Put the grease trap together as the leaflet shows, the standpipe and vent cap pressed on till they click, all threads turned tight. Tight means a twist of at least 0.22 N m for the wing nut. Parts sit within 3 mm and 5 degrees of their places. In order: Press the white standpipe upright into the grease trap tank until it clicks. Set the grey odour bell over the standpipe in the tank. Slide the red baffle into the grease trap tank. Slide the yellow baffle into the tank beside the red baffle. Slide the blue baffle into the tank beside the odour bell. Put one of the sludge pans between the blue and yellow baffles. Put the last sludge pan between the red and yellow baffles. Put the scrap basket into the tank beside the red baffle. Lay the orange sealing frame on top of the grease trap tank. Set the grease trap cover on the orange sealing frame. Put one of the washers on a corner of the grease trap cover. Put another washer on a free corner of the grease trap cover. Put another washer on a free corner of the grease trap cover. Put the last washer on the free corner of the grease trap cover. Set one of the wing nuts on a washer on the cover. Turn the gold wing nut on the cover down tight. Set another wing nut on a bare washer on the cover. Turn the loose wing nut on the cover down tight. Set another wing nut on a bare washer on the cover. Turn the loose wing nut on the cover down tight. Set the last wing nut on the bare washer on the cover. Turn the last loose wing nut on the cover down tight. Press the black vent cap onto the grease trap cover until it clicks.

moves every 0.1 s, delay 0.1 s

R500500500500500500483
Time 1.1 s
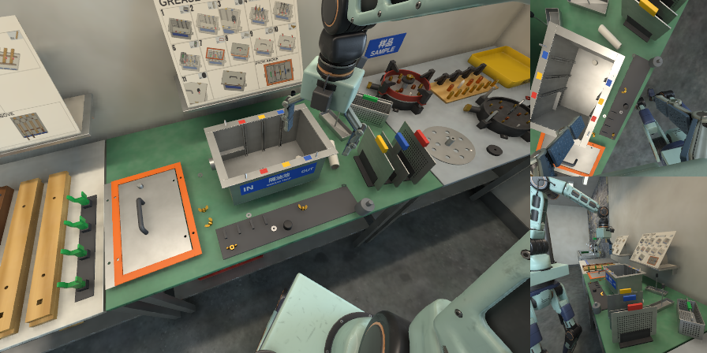C557 R530606346500600500586500449138e552502267 E531557

R502499488505497501500
R505498468512493502500
R514506464517491502473
R525527484519490502500
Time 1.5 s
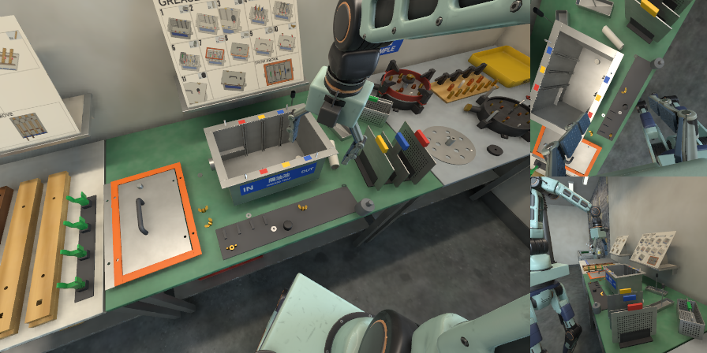C557 R533606336497599515590509457115e544497249 E531557

R535545507517490502477
R536549519515491501500
R535549522514492500485
R534549522514493499500
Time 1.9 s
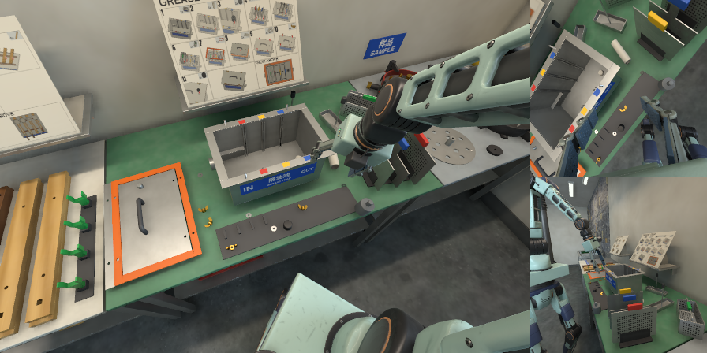C557 R548626342491592537594520473086e552498255 E531557

R534550524514493499482
R533549526514493499500
R528546531515493499481
R523546537516493498500
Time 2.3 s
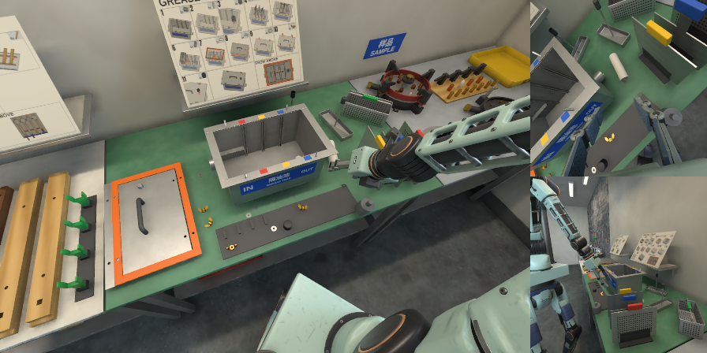C557 R562648353487583554597523488063e587515271 E531557

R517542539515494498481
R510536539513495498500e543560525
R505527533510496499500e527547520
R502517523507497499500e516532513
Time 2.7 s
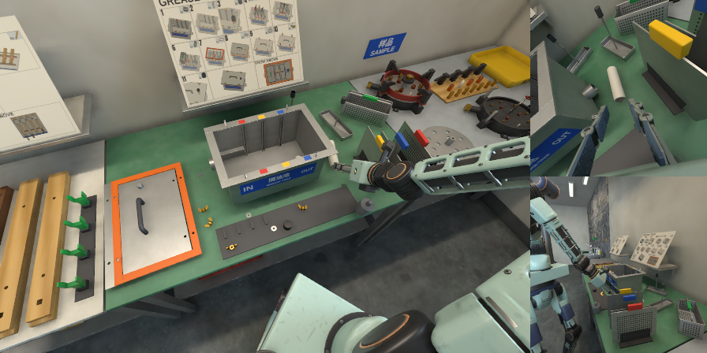C557 R567663368484572567598522499044e608539281 E531557

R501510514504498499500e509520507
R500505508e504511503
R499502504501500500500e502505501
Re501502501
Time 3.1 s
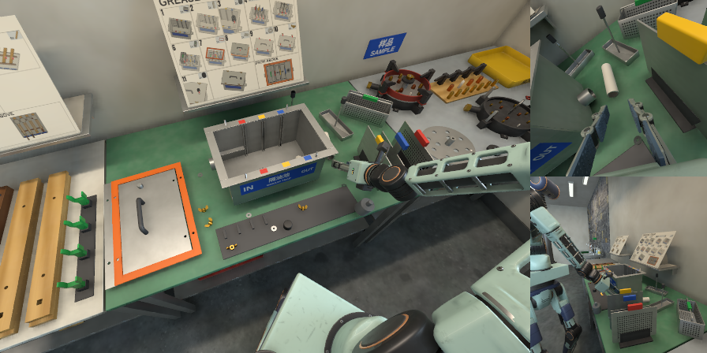C557 R568666372484570570598521502044e610545283 E531557

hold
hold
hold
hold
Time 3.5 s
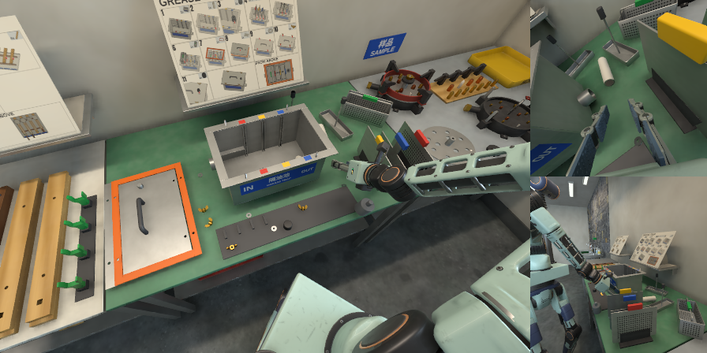C557 R568666372484570570598521502044e610545283 E531557

R503493521499499500500
R506487542498498500500
R504485551497498500500
R501487550496498500500
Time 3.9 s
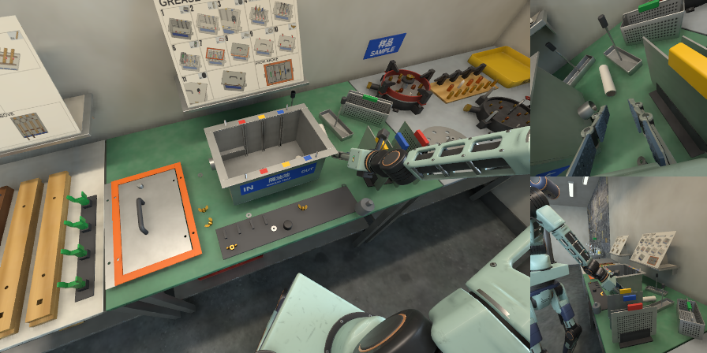C557 R569662386482571568598521503044e605543288 E531557

R494493545496497500500
R489501535496496500500
R488507507497497500500
R491511481497498499500
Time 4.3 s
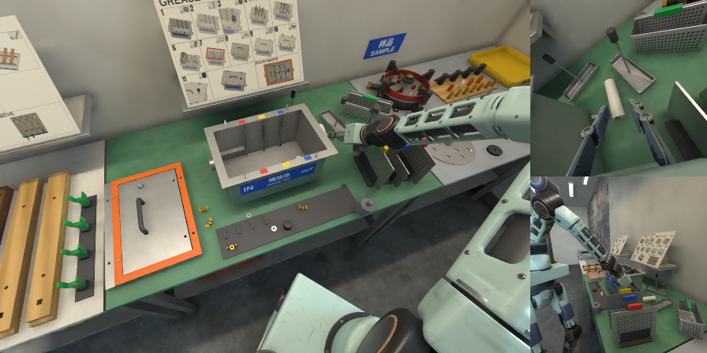C557 R565662399479575562597522507044e597544297 E531557

R495509475
R497506484499499500500
R498504493
R499502496
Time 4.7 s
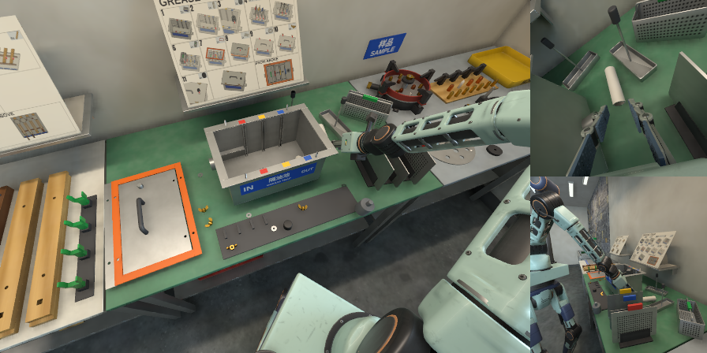C557 R564664392478577560597521508044e598543296 E531557

hold
hold
hold
R499502506505499501500
R499504511509498501500
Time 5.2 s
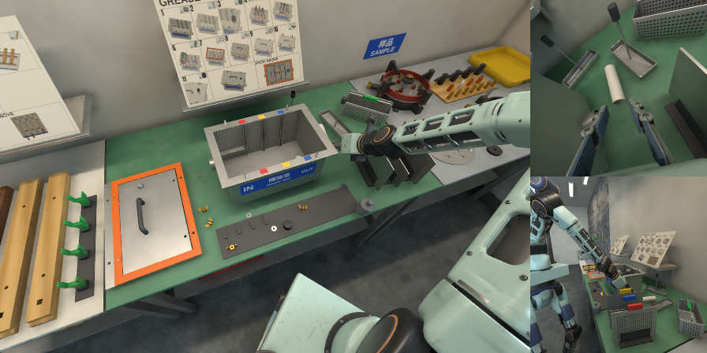C557 R564664392478576561597521509044e600545296 E531557

R501503509508498501500
R500501506505499500500
R500500503503499500500
hold
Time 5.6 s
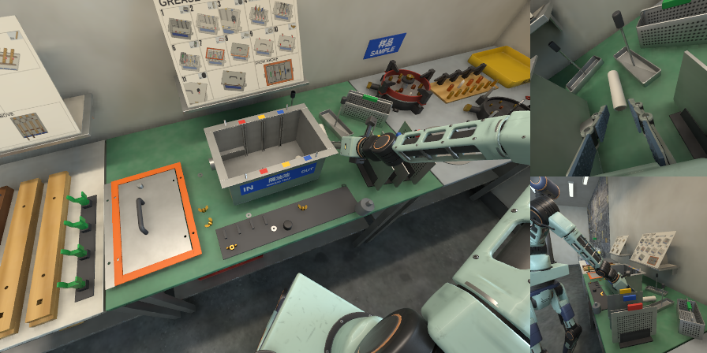C557 R563666395476570568597521513044e606552294 E531557

hold
R499500501
hold
hold
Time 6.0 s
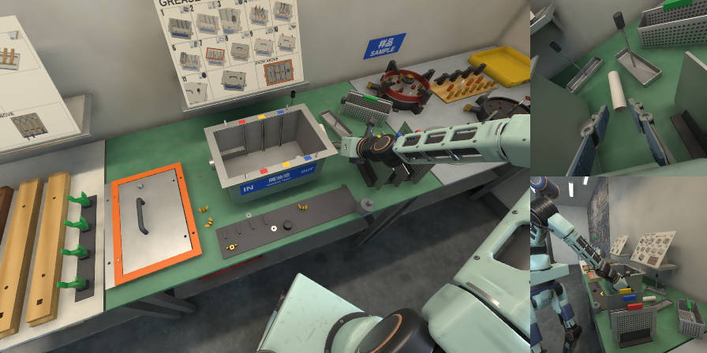C557 R563666395476569568597521513044e606552294 E531557

hold
R498506506
R496513513
R495516516
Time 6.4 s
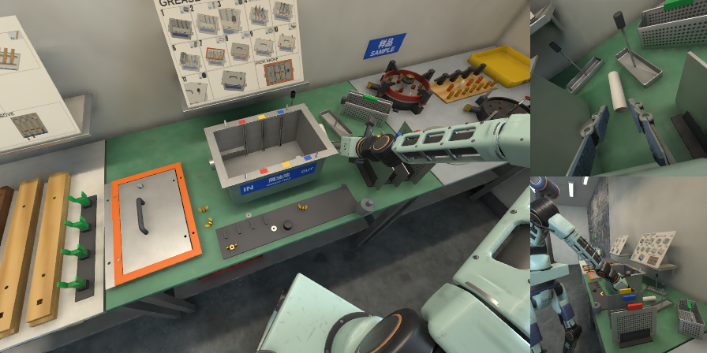C557 R563667397475569568597521513044e605555297 E531557

R495513514
R497510510
R498507507
hold
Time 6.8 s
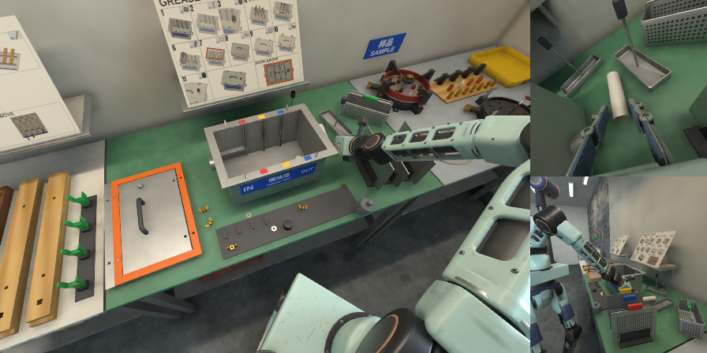C557 R561673402475569568597521513044e603560301 E531557

R499500501
R499500500500500500460
R500500500500500500460
R500500500500500500460
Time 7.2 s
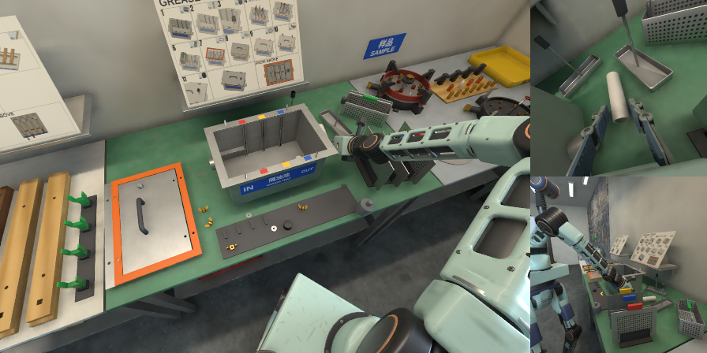C557 R561673403476569568597521513041e603560301 E531557

R500500500500500500464
hold
hold
R500499500
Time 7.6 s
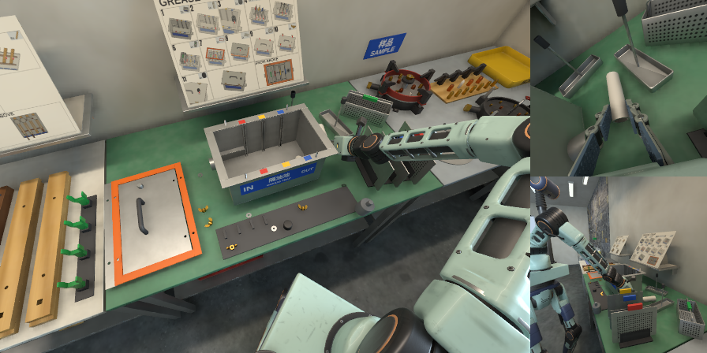C557 R561673403476569568597521513032e603560301 E531557

R500492500
R500486500
R500484500
R500487500
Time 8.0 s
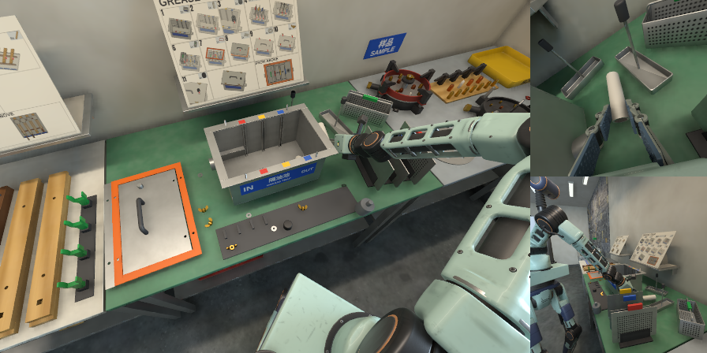C557 R561670403476569568597521513032e602556300 E531557

R501491500
R500495500
R500497500501500500500
R500498500
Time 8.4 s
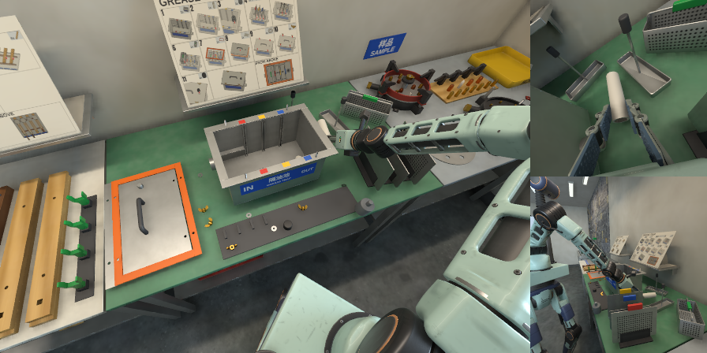C557 R561666403476569568597521513032e602554299 E531557

hold
hold
hold
R500476490
R499452479
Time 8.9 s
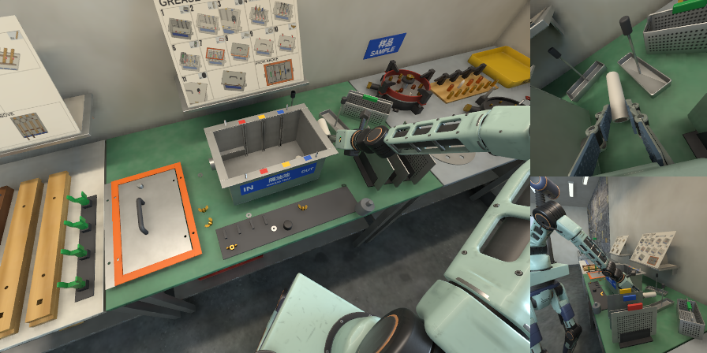C557 R561665402476569568597521513032e602551297 E531557

R499440473
R497442475499499498500
R494444475498496490500
R489448475496492482500
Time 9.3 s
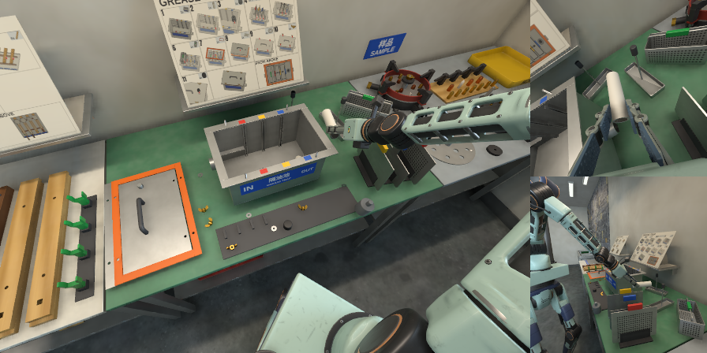C557 R560640392477570568597518514032e592525283 E531557

R486460480495490478500
R487471486494489477500
R487477489494489477500
R486480490494488478500e441482491
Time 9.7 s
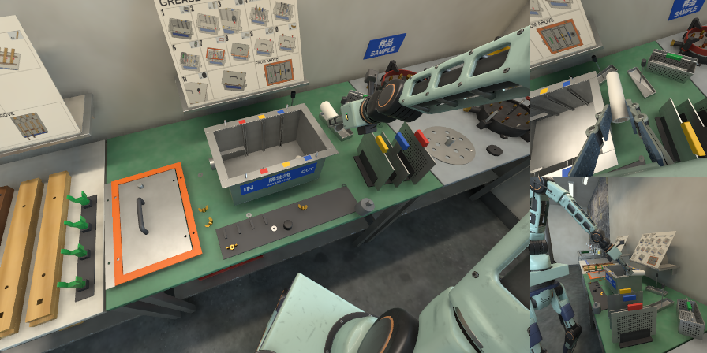C557 R555625384491580560595488530032e561507277 E531557

R486483491493488478500e455489491
R487486492491487476500
R484487492489485474500
R483487492488484474500
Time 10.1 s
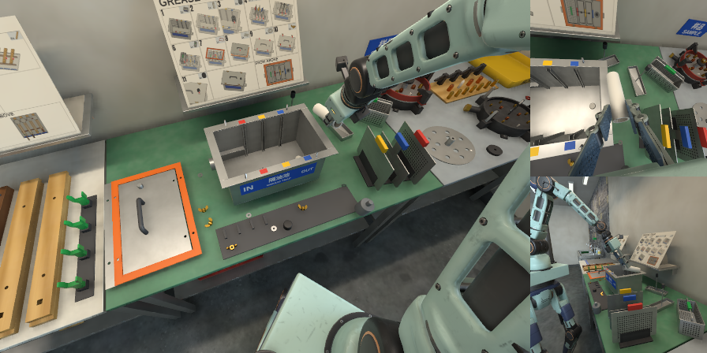C557 R549618379509586550578463550032e544504275 E531557

R484487492486483474500
R484489492485483475500
R483490492484483476500
R482490492482483477500
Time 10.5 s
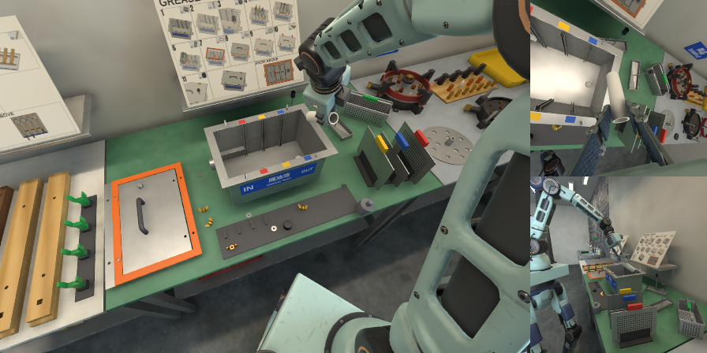C557 R541613376532587537545452575032e537506278 E531557

R482491492481484477500
R483494494480485478500
R483498496479485479500
R483506500478485480500
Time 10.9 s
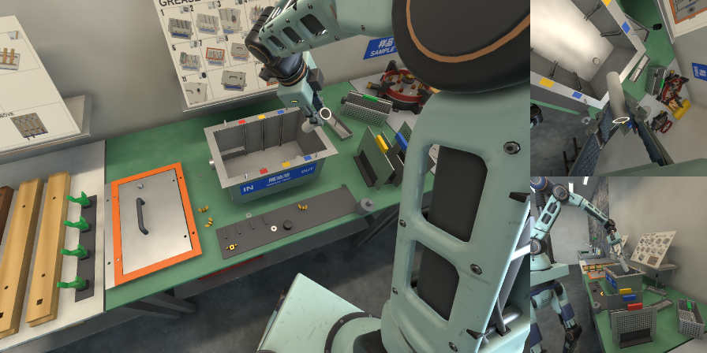C557 R534609373554582522510468594032e528513288 E531557

R484516503477486481500
R488532511482489486500
R493548519489493492500
R498556524495497496500
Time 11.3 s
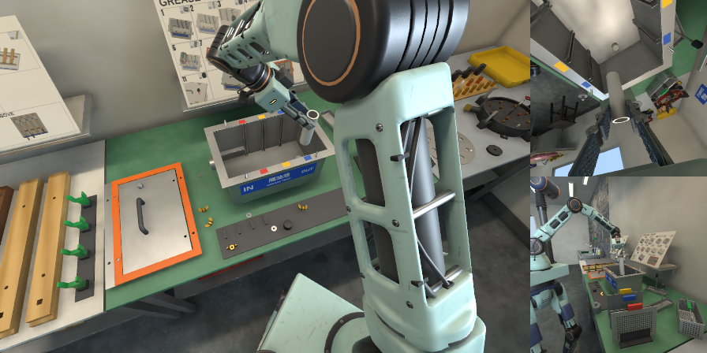C557 R528619375569571510488498599032e518530303 E531557

R500557525
R501546519
R501533512501499501500
R500520506
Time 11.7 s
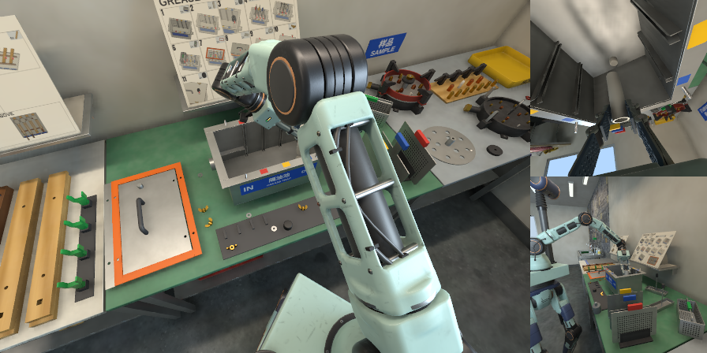C557 R528641384571570509486501599032e514546313 E531557

R500512503
R500506502
R501503501
hold
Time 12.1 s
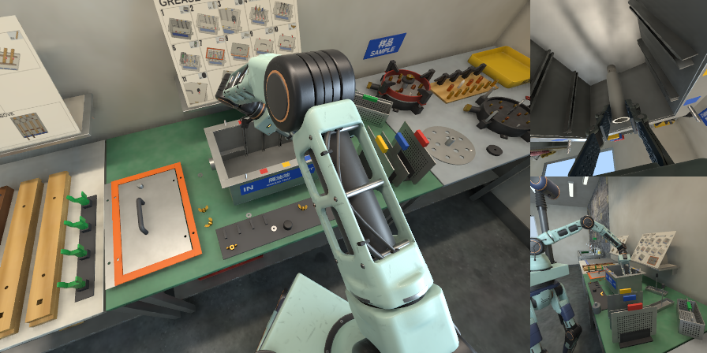C557 R527646386571570510486501599032e514548314 E531557

R500500500
hold
hold
hold
R500503500
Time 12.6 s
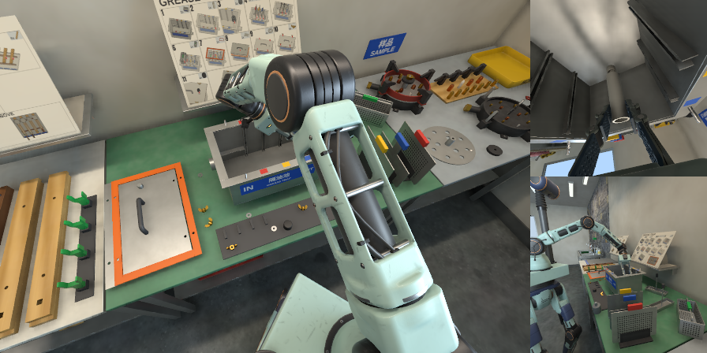C557 R527646386570570510486501599032e514548314 E531557

R499507500500500501500
R499509500
R500507500
R500504500
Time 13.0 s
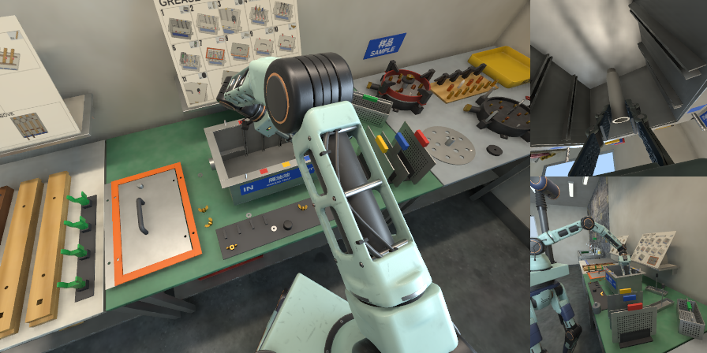C557 R527649386570571510486501599032e514550315 E531557

hold
hold
R500505500
R500510500
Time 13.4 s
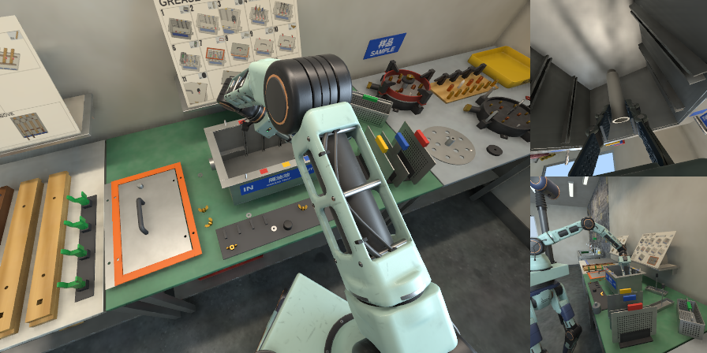C557 R527650386570571510486501599032e514551316 E531557

R500511500
R500507500
R500504500
hold
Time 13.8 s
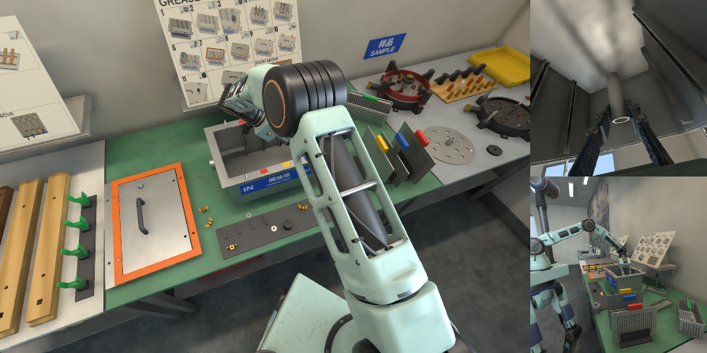C557 R527653386570571510486501599032e513553316 E531557

hold
R500504500
R500506500
R500508500
R500510500
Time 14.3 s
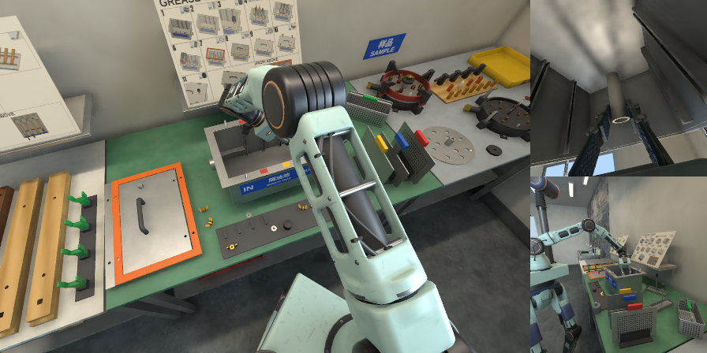C557 R527653386570570510486500599032e513553317 E531557

R500512500500500501500
R500514500
hold
hold
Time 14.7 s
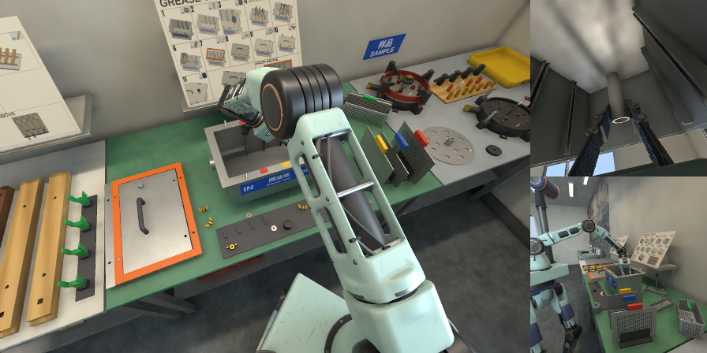C557 R527654386571570510486500599032e512554317 E531557

hold
R499508500
R499504500
R499501500
R499499500
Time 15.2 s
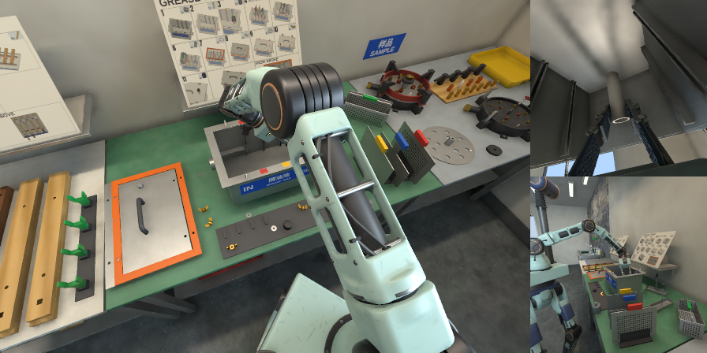C557 R527653386571570510486500599032e513553316 E531557

R499497500
R499496500
hold
hold
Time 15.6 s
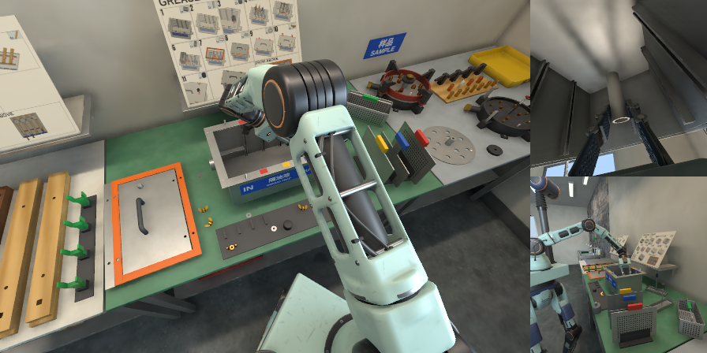C557 R528653385570571510486500599032e513552316 E531557

R499498501
R500500501500500500518
hold
hold
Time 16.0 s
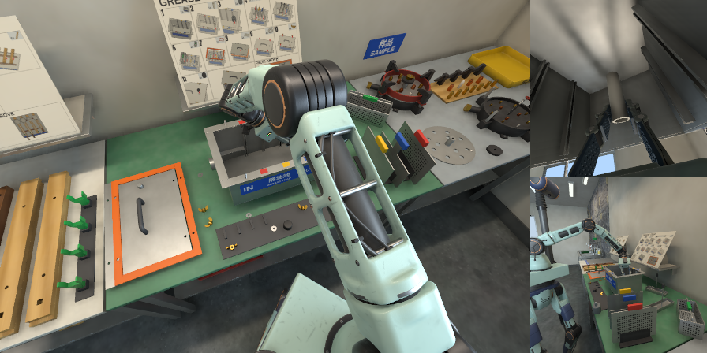C557 R528653386570571510486500599039e513552316 E531557

R500501499
hold
hold
R499500500
R494495499
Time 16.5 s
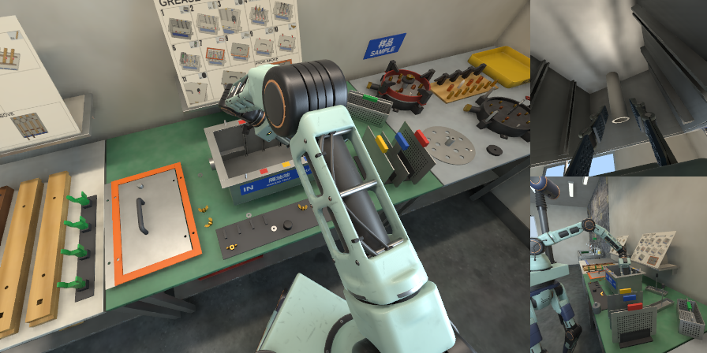C557 R527653386570571510486500599050e513552316 E531557

R489489498
R486485498
R487483497500500501500
R495469496499500505500
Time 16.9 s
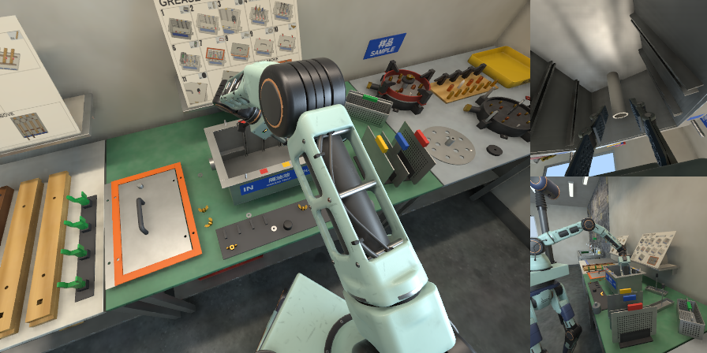C557 R523648385570571510486500599050e512550314 E531557

R506454492499501510500
R522453483499501512500
R532463474498501513497
R539477468498501513500
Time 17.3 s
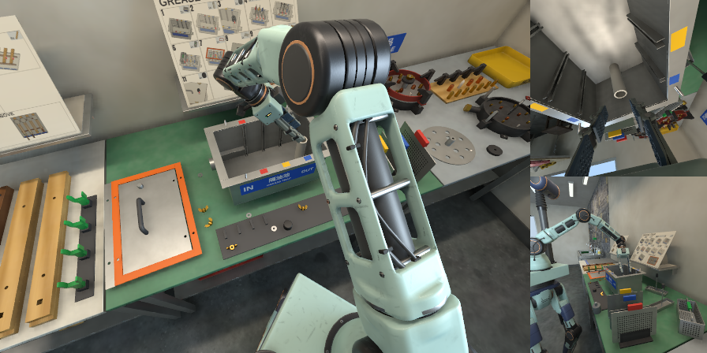C557 R528631380559580509486499599050e525528305 E531557

R543487465498502512500
R545495464498502510500
R544497465498501510500
R546497463498501510500
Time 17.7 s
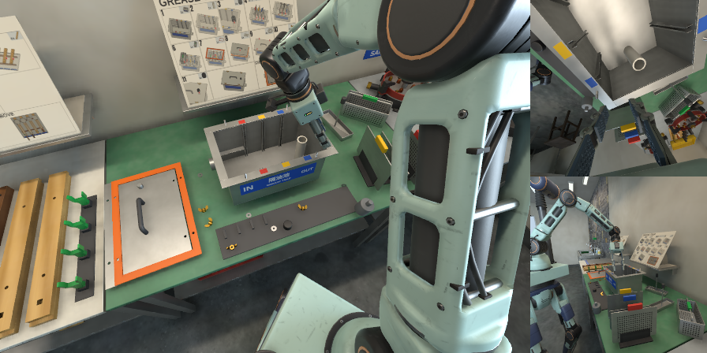C557 R543626367546588507488499599047e538515294 E531557

R546497463498501510500
R545498464498501510500
R545500464498501511500
R543509465498501512500
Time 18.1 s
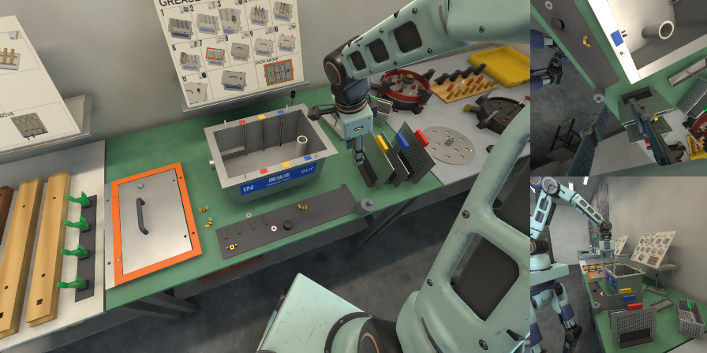C557 R566625349530595505489499599047e552504274 E531557

R539520468498501512497
R531534476497501512500
R521545483498501513500
R511549491498501511500
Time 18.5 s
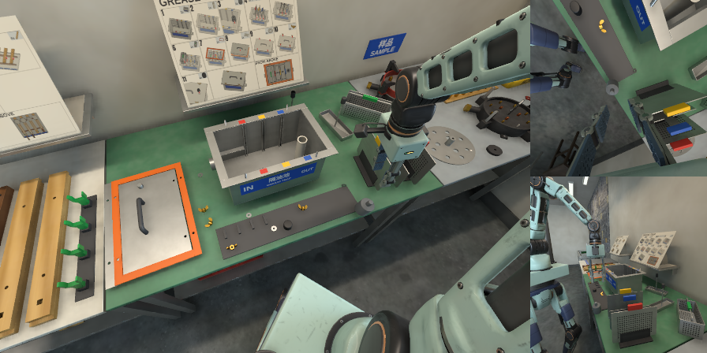C557 R581636338511599502490500600044e564506275 E531557

R504542497499501508500
R500529499499501505500
R500518499
R500508500500500501500
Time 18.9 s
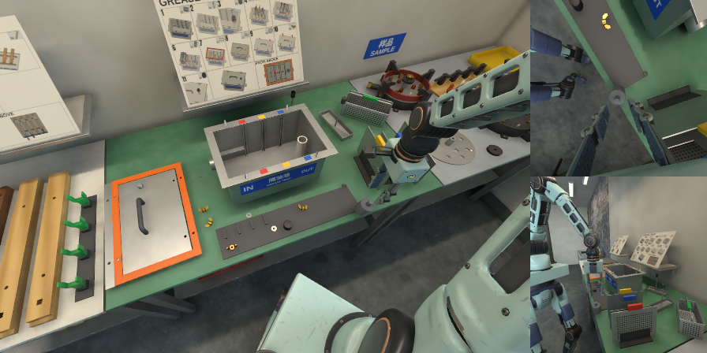C557 R583652336500600499492501600044e573513282 E531557

R499504500
hold
hold
R500500500
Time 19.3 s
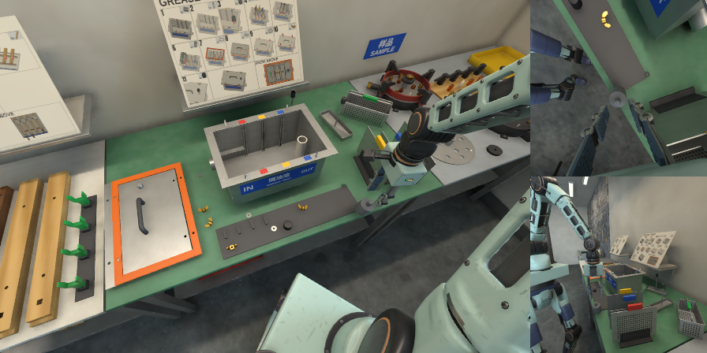C557 R583654336499600500492500600044e574514283 E531557

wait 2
R502507499501500507500
R504514497502499513500
R504519497502500512500
R500519499501500507500
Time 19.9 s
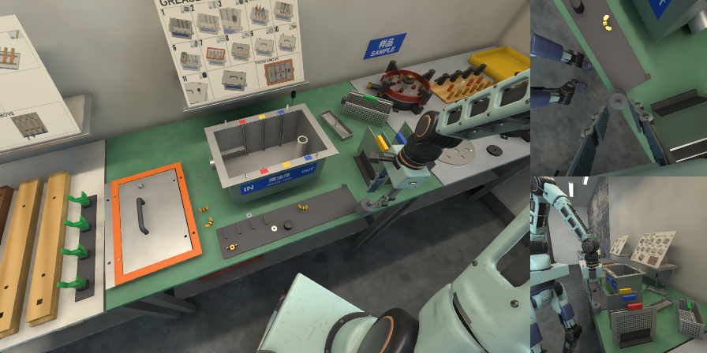C557 R584656335490600501491499600044e581517282 E531557

R497516501
R498511500
R499505500
R500502500
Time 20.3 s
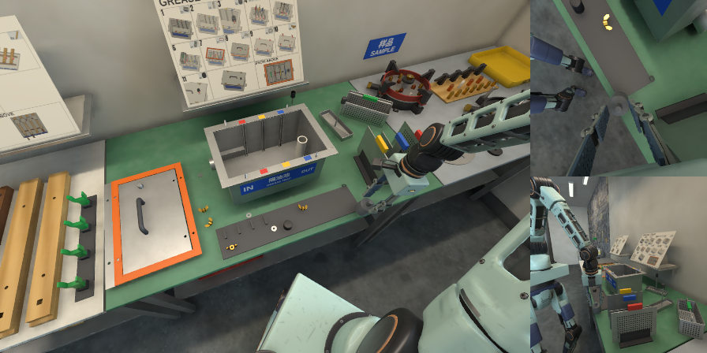C557 R583663335484599501491497600044e587522284 E531557

hold
R501500500500500500460
R500499500500500500460
R500499500500500500460
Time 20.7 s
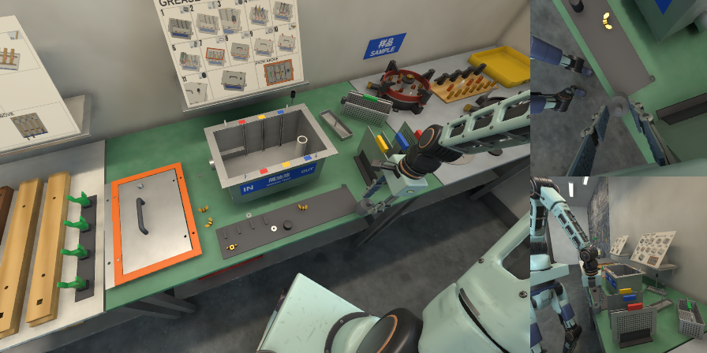C557 R583664335484599501491497600044e587522284 E531557

R500500500500500500462
hold
hold
hold
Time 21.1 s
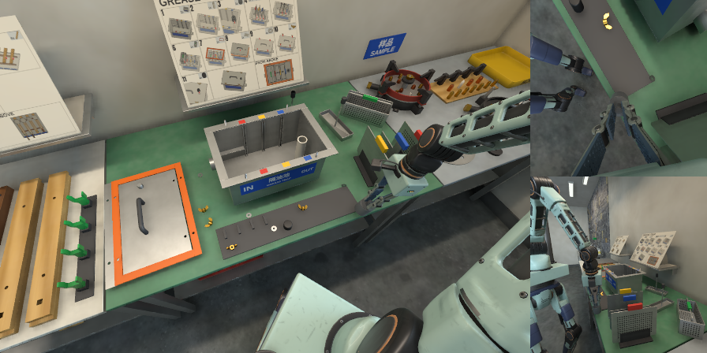C557 R583664335484599502491497600015e588522284 E531557

hold
R500499500
R500493499
R500486500e492491494
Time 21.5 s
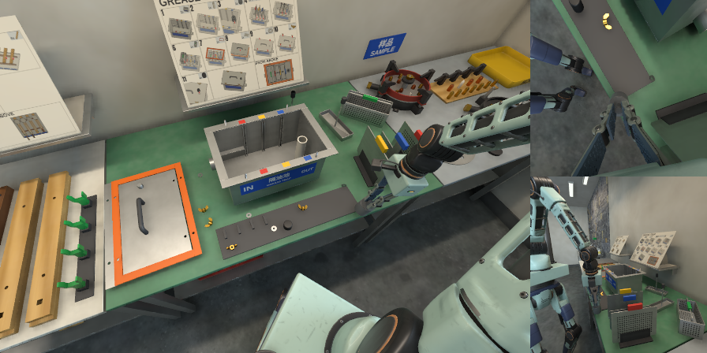C557 R583664335484599502491497600014e587522284 E531557

R500484500
R499487500
R500492500
R500495501
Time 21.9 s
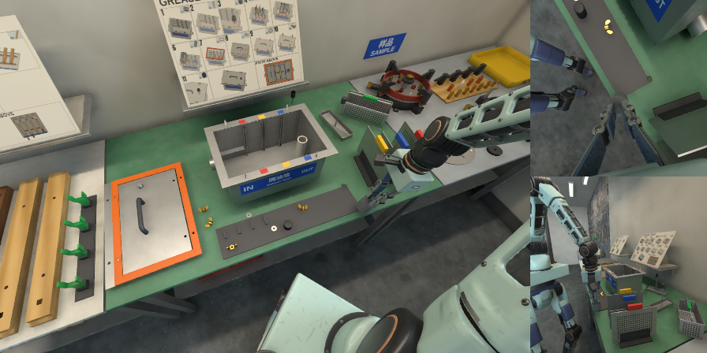C557 R583657335484599502491497600014e584518281 E531557

R500497500
hold
hold
R500500500
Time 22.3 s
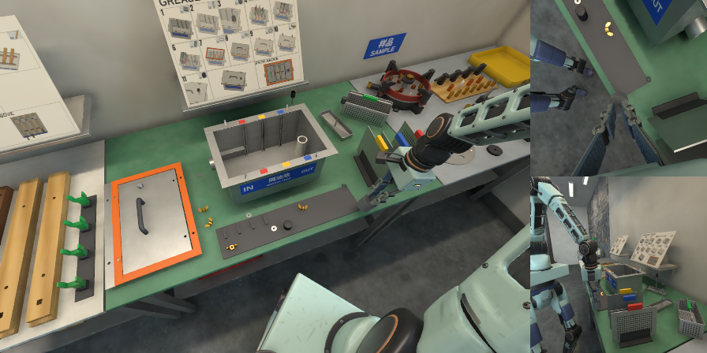C557 R583656335484599501491497600014e584518280 E531557

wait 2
R498478488
R496456476500500499500
R491445473500500498500
R486446479499500498500
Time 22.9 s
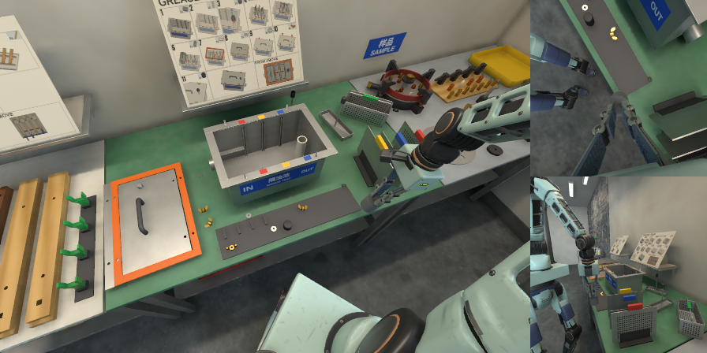C557 R582644328486599502491497600014e575507267 E531557

R477452496498500498500
R467456511499500498500
R460467526499500498500
R458477536499500498500
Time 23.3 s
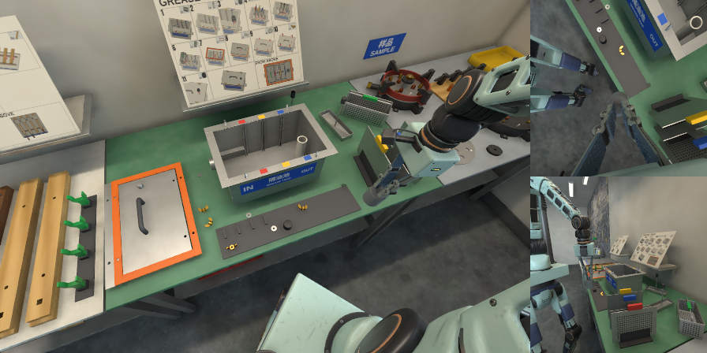C557 R571623328490599501492498600014e561500260 E531557

R458483541
R458485542500500499500
R459486541
R459487541501500498500
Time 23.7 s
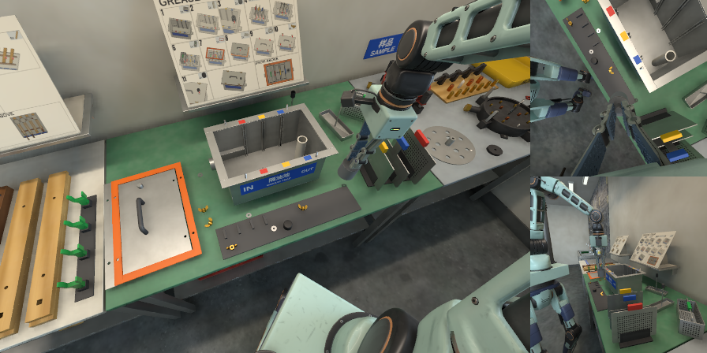C557 R555617343492600500491500600014e560503267 E531557

R459488543500500498500
R461492545500500498500
R466501548
R474513548501500499500
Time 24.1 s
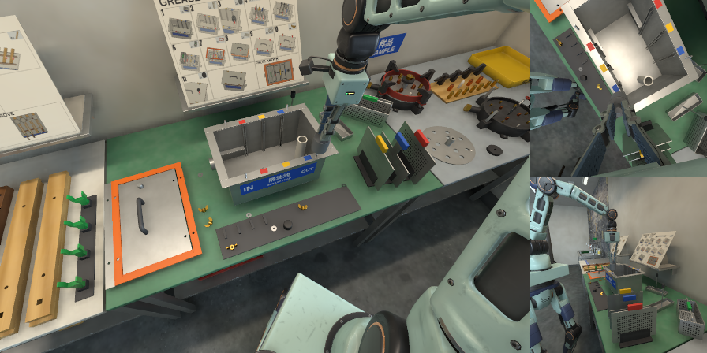C557 R535612364496600499491501600014e557512287 E531557

R486527547501500498500
R498537541501500498500
R503535529
R504527517
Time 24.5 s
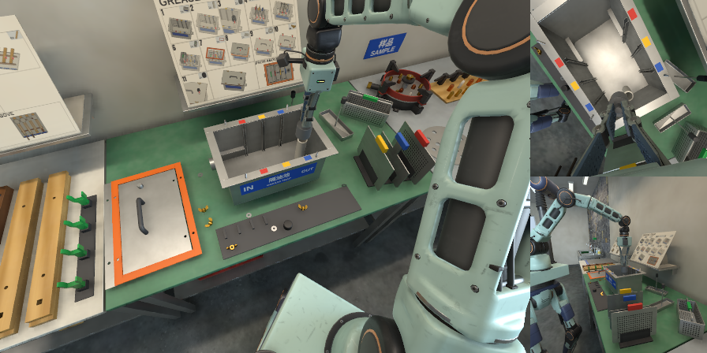C557 R530624383499600498492502600014e555527305 E531557

R502515507
R502509504501500499500
hold
R501502501
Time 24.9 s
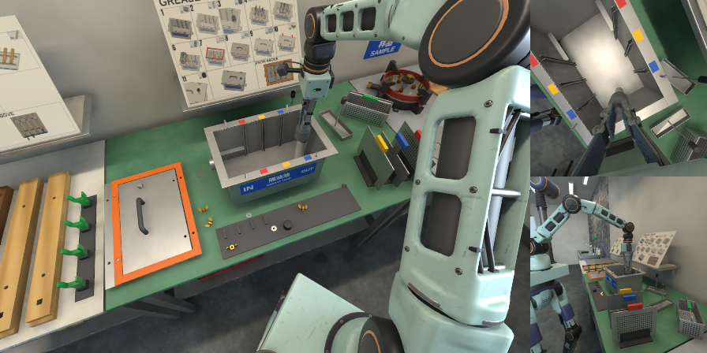C557 R531630386499600499492501600014e554530308 E531557

hold
R500501500
hold
R500500500
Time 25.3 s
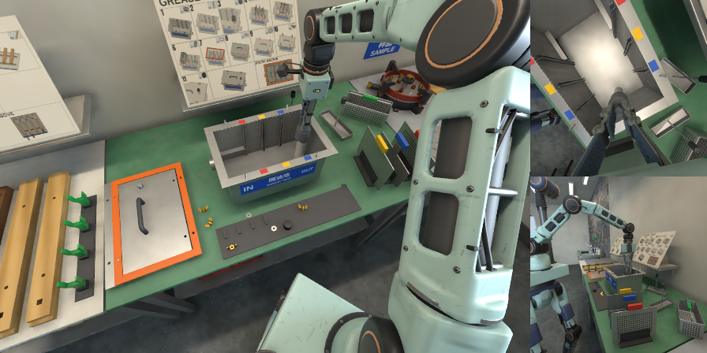C557 R531631386499600499492501600014e554530308 E531557

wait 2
R501505499
R502510499499499500500
R502514499
R500514500
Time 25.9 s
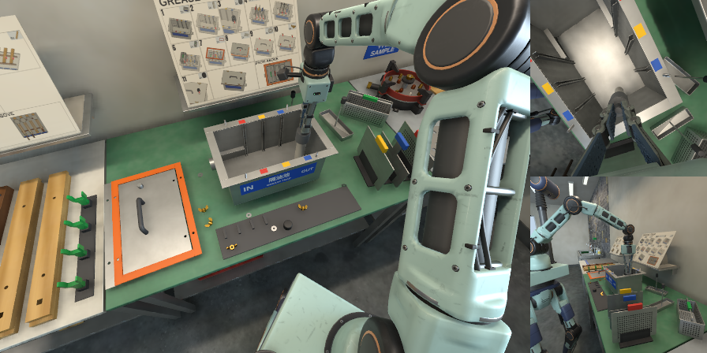C557 R531633386499600498491502600014e555531308 E531557

R500514500
R500513500
R500511500
R500508500
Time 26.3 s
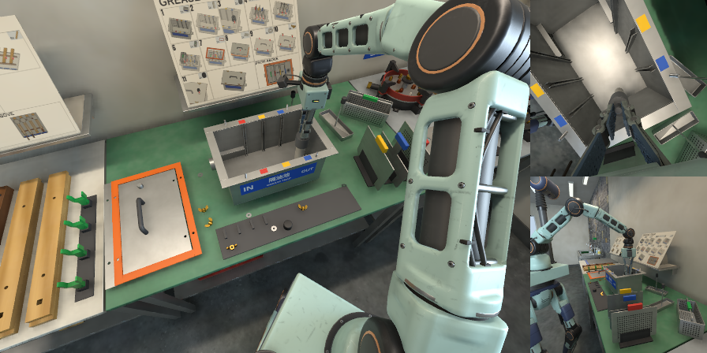C557 R531640386499600498491501600014e555533310 E531557

R500505499
hold
hold
R500503499500500501518
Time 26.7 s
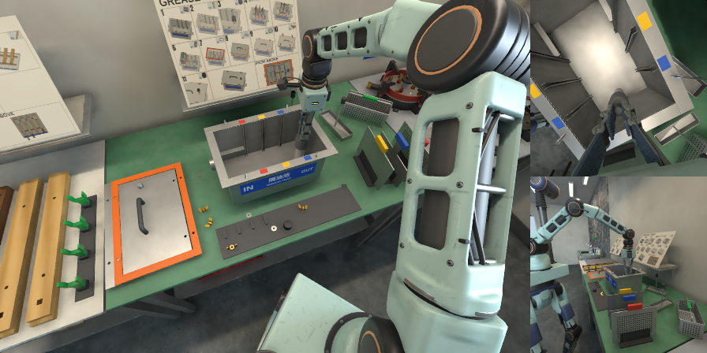C557 R531640386499600499491501600014e555534311 E531557

hold
hold
hold
hold
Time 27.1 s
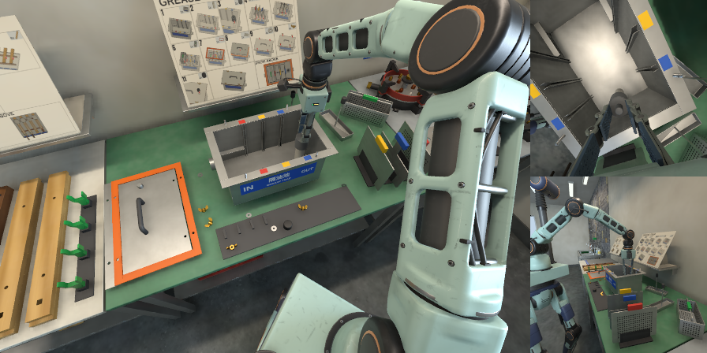C557 R531641386498600499491501600032e555534310 E531557

hold
R500496501
R500488501
R500481500
R500478500
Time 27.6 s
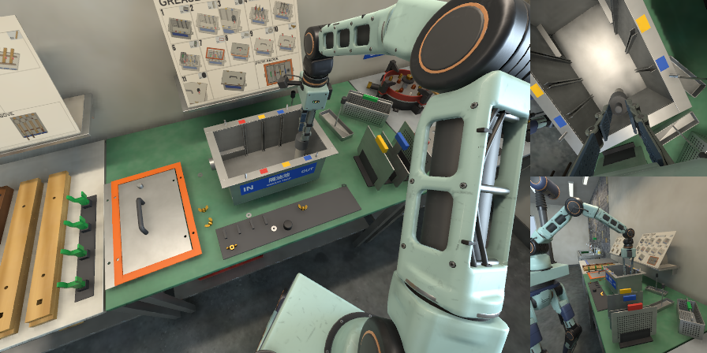C557 R531637386498600499491501600032e555532309 E531557

R507474500500507499500
R519466499499519499500
R534466498500527500500
R548480497500528500500
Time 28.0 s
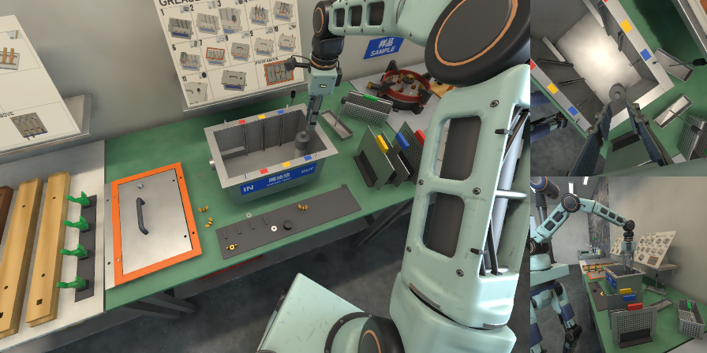C557 R537625386499600499509501600032e556528306 E531557

R557495497500527499500
R559503498500525499500
R558505497500523500500
R560505496500523500500
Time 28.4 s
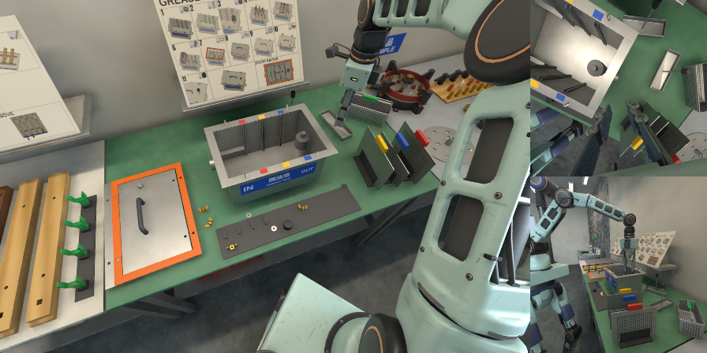C557 R564623385499600500551501586032e564525301 E531557

R559506496500523499500
R558506497500523499500
R559505498500523499503
R559506497500523499500
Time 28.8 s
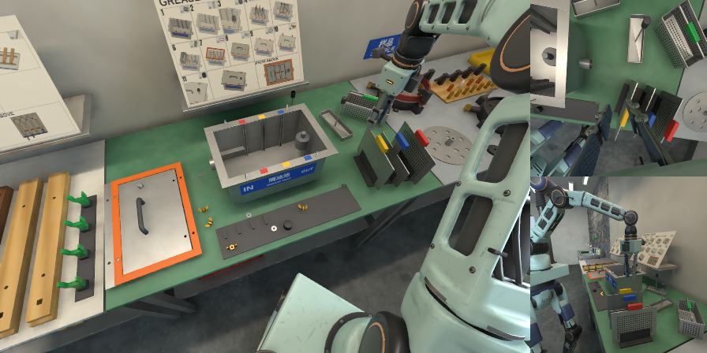C557 R590625384500600499577501563034e573529302 E531557

R558506497500523499500
R559506497501523499500
R555505497501521499500
R549504497501519499500
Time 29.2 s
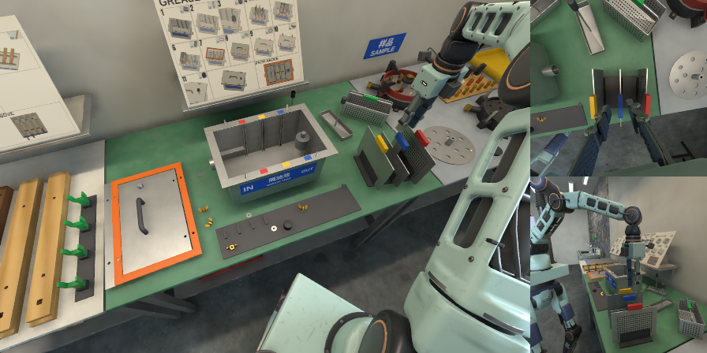C557 R612628383500600500593500538035e579535303 E531557

R537503499501515499500
R523502499500509499500
R513502499500505499500
R506501500
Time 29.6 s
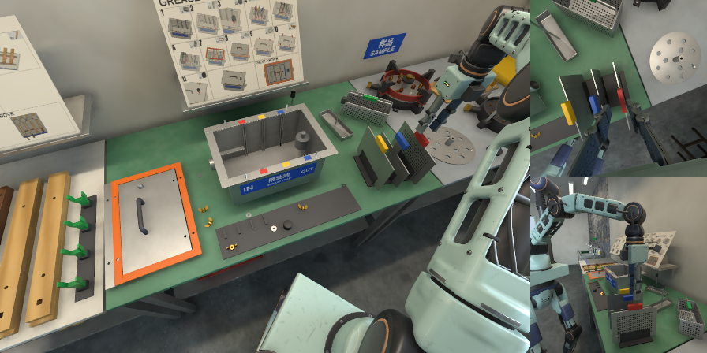C557 R626629382501600500598499519035e586543305 E531557

R503500500500501500500
hold
hold
hold
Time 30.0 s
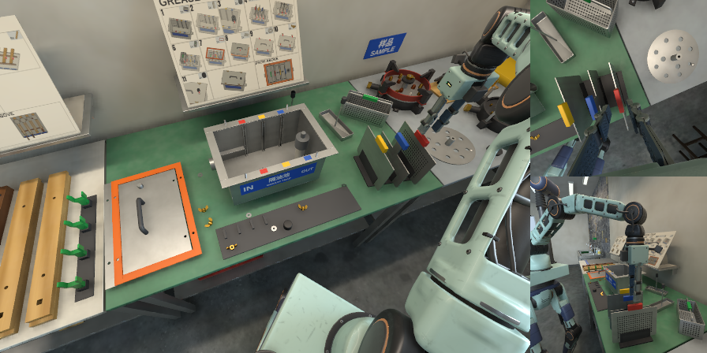C557 R627629382501600500598499518035e587543305 E531557

R500510501501500498500
R501520502501501497500
R501523502
R501520501500500499500
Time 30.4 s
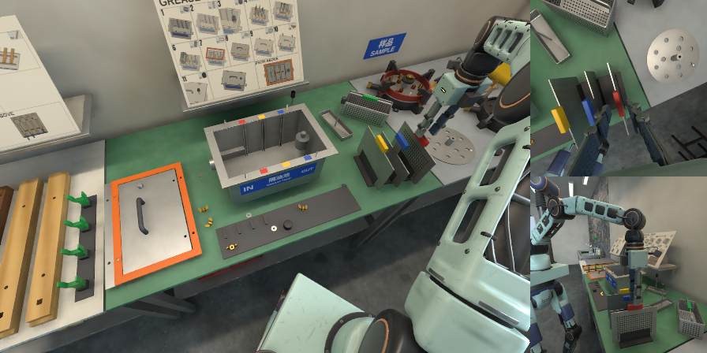C557 R627636382503600501599497517035e586544306 E531557

R501516500
R500510500
R500505500
hold
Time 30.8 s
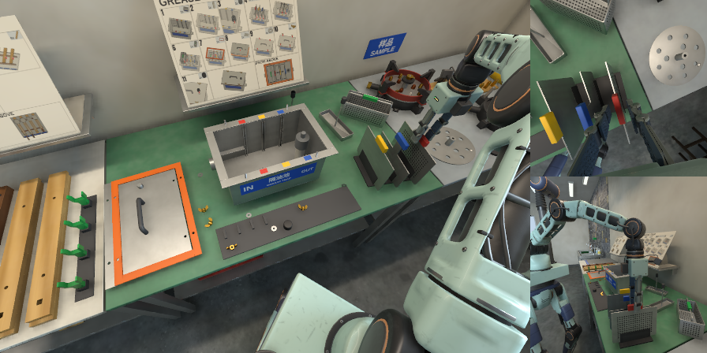C557 R627641382504600501598496517035e587546306 E531557

hold
R500500500500500500465
hold
hold
hold
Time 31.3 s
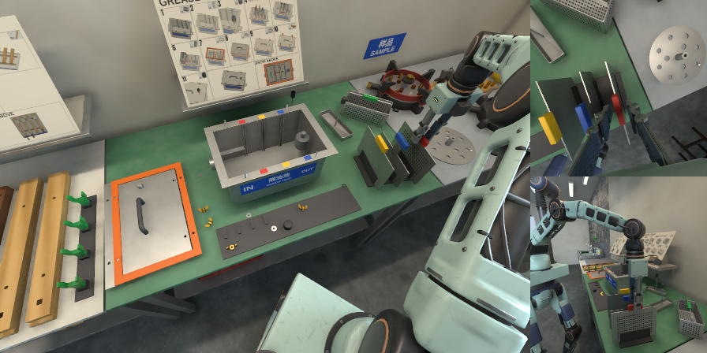C557 R627641382504600501598496517021e587546306 E531557

hold
hold
hold
hold
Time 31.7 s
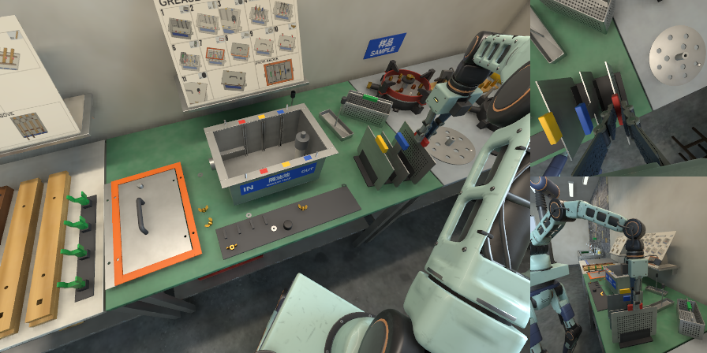C557 R627641382504600501598496517011e587546306 E531557

R500498500
R500490500
R500480500
R500474500
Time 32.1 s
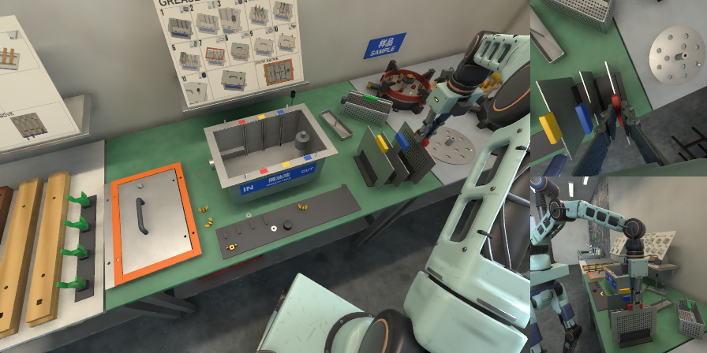C557 R627638382504600500598496517011e586544306 E531557

R500476500
R500478501
R500481500
R500487500
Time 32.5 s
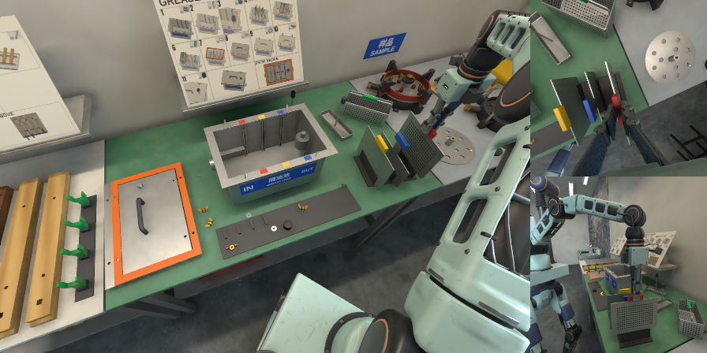C557 R627629382504600501598496517011e585542305 E531557

R500493500
R500496500
hold
hold
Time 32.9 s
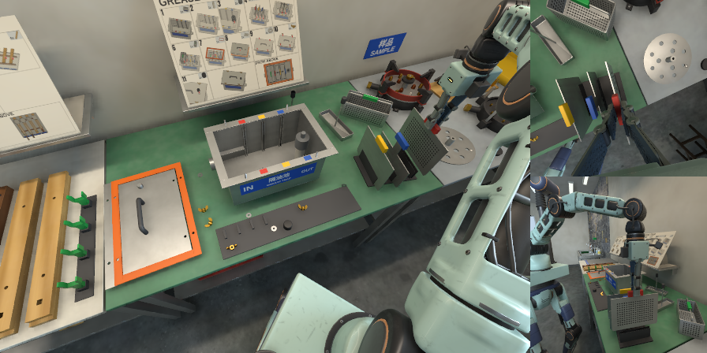C557 R627626382504600501598496517011e585541304 E531557

hold
hold
R499472499
R496446499500499500500
R486435499500498500500
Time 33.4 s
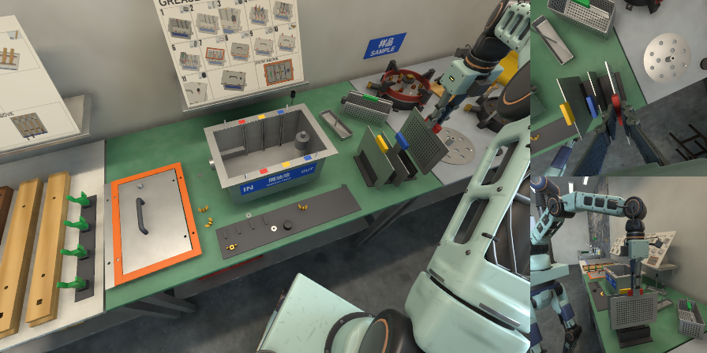C557 R627622382503600500598497517011e585541304 E531557

R475444498500497500500
R461456498500497500500
R448468496500498501500
R440481495500498501500
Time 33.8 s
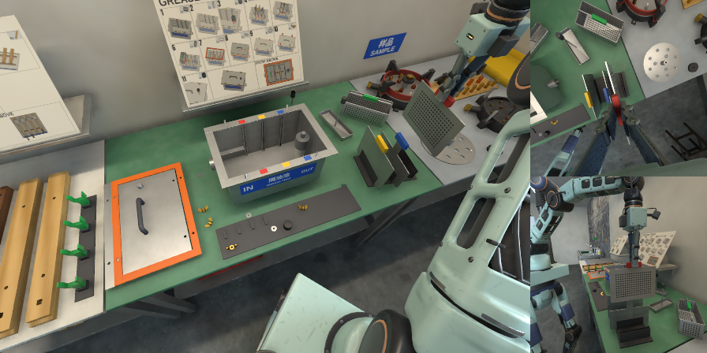C557 R614597381503600501598497521011e575528299 E531557

R438489495499498501500
R438493495
R437493495499498501500
R436493495500498501500
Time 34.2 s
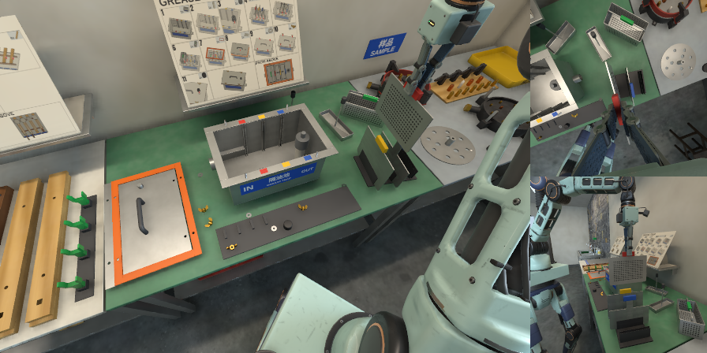C557 R587592379503600500597497523011e563517292 E531557

R437493495500498501500
R437493495
R437493495500498501500
R437493495500498501500
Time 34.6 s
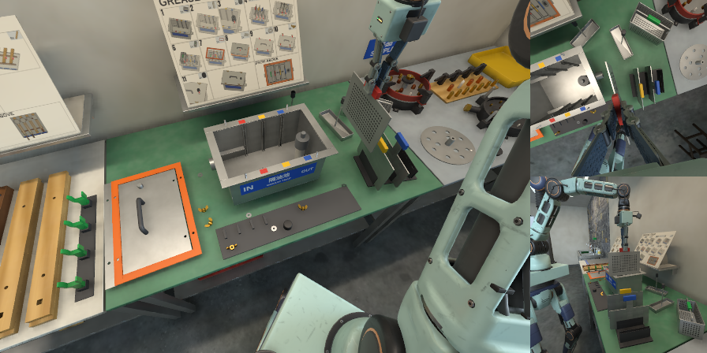C557 R560589377503600500597498526011e553512288 E531557

R437494495499498501500
R438493495499498501500
R437493495500498501500
R438493494500498501500
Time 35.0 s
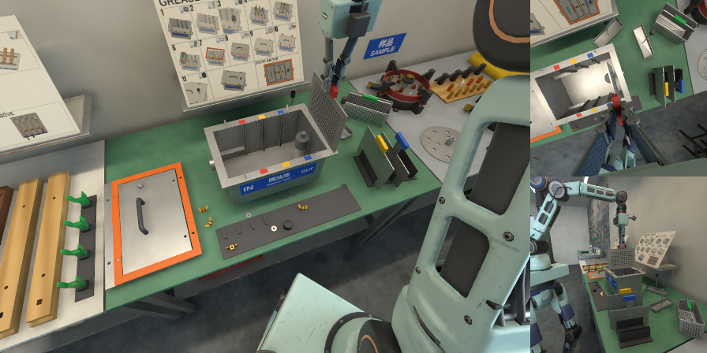C557 R533587374502600499596498529011e544511288 E531557

R438494495500498501500
R436495496500498501500
R438498495500498501500
R444509495500498501500
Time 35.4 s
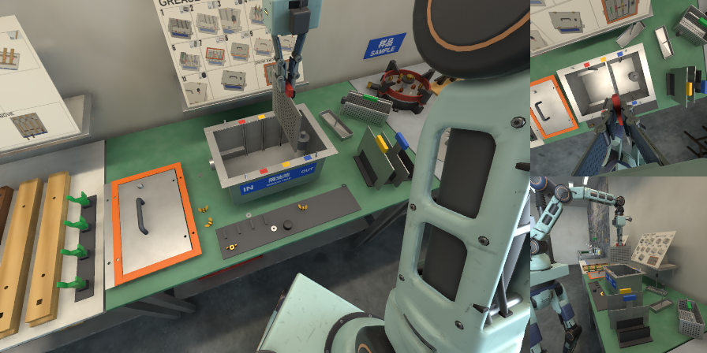C557 R505585372502600499595499532011e535514290 E531557

R454520496500498501500
R473526498
R492524500500499501500
R501517500
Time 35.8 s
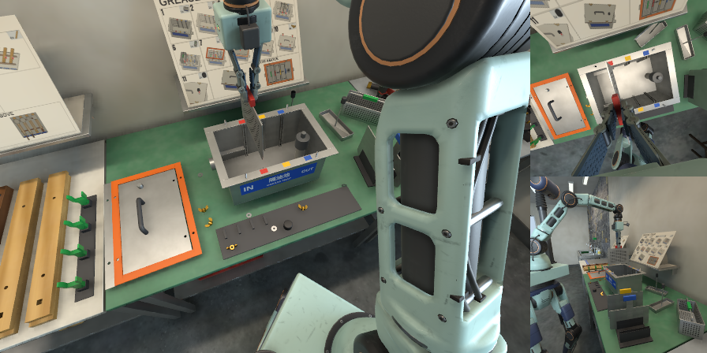C557 R489593370501600499594499534011e530516293 E531557

R502511500
R500505499
R501501500
hold
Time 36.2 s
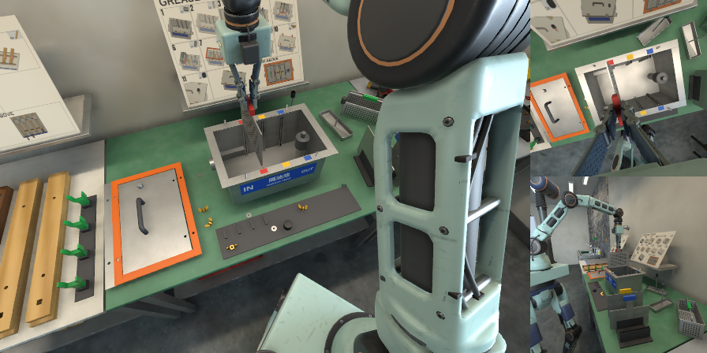C557 R489598370500600499594500534011e530517294 E531557

hold
R500499500
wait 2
R500503499500500501500
R501507499
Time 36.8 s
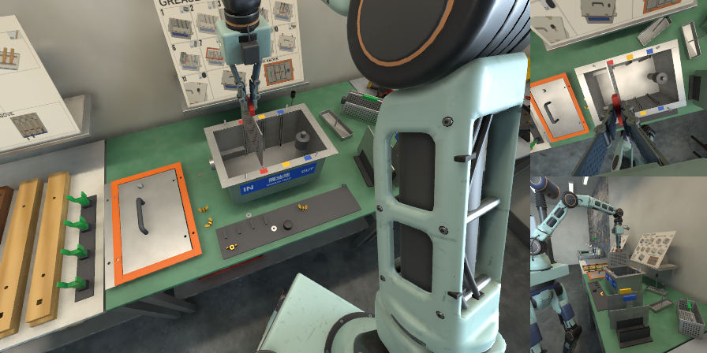C557 R489598370500600499594500534011e530517294 E531557

R501509499
R500509500
R500510500
R501510500
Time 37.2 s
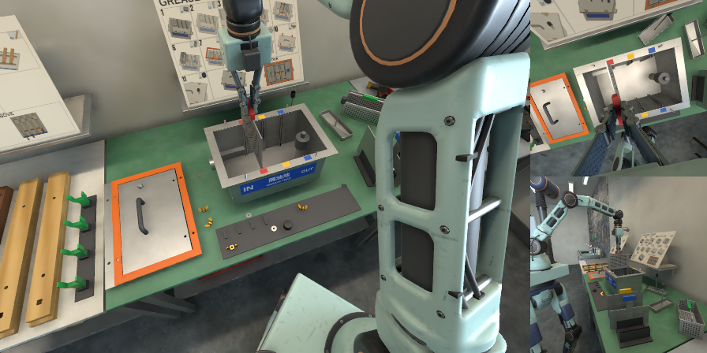C557 R489603370500600499594501534011e530517294 E531557

R500506499
hold
hold
hold
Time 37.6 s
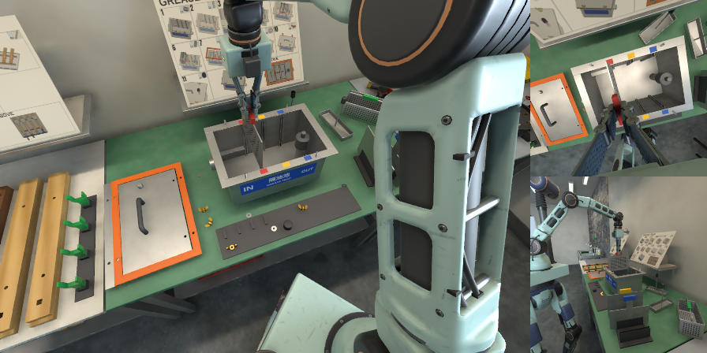C557 R489605370500600499594501534011e530517294 E531557

hold
R500516500
R501532500
R501541500
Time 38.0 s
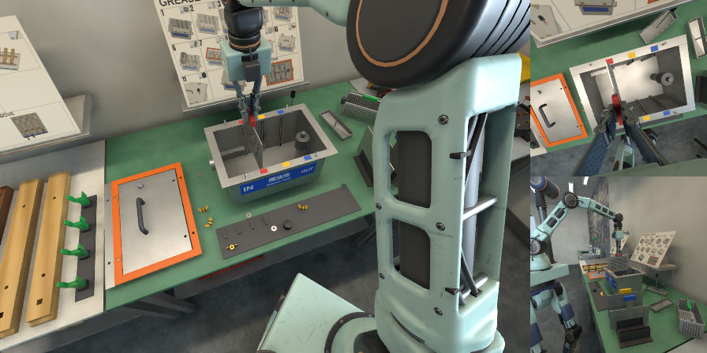C557 R489612370500600499594501534011e530519296 E531557

R500539500
R500538500
R500537500
R501534499500500501500
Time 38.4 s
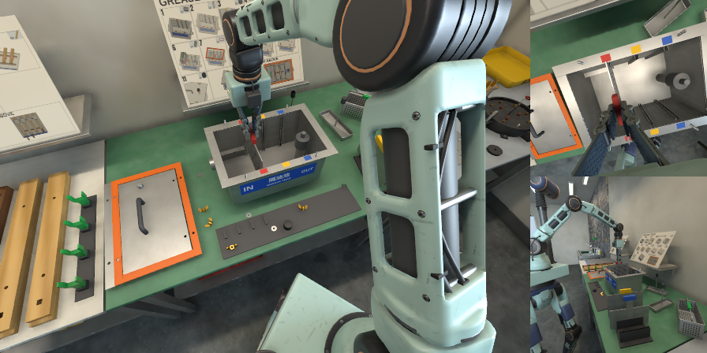C557 R490629370500600499594501534011e529523301 E531557

R501528499499500502500
R500521500
R500514500
R500507499
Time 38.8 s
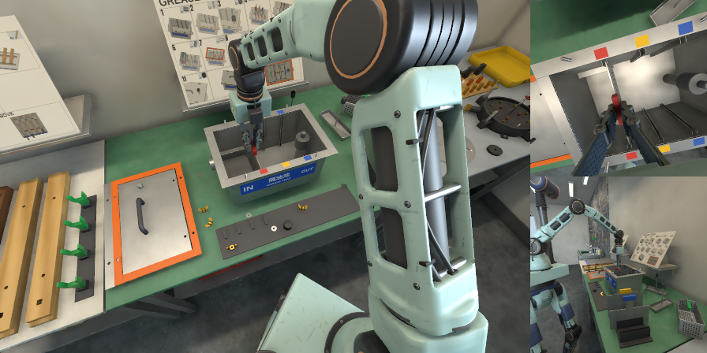C557 R490639370498600498594502534011e529526304 E531557

hold
hold
R500500500500500500515
hold
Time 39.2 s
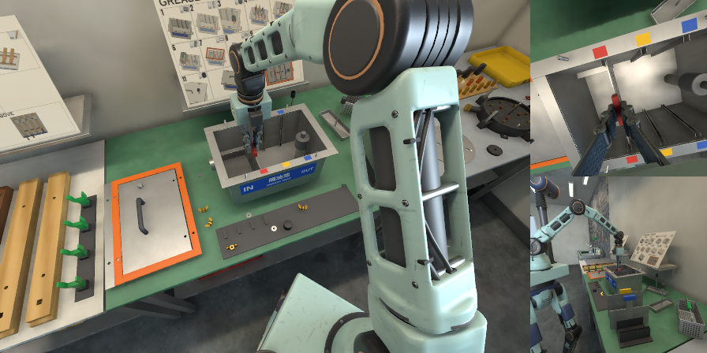C557 R490640370498600498594503534011e529527304 E531557

hold
hold
R500499500
R500492500
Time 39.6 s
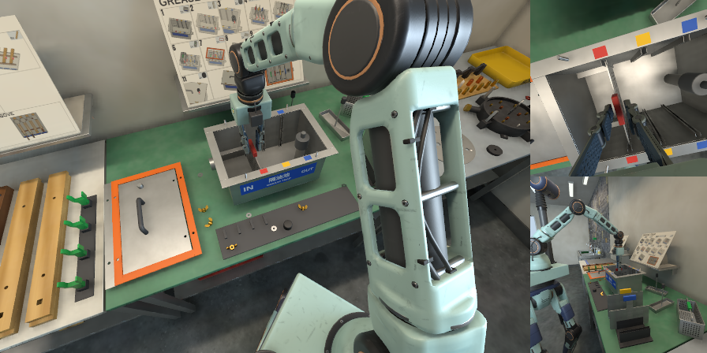C557 R490640370498600498594503534026e529527304 E531557

R500484500
R501480500
R504479500
R521478501500501500500
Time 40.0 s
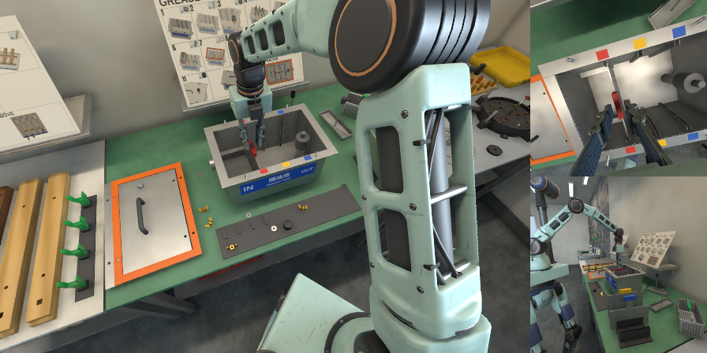C557 R490632370498600498594502534026e530524302 E531557

R540478502500503499503
R554486502500503499500
R558495503500503499500
R561501503500503499500
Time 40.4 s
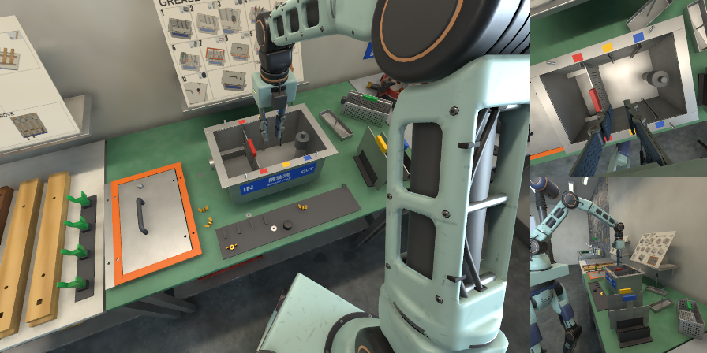C557 R508626371499600499595501531026e536519298 E531557

R561502503500503499505
R561503503500503499500
R560502503500503499506
R561502503500503498500
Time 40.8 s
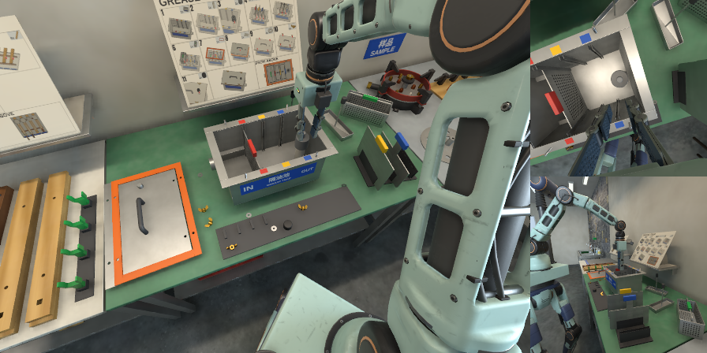C557 R537627373500600499597500526033e549517296 E531557

R560502502
R560503502500502499500
R561503503500503499500
R561502503500503498503
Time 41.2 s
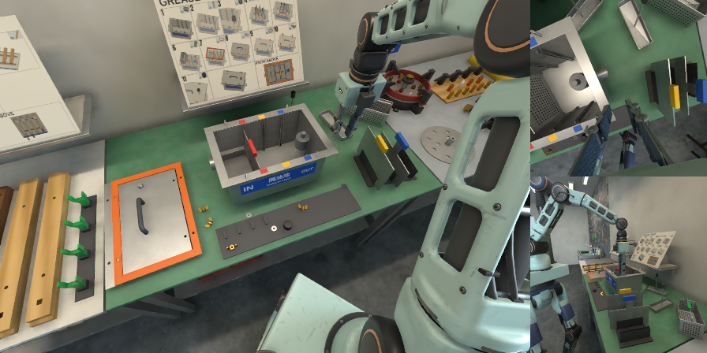C557 R564628374501600499597499522033e559519296 E531557

R559502503501503498500
R553502502501503499500
R545502502
R531501502500501499500
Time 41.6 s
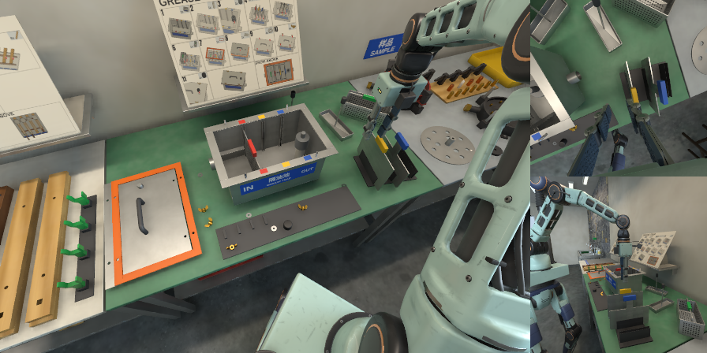C557 R584629375502600500598498519036e566521297 E531557

R519501501500501499500
R509500501
R504500500
R501500500
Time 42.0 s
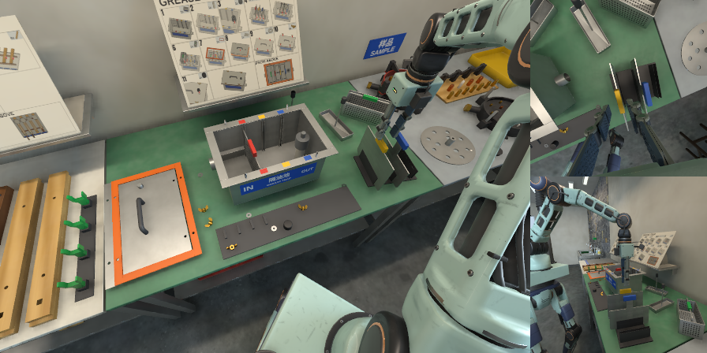C557 R592629376502600500598498518036e570524298 E531557

hold
R500500500
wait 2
R500510500500501499500
R501519501501501498500
R501523501
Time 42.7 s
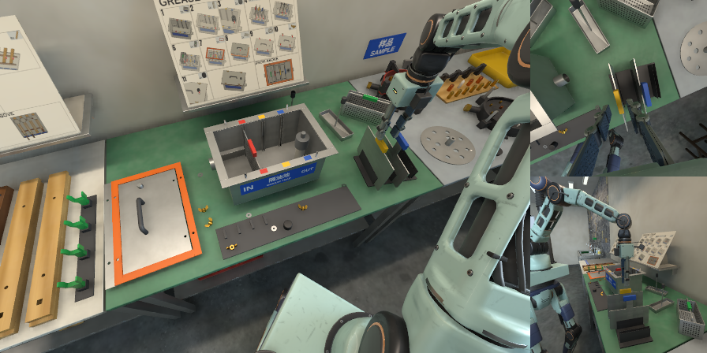C557 R592632376504600500598497517036e570525299 E531557

R502520500500501499500
R501515500
R500510500500500500500
R500505500
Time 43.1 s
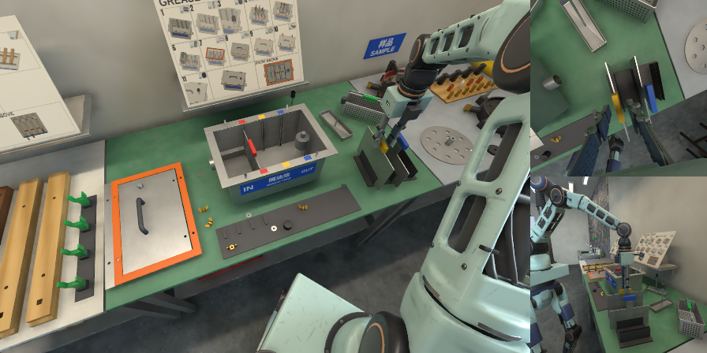C557 R593640376505600500599495516036e570527301 E531557

hold
hold
R500500500500500500464
hold
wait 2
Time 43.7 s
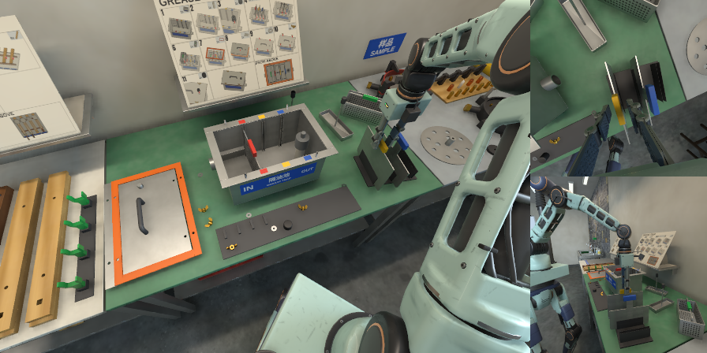C557 R593640376505600500598495517036e571528301 E531557

hold
hold
hold
hold
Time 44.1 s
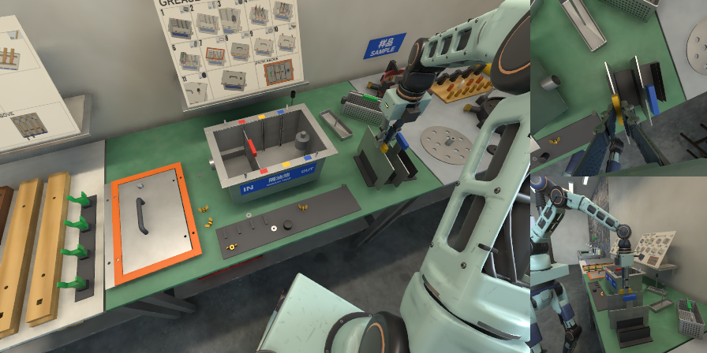C557 R593640376505600500598495517012e571528301 E531557

hold
hold
R500498500
R500490500
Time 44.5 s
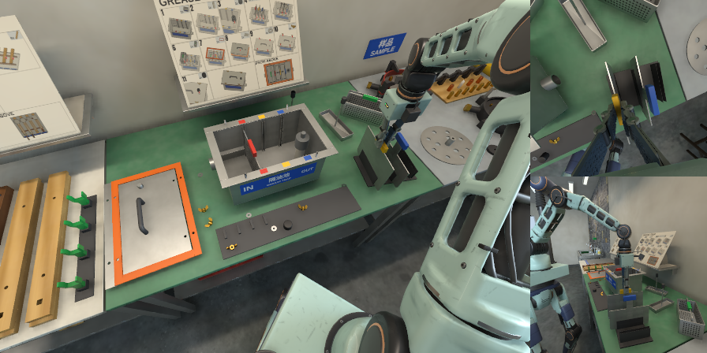C557 R593640376505600500598495517011e571528301 E531557

R500480500
R499475500
R500475500
R500478500
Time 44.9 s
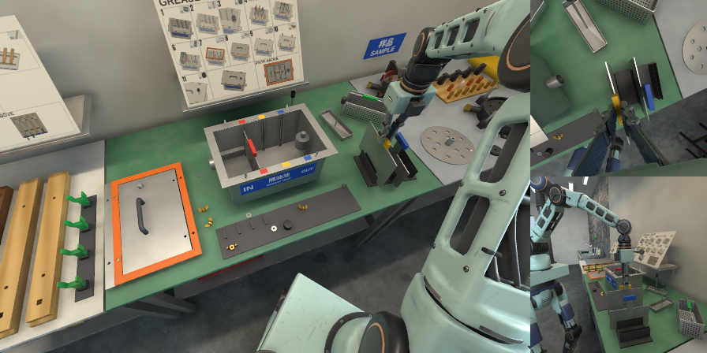C557 R593634376505600500598495517011e570525299 E531557

R501481500
R500488499
R500492500
R500495500
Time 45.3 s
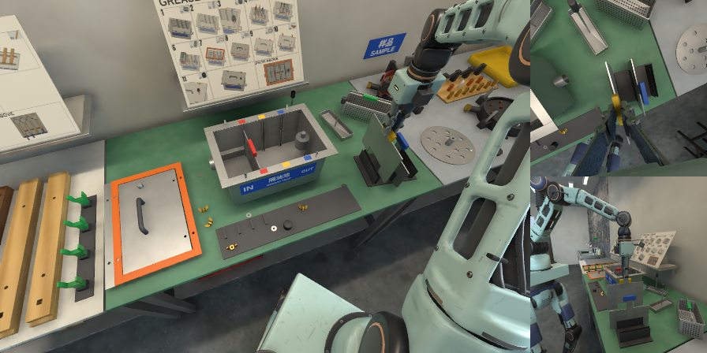C557 R593626376505600500598495517011e569523297 E531557

hold
hold
hold
hold
R495474500500499500500
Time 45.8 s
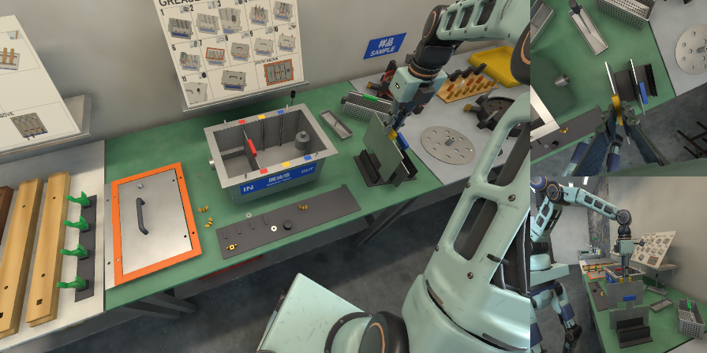C557 R593625376505600500598495517011e569522297 E531557

R488450500500497500500
R473444500500497501500
R460455501500497501500
R449467502500497501500
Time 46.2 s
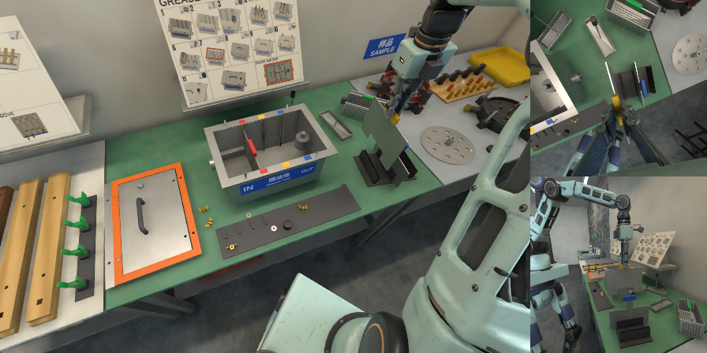C557 R582605376504600500598496521011e563516291 E531557

R444475501500497501500
R441481501500497501500
R440484501499497501500
R439484501499497501500
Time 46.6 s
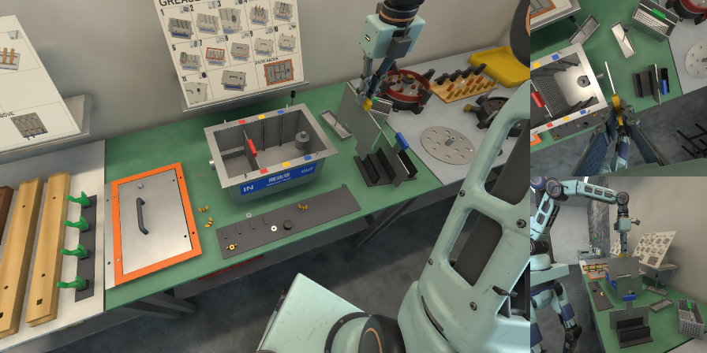C557 R558596376503600500597497525011e554513289 E531557

R440484501500497501500
R441484501
R440484501500498501500
R440485501500497502500
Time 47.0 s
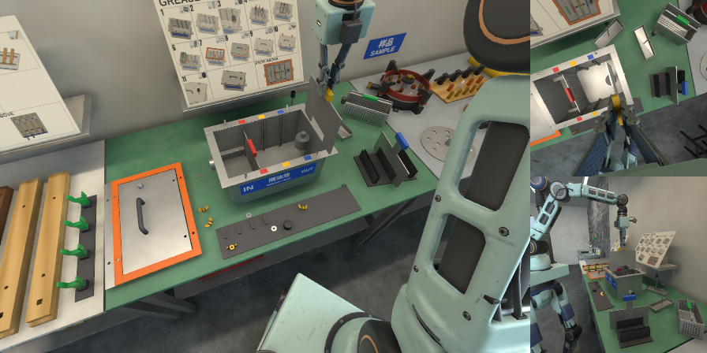C557 R535590377502600500596498528011e548512290 E531557

R440489501500497502500
R446501501500497501500
R455514501500497501500
R473522501500497501500
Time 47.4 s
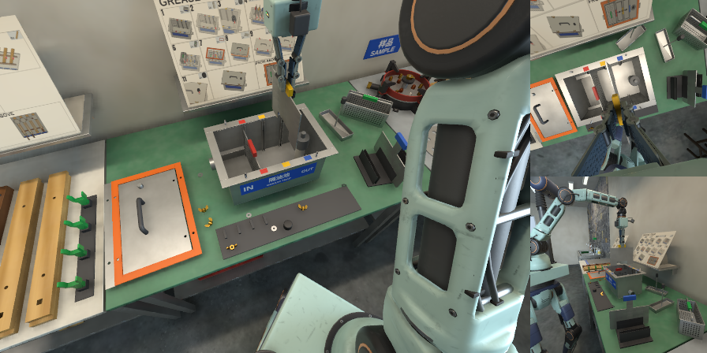C557 R508590377501600499594499533011e537516294 E531557

R491522499
R501517499
R502510500500500501500
R501504500
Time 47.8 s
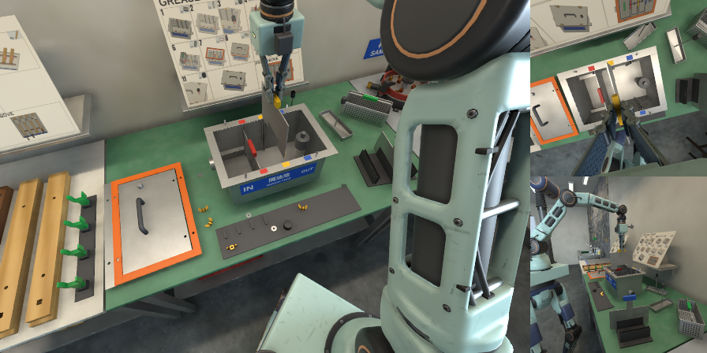C557 R506598377500600499594500534011e537517295 E531557

R500501500
hold
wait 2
R501503500
R501507500
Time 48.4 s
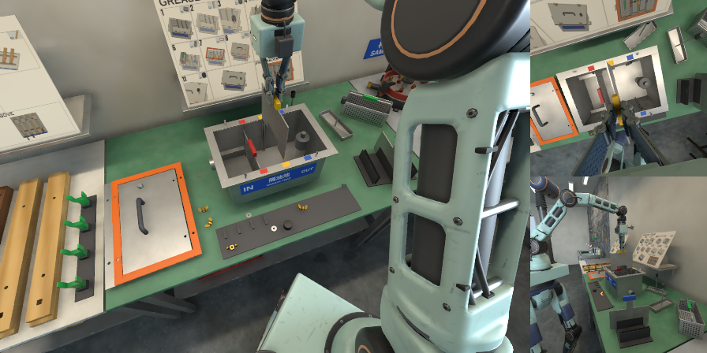C557 R506598377500600499594500534011e537517295 E531557

R501510499
R500510499
R500509500
R500509500
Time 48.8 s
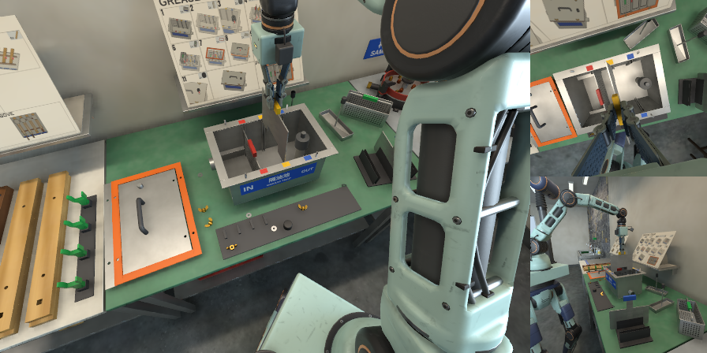C557 R506603377500600499594500534011e537518296 E531557

hold
R500501500
hold
hold
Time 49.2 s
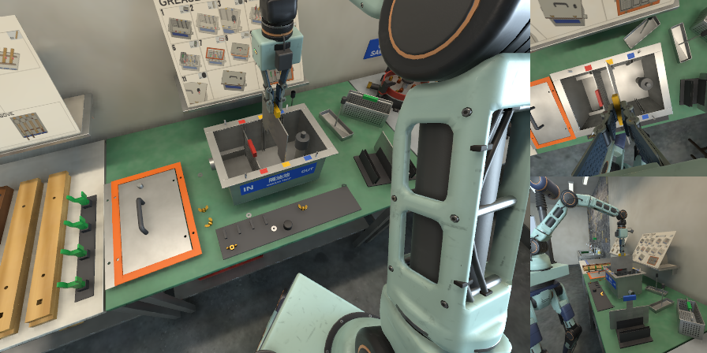C557 R506605377500600499594500534011e537518296 E531557

R500516499
R500532499
R500540500
R499539500
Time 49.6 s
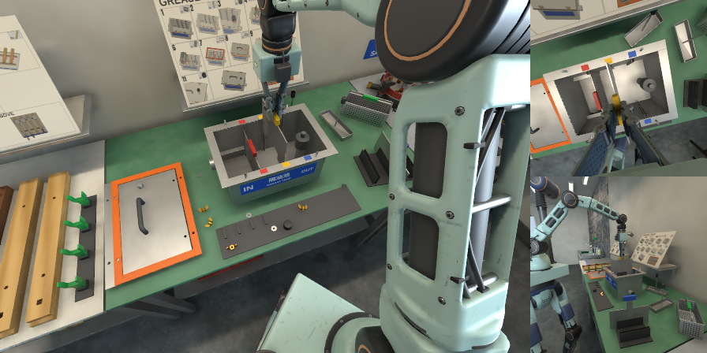C557 R506616377500600499594500534011e537520299 E531557

R499539500
R500537500
R500534499500500501500
R500529499500500502500
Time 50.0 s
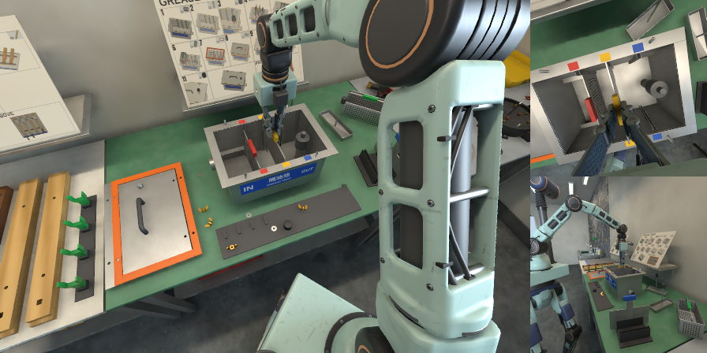C557 R506633377500600499594501534011e536525303 E531557

R501521499
R500514500
R500506500
hold
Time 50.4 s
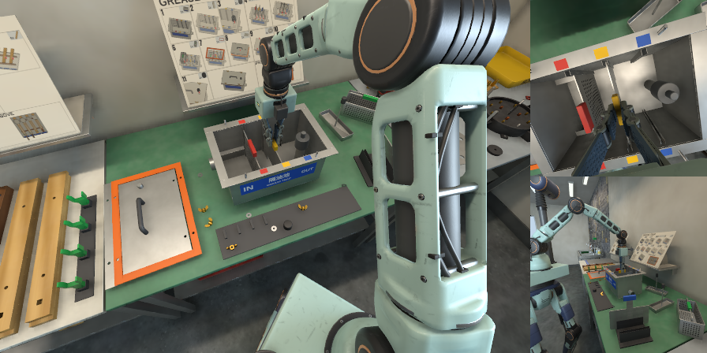C557 R506640377499600499594502534011e536527306 E531557

hold
R500501500499500500515
hold
hold
hold
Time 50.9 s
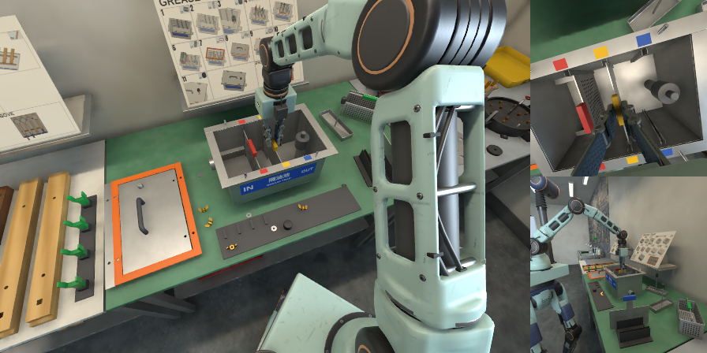C557 R506640377498600499594502534025e536528306 E531557

hold
hold
R500496500
R500487500
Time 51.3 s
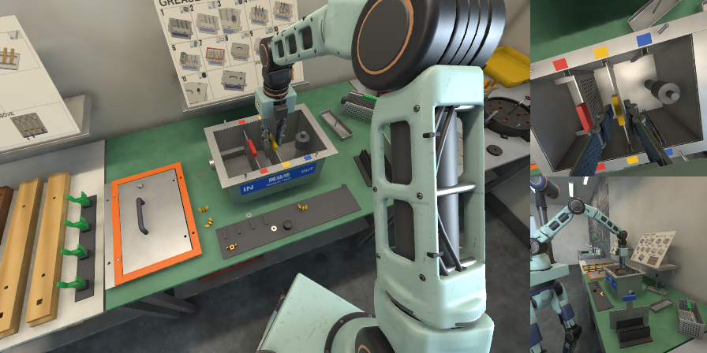C557 R506640377499600498594502534026e536527306 E531557

R500481500
R501479500
R512479500500501500500
R531477500500502500500
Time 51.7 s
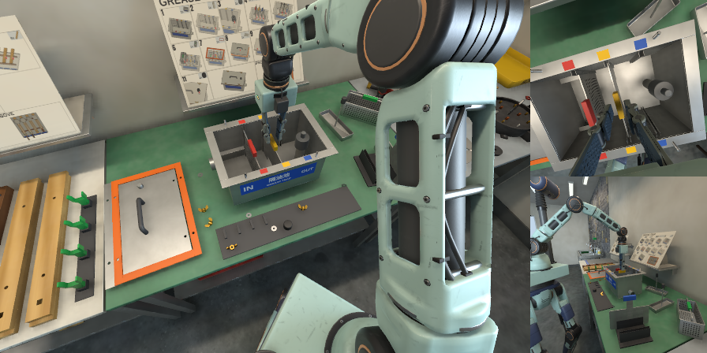C557 R506632377498600499594502534026e538524303 E531557

R549481501500503499503
R559491501500503499500
R561499501500503500500
R561502501500503500500
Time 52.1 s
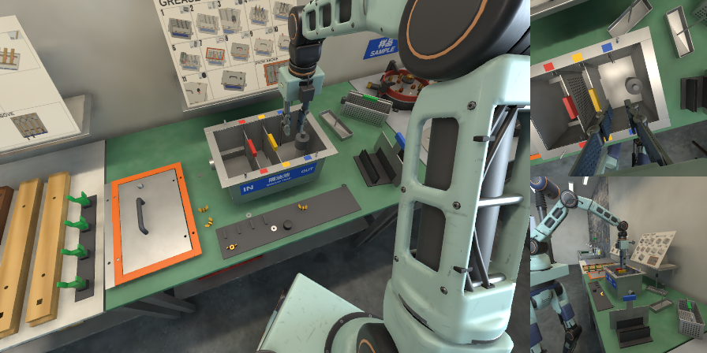C557 R527626377499600499595501530030e547520299 E531557

R562502501500503499500
R560503500500503499500
R561502501500503499503
R562502501500503499500
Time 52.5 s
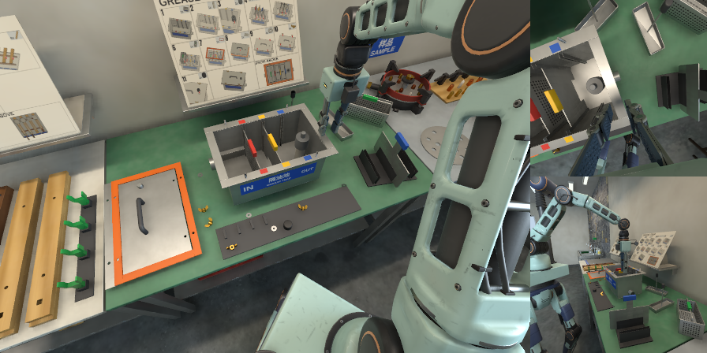C557 R554627378499600499597501526029e558520298 E531557

R561502501500503499503
R560503501500502499500
R560503501500502499500
R561502501500503498500
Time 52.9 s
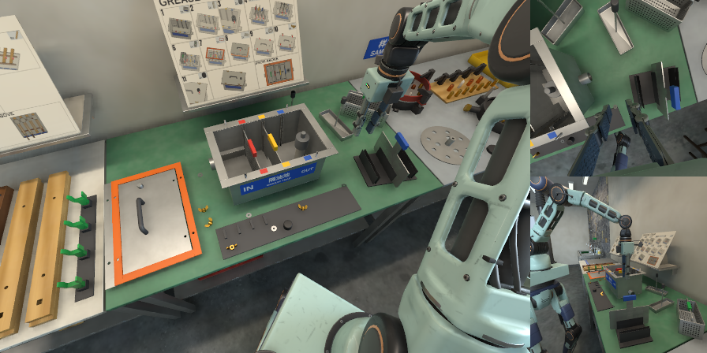C557 R581628378500600499597500522033e569524299 E531557

R557502501501503499503
R551502500501502499500
R538501500500502499500
R525501500
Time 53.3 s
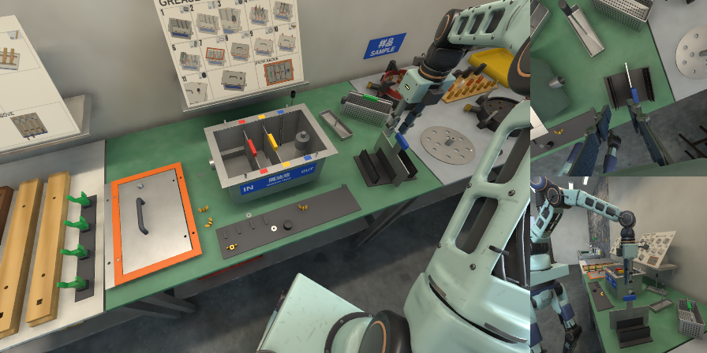C557 R604629379501600500598499519036e577530300 E531557

R513501501
R507500500
hold
R501500500
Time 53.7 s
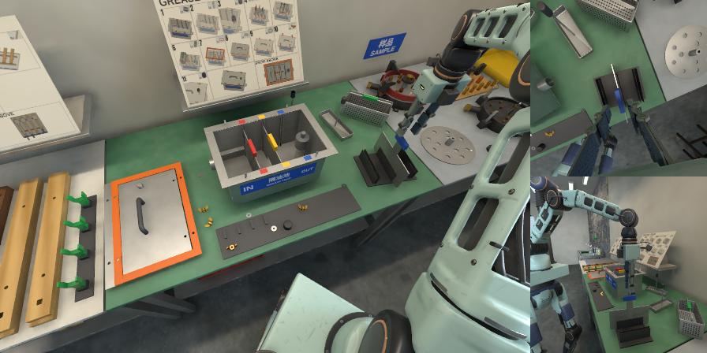C557 R610629379501600500598499518036e579532301 E531557

hold
hold
hold
R499510501501501499500
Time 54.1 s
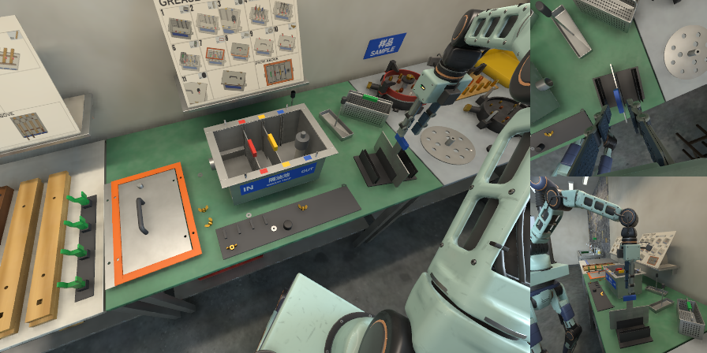C557 R610629379501600500598499518036e579532301 E531557

R500519502501501498500
R501523501501500498500
R501521501
R501515500
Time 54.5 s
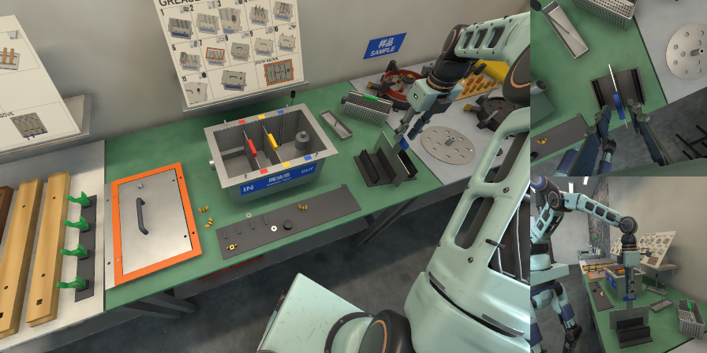C557 R610638379504600501598496517036e579534302 E531557

R501510500
R500505500
hold
R500500500
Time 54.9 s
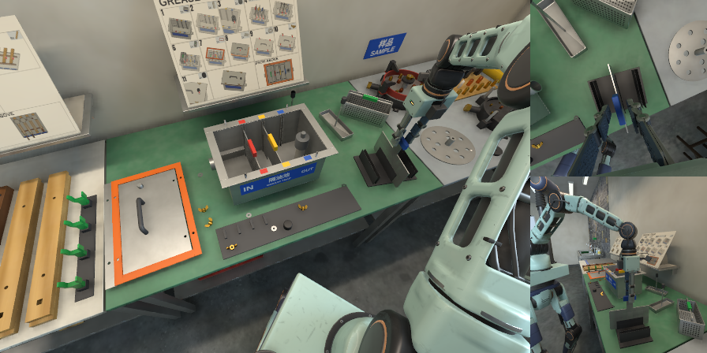C557 R610641379504600501598496517036e579535303 E531557

R500500500500500500464
hold
hold
hold
hold
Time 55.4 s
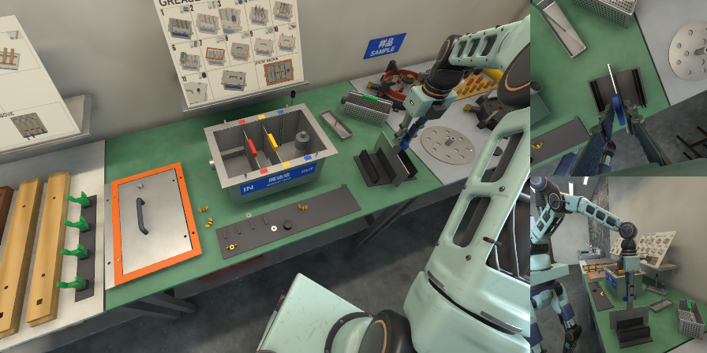C557 R610641379504600501598496517012e579535303 E531557

hold
hold
hold
R500498500
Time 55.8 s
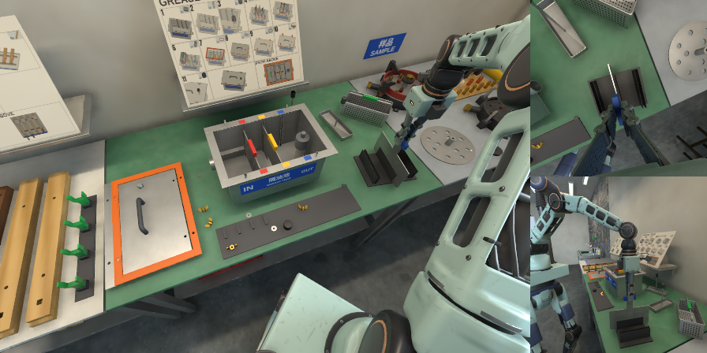C557 R610641379504600501598496517011e579535303 E531557

R500490500
R500481500
R500475500
R500475500
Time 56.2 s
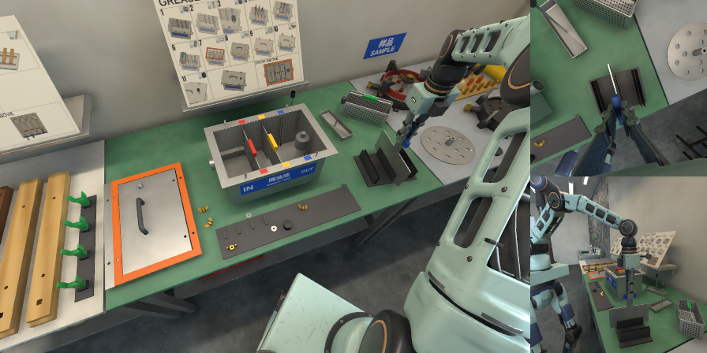C557 R610636379504600501598496517011e579533302 E531557

R500477500
R500482500
R500488500
R500492500
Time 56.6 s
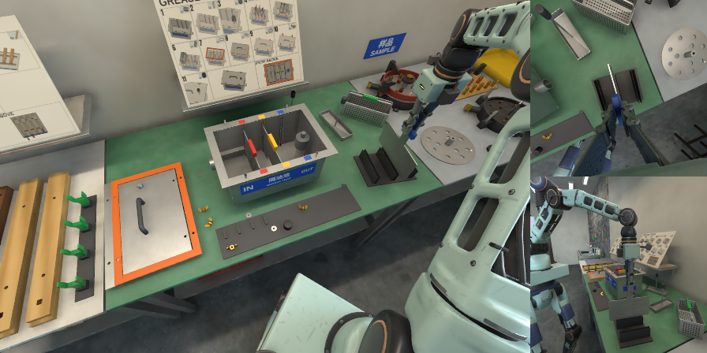C557 R610628379504600501598496517011e578530300 E531557

hold
R500498500
R500499500
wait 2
R500499500
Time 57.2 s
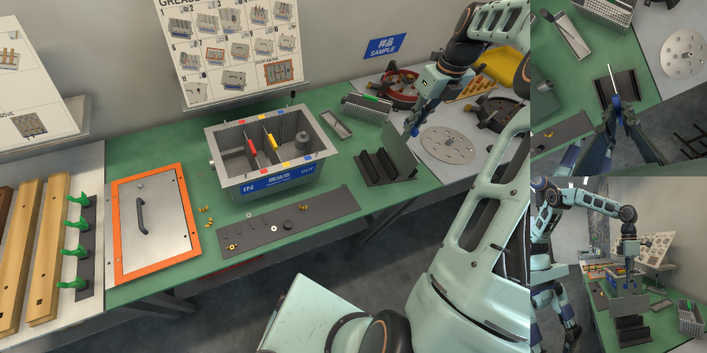C557 R610626379504600501598496517011e578530300 E531557

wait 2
R484482500500499500500
R467466501500498500500
R452461503500497500500
R448470503499497501500
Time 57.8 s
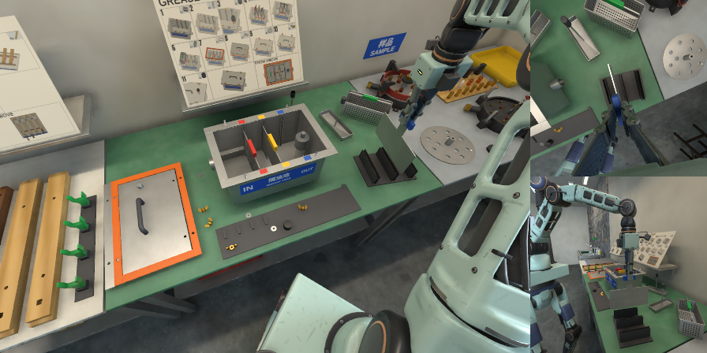C557 R601616380504600501598496519011e574526298 E531557

R447475503499497501500
R445476502500497501500
R444476502500498501500
R445476503500498501500
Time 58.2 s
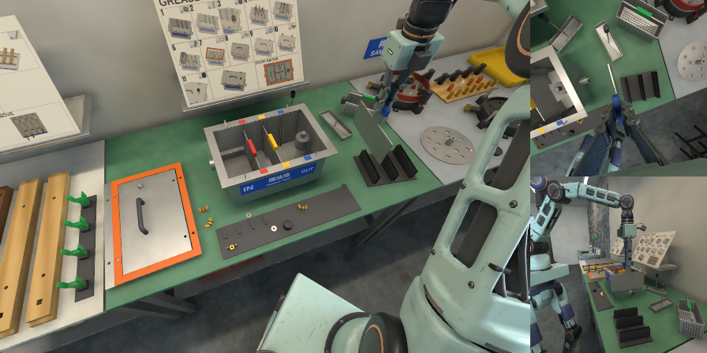C557 R574604381503600501597497524011e562518294 E531557

R447477504500497501500
R445477503500497501500
R445477502500497501500
R446477502500497501500
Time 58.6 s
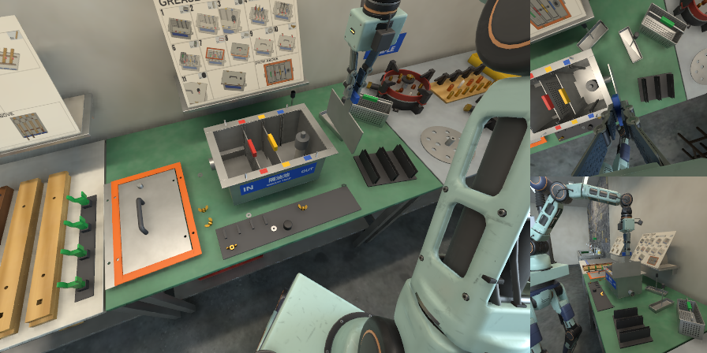C557 R551595382502600500596498528011e553516294 E531557

R446478503500497502500
R445482503500497502500
R451497503500497501500
R459511502500497501500
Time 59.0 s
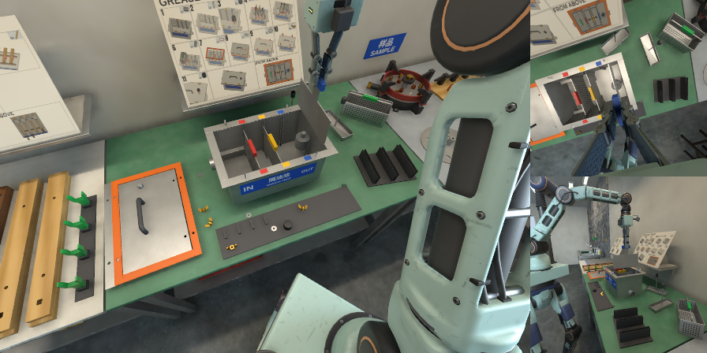C557 R528588383501600500595499532011e544517296 E531557

R477519502500498501500
R493521500
R501516500
R501509500
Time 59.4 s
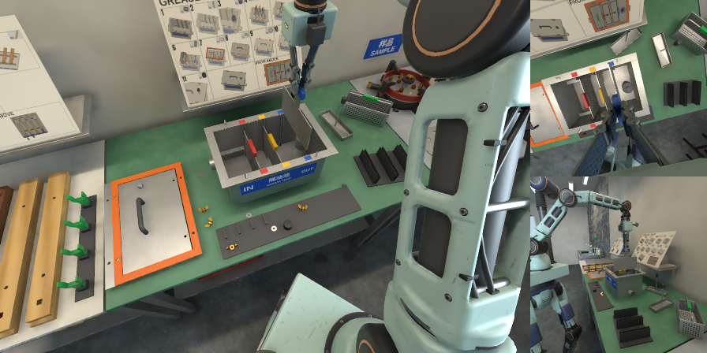C557 R522596383500600500594500534011e542519297 E531557

R500503500
R501501499
R501500499
hold
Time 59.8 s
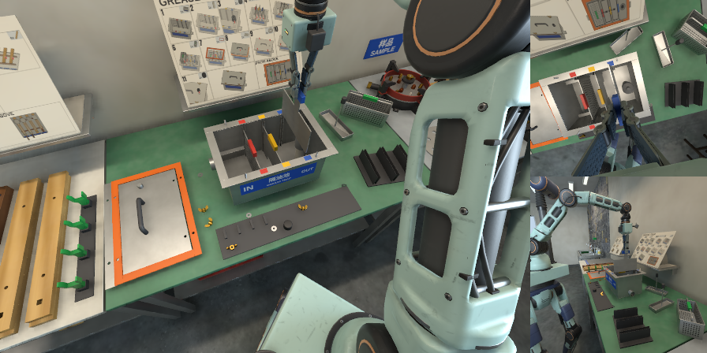C557 R522598383500600500594500534011e543519298 E531557

hold
R501503499500499500500
R501506499
R501508499
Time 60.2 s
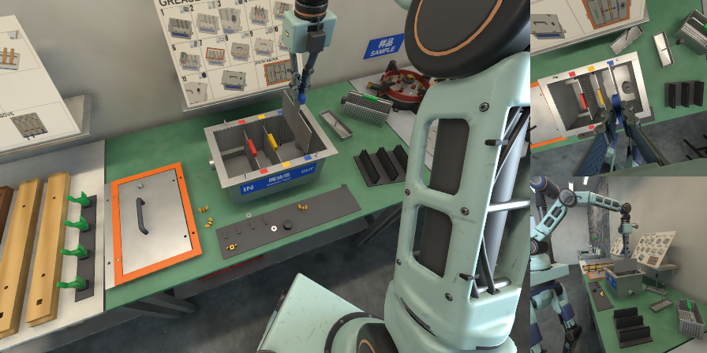C557 R522600383500600500594500535011e543519298 E531557

R501509499
R500510499
R500510499499500500500
R500506500
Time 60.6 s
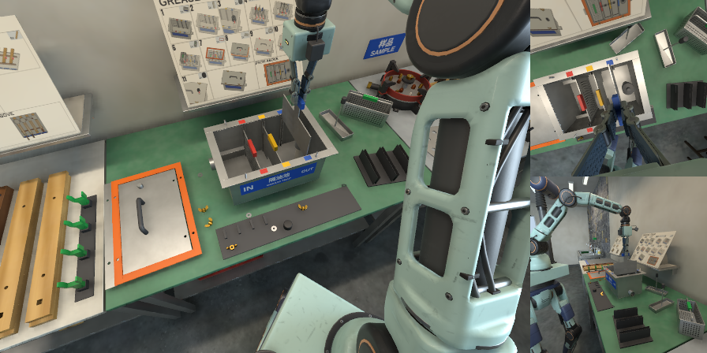C557 R522604383499600500594500535011e543519298 E531557

hold
hold
hold
hold
R500516499
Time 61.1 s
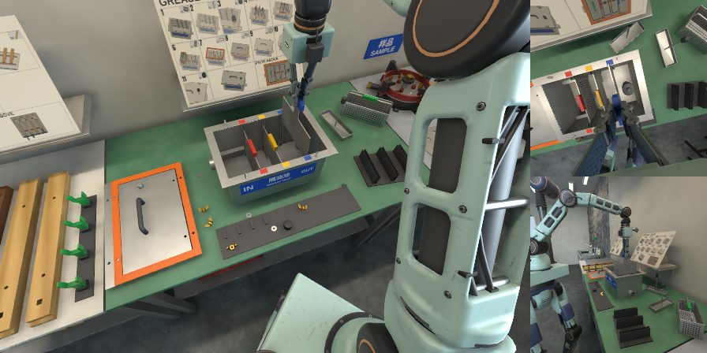C557 R522605383499600500594501535011e543519298 E531557

R501533499
R501541499
R501539499
R500539499
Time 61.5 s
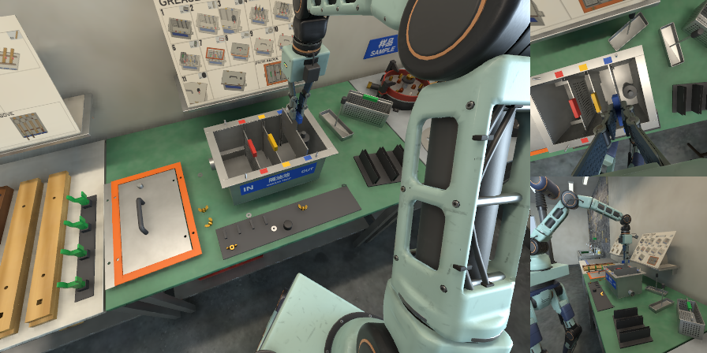C557 R522620383499600500594501534011e544522302 E531557

R500538498
R500535498
R501531498
R501523499
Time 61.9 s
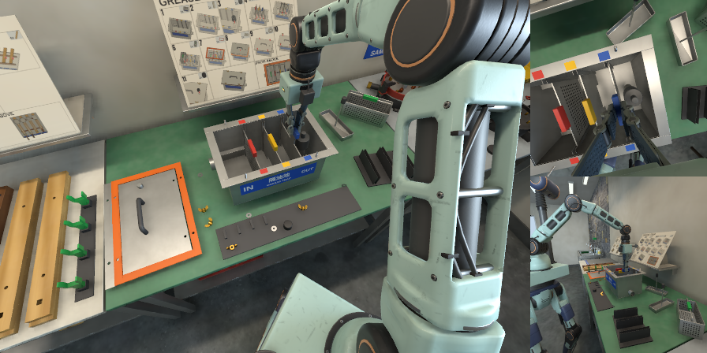C557 R522636383499600500594501534011e543527306 E531557

R501515498
R500507498
hold
hold
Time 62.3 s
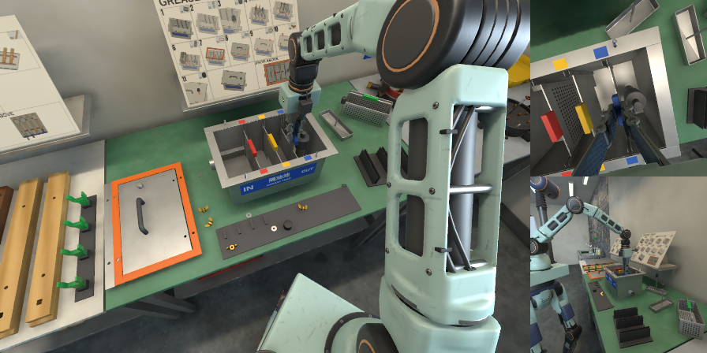C557 R522640383499600500594500535011e543528307 E531557

hold
R501500498499500500510
R501500498499500500508
hold
hold
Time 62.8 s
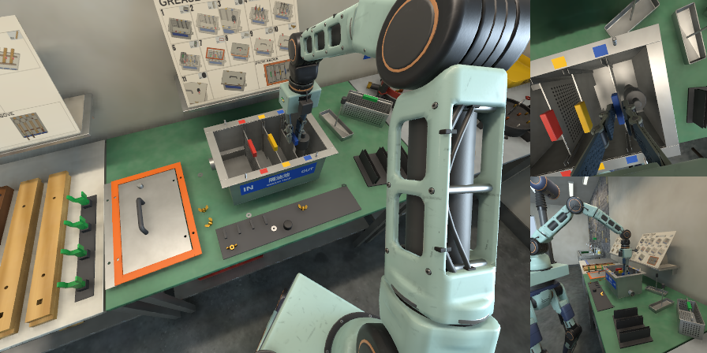C557 R522640382499600500594501535019e543529308 E531557

R500495501
R500487501
R500480500
R500479499
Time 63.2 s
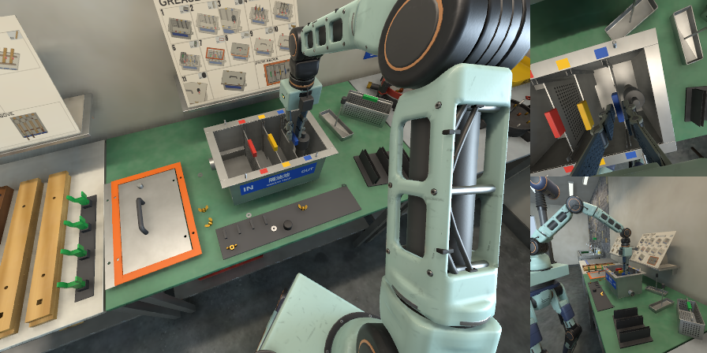C557 R522635382499600500594501535019e543527306 E531557

R500477500
R500471500
R499467500
R499465501
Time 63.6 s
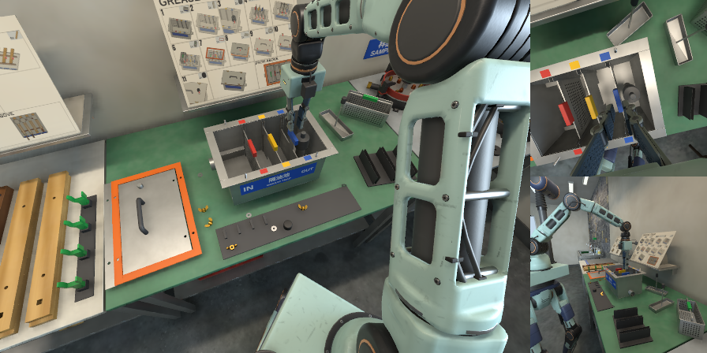C557 R522623382499600500594501535019e543523302 E531557

R500474500
R500487500
hold
hold
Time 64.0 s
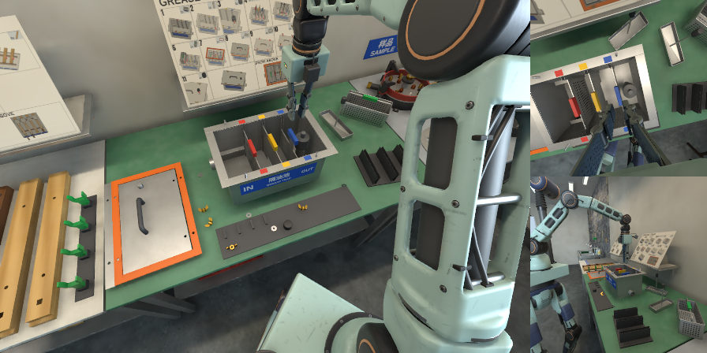C557 R522616382499600500594501535019e543521301 E531557

hold
B501499502
B502496507
B504492514
B507488522
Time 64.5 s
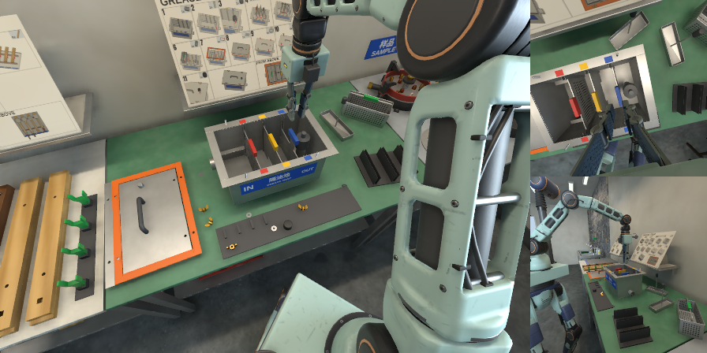C557 R522616382499600499594501535019e544521301 E531557

B510484530
B512480538
B514476544
B516472550
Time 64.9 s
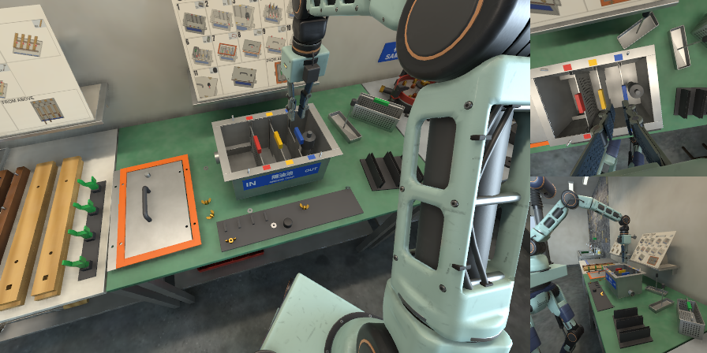C557 R522616382500600499594501535019e544521301 E531557

B518471554
B520469559
B521467563
B522465566
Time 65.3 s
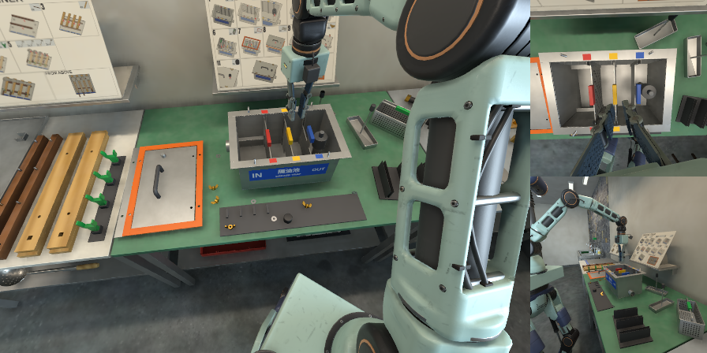C557 R522616382500600499594501535019e543521301 E531557

B523464568
B524463569
B523463569
B523463569
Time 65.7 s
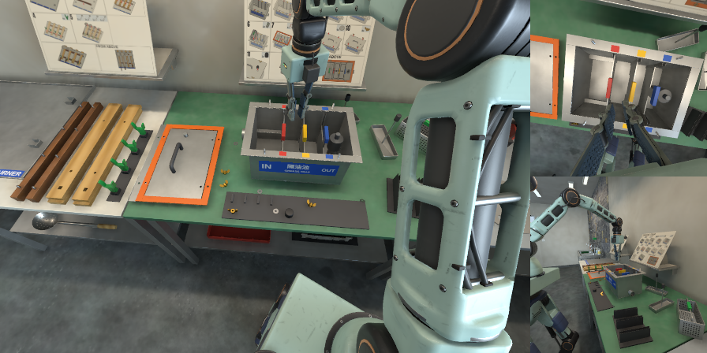C557 R522616382500600499594501535019e544521301 E531557

B522465566
B522466564
B520468561
B519470556
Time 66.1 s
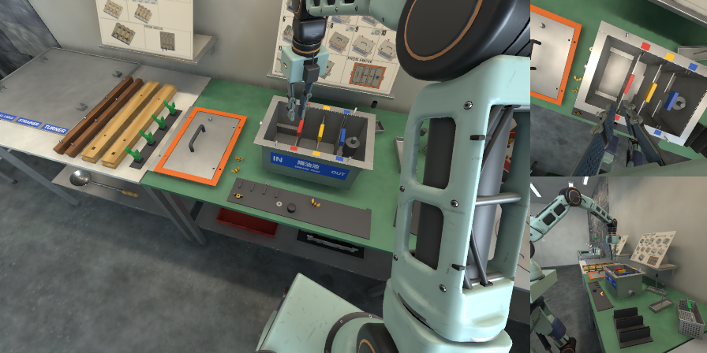C557 R522616382500600499594501535019e544521301 E531557

B517473551
B515475546
B512479539
B510482533
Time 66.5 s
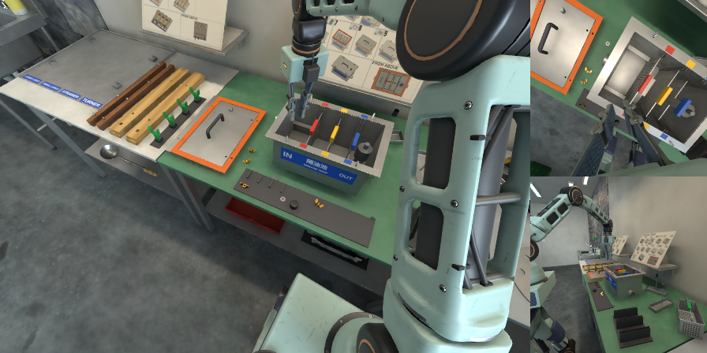C557 R522616382500600499594501535019e543521301 E531557

B508486526
B506490518
B504494511
hold
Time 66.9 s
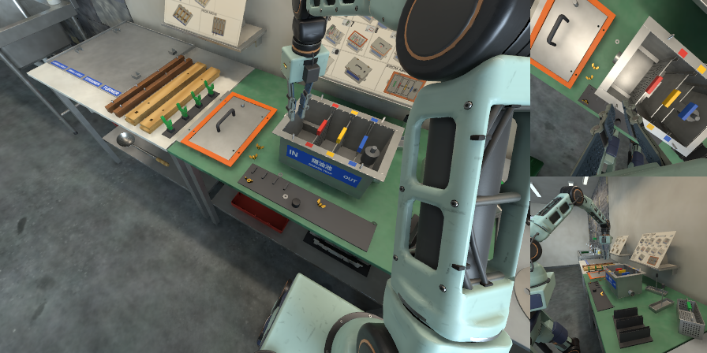C557 R522616382499600499594501535019e543521301 E531557

hold
hold
hold
R525503497500504500503
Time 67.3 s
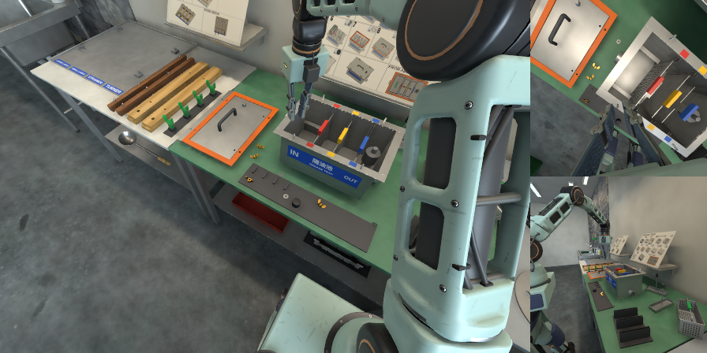C557 R522616382499600499594501535019e543521301 E531557

R549506493500509500504
R561507491500511500500
R560507491500511500503
R557508492500510500500
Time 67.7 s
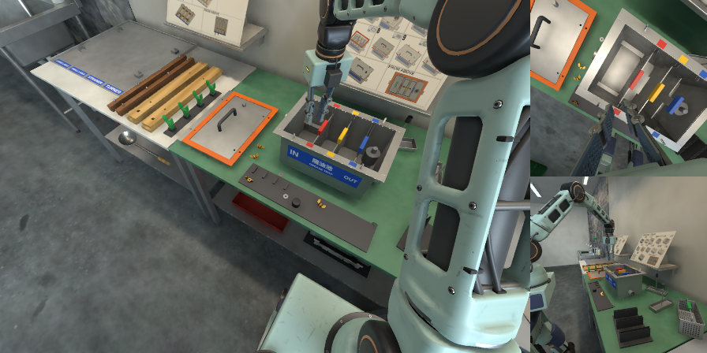C557 R542619380499600500597501523025e552519297 E531557

R559508492500510500500
R558508492500510500500
R557507491500510500504
R557507491500511500500
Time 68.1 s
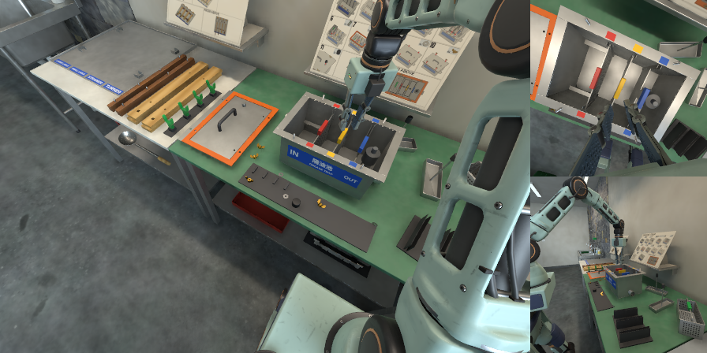C557 R564622377499600500600501509026e559519296 E531557

R558508492500511499500
R559508492500510499500
R558508492500510500505
R559507491500510500500
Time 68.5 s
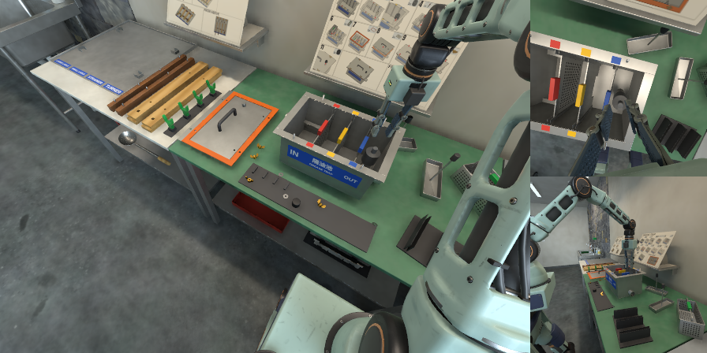C557 R593626373499600500600501492032e571522295 E531557

R557508492500510499500
R557508492500510499500
R558508492500511500504
R557507492500511500500
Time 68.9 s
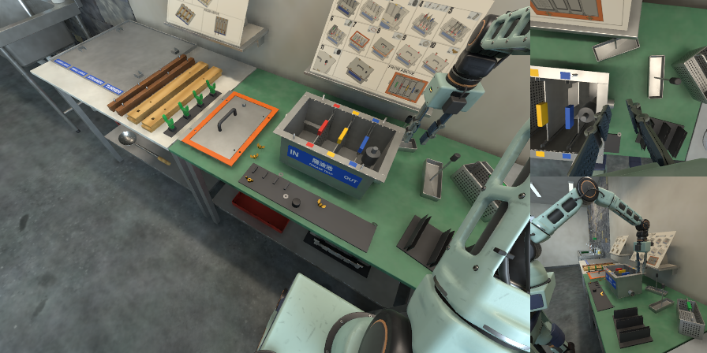C557 R618629369499600500597501477037e582529297 E531557

R557507492500510499500
R550507493500508499503
R542506494500507499500
R531504496500506499500
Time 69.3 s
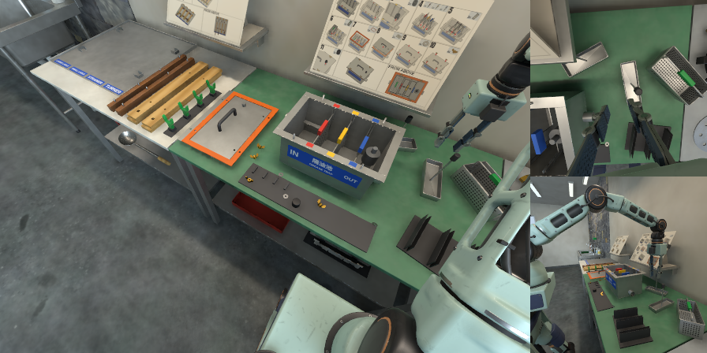C557 R641632366498600499593501463042e593540298 E531557

R518503498500504500500
R508501499
R504500499
R502500500
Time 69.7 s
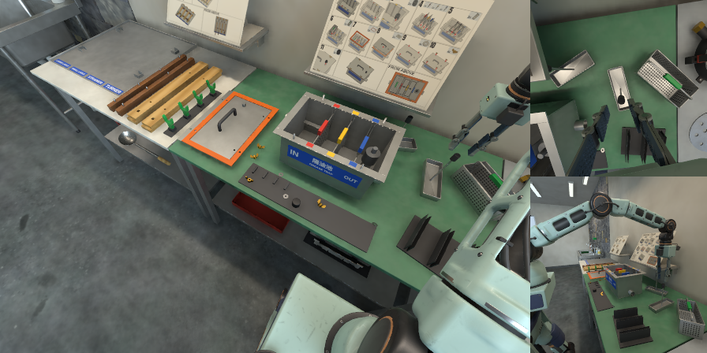C557 R648633365498600500591502459042e595544299 E531557

hold
hold
hold
R503509500500501499500
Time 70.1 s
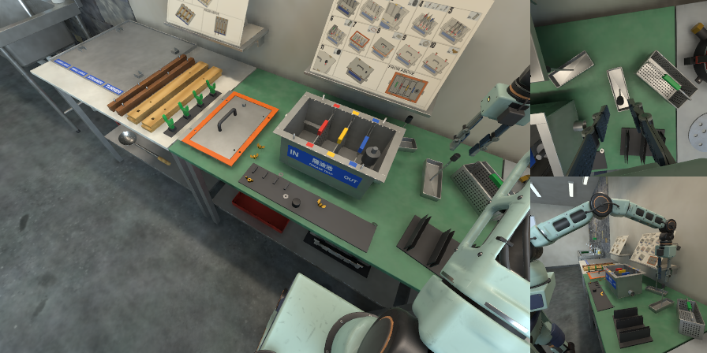C557 R648633365498600500591501459042e596544299 E531557

R505518501
R504523501
R502520501
R500515500
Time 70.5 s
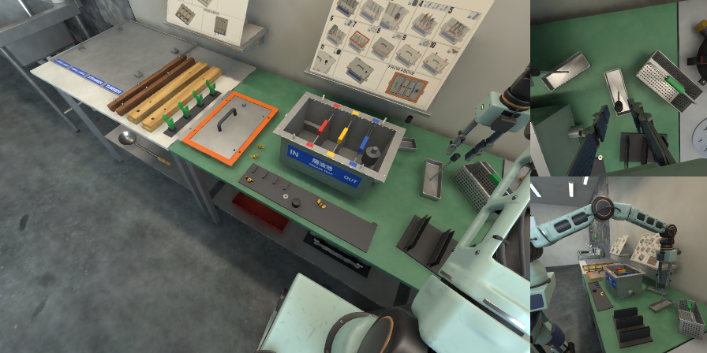C557 R650641366499600499591501458042e597548300 E531557

R500510500
R500505500
hold
hold
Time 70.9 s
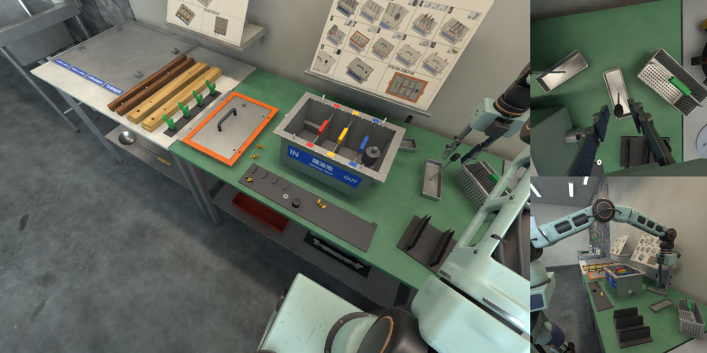C557 R650644366499600500591500458042e597549301 E531557

R500500500500500500460
R500500500500500500460
R500500500500500500460
hold
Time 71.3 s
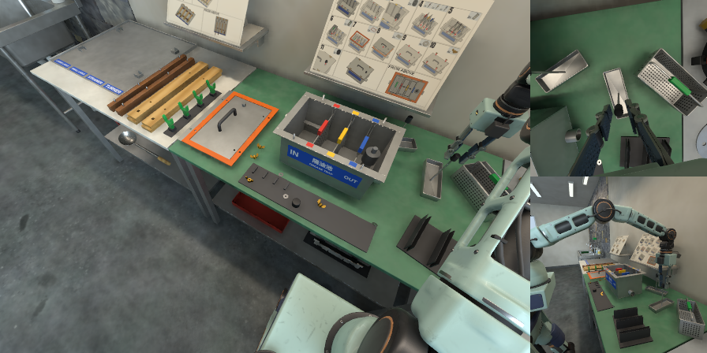C557 R650644366499600500591500458018e597549301 E531557

hold
hold
hold
hold
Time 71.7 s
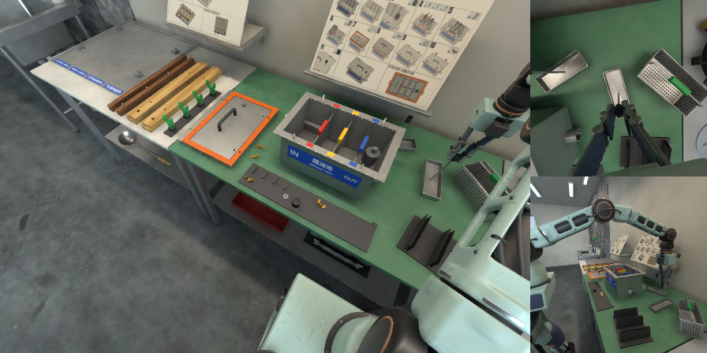C557 R650644366499600500591500458017e597549301 E531557

R500498500
R500492500
R500486500
R500484500
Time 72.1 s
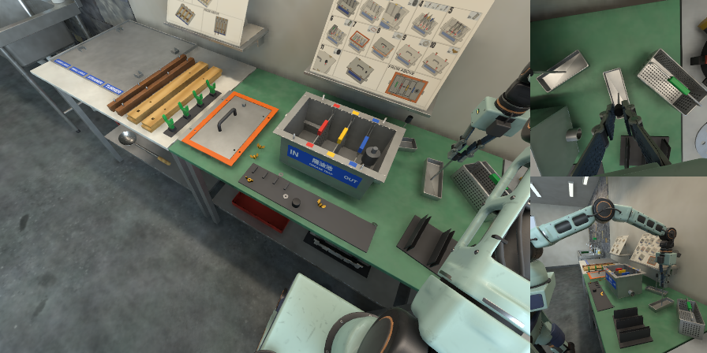C557 R650641366499600499591501458017e597548300 E531557

R500485500
R500490500
R500494500
R500497500
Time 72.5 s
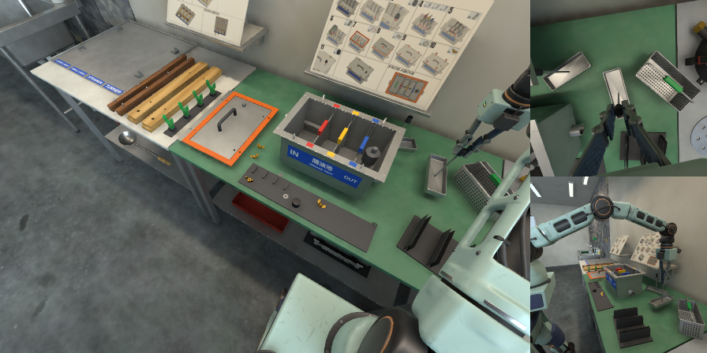C557 R650637366499600500591501458017e596546300 E531557

hold
R500499500
hold
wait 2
R499474500501501501500
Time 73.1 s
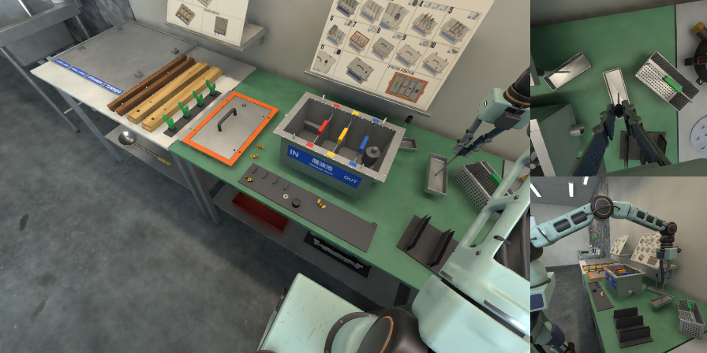C557 R650637366499600500591500458017e596546300 E531557

R498449501502502502500
R491438501502502503500
R481444503502502503500
R469451506502502503500
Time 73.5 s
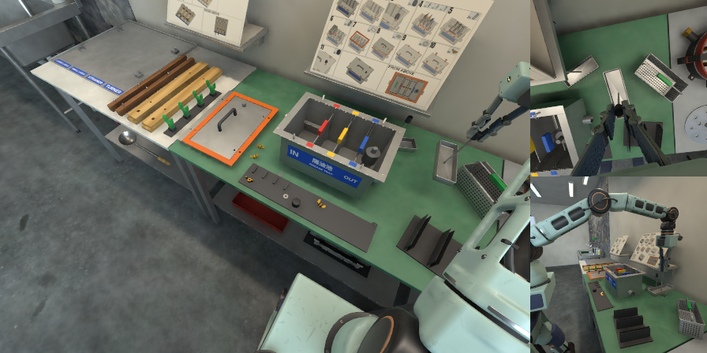C557 R646614366495600502589505455017e594539296 E531557

R458457507501502503500
R450467507501502503500
R446477508502502503500
R444481509502502503500
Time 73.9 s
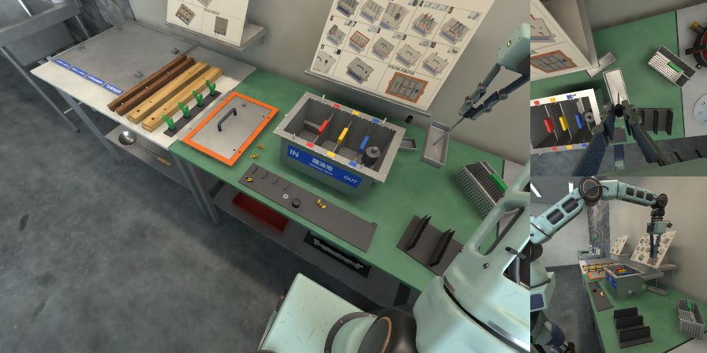C557 R625599369492600505588510453017e583526292 E531557

R443482509501502503500
R443482509501502504500
R442482509501501504500
R444484508501501503500
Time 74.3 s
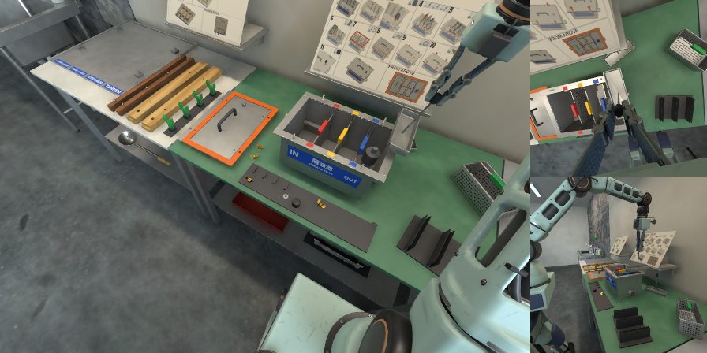C557 R601591373488599507586514451017e572517288 E531557

R444488509501502503500
R448500508502502504500
R456513507502502504500
R476522504
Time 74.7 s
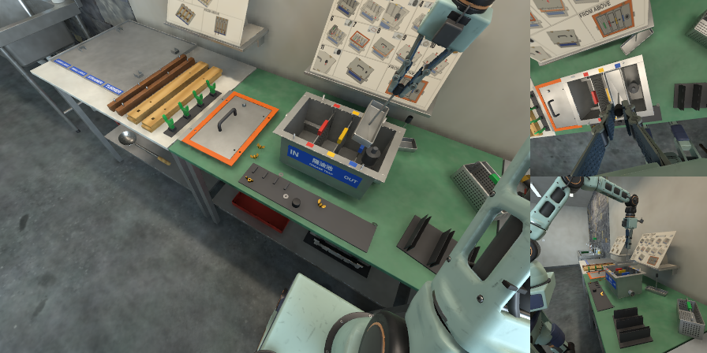C557 R579591376484598510584519448017e564512286 E531557

R492523501500501502500
R500517500
R501509499
R500504500
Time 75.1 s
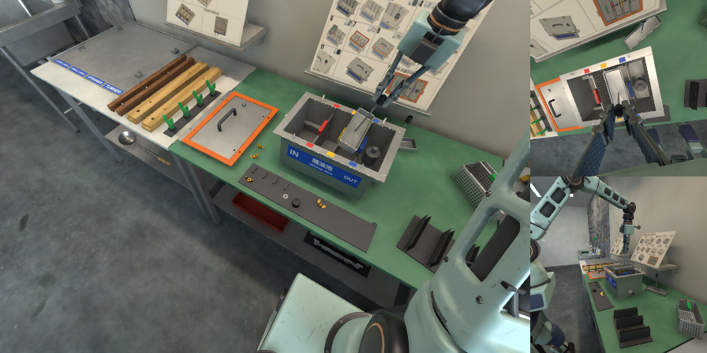C557 R576599377482598510583520448017e564513287 E531557

R501502500
hold
hold
hold
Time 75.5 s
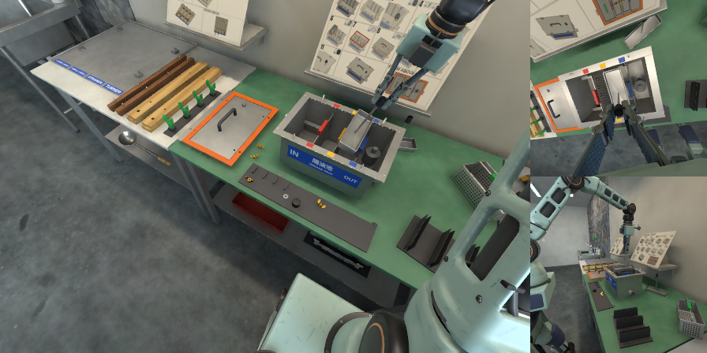C557 R577600377482598510583520448017e564513287 E531557

R499503500
R499506499
R499509499
R500508500
R502505499500500499500
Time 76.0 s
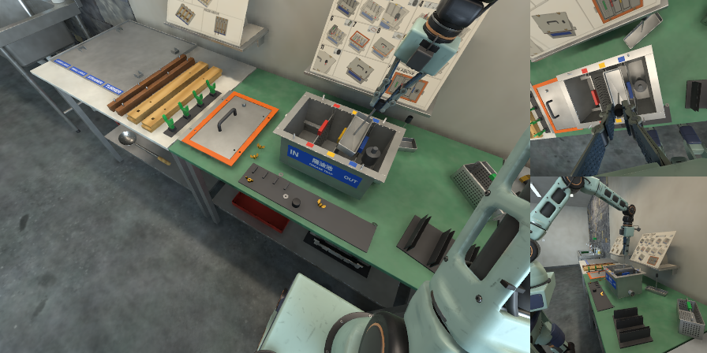C557 R576603377482598510583520448017e565514287 E531557

R504501497498500497500
R499498500496500494500
R493499504495500492500
R491500506494500490500
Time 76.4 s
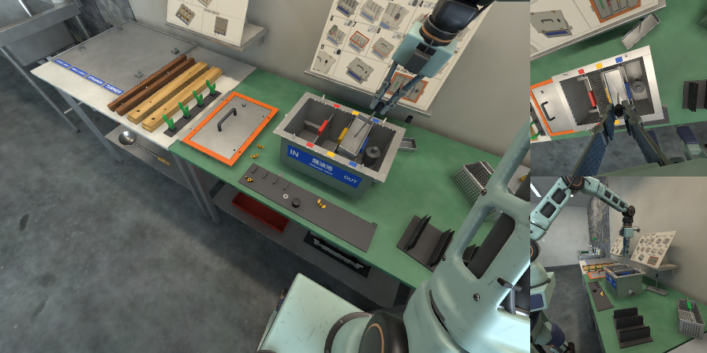C557 R576603377488599507584514447017e562514290 E531557

R491500505495500491500
R494501504496500494500
R497502502498500496500
R498505502
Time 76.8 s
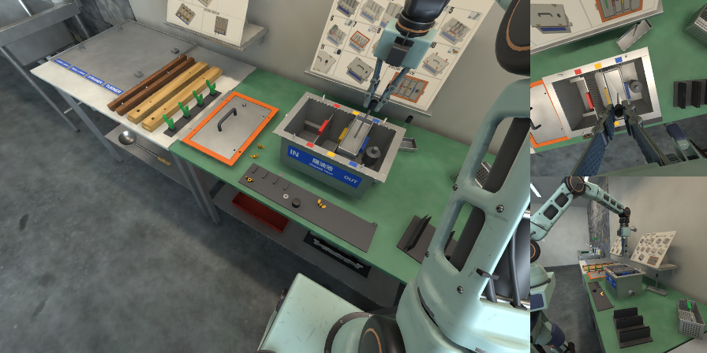C557 R572604379499600500585501447017e558517294 E531557

R498506501
R498504501
hold
hold
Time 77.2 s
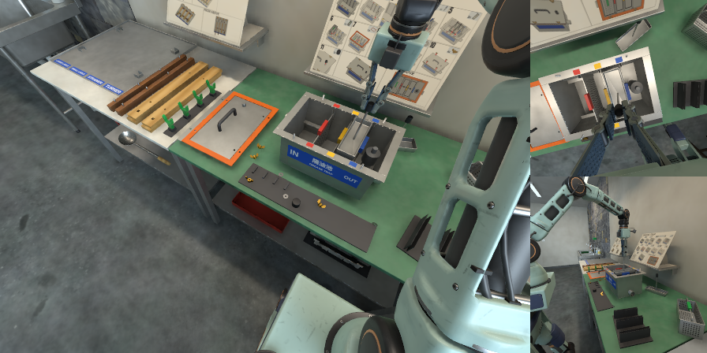C557 R571606379500600500585500447017e557517295 E531557

hold
R500506500
R499513500
R499517500
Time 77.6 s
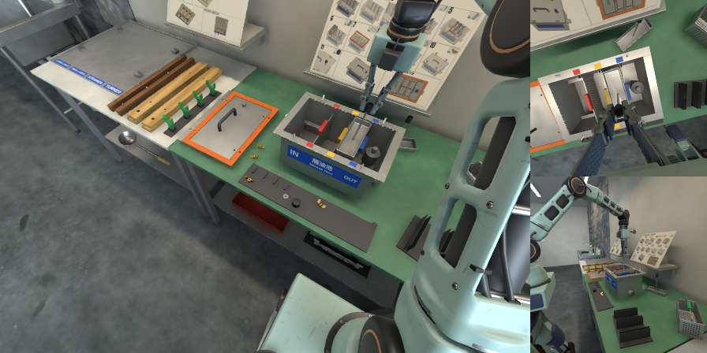C557 R571609380500600500585500447017e557518295 E531557

R500520500
R500526500
R500532500
R500534500
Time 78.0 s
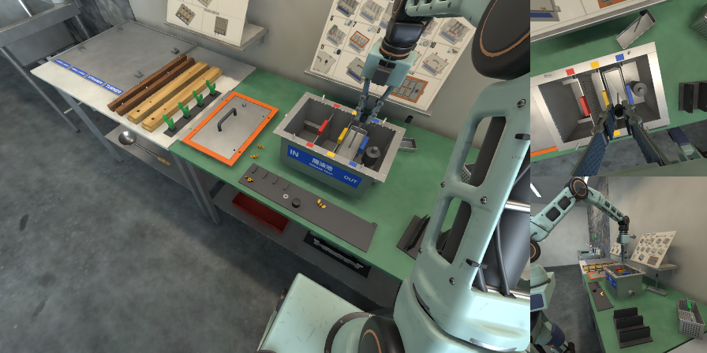C557 R571620380500600500585500447017e558520298 E531557

R500536499
R500534500
R500534499
R500527500
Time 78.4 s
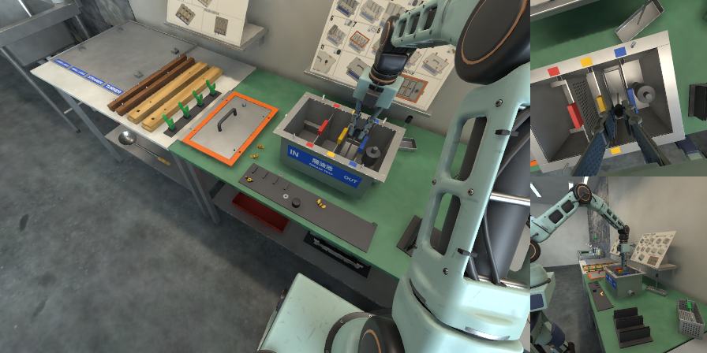C557 R571636380500600500584500446017e559525302 E531557

R500520499
R500512500
R500506500
R500502500
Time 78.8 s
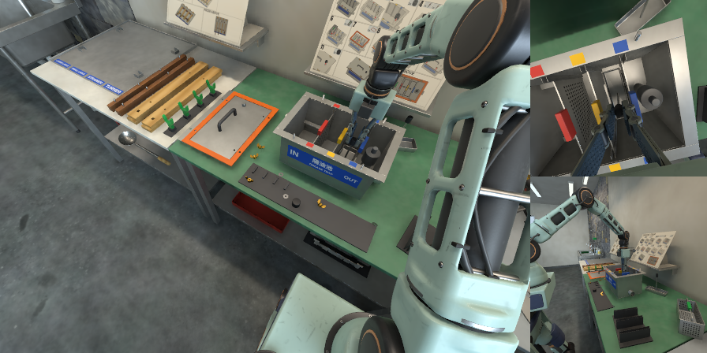C557 R571642380500600500584500446017e559527305 E531557

R500502500
hold
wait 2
R500502500500500500510
R500502500500500500508
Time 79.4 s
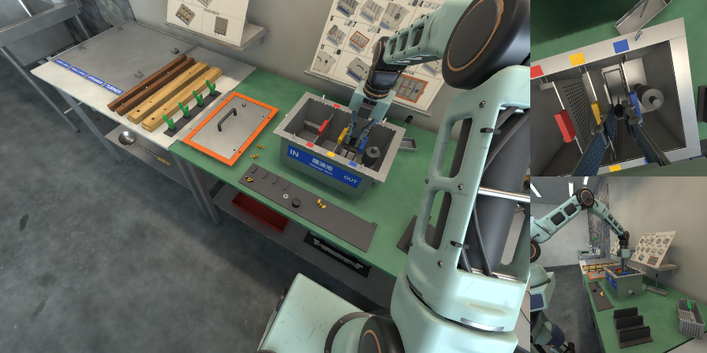C557 R571642380500600500584500446017e559528305 E531557

hold
R501500499
R500495499
R500486499
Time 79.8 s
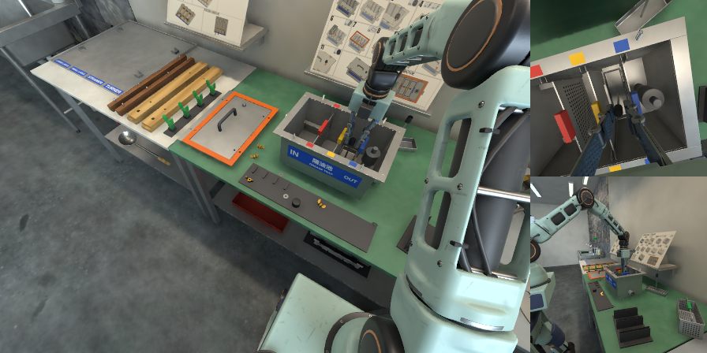C557 R571642380500600500584500446024e559528305 E531557

R500478500
R500476501
R497472493503495502500
R493463478509488506500
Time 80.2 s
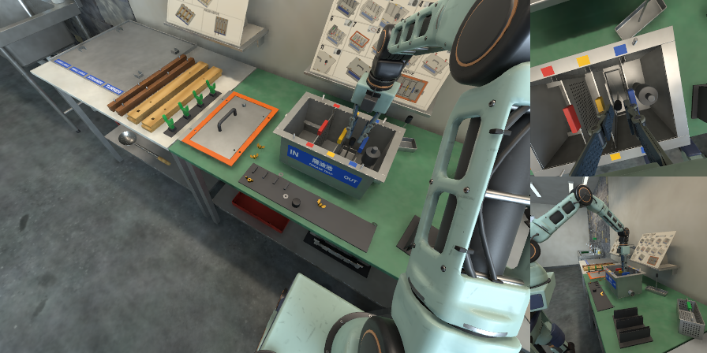C557 R571633379500600500585500447025e559522300 E531557

R498460470516482508503
R509468474519478509500
R523484487520477508505
R539499500520479507500
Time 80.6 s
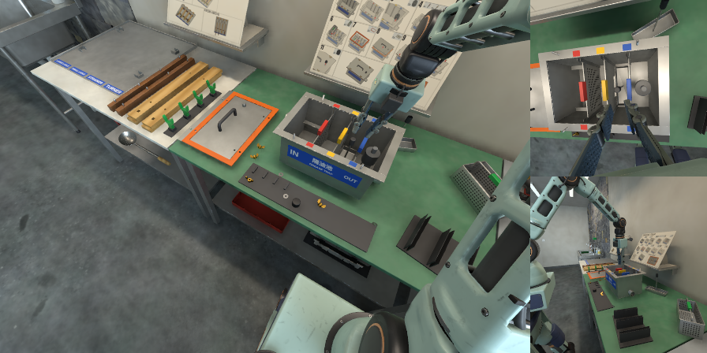C557 R572619369486596522595520475030e567508277 E531557

R549509509520481505500
R554516514520483503500
R555519517519485502500
R554520517519486501500
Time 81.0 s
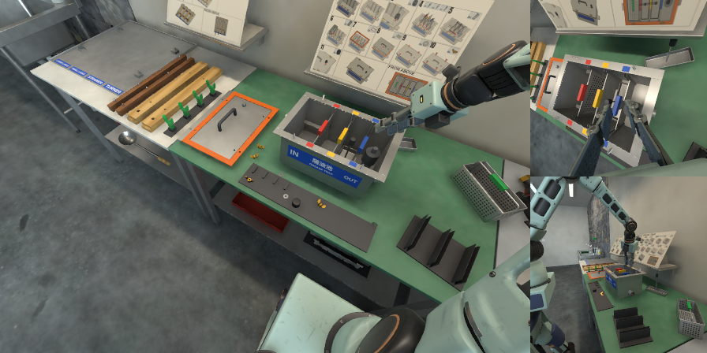C557 R593623373471585543595529508030e590517274 E531557

R553520518520486500503
R552520520521487500500
R549520524522488499505
R545521530522488498500
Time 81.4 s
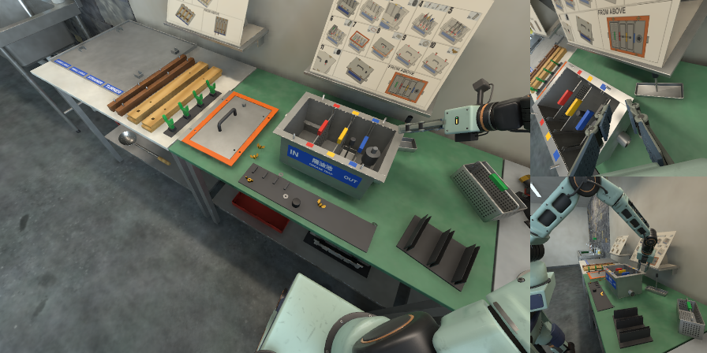C557 R616631382459569560591523535035e615541271 E531557

R538521534521489497500
R527519536519492497500
R516514530515495498500
R509509521510497498500
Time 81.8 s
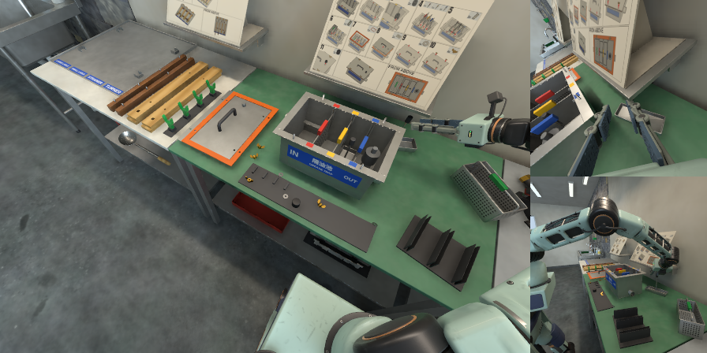C557 R631638396452551571585507553035e623570277 E531557

R505505512506498498500
R502503506
R500502503501500500500
hold
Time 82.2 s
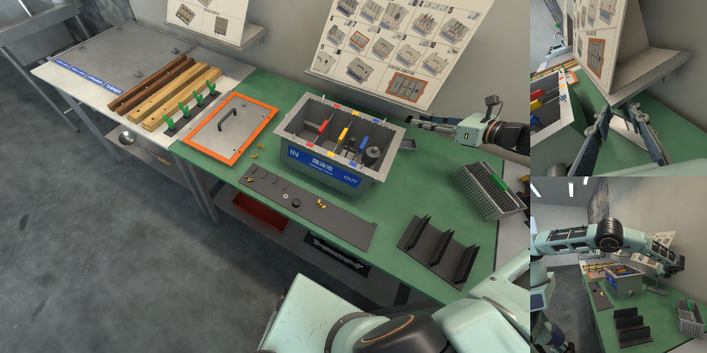C557 R633640400450546573583502555035e623576280 E531557

R500500500
hold
hold
hold
R495505507
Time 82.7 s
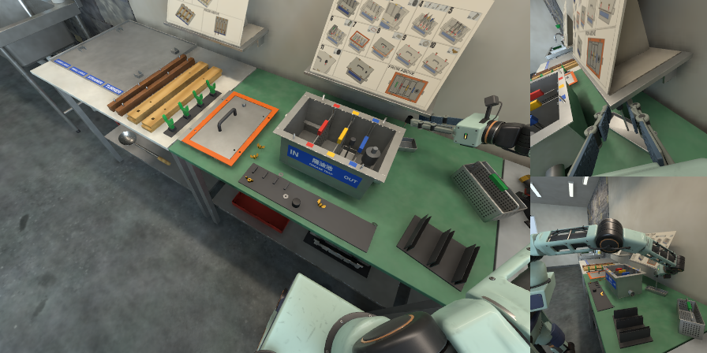C557 R633640400451546574583501555035e623576280 E531557

R491510514
R490510514
R494506510
R497502504
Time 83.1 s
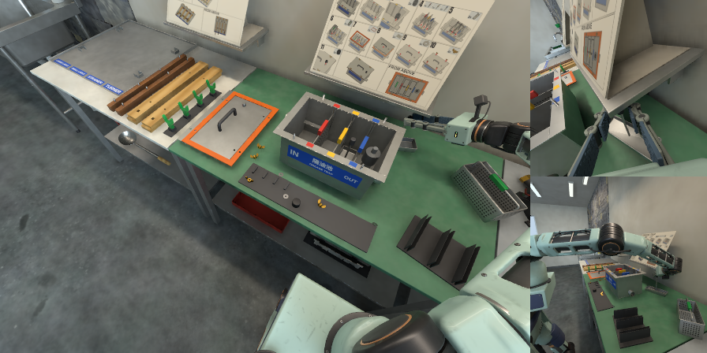C557 R630644405450546574583501555035e621579284 E531557

hold
R500500500
R500500500500500500465
hold
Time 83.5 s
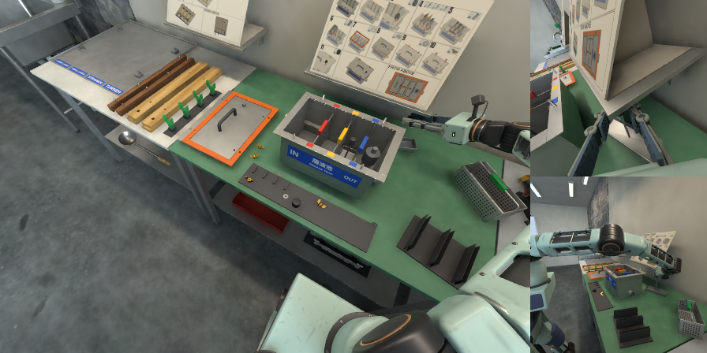C557 R630644406451546574583501555035e621579284 E531557

R500500500
hold
hold
hold
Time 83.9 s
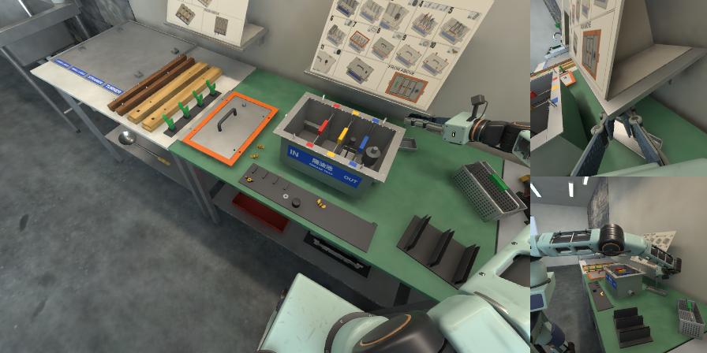C557 R630644406451546574583502555017e621579284 E531557

hold
R500497500
R500495500
R500495500
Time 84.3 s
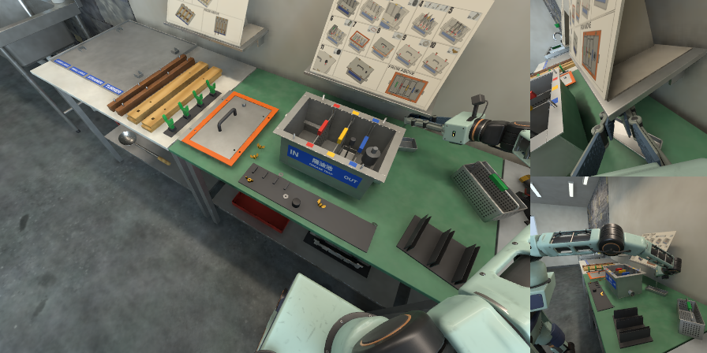C557 R630643406451546574583502555017e621579284 E531557

R500497500
R500498500
hold
hold
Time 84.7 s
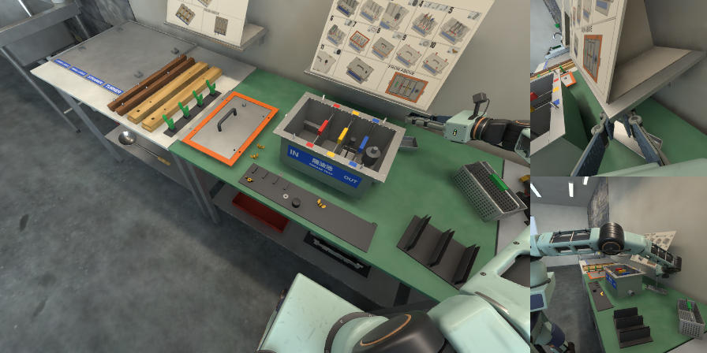C557 R630643406451546574583502555017e621578284 E531557

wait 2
R504499484
R507499468
R510498460
R509499461
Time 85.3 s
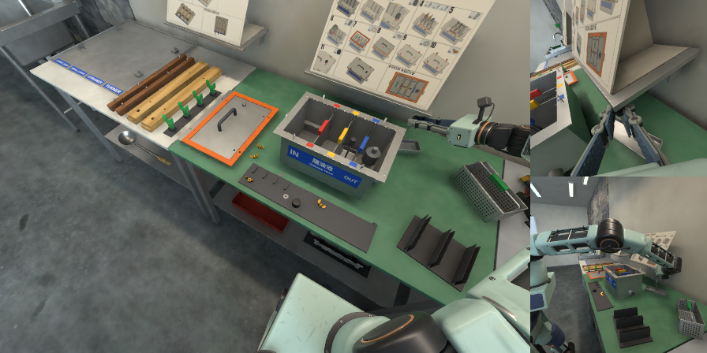C557 R632642397451546574584501555017e626573274 E531557

R508500462
R509500461
R509500462
R509501464
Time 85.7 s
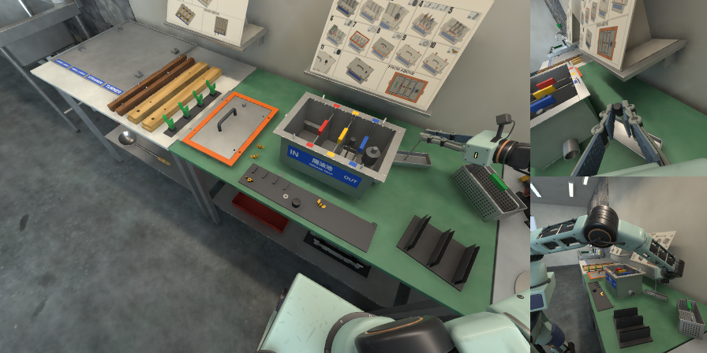C557 R636642381451546574584501555017e629568261 E531557

R506504475
R502507488
R500506497
hold
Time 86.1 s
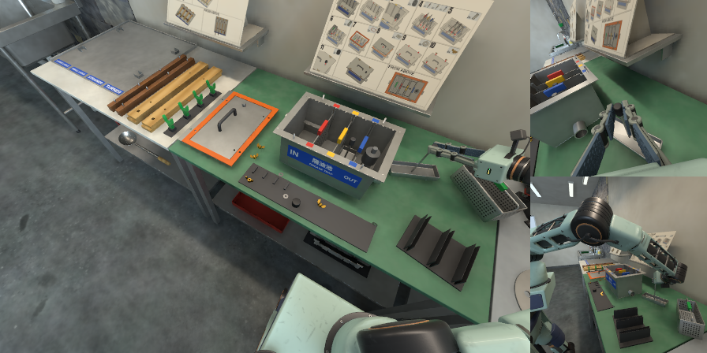C557 R638644372451546574583501555017e631568256 E531557

R501501499
hold
R500502500500500500523
R500502500
hold
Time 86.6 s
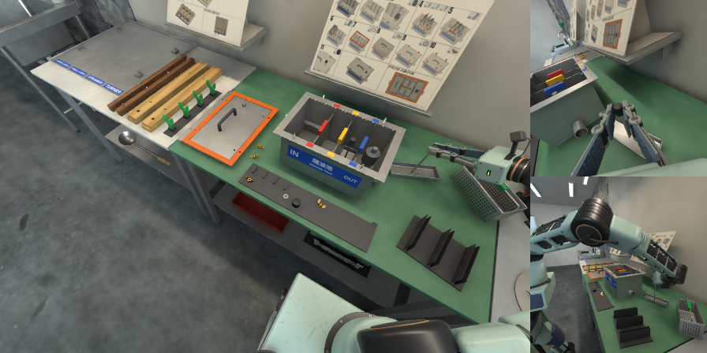C557 R638644371451546574583501555021e631569256 E531557

hold
hold
hold
R501499499
R505495493
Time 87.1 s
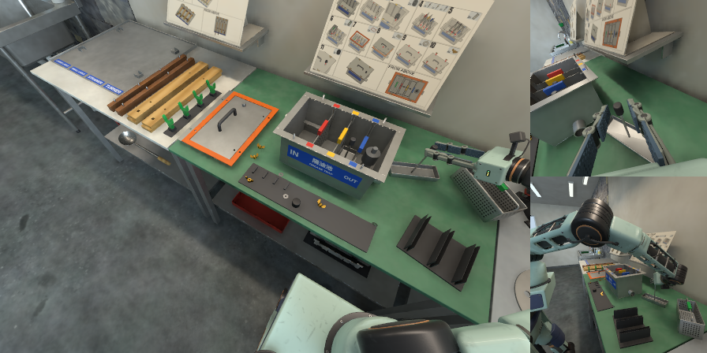C557 R638645371451546574583501555040e631569255 E531557

R509491487499500499500
R506489490495496490500
R502489497491491479500
R498489502488488474500
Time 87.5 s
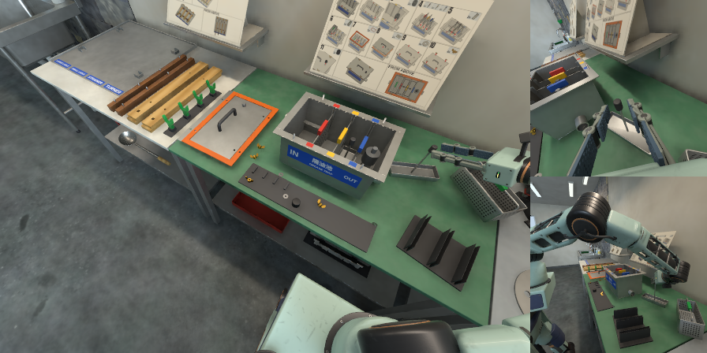C557 R640642368452551572582498557040e629564254 E531557

R498490503487488475500
R498491504486486476500
R498492505486485477500
R497492505485485479500
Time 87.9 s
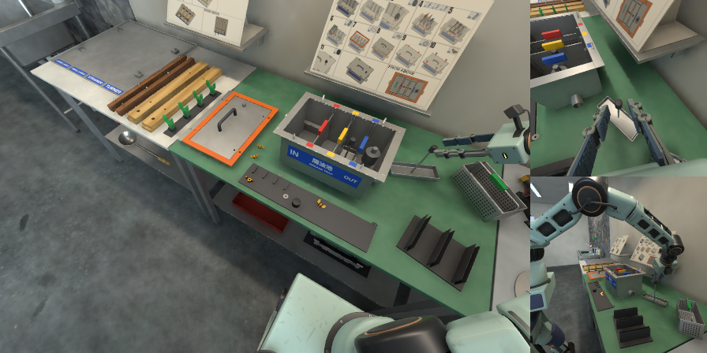C557 R639637369466581549563481575040e617543270 E531557

R496493506484484480500
R496493507484482481500
R496494507483482482500
R496494506484484485500
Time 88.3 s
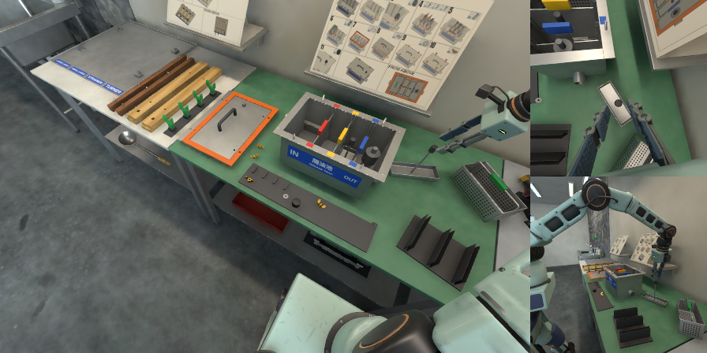C557 R638634371484596522536485592040e605540286 E531557

R495496506486486488500
R497498504490491492500
R498499503493494495500
hold
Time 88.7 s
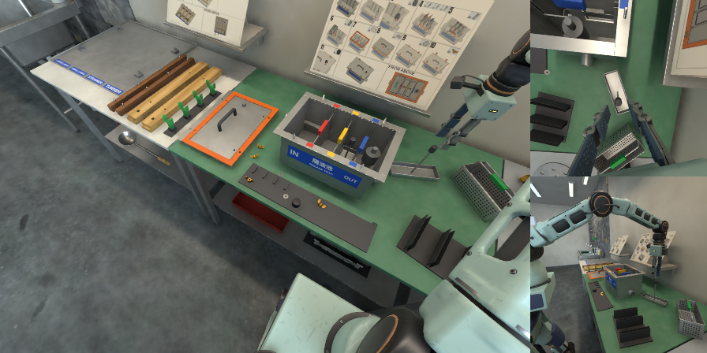C557 R636632373497600502518498598040e598543296 E531557

R500501500499499499500
R500501500
hold
hold
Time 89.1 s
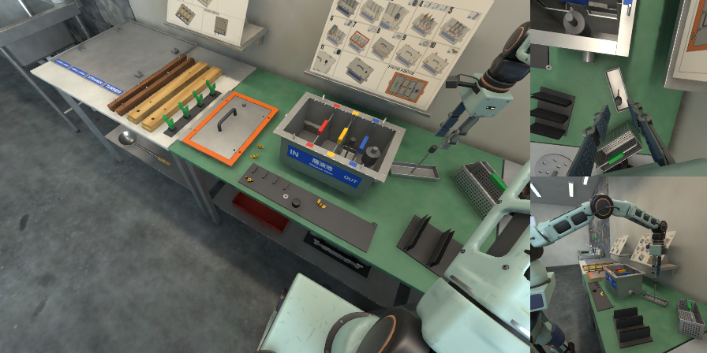C557 R636633374499600500516500599040e597544297 E531557

R500500500
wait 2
R499510500499499500500
R498519500
R499523500499499500500
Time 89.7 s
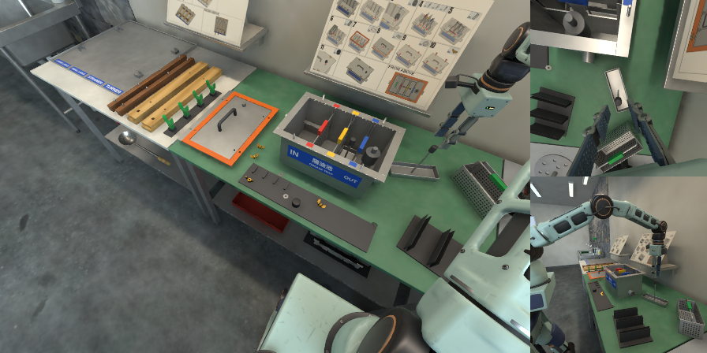C557 R636634374499600500516500599040e598544298 E531557

R500520500
R500516500
R500511500
R500505500
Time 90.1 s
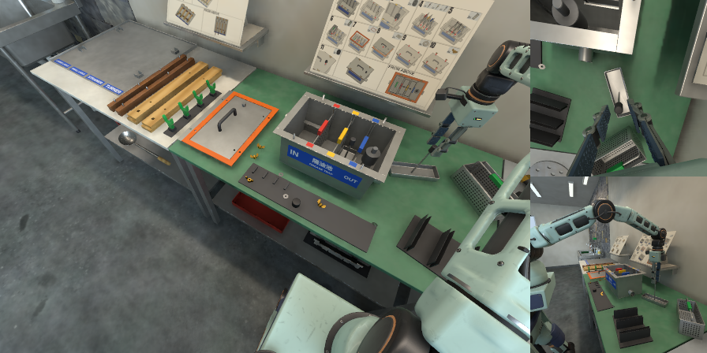C557 R635643374499600499515501599040e598548299 E531557

hold
hold
R500499500500500500460
hold
R500500500
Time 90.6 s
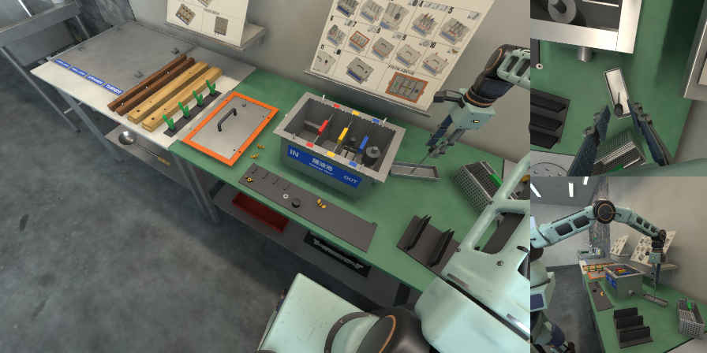C557 R636644374499600499515501599036e599548299 E531557

hold
hold
hold
hold
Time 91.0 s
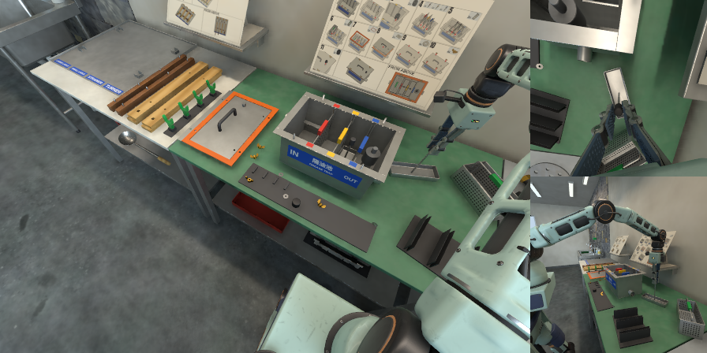C557 R636644374499600499515501599017e599548299 E531557

hold
R500499500
R500493500
R500486500
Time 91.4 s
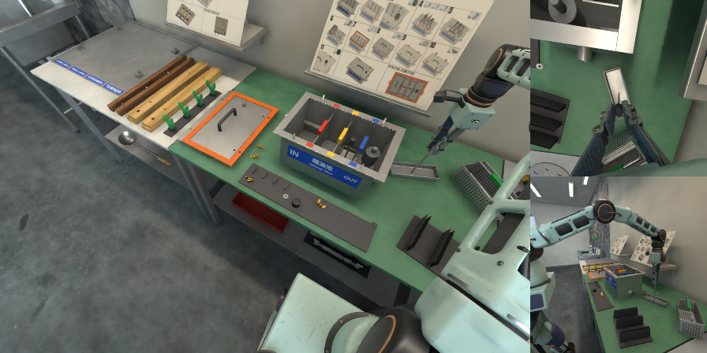C557 R635644374499600499515501599017e598548299 E531557

R500483500
R500485500
R500490500
R500494500
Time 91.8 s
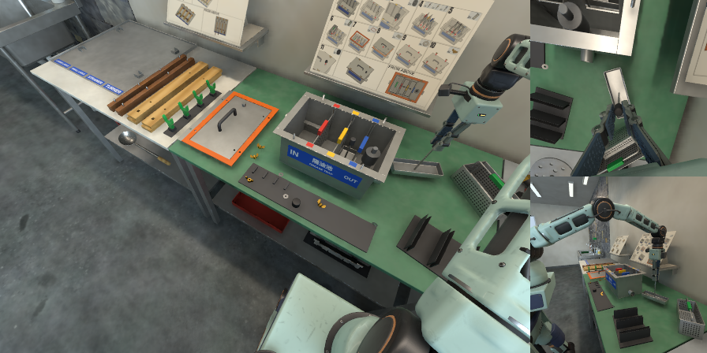C557 R636638374499600499515501599017e598546298 E531557

hold
R500498500
hold
hold
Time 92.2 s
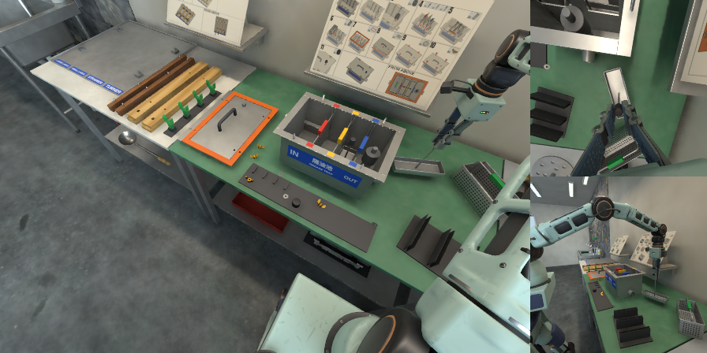C557 R636636374499600499515501599017e598546298 E531557

hold
R496474492501494501500
R493449483501488502500
R492435479502486502500
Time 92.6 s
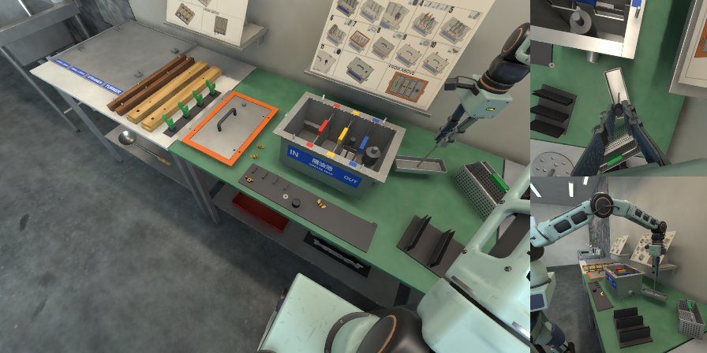C557 R634626370498600500506500600017e597538293 E531557

R491438480502485502500
R489440481501484502500
R483442483502484503500
R470449488502482503500
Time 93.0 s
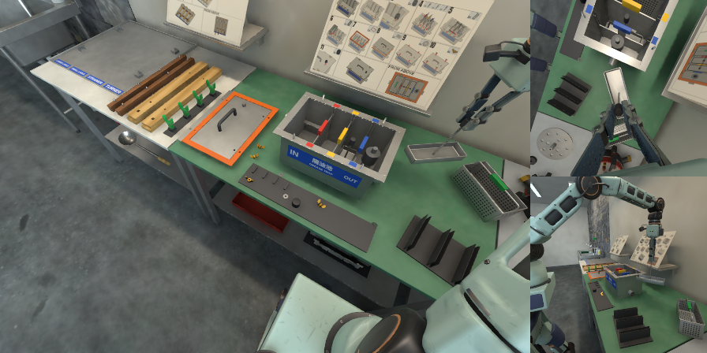C557 R629600362494600503483496598017e593525282 E531557

R457459492502481502500
R445474499503482502500
R439488505503483502500
R437498509502484502500
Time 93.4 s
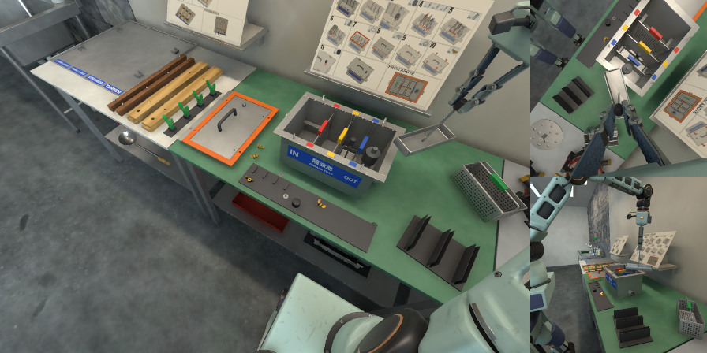C557 R607588361491599505457492590017e584514275 E531557

R436502511502485502500
R435503510503486503500
R438502510503486502500
R438503513503485502500
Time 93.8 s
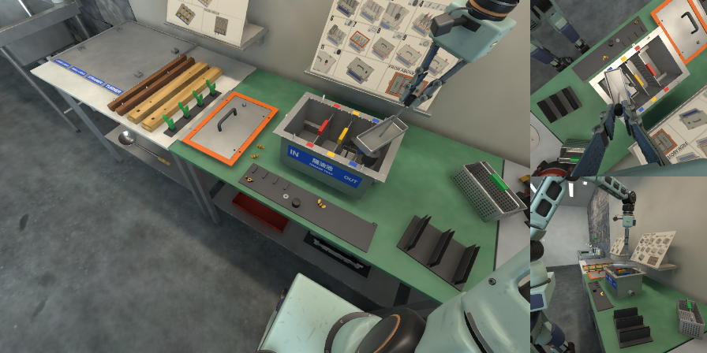C557 R579589365487599506439487578017e576510274 E531557

R440505518504484502500
R457511530504483502500
R475515540504482502500
R493519536503487502500
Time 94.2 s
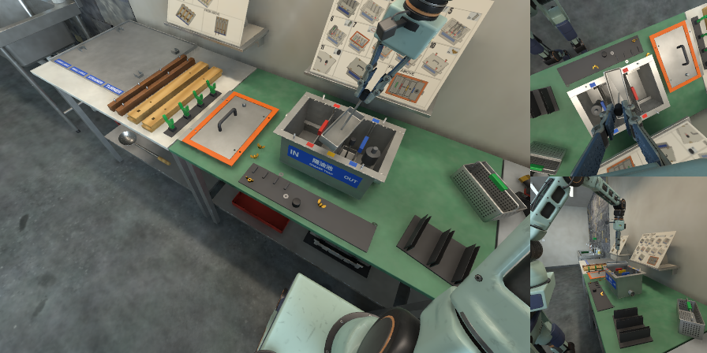C557 R560593377484598507421482559017e575515285 E531557

R503517524503493501500
R506511513503497500500
R505506508502498500500
R503504504
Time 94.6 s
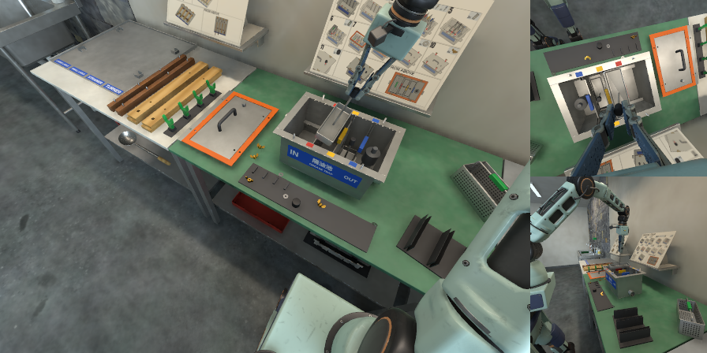C557 R561599385482598509417480552017e577521291 E531557

R502501502
hold
hold
hold
R500502501
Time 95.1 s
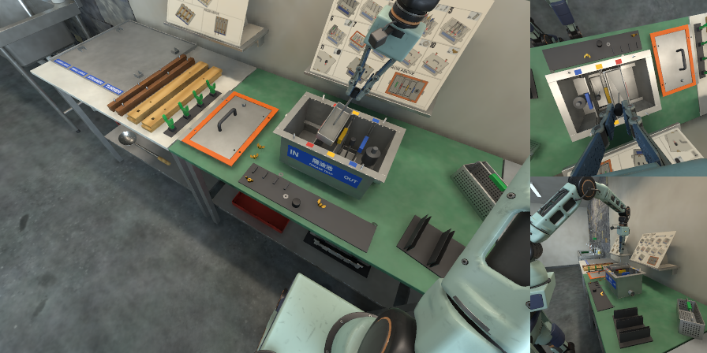C557 R561599385482598509417480552017e577522291 E531557

R500505502500500501500
R500508501
R501508500
R503505498499501498500
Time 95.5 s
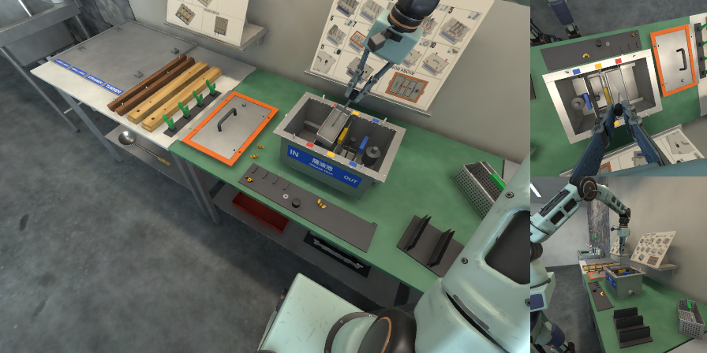C557 R561602386481598509417479552017e578522292 E531557

R504501497498501496500
R498499500497500494500
R494499504495500492500
R491500506494500491500
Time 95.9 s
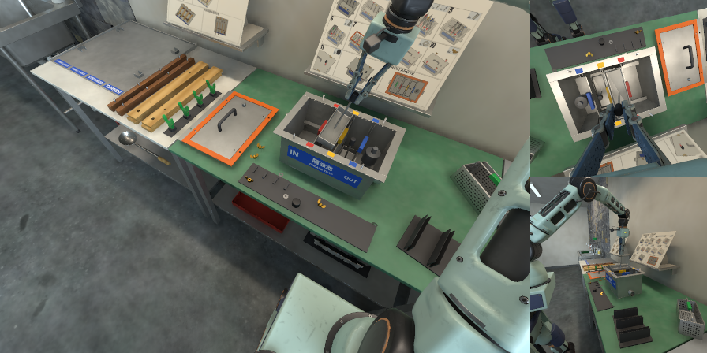C557 R561603386489599505416488553017e574524295 E531557

R491500506495500491500
R493501504496500493500
R496502503498500496500
R498505502
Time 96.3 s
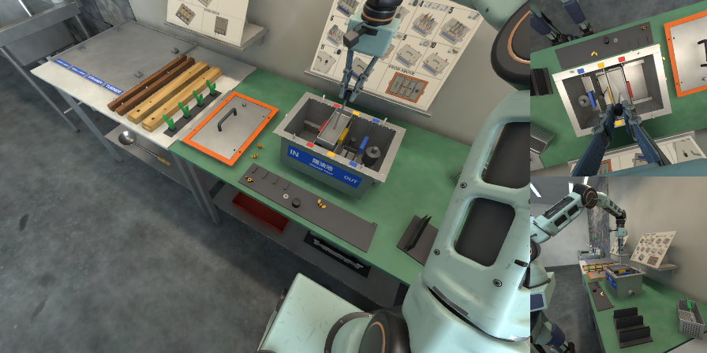C557 R557603388499600499416500554017e568527302 E531557

R498506501
R498504500
hold
R499499500
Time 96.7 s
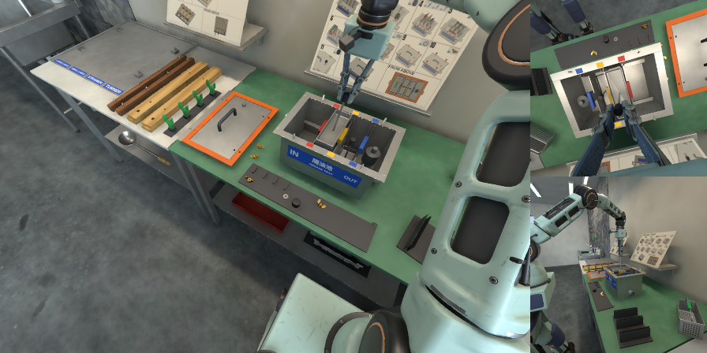C557 R557605388499600499416500554017e568528302 E531557

hold
hold
hold
R500506500
R499513500
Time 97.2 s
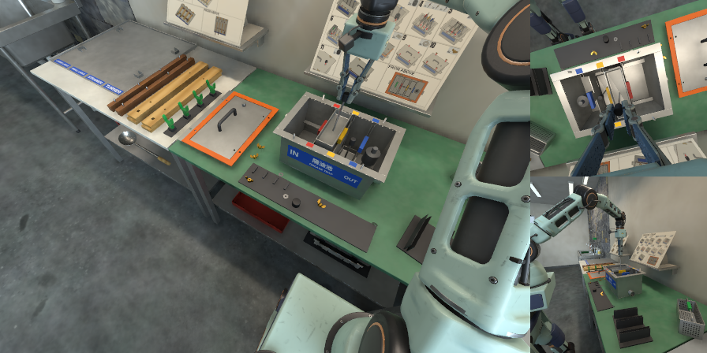C557 R557605389499600499416500554017e568528302 E531557

R499517500
R499519500
R500526500
R500532500
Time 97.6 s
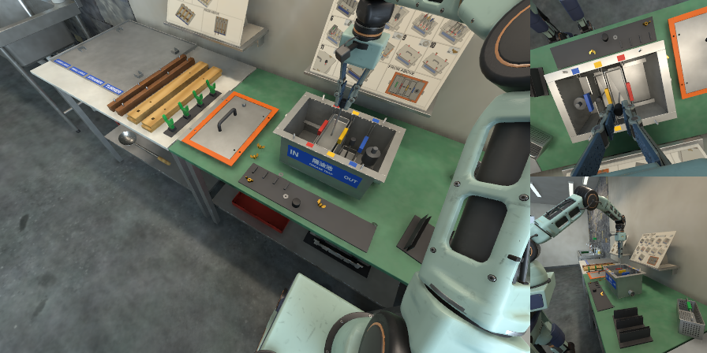C557 R556614389499600499416500554017e569530304 E531557

R500535500
R500535500
R500535500
R500533500
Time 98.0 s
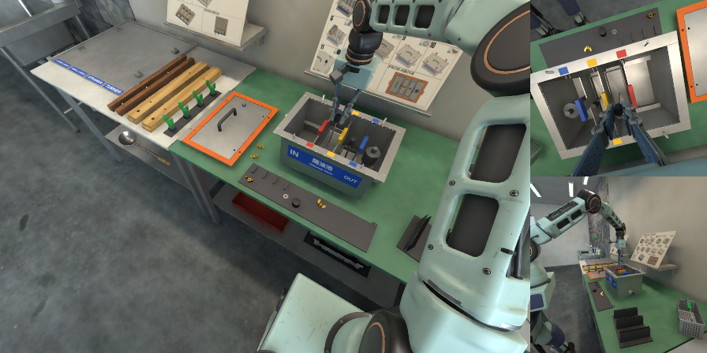C557 R556629389499600499416500554017e571534307 E531557

R500528499
R500521499
R500512500
R500506500
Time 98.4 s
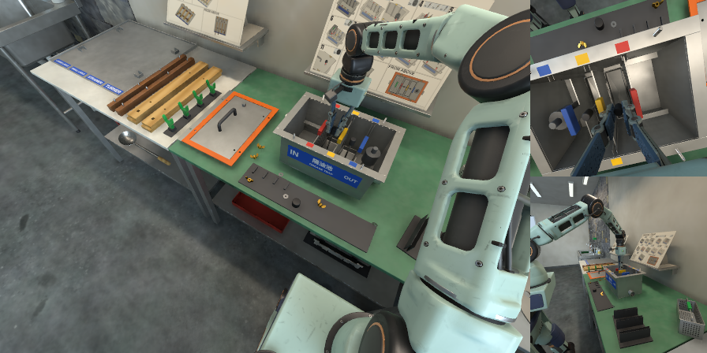C557 R556640389499600499416500554017e571538309 E531557

R500502500
R500501500
hold
hold
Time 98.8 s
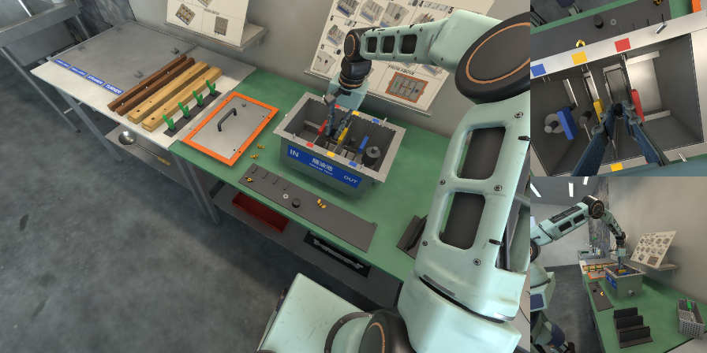C557 R556642389499600499416500554017e571538309 E531557

hold
R500500500500500500510
R500500500500500500508
hold
hold
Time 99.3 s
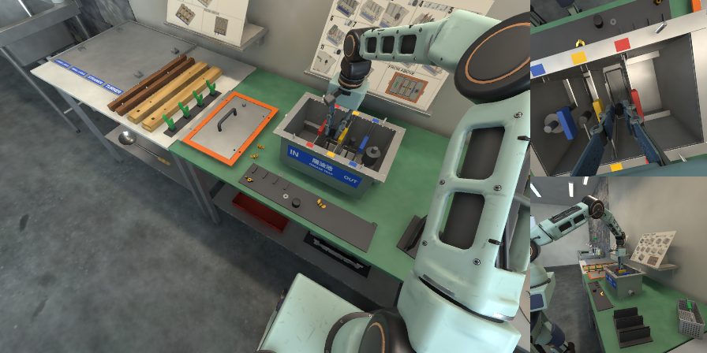C557 R556642389499600499416500554025e571538309 E531557

R500495500
R500486500
R500479500
R500476500
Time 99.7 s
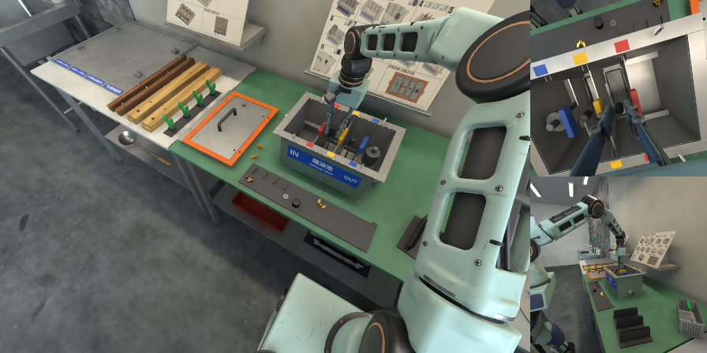C557 R556638389499600499416500554025e571536308 E531557

R506473498501507500500
R516467495503520501500
R530469489504529502503
R544484484505532502500
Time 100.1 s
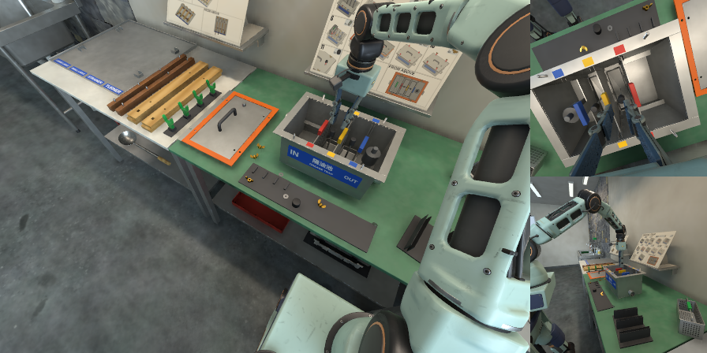C557 R561625388499600503427497569025e572528301 E531557

R555499481505532503500
R557507480504529504500
R558511480504528504500
R558512480504528504500
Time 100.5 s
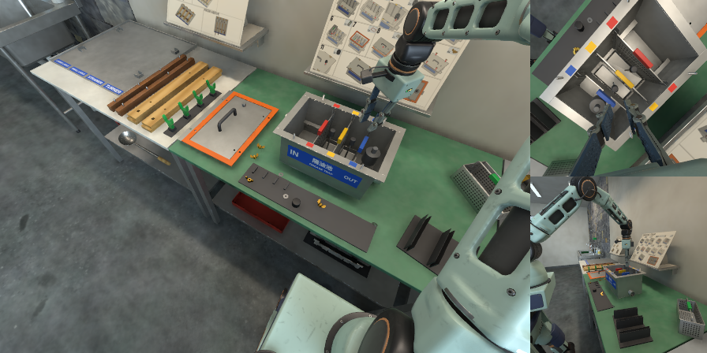C557 R584625380497599510466489593028e580522290 E531557

R557511480504527505500
R558512479504528505503
R558512480503527505500
R558512480503527506500
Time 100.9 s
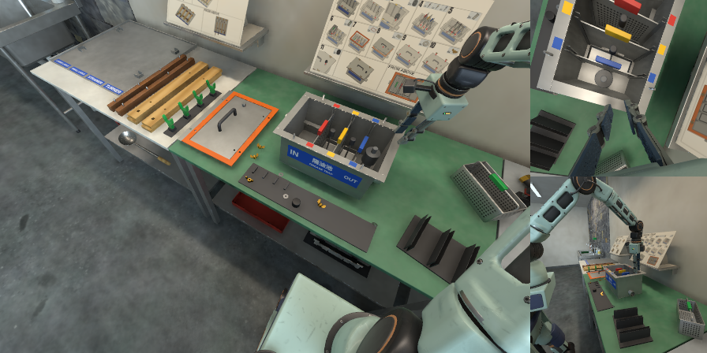C557 R609630371495598518508483598031e589522283 E531557

R559512480504527507500
R557512480504527507500
R558512480503528507500
R556512480503526508500
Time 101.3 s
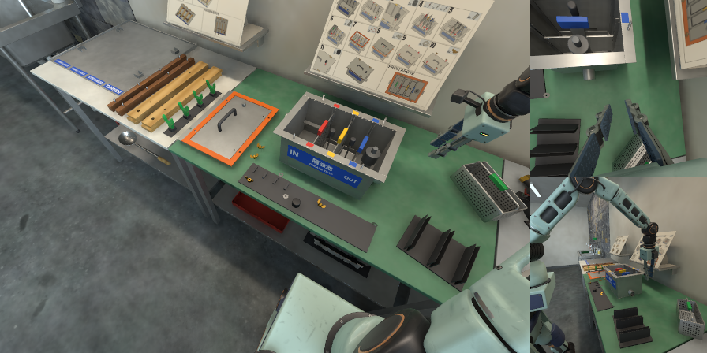C557 R634635363493597525548481585031e600528277 E531557

R558512479503527508503
R557511480503526509500
R557512481503526509504
R559513480503526510500
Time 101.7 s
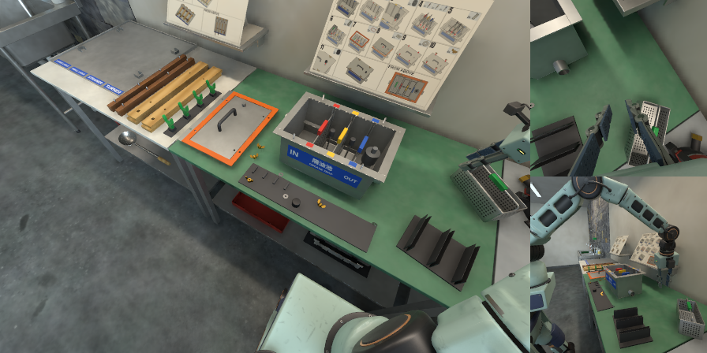C557 R659640354492594532580487558035e612538273 E531557

R554511481503524509500
R548510483503522508500
R535507488502516506500
R523505492501510504500
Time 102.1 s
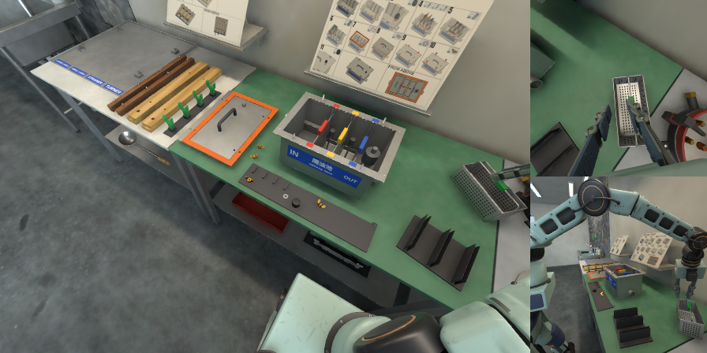C557 R681645346490592539596498527035e621553271 E531557

R512503496501506502500
R506501499
R503500500500501500500
R501500500
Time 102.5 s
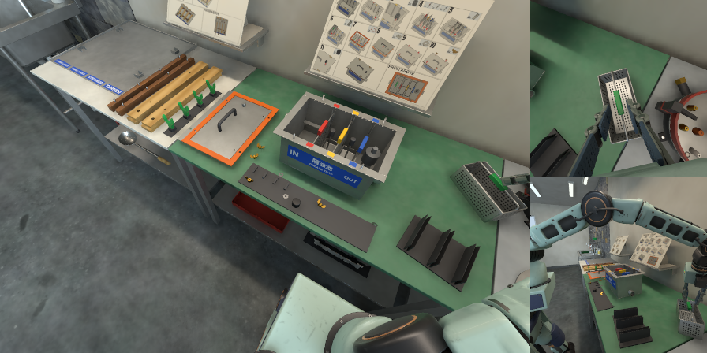C557 R687646345491591540598501520035e623556271 E531557

hold
hold
R498508503500501500500
R497517506
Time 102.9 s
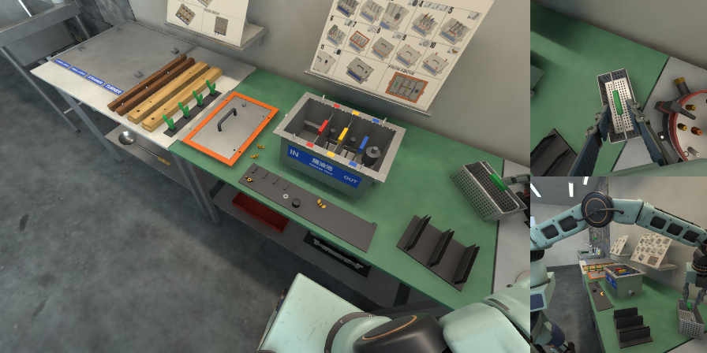C557 R687647345491591540598502519035e623557271 E531557

R497521507
R498518507
R499513506
R500509504
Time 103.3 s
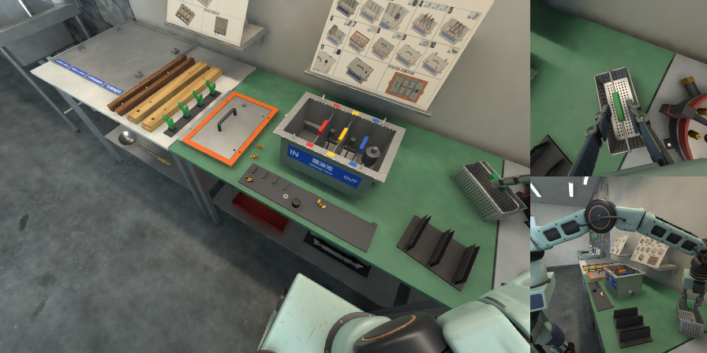C557 R685655348490591540598502519035e623562273 E531557

R500504502
hold
hold
R500500500500500500465
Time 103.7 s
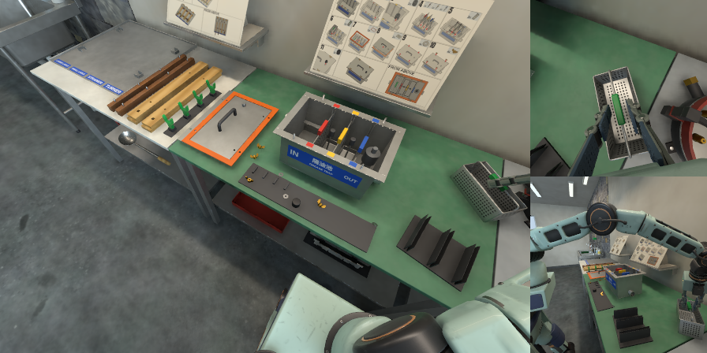C557 R685656348491591540598502519035e623562273 E531557

hold
hold
hold
hold
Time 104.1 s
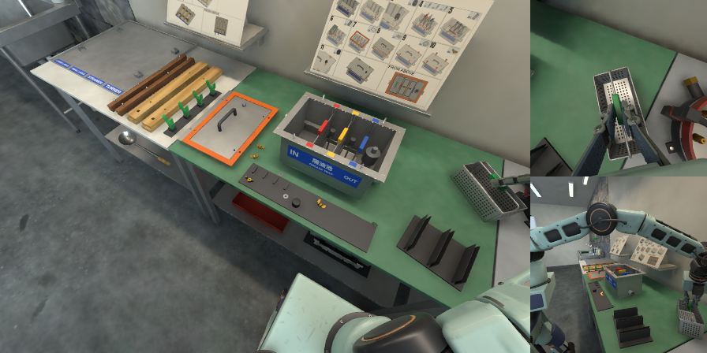C557 R685656348491591540598502519014e623562273 E531557

hold
R500499499
R500492499
R500486500
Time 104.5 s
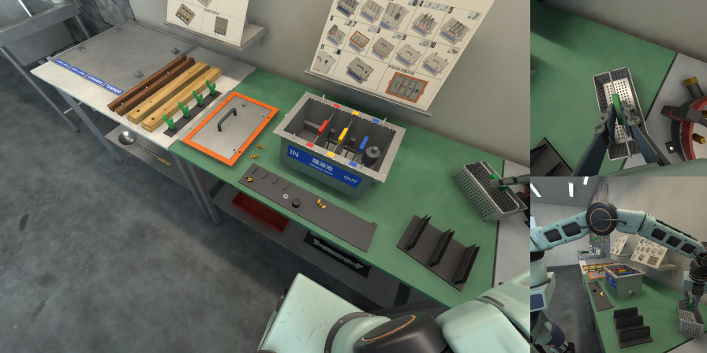C557 R685655348491591540598502519013e623562273 E531557

R501482501
R501484500
R500489500
R500494500
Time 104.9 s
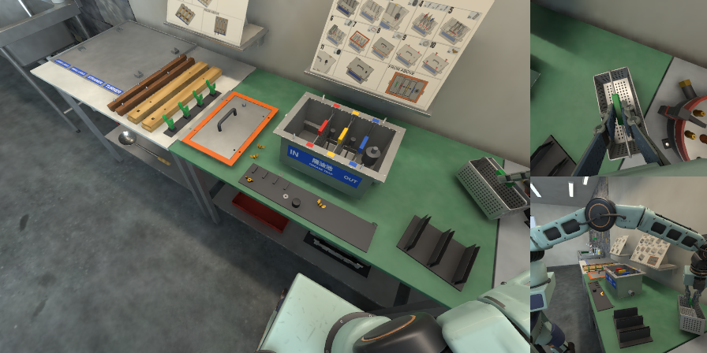C557 R685649348491591540598502519013e622559273 E531557

R500496500
hold
hold
hold
hold
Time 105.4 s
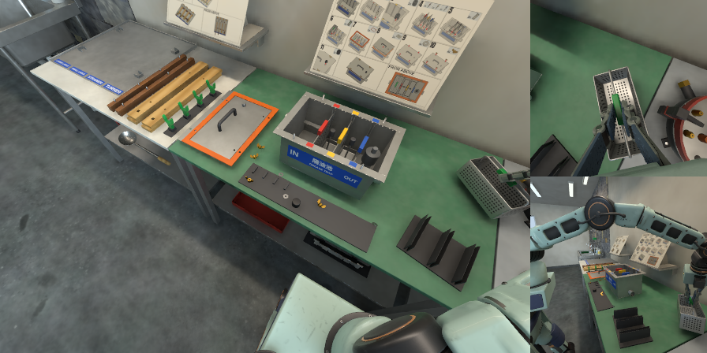C557 R685648348491591540598502519013e622558273 E531557

R499472500500503500500
R497446501499506500500
R488434503499507499500
R477443507499507500500
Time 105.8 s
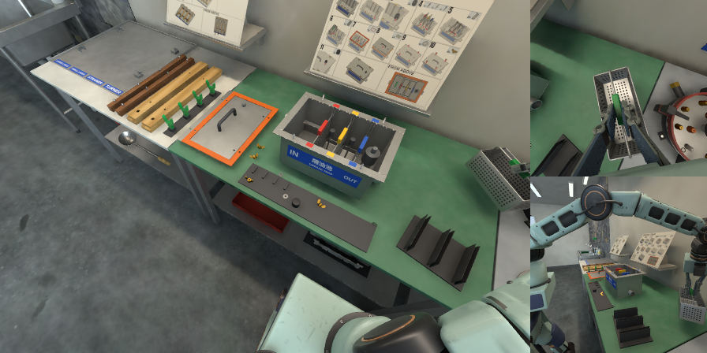C557 R683631349494592540599501512013e617546272 E531557

R465452512499508500500
R454463515499507501500
R446474519499507501500
R443482520499507500500
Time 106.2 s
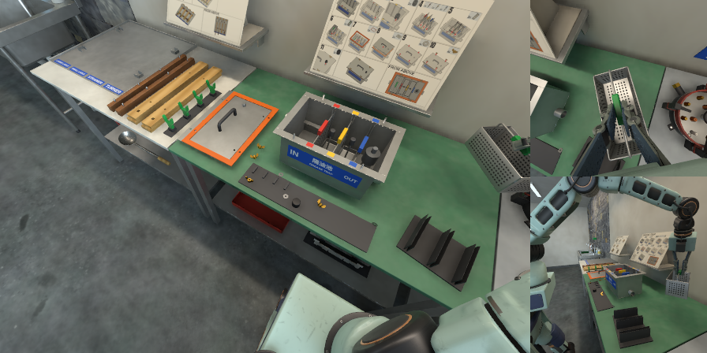C557 R665614355498592539600502500013e602526272 E531557

R441487520499506500500
R442487519500506501500
R441486520500506501500
R441486520500506501500
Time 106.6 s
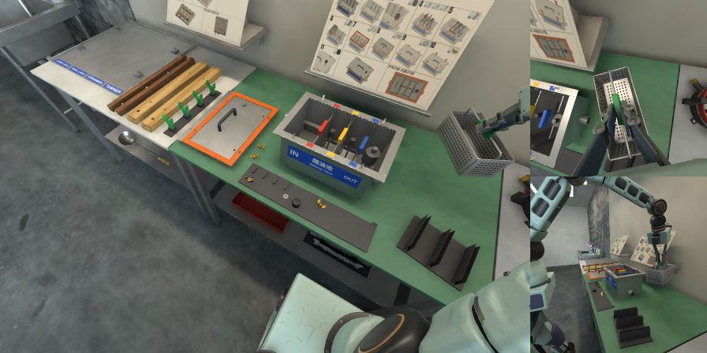C557 R639609364503592538599501490013e585514272 E531557

R441487520499506500500
R442487520499506500500
R441487521500505501500
R442487520500505501500
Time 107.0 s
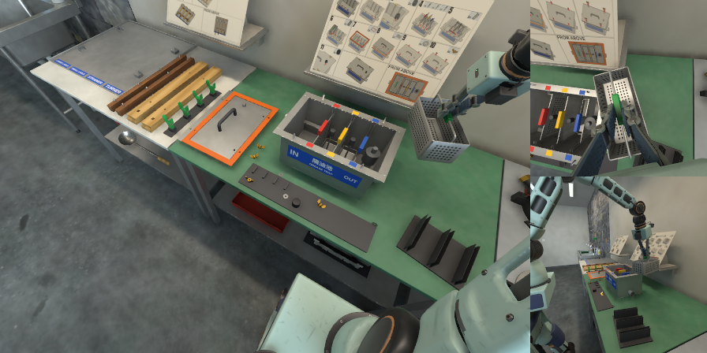C557 R614604372506593537598501481013e571508274 E531557

R442487520500506501500
R441486521501506500500
R442487520501506500500
R442487520501506501500
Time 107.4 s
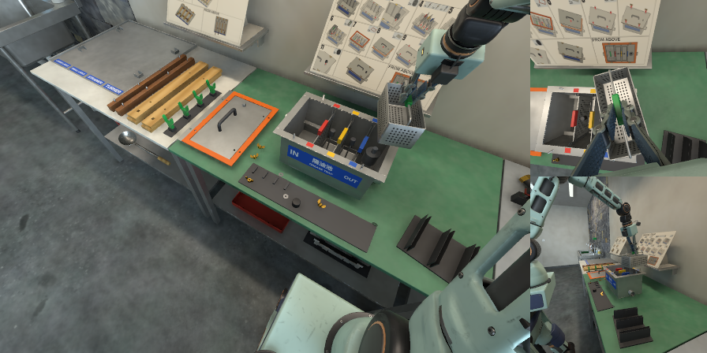C557 R588598381510593536596501472013e559506275 E531557

R442487520500506501500
R441487521500506500500
R441488521501507500500
R441488521501507500500
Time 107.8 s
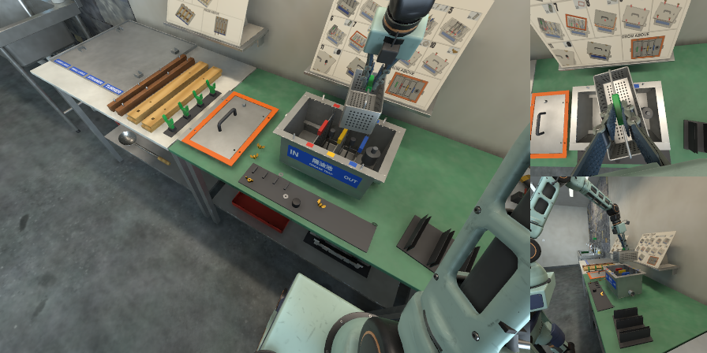C557 R563593390514593534593500462013e549507280 E531557

R442492520501506500500
R443501520502507501500
R456522515502508501500
R472539509501507500500
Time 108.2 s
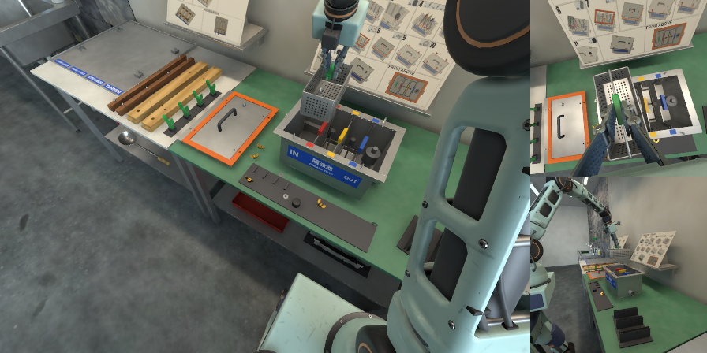C557 R539595398518592534588501452013e539512289 E531557

R488540504501505500500
R497530501
R501517499
R501510499500501500500
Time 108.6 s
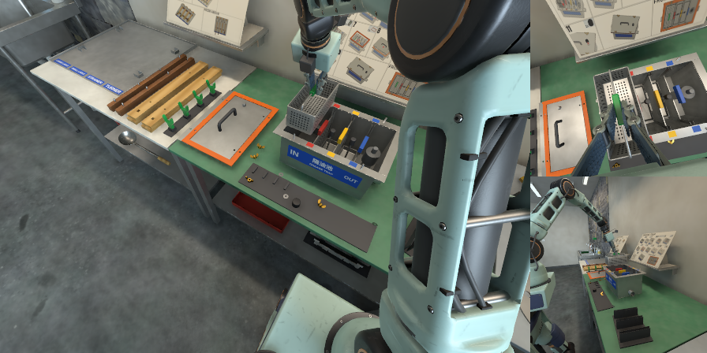C557 R536609399520592534585501448013e536515293 E531557

R500505499
hold
R500500500
hold
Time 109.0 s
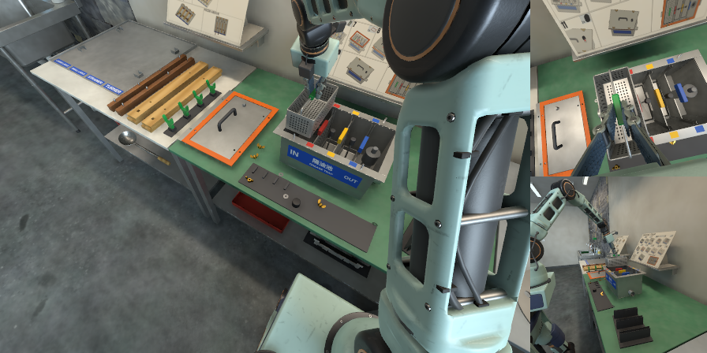C557 R536611399520592534585501447013e535516294 E531557

hold
hold
R500502500
R500506500501500499500
R500510500
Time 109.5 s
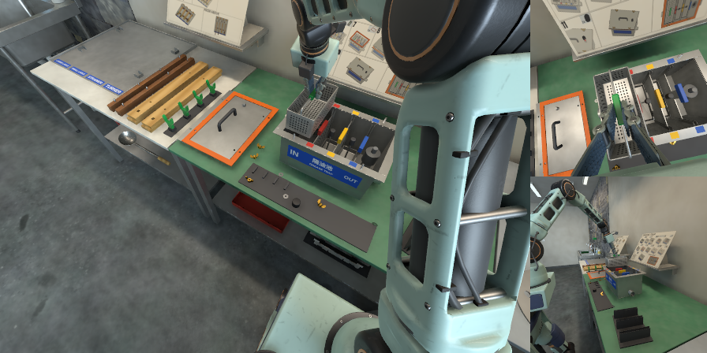C557 R536612399520592534585501447013e535516294 E531557

R500511499
R501512500
R500511500
R500506500
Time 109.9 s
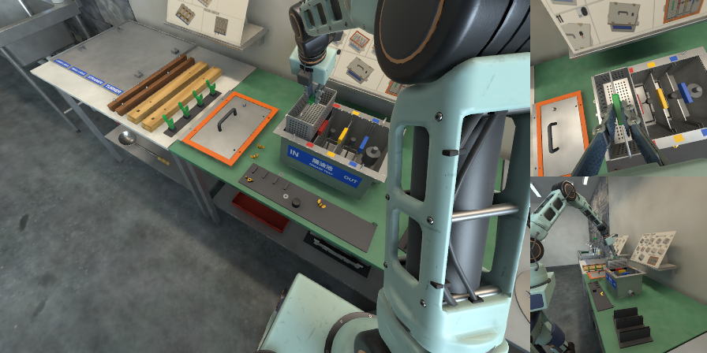C557 R536617399521592534585500447013e534517295 E531557

hold
R500499499
hold
R499501500
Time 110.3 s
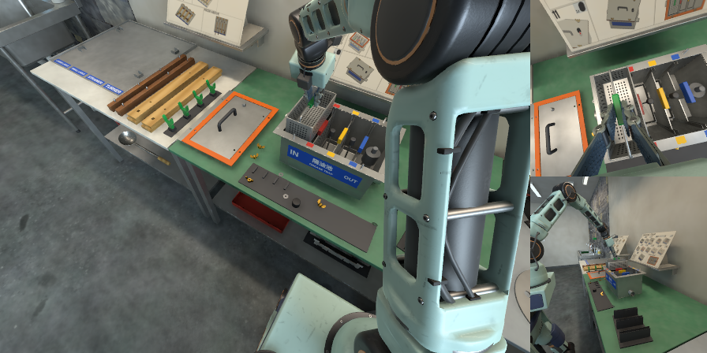C557 R536618399521592534585500447013e534518296 E531557

R500511500
R500522500
R500528500
R499527500501501500500
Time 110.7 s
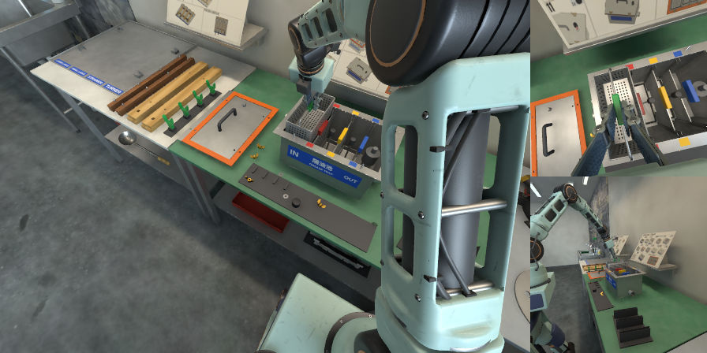C557 R536625399521592534585500447013e533520298 E531557

R500528499
R499526499
R500521499
R500514500
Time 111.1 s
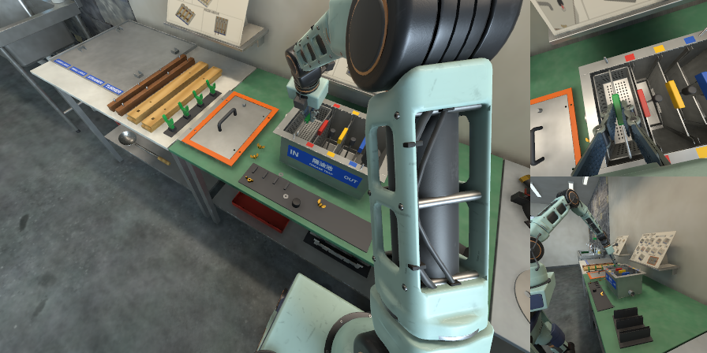C557 R536637399521591535584501446013e531524302 E531557

R500509500
R500504500
R500502499
hold
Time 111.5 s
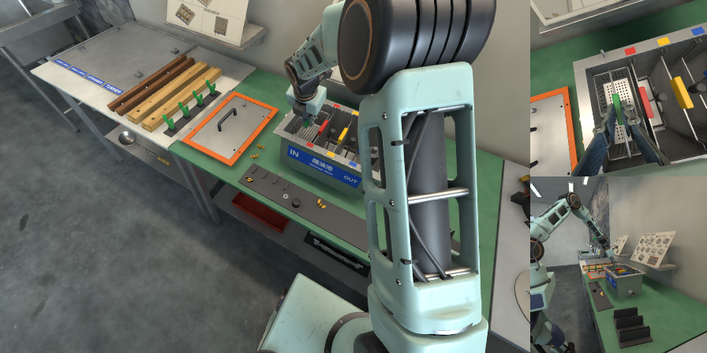C557 R536641399521591535584501446013e531526304 E531557

hold
hold
hold
R500502500500500500517
hold
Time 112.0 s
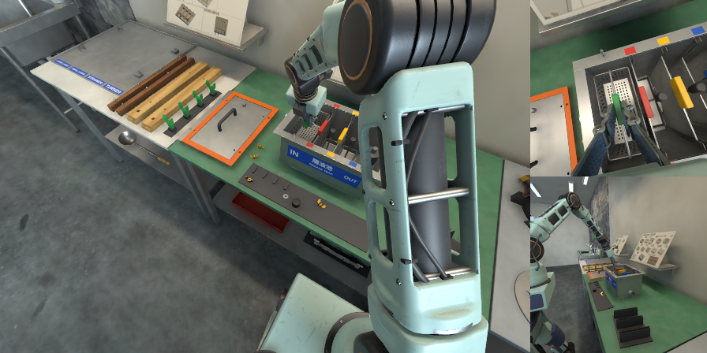C557 R536641399521591535584501446013e531526304 E531557

hold
hold
hold
hold
R499496498
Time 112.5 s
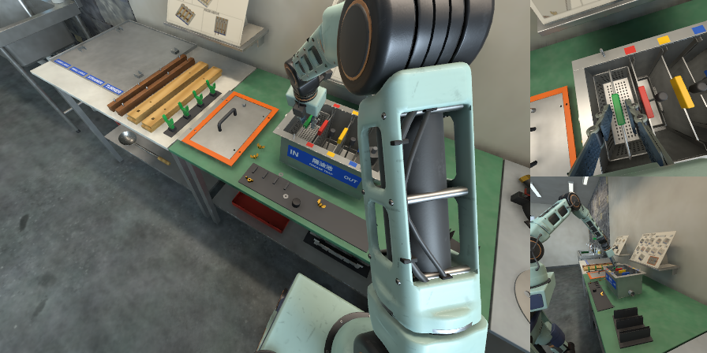C557 R536641399521591535584501446031e531526304 E531557

R497488495
R496482493
R495481493
R496476495
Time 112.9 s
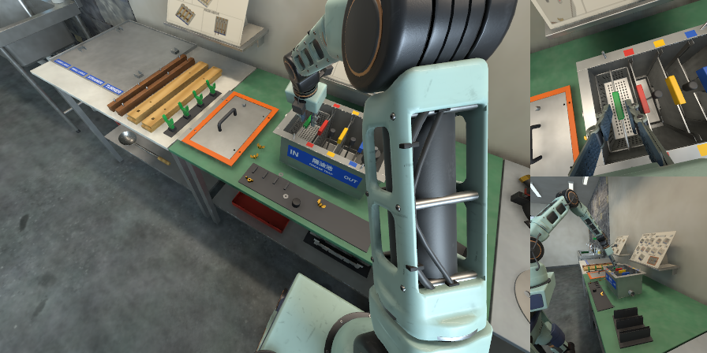C557 R535635397521591535584501446031e531522300 E531557

R498464498
R500465500
R501483500
hold
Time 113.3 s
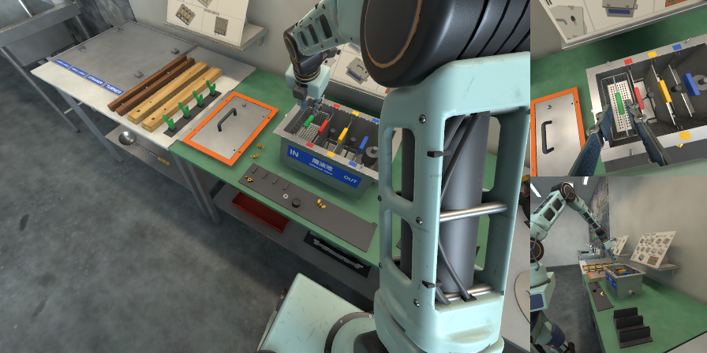C557 R534623396521591535584501446031e532517295 E531557

hold
hold
B500501500
B500504500
B500509500
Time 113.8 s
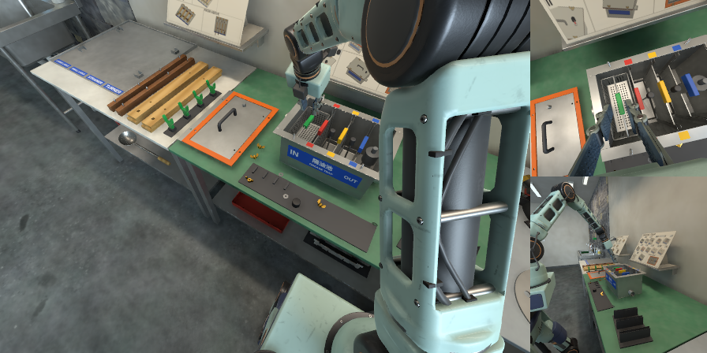C557 R534623396521591535584501446031e532517295 E531557

R499500500 B500514500
B500519499
B500523499
B500526499
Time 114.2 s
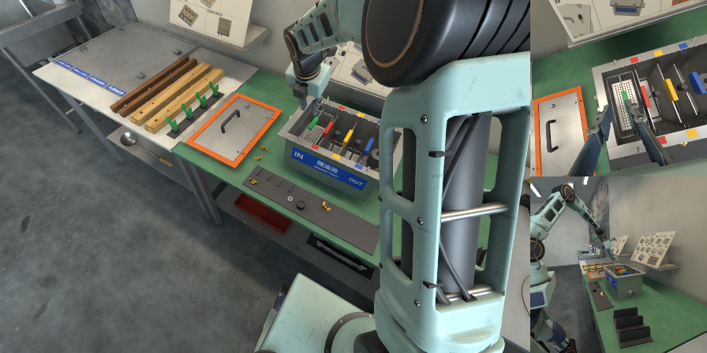C557 R534623396521591535584501446031e531517296 E531557

B500529499
B500532499
B499534499
B499536499
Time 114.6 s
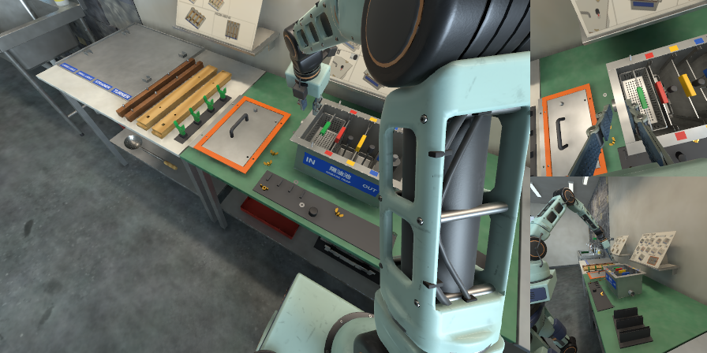C557 R534623396521591535584501446031e530517296 E531557

B500537499
B500538499
B500538499
B500536499
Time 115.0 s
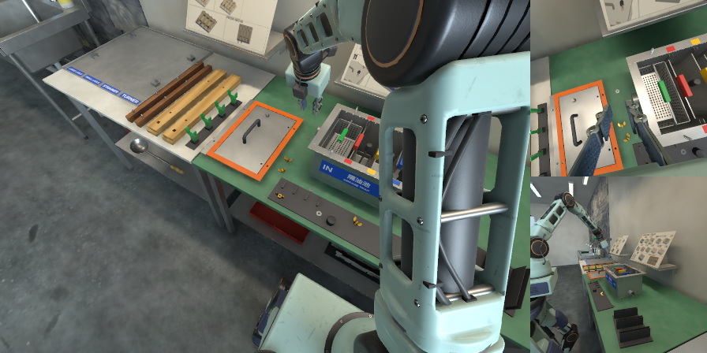C557 R534623396521591535584501446031e530517296 E531557

B500534499
B500533499
B500531499
B499528499
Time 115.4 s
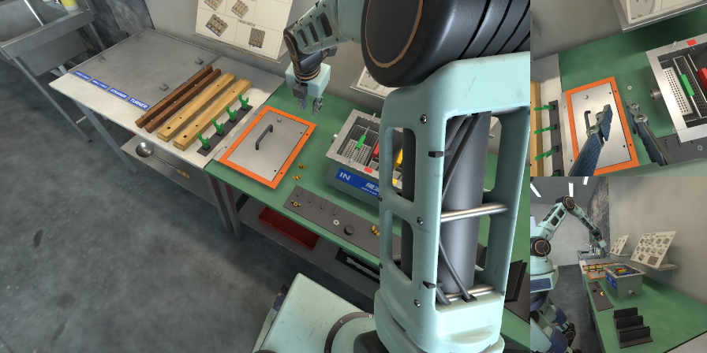C557 R534623396521591535584501446031e531517296 E531557

B499524499
B500521499
B500516499
B500511500
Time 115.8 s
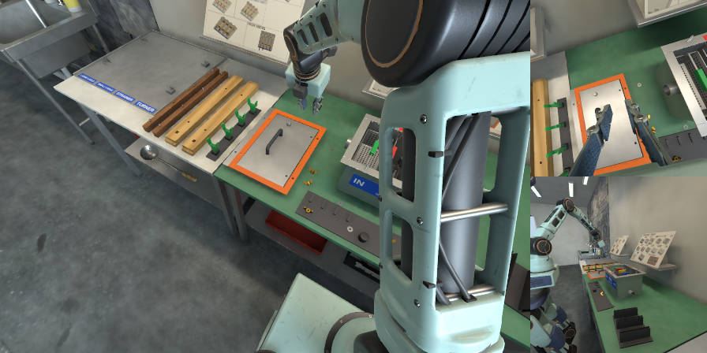C557 R534623396521591535584501446031e532517295 E531557

B500506500
hold
hold
hold
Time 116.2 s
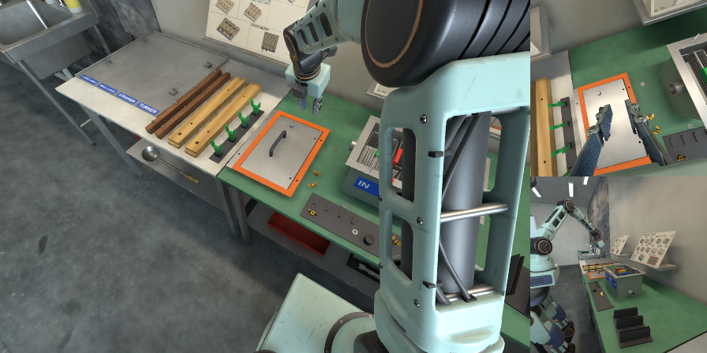C557 R534623396521591535584501446031e532517295 E531557

hold
hold
E496499
E477495
E446489
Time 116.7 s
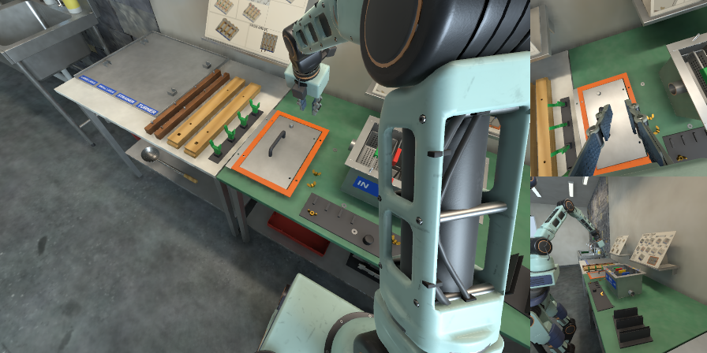C557 R530623397520591535586501448031e531518296 E529556

E413483
E389478
E381476
E390477
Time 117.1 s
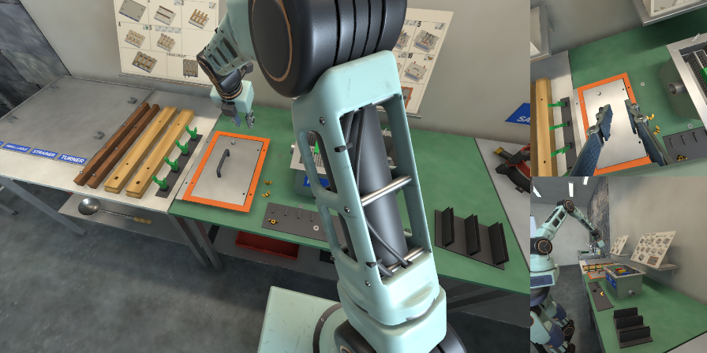C553 R471625396507591540598501481031e507519301 E509552

E414482
hold
hold
hold
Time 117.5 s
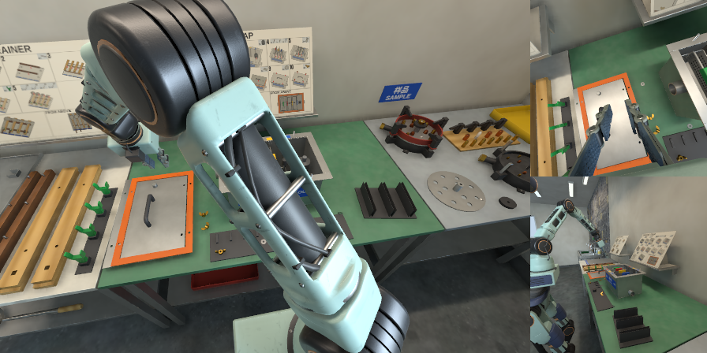C548 R415626374492591540599501517031e481520298 E489548

hold
hold
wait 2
R508525498492499498503
R516550496484499497506
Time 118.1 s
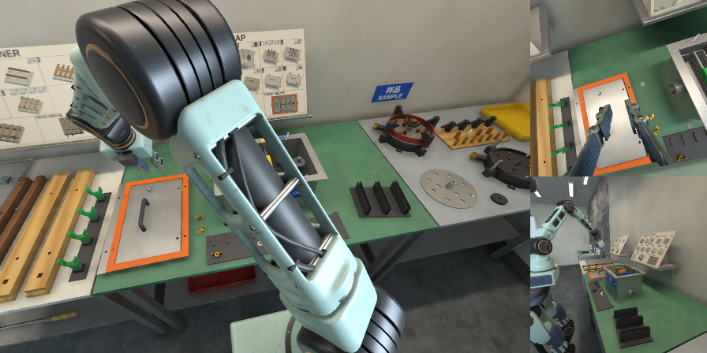C548 R414627373492592539598501518031e481522300 E488548

R519562497481499497500
R519560495482499497503
R517553495483498497500
R514544496486498498500
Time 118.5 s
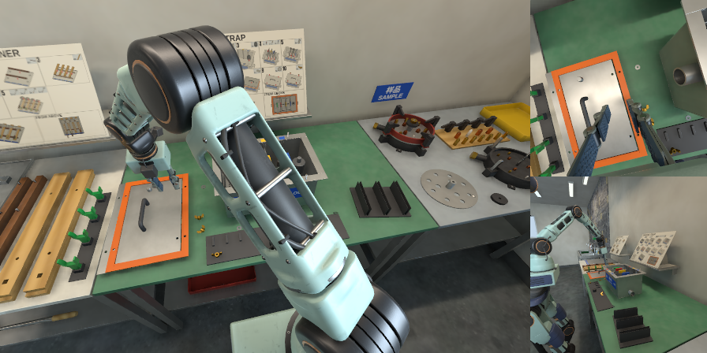C548 R422652371497599513598500519040e480535317 E488548

R510531497490499499500
R505518498494500499500
R503509499497500499500
R501504500
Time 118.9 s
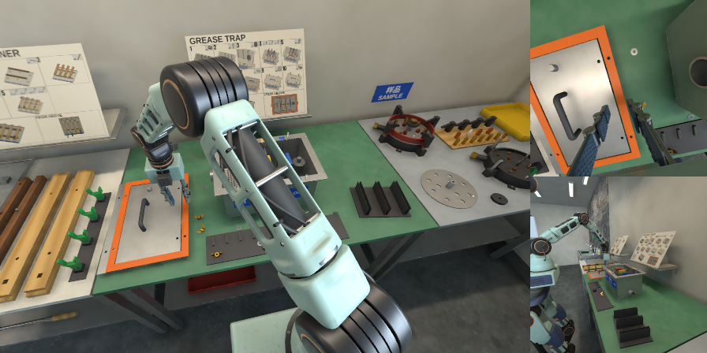C548 R426664370499600499598501521040e480542324 E488548

R501502500
hold
hold
hold
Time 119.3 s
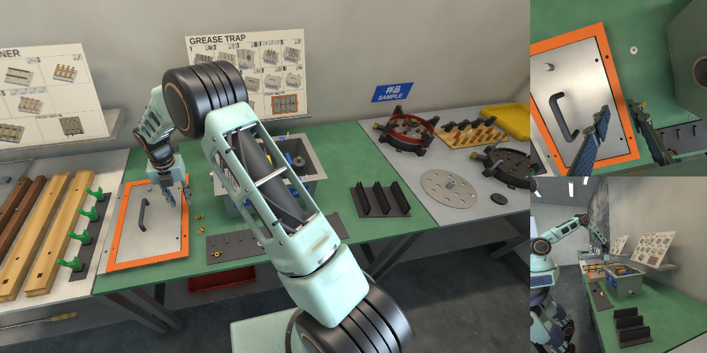C548 R426665370499600499598501521040e480543324 E488548

R502509500
R503518500
R502522500
R500520500500499499500
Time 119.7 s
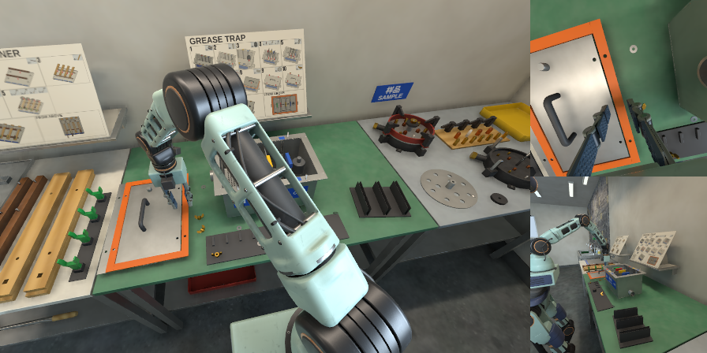C548 R427670370499600499598501521040e479546325 E488548

R500515500
R500509500500500500500
R500504500
hold
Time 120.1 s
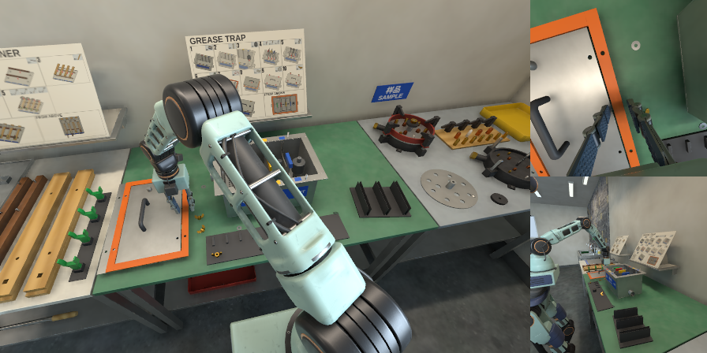C548 R427675370500600499598500521040e478548326 E488548

hold
R500503500500500500460
hold
hold
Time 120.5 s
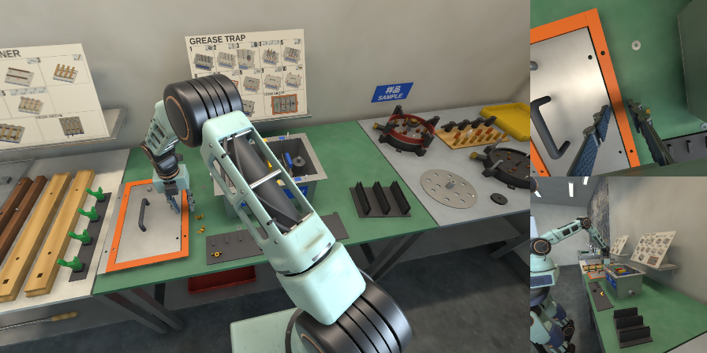C548 R426675370499600499598501521035e478548327 E488548

hold
R503502501
hold
R502500501
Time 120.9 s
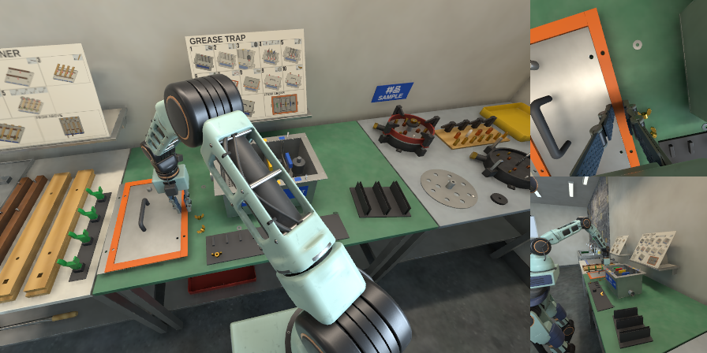C548 R426675370499600499598502521021e478548327 E488548

R501492500
R501483500
R500476500
R500476500
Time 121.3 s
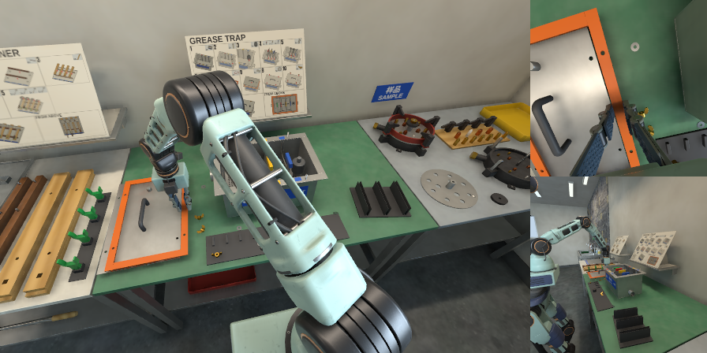C548 R427672370500600499598500521021e479546325 E488548

R500478501
R500483500
R500488500
R500492500
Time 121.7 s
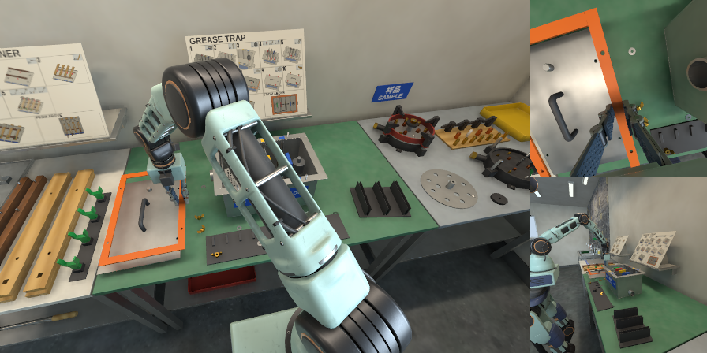C548 R427662370500600499598500521021e481541323 E488548

R499496500
R499498500
hold
hold
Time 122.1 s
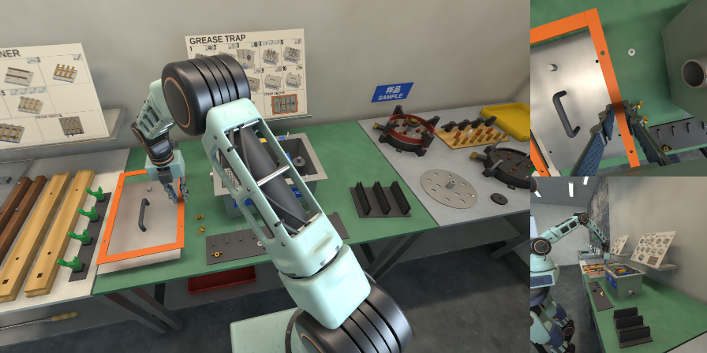C548 R427661370500600499598500521021e481540323 E488548

hold
R501475501
R502450503499499500500
R509440507499495501500
R517447513500489501500
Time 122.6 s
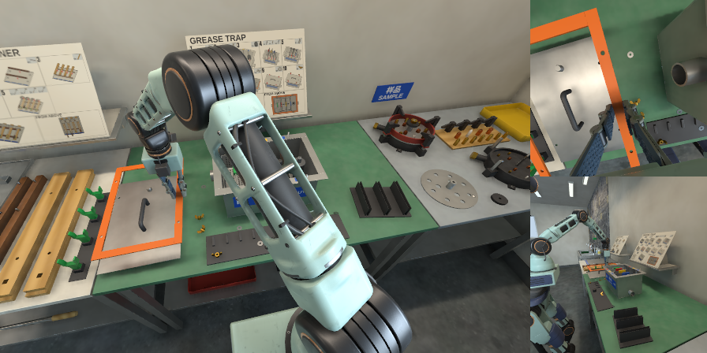C548 R428647371500600499597500523021e486533320 E488548

R527458522500482500500
R536468529500477500500
R542482534499473501500
R545492536499471501500
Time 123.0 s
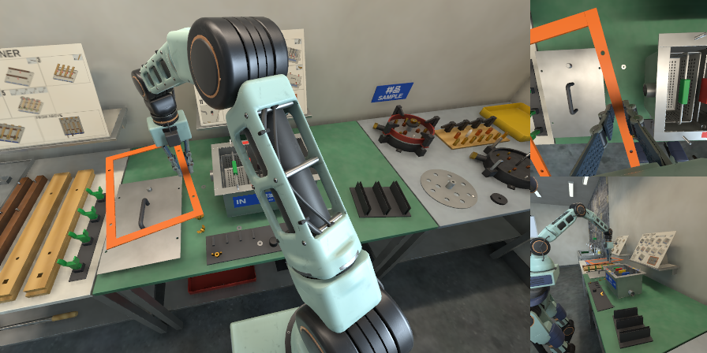C548 R441630381499600499586501551021e497528322 E488548

R546497536500470500500
R546498536500470500500
R547498536500470501500
R546498536500470501500
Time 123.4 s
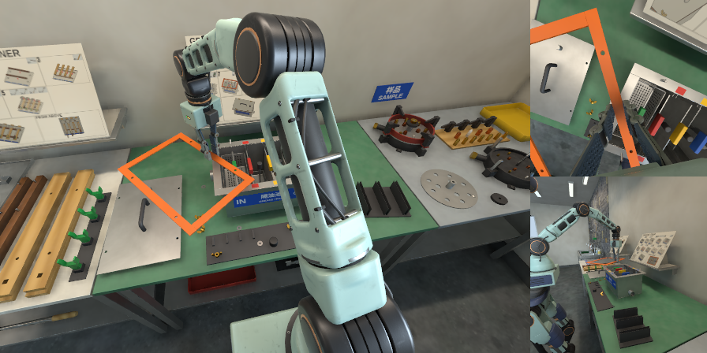C548 R458629395500600497559502580021e506531328 E488548

R547497537501469501500
R546498537500470501500
R546498536500471501500
R543499534500472500500
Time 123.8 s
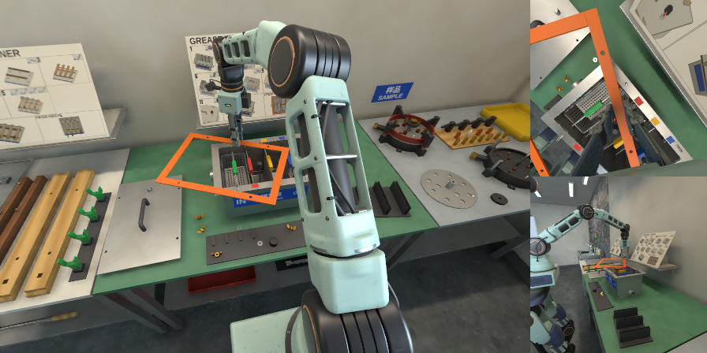C548 R480628413499600497512503599021e519540338 E488548

R533502525500479500500
R521506516500486500500
R510507508501493500500
R505504504501496500500
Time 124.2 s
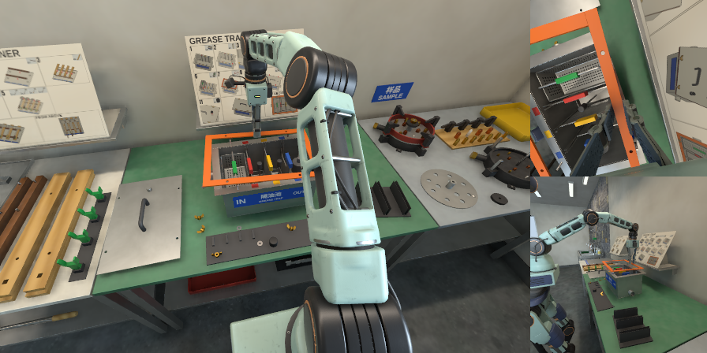C548 R493629423499600497483503599021e523547343 E488548

R502501501
R501500501
R500500500499500499500
hold
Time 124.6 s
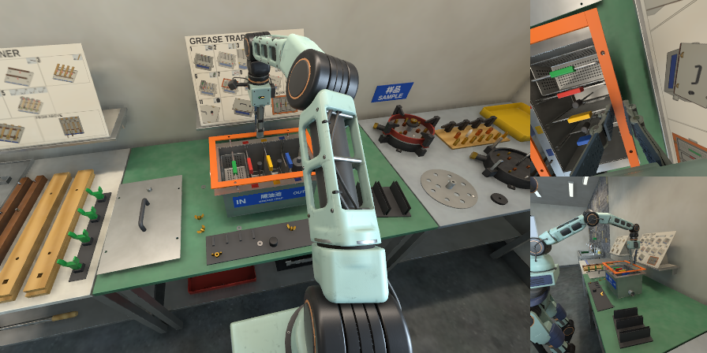C548 R494630424498600498481502598021e523547343 E488548

R500500500
hold
hold
hold
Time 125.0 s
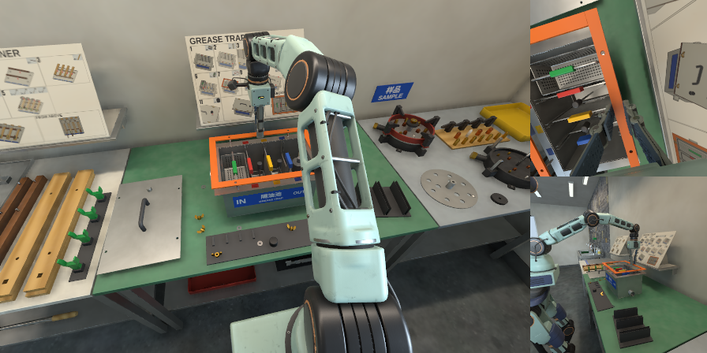C548 R494630424499600497481503598021e523548343 E488548

R501503500500499500500
R501506500
R501508499
R501507499
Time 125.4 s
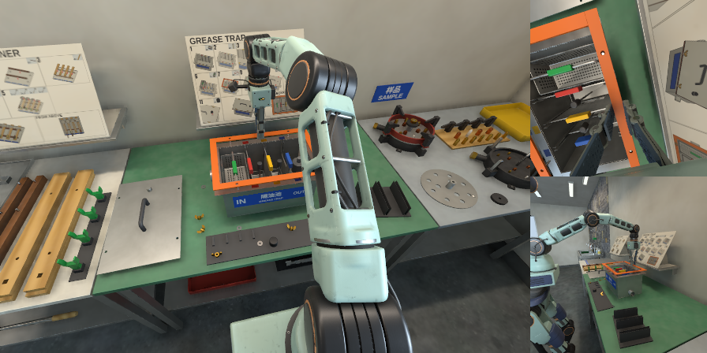C548 R494632424499600498480502598021e523548343 E488548

R500504500
R500501500
hold
hold
R500502500
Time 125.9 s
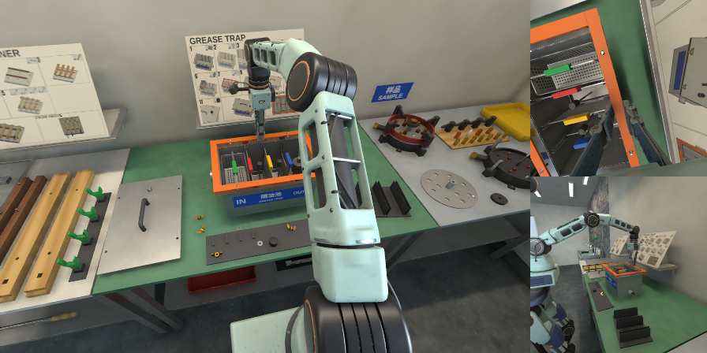C548 R494634424499600498480502598021e523548344 E488548

R500506500
R500508499
R500507499
R500504500
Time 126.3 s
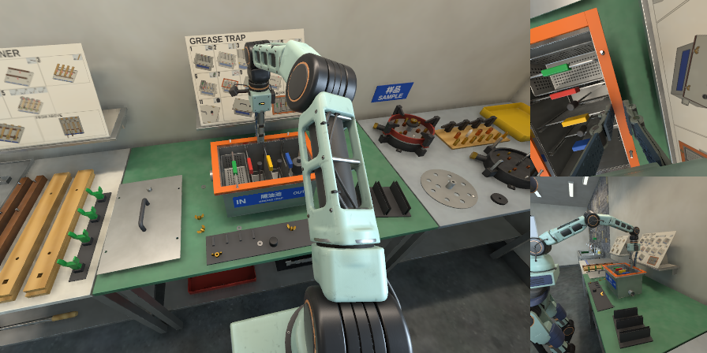C548 R494636424499600498480502598021e524549344 E488548

hold
hold
hold
R500500499500500500513
hold
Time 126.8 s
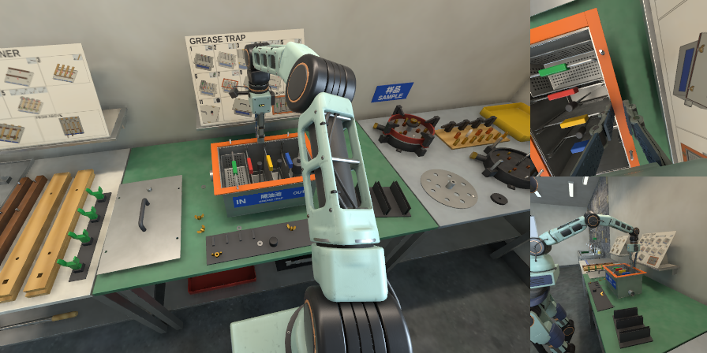C548 R494637424500600498480502598022e523549344 E488548

hold
hold
R500492501
R500479501
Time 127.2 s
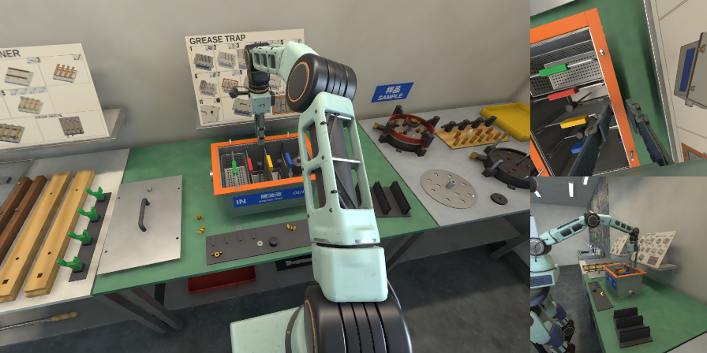C548 R495636424500600498480502598034e523548344 E488548

R490471494500505500500
R472474483500515500500e490482490
R456485474500521499503e484481487
R450497470500521499500e479483487
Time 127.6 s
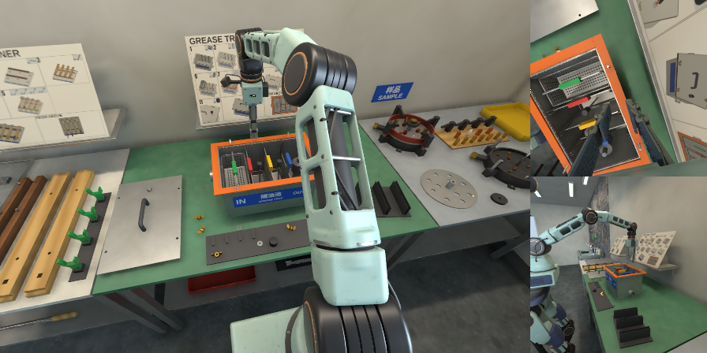C548 R484626417500600498499502600035e519541340 E488548

R448505470500520500500
R447507469500520500500
R447508468499520500500
R447508468500519500500
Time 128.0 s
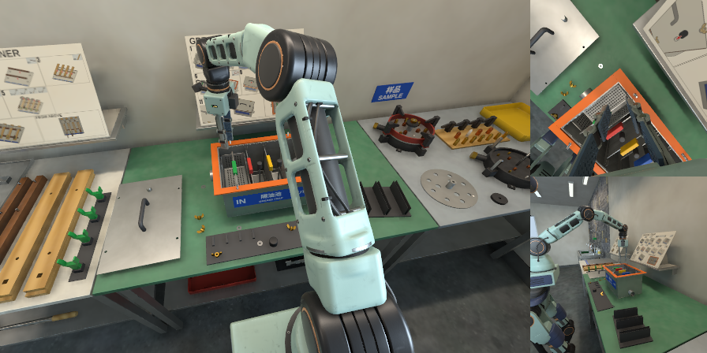C548 R461628404500600498528502596037e508537334 E488548

R448509468500519500500
R446508468500519500503
R447508469500519500500
R448508470500519500500
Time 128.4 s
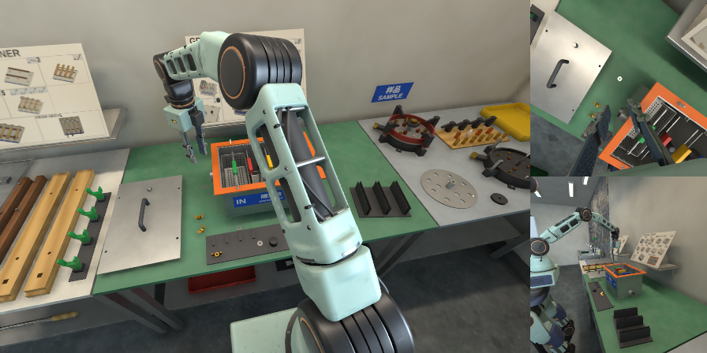C548 R438632390500600498554502584037e495537329 E488548

R448508469500519500504
R447508468500519500500
R446509468500520500505
R448511469500520500500
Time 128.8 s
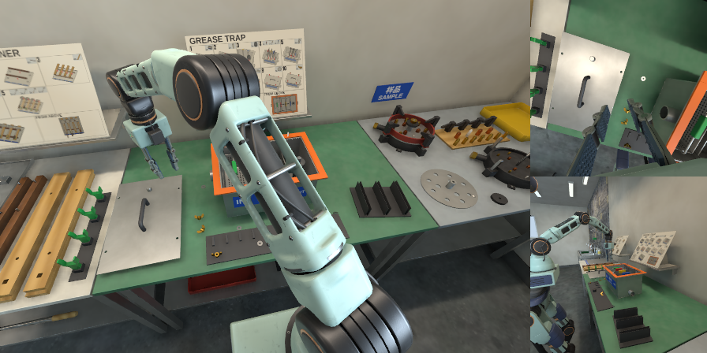C548 R415635376501600498576501565043e480542324 E488548

R450518471501521500500
R454528473501523501500
R465536479501522501500
R480540488500519501500
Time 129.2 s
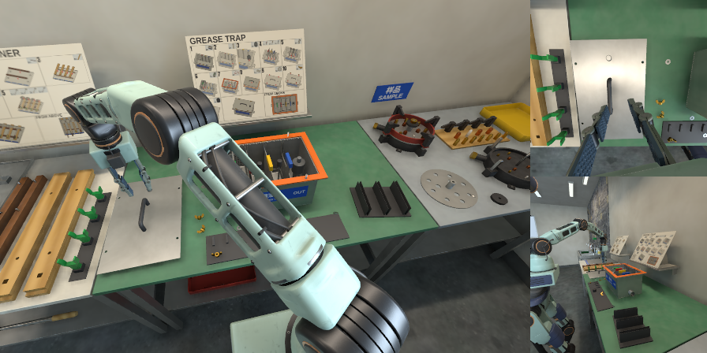C548 R396647364501600498593500537043e466553318 E488548

R491536495500514500503
R496525498500509500500
R497513499500505501500
R499506500
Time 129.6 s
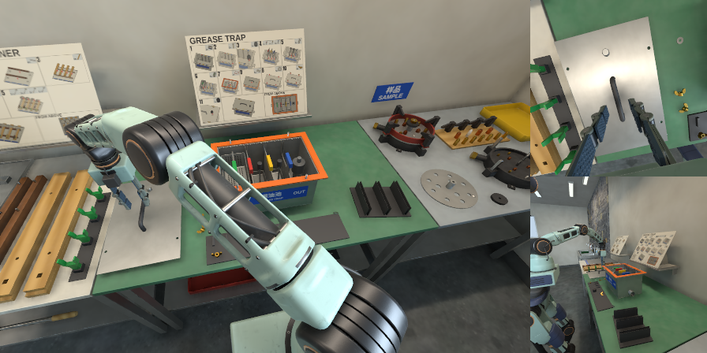C548 R394658362501600498598500522046e463560318 E488548

R500503500500501500500
hold
hold
hold
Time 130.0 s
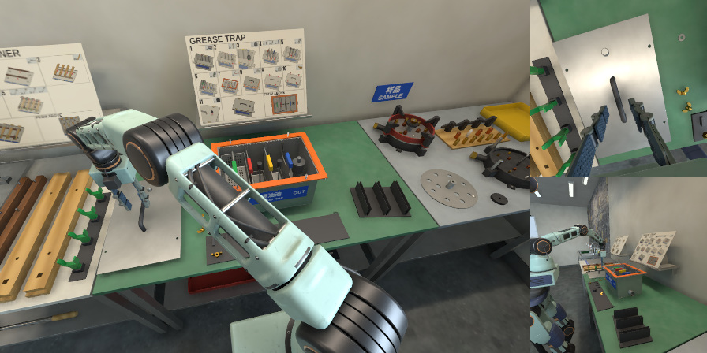C548 R393659362501600498598500521046e462560318 E488548

R500509500501500501500
R500519500
R500523500
R499521500
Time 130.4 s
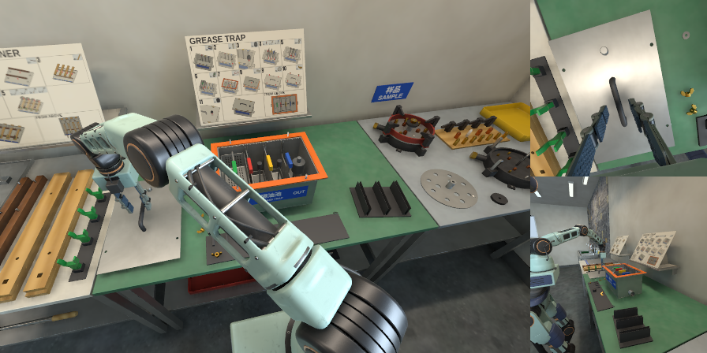C548 R393665362500600499598500521046e462562318 E488548

R500515500
R500510500
hold
R500502500
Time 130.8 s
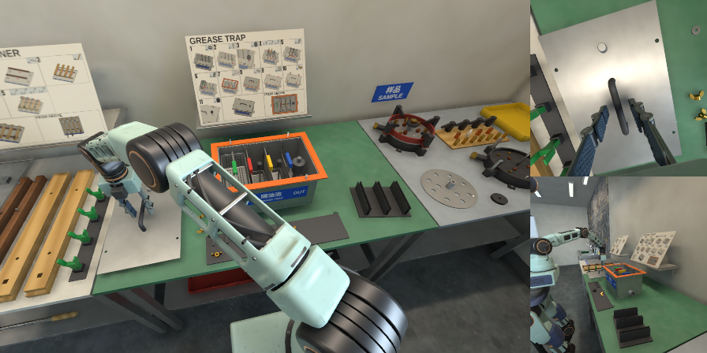C548 R393670362500600499598500521046e461565319 E488548

R500500500500500500460
R500500500500500500460
R500500500500500500460
R500500500500500500463
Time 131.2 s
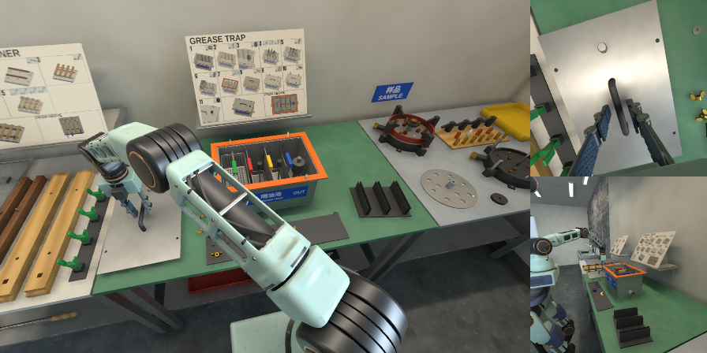C548 R393670362500600499598500521025e461565319 E488548

hold
hold
hold
hold
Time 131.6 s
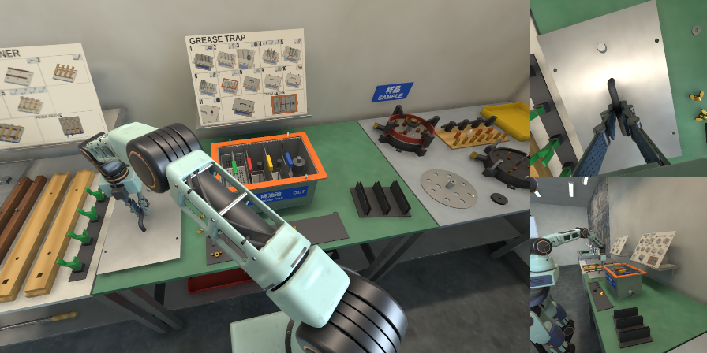C548 R393670362500600499598500521013e461565319 E488548

R499498500
R499492500
R499485500
R499480500
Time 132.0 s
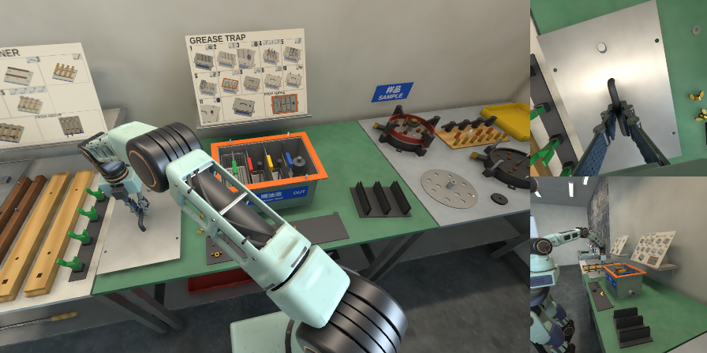C548 R394669362501600498598500521013e462564318 E488548

R499480501
R500482500
R501487500
R501491500
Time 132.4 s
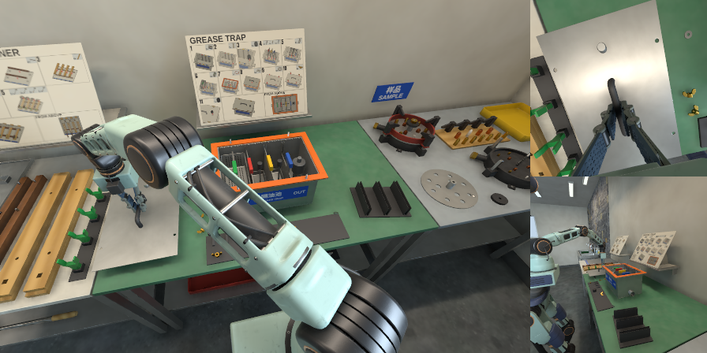C548 R394663362500600499598500521013e462561318 E488548

hold
hold
R500495500
hold
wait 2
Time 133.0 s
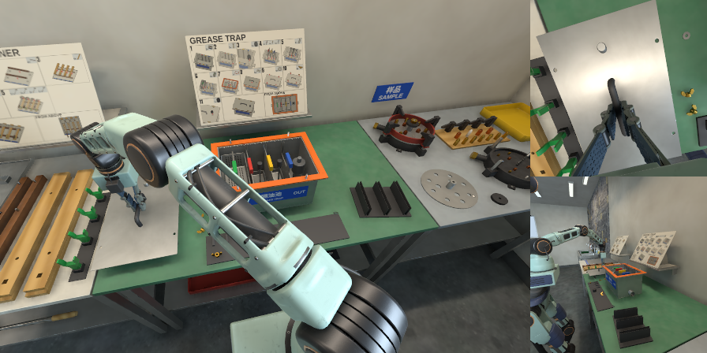C548 R394663362500600499598500521013e462561318 E488548

hold
hold
R501495499
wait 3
R500470500500508500500
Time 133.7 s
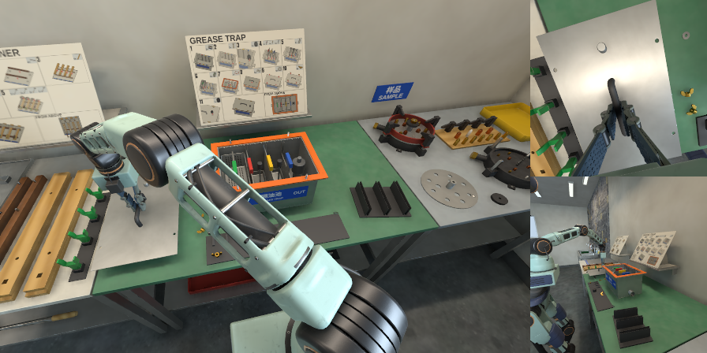C548 R394663362500600499598500521013e462560318 E488548

R501445500500515500500
R501430501501518501500
R506435501500518500500
R515441505500520500500
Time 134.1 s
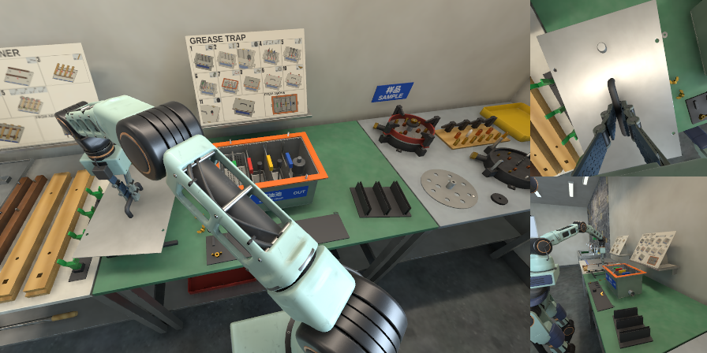C548 R394642362500600499600500499013e465550314 E488548

R528447509500521500500
R542459513500521500500
R551470515500520500500e533463499
R557482517500519499500e534468500
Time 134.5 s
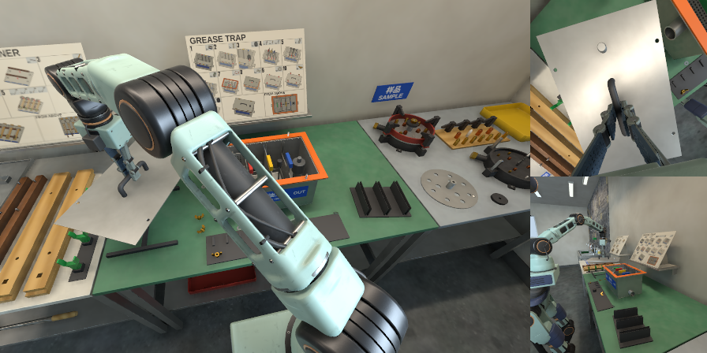C548 R407623367499600498594500467013e477534313 E488548

R557488516500517499500
R557491517500516499500
R558491517500517499500
R558491517500517499500
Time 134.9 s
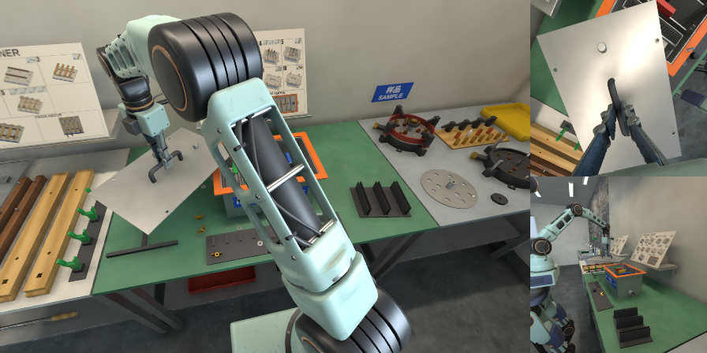C548 R432620375499600498583500444013e490524312 E488548

R558491517500517499500
R556491517500516499500
R558492517500516499500
R558492517500517499500
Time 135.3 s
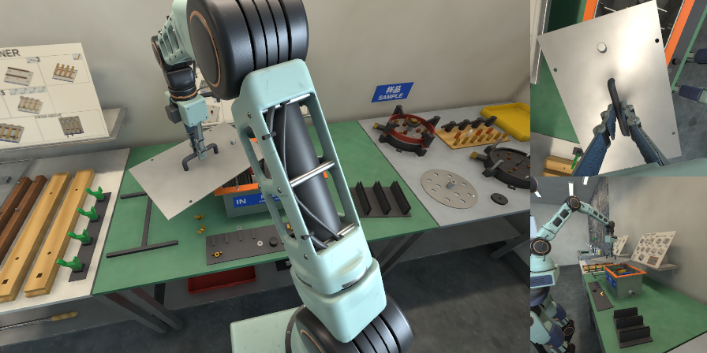C548 R457618382500600498565499424013e500518311 E488548

R558491517501517499500
R557491517501517499500
R558493517500517499500
R557496517500518499500
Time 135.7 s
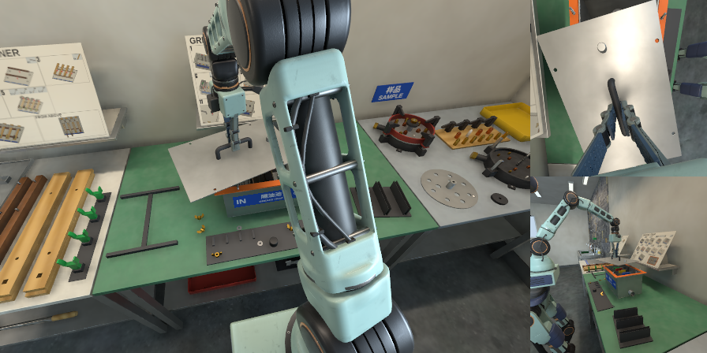C548 R481616390499600498543499410013e508516312 E488548

R554501516500518499500
R534509509501513500500
R513515503501507499500
R500513499
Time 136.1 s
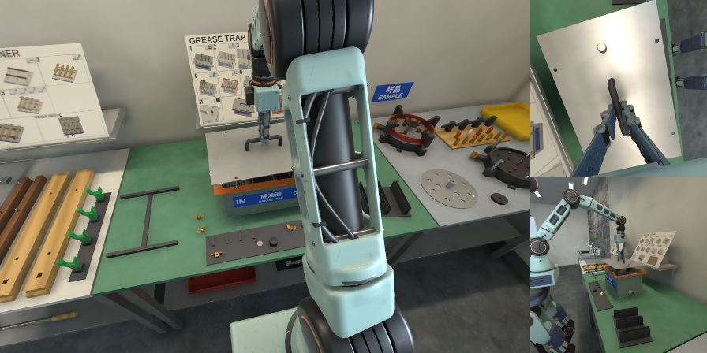C548 R499619396499600499521499402013e511518315 E488548

R498506499500501499500
R500500499
R500498499
hold
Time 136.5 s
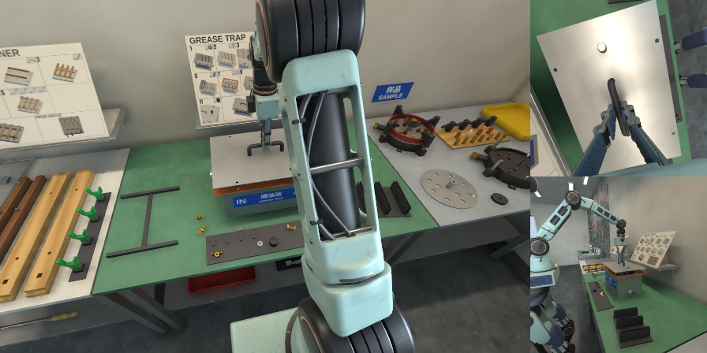C548 R500623396500600499519499402013e511519316 E488548

hold
hold
R501501500500500501500
R501505500
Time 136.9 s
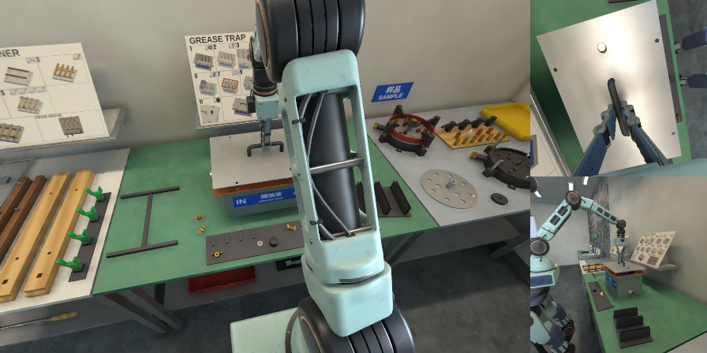C548 R500624396500600499520499402013e511519317 E488548

R501507500
R500504499
R500501499
hold
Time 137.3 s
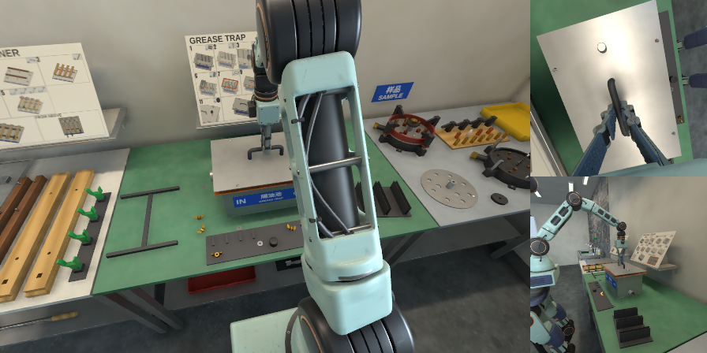C548 R500628396499600499519499402013e511520318 E488548

hold
hold
R500498500
R500500501
R500502501
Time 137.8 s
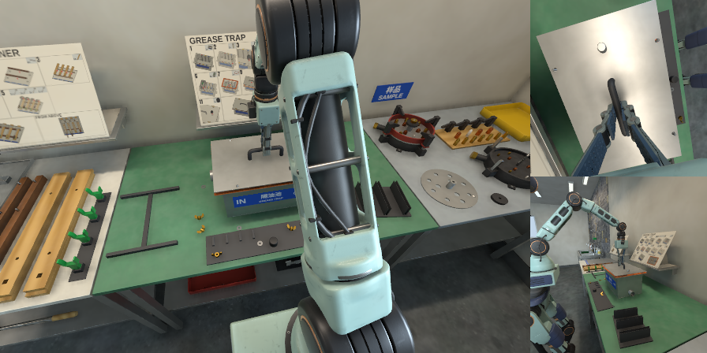C548 R500629397499600499519499402013e510520319 E488548

R500501501
R500500500
hold
hold
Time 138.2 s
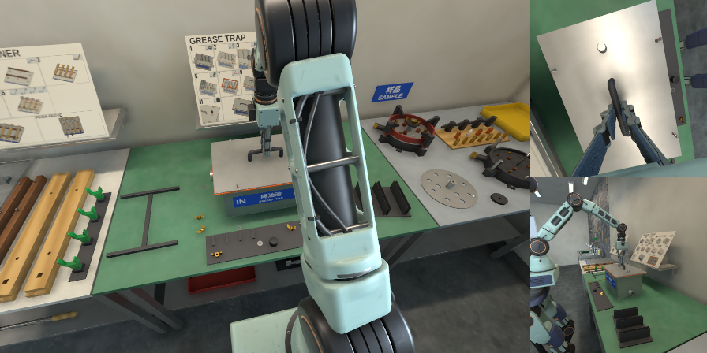C548 R500630397499600499520499402013e510521319 E488548

hold
R500500500500500500522
hold
hold
hold
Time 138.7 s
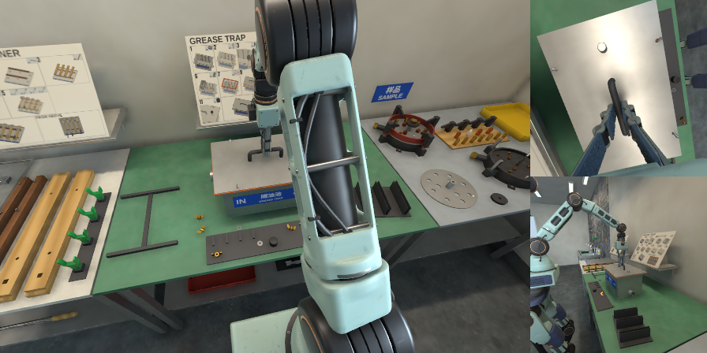C548 R500630397499600499520499402024e510521319 E488548

hold
hold
R500498500
R500486500
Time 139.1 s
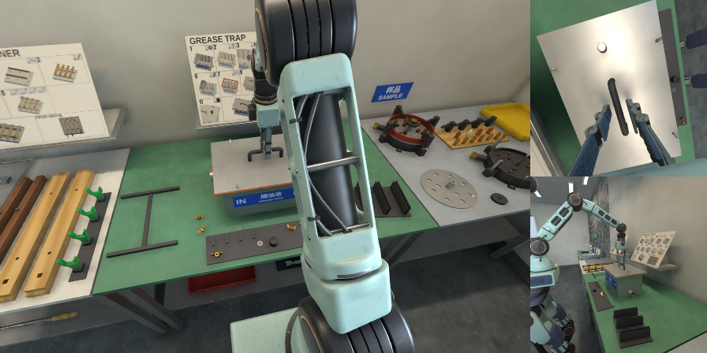C548 R500630397499600499520499402035e510521319 E488548

R499474500500498500500
R493473499502486498500
R486480499505474495500
R478489499506468493500
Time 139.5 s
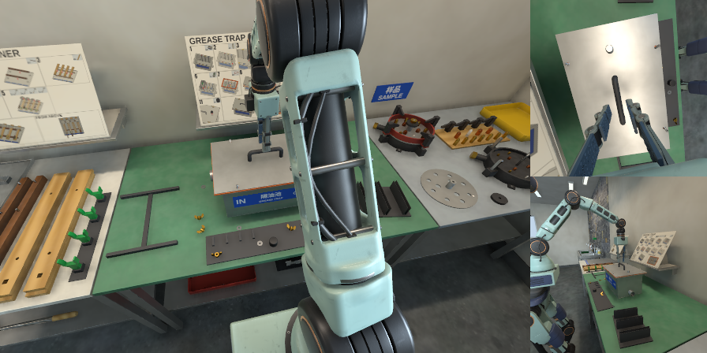C548 R497620397503600503539502408035e510517314 E488548

R473495498505468493500
R469500499505468492500
R467502499505468491497
R466504498504468491497
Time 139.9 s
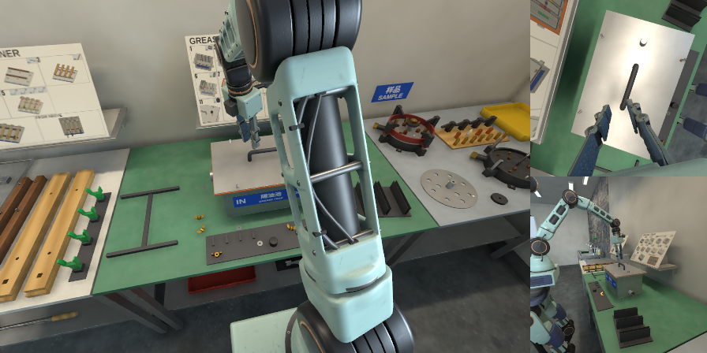C548 R484619396510598514578501437034e505516310 E488548

R465504498503468490500
R465505498502469489500
R464505498502469488500
R465505498502470487500
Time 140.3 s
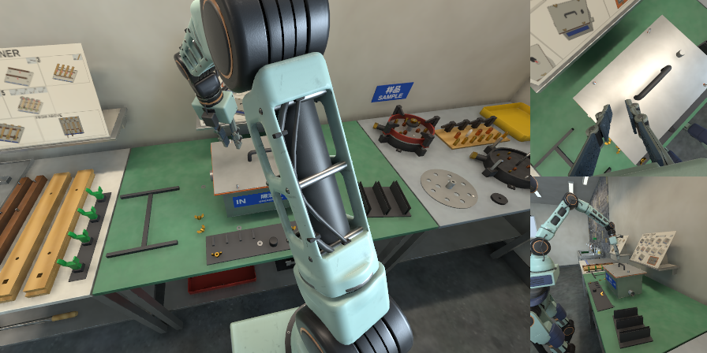C548 R471621395516596523596490474032e500517309 E488548

R465505497501470486500
R465505497500470486500
R465506498500470485500
R466507498500471484500
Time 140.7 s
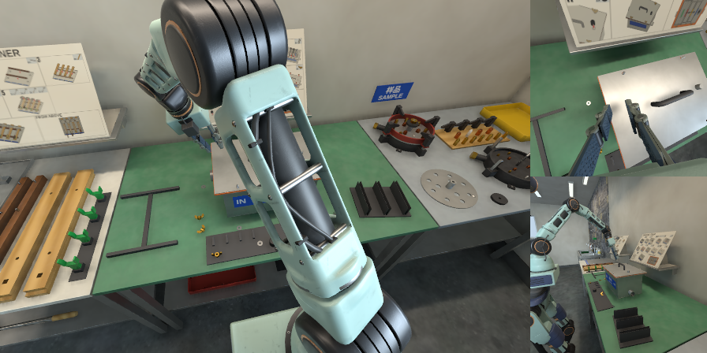C548 R454623394524591534591467524032e489522309 E488548

R468509498499471483500
R472511499498472482500
R475513499498472482497
R478516499498473481500
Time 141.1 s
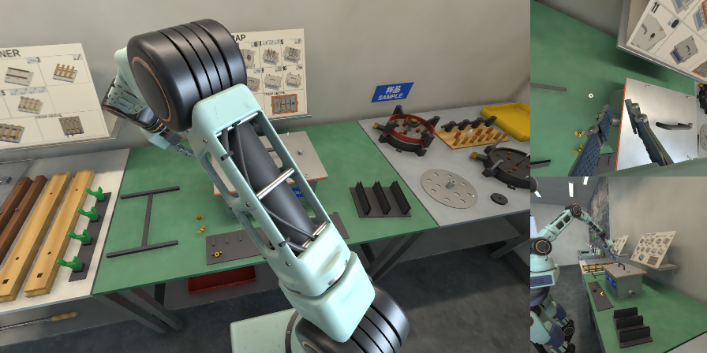C548 R441628393531584544561447559031e479530310 E488548

R481519499497474480500
R484522499496475480500
R488525499496474479500
R491527499496475478500
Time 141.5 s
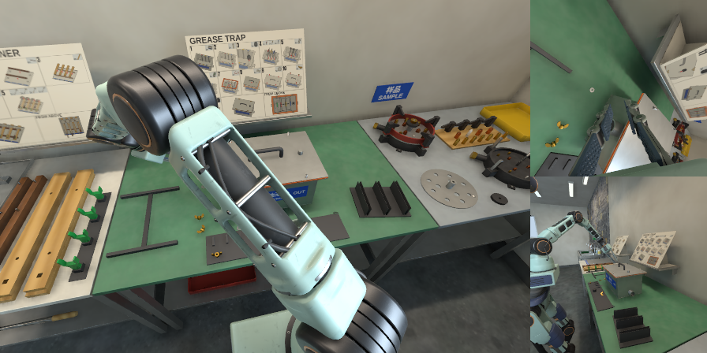C548 R434638393537577553516439577029e470539311 E488548

R493529500495476478500
R496533500495476477500
R499534500494477476500e484529504
R500535499494478475500e485531504
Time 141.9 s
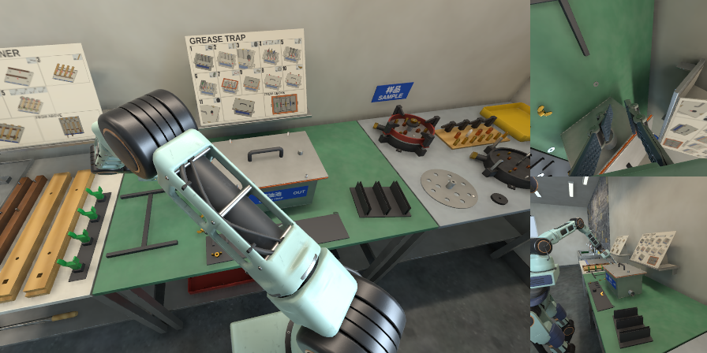C548 R432651393542567561468448579029e462551312 E488548

R500536500494479475497
R500536500493480475500
R500534500493481475500
R500532500493483476500
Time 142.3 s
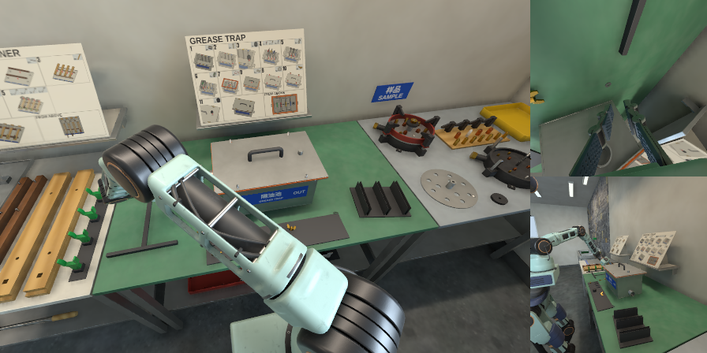C548 R433667393546557568430476567026e455566312 E488548

R500526500494487480500
R500518500496491486500
R500511500498494492500
R500505500499497496500
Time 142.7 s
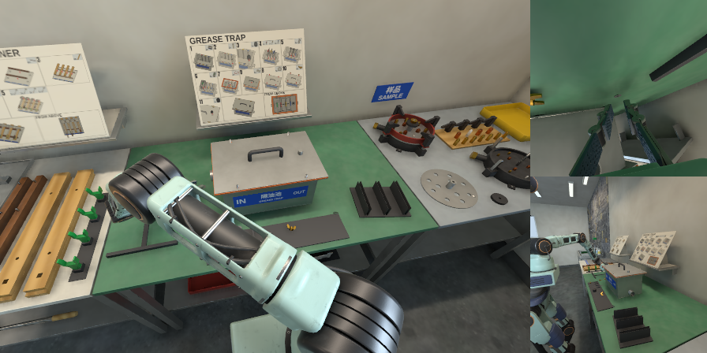C548 R433675393548551571418498557026e453577311 E488548

R500502501
hold
R500500500500500500500
hold
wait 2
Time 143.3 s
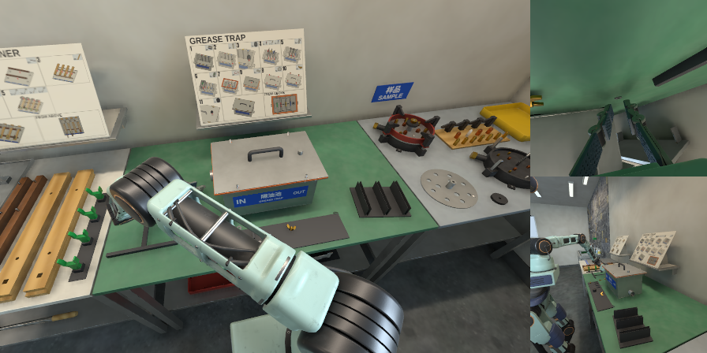C548 R433676393548550572417500556026e452578311 E488548

hold
hold
R500501500
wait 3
R503503506
R507506512
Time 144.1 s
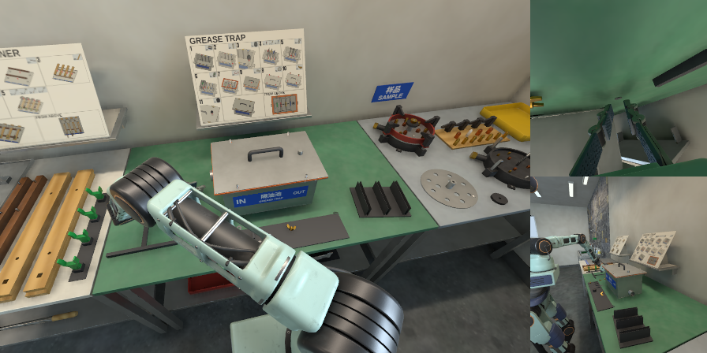C548 R433676393548550572417500556026e452579312 E488548

R508507513500499500500
R506507510
R503507506
R502507503
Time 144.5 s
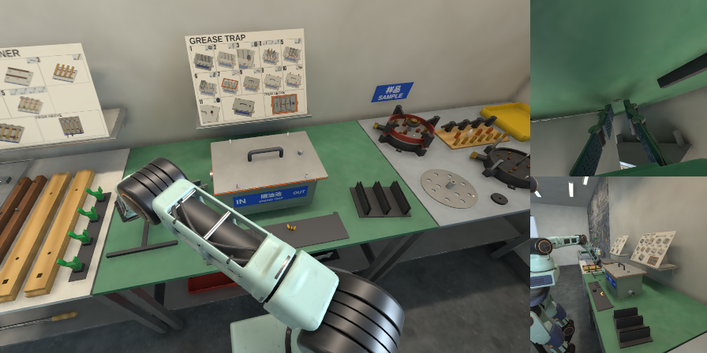C548 R435679398548550572417500555026e453580314 E488548

hold
hold
R501504500499500500490
R501504500499500500490
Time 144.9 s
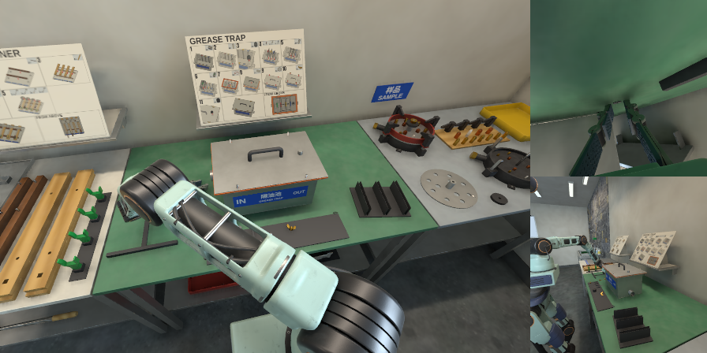C548 R436680399548550572417500555026e453582314 E488548

R501504501500500500490
R501504500500500500494
hold
hold
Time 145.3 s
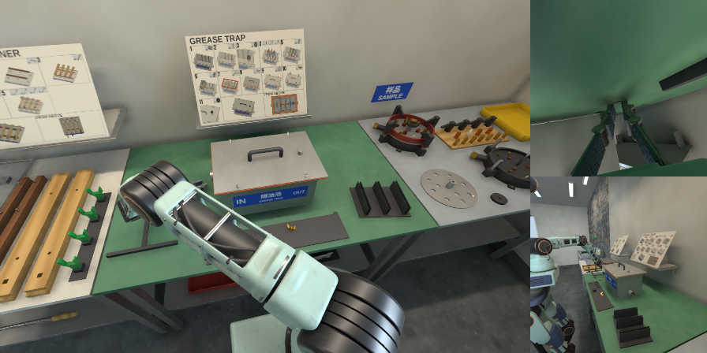C548 R436680399548550572417499555016e453582314 E488548

R501502499499500500497
R501499499
R500497499499500500492
R500497500
hold
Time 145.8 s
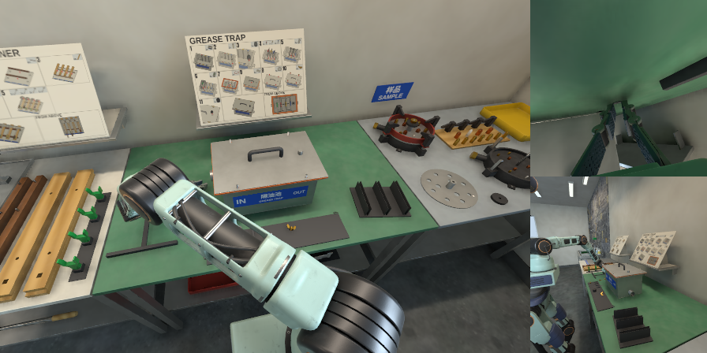C548 R436679398548550572417500555016e454581314 E488548

hold
R500498500
R500494500
R500490500
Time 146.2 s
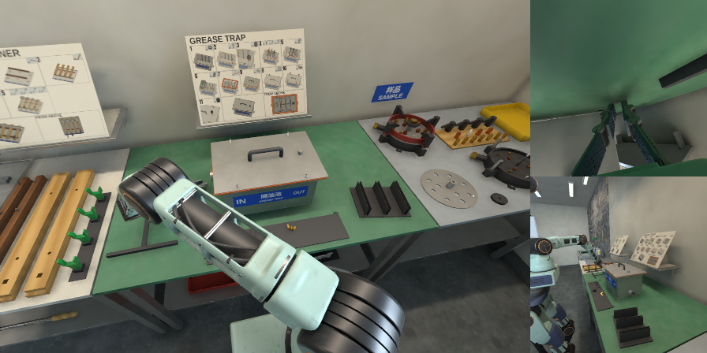C548 R436678398548550572417500555015e454580314 E488548

R500487500
R500489500
R500492500
R500496500
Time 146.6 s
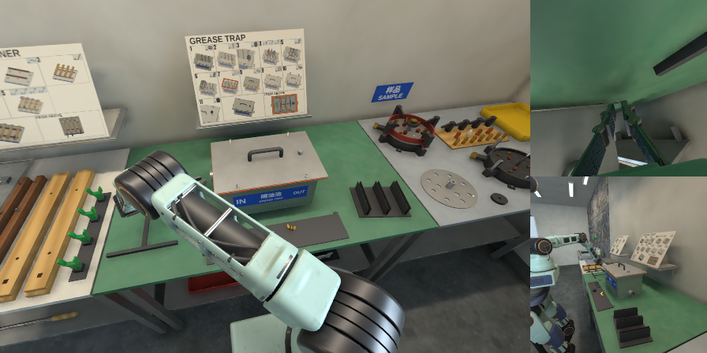C548 R436673398548550572417500555015e454576314 E488548

hold
hold
R500500500
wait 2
R500473500
R500446501
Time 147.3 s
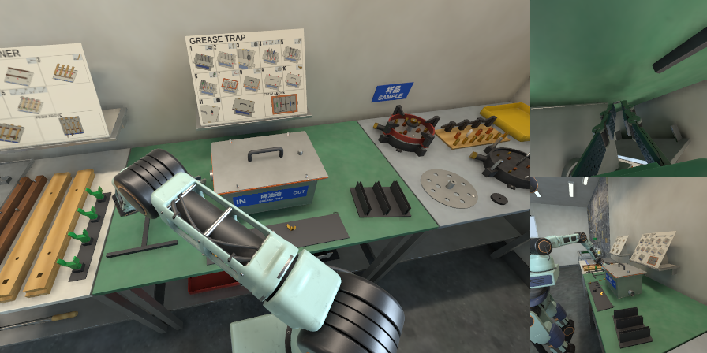C548 R436673398548550572417500555015e454575313 E488548

R502432501
R506437503500501500500
R513441508
R523444514e525459501
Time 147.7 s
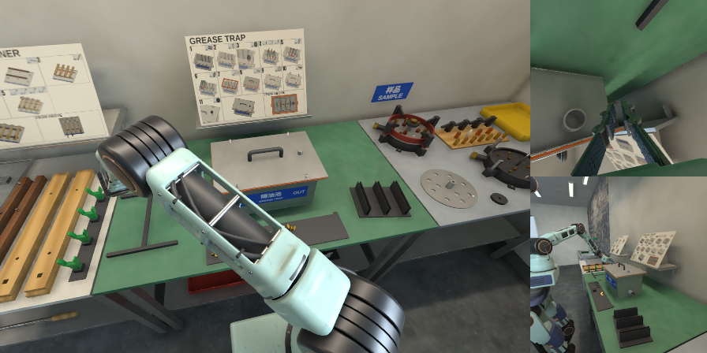C548 R437644399547551572416500555015e462550310 E488548

R536454520
R545467525
R551477528
R551486528500501500500
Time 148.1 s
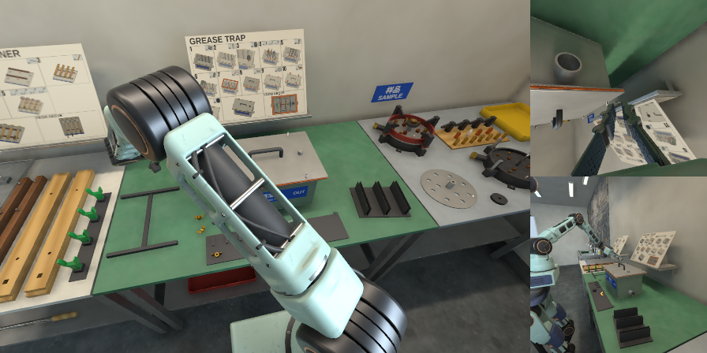C548 R453627409547550572417500555015e474536312 E488548

R534502518
R514516508
R502517501
R501511500
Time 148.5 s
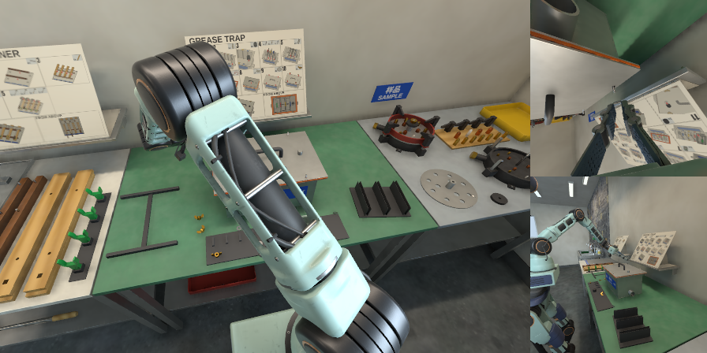C548 R466628416548550572417500556015e477536315 E488548

R501505500
hold
hold
hold
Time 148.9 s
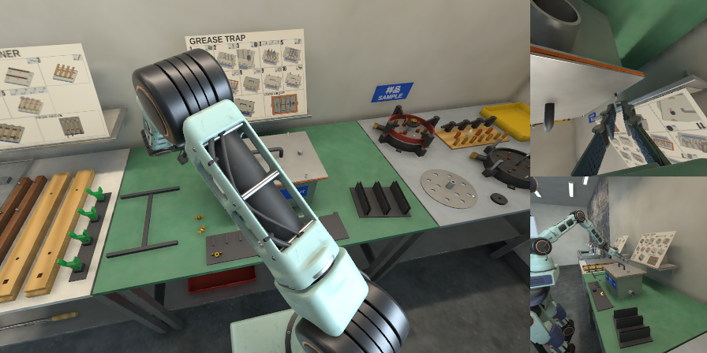C548 R466630416548550572417500556015e476537316 E488548

hold
R500502501
R500504501
R500505500
R500504500
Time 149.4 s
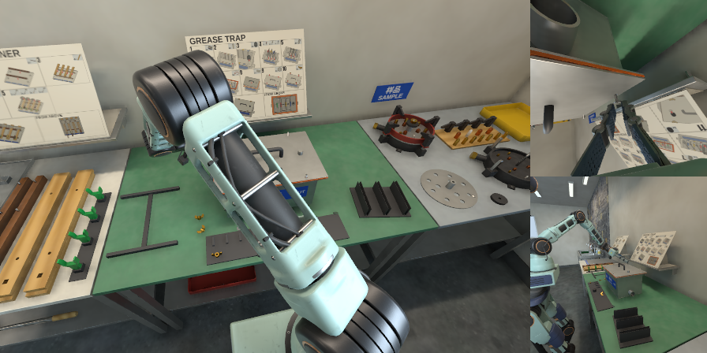C548 R466632416548550572417500556015e476538316 E488548

R500504500
R500503500
R500502500
hold
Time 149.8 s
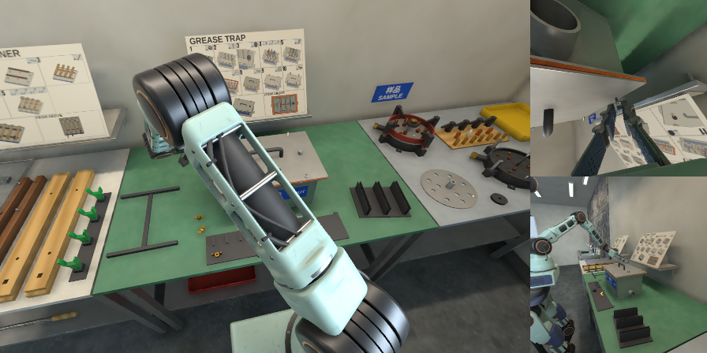C548 R466633416548550572417500556015e475539316 E488548

hold
R500500500
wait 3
R500503500
R500505500
R499506500
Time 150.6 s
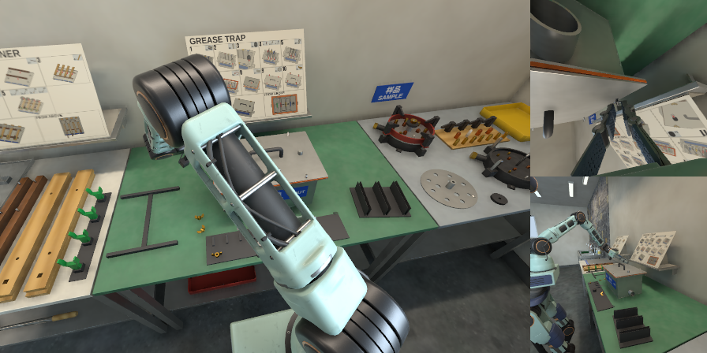C548 R466634416548550572417500556015e475539317 E488548

R499505500500500500510
R500504500500500500509
hold
hold
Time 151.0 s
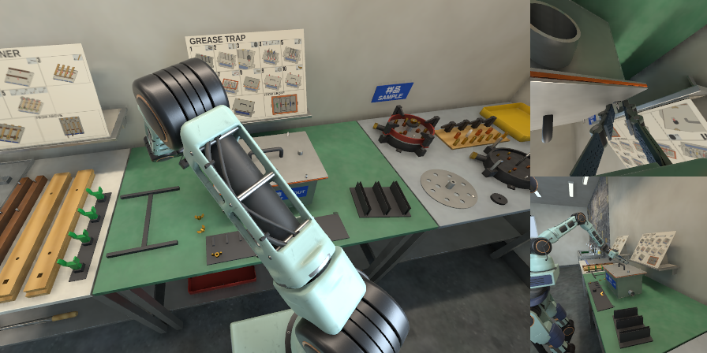C548 R466635416548550572417499556024e474540317 E488548

R500501498
R494495489
R489488477
R497486462498505503500
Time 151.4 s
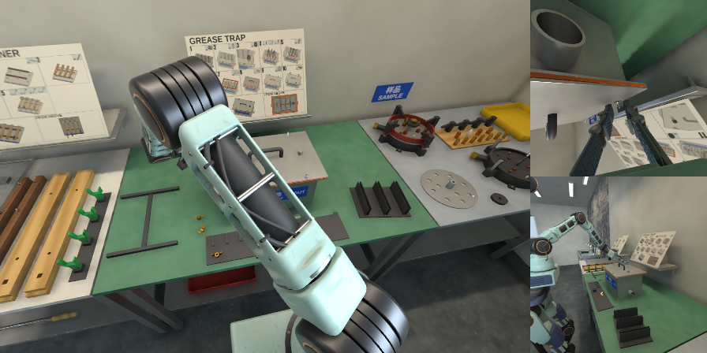C548 R463633411548550572417500556024e474538314 E488548

R512491450497511504500
R519494445496514505500
R520495444496515504500
R520494443496515503500
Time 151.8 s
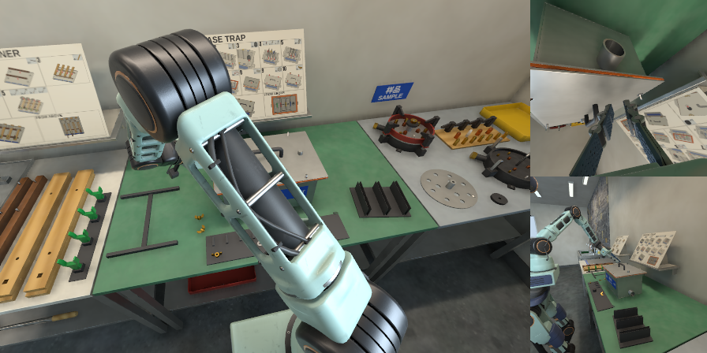C548 R470630388556557560428497569024e478527306 E488548

R520494444496515502500
R520494443497516502500
R519495443497517501500
R519499443497518500500
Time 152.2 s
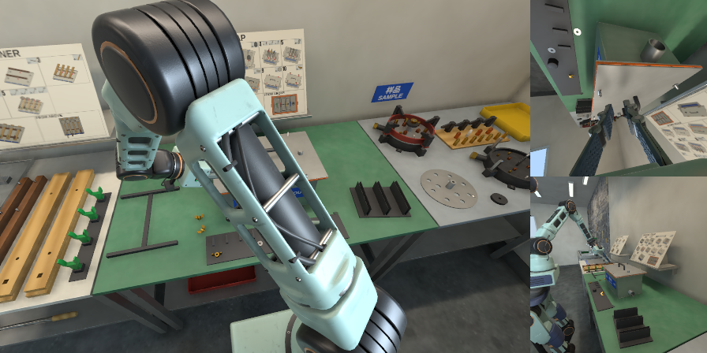C548 R477627367564561547442498581024e481522300 E488548

R519506444498519500500
R517520451498520498500
R514534460498522497500
R509548474499521496500
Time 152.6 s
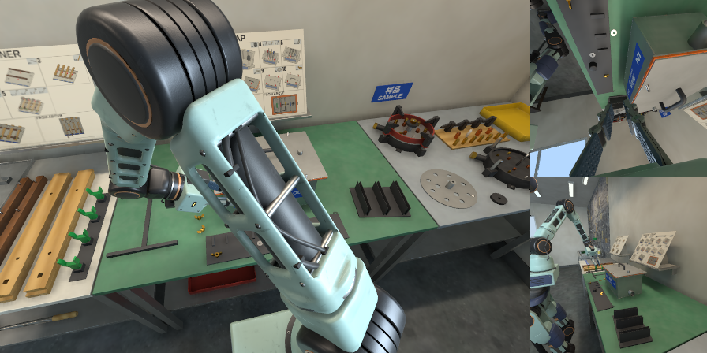C548 R485635343576560524470501595024e479523299 E488548

R505555486500519496500
R502558494500516495500
R501557497500514495500
R501551499501512496500
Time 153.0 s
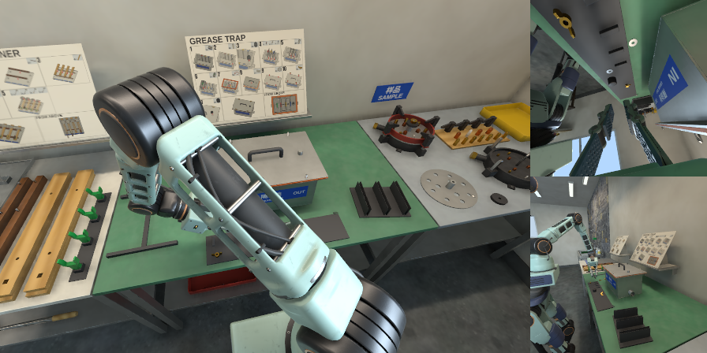C548 R486656339584555506492502600024e468539309 E488548

R501543499501510497500
R500530499501507498500
R500518500501504499500
R500509500
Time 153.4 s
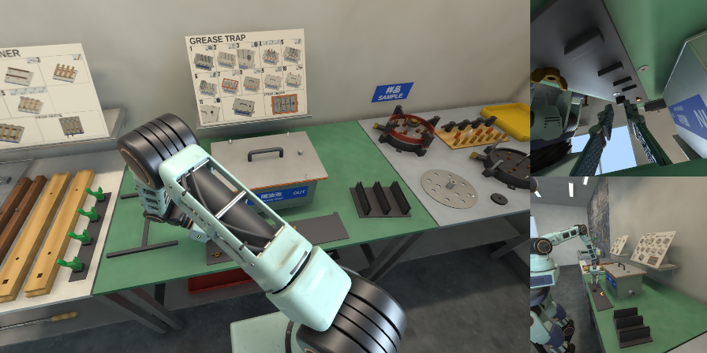C548 R487673339587550494506500600024e461562317 E488548

R500504500
hold
R500500500500500500500
hold
hold
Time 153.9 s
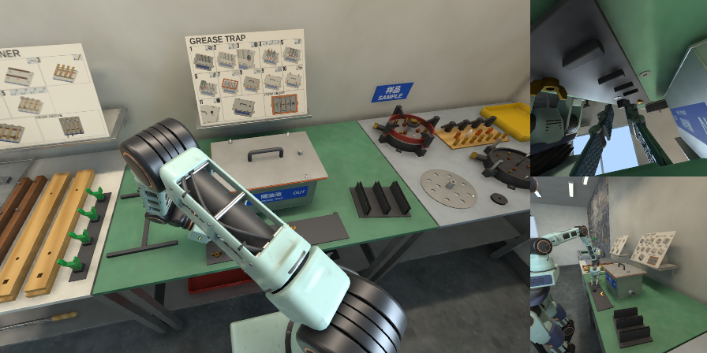C548 R487674339586550494507500600024e461562317 E488548

R506503500
R513506500
R515508500
R513507499
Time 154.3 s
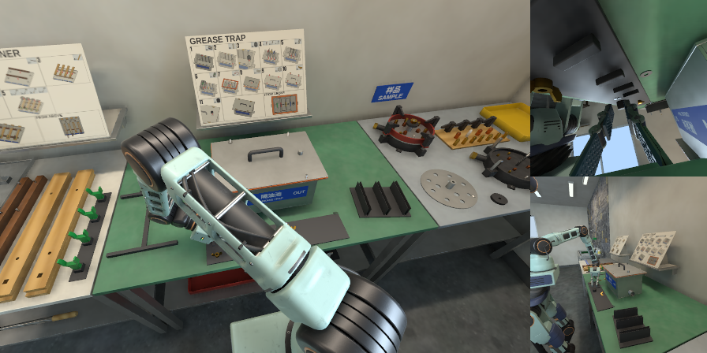C548 R490676339587550494507500600024e461563318 E488548

R508508500
R503507500
hold
R500504500500500501490
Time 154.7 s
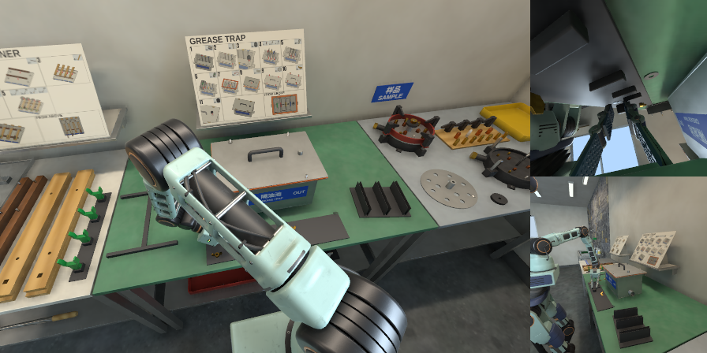C548 R493678339587549494507500600024e461564319 E488548

hold
hold
hold
R500503501500500501496
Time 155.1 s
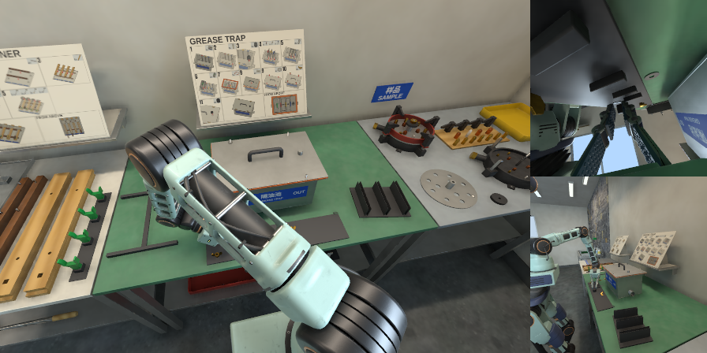C548 R493678339587549494507500600016e461564319 E488548

R500500501
R500497501500500501492
R500497500
hold
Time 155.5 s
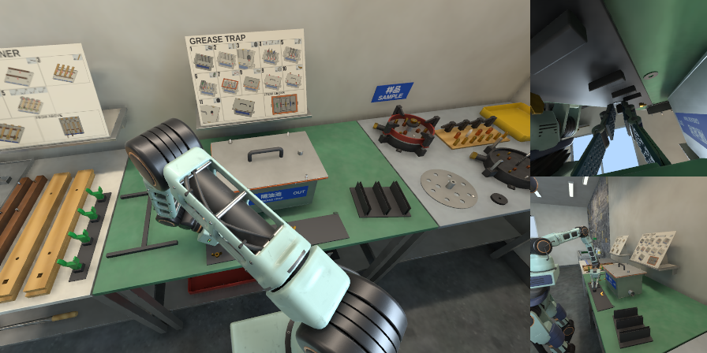C548 R493677339586550494507500600016e462563319 E488548

hold
R500499500
R500495500
R500491500
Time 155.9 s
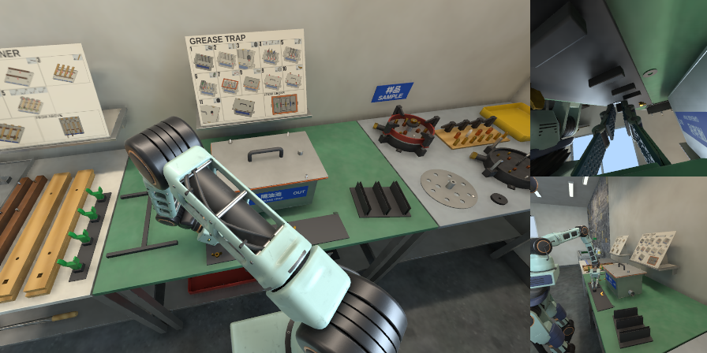C548 R493676339586550494507500600015e462562318 E488548

R500489500
R500488500
R500491500
R500494500
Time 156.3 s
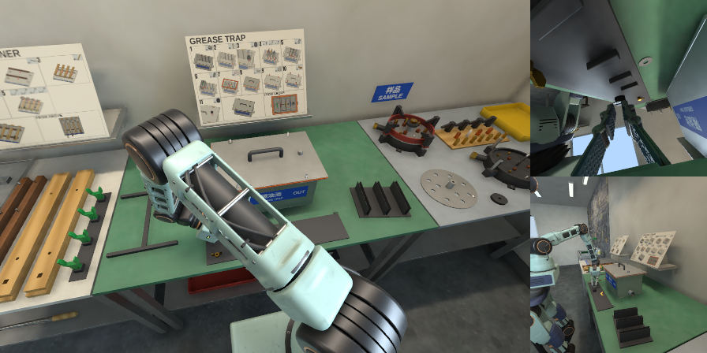C548 R493672339586550494507500600015e463558318 E488548

R500497500
hold
hold
R500500500
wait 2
R506484484
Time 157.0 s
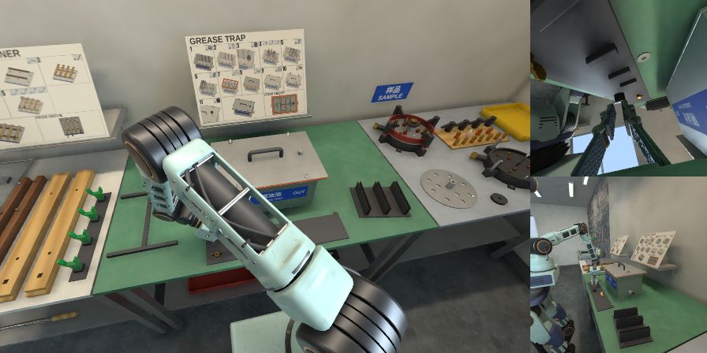C548 R493671339586550494507500600015e463557317 E488548

R513467470
R521457475
R527456490500500499500
R531458508
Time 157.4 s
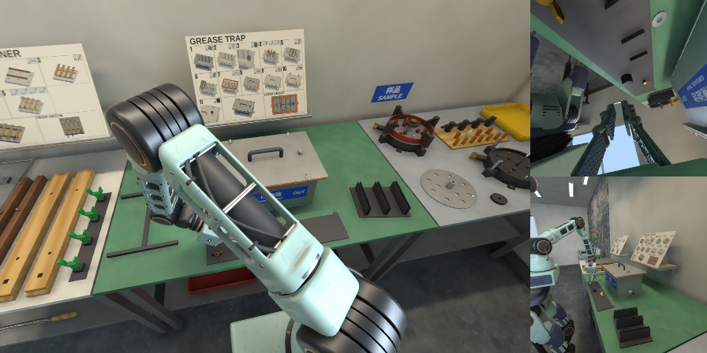C548 R499657330586551495506499600015e470539311 E488548

R533459520
R533464528
R533466531
R533466533500500499500
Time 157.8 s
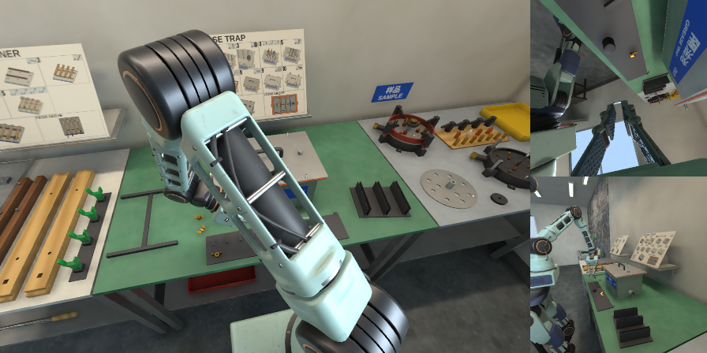C548 R514640339586550494507500600015e482527310 E488548

R532467534
R530470538
R526476540
R517488547
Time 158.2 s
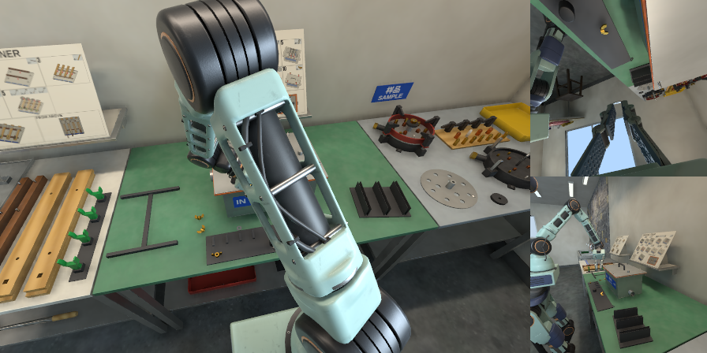C548 R527627355586550494507500600015e492522312 E488548

R506501549
R500510538
R497514521
R497511510
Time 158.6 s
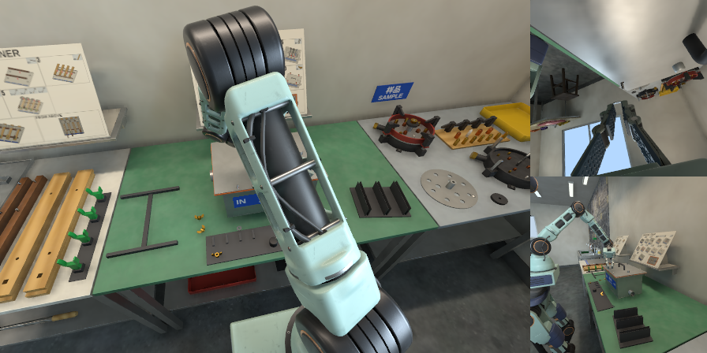C548 R530627372587549493508500600015e491530320 E488548

R498508506
R499504504
hold
R500501500
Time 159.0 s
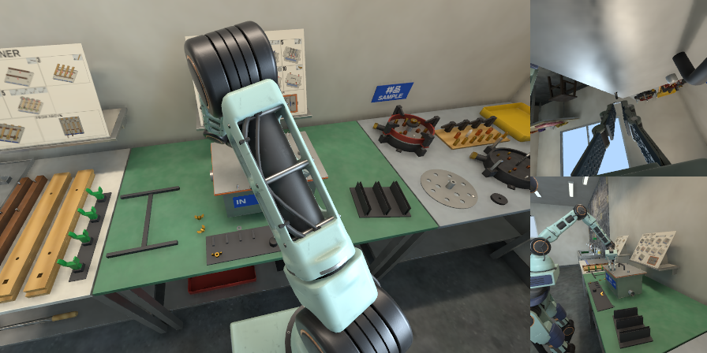C548 R529630375587550494507500600015e490532322 E488548

hold
hold
hold
R500502500
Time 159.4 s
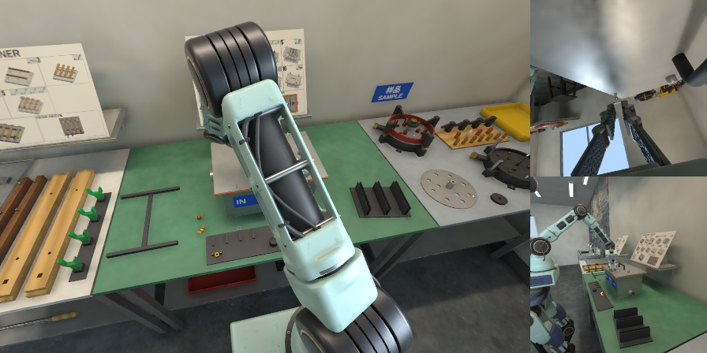C548 R529630375587550494507500600015e490532322 E488548

R500503500499500499500
R500504500
R500504500500500500500
R500504500
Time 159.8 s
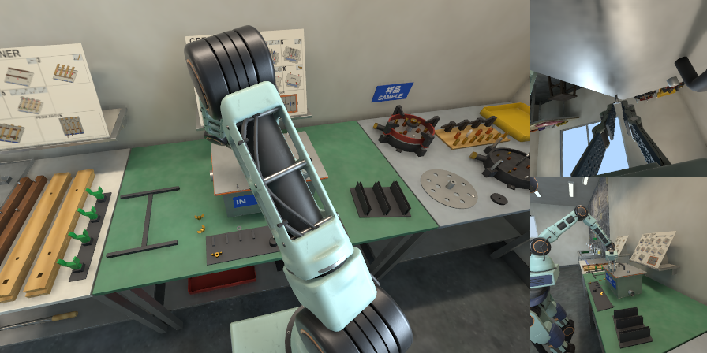C548 R529632375587549494507500600015e490533323 E488548

R500503500
R500502500
R500501500
hold
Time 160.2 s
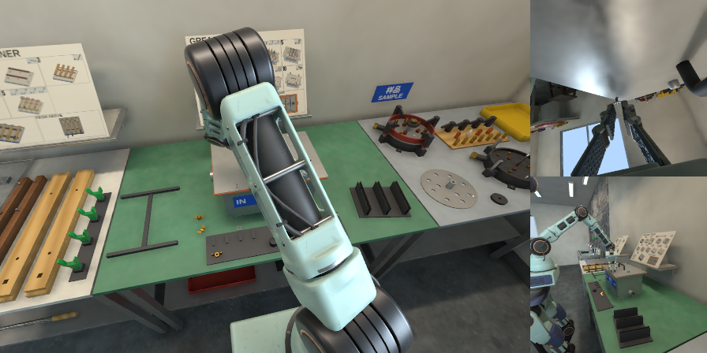C548 R529633375587549494507500600015e489534323 E488548

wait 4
R500503500
R499505499
R499506499
R499506499500500500510
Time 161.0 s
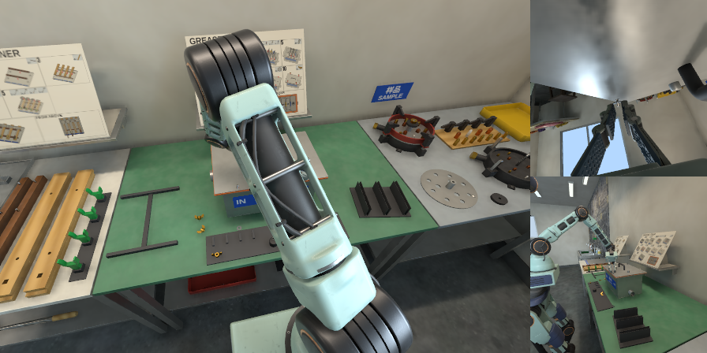C548 R529635375587549494507500600015e489535324 E488548

R499504499500500500508
hold
hold
R498500501
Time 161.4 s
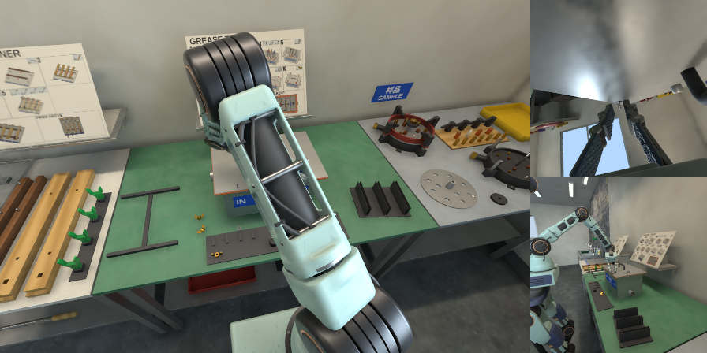C548 R529635375587549494507500600023e489535324 E488548

R488494502
R481487502501501502500
R497482499510505509500
R522482495520509516500
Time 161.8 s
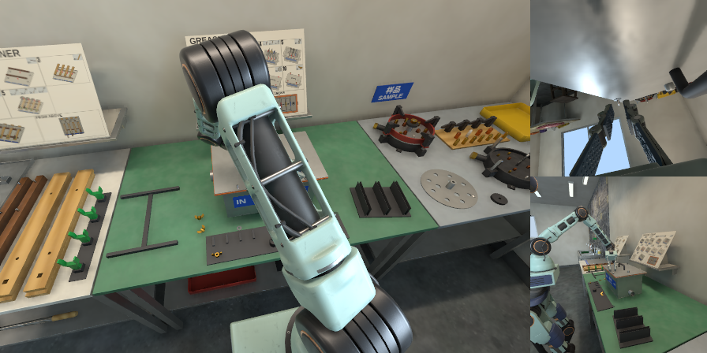C548 R525631375584554495510495599024e491531320 E488548

R543489492524513520500
R551499491523515521500
R553507492521516521500
R551512492520517522500
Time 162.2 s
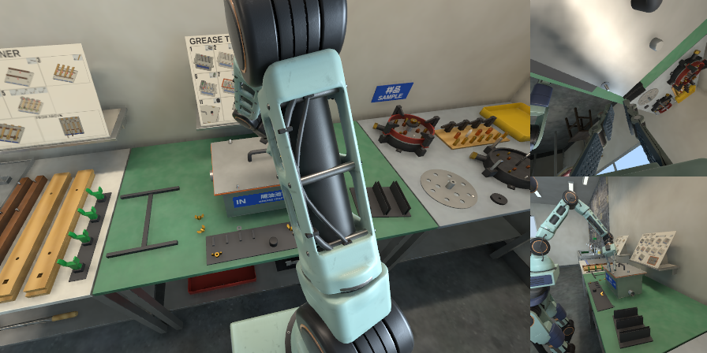C548 R545630372564577502536469588024e509514308 E488548

R545519493519519522500
R535526494517519522500
R526534496515519523500
R519540497514520523503
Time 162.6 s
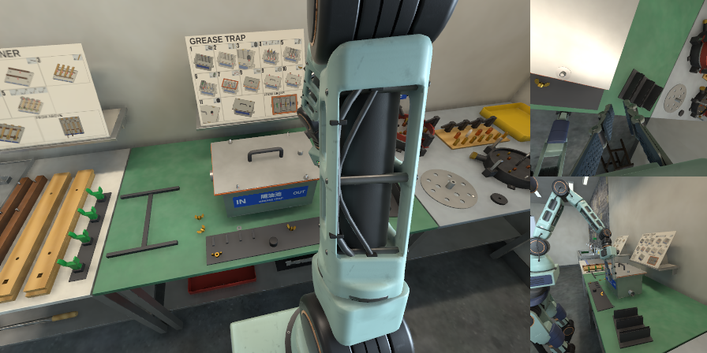C548 R561641369536593509569467564024e524510306 E488548

R511548498512521524500
R504553500510521524500
R501550501508519522500
R498543501506516519500
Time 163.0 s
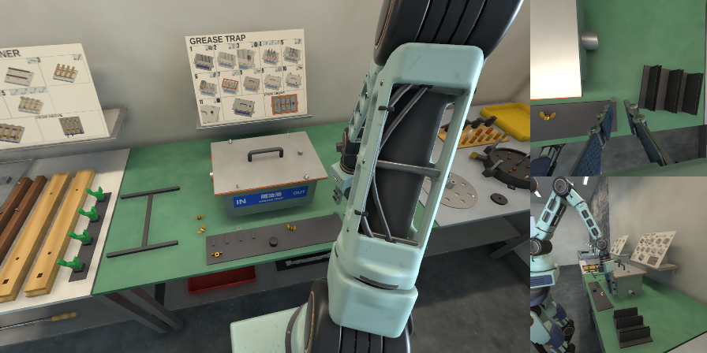C548 R564662369507598517593487534027e546517314 E488548

R497531500504511515500
R497519501503506509500
R498509501502503505500
R498505500
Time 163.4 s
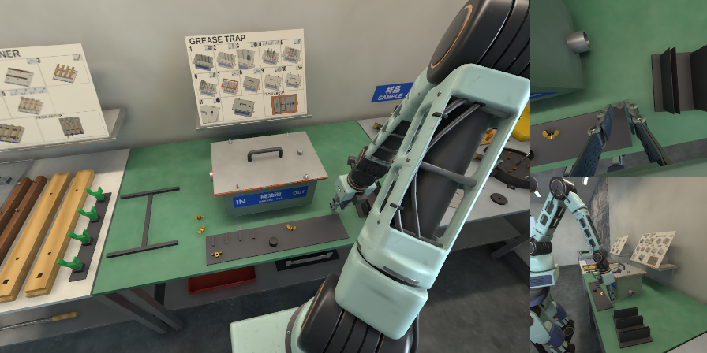C548 R564671369495598521597501522027e562524316 E488548

R500502500500500501500
R499501500
hold
hold
R500509504500501501500
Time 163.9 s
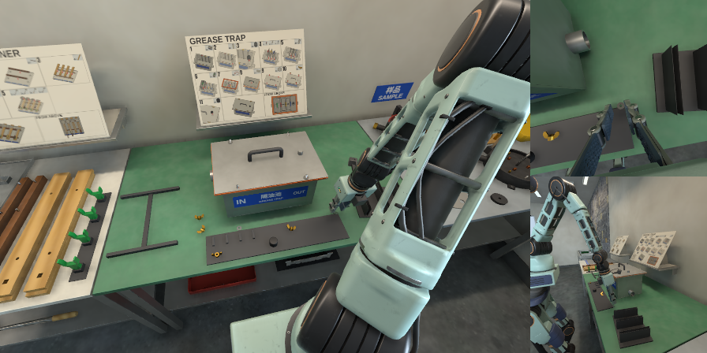C548 R564672369494597521598501522027e563525316 E488548

R500517507
R500517507
R500513505
R500507501
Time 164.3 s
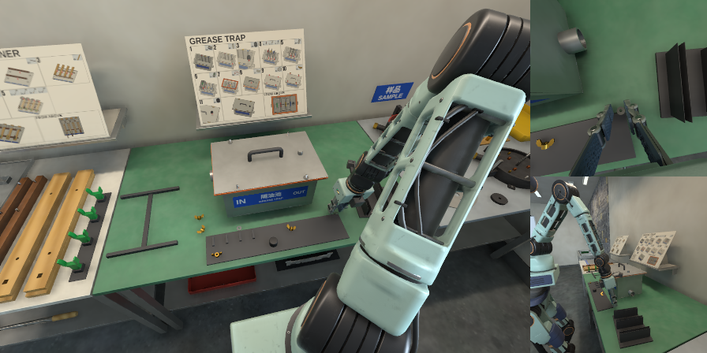C548 R563678372493597521598503521027e565530320 E488548

R501502499
hold
R501501498500501500500
R501501498500501500487
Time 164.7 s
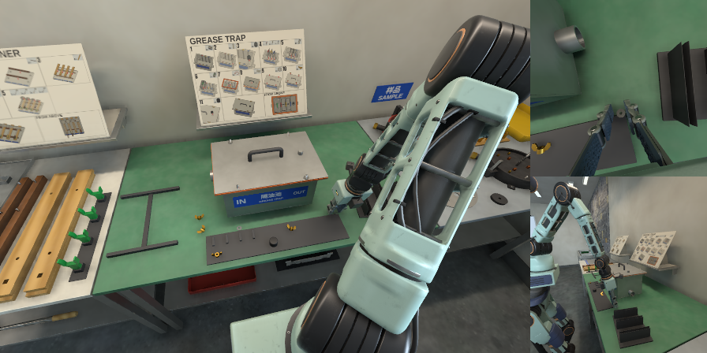C548 R564679372493597522598502521027e565530321 E488548

hold
R500501499
hold
hold
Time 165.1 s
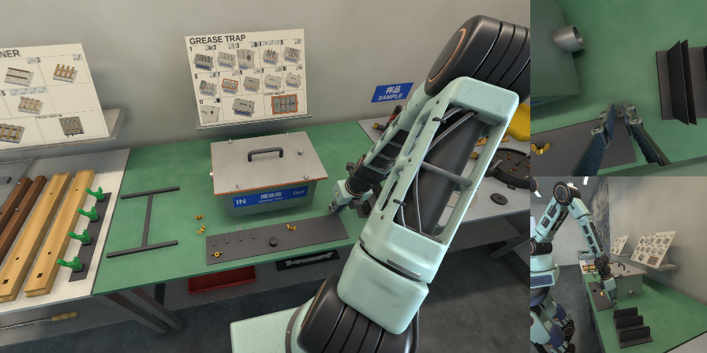C548 R564679372493597522598502520017e565530321 E488548

R499499501500500500496
R499498501500500500490
R500498501
hold
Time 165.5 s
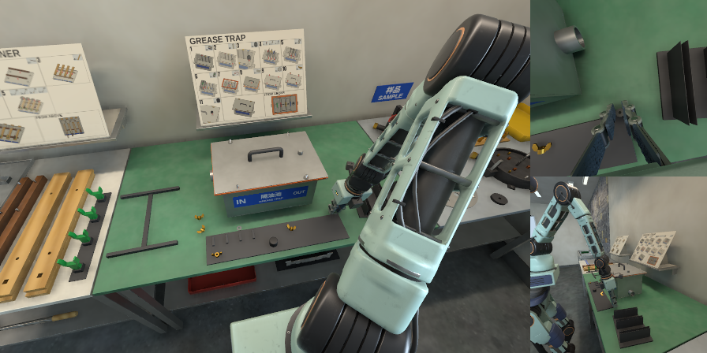C548 R564678372494597522598502520016e565530320 E488548

hold
hold
R500496500
R500491500
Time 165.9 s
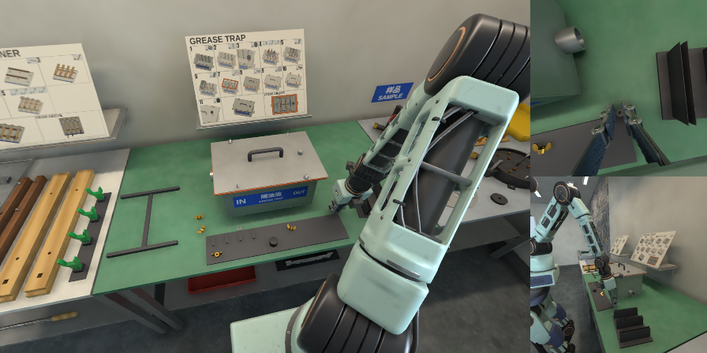C548 R564678372494597522598502520016e565529320 E488548

R500488500
R500488499
R500491499
R500494500
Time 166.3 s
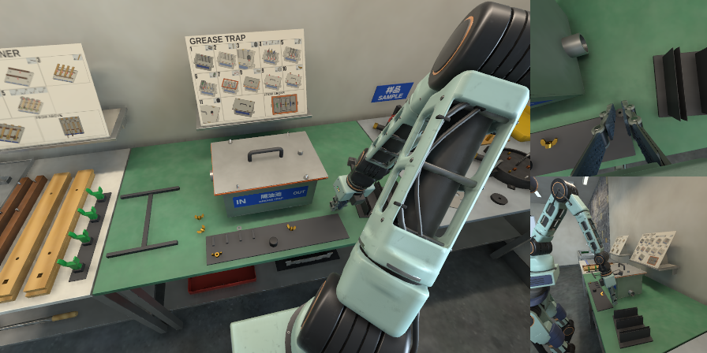C548 R564673372494597522598502520016e564527318 E488548

hold
R500498501
R500499500
hold
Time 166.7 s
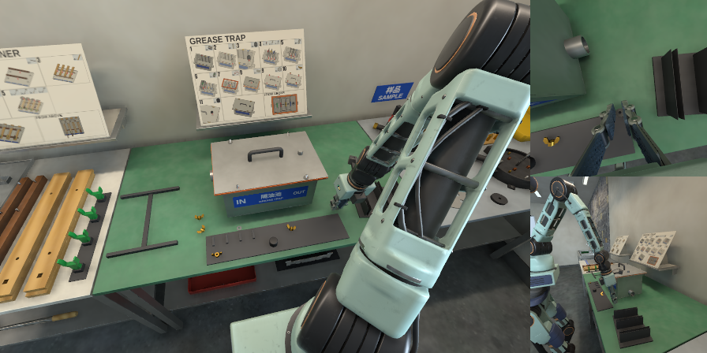C548 R564672372494597522598502520016e563525317 E488548

hold
hold
R500475500502498501500e496485482
R499450501504497502500
R499439501505496503500
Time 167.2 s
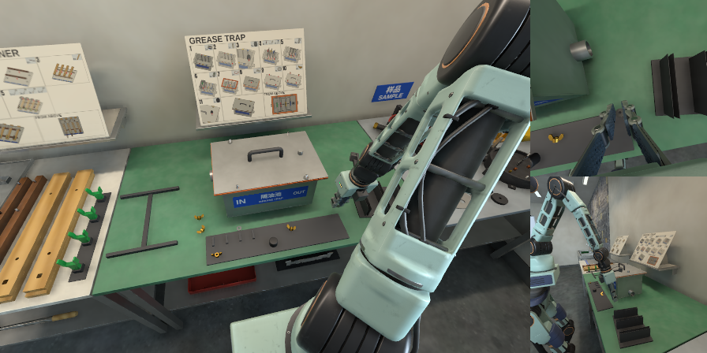C548 R564661372492597525597502523016e561519309 E488548

R497442504505496503500
R492444513506495503500
R484450521506495503500
R476460532506496503500
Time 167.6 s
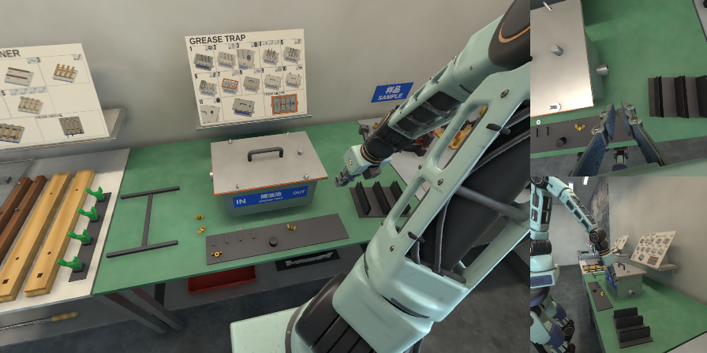C548 R560637377486594532596504529016e556509294 E488548

R470470541507496503500
R466480546507496503500
R465487548507496503500
R465491548506496502500
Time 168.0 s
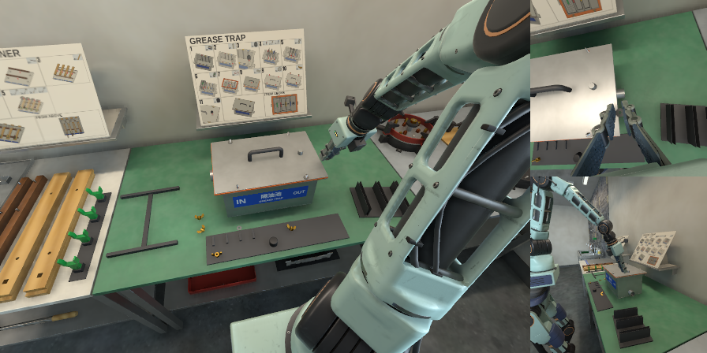C548 R546627395481590539593505535016e554510299 E488548

R465492547506497502500
R464492547507497502500
R464492547507497502500
R465496547507497501500
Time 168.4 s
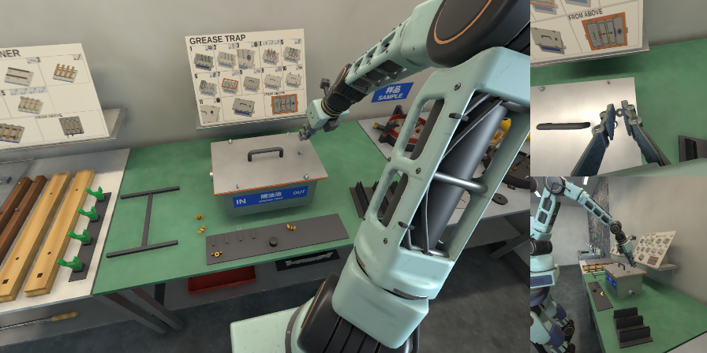C548 R530624416476586546591504540016e551516310 E488548

R467501545507497501500
R479510528505497501500
R493517510504498501500
R500516501
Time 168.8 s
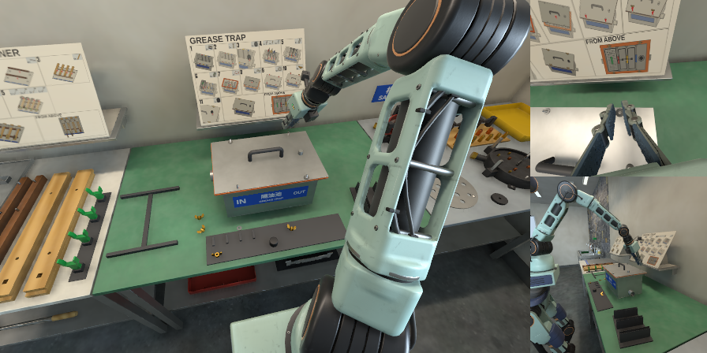C548 R521627428473582551590502544016e550522319 E488548

R501511499
R500505500
R500502500
hold
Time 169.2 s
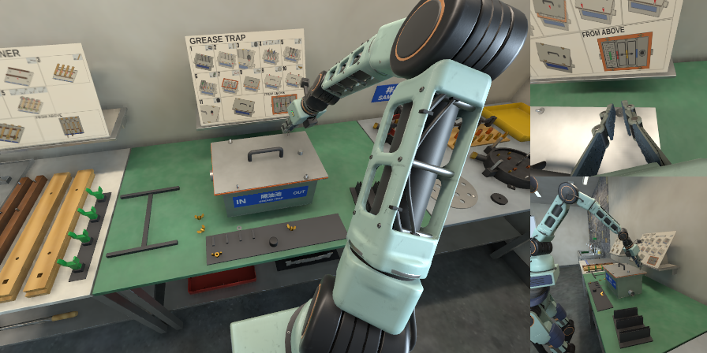C548 R521630428473581551590502544016e552524321 E488548

R500501500
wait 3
R501501500
R503502501501500500500
R502503501
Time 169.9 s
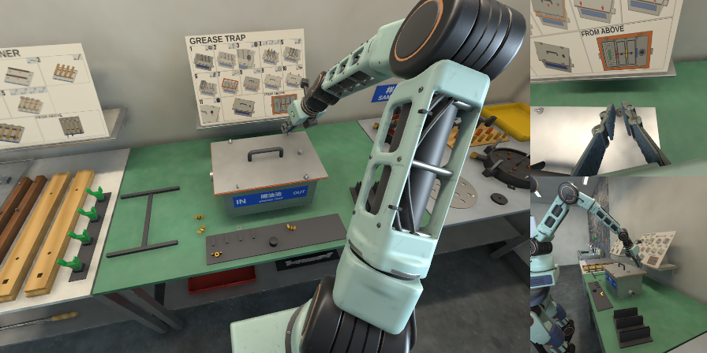C548 R521631429473581552590502544016e552524321 E488548

R501503500
R500503500
R500504500
hold
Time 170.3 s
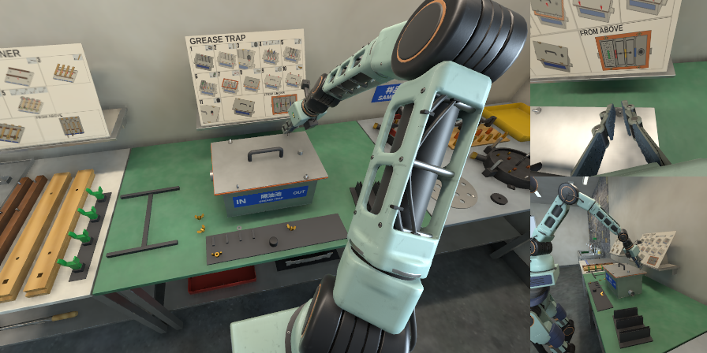C548 R521631429473581553590501544016e553524321 E488548

R500505500
hold
hold
hold
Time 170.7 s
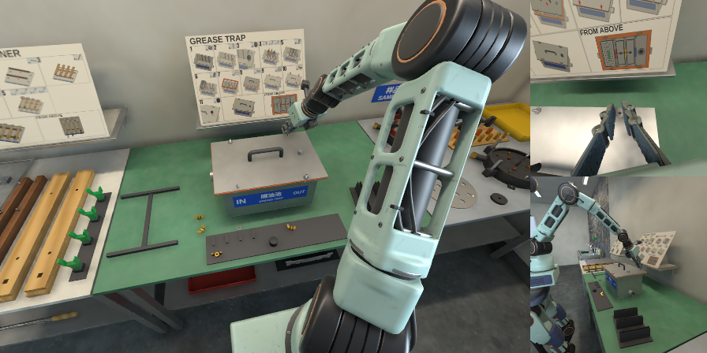C548 R521632429473581553590501545015e553525321 E488548

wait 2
R502503501
R503503501
R503502502
R502502503
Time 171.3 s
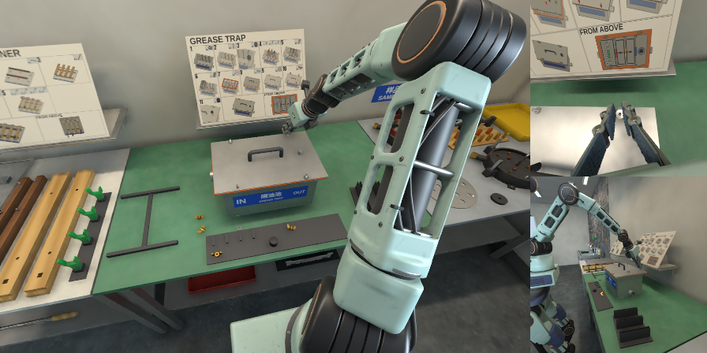C548 R521632429472581552589502545015e553525322 E488548

R500502503
R499503503
R498503502
R497503501
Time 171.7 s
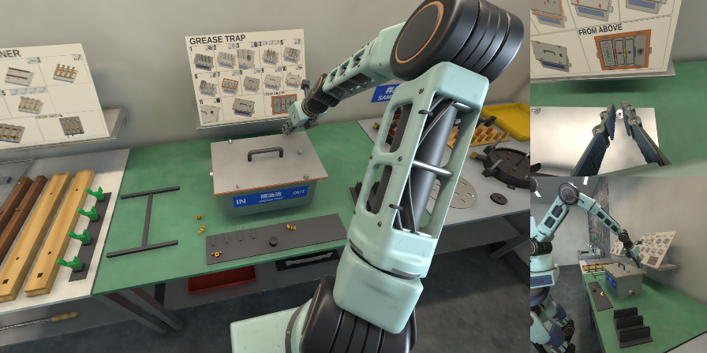C548 R521632429473581552590502545015e553525322 E488548

R497503500
R497503499
R498503498
R499503497
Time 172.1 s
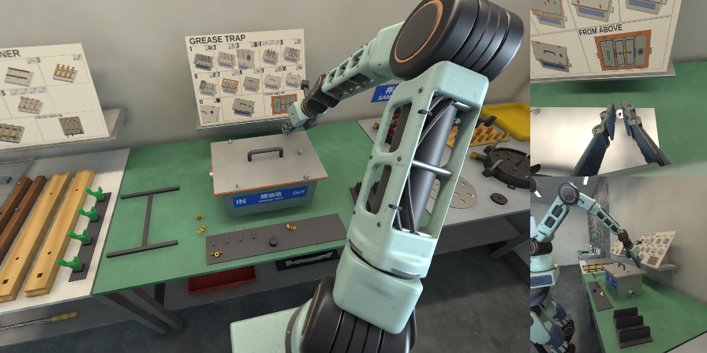C548 R521632429473581553590501544015e552524321 E488548

R500502497
R502502498
R503502500
hold
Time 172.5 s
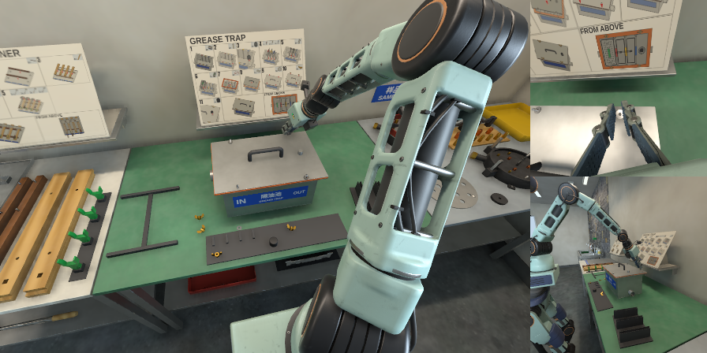C548 R521632428473581552590501545015e553524321 E488548

R503502501
hold
hold
hold
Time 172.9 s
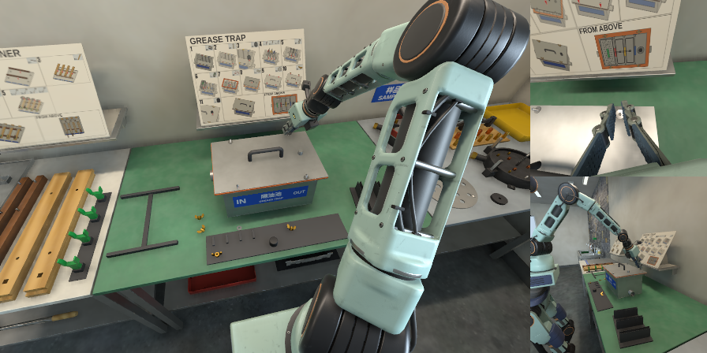C548 R522632428472581552589502545015e553524321 E488548

R502502502
R503502503
R502502505
R500502505
R498502504
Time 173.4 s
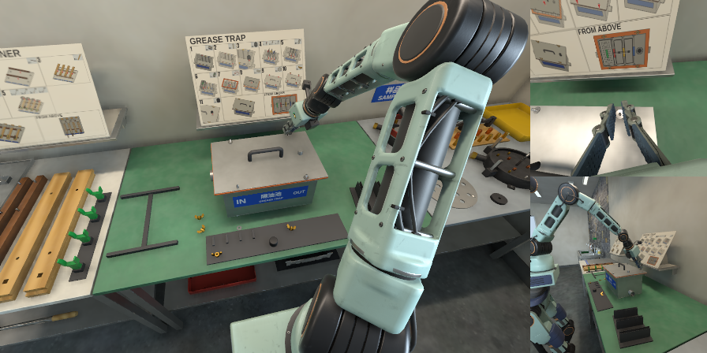C548 R522632429472581552589502545015e553525322 E488548

R496502503
R495503502
R495503500
R495503498
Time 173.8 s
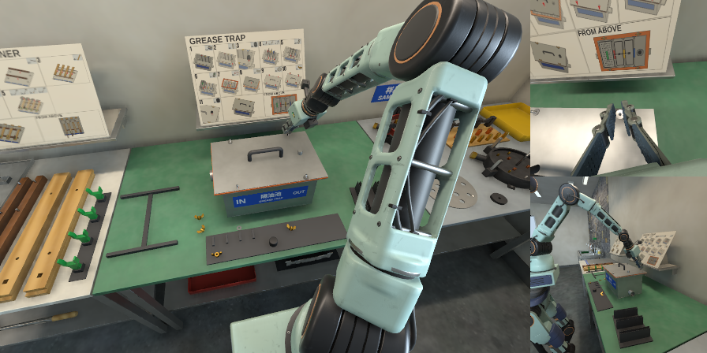C548 R521632430473581552590501544015e552525322 E488548

R497502497
R498502496
R500502495
R502502497
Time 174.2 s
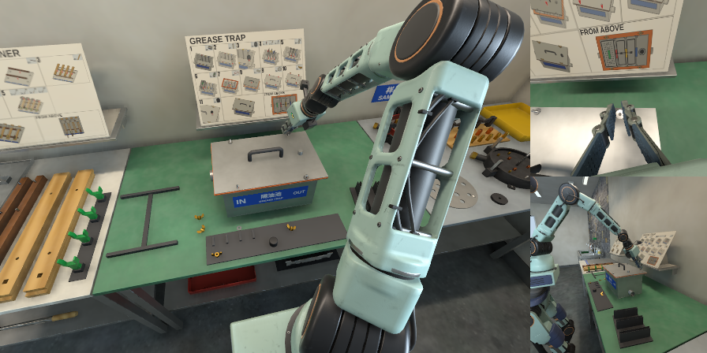C548 R521632428473581553590501544015e552524321 E488548

R504502499
R505502500
R505502501
R503501502
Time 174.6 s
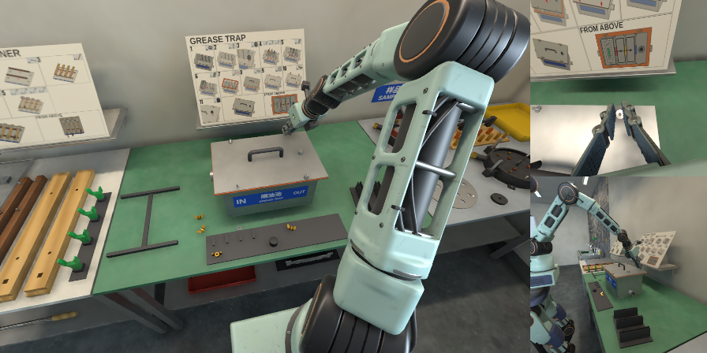C548 R522632428472581552589502545015e554524321 E488548

hold
hold
hold
R500500500
R500501500
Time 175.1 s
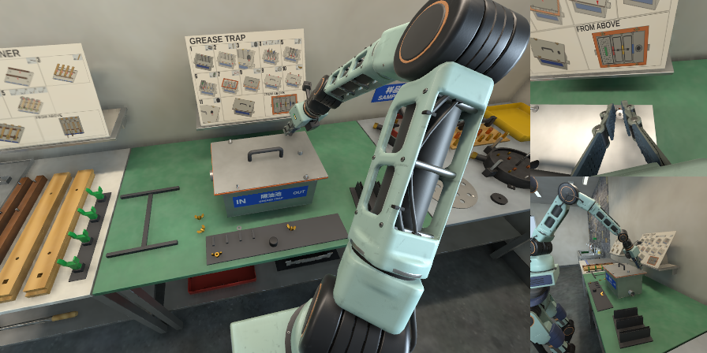C548 R522633428473581552590502544015e554525321 E488548

R500502499
hold
hold
hold
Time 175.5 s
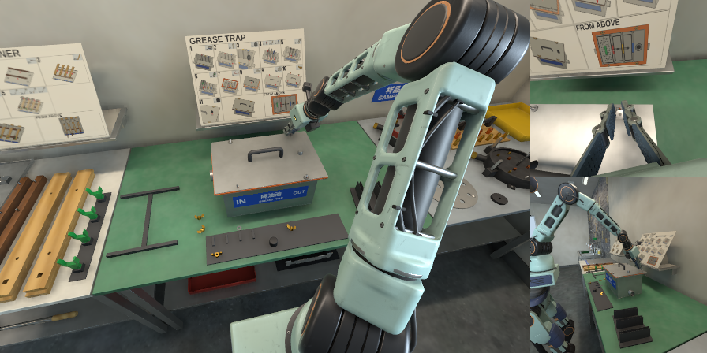C548 R523633428473581552590502544015e554525321 E488548

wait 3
R500495500499500500500
R500491500498500499500
R498493502494500497500
R497498504488500494500
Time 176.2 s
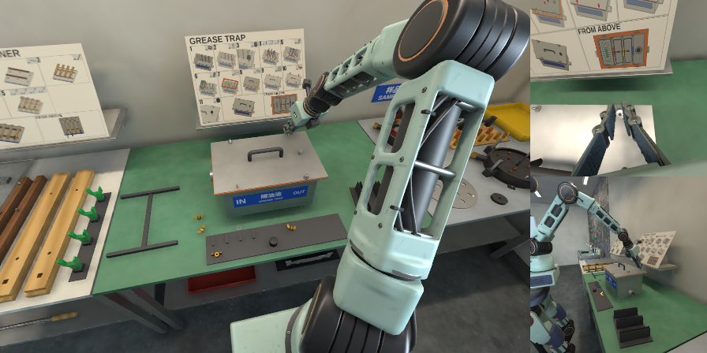C548 R522631428474584548589502545015e550524321 E488548

R497500506486501493500
R497500506486501492500
R498499505487500493500
R498499504489500494500
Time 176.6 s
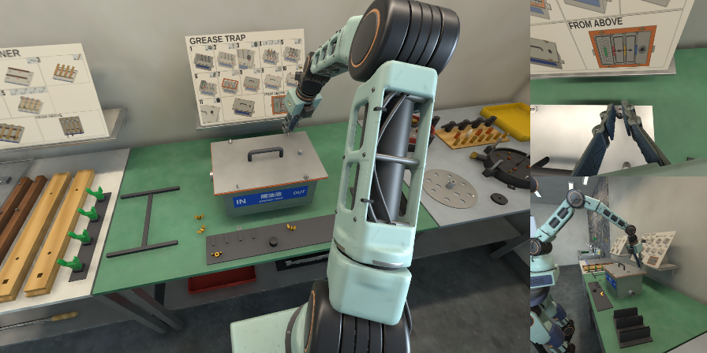C548 R521630430484594530590502544015e539528329 E488548

R498500502493500496500
R498501501496500498500
R500501501498500499500
R500500501
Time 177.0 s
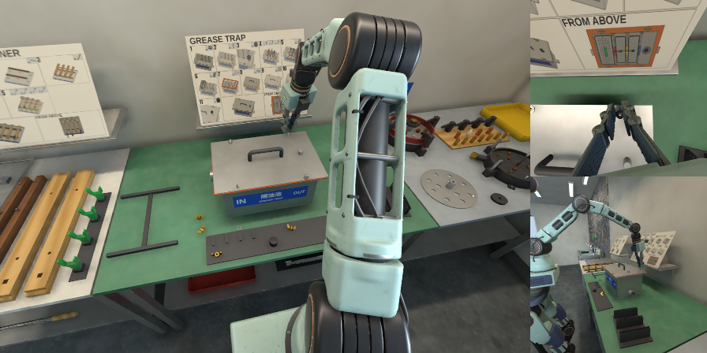C548 R521631431488597522590501544015e535532333 E488548

hold
hold
hold
hold
R500502500502500501500
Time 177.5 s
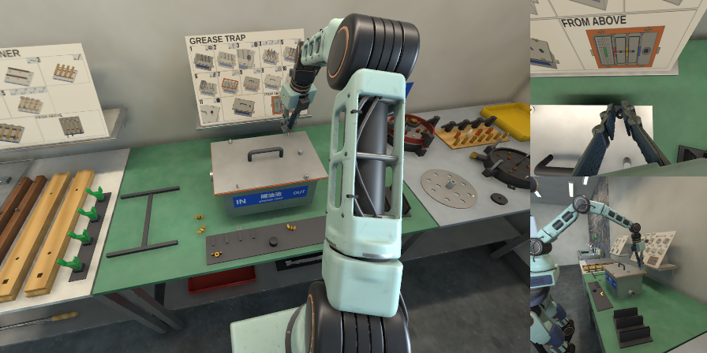C548 R520630431488597522590501544015e535532333 E488548

R499503500505500503500
R499503499
R500503499
R500505500
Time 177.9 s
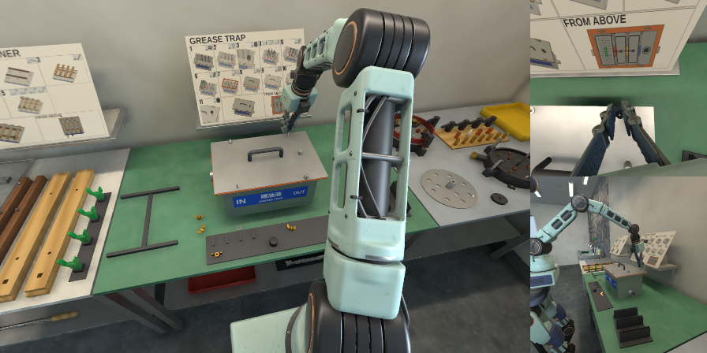C548 R520631431485595527590502544015e537530331 E488548

R500505500
R500503500
R500504500
R500505500
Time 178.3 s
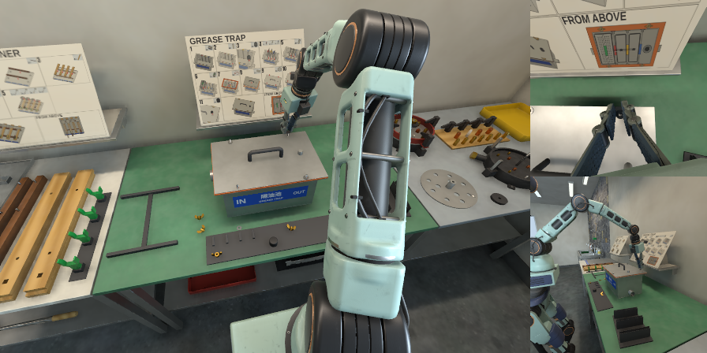C548 R520632431485595527590502544015e537531332 E488548

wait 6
R500502500
R501499499500500500500
R501498499505500502500
R502498499509500505500
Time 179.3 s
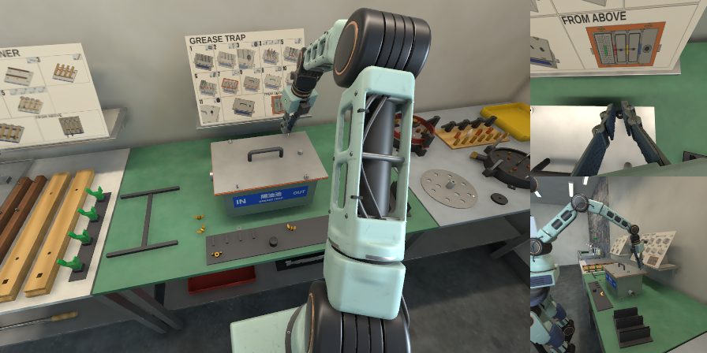C548 R520632430484594529590501544015e538529330 E488548

R501499499507500504500
R501501500
R499502500
R500503500
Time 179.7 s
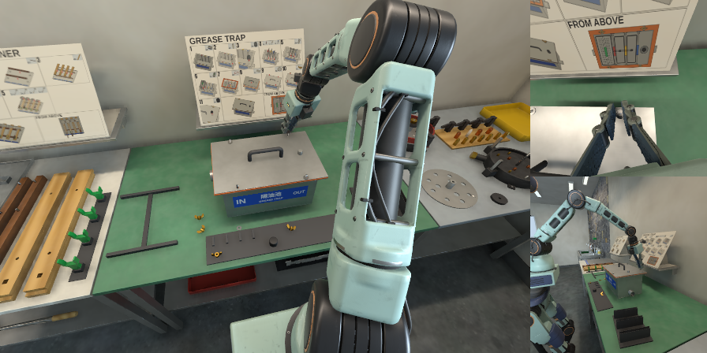C548 R521632430481592535590502544015e541527328 E488548

hold
R500503500
R500504500
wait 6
R501502500
R501500500
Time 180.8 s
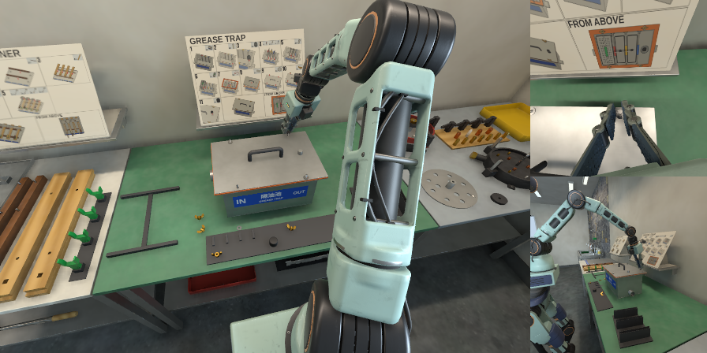C548 R520632431481592536590502544015e541527328 E488548

R501500501
hold
R499501501
hold
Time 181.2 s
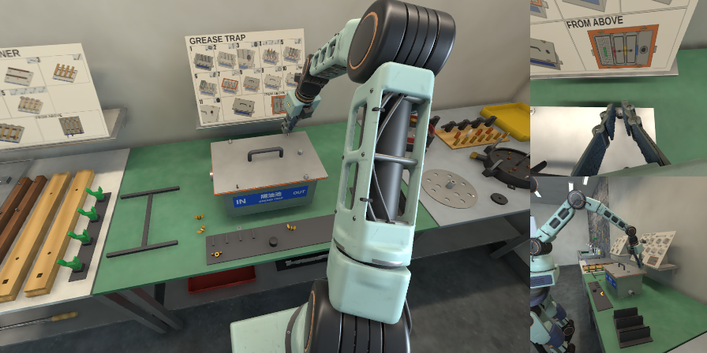C548 R521632431481592535590502544015e541527328 E488548

R500502500
R500503500
hold
hold
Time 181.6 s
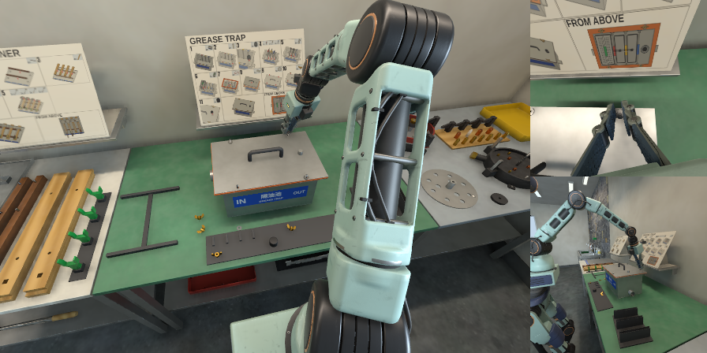C548 R520633431481592535590502544015e541528328 E488548

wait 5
R501502500
R501503500501500500510
R501503500500500500509
hold
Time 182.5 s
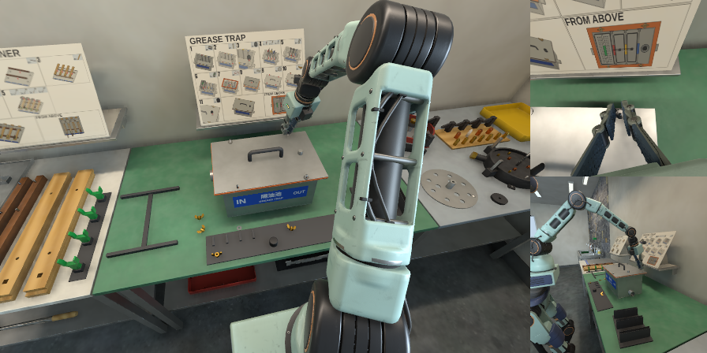C548 R521634431481591536590502544019e541528328 E488548

hold
R499498499
R502487495
R504474490501498499497
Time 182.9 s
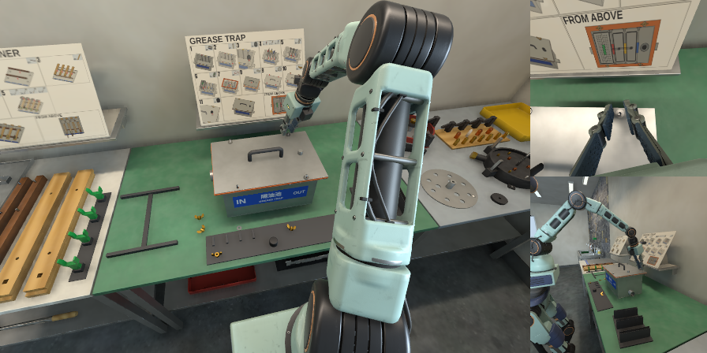C548 R521633430481592535590502544024e541527327 E488548

R499464485504489493500
R491463480506479487500
R482475471506474485500
R477488460506474484496
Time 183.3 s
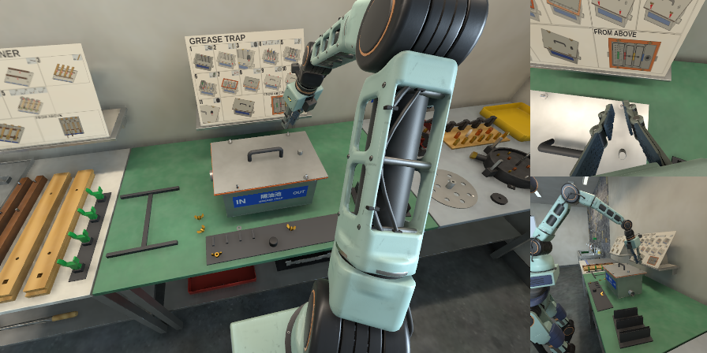C548 R519619423485591538578487561021e538516315 E488548

R472499453505474483500
R469505450505475484500
R470508451504477485500
R471508450503477484496
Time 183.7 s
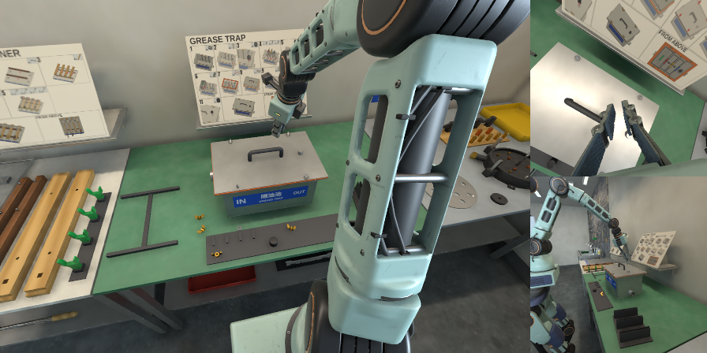C548 R507619403492590542544466583017e530507300 E488548

R470508450503477484500
R469509450502476484500
R470509451502477484500
R470509451502477483496
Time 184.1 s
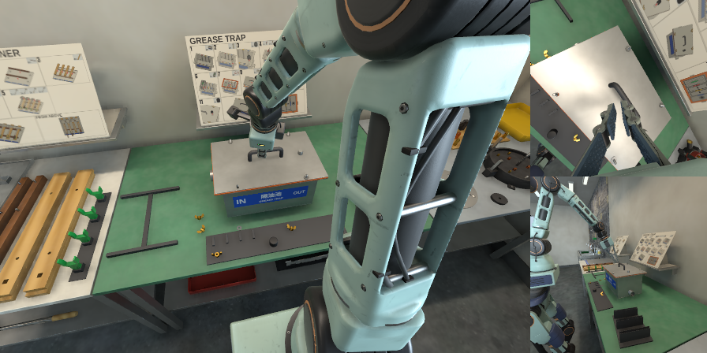C548 R495622381498589545504455589013e523502287 E488548

R470510450501477483500
R471512451500477482500
R475519457500476482500
R477527462500475481500
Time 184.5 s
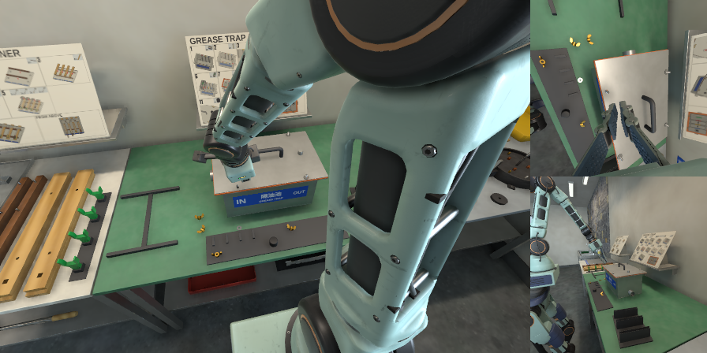C548 R482627360506587548461457582009e517502281 E488548

R482536470499475481500
R486544477499475480491
R492552487499476480500
R497556494498477481500
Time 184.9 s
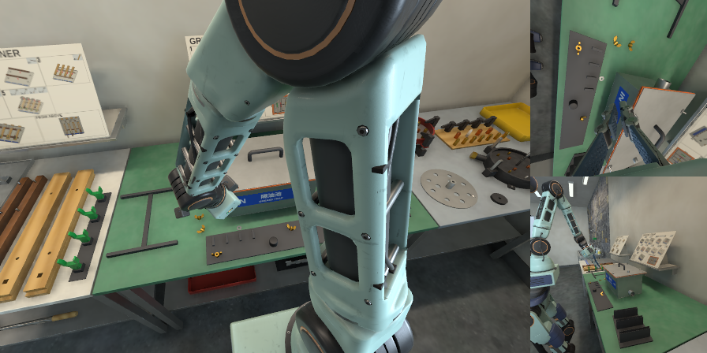C548 R475643348512585552424475560002e502509295 E488548

R499552498498480484500
R500543499498484487500
R500530499499489491500
R500518500499493495500
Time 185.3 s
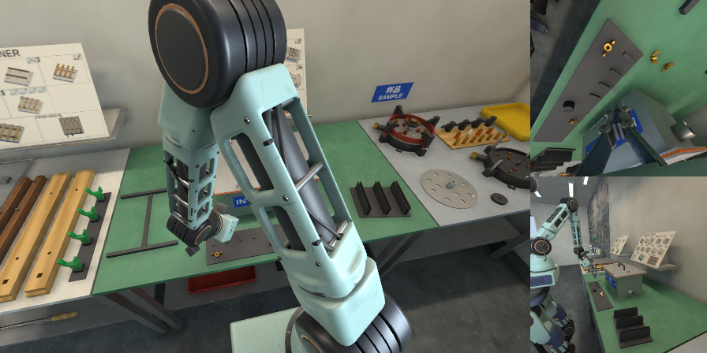C548 R475664347518582554407496537000e487523309 E488548

R500509500499496497500
R500503500
R500501500
hold
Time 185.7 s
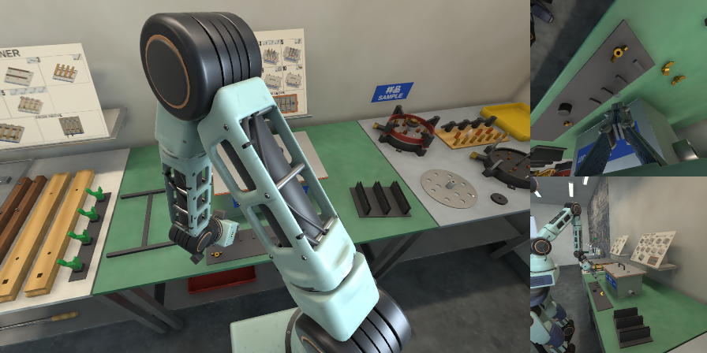C548 R475668347518582554405500532000e485525310 E488548

hold
hold
R503509507
R505518513
R506521516500499500500
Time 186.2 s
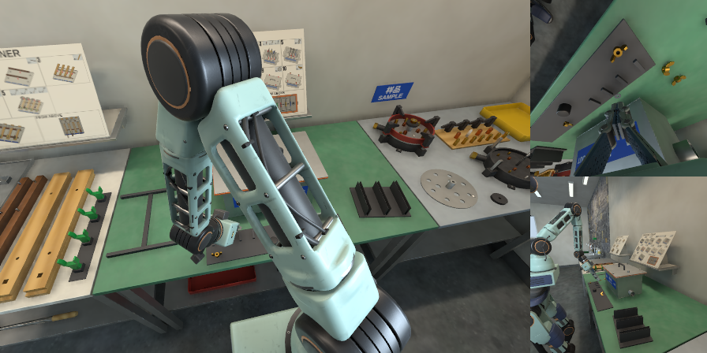C548 R475671349518582554405499533000e484529314 E488548

R505518515
R502514508500500501500
R500511502499500501500
R500506499
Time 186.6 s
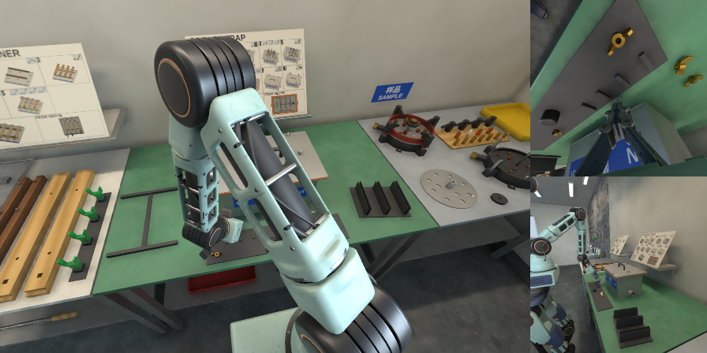C548 R477678354517582554405499532000e483534319 E488548

hold
hold
R496500503501500499500
R493499507502500499500
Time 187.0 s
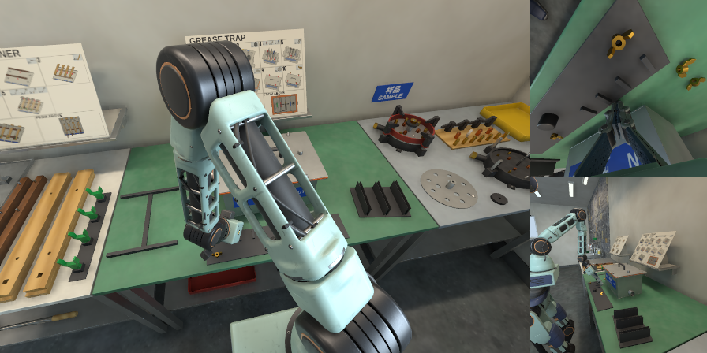C548 R477679354517582554405499532000e482535319 E488548

R490499507
R488499505501500500500
R487500504
R487500504
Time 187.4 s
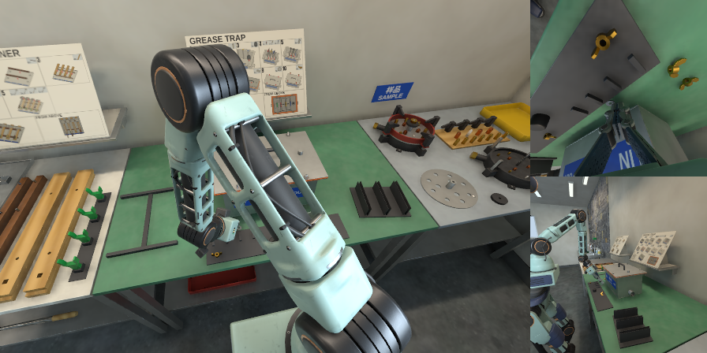C548 R472678356518581555405499532000e480536318 E488548

R487500504
R487500504
R487500503
R487499503
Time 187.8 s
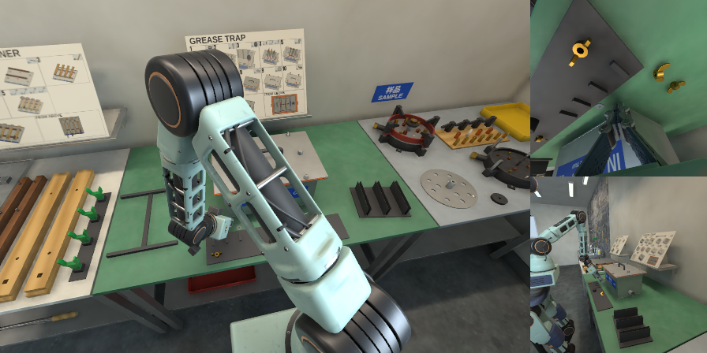C548 R467678358518581555405499532000e478537318 E488548

R493496502
R497493501500500500526
R499490497
R498489494
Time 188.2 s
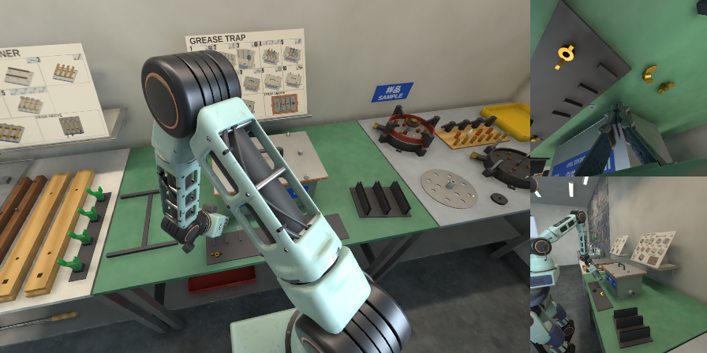C548 R464676358518581555405499532000e479535316 E488548

R498489493
R498491494
R499494496
R500497497
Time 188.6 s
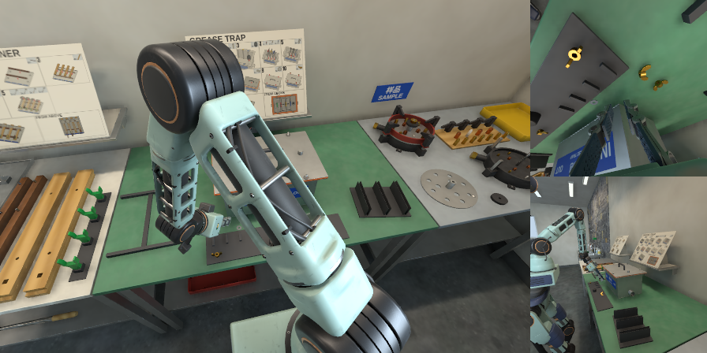C548 R463672356518581556405499532026e480532314 E488548

hold
R499499499
hold
hold
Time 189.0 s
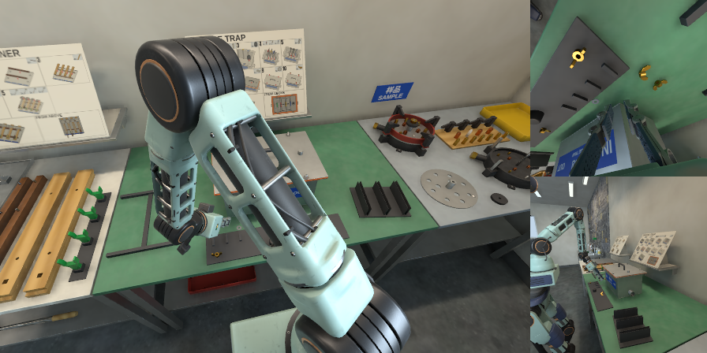C548 R463671355518581555405499532026e480532313 E488548

hold
R500483500e511487496
R500465500
R501457501
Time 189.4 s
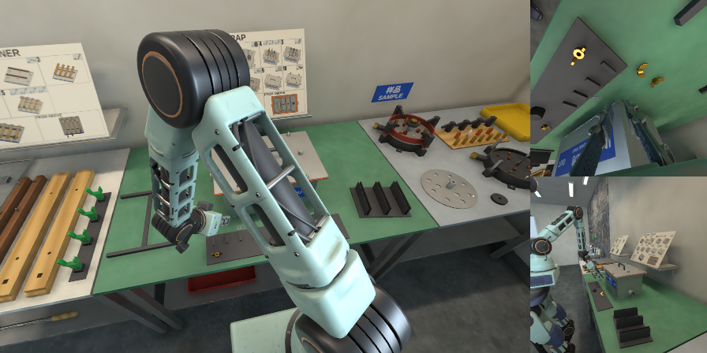C548 R463664355518581556405499532026e484526311 E488548

R500459500
R500460500
R500460500
R501459501
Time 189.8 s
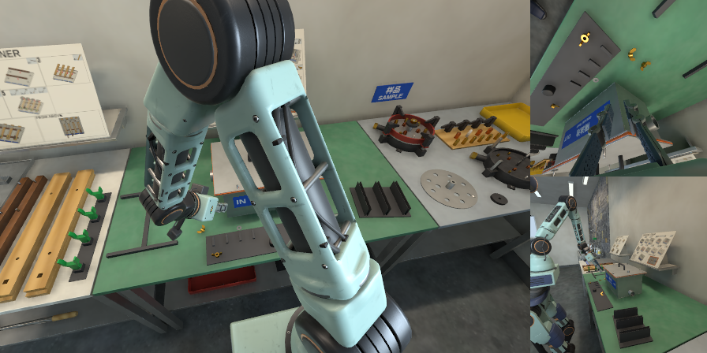C548 R463646355518581555405499532026e495515302 E488548

R500458501
R501459501
R501459501
R500476500
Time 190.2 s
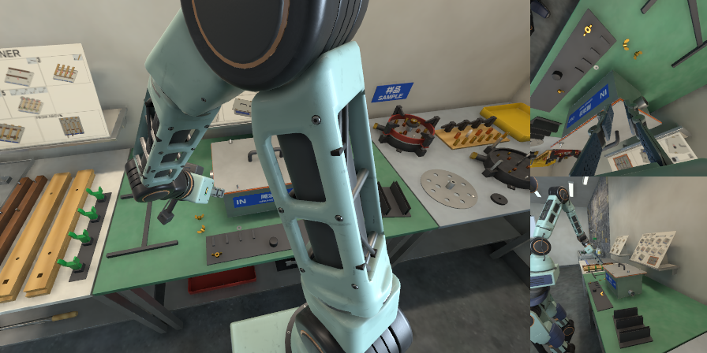C548 R463628355518581555405499532026e505507292 E488548

R500493501
R500500501
hold
B499500500
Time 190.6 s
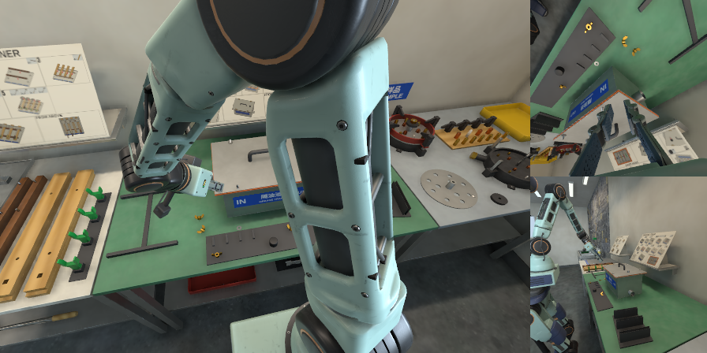C548 R463626355518581555405500532026e506506291 E488548

B491500500
B476500500
B461500500
B451500500
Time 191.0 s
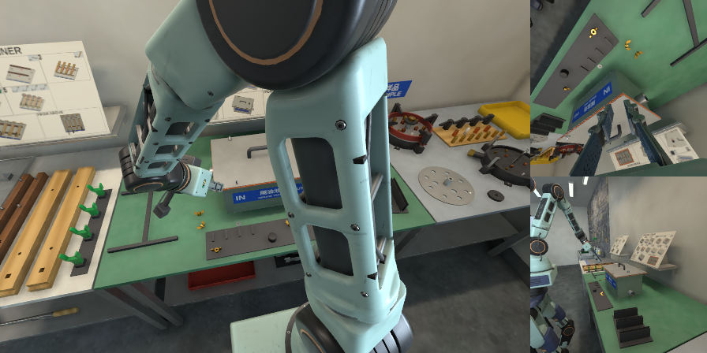C548 R463627355519582555405500532026e506506290 E488548

B449500499
B454500499
B465500500
B482500500
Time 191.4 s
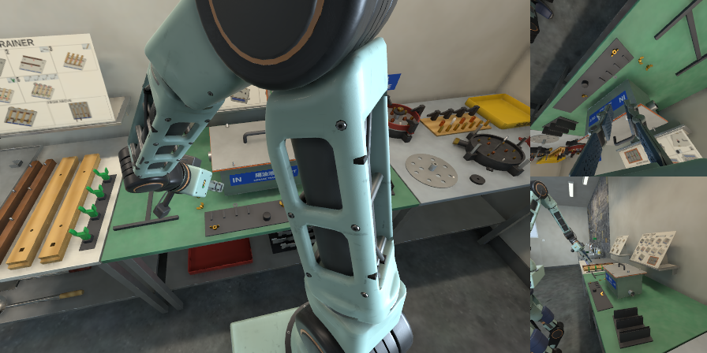C548 R463626355518581555405499532026e505506293 E488548

hold
hold
hold
hold
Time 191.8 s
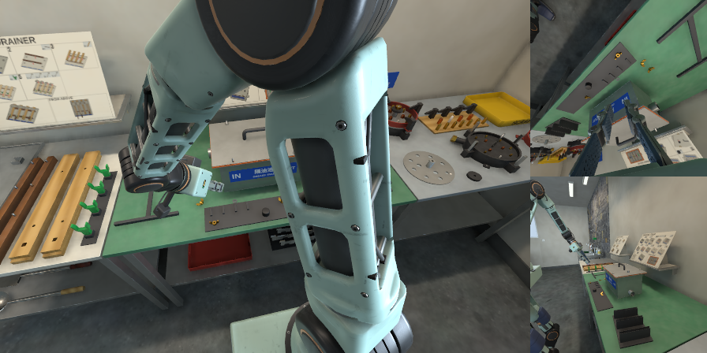C548 R463627355518581555405500532026e506506290 E488548

hold
R501503502501499500500
R504520508504494501500
R507538515508487501500e480510511
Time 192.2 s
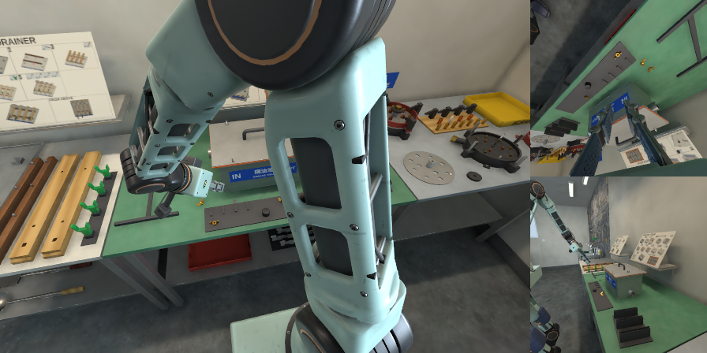C548 R464630357516580558404498529026e505507292 E488548

R508547517509485501500e468516513
R507546514509485501500
R508545513509486500500
R510549516511485500500
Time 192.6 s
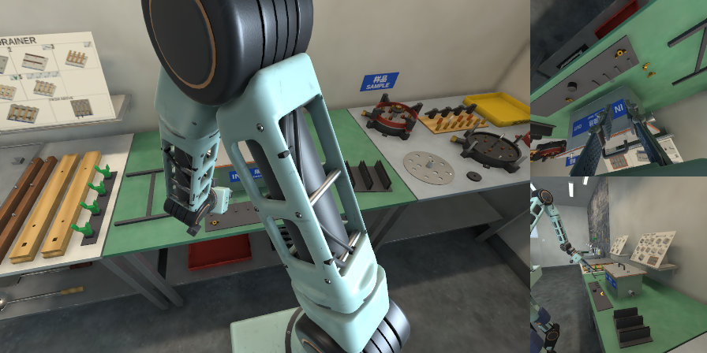C548 R467649364502571570400495507026e492516302 E488548

R510555519514484499500
R508553518514485500500
R506545515512488500500
R505531511509491499500
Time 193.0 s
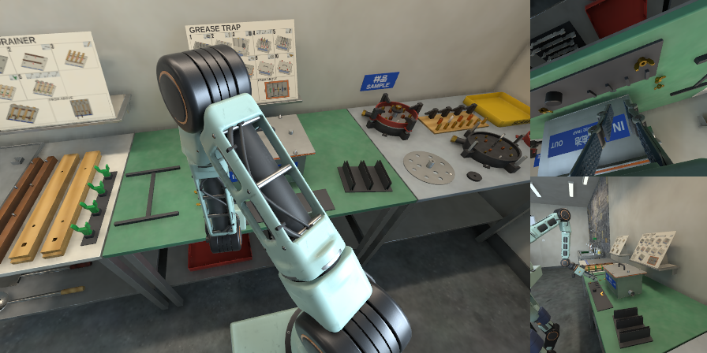C548 R471671371487556581401497486026e479544324 E488548

R504519507506495499500
R503509504503497500500
R501505502502499500500
hold
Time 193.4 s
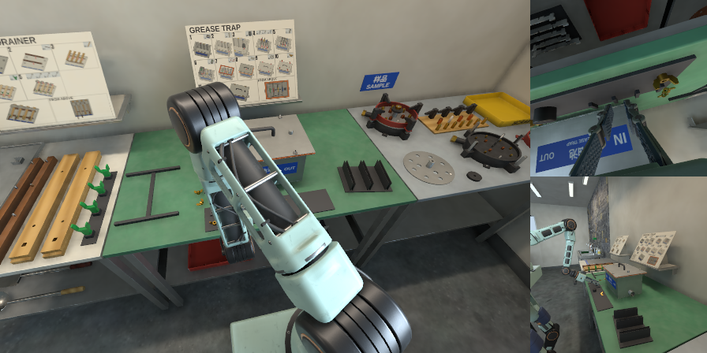C548 R472677374482551584402498480026e477554329 E488548

hold
hold
R501500500
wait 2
R499502508500499500500
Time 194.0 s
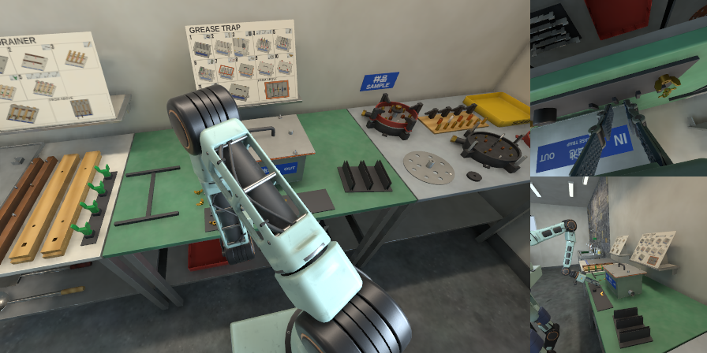C548 R472677374483551584402499481026e477554329 E488548

R498504515
R498505517501499500500
R498505515
R499506509
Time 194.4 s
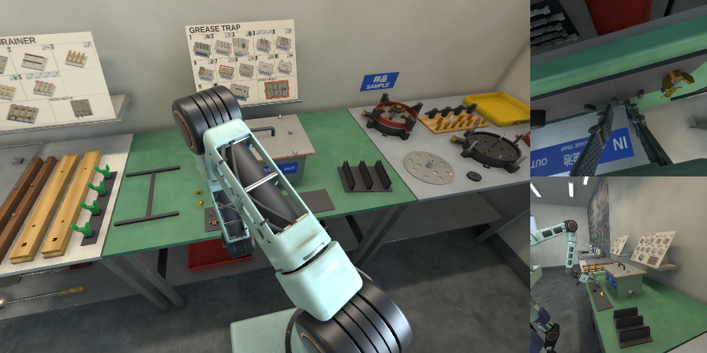C548 R471679380482550584402499479026e478556331 E488548

R499506504
hold
hold
R500504500499500500490
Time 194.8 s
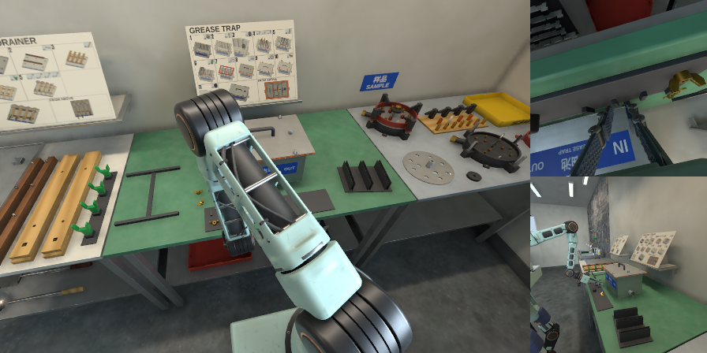C548 R471679381482550585402499479026e478557331 E488548

R500504500499500500490
R499504500499500500489
hold
hold
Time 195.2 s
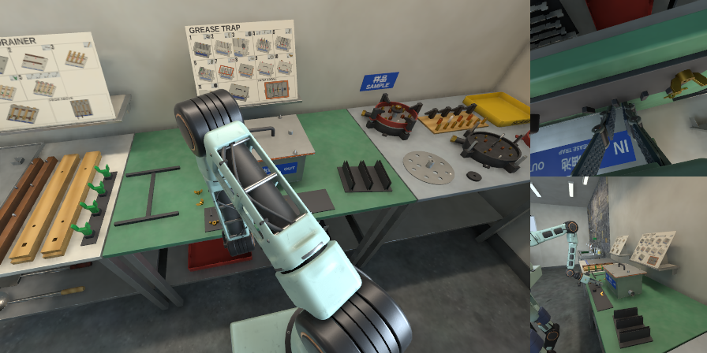C548 R471679382482549585402499480016e478557331 E488548

R500504499499500500497
R499502499
R499499499
R500497499499499500492
hold
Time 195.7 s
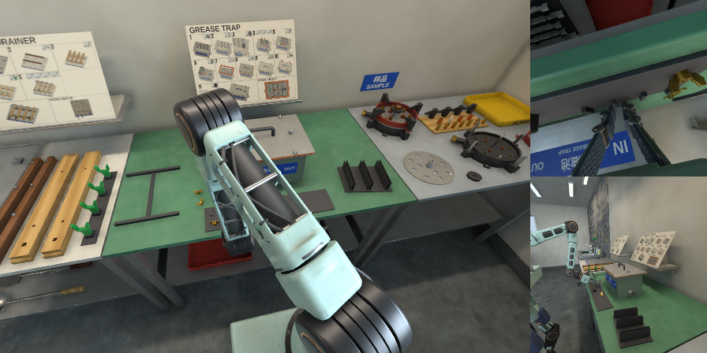C548 R471679381482550585402499479016e478556331 E488548

hold
hold
R500497500
R500493500
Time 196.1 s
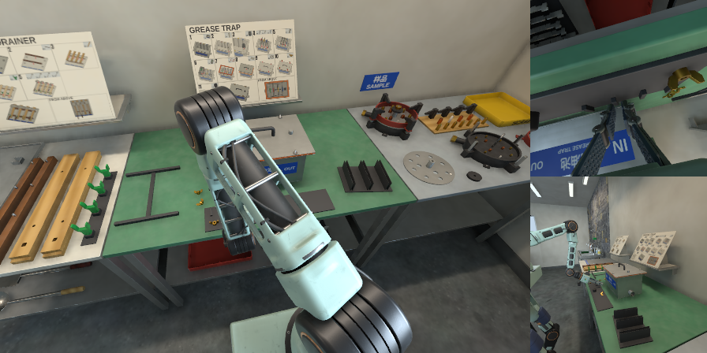C548 R471678381481550584402499479015e478556331 E488548

R500490500
R500488500
R500489500
R500492500
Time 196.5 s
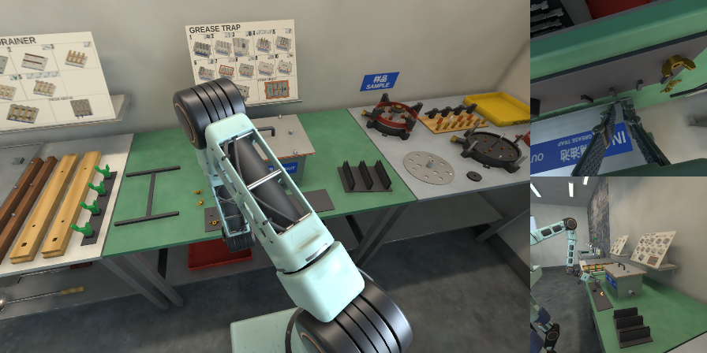C548 R471674381481550584402499479015e480551329 E488548

hold
R500498500
hold
hold
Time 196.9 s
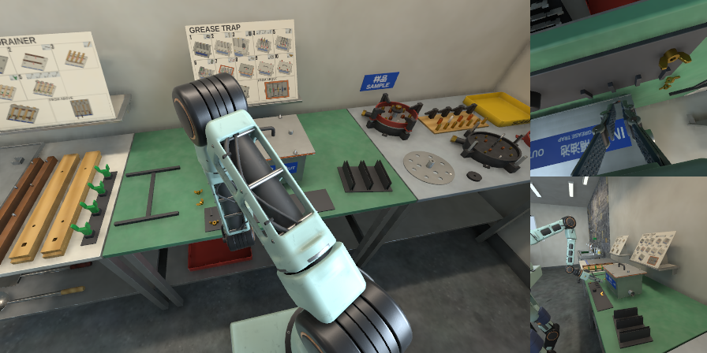C548 R471672381481550584402499479015e480549329 E488548

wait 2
R505479488498508500500
R511457477495515500500
R513445472495518500500
R513444476496519500500
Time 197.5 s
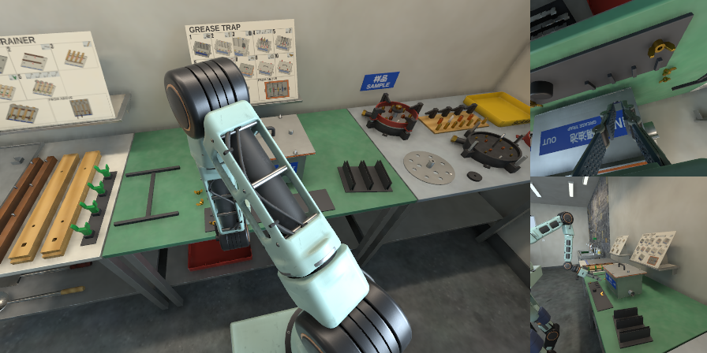C548 R474660375493554584400498493015e484531317 E488548

R510442484498520499500
R508440493500521499500
R502442507502522499500
R496449522503521499500
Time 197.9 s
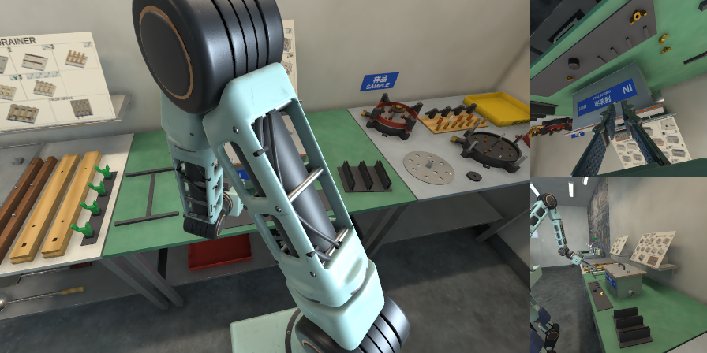C548 R478635370517555581402499522015e493513297 E488548

R488470537504521498500
R483492545505520498500
R484507538504515498500
R491513523503508499500
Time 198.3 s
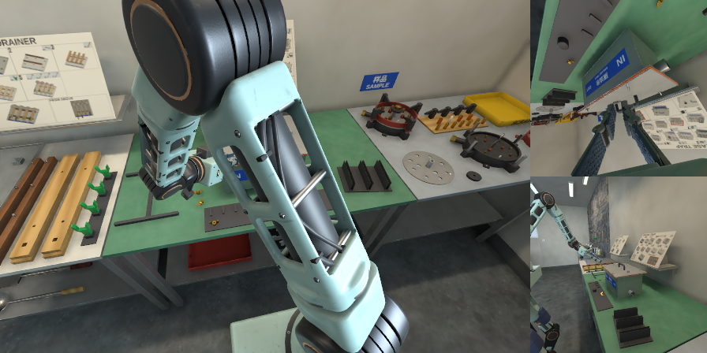C548 R473626385543551574414499551015e485521304 E488548

R497510511503503500500
R497506507502501500500
R498503504
R499502502
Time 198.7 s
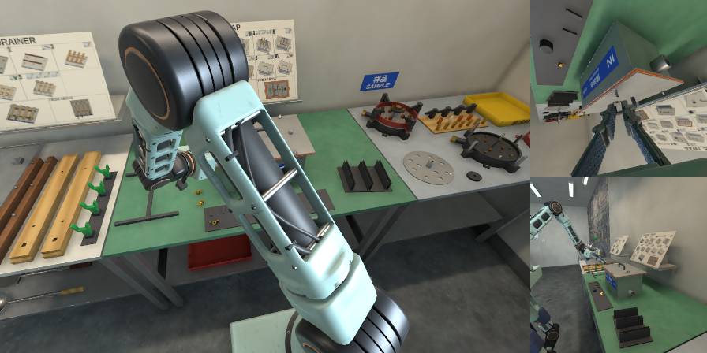C548 R471629390548549573417499555015e481526307 E488548

hold
hold
hold
R501503500
R501506500
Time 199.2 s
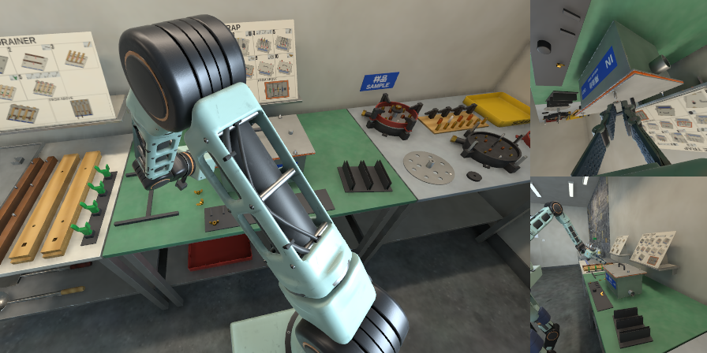C548 R471630391548549573417498555015e481526308 E488548

R501507501
R500505500
R500503500
R500503500
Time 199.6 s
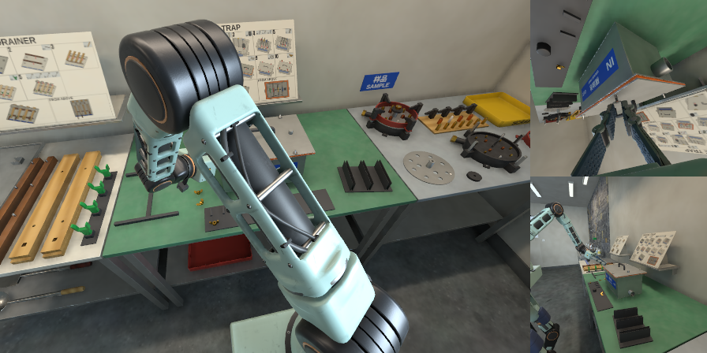C548 R471632391548549573417499555015e480528308 E488548

hold
R500501500
hold
R500501500499500499500
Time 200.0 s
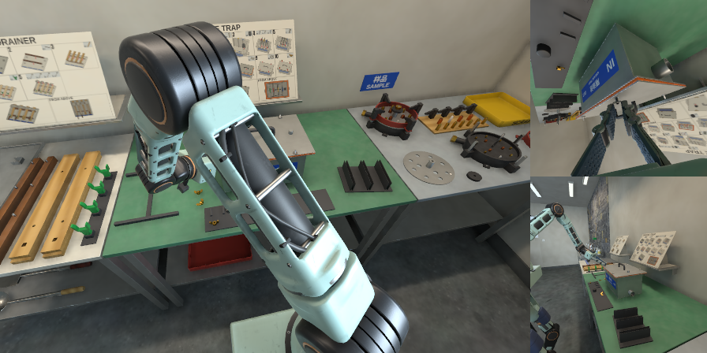C548 R471633391548549573417498555015e480528309 E488548

hold
R500500500500500500500
hold
hold
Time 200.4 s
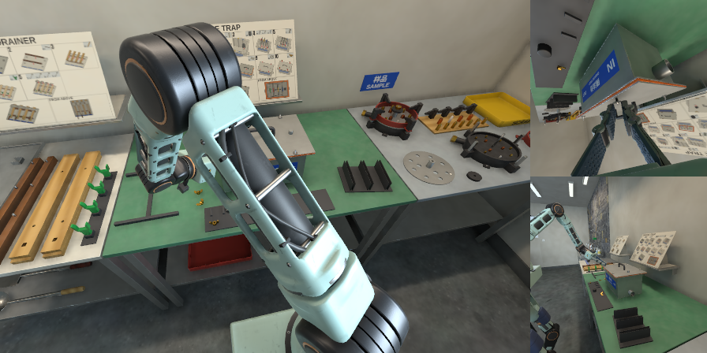C548 R471633391548549573417499555015e480528309 E488548

R500502500
R500505500
R500506500
R500506500500500500510
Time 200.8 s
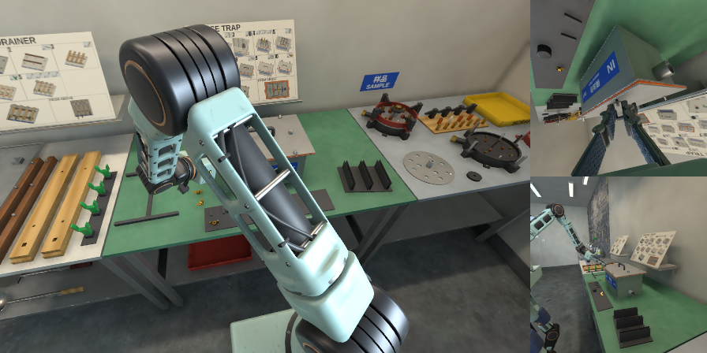C548 R471635391548549573417499555015e479529309 E488548

R500503500500500500509
R500501500
hold
R499500498
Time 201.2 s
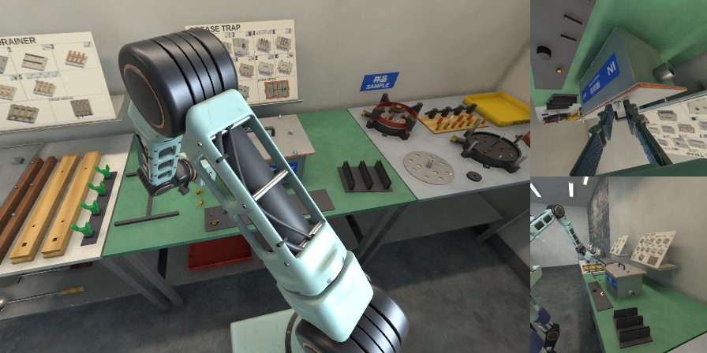C548 R471635391548548573417499555024e479530310 E488548

R494494489
R487488480497499500504
R487490477486495501500
R490499477475491502506
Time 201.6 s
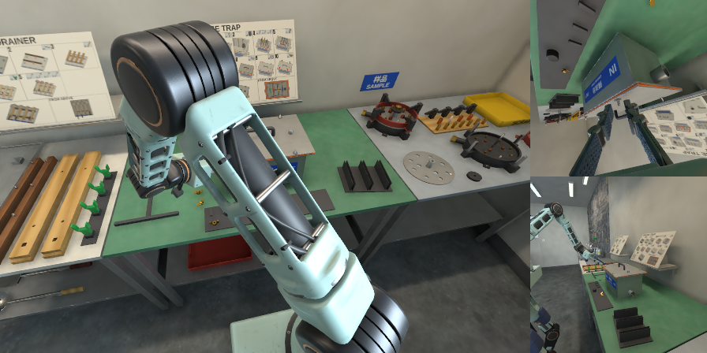C548 R467632384546555570415504552028e482525306 E488548

R490512474469488503500
R486526469469486504505
R484535466470484506500
R485539466470483507504
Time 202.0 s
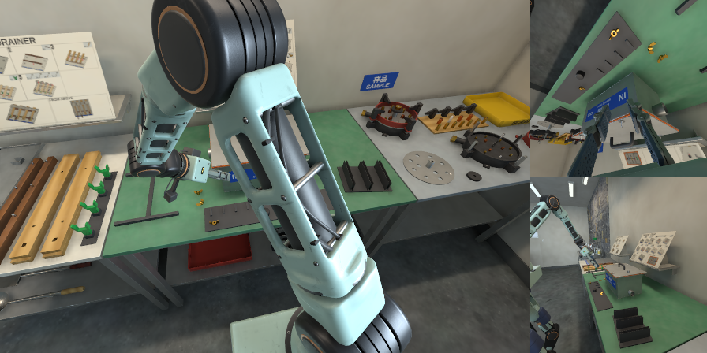C548 R461642371529584546406517528038e493519308 E488548

R487542469471482509500
R487545472473481511504
R491542480477483511500
R494537487481485510500
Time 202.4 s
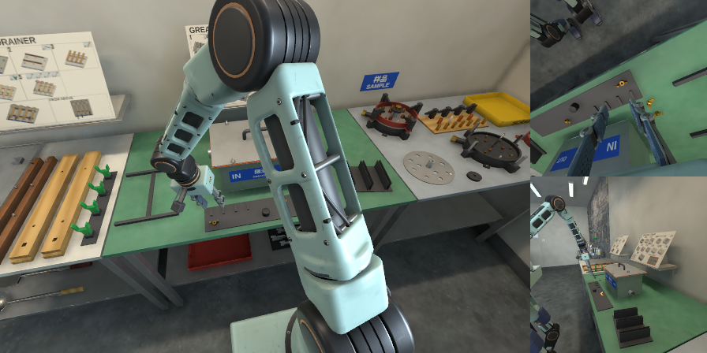C548 R456657360511598519401511500046e500523317 E488548

R497526494486489508500
R499516497491494506500
R499508498496497503500
R500504499
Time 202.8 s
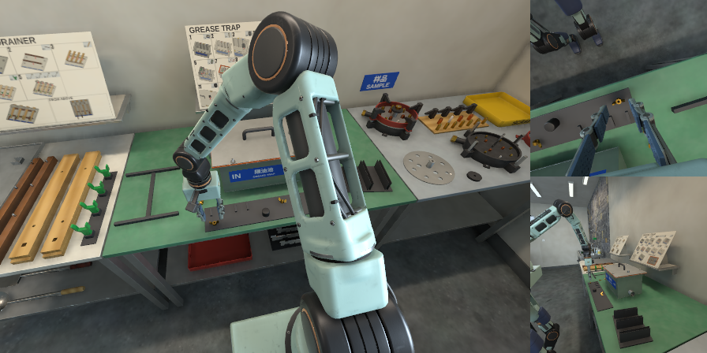C548 R455667357499600502401500485046e510533331 E488548

R500502499499499501500
hold
hold
hold
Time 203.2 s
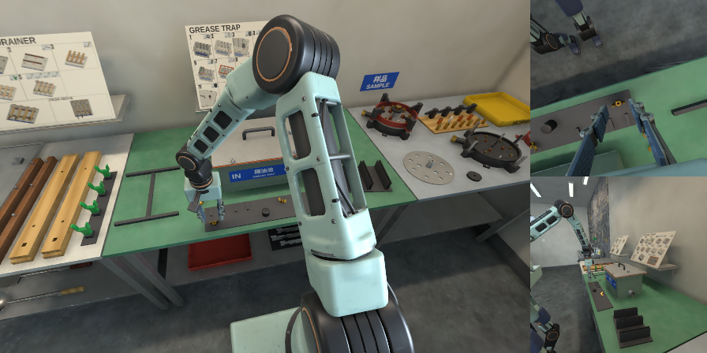C548 R455668357498600501401499484046e511533332 E488548

R500511502499499499500
R501521503497497499500
R501521502
R501514501
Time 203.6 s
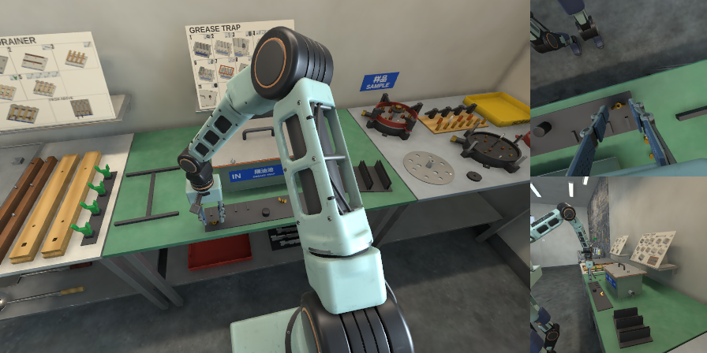C548 R455674357499600498402499481046e510539335 E488548

R500507499
hold
hold
R500499501500500500460
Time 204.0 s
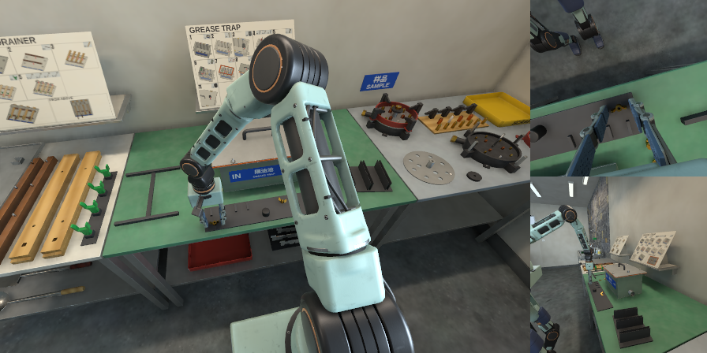C548 R455676357499600498402499481046e509540336 E488548

R500500501500500500460
R500500500500500500460
R500500500500500500466
hold
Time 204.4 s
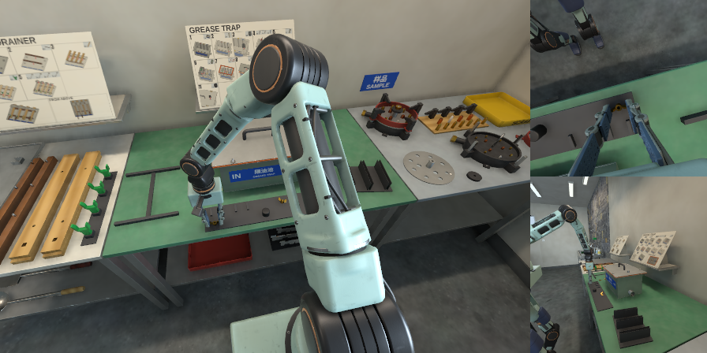C548 R455676358499600498402499481032e509540336 E488548

hold
R500499500
R500493500
R500486500
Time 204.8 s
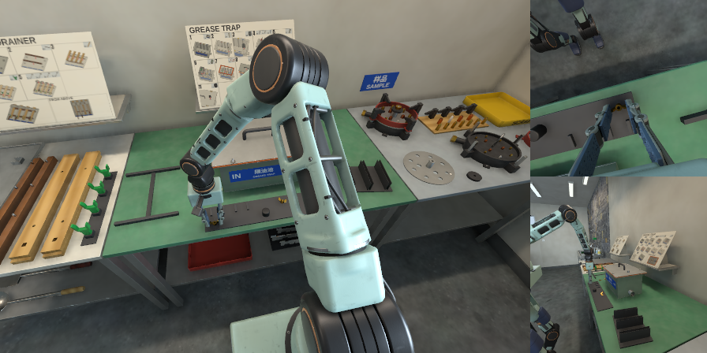C548 R455675357499600498402499481032e510539336 E488548

R500485500
R500487500
R500491499
R500495499
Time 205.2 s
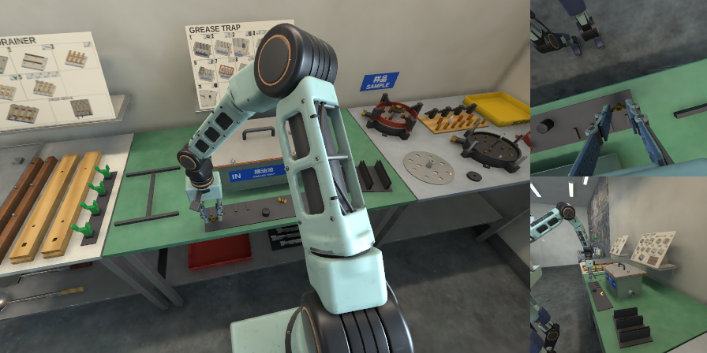C548 R455669358499600498402499481032e511536334 E488548

R500498500
R500499501
hold
hold
hold
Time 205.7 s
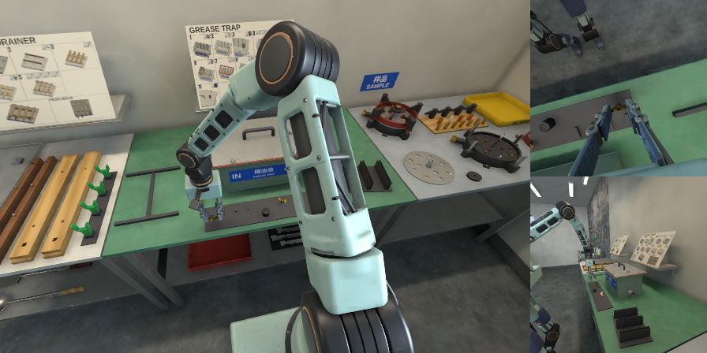C548 R455669358499600498402499481032e512535334 E488548

R504478509500505500500
R509457519500510499500
R513450526500512499500
R515455530500513500500
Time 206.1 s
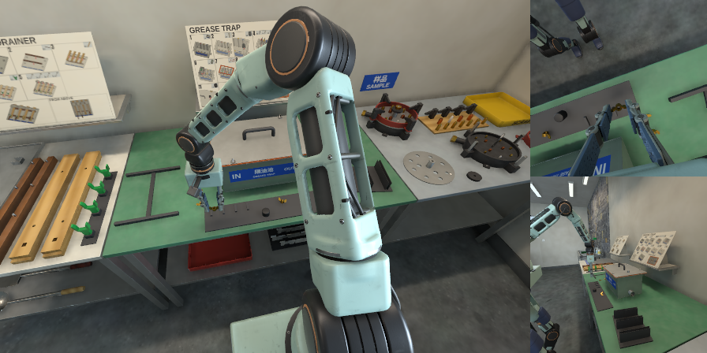C548 R458655364500600498400500493032e517529330 E488548

R516456534500513500500
R517457535500512500500
R516459534500512500500
R517458536500513499500
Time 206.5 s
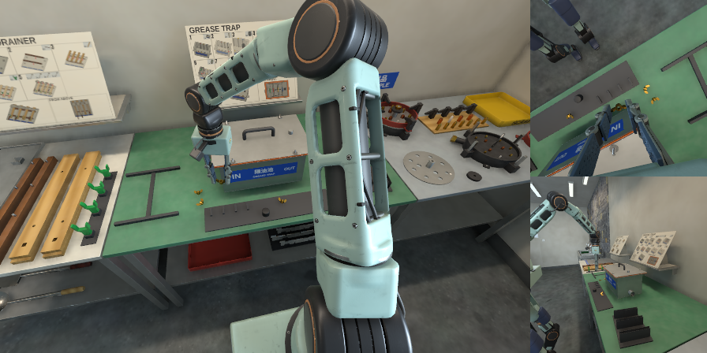C548 R465636379499600498401499512032e523525327 E488548

R518461536500514499500
R517468535500514500500
R511490522500510500500
R504511509500505499500
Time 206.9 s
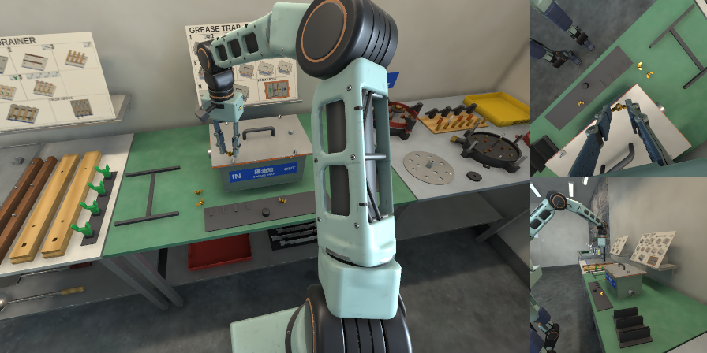C548 R472623392499600498405500530032e525526328 E488548

R499516501501502499500
R499510500
R501505499
R500503500
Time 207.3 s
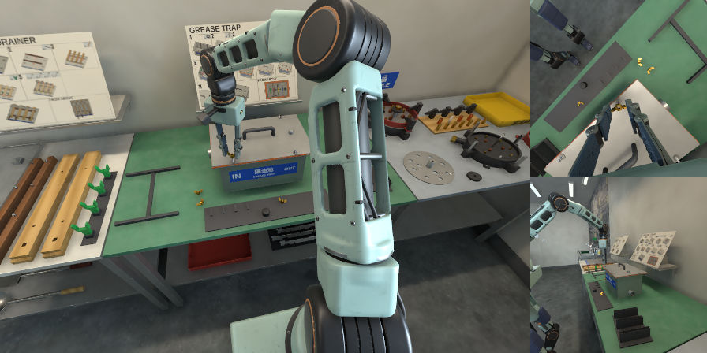C548 R472628393500600499405500532032e524528329 E488548

hold
hold
hold
R501502500500501500500
R501504500
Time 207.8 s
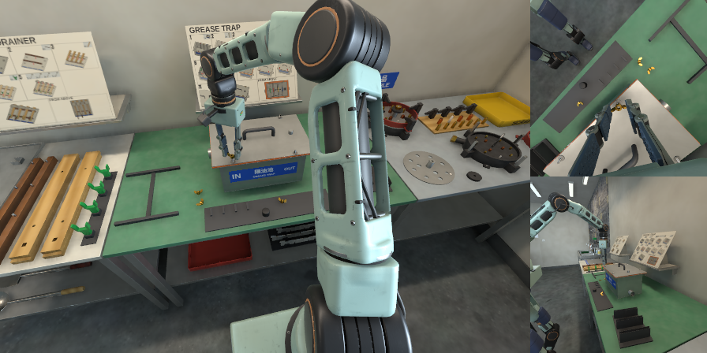C548 R472629393500600499405500532032e524528329 E488548

R501505500
R500504500
R500505499
R500506499
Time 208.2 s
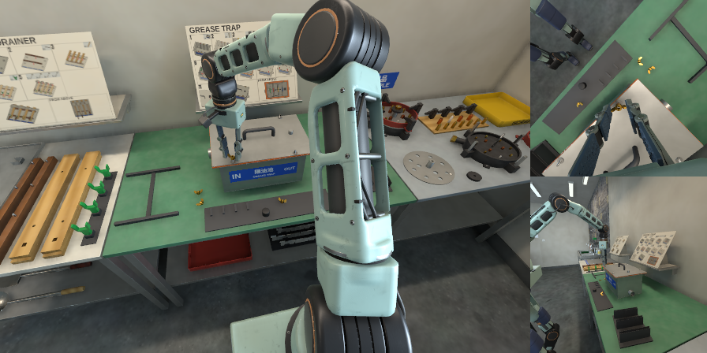C548 R472630393500600499405500533032e524528330 E488548

hold
R500501500
hold
hold
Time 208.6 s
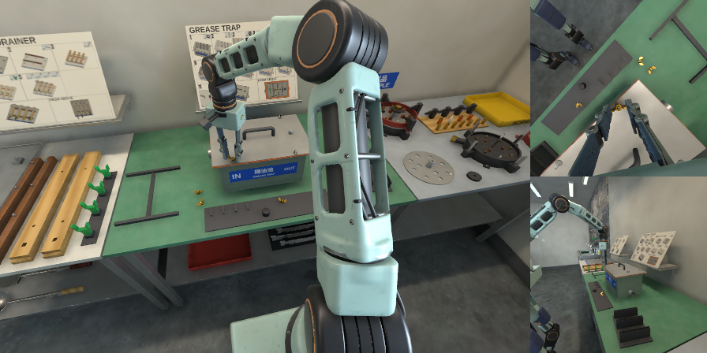C548 R472631393500600499405500533032e524529330 E488548

R501501500
R501502500
R501503500
R501503499500500500511
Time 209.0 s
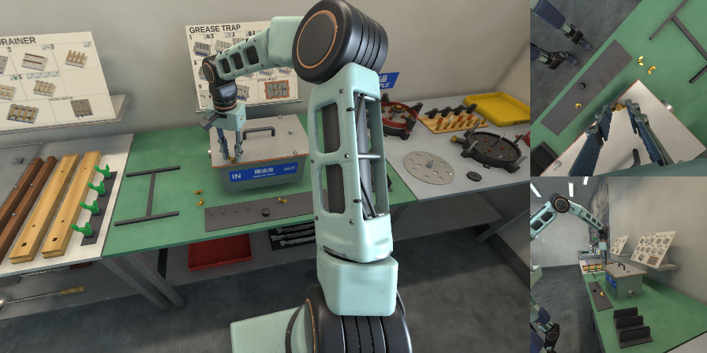C548 R472632393499600499405500533032e524529330 E488548

hold
hold
hold
R499499498
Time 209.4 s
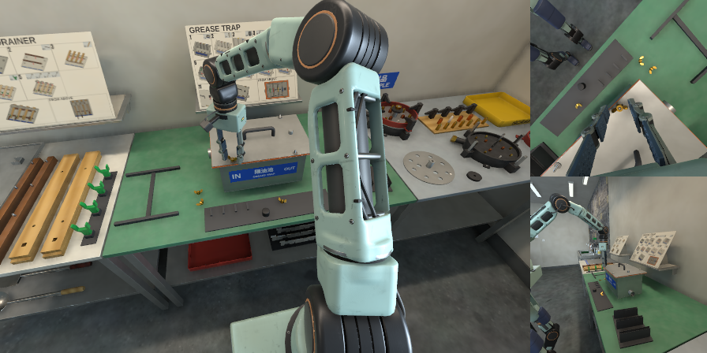C548 R472633393499600499405500533043e524529330 E488548

R495499489
R492500481500500499491
R494500485
hold
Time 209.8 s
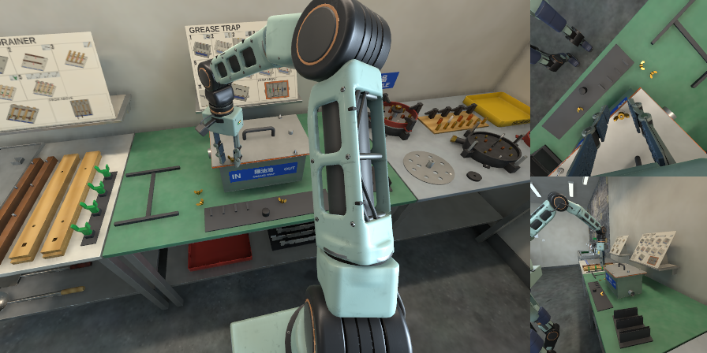C548 R470633387500600499405501532034e523526328 E488548

R501501501
R501501500500500500466
R500500500
hold
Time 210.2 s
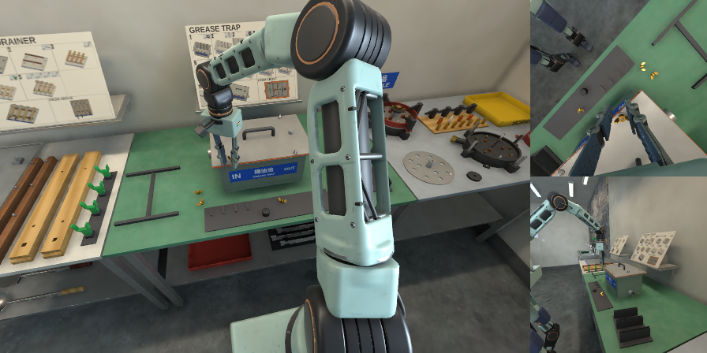C548 R470633387500600499405501533017e523526328 E488548

hold
hold
hold
hold
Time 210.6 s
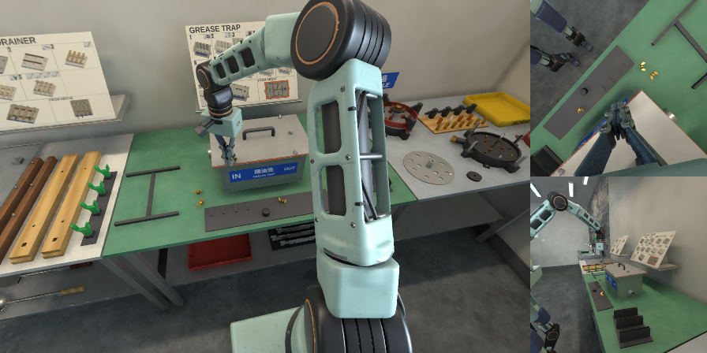C548 R470633387500600499405501533000e523526328 E488548

hold
R491501505
R484501511500501500500
R489502517
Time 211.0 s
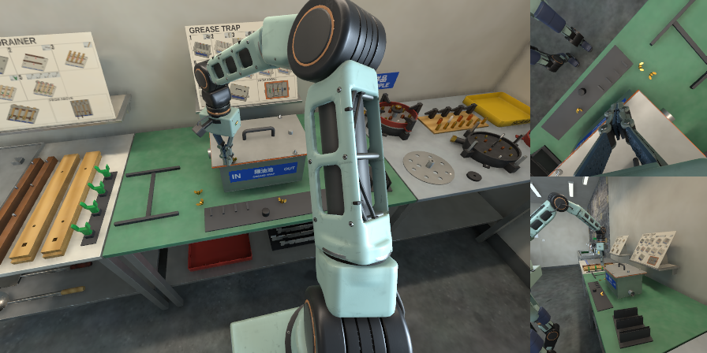C548 R468633389500600499406501533000e522527329 E488548

R499501521500501500500
R507500522500501501500
R512500522
R518501511500501500500
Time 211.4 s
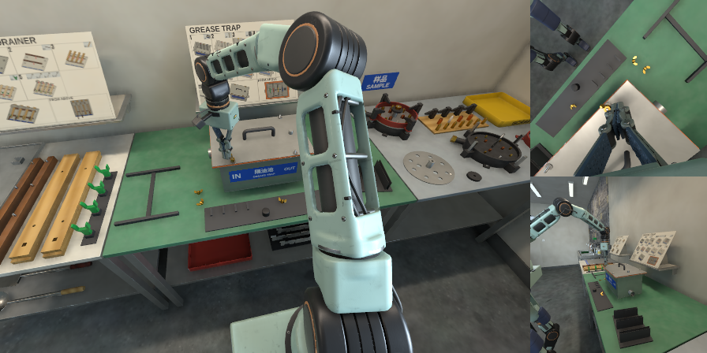C548 R468633397500600498406500534000e520533333 E488548

R522500500
R523500492501501500500
R523500489501502500500
R511500483
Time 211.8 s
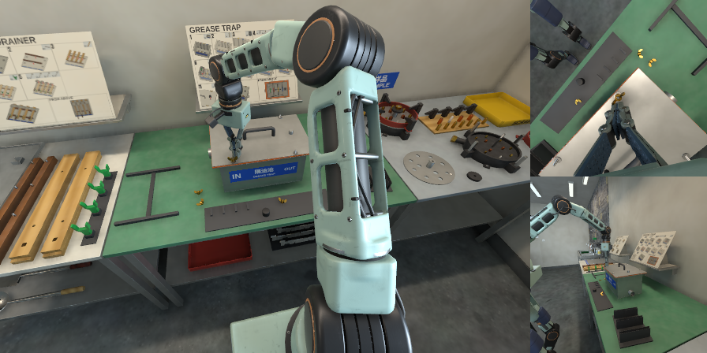C548 R477633397500600499407500536000e524531332 E488548

R499500479
R491500476499501499500
R487500478
R482500490
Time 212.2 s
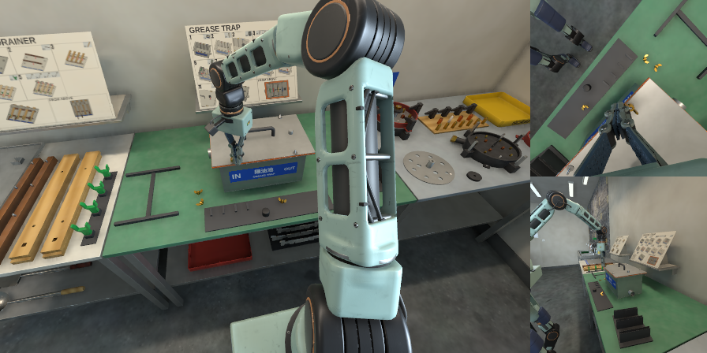C548 R476633387500600499407500538000e526525327 E488548

R478501501500501500500
R477501509
R478501512500501501500
R489500517
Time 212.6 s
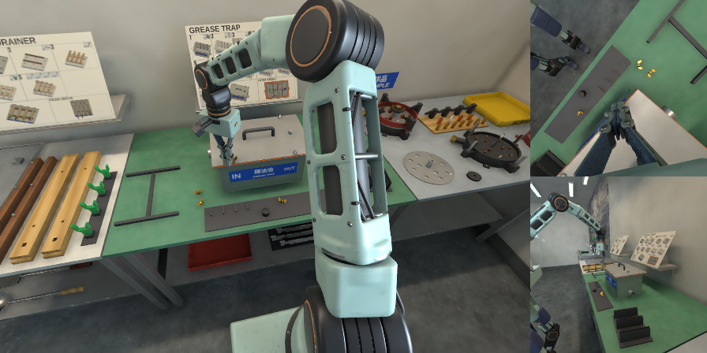C548 R467633389500600499408500539000e520528330 E488548

R501500522500501500500
R509500524500501500500
R514500522
R519501509500501500500
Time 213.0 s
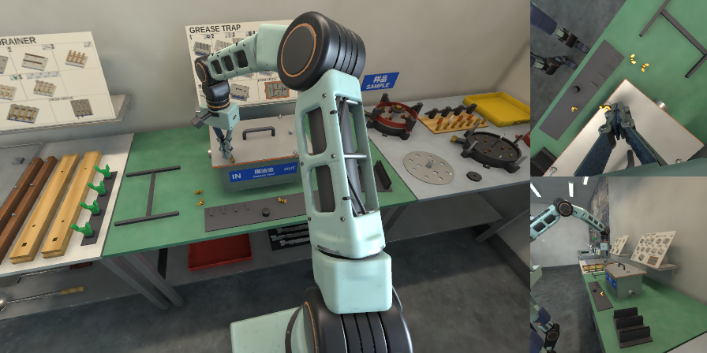C548 R469633398500600498408501540000e520534334 E488548

R522500498e516494496
R522500491500501500500
R522500487500501500500
R510500482500501500500
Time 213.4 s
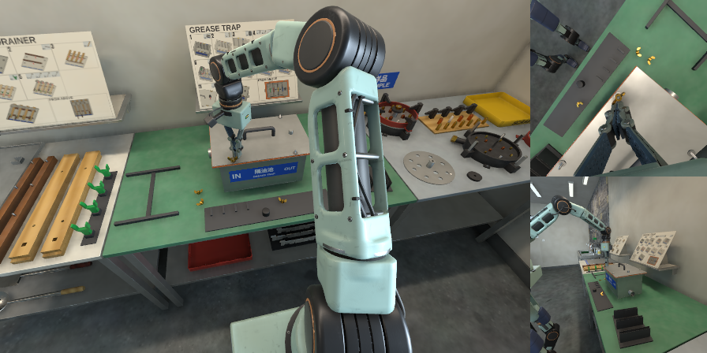C548 R478634396500600499409500542000e526530331 E488548

R498500478
R490500477500501500500
R486500479499501500500
R482499491
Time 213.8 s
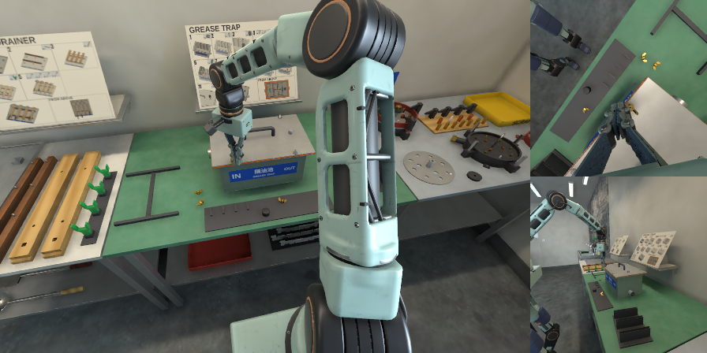C548 R475633387499600499410500543000e526525327 E488548

R478501503499501499500
R477501510500502500500
R478501514
R491500518
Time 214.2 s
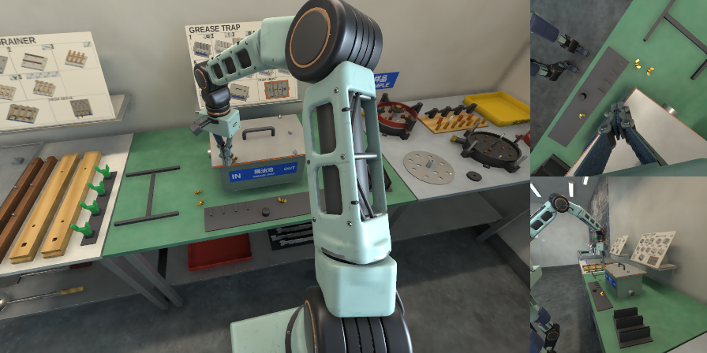C548 R466634390500600498411501545000e520529330 E488548

R503500522500501500500
R511500523
R515500521501501500500
R519501509501501500500
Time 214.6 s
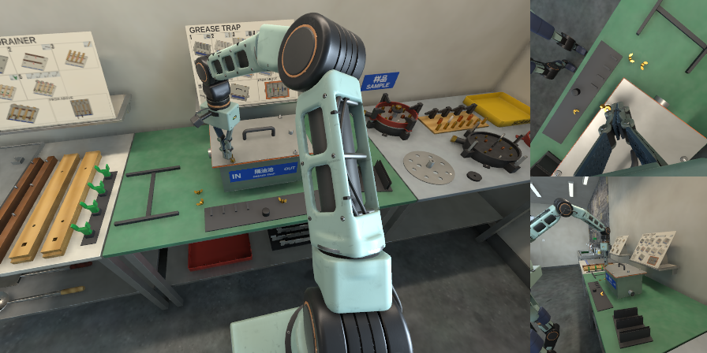C548 R469633398500600498411501546000e520534334 E488548

R521501497
R522500489500501500500
R521500485
R509500482500501500500
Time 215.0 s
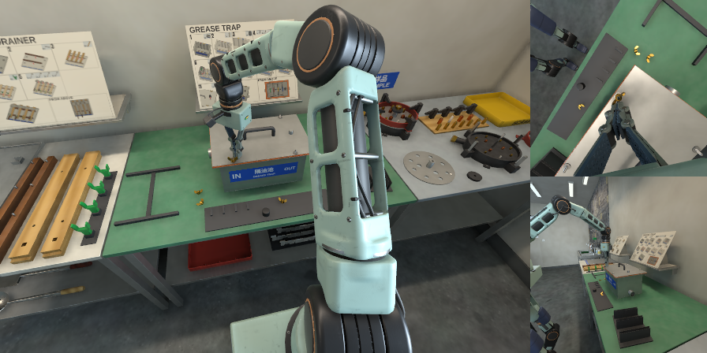C548 R478634395500600499412501547000e525529331 E488548

R497500479500501500500
R489500478500501500500
R485499480
R481500492500501500500
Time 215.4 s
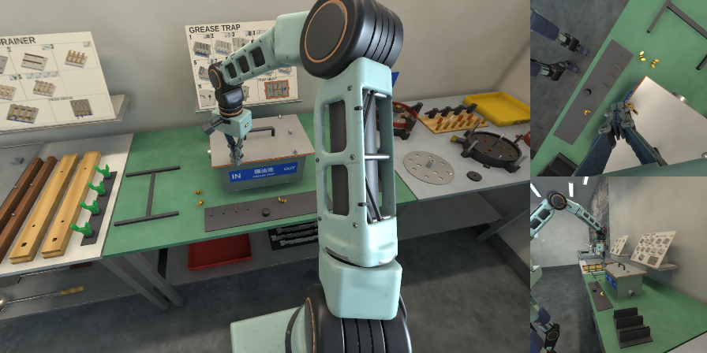C548 R475633387500600499413500549000e525525326 E488548

R478501503499501500500
R478501511499501500500
R480501515500501500500
R493501519
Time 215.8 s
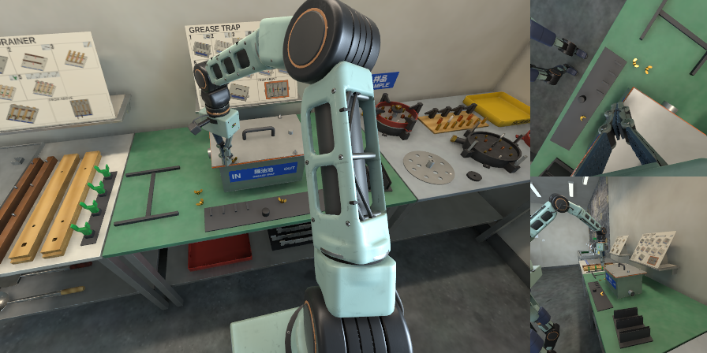C548 R466634390500600498414501550000e520529330 E488548

R504500522500501500500
R512500522
R516500519501501501500
R519500507501502501500
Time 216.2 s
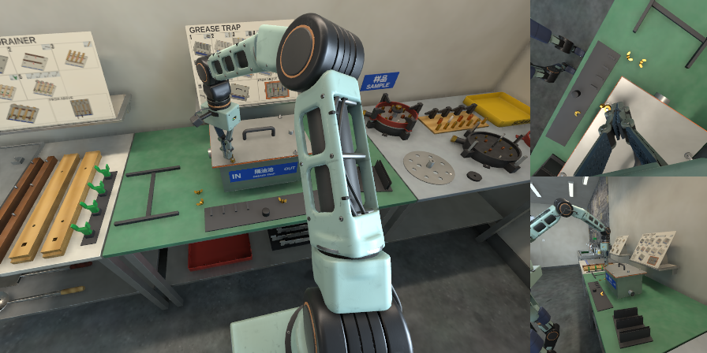C548 R470634398500600498414501552000e520534334 E488548

R522500496
R521500488
R520500484500501499500
R508500481
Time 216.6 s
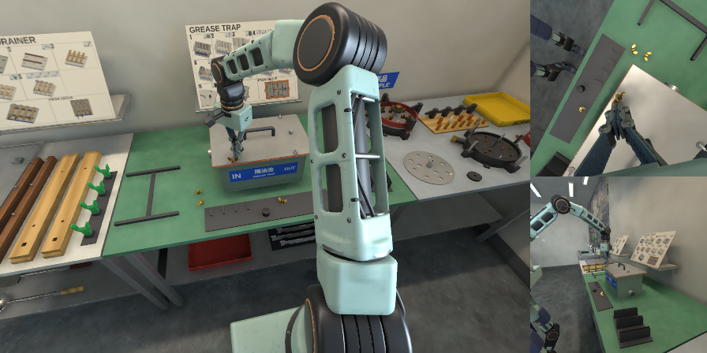C548 R478634395500600499415500553000e525528330 E488548

R495500479
R487500480499501500500
R484499482
R491493490
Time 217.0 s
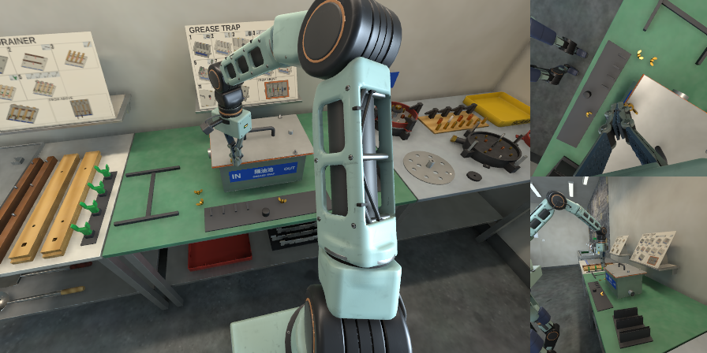C548 R475634387500600499416500554000e524525326 E488548

R498488498500498500518
R498489513500490500500
R493495523499482500520
R494500518499486500500
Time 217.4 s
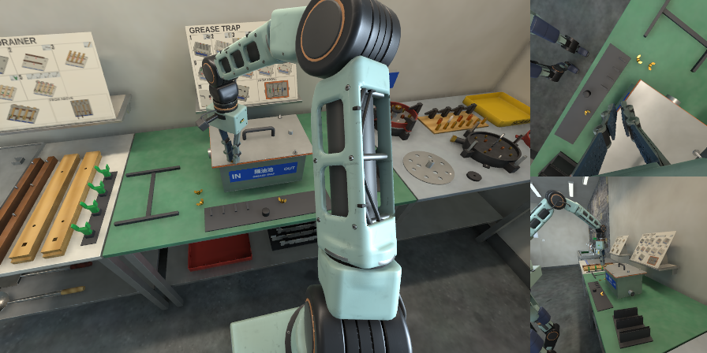C548 R473630391500600499409500542021e524527328 E488548

R498501507
R500505499
R500510499501503500497
R500509501500518500500
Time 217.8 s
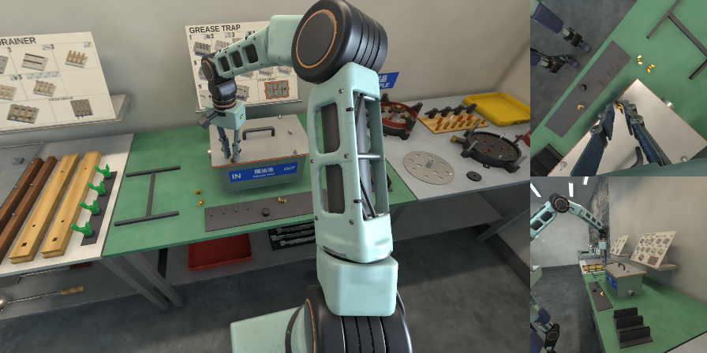C548 R472632393500600499408500539019e524529330 E488548

R500503500500532500500
R500499500500525500500
R500499500500509500500
hold
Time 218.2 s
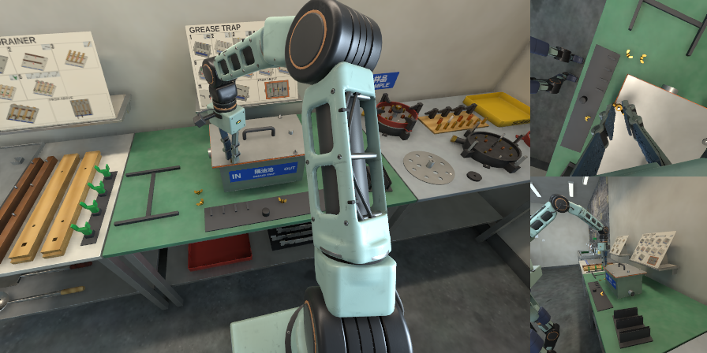C548 R472633393500600498425501566018e521528329 E488548

hold
hold
R500500500500521499491
R501500500500541499500
R500500499500548499494
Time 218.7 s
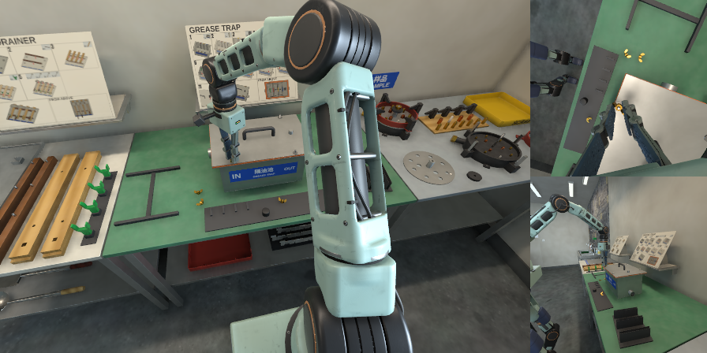C548 R472633393500600498440501580012e519527328 E488548

R501500499500549500500
R501501500500549500500
R501500500500550499500
R500500500500549499500
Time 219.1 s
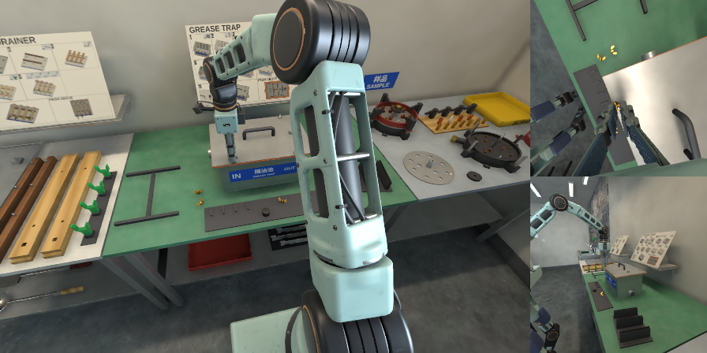C548 R472633393499600499509501600010e514525326 E488548

R500500500500547499500
R501500500500544499500
R501500500500538499500
R501500500500530500500
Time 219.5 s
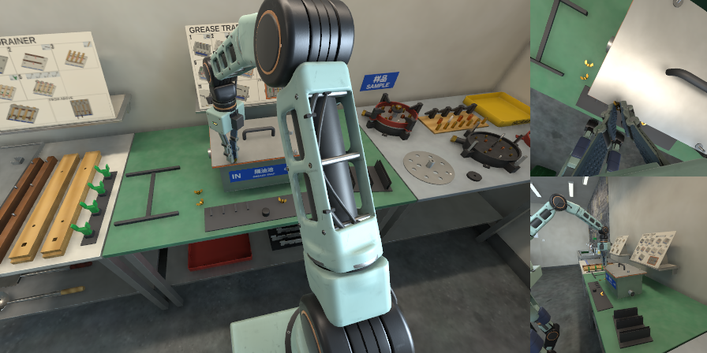C548 R472633393500600499563501577011e510525324 E488548

R500500500500523500500
R500500500500517500500
R500500500500512499500
R500500500500507499500
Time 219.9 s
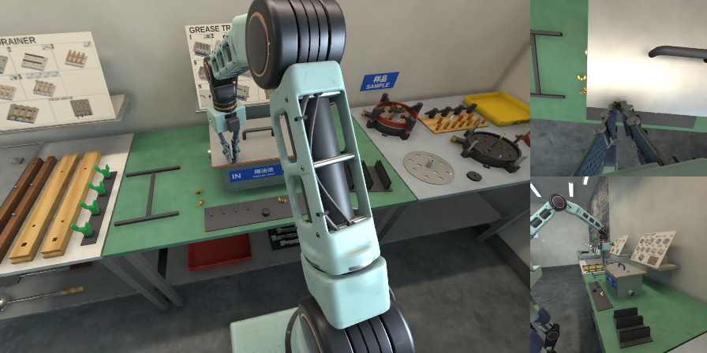C548 R472633393500600498587501549012e508524323 E488548

R500500500500503500500
hold
hold
R500500500500501500512
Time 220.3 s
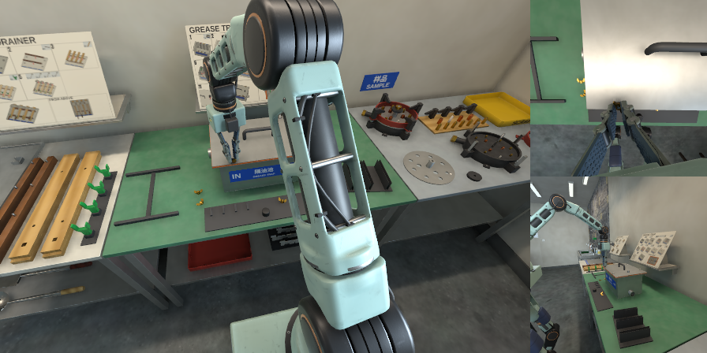C548 R472633393500600498589501546012e508524323 E488548

hold
hold
hold
R500495500
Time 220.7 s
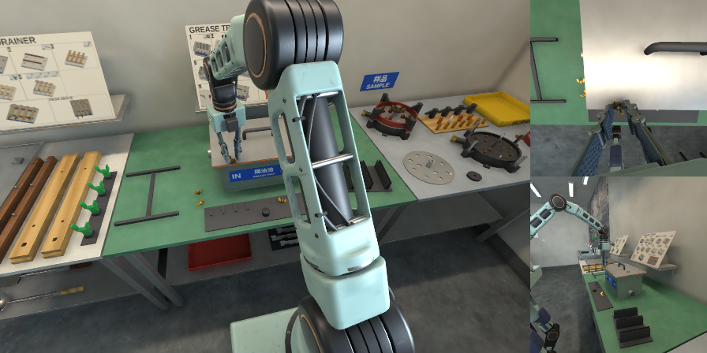C548 R472633393500600498589501546024e508524323 E488548

R500484500
R510479499500503500495
R529482495500509500500
R545494492500513500492
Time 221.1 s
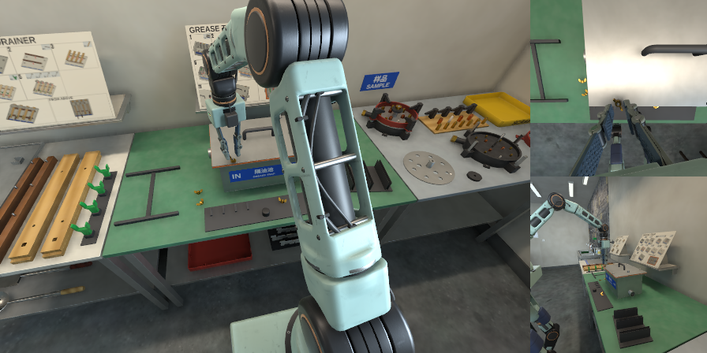C548 R475626392500600499591501542020e511520319 E488548

R550505491500513500500
R550514491500512500497
R552520491500512500500
R547526491500512500497
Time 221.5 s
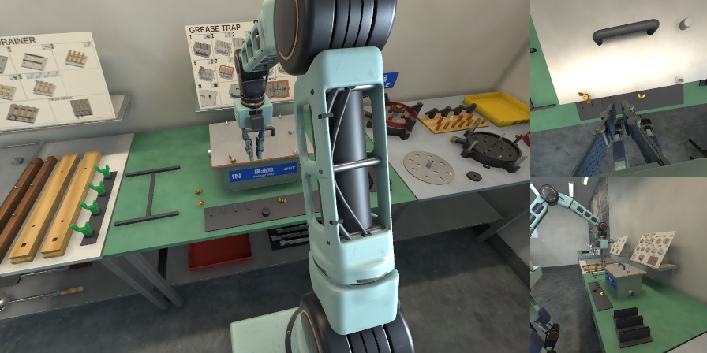C548 R497630389499600499597501524012e519516315 E488548

R541533492500512499500
R532541494499513499500
R523548496500513499500
R514549497500511500492
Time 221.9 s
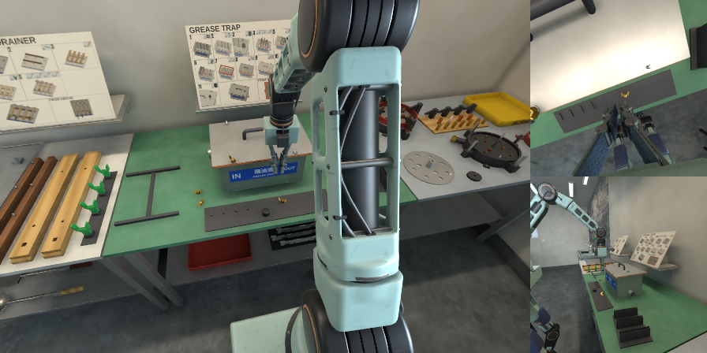C548 R513645386500600498600501505008e522520321 E488548

R506545498500510500500
R502535500500507499500
R499522500501504499500
R499512500501503500500
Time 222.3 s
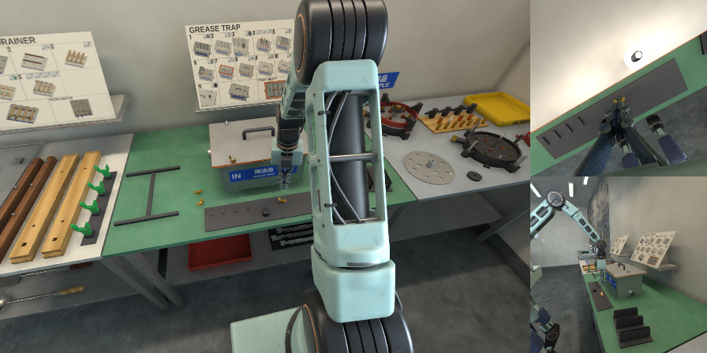C548 R516663385500600498600500492000e521527328 E488548

R501506500
R501502500
hold
hold
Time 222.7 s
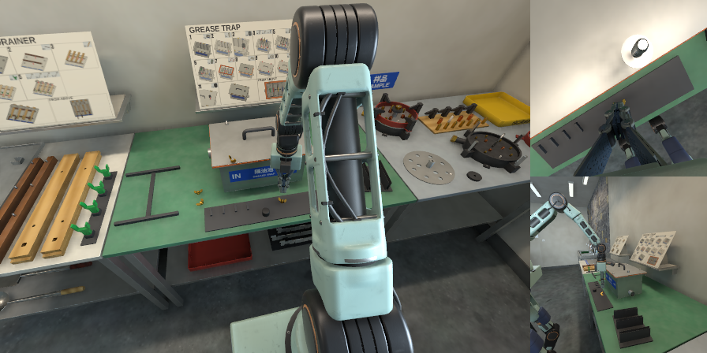C548 R516665385500600499600500490000e521528329 E488548

hold
R499509494
R499517487
R499521484
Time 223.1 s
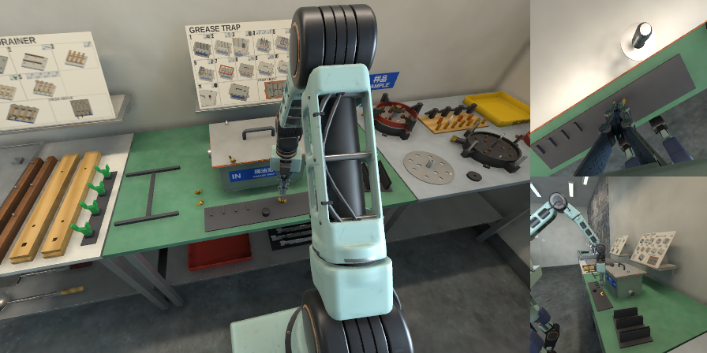C548 R515669382500600499600500490000e520529330 E488548

R499519485500501500500
R499516491
R500512496
R500506500
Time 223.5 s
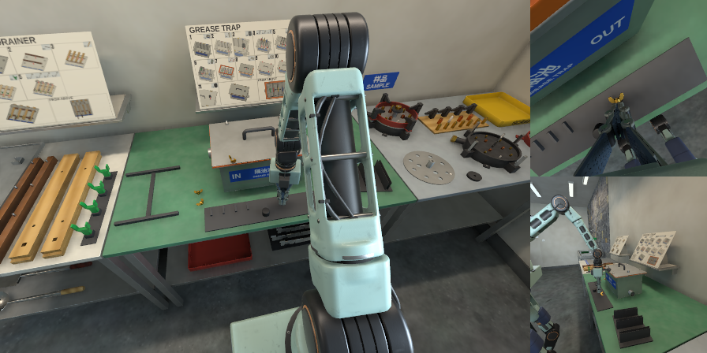C548 R515675378500600499599500489000e520531331 E488548

hold
hold
R500502498
R500502495
R499502494
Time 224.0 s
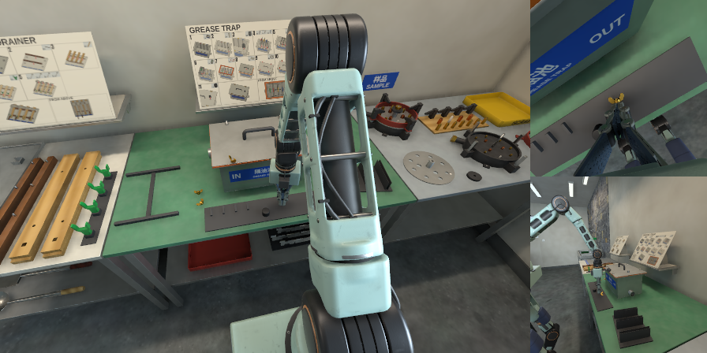C548 R515675378500600500599500489000e519531331 E488548

R499502494
R499503496
R499503497
R499503498
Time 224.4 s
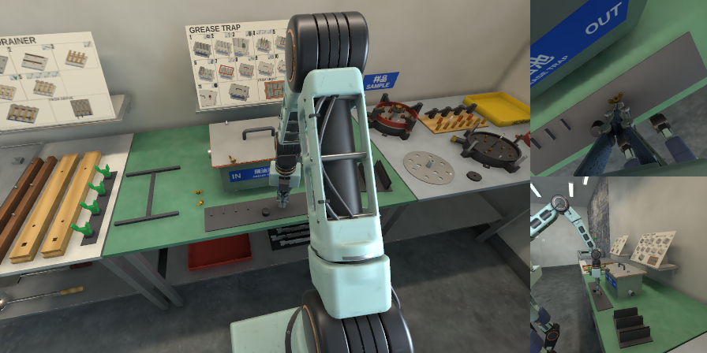C548 R515676376500600499599500489000e519530331 E488548

R499503498
R500503498
R500502498
R500499497
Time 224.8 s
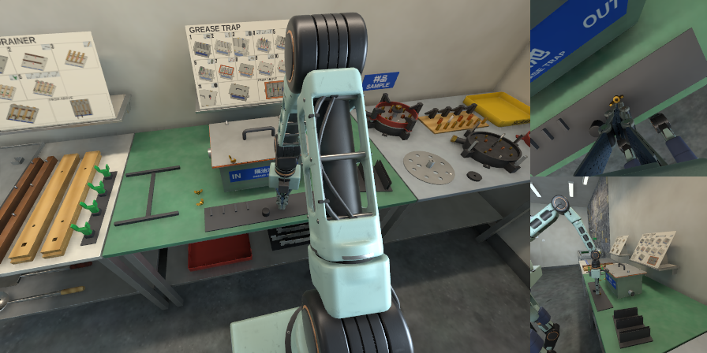C548 R515677375500600499599500489000e519531332 E488548

R499495495
R499491495
R500487496500500500515
R500485499
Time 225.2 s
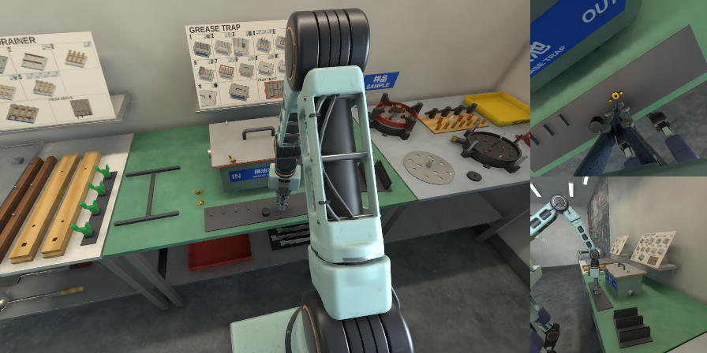C548 R515674373500600499599500489000e519528329 E488548

R500485502499500500531
R501487507
R501491510500500500523
R501496512
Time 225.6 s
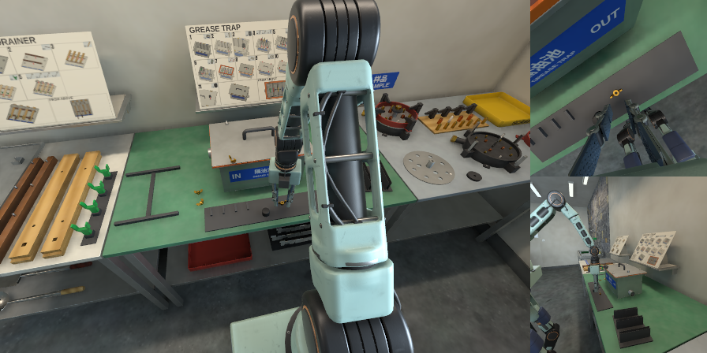C548 R515668374500600498599500489033e520525327 E488548

R501499512
R501500509
R501500505
hold
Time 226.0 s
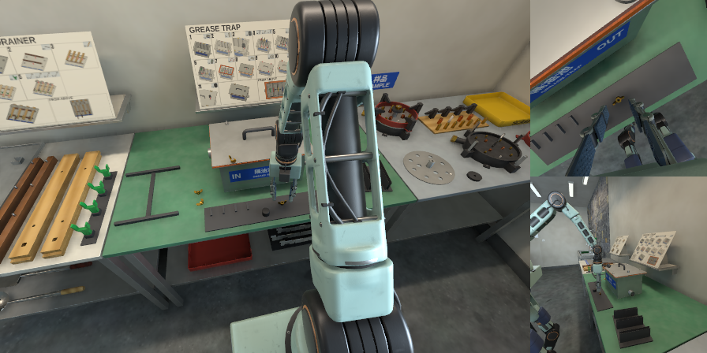C548 R515668379500600499599500489046e520527328 E488548

R500501502
R500500501
hold
hold
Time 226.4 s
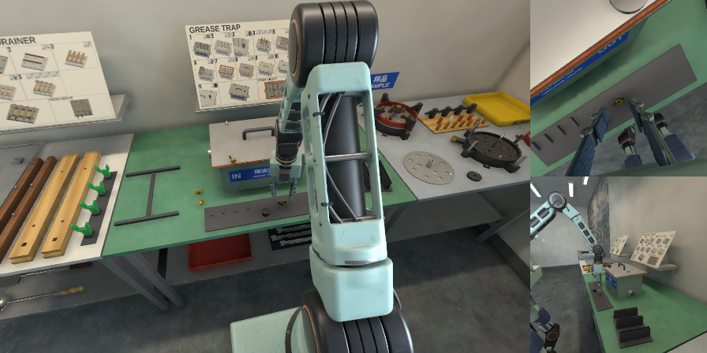C548 R515668379500600499599500489046e520527328 E488548

hold
hold
R500503500500493500500
R500506500501485500500
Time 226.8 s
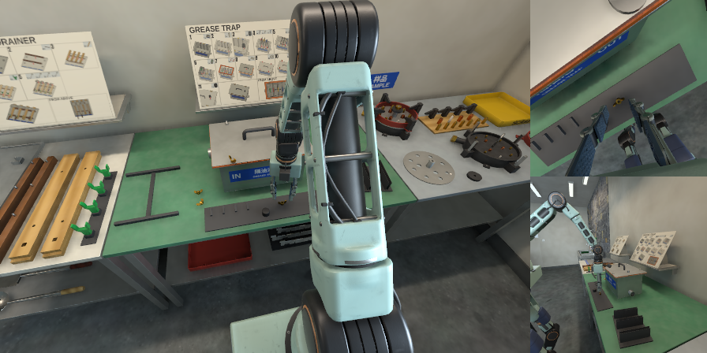C548 R515668379500600499600500490046e520527328 E488548

R501507500501482501500
R501506500501482501500
R500510501501485500500
R499515500500488500500
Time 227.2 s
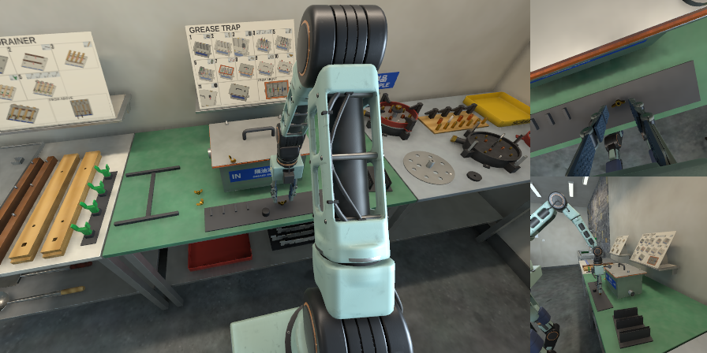C548 R515672379499600500598501519046e523529330 E488548

R500515500500493500500
R501511501
R500506500
R500502500500500500500
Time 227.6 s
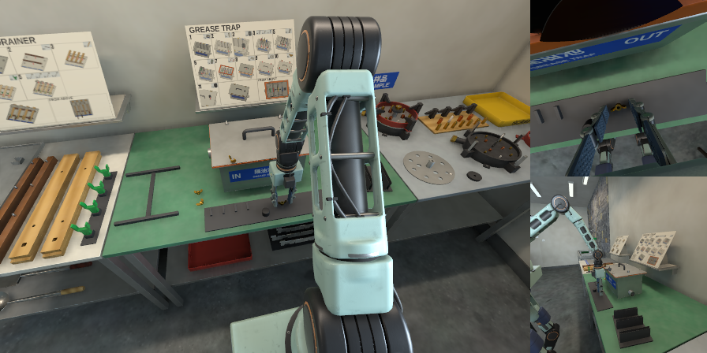C548 R516676379499600500597501525046e524532333 E488548

R500500500
R500500500500500500460
R500500500500500500460
R500500500500500500460
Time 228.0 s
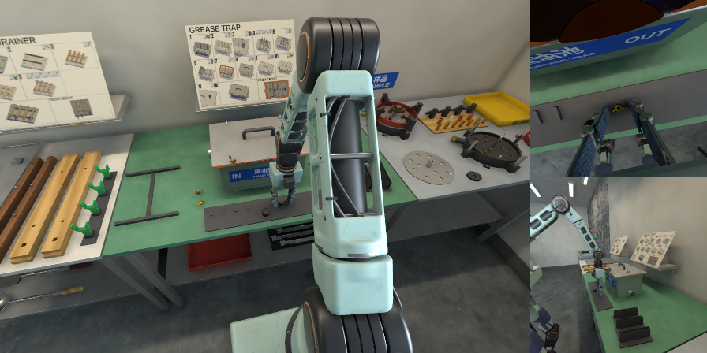C548 R516677379499600500597501525034e524532333 E488548

R500500500500500500466
hold
hold
R500498500
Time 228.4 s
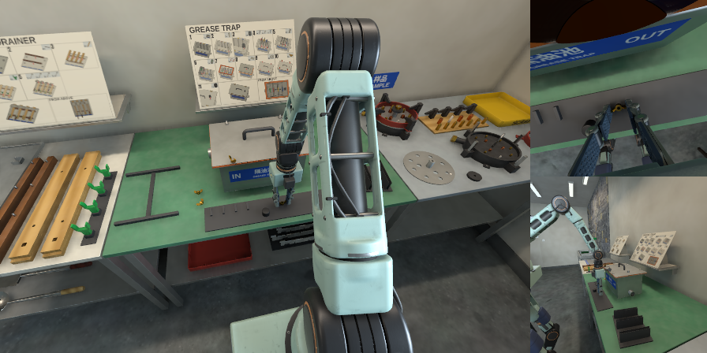C548 R516677379499600500597501525032e524532333 E488548

R500492500
R500487500
R500485499
R500487500
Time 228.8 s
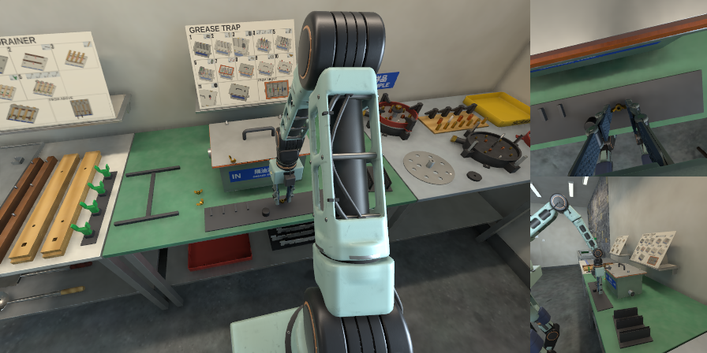C548 R516672379499600500597501525032e524529330 E488548

R500491501
R500495500
hold
R500499500
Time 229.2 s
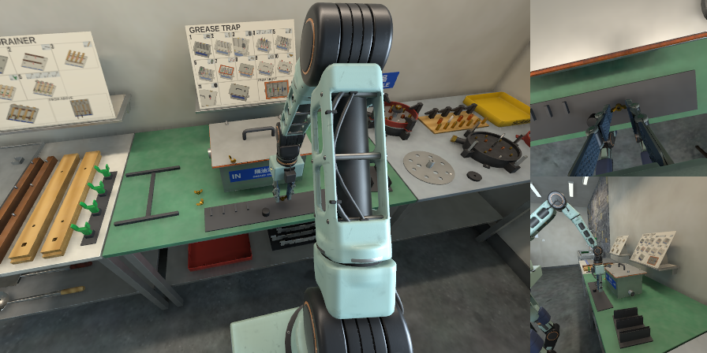C548 R516669379499600500597501525032e524527329 E488548

hold
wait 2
R501473503500501500500e506486486
R503447507
R506436513500501500500
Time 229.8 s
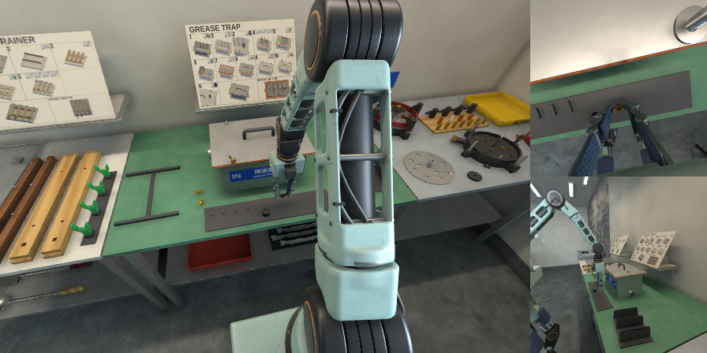C548 R516658381499600501597501524032e526522323 E488548

R509442520499502500500
R512446529
R515448534499502500500
R516453537
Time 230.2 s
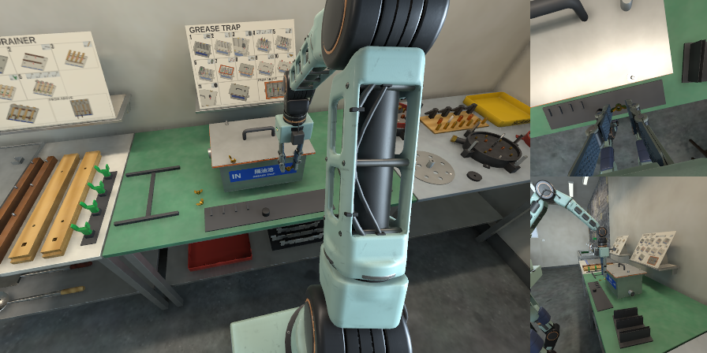C548 R520636390499600500598501522032e528517318 E488548

R516461538500502500500
R512484527
R506507512
R502514504
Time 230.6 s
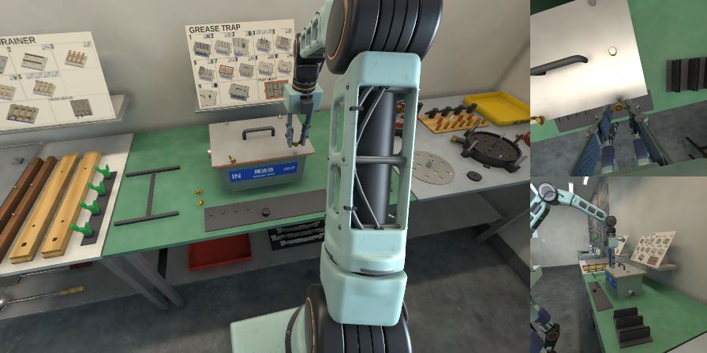C548 R525625403499600499598501520032e530521322 E488548

R501511502
R500505501
R500502500
R500501500
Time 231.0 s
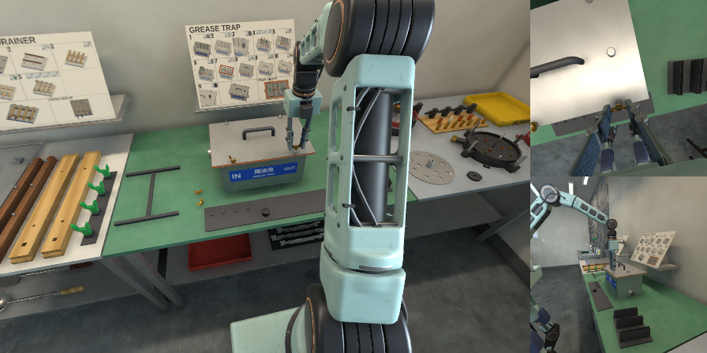C548 R526628404499600500598501520032e530522324 E488548

hold
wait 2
R500501500
R500503500500501500500
R500504500
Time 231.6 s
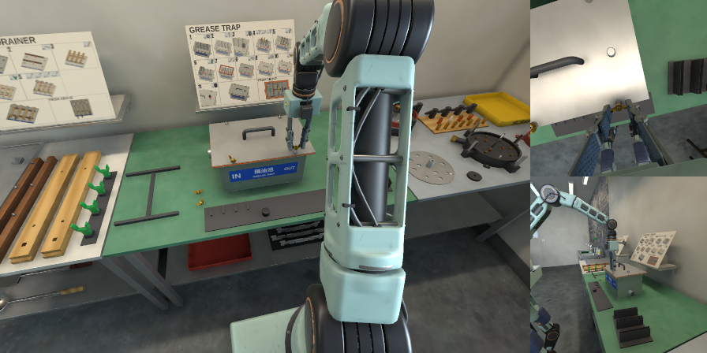C548 R526629404499600500598501519032e530522324 E488548

R500505500
R500505500
R500505500
hold
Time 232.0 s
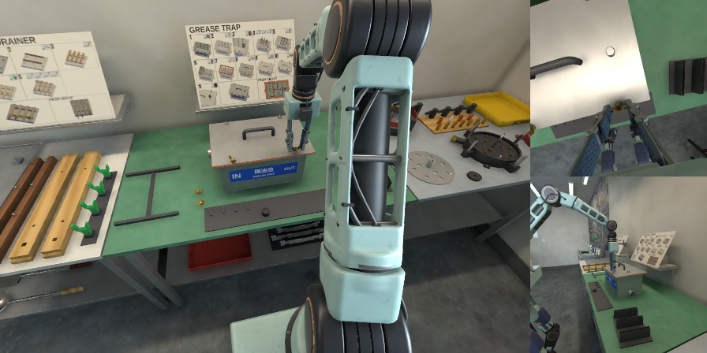C548 R526631404499600500598501519032e530523325 E488548

hold
hold
R500501500
R500502499
R500503499
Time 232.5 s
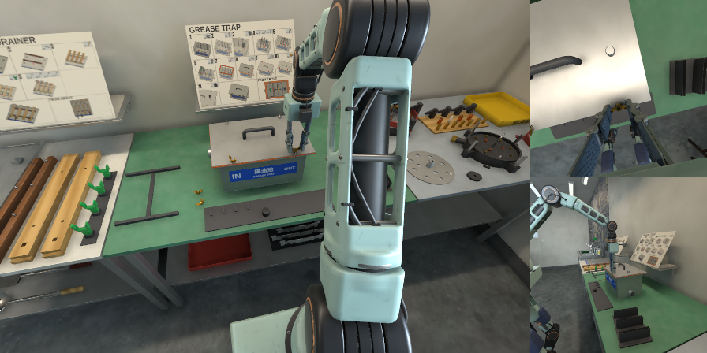C548 R526632404499600500598501519032e530523325 E488548

R500503499500500500511
hold
hold
hold
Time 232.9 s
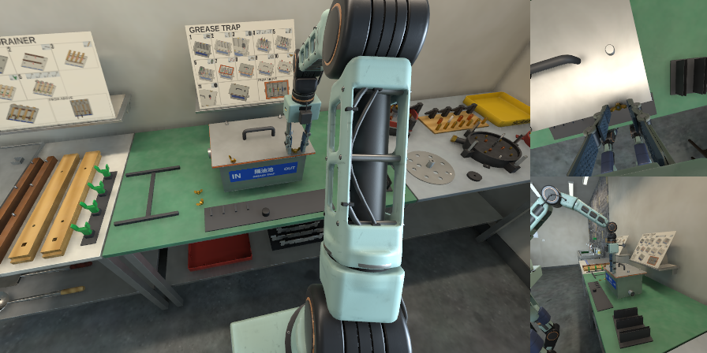C548 R526633404499600500598501519043e530523325 E488548

R500500502
R499500506
R498500510
R497500514499500499500
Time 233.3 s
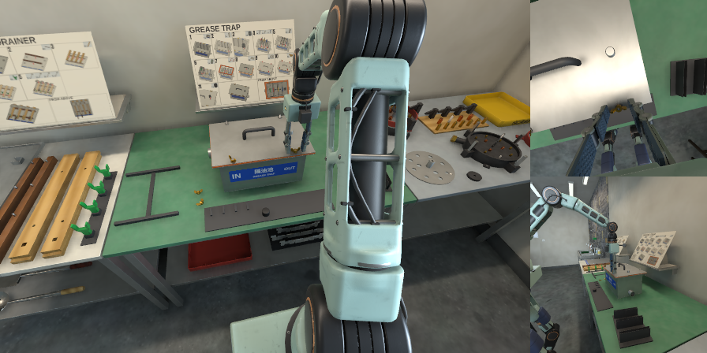C548 R525633406499600500598501519043e530525327 E488548

R497500514499500499491
R498500509
hold
R500500500
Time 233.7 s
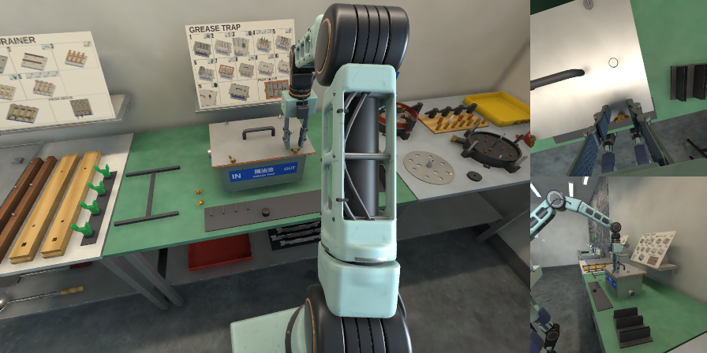C548 R525633410500600499598501519034e529528330 E488548

R500501500500500500466
hold
R500500500
hold
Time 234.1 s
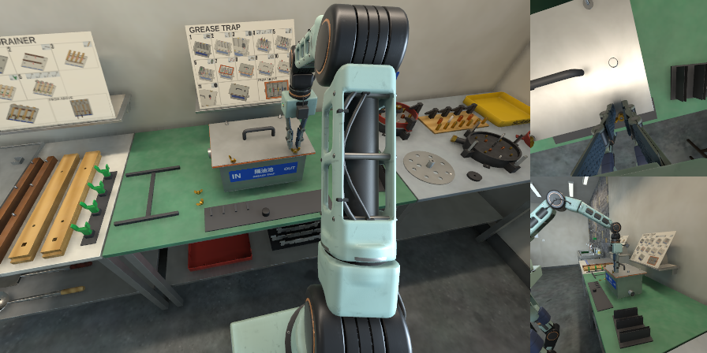C548 R525633410500600499598501519003e529528330 E488548

hold
hold
hold
hold
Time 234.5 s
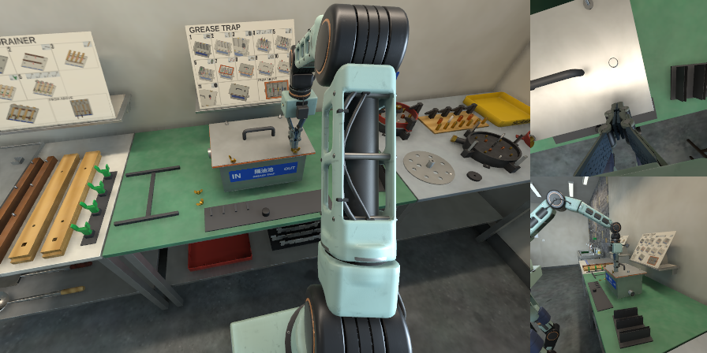C548 R525633410500600499598501519000e529528330 E488548

R510501500500501500500
R519501499
R519501491500501500500
R511500482500501500500
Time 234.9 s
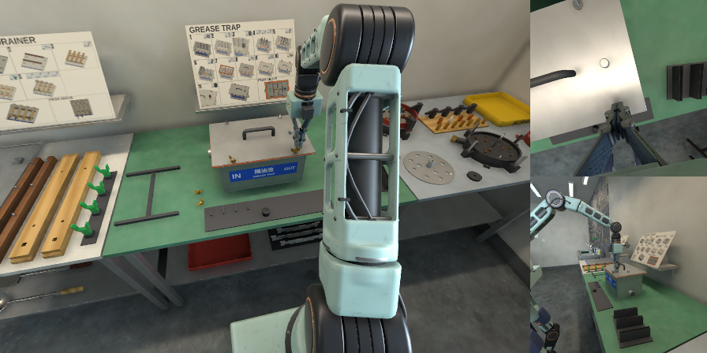C548 R530633408500600499598501518000e532527329 E488548

R504499477500501500500
R501499475
R491500482500501500500
R481501489
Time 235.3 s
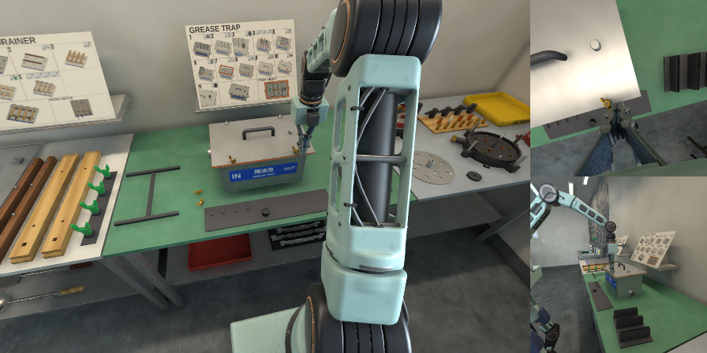C548 R531633400499600499599501517000e532522324 E488548

R476500495499501500500
R476500500499501500500
R482500510
R490501519500501500500
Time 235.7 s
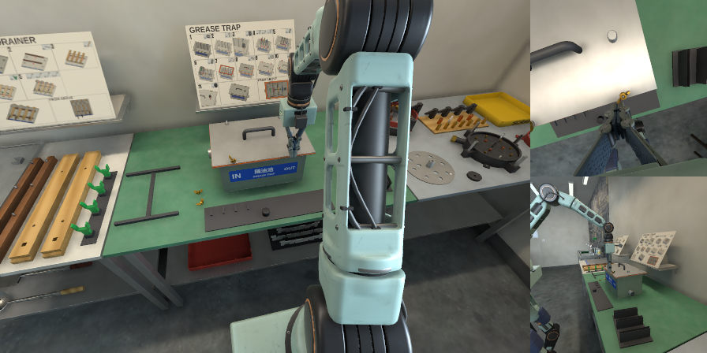C548 R521633400500600499599500515000e528522323 E488548

R495501524
R499501525500501500500
R510501517500501500500
R520501510
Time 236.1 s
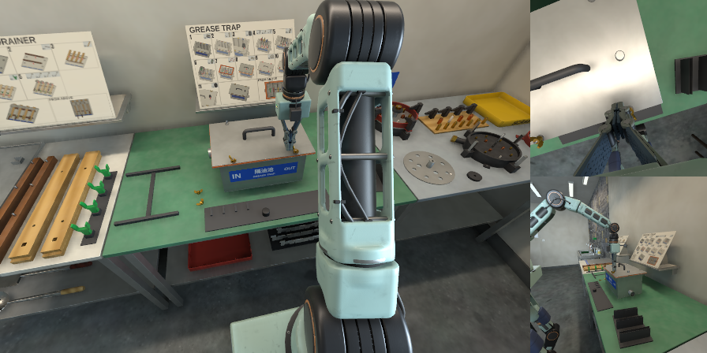C548 R521633408500600498599500513000e527528329 E488548

R526500504501501500500
R527500500501502500500
R519500490
R510499481500501500500
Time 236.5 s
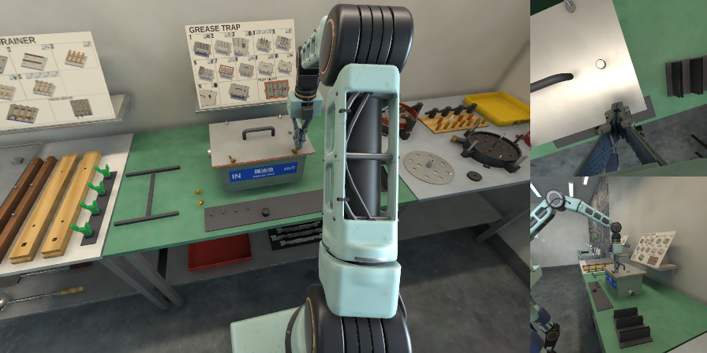C548 R530634408499600499599501511000e531527328 E488548

R504499476
R500499475
R489500483500501500500
R480501491
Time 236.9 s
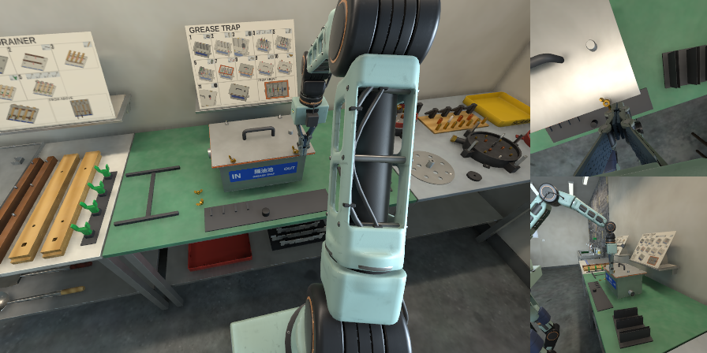C548 R531633400499600499599501511000e532522324 E488548

R475501497499501500500
R474501501499501500500
R482500510
R491500519500501500500
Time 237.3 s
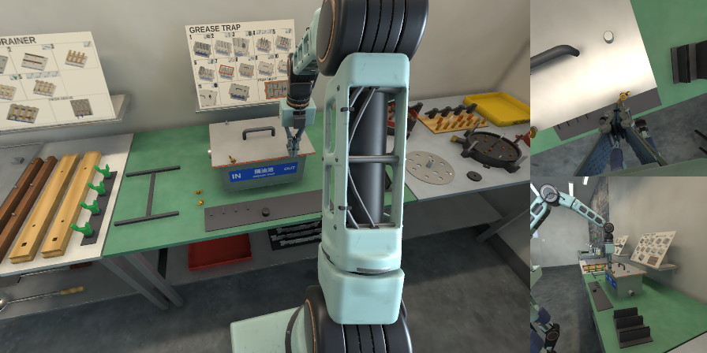C548 R521633400500600499600500509000e527522324 E488548

R497500524
R501500525501501500500
R511501517500501500500
R520501509
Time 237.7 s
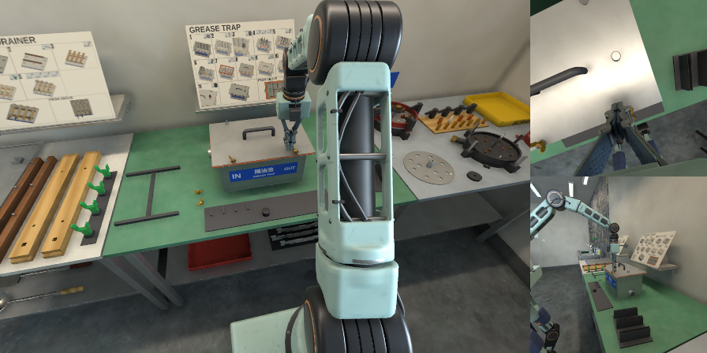C548 R522633409500600498600500507000e527528329 E488548

R525500503501502500500
R527500499501502500500
R518500488
R509500480500501500500
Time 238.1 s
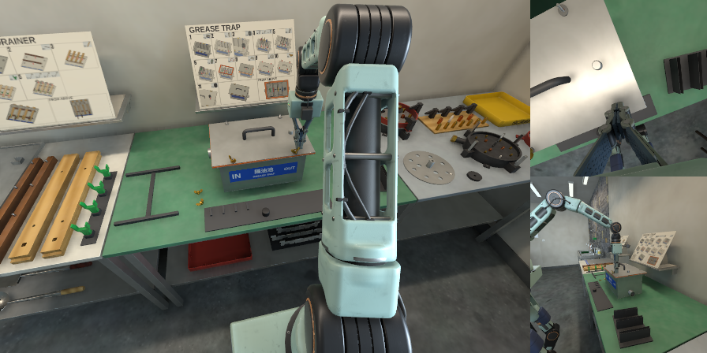C548 R531634408499600499600501505000e531527328 E488548

R502500476
R498500475
R488500484500501500500
R480500492
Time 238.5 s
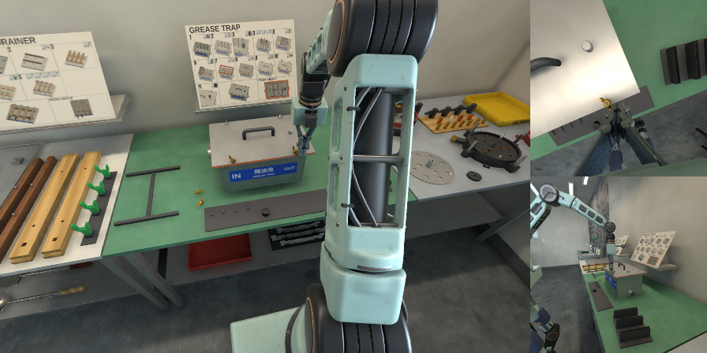C548 R529634399500600499600501504000e530521322 E488548

R475500498499501500500
R475500502499501500500
R482501512
R493501521500501500500
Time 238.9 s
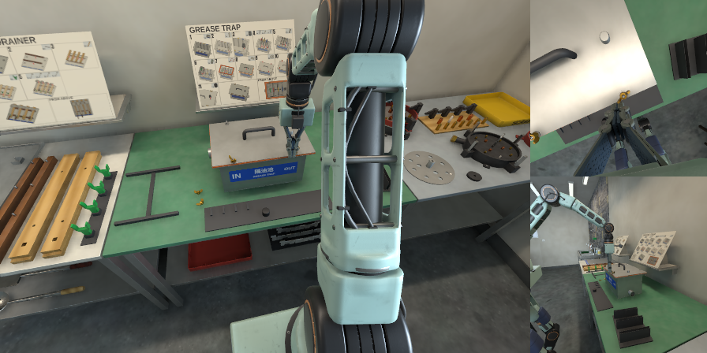C548 R521634399500600499600500502000e527521323 E488548

R499500525
R503500524501501501500
R513501516
R521501507500501500500
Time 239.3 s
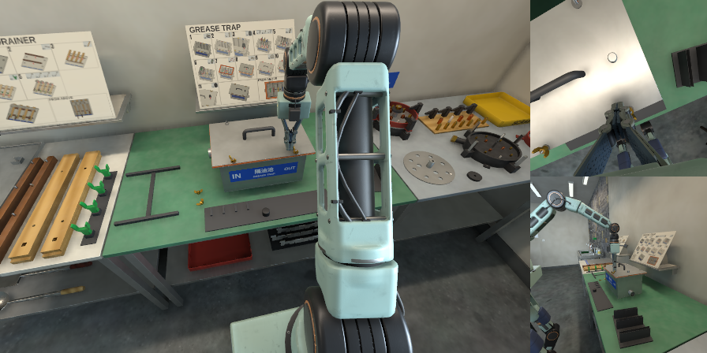C548 R522634409499600498600501501000e527528330 E488548

R525500501
R526500497501502499500
R518500488
R508500479500501500500
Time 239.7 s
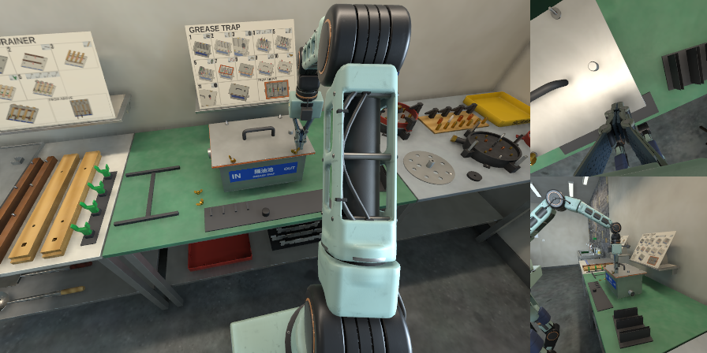C548 R531634407499600499600501499000e530527328 E488548

R501500476
R496500475499501500500
R486499484
R479500494500501499500
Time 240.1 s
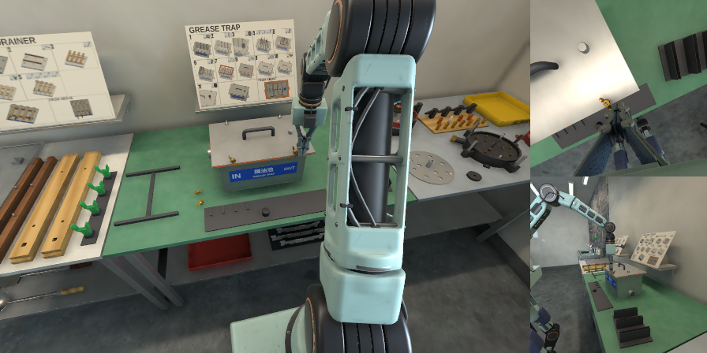C548 R529634399499600499600501497000e530521323 E488548

R475500500500501500500
R475500504
R484501513500501500500
R493501520
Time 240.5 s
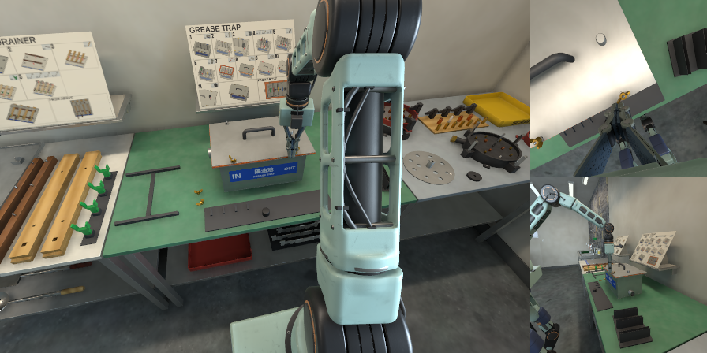C548 R520634401500600499600500496000e526522324 E488548

R500501524500501500500
R503499524
R503494513
R502488502500499501518
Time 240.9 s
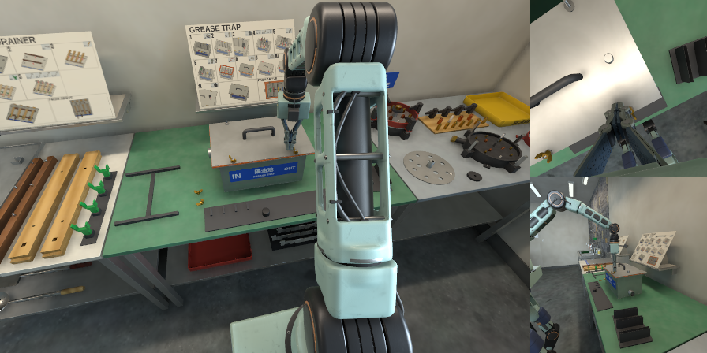C548 R521634408500600499600500495000e525527329 E488548

R508488490500490500500
R517494484501481500521
R514498487500486500500
R505499495500495500500
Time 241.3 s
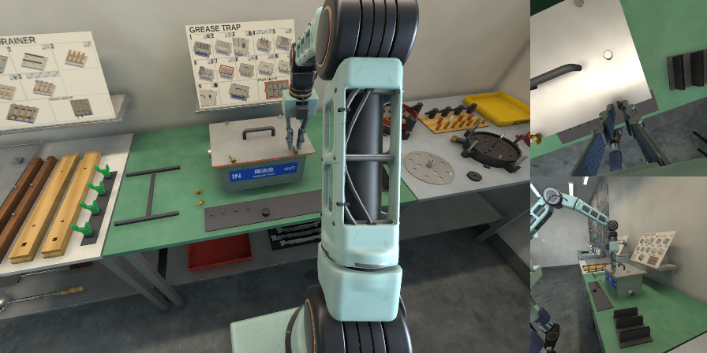C548 R526630404500600499599500513021e529523325 E488548

hold
R500501500
R501506500
R500511500499503500497
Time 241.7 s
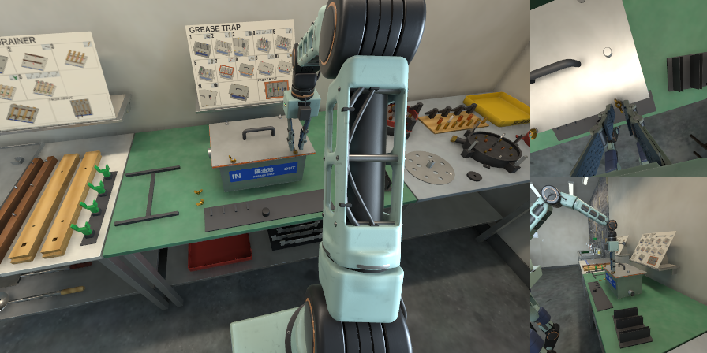C548 R526630404500600499599500514021e529523325 E488548

R500509500499519500500
R500503500500532500500
R500500500501524500500
hold
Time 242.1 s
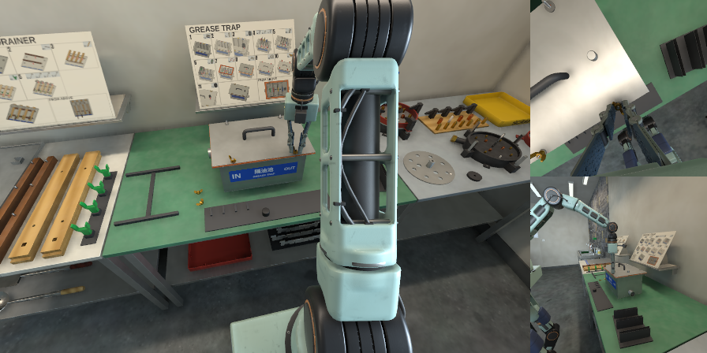C548 R526633404500600499598500482018e527524326 E488548

R500499500
R500499500500500500500
hold
hold
R500500500500520500491
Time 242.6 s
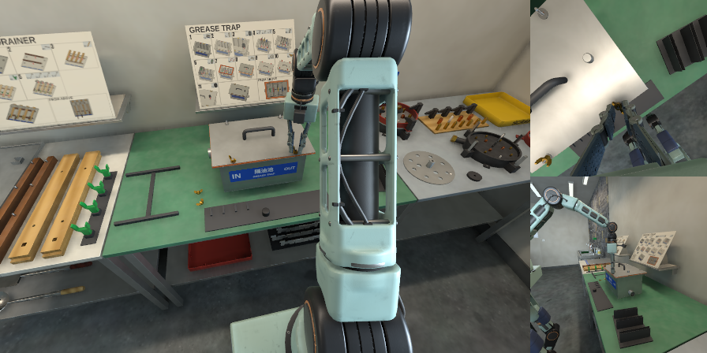C548 R526633404500600499598500481018e527524326 E488548

R500500500500541500500
R500500500500549500500
R501500500500549499500
R501500500500550499500
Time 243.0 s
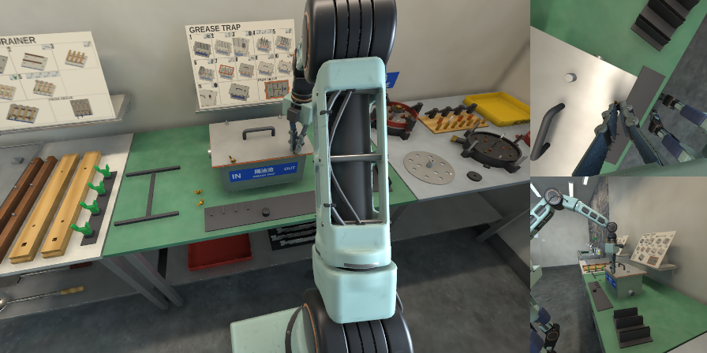C548 R525633404499600499566500425009e522524326 E488548

R501500500500549499500
R501500500500549500500
R501500499500548500500
R501500499500543499500e492501500
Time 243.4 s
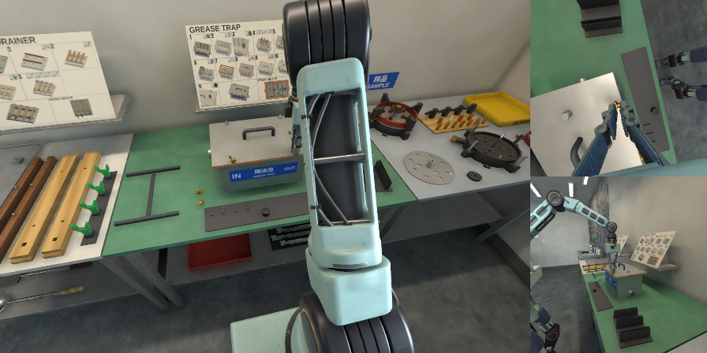C548 R526633404499600499499499400009e516525326 E488548

R501500499500537499500
R501500499500530500500
R501500499500524500500
R501500499500517499500
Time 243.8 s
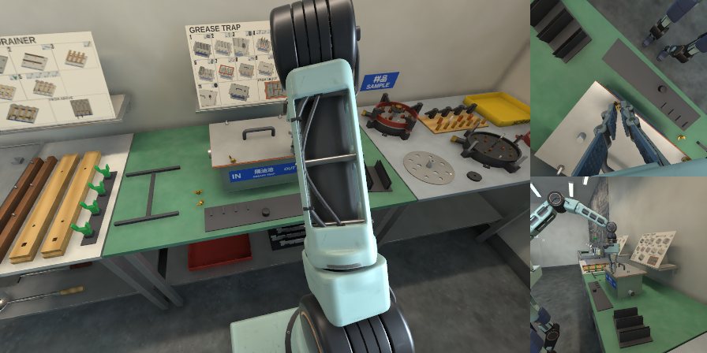C548 R526633404499600499455499411011e514526326 E488548

R500500499500512499496
R501500499499507500508
hold
R500500500500501500500
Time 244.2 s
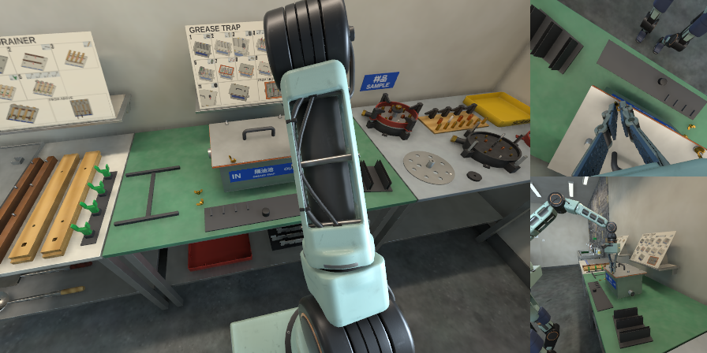C548 R526633404499600499445498416010e513526326 E488548

R499500500
hold
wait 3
R499499501
hold
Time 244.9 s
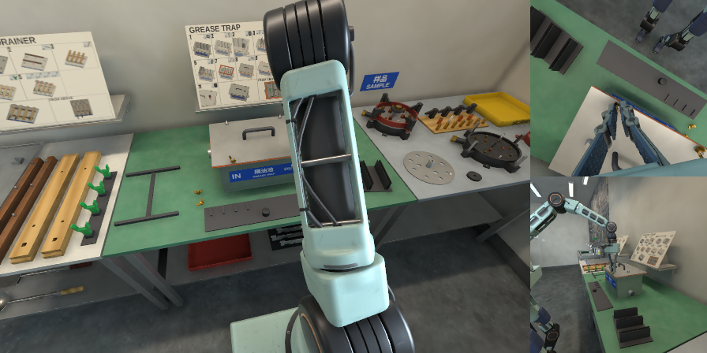C548 R526633404500600499445499416010e513526326 E488548

hold
hold
R500500500500514500500
R500500500500528500500
R500501500500529500500
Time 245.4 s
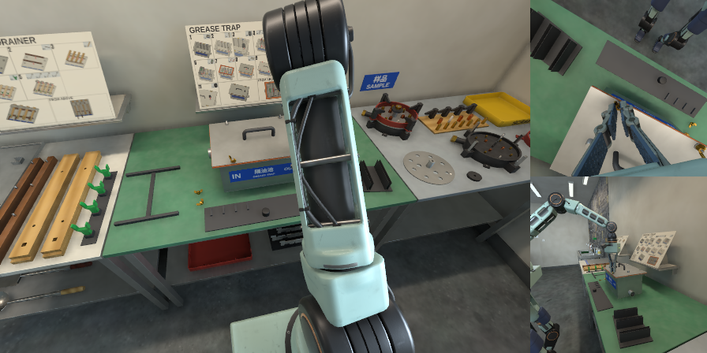C548 R525633404499600499439499421011e512526326 E488548

R500501500500524500500
R500501500500518500500
R500501500500513500496
R500501500500507500500
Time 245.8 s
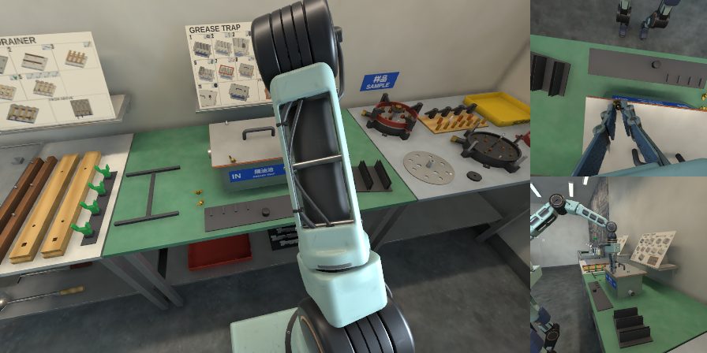C548 R525633404499600499415499447013e509527326 E488548

R500501500500504500500
hold
hold
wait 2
R501500500500502500510
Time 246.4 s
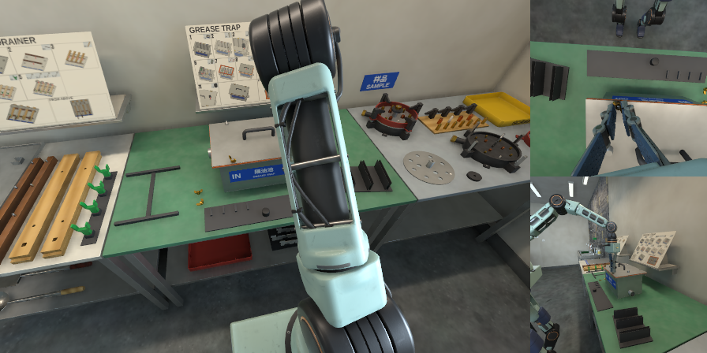C548 R525633404499600499413499450013e509527326 E488548

R501498499
R501489499
R500479500
R500475501
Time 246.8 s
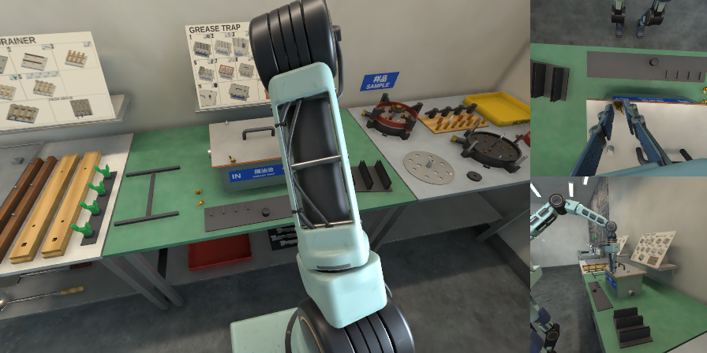C548 R526629404499600499413499451024e510525324 E488548

R500479500
R499487500
hold
hold
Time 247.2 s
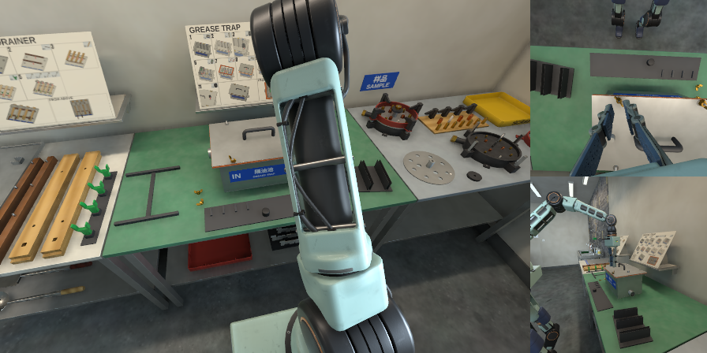C548 R526622404499600499413499451024e510524323 E488548

hold
hold
B501500500
B509500500
B524500500
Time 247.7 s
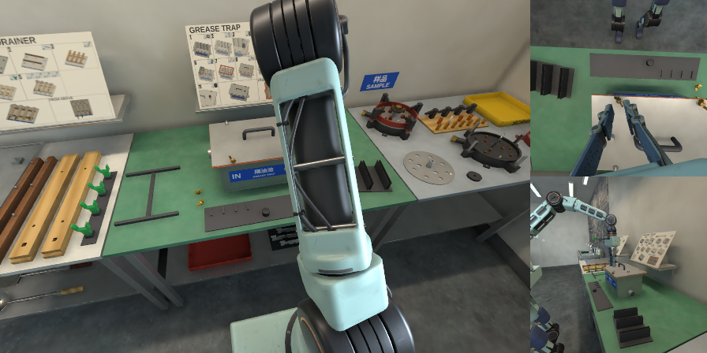C548 R526622404499600499413499451024e510524324 E488548

B539500500
B549500501
B552500501
B547500500
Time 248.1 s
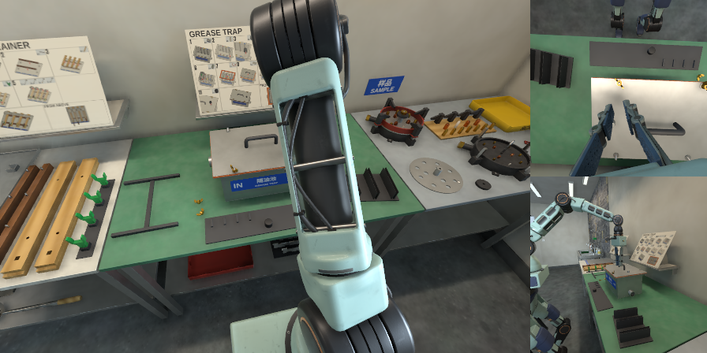C548 R526622404499600499413499451024e509524326 E488548

B534500500
B517500500
hold
hold
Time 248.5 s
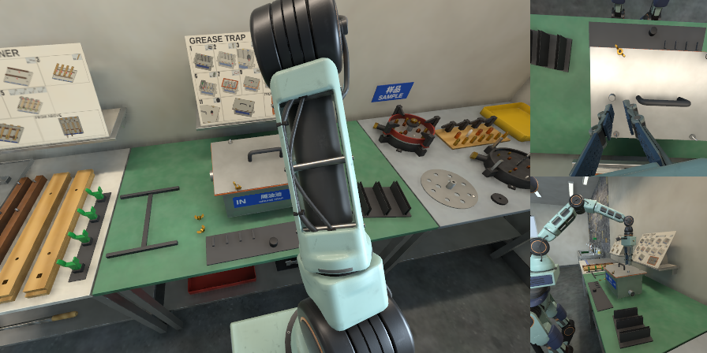C548 R526622404499600498413499451024e510524322 E488548

hold
hold
hold
hold
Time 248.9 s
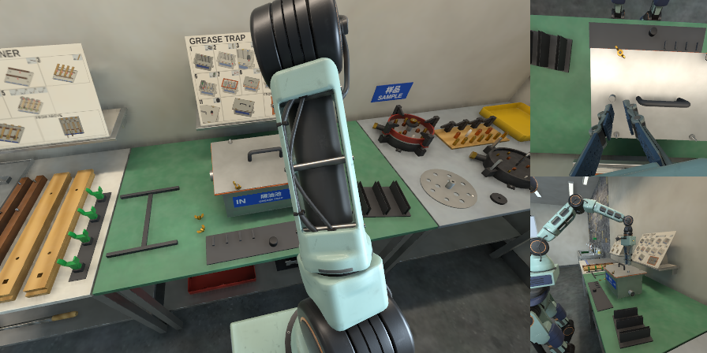C548 R526622404499600499413499451024e510524323 E488548

R493485497498487500500
R485472495497473500496
R474474491497468500500
R465488487496468500494
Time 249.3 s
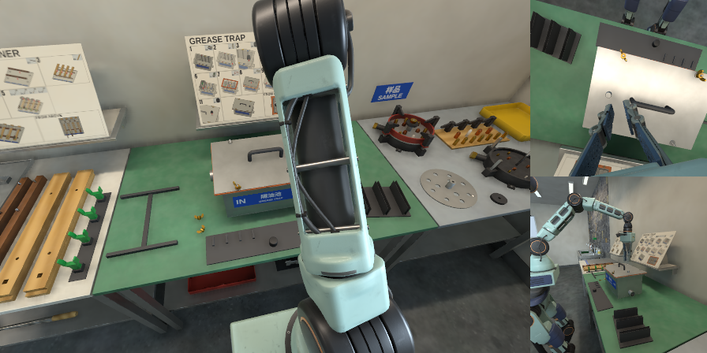C548 R519614402500600496432497427019e510521320 E488548

R457500485495468500500
R452506483495468501500
R450509481495469502500
R448510481495469503496
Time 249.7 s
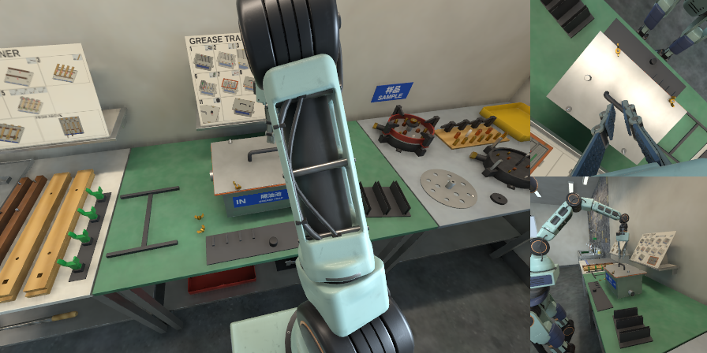C548 R500615394502599490473491404018e505521317 E488548

R447512481495468503500
R447512481495468503500
R448511482495469504500
R447511481495469505496
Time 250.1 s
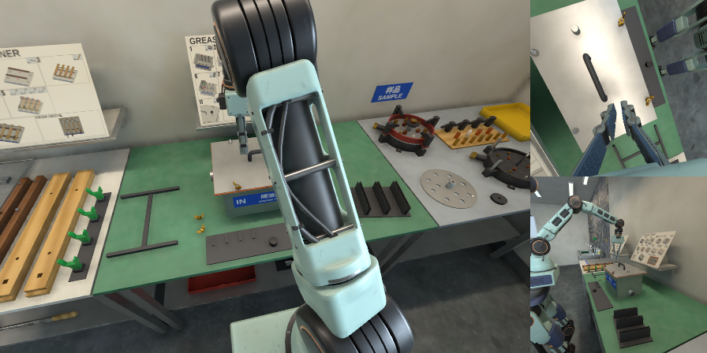C548 R477620386504599484522483404014e498523317 E488548

R449512481495469505500
R448512481495469506500
R452514483495470506500
R455518484494469506500
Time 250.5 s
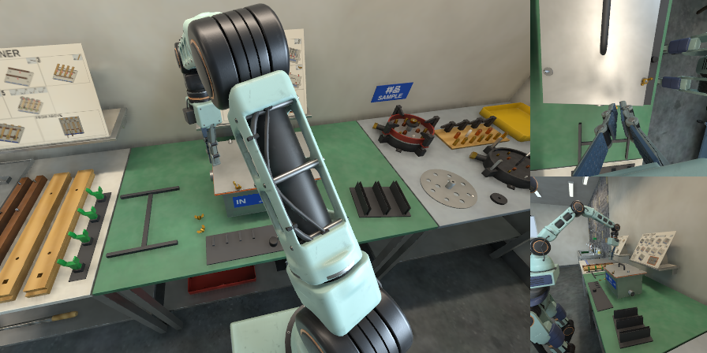C548 R455625378505598479564480425009e491529319 E488548

R462524487494469506500
R468530488494469507503
R476536491494469508503
R483541494494470509490
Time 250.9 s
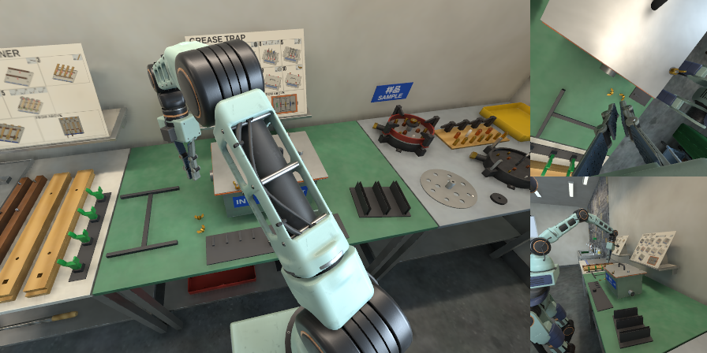C548 R441638372507596473592483465012e485540325 E488548

R490547497494471509500
R495552498495470509500
R499550499495473508500
R500542500496478507500
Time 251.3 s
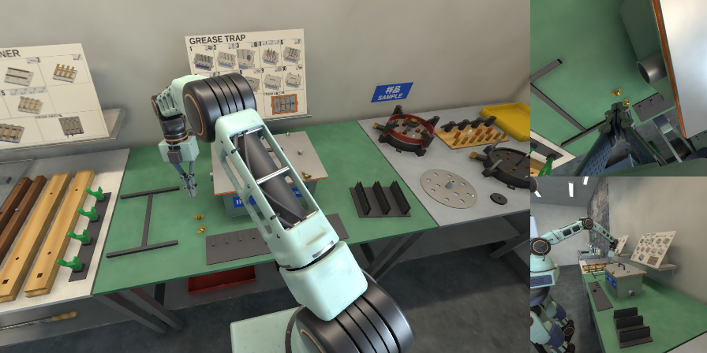C548 R438659371509594467599494508000e482554333 E488548

R500528500497485506500
R501517500498491504500
R500508500500495502500
R500504500
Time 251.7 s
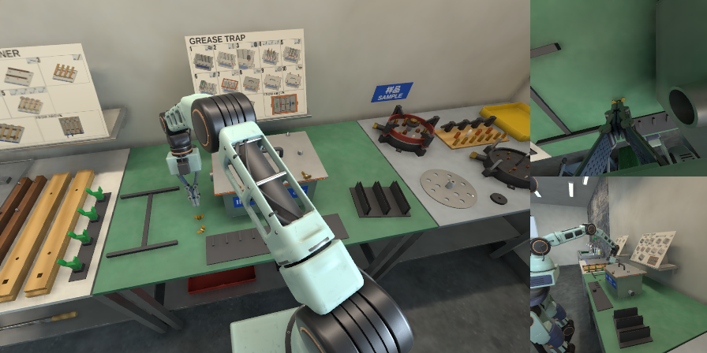C548 R438668371508594466597500524000e482560336 E488548

R500502500500499500500
R500501500
hold
hold
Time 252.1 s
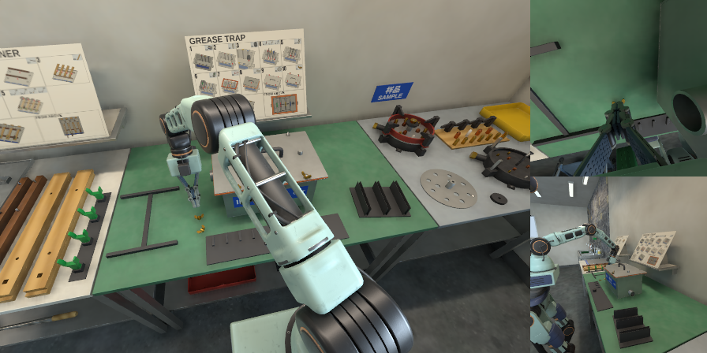C548 R438668371509593466597500525000e482561336 E488548

hold
hold
R502505491
R504511482500501500500
R505514478
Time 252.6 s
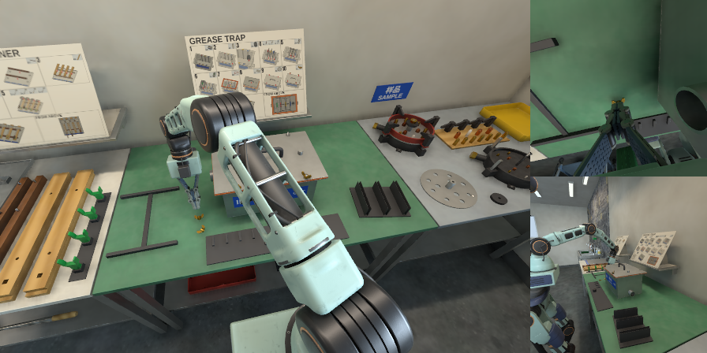C548 R439671367508594466597500524000e482559335 E488548

R505513480
R503511488
R500509496
R500506500
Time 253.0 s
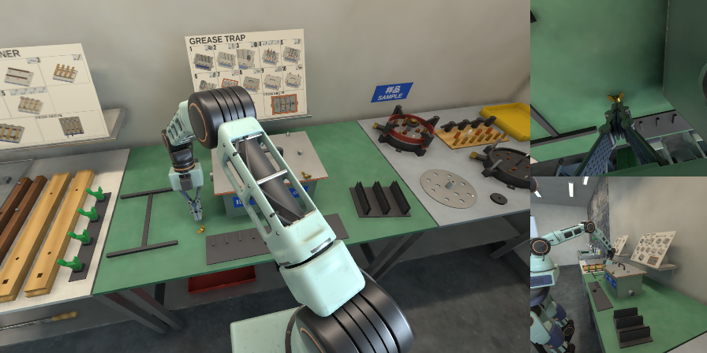C548 R440676362508594466597500524000e482557334 E488548

hold
hold
R501501499
R501501497
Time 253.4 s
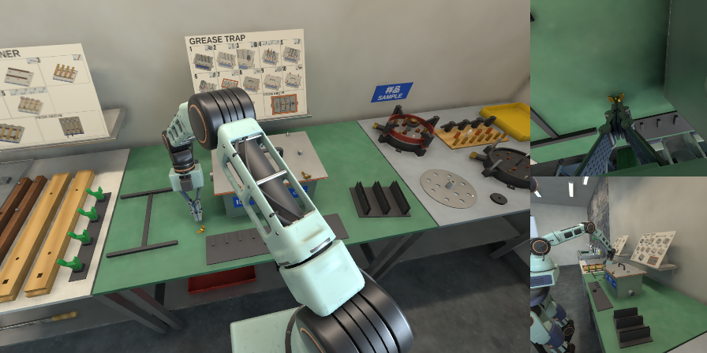C548 R440676362508594466597500524000e482557334 E488548

R501501496
R501501495
R501502496
R501502497
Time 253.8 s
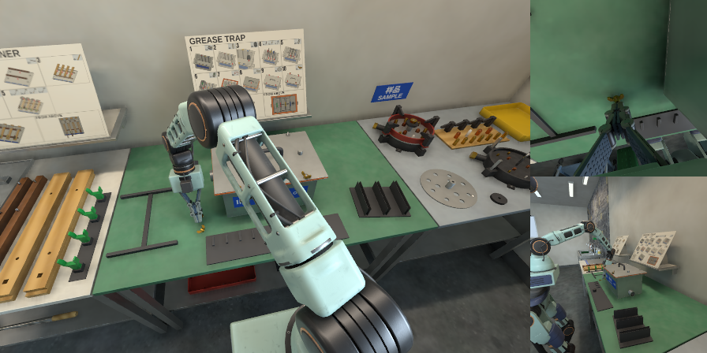C548 R441676360508594466597500524000e482556334 E488548

R501502498
hold
R500502499
R500502499
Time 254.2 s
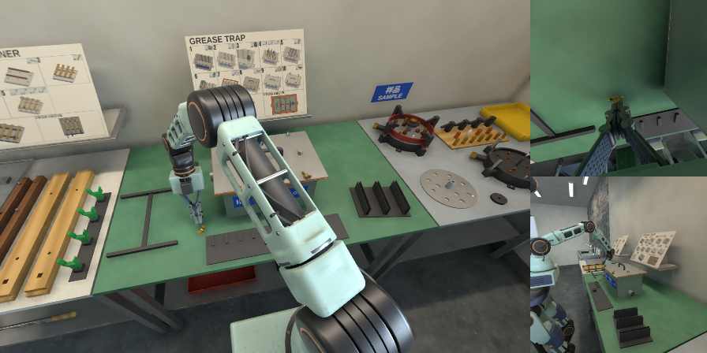C548 R441676359508593465597500524000e482555334 E488548

R500502499
R500501499
R501501498
hold
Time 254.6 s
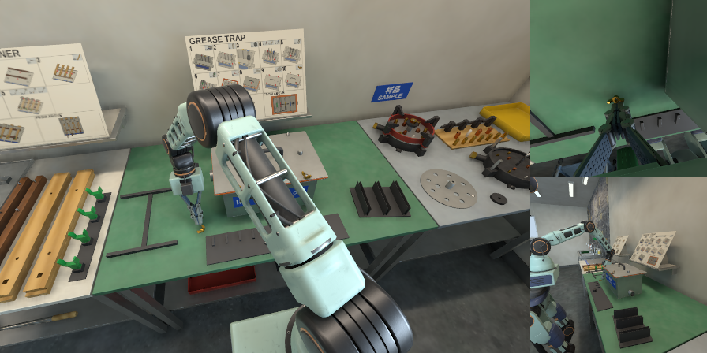C548 R441677358508594466597500524000e482555334 E488548

R501499497
R501496495
R501491495
R501487496501500500515
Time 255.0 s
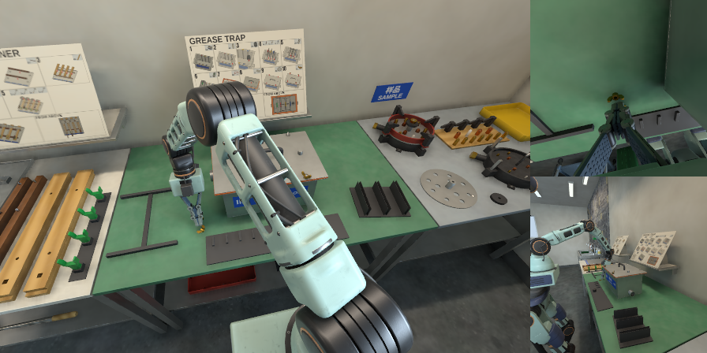C548 R442675357508594466597500524000e483553333 E488548

R500486498507500502500
R499486501512500503531
R499487504514500504500
R499491507515500504527
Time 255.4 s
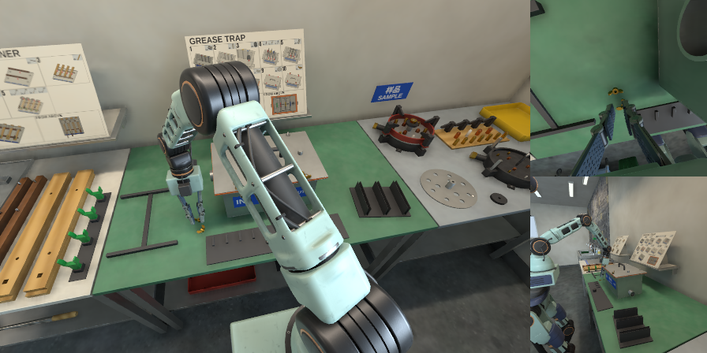C548 R441670357504598480597501524032e484541326 E488548

R498496509513500503500
R497499509511500502500
R498501507508500501500
R498500504505500501500
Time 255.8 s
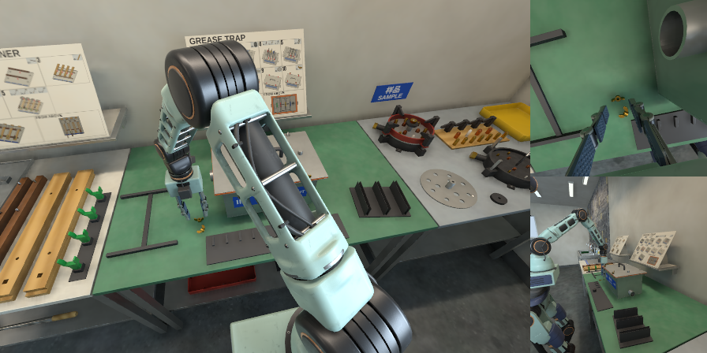C548 R440669361500600497597500524046e484535320 E488548

R500500503
hold
hold
R499500500501500500500
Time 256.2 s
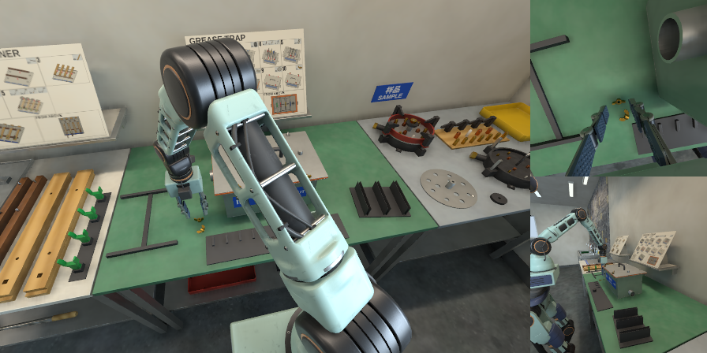C548 R440669361500600498597500524046e483535320 E488548

hold
hold
hold
R501508499500504500500
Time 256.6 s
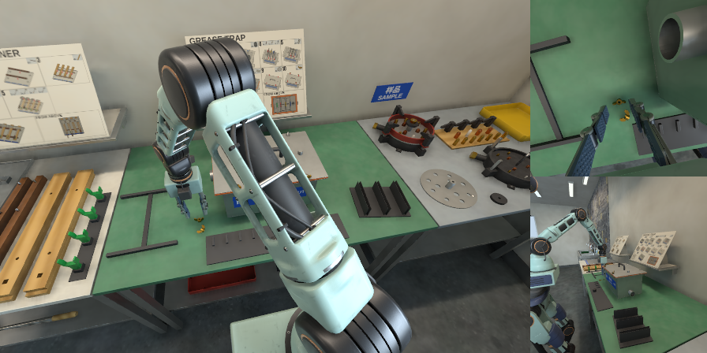C548 R440669361500600499597500524046e483534319 E488548

R501516499500507501500
R500519499500506501500
R500516500501504500500
R500511500
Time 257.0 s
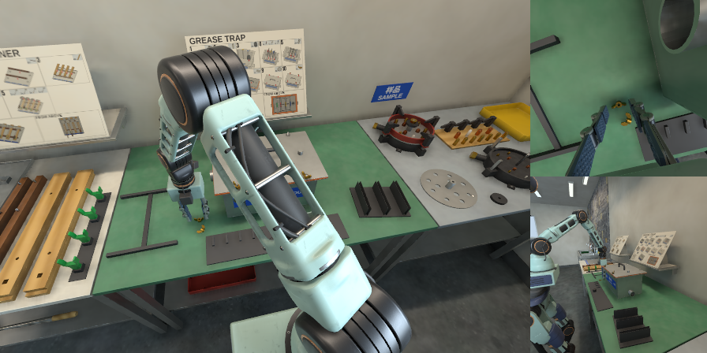C548 R440676361499600500599501516046e480538320 E488548

R500508500500500500500
hold
hold
hold
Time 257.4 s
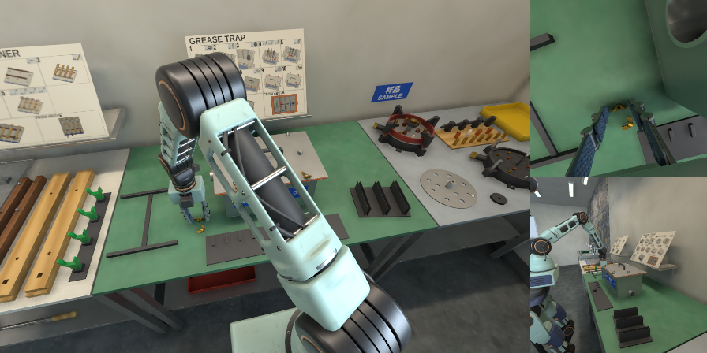C548 R440678361499600500599501516046e480540321 E488548

R500500500500500500460
R500500500500500500460
R500500500500500500460
R500500500500500500466
hold
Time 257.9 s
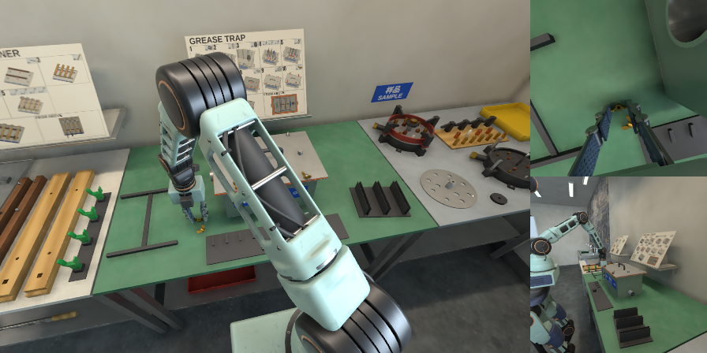C548 R440678361499600500599501516033e480540321 E488548

hold
R500496500
R500489500
R500485499
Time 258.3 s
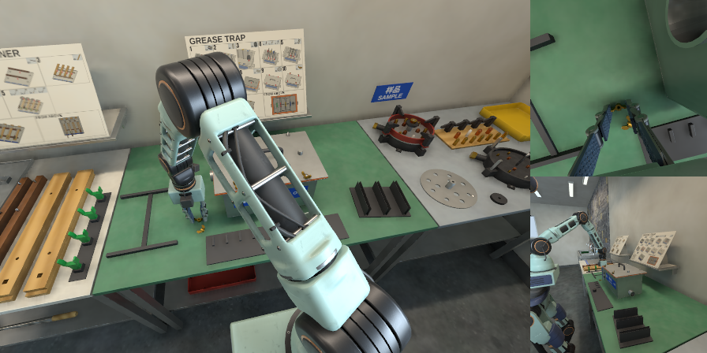C548 R440677361499600500599501516032e481538320 E488548

R500486499
R500489500
R500492501
R500496500
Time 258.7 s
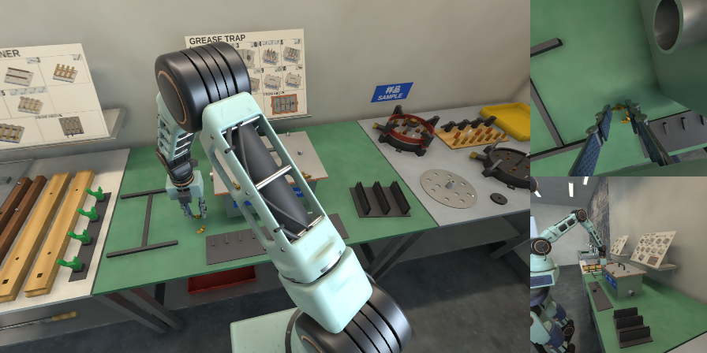C548 R440671361499600500599501516032e482535319 E488548

R500499500
hold
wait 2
R500499500
hold
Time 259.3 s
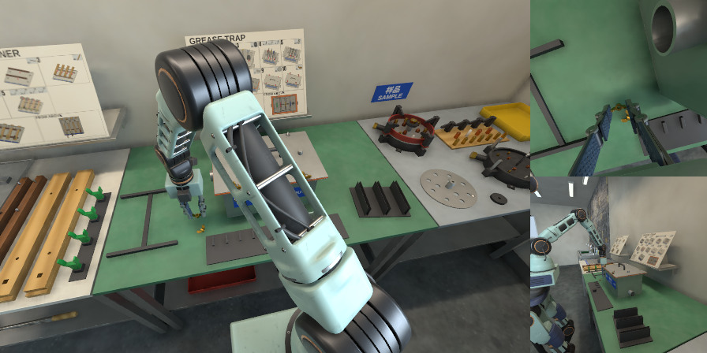C548 R440670361499600500599501516032e482535319 E488548

R500500500
hold
hold
R500475500
R500450500
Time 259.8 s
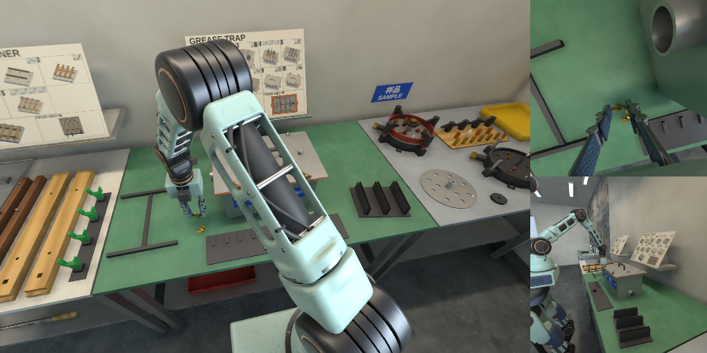C548 R441667361499600500599501516032e484533317 E488548

R501439501500499500500
R503441505499499499500
R506446514499499499500
R511449524499499499500
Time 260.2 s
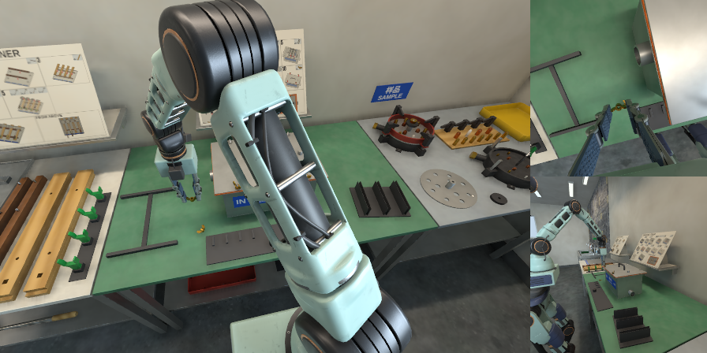C548 R442641364500600500599500517032e491522310 E488548

R517460536
R521474545
R524486551499499499500
R525492553
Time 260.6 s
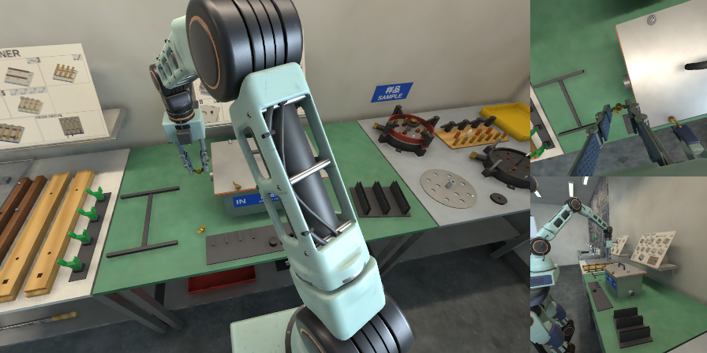C548 R450628382500600498598500518032e496524317 E488548

R526495553
R525496552501499500500
R525496553
R524497552
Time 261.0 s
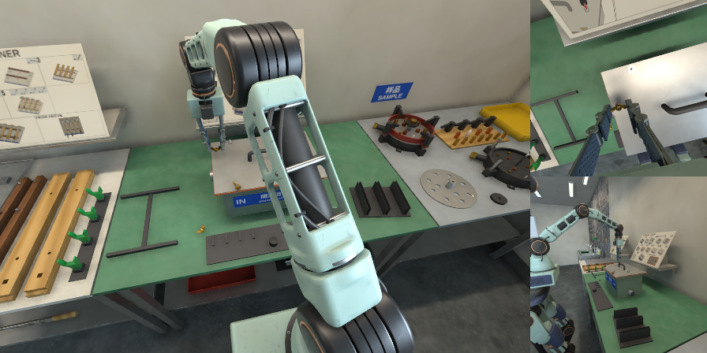C548 R461626405501600498598500519032e498536330 E488548

R518502538
R511505524
R505505512
R503503507
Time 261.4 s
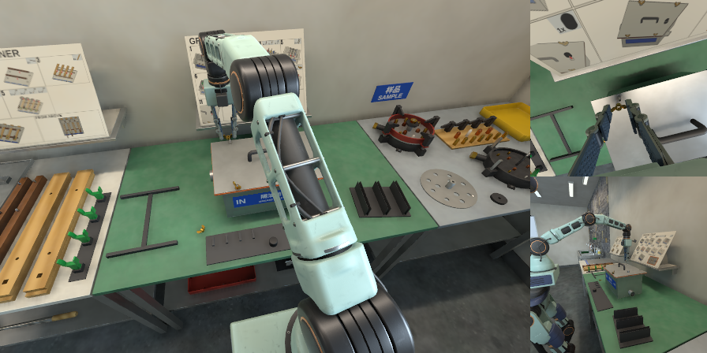C548 R466627417500600498598500519032e500545337 E488548

R501502504
R500501502
hold
R500500500
hold
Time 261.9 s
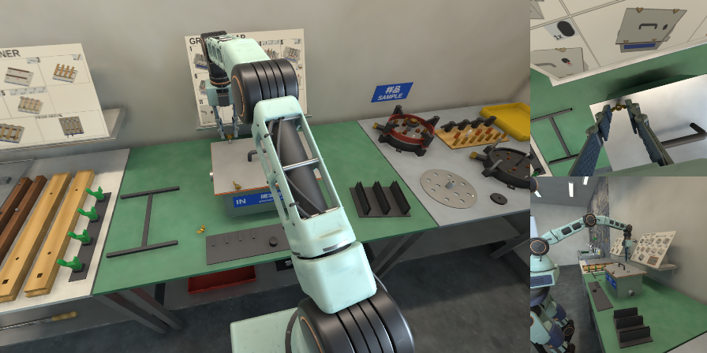C548 R467628418500600499598500519032e500547338 E488548

hold
R500502500
R501504500
R501505500
R500505500
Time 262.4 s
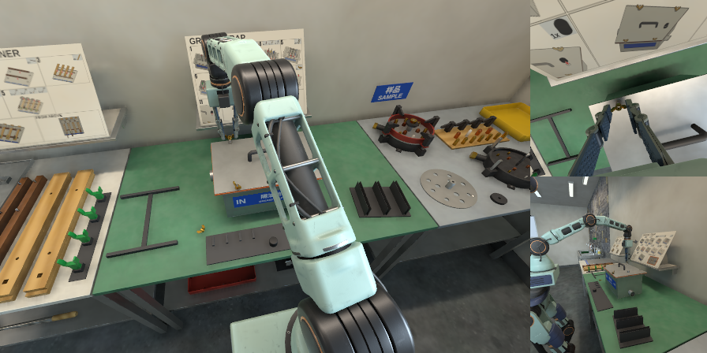C548 R467629418500600499598500519032e500547338 E488548

R500505500
R500505500
R500503500
R500501500
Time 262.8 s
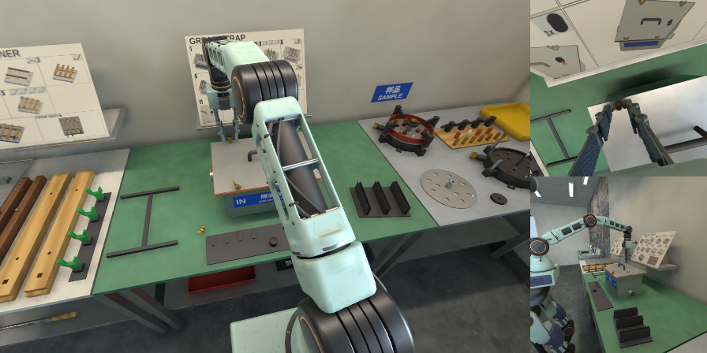C548 R467631418500600499598500519032e500548339 E488548

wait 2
R500501500
R500502500
R500503500
R501503500499499500511
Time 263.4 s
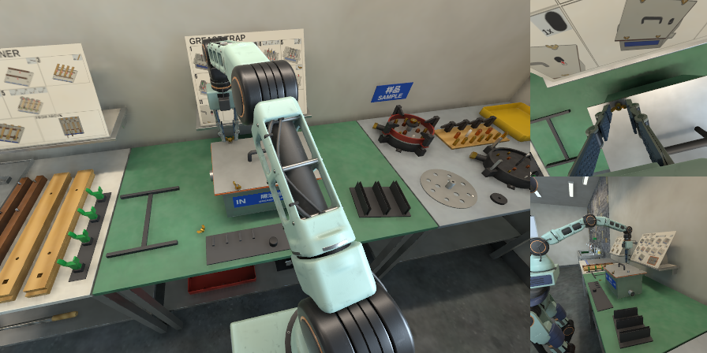C548 R467632418501600499598500519032e500548339 E488548

R501502500
hold
hold
R499500502
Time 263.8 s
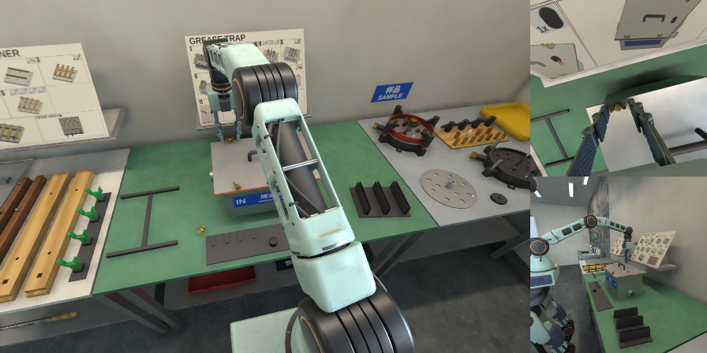C548 R467633418501600498598500520043e500549339 E488548

R496499512501501500500
R495499520501501501491
R496501515
hold
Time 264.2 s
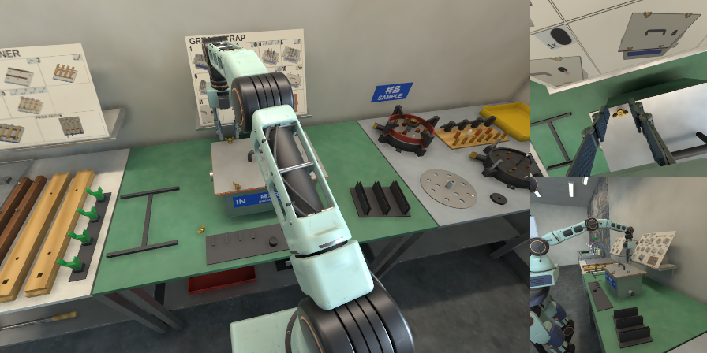C548 R466632424500600499598500519039e499559343 E488548

R500500500
hold
hold
R500500500500500500466
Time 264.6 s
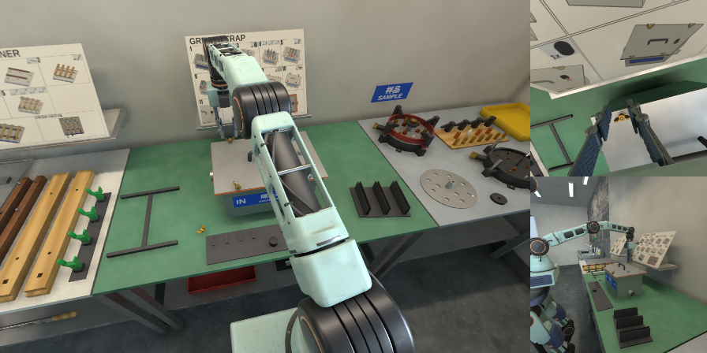C548 R466633424500600499598501519034e499559343 E488548

hold
hold
hold
hold
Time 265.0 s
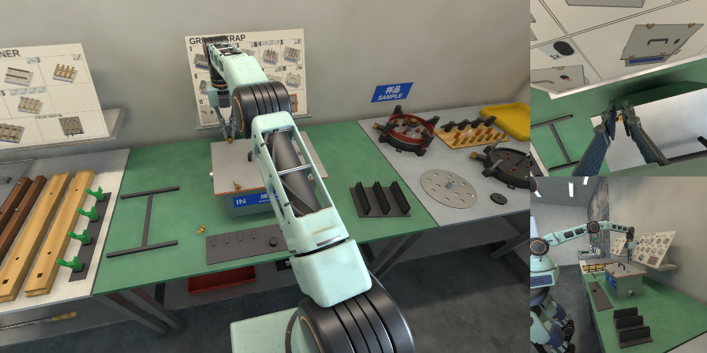C548 R466633424500600499598501519000e498559343 E488548

hold
hold
hold
R510501500
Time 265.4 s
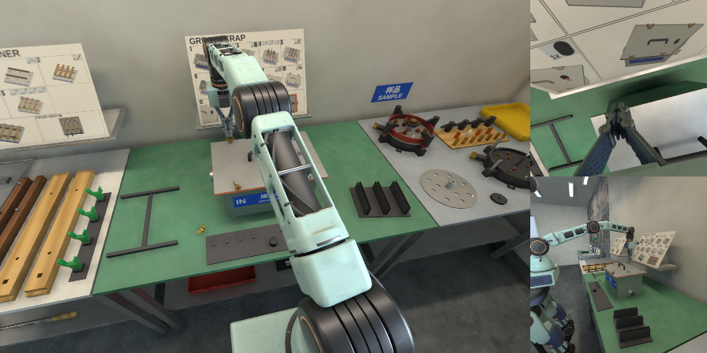C548 R466633424500600499598501519000e498559343 E488548

R519501498
R519500491500501500500
R511500482
R505500477500501500500
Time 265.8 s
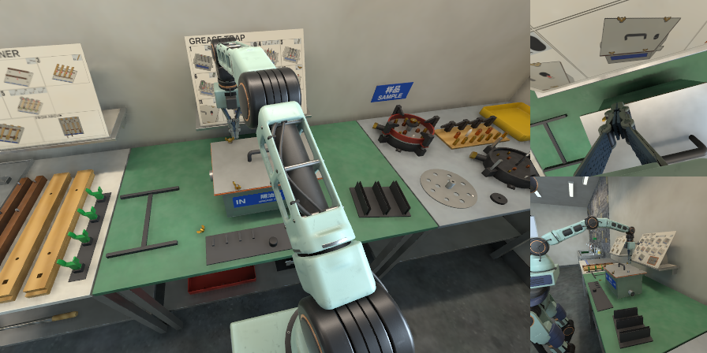C548 R472633420499600499598501518000e503548339 E488548

R501500475500501500500
R491499482500501500500
R481500489
R475500495499501500500
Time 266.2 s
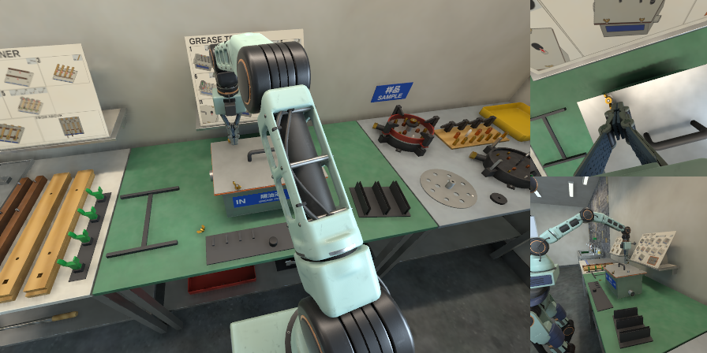C548 R470633413500600499599500517000e502540334 E488548

R474500499
R481500509500501500500
R490501519
R496501525500501501500
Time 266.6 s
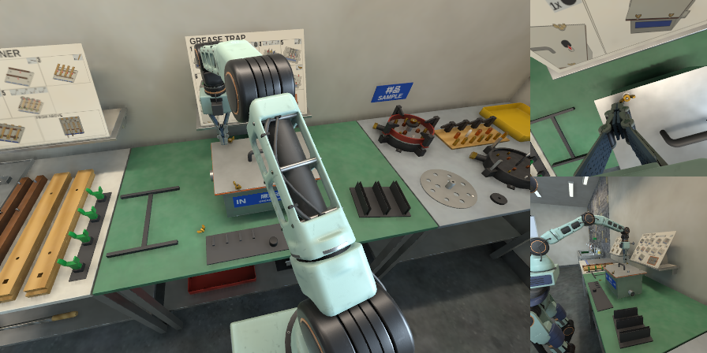C548 R462633416500600498599500515000e497548338 E488548

R500501525500501501500
R510502517500501500500
R520501510501501500500
R525500505501501500500
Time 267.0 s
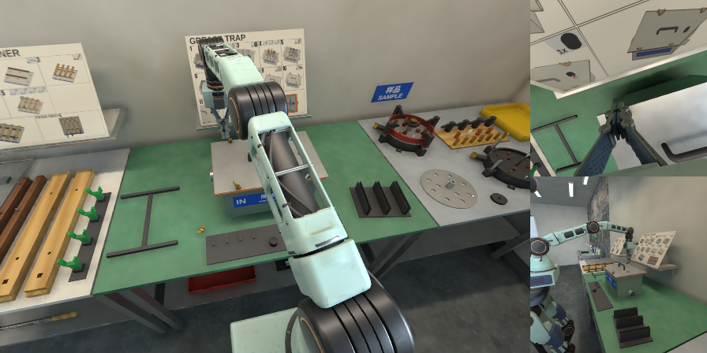C548 R465633423499600498599501514000e498558343 E488548

R527500502
R520500491500501499500
R510499481
R503499475500501500500
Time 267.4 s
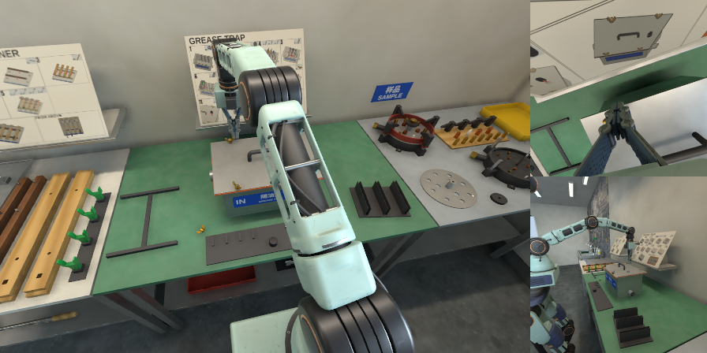C548 R473633420499600499599501512000e503547339 E488548

R499499475500501500500
R489500482500501500500
R480500490499501499500
R475501496499501500500
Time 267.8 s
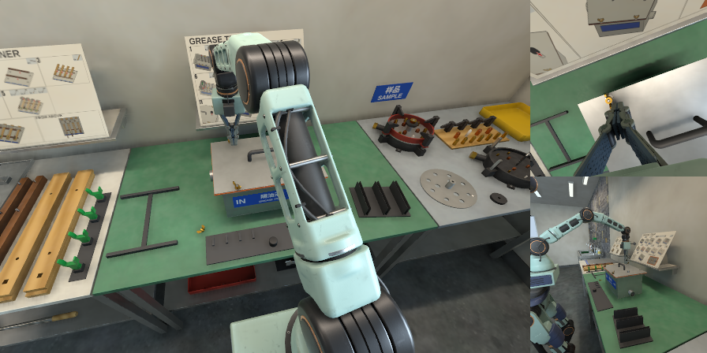C548 R469633413500600499599500511000e501540334 E488548

R474501500499501500500
R482500510500501500500
R491500520500501500500
R497500525500501501500
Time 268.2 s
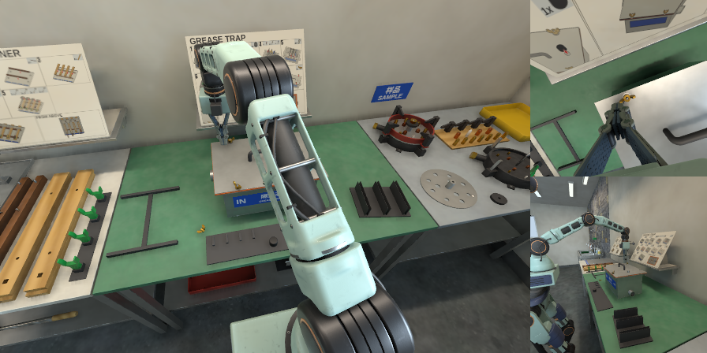C548 R461633416500600498600500509000e497549338 E488548

R502501525
R512502517500501500500
R520501509
R525500503501501500500
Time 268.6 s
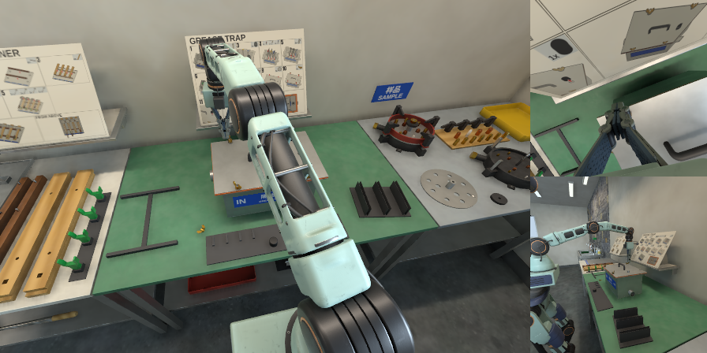C548 R465633423499600498600501508000e498559343 E488548

R526500499501501500500
R518499489500501500500
R508499480500501500500
R502499476500501499500
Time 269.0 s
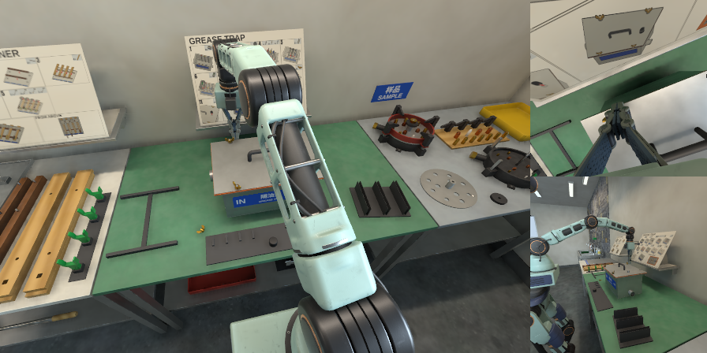C548 R473634420499600499600501506000e503547339 E488548

R498499475499501499500
R488500483500501500500
R480501492500501500500
R475501498499501500500
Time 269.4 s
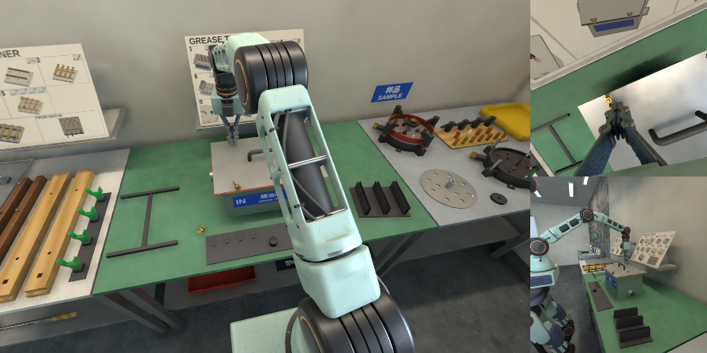C548 R470633413499600500600501504000e502540334 E488548

R473500502499501500500
R482500511
R492501520500501500500
R499501525500501501500
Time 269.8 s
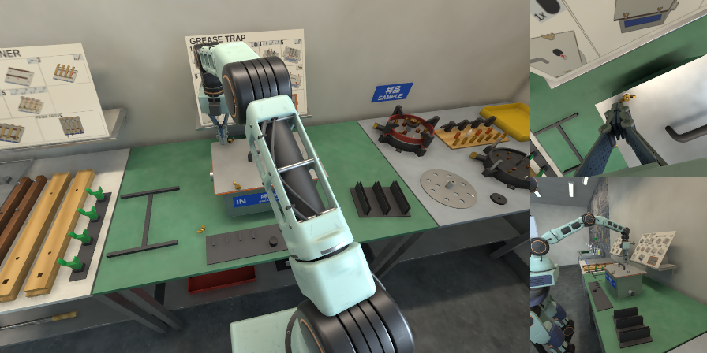C548 R461633417500600498600500503000e496550338 E488548

R504501525500501501500
R513501516
R520500508501501500500
R524499502501502500500
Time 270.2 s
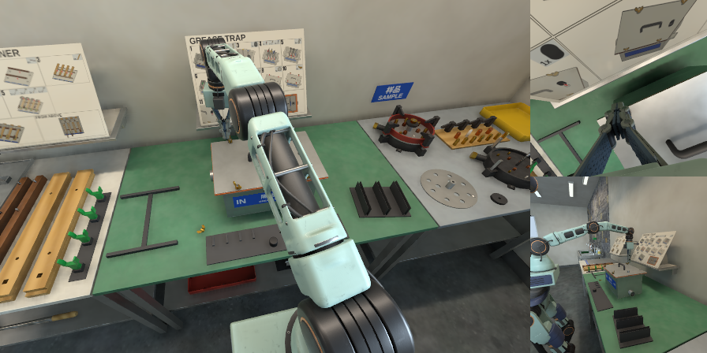C548 R465634423499600498600501501000e498558343 E488548

R526499498
R518500489
R507500480500501500500
R500500475
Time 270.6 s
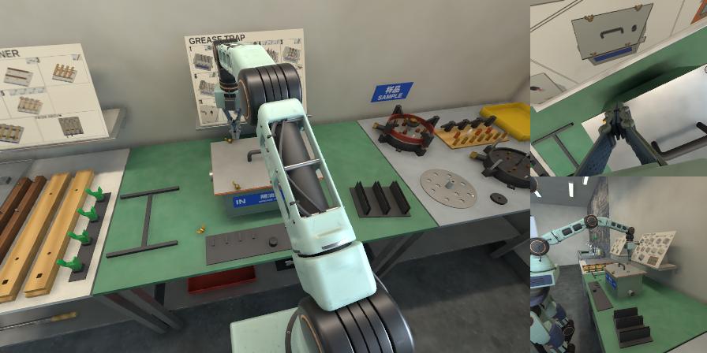C548 R473634420499600499600501499000e502546338 E488548

R496500475499501499500
R487499484
R480500492500501500500
R475500499500501500500
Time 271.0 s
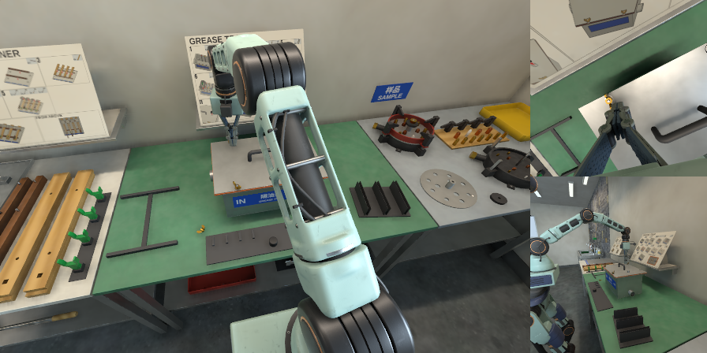C548 R469634413500600499600500498000e500540334 E488548

R474500503
R483501513500501500500
R494501521
R501501525500501501500
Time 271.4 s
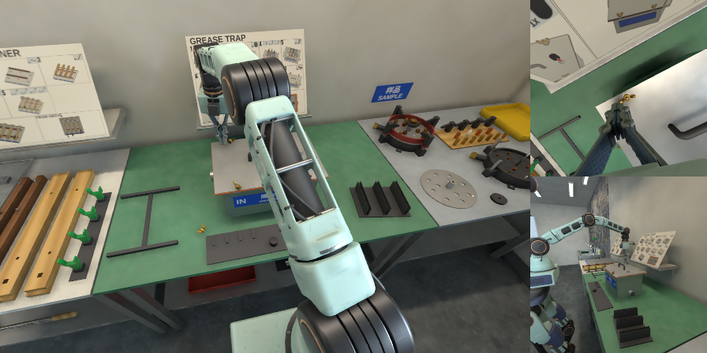C548 R461634417500600499600500496000e496550338 E488548

R504500523500501501500
R504494513
R502487503501499500518
R509488491501490500500
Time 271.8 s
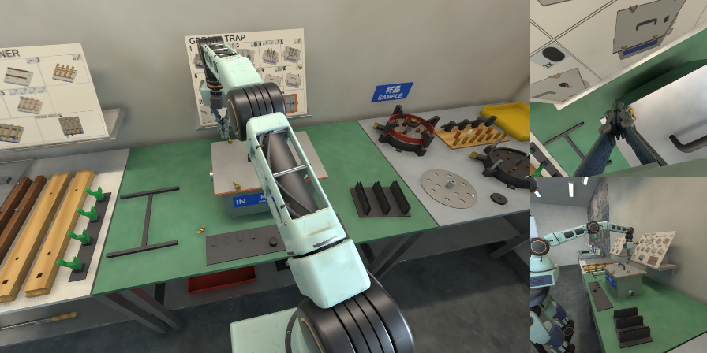C548 R462631422499600499600501496000e496558342 E488548

R517494484500481500521
R514497488500486500500
R505499495
hold
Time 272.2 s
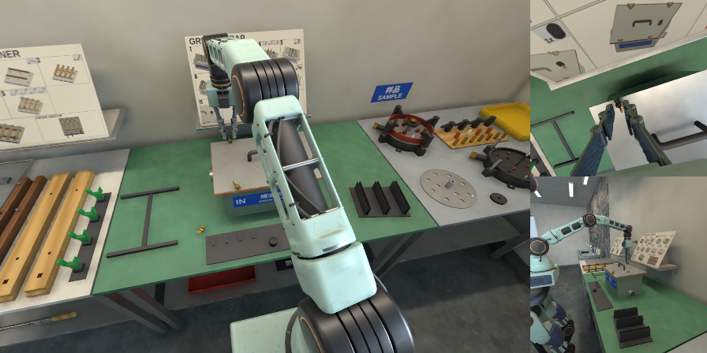C548 R467629418499600499599501514021e500547338 E488548

R500501501
R500506501
R500511500500503500497
R500509499500518500500
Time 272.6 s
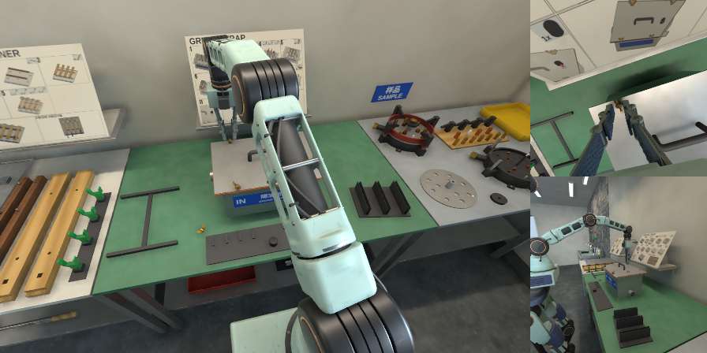C548 R467632418499600499599501512019e500547338 E488548

R500502500500531500500
R499500500500524500500
R500500500500510500500
hold
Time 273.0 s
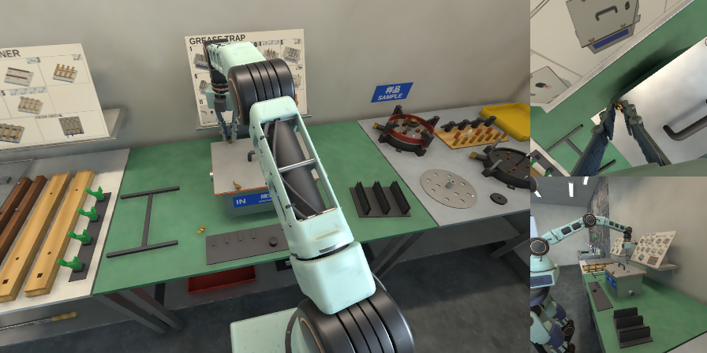C548 R467633418499600499598500481018e499547338 E488548

hold
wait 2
R500500499
hold
hold
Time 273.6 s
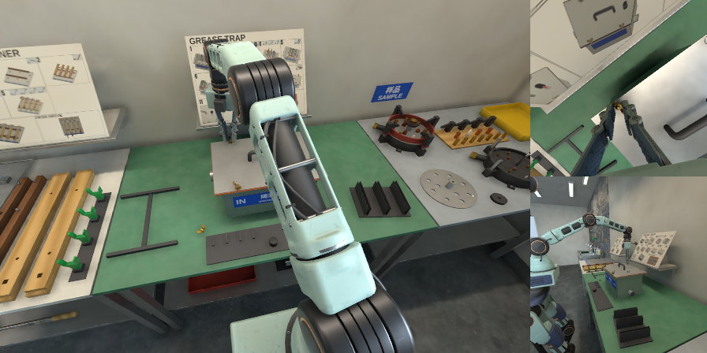C548 R467633418499600499598500481018e499547338 E488548

hold
R500500500500520500492
R500500500500541500500
R500500500500549500500
R500500500500549500500
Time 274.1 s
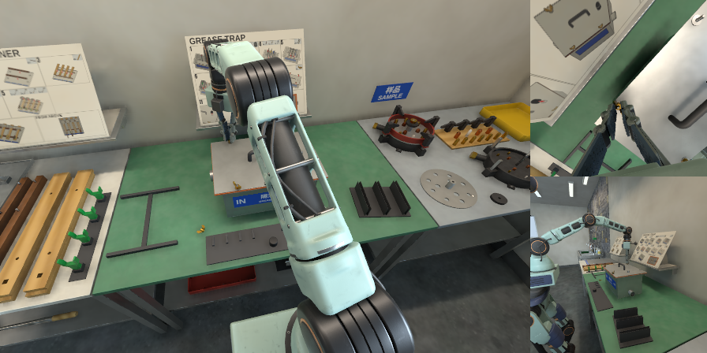C548 R467633418499600499589500454010e497547337 E488548

R500500500500550500500
R500499500500549499500
R501499500499549499500
R501500500500548500500
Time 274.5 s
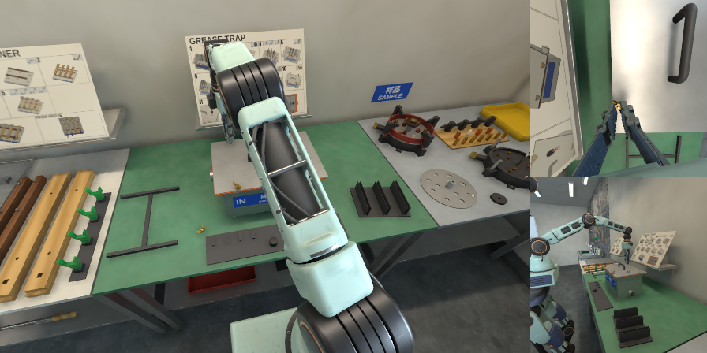C548 R467633418500600499526499404011e494548336 E488548

R501500500500544500497
R501500499500537500508
R501499499500530499500
R501499499500524499500
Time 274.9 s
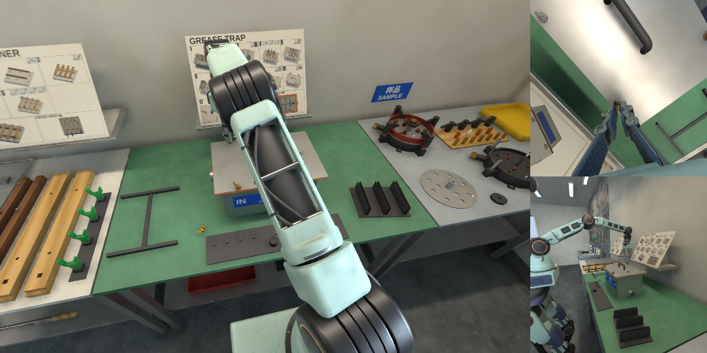C548 R467633418499600499467499406011e491548335 E488548

R500499499500517500500
R500499499500512500500
hold
hold
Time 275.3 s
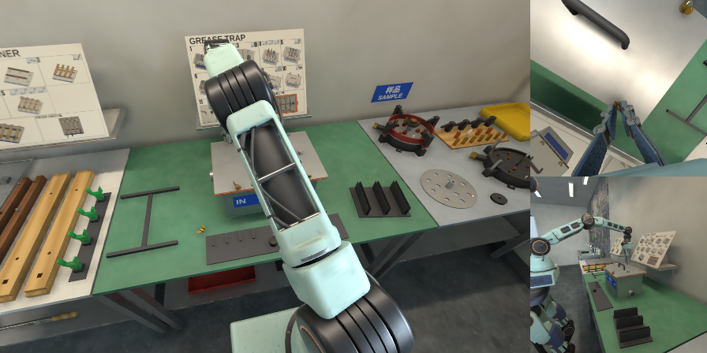C548 R467633418499600499447499415012e491548335 E488548

hold
hold
R500500499499501500513
hold
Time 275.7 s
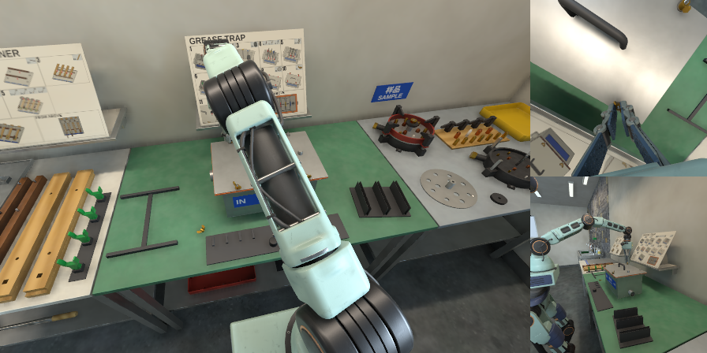C548 R467633418499600499447499415011e491549335 E488548

hold
hold
R500500501
hold
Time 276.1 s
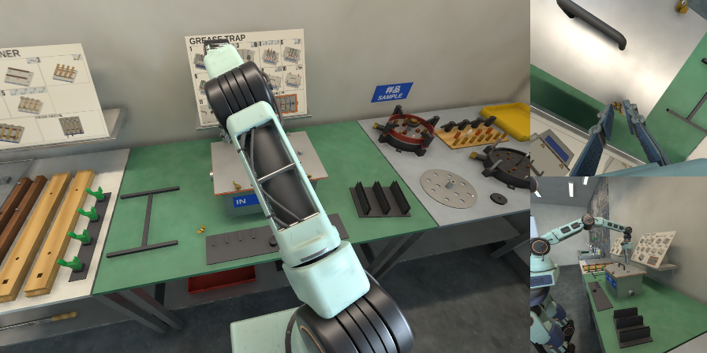C548 R467633418499600498446498416024e491549335 E488548

R500494500
R500484500
R499478496500493500497
R496480490500480499497
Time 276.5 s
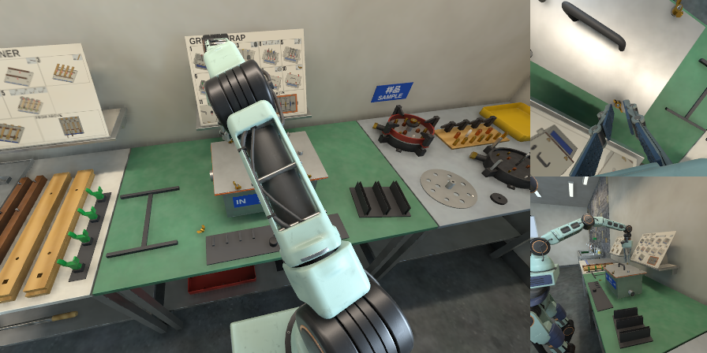C548 R467627417499600498449498414022e491547334 E488548

R492487482499470499500
R489495475499467499500
R488501471498467499500
R486504469498467498500
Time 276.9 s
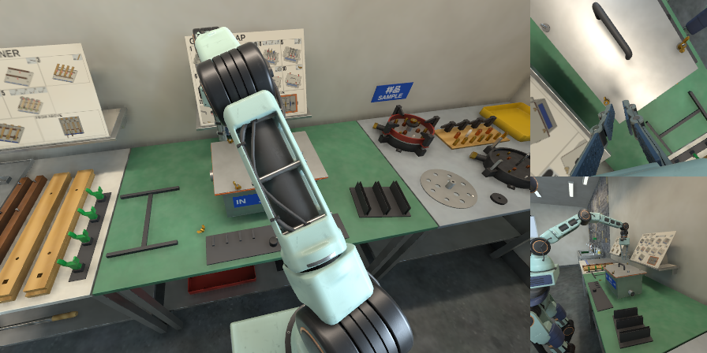C548 R463624408501600498493498400021e490538327 E488548

R486506468498467498496
R486507467498468499500
R486508466497467500500
R485509465497467500500
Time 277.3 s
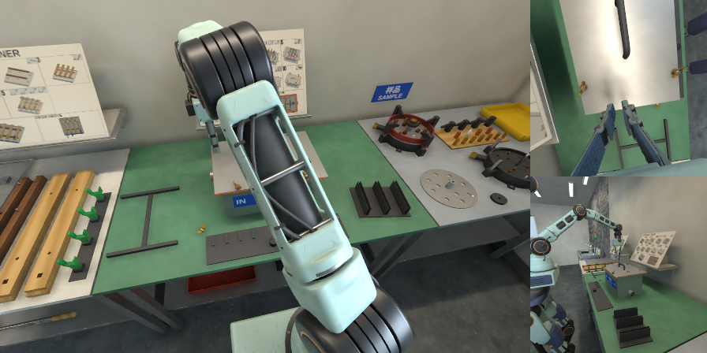C548 R457627393504600497542495410017e489530320 E488548

R485509466497468499496
R485508465497467499500
R485508466496467500500e503491491
R486509466496468500500e503492493
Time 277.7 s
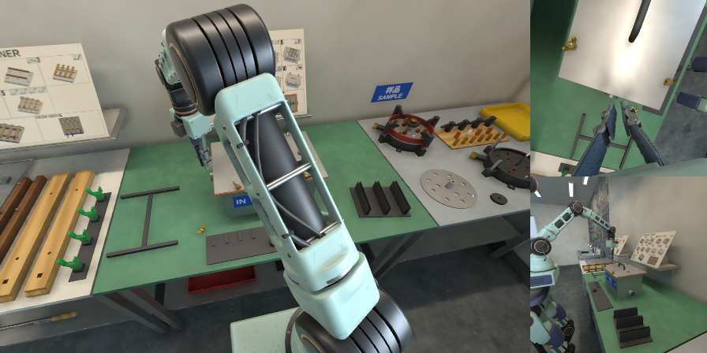C548 R450631378507600495580492441013e489525314 E488548

R487510468496469500497
R486512469496468500500
R488514472496467500500
R490516476496468500500
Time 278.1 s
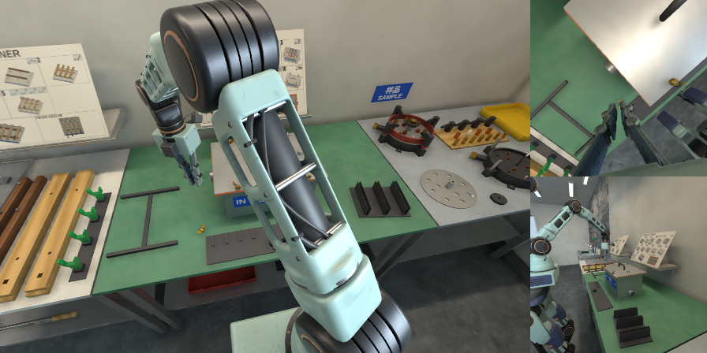C548 R445636365510599494598490486010e489523311 E488548

R491519478495468500500
R492522481495468501500
R493526485495468501497
R495528488495468501500
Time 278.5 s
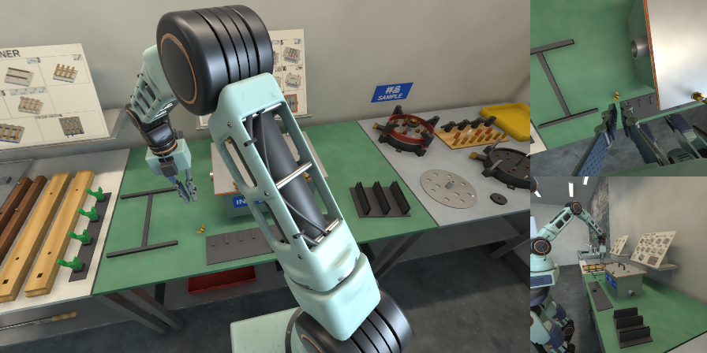C548 R441646356512599493594491534007e487526314 E488548

R496530491495468501493
R498532494495468501500
R499533496495470501500
R499530498495473501500
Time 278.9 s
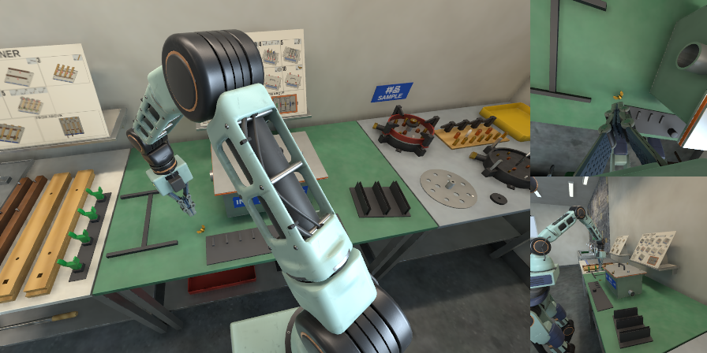C548 R440659353515599491567497574000e485534320 E488548

R500523500496480501500
R501515500498487501500
R500508500499493501500
R499504500499497501500
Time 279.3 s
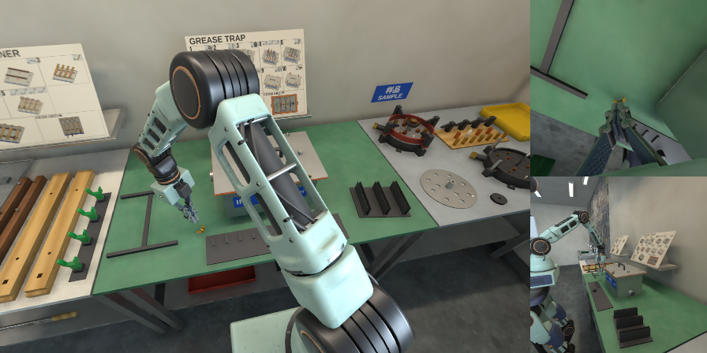C548 R440667353515598490549501587000e484539324 E488548

R500502500500499500500
R500501500
R500500500
hold
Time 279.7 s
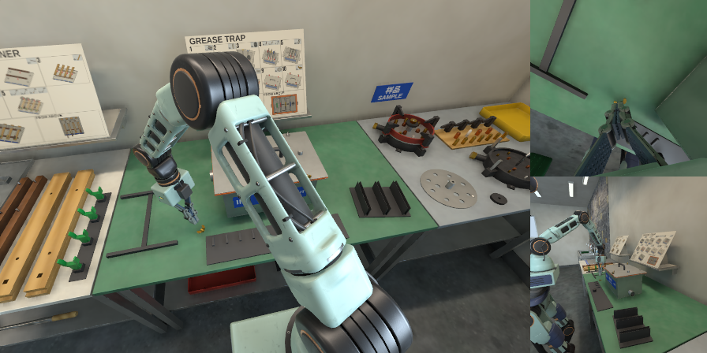C548 R440667353516598490548501588000e484539324 E488548

hold
R507507497500499501500
R514514493
R517517492
R515516493
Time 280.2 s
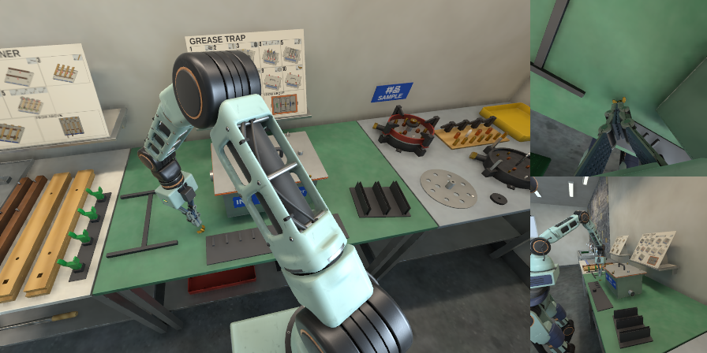C548 R444671351515598491548501588000e485539324 E488548

R509514495
R503511498
hold
R500502500
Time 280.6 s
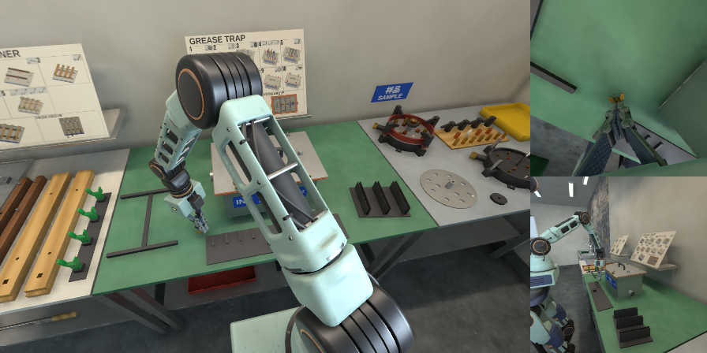C548 R447676350515598491548501588000e485540325 E488548

hold
hold
R502501499
R504501498
R505501498
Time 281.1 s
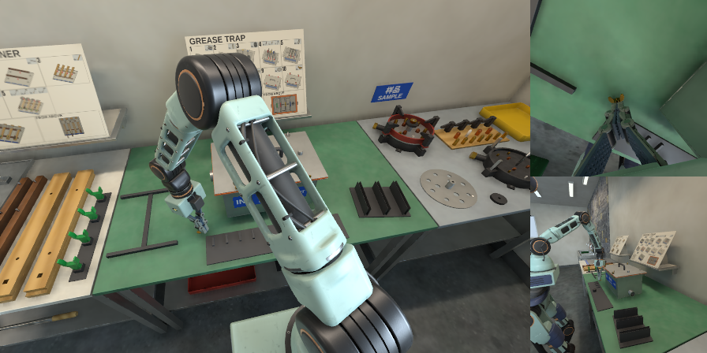C548 R448676350514599491548501588000e485540325 E488548

R504502498
R503502498
R503503498
hold
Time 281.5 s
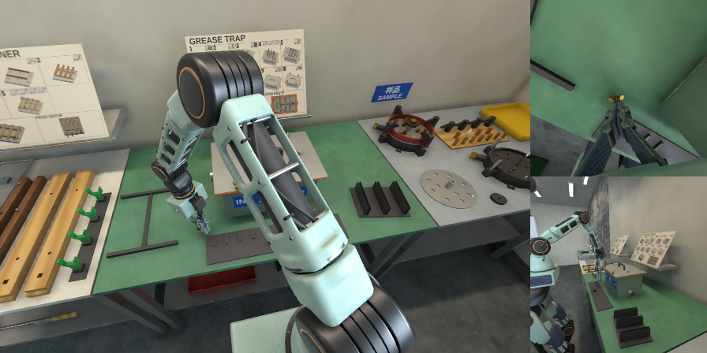C548 R449676349515598491548501588000e485539325 E488548

R502503500
hold
R501503500
hold
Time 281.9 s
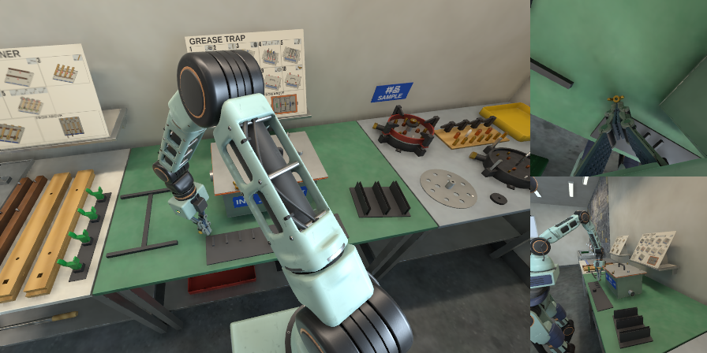C548 R450677349515598491548501588000e485539325 E488548

R501503500
hold
R502501499
R503499499
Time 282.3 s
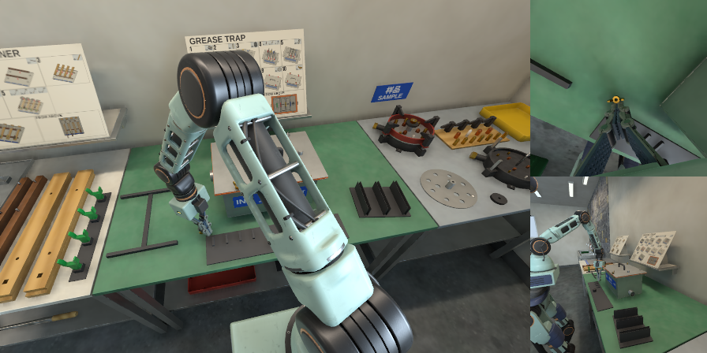C548 R450678348515598491548501588000e486539325 E488548

R504496498
R504491498
R503487498501500500515
R499488500502500502500
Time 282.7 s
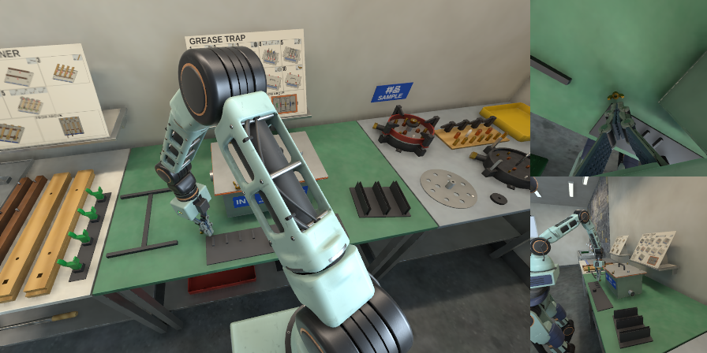C548 R452675348515599491548501588000e487536324 E488548

R494491503503500505531
R491492504503500507500
R491492504503500507531
R492493504503500506500
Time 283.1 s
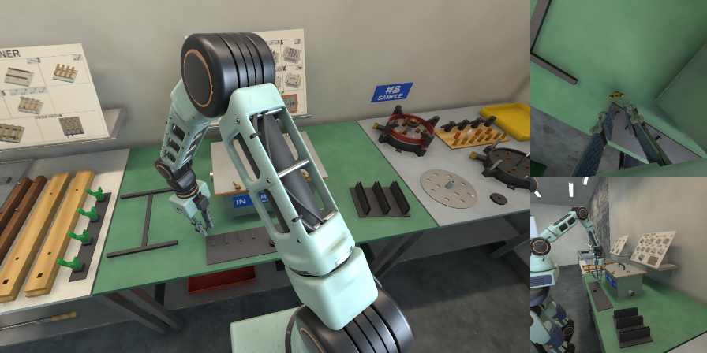C548 R449671349507600495548501588036e490532322 E488548

R493495503502500505500
R495496502502500503500
R497498501501500502500
hold
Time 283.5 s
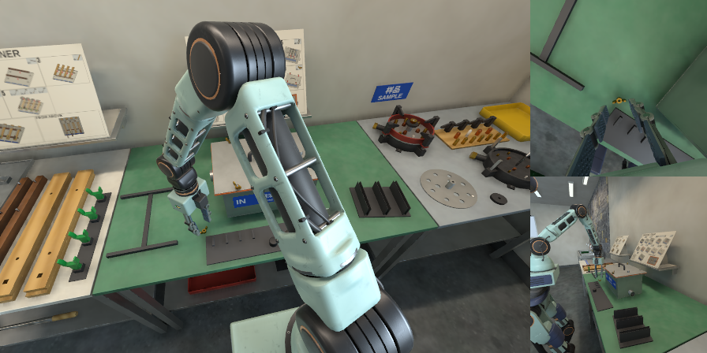C548 R447669350501600498548501588046e492530321 E488548

R500500501
hold
hold
hold
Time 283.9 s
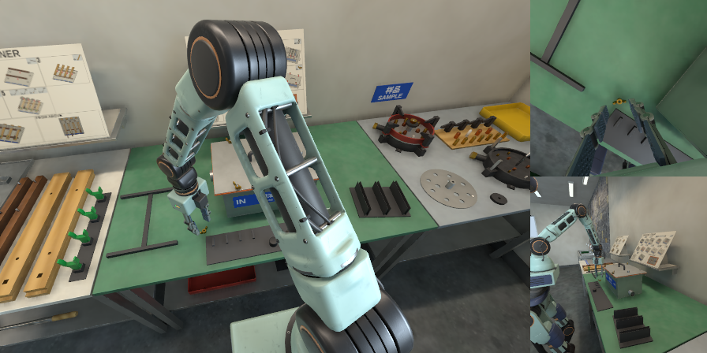C548 R447669350500600499548501588046e492530321 E488548

R501507500501505501500
R501514501502510502500
R501517501502509502500
R500516500501505501500
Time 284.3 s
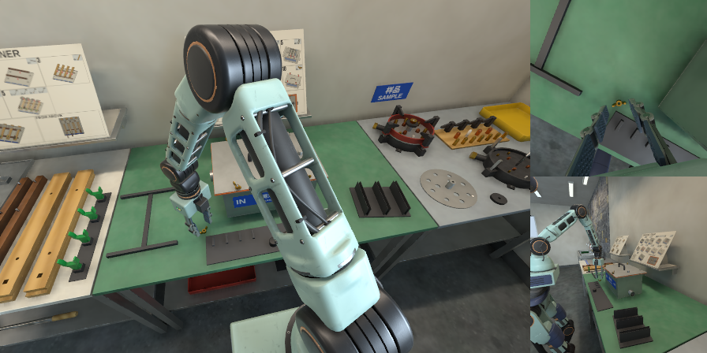C548 R447674350498600501556500583046e490531321 E488548

R500513499
R500508501
R501504501
R500501500
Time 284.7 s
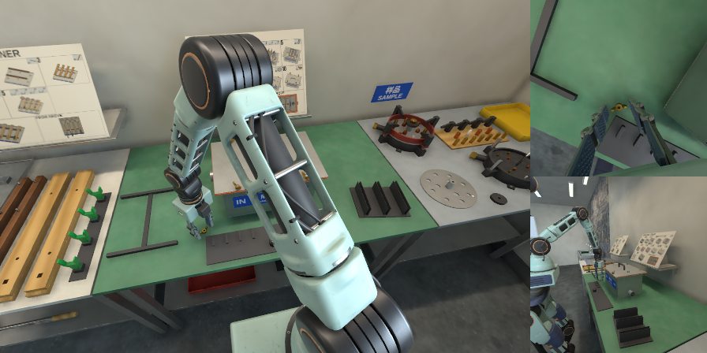C548 R447678350498600501558500582046e488534322 E488548

hold
R500500500500500500460
R500500500500500500460
R500500500500500500460
R500500500500500500464
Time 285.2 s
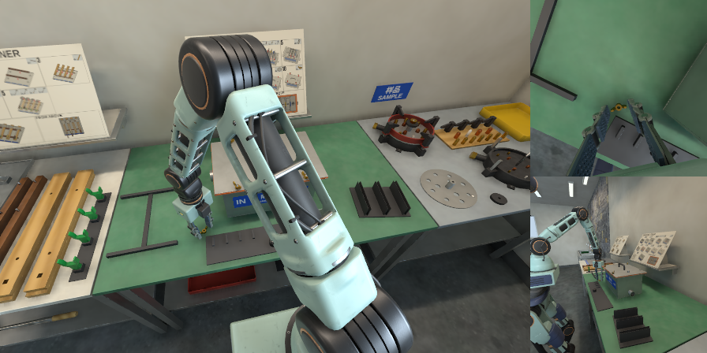C548 R447678350498600501558500582033e488534322 E488548

hold
hold
R500496500
R500489500
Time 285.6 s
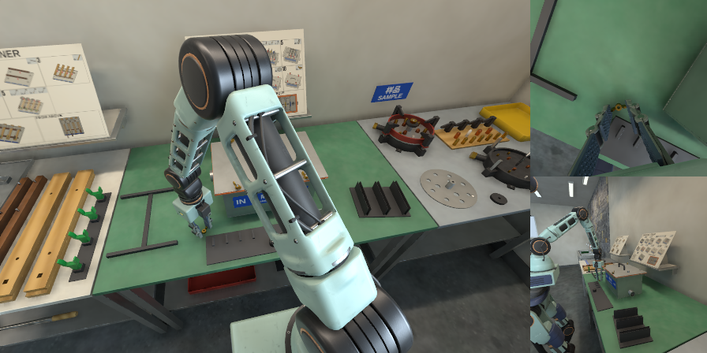C548 R447678350498600501558500582032e488533322 E488548

R500485500
R500486500500500500500
R500489500
R500493500
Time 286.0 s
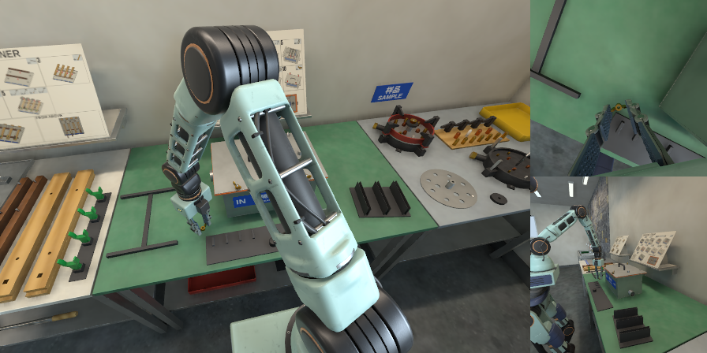C548 R447672350498600501558500582032e491530320 E488548

R500496500
hold
hold
hold
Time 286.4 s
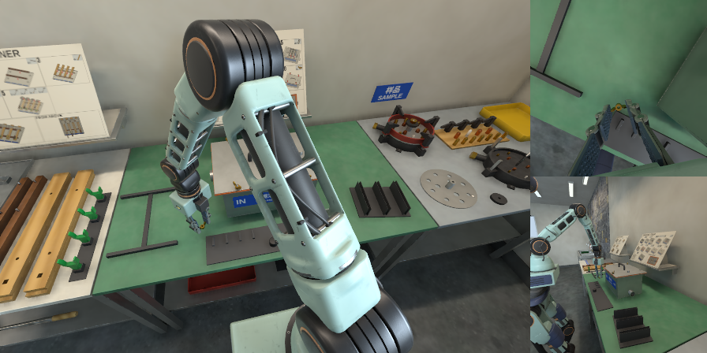C548 R447670350498600501558500582032e491529320 E488548

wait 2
R500472500
R500445500
R501433500
R501437501
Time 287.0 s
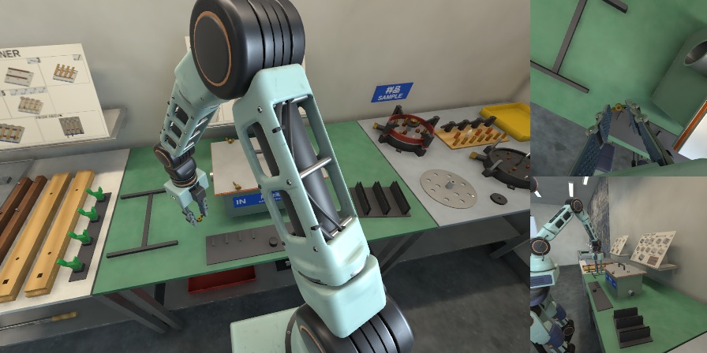C548 R447652350498600502558500582032e498519312 E488548

R504436505
R510439510
R520448521
R530458532499499499500
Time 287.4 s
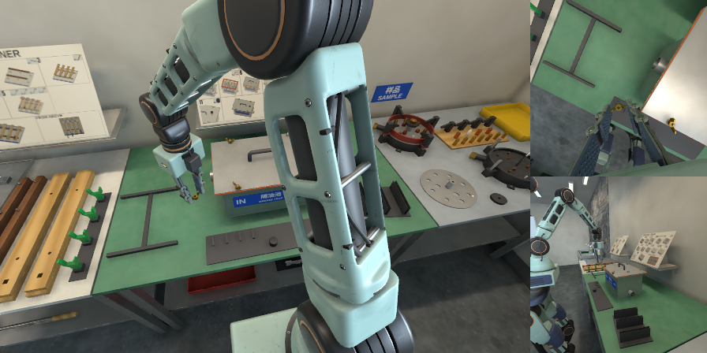C548 R450629354497600502557500582032e506512304 E488548

R538473541
R542486545
R544493547
R545495548
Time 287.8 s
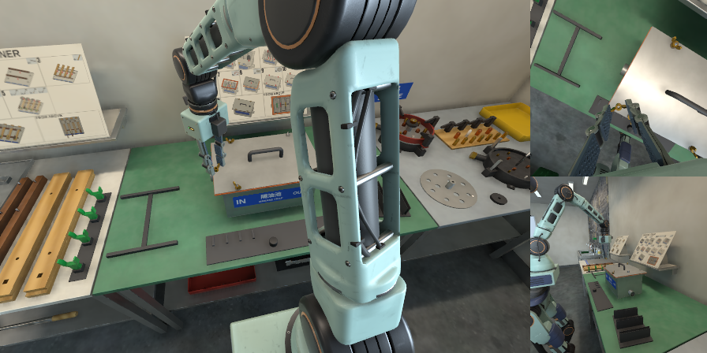C548 R469618374498600500557501582032e515511307 E488548

R545496547
R545496547
R544496547
R544496547
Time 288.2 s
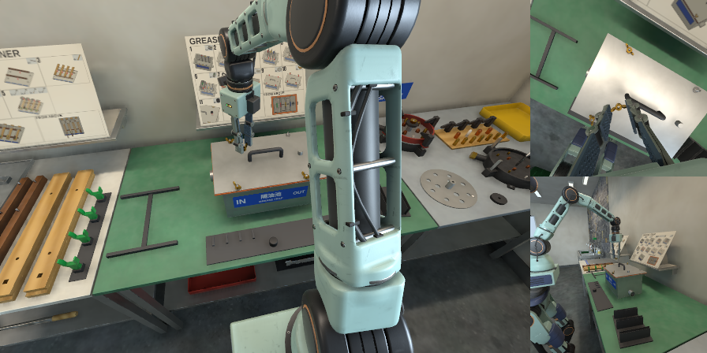C548 R488616394498600500557501582032e521517317 E488548

R545496547501500499500
R544496546
R544497547
R543501546
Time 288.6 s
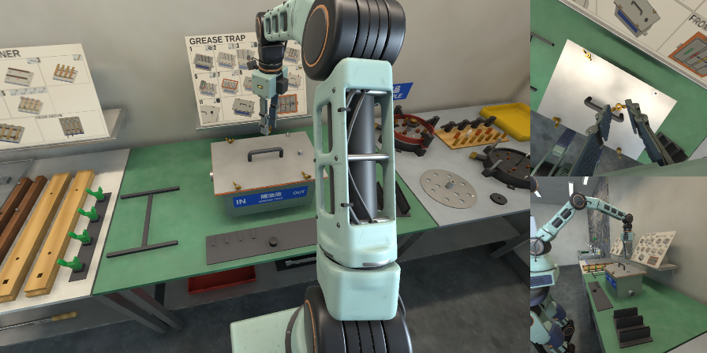C548 R507614415498600500556501583032e527528330 E488548

R540511542
R533521535
R519527522501499499500
R506527508
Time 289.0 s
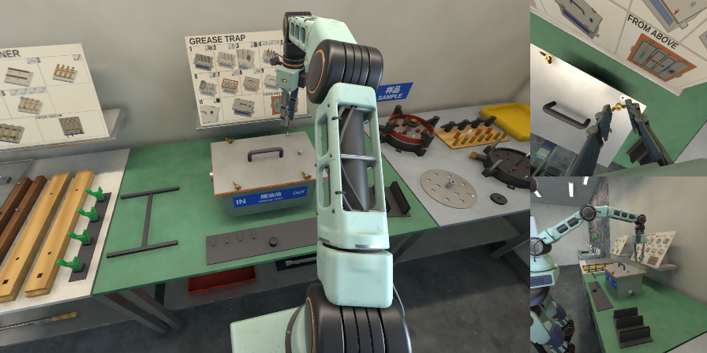C548 R521622429498600500556501583032e530545342 E488548

R499518501501500499500
R499511499
R499506500
hold
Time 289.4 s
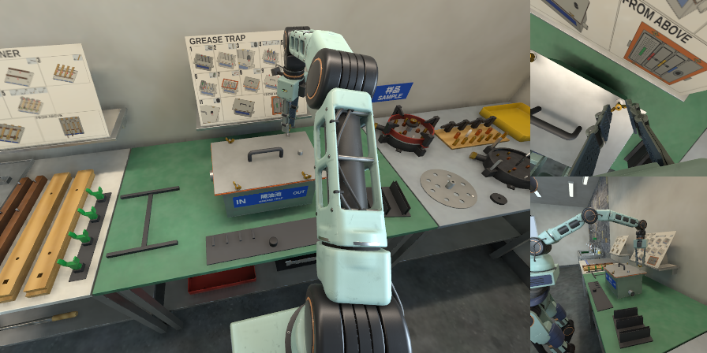C548 R521628429499600500556500583032e531545342 E488548

hold
R500500500
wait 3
R501502499
R501504499
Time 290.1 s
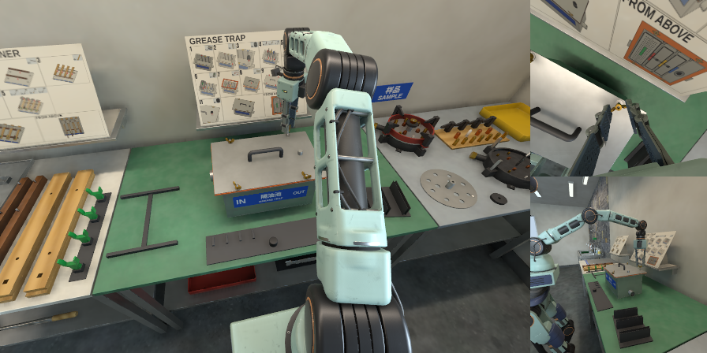C548 R521629429499600500556500583032e531546342 E488548

R501505499
R500504500
R500505500
R500506500
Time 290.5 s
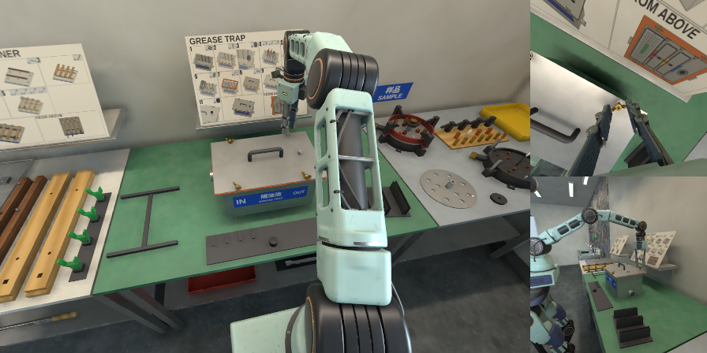C548 R521630429499600501556500583032e531546342 E488548

hold
hold
hold
R500501500
R501502500
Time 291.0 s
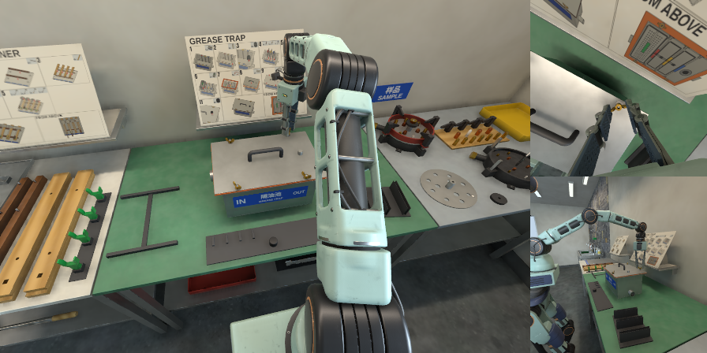C548 R521631429499600501556500583032e531546343 E488548

R501503500
R500503500500501501511
hold
R500502500500500500500
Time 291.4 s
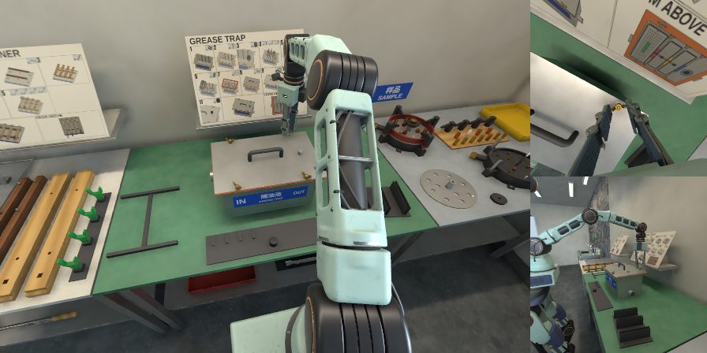C548 R521633429498600500557501582037e531546343 E488548

R500500500
R498499501
R490499506505499500500
R481499510509498499491
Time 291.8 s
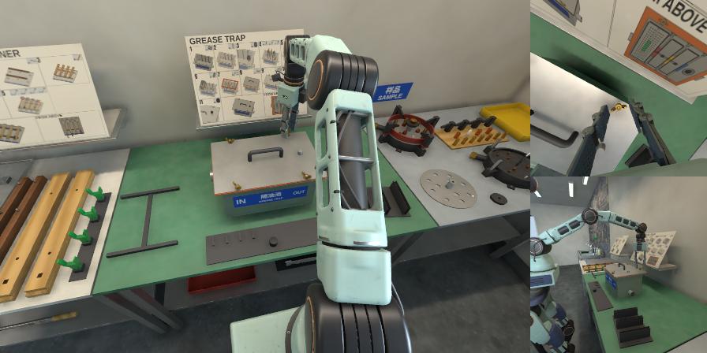C548 R520633430498600501556500583043e530545342 E488548

R485499506507499499500
R495501502
hold
hold
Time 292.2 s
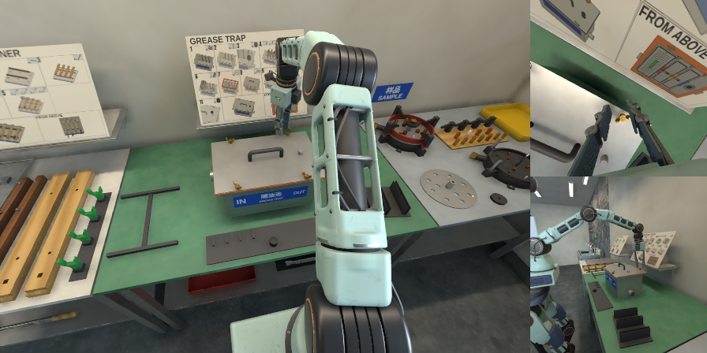C548 R516633432499600509555493583034e529543341 E488548

R499500500500500500466
R500500500
hold
hold
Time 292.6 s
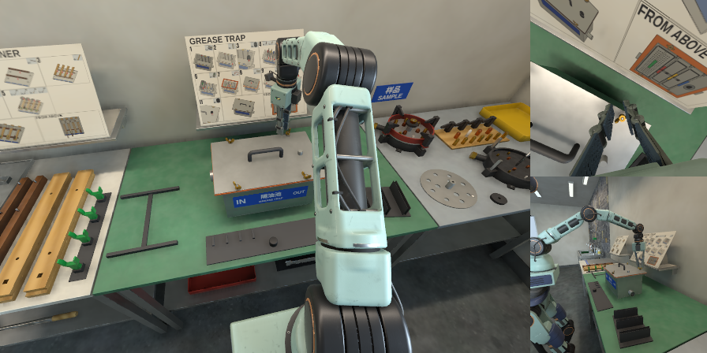C548 R516633432499600509555493583010e529543341 E488548

hold
hold
hold
hold
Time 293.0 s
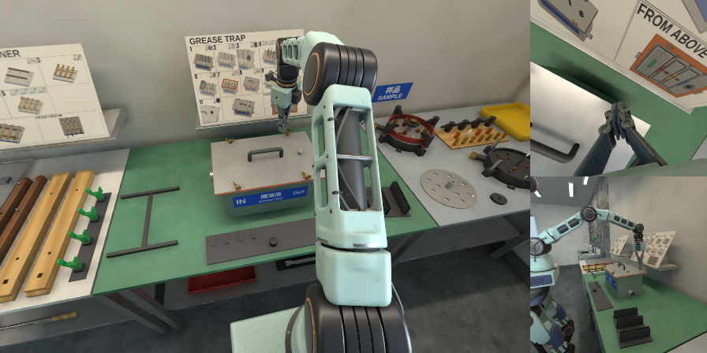C548 R516633432499600509555493583000e529543341 E488548

R507500507
R514501512500501500500
R519502506
R520501495500501501500
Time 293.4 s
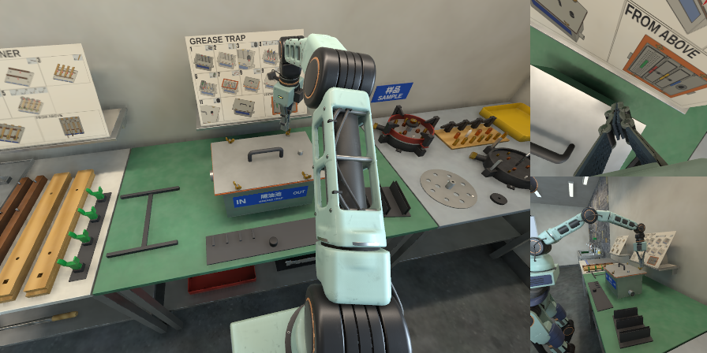C548 R520633435499600509556493582000e531546342 E488548

R520499487
R521499483500501499500e514481487
R507499481500501500500e509480486
R493500479500501500500
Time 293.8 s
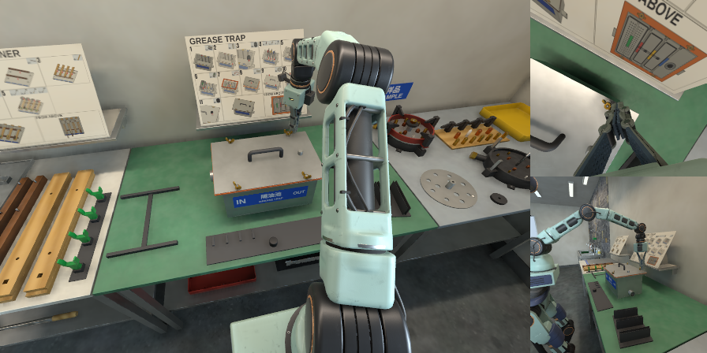C548 R527633431499600509557493582000e535541339 E488548

R486500479
R483500482499501500500
R481500494
R479500506500501500500
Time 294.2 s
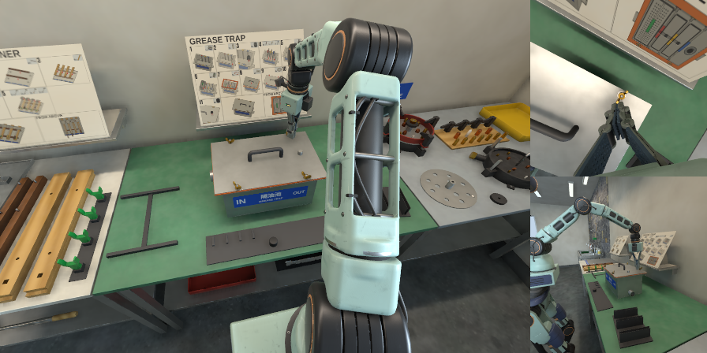C548 R522633422499600510559493581000e533533334 E488548

R479500513500501500500
R481500517
R494501520500501501500
R507501521
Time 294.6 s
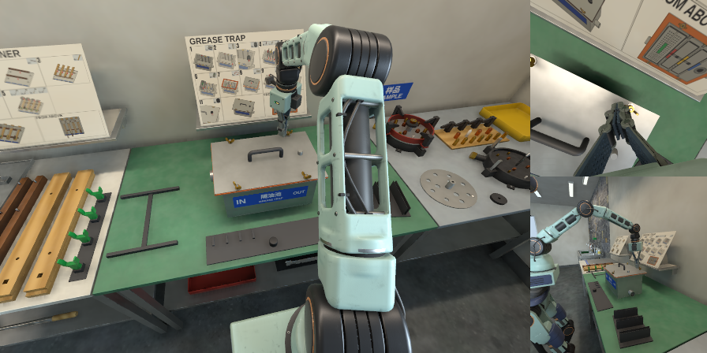C548 R514633428499600509560493580000e529540339 E488548

R515501520500501500500
R518501518501501500500
R520501506501501500500
R520499494
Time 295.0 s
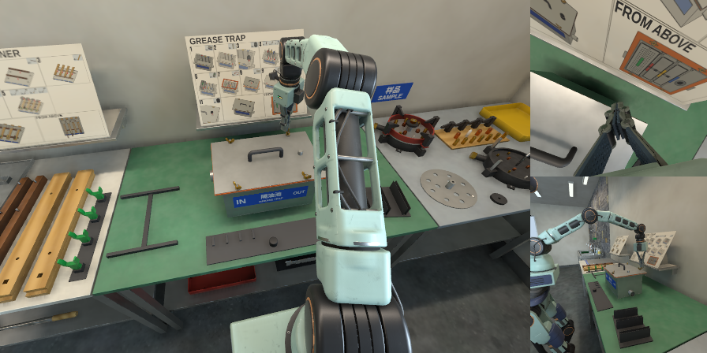C548 R520634435498600509561494579000e532546342 E488548

R520499486500501500500
R519499482
R506500480500501500500
R492500480500501500500
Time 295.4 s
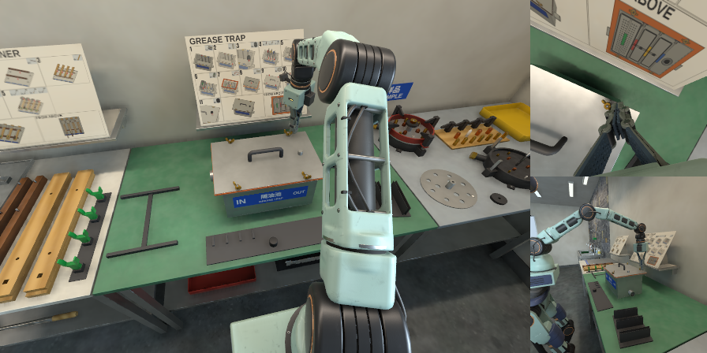C548 R527633429498600510562493578000e535538337 E488548

R485500480
R482500483499501500500
R480500495
R479500507500501500500
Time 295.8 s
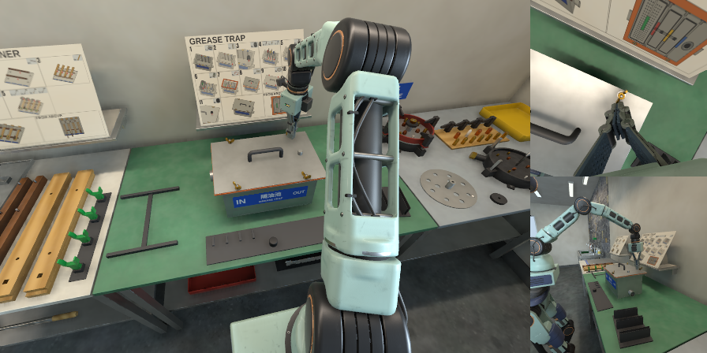C548 R522633422499600510563493577000e532533334 E488548

R480501515
R482500518500501501500
R496501520
R509501520500501500500
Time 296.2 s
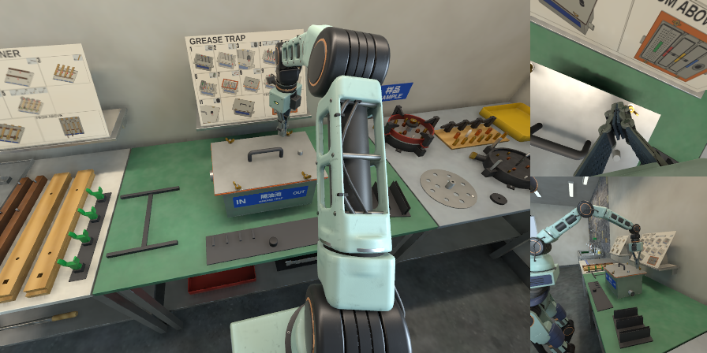C548 R515633427499600509565494576000e529538338 E488548

R517501519500501500500
R520501516501502500500
R521500505
R520500493
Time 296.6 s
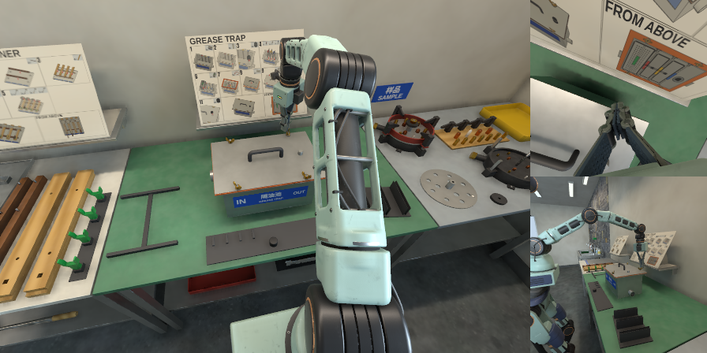C548 R520634435499600509566494575000e531546342 E488548

R519499485500501500500
R519499480
R505499480500501500500
R491500480500501500500
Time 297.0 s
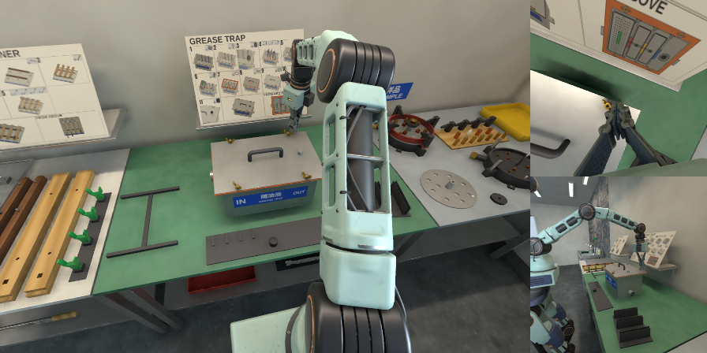C548 R527634430499600509567494574000e534540339 E488548

R483501481
R481500485499501500500
R480500497
R480500508500501500500
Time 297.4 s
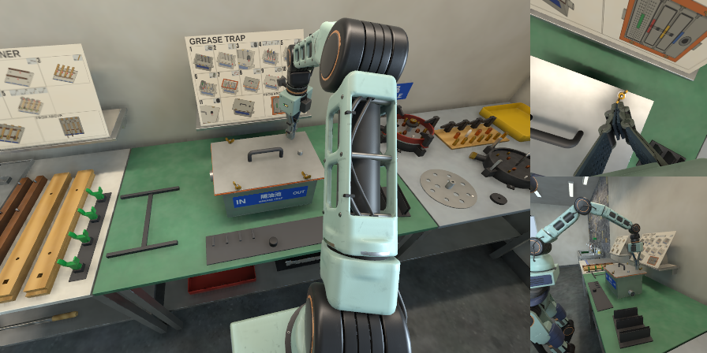C548 R521634422499600509568494573000e532533334 E488548

R480501516
R484501519500501501500
R497501520
R510500520
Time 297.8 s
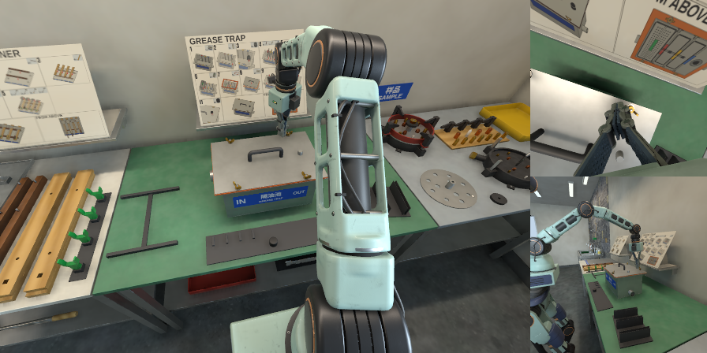C548 R514634428499600509570494572000e529540339 E488548

R517500518501501500500
R520500515
R521500504500501500500
R520500492500501500500
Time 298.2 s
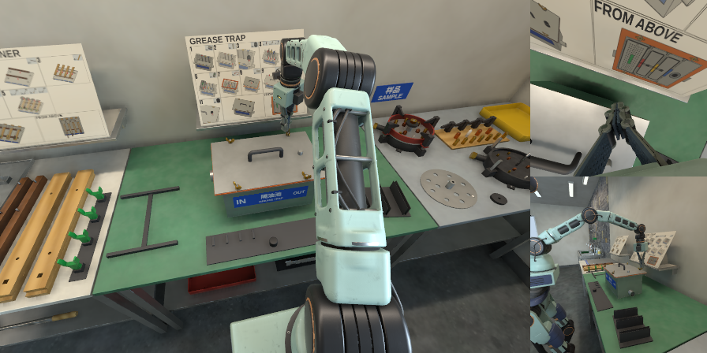C548 R521634435499600509570494571000e531546342 E488548

R518499484501501500500
R517500479
R503500479500501500500
R490500481
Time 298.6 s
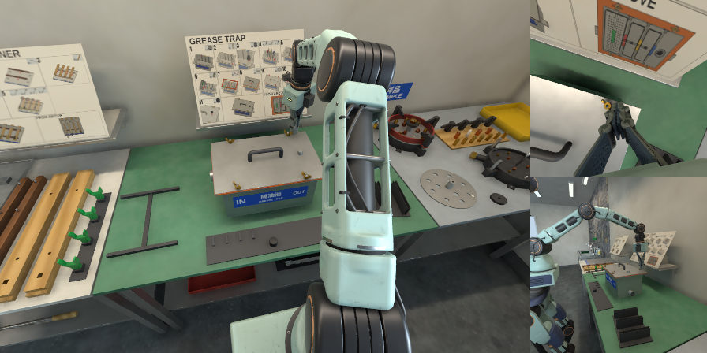C548 R527634429499599510571494570000e534537337 E488548

R482500483499501500500
R479500485
R480500498500501500500
R481500509
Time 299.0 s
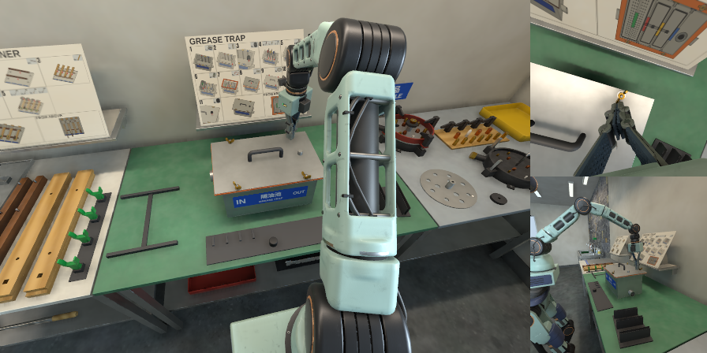C548 R522634422499600510572494569000e532533334 E488548

R483500517499501500500
R485499519500501501500
R492494511
R500488502500499500518
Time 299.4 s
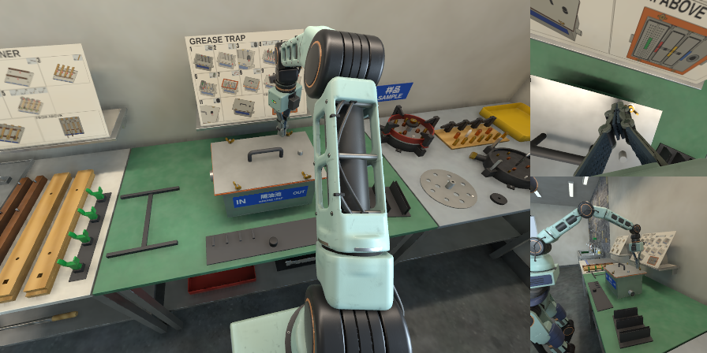C548 R514634428499600509574495567000e528539338 E488548

R513488500500490499500
R524494501500481498521
R520499501500486499500
R507500500500495500500
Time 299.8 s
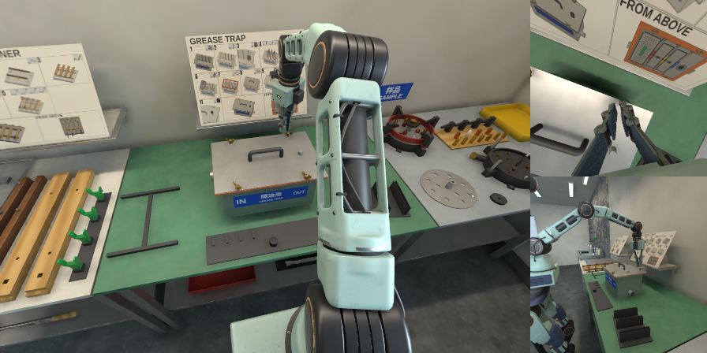C548 R520630429499600509561493579021e532538337 E488548

R499500500500499500500
R499501500
R500506500
R500511500500503500497
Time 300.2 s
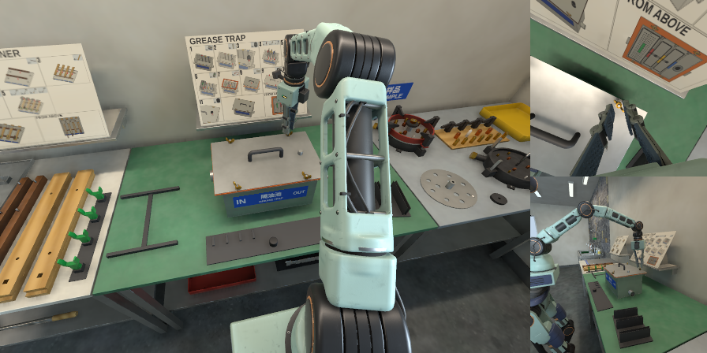C548 R521630429499600509560493580021e532538338 E488548

R500509500500518502500
R500503501500532503500
R500500500500525502500
R500500499500509501500
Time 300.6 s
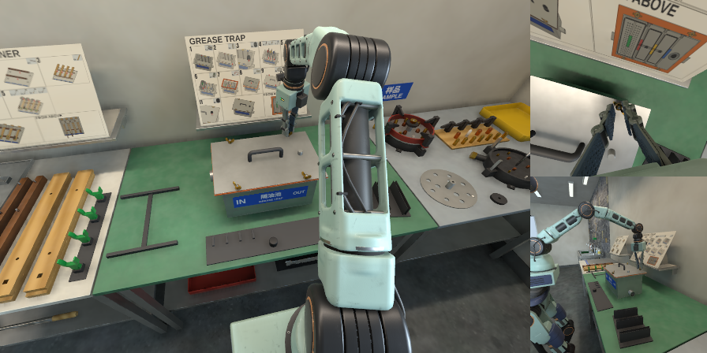C548 R521633429499600509581495559018e530539338 E488548

hold
R500500499500500500500
hold
hold
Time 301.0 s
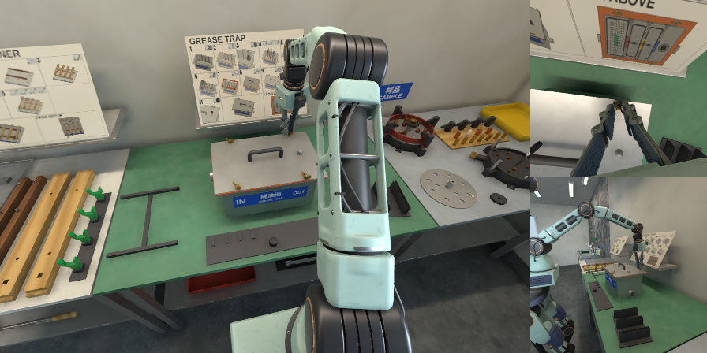C548 R521633429499600510583496556018e530538338 E488548

R500499500500520502492
R500499500500541504500
R499500500500549505500
R499499500500548505497
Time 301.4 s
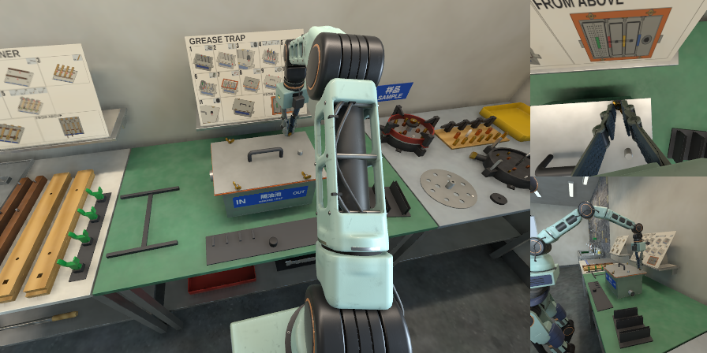C548 R521633429499600510598499521011e527538338 E488548

R499500500500549505500
R500499500500550505504
R500499500500549505500
R500500500499548505500
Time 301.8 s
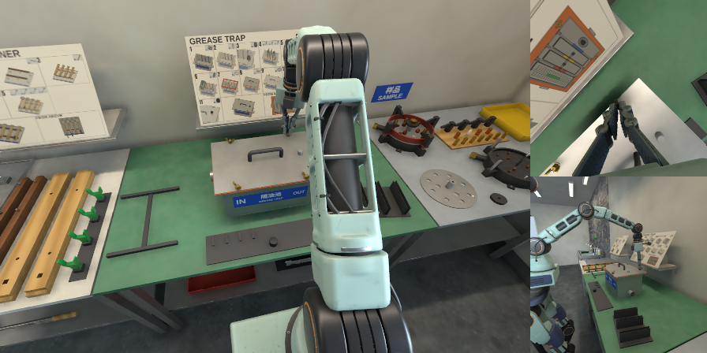C548 R521633429499600510587506451010e522538337 E488548

R500500500499543504500
R501500500500537504500
R501500500500530503500
R501500500500523502500
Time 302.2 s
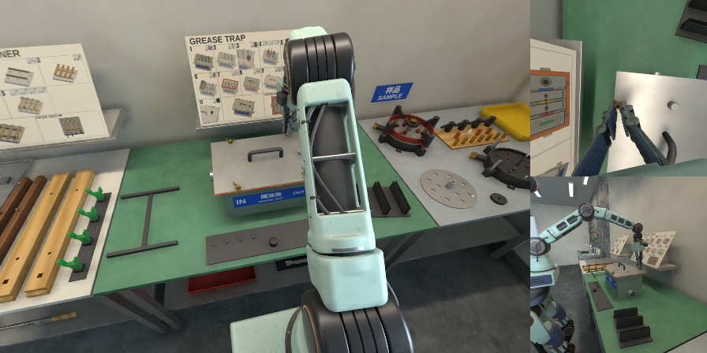C548 R521633429498600510543509410011e519539338 E488548

R501500500500516501500
R501500500500511501500
R501500500500507501500
hold
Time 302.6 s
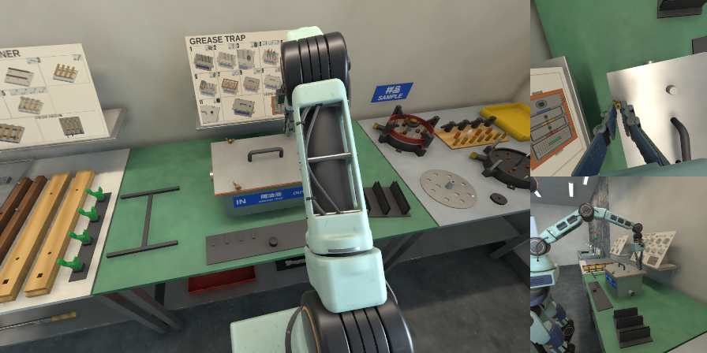C548 R521633429499600509524509403012e518539338 E488548

hold
R501500500500501500512
hold
hold
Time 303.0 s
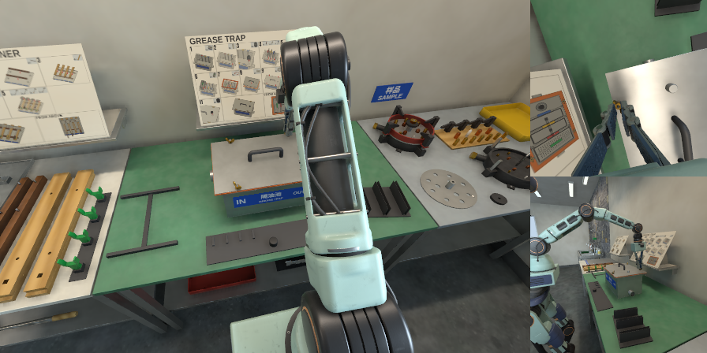C548 R521633429499600509522510403017e518539338 E488548

hold
R499498499
R500490498
R500479496500500500504
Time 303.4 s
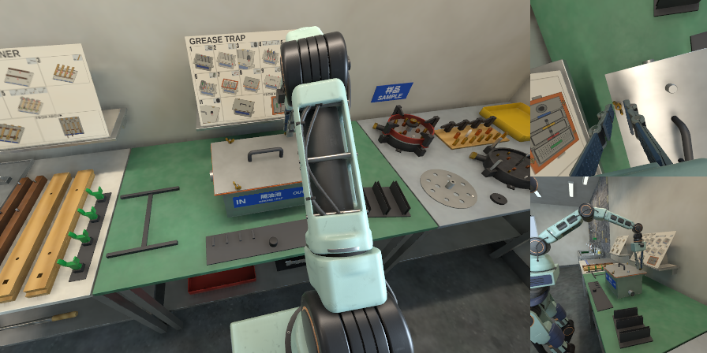C548 R521632428498600509521510403024e518538337 E488548

R498467486499500500500
R495462473498500500507
R492472457
R491490446498500499503e498461459
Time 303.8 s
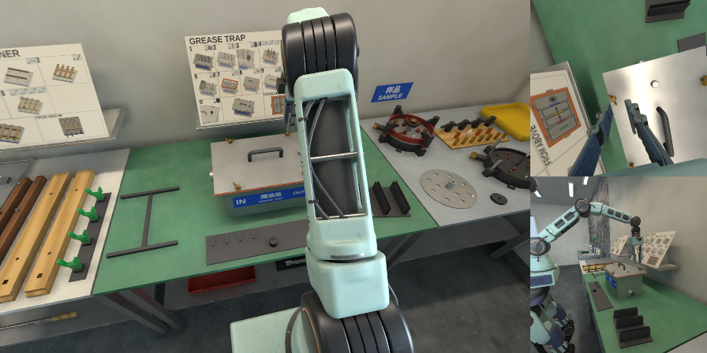C548 R520620422498600509521509403031e518530330 E488548

R490501442
R491505442498500500503
R490506442498500500500
R490507441497501500500
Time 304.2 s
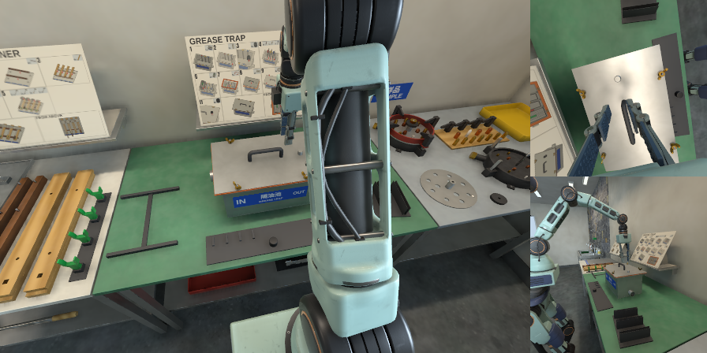C548 R516619395499600507521507403037e517511307 E488548

R490507441
R491507441498500500505
R491507442498500500500
R490508442497500500504
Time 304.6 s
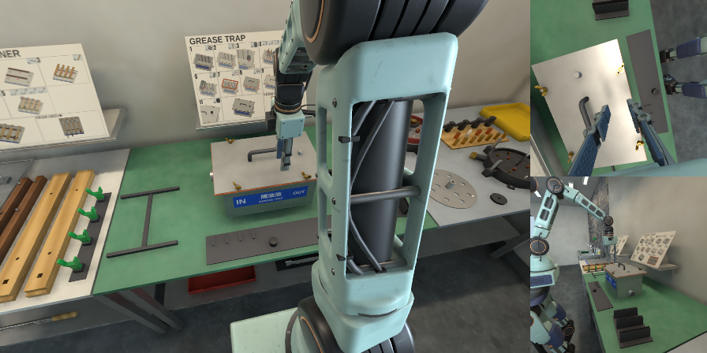C548 R512621370499600506521506402042e520503290 E488548

R490514444
R491523448497500500503
R493536457
R495546468497500500503
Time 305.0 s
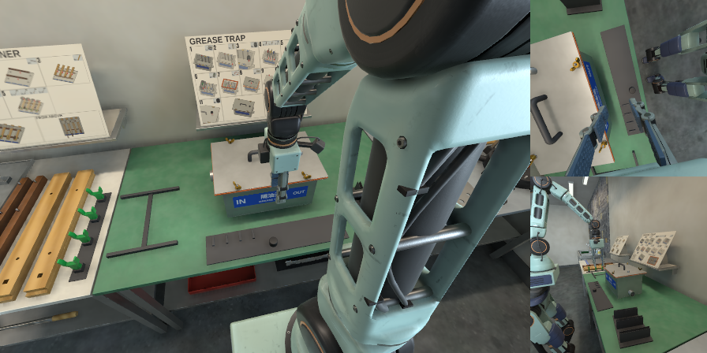C548 R508629347500600503521503402050e522501281 E488548

R496553481
R498556491498501500503
R500552497498501500500
R500544499
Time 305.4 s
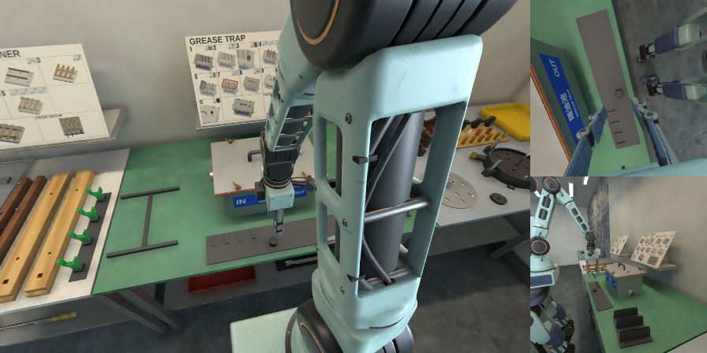C548 R507652339500600500520500402056e514507298 E488548

R500529500
R500518500
R500509500
R500504500
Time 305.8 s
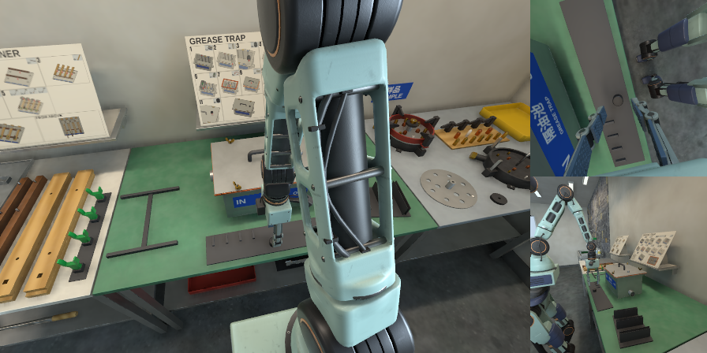C548 R507664339500600499520499402056e511513308 E488548

R500501500
hold
hold
hold
R500510501499500500500
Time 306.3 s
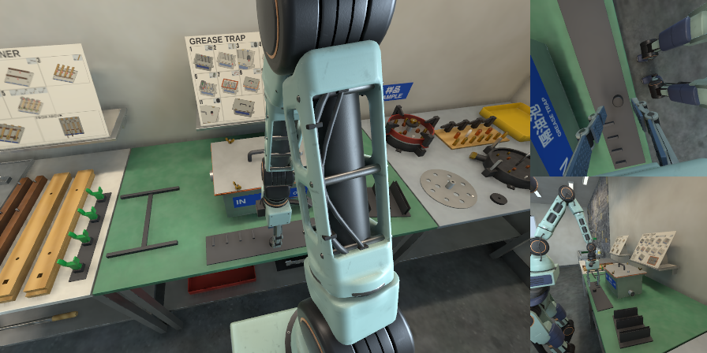C548 R507665339500600499520499402056e511513308 E488548

R500519501
R500523501
R500520500
R500515500
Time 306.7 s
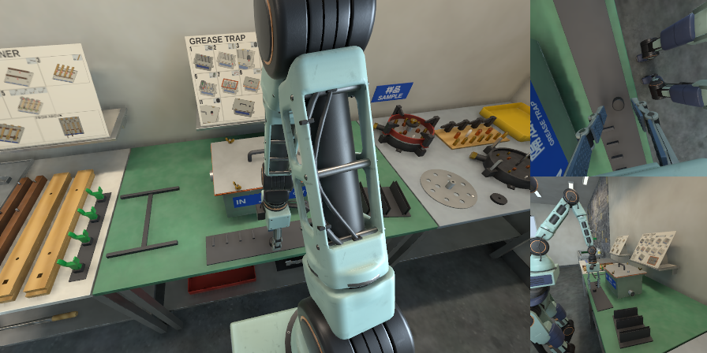C548 R507673339500600498520498402056e510519317 E488548

R500510501
R500505500
hold
hold
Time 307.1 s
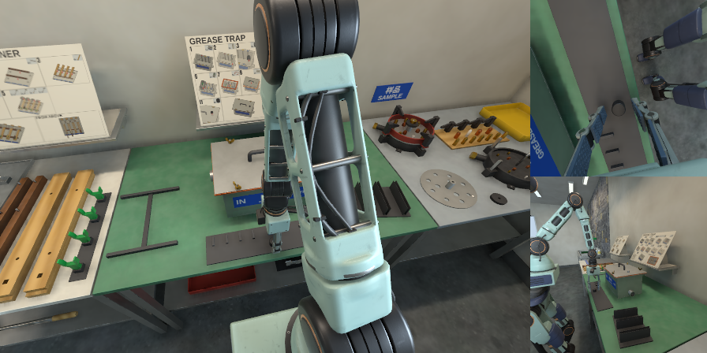C548 R506676339500600498520499402056e510521319 E488548

R500500500500500500460
R500500500500500500460
R500500500500500500460
R500500500500500500460
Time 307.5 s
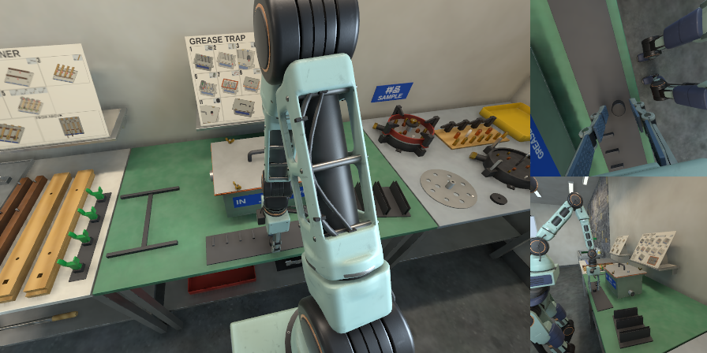C548 R506676339500600499520499402036e510521319 E488548

R500500500500500500464
hold
hold
hold
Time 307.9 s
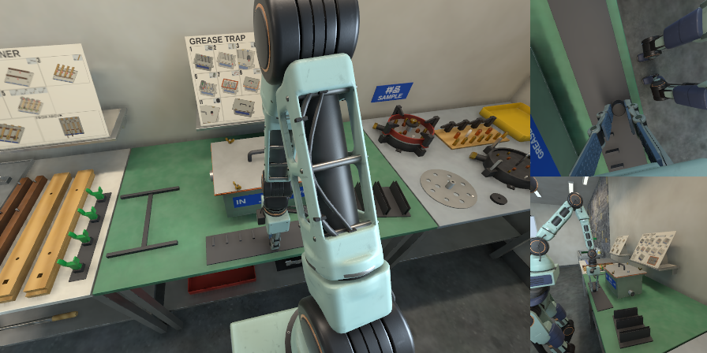C548 R506676339500600499520499402027e510521319 E488548

R500499500
R500493500
R500486500
R500485500
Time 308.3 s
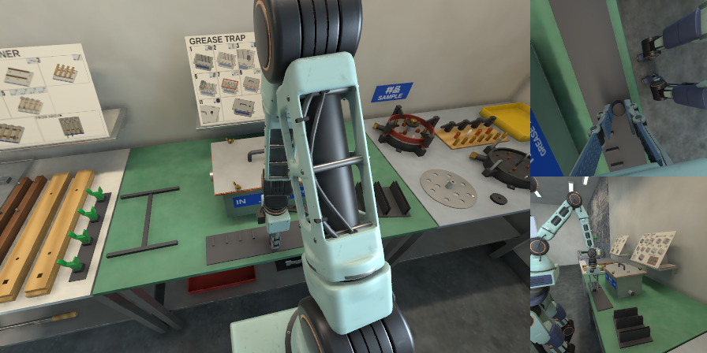C548 R506673339500600499520499402027e510519316 E488548

R500487499
R500491500
R500495500
R500498501
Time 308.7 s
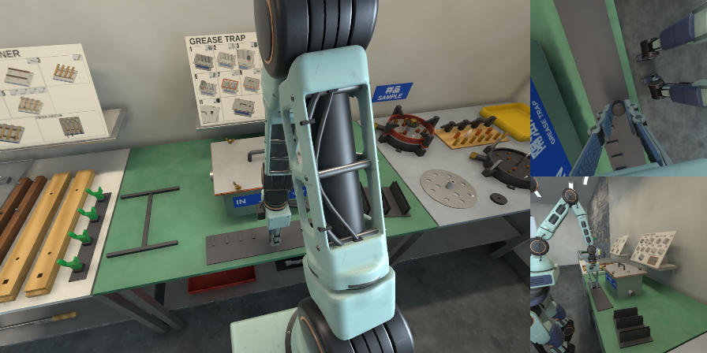C548 R506669339500600499520499402027e511516313 E488548

R500499501
hold
hold
hold
R500474500
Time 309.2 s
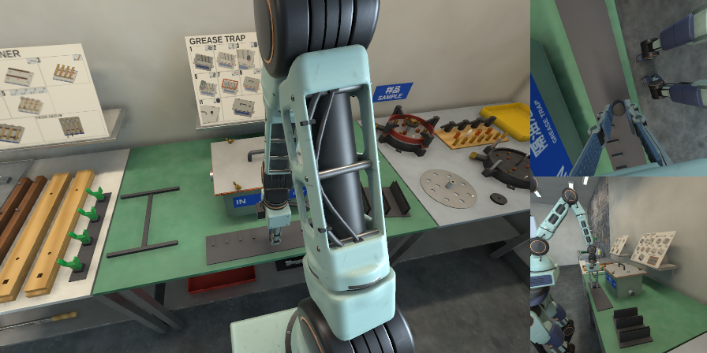C548 R507669340500600499520499402027e511516312 E488548

R500448500
R501438501
R503440506
R506443518
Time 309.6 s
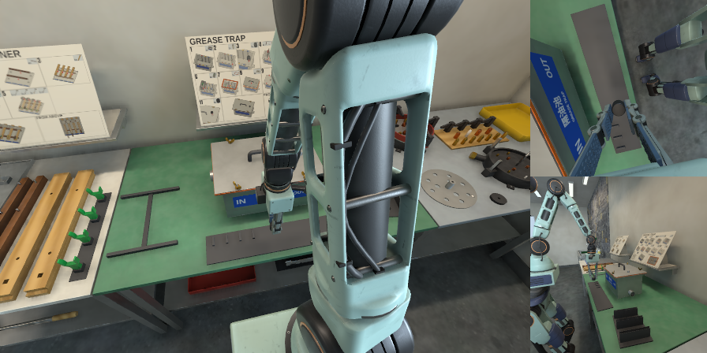C548 R507645341500600499520499402027e517504290 E488548

R511450529
R516463542
R520477552
R522489557
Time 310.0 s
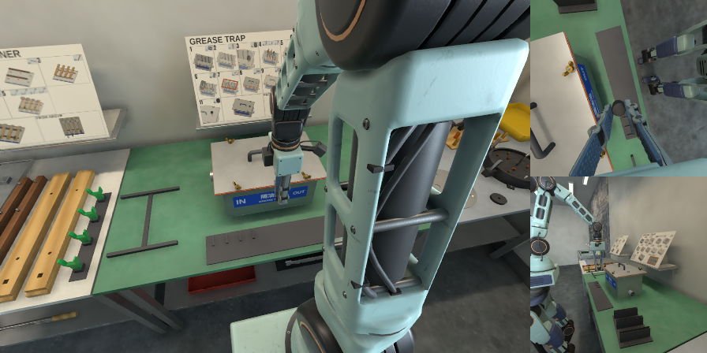C548 R513628357500600498520498402027e519504290 E488548

R521495558
R522497558e501518540
R522497559
R522497557
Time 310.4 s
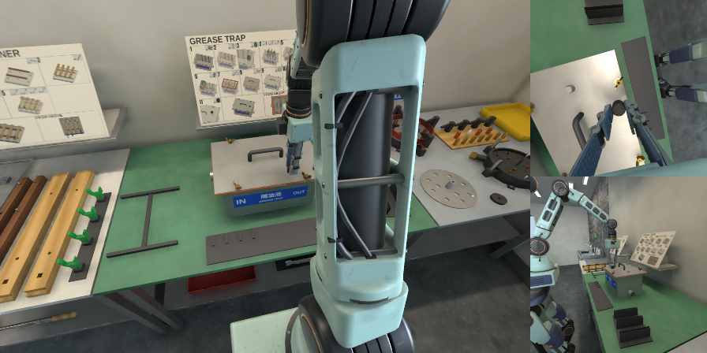C548 R522626382499600497520498402027e519512308 E488548

R521497555
R516502542
R510507525
R505506514502500499500
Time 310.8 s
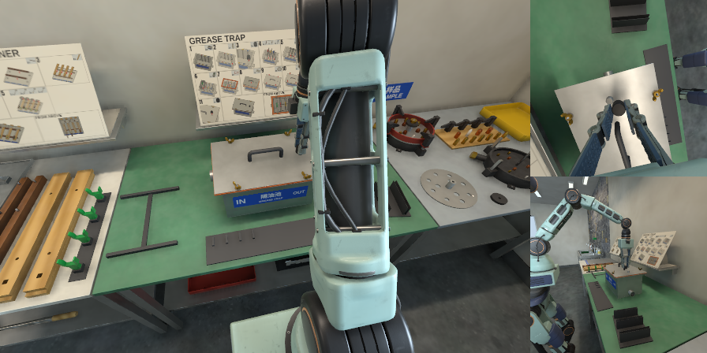C548 R529627400499600498520498402027e520521322 E488548

R502503508
R501501504
R501501502
hold
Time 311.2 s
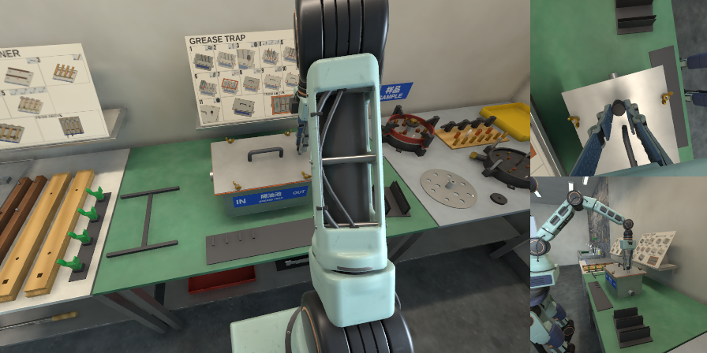C548 R530628403500600499520499402027e520522323 E488548

hold
hold
R500504501
R500507501
R500508501
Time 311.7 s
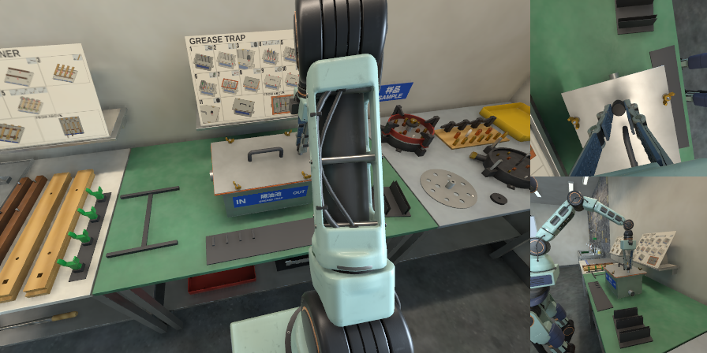C548 R530630403500600499520499402027e520523324 E488548

R500506501
R500504500
hold
hold
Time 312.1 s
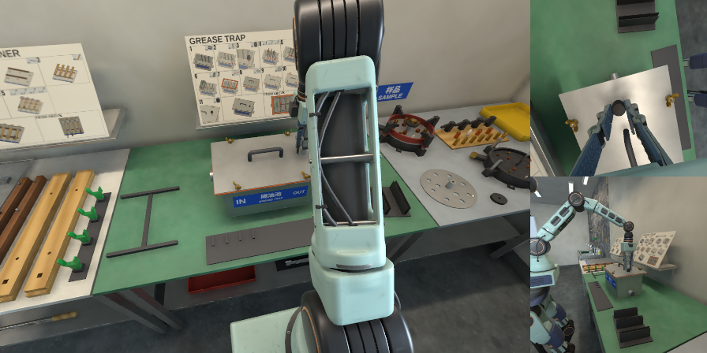C548 R530632403500600499520499402027e520524325 E488548

hold
R500502500
R500505500
R500506500
R500504500
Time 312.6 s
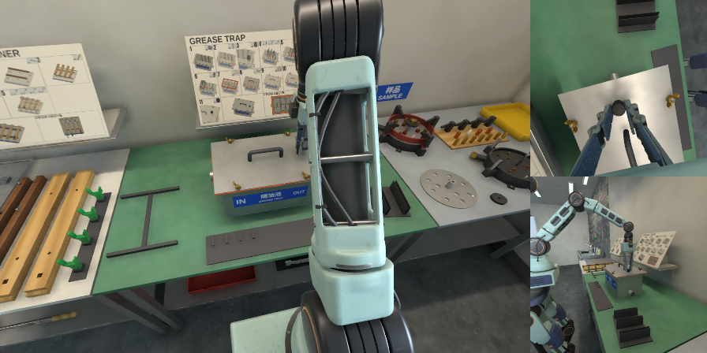C548 R530633403500600499520499402027e520524325 E488548

R500502500
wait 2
R500504500
R500506500
R500508500
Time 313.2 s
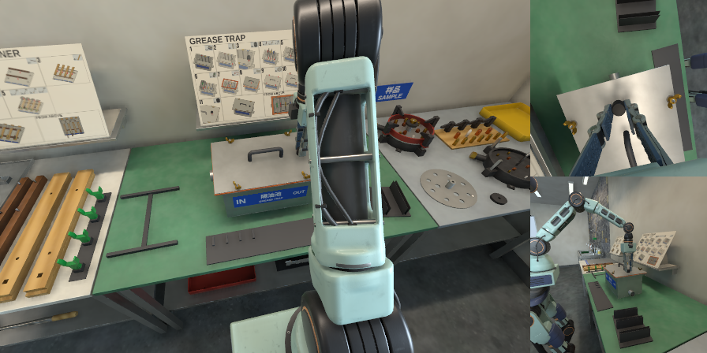C548 R530633404500600499520499402027e520524326 E488548

R500510500
R500512500
R500514500
R500514500
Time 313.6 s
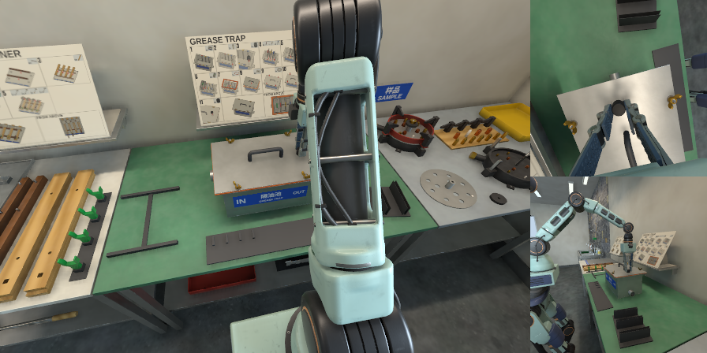C548 R530634404500600500520500402027e520525327 E488548

hold
hold
R500509500
R500505500
R500502500
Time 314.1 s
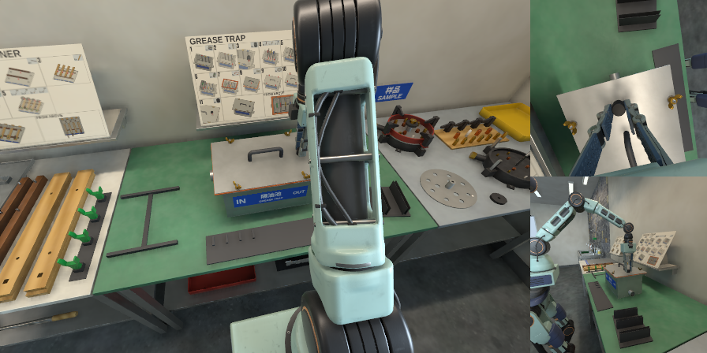C548 R530633404500600499520499402027e520524326 E488548

R500499500
R500498500
R500496500
hold
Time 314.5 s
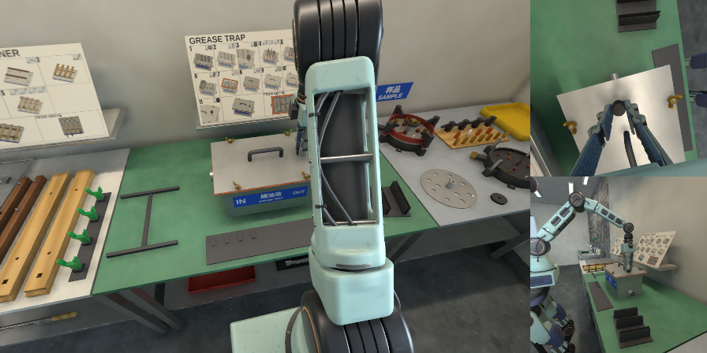C548 R530633403500600499520499402027e520524325 E488548

hold
R500498500
R500500500500500500517
hold
hold
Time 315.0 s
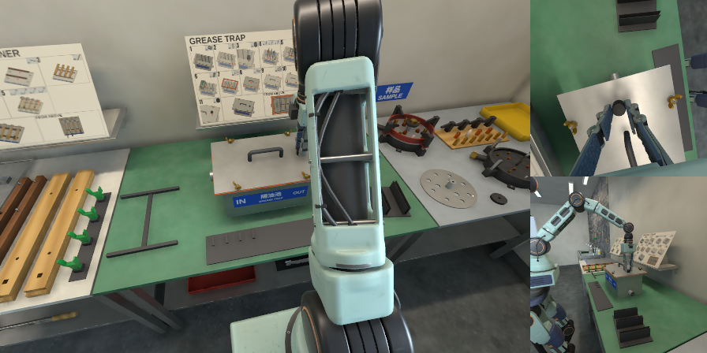C548 R530633404500600500520500402033e520524325 E488548

hold
R500500499
R500492499
R500484500
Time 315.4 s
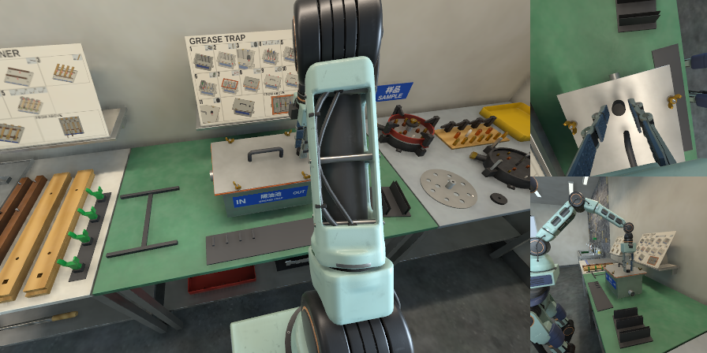C548 R530632403500600499520499402044e520524325 E488548

R499480500
R500479498500500500505
R502474489
R504468479500500500511
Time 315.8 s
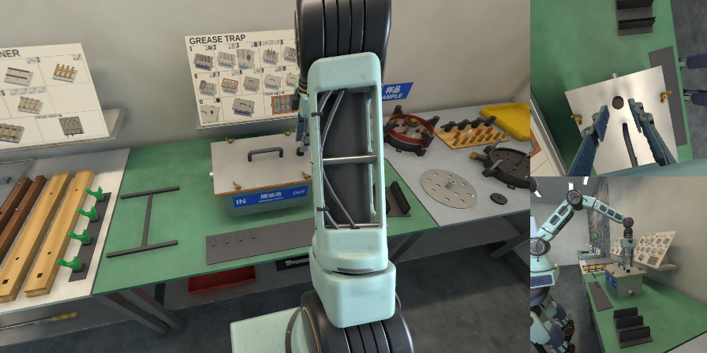C548 R530622401500600499520500402049e521520320 E488548

R505465473
R506466474499500500505
R505469477
R504474481
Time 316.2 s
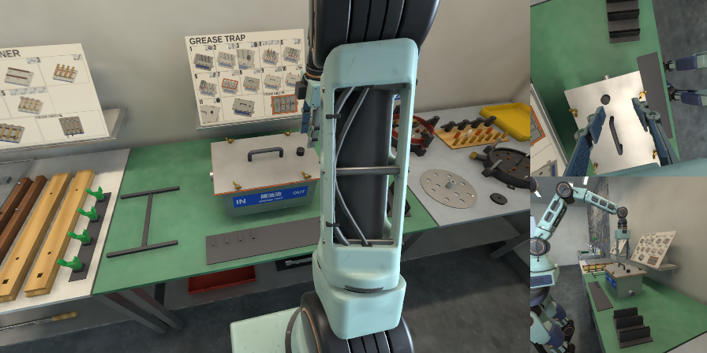C548 R532608391500600500520500402060e522511308 E488548

R503483487
R502490492
R501495496
R500497498
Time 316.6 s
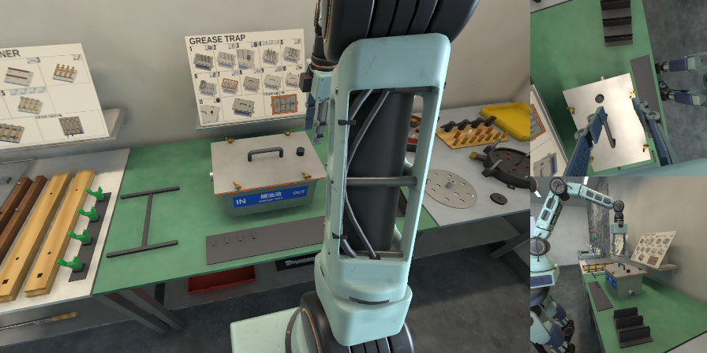C548 R533602387500600499520499402060e523508303 E488548

hold
R500500500500500501500
hold
hold
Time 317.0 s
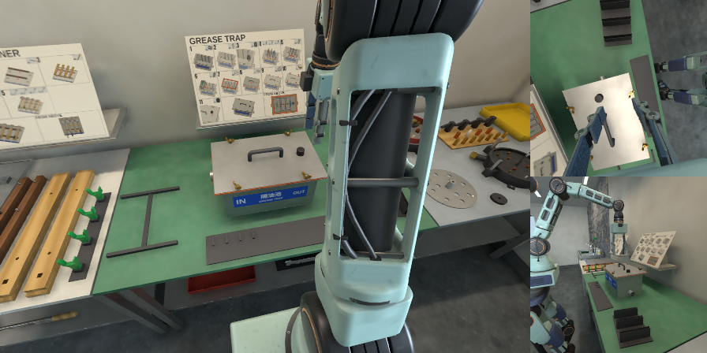C548 R533602386499600499520499402060e523508303 E488548

hold
hold
hold
hold
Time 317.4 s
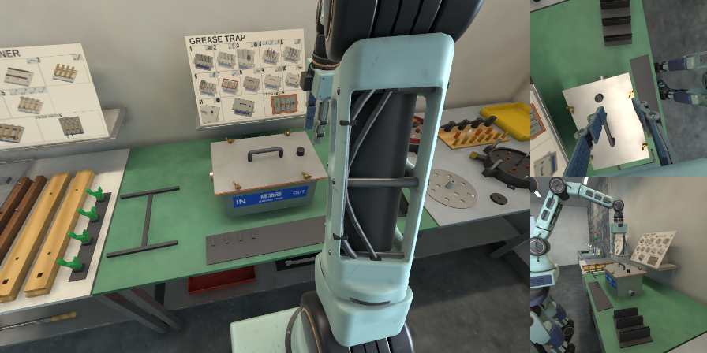C548 R533602386499600499520499402060e523508303 E488548

hold
hold
hold
hold
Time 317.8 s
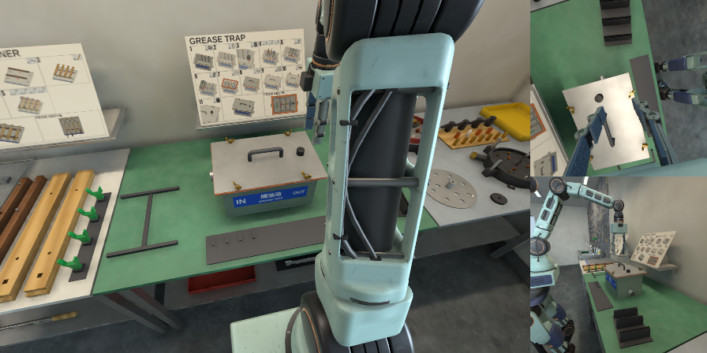C548 R533602386499600499520499402060e523508303 E488548

done
